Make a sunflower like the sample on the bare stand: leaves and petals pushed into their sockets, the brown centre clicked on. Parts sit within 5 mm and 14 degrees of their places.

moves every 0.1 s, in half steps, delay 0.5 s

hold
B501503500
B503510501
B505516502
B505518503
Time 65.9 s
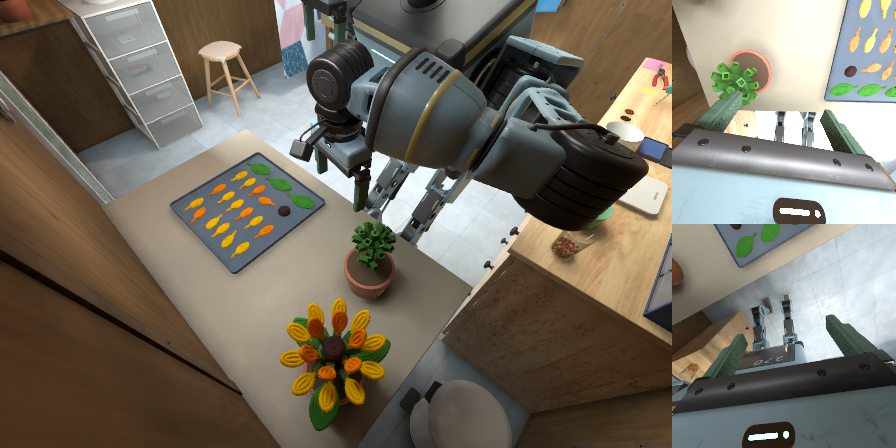C553 R491578441500600500443500582110e446538501 L500603350499600500443499582110e567560313

B504515502
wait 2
B500500500
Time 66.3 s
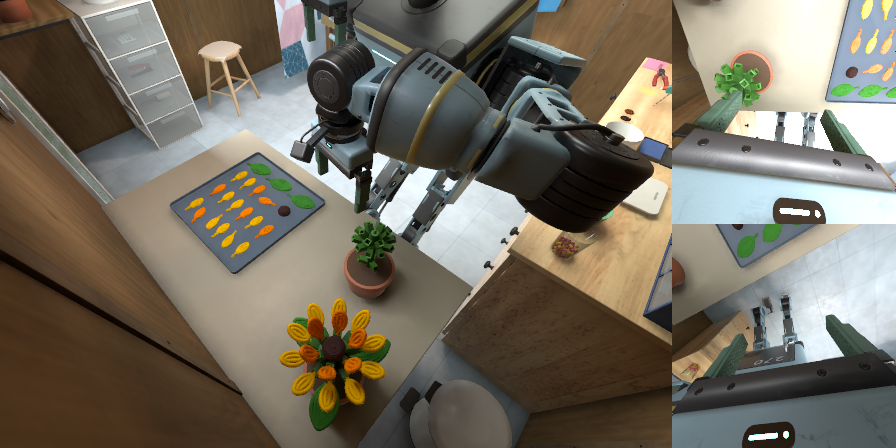C553 R492578439500600500443500582110e446538499 L501603348499600500442500582110e568560311

B500502500
B501503500
B501504501
B502505501
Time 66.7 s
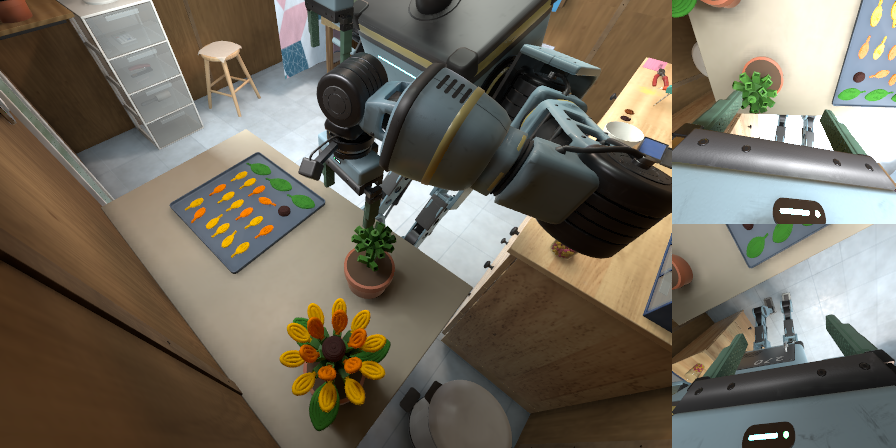C553 R494578432499600501442499582110e448538492 L504603341499600500442499581110e571560305

B502506501
B502506501
B502507501
B502508501
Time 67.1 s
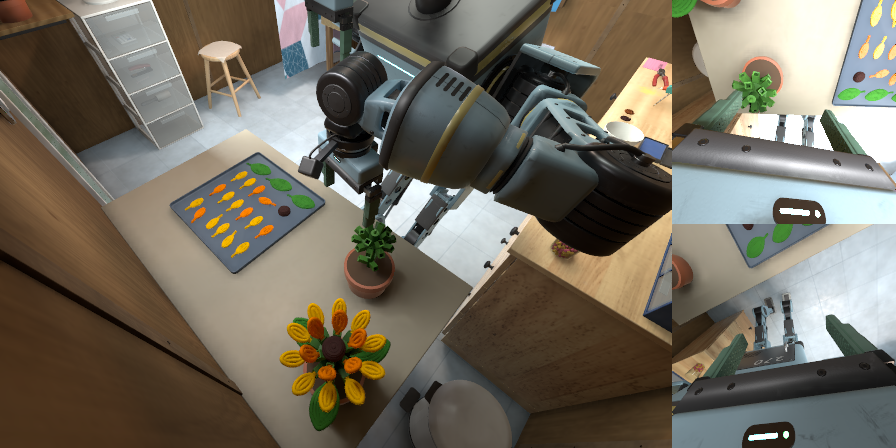C553 R495578432500600500442499582110e448538492 L504603341499600500442499581110e571560305

B502508501
B502509501
B503509501
B503509501
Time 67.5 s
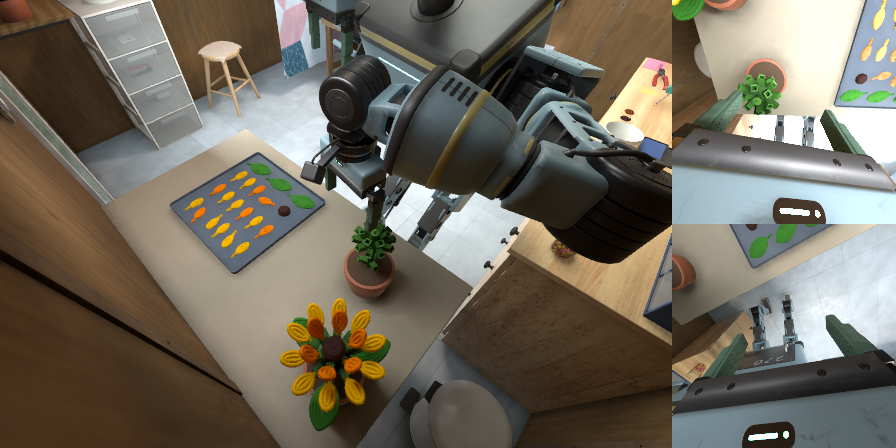C553 R495578429500600500442500581110e449538489 L505603338499600500442499581110e572560302

B503510501
B503510501
B503510501
B503510501
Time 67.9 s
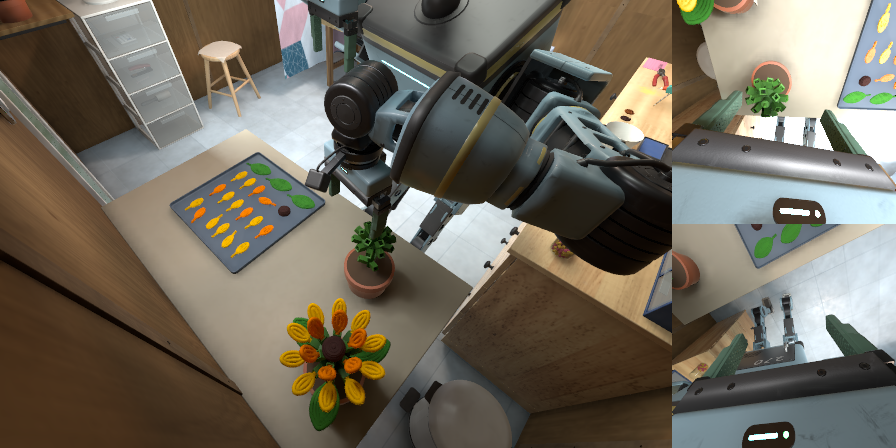C553 R497578426500600500442500581110e450538485 L507603335499600500441499581110e574560299

B503510501
B503510501
B503510502
B502510502
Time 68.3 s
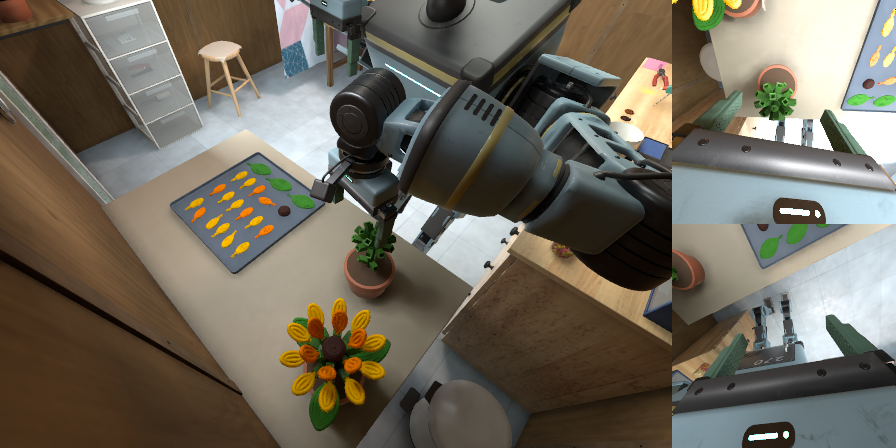C553 R498578421500600500441500581110e451538481 L509603330499600500441499581110e576560294

B502509501
B503509501
B503509501
B502508501
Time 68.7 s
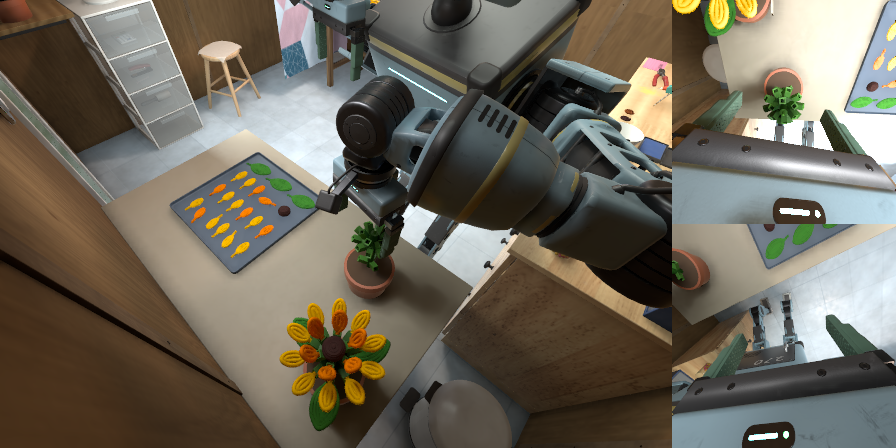C553 R500578416500600500441500581110e453538476 L510603325499600500441499581110e578560290

B502507501
B502507501
B502506500
B501505500
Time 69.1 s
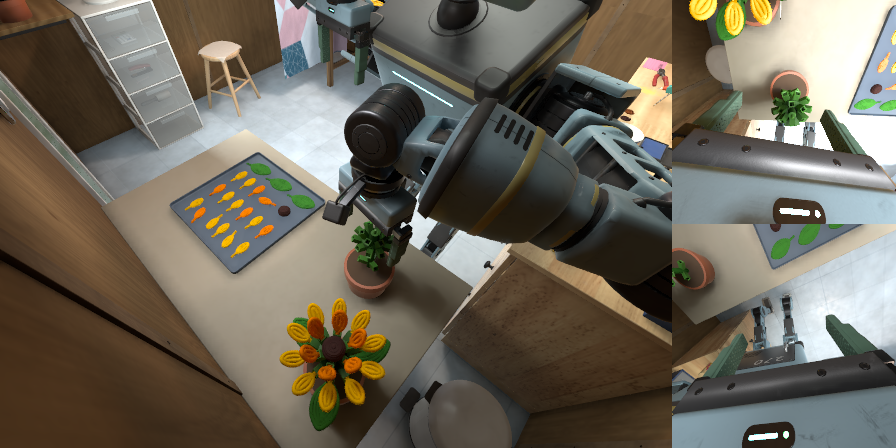C553 R501578412500600500441500581110e454538471 L512603321499600500441499580110e580560286

B501504501
B501504501
hold
B501502500
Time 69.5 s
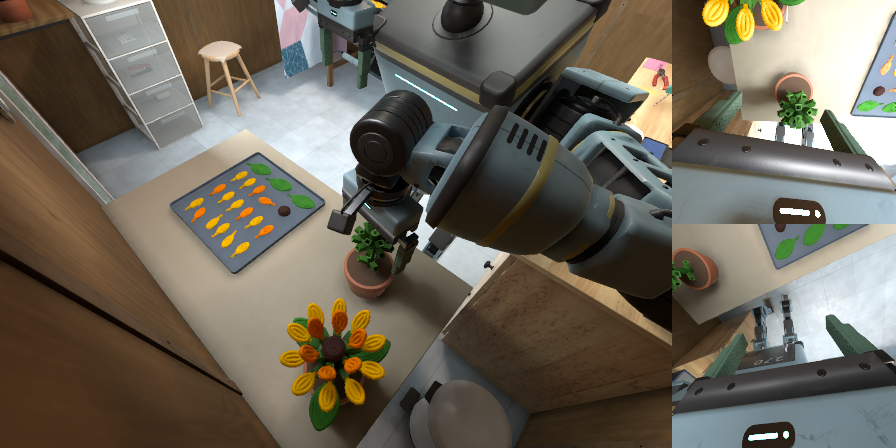C553 R502578409500600500441500580110e455538468 L514603318499600500440499580110e582560283

hold
hold
hold
hold
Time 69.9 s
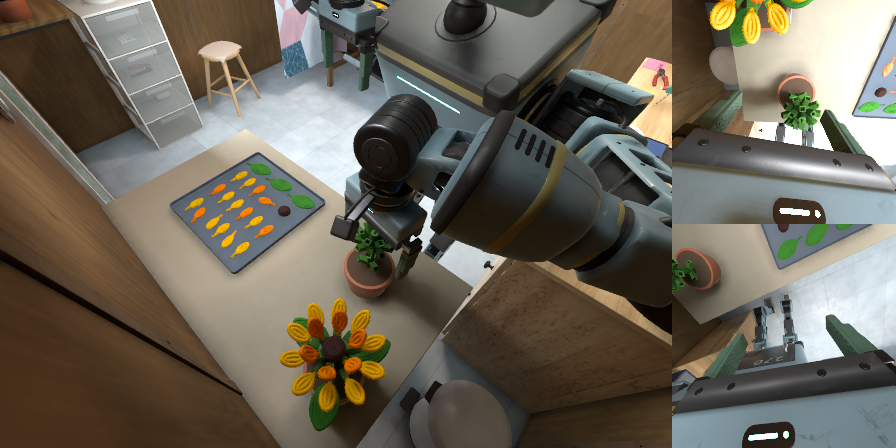C553 R503578407500600500440500580110e456538465 L515603316499600500440499580110e583560281

hold
hold
hold
hold
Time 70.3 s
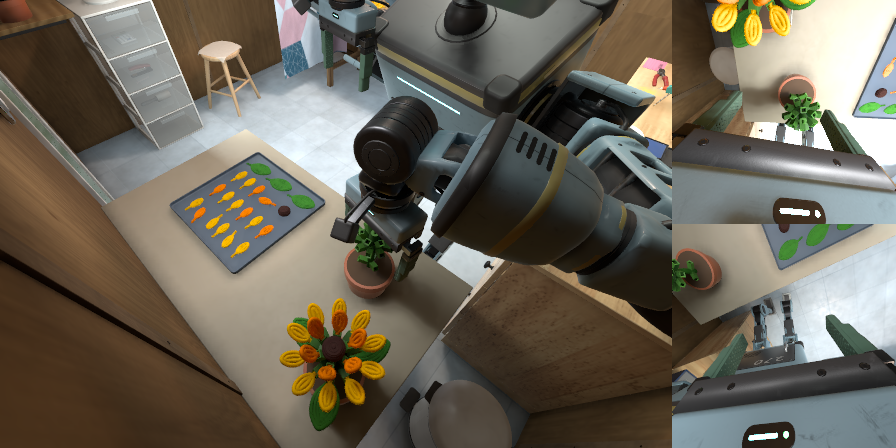C553 R503578406500600500440500580110e456538465 L515603316499600500440499580110e583560280

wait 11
E499507
E497523
E495539
E495541
hold
hold
hold
hold
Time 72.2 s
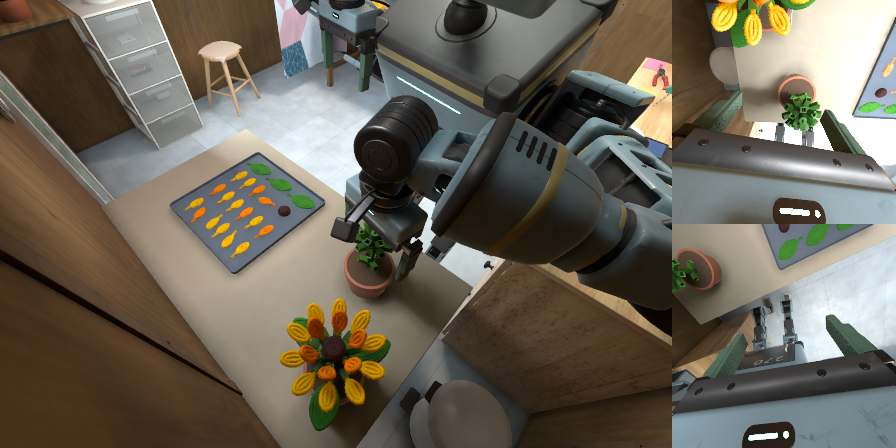C553 R503578406500600500440500580110e456538465 L515603316499600500440499580110e583560280

hold
hold
hold
B500500503
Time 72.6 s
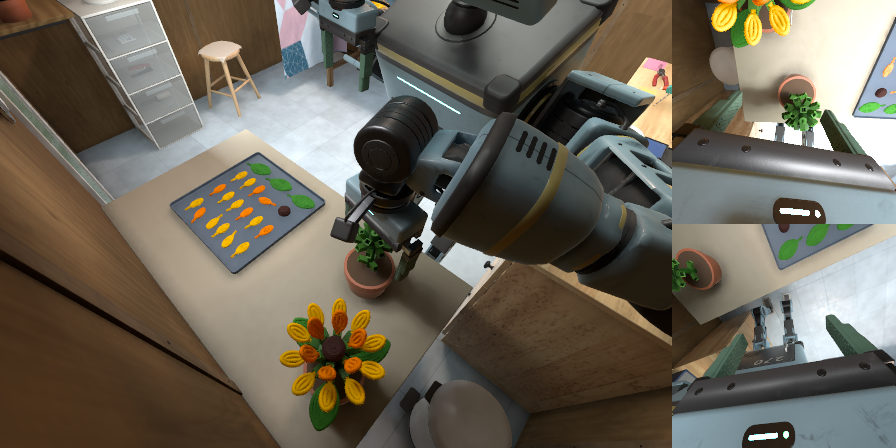C553 R503578406500600500440500580110e456538465 L515603316499600500440499580110e583560280

B500500515
B500500533
B500500548
B500500555
B500500552
B500500541
B500500523
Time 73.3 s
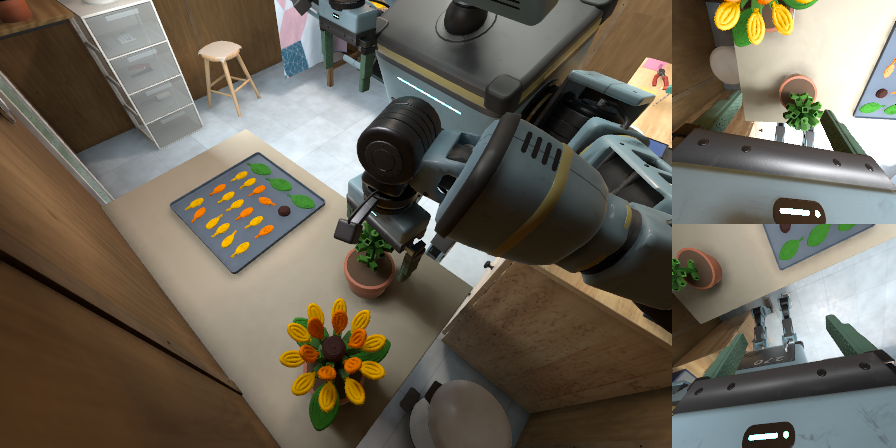C553 R503578405500600500439500579110e455538463 L516603315499600500439500579110e585560280

hold
hold
hold
hold
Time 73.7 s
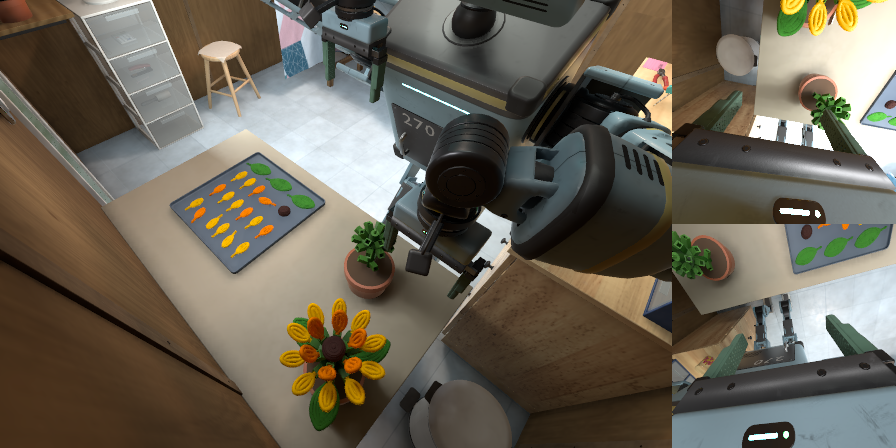C553 R506578394500600500427499569110e450538443 L534603306499600500427499569110e607560283

hold
E498501
E481511
E454526
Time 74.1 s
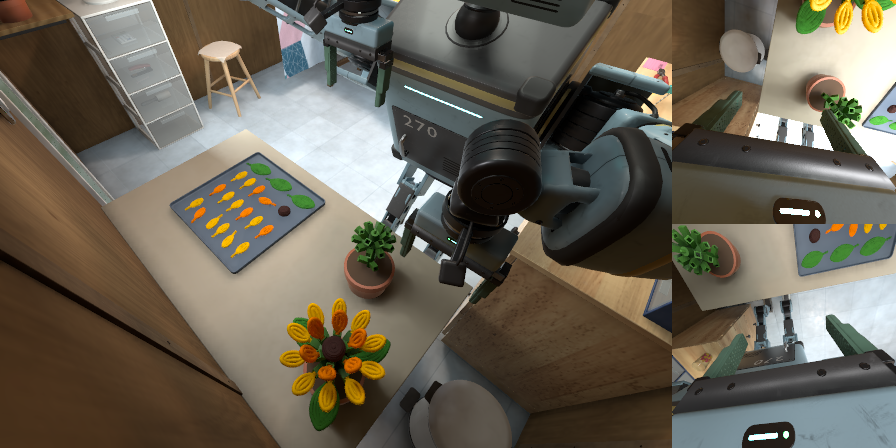C553 R507578391500600500425499566110e449538438 L538603305499600500425499566110e612560285

E427541
E416547
E427541
E454526
hold
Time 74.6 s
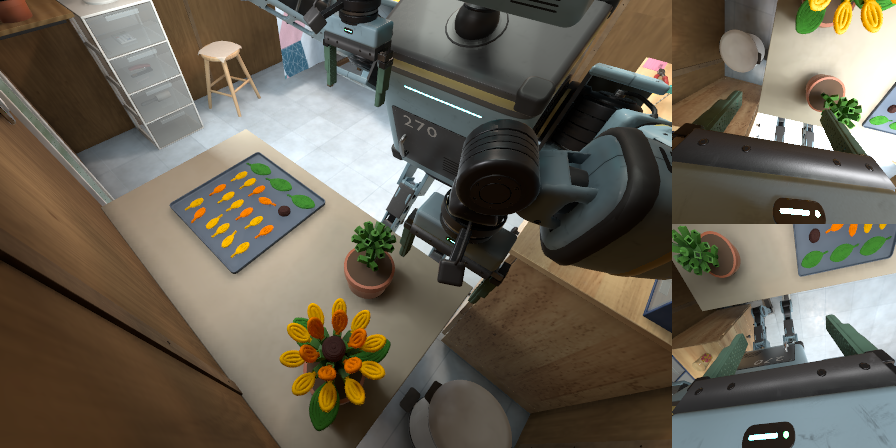C553 R507578391500600500425500566110e449538438 L538603305499600500425499566110e612560285

hold
hold
hold
hold
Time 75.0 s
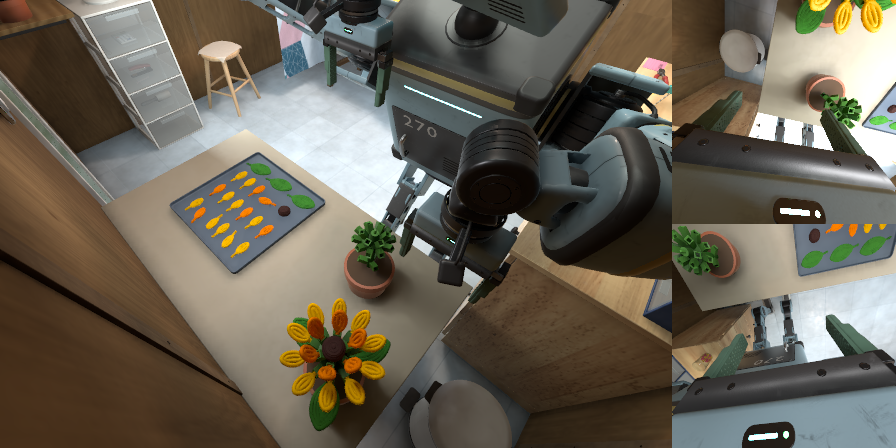C553 R507578391500600500425500566110e449538438 L538603305499600500425499566110e612560285

hold
R493516501503490499460 L509500484500498500500
R485536504504476495460 L521500463500496500500
R473566507510456493460 L538500434500492500500
R461590509514438493460 L554500408500490500500
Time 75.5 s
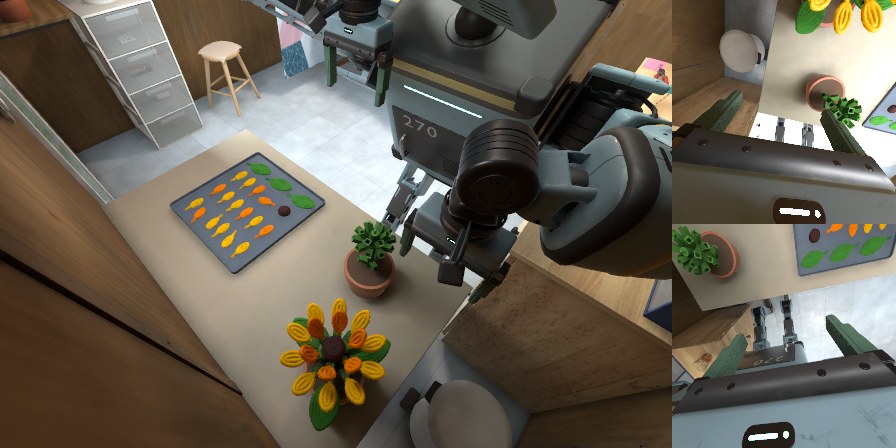C553 R507578391500600500425500566110e449538438 L538603305499600500425499566110e612560285

R453608512516428494473e468588499 L563502392500488500500e568514504
R449614512517424497500e473586501 L567502390500488500500e563512506
R448612514518424499500e481580498 L560500400500488500500e548510506
R448614514517424501500e489576495 L552500414500490500500
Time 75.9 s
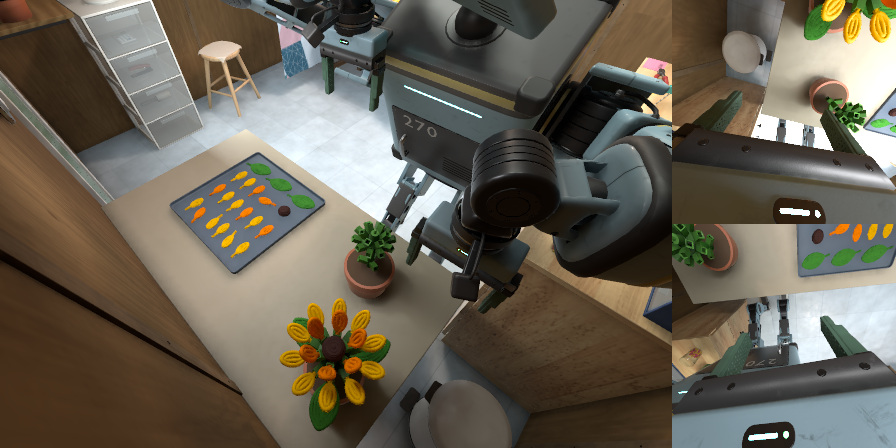C553 R505584392502600503417500556089e447541438 L541603299499600500423499564110e615561284

R445614510517424506500e494552495 L536500439498492499500
R443614510516422507500e495544498 L521502463
R441612509516422509500e497546497 L510500483
R442610507514426513500e496548498
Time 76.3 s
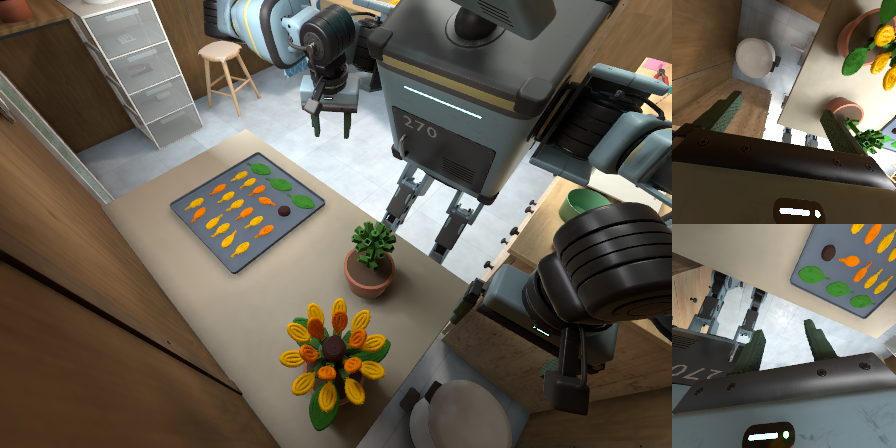C553 R495608394500599517400500504055e440560438 L555603276499600500418499557110e629564285

R447602505510432513500e501546498
R459586504508444512500e500538500
R474560499503466508500
R488538497500484504500
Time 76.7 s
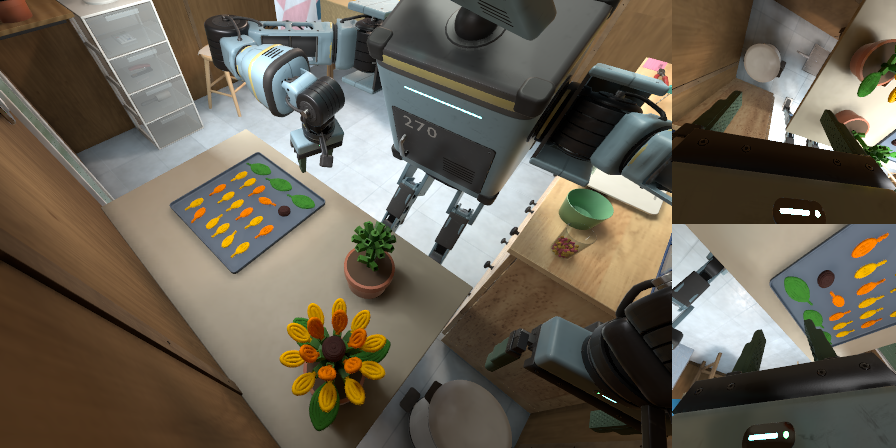C553 R483633397485595526415501448055e437574437 L562603264499600500415499553110e634566286

R496518498
hold
R500500500500500500500
hold
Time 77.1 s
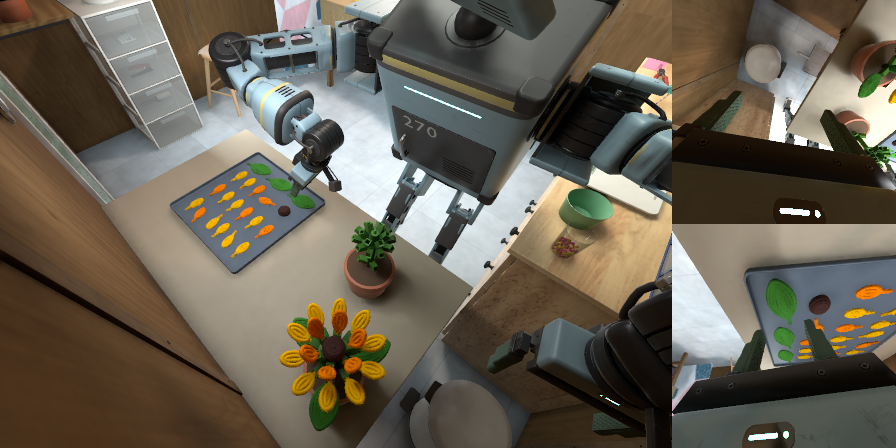C553 R472654398465591523447501415055e437584437 L562603264499600500415499553110e634566286

hold
R500508500
R503520499
R504532500
R504536502
R502528501
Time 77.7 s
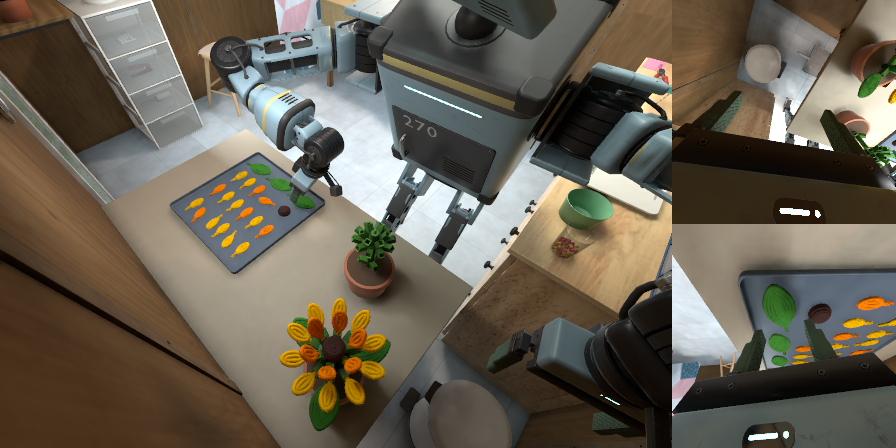C553 R472657398463591521450500413055e438586437 L562603264499600500415499553110e634566286

R500518500
R500510500
hold
L500500500
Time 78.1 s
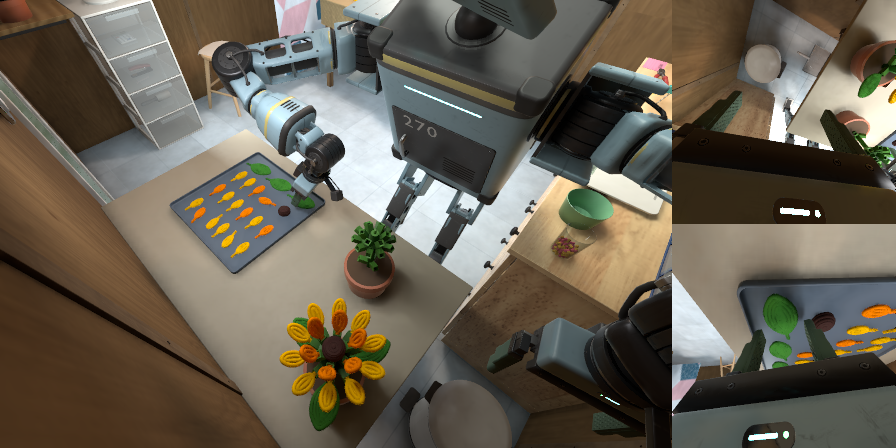C553 R472663398463591521450500413055e438589436 L562603264499600500415499553110e634566286

hold
hold
R500500500498498499486
hold
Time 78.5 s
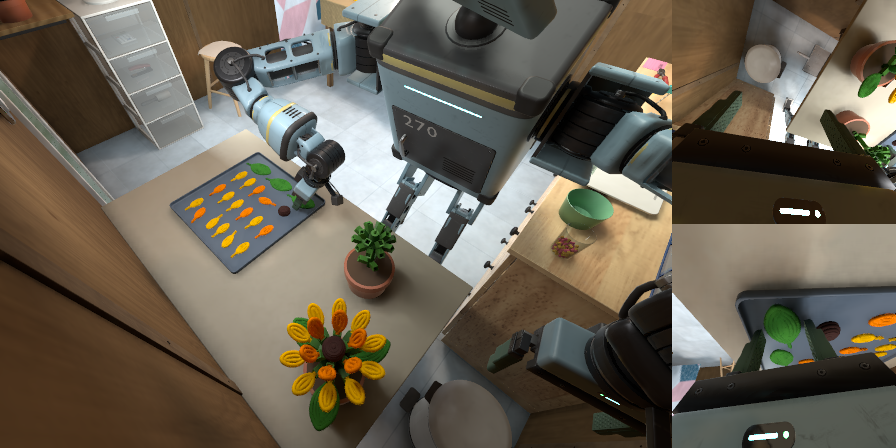C553 R472666398463591521450500413055e438591435 L562603264499600500415499553110e634566286

hold
hold
hold
hold
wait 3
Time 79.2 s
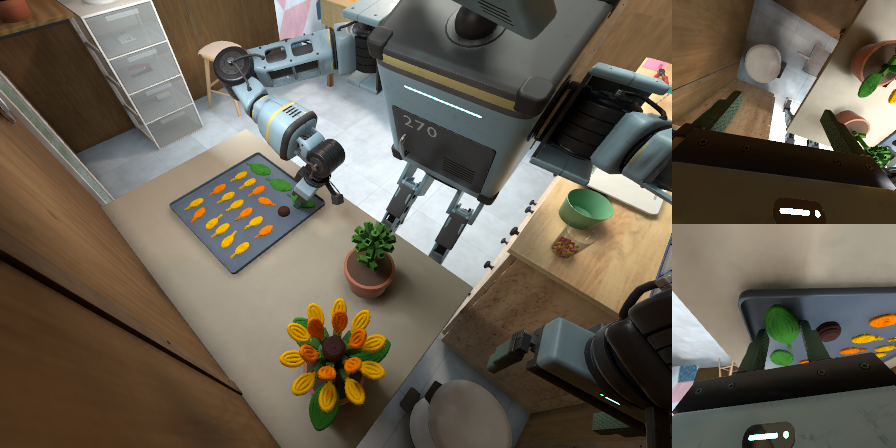C553 R472666398463591520451500413044e438591436 L562603264499600500415499553110e634566286

hold
R500486500
R500474500
R500472500
R500478500
R500486500
hold
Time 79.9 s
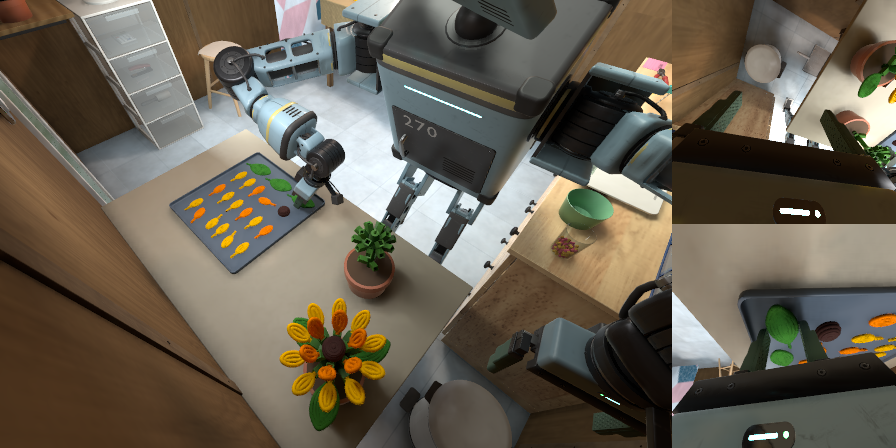C553 R472666398463591520451500413042e438591436 L562603264499600500415499553110e634566286

hold
hold
hold
R507486494500504500500
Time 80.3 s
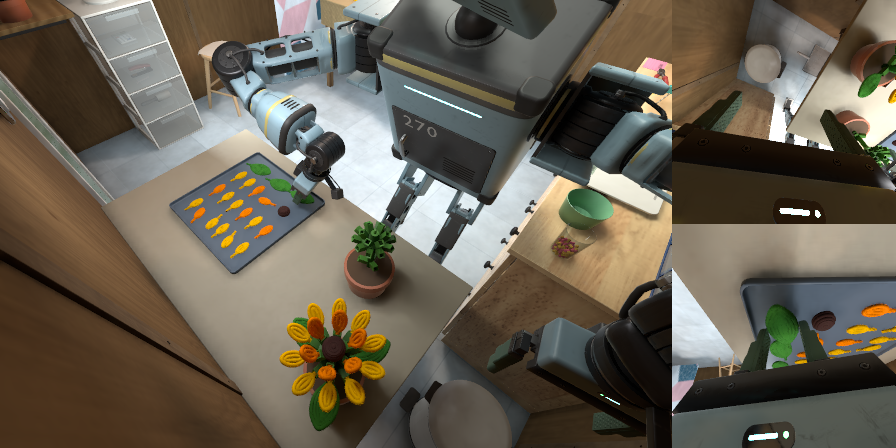C553 R472660398463591520451499413041e438589437 L562603264499600500415499553110e634566286

R517470486500506500500
R541452468497512497500e506474452
R561440453495520491500e515448428
R572432442495524491500e521446418
R579428437493524490500e530460417
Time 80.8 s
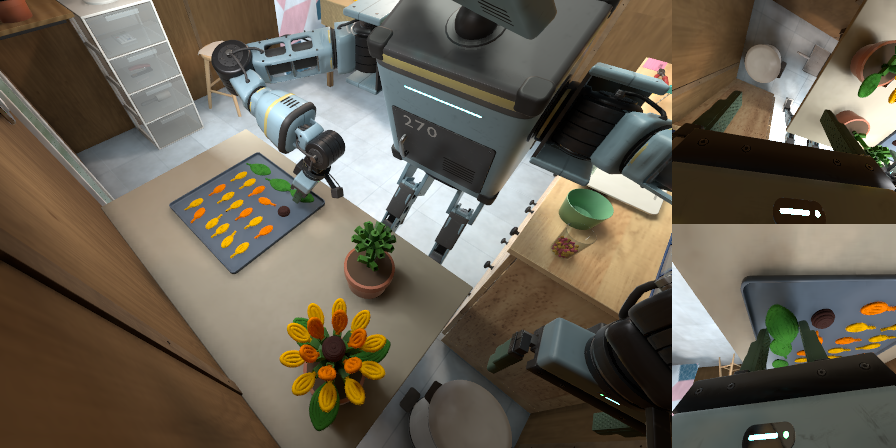C553 R472660398463591521451500413041e438588437 L562603264499600500415499553110e634566286

R581428436493524490500e532466422
R579430437493526490500e536468429
R579430435492526492500e543466429
R581434431492524492500e549466430
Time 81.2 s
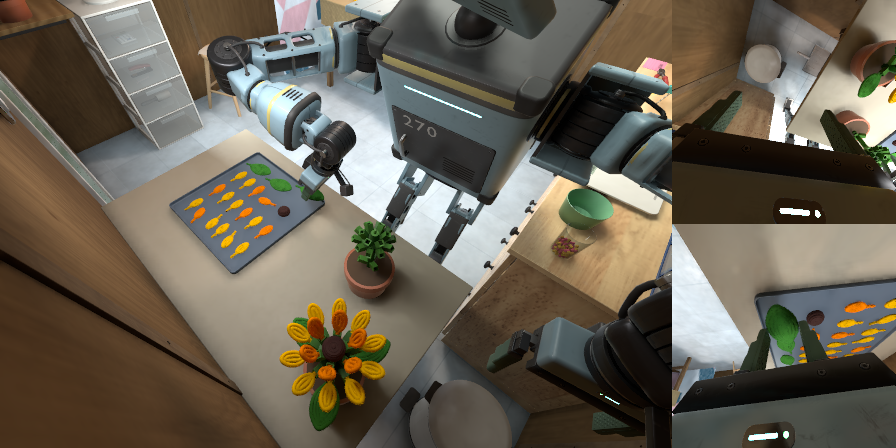C553 R482648390469593522441499419041e440582426 L562603264499600500415499553110e634566286

R583440427492522494500e555466430
R584446424492522494500e561472431
R583454423492522494500e566478435
R585462417494520495500e575480435
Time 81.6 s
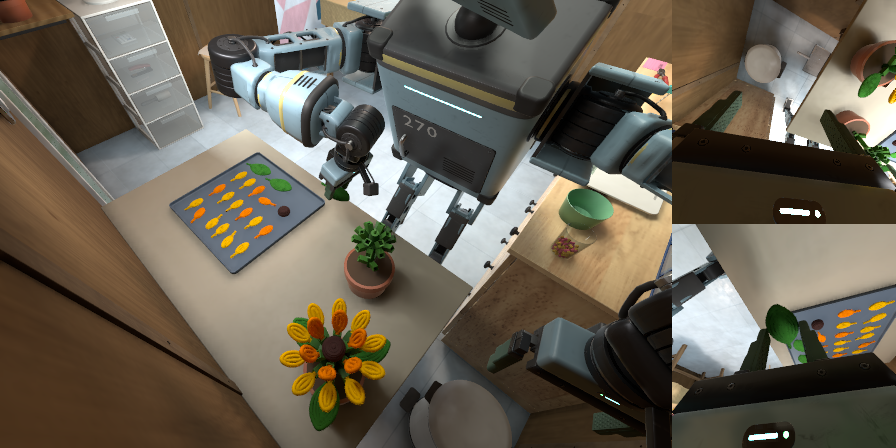C553 R500632375480596522426500432041e447573409 L562603264499600500415499553110e634566286

R585478413493518497500e583484436
R580494409493516497500e583498443
R563514399489514495500e574512452
R538540394485512493500e558522464
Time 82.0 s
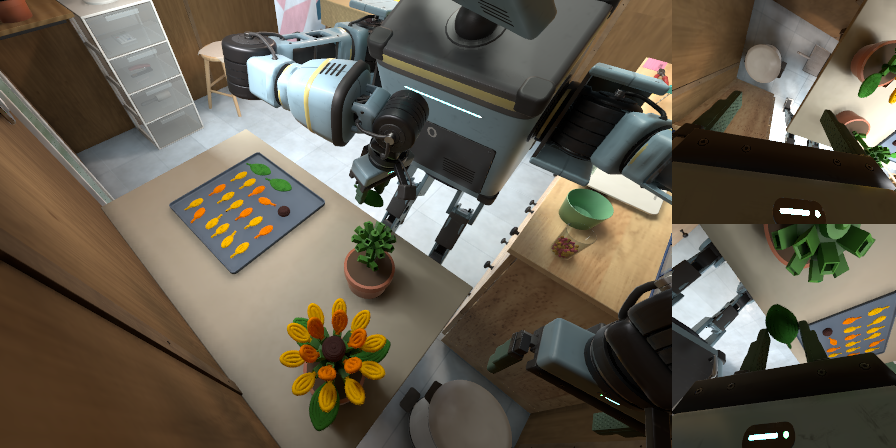C553 R518619359487597519416499446041e459566393 L562603264499600500415499553110e634566286

R500564402484506493500
R468578414481502494500e496558494
R447574433483500494500
R438560453486500496500
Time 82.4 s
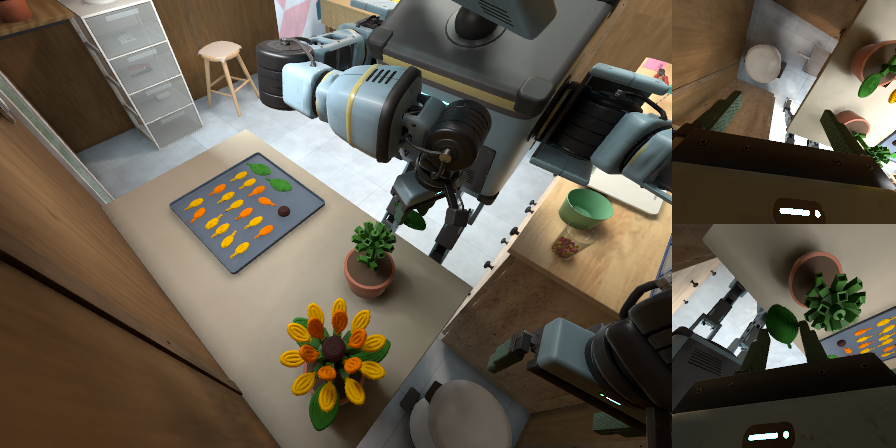C553 R536615339493599515409500458041e477563379 L562603264499600500415499553110e634566286

R447536472
R464520488
R482508496
hold
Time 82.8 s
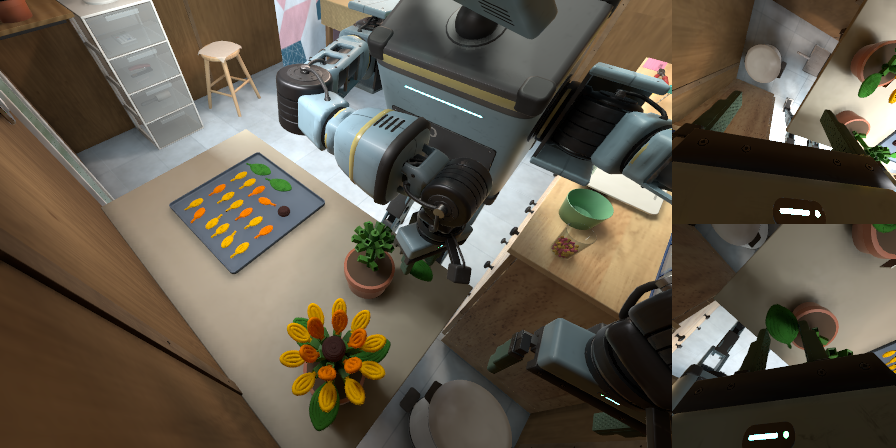C553 R535629319498600504407500463041e485571373 L562603264499600500415499553110e634566286

hold
hold
hold
hold
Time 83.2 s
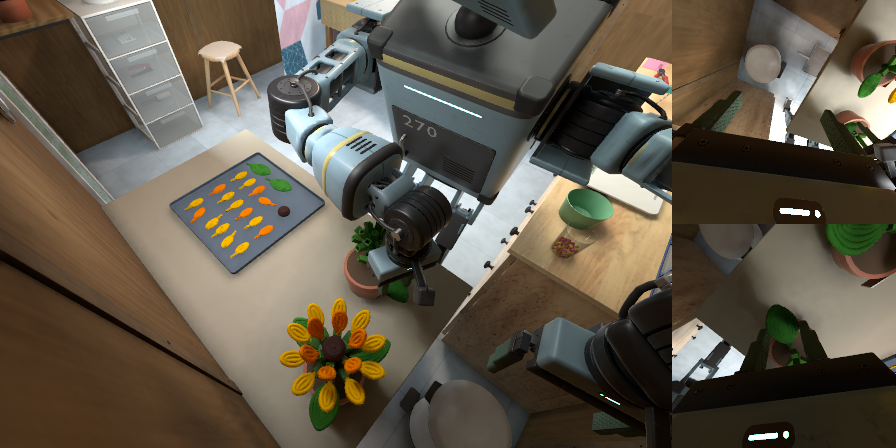C553 R526636314499600500407499463041e480577375 L562603264499600500415499553110e634566286

hold
R496500505500498500500
R493500510
R493502510
R496504509
R495506511
R494506513
R493508515
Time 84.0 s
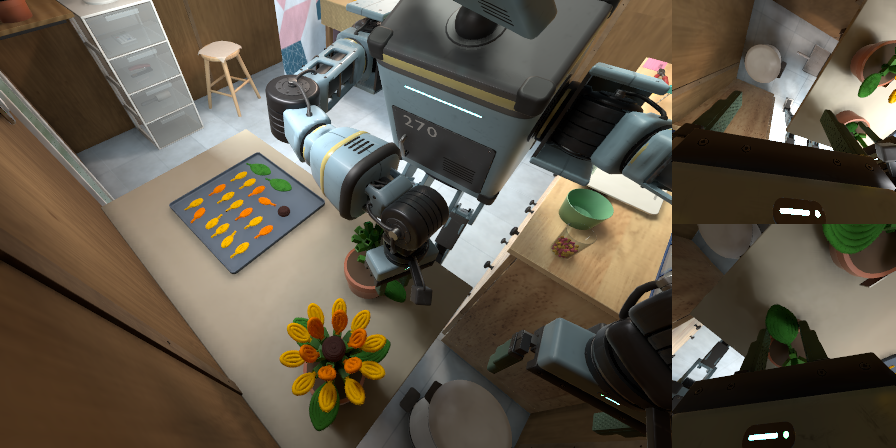C553 R525636315499600500408499462041e479578376 L562603264499600500415499553110e634566286

R493508516
R493506515
R496504509
R498504504502500501500
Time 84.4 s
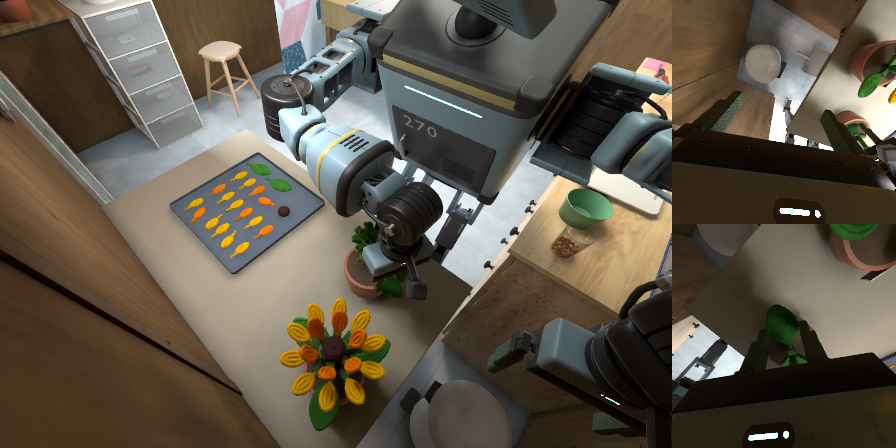C553 R524637317499600500408499462041e477578377 L562603264499600500415499553110e634566286

R499502502
hold
R499500502
hold
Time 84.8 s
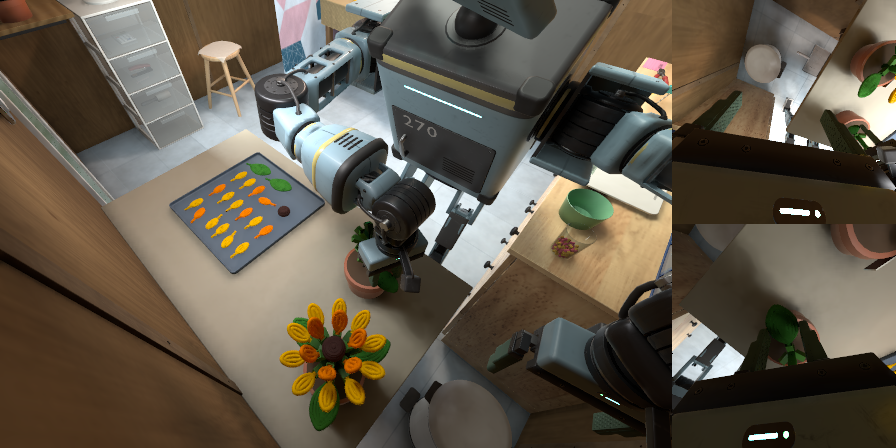C553 R522638320499600500408499462041e474579379 L562603264499600500415499553110e634566286

hold
R500500500500500500511
hold
R500500500
hold
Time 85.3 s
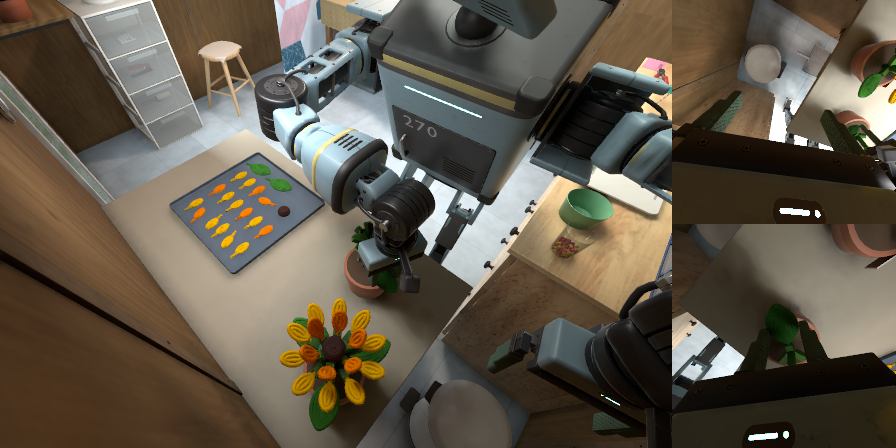C553 R522638321499600500408499462042e474579379 L562603264499600500415499553110e634566286

R500490500
R500474500
R496446494504508502500
R490418487510520502500e523450488
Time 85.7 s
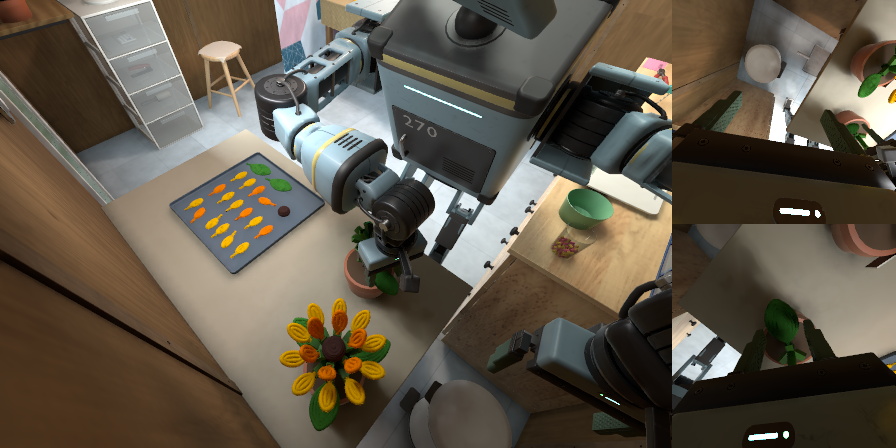C553 R522638321499600500408499462053e474579379 L562603264499600500415499553110e634566286

R477402488512538503500e520438494
R462398496510556502500
R441416520502564501500
R419446549488566501500
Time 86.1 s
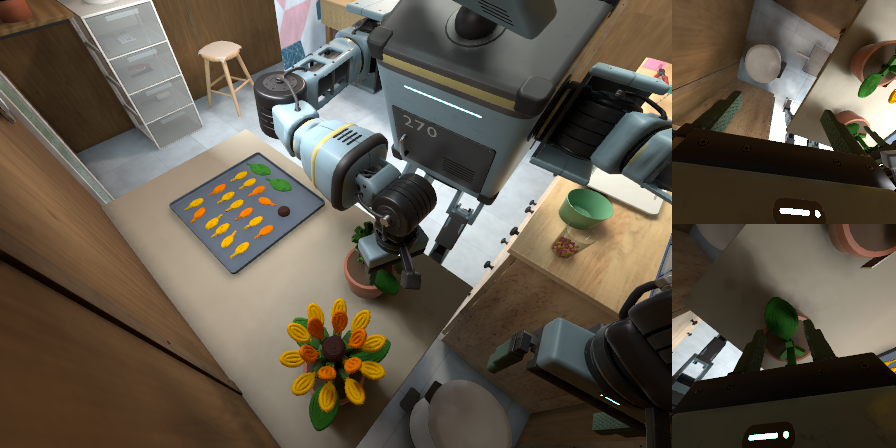C553 R522634321499600501407499463053e474578379 L562603264499600500415499553110e634566286

R408472573479564504500
R406486583473562506500e397480614
R408494584474556510500
R408500584475554513500
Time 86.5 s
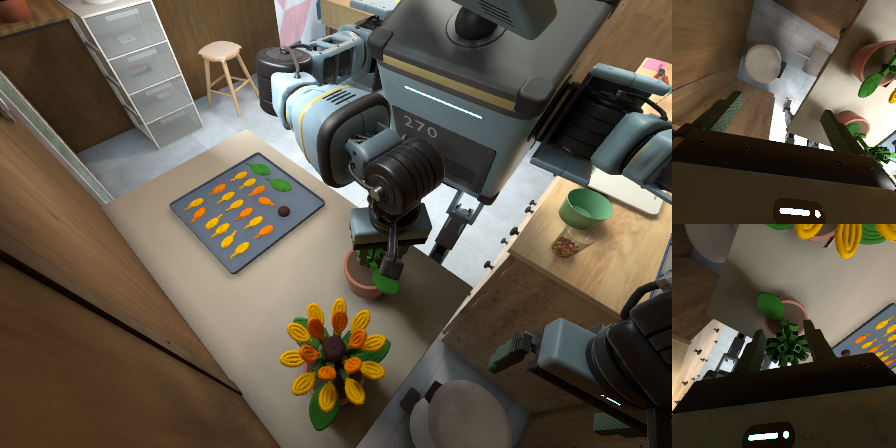C553 R516613319499600508400499495053e476566379 L562603264499600500415499553110e634566286

R409506586477552516500
R409508591479552517500e457494612
R412514594483552519500
R416520596484552521500
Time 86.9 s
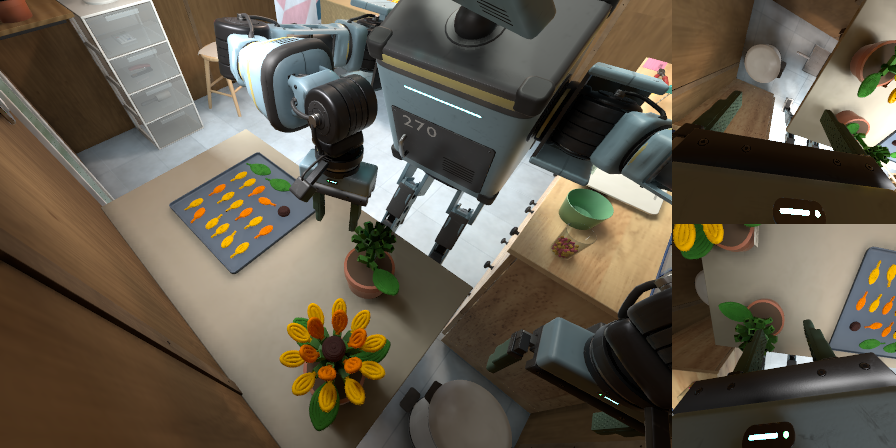C553 R496607335495600492409499542053e456561398 L562603264499600500415499553110e634566286

R419526598488552521500
R422534601491552520500
R428542603494550519500e492528582
R434550604496550518500e496528577
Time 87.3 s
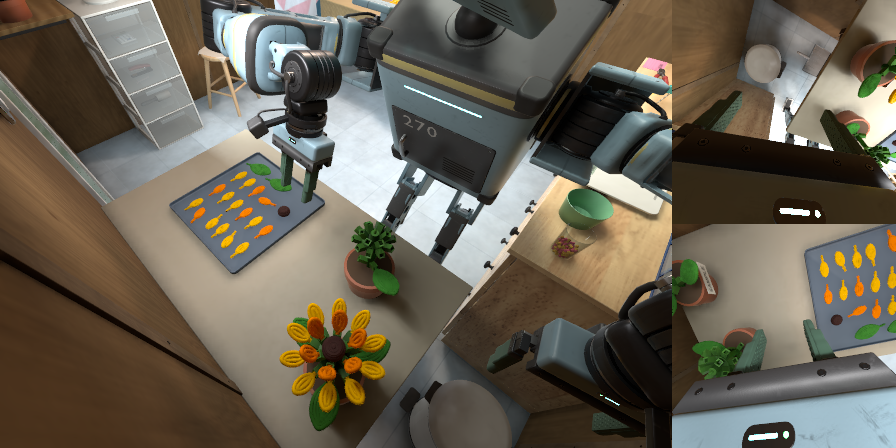C553 R476609355477595480433500575053e443560424 L562603264499600500415499553110e634566286

R441554603499548517500
R450562602501546513500
R455568600501544512500
R460572600502544510500
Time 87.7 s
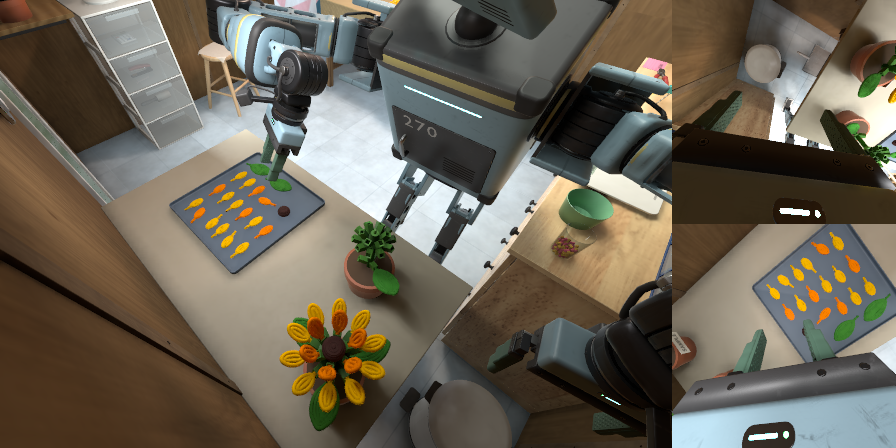C553 R458615378455588484468500595053e438564446 L562603264499600500415499553110e634566286

R463576602502542510500e516534566
R466576601502542510500
R469572594501540507500
R474566583502534505500
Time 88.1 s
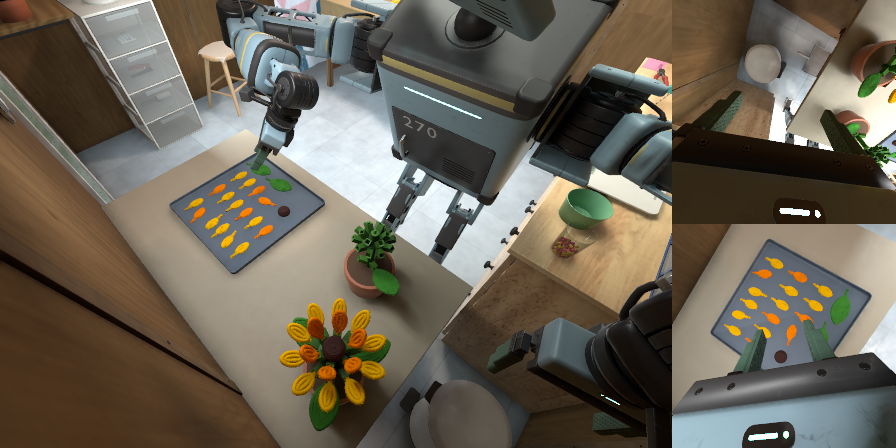C553 R446628400443582502503500600053e438573463 L562603264499600500415499553110e634566286

R480554559503524503500
R491540531501514503500
R497524512
hold
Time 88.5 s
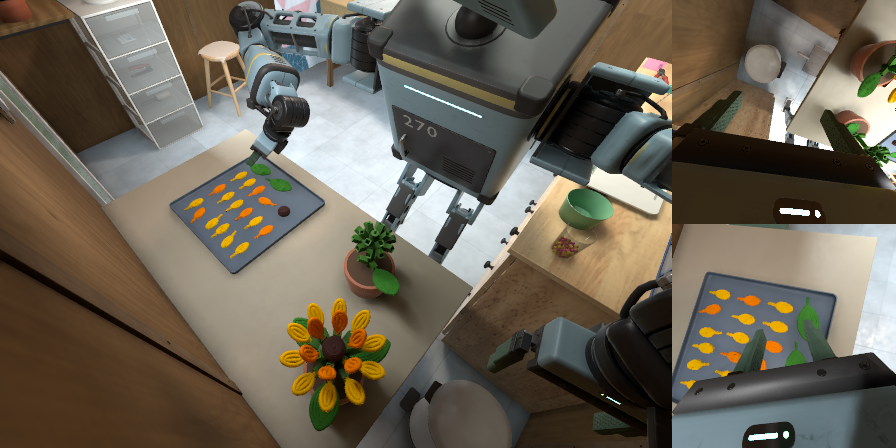C553 R438645423441578522535500594053e442581478 L562603264499600500415499553110e634566286

R500502500
hold
hold
hold
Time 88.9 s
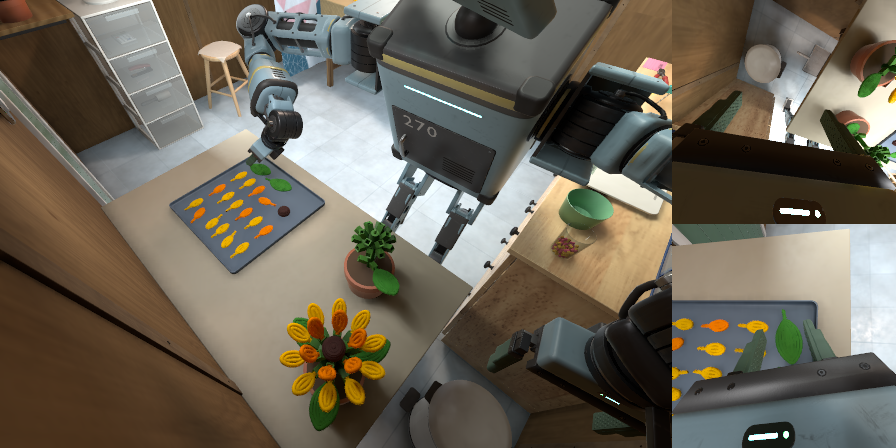C553 R435655434443576532550500587053e445585484 L562603264499600500415499553110e634566286

R501510498
R501522498
R502534496503500499500
R503538497
R501530498500500500500e493504482
R501520498
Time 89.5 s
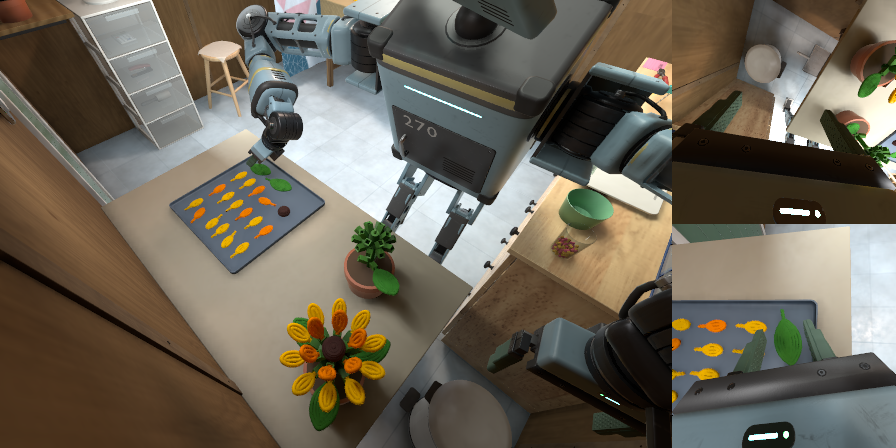C553 R435656434443576532550500587053e445585484 L562603264499600500415499553110e634566286

R500510500
hold
hold
hold
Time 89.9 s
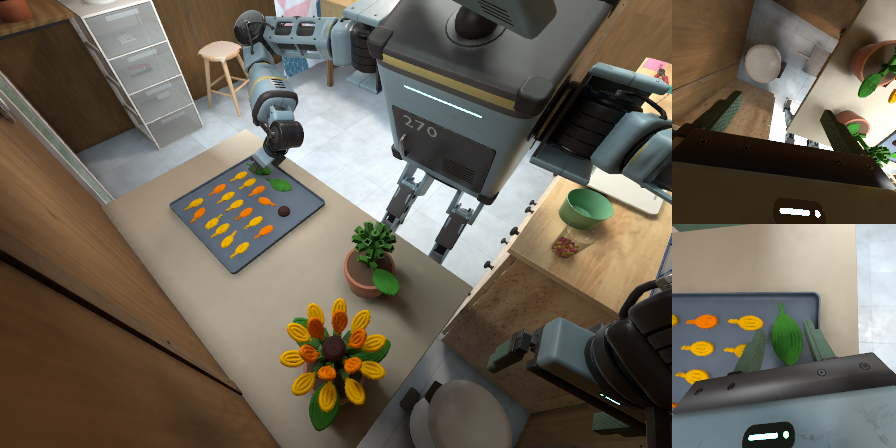C553 R435663434444575533550499587053e443587480 L562603264499600500415499553110e634566286

hold
R500502500500500500488
hold
hold
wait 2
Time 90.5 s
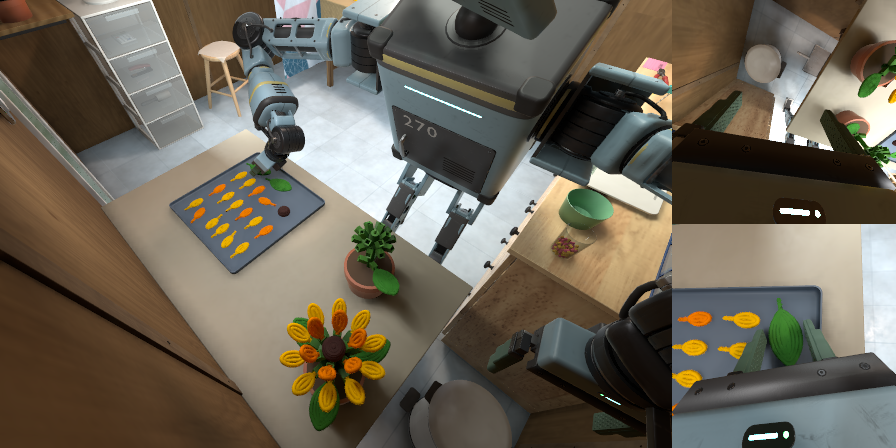C553 R435665433443575533550500587053e442588479 L562603264499600500415499553110e634566286

hold
hold
hold
hold
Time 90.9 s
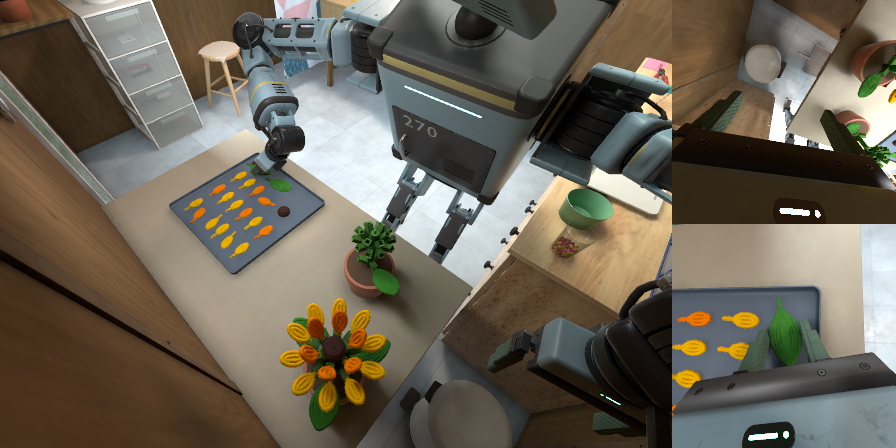C553 R435665433443575533550500587043e442588479 L562603264499600500415499553110e634566286

hold
R500488500
R500476500
R500472500
R499476502
R500486500
hold
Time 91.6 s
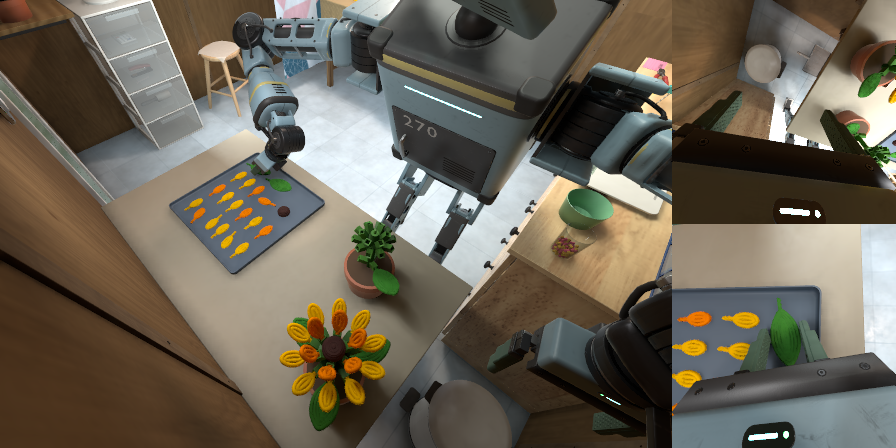C553 R435665433443575533550500587041e442588479 L562603264499600500415499553110e634566286

hold
hold
hold
R507490490498494495500
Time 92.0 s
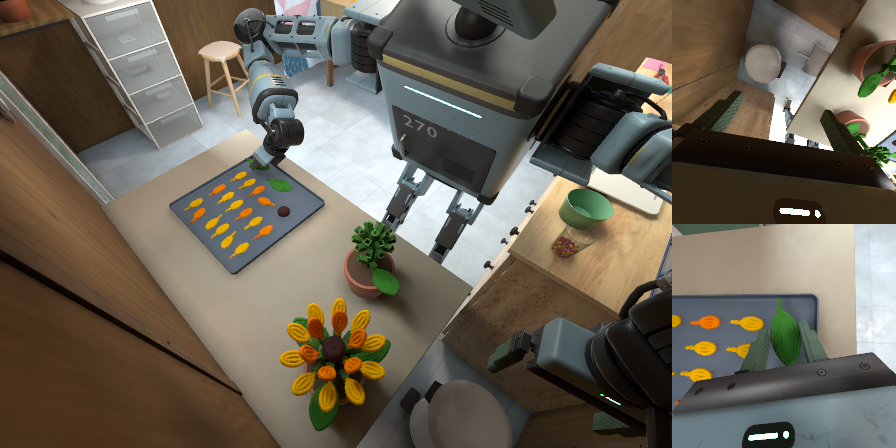C553 R435660433443575533550500587041e443586481 L562603264499600500415499553110e634566286

R520478476496484489500
R541474446491468481500
R564474419490452469500
R573474405490442463500e490480474
R552484433494458473500
R520494474499484488500
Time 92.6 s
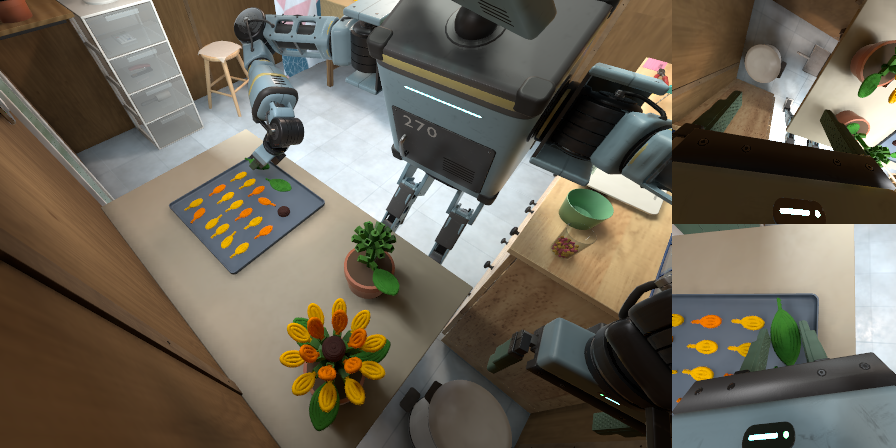C553 R436659432444576531548499588041e444586482 L562603264499600500415499553110e634566286

hold
hold
hold
R507494484500492496500
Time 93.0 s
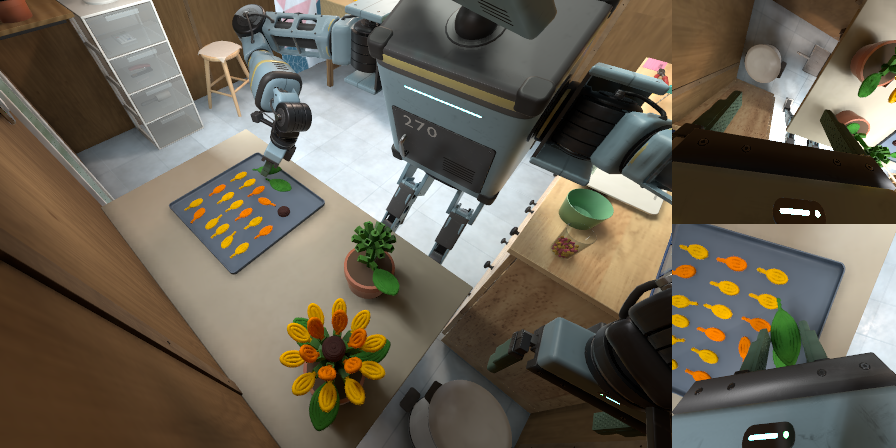C553 R448653417455589509517499599041e442583479 L562603264499600500415499553110e634566286

R519488462500480489500
R537480431500466480500
R554472404502452475500
R567468394505446474500e479472401
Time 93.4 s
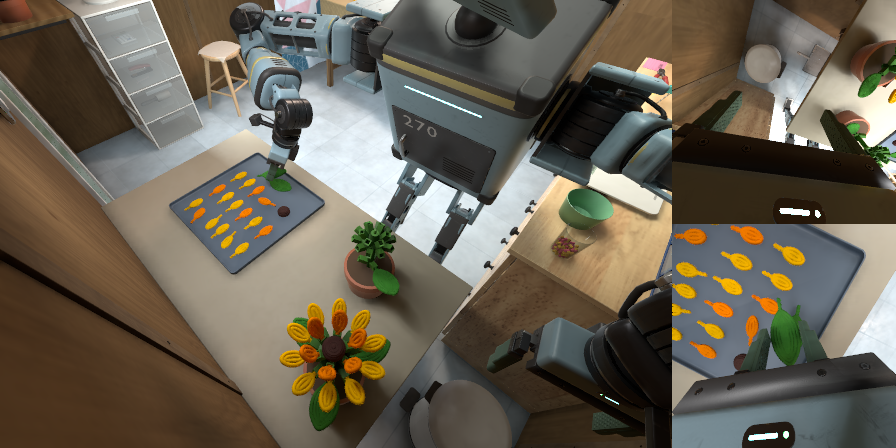C553 R451652413459591505509499600041e442582478 L562603264499600500415499553110e634566286

R575468396507446475500e485470391
R586468405506450481500e494472381
R597472416503456488500e504478379
R607476427500462496500e518482372
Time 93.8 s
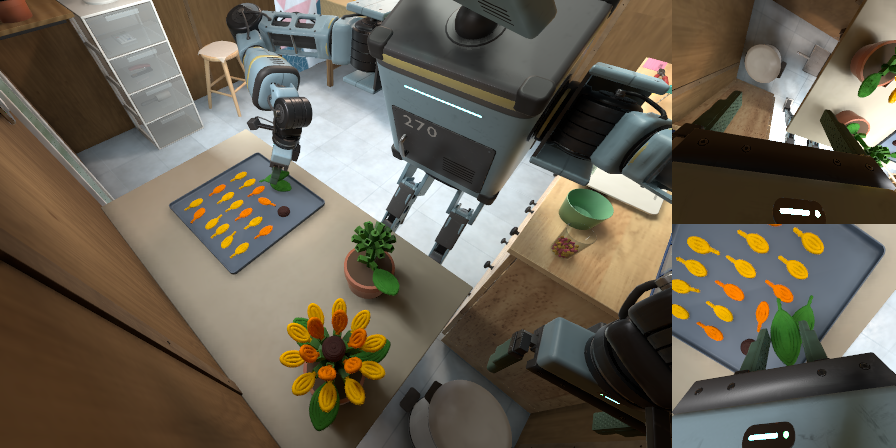C553 R455650405466594499495499600041e440581472 L562603264499600500415499553110e634566286

R613474434497466503500
R616480447495472506500
R618480452492474508500e553484372
R621480455490476507500e569476375
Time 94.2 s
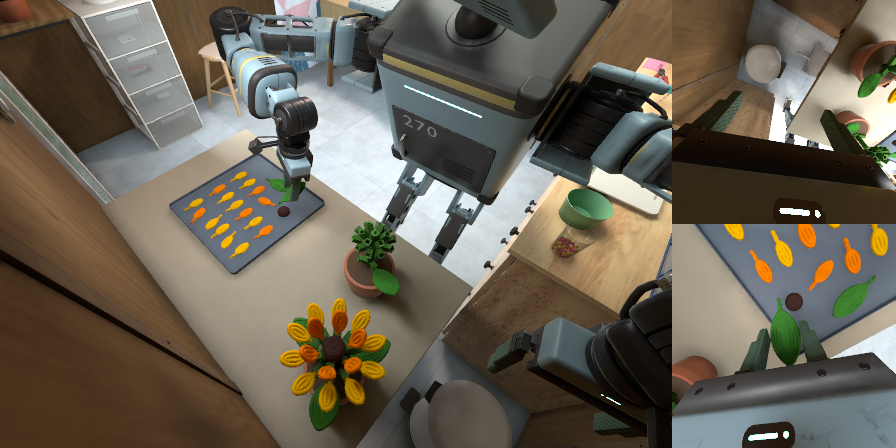C553 R471642382485599494456498590041e437574448 L562603264499600500415499553110e634566286

R616482455490478507500
R605490451493482506500
R586500451494488504500
R557506460495492502500
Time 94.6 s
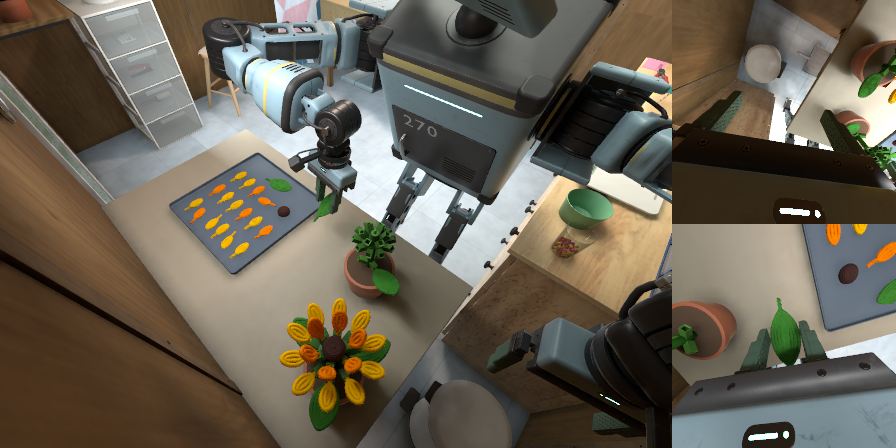C553 R495637368486598489434499575041e443571419 L562603264499600500415500553110e634566286

R532508473
R512506488
R502502496
hold
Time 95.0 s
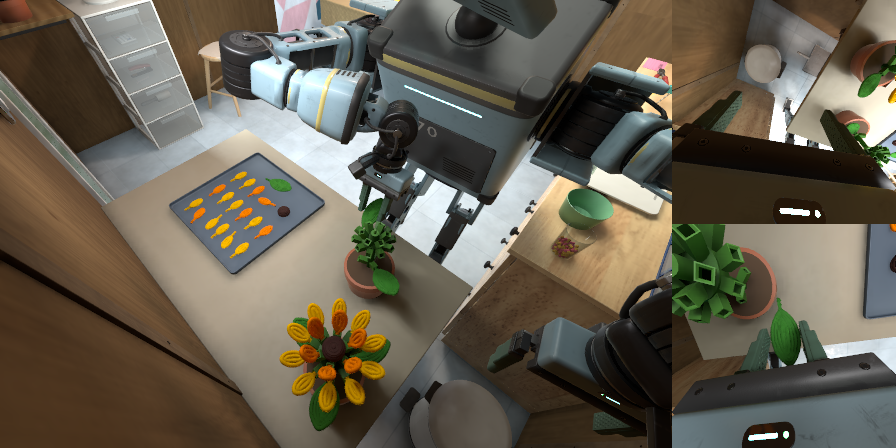C553 R521634357483597481422499563041e459567393 L562603264499600500415499553110e634566286

hold
hold
hold
hold
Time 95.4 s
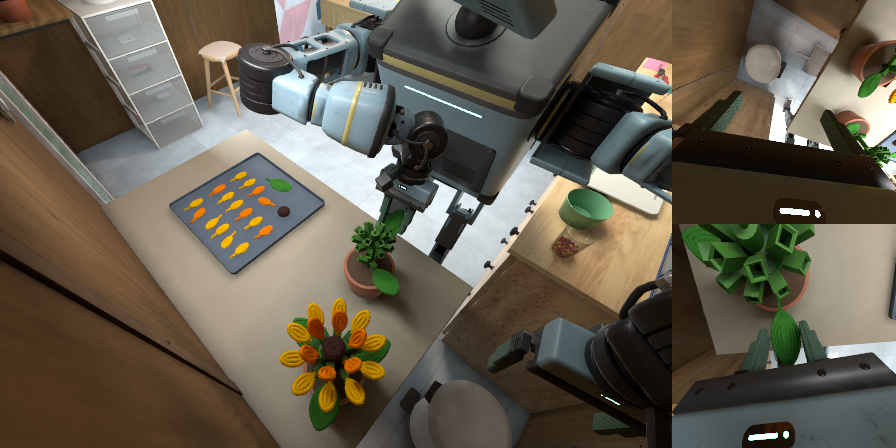C553 R529635351482596478420499560041e467568385 L562603264499600500415499553110e634566286

R496502494502502501500
R493504490502504501500
R492506488
R490506487
R490508487
R489508486
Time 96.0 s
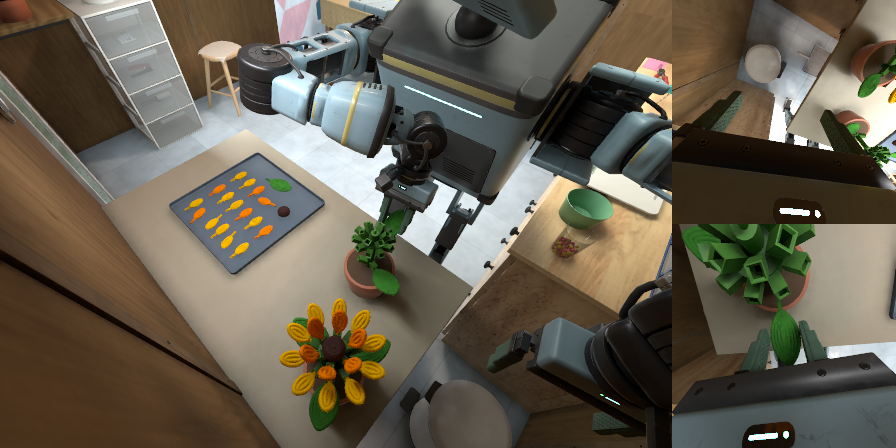C553 R529635350483596478420499560041e467568386 L562603264499600500415499553110e634566286

R490508487
R493506490
Re503494499
hold
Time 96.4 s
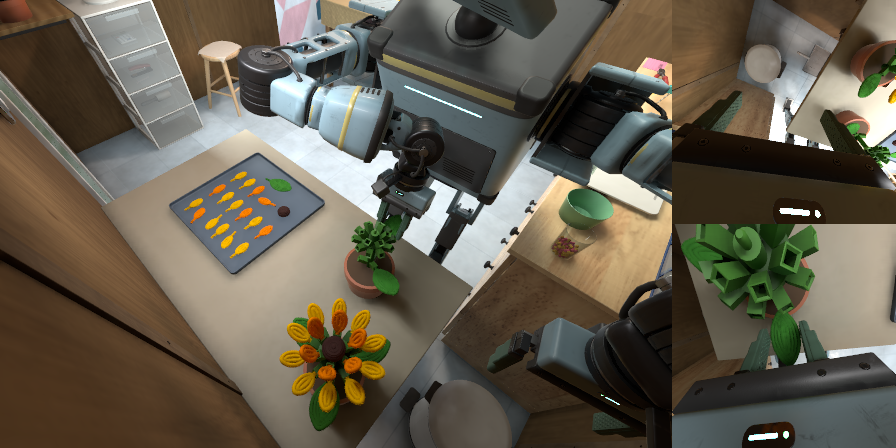C553 R527636348482596479421498562041e466569386 L562603264499600500415499553110e634566286

hold
hold
hold
R500500500500500500512
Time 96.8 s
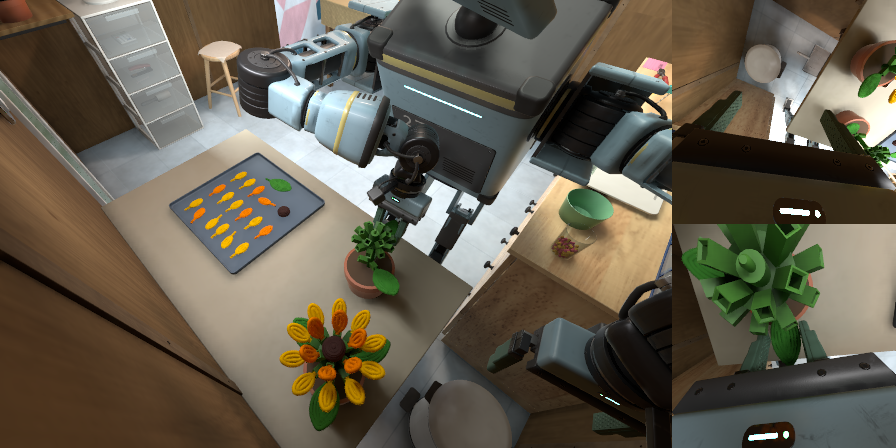C553 R525638345482596479421499562041e466571386 L562603264499600500415499553110e634566286

hold
hold
hold
R500496500
R500484504
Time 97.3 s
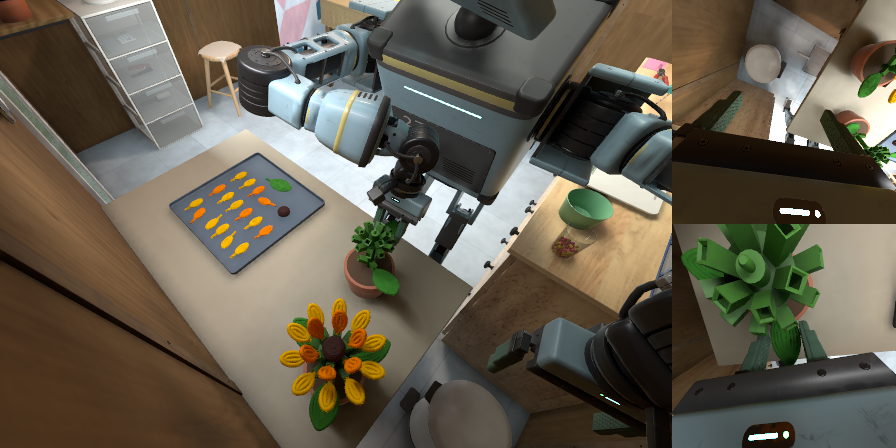C553 R525638345482596479421498562041e466570386 L562603264499600500415499553110e634566286

R497470512503496499500
R471470531510480493500
R438478551518462488500
R412492564523452488500
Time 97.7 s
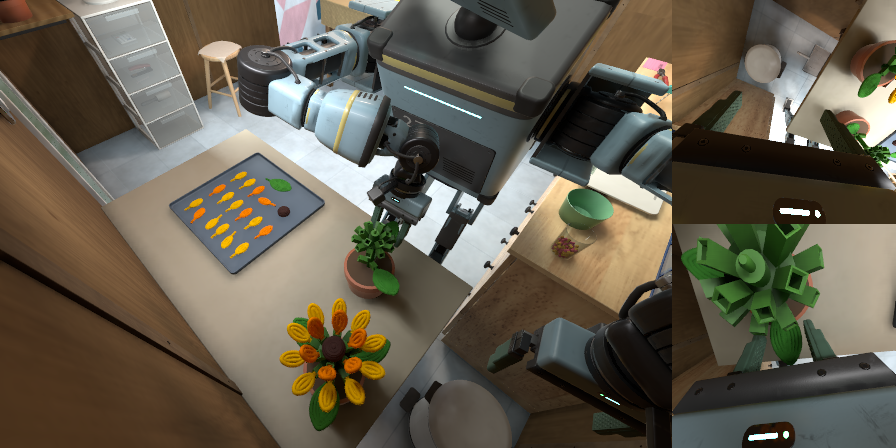C553 R525638345482596479421498562053e466570386 L562603264499600500415499553110e634566286

R400506567525446489500e421512614
R395512569528444491500
R395510569531442494500
R394512571531442499500
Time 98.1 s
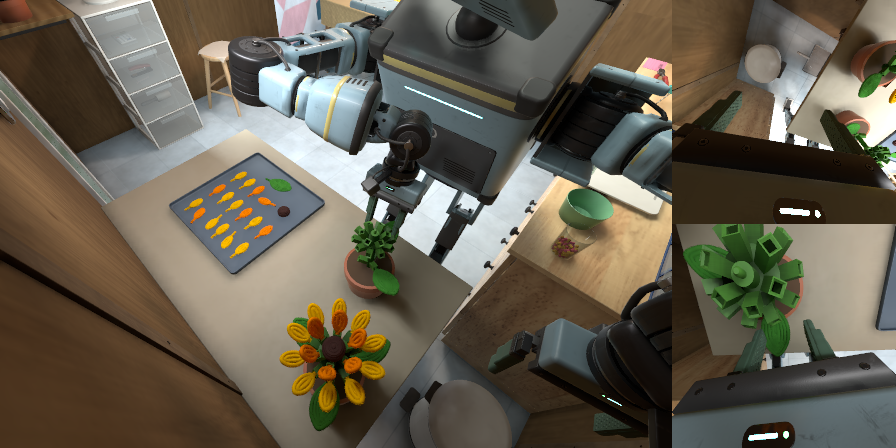C553 R521632350487598483415498553053e462567390 L562603264499600500415499553110e634566286

R393514573530442502500
R393518577528442506500e481504572
R396522581526440510500e488500567
R403526584525438513500e490508568
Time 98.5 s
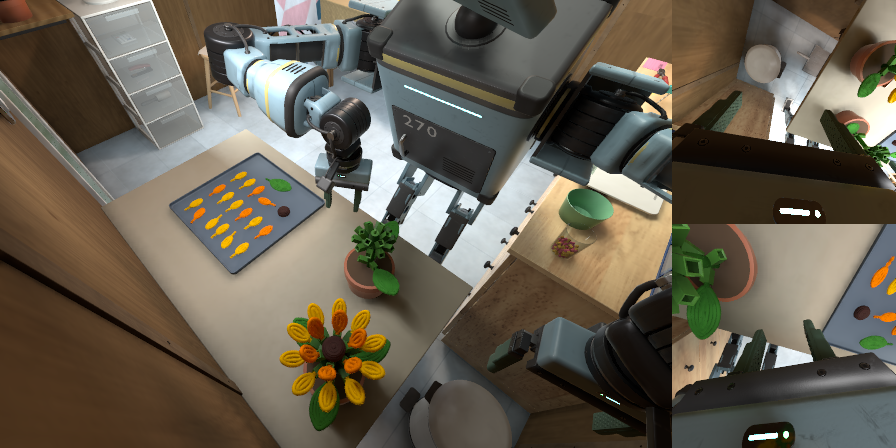C553 R499633365499600500401499514053e444570415 L562603264499600500415499553110e634566286

R413532586522438514500e492510571
R430548594517440512500e496516583
R445554594510440511500
R461556588509446510500
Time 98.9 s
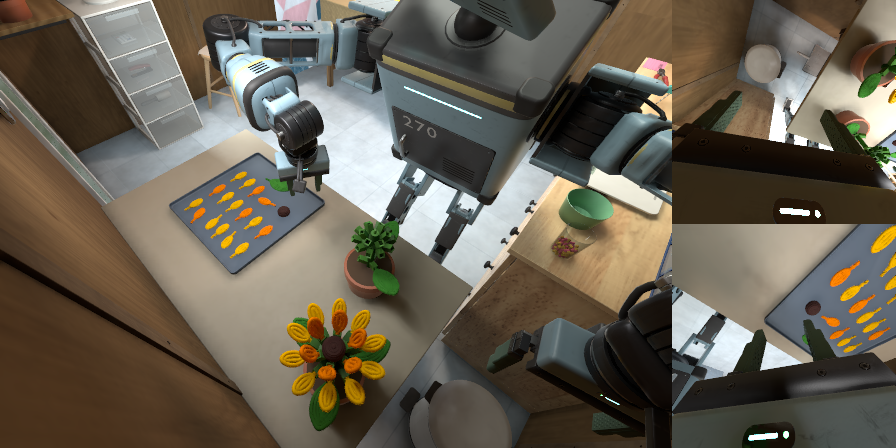C553 R476637382493598520404500470053e438573433 L562604264499600500415499553110e634566286

R473550571506456507500
R484540541503474503500
R492530518501488503500
R498516505
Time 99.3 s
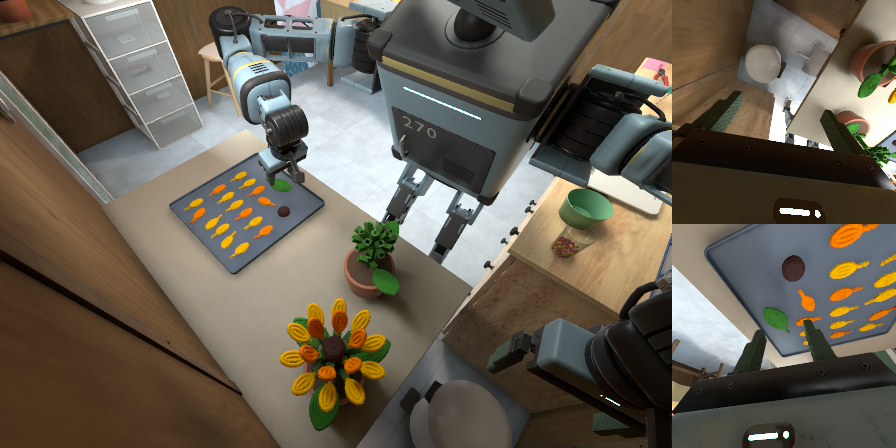C553 R459645402475593526428500431053e437575450 L562603264499600500415499553110e634566286

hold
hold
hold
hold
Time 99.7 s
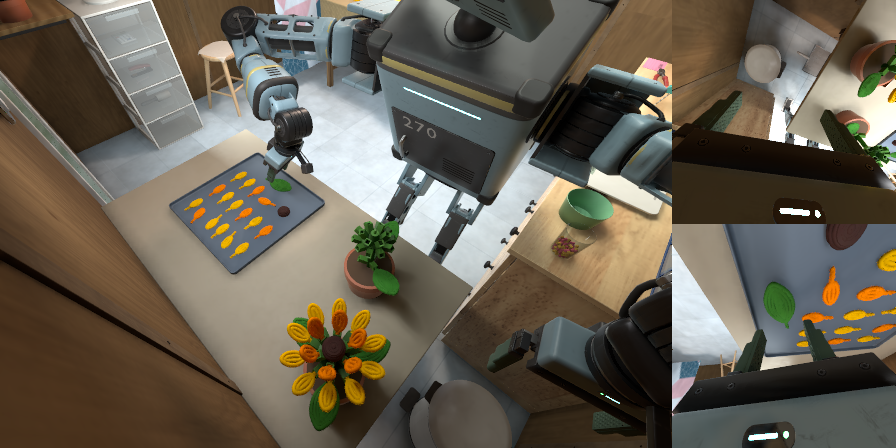C553 R454655415464591521449500414053e439581467 L562603264499600500415499553110e634566286

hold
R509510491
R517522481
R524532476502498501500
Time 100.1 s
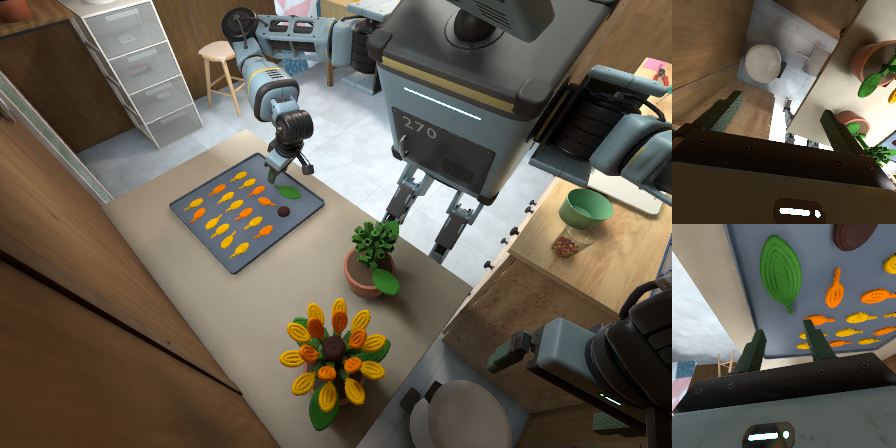C553 R454657416464591521450500413053e439582468 L562603264499600500415499553110e634566286

R527536475
R518532484
R507526494e500506480
hold
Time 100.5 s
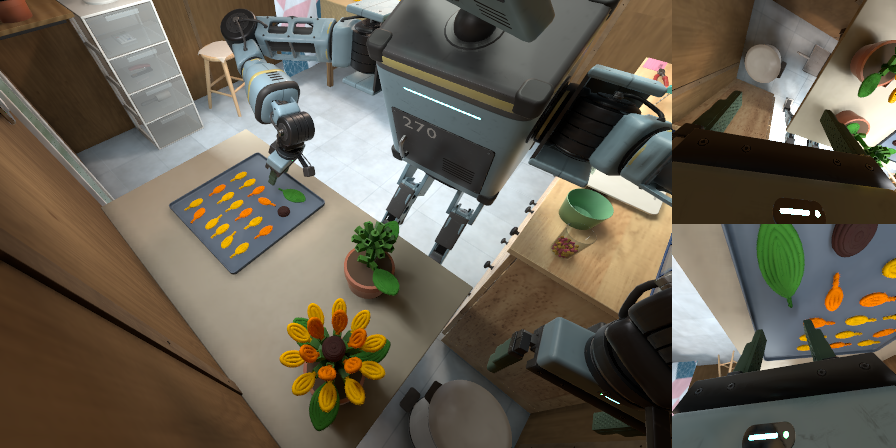C553 R455658414464591521450500414053e438582467 L562603264499600500415499553110e634566286

R500504500
hold
hold
hold
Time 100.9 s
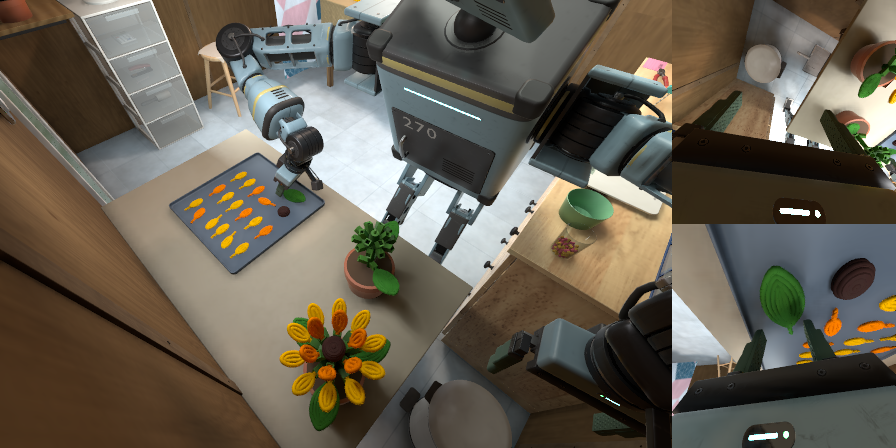C553 R459665410463590521450500413053e437586456 L562603264499600500415499553110e634566286

R500494500
R500482500
R500464500
R500456500
R500464500
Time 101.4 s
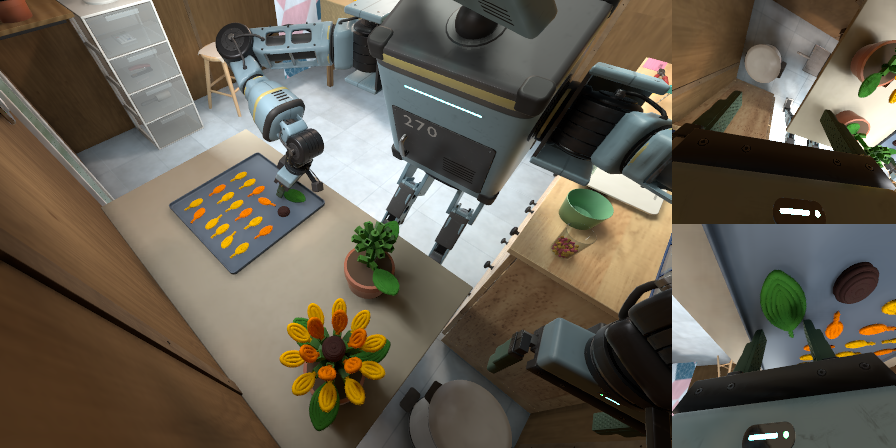C553 R459666410463590521451500413053e437586455 L562603264499600500415499553110e634566286

R499478502
R500488500
hold
hold
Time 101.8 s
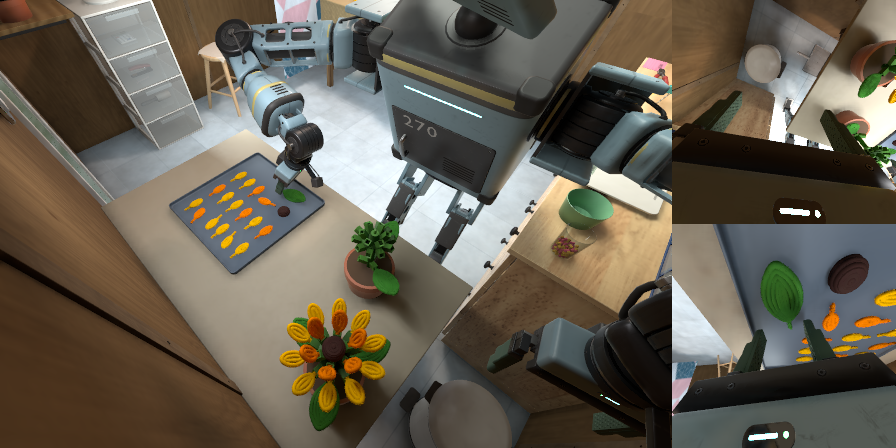C553 R459661410463591521451500413053e437584456 L562603264499600500415499553110e634566286

hold
hold
R512500488
R524500476499502502500
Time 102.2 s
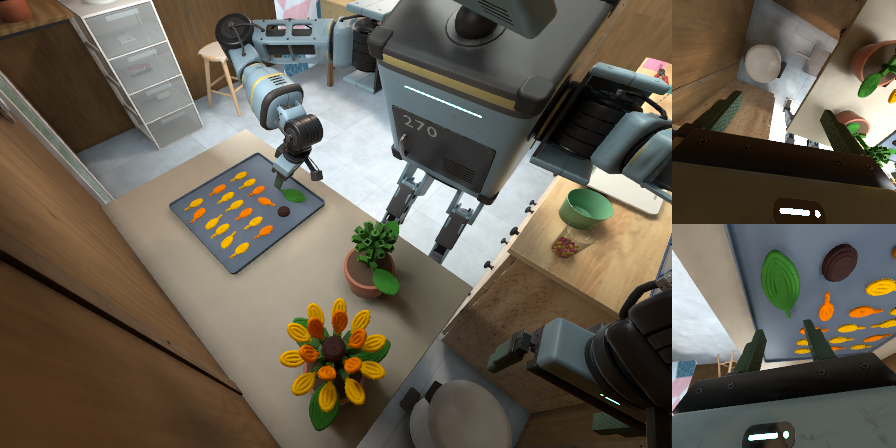C553 R459656410463591521451500413053e437582458 L562603264499600500415499553110e634566286

R528502471
R525502474
R515500487
hold
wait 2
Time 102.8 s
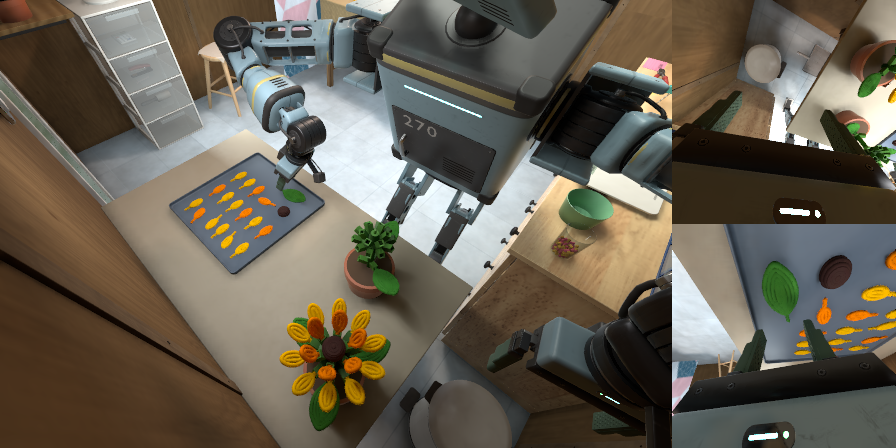C553 R462656408463590521450500413053e437582453 L562603264499600500415499553110e634566286

hold
R500512500
R500526500501500498500e501508494
R500536500e500510491
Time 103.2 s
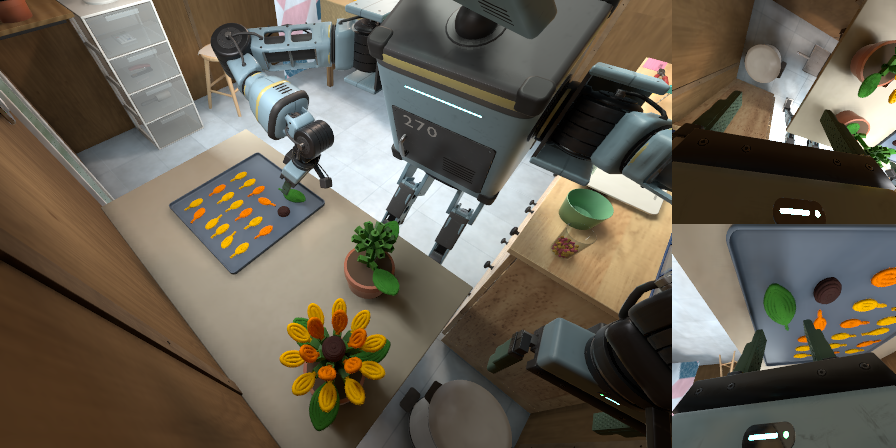C553 R465656404462590521450499414053e437583447 L562603264499600500415499553110e634566286

R500540500
R500534500
R500520500
R500510500
hold
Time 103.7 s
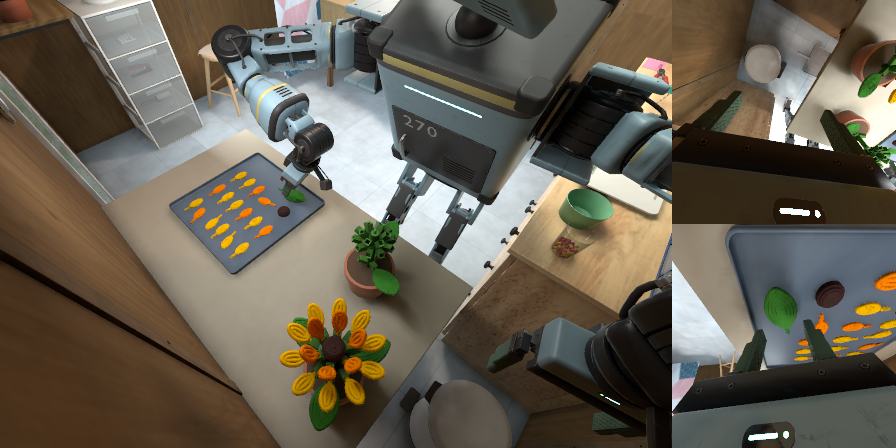C553 R465659404463590521450500414053e437584446 L562603264499600500415499553110e634566286

hold
hold
hold
R500504500498500499488
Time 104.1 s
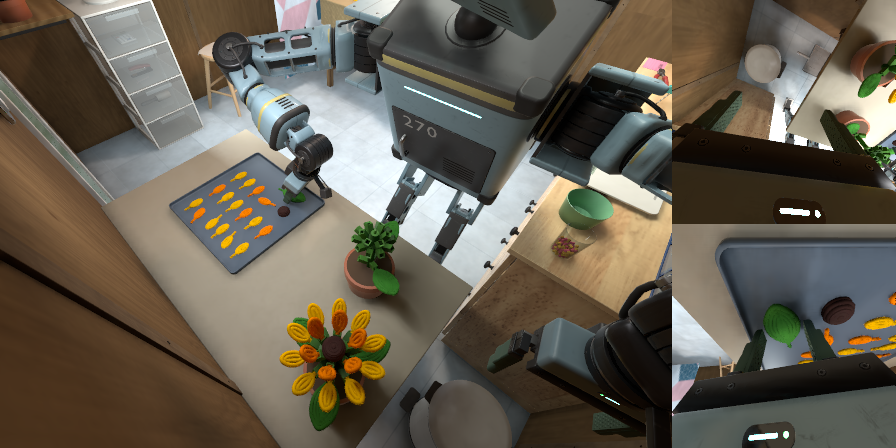C553 R465666404463590521450500414053e437587445 L562603264499600500415499553110e634566286

hold
R500502500
hold
hold
hold
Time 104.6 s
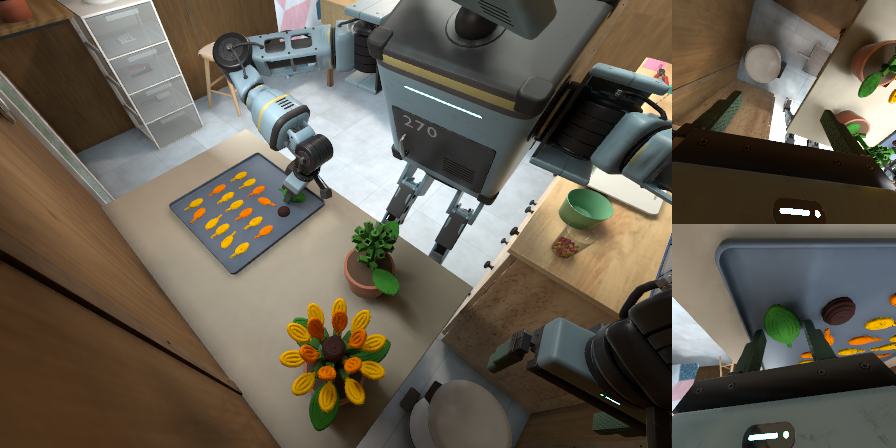C553 R465666404463590522450500414053e437587444 L562603264499600500415499553110e634566286

hold
hold
hold
hold
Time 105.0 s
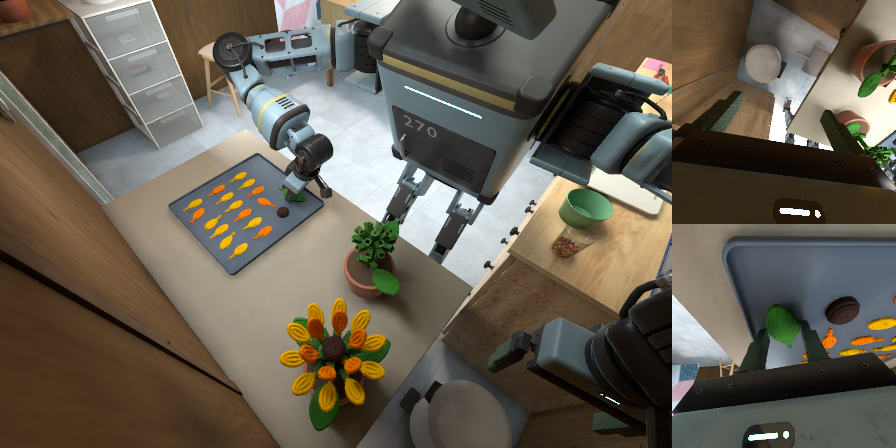C553 R465666404464591521450500414043e437587445 L562603264499600500415499553110e634566286

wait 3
R498490499500500500500
R498476499
R500472500
R500476500
R500486500
hold
hold
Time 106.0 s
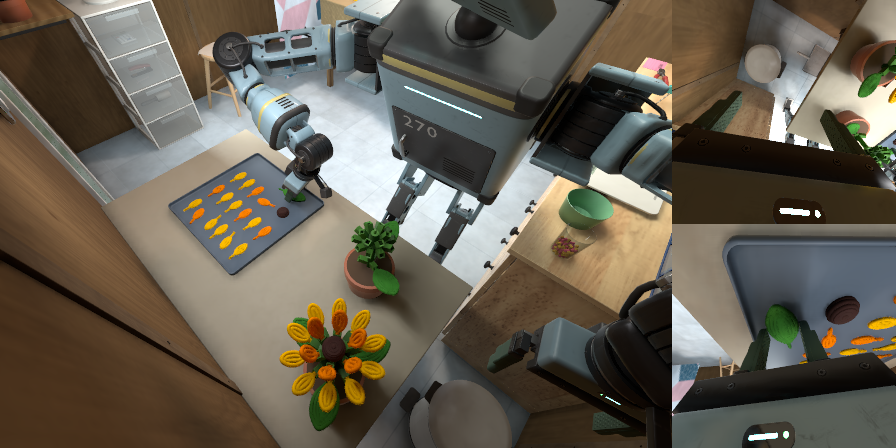C553 R465665404464591521450500414042e437587445 L562603264499600500415499553110e634566286

hold
hold
R503490493498508499500
R507480484497522497500
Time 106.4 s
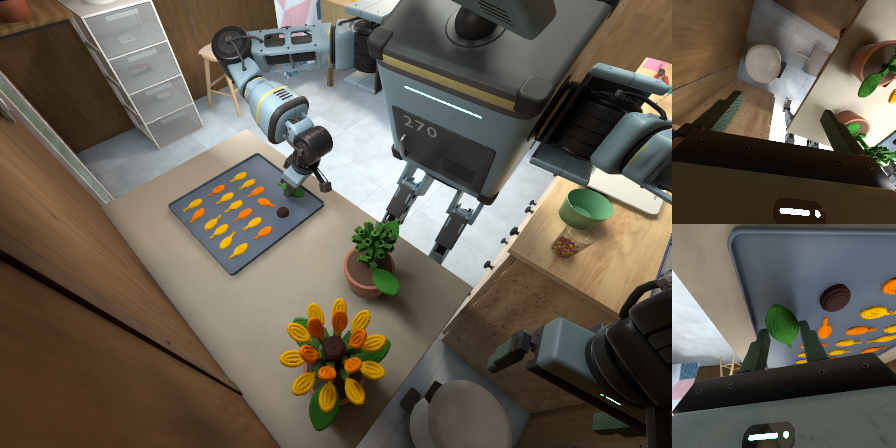C553 R465660404464591521450500414042e437584446 L562603264499600500415499553110e634566286

R516476468496542494500
R525474450494562493500e503492453
R530474439492574492500e505494450
R531474435490580493500e506498457
R531476435487580494500e507500464
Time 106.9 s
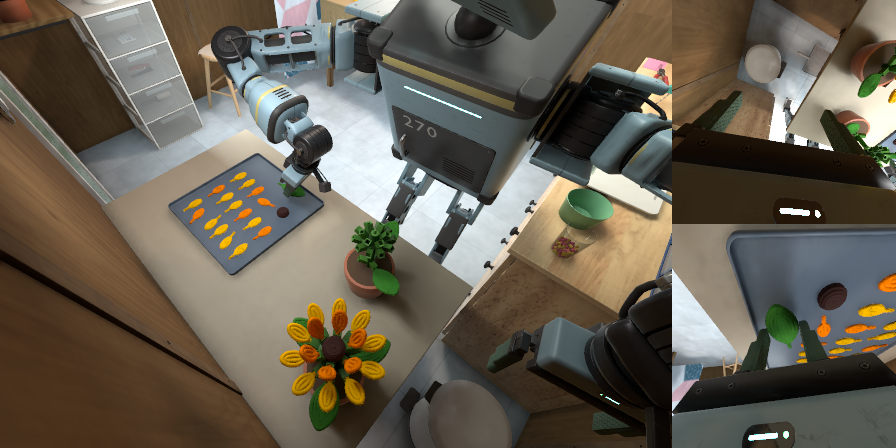C553 R466659403465591522446500416042e437584446 L562603264499600500415499553110e634566286

R530476432486580496500e506496468
R531476431487580499500
R528476432488580501500
R526474431488580503500
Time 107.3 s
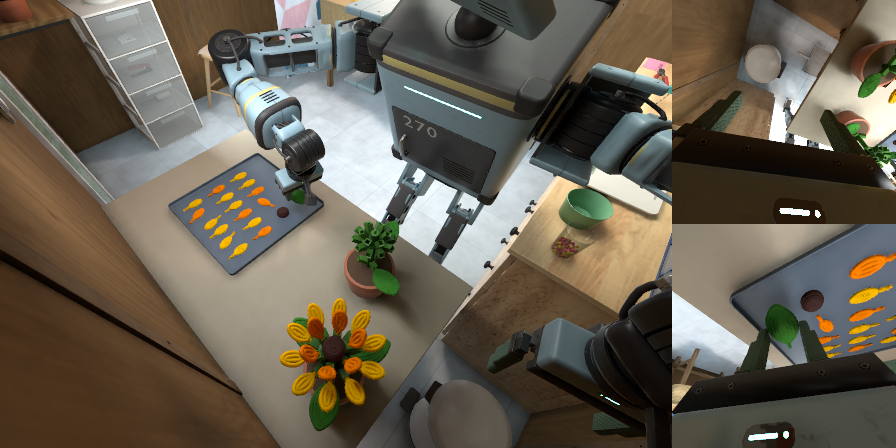C553 R471653392483594530413500451042e437583437 L562603264499600500415499553110e634566286

R526476431488578503500
R525476430489578506500e510488467
R525474428488582508500e515482461
R525474430491580509500e515482461
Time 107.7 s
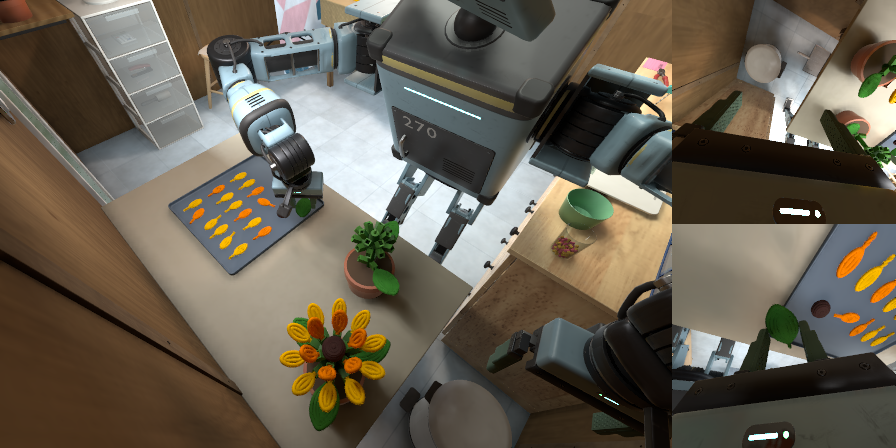C553 R478648377502597525401499511042e439582429 L562603264499600500415499553110e634566286

R522476431493580510500e518484455
R520476430493580510500e523482449
R521474433495578511500e528478447
R526480442497570512500e534478443
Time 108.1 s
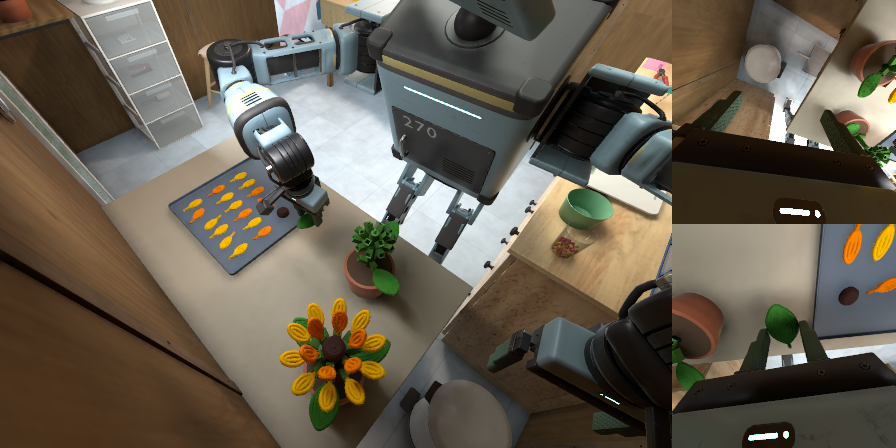C553 R483642361510599513425499566042e441581422 L562603264499600500415499553110e634566286

R533490451500560511500
R532502468500536504500
R526506485499514502500
R514504498
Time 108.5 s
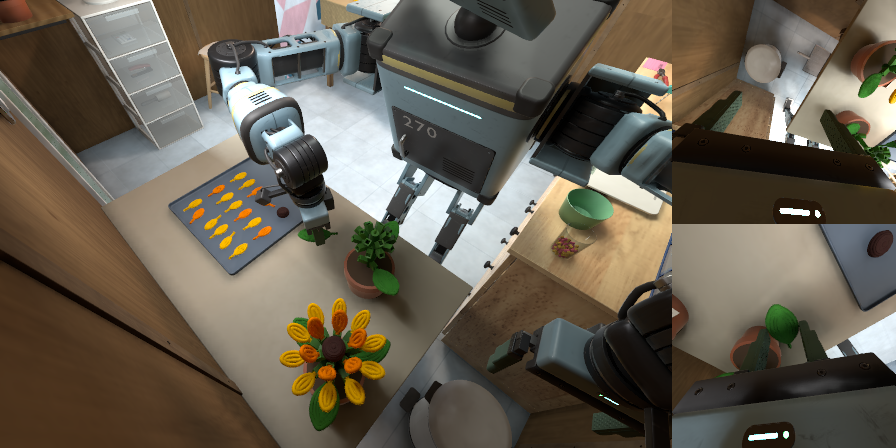C553 R488636346506600503476499597042e445577412 L562603264499600500415499553110e634566286

R504502500
R500500500500500500500
hold
R500500500
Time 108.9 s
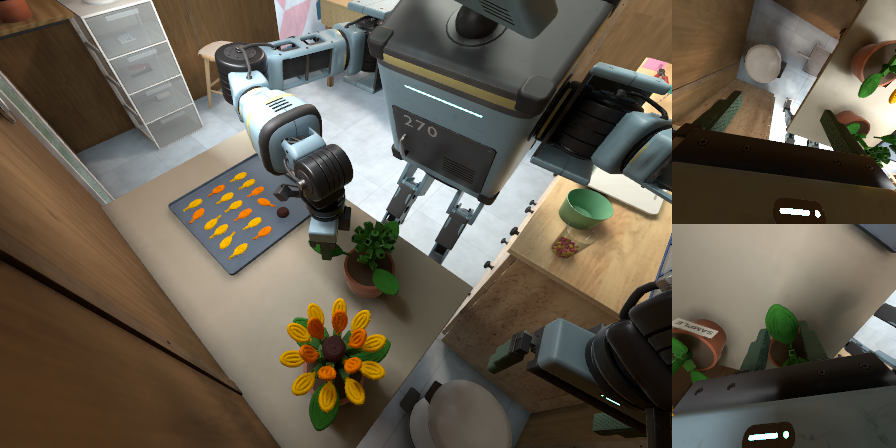C553 R495635336501600501512499599042e452574401 L562603264499600500415499553110e634566286

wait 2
R504504502
R509506504
R510506502
R509504500
R512504499
R514506498
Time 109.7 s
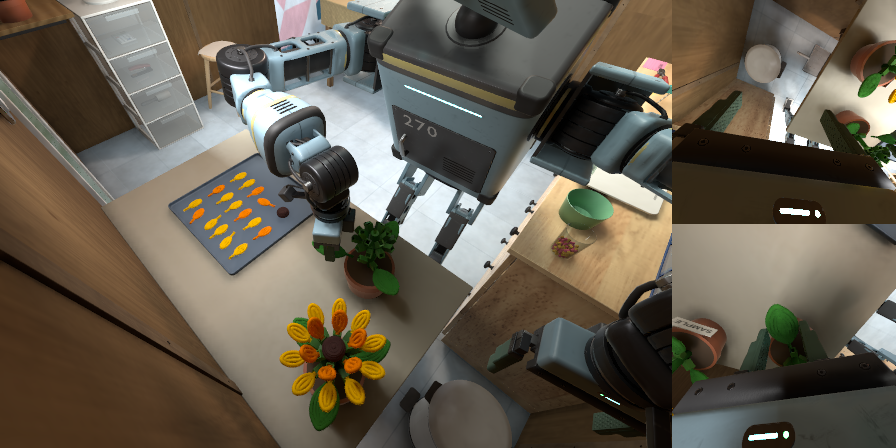C553 R496635336500600501513499599042e453574399 L562603264499600500415499553110e634566286

R516508498
R519508497
R516508498
R510506498
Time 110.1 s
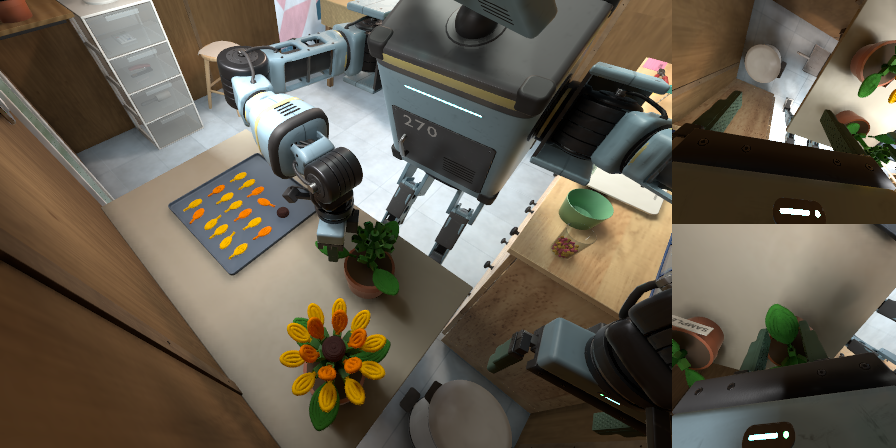C553 R498636337500600501513499599042e453575399 L562603264499600500415499553110e634566286

R504502500
hold
hold
hold
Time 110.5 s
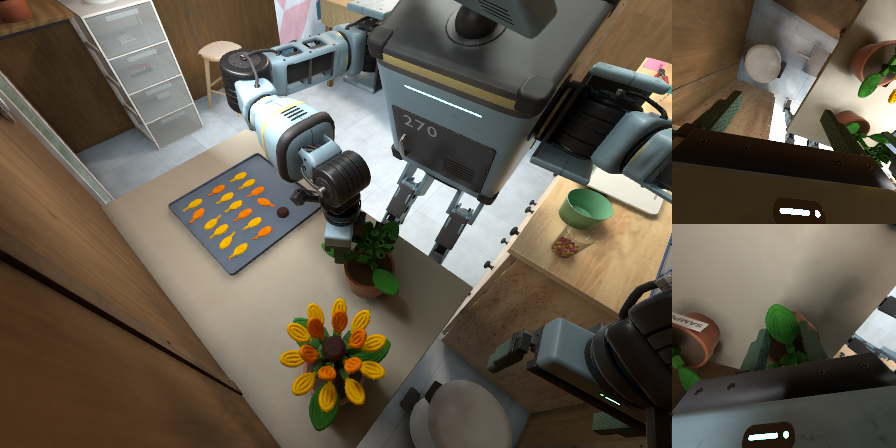C553 R501638336500600501513499599042e455576396 L562603264499600500415499553110e634566286

hold
R500500500500500500511
hold
hold
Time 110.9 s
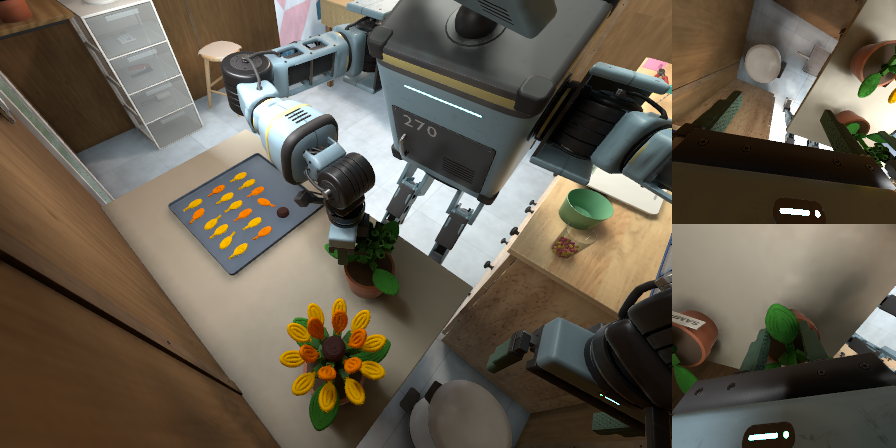C553 R503639336500600501513499599042e455576396 L562603264499600500415499553110e634566286

hold
R500490500
R497474501500498500500
R474462510499484506500
R438460527500462515500e474464539
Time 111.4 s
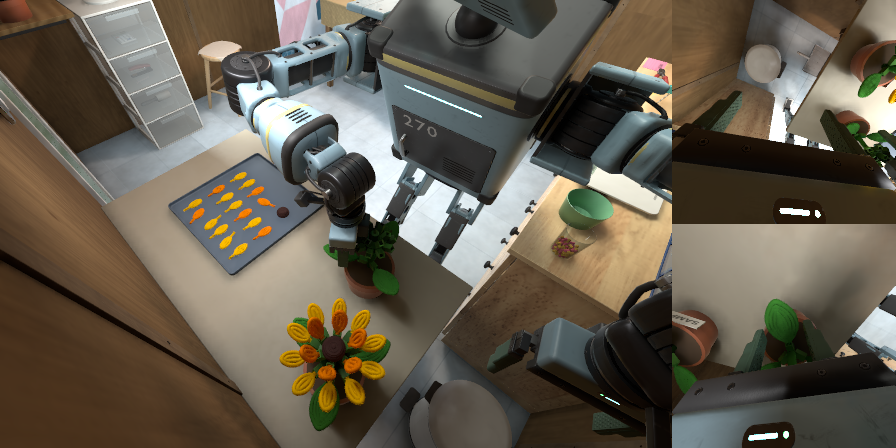C553 R503639336500600501513499599053e456576396 L562603264499600500415499553110e634566286

R405474541497448521500e459470563
R387498548497448523500e452488579
R382520548497454523500e453500586
R383530546495460522500e456508594
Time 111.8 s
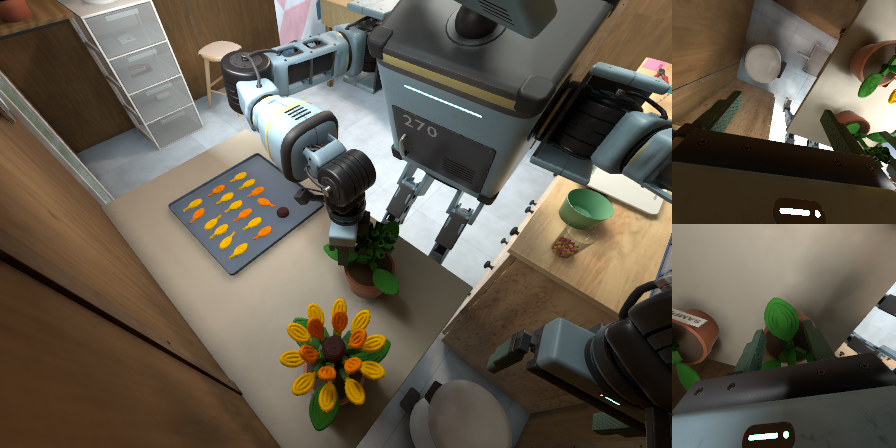C553 R502636336500600501512499599053e455575396 L562603264499600500415499553110e634566286

R385536547494464519500e461516598
R387538546493468516500e468518602
R389540547491470516500e477522601
R387538546488470517500e484522605
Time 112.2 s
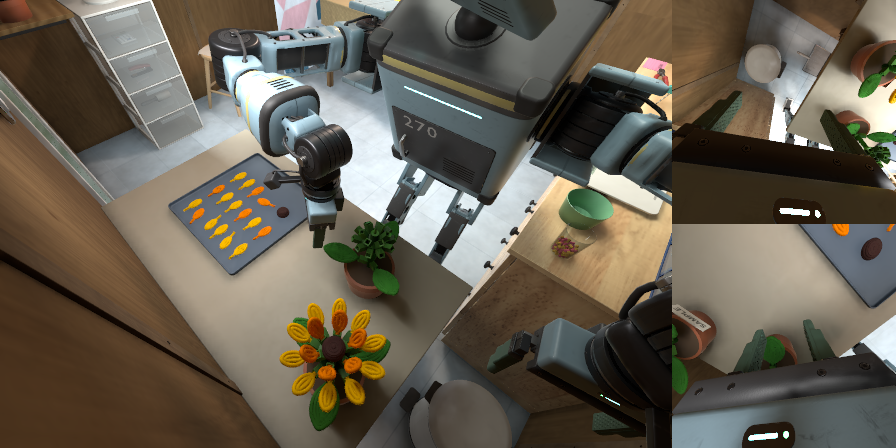C553 R484631344486599497478500598053e447570409 L562603264499600500415499553110e634566286

R389544547489470515500e491526603
R391540543489472515500e498526602
R396538541488474512500e505522588
R409540538489476510500e508518576
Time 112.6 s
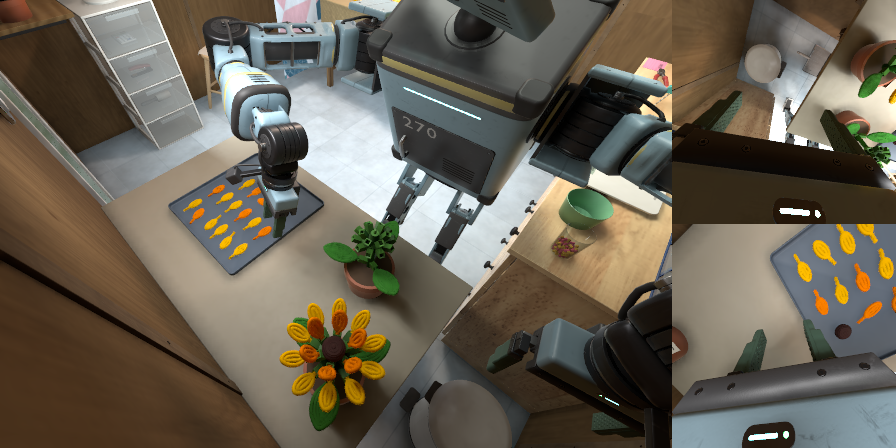C553 R458639355475596486452500588053e439573430 L562603264499600500415499553110e634566286

R433534527491482509500
R462528516495490506500
R484520506
hold
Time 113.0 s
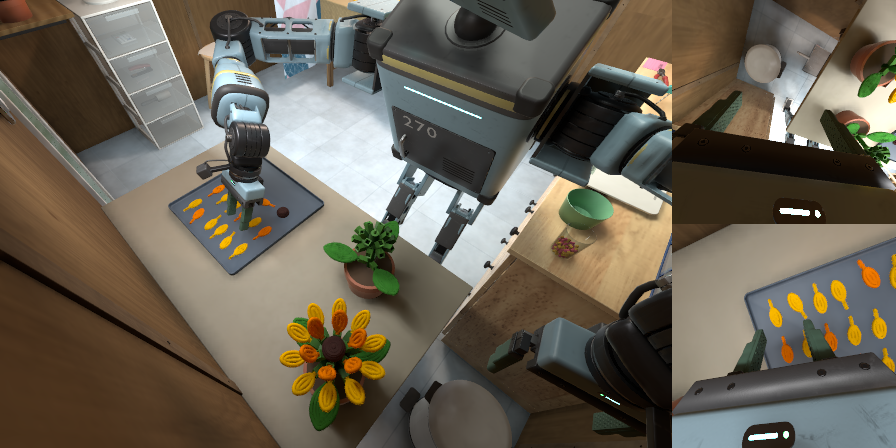C553 R434647365469591472433500574053e437578453 L562603264499600500415499553110e634566286

R501502498500500500500
R501500498
hold
hold
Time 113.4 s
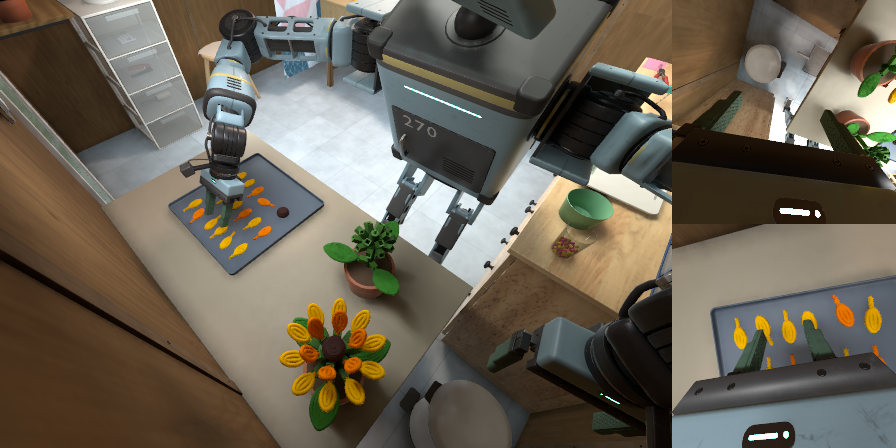C553 R419655371468587462424500565053e438582465 L562603264499600500415499553110e634566286

R501510498500500500478
R499524497
R499536497
R499540497
R499532497
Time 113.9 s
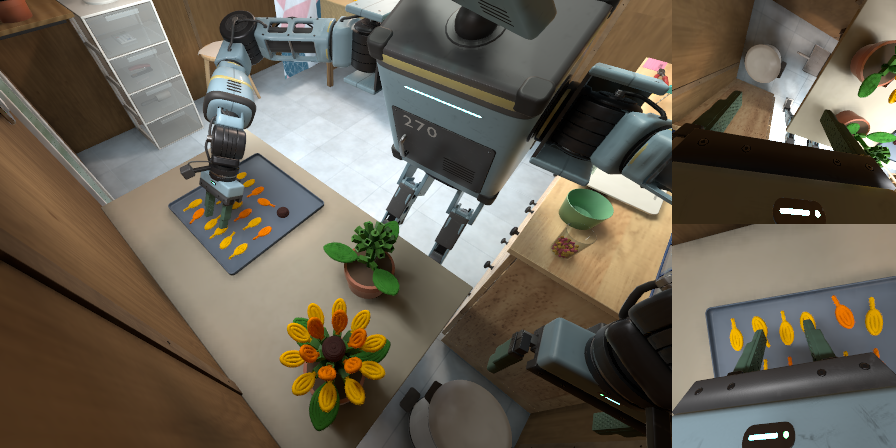C553 R418656372468587462423500564053e438582465 L562603264499600500415499553110e634566286

R500520500
R500510500
hold
hold
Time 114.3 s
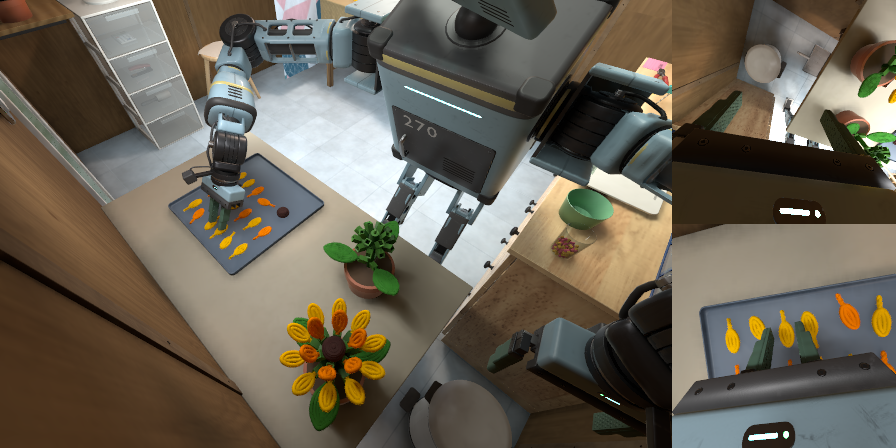C553 R418661371468587462423500564031e438584463 L562603264499600500415499553110e634566286

hold
hold
R500502500500500500497
R500500500
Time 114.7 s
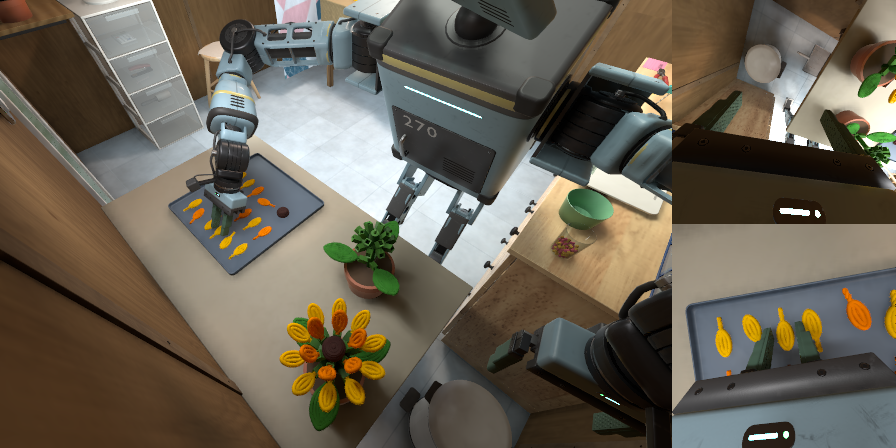C553 R418666371468586462423500564031e438586462 L562603264499600500415499553110e634566286

R500500500500500500497
R500498500
R501484498501500498497
R505466498501498498500e499478506
R534446493503488497497
R565434487509480495500
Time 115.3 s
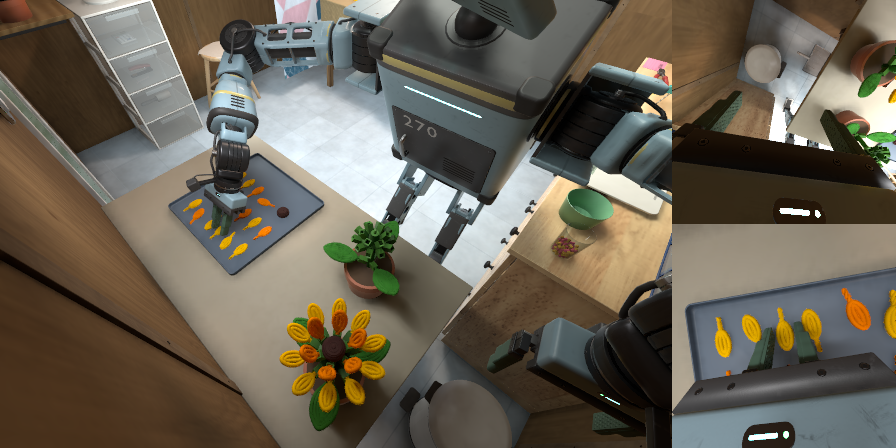C553 R418666371467586462423500564026e438586462 L562603264499600500415499553110e634566286

R590434479512472492500
R603444476515466491497
R609446476517464492500e496466459
R611444477517464492500e498460451
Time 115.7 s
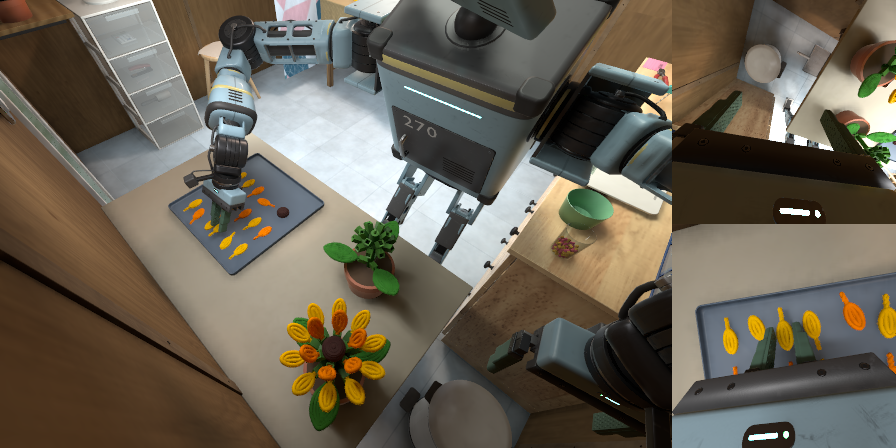C553 R419661370469587462422500563024e438584462 L562603264499600500415499553110e634566286

R611444477518464493497e499462438
R610446479520464494500e501462433
R610446479519462496500e507460426
R609440476517462497500e512452418
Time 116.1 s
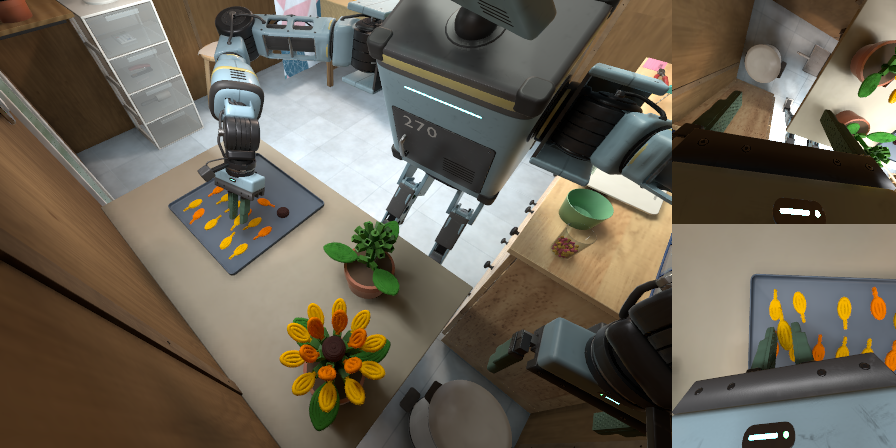C553 R439647366482592465410499544021e437578460 L562603264499600500415499553110e634566286

R609448481519464497497
R606442477517464501500
R606444479519464502500
R605448481517466501500
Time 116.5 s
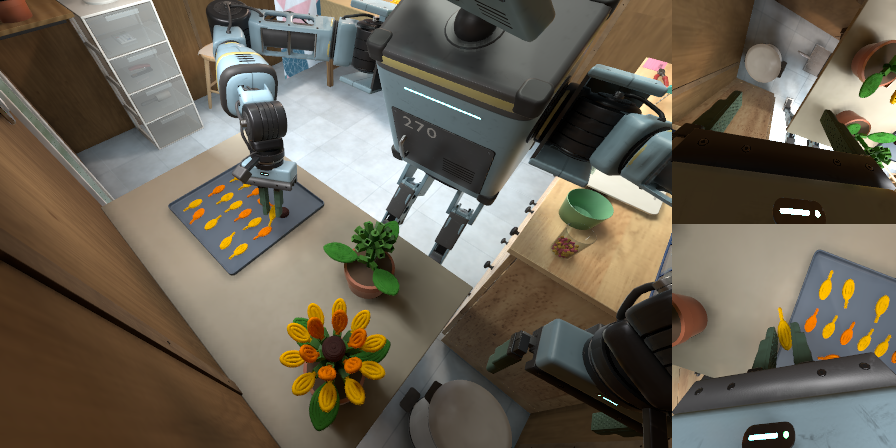C553 R464634361495597475401499517019e437570447 L562603264499600500415499553110e634566286

R596464486513474501500e546464422
R585482492508482501500
R562498499504490502500
R537506501
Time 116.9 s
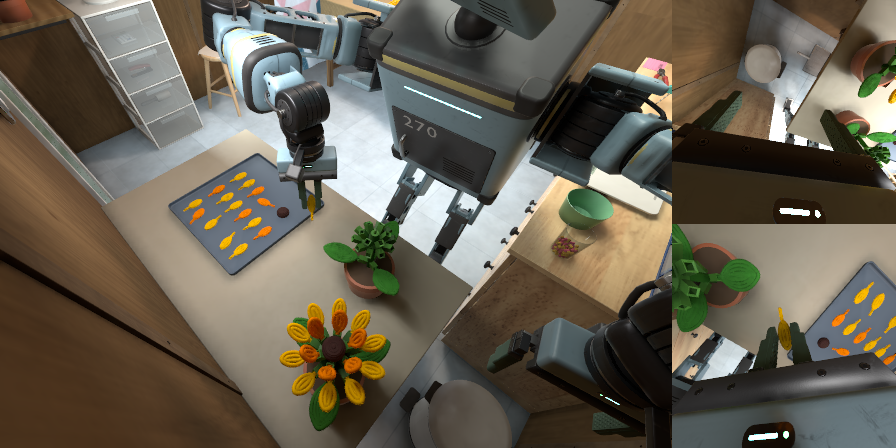C553 R488622356501599488401499489018e442560428 L562603264499600500415499553110e634566286

R517506501501500498500
hold
hold
hold
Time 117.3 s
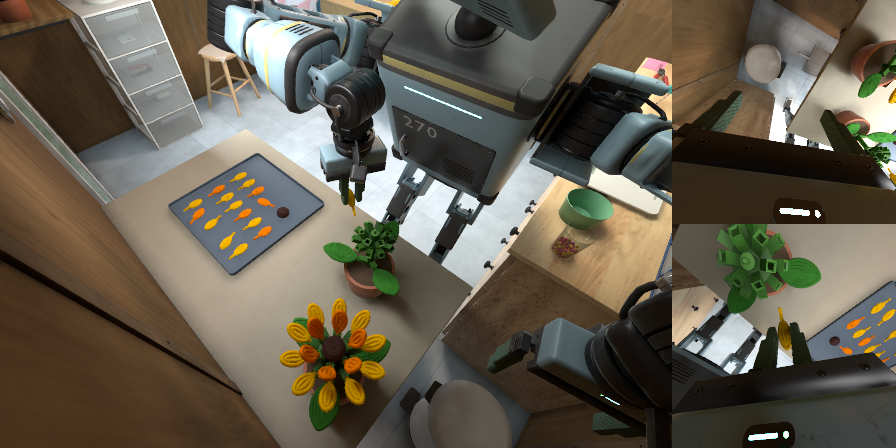C553 R508615353500600497404499471018e452553409 L562603264499600500415499553110e634566286

hold
hold
hold
R501502494497500501500
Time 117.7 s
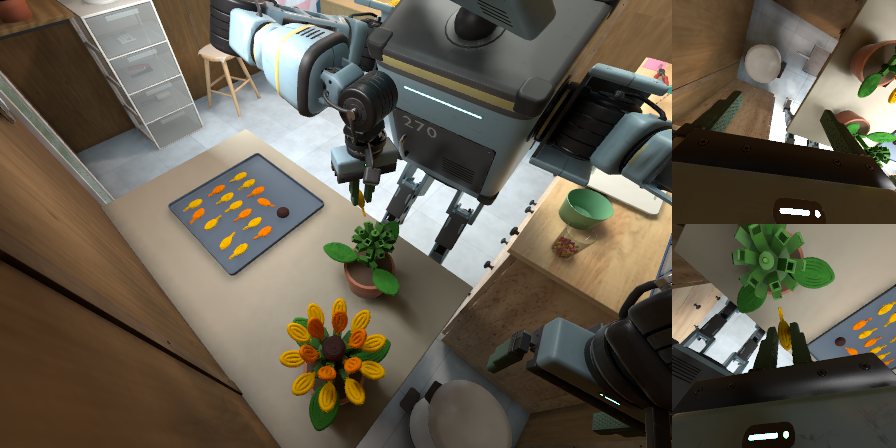C553 R511616354501600498404500471018e454552406 L562603264499600500415499553110e634566286

R503504488
R507506485
R505508485
R505510485
R505510485498500499500
R504508486
R502504490
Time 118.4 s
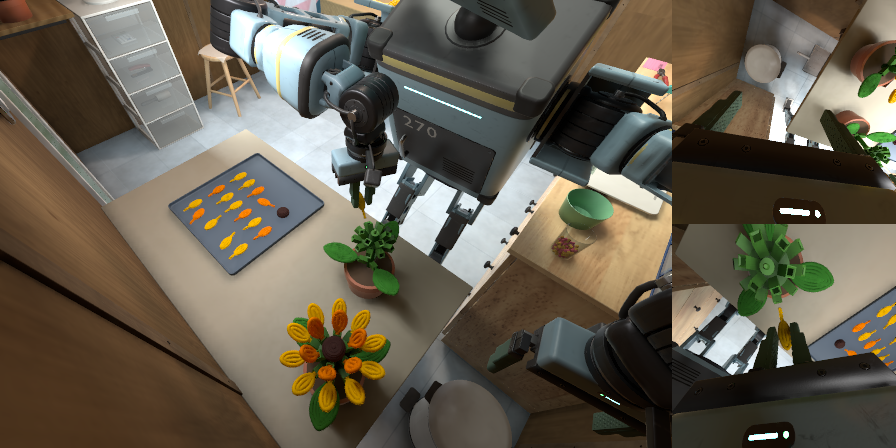C553 R511617352500600496404499471018e454553405 L562603264499600500415499553110e634566286

R502502495
hold
hold
hold
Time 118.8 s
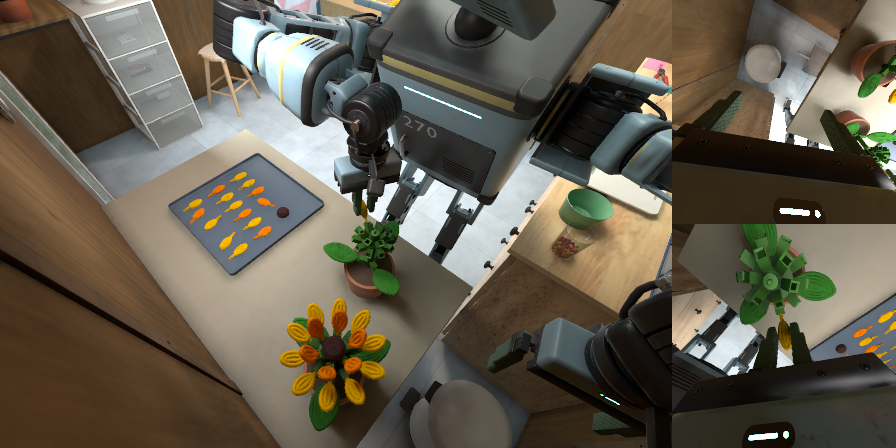C553 R513619349501600496404499471018e456554402 L562603264499600500415499553110e634566286

hold
R500500500500500500508
hold
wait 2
R497490501
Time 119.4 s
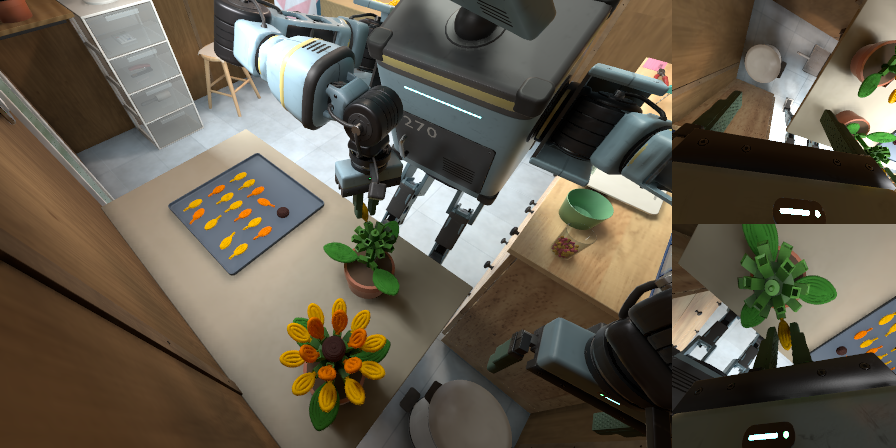C553 R513619348501600496404499471018e456555401 L562603264499600500415499553110e634566286

R497472503500502500500
R477462512496516500500e488476532
R441460529492540499500e466472570
R411478543488554497500e449488600
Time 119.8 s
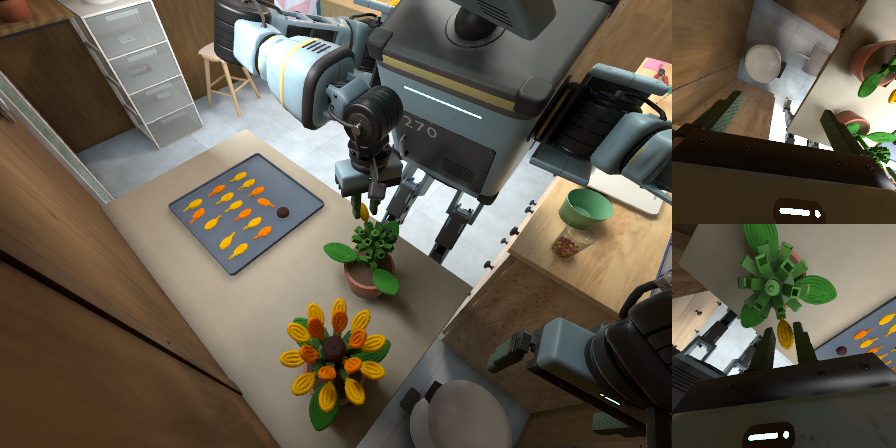C553 R513619348501600496404499471026e456555401 L562603264499600500415499553110e634566286

R396512552487552499500e444512611
R390540554488546501500e448530612
R393548553488540501500e457540610
R396552552490534502500e468542606
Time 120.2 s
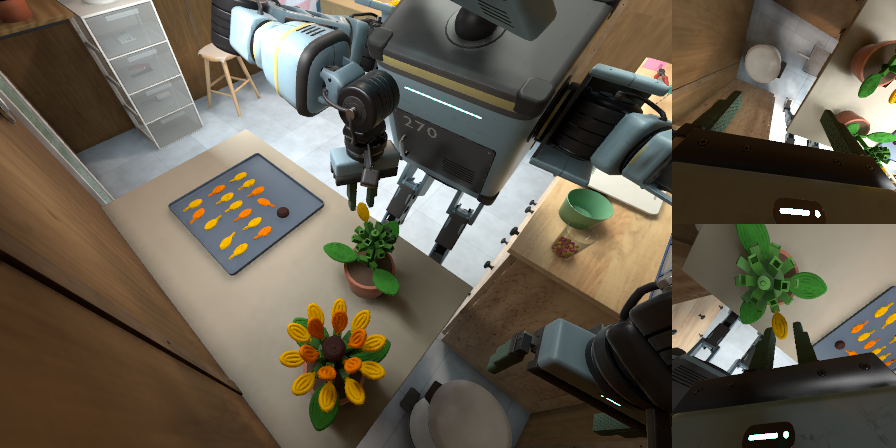C553 R509613350500600493402499480026e455552405 L562603264499600500415499553110e634566286

R396558552492530503500e477548601
R396558552492530503500e486548601
R396560552492528503500e494548598
R398560553493528506500e499544590
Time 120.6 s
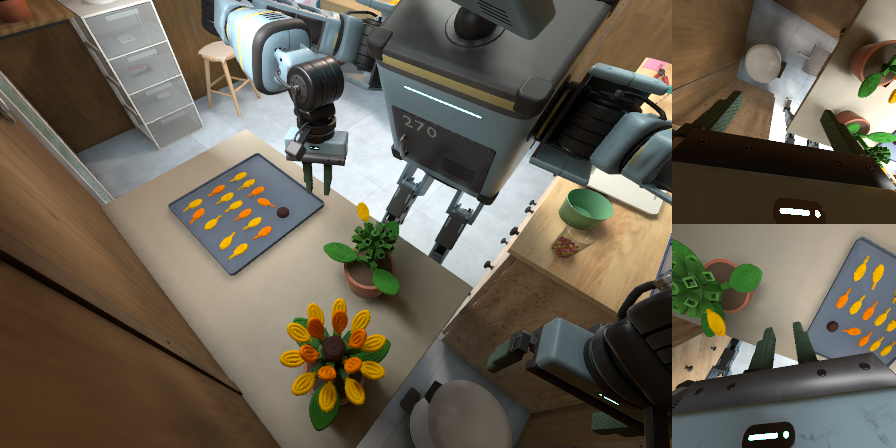C553 R486617361497599484402500518026e444553428 L562603264499600500415499553110e634566286

R396560552493528506500
R398562553493526506500
R398560551493526506500
R404558549493526506500
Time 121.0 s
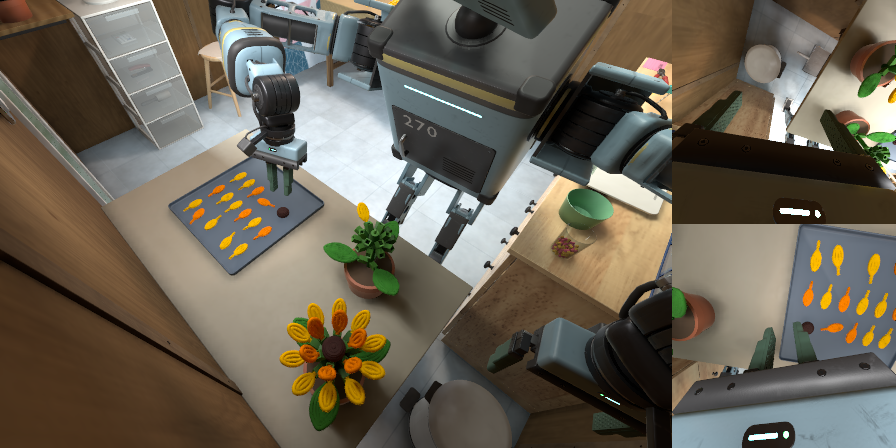C553 R463629373491597479409500541026e438564452 L562603264499600500415499553110e634566286

R415554543493522506500
R438546531496516505500e507510518
R466536518499510502500
R484522506
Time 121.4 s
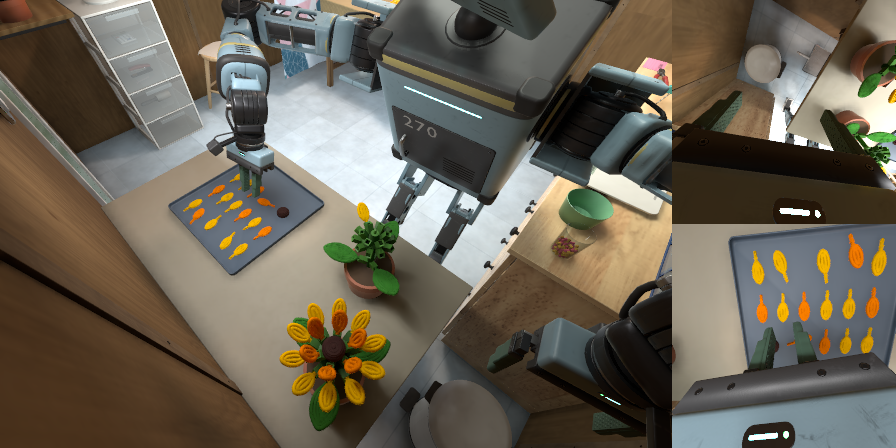C553 R440643385483596476419500559026e440574471 L562603264499600500415499553110e634566286

hold
hold
hold
hold
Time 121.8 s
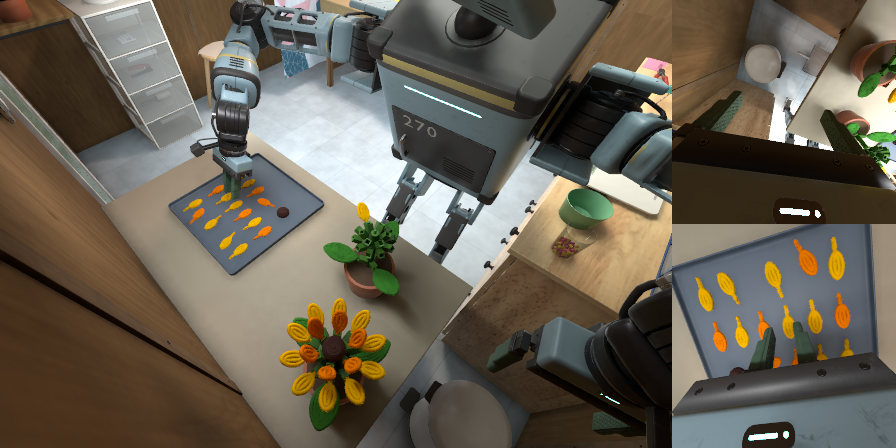C553 R424654393476594476429500570026e442579479 L562603264499600500415499553110e634566286

R500500500
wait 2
R503512499500502500504
R503526499
R501538498499500502500
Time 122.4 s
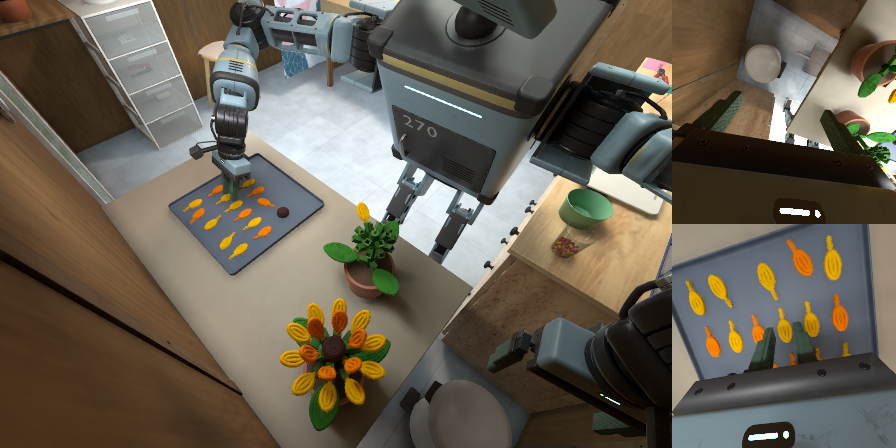C553 R423656394476594476429500571026e442579479 L562603264499600500415499553110e634566286

R503542499
R503534499
R501522498
R500512500
hold
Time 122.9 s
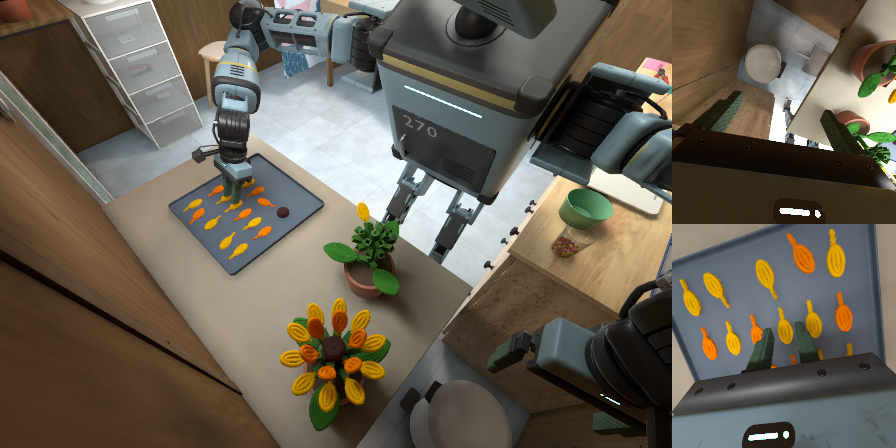C553 R423660393475594476430500571030e442580478 L562603264499600500415499553110e634566286

hold
hold
hold
R499504502501502498497
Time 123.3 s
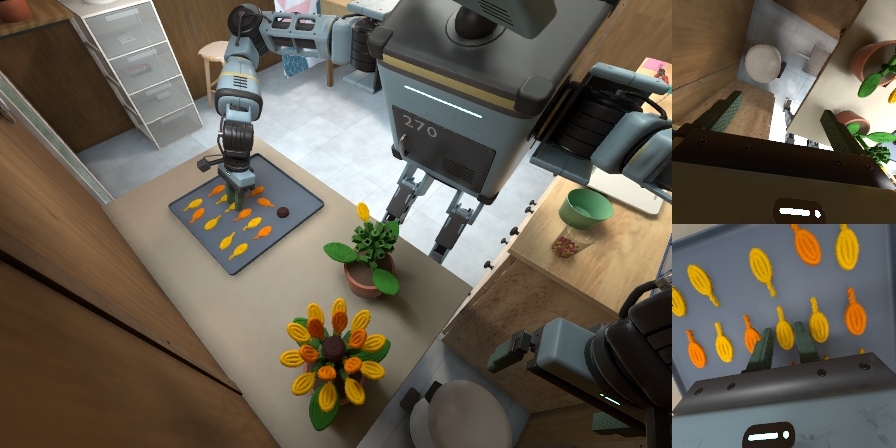C553 R424666393475594476430500571030e441582476 L562603264499600500415499553110e634566286

R499502502
R502502501500500500497
R502498501
R503484499501500498497
R506462496501498498500
R531440483505494494500
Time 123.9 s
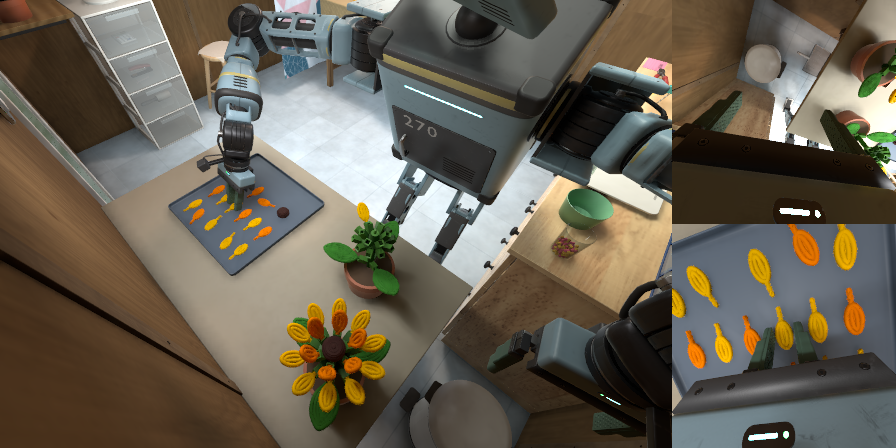C553 R424666393475594476430500572027e441582476 L562603264499600500415499553110e634566286

R561426472511490490497e492468474
R581422460517484486500
R594424452520482485500
R598428452521480483497
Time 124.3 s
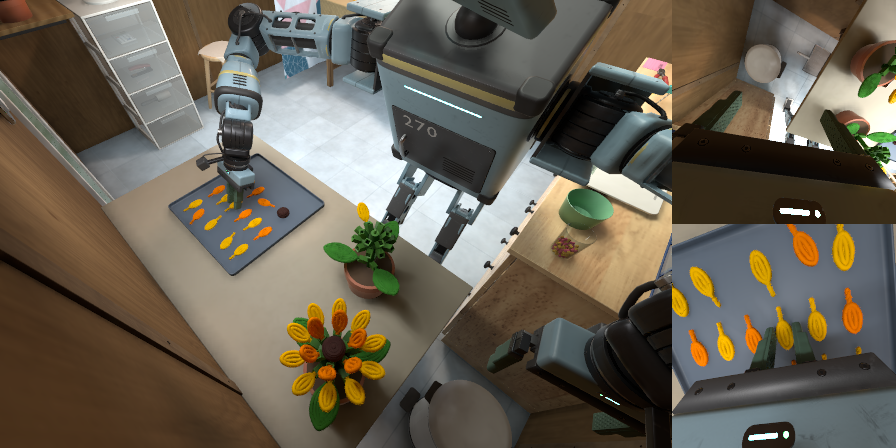C553 R424664393475594476430500572023e441582476 L562603264499600500415499553110e634566286

R600428453521480483500e490452410
R599430454522482486500e498448405
R602430453522482486500e506448398
R602430453521482487497
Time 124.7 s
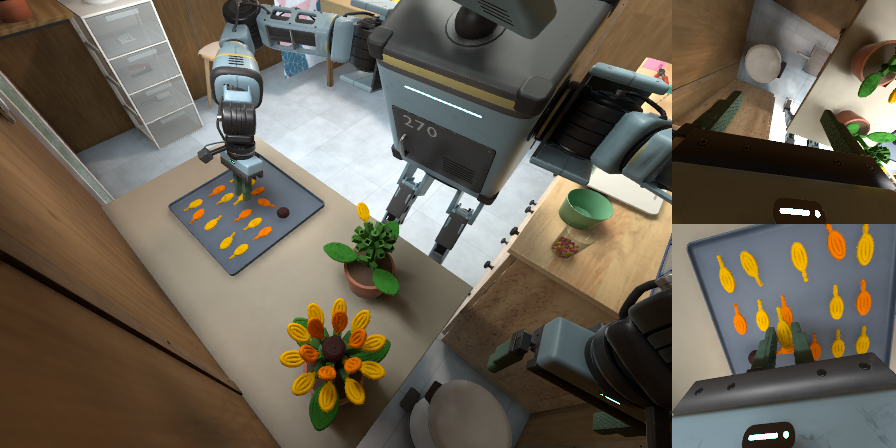C553 R438648386485597483424500565021e440576471 L562603264499600500415499553110e634566286

R601434455520482489500
R604438454517482490500
R605444457515484491500e538464399
R613450458514486493500e549460399
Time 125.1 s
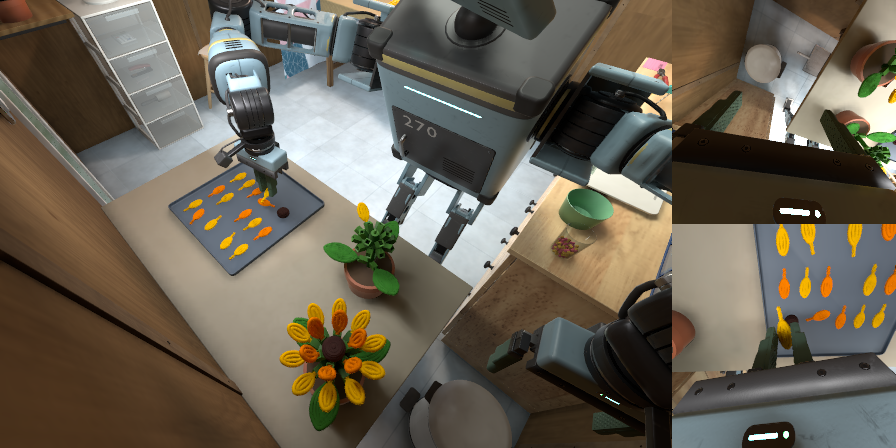C553 R460632376498600498415499553020e438566452 L562603264499600500415499553110e634566286

R616458460509488495500
R619474463501492498500
R621490469496496500500
R608508474495498502500e557484431
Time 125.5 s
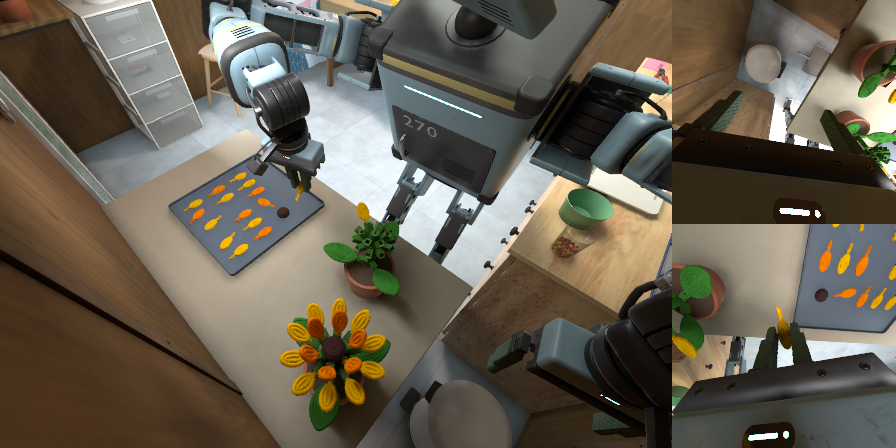C553 R482618366505599512409499541018e442557429 L562603264499600500415500553110e634566286

R586522479495498502500e549492445
R547532488e525506468
R517532497498500499500
R500518500
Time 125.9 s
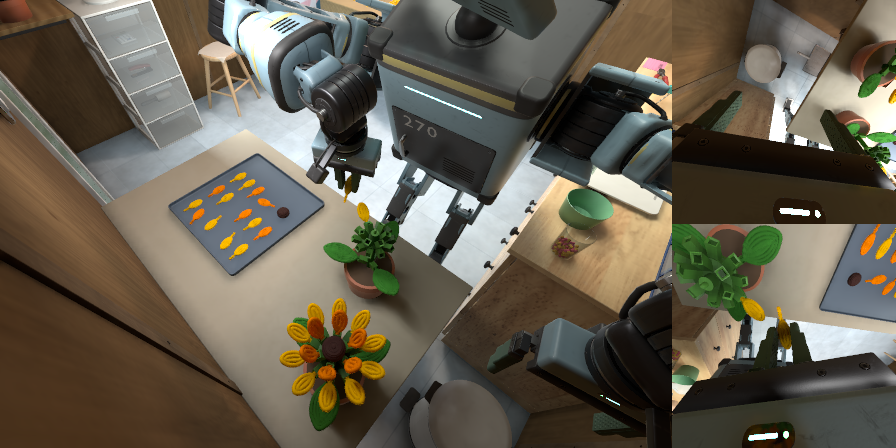C553 R508610357506598517406499533018e454550408 L562603264499600500415499553110e634566286

hold
hold
R501500498
hold
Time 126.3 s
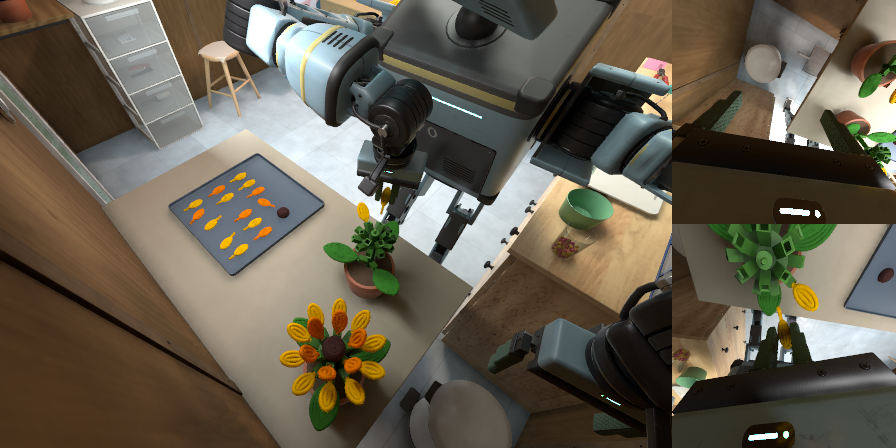C553 R524615353504599515405499532018e464548395 L562603264499600500415499553110e634566286

hold
hold
R500502496497502501500
R497504492497504503500
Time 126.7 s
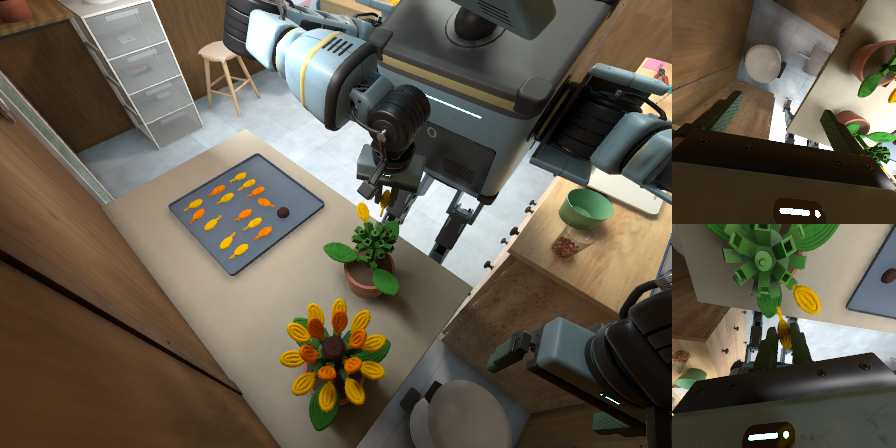C553 R524616353504599514405499532018e464549395 L562603264499600500415499553110e634566286

R496506489
R495508487
R496510485
R494510484
R496508485
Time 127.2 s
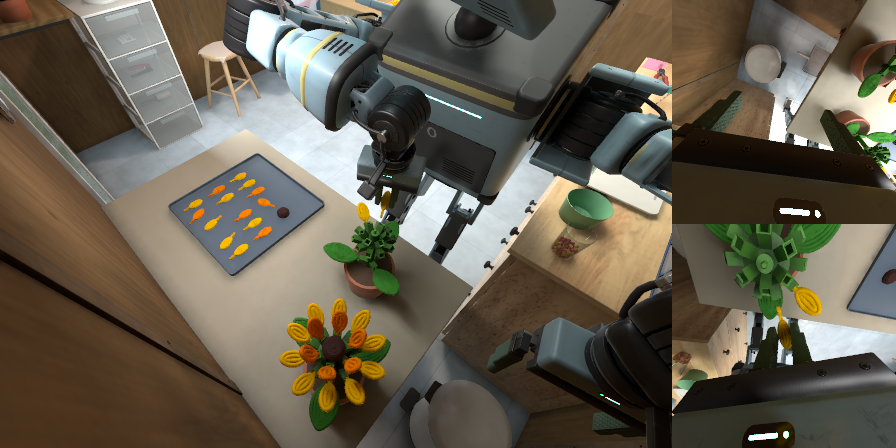C553 R523617353504599513406499533018e464549395 L562603264499600500415499553110e634566286

R498506490
hold
R499500497
hold
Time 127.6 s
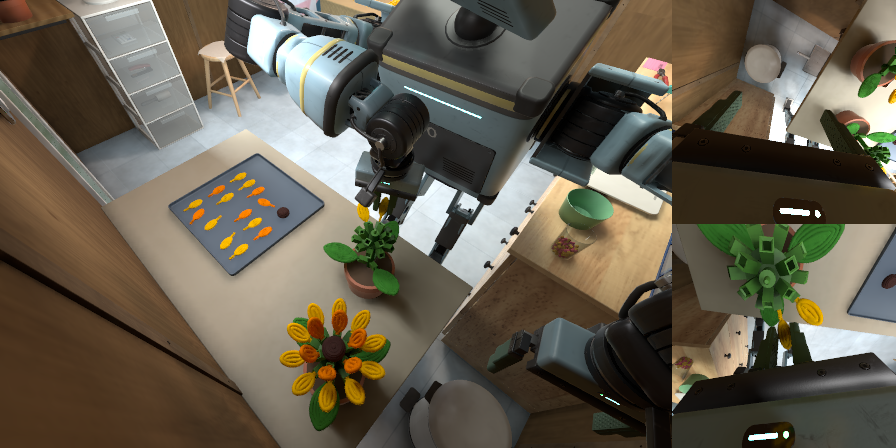C553 R522619350503599513406499534018e465550394 L562603264499600500415499553110e634566286

R500500500
hold
hold
R500500500500500500508
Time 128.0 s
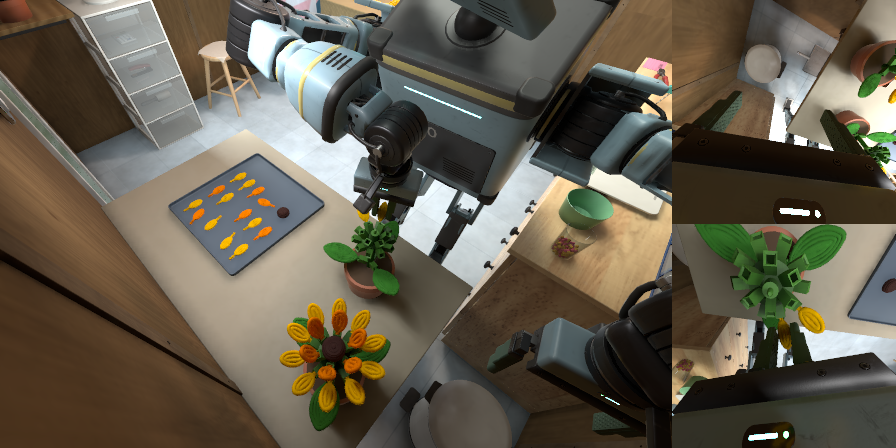C553 R522620348503599513406499534018e465552393 L562603264499600500415499553110e634566286

hold
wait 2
R500496500
R498480499499500502500
R487466499495500502500
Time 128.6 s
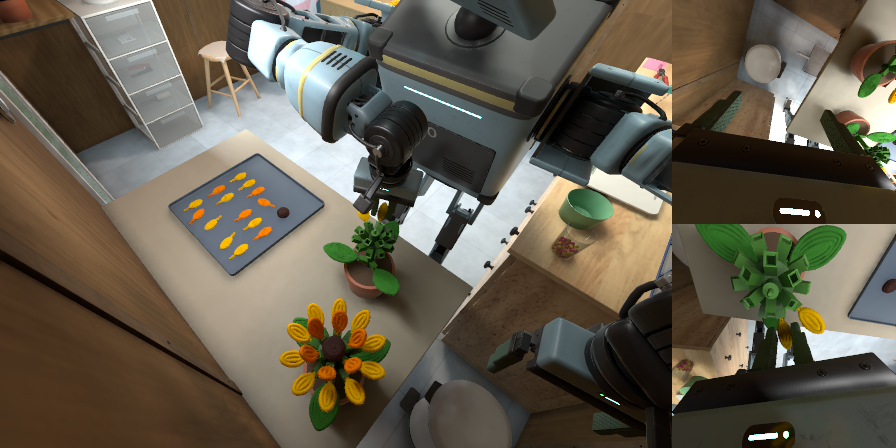C553 R522620348503599513406499534026e465552393 L562603264499600500415499553110e634566286

R454464510484502506500
R417472524474504508500e445472583
R394498540474506510500e432486603
R388528551478510510500e433508606
R387542552482512507500e435526611
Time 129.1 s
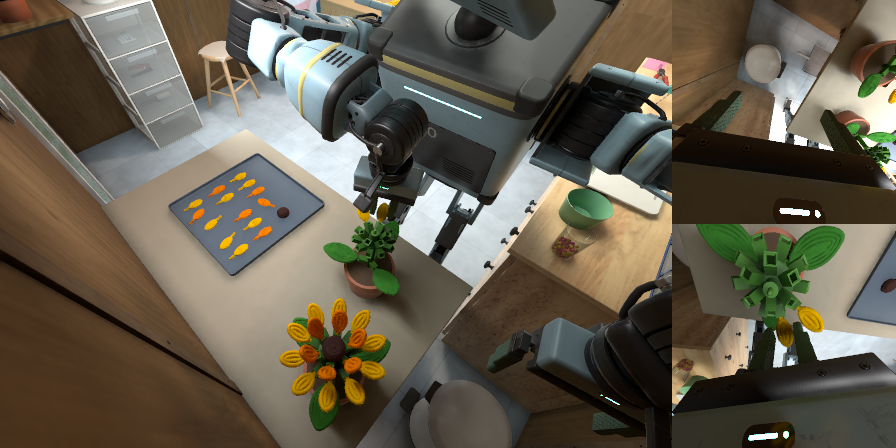C553 R522618348503599513406498534026e465551393 L562603264499600500415499553110e634566286

R391544554483512508500e442536614
R391548559485512509500e452542619
R391548559486512507500e463546622
R391548559486512507500e476548623
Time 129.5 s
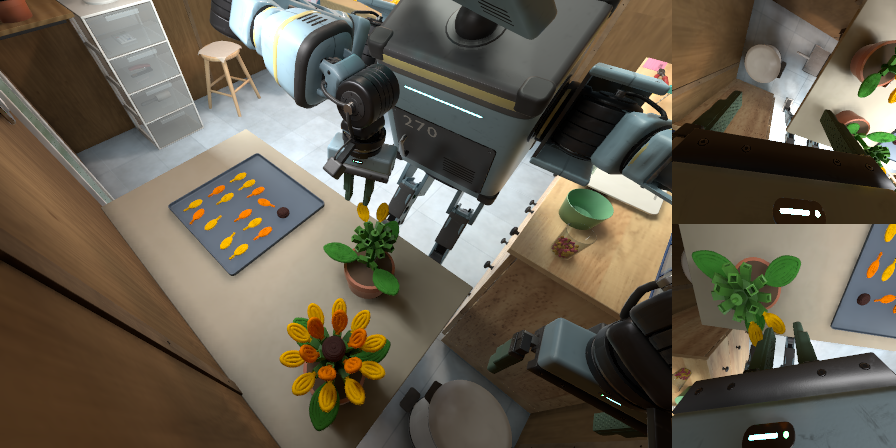C553 R506613352497600497407499537026e455546409 L562603264499600500415499553110e634566286

R391548559485514509500
R393548558487514510500
R393548558487512510500
R391550559487512510500
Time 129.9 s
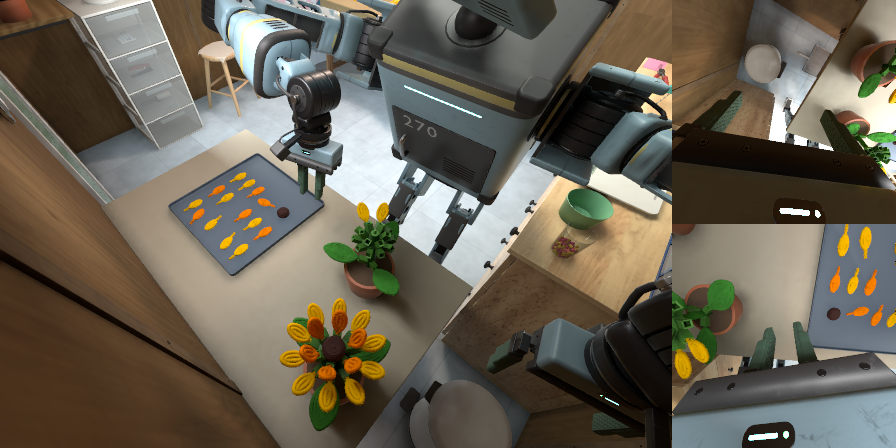C553 R481623365490598484411499546026e442554434 L562603264499600500415499553110e634566286

R391548559487514510500e526542595
R391548559487512510500
R393548558487512510500
R404546554490512509500
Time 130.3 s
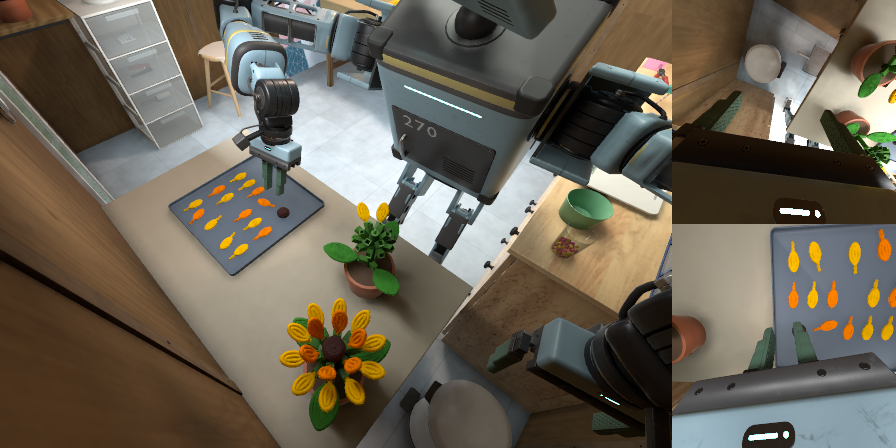C553 R458634378483595474416500554026e439566462 L562603264499600500415499553110e634566286

R419540545492510508500
R446536528495506506500
R475530513497504503500
R491516505
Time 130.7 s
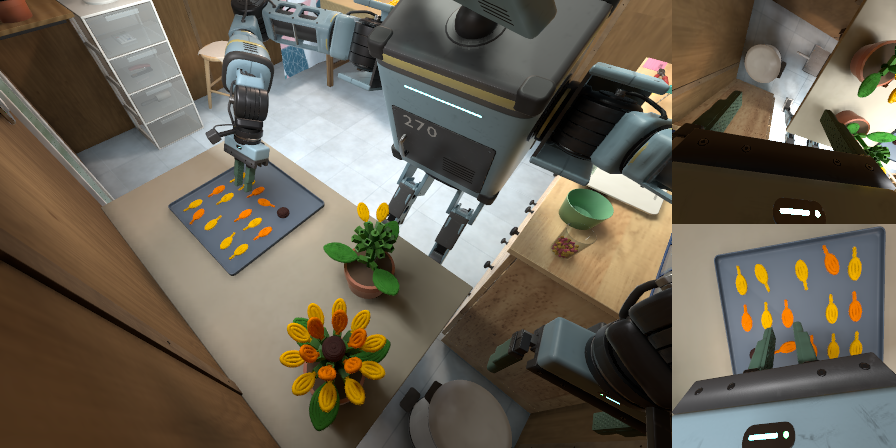C553 R433645391474591467421500562026e444576484 L562603264499600500415499553110e634566286

hold
hold
hold
hold
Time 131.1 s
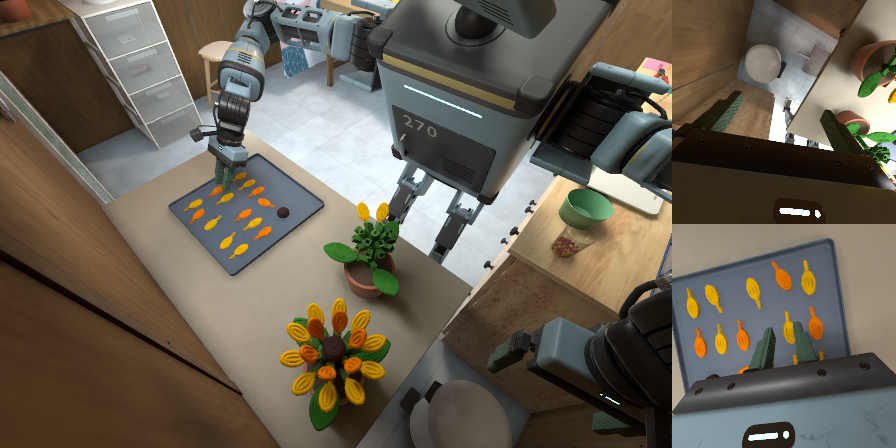C553 R416654401467587463426500567026e449581492 L562603264499600500415499553110e634566286

R502512496500500500504
R502524496
R502536496
R502540496
R503536497502500501500
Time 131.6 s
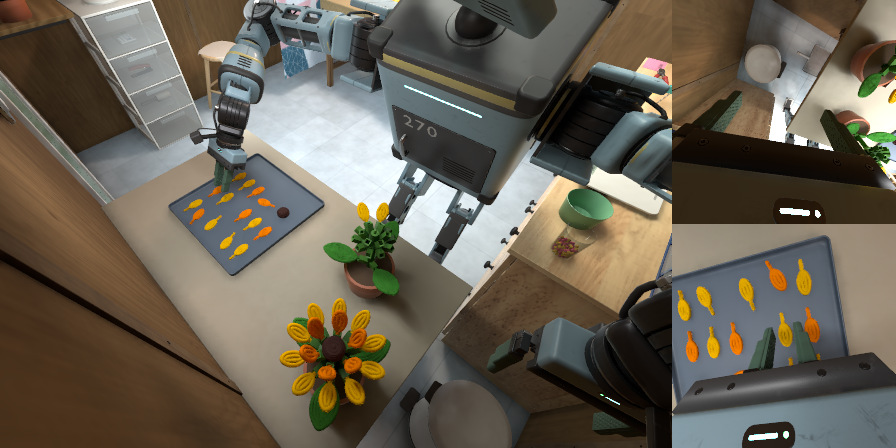C553 R415656402466587463426500568026e449581492 L562603264499600500415499553110e634566286

R501524498
R500510500
hold
R501502503500500500500
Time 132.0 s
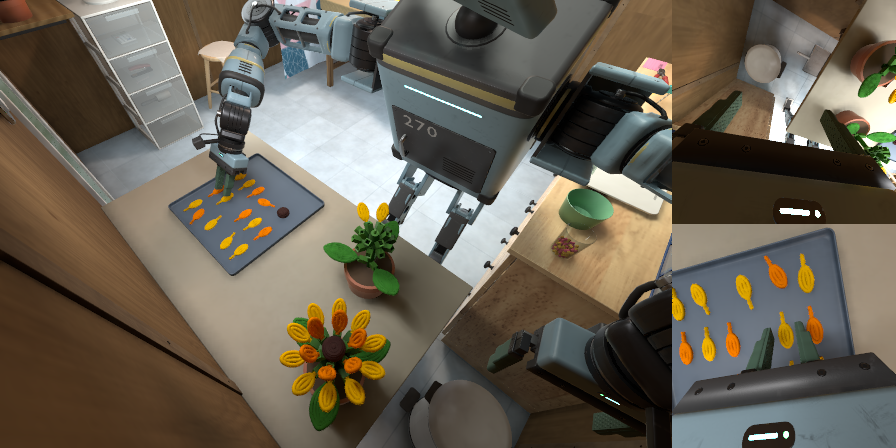C553 R415661401466587463426500568030e447582490 L562603264499600500415499553110e634566286

hold
hold
hold
R500502500500500500497
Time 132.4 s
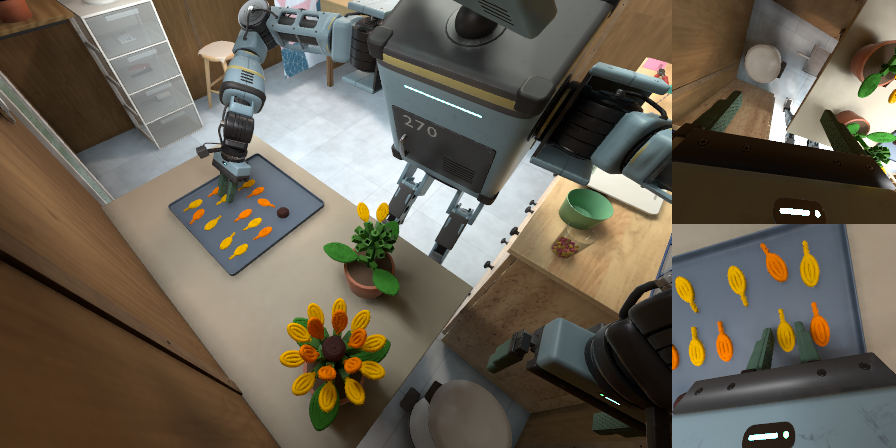C553 R415666400466587464427499568030e446582487 L562603264499600500415499553110e634566286

R500500500
R500500500500500500497
R500498500
R501482498500498500497
R508460492503494499500
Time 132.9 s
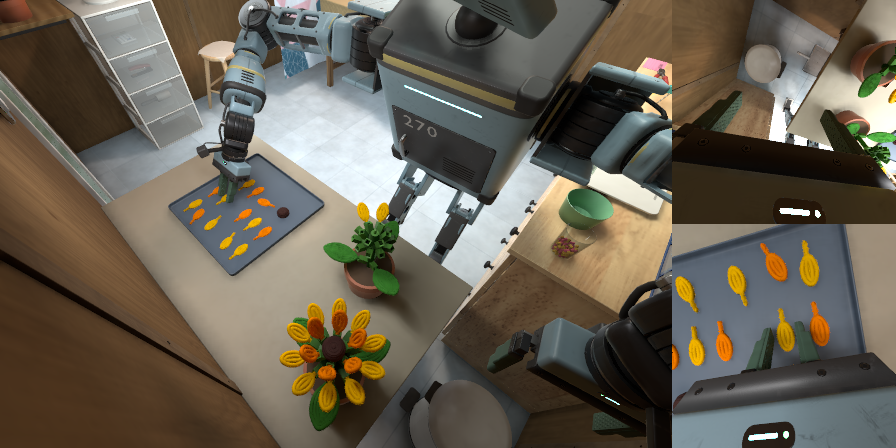C553 R415666400466586463427500568030e446582487 L562603264499600500415499553110e634566286

R535444472506474496500
R564436445510450493497
R582438429512432492500
R594444422516424494500
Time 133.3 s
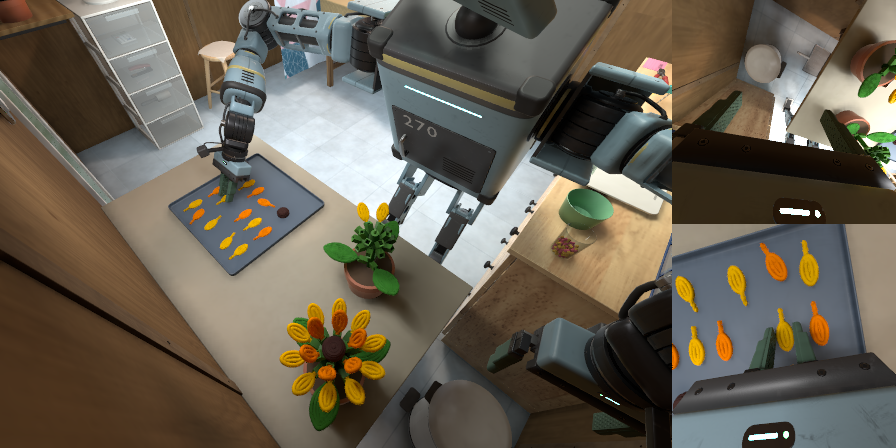C553 R415666401466586463426500568024e446582488 L562603264499600500415499553110e634566286

R597448421517422497497
R597448421516420498500
R596448422517420501500
R594448422518420504500e482458378
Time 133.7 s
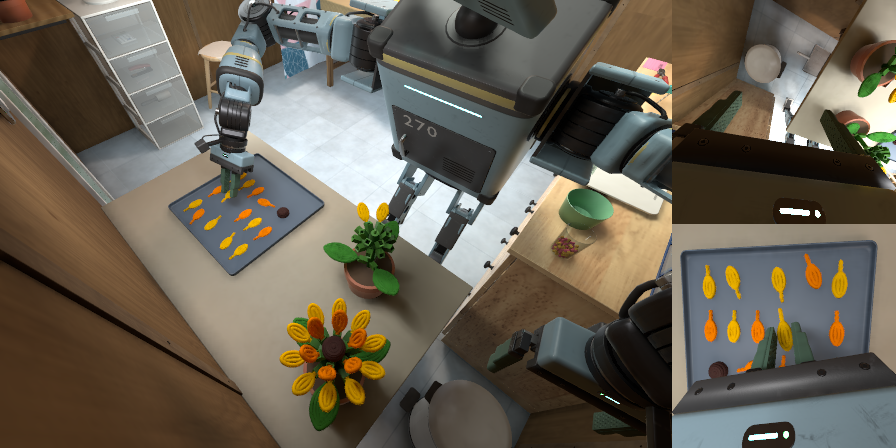C553 R425653392479589460411499546022e446580487 L562603264499600500415499553110e634566286

R591446423515422507497e494454370
R593446423514422508500e507456367
R591446424513420510500e519460368
R589448424512420512500e533460366
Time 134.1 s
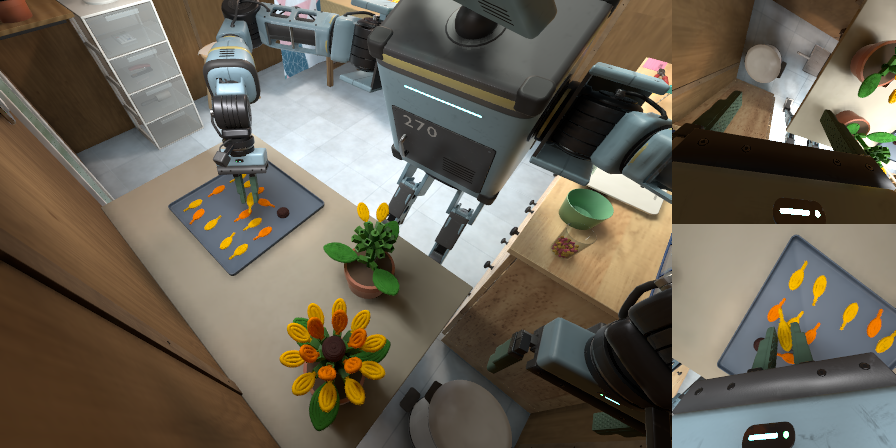C553 R446641375504594467401499487020e440574471 L562603264499600500415499553110e634566286

R587448423509422515500e545466369
R587448423506422516500e556466378
R584458430502430514500
R575476446503444512500
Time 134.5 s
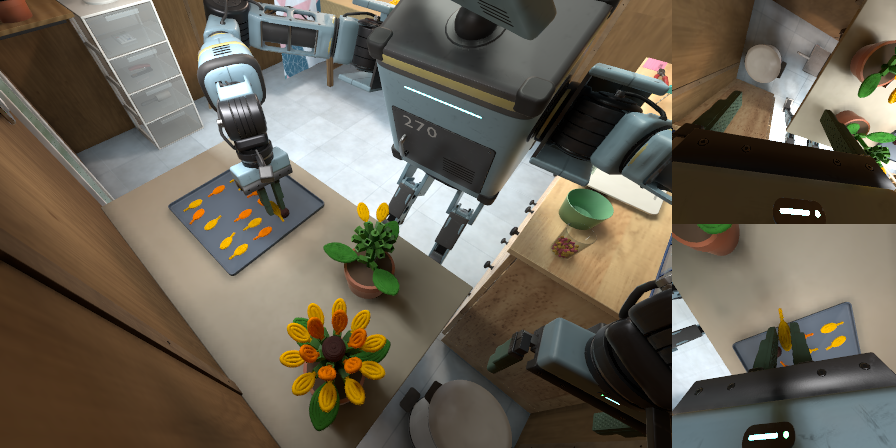C553 R467629358513598485426500433018e438565443 L562603264499600500415499553110e634566286

R557486466500466509500
R537502486498486504500
R517506497
R504504500
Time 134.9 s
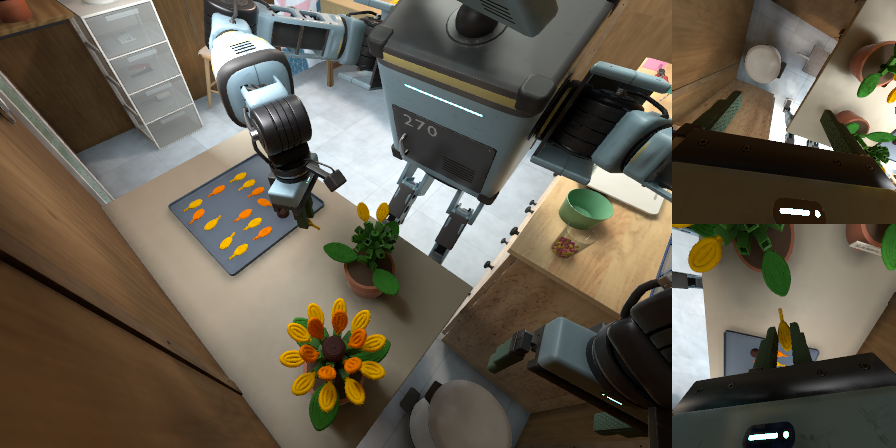C553 R486618341507600498477500403018e448556414 L562603264499600500415499553110e634565286

hold
hold
hold
hold
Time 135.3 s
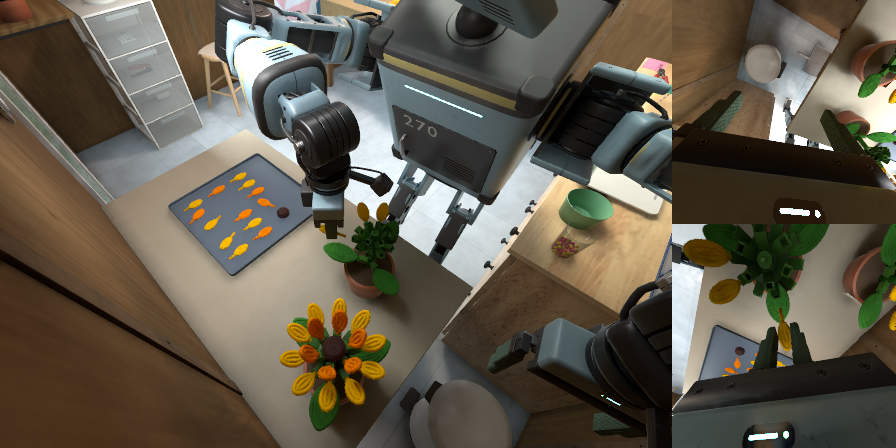C553 R497616334502600500499500400018e457555400 L562603264499600500415499553110e634566286

hold
R504502502501500498500
R507504503503500499500
R507504503503500499500
R506504501
R509504500
R513506499e505492498
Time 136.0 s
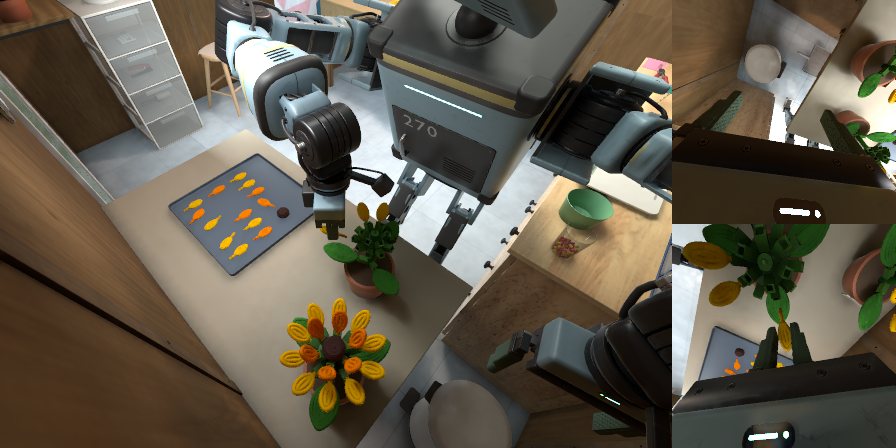C553 R497616334503600500499500400018e457555400 L562603264499600500415499553110e634566286

R515508500e508496492
R518508499e507504490
R515508500e506502492
R511506500
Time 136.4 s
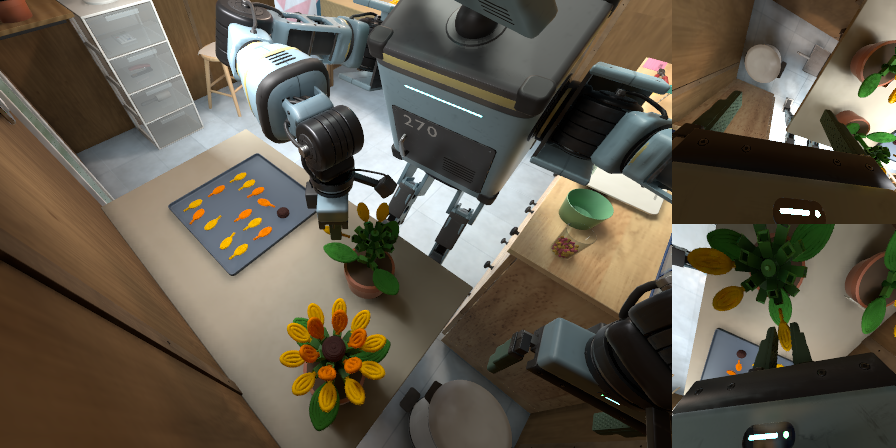C553 R499617335503600501499501400018e457556400 L562603264499600500415499553110e634566286

hold
hold
hold
hold
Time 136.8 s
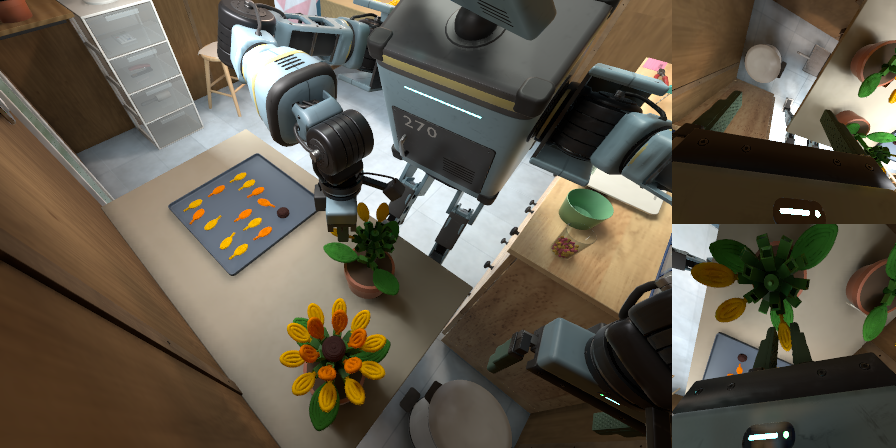C553 R502619335503600501499501400018e458556398 L562603264499600500415499553110e634566286

hold
R500500500500500500508
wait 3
R500492500
R497476501500502500500
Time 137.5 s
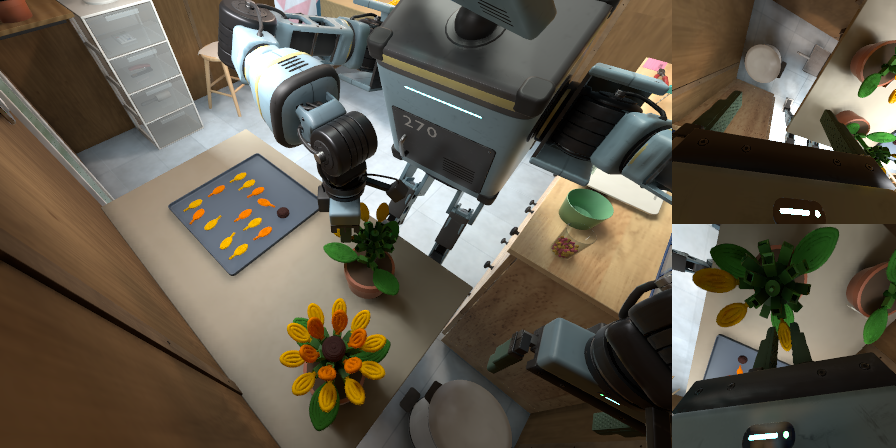C553 R503619335503600501499501400018e459555397 L562603264499600500415499553110e634566286

R483462514499510493500
R461456539497526481500
R438476565496544479500e436502600
R426508578496560480500e433512621
R424532582495568487500e440522629
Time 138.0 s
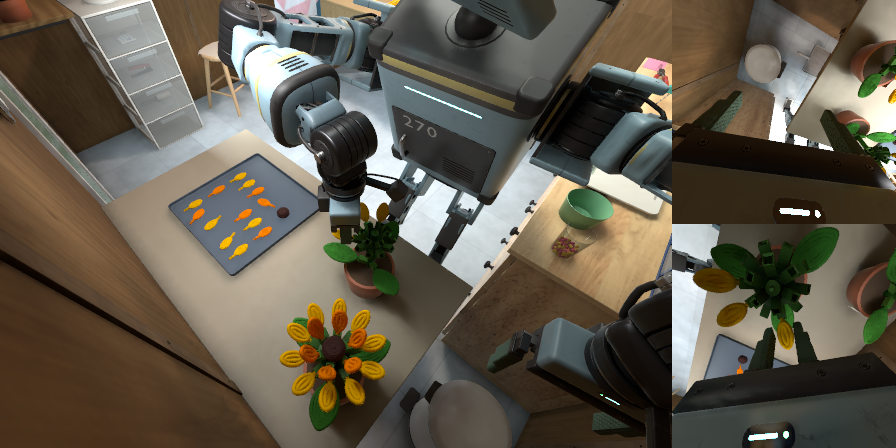C553 R503619335503600501499501400026e459555398 L562603264499600500415499553110e634566286

R424542582495570491500e456522629
R424548582496572494500
R424550582496574494500
R424550582495574496500
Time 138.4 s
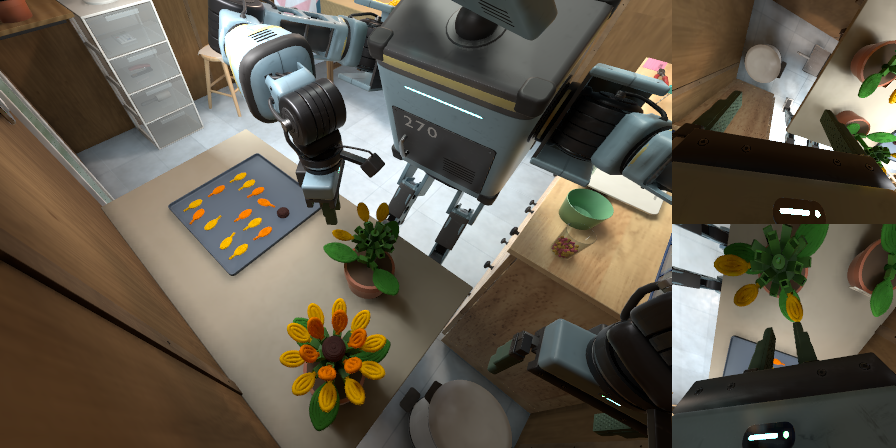C553 R495611343513599497479500402026e450554411 L562603264499600500415499553110e634566286

R423552584495572498500
R421552583496572498500e513540624
R421552583496574498500e522538613
R423552584496574500500
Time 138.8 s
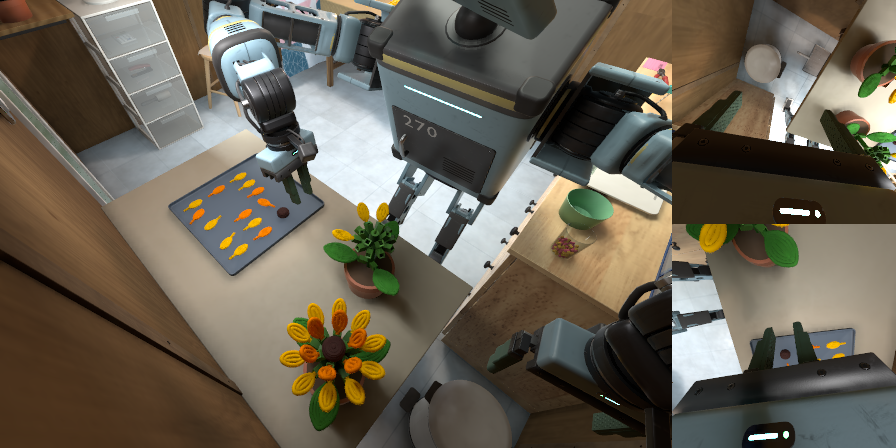C553 R478620361516597484432500427026e440559440 L562603264499600500415499553110e634566286

R422554586496574500500
R420554587496574500500
R420552587497574501500
R426550583497568503500
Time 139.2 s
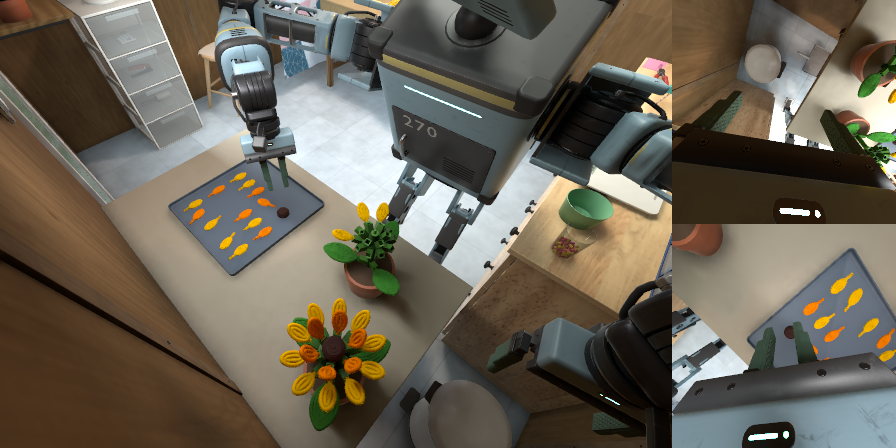C553 R461632380507596473403500475026e440569468 L562603264499600500415499553110e634566286

R435546572497558503500
R452540553499544502500
R474534528499526502500
R491522511
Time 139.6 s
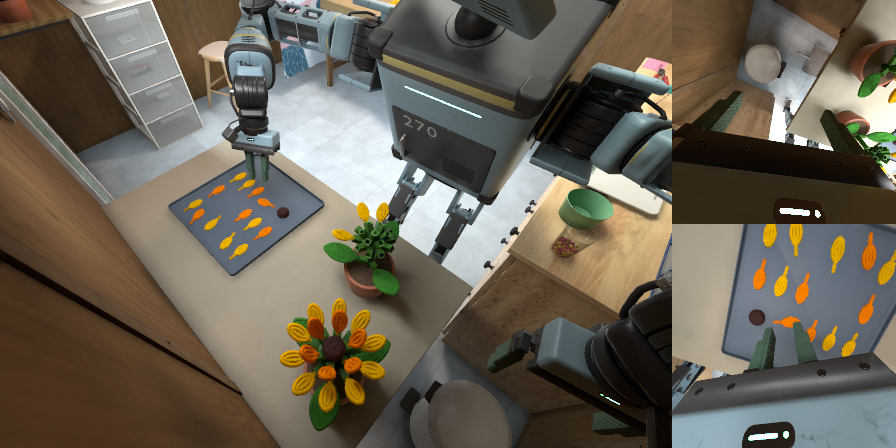C553 R444643398491595470405500531026e448579491 L562603264499600500415499553110e634566286

R498508504500502500500
hold
R500500500
hold
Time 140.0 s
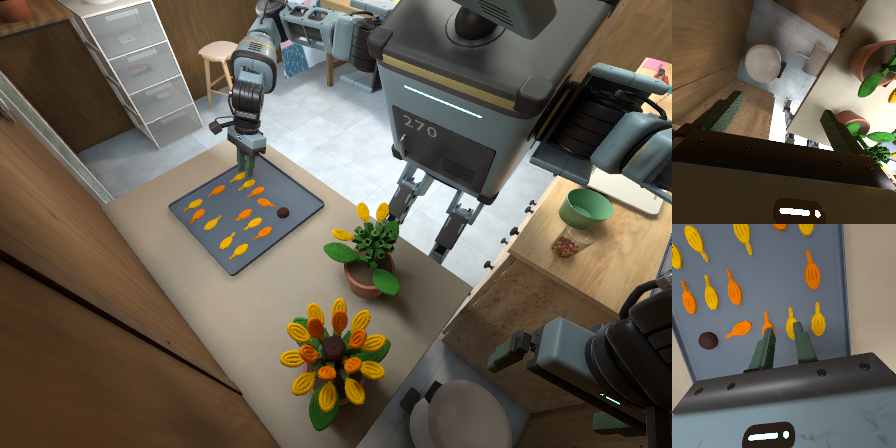C553 R430654414477594475427500569026e455583501 L562603264499600500415499553110e634566286

hold
R501512498502500501504
R501526498
R502536496
R502542496
R501534498
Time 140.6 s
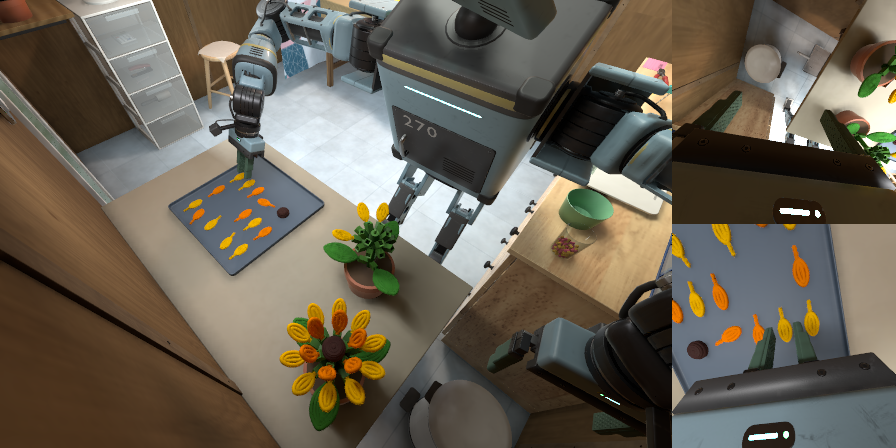C553 R429657416476594476431500572026e456583502 L562603264499600500415499553110e634566286

R500522500
R500510500
hold
R502504501500498500500
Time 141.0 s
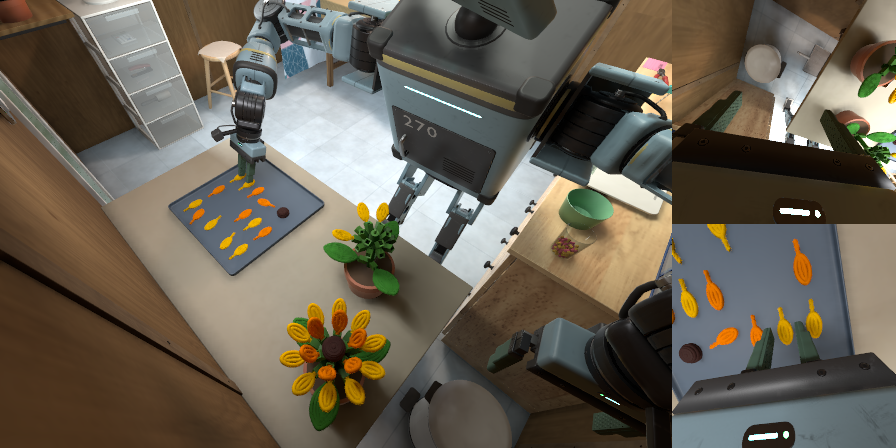C553 R429661415475594477431499572030e454583499 L562603264499600500415499553110e634566286

hold
hold
R501502503500500500497
hold
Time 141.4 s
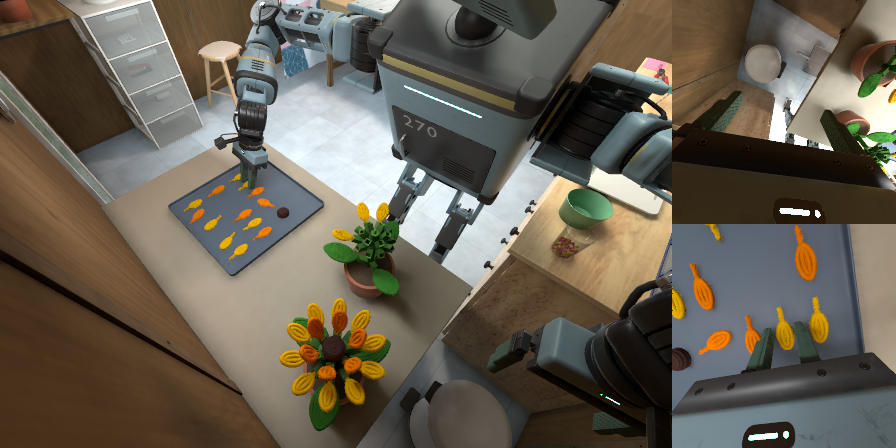C553 R429666415475594477431499572030e452583497 L562603264499600500415499553110e634566286

R499502502501500498497
R500498500
R500482500500502500497
R505460494
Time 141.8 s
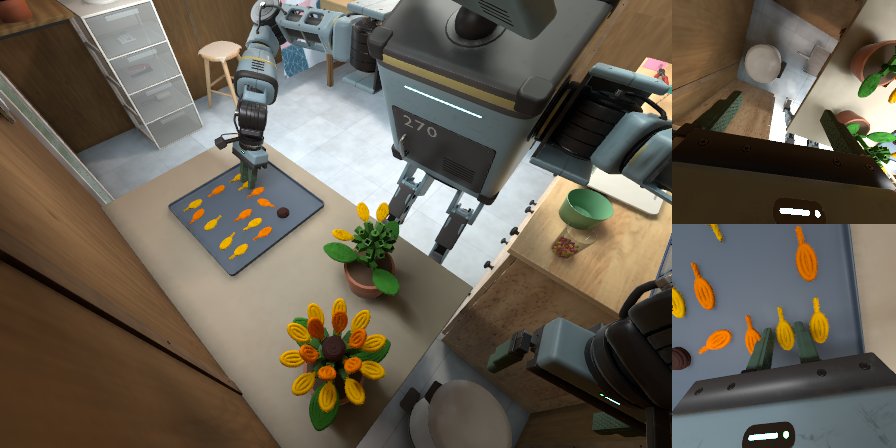C553 R429666415475594476430499572029e452584498 L562603264499600500415499553110e634566286

R529440474
R552426451503502499497
R569424434503504497500
R576430427502504496500e455472425
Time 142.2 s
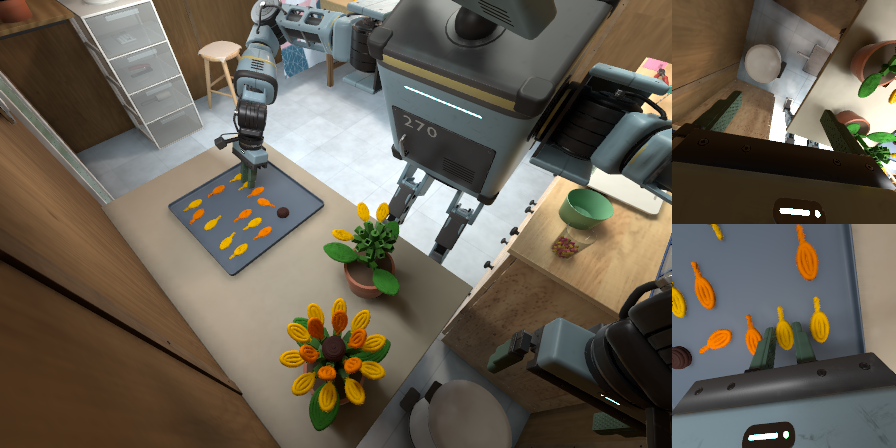C553 R430666415476594476430500572024e453584498 L562603264499600500415499553110e634566286

R582432425502504496497e453462405
R583430423501506498500e456454388
R584434424503506497500e462450380
R586434425505504494500e473446370
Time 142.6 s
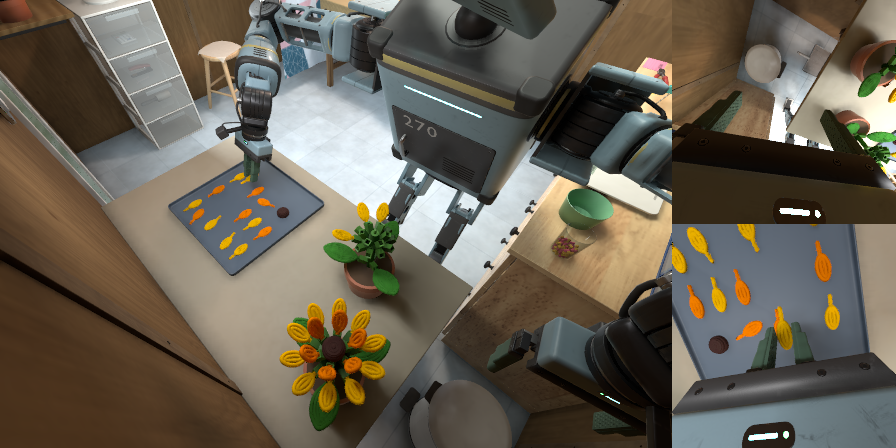C553 R437652408475594477432499573021e451582496 L562603264499600500415499553110e634566286

R588436425509504491497e490442364
R592440425510504487500e503442366
R596446427514504482500e517446368
R602448429517504477500
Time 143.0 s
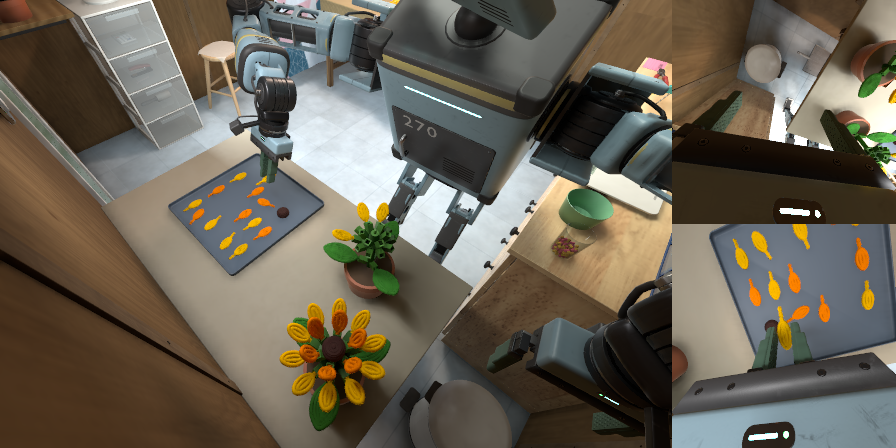C553 R455636391476595479434500576020e441574476 L562603264499600500415500553110e634566286

R606452434522506470500
R614458437528506462500
R616464440531504459500e544500391
R622470443529504458500e551506396
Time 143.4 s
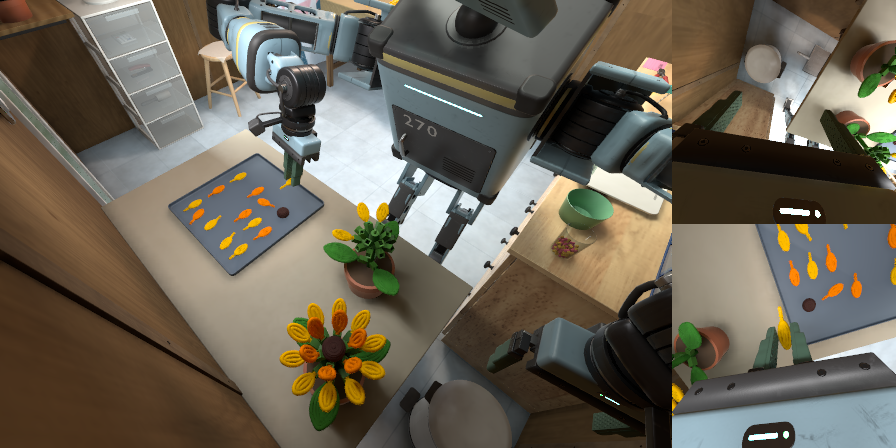C553 R475623374483598487437499578018e439562447 L562604264499600500415500553110e634565286

R622478447519506471500
R620490453508504486500
R608512465494502508500
R580534477482502525500
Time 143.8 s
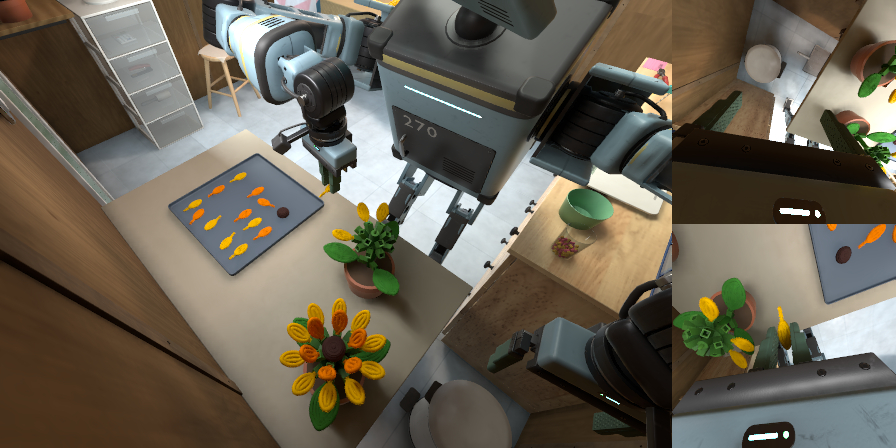C553 R499612360507600506440499580018e446556419 L562603264499600500415499553110e634566286

R546538490485500519500
R514532498492500508500e514498489
R498520499e500500500
Re499498502
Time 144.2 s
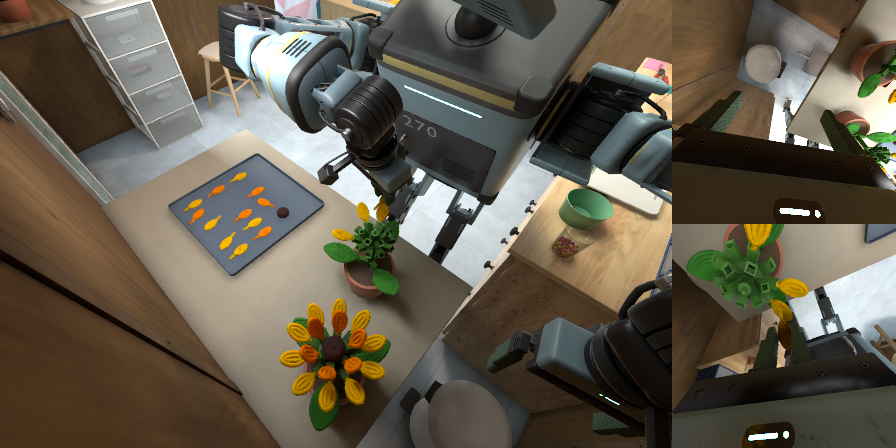C553 R525609348523596518443499582018e459556397 L562603264499600500415499553110e634566286

hold
R500500500
hold
hold
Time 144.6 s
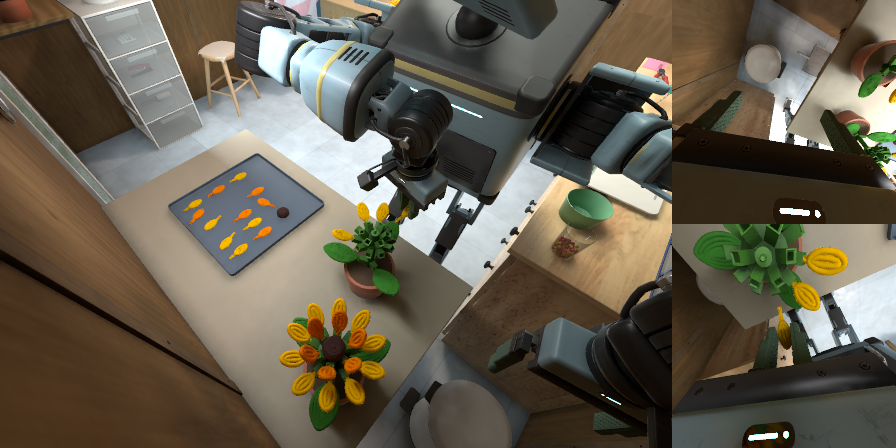C553 R534616346511599510443499582018e468553389 L562603264499600500415499553110e634566286

hold
R495504496498496499500
R490508493496494500500
R488508492
R488508492
R487508490
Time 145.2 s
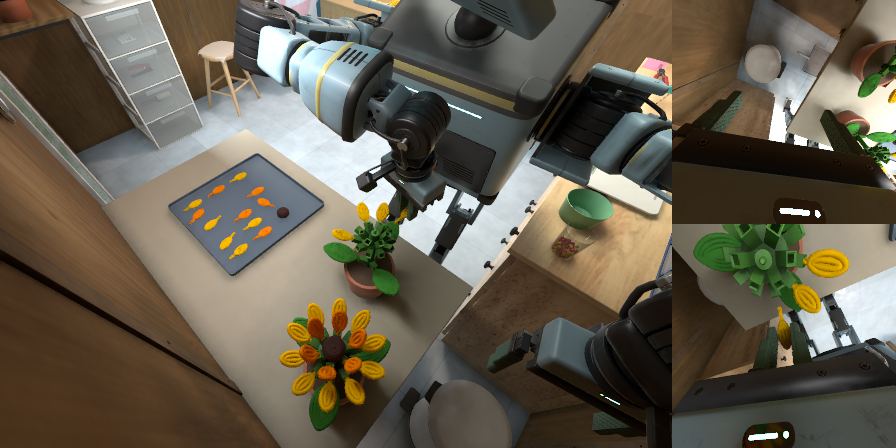C553 R534616346512599509443499582018e468553389 L562603264499600500415499553110e634566286

R485510489
R486508492
R490506493
hold
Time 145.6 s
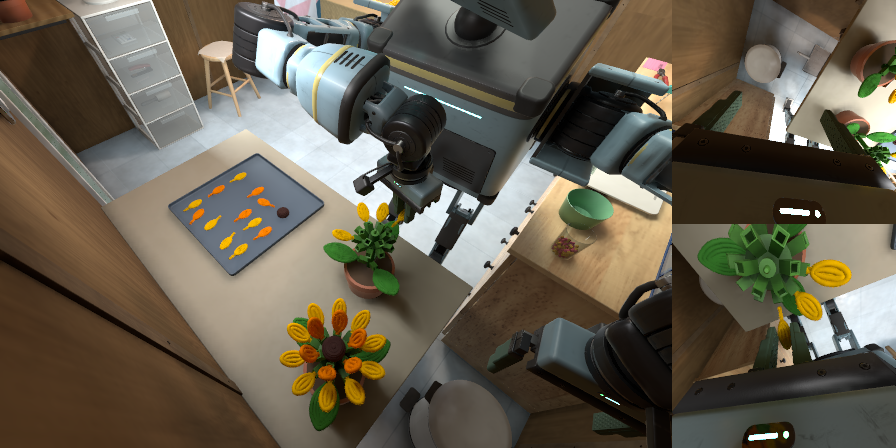C553 R532618345511599507441501581018e467554389 L562603264499600500415499553110e634566286

hold
hold
hold
hold
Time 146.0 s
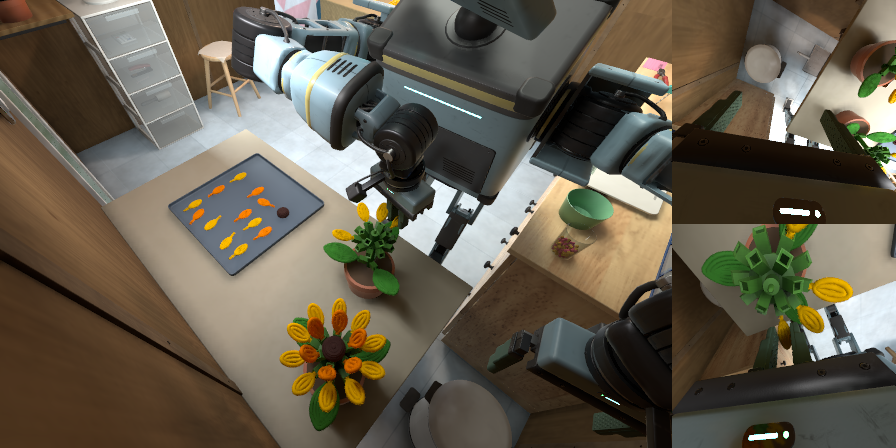C553 R529620343511599508441501581018e466556390 L562603264499600500415499553110e634566286

R500500500500500500508
hold
hold
hold
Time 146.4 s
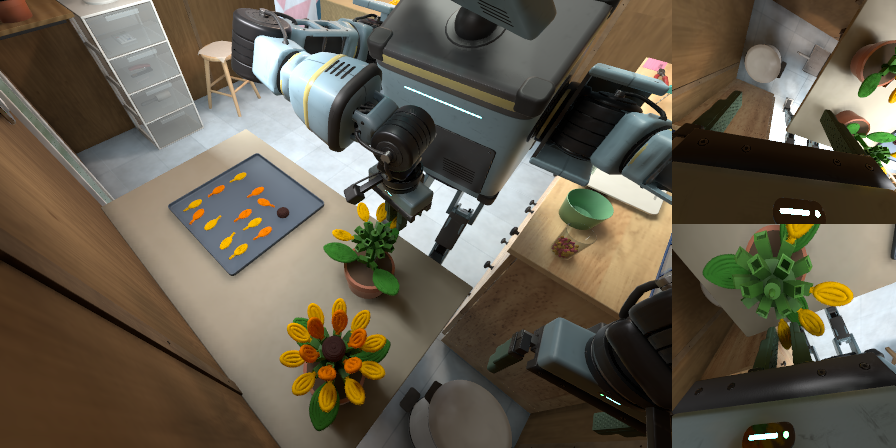C553 R529620342512599508441501581018e466556390 L562603264499600500415499553110e634566286

R498492499
R496476498
R474464504
R439460514499500502500
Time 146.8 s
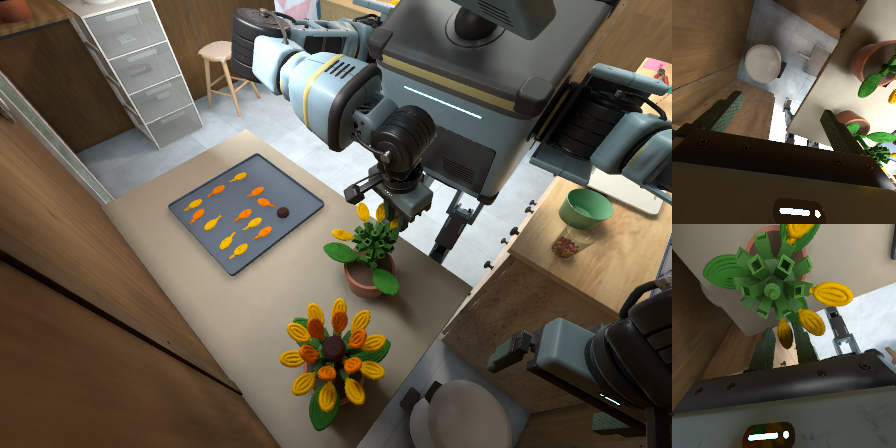C553 R529620342512599508441501581026e466556390 L562603264499600500415499553110e634566286

R409480527495498506500e451484561
R394510536490498513500e445488574
R388534540487498520500
R392548542483496523500
R393552540482496525500
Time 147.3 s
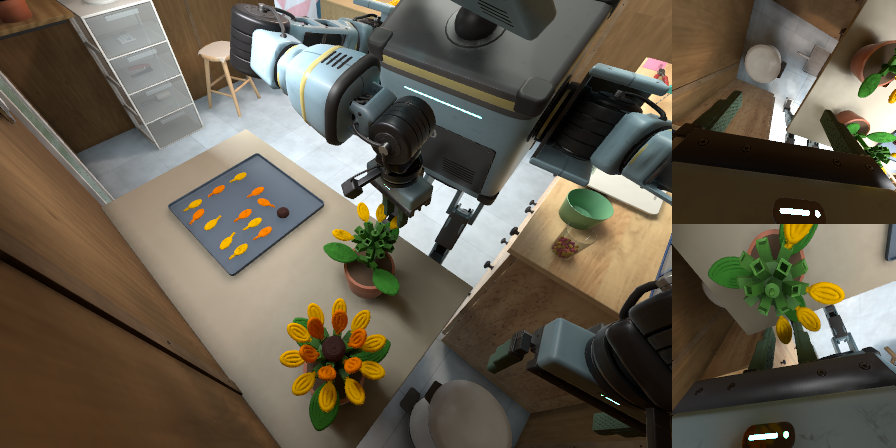C553 R526615342511599507441501581026e465554392 L562603264499600500415499553110e634566286

R396556541482496525500
R398558542480496526500e464520580
R398558542480496526500
R398558542480496526500
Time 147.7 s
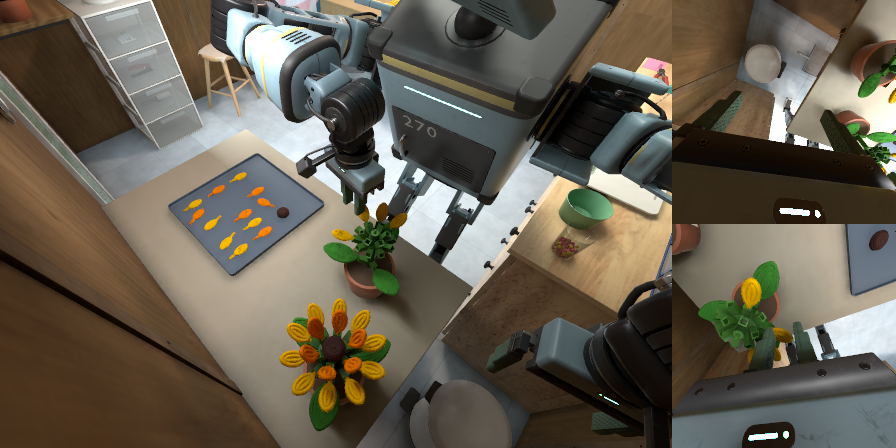C553 R504616350502600501440501580026e453553407 L562603264499600500415499553110e634566286

R400562543479496528500
R398558542477496527500
R398558542477494527500e490552601
R406556539478494525500
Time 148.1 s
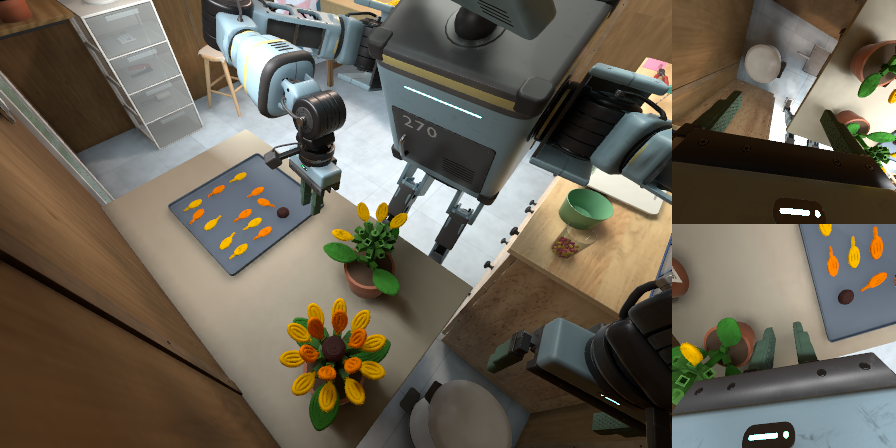C553 R481629359484598486437501578026e443557425 L562603264499600500415499553110e634566286

R422550533481496522500e503558582
R441544524486498516500e505552562
R466532511e504530530
R486516502496500505500e501510507
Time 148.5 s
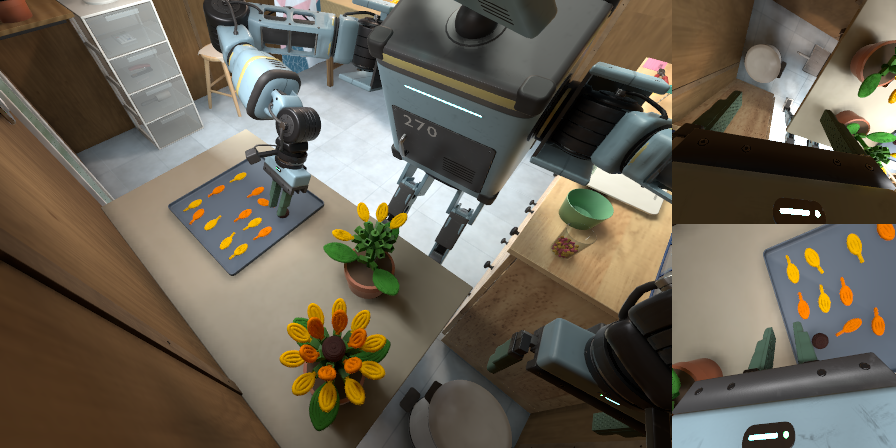C553 R459642369466589470435501576026e437568446 L562603264499600500415499553110e634566286

R497510503
R500502500
hold
hold
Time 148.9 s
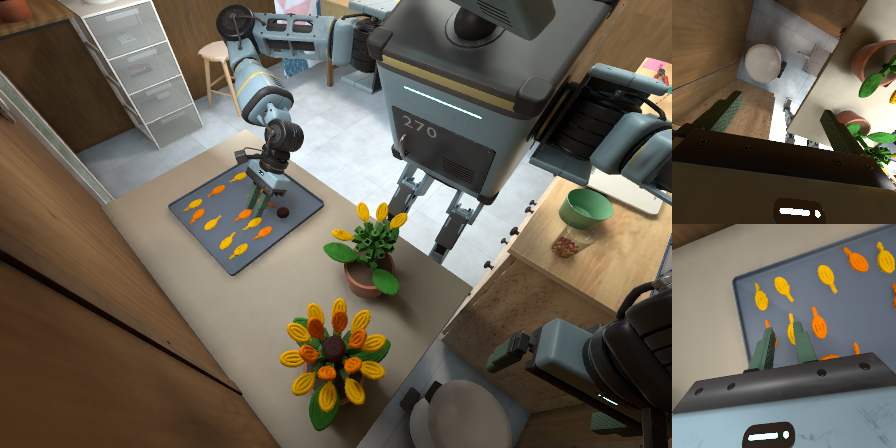C553 R442653376454578458432500574026e438580464 L562604264499600500415500553110e634566286

hold
R500512500500500500504
R500524500
R498536499503500499500
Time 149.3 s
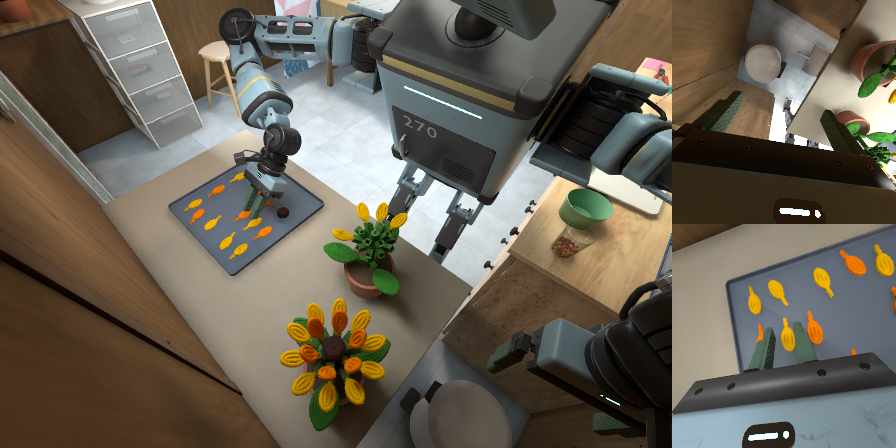C553 R440656377452576456432500574026e438581465 L562603264499600500415499553110e634566286

R499540497
R501534498e500522489
R500522500e502522501
R499510502
R499504502500502500500
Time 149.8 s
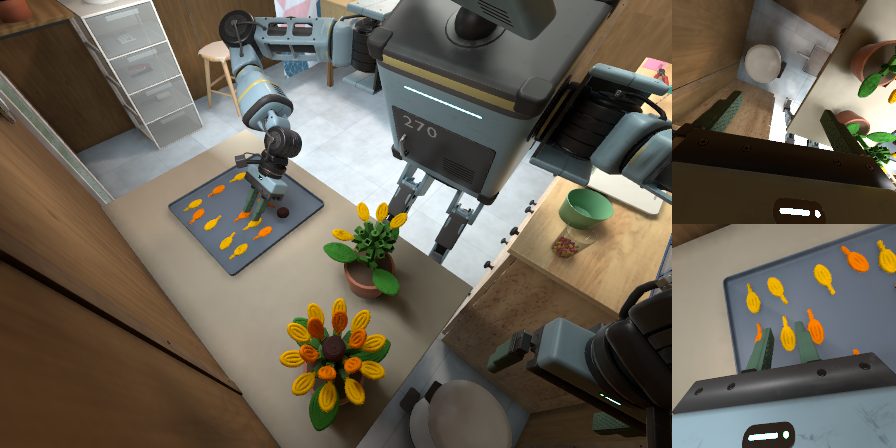C553 R440658377452576456432500574030e438582464 L562603264499600500415499553110e634566286

hold
hold
hold
R499502502500500500497
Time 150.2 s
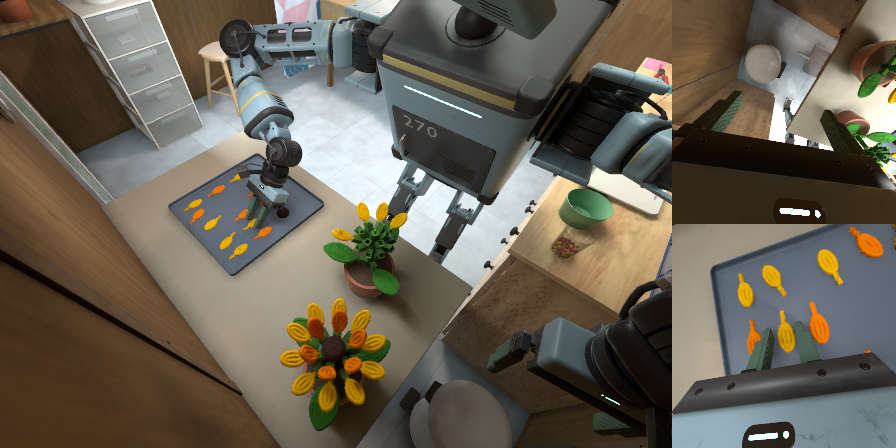C553 R440665376453577457432500573030e438587462 L562603264499600500415499553110e634566286

R499500502
R500500500501500498497
R500498500
R501482498500498500497
R508460497500494500500
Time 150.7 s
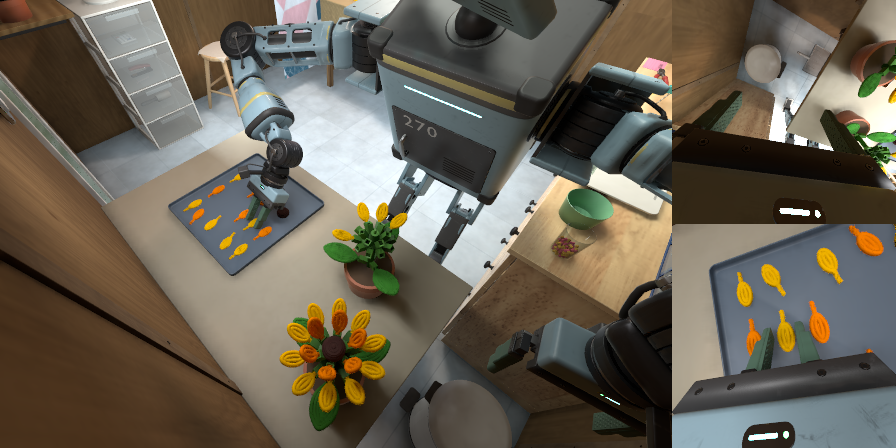C553 R440665376452577457433500574030e438587462 L562603264499600500415499553110e634566286

R534438482506472496500
R561424466512448492497
R581422455516432489500e499438488
R594426452520422489500
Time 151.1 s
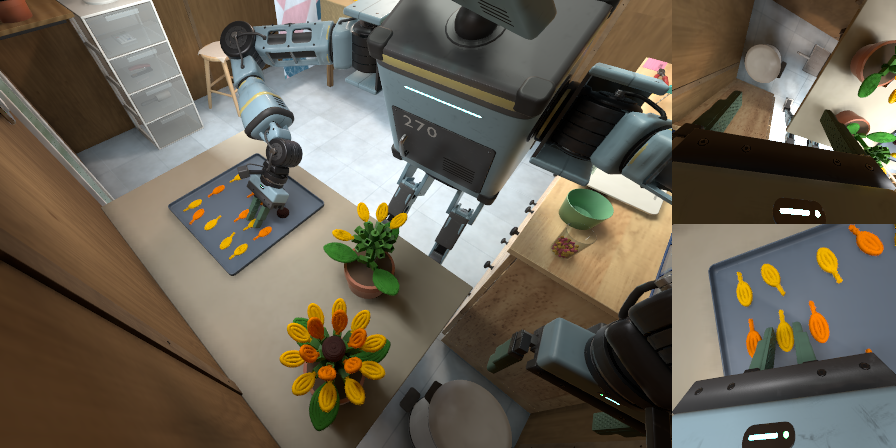C553 R440665377453577457433500574025e438587462 L562603264499600500415499553110e634566286

R598426452523416493497
R597428454524416495500
R597428455524416500500
R594428456523418503500e516434404
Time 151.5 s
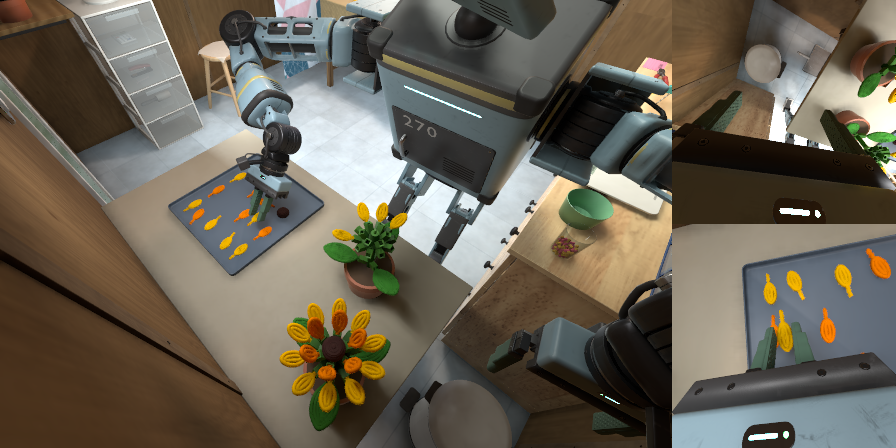C553 R447653373464580452419499558022e438581465 L562603264499600500415499553110e634566286

R593428458523418508497e523438399
R590430459522418510500e531454391
R585442461517426510500e537464396
R575456464513438510500
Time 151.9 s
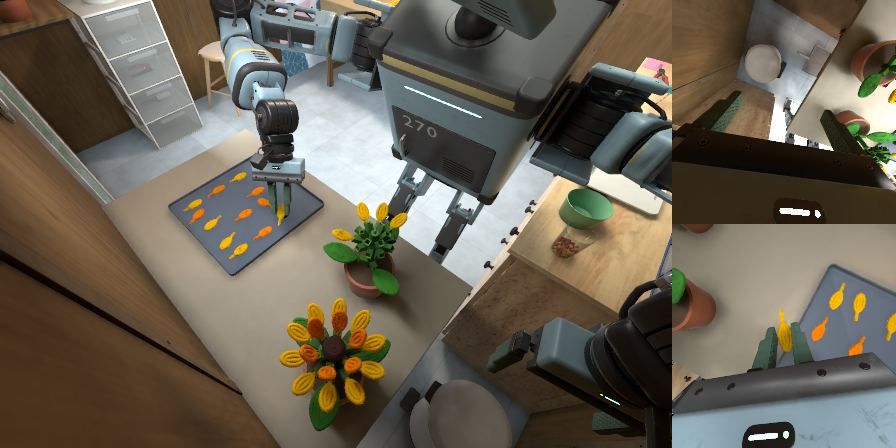C553 R468637362499590455400499500020e438565454 L562603264499600500415499553110e634566286

R554480472506464507500
R533500480501486503500
R513506490
hold
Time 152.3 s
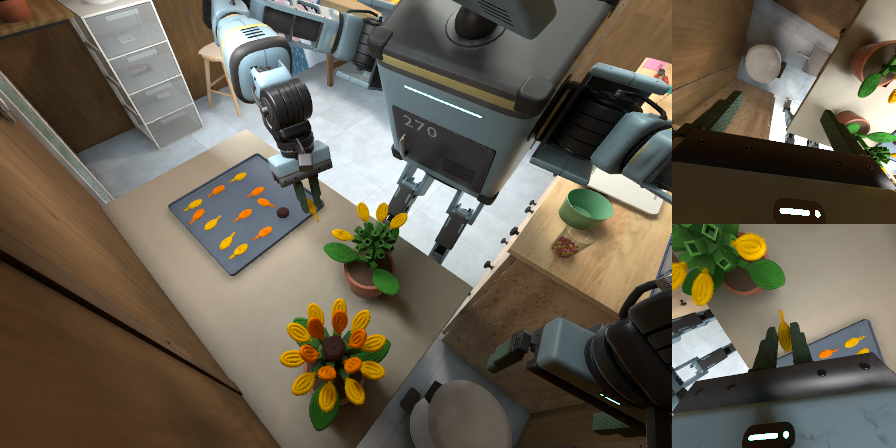C553 R488621353516596477419499442019e443553432 L562603264499600500415499553110e634566286

R500502500
hold
hold
R500500500
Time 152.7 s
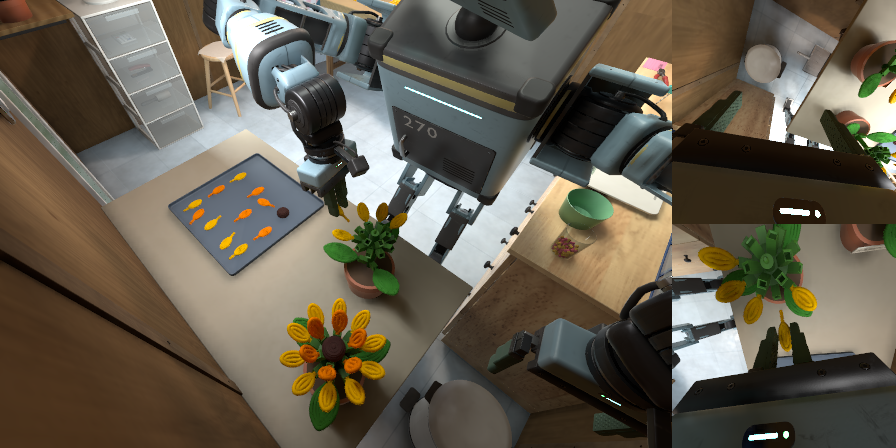C553 R500615346516598488440500420018e450549416 L562603264499600500415499553110e634566286

hold
hold
R504500500502498501500
R508502497
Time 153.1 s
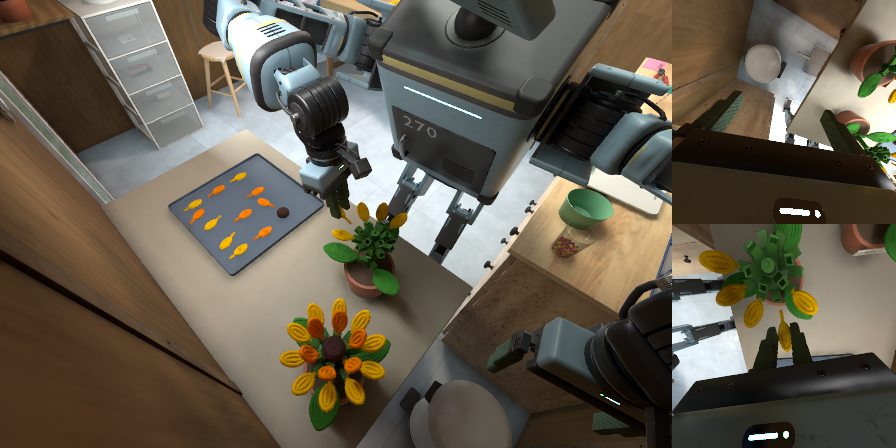C553 R501616346516598488440500420018e450549416 L562603264499600500415499553110e634566286

R508504497
R506504496
R507506494
R510508491
R513508490
R514508489
R512508492e508498486
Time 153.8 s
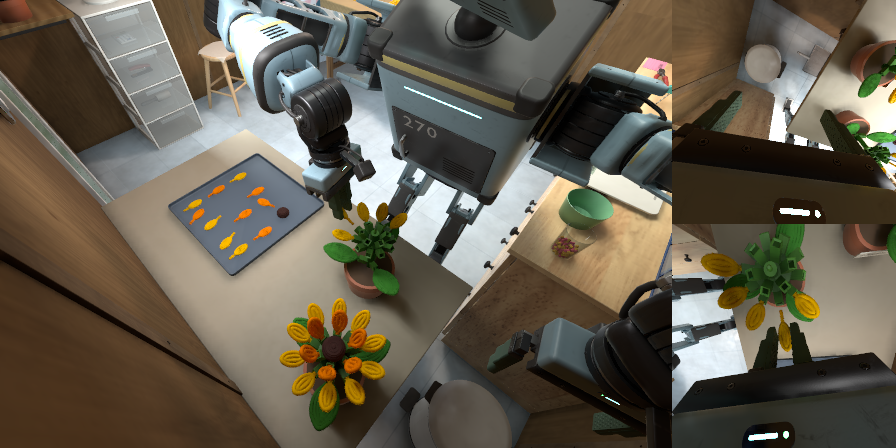C553 R502616346516598489441500419018e450549414 L562603264499600500415499553110e634566286

R509506495e507498490
R503502497e505498494
R501502498
hold
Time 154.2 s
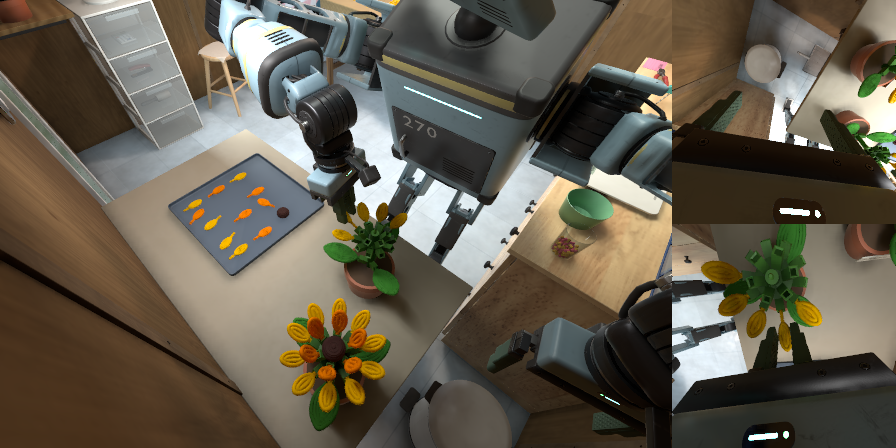C553 R504618344516598489441500419018e451550412 L562603264499600500415499553110e634566286

hold
hold
R500500500500500500508
hold
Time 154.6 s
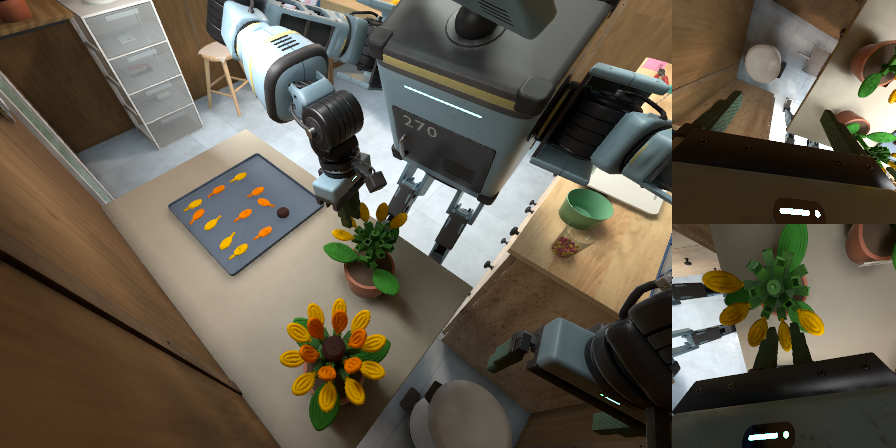C553 R506619343516598489441500419018e453550409 L562603264499600500415499553110e634566286

hold
hold
R497490501
R494474504500502500500
R467474510499518497500
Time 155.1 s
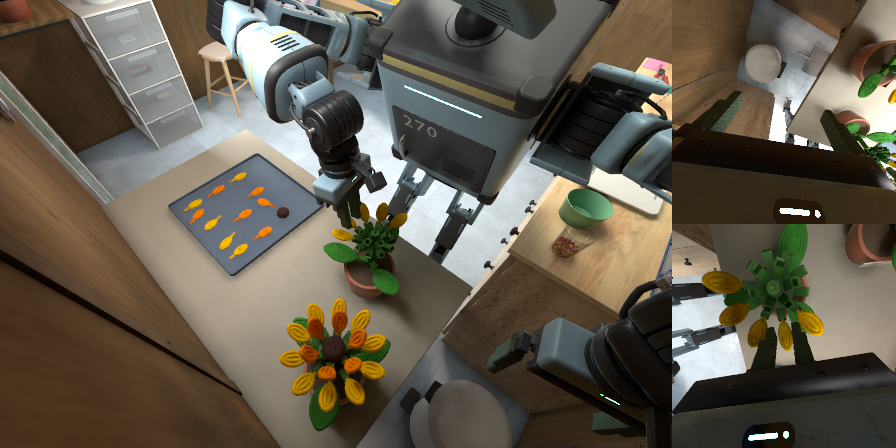C553 R506619342516598489441500419026e453550409 L562603264499600500415499553110e634566286

R428490518497544497500e471492564
R397514524495566496500e466496581
R384534525493576497500
R383552522493578497500
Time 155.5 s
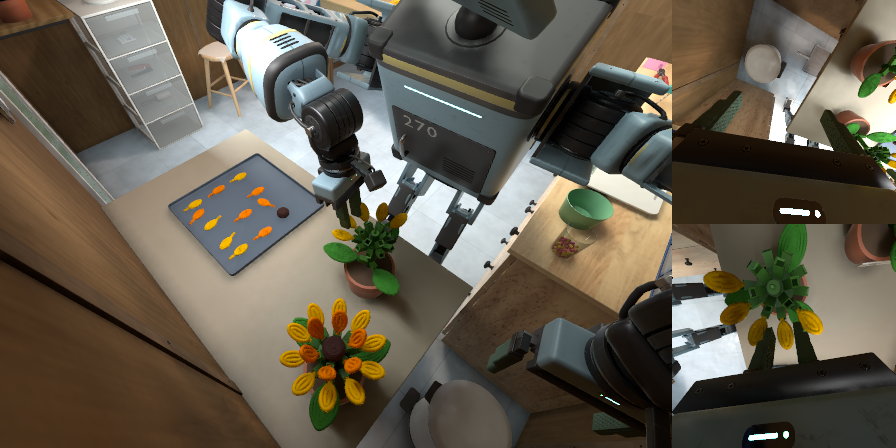C553 R506618343516598489441500420026e453549410 L562603264499600500415499553110e634566286

R387564518495576498500
R389570514494576499500e481528542
R391574513493572501500e486524531
R393576514493572501500e486536522
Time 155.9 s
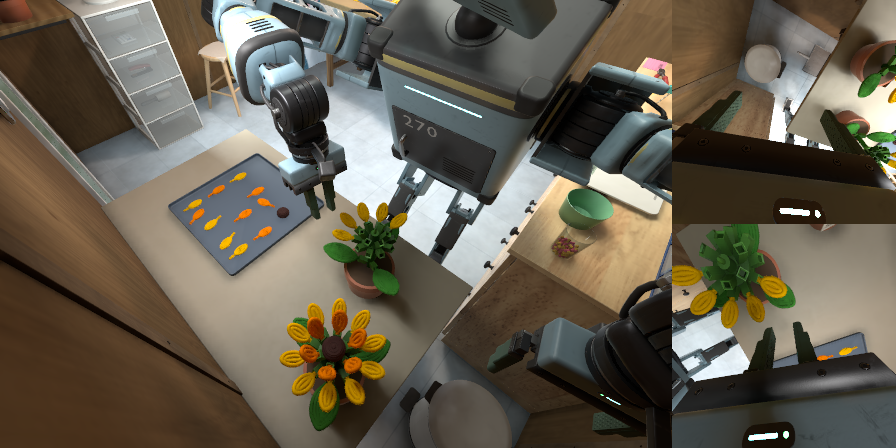C553 R489617347512597480415500447026e448548422 L562603264499600500415499553110e634566286

R396578513495570502500e483556514
R403576511497566503500e485556504
R413568509497558503500e493542497 Le500500500
R438558507497542503500e494540493
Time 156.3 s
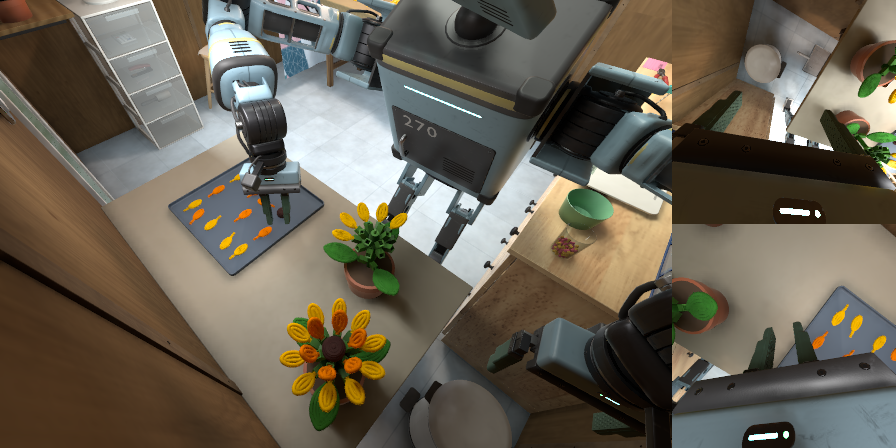C553 R464632351499596471400500503026e442554435 L562603264499600500415499553110e634566286

R468540503497524503500e496534500
R488526503499510502500e497528503
Re498510504
hold
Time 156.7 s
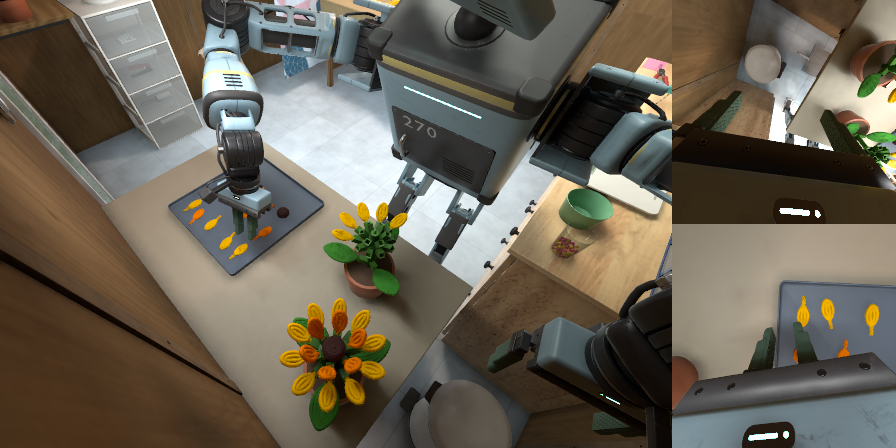C553 R442649354483595472414500551026e439564438 L562603264499600500415499553110e634566286

R501498498
hold
hold
R500512500500500500504
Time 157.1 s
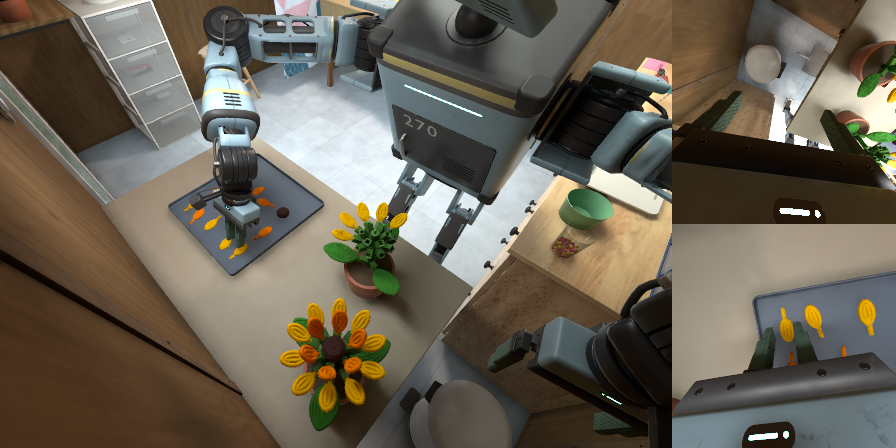C553 R435656355478594474424500565026e438572438 L562603264499600500415499553110e634566286

R501526498
R501536498
R498540499
R498534499
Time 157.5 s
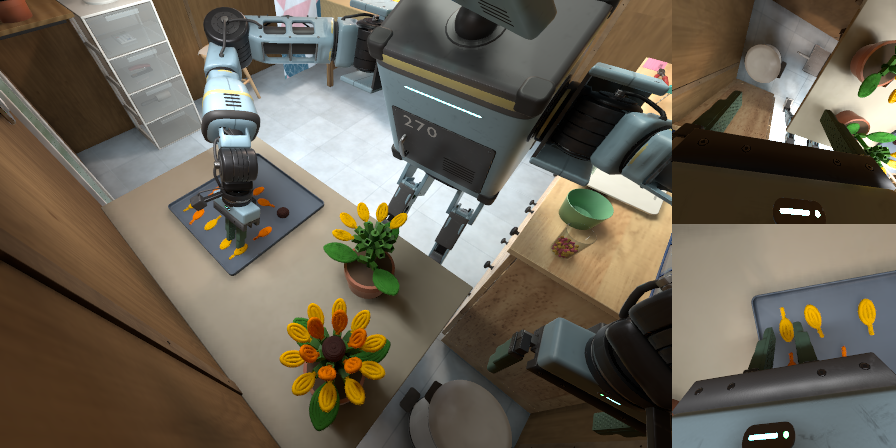C553 R435657355477594474424500565026e438572438 L562603264499600500415499553110e634566286

R500522500
R500510500
hold
R500504500501500498500
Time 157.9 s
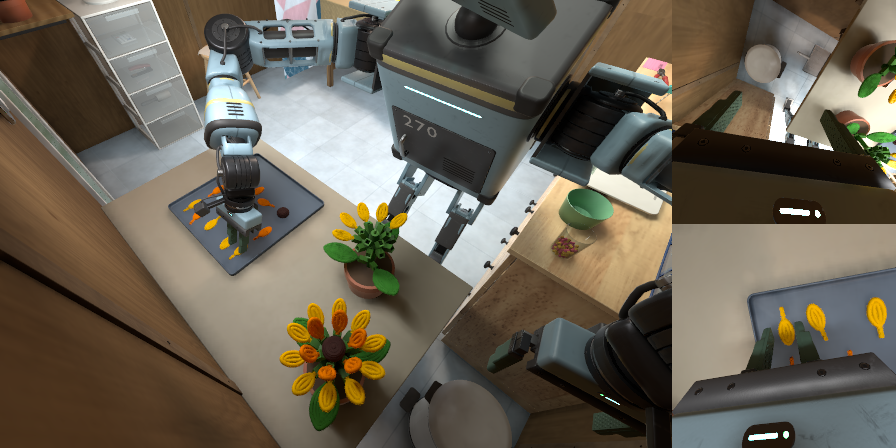C553 R435663354478594474424499565030e438575437 L562603264499600500415499553110e634566286

hold
hold
R500504500500500500497
hold
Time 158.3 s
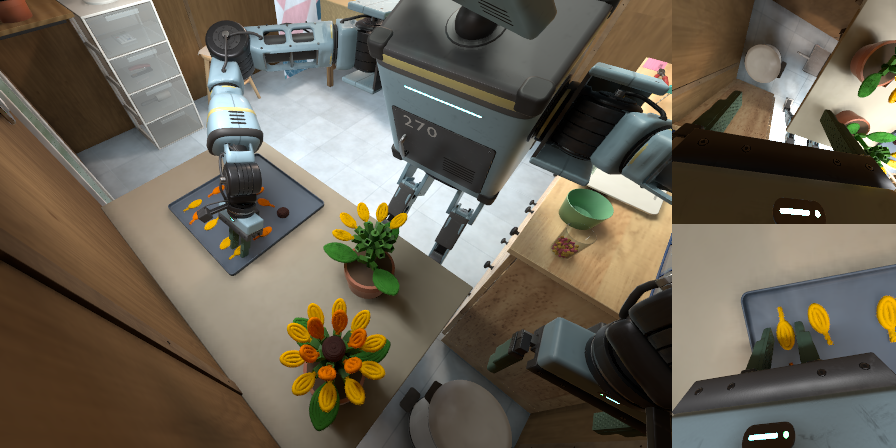C553 R435666354477594474424500565030e438578435 L562603264499600500415499553110e634566286

hold
R500504500500500500497
hold
R500504500500500500497
hold
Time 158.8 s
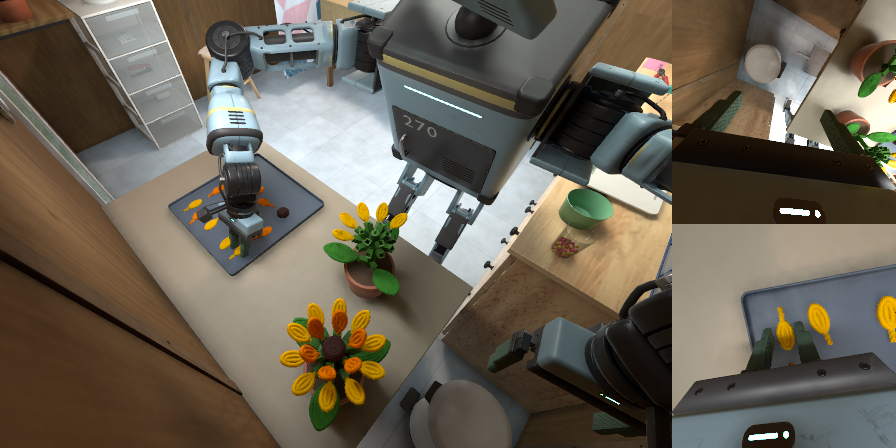C553 R435666354478594474424500565030e438578435 L562603264499600500415499553110e634566286

hold
R499500502
R500488500501500498497
R504466500501502498500
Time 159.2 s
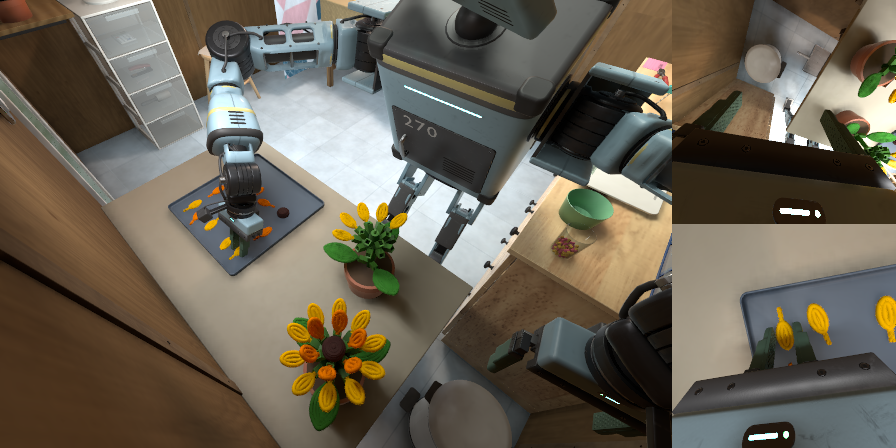C553 R435666354477594474424499565025e438578435 L562603264499600500415499553110e634566286

R522438501504508495500e503462499
R542416499508514492497e506448492
R563408497512520488500e509446484
R575406498515524485500e512450473
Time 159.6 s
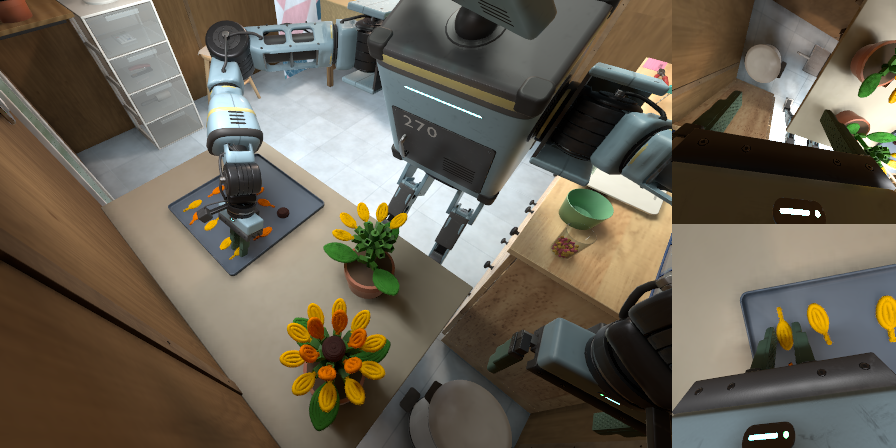C553 R435666354478594474424500565022e438578435 L562603264499600500415499553110e634566286

R580408498516524483500e514452469
R583410500514526482497e518454469
R586406494513526482500e521450468
R590416494513526482500e523458462
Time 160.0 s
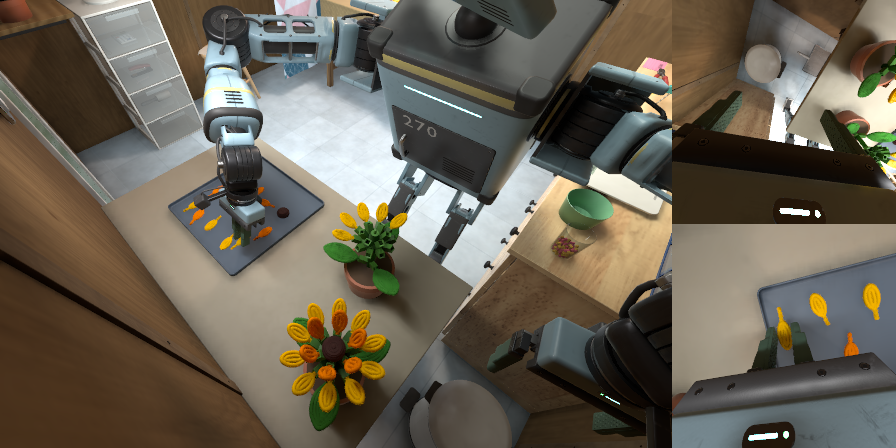C553 R441651354480596480429500570020e438571435 L562603264499600500415499553110e634566286

R596418490511526481500e526460461
R601422486510528483500e529458458
R607436482509528484500e532464453
R611448477507526485500e535468450
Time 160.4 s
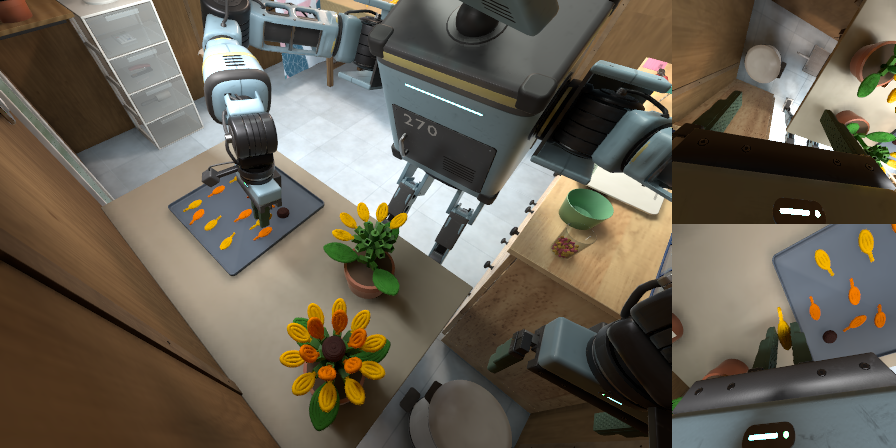C553 R459631354490599493444500583019e441560430 L562603264499600500415499553110e634565286

R615464473504526486500e540474445
R615478468502524490500e546476442
R618494465501524492500e554482432
R617504463501524494500e556488433
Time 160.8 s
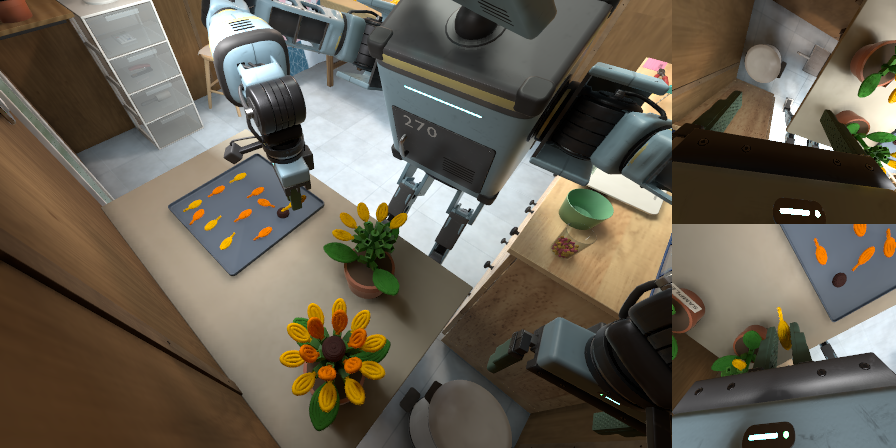C553 R480613351502600501462500592018e447550421 L562603264499600500415499553110e634566286

R616510462500522496500e564492430
R612516460499520497500e570494432
R593528467499518497500e563502443
R572536477499514497500
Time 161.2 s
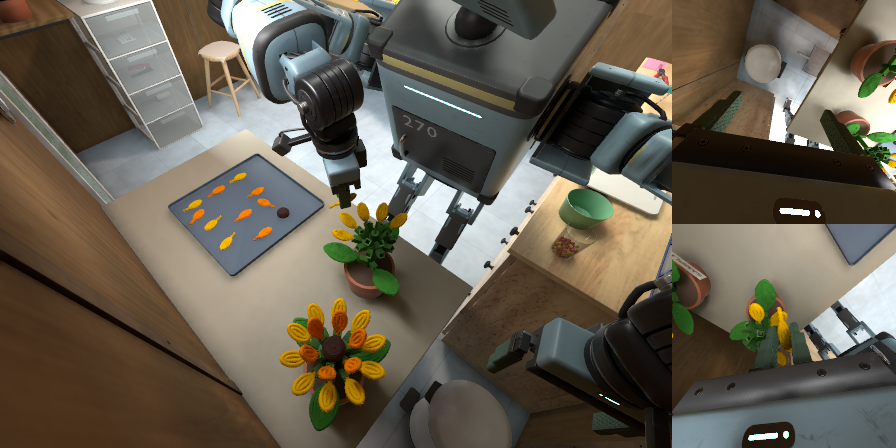C553 R505607345511599503480499598018e456544409 L562603264499600500415499553110e634566286

R537534486
R511530494
R500518500
R499506502500500500500
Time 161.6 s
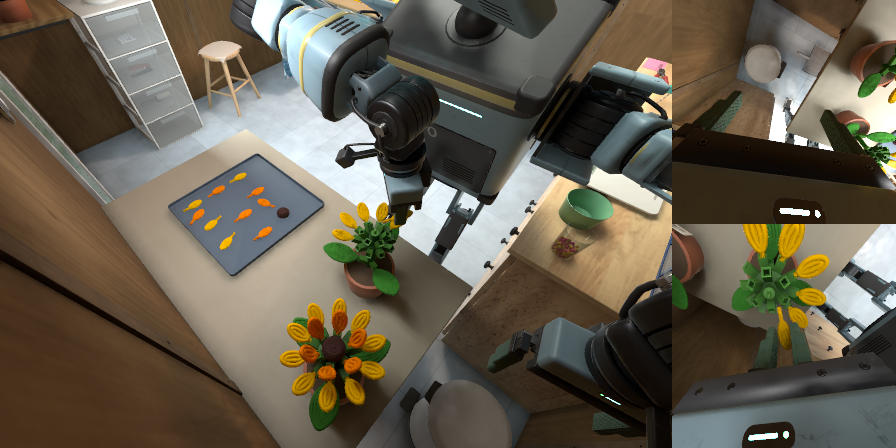C553 R530609336514599501497499600018e470541394 L562603264499600500415499553110e634566286

hold
hold
hold
hold
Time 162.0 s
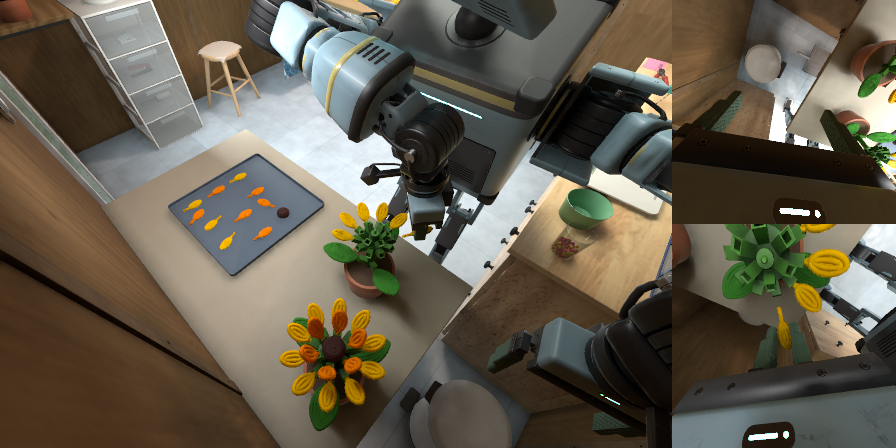C553 R538617334515599500501499600018e477544387 L562603264499600500415499553110e634566286

hold
R496500500500502500500
R492500499
R491502500
R491504500
R491506500
R487506499
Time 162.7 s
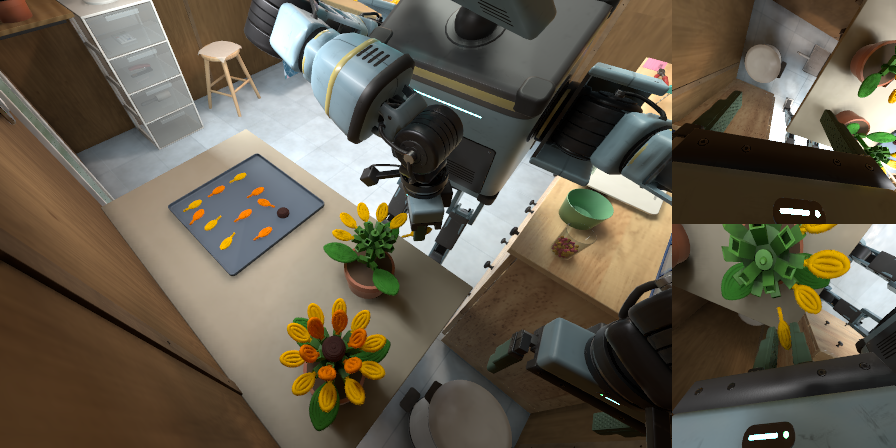C553 R538617334514599500501499600018e477544387 L562603264499600500415499553110e634566286

R485508500
R482510501
R484508502
R489506500
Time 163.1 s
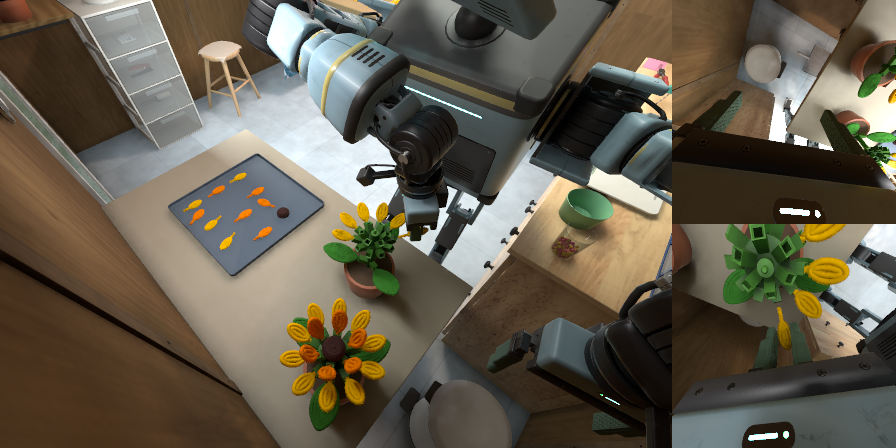C553 R536617334514599500502499600018e476545387 L562603264499600500415499553110e634566286

hold
R498500499
hold
hold
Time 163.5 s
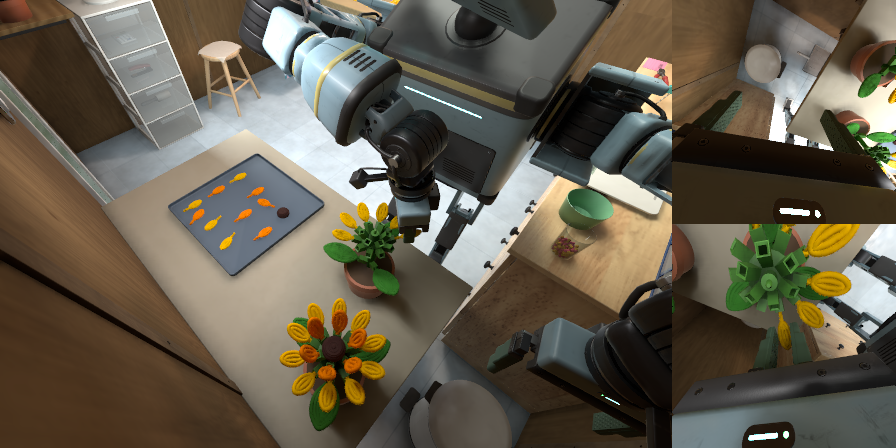C553 R533619334514599500502499600018e474546388 L562603264499600500415499553110e634566286

hold
R500500500500500500508
hold
hold
hold
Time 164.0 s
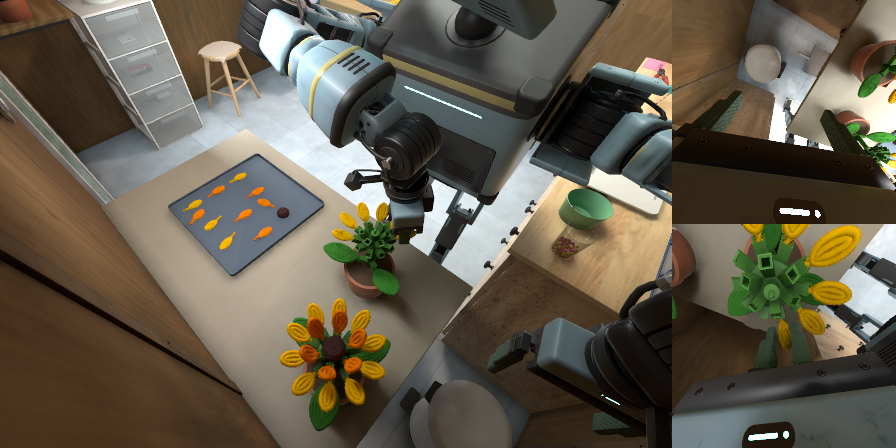C553 R531620334514599500502499600018e473546389 L562603264499600500415499553110e634566286

R497492501
R495474502
R476460514500500504500
R447452535500500511500e476458549
R422466557500496515500e463460564
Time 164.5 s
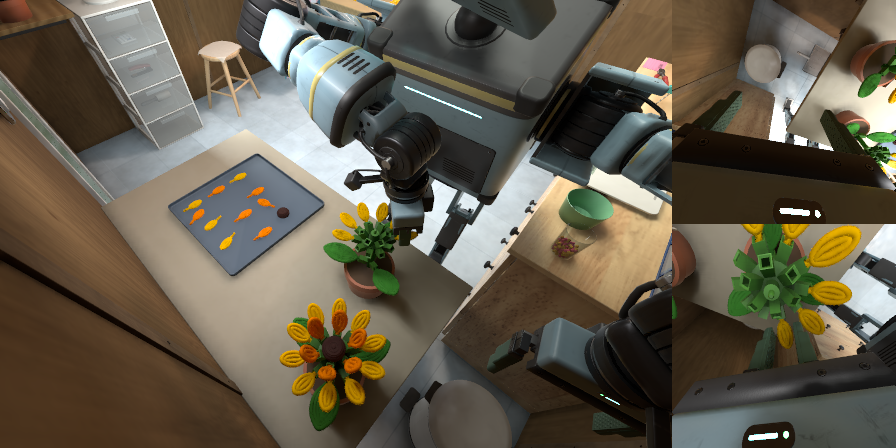C553 R531620334514599500502499600026e473546389 L562603264499600500415499553110e634566286

R408496573500490515500e449480571
R401522579501486513500e440498576
R402532577501482513500e441506579
R404538578501480513500e444512582
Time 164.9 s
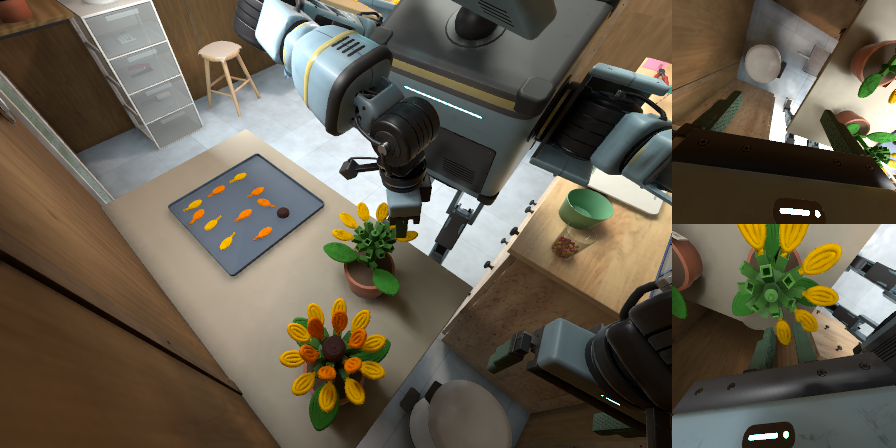C553 R527613336512599500502500600026e471544391 L562603264499600500415499553110e634566286

R407538577499480513500e448518586
R407540577499480513500e450524592
R406542578499480513500e454530598
R408542575498480510500e463532604
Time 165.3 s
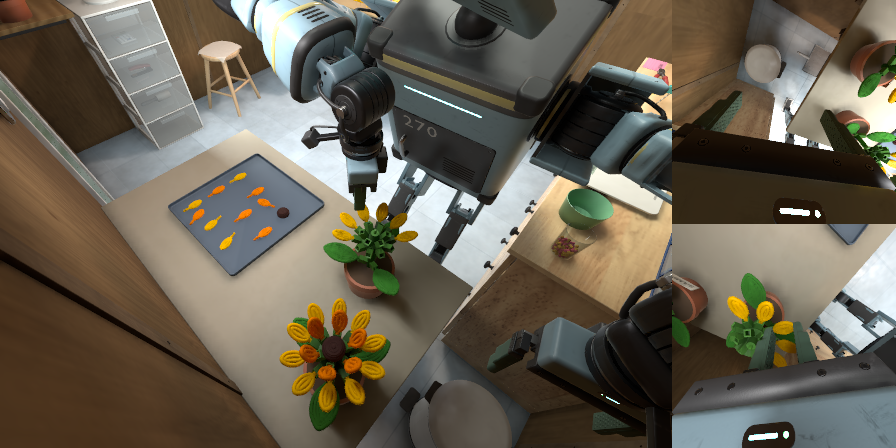C553 R507613352501600500494500600026e460539407 L562603264499600500415499553110e634566286

R408544573498480510500e461560612
R408542575497480512500e469574620
R407544577497480512500e482578628
R409542576497480512500e498578633
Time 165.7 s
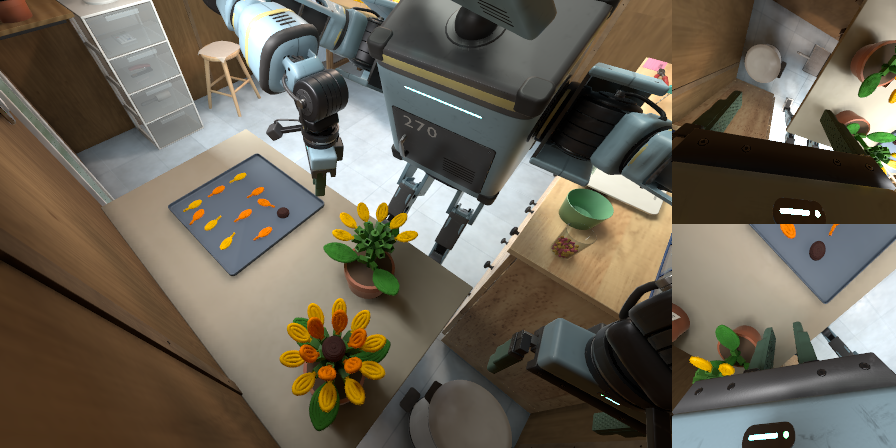C553 R486622369492600498478500598026e448543427 L562603264499600500415499553110e634566286

R408544575495478511500
R408542573495478511500
R408544575495480511500
R406544574495480511500
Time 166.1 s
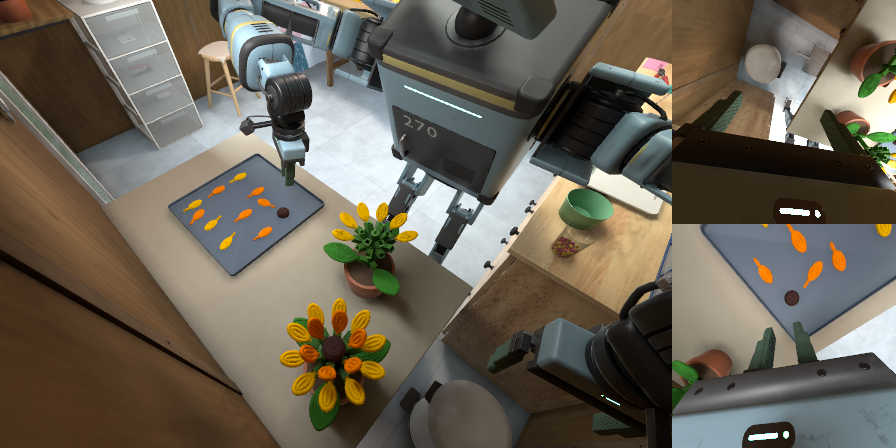C553 R466632386485599494463500593026e440555452 L562603264499600500415499553110e634566286

R408544575494478508500
R414542569494480508500
R424538562496482509500
R443534545497486507500
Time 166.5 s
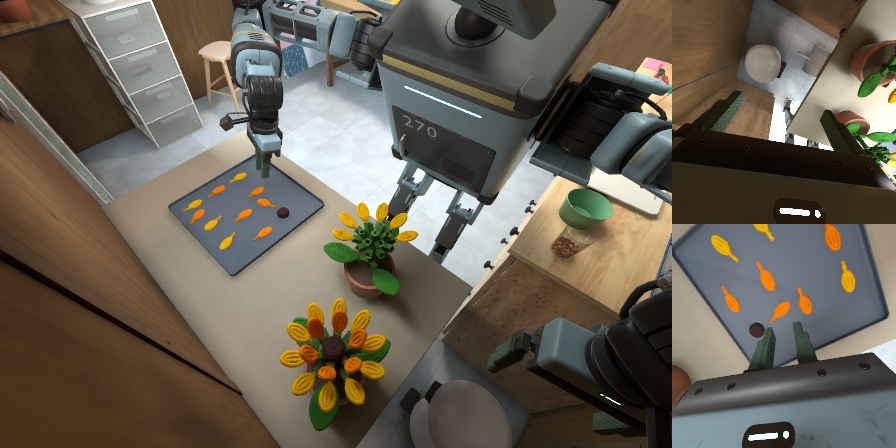C553 R446642403479597487448500586026e444572481 L562603264499600500415499553110e634566286

R470530524
R489522510499498502500
R497508503
hold
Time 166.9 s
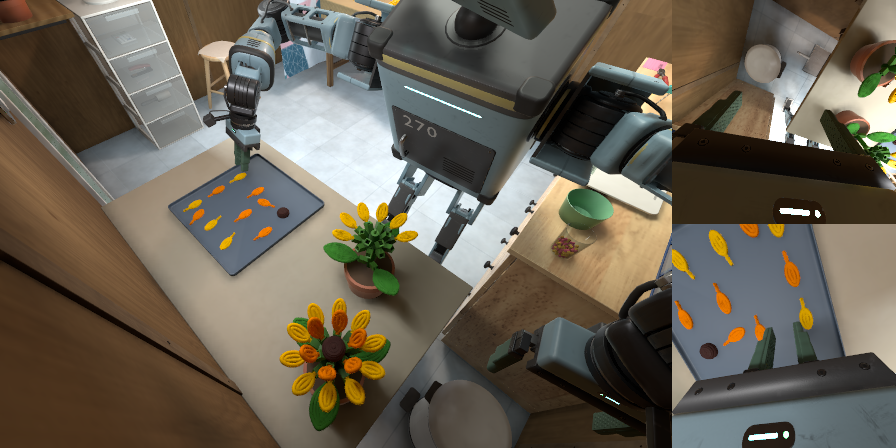C553 R426651419476595479436501577026e456584502 L562603264499600500415499553110e634566286

hold
hold
hold
R502512496500500500504
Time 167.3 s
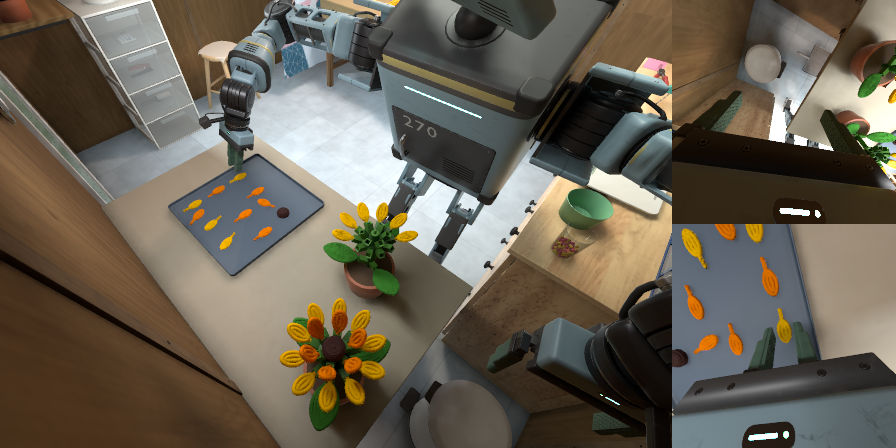C553 R420657424475594477432500574026e460586506 L562603264499600500415499553110e634566286

R503524497e489490491
R503536497e488488488
R504540495
R502532496
R501522498
R500510500
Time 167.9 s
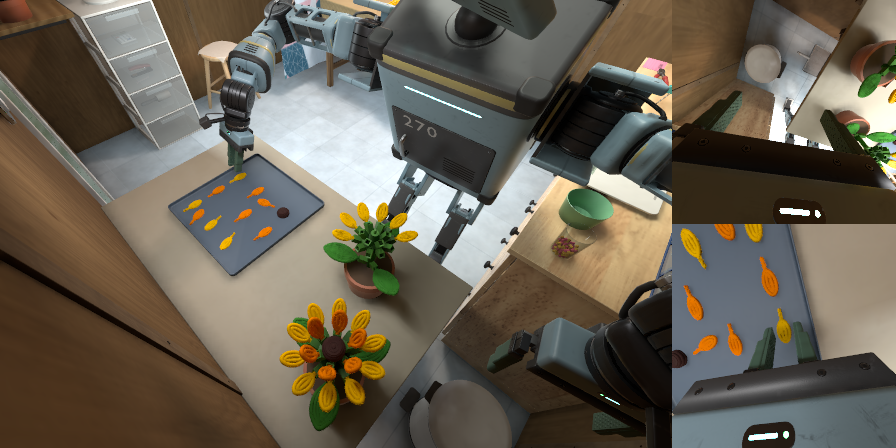C553 R420658424475594477432500574028e460586506 L562603264499600500415499553110e634566286

hold
hold
hold
hold
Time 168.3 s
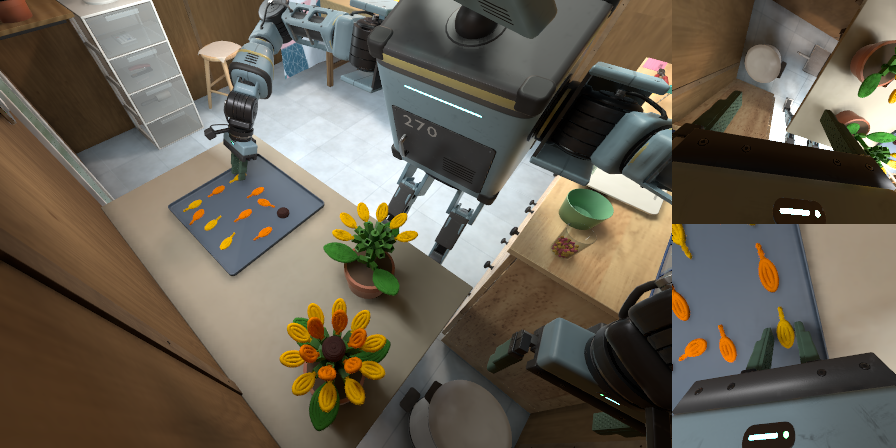C553 R421665423475594477432500574030e457584503 L562603264499600500415499553110e634566286

R500502500500500500497
hold
R500502500500500500497
R500498500
R501482498500498500497
R506462492500492500500
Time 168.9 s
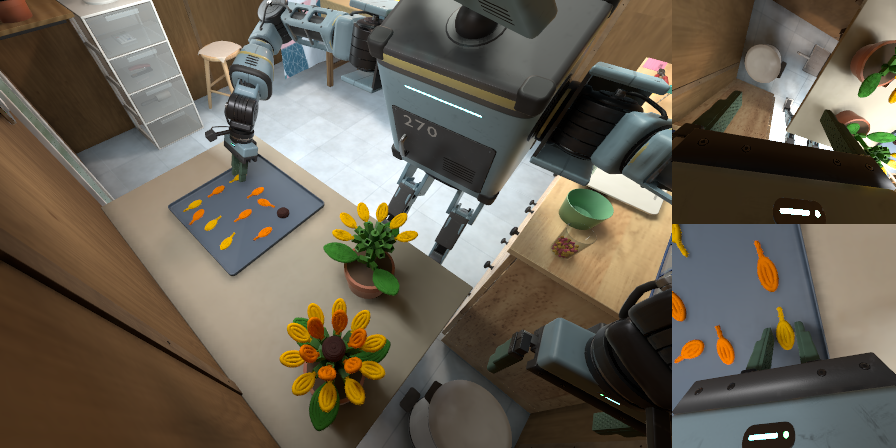C553 R421666423474594477432500574030e456584503 L562603264499600500415499553110e634566286

R524444465501472498497
R545432434503448497500
R561434411505430498500
R567442403505422498497
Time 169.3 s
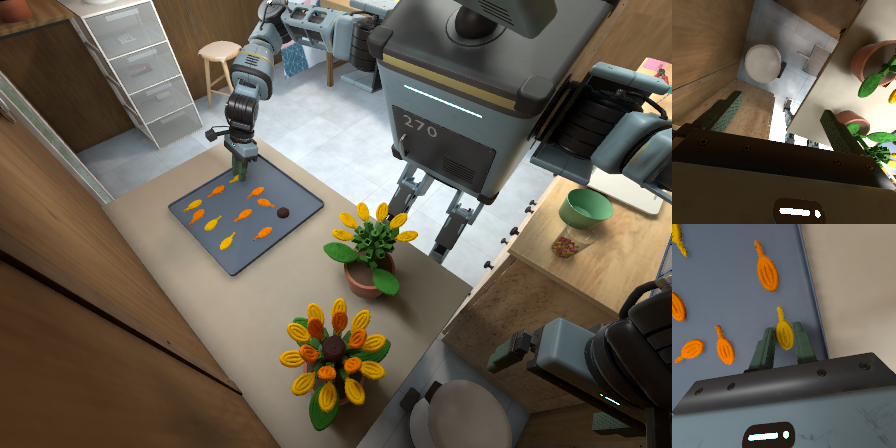C553 R421666423474594477432500574024e457584503 L562603264499600500415499553110e634566286

R571442400505418498500
R571442400507416499500
R573444401506416501497e451458393
R572444403506416501500e460450384
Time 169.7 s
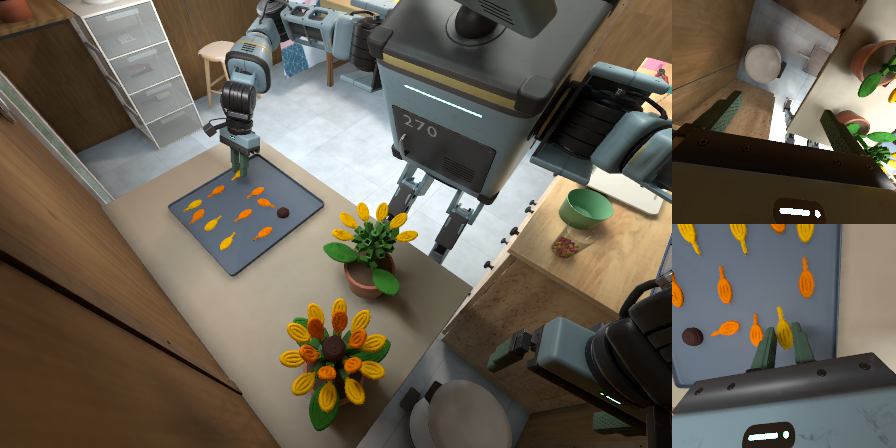C553 R428653413483595472414500552022e456583502 L562603264499600500415499553110e634566286

R568442406505418502500
R569442404505416504500
R571446405506416505497
R571448405506416507500e507458361
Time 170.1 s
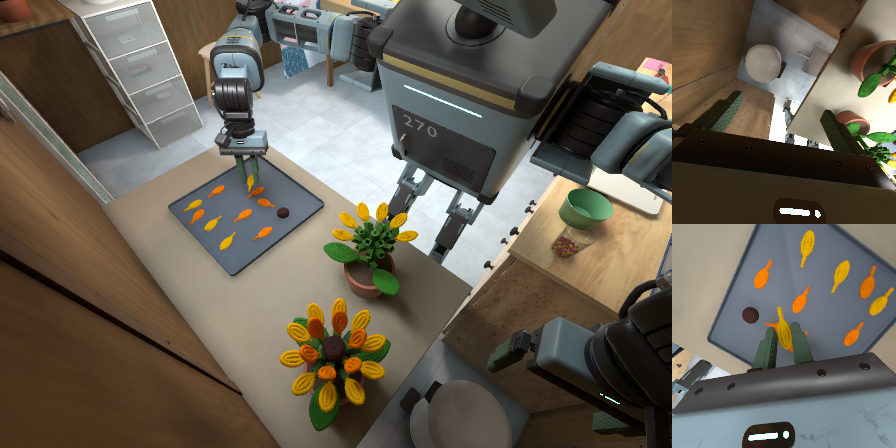C553 R444640391502596472400500490020e445577485 L562603264499600500415500553110e634566286

R568450406505418509500
R569448404504416511500
R572454403503416512500
R574460404499418517500e560474371
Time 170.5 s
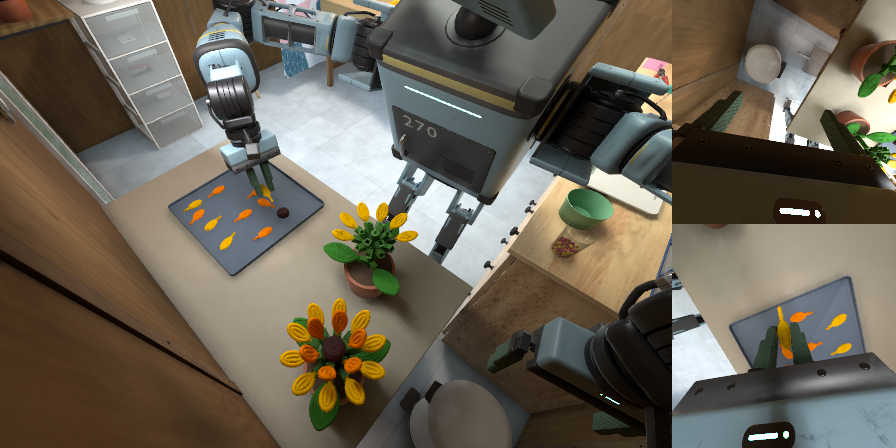C553 R459627369515597483426499433019e438567458 L562603264499600500415500553110e634566286

R579468406496418524500e573468379
R580480409493422530500e580472393
R577504425490432528500e571488414
R570518441487446525500e555496441
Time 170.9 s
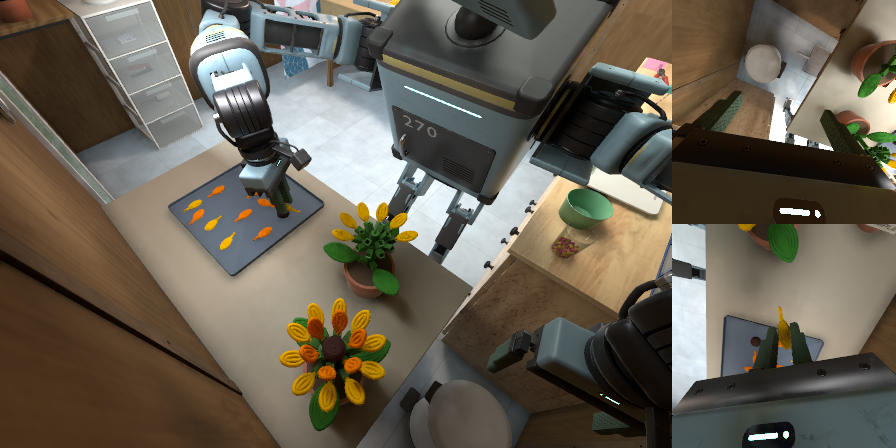C553 R474616348514599497481500402018e442560427 L562603264499600500415500553110e634566286

R546528470489470515500e529502469
R522530495495490506500
R507518503497498501500
hold
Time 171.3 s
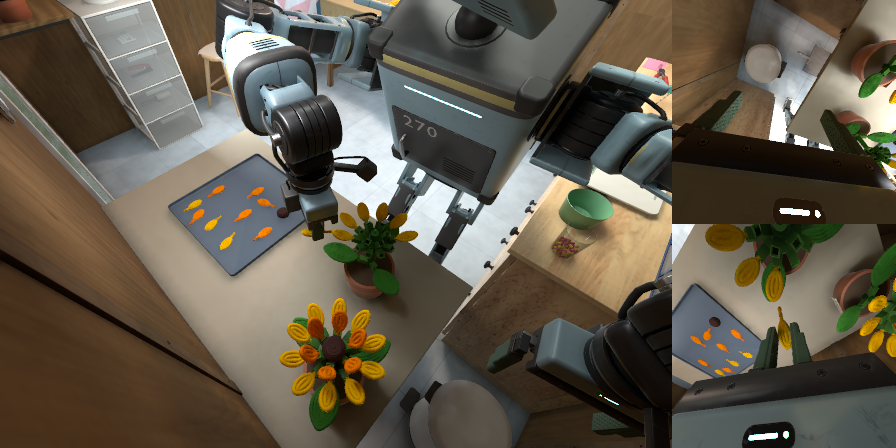C553 R491611328496600499540500408018e457554400 L562603264499600500415499553110e634566286

hold
hold
hold
hold
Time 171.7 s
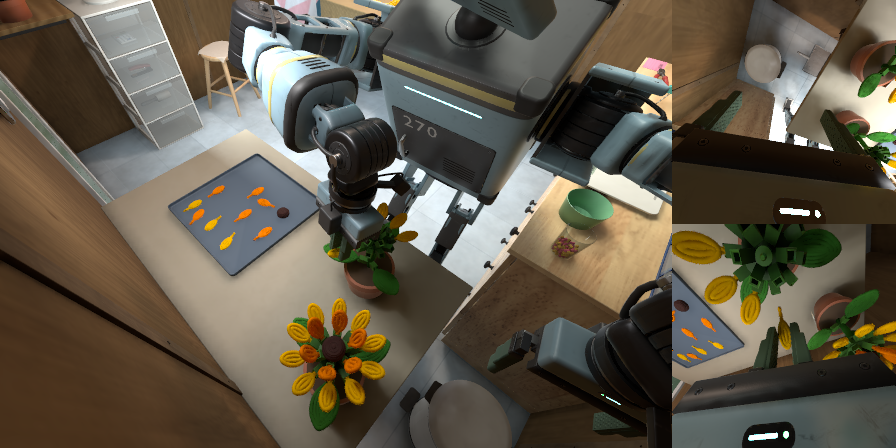C553 R500616322487599492557501418018e465554391 L562603264499600500415499553110e634566286

hold
R505504504503500499500
R510508507
R514508508503500499500
R514508508
R514508508
R513510510
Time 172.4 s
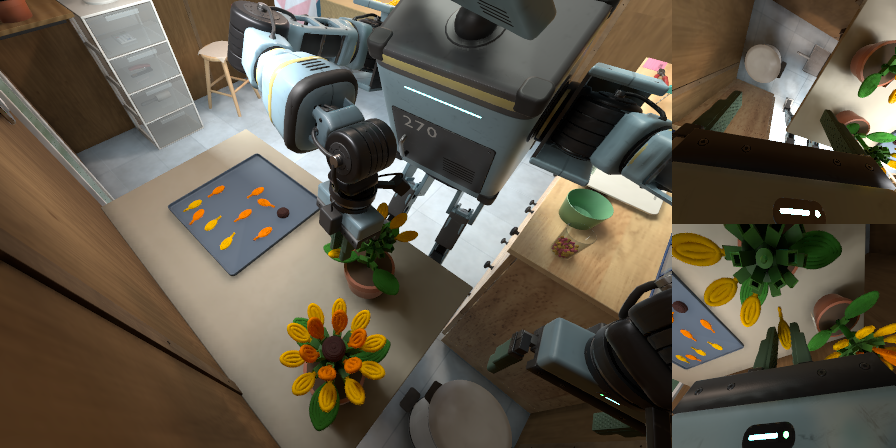C553 R500616322488599491557500418018e465554391 L562603264499600500415499553110e634566286

R513508510
R508506506
R505504502
R502502501
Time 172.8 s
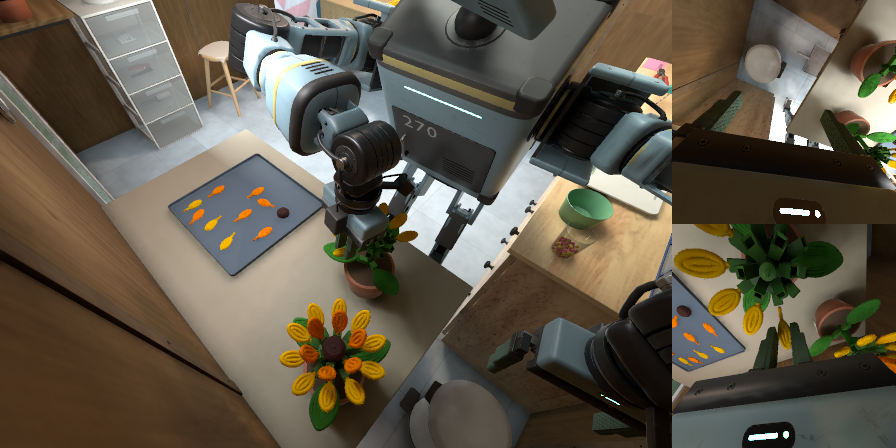C553 R502618324489599493557501418018e465555391 L562603264499600500415499553110e634566286

hold
hold
hold
R500500500500500500508
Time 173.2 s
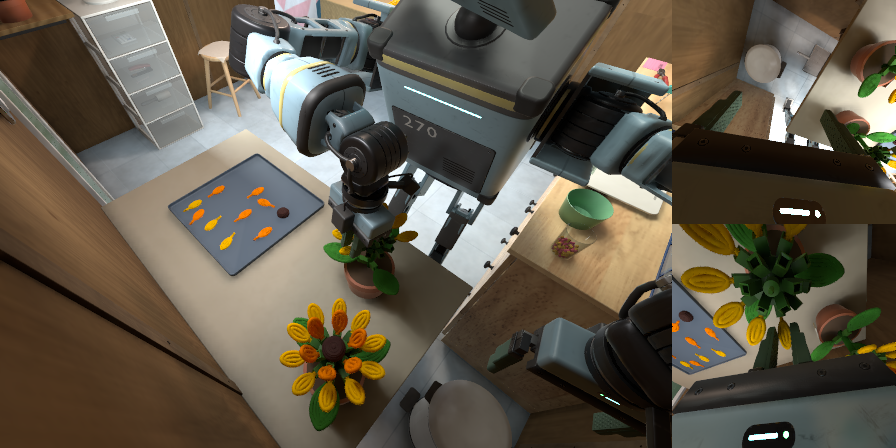C553 R505619326489599493557501418018e465556391 L562603264499600500415499553110e634566286

hold
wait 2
R499490502
R500472504
R483462519500518500500e493470521
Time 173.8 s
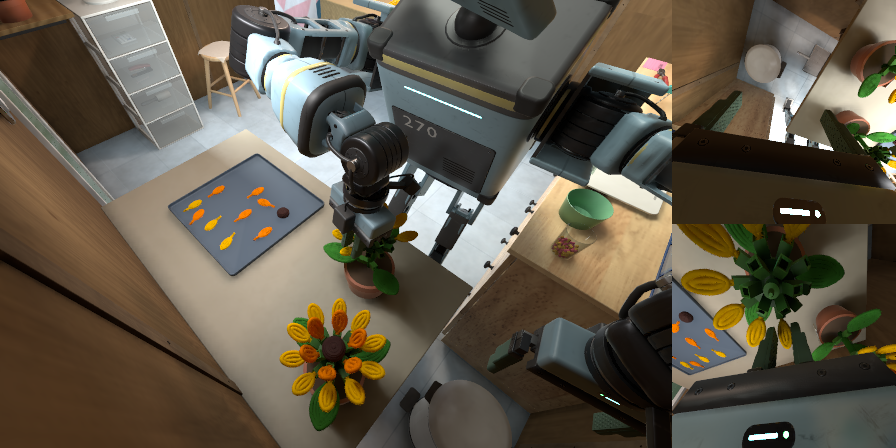C553 R505620326489599493557501418026e465556390 L562603264499600500415499553110e634566286

R453462542500546500500
R421482559500566500500
R402512568500576496500
R396532567501578492500e437514582
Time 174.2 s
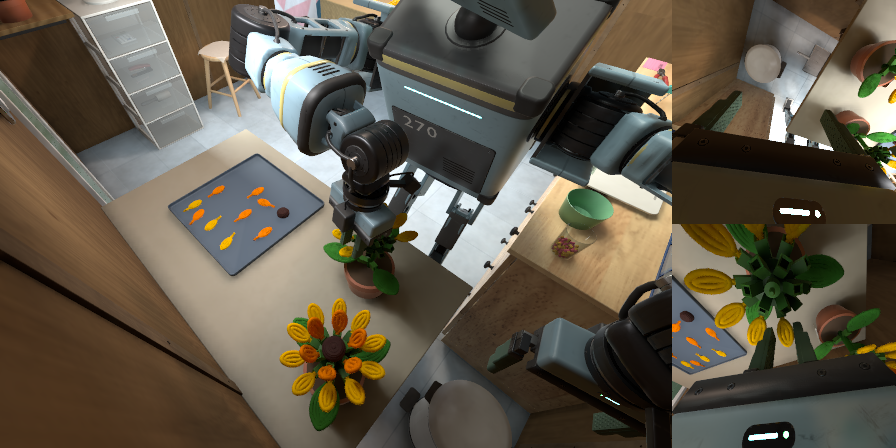C553 R505618326489599493557501418026e465555391 L562603264499600500415499553110e634566286

R394540566501580492500e443518584
R397540564500580491500e449522585
R398542562497578492500e454528589
R396544561497578492500e462530586
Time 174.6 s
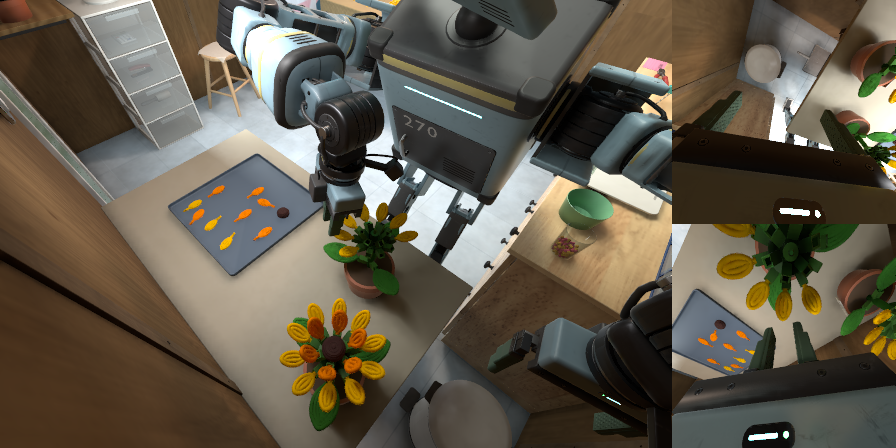C553 R493613336487599497523500403026e460550399 L562603264499600500415499553110e634566286

R396546561494578493500e469528589
R396544561494578495500e475530592
R397544559494576495500e481530586
R395544558491578496500e487532579
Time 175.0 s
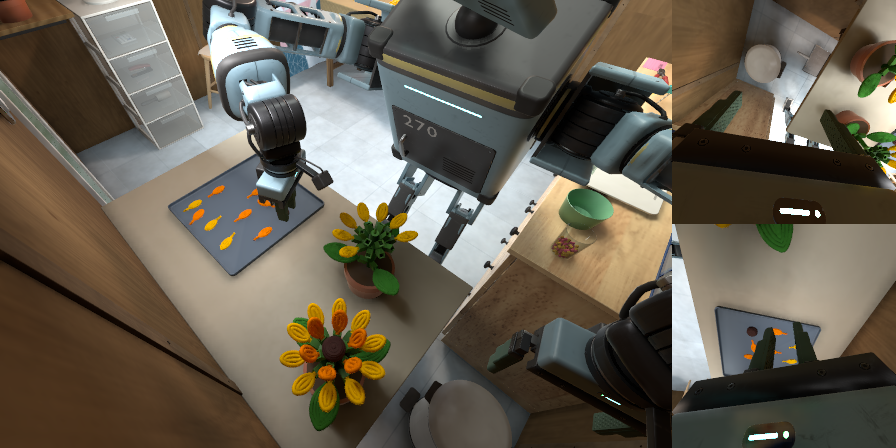C553 R470621351494600502463500407026e447554418 L562603264499600500415499553110e634566286

R395546558491576496500e493532576
R393546559490576498500e497530566
R393544558491578500500e500528555
R393544558490578502500e502524549
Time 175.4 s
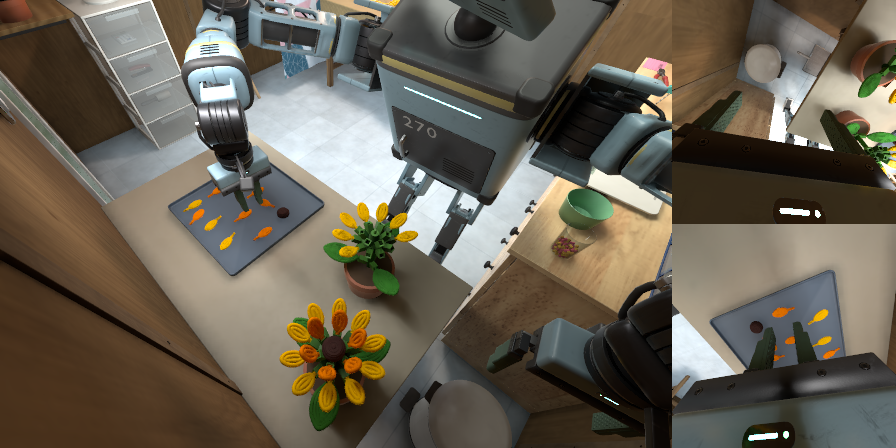C553 R447631365500600500417500444026e439561438 L562603264499600500415499553110e634566286

R393544559490576502500
R398542557492572503500
R409542551493566506500
R434536536496548505500
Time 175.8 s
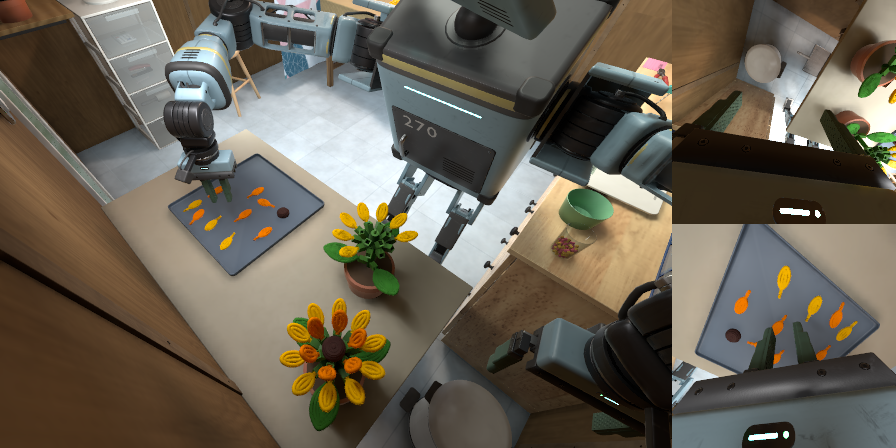C553 R424642378500600492400500501026e438568454 L562603264499600500415499553110e634566286

R462530522498526504500
R483520508499510502500
R496510500
R501502498
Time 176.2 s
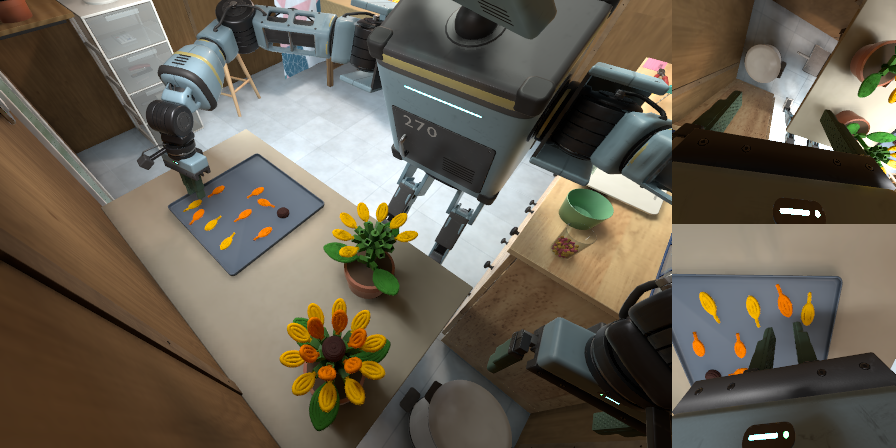C553 R401651391492599487416501555026e438574463 L562603264499600500415499553110e634566286

hold
hold
hold
R502512501500500500504e500494496
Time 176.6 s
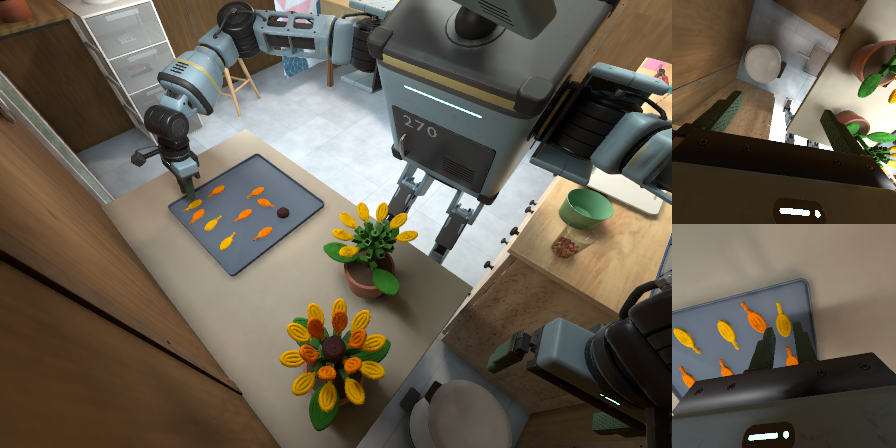C553 R393657395488599488428500569026e438577464 L562603264499600500415499553110e634566286

R504524500e499500493
R504534500
R504542500
R501532498499498502500
R501522498
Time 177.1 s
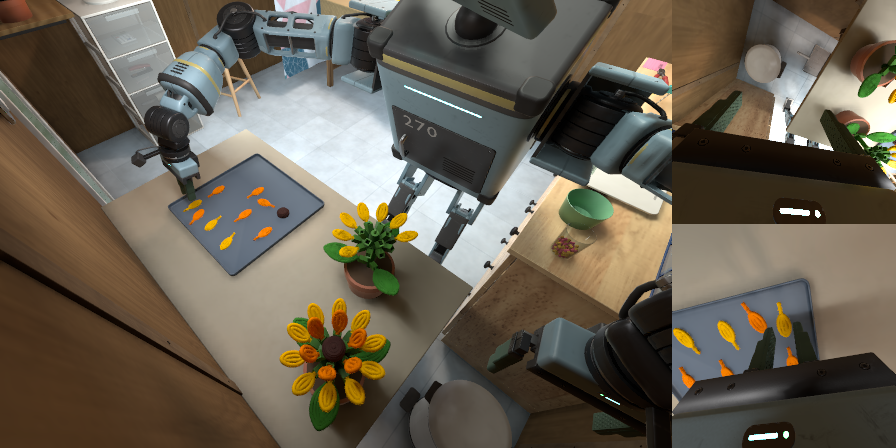C553 R394657395488599488428500569026e438577464 L562603264499600500415499553110e634566286

R500510500
hold
hold
hold
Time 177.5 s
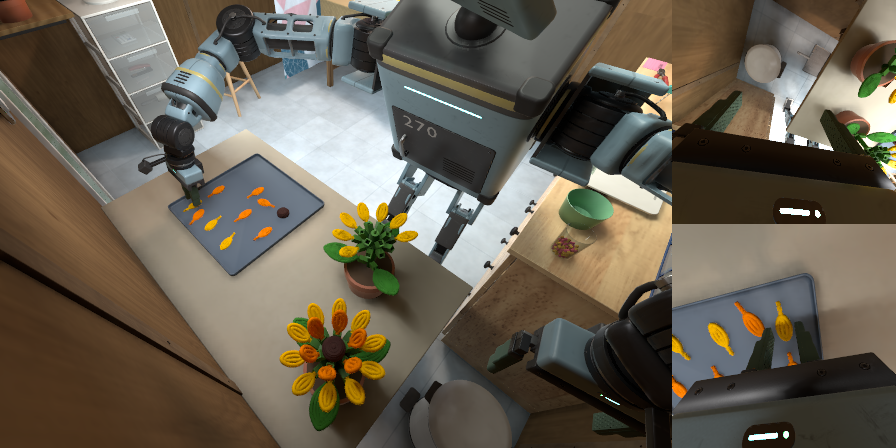C553 R394664395488599488428500569030e438579462 L562603264499600500415499553110e634566286

hold
R499502502500500500497
hold
R499502502500500500497
hold
R500502500500500500497
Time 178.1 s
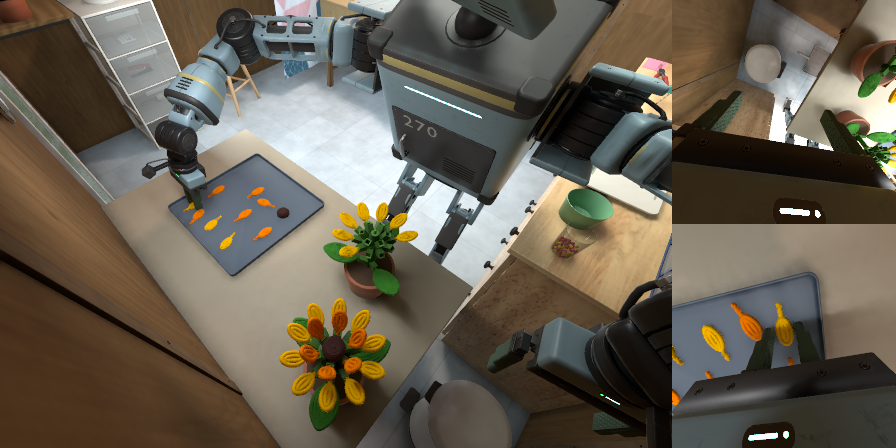C553 R395667395488598487427500569030e437580461 L562603264499600500415499553110e634566286

hold
hold
R500502500500500500497
R500492500
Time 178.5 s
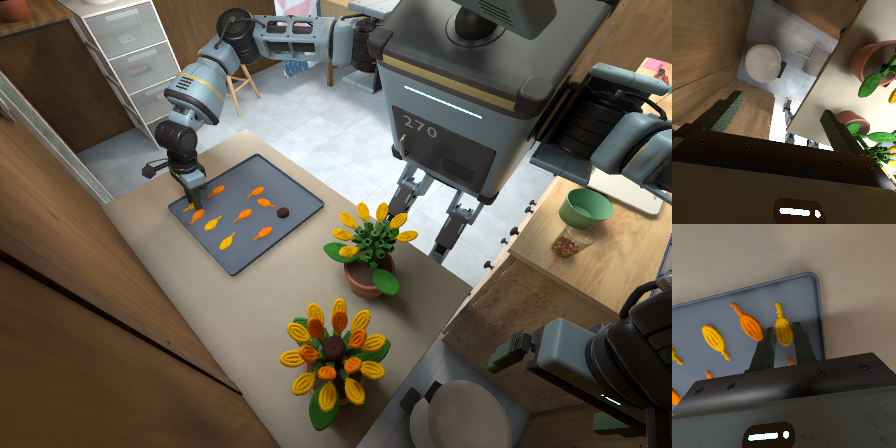C553 R394667395488598487427500569025e437580461 L562603264499600500415499553110e634566286

R502476501
R516454488503486499497
R544440469505462498500
R569434452506442496500e500472491
R587440442507428494500e499468478
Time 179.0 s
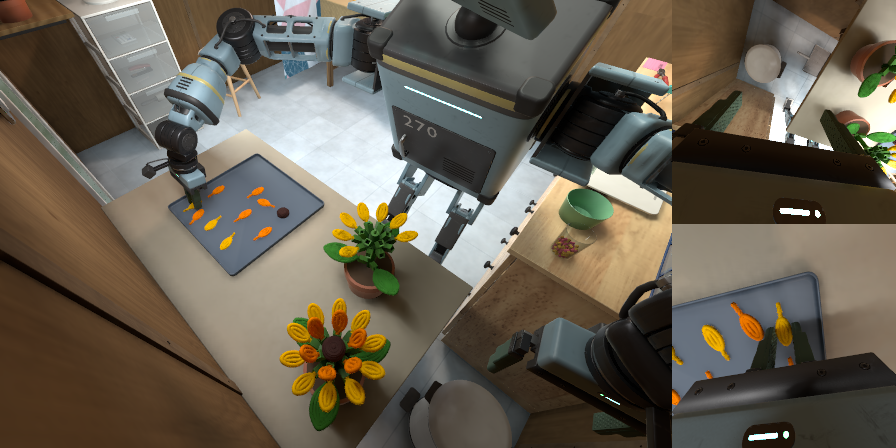C553 R395667395488598487427500569022e437580462 L562603264499600500415499553110e634566286

R596446438509420495497e498474466
R596448438510418498500e497474453
R595450439511418500500e499470447
R594446437510418502500
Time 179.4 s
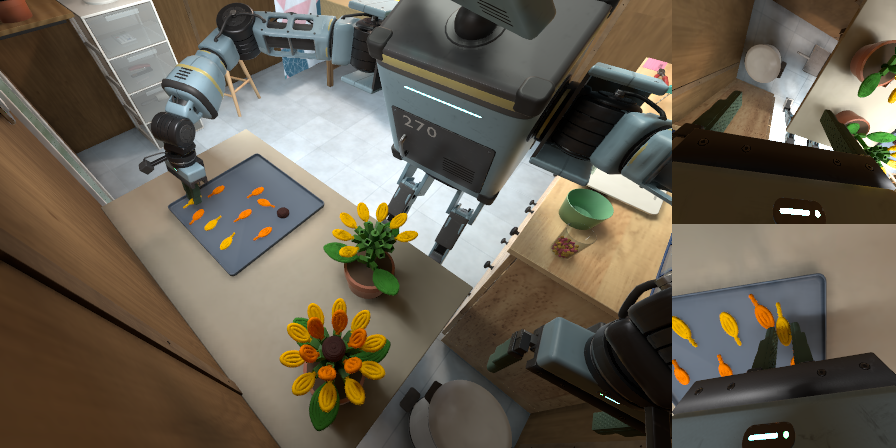C553 R399658392490599487419499558020e438577463 L562603264499600500415499553110e634566286

R593448439510418502500
R593450439509420504500
R591448438506418505500e516464426
R591448438506418505500e521464419
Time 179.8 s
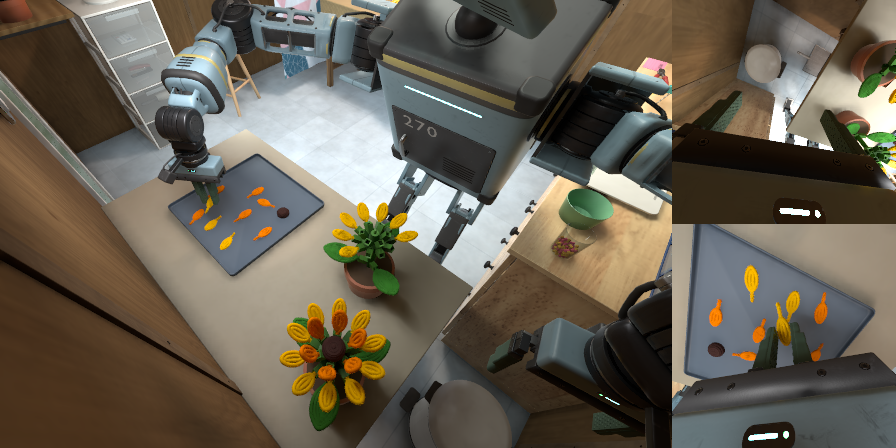C553 R419646379500600491400500503019e437571456 L562604264499600500415500553110e634566286

R591448438506420507500e525468419
R591450438505420509500e531468422
R588450436502420510500e536466424
R589456437502418510500e540472424
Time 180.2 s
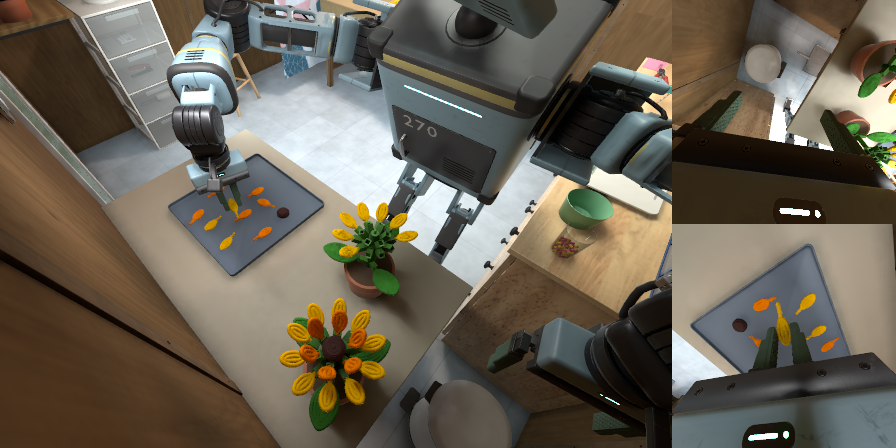C553 R440634365500600498417499444018e438565441 L562603264499600500415499553110e634566286

R591454433500418511500
R591460433498418510500
R589462432495418511500e548482436
R588468434495420511500e550482441
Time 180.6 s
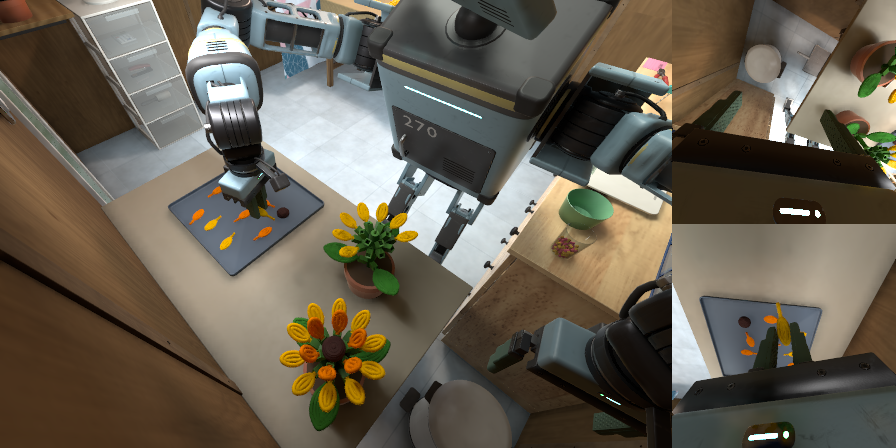C553 R459622351495600502466500406018e444556424 L562603264499600500415499553110e634566286

R588476434491420509500e547494444
R591492433489418510500e542504449
R581512440487426510500e536514455
R568532451488440508500e525524463
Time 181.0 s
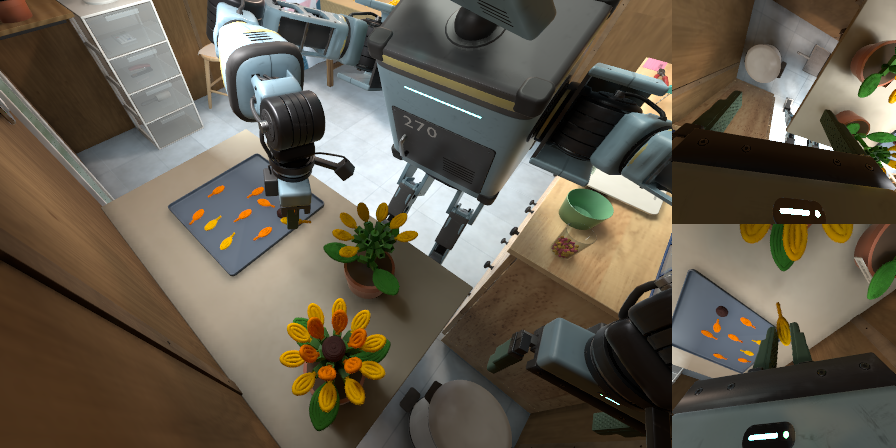C553 R479612336487599496528500404018e453551407 L562603264499600500415499553110e634566286

R546542466492458503500e514528473
R523536484496480500500
R506524496
R499512502498500499500
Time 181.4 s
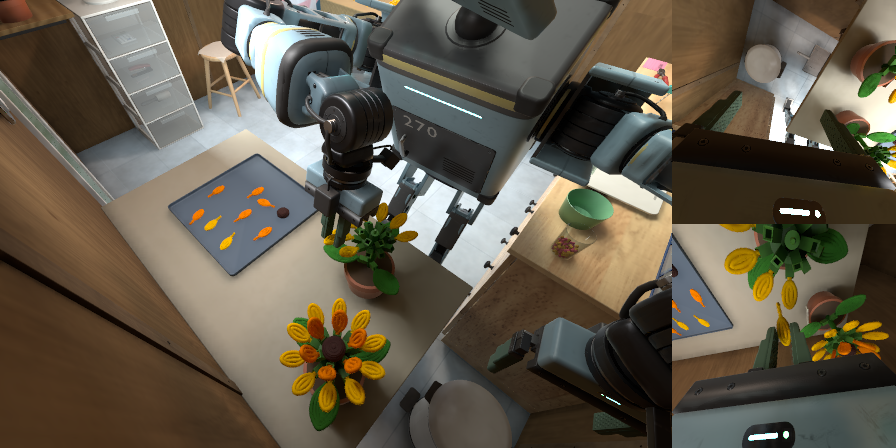C553 R499607322485597482579501439018e464550395 L562603264499600500415499553110e634566286

hold
R500500500500500500500
hold
R500500500
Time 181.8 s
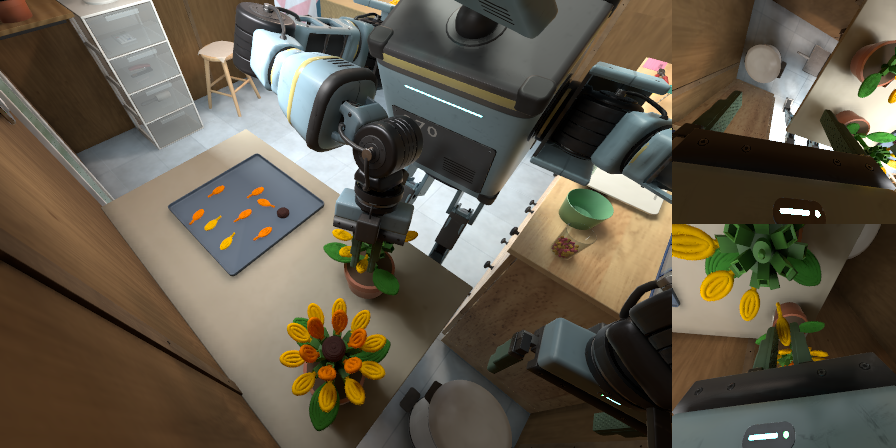C553 R510615314489595472594501467018e468554389 L562603264499600500415499553110e634566286

hold
hold
R502502505502498501500
R502506510
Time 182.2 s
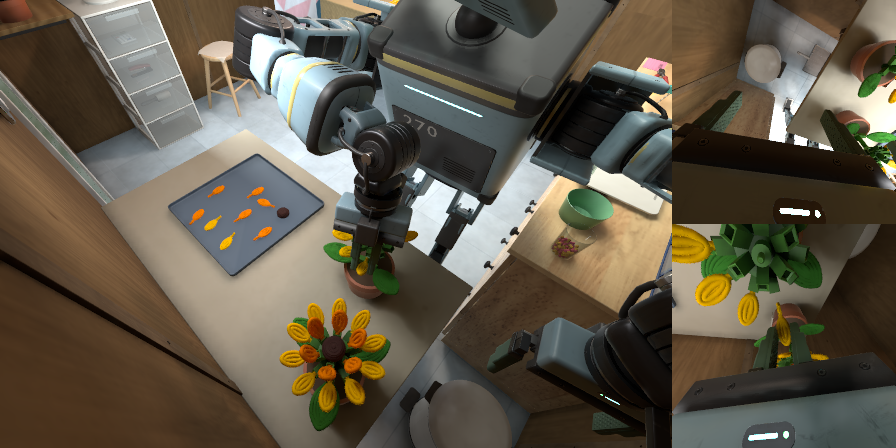C553 R510616314490595471595500467018e467555389 L562603264499600500415499553110e634566286

R504508511499498502500
R505508513
R506508516
R505508518
R504508515
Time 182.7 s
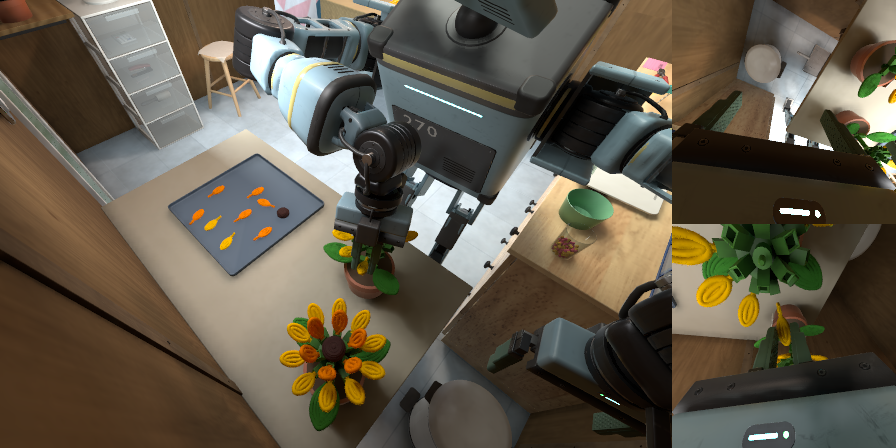C553 R510617314490595472595501468018e467555389 L562603264499600500415499553110e634566286

R502506510
hold
hold
hold
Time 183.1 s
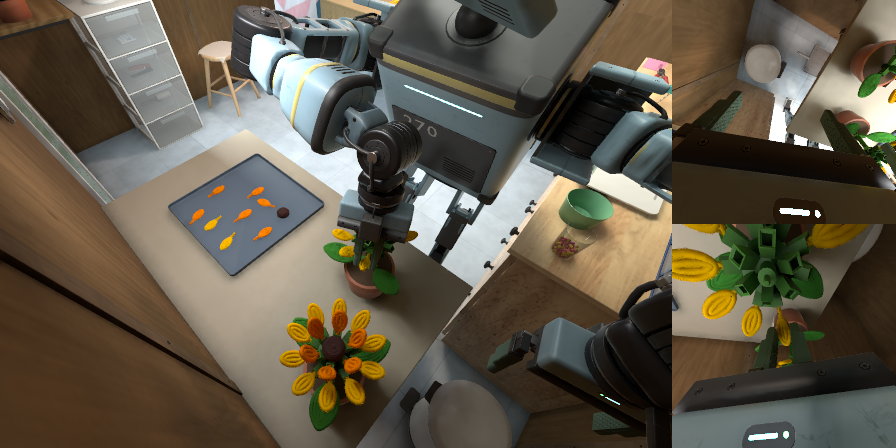C553 R511618318489595471595501469018e466556390 L562603264499600500415499553110e634566286

hold
hold
R500500500500500500508
hold
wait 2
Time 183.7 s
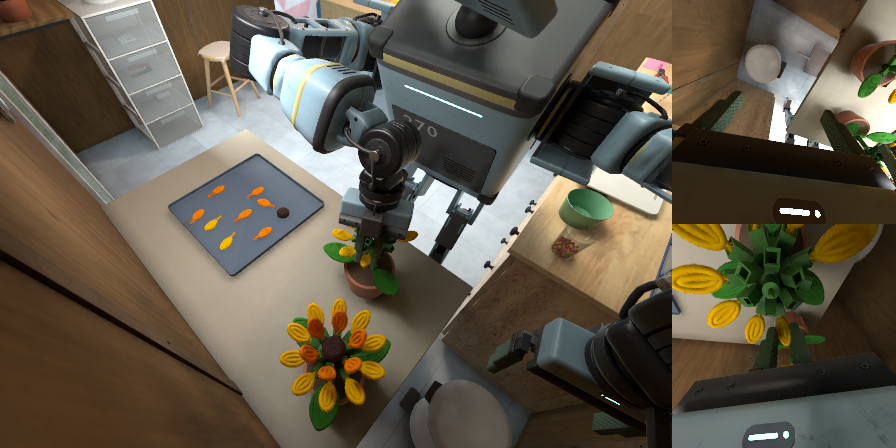C553 R512619319489595471595501469018e465556390 L562603264499600500415499553110e634566286

R501492503
R500476509
R480462520
R445458535e461476553
R414476545e444488571
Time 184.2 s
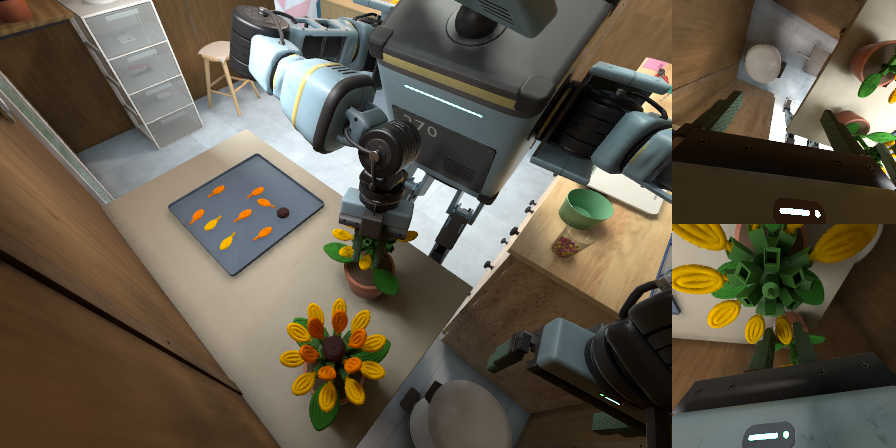C553 R512619319489595471595501469026e465556390 L562603264499600500415499553110e634566286

R396506548501502498500e436510579
R389532547505504498500e441526574
R392548546510504498500e447536570
R395556545511504496500e456538564
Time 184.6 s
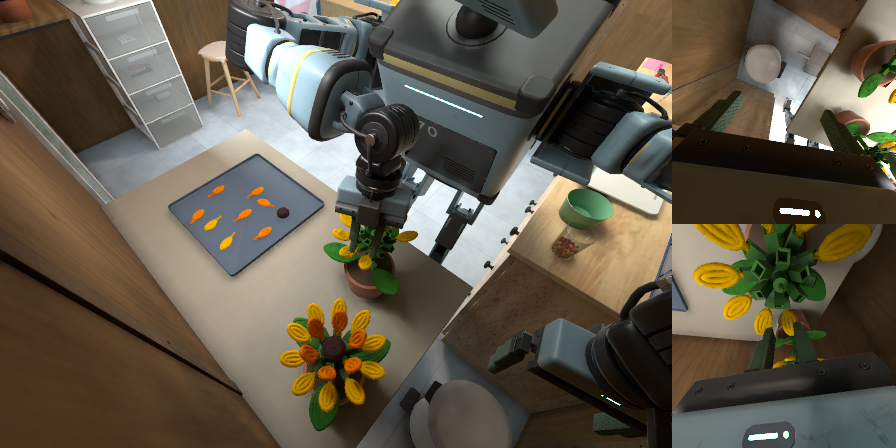C553 R509613323489595471595501469026e464553393 L562603264499600500415499553110e634566286

R397558544511504496500
R397562544512506497500
R400564543513506495500
R401564541511504494500e481534542
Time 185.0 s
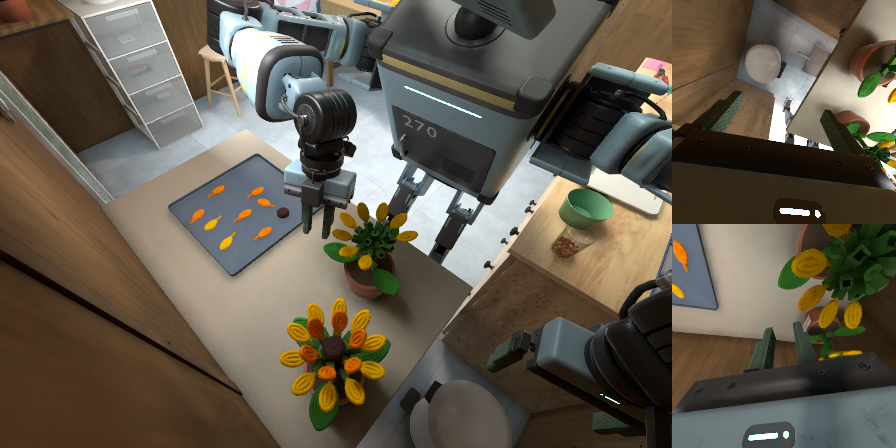C553 R486616333490596474594501467026e451554409 L562603264499600500415499553110e634566286

R400566543512504497500e486530537
R399564545512506497500e489532530
R400564543513506495500e492534523
R408562540511504494500e494534513
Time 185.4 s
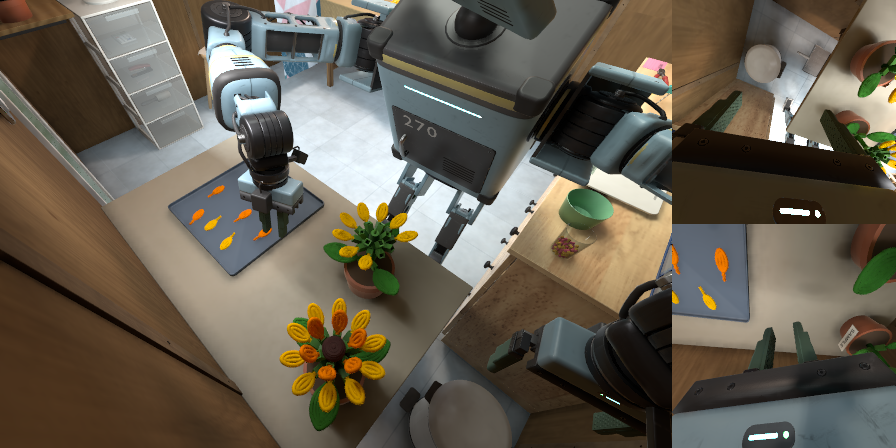C553 R463629343493598483593501464026e442564423 L562603264499600500415499553110e634566286

R418558536511504496500e497530507
R438548525507504499500
R466536511503502499500
R489522504
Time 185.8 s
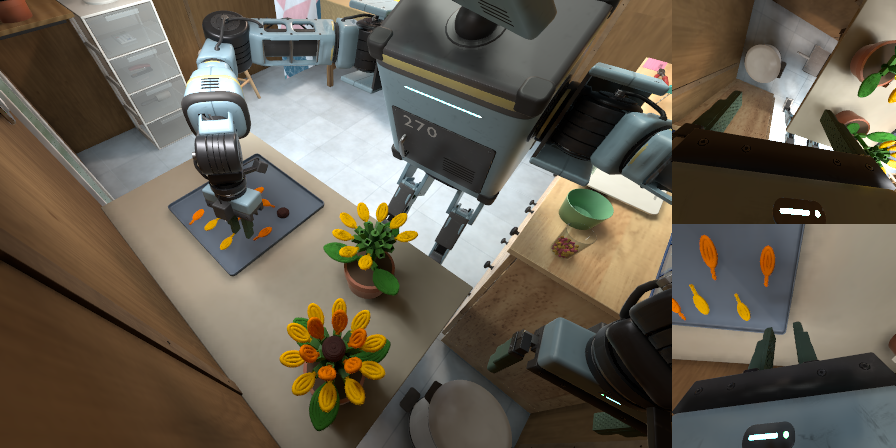C553 R441644353496600492592500460026e439571431 L562603264499600500415499553110e634566286

R497510501
hold
hold
hold
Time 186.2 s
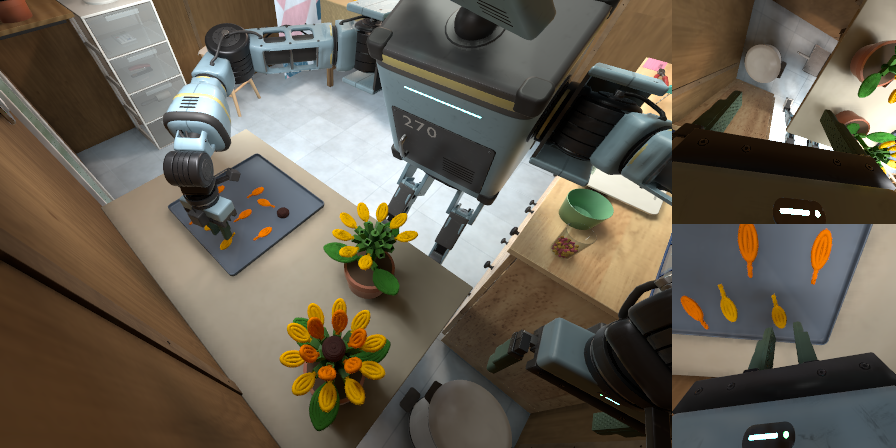C553 R425656360500600499591500458026e438578433 L562603264499600500415499553110e634566286

hold
R502510501502500501504
R501522503
R498536504
R497540503
R500532500
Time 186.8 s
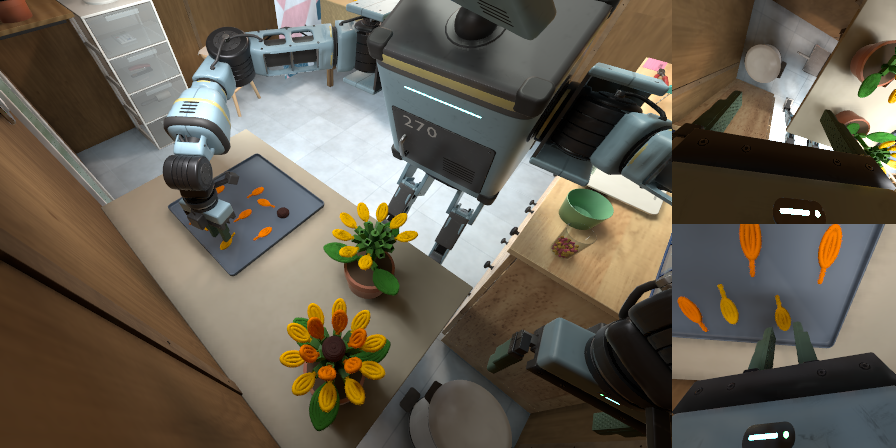C553 R425658360500600499591500458026e438580433 L562603264499600500415499553110e634566286

R502522501
R500510500
hold
hold
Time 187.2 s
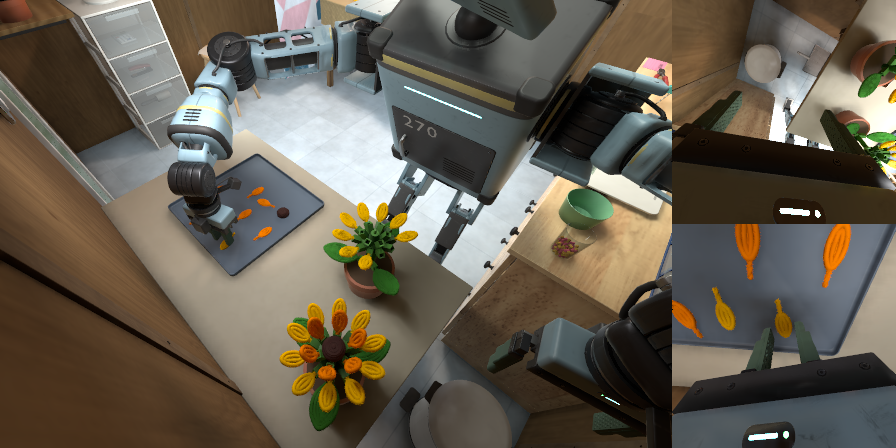C553 R425663361500600500591500458030e438582432 L562603264499600500415499553110e634566286

hold
hold
R500500500500502500497
hold
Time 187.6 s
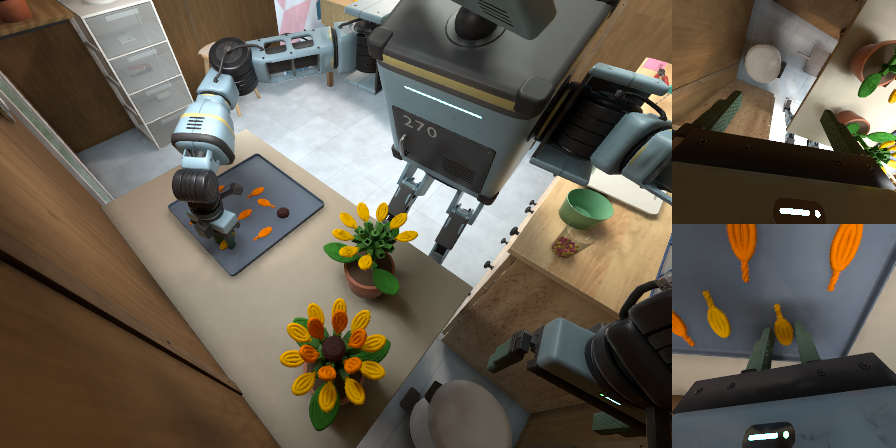C553 R425667361500600500591500458030e438585431 L562603264499600500415499553110e634566286

R500500500500500500500
R498500499500500500497
hold
R501500498500500500497
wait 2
R500500500500500500497
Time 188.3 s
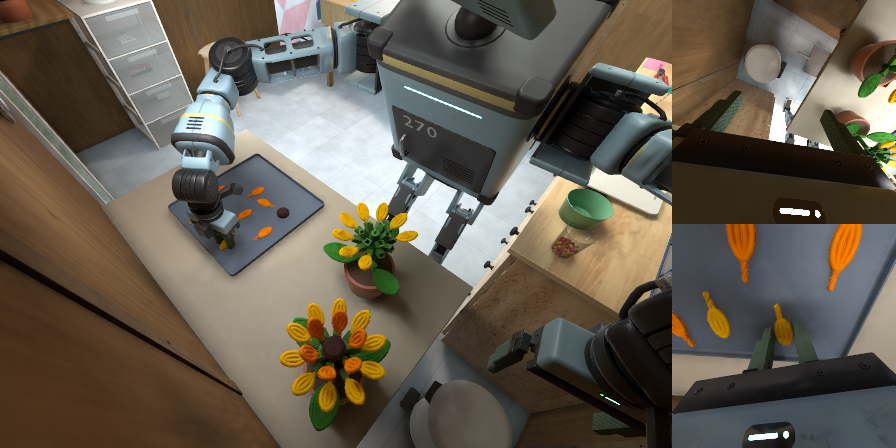C553 R425667361500600500590500457025e438585431 L562603264499600500415499553110e634566286

hold
R500490500
R502472501500498500497e498480504
R517450490497494501500e498468504
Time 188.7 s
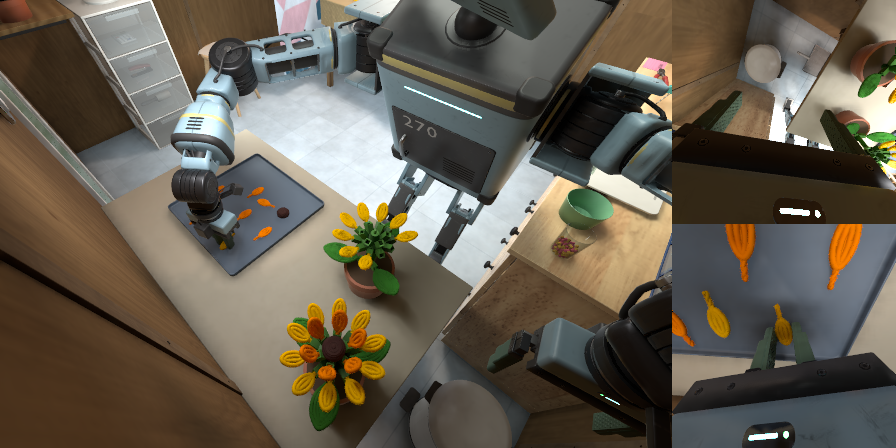C553 R425667361500600500590500457022e438585431 L562603264499600500415499553110e634566286

R542430475495488502500e499462502
R566422459492480503500e502462496
R584424450490474502497e505464485
R591428449490472502500e508466477
R594428446488472501500e510466472
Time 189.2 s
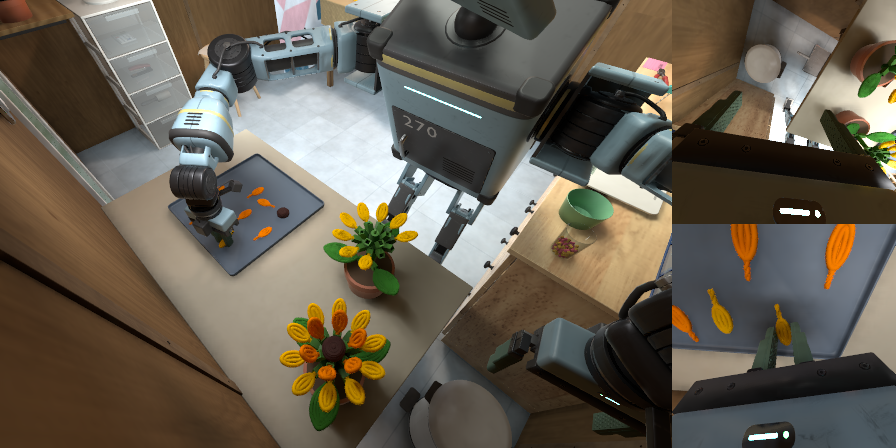C553 R425663360500600500591500458020e438583432 L562603264499600500415499553110e634566286

R595426444488472501500e514468464
R597430445488472501500e517470457
R597430445487472501500e520468454
R598434447487472499500e523472453
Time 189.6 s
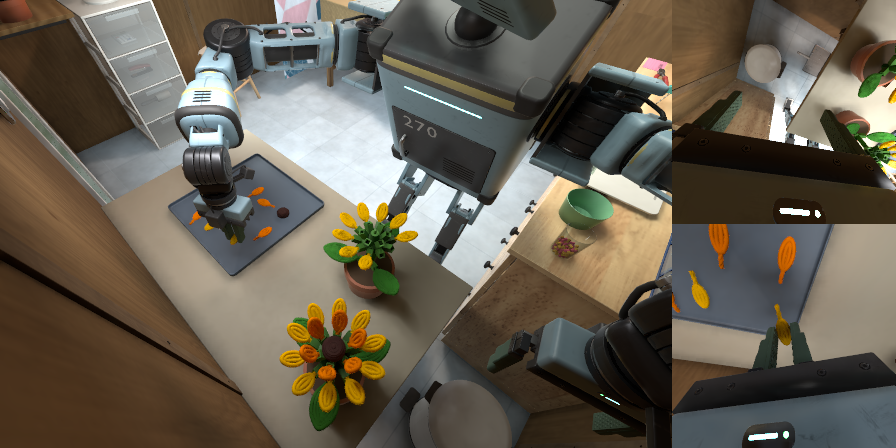C553 R440647351498600493596500473019e439575430 L562603264499600500415499553110e634566286

R602434447486474498500e526472452
R606442449486476498500e529472449
R612452449486478498500e533478447
R614456450484480497500e538480445
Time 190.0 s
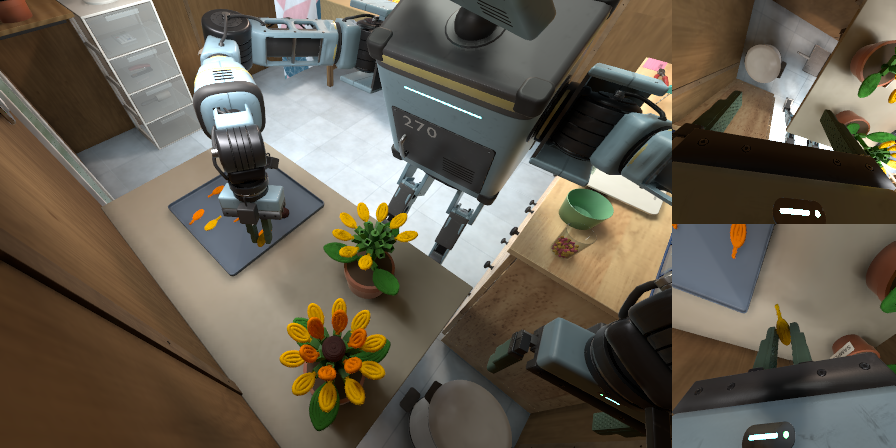C553 R461631339499599483600500495018e442567423 L562603264499600500415499553110e634566286

R621470455482482496500e536488448
R622480458480486496500e541490446
R615494464481490494500
R603512471485492495500
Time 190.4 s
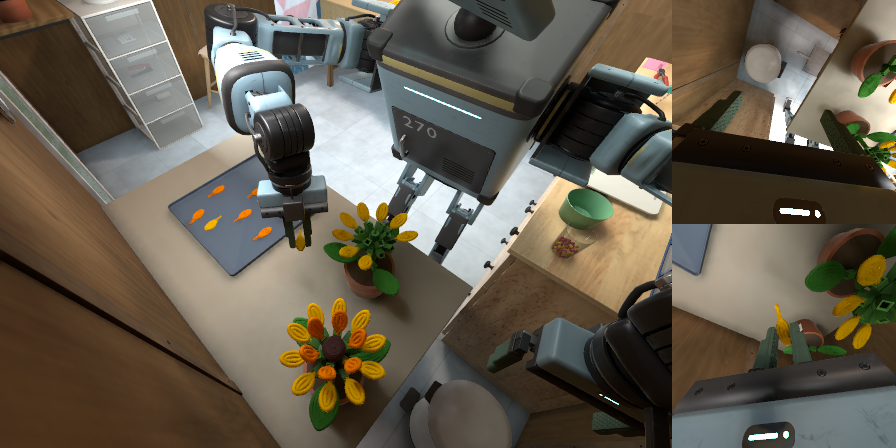C553 R484617327504596473599500514018e447561412 L562603264499600500415499553110e634566286

R570522481488494497500
R531528490
R506524496
R500512500
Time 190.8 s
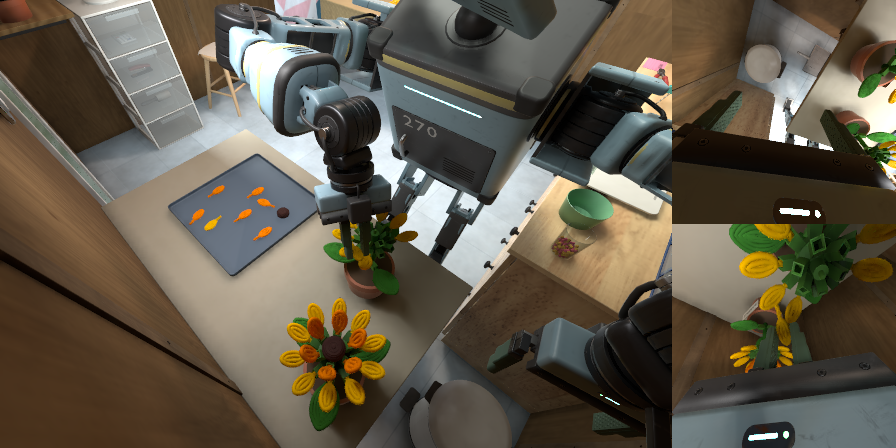C553 R511611317510592461596501526018e456557400 L562603264499600500415499553110e634566286

hold
hold
hold
hold
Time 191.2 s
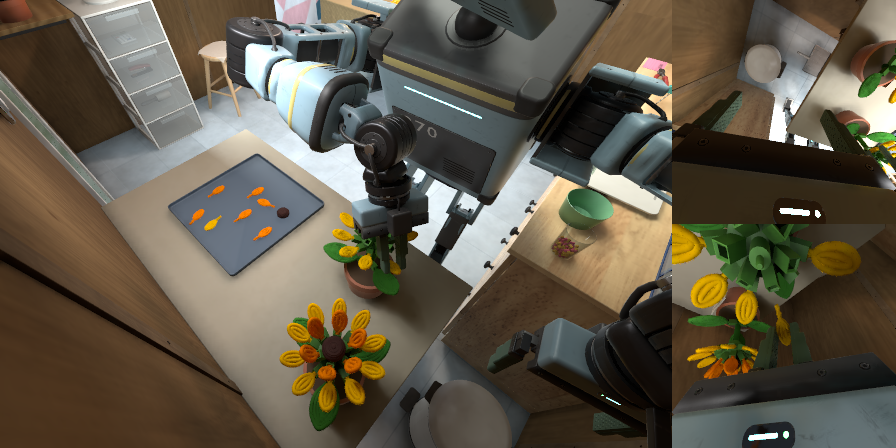C553 R523616313513589456596501529018e462560392 L562603264499600500415499553110e634566286

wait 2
R498504505499502497500
R496508509
R494508513
R496508514
R495508515
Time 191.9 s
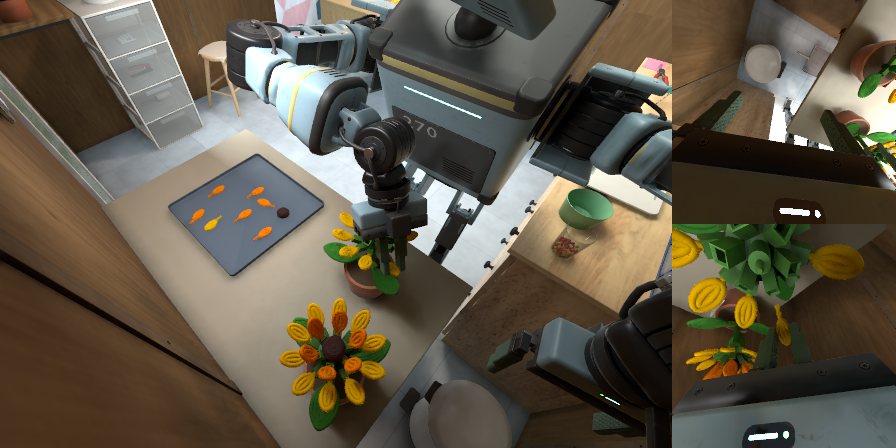C553 R523617313513589456596501529018e462561392 L562603264499600500415499553110e634566286

R494508517e494496508
R495508515
R498506510
hold
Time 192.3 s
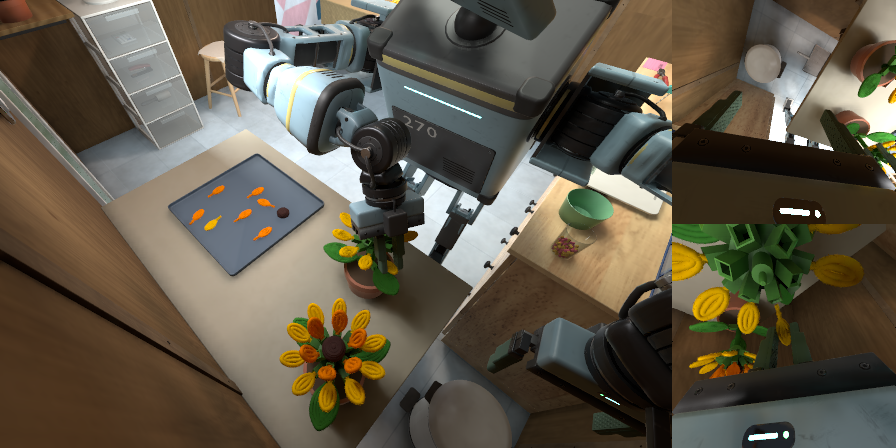C553 R522618315514588455596500529018e460562393 L562603264499600500415499553110e634566286

R499502502
hold
hold
hold
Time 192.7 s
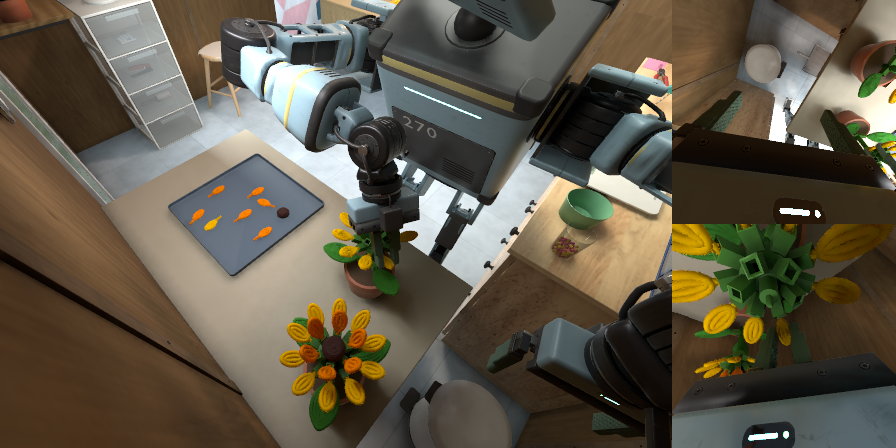C553 R522620318514588455596500529018e458562395 L562603264499600500415499553110e634566286

R499502502502500501508
hold
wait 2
R498490504500502500500
R495476511500504500500
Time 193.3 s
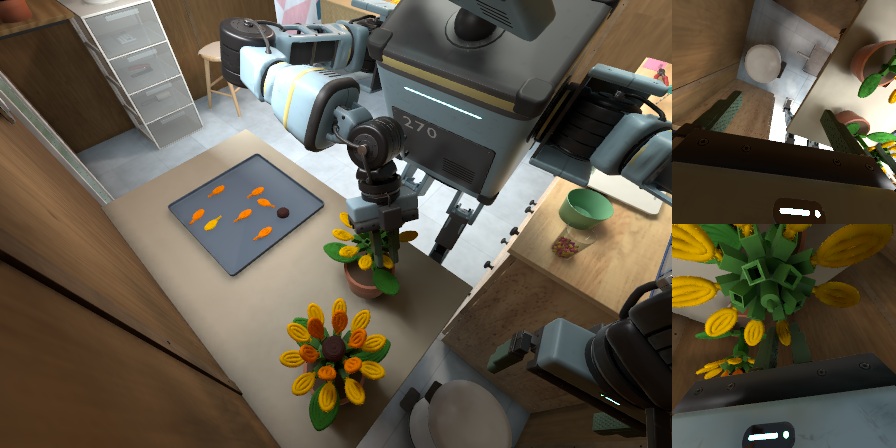C553 R521620319514588455596500529018e458562396 L562603264499600500415499553110e634566286

R485466519502520501500
R467460529504548500500
R459464532507568499500e509448515
R456476531509576500500
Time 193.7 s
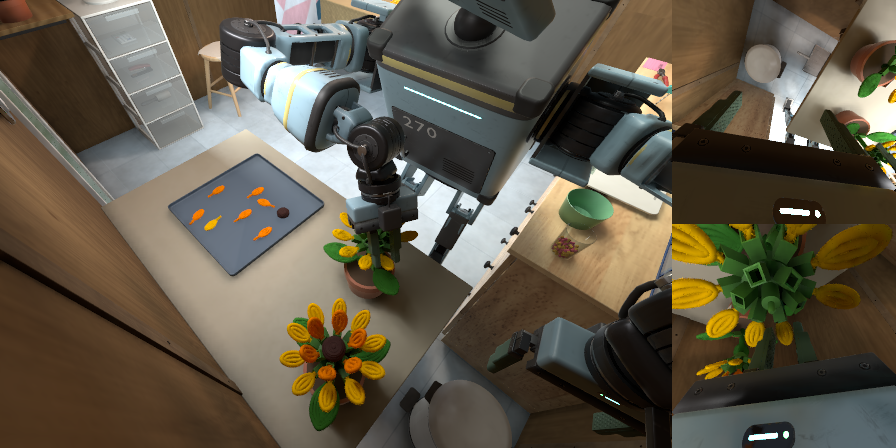C553 R521620319513589455596500528026e458562396 L562603264499600500415499553110e634566286

R455484528509582500500
R452494529510582498500
R444498532509582495500e509478504
R438506536507582494500e499484513
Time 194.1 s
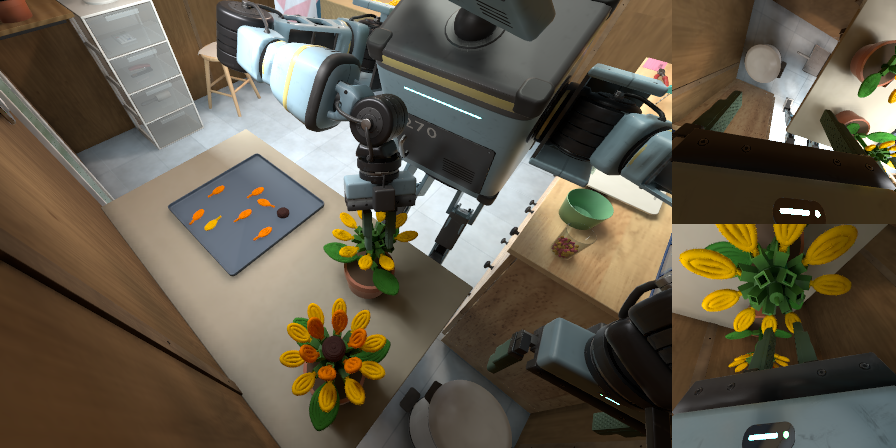C553 R516612324502589455600499504026e457556399 L562603264499600500415499553110e634566286

R433514538507582494500e489498515
R427522540506582492500e480508520
R423528540504582491500e473514525
R420534541504580491500e468518532
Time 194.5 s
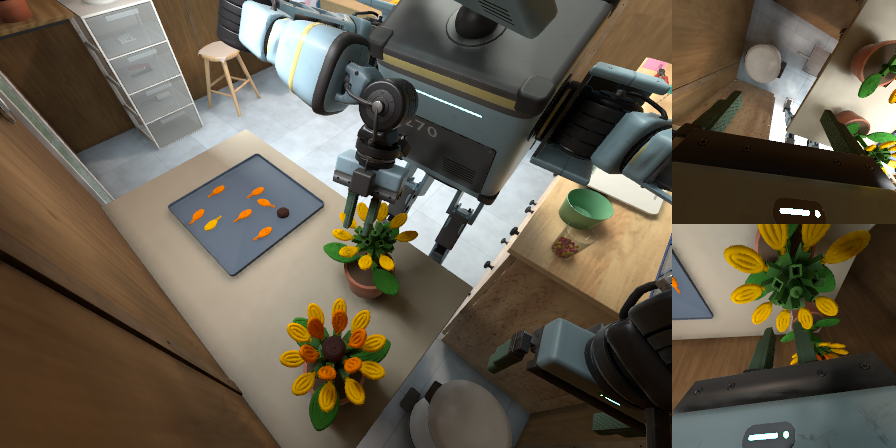C553 R506609331479592468584500445026e461548399 L562603264499600500415499553110e634566286

R418536542502582490500e467522535
R415540543500582489500e463526543
R413542542498582490500e460532550
R414544541496580489500e465530550
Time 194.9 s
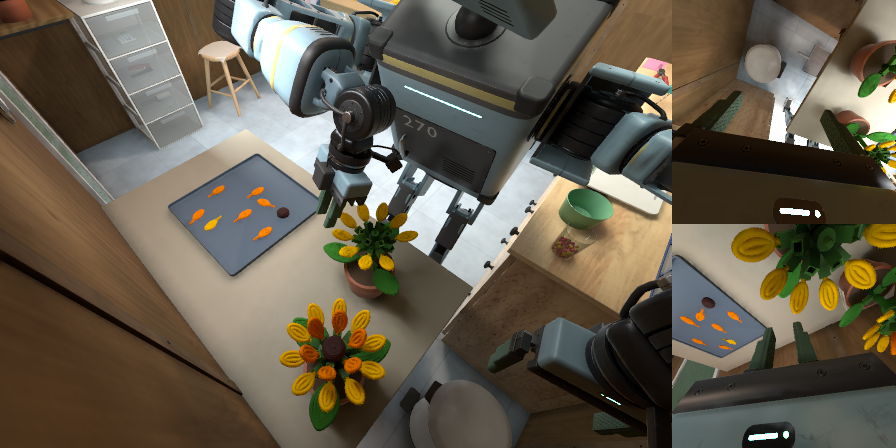C553 R491613340470595488535499406026e458547403 L562603264499600500415499553110e634566286

R411548542495580491500
R410548541492580492500
R408550540492582492500
R406550539492580494500e477532557
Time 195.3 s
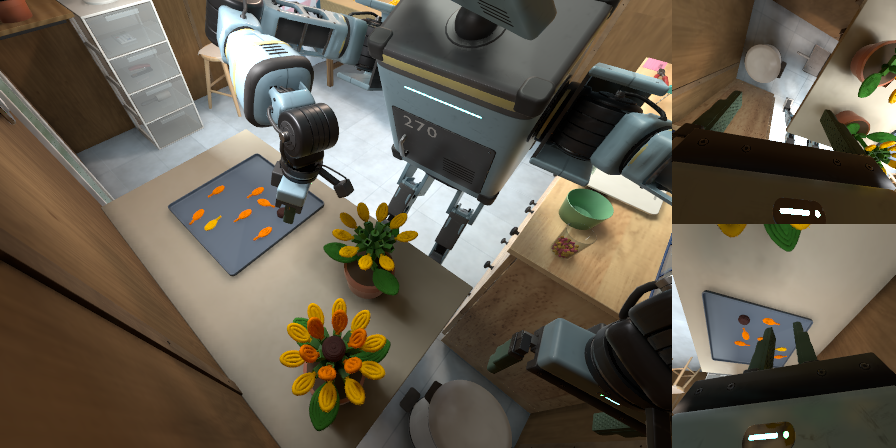C553 R472621349477597506474500403026e451552411 L562603264499600500415499553110e634566286

R406550539491580496500e482530551
R404550538490580498500e484530550
R405552536489580500500e488530547
R405550536488580501500e490530542
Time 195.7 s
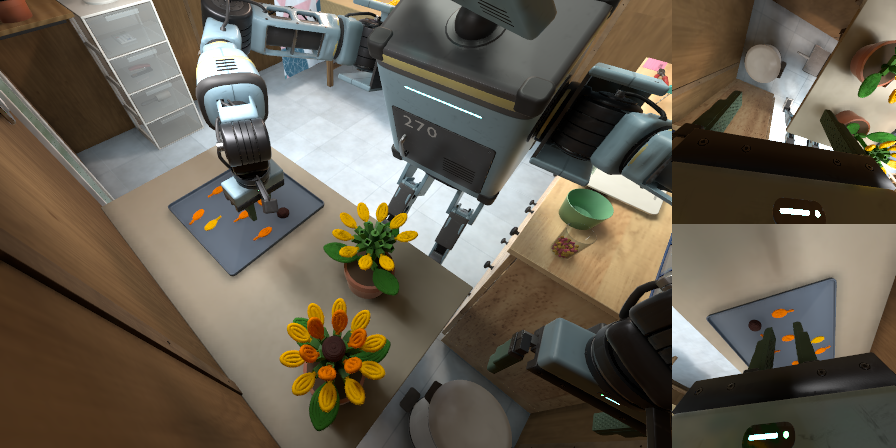C553 R452632359490599512422500437026e443560423 L562603264499600500415499553110e634566286

R410546534490574502500
R421544530492566503500
R440538521494550504500
R468532512497526503500
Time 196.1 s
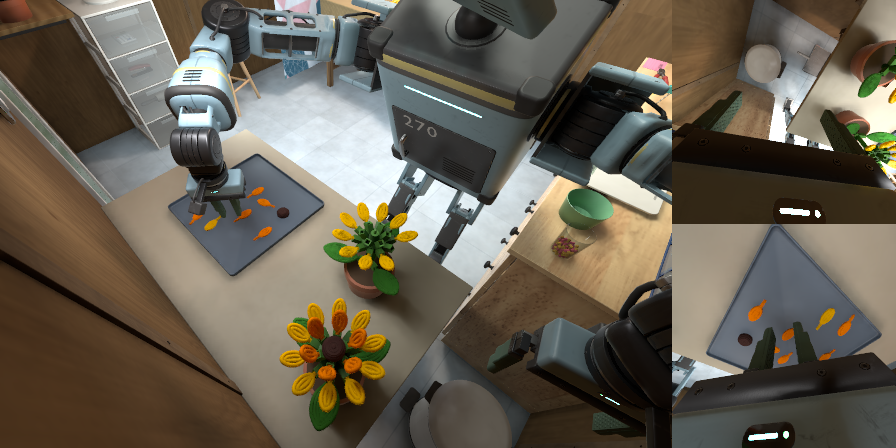C553 R432644367500600509400500495026e439567435 L562603264499600500415499553110e634566286

R487522505497510501500
hold
hold
hold
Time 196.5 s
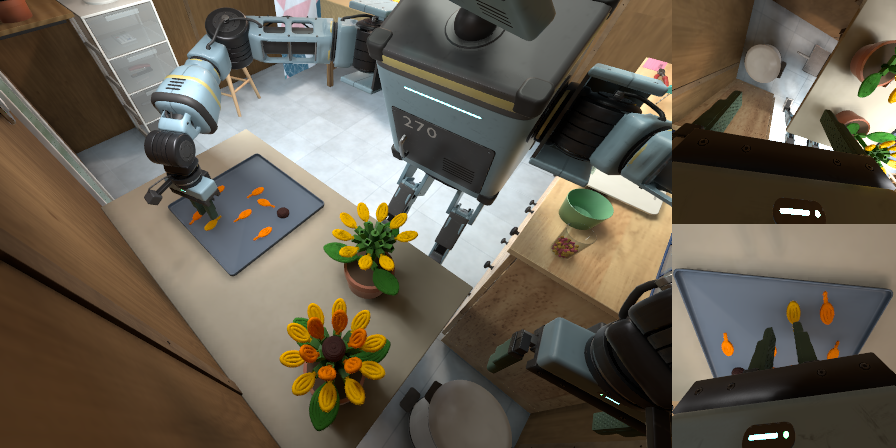C553 R413654375501600501412500547026e437574442 L562603264499600500415499553110e634566286

hold
hold
R502512501500500500504
R503526499
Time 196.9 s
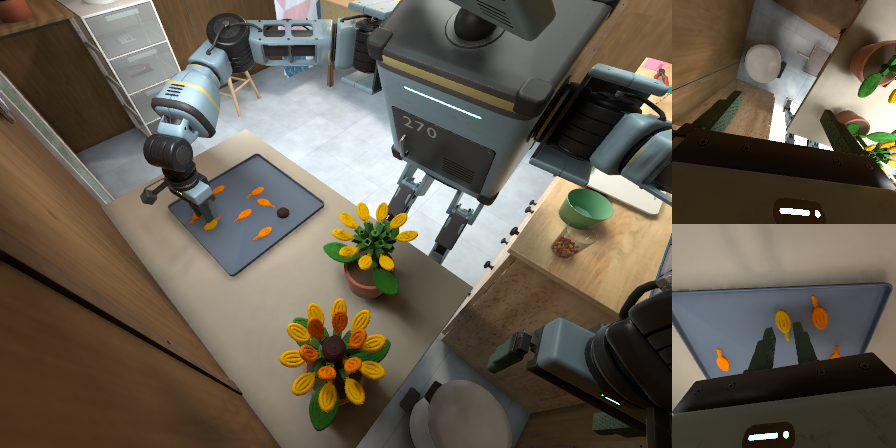C553 R410658376500600500416500554026e437577443 L562603264499600500415499553110e634566286

R503538499501500503500
R503540499e501510487
R502534501
R500520500
R500512500
hold
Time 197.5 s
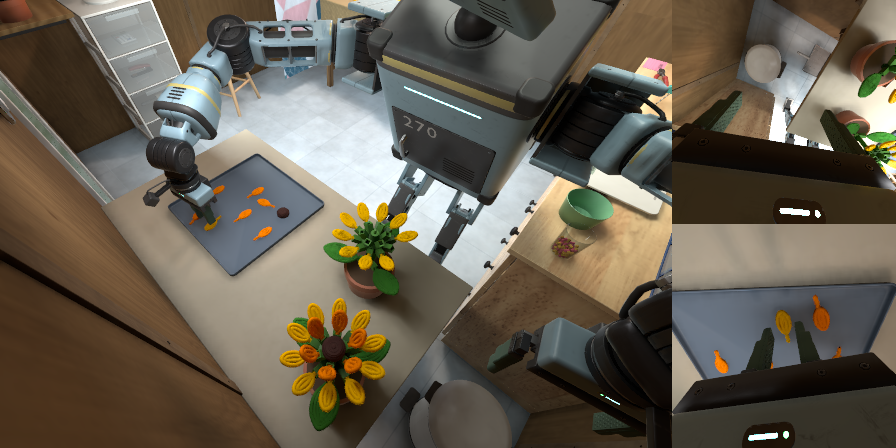C553 R411660376500600500416500554030e437578443 L562603264499600500415499553110e634566286

R500504500
hold
hold
hold
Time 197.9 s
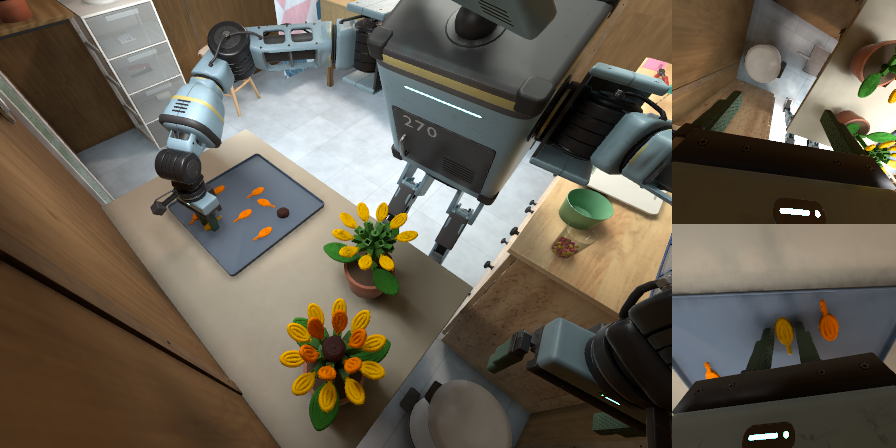C553 R411667376499600500416499554030e437580441 L562603264499600500415499553110e634566286

R500504500500500500497
R500502500
R500502500500500500497
hold
R499502502500500500497
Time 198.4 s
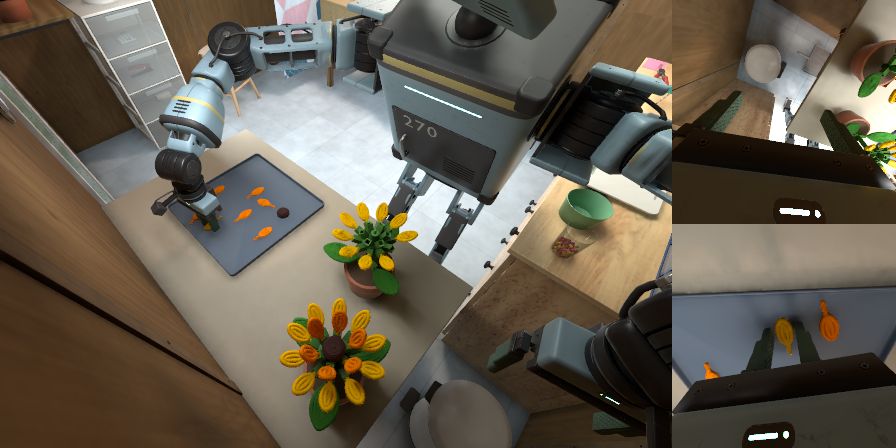C553 R411667376499600500416499554030e437580441 L562603264499600500415499553110e634566286

hold
hold
R499502502502500501497
R500494500
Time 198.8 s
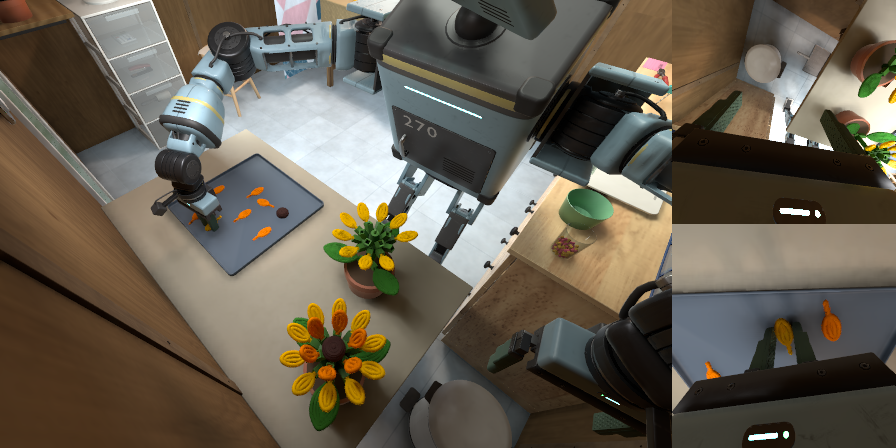C553 R411667376500600500416500554024e437580441 L562603264499600500415499553110e634566286

R500476500500500500500
R517454492497494501497
R545436478494484504500
R569428463489474504500e502458516
R587432453487468505500
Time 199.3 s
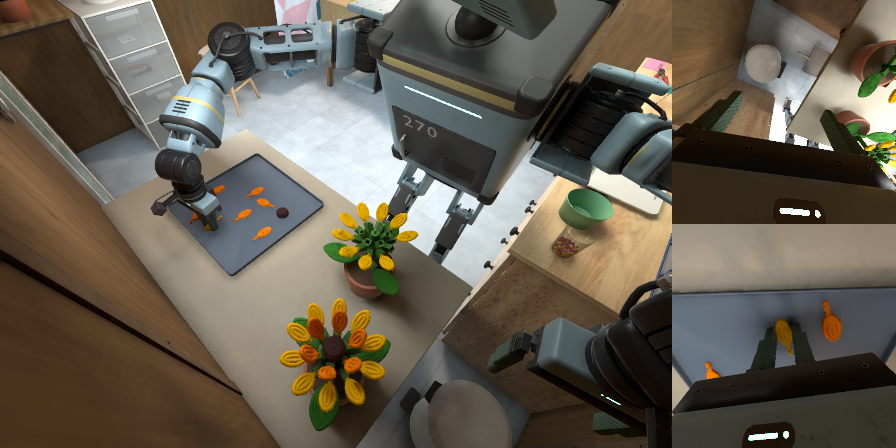C553 R411667376500600500416500554022e437580441 L562603264499600500415499553110e634566286

R597440449487464505497
R600442448486462502500
R600440448486462502500e505472485
R602440449486462502500e506468476
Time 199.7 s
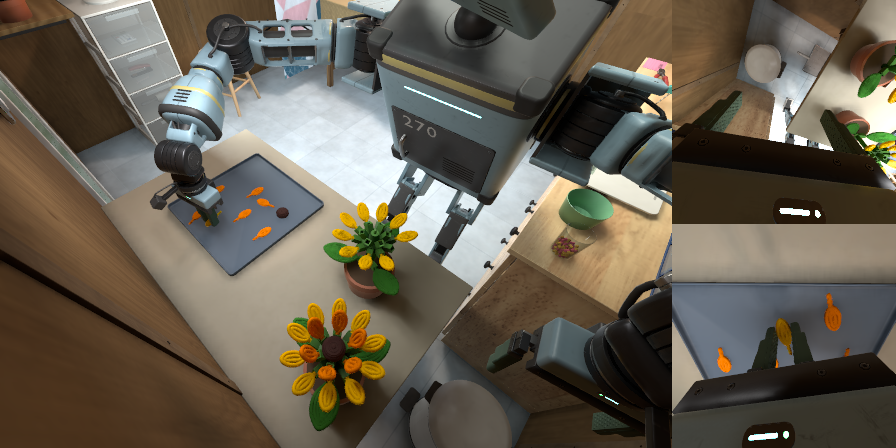C553 R415658374498600498413499549020e437576444 L562603264499600500415499553110e634566286

R603440450485464500500e508472473
R603442450486464498500e508478467
R602440449486462498500e512476459
R603444450486462498500e512478459
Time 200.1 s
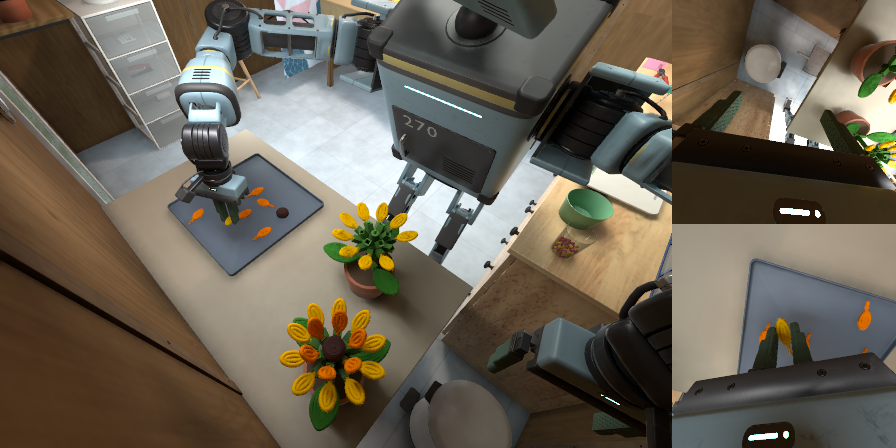C553 R436644363496599487403500524019e437569444 L562603264499600500415499553110e634566286

R608444450486462496500e515480452
R607444451486462496500e520478445
R609450452487462494500e521484444
R611454453488462492500e525486439
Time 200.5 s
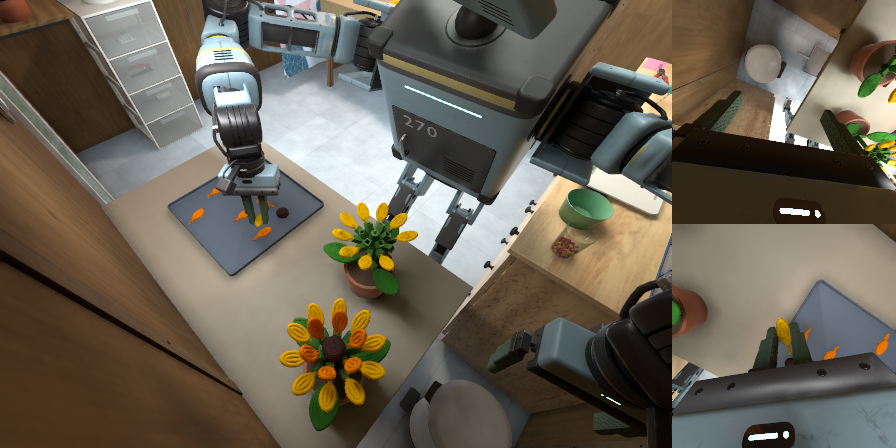C553 R458631351501597475400500496018e439563438 L562603264499600500415499553110e634566286

R613460454490462493500
R614468455492462494500
R617480458494464495500
R620496462495464496500e549504419
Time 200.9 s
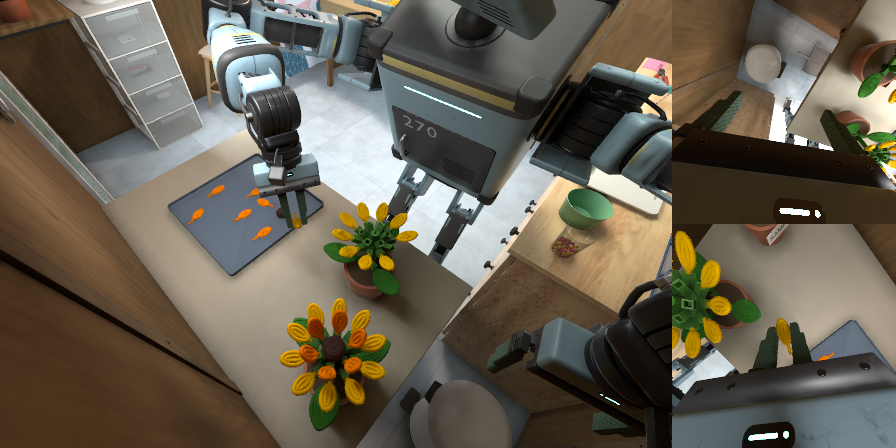C553 R482618340511594467406499467018e443558427 L562603264499600500415499553110e634566286

R611514466497466497500e552508422
R591528473496472498500
R563536482498482499500
R527536493
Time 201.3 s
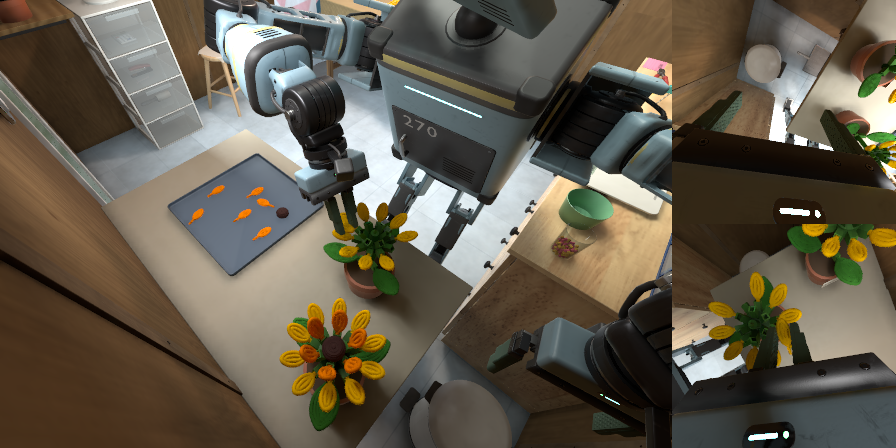C553 R507609330525590465419500441018e449556412 L562603264499600500415499553110e634566286

R505524498498498499500
hold
hold
hold
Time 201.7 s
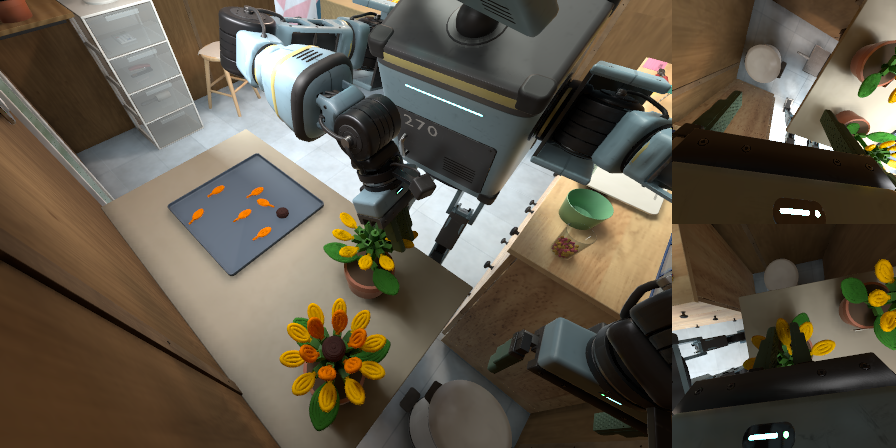C553 R531611322535589471437500423018e460558395 L562603264499600500415499553110e634565286

hold
hold
hold
hold
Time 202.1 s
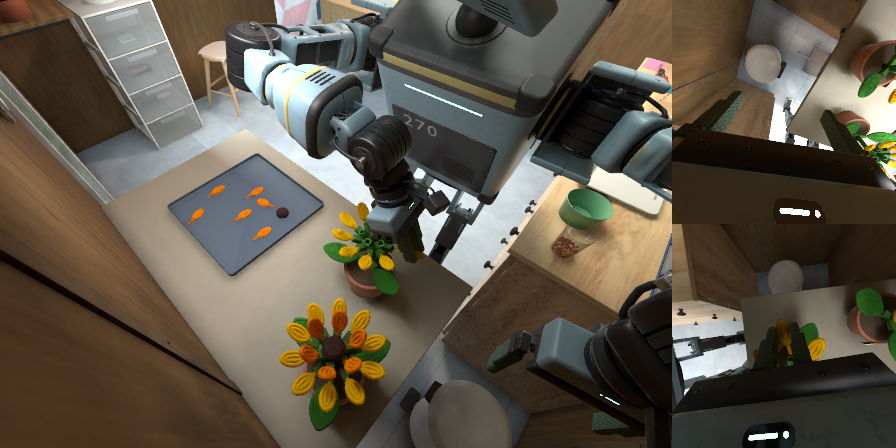C553 R534617321537589472440500420018e461562392 L562603264499600500415499553110e634566286

R499504502503504499500
R498506505503508497500
R496504505503506497500
R494502504
R493504506
R492508508
R487510510
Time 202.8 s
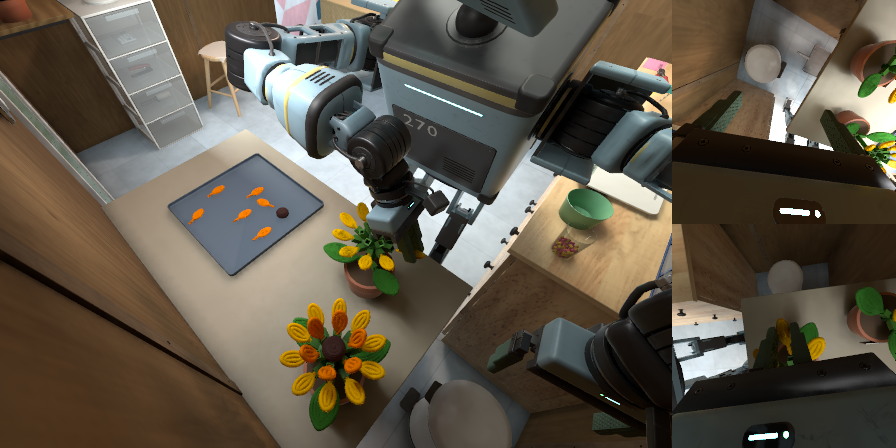C553 R534617321536589472439500421018e461562392 L562603264499600500415499553110e634566286

R484508511
R488506508
R493506506
hold
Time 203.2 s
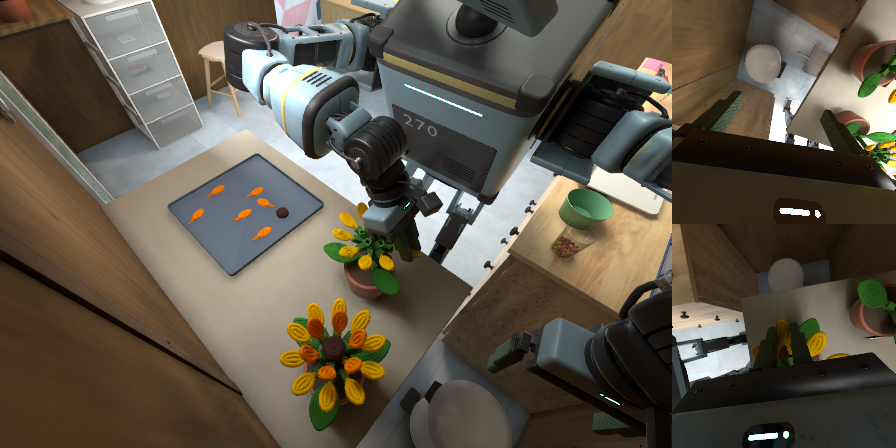C553 R533618322537589472436502423018e460562393 L562603264499600500415499553110e634566286

hold
hold
hold
hold
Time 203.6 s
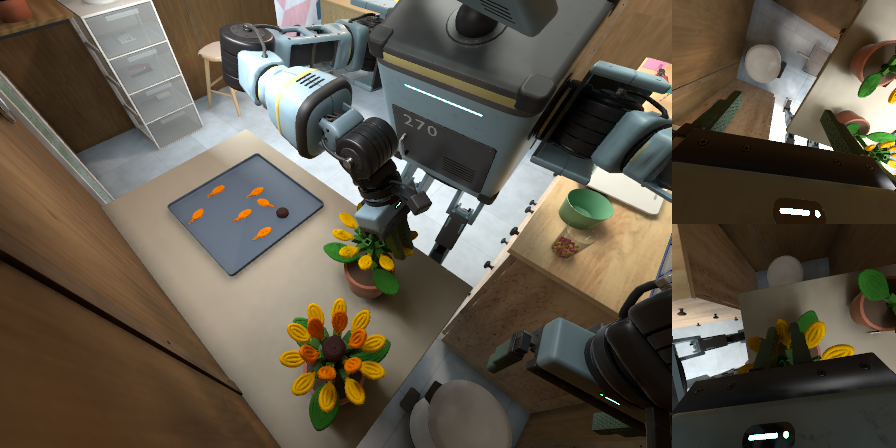C553 R530620324537589472437502423018e458564395 L562603264499600500415499553110e634566286

R497500501500500500508
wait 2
R499502502
hold
R500500500
R497492503
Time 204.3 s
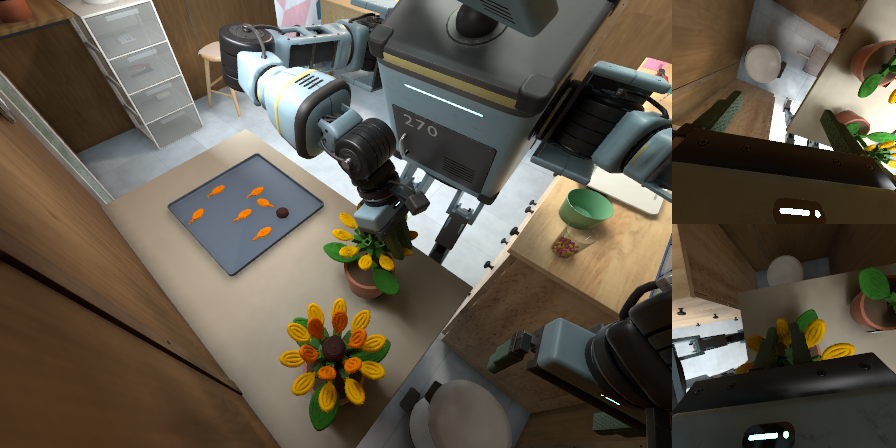C553 R530620324537589472437502423018e457564396 L562603264499600500415499553110e634566286

R490478509e494480513
R469468521502506501500
R441464539503514503500
R415468554503522503500
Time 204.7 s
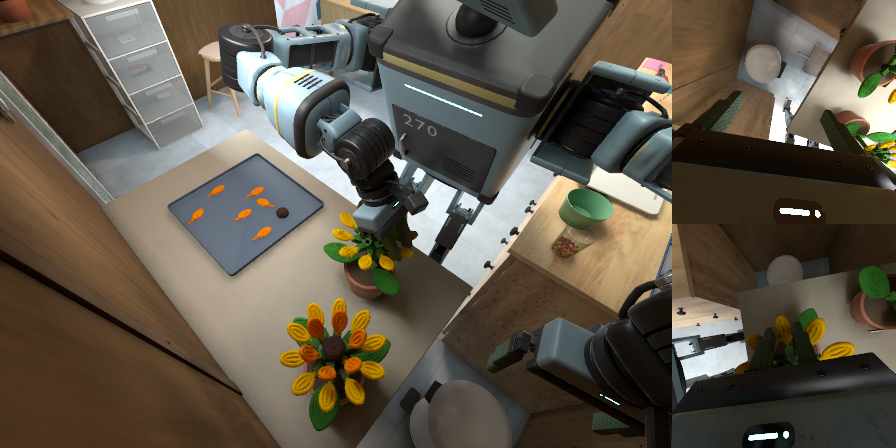C553 R530620325537589472436502423026e457564396 L562603264499600500415499553110e634566286

R399484564504530506500e451482596
R394502566505536504500e457486601
R393516564501542503500e460496609
R395530563500546500500e466516605
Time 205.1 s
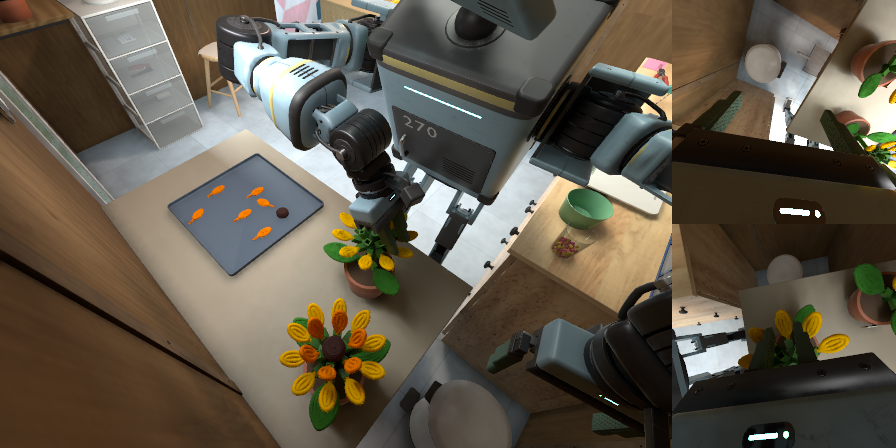C553 R526616327536589472435502424026e455561399 L562604264499600500415499553110e634566286

R396538561498550499500e472522608
R397548559496552498500e480528605
R400554556496552500500
R402558557493554501500
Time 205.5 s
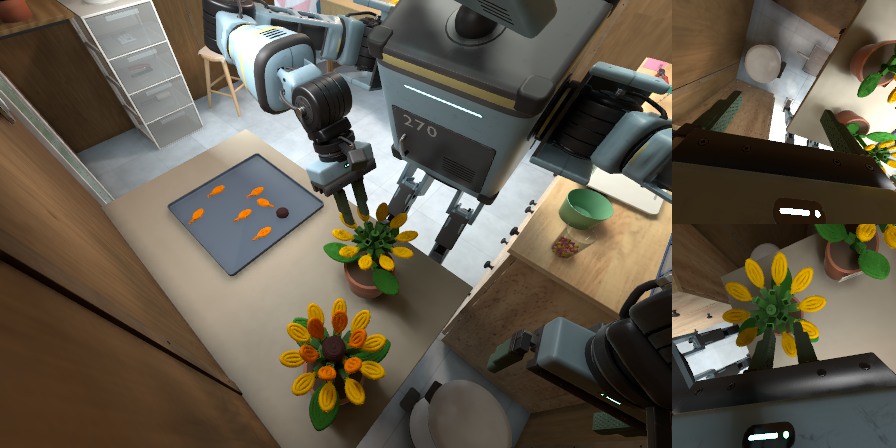C553 R505612340526591467420501440026e445557420 L562603264499600500415499553110e634566286

R403560555493554501500
R403562555493556501500
R402564557492556503500e510542577
R402562557492556503500e514534563
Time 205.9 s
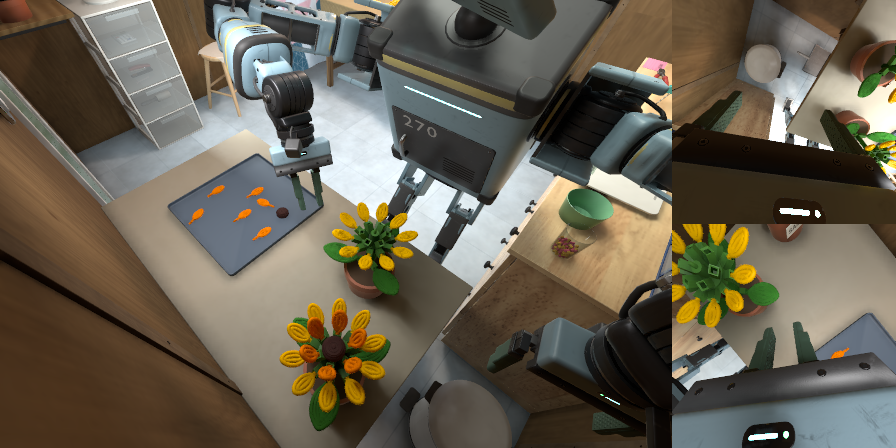C553 R483620354513590457404501474026e439561444 L562603264499600500415499553110e634566286

R402562557491556505500e514532557
R408562555493554506500
R420558547496546505500
R441546535496534505500
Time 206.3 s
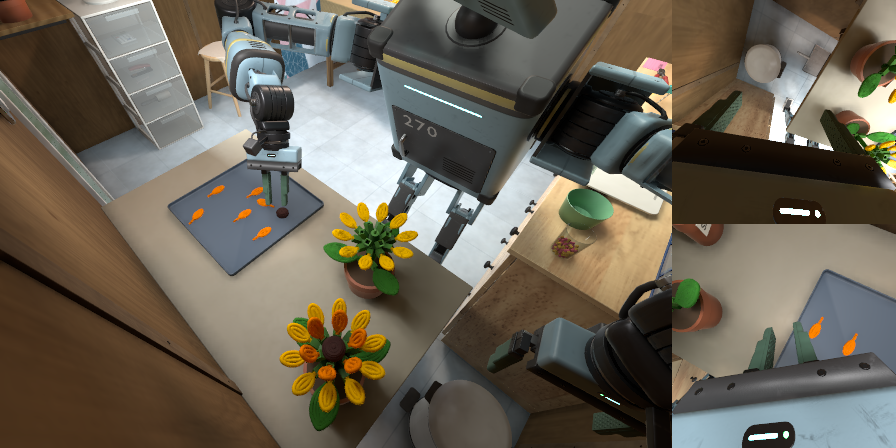C553 R461634367493587451401501516026e438572464 L562603264499600500415499553110e634566286

R470536519497518503500
R488522508499508502500
hold
hold
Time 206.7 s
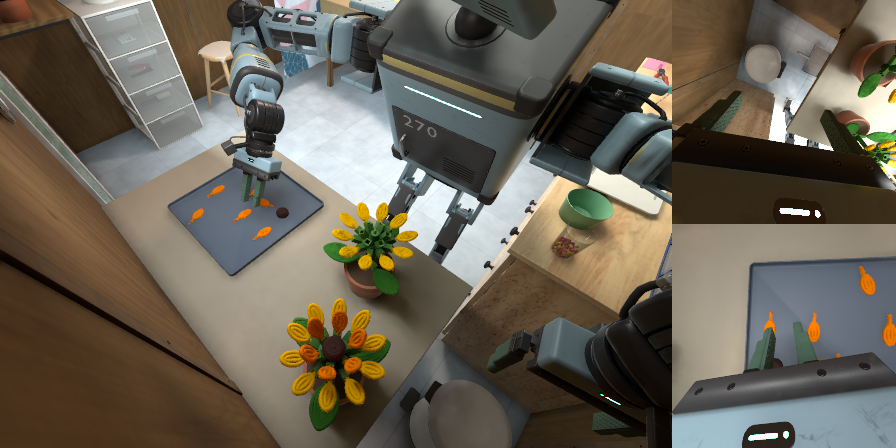C553 R440648379470583454416500555026e441579477 L562603264499600500415499553110e634566286

hold
hold
hold
R500512500501500498504
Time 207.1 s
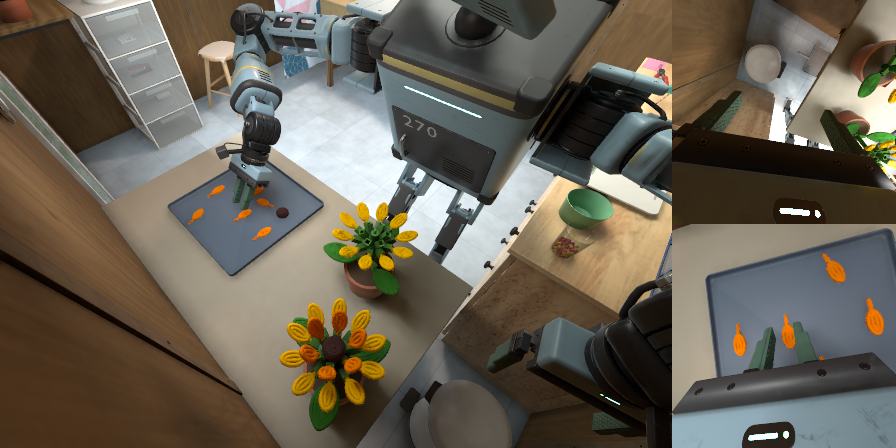C553 R432656385461582458427500568026e442583478 L562603264499600500415499553110e634566286

R500526500
R498538499
R498542499
R498534499500502500500e495506487
R500522500e496500489
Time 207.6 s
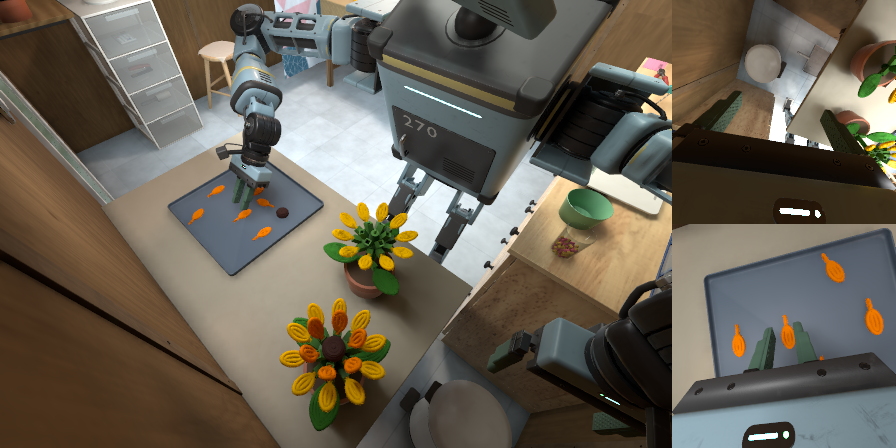C553 R432656385460582458427499568027e442583478 L562603264499600500415499553110e634566286

hold
R499504502
hold
hold
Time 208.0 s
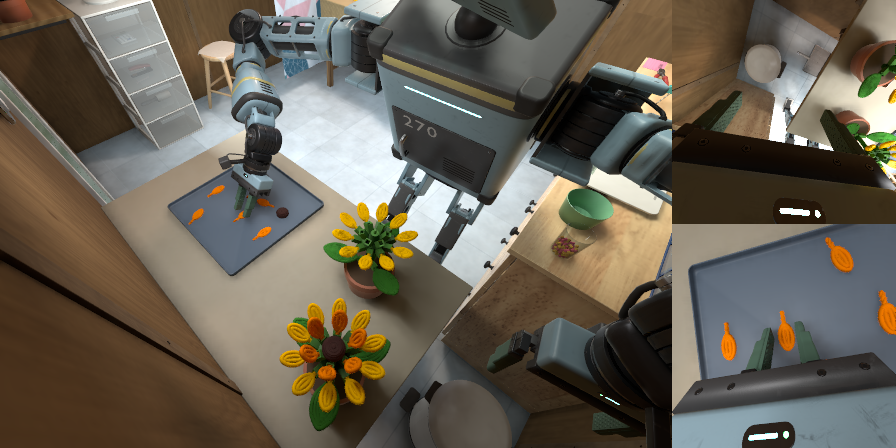C553 R431664385461582459427500568030e441585476 L562603264499600500415499553110e634566286

hold
R499502502501500498497
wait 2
R502498501500500500497
R502484501
R503466497501500498497
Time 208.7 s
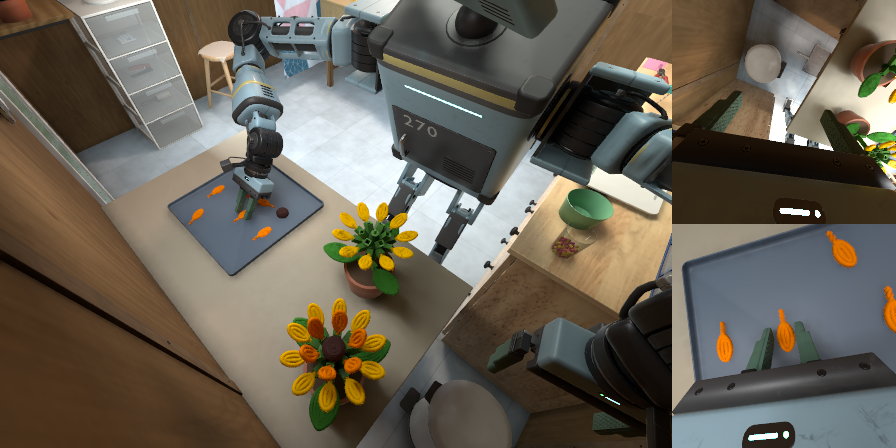C553 R431666384460582459427500569030e441585474 L562603264499600500415499553110e634566286

R525442489509498491500
R548426480518498484500
R569422472525496478497e484456447
R585422468529496474500e483448425
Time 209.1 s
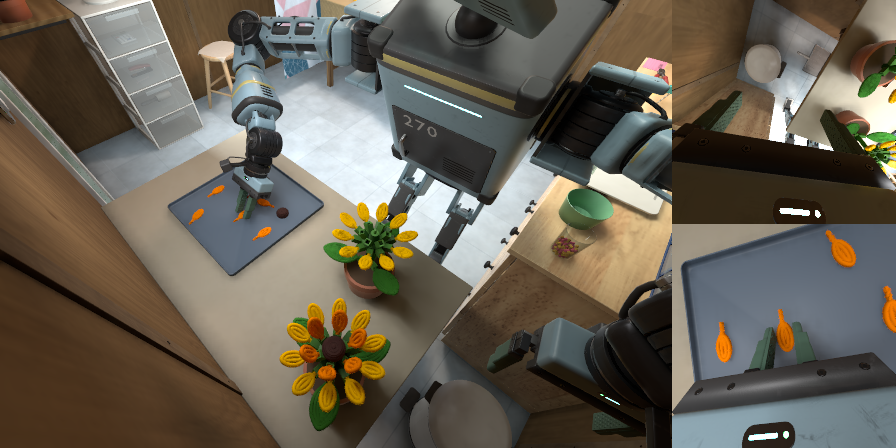C553 R431666385461582459427500569025e441585474 L562603264499600500415499553110e634566286

R592424466535494472500e486444404
R592426465535494470497
R595426464535494472500
R596424462531494474500
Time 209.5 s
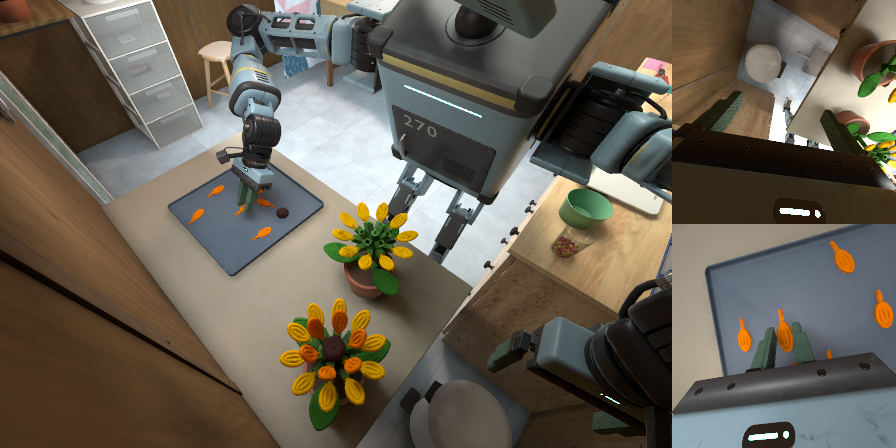C553 R437654382467587464427500568023e440581473 L562603264499600500415499553110e634566286

R599434461529496474500e519454394
R601436460528496475497e525460395
R604440459527496479500e531470396
R602450458523498482500e538476401
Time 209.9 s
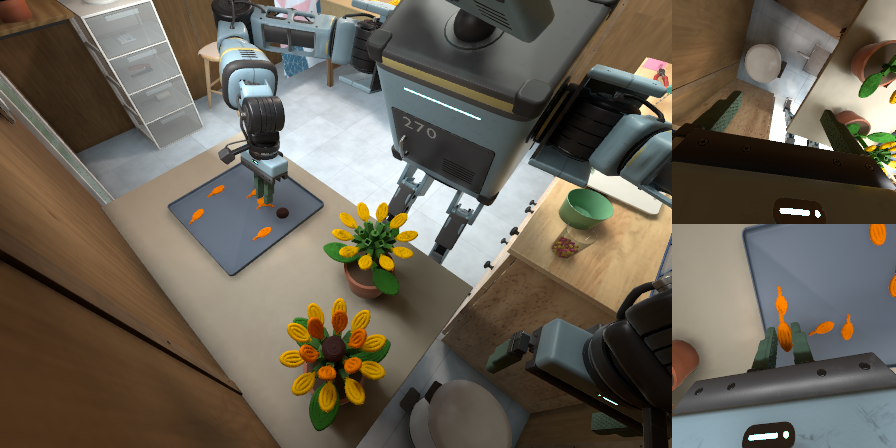C553 R456638375487598485424500565020e437570454 L562604264500600500415500553110e634567285

R605454455521498483500
R606454453518498484500
R606458453517498486500
R604462452516498488500e567490409
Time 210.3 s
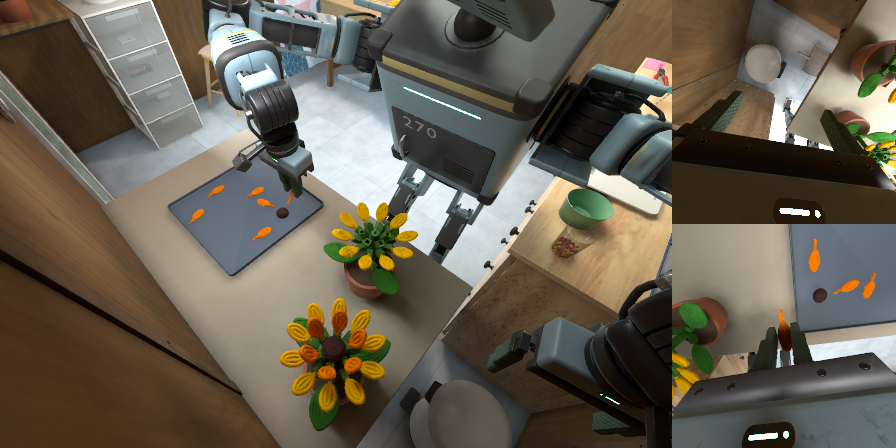C553 R477622366506600508422500562019e441560431 L562603264499600500415500553110e634566286

R593478454514498489500e566494420
R575494455510500493500
R549506465
R526510476
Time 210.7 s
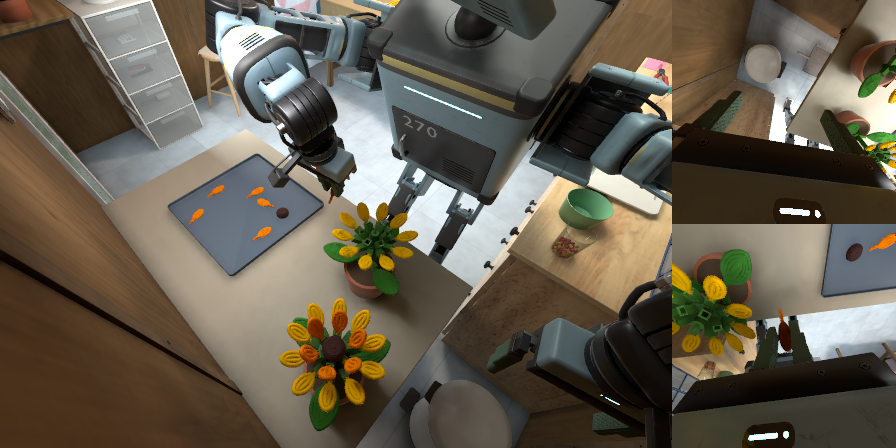C553 R500611357518595524421500561018e451556409 L562603264499600500415499553110e634566286

R509508491
hold
R500500500
hold
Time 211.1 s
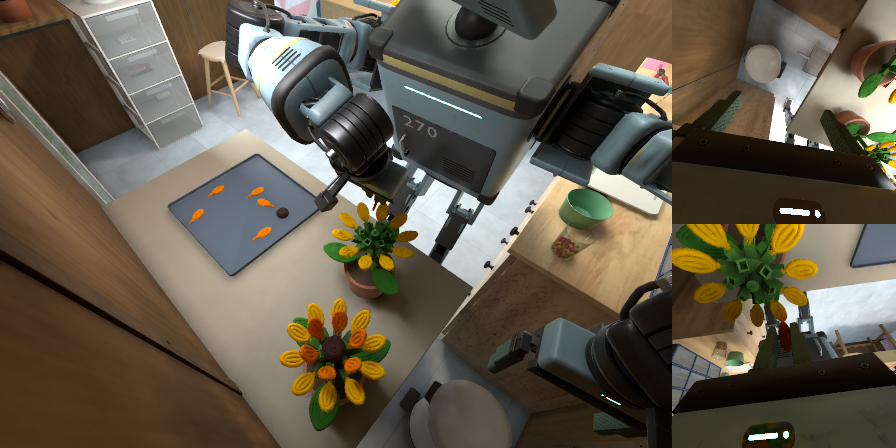C553 R520606346525590535420499560018e465555392 L562603264499600500415499553110e634566286

hold
hold
hold
R498506499501500498500
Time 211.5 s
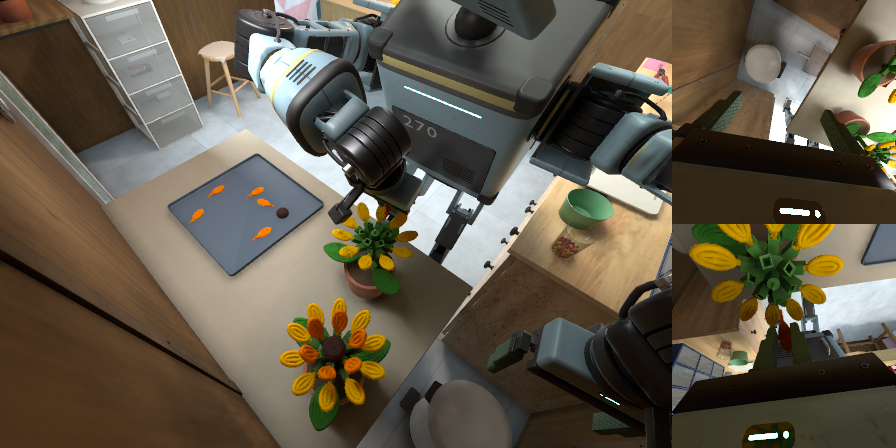C553 R524607343525590535420500560018e468556388 L562603264499600500415499553110e634566286

R495512496503500499500
R494514493
R496514494
R496516494
R494518493
R494514493
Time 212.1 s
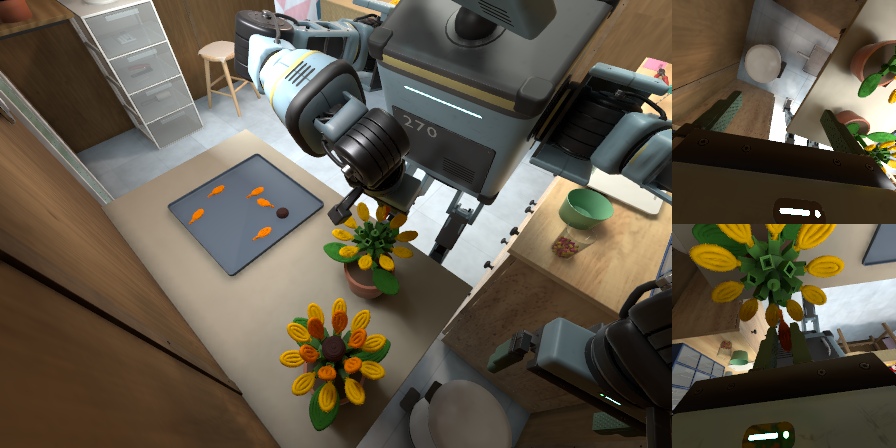C553 R524608343526590535420500560018e467556388 L562603264499600500415499553110e634566286

R496510494
hold
hold
hold
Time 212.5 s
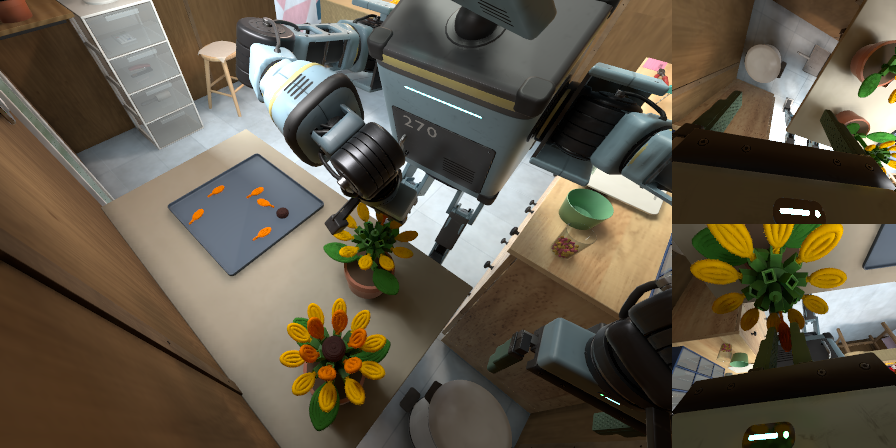C553 R522611341526590536420499560018e468559387 L562603264499600500415499553110e634566286

hold
hold
R500500500500500500508
hold
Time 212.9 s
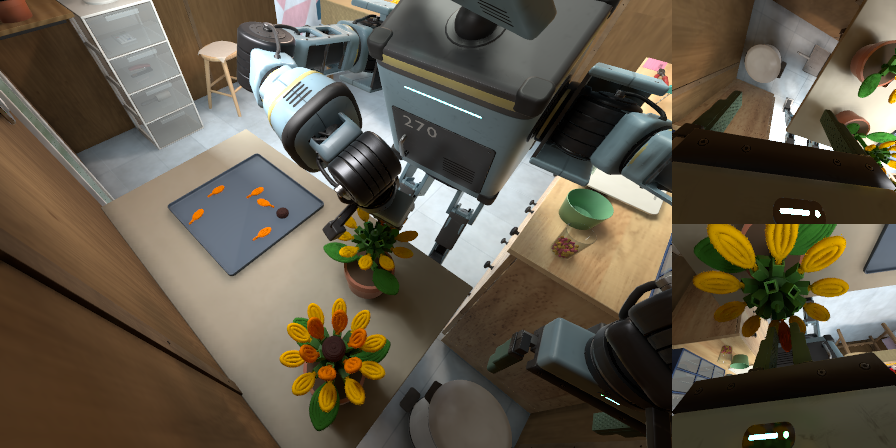C553 R522613340526590535420499560018e468560387 L562603264499600500415499553110e634566286

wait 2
R497492497
R491474491
R471462491503498499500
R436458500503492497500e488482517
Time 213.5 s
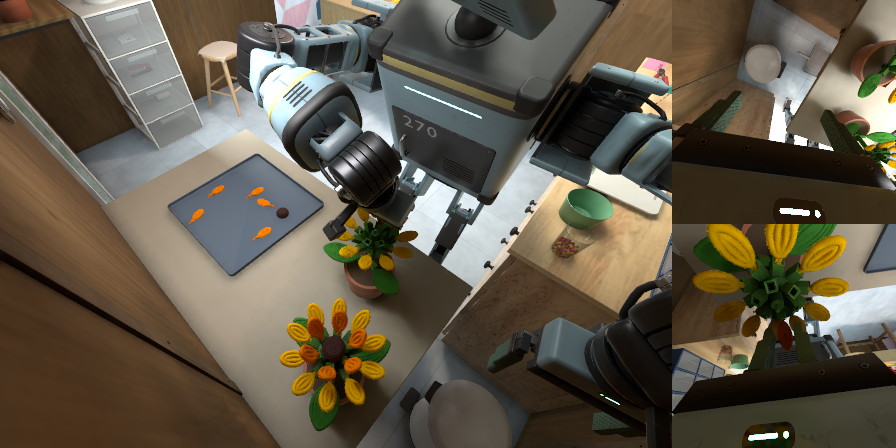C553 R522613340526590535420499560026e468560387 L562603264499600500415499553110e634566286

R408476516500488500500
R388510531490488507500
R383538542482490512500
R384548545476492515500e430504589
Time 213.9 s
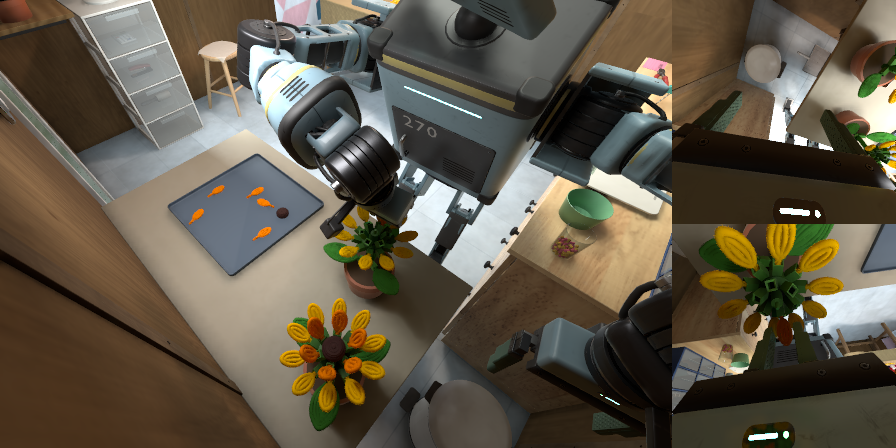C553 R520609339526590536420499560026e468559387 L562603264499600500415499553110e634566286

R384550545475494517500e435506596
R384550545473494516500e440516600
R385552543471494516500e446522605
R386554544471494516500e455524607
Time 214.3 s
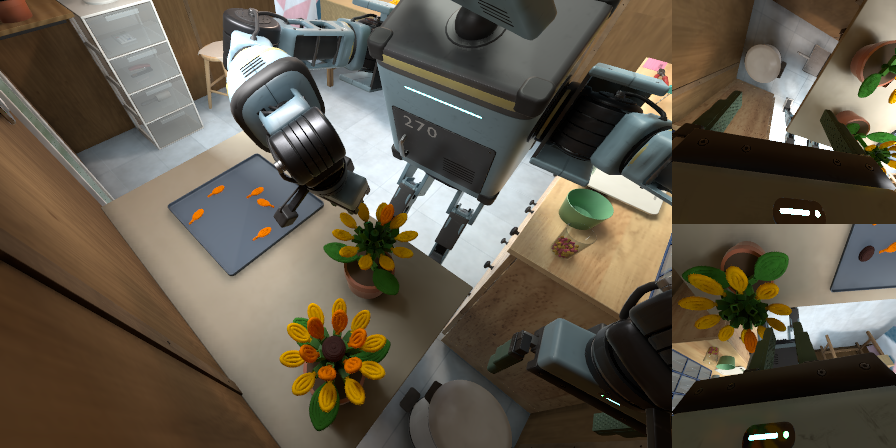C553 R499608344521592534415500553026e461558394 L562603264499600500415499553110e634566286

R386550544471494516500
R386550545470494517500
R386550544469494515500
R386552544469494515500e492536610
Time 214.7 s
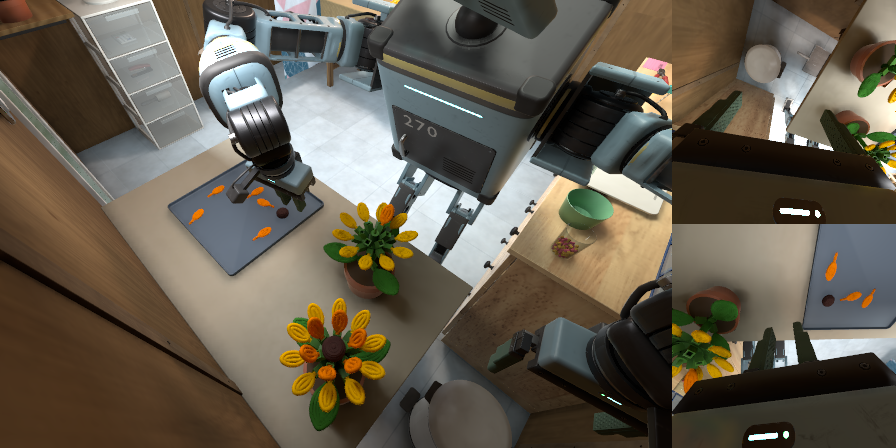C553 R474619354508598515413500549026e446560415 L562603264499600500415499553110e634566286

R387550542469496515500e502532604
R386550544469496515500
R386550545469494515500
R388550544469494515500
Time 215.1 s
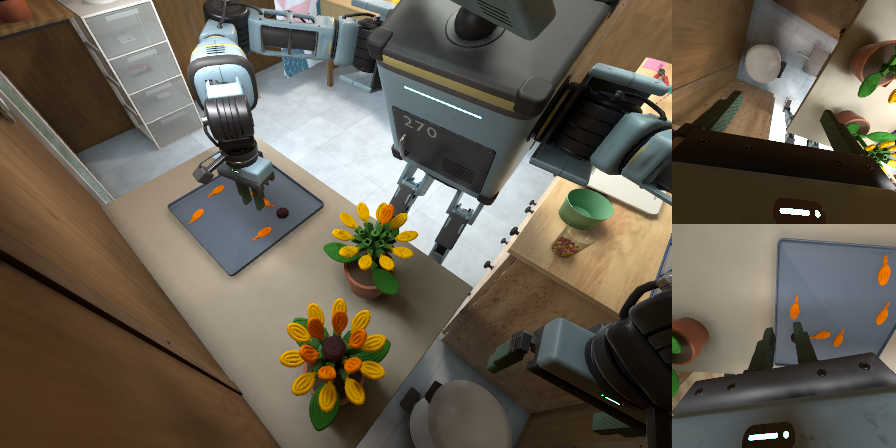C553 R448631364496600493411500545026e438567440 L562603264499600500415499553110e634566286

R396546541470496513500
R405542536473496512500
R427538527478498510500
R460532515487500505500
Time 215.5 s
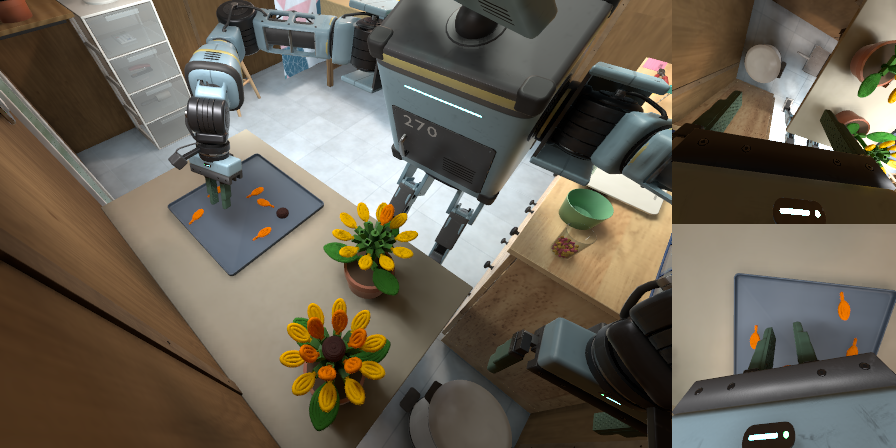C553 R423642374487594470409500541026e438575463 L562603264499600500415499553110e634566286

R484522506495500502500
R496510500
hold
hold
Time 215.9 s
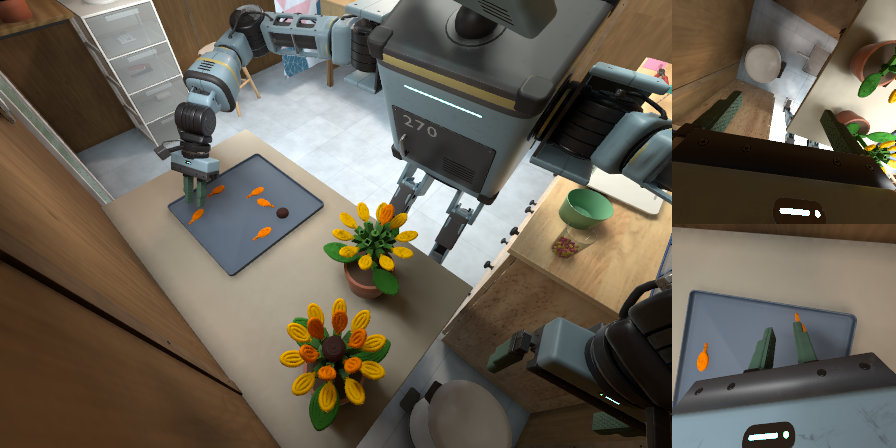C553 R402652383479584450407500538026e441582477 L562603264499600500415499553110e634566286

hold
hold
R500512500500500500504e498496495
R500524500
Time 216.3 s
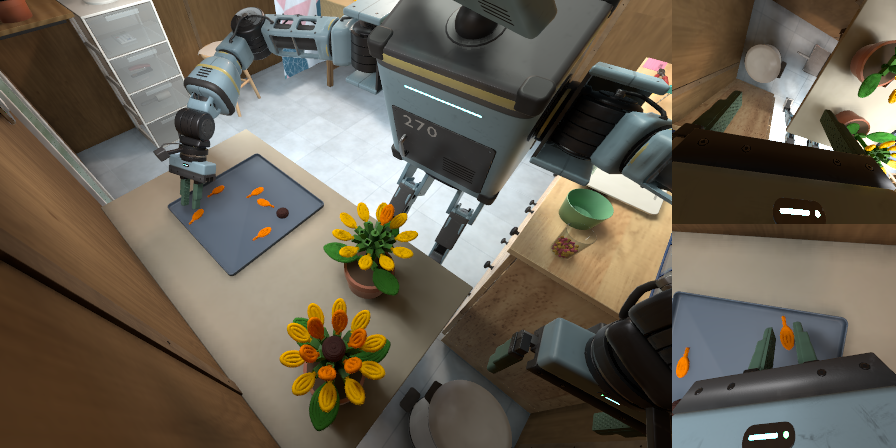C553 R398656384478582447407500537026e442584478 L562603264499600500415499553110e634566286

R501534498
R503542499
R502534501
R502522501
R500510500
hold
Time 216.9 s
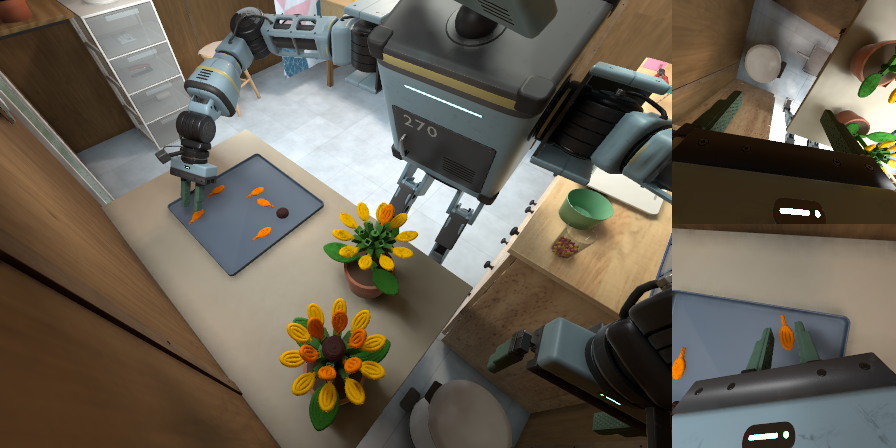C553 R398659384478582447407500537030e442584477 L562603264499600500415499553110e634566286

hold
hold
hold
R500502500500500500497
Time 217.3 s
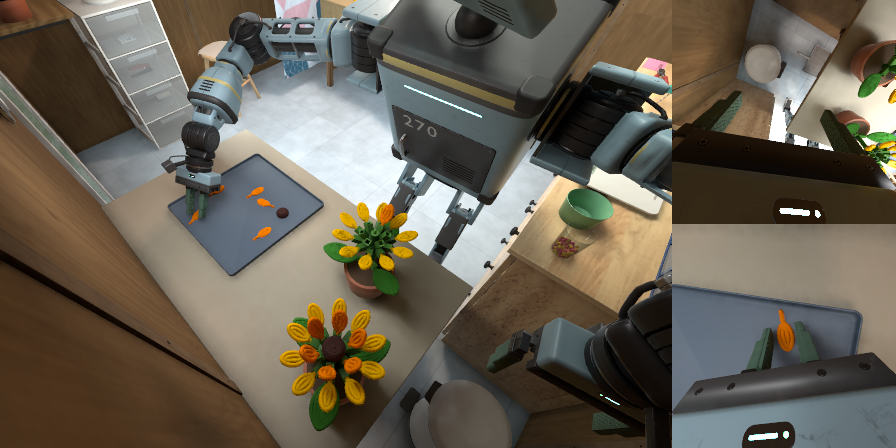C553 R399666384478582447407500537030e441587475 L562603264499600500415499553110e634566286

R500500500
R499500502501500498497
R499498502
R500482500502498501497
R509460495502494501500
R539440482509474500500
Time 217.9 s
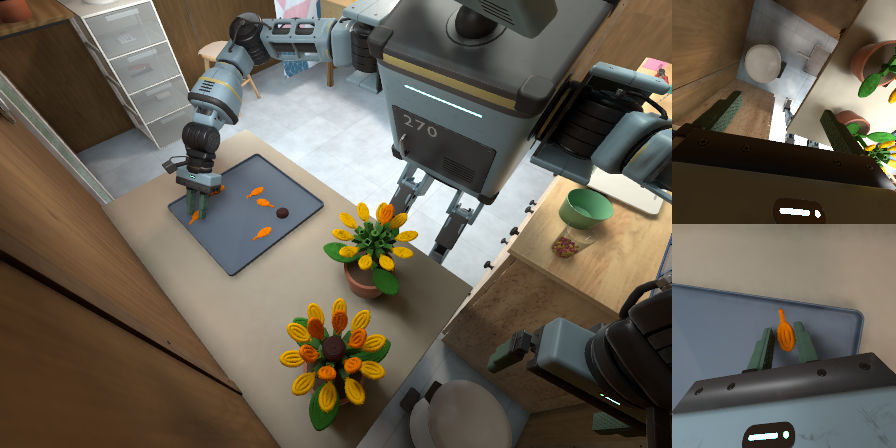C553 R399666384478582446407500537027e441587475 L562603264499600500415499553110e634566286

R568430469517450497497
R593430458523432497500e489472466
R606436453526420501500e483470444
R609436452527416503497e483470431
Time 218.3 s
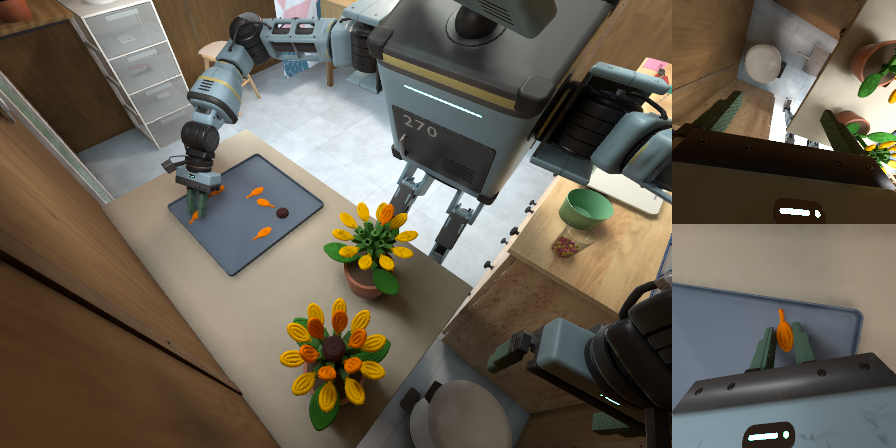C553 R399664384479582447407500537024e441586475 L562603264499600500415499553110e634566286

R610436455528416506500e485468421
R605434455526416511500e489464412
R604436454524416515500e495460404
R601436455520418520497e503456400
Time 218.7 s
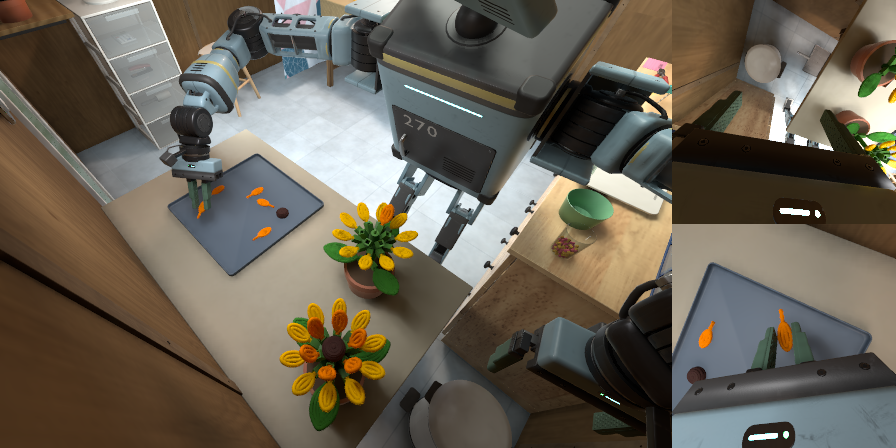C553 R412650378497588452400499505021e440582473 L562603264499600500415499553110e634566286

R599436454516418523500e512448400
R596438451514418524500
R594442450510420526500
R595444448505420528500
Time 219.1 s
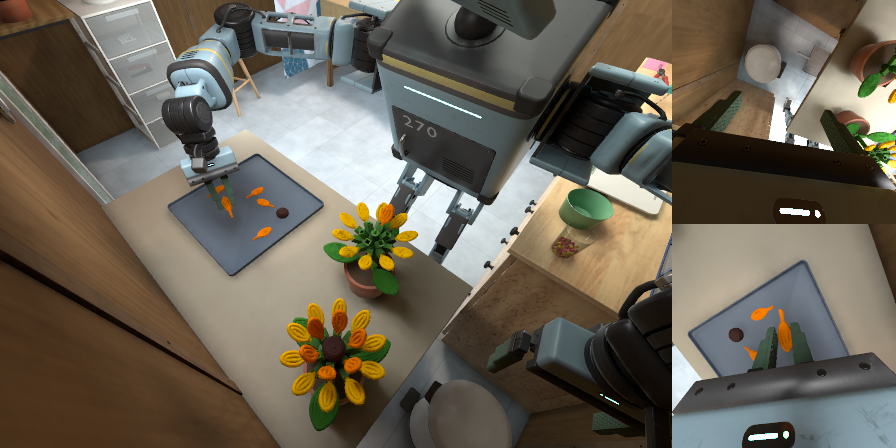C553 R435636368515596476417499444020e437574457 L562603264499600500415499553110e634566286

R596446446500420529500e544450412
R598450443494420528500e548450421
R600456437489420530500e553456425
R604470435484422530500e555464430
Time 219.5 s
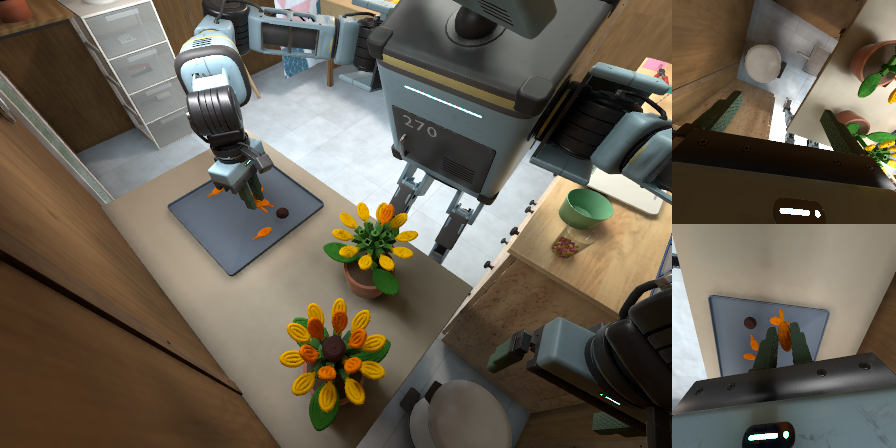C553 R457622358507600497467500406018e439564435 L562603264499600500415499553110e634566286

R607480432481426529500
R600494437481442522500
R587506447485460513500
R562512464491478505500
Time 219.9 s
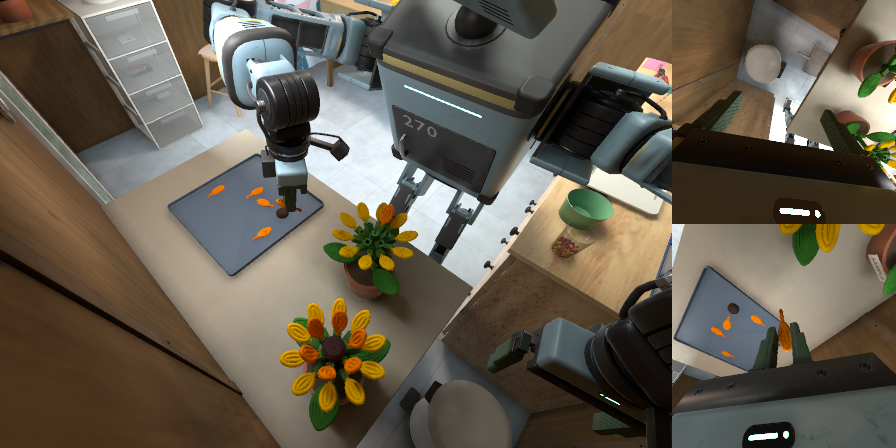C553 R478610345486599496529500404018e449553415 L562603264499600500415499553110e634566286

R533512480496492500500
R515508491
hold
hold
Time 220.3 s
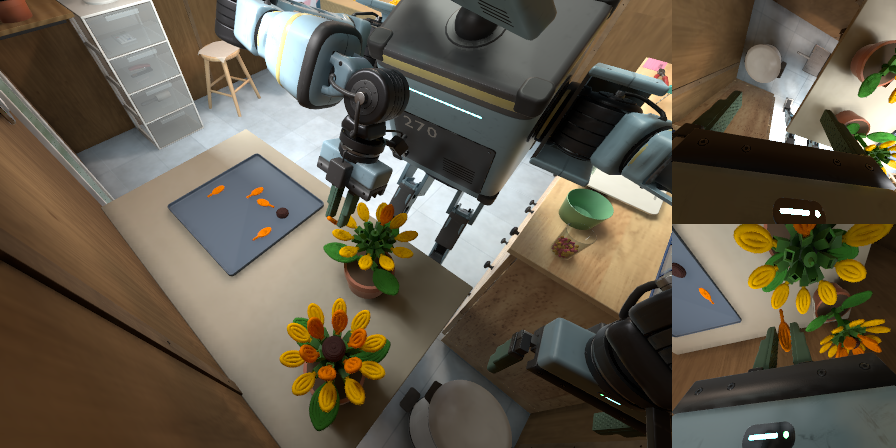C553 R501605331473592472574501432018e461548400 L562603264499600500415499553110e634566286

hold
hold
hold
hold
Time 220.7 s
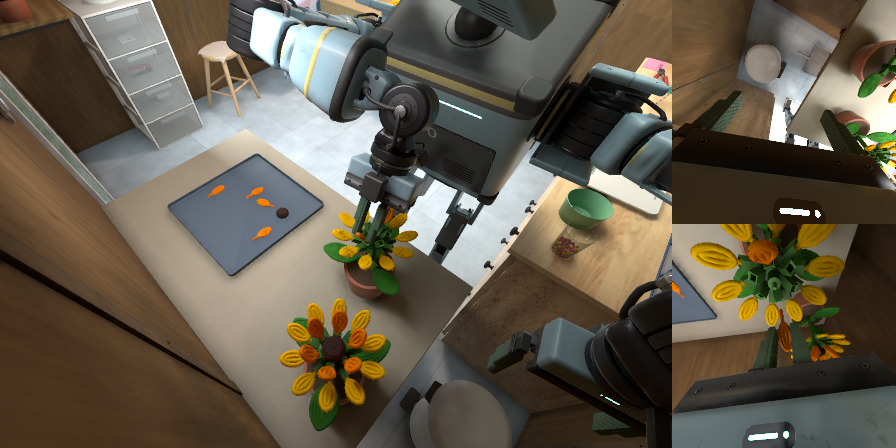C553 R510607325474590466581500441018e466549393 L562603264499600500415499553110e634566286

R502504501504500502500
R503510503505500502500e510496493
R504514506e506496496
R506514507
R506516507
R506518507
R506514507
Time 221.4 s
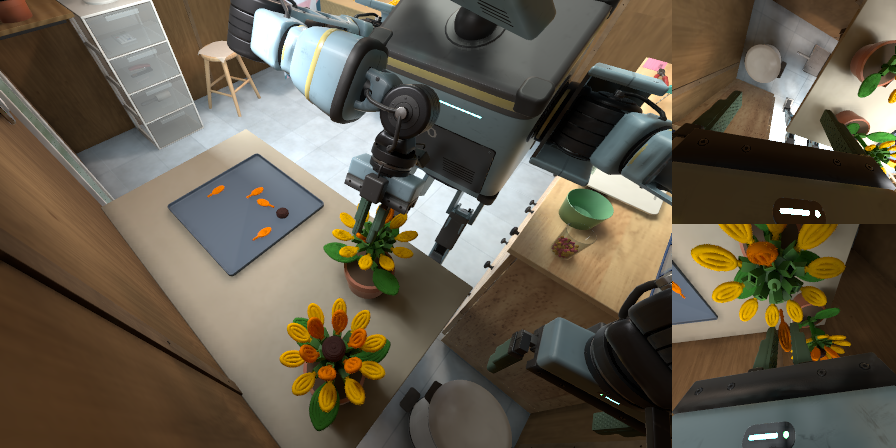C553 R510608325474591467580502441018e466549393 L562603264499600500415499553110e634566286

R504510506
R501506503
hold
R500500500
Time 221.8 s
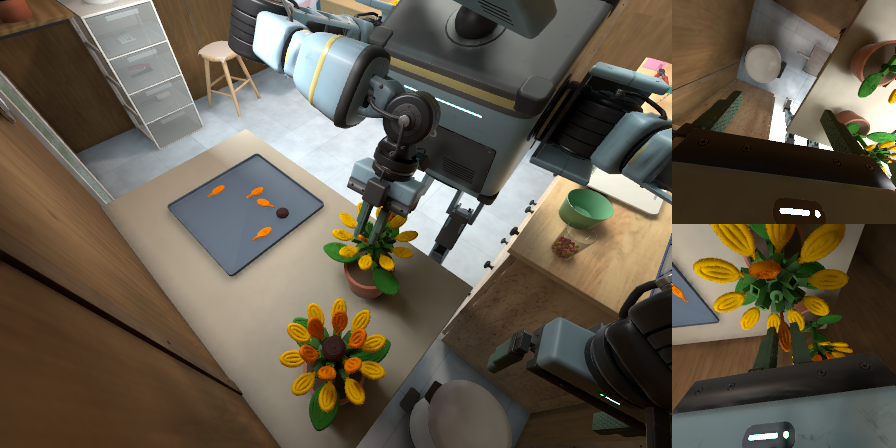C553 R511611327474591468580502441018e467549392 L562603264499600500415499553110e634566286

hold
hold
R500500500500500500508
hold
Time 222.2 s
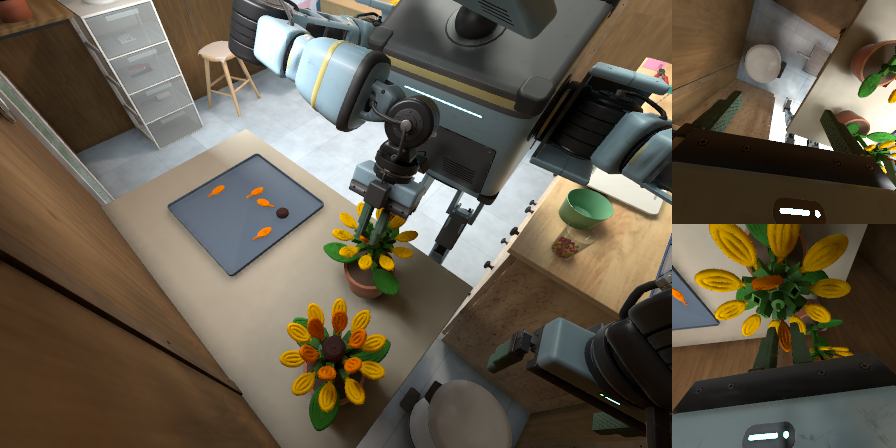C553 R512613328473591468580502441018e467550392 L562603264499600500415499553110e634566286

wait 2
R503490503
R507474510
R490472528508514492500
R457484553519536482500
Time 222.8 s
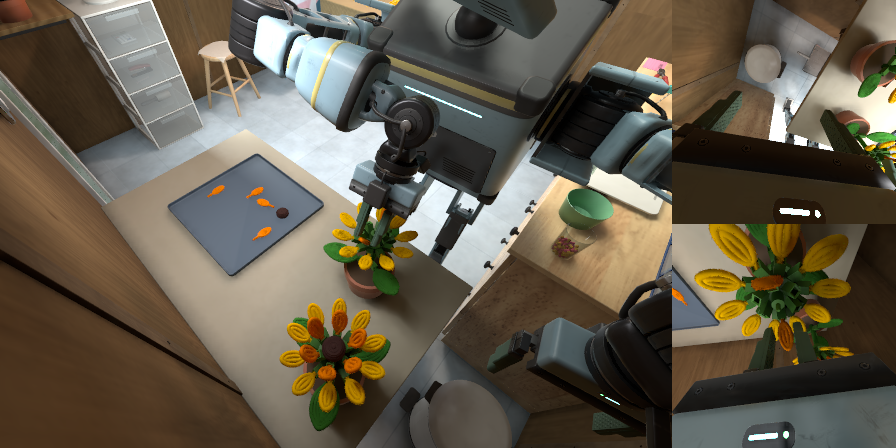C553 R512613328473591468580502441026e467550392 L562603264499600500415499553110e634566286

R426504568526554470500e443516554
R408528573528564462500e426536572
R402540572526568457500e420554587
R403544571521568453500e420562605
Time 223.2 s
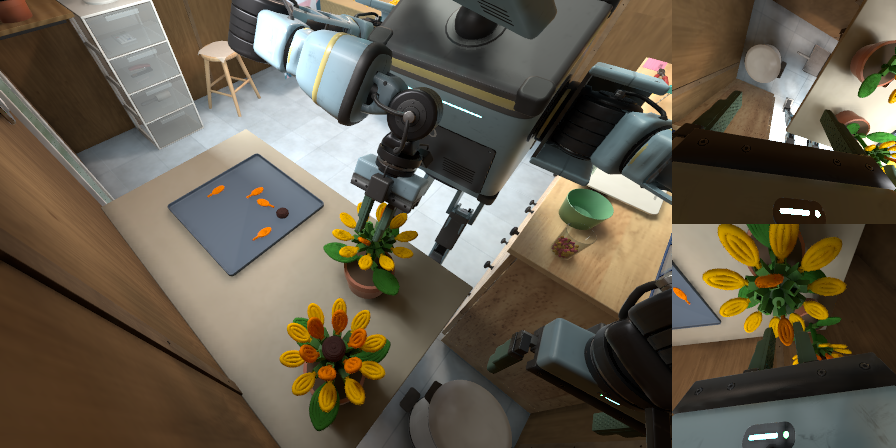C553 R513610329474591469580502440026e467549392 L562603264499600500415499553110e634566286

R408544569514564454500e433558617
R412548570508560458500
R415552572502554461500
R419558573500548465500
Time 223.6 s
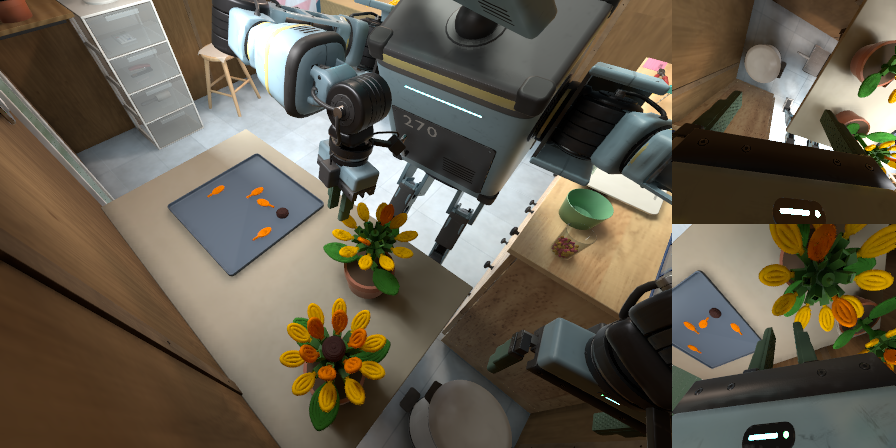C553 R496613344490599495548500412026e455552404 L562603264499600500415499553110e634566286

R424558573497540472500
R428564577495534476500e501540621
R433570582494528480500e510534610
R435570583493524482500e518532602
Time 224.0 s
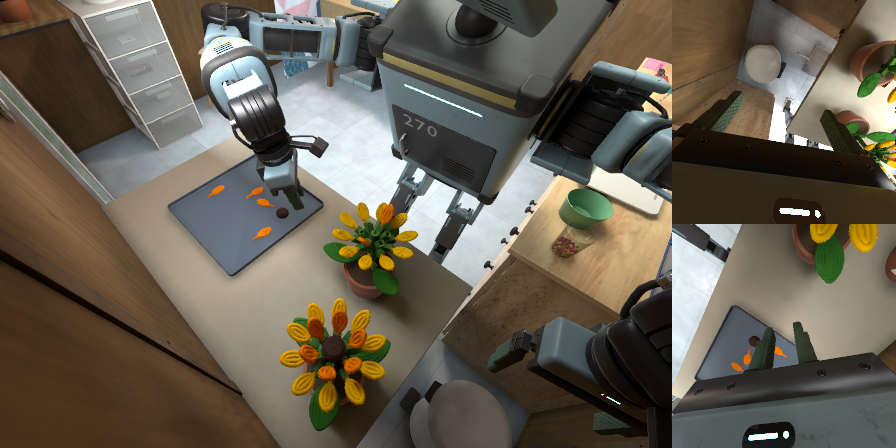C553 R476623360524597500502500400026e440566429 L562603264499600500415499553110e634566286

R439568578494522484500e521524586
R448564569495520487500
R459554552495514491500
R476540529497508497500
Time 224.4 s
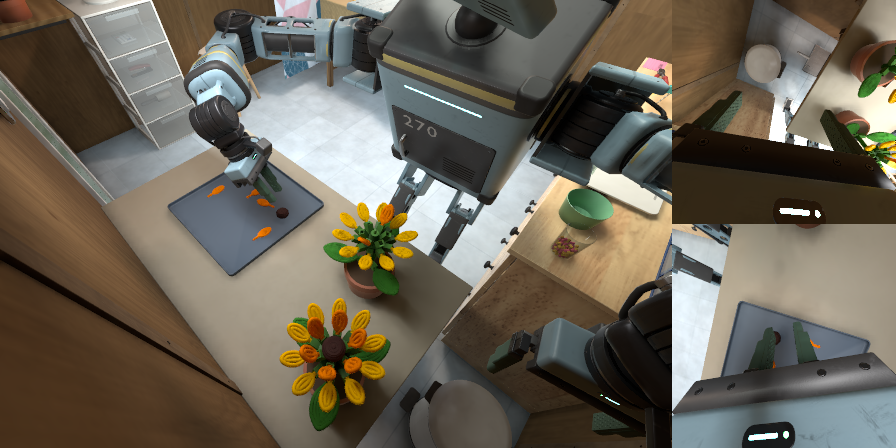C553 R460637377543589488472500404026e437578457 L562603264499600500415499553110e634566286

R491526509
R497512501
R500502500
hold
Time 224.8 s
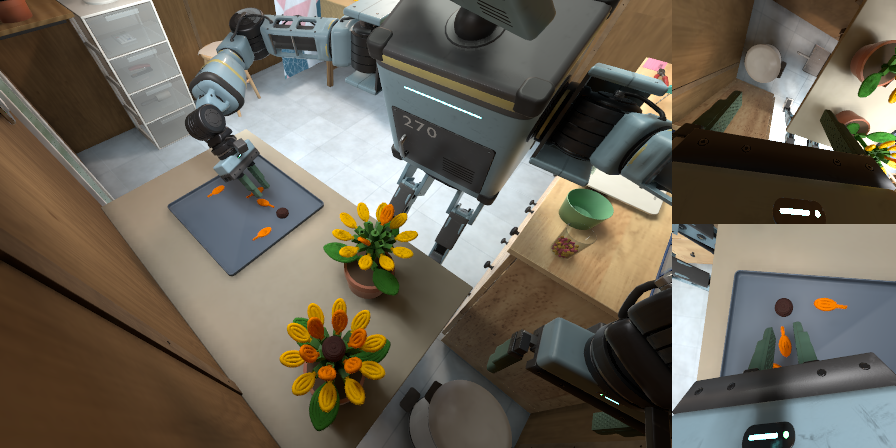C553 R448651394550583476457500410026e441584476 L562603264499600500415499553110e634566286

hold
hold
R503512499501500498504
R503526499
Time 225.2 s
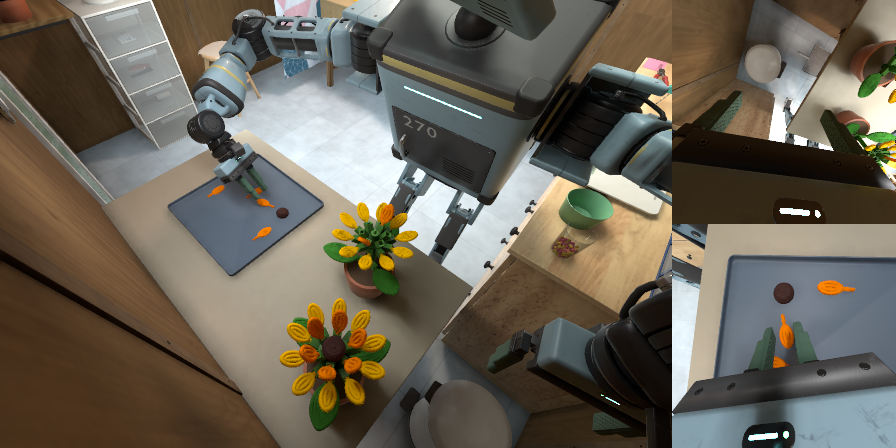C553 R446656396550582474455499411026e442586479 L562603264499600500415499553110e634566286

R503536499
R504540502
R502534501
R500524500
R500510500
hold
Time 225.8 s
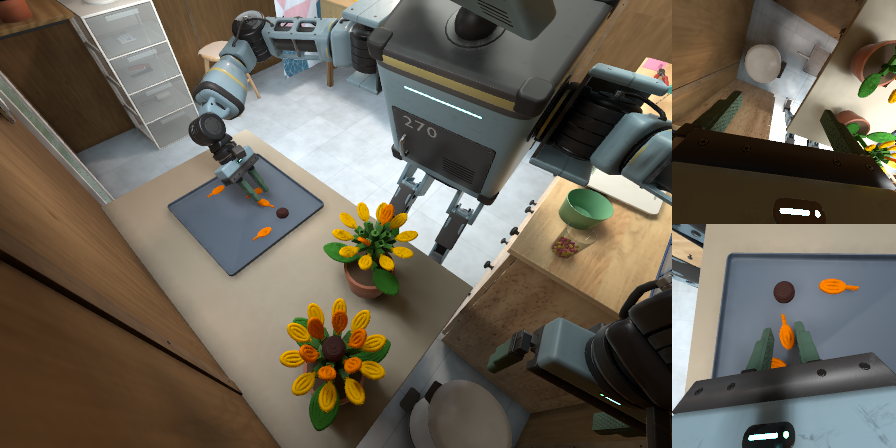C553 R446659396551582474455500411030e442587478 L562603264499600500415499553110e634566286

hold
hold
hold
R500502500500500500497
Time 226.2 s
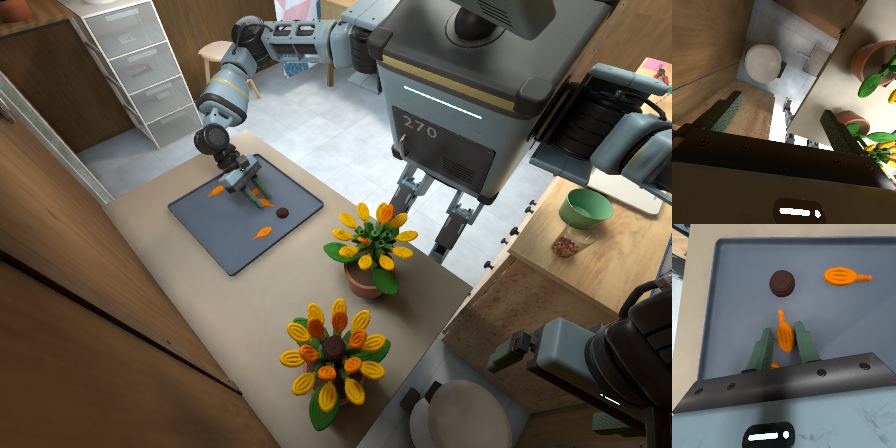C553 R446666396551582474455500411030e442589476 L562603264499600500415499553110e634566286

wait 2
R500498500500500500497
R503482499500498500500
R507462494501494503497
R526440481504476511500e493476486
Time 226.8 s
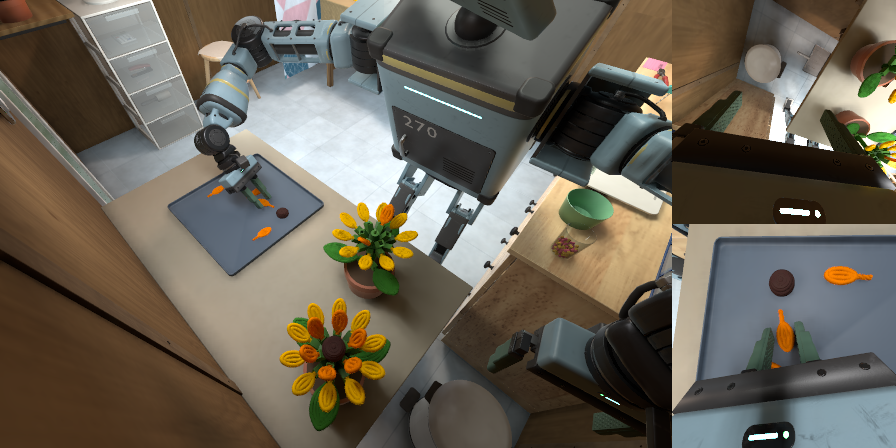C553 R446666396551582474455500411027e442589476 L562603264499600500415499553110e634566286

R547424464506456520500e484470453
R561422446505438528497e479468425
R568428441503430532500e480468403
R572428436500426535500e484462392
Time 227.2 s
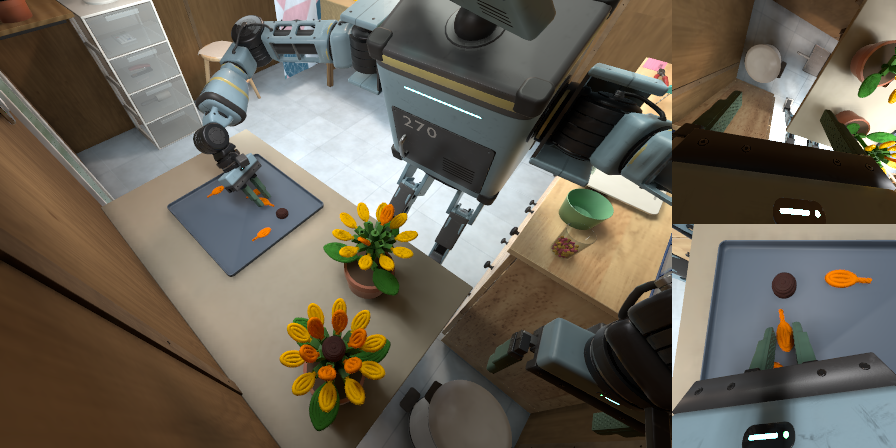C553 R447663396551582475456500410024e442589476 L562603264499600500415499553110e634566286

R571428435495428535497e493456387
R571426429490426533500e503450385
R571428429487428529500e513448392
R572428427481428527500e523446399
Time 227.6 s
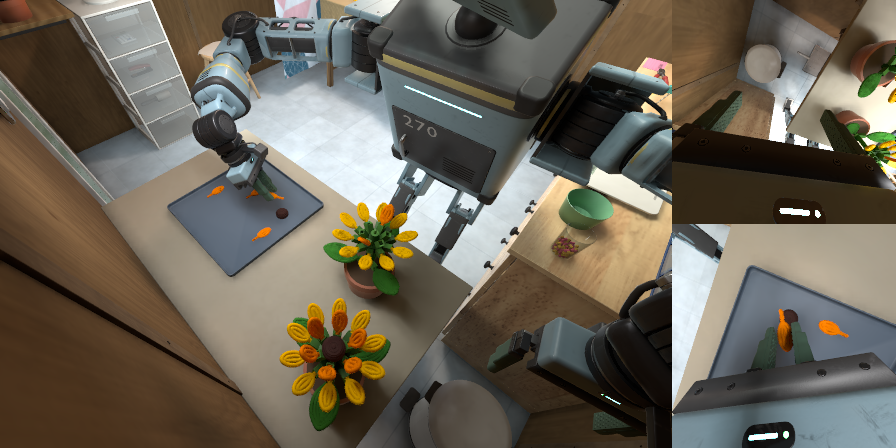C553 R457647387542591495492498400021e439583467 L562603264499600500415499553110e634566286

R573428425478428525497
R577430420473426521500
R578432419470426517500
R581432416468426512500e537464436
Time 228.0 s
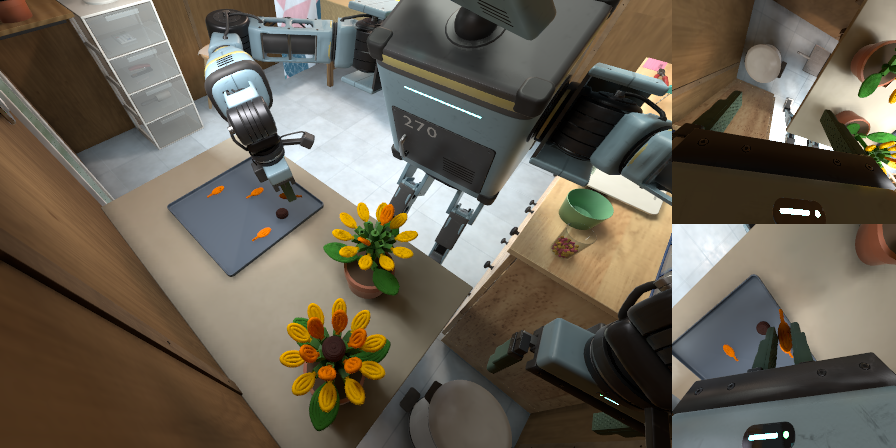C553 R473631372515599507547499412020e437573443 L562603264499600500415499553110e634566286

R587436414468424508500
R591448414470424504500
R594462413470426500500e532506444
R585490422476436496500e528520447
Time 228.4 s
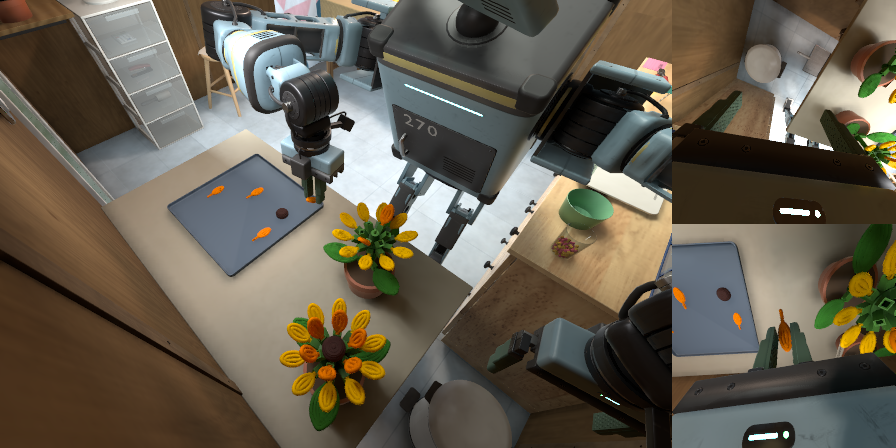C553 R489615354496600492587499451018e443562422 L562603264499600500415499553110e634566286

R570516437483450494500e522534455
R541532461491470496500
R515532485496488498500
R501522498
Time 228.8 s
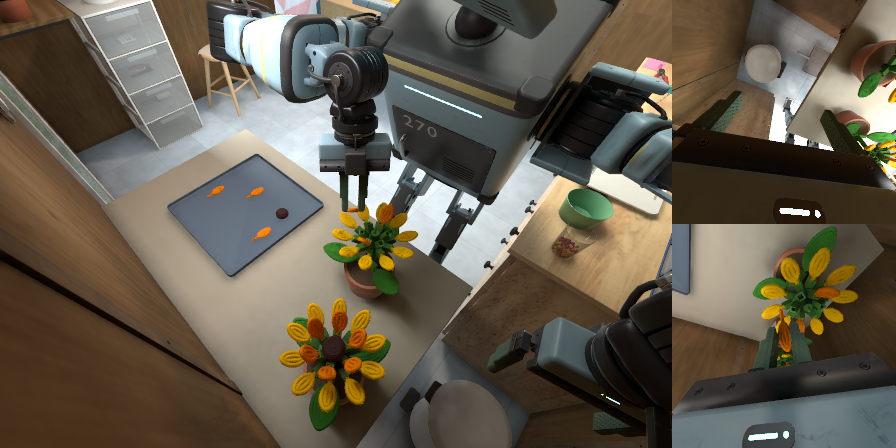C553 R509602335503595468600500507018e451557407 L562603264499600500415499553110e634566286

hold
hold
hold
hold
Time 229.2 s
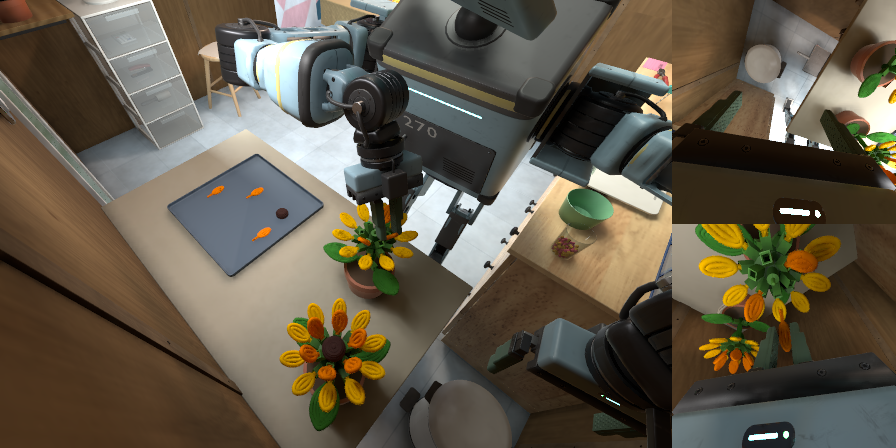C553 R521606323516591461592500539018e456563397 L562603264499600500415499553110e634566286

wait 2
R498506504
R498512505499498502500
R497514507
R497512507
R496514509
R496518509
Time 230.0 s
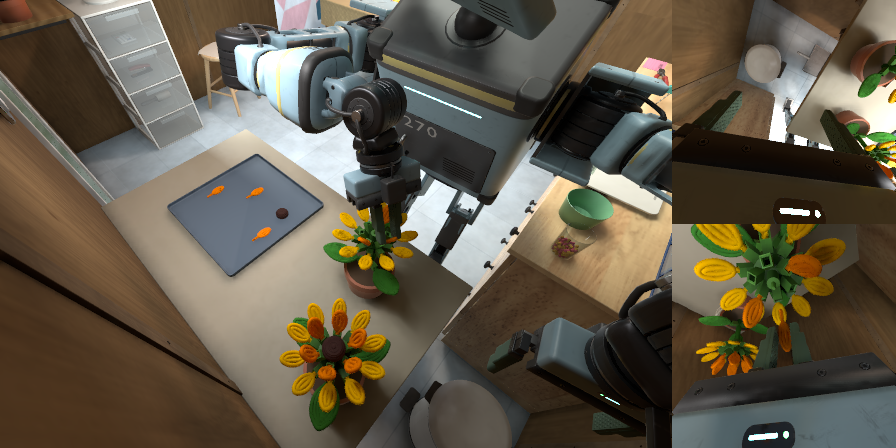C553 R521607324517591461592500539018e456564397 L562603264499600500415499553110e634566286

R497516507
R498510505
hold
R500502500
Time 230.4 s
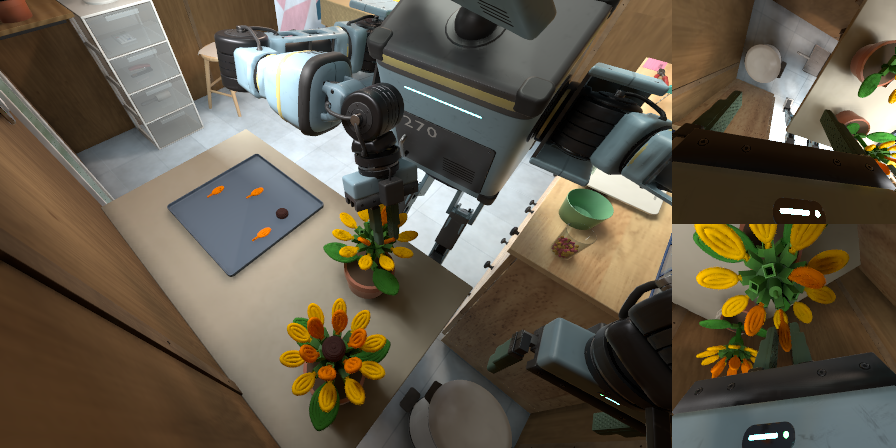C553 R521610325516591461592501540018e455566398 L562603264499600500415499553110e634566286

hold
hold
hold
R500500500500500500508
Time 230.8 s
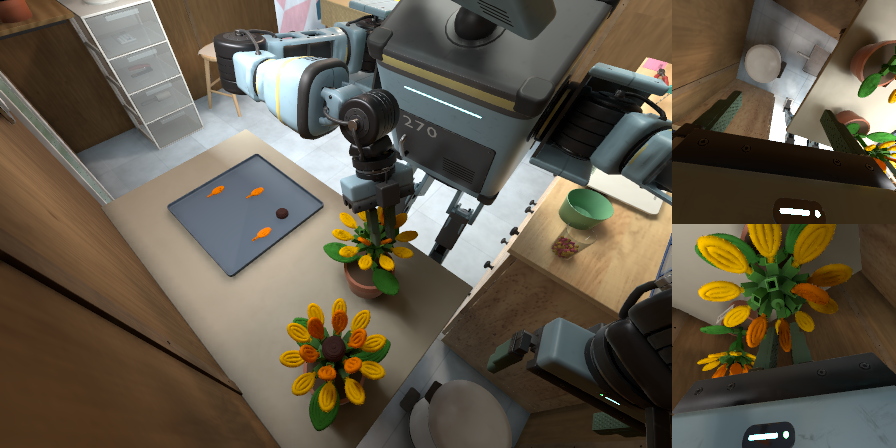C553 R520613327516591461592501540018e454568399 L562603264499600500415499553110e634566286

hold
hold
R498500499
R497492503
R495476511
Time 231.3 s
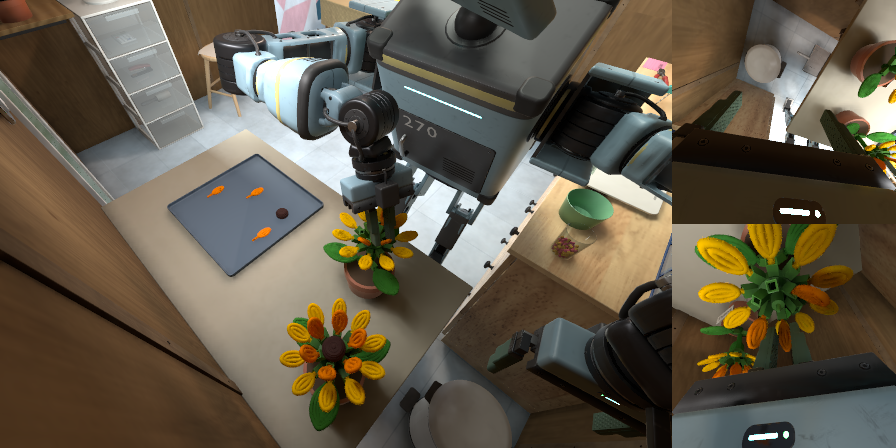C553 R520614327516591461592501540020e454568399 L562603264499600500415499553110e634566286

R475468526498514499500
R446472544496536498500e468476556
R418492556496554500500e461482572
R400518563494568499500e459496582
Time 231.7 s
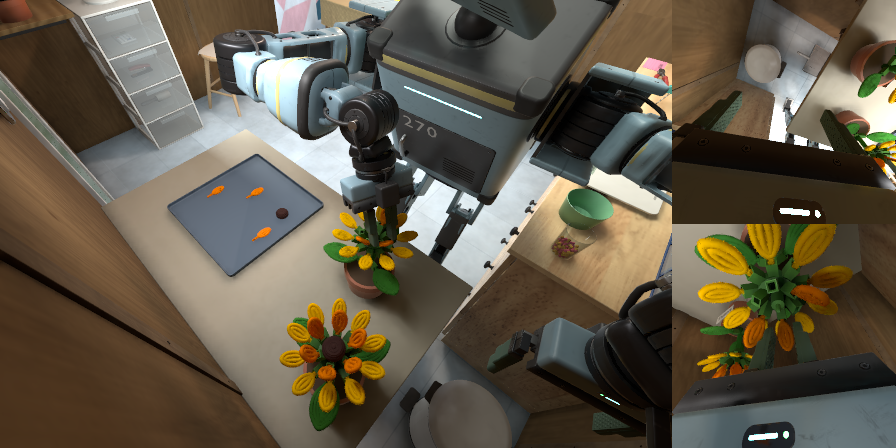C553 R520613327516591461592500540026e454568399 L562603264499600500415499553110e634566286

R392538561491570500500
R393554559488564501500
R399564554488554501500
R402572553488546503500
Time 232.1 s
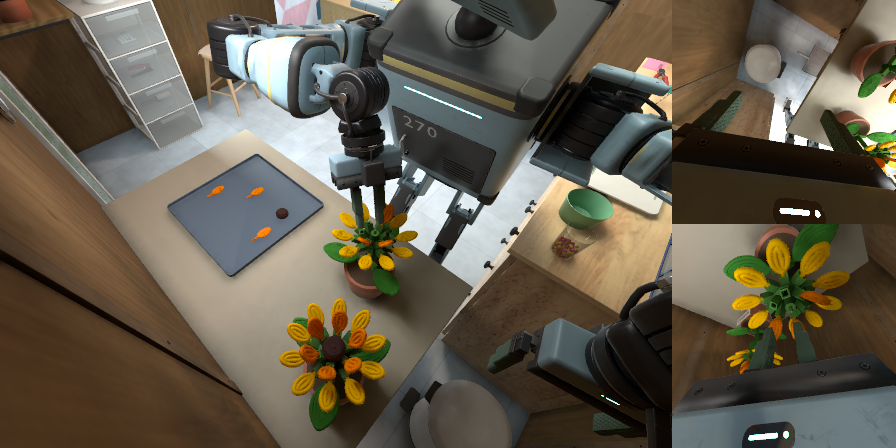C553 R511608334509590457598501522026e450564406 L562603264499600500415499553110e634566286

R406576550486540507500
R407582546485536509500
R410584545485532509500
R412582544487530510500e500550570
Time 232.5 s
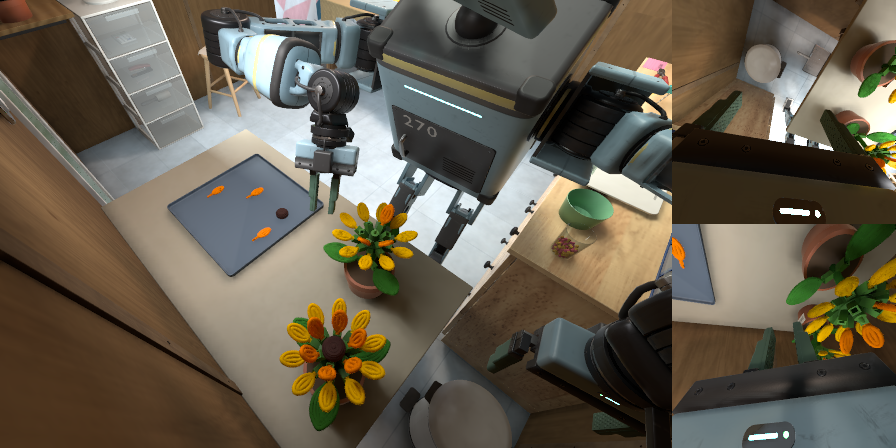C553 R488617347486586451596500473026e441567425 L562603264499600500415499553110e634566286

R418580542487528510500e503538558
R426572537489524510500e506536546
R446558528492518508500
R471542516496510505500
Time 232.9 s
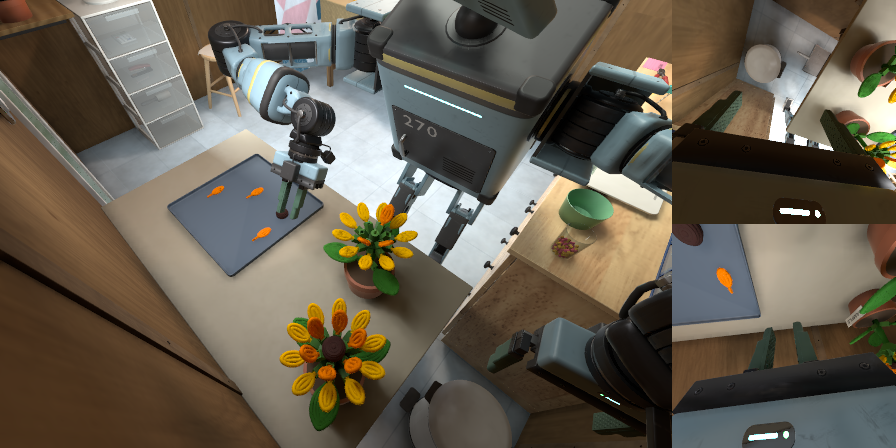C553 R468634358467579449584500446026e437579443 L562603264499600500415499553110e634566286

R489526504
hold
R500502500
hold
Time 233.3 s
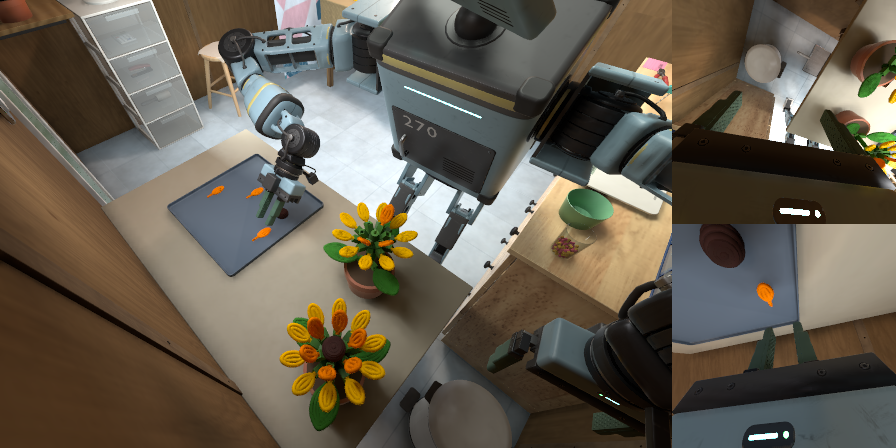C553 R451651367452572450572500430026e437589456 L562603264499600500415499553110e634566286

hold
hold
R498512499500502500504
R496524498
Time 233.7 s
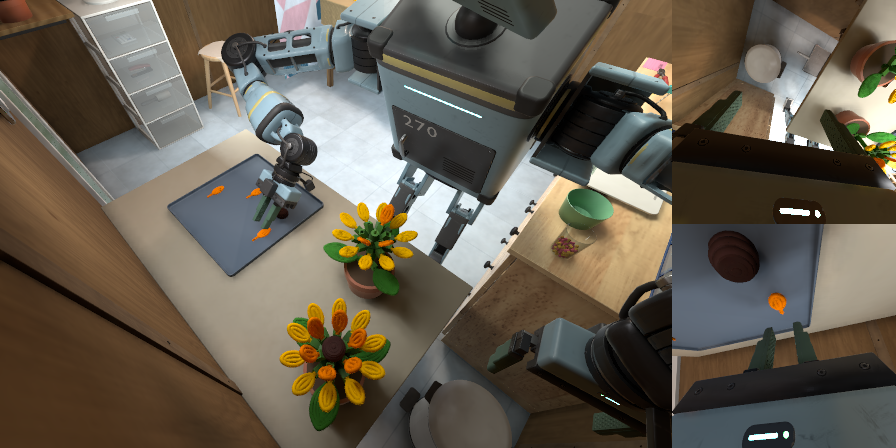C553 R448656369449571451570500428026e438592458 L562603264499600500415499553110e634566286

R496536498
R496540498
R498534499
R500522500
hold
R502504501500500500500
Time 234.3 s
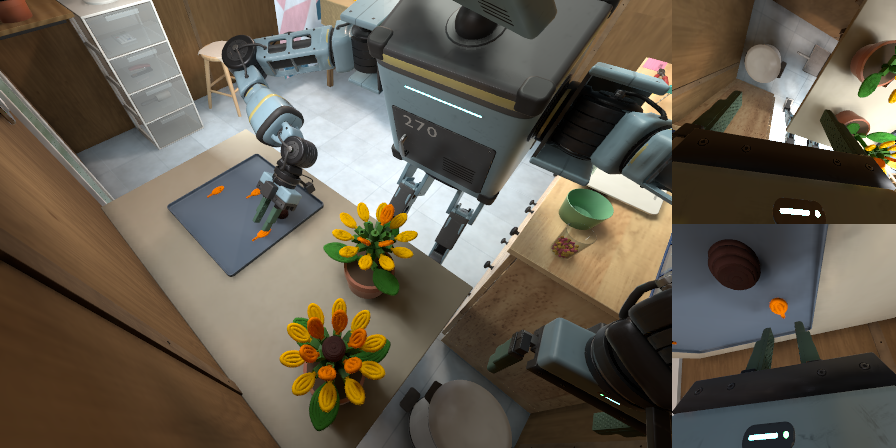C553 R448658368449571451569500428030e438594457 L562603264499600500415499553110e634566286

hold
hold
hold
R499494502
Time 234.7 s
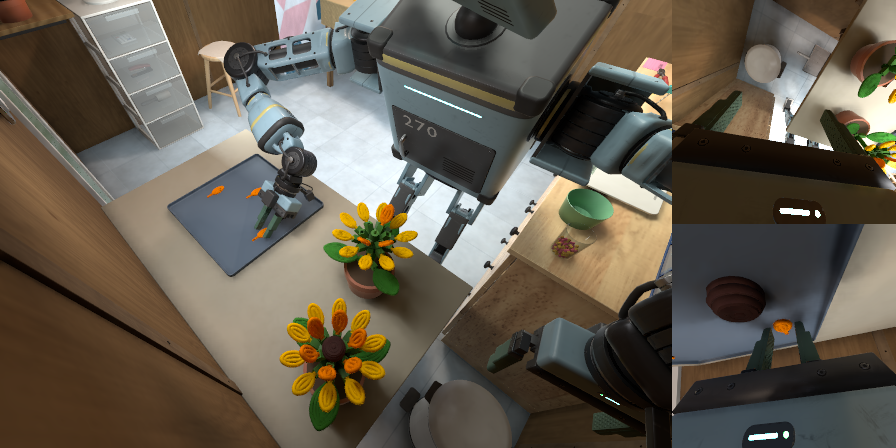C553 R447665368449570451569500428030e439597456 L562603264499600500415499553110e634566286

R499484502
R498466499
R500456500
R500462500
R500476500
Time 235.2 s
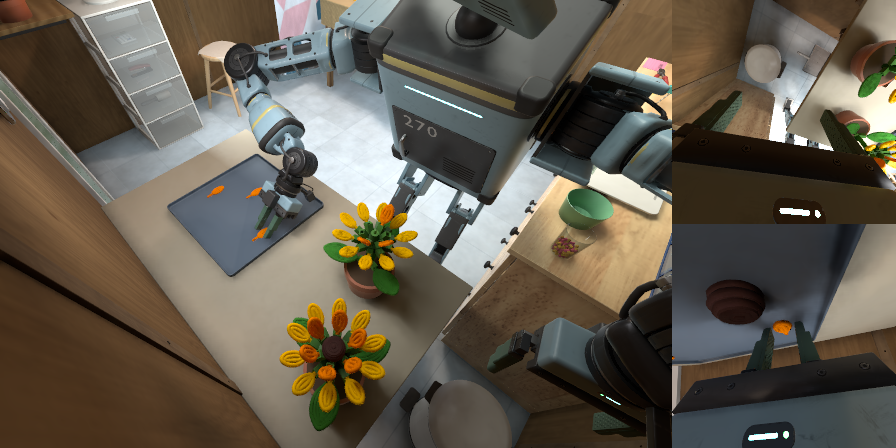C553 R447665368448570451569500428030e439597456 L562603264499600500415499553110e634566286

hold
hold
hold
hold
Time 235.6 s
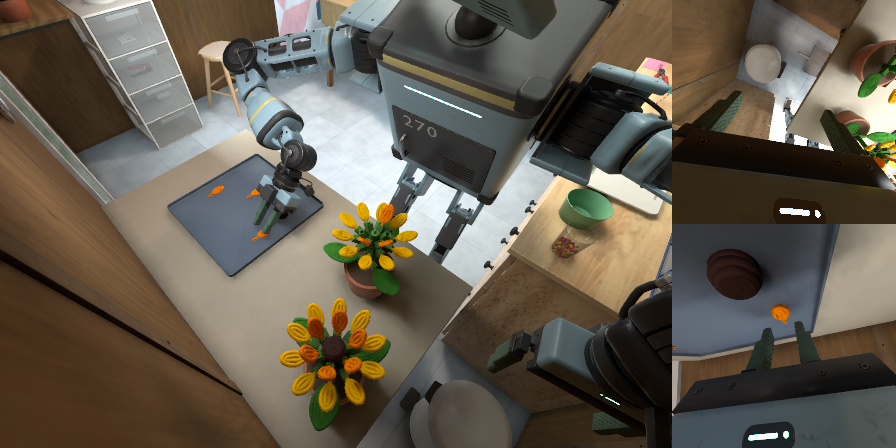C553 R447659368449570451569500428030e438595457 L562603264499600500415499553110e634566286

hold
R500512500e500500491
R499524497
R499534497
R500540500
R500534500
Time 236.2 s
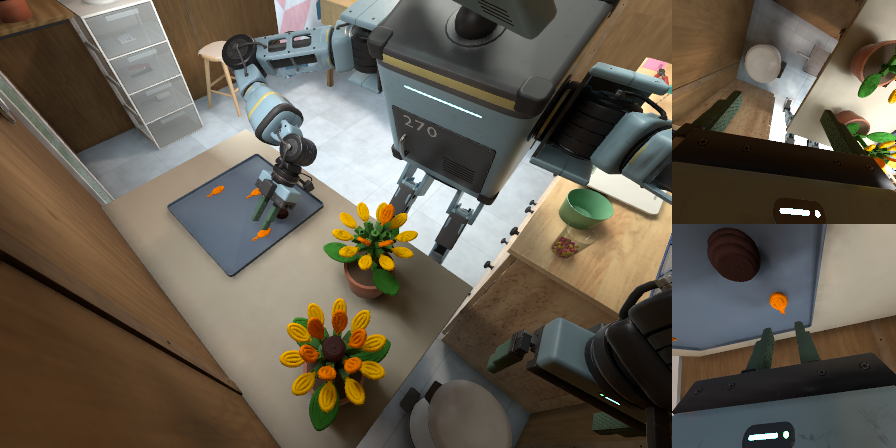C553 R447656368449570451569500428030e438593458 L562603264499600500415499553110e634566286

R500522500
R500512500
hold
hold
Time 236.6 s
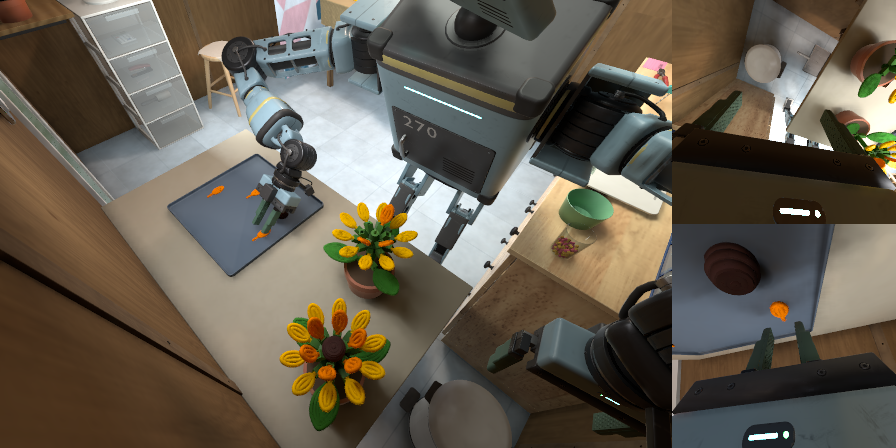C553 R447660368449570451569500428030e438595456 L562603264499600500415499553110e634566286

hold
hold
R501496503
R501484503
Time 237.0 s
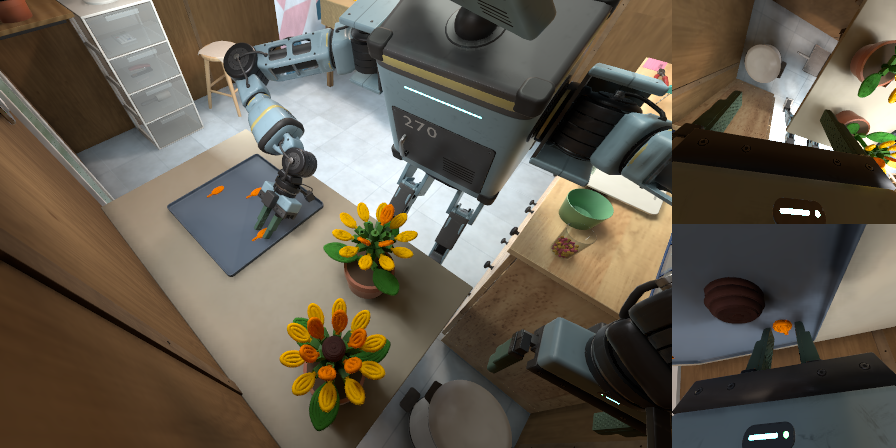C553 R447665368448570451569500428030e438597456 L562603264499600500415499553110e634566286

R498466499
R500456500
R500462500
R500478500
R500490500
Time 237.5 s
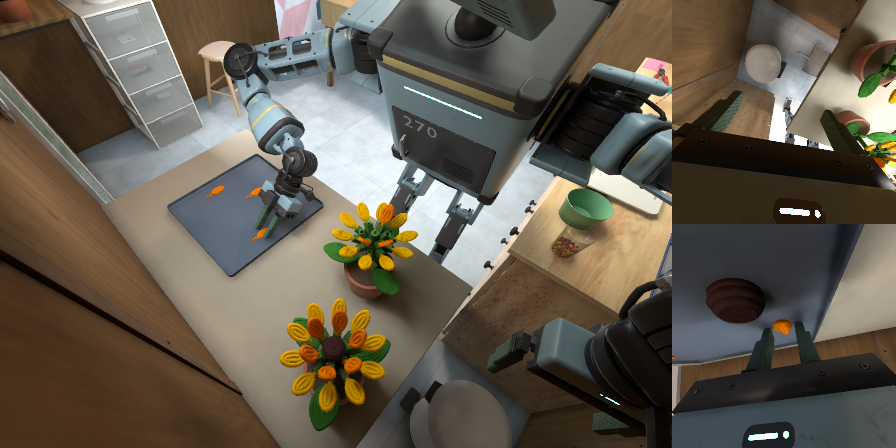C553 R447665368448570451569500428030e438597456 L562603264499600500415499553110e634566286

hold
hold
hold
hold
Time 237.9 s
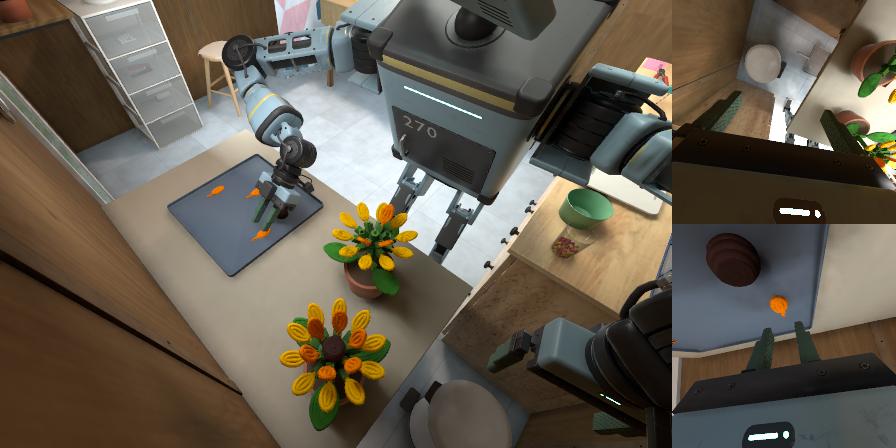C553 R447657368449570451569500428030e438594457 L562603264499600500415499553110e634566286

R500512500500502500500
R501526498
R501536498
R498540499
R499534502e502510490
R500522500
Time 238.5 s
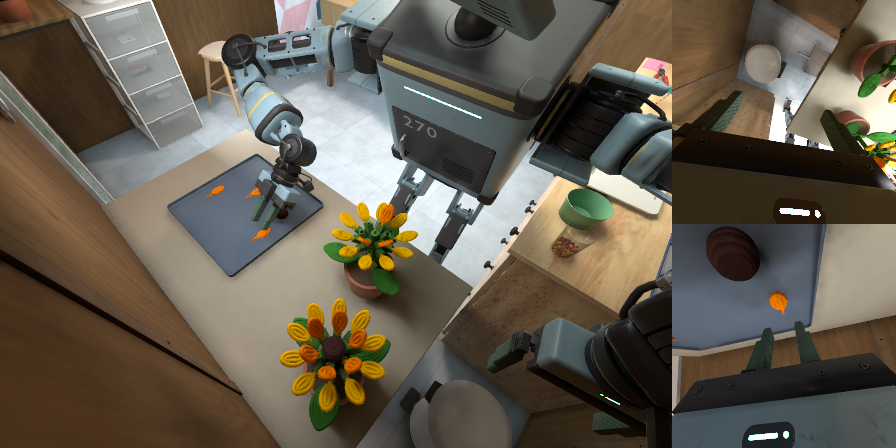C553 R447656368449570451569500428030e438593458 L562603264499600500415499553110e634566286

hold
R501506503
hold
hold
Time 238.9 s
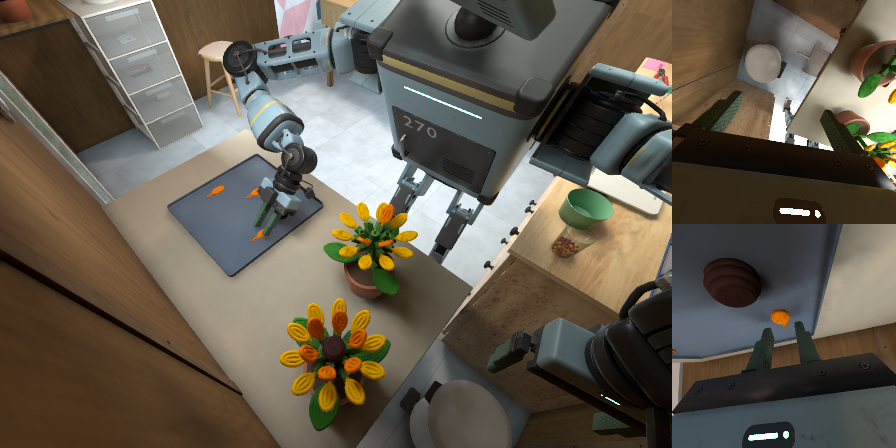C553 R447663368448570451568500427030e438597456 L562603264499600500415499553110e634566286

hold
R500496500
R500484500
R500466500
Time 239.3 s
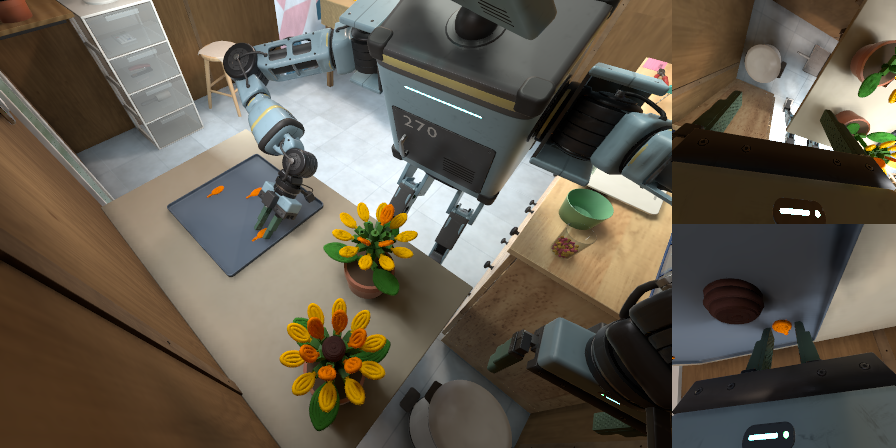C553 R447665368448570451568500427030e438597455 L562603264499600500415499553110e634566286

R499456502
R500464500
R500478500
R500490500
hold
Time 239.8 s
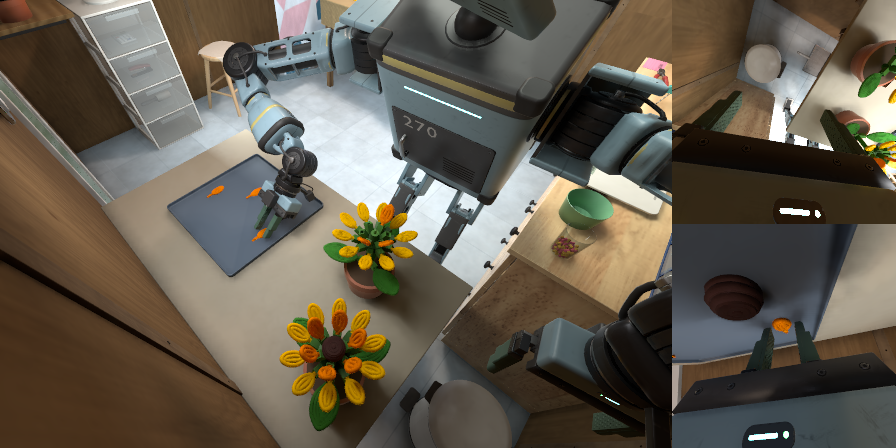C553 R447664368448570451568500427030e438596455 L562603264499600500415499553110e634566286

hold
R500500500
hold
hold
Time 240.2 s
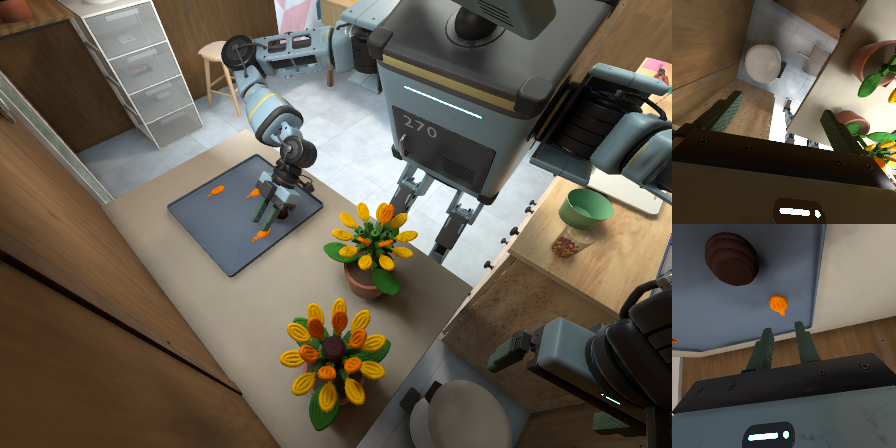C553 R447656368448570451568500427030e438593457 L562603264499600500415499553110e634566286

R500512500
R500524500
R500536500
R498540499
R500534500
R500520500
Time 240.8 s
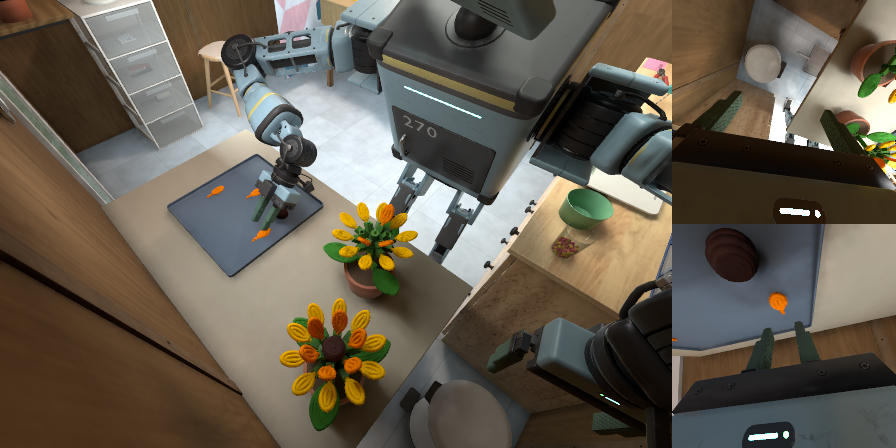C553 R447656368448570451568500427030e438593457 L562603264499600500415499553110e634566286

R500510500
hold
hold
hold
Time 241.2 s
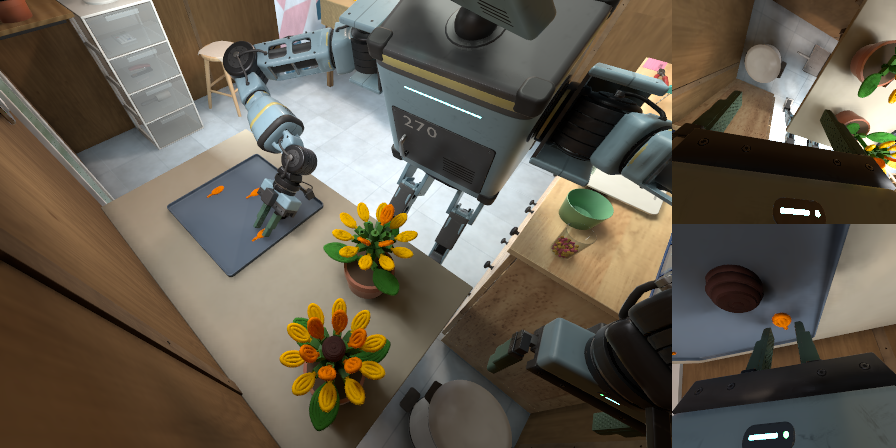C553 R447664368448570451568500427030e438596456 L562603264499600500415499553110e634566286

hold
R500504500501500498497
R500502500
hold
R500498500501500498497
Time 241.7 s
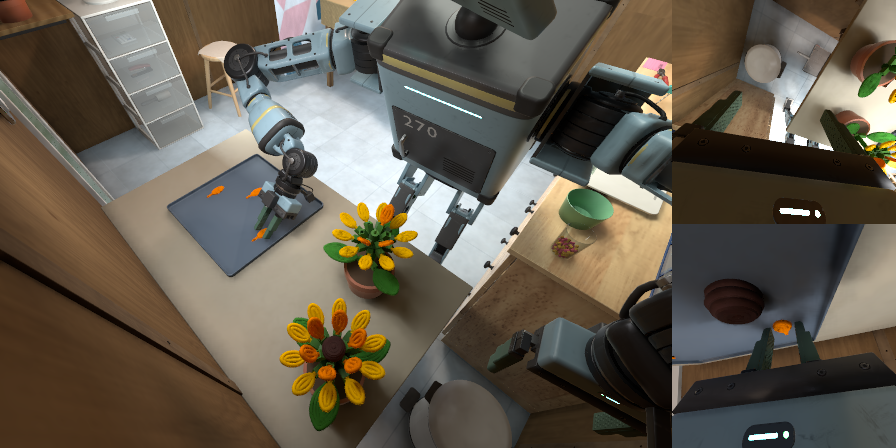C553 R447665368448570451568500427030e439598455 L562603264499600500415499553110e634566286

R500484500
R503464497501496498497
R524438486510486491500e493456497
R542420475518478484500e491438481
R559414465527470479497
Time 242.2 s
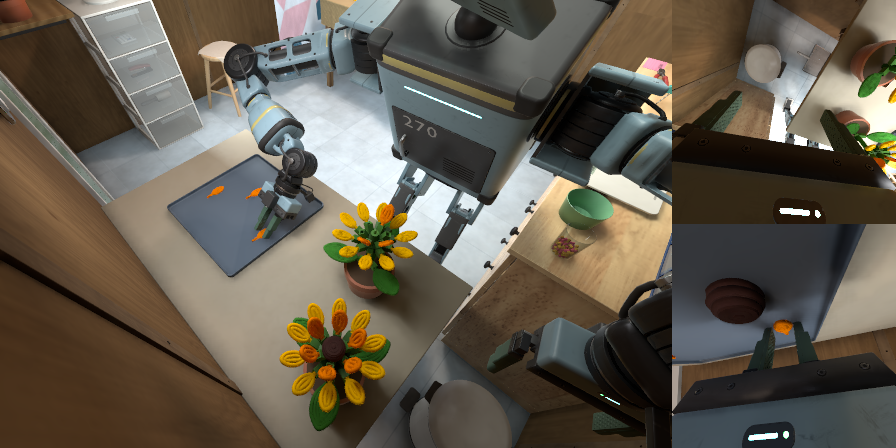C553 R447665368448570451568500427027e439598455 L562603264499600500415499553110e634566286

R571416459533464475500
R576412457537458475500e500438430
R578412458540458479497
R581414460543456482500
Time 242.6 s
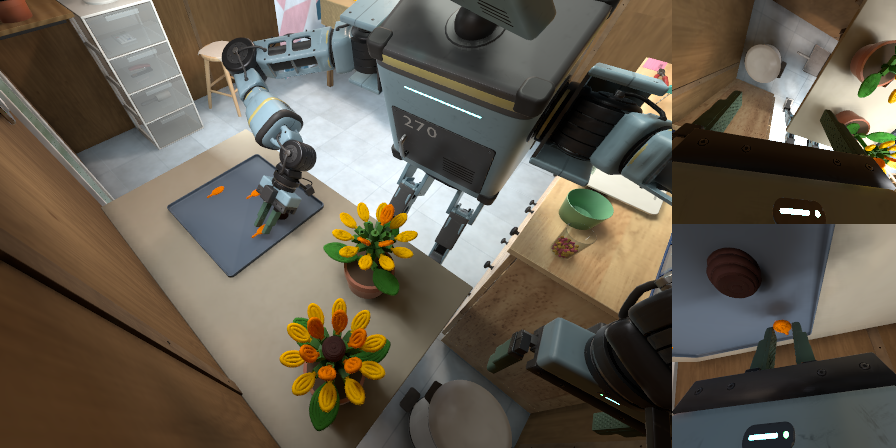C553 R449658367453574451572500430023e438593456 L562603264499600500415499553110e634566286

R584414463544452485500
R587420467544450489500
R592422466546446494497
R594432470544442500500
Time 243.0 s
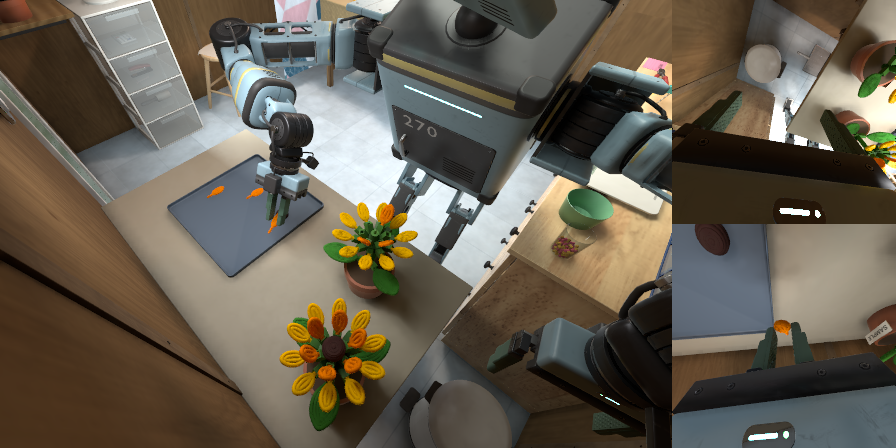C553 R464639358478590462588501452021e437578445 L562603264499600500415499553110e634566286

R598442471541438505500e589458378 Le500502500
R594464481532448506500e589466398
R587484493524462506500
R562500504511478505500
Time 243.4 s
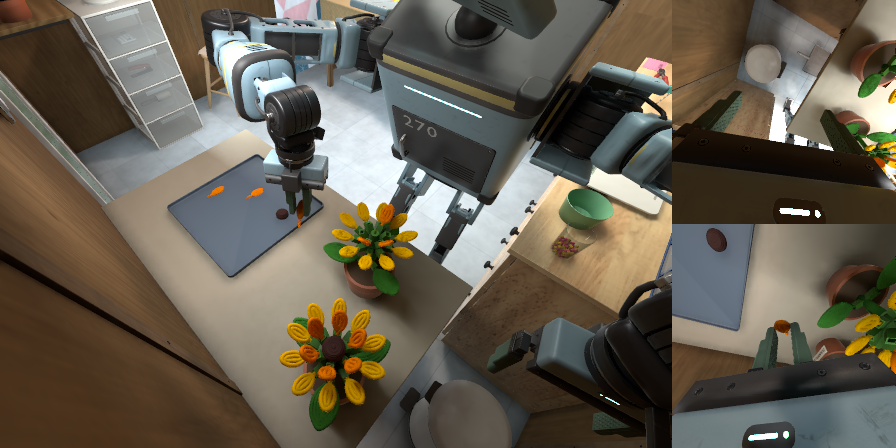C553 R482620350498599490599501486020e443565421 L562603264499600500415500553110e634566286

R539506506504492502500
R515508505
hold
R500502500
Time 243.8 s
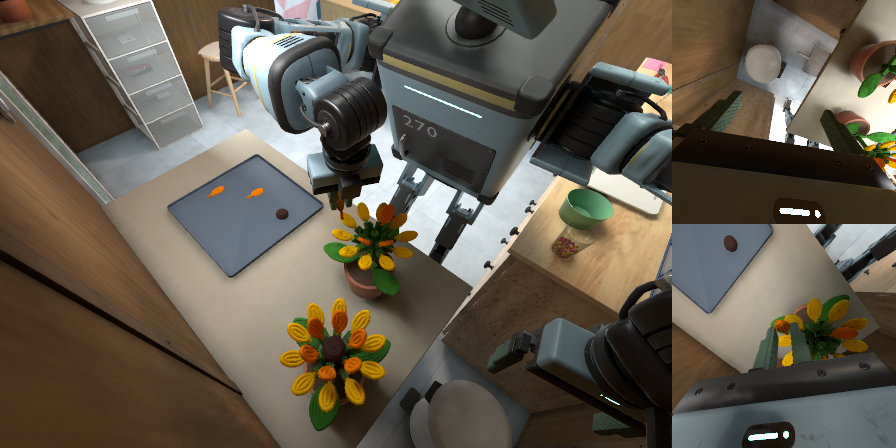C553 R503607344494598519596500530018e461557395 L562603264499600500415499553110e634566286

hold
hold
hold
hold
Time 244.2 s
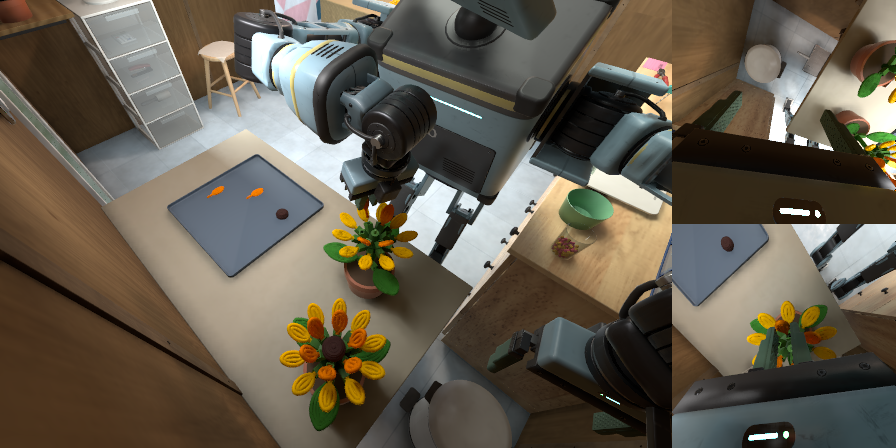C553 R512607344489596524592500539018e467557388 L562603264499600500415499553110e634566286

R503506499499502502500
R504512495498502504500
R505514494
R503514493
R502516490
R504516491
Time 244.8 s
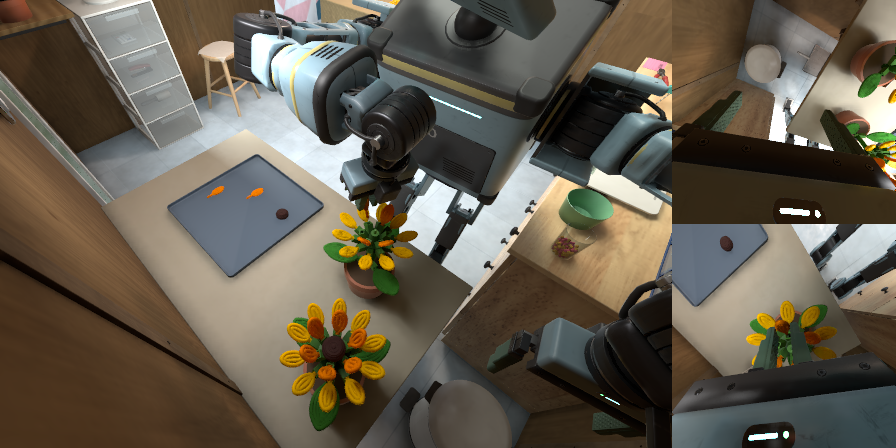C553 R512608344490597524592500539018e467557388 L562603264499600500415499553110e634566286

R503514493
R502510495
R502506496
hold
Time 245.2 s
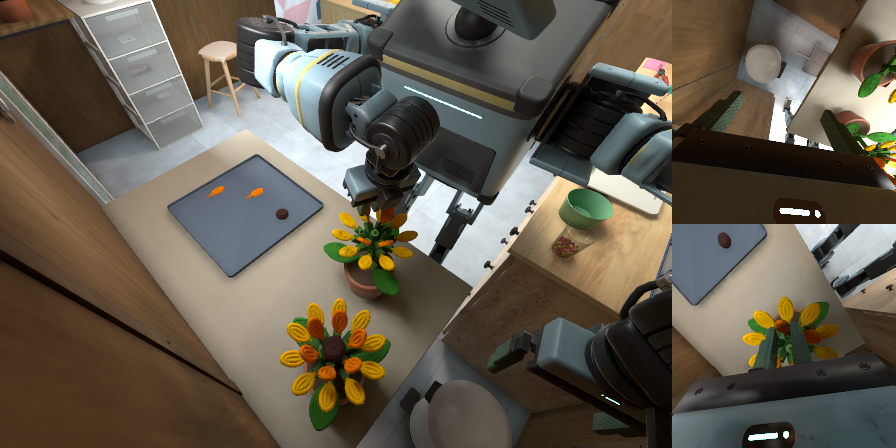C553 R513611343488597523592502538018e468558387 L562603264499600500415499553110e634566286

hold
hold
hold
R500502500497500501508
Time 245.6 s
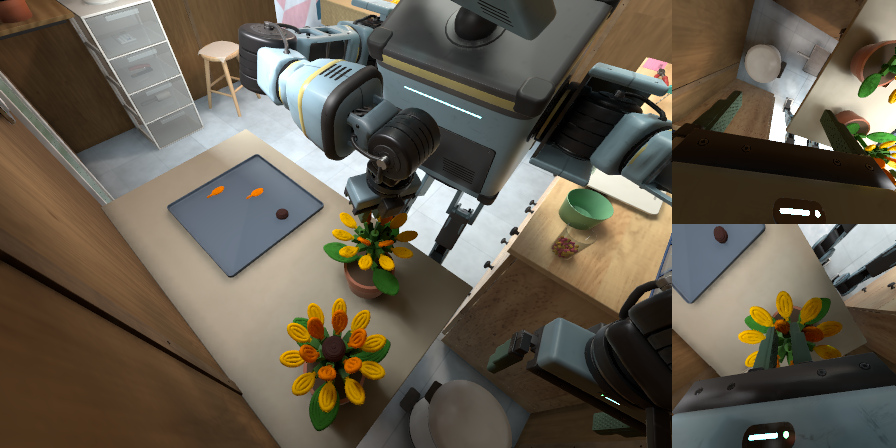C553 R514613341488597523593502538018e469560386 L562603264499600500415499553110e634566286

hold
R500502500500500500500
hold
R501492498
R502474495e509482500
R492458503495512498500e489472519
R468450523485532495500e456470550
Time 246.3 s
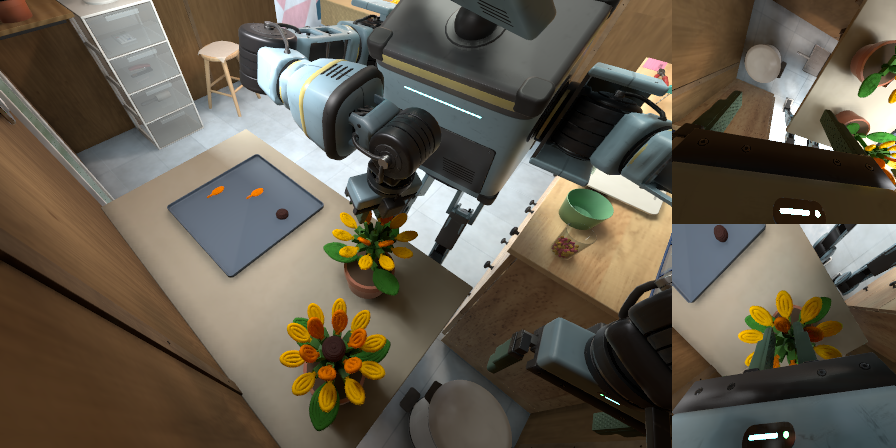C553 R514614341488597522592503538026e469560386 L562603264499600500415499553110e634566285

R442466546477546492500e422480586
R423500564476550494500e408500608
R415528574479548497500e410520618
R412544575481544498500e423526623
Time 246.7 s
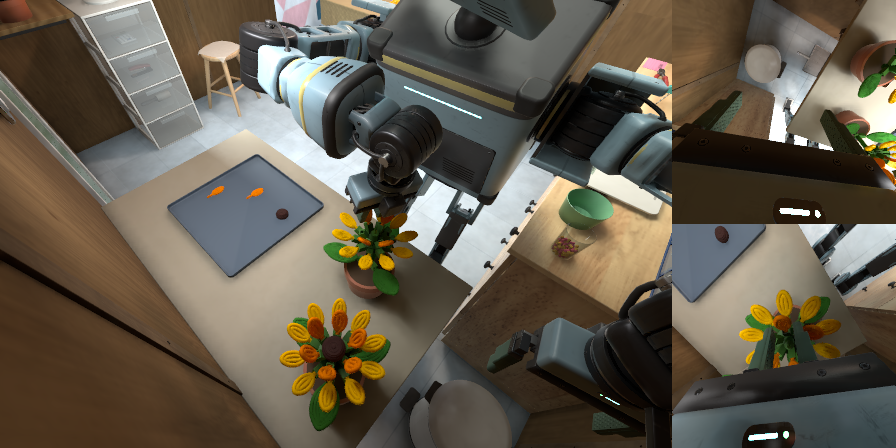C553 R514611341488597523592503538026e470558385 L562603264499600500415499553110e634567285

R415556572485538500500
R418558571486534502500
R418558571488532503500
R418562571490530502500e474544622
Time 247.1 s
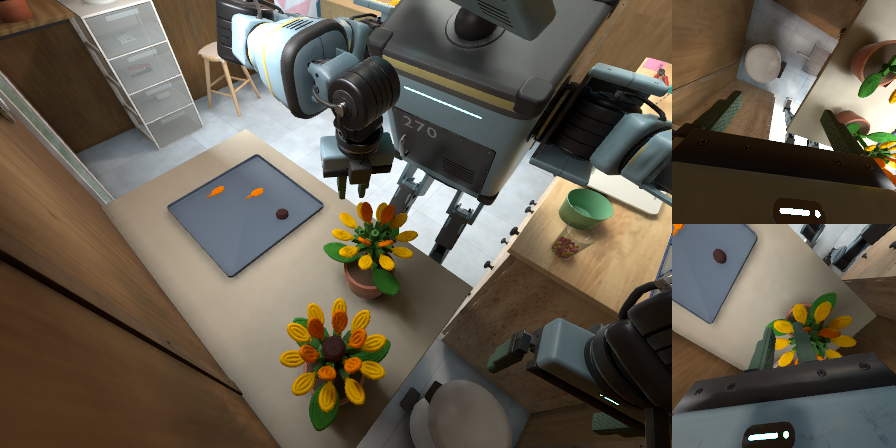C553 R503605350497599510600502508026e455555402 L562603264499600500415499553110e634567285

R418564571489530504500e487540623
R419562569489530506500e497540624
R419564569489528504500e510544616
R416564570489528504500e520538616
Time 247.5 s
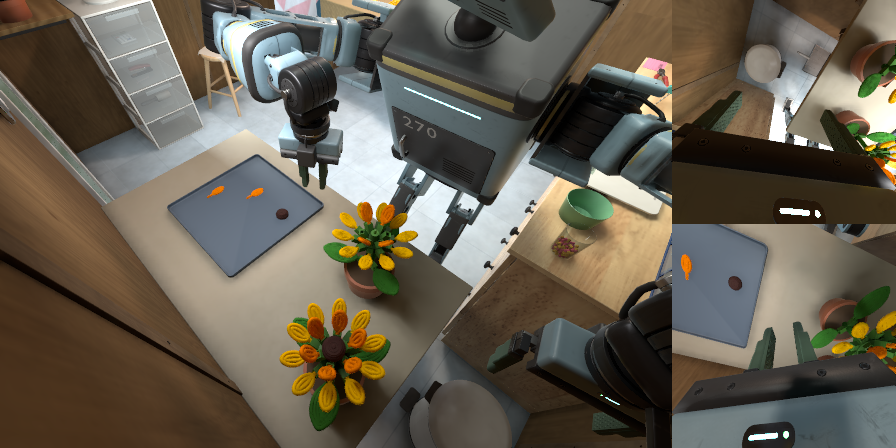C553 R484616366498600497597501477026e441562430 L562603264499600500415499553110e634567285

R418564571490530507500
R418562571490530509500
R422564566492526508500
R430556559492524508500
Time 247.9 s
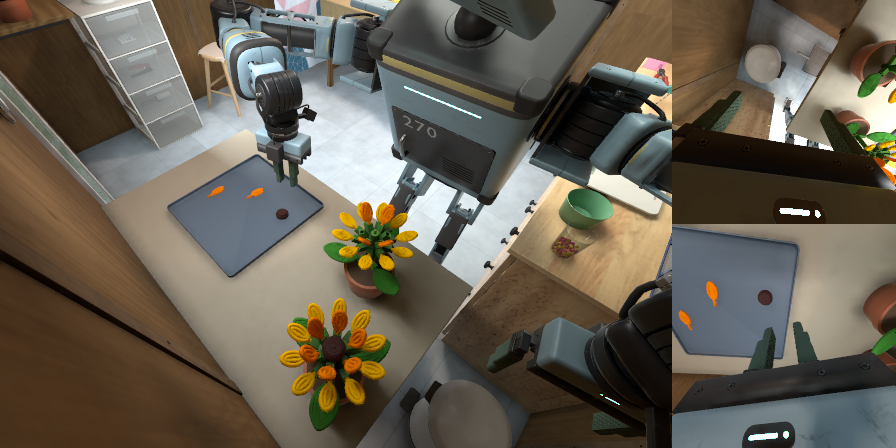C553 R466630382494599490589501455026e437572457 L562603264499600500415499553110e634566286

R450548543495518506500
R474536524498510504500
R490522509
hold
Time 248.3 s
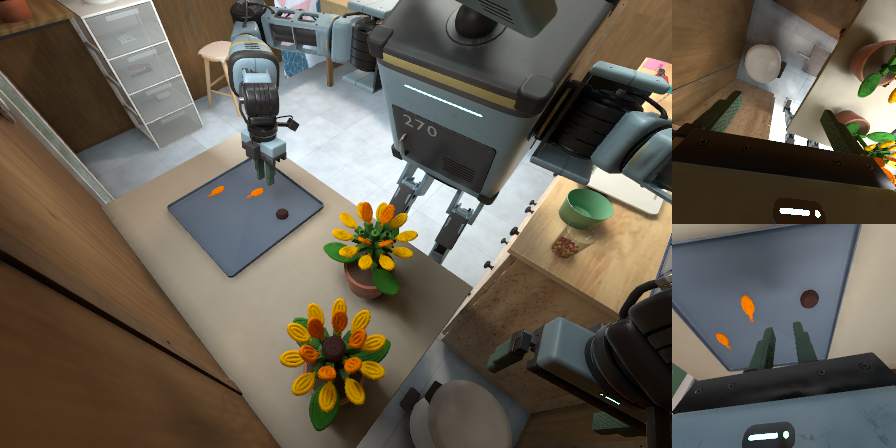C553 R448645398487598484577500436026e443580482 L562603264499600500415499553110e634566286

hold
hold
hold
hold
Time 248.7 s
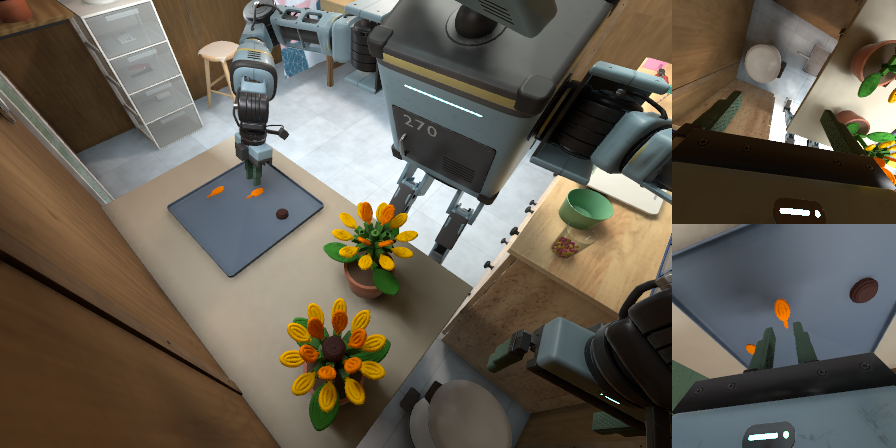C553 R437656407481597482568500427026e448582491 L562603264499600500415499553110e634566286

R501512498498500499504
R502526496498502499500
R502538496
R503540497
R503534497
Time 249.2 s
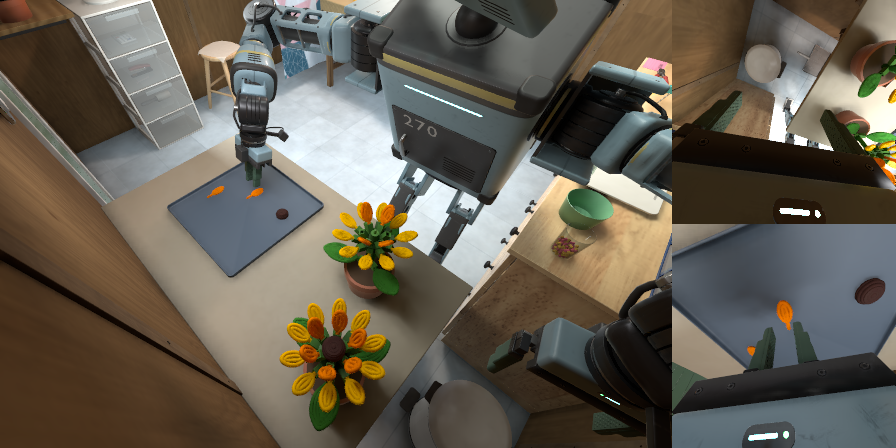C553 R437657408480597483568500426026e448583491 L562603264499600500415499553110e634566286

R501522498
R500510500500502500500
R500504500
hold
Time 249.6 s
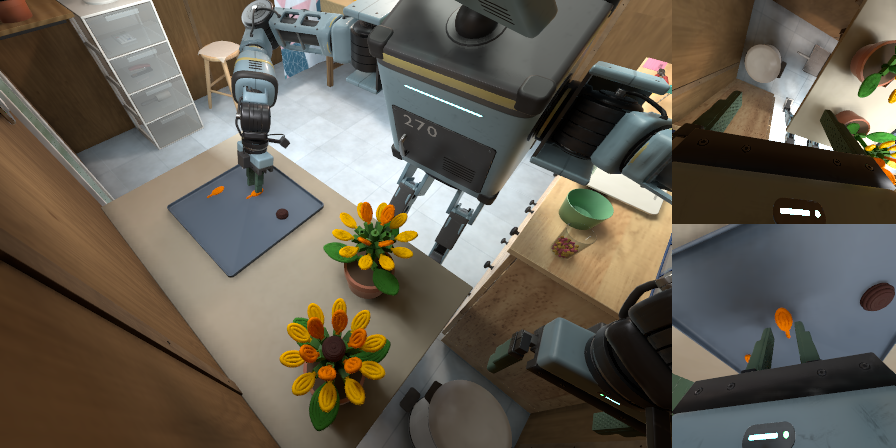C553 R437663407481596482567500426030e447584490 L562603264499600500415499553110e634566286

hold
hold
R500502500498500499497
hold
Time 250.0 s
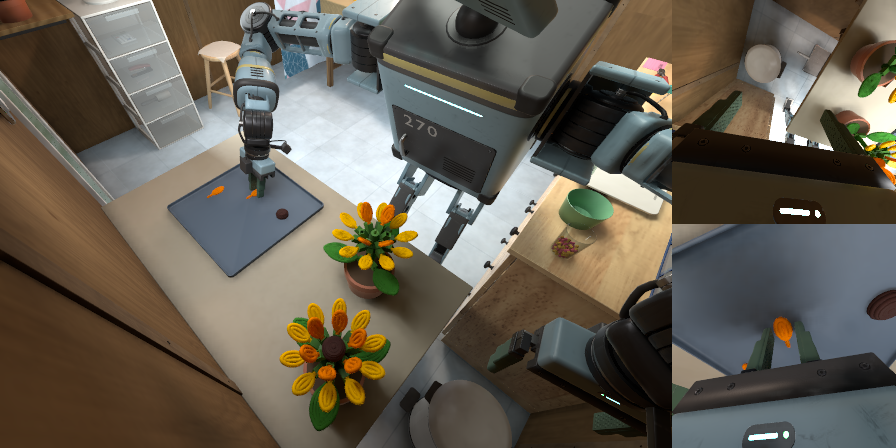C553 R438666407480596482566500425030e446585488 L562603264499600500415499553110e634566286

R500502500501498498497
R500498500
R501482498500500500497
R504460495500502500500
R518434480504506495500
R535412461509510491497e479478460
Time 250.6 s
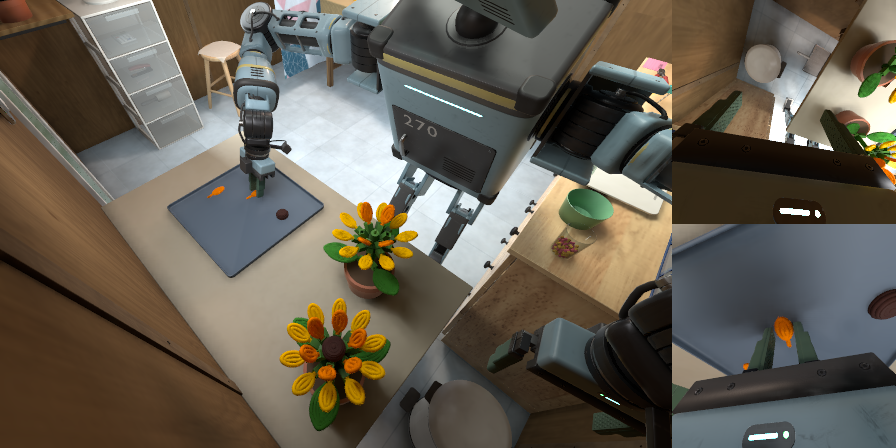C553 R438666407480596482566499425027e447585488 L562603264499600500415499553110e634566286

R547402444510514487500e469470432
R554404437514516484500e466464410
R559404432514518482497
R559404432512518483500
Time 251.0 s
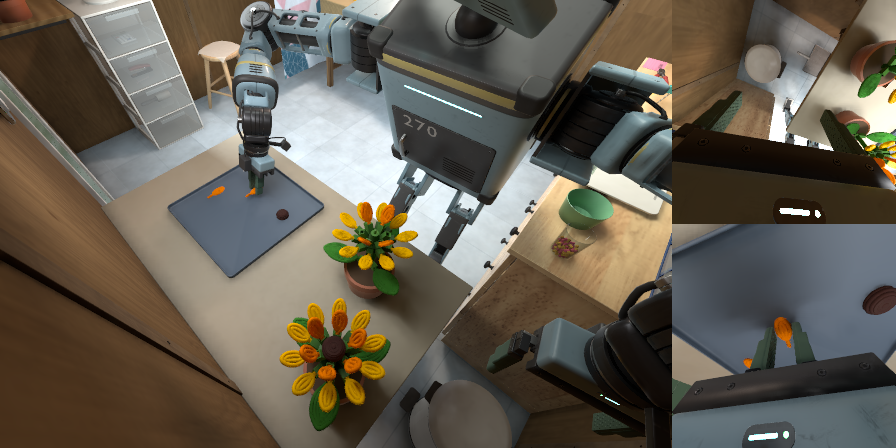C553 R438662406481597482566500425023e447584489 L562603264499600500415499553110e634566286

R561404431510518483500
R564406430511518481500e494450401
R569412428512518479497e501450400
R576418427511520476500e510456399 Le499500502
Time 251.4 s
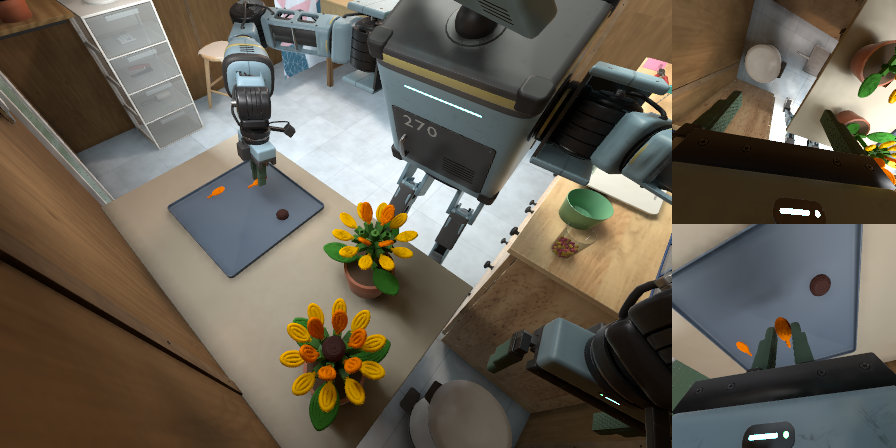C553 R448642395488599491559500419021e441578475 L562603264499600500415499553110e634566286

R585428426510522474500e517464403
R590436426510524472500e522472407
R599448426510526467500e525484410
R608462425509528465500e526494417
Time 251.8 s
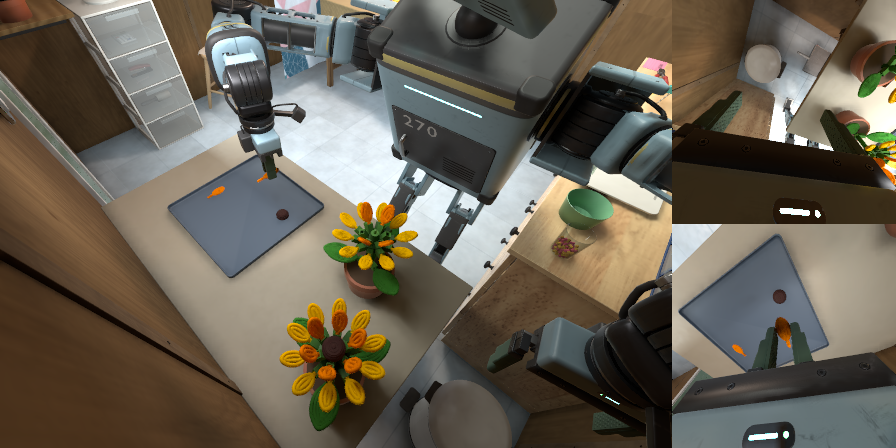C553 R461621380501600500547500412020e437568453 L562603264499600500415499553110e634566286

R616482427507530464500e525508424
R619496428504530462500e523518434
R620506431502530461500e522526442
R618510432500530461500e518536449
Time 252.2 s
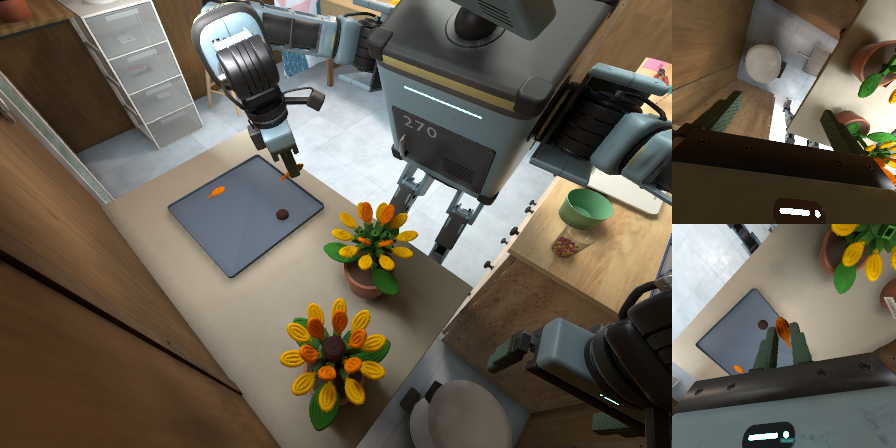C553 R479604364521598507531500405018e441560431 L562603264499600500415499553110e634566286

R603522441498526466500e514544458
R583534452497522472500e510548467
R548530471497514483500e505532485
R517536490e500524496
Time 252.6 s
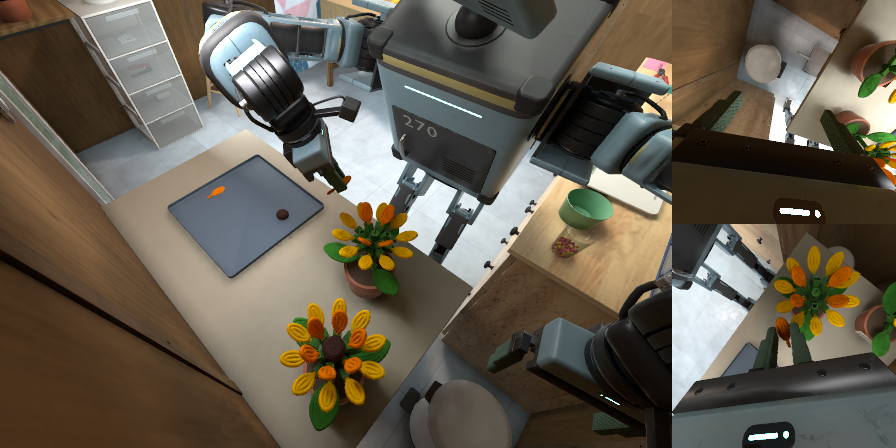C553 R504599347548588505510500400018e447560414 L562603264499600500415499553110e634566286

R500524500
R497510501
hold
hold
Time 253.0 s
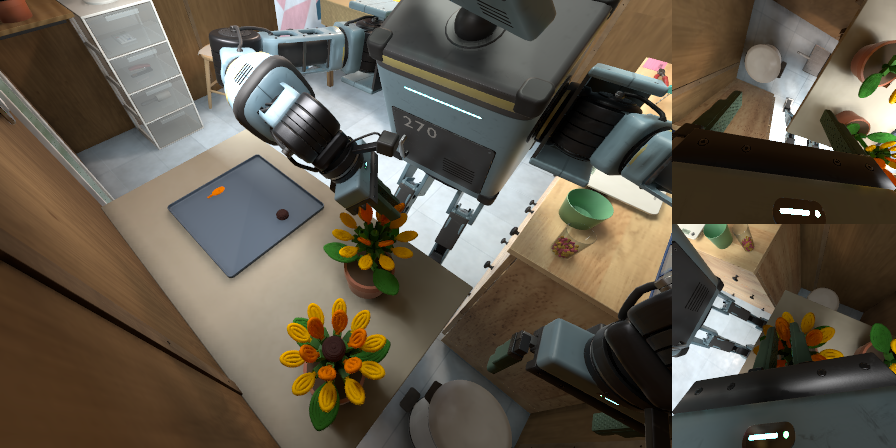C553 R527603334568573494490501401018e451568403 L562603264499600500415499553110e634566286

hold
hold
hold
R500504500
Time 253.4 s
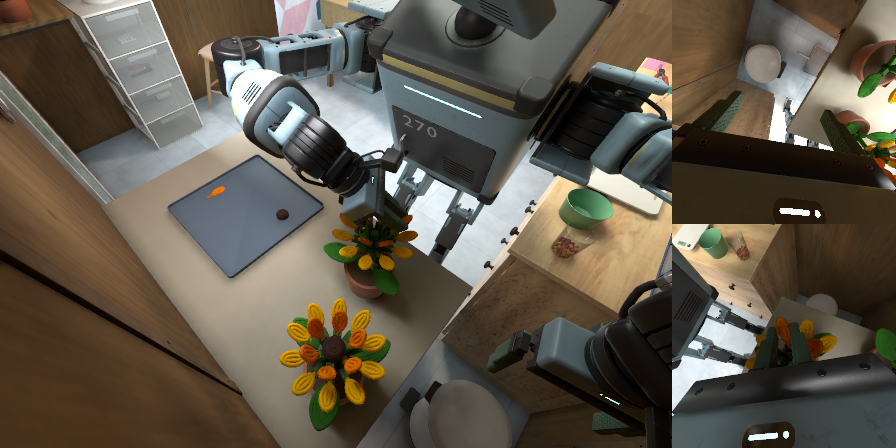C553 R529607333570571492488500401018e451572403 L562603264499600500415499553110e634566286

R500506500503502499500
R500506500
R497506501
R496510500
R493512501
R491514500
R490516502
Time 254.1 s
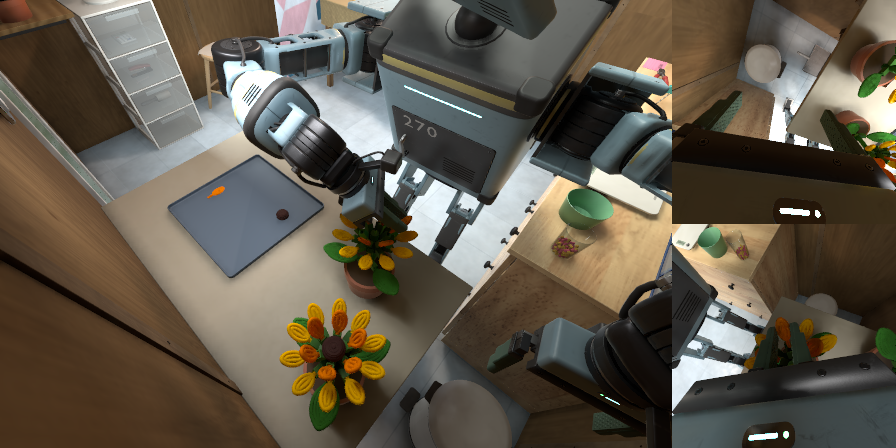C553 R529608333570571492487501401018e451572403 L562603264499600500415499553110e634566286

R491516500
R494512499
hold
hold
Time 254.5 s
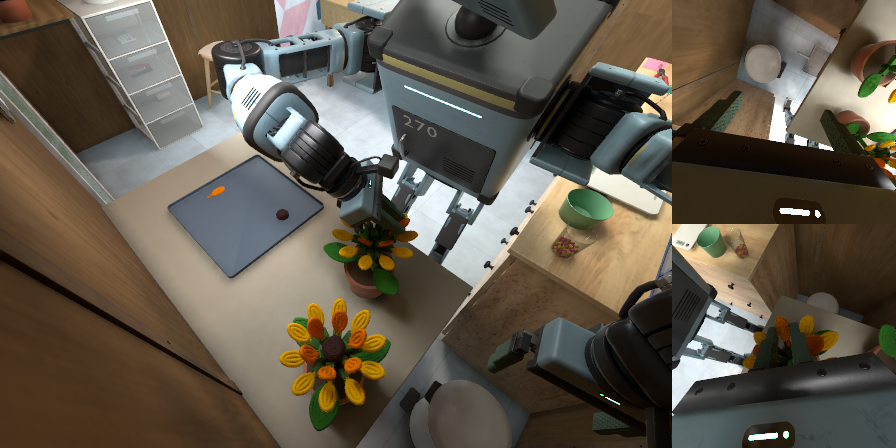C553 R528610333570571492487501401018e450573403 L562603264499600500415499553110e634566286

hold
hold
hold
R499500502500500500508
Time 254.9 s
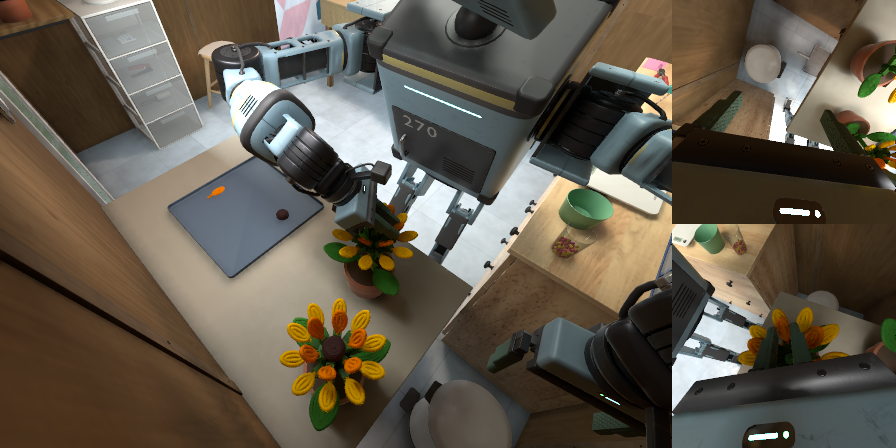C553 R526613333570571492487501401018e450576404 L562603264499600500415499553110e634566286

hold
hold
hold
R497492501
R491476500
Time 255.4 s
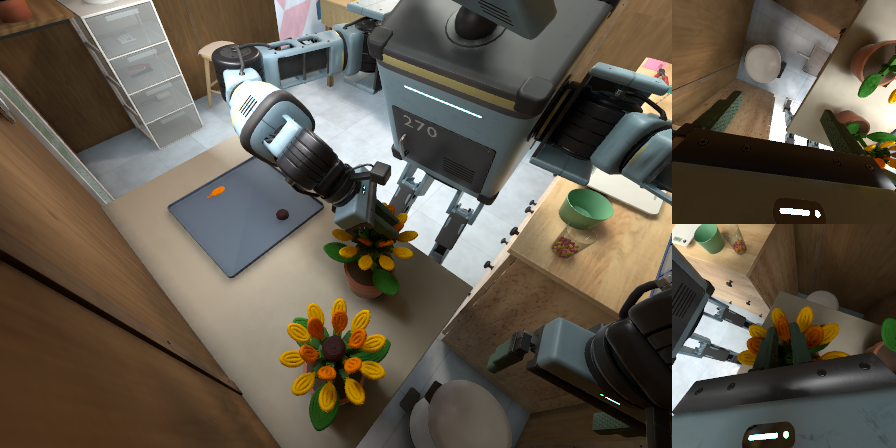C553 R526613333570571492487501401018e449576404 L562603264499600500415499553110e634566286

R471462507501506503500e491470520
R445456521500516504500e475462550
R419464538502526505500e463466584
R402486553503538508500e457476612
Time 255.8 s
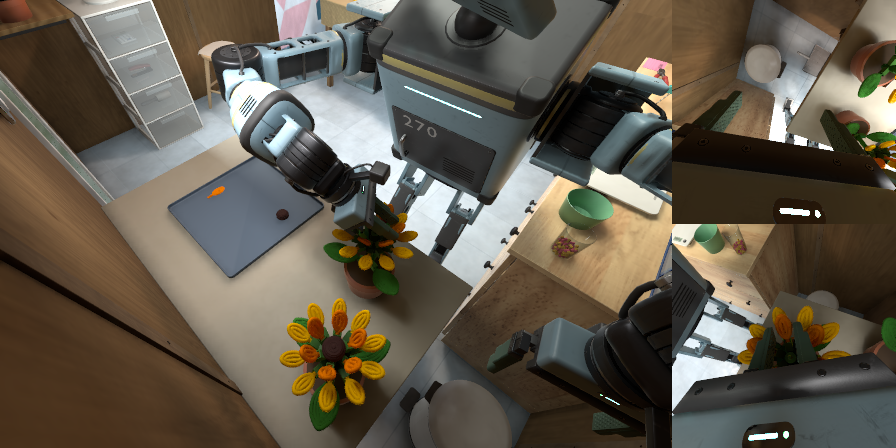C553 R526613333570571492487501401026e449576404 L562603264499600500415499553110e634566286

R396504557503546508500e461482627
R394526562504552506500
R397532559502552505500
R399542560503552503500
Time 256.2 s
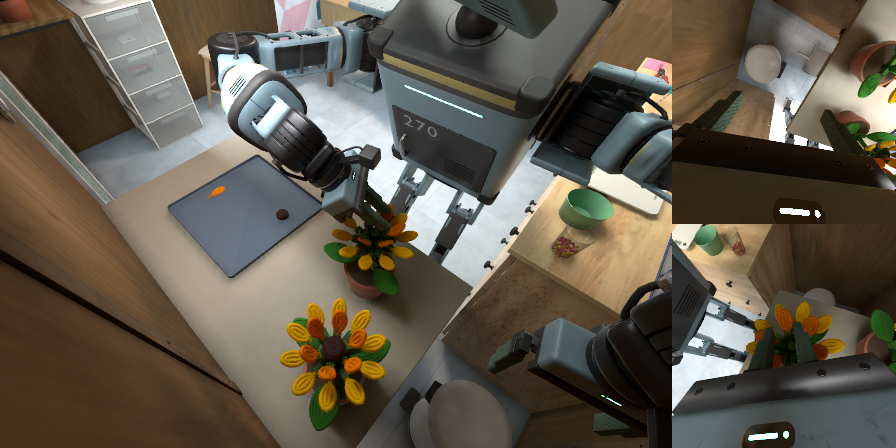C553 R519606335568572488481501402026e447570410 L562603264499600500415499553110e634566286

R398546562503554503500e501518625
R400548563503554503500e511516617
R400548563503554503500e519522605
R398550562504556502500e525526601
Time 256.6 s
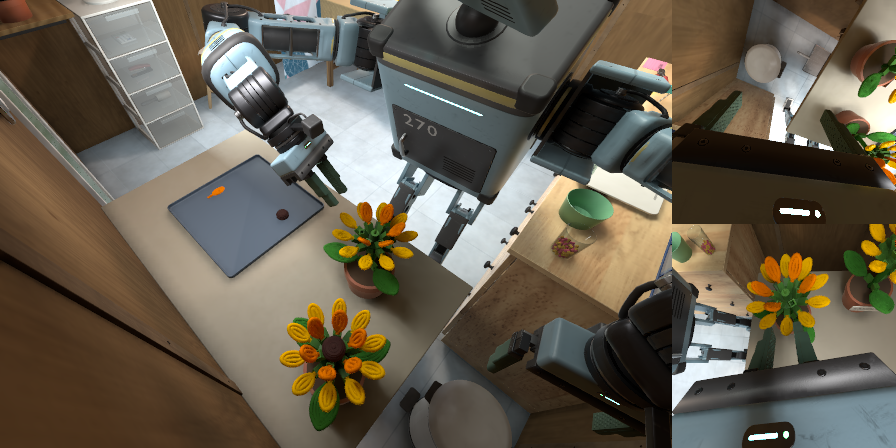C553 R497606348556576468449501414026e438567437 L562603264499600500415499553110e634565286

R399554564504556502500e529528592
R399554564504556502500
R401554565504554502500
R401554565504554502500
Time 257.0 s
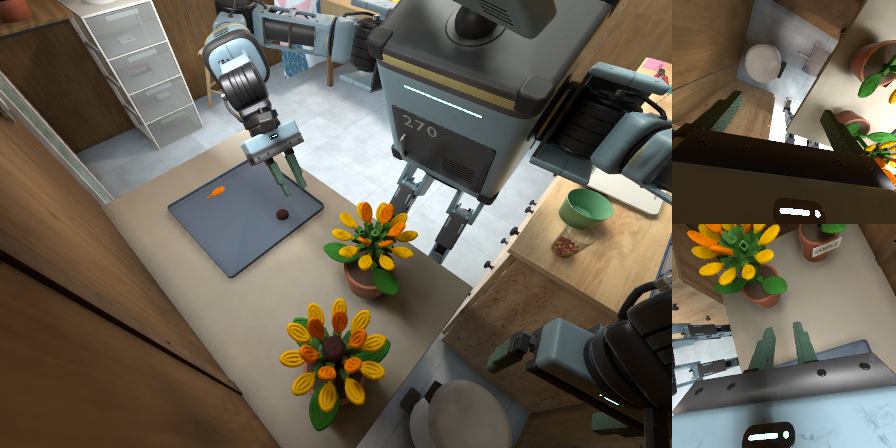C553 R475616361537578450419501442026e438571464 L562603264499600500415499553110e634566286

R400556567502556501500
R402554568502556501500
R401554570504554500500
R401554570504554500500
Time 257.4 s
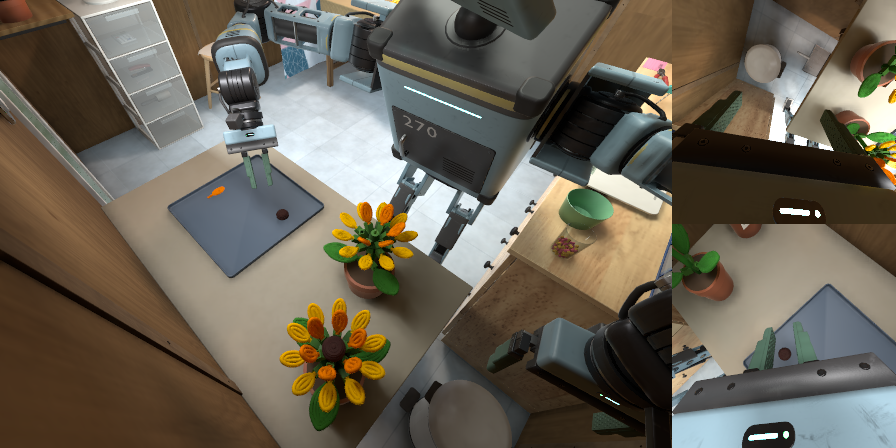C553 R453628376512579441402501481026e445577485 L562603264499600500415499553110e634566286

R408552564503552499500
R419548558503546499500
R444540543502534501500
R470532524502518501500
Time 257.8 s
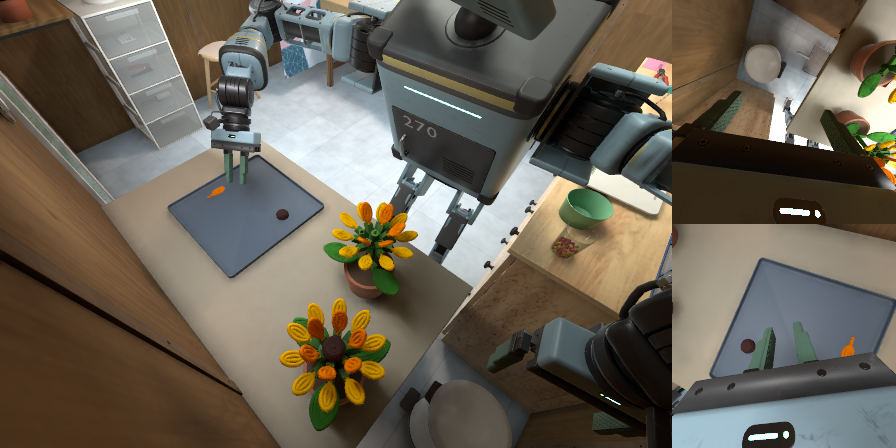C553 R431640391487580442403501523026e452582497 L562603264499600500415499553110e634566286

R488520508500506500500
R497510503500502500500
hold
hold
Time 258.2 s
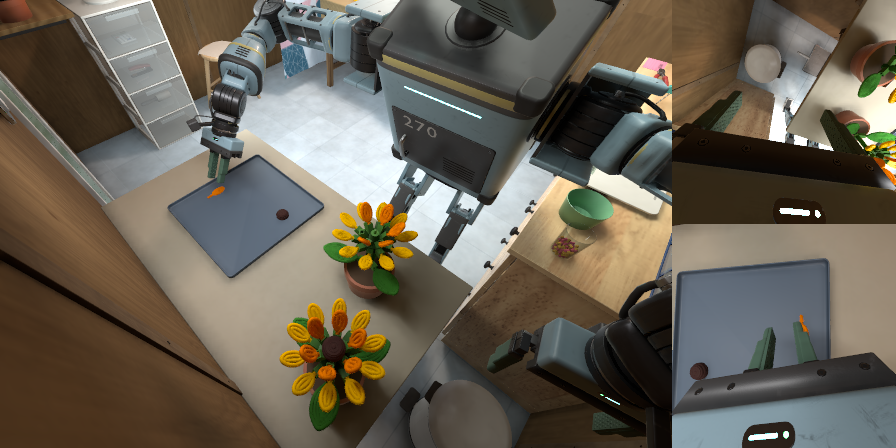C553 R411651405467582453419500558026e454583500 L562603264499600500415499553110e634566286

hold
hold
R502510496500500500504
R502524495500502500500
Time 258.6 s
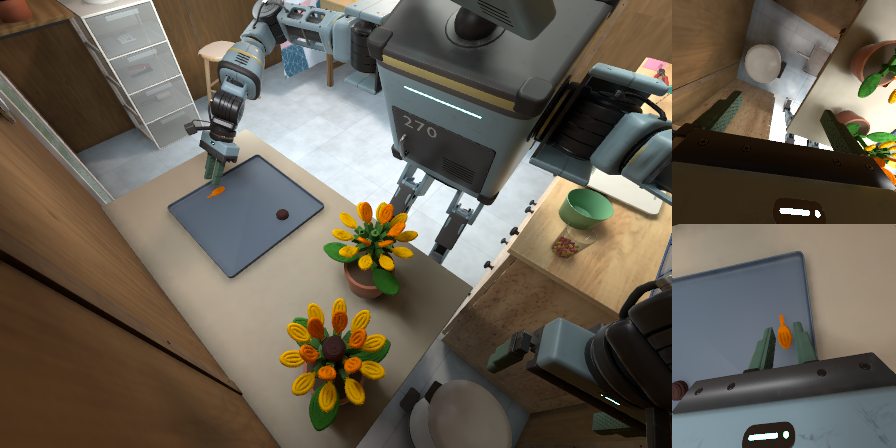C553 R406656409463582456424500565026e453583499 L562603264499600500415499553110e634566286

R503536493
R503538493
R503532497
R502522501
R500510500
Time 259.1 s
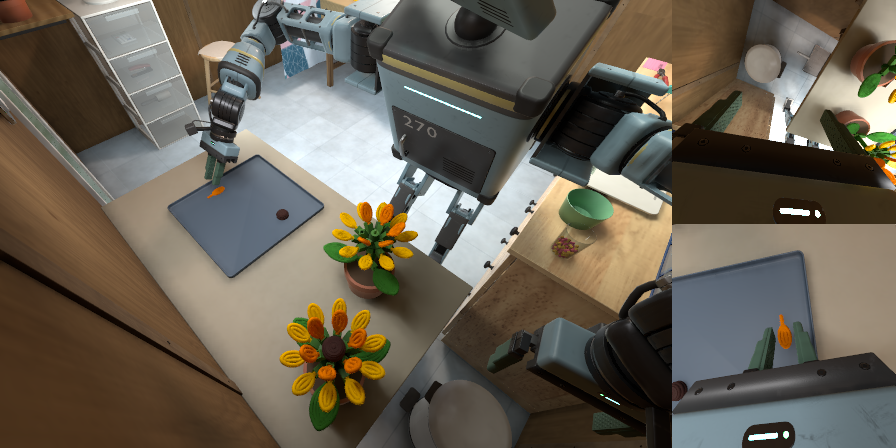C553 R407657408463582457424500565030e453583498 L562603264499600500415499553110e634566286

hold
R500502500
hold
hold
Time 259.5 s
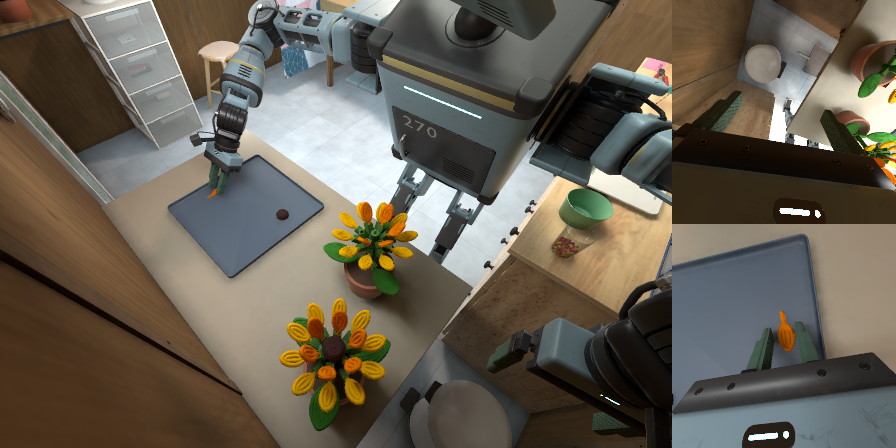C553 R407665407462582457424500566030e451584495 L562603264499600500415499553110e634566286

R500502500500500500497
hold
R500502500500500500497
hold
R500502500500500500497
hold
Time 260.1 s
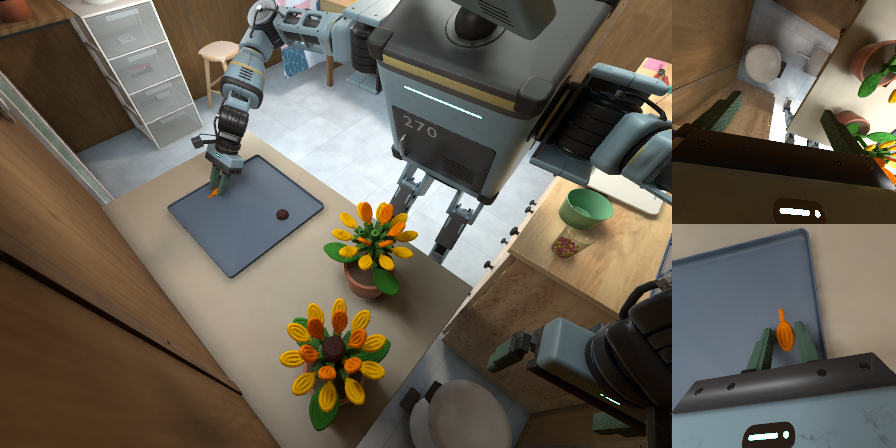C553 R407666407462582457425500566030e451584495 L562603264499600500415499553110e634566286

R500492500
R501474498501500498497
R517452486503488497500
R548436467509470495500
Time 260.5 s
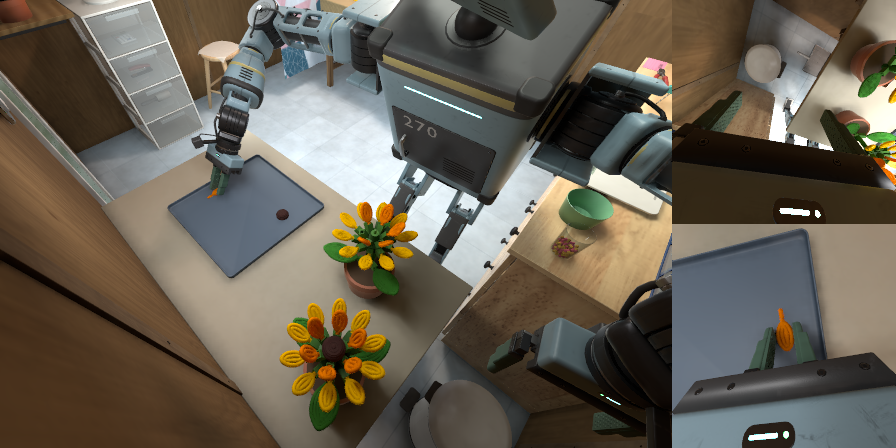C553 R407666407462582457425500566025e451584495 L562603264499600500415499553110e634566286

R574432447515452491497
R588438436519442491500
R596442431521436492500
R600442433523434493500
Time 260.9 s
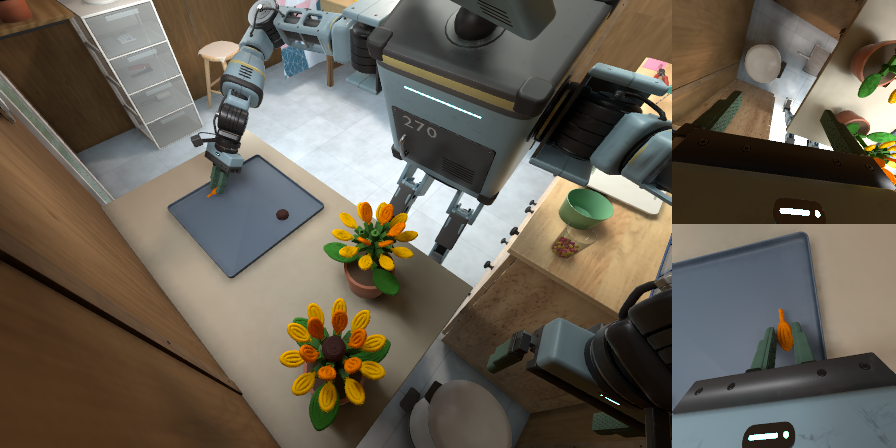C553 R407663407462582457425500566022e451584496 L562603264499600500415499553110e634566286

R599440435524434495497e460476419
R597442434524434500500e460466403
R592442436524436504500
R592442436524436506500
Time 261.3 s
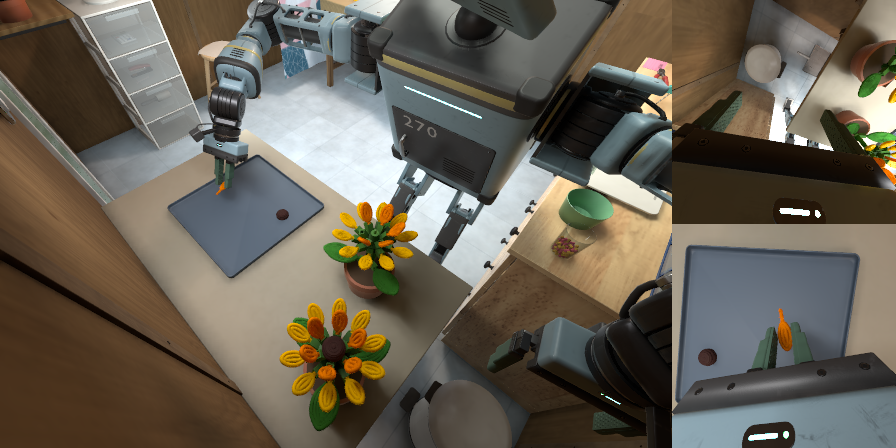C553 R422649397481588456407499538020e449582493 L562603264499600500415499553110e634566286

R592442436523436508500
R592442436522436510500e498450363
R590442435520436513500e512444361
R586444435519438517500e530444360
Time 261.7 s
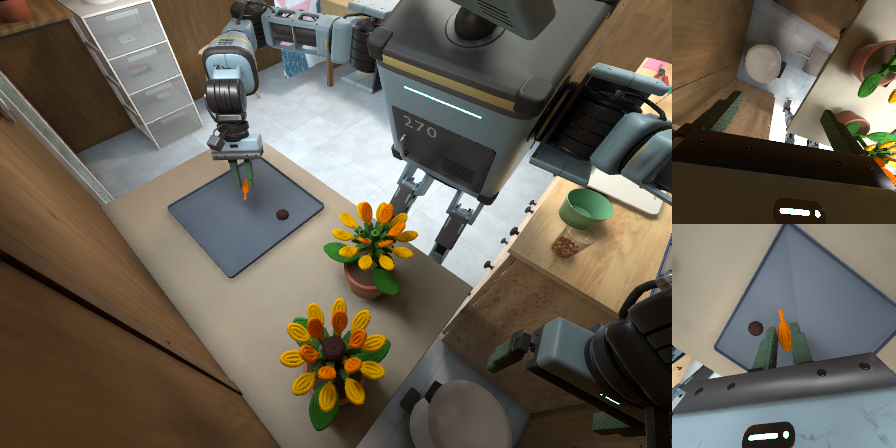C553 R443636382503595469401500488019e441577476 L562603264499600500415499553110e634566286

R586446435517438521500
R587446432514440524500
R588450430514444528500
R587454427513448534500e594444378
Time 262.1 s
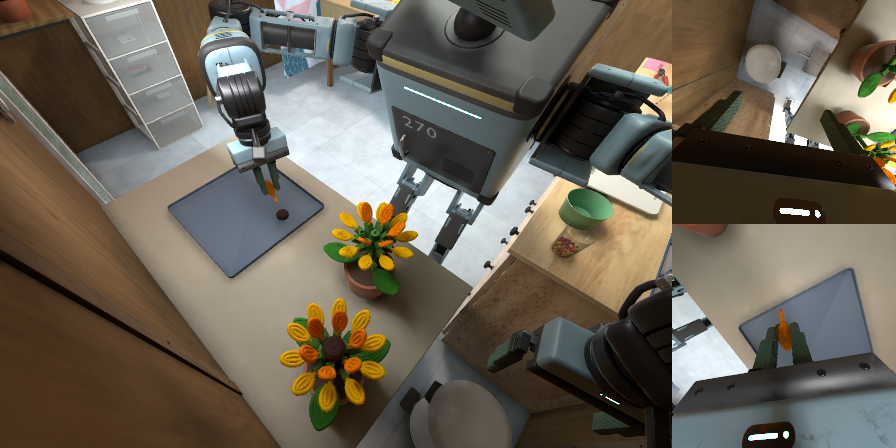C553 R463623368507599490418500442018e437568447 L562603264499600500415500553110e634566286

R583468432510456537500e607450388
R578490443507470538500e608464406
R561508457503482532500e596466433
R537518477502492516500e563478462
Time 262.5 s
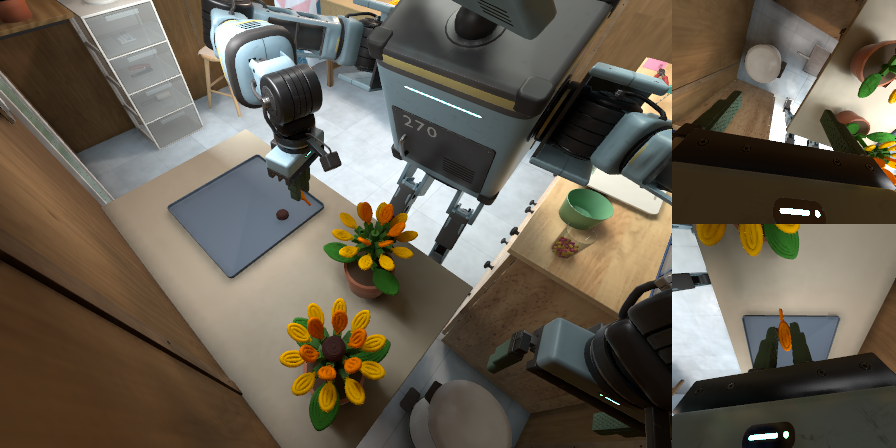C553 R482611353493600504454500411018e446557417 L562603264499600500415500553110e634566286

R517516492500498504500
R504510500
hold
hold
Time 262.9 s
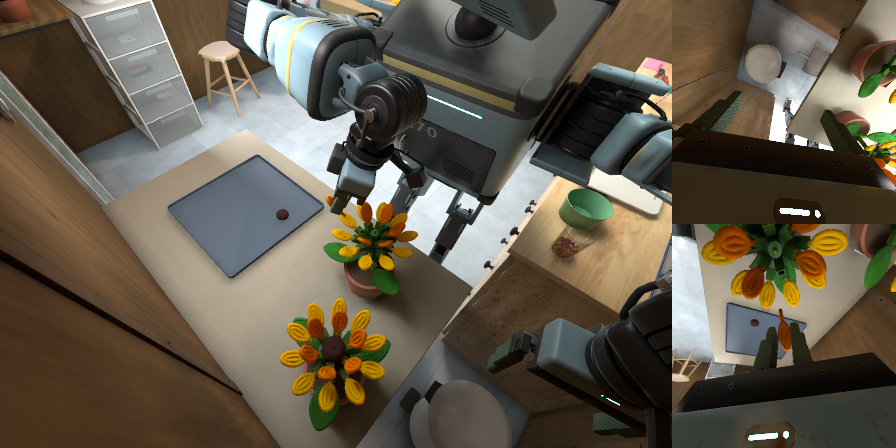C553 R500604339464593506485501401018e469546392 L562603264499600500415499553110e634566286

hold
hold
hold
hold
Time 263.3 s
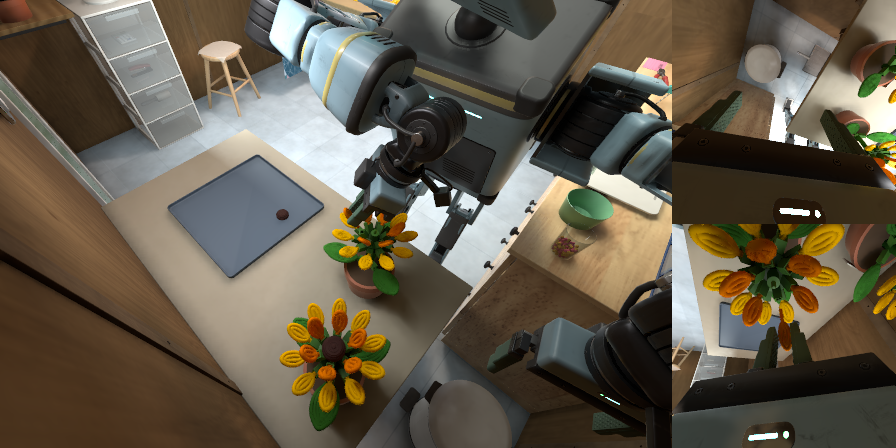C553 R506607336457590506489501401018e477544387 L562603264499600500415499553110e634566286

R504508500501500498500
R507514499
R507514499501500498500
R507514499
R509516500
R511516500
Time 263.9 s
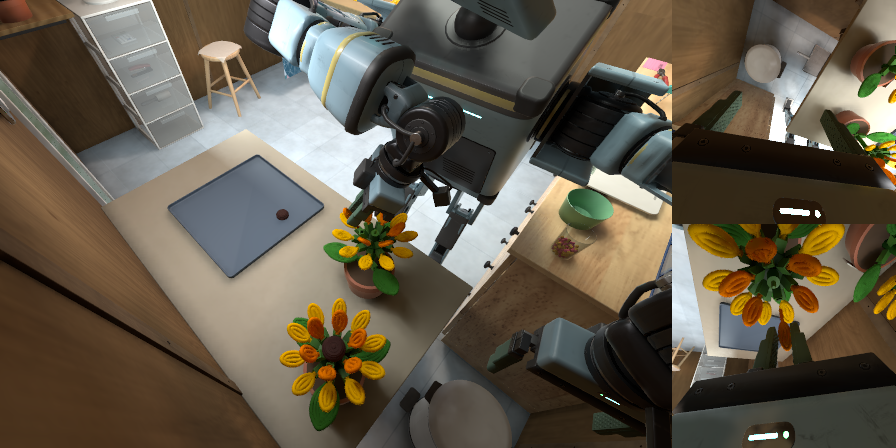C553 R506607336457590506488501401018e477544387 L562603264499600500415499553110e634566286

R509514500
R507512499
hold
hold
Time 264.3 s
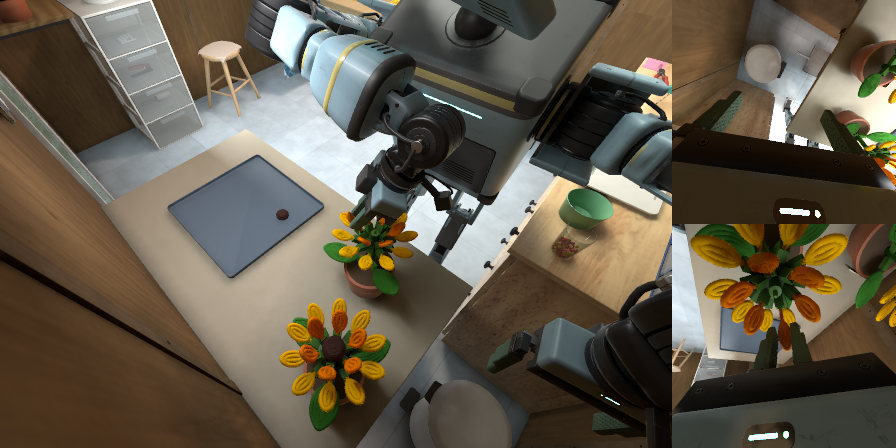C553 R507610335458591506488501401018e477546386 L562603264499600500415499553110e634566286

hold
hold
hold
R500500500498500499508
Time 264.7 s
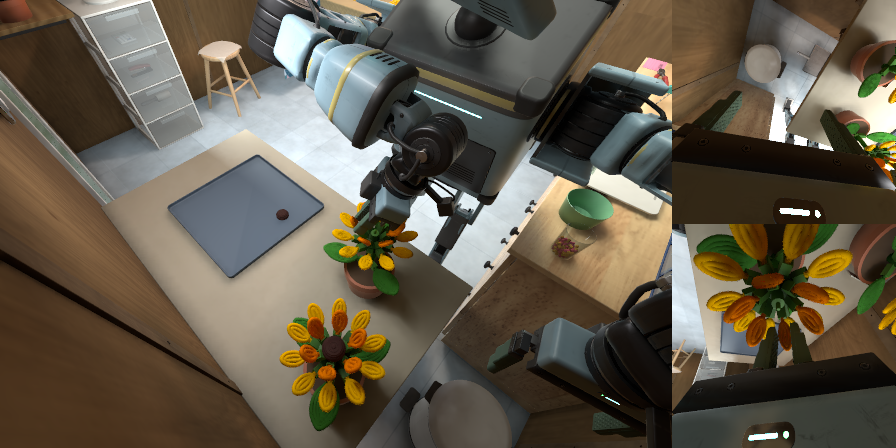C553 R509613335458591506488501401018e478547384 L562603264499600500415499553110e634566286

hold
hold
hold
R503492499
R509478500
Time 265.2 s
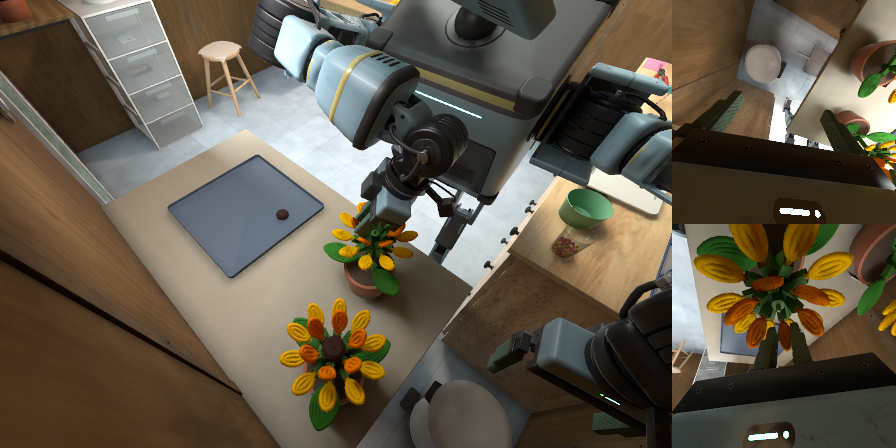C553 R509613335458591506489501401019e478547384 L562603264499600500415499553110e634566286

R504464511499502488500
R488458532495508467500e436488555
R462470555493514453500e396506587
R438496571492516448500e375532613
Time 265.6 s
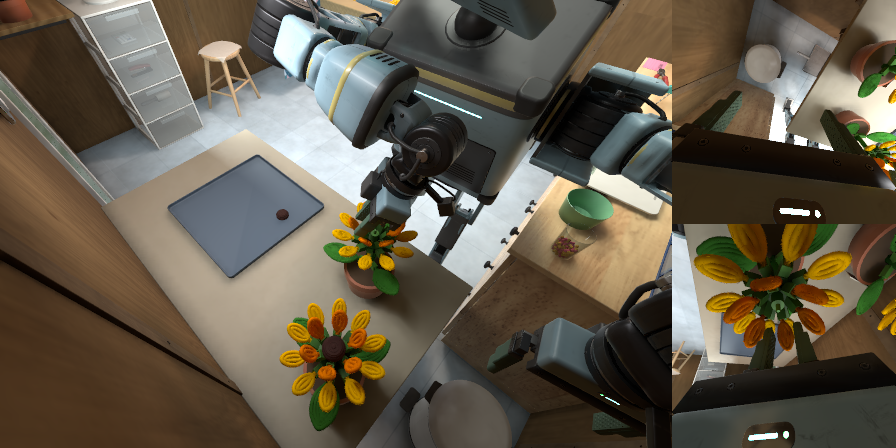C553 R509613335459591505488501401026e478547384 L562603264499600500415499553110e634566286

R427524575493516457500
R424544573493516473500
R424558571496514485500
R425566570499512493500e449548600
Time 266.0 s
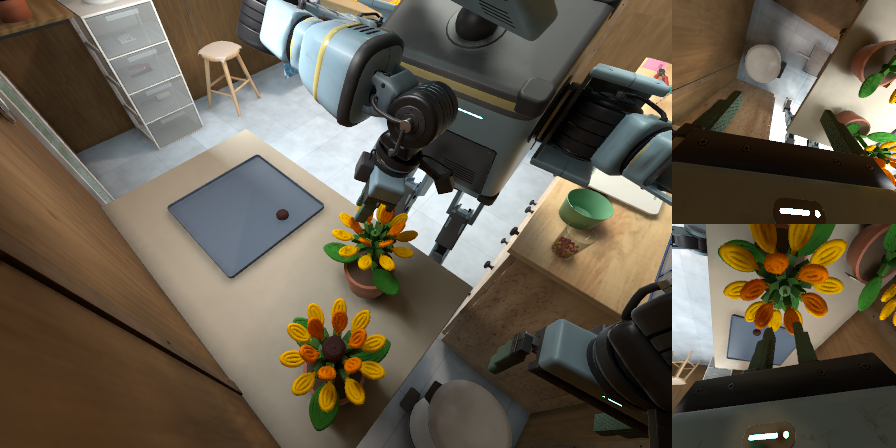C553 R508605340474596504485500401026e472545390 L562603264499600500415499553110e634566286

R426570568501512498500e463540593
R427570566501510503500e472536586
R427572566500510504500
R427572566500510504500
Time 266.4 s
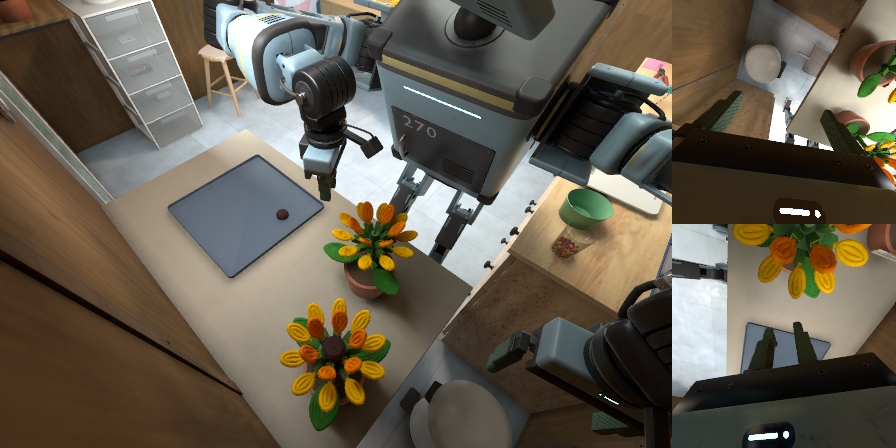C553 R492612356501600499473500404026e448555415 L562603264499600500415499553110e634566286

R432570559503510503500
R441566553503510503500
R457552538
R478536521499502502500
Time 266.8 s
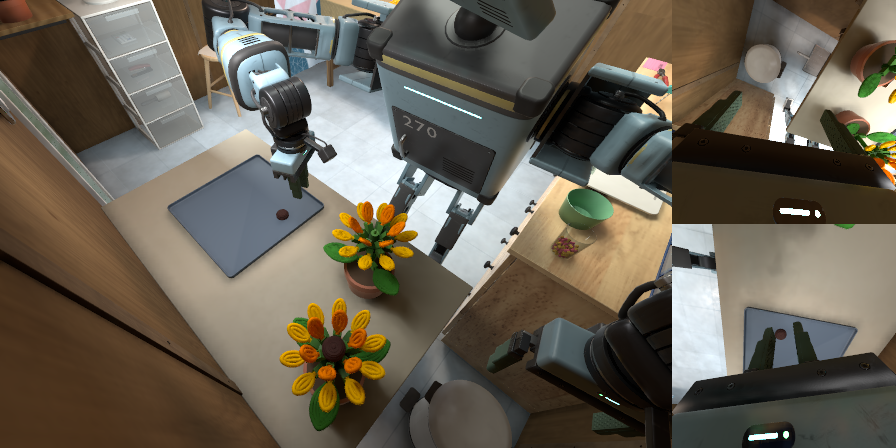C553 R476628371502600499465500406026e439564437 L562603264499600500415499553110e634566286

R492522508e501502507
hold
R499500497
hold
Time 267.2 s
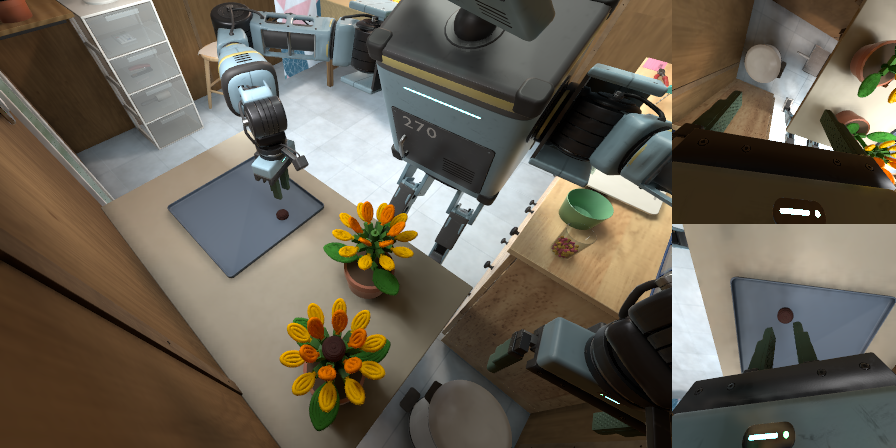C553 R462642384500600500458500409026e437574454 L562603264499600500415499553110e634566286

R500500500
hold
hold
R501514498500500500518
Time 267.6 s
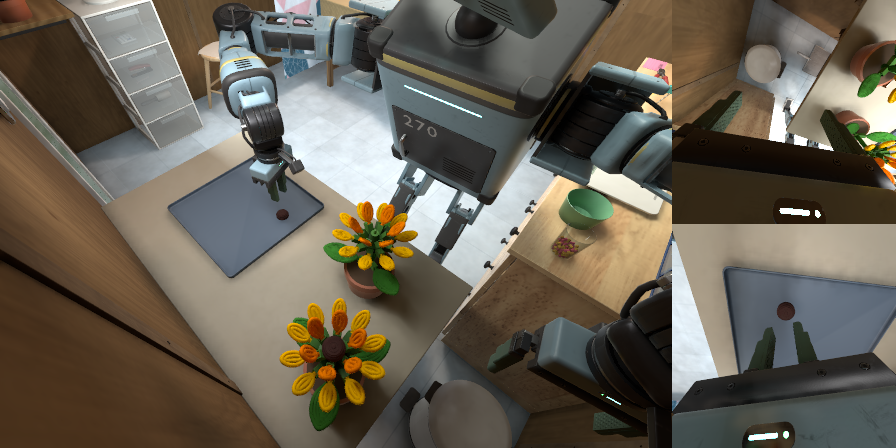C553 R461646386499600499458499409026e437575457 L562603264499600500415499553110e634566286

R499528497
R498538499
R498542499
R499544497
R499542497
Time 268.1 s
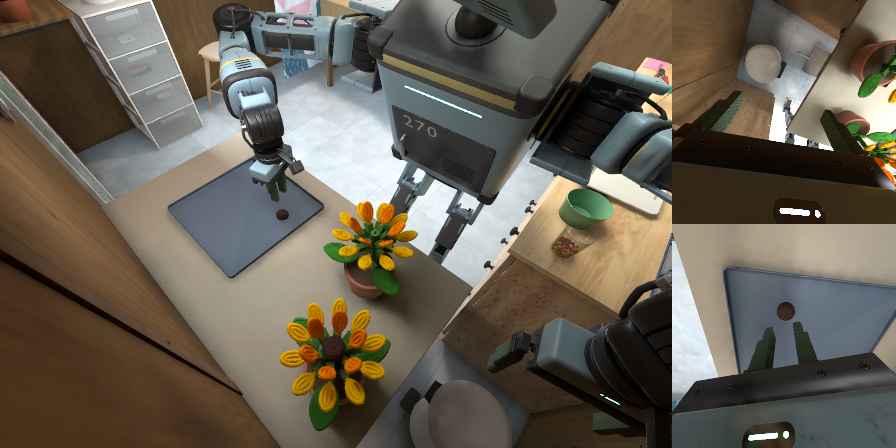C553 R461647386499600499458499409027e437576457 L562603264499600500415499553110e634566286

R499538497
R498536499
R498528499
R500522500
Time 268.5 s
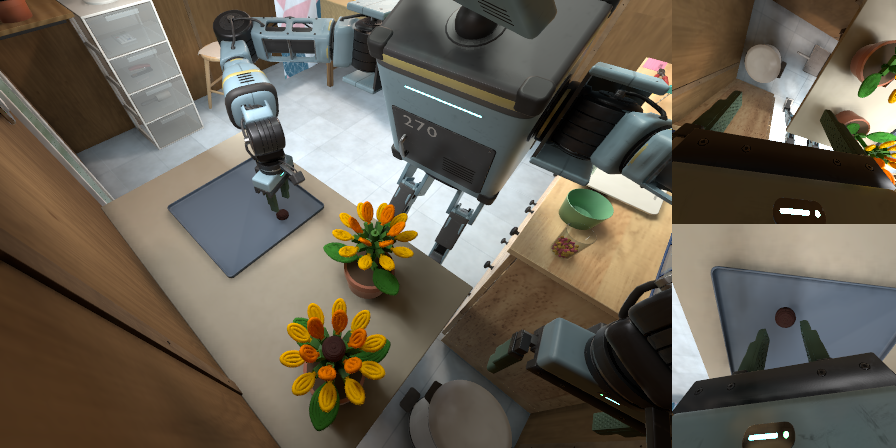C553 R460655385500600499458499409044e437579456 L562603264499600500415499553110e634566286

R500512500
hold
hold
hold
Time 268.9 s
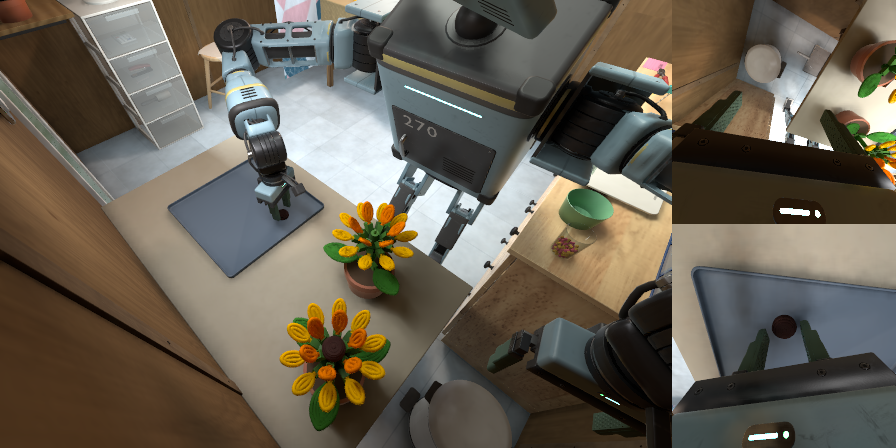C553 R460664385500600500458499409044e437583454 L562603264499600500415499553110e634566286

hold
R500500500500500500475
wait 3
R500490500e500490496
R501476498
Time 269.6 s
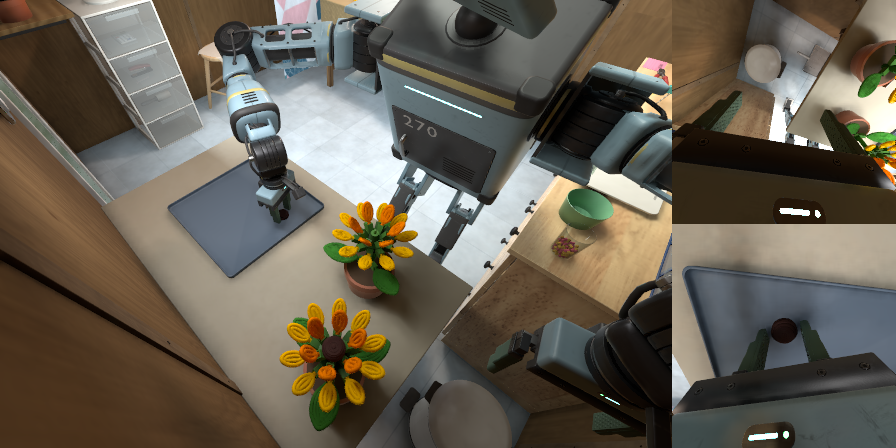C553 R460666385499600499458499409044e437584453 L562603264499600500415499553110e634566286

R510454491502492501500
R525430478502476501500
R540416463502460501500
R553414449501448503500e504454438
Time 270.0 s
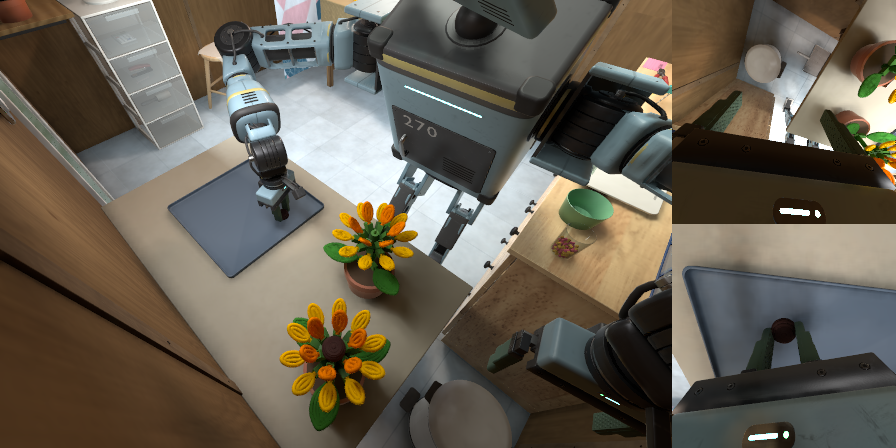C553 R460666385499600499458499409030e437584453 L562603264499600500415499553110e634566286

R560416444500442504500e507450424
R564414441500440504500e513452421
R564418445501440503500e518458425
R562412440498440504500e524446426
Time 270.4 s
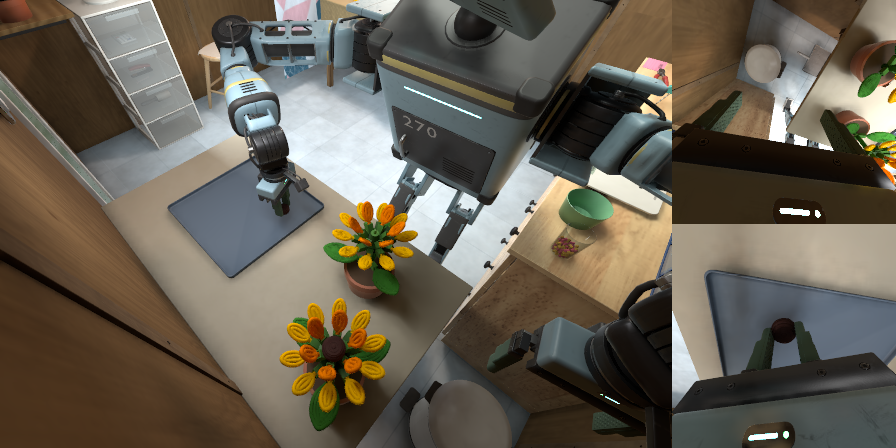C553 R462656382499600500465500406030e437579451 L562603264499600500415499553110e634566286

R565422442499440502500
R567418438499442502500
R567424438499446502500
R570428437499450502500e545464428
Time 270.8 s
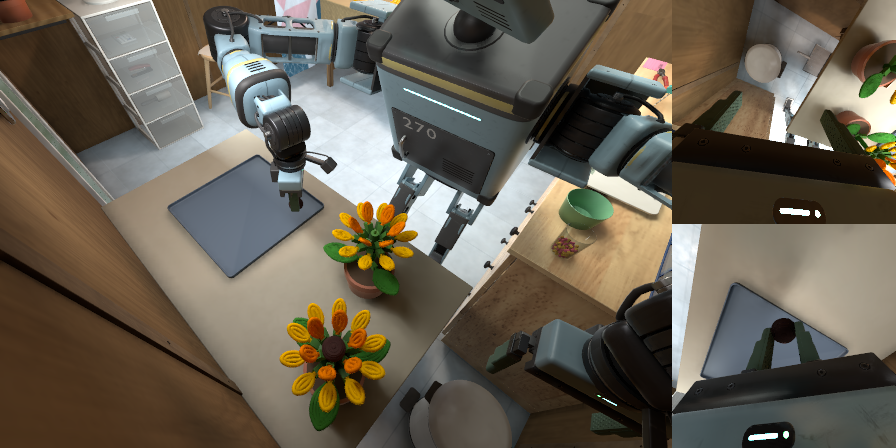C553 R475637371496600500508500400030e438570436 L562604264500600500415500553110e634567285

R578438434501456498500e553466425
R584452430502466495500e563478417
R579478437504478495500e563490423
R569506448506490496500
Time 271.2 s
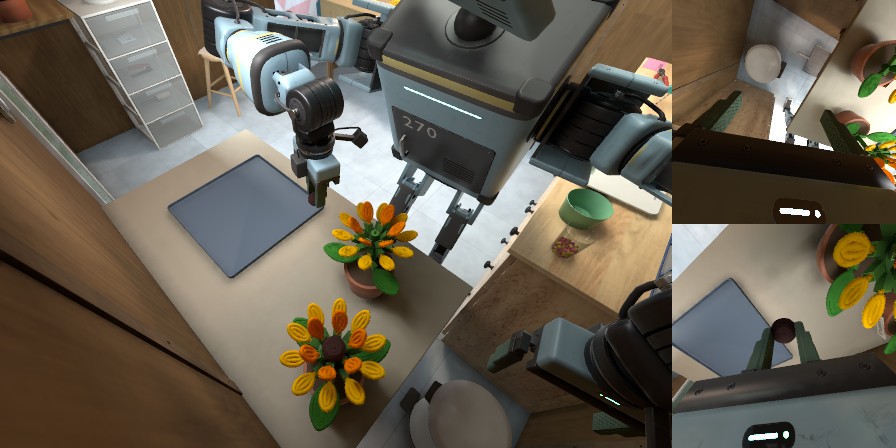C553 R489618357495600497551500414030e445559419 L562603264499600500415499553110e634566286

R547524464504496495500
R521530483
R504522495
R500510500
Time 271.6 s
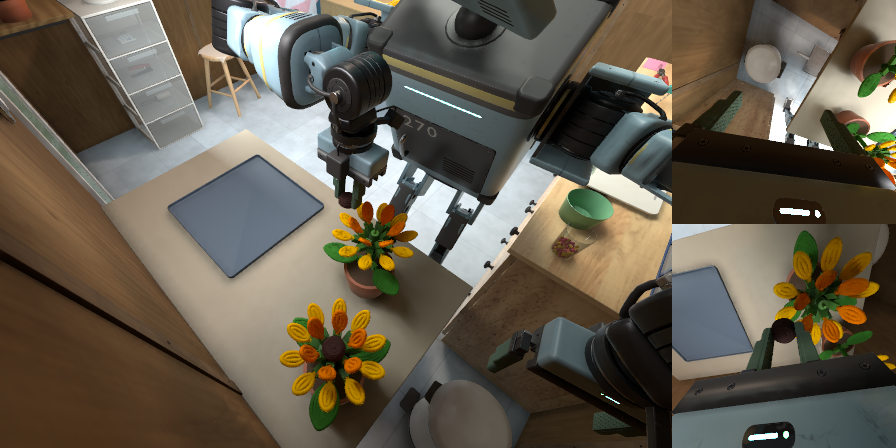C553 R506604342497600497577500436030e457552402 L562603264499600500415499553110e634566286

hold
hold
hold
hold
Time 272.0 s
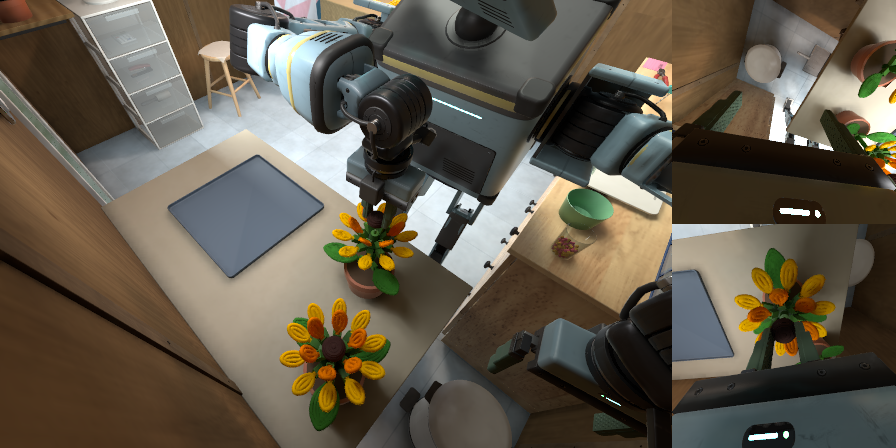C553 R517608334500600500580500440030e465555391 L562603264499600500415499553110e634566286

hold
hold
R500512500
R499522502
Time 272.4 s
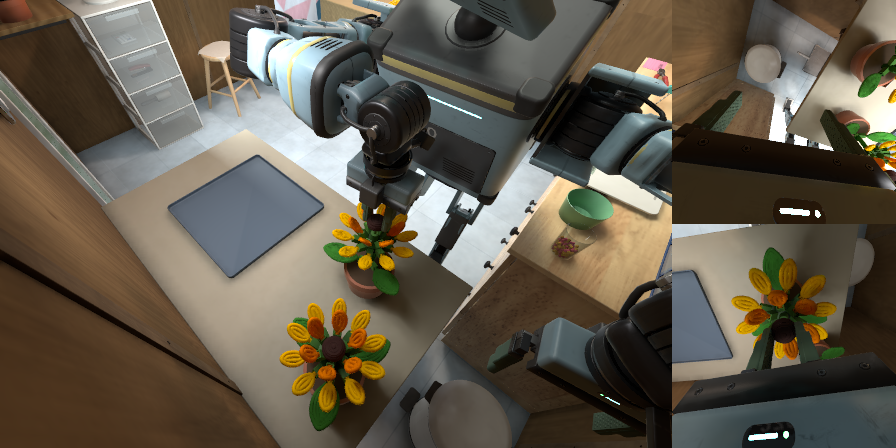C553 R517609334500600500580500440030e465556391 L562603264499600500415499553110e634566286

R499524502
R500518500
R500516500
R500514500499500502500
R500514500
R499516502
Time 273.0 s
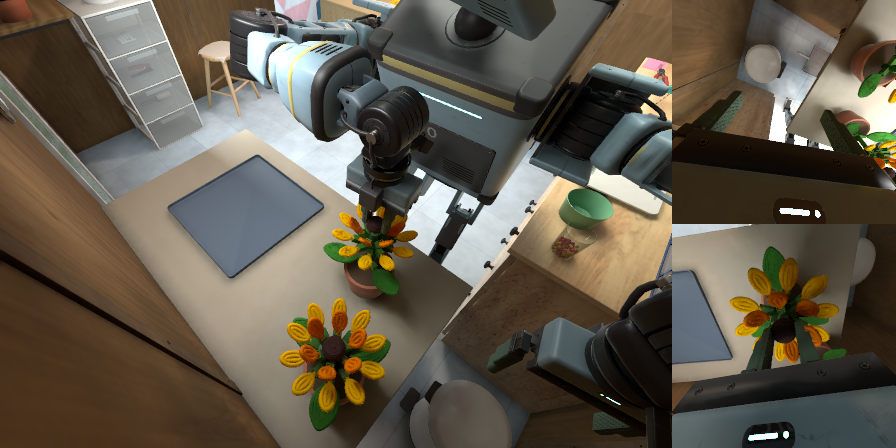C553 R517612334500600500580500440030e465557391 L562603264499600500415499553110e634566286

R499516502e501500498
R499522502
R500526500
R497530501
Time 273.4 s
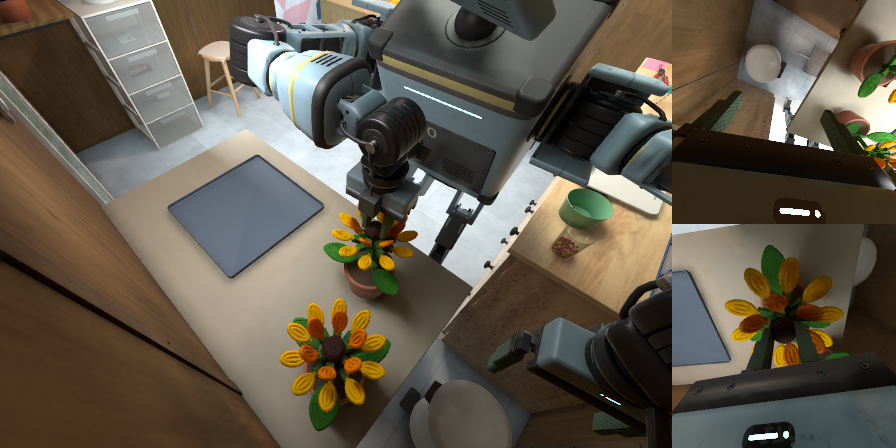C553 R517615334500600500580500440030e464559390 L562603264499600500415499553110e634566286

hold
hold
hold
hold
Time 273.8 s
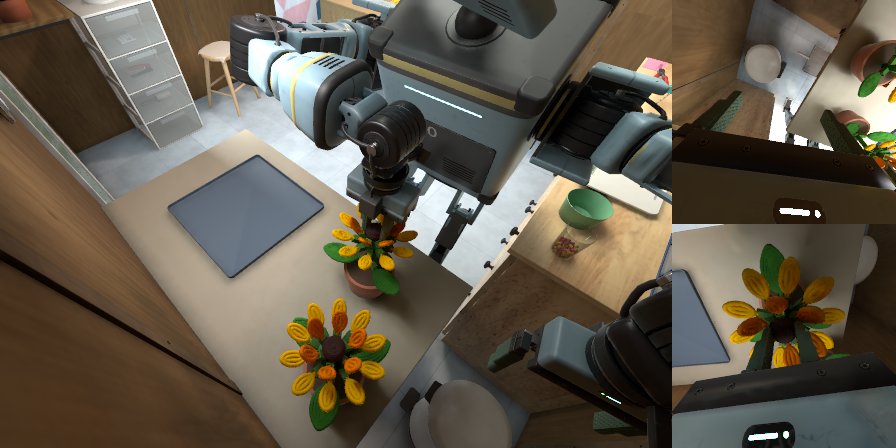C553 R517616334499600499580500440030e464558390 L562603264499600500415499553110e634566286

hold
hold
hold
hold
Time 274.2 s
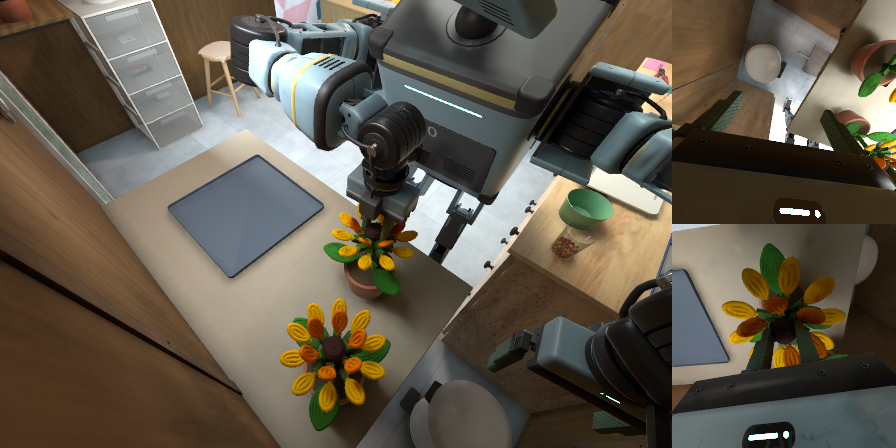C553 R517616334499600499580500440030e464559390 L562603264499600500415499553110e634566286

hold
hold
R499518502
R499510502
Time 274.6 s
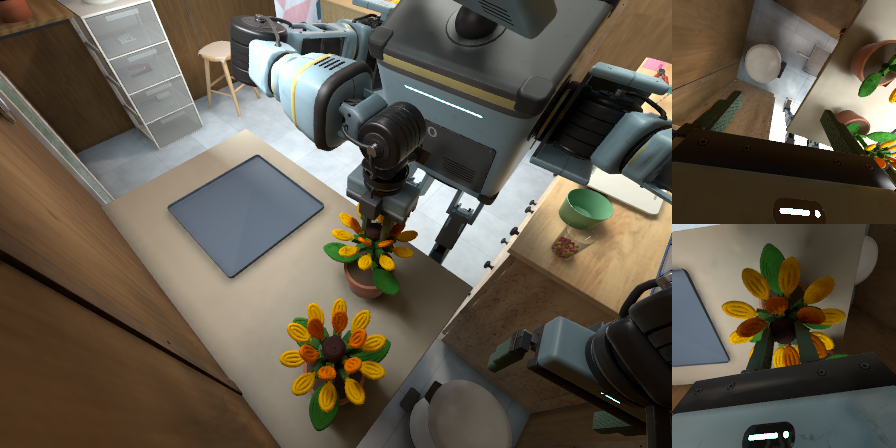C553 R517616334499600499580500440030e464559390 L562603264499600500415499553110e634566286

R500504500
R500500500500500500500
R500496500
hold
hold
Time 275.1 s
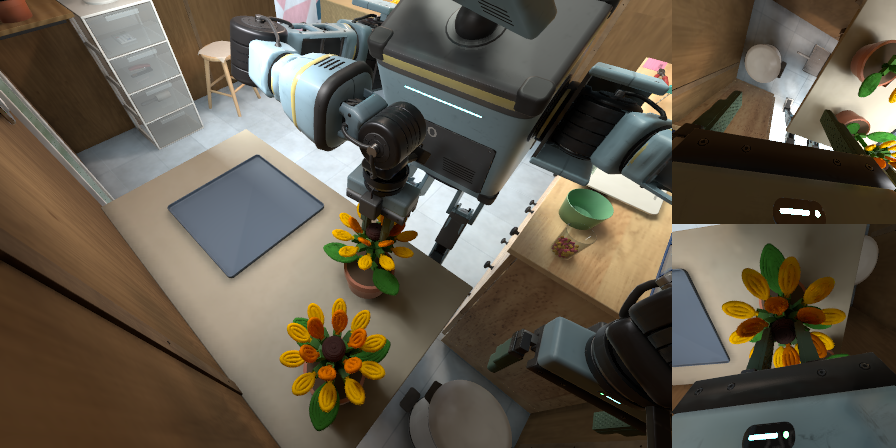C553 R517616334499600499580500440030e464559390 L562603264499600500415499553110e634566286

hold
hold
hold
hold
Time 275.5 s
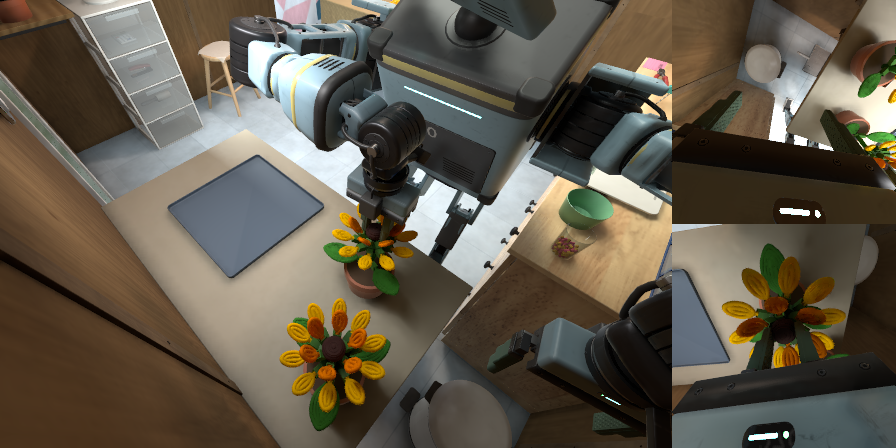C553 R517616334499600499580500440030e464559390 L562603264499600500415499553110e634566286

hold
hold
hold
R500496500500500500510
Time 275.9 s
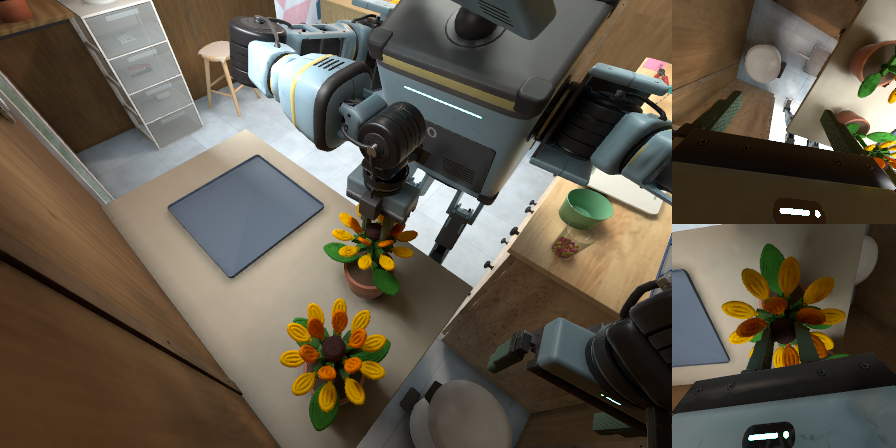C553 R517616334499600499580500440030e464559390 L562603264499600500415499553110e634566286

R500496500500500500506
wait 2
R500494500
R500480500
R502460501
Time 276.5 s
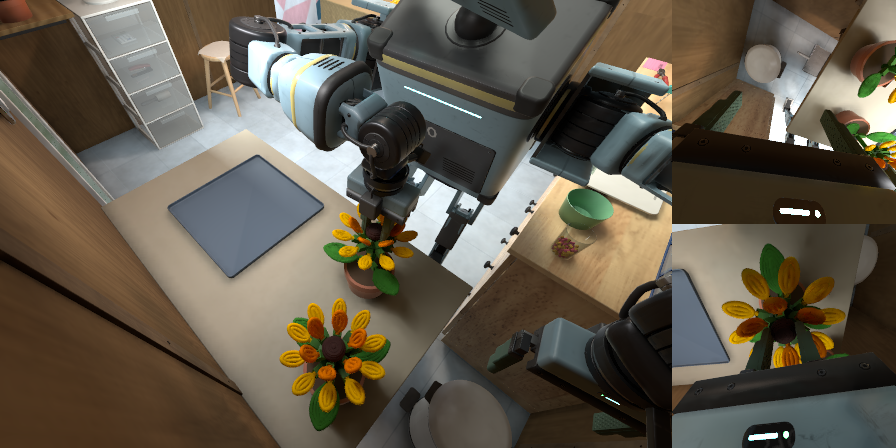C553 R517616334499600499580500440037e464559390 L562603264499600500415499553110e634566286

R499442502e508466508
R500422500
R500406500
R500404500
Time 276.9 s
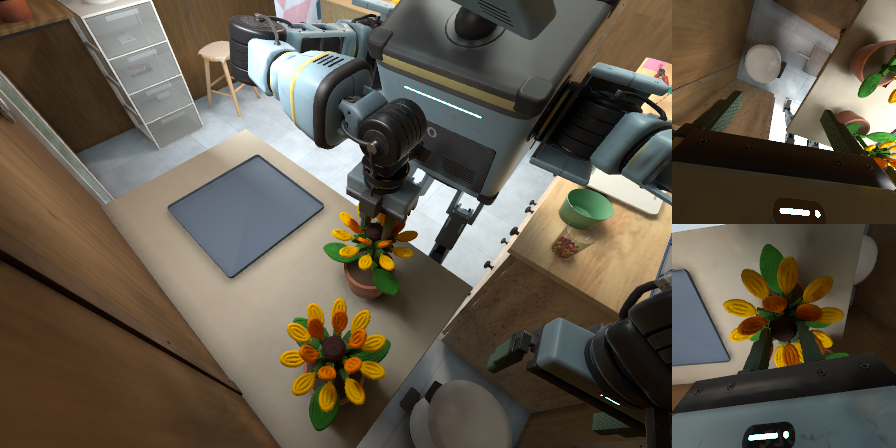C553 R517615334499600499580500440036e464558390 L562603264499600500415499553110e634566286

R500414500e519458506
R500434500e517464506
R500458500e512478503
R500478500501500498500
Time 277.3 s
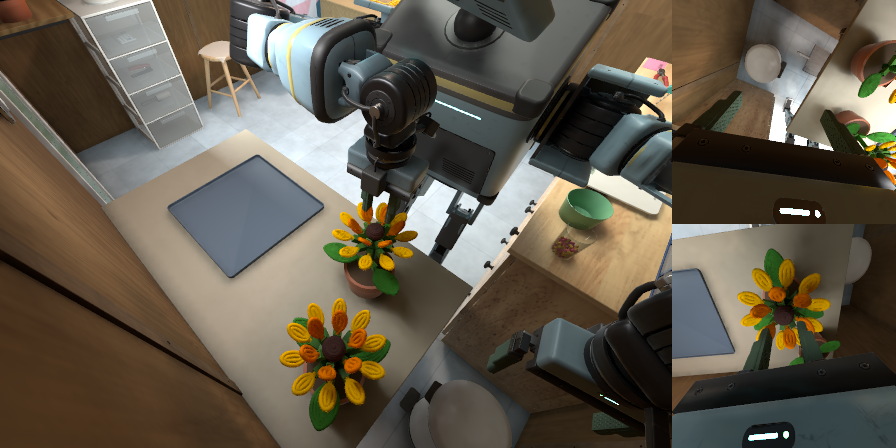C553 R517600334499600499580500440036e466552392 L562603264499600500415499553110e634567285

hold
hold
hold
hold
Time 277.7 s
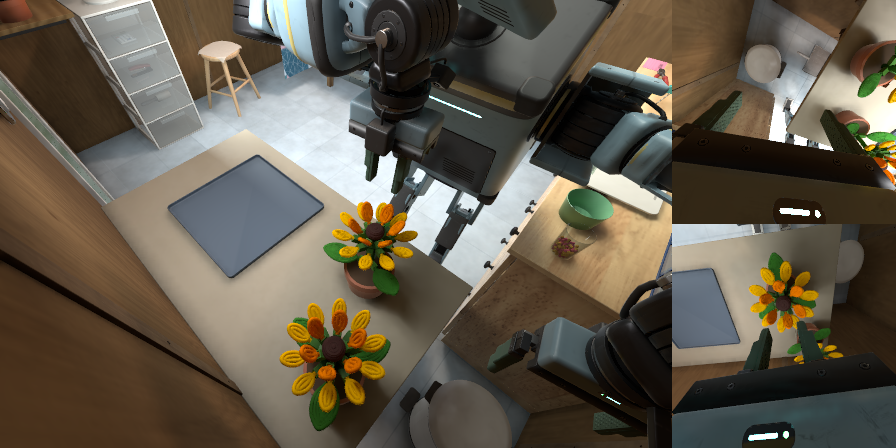C553 R517583334499600499580500440036e470543393 L562603264499600500415499553110e634566286

hold
hold
hold
hold
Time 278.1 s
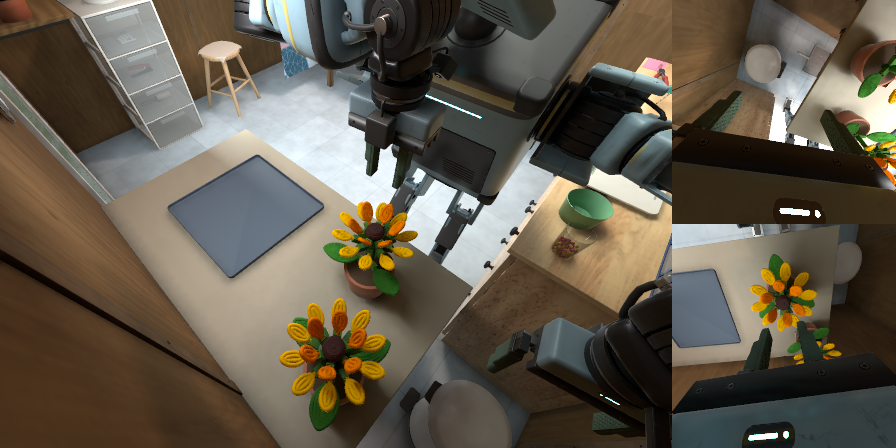C553 R517581334500600499580500440036e470542393 L562603264499600500415499553110e634566286

hold
hold
hold
hold
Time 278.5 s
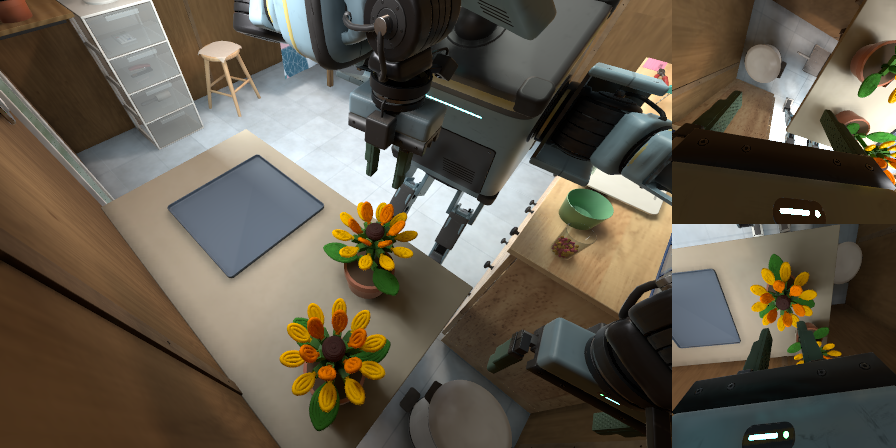C553 R517581334500600499580500440036e470542393 L562603264499600500415499553110e634566286

hold
hold
hold
hold
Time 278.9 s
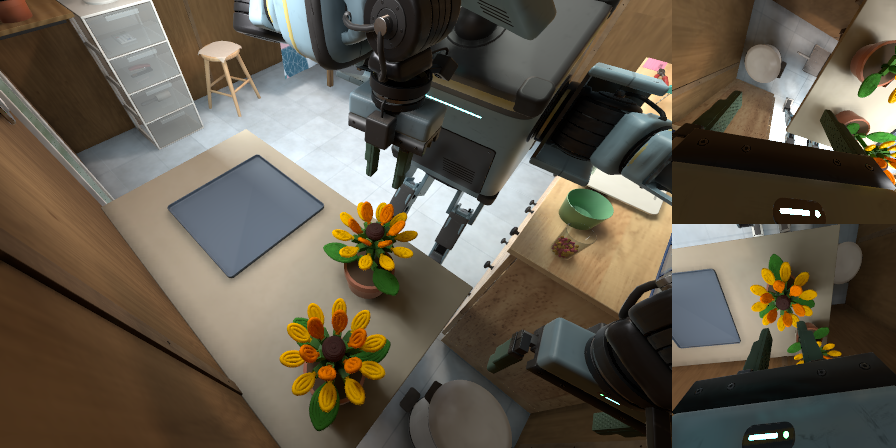C553 R517581334500600499580500440036e470542393 L562603264499600500415499553110e634566286

done
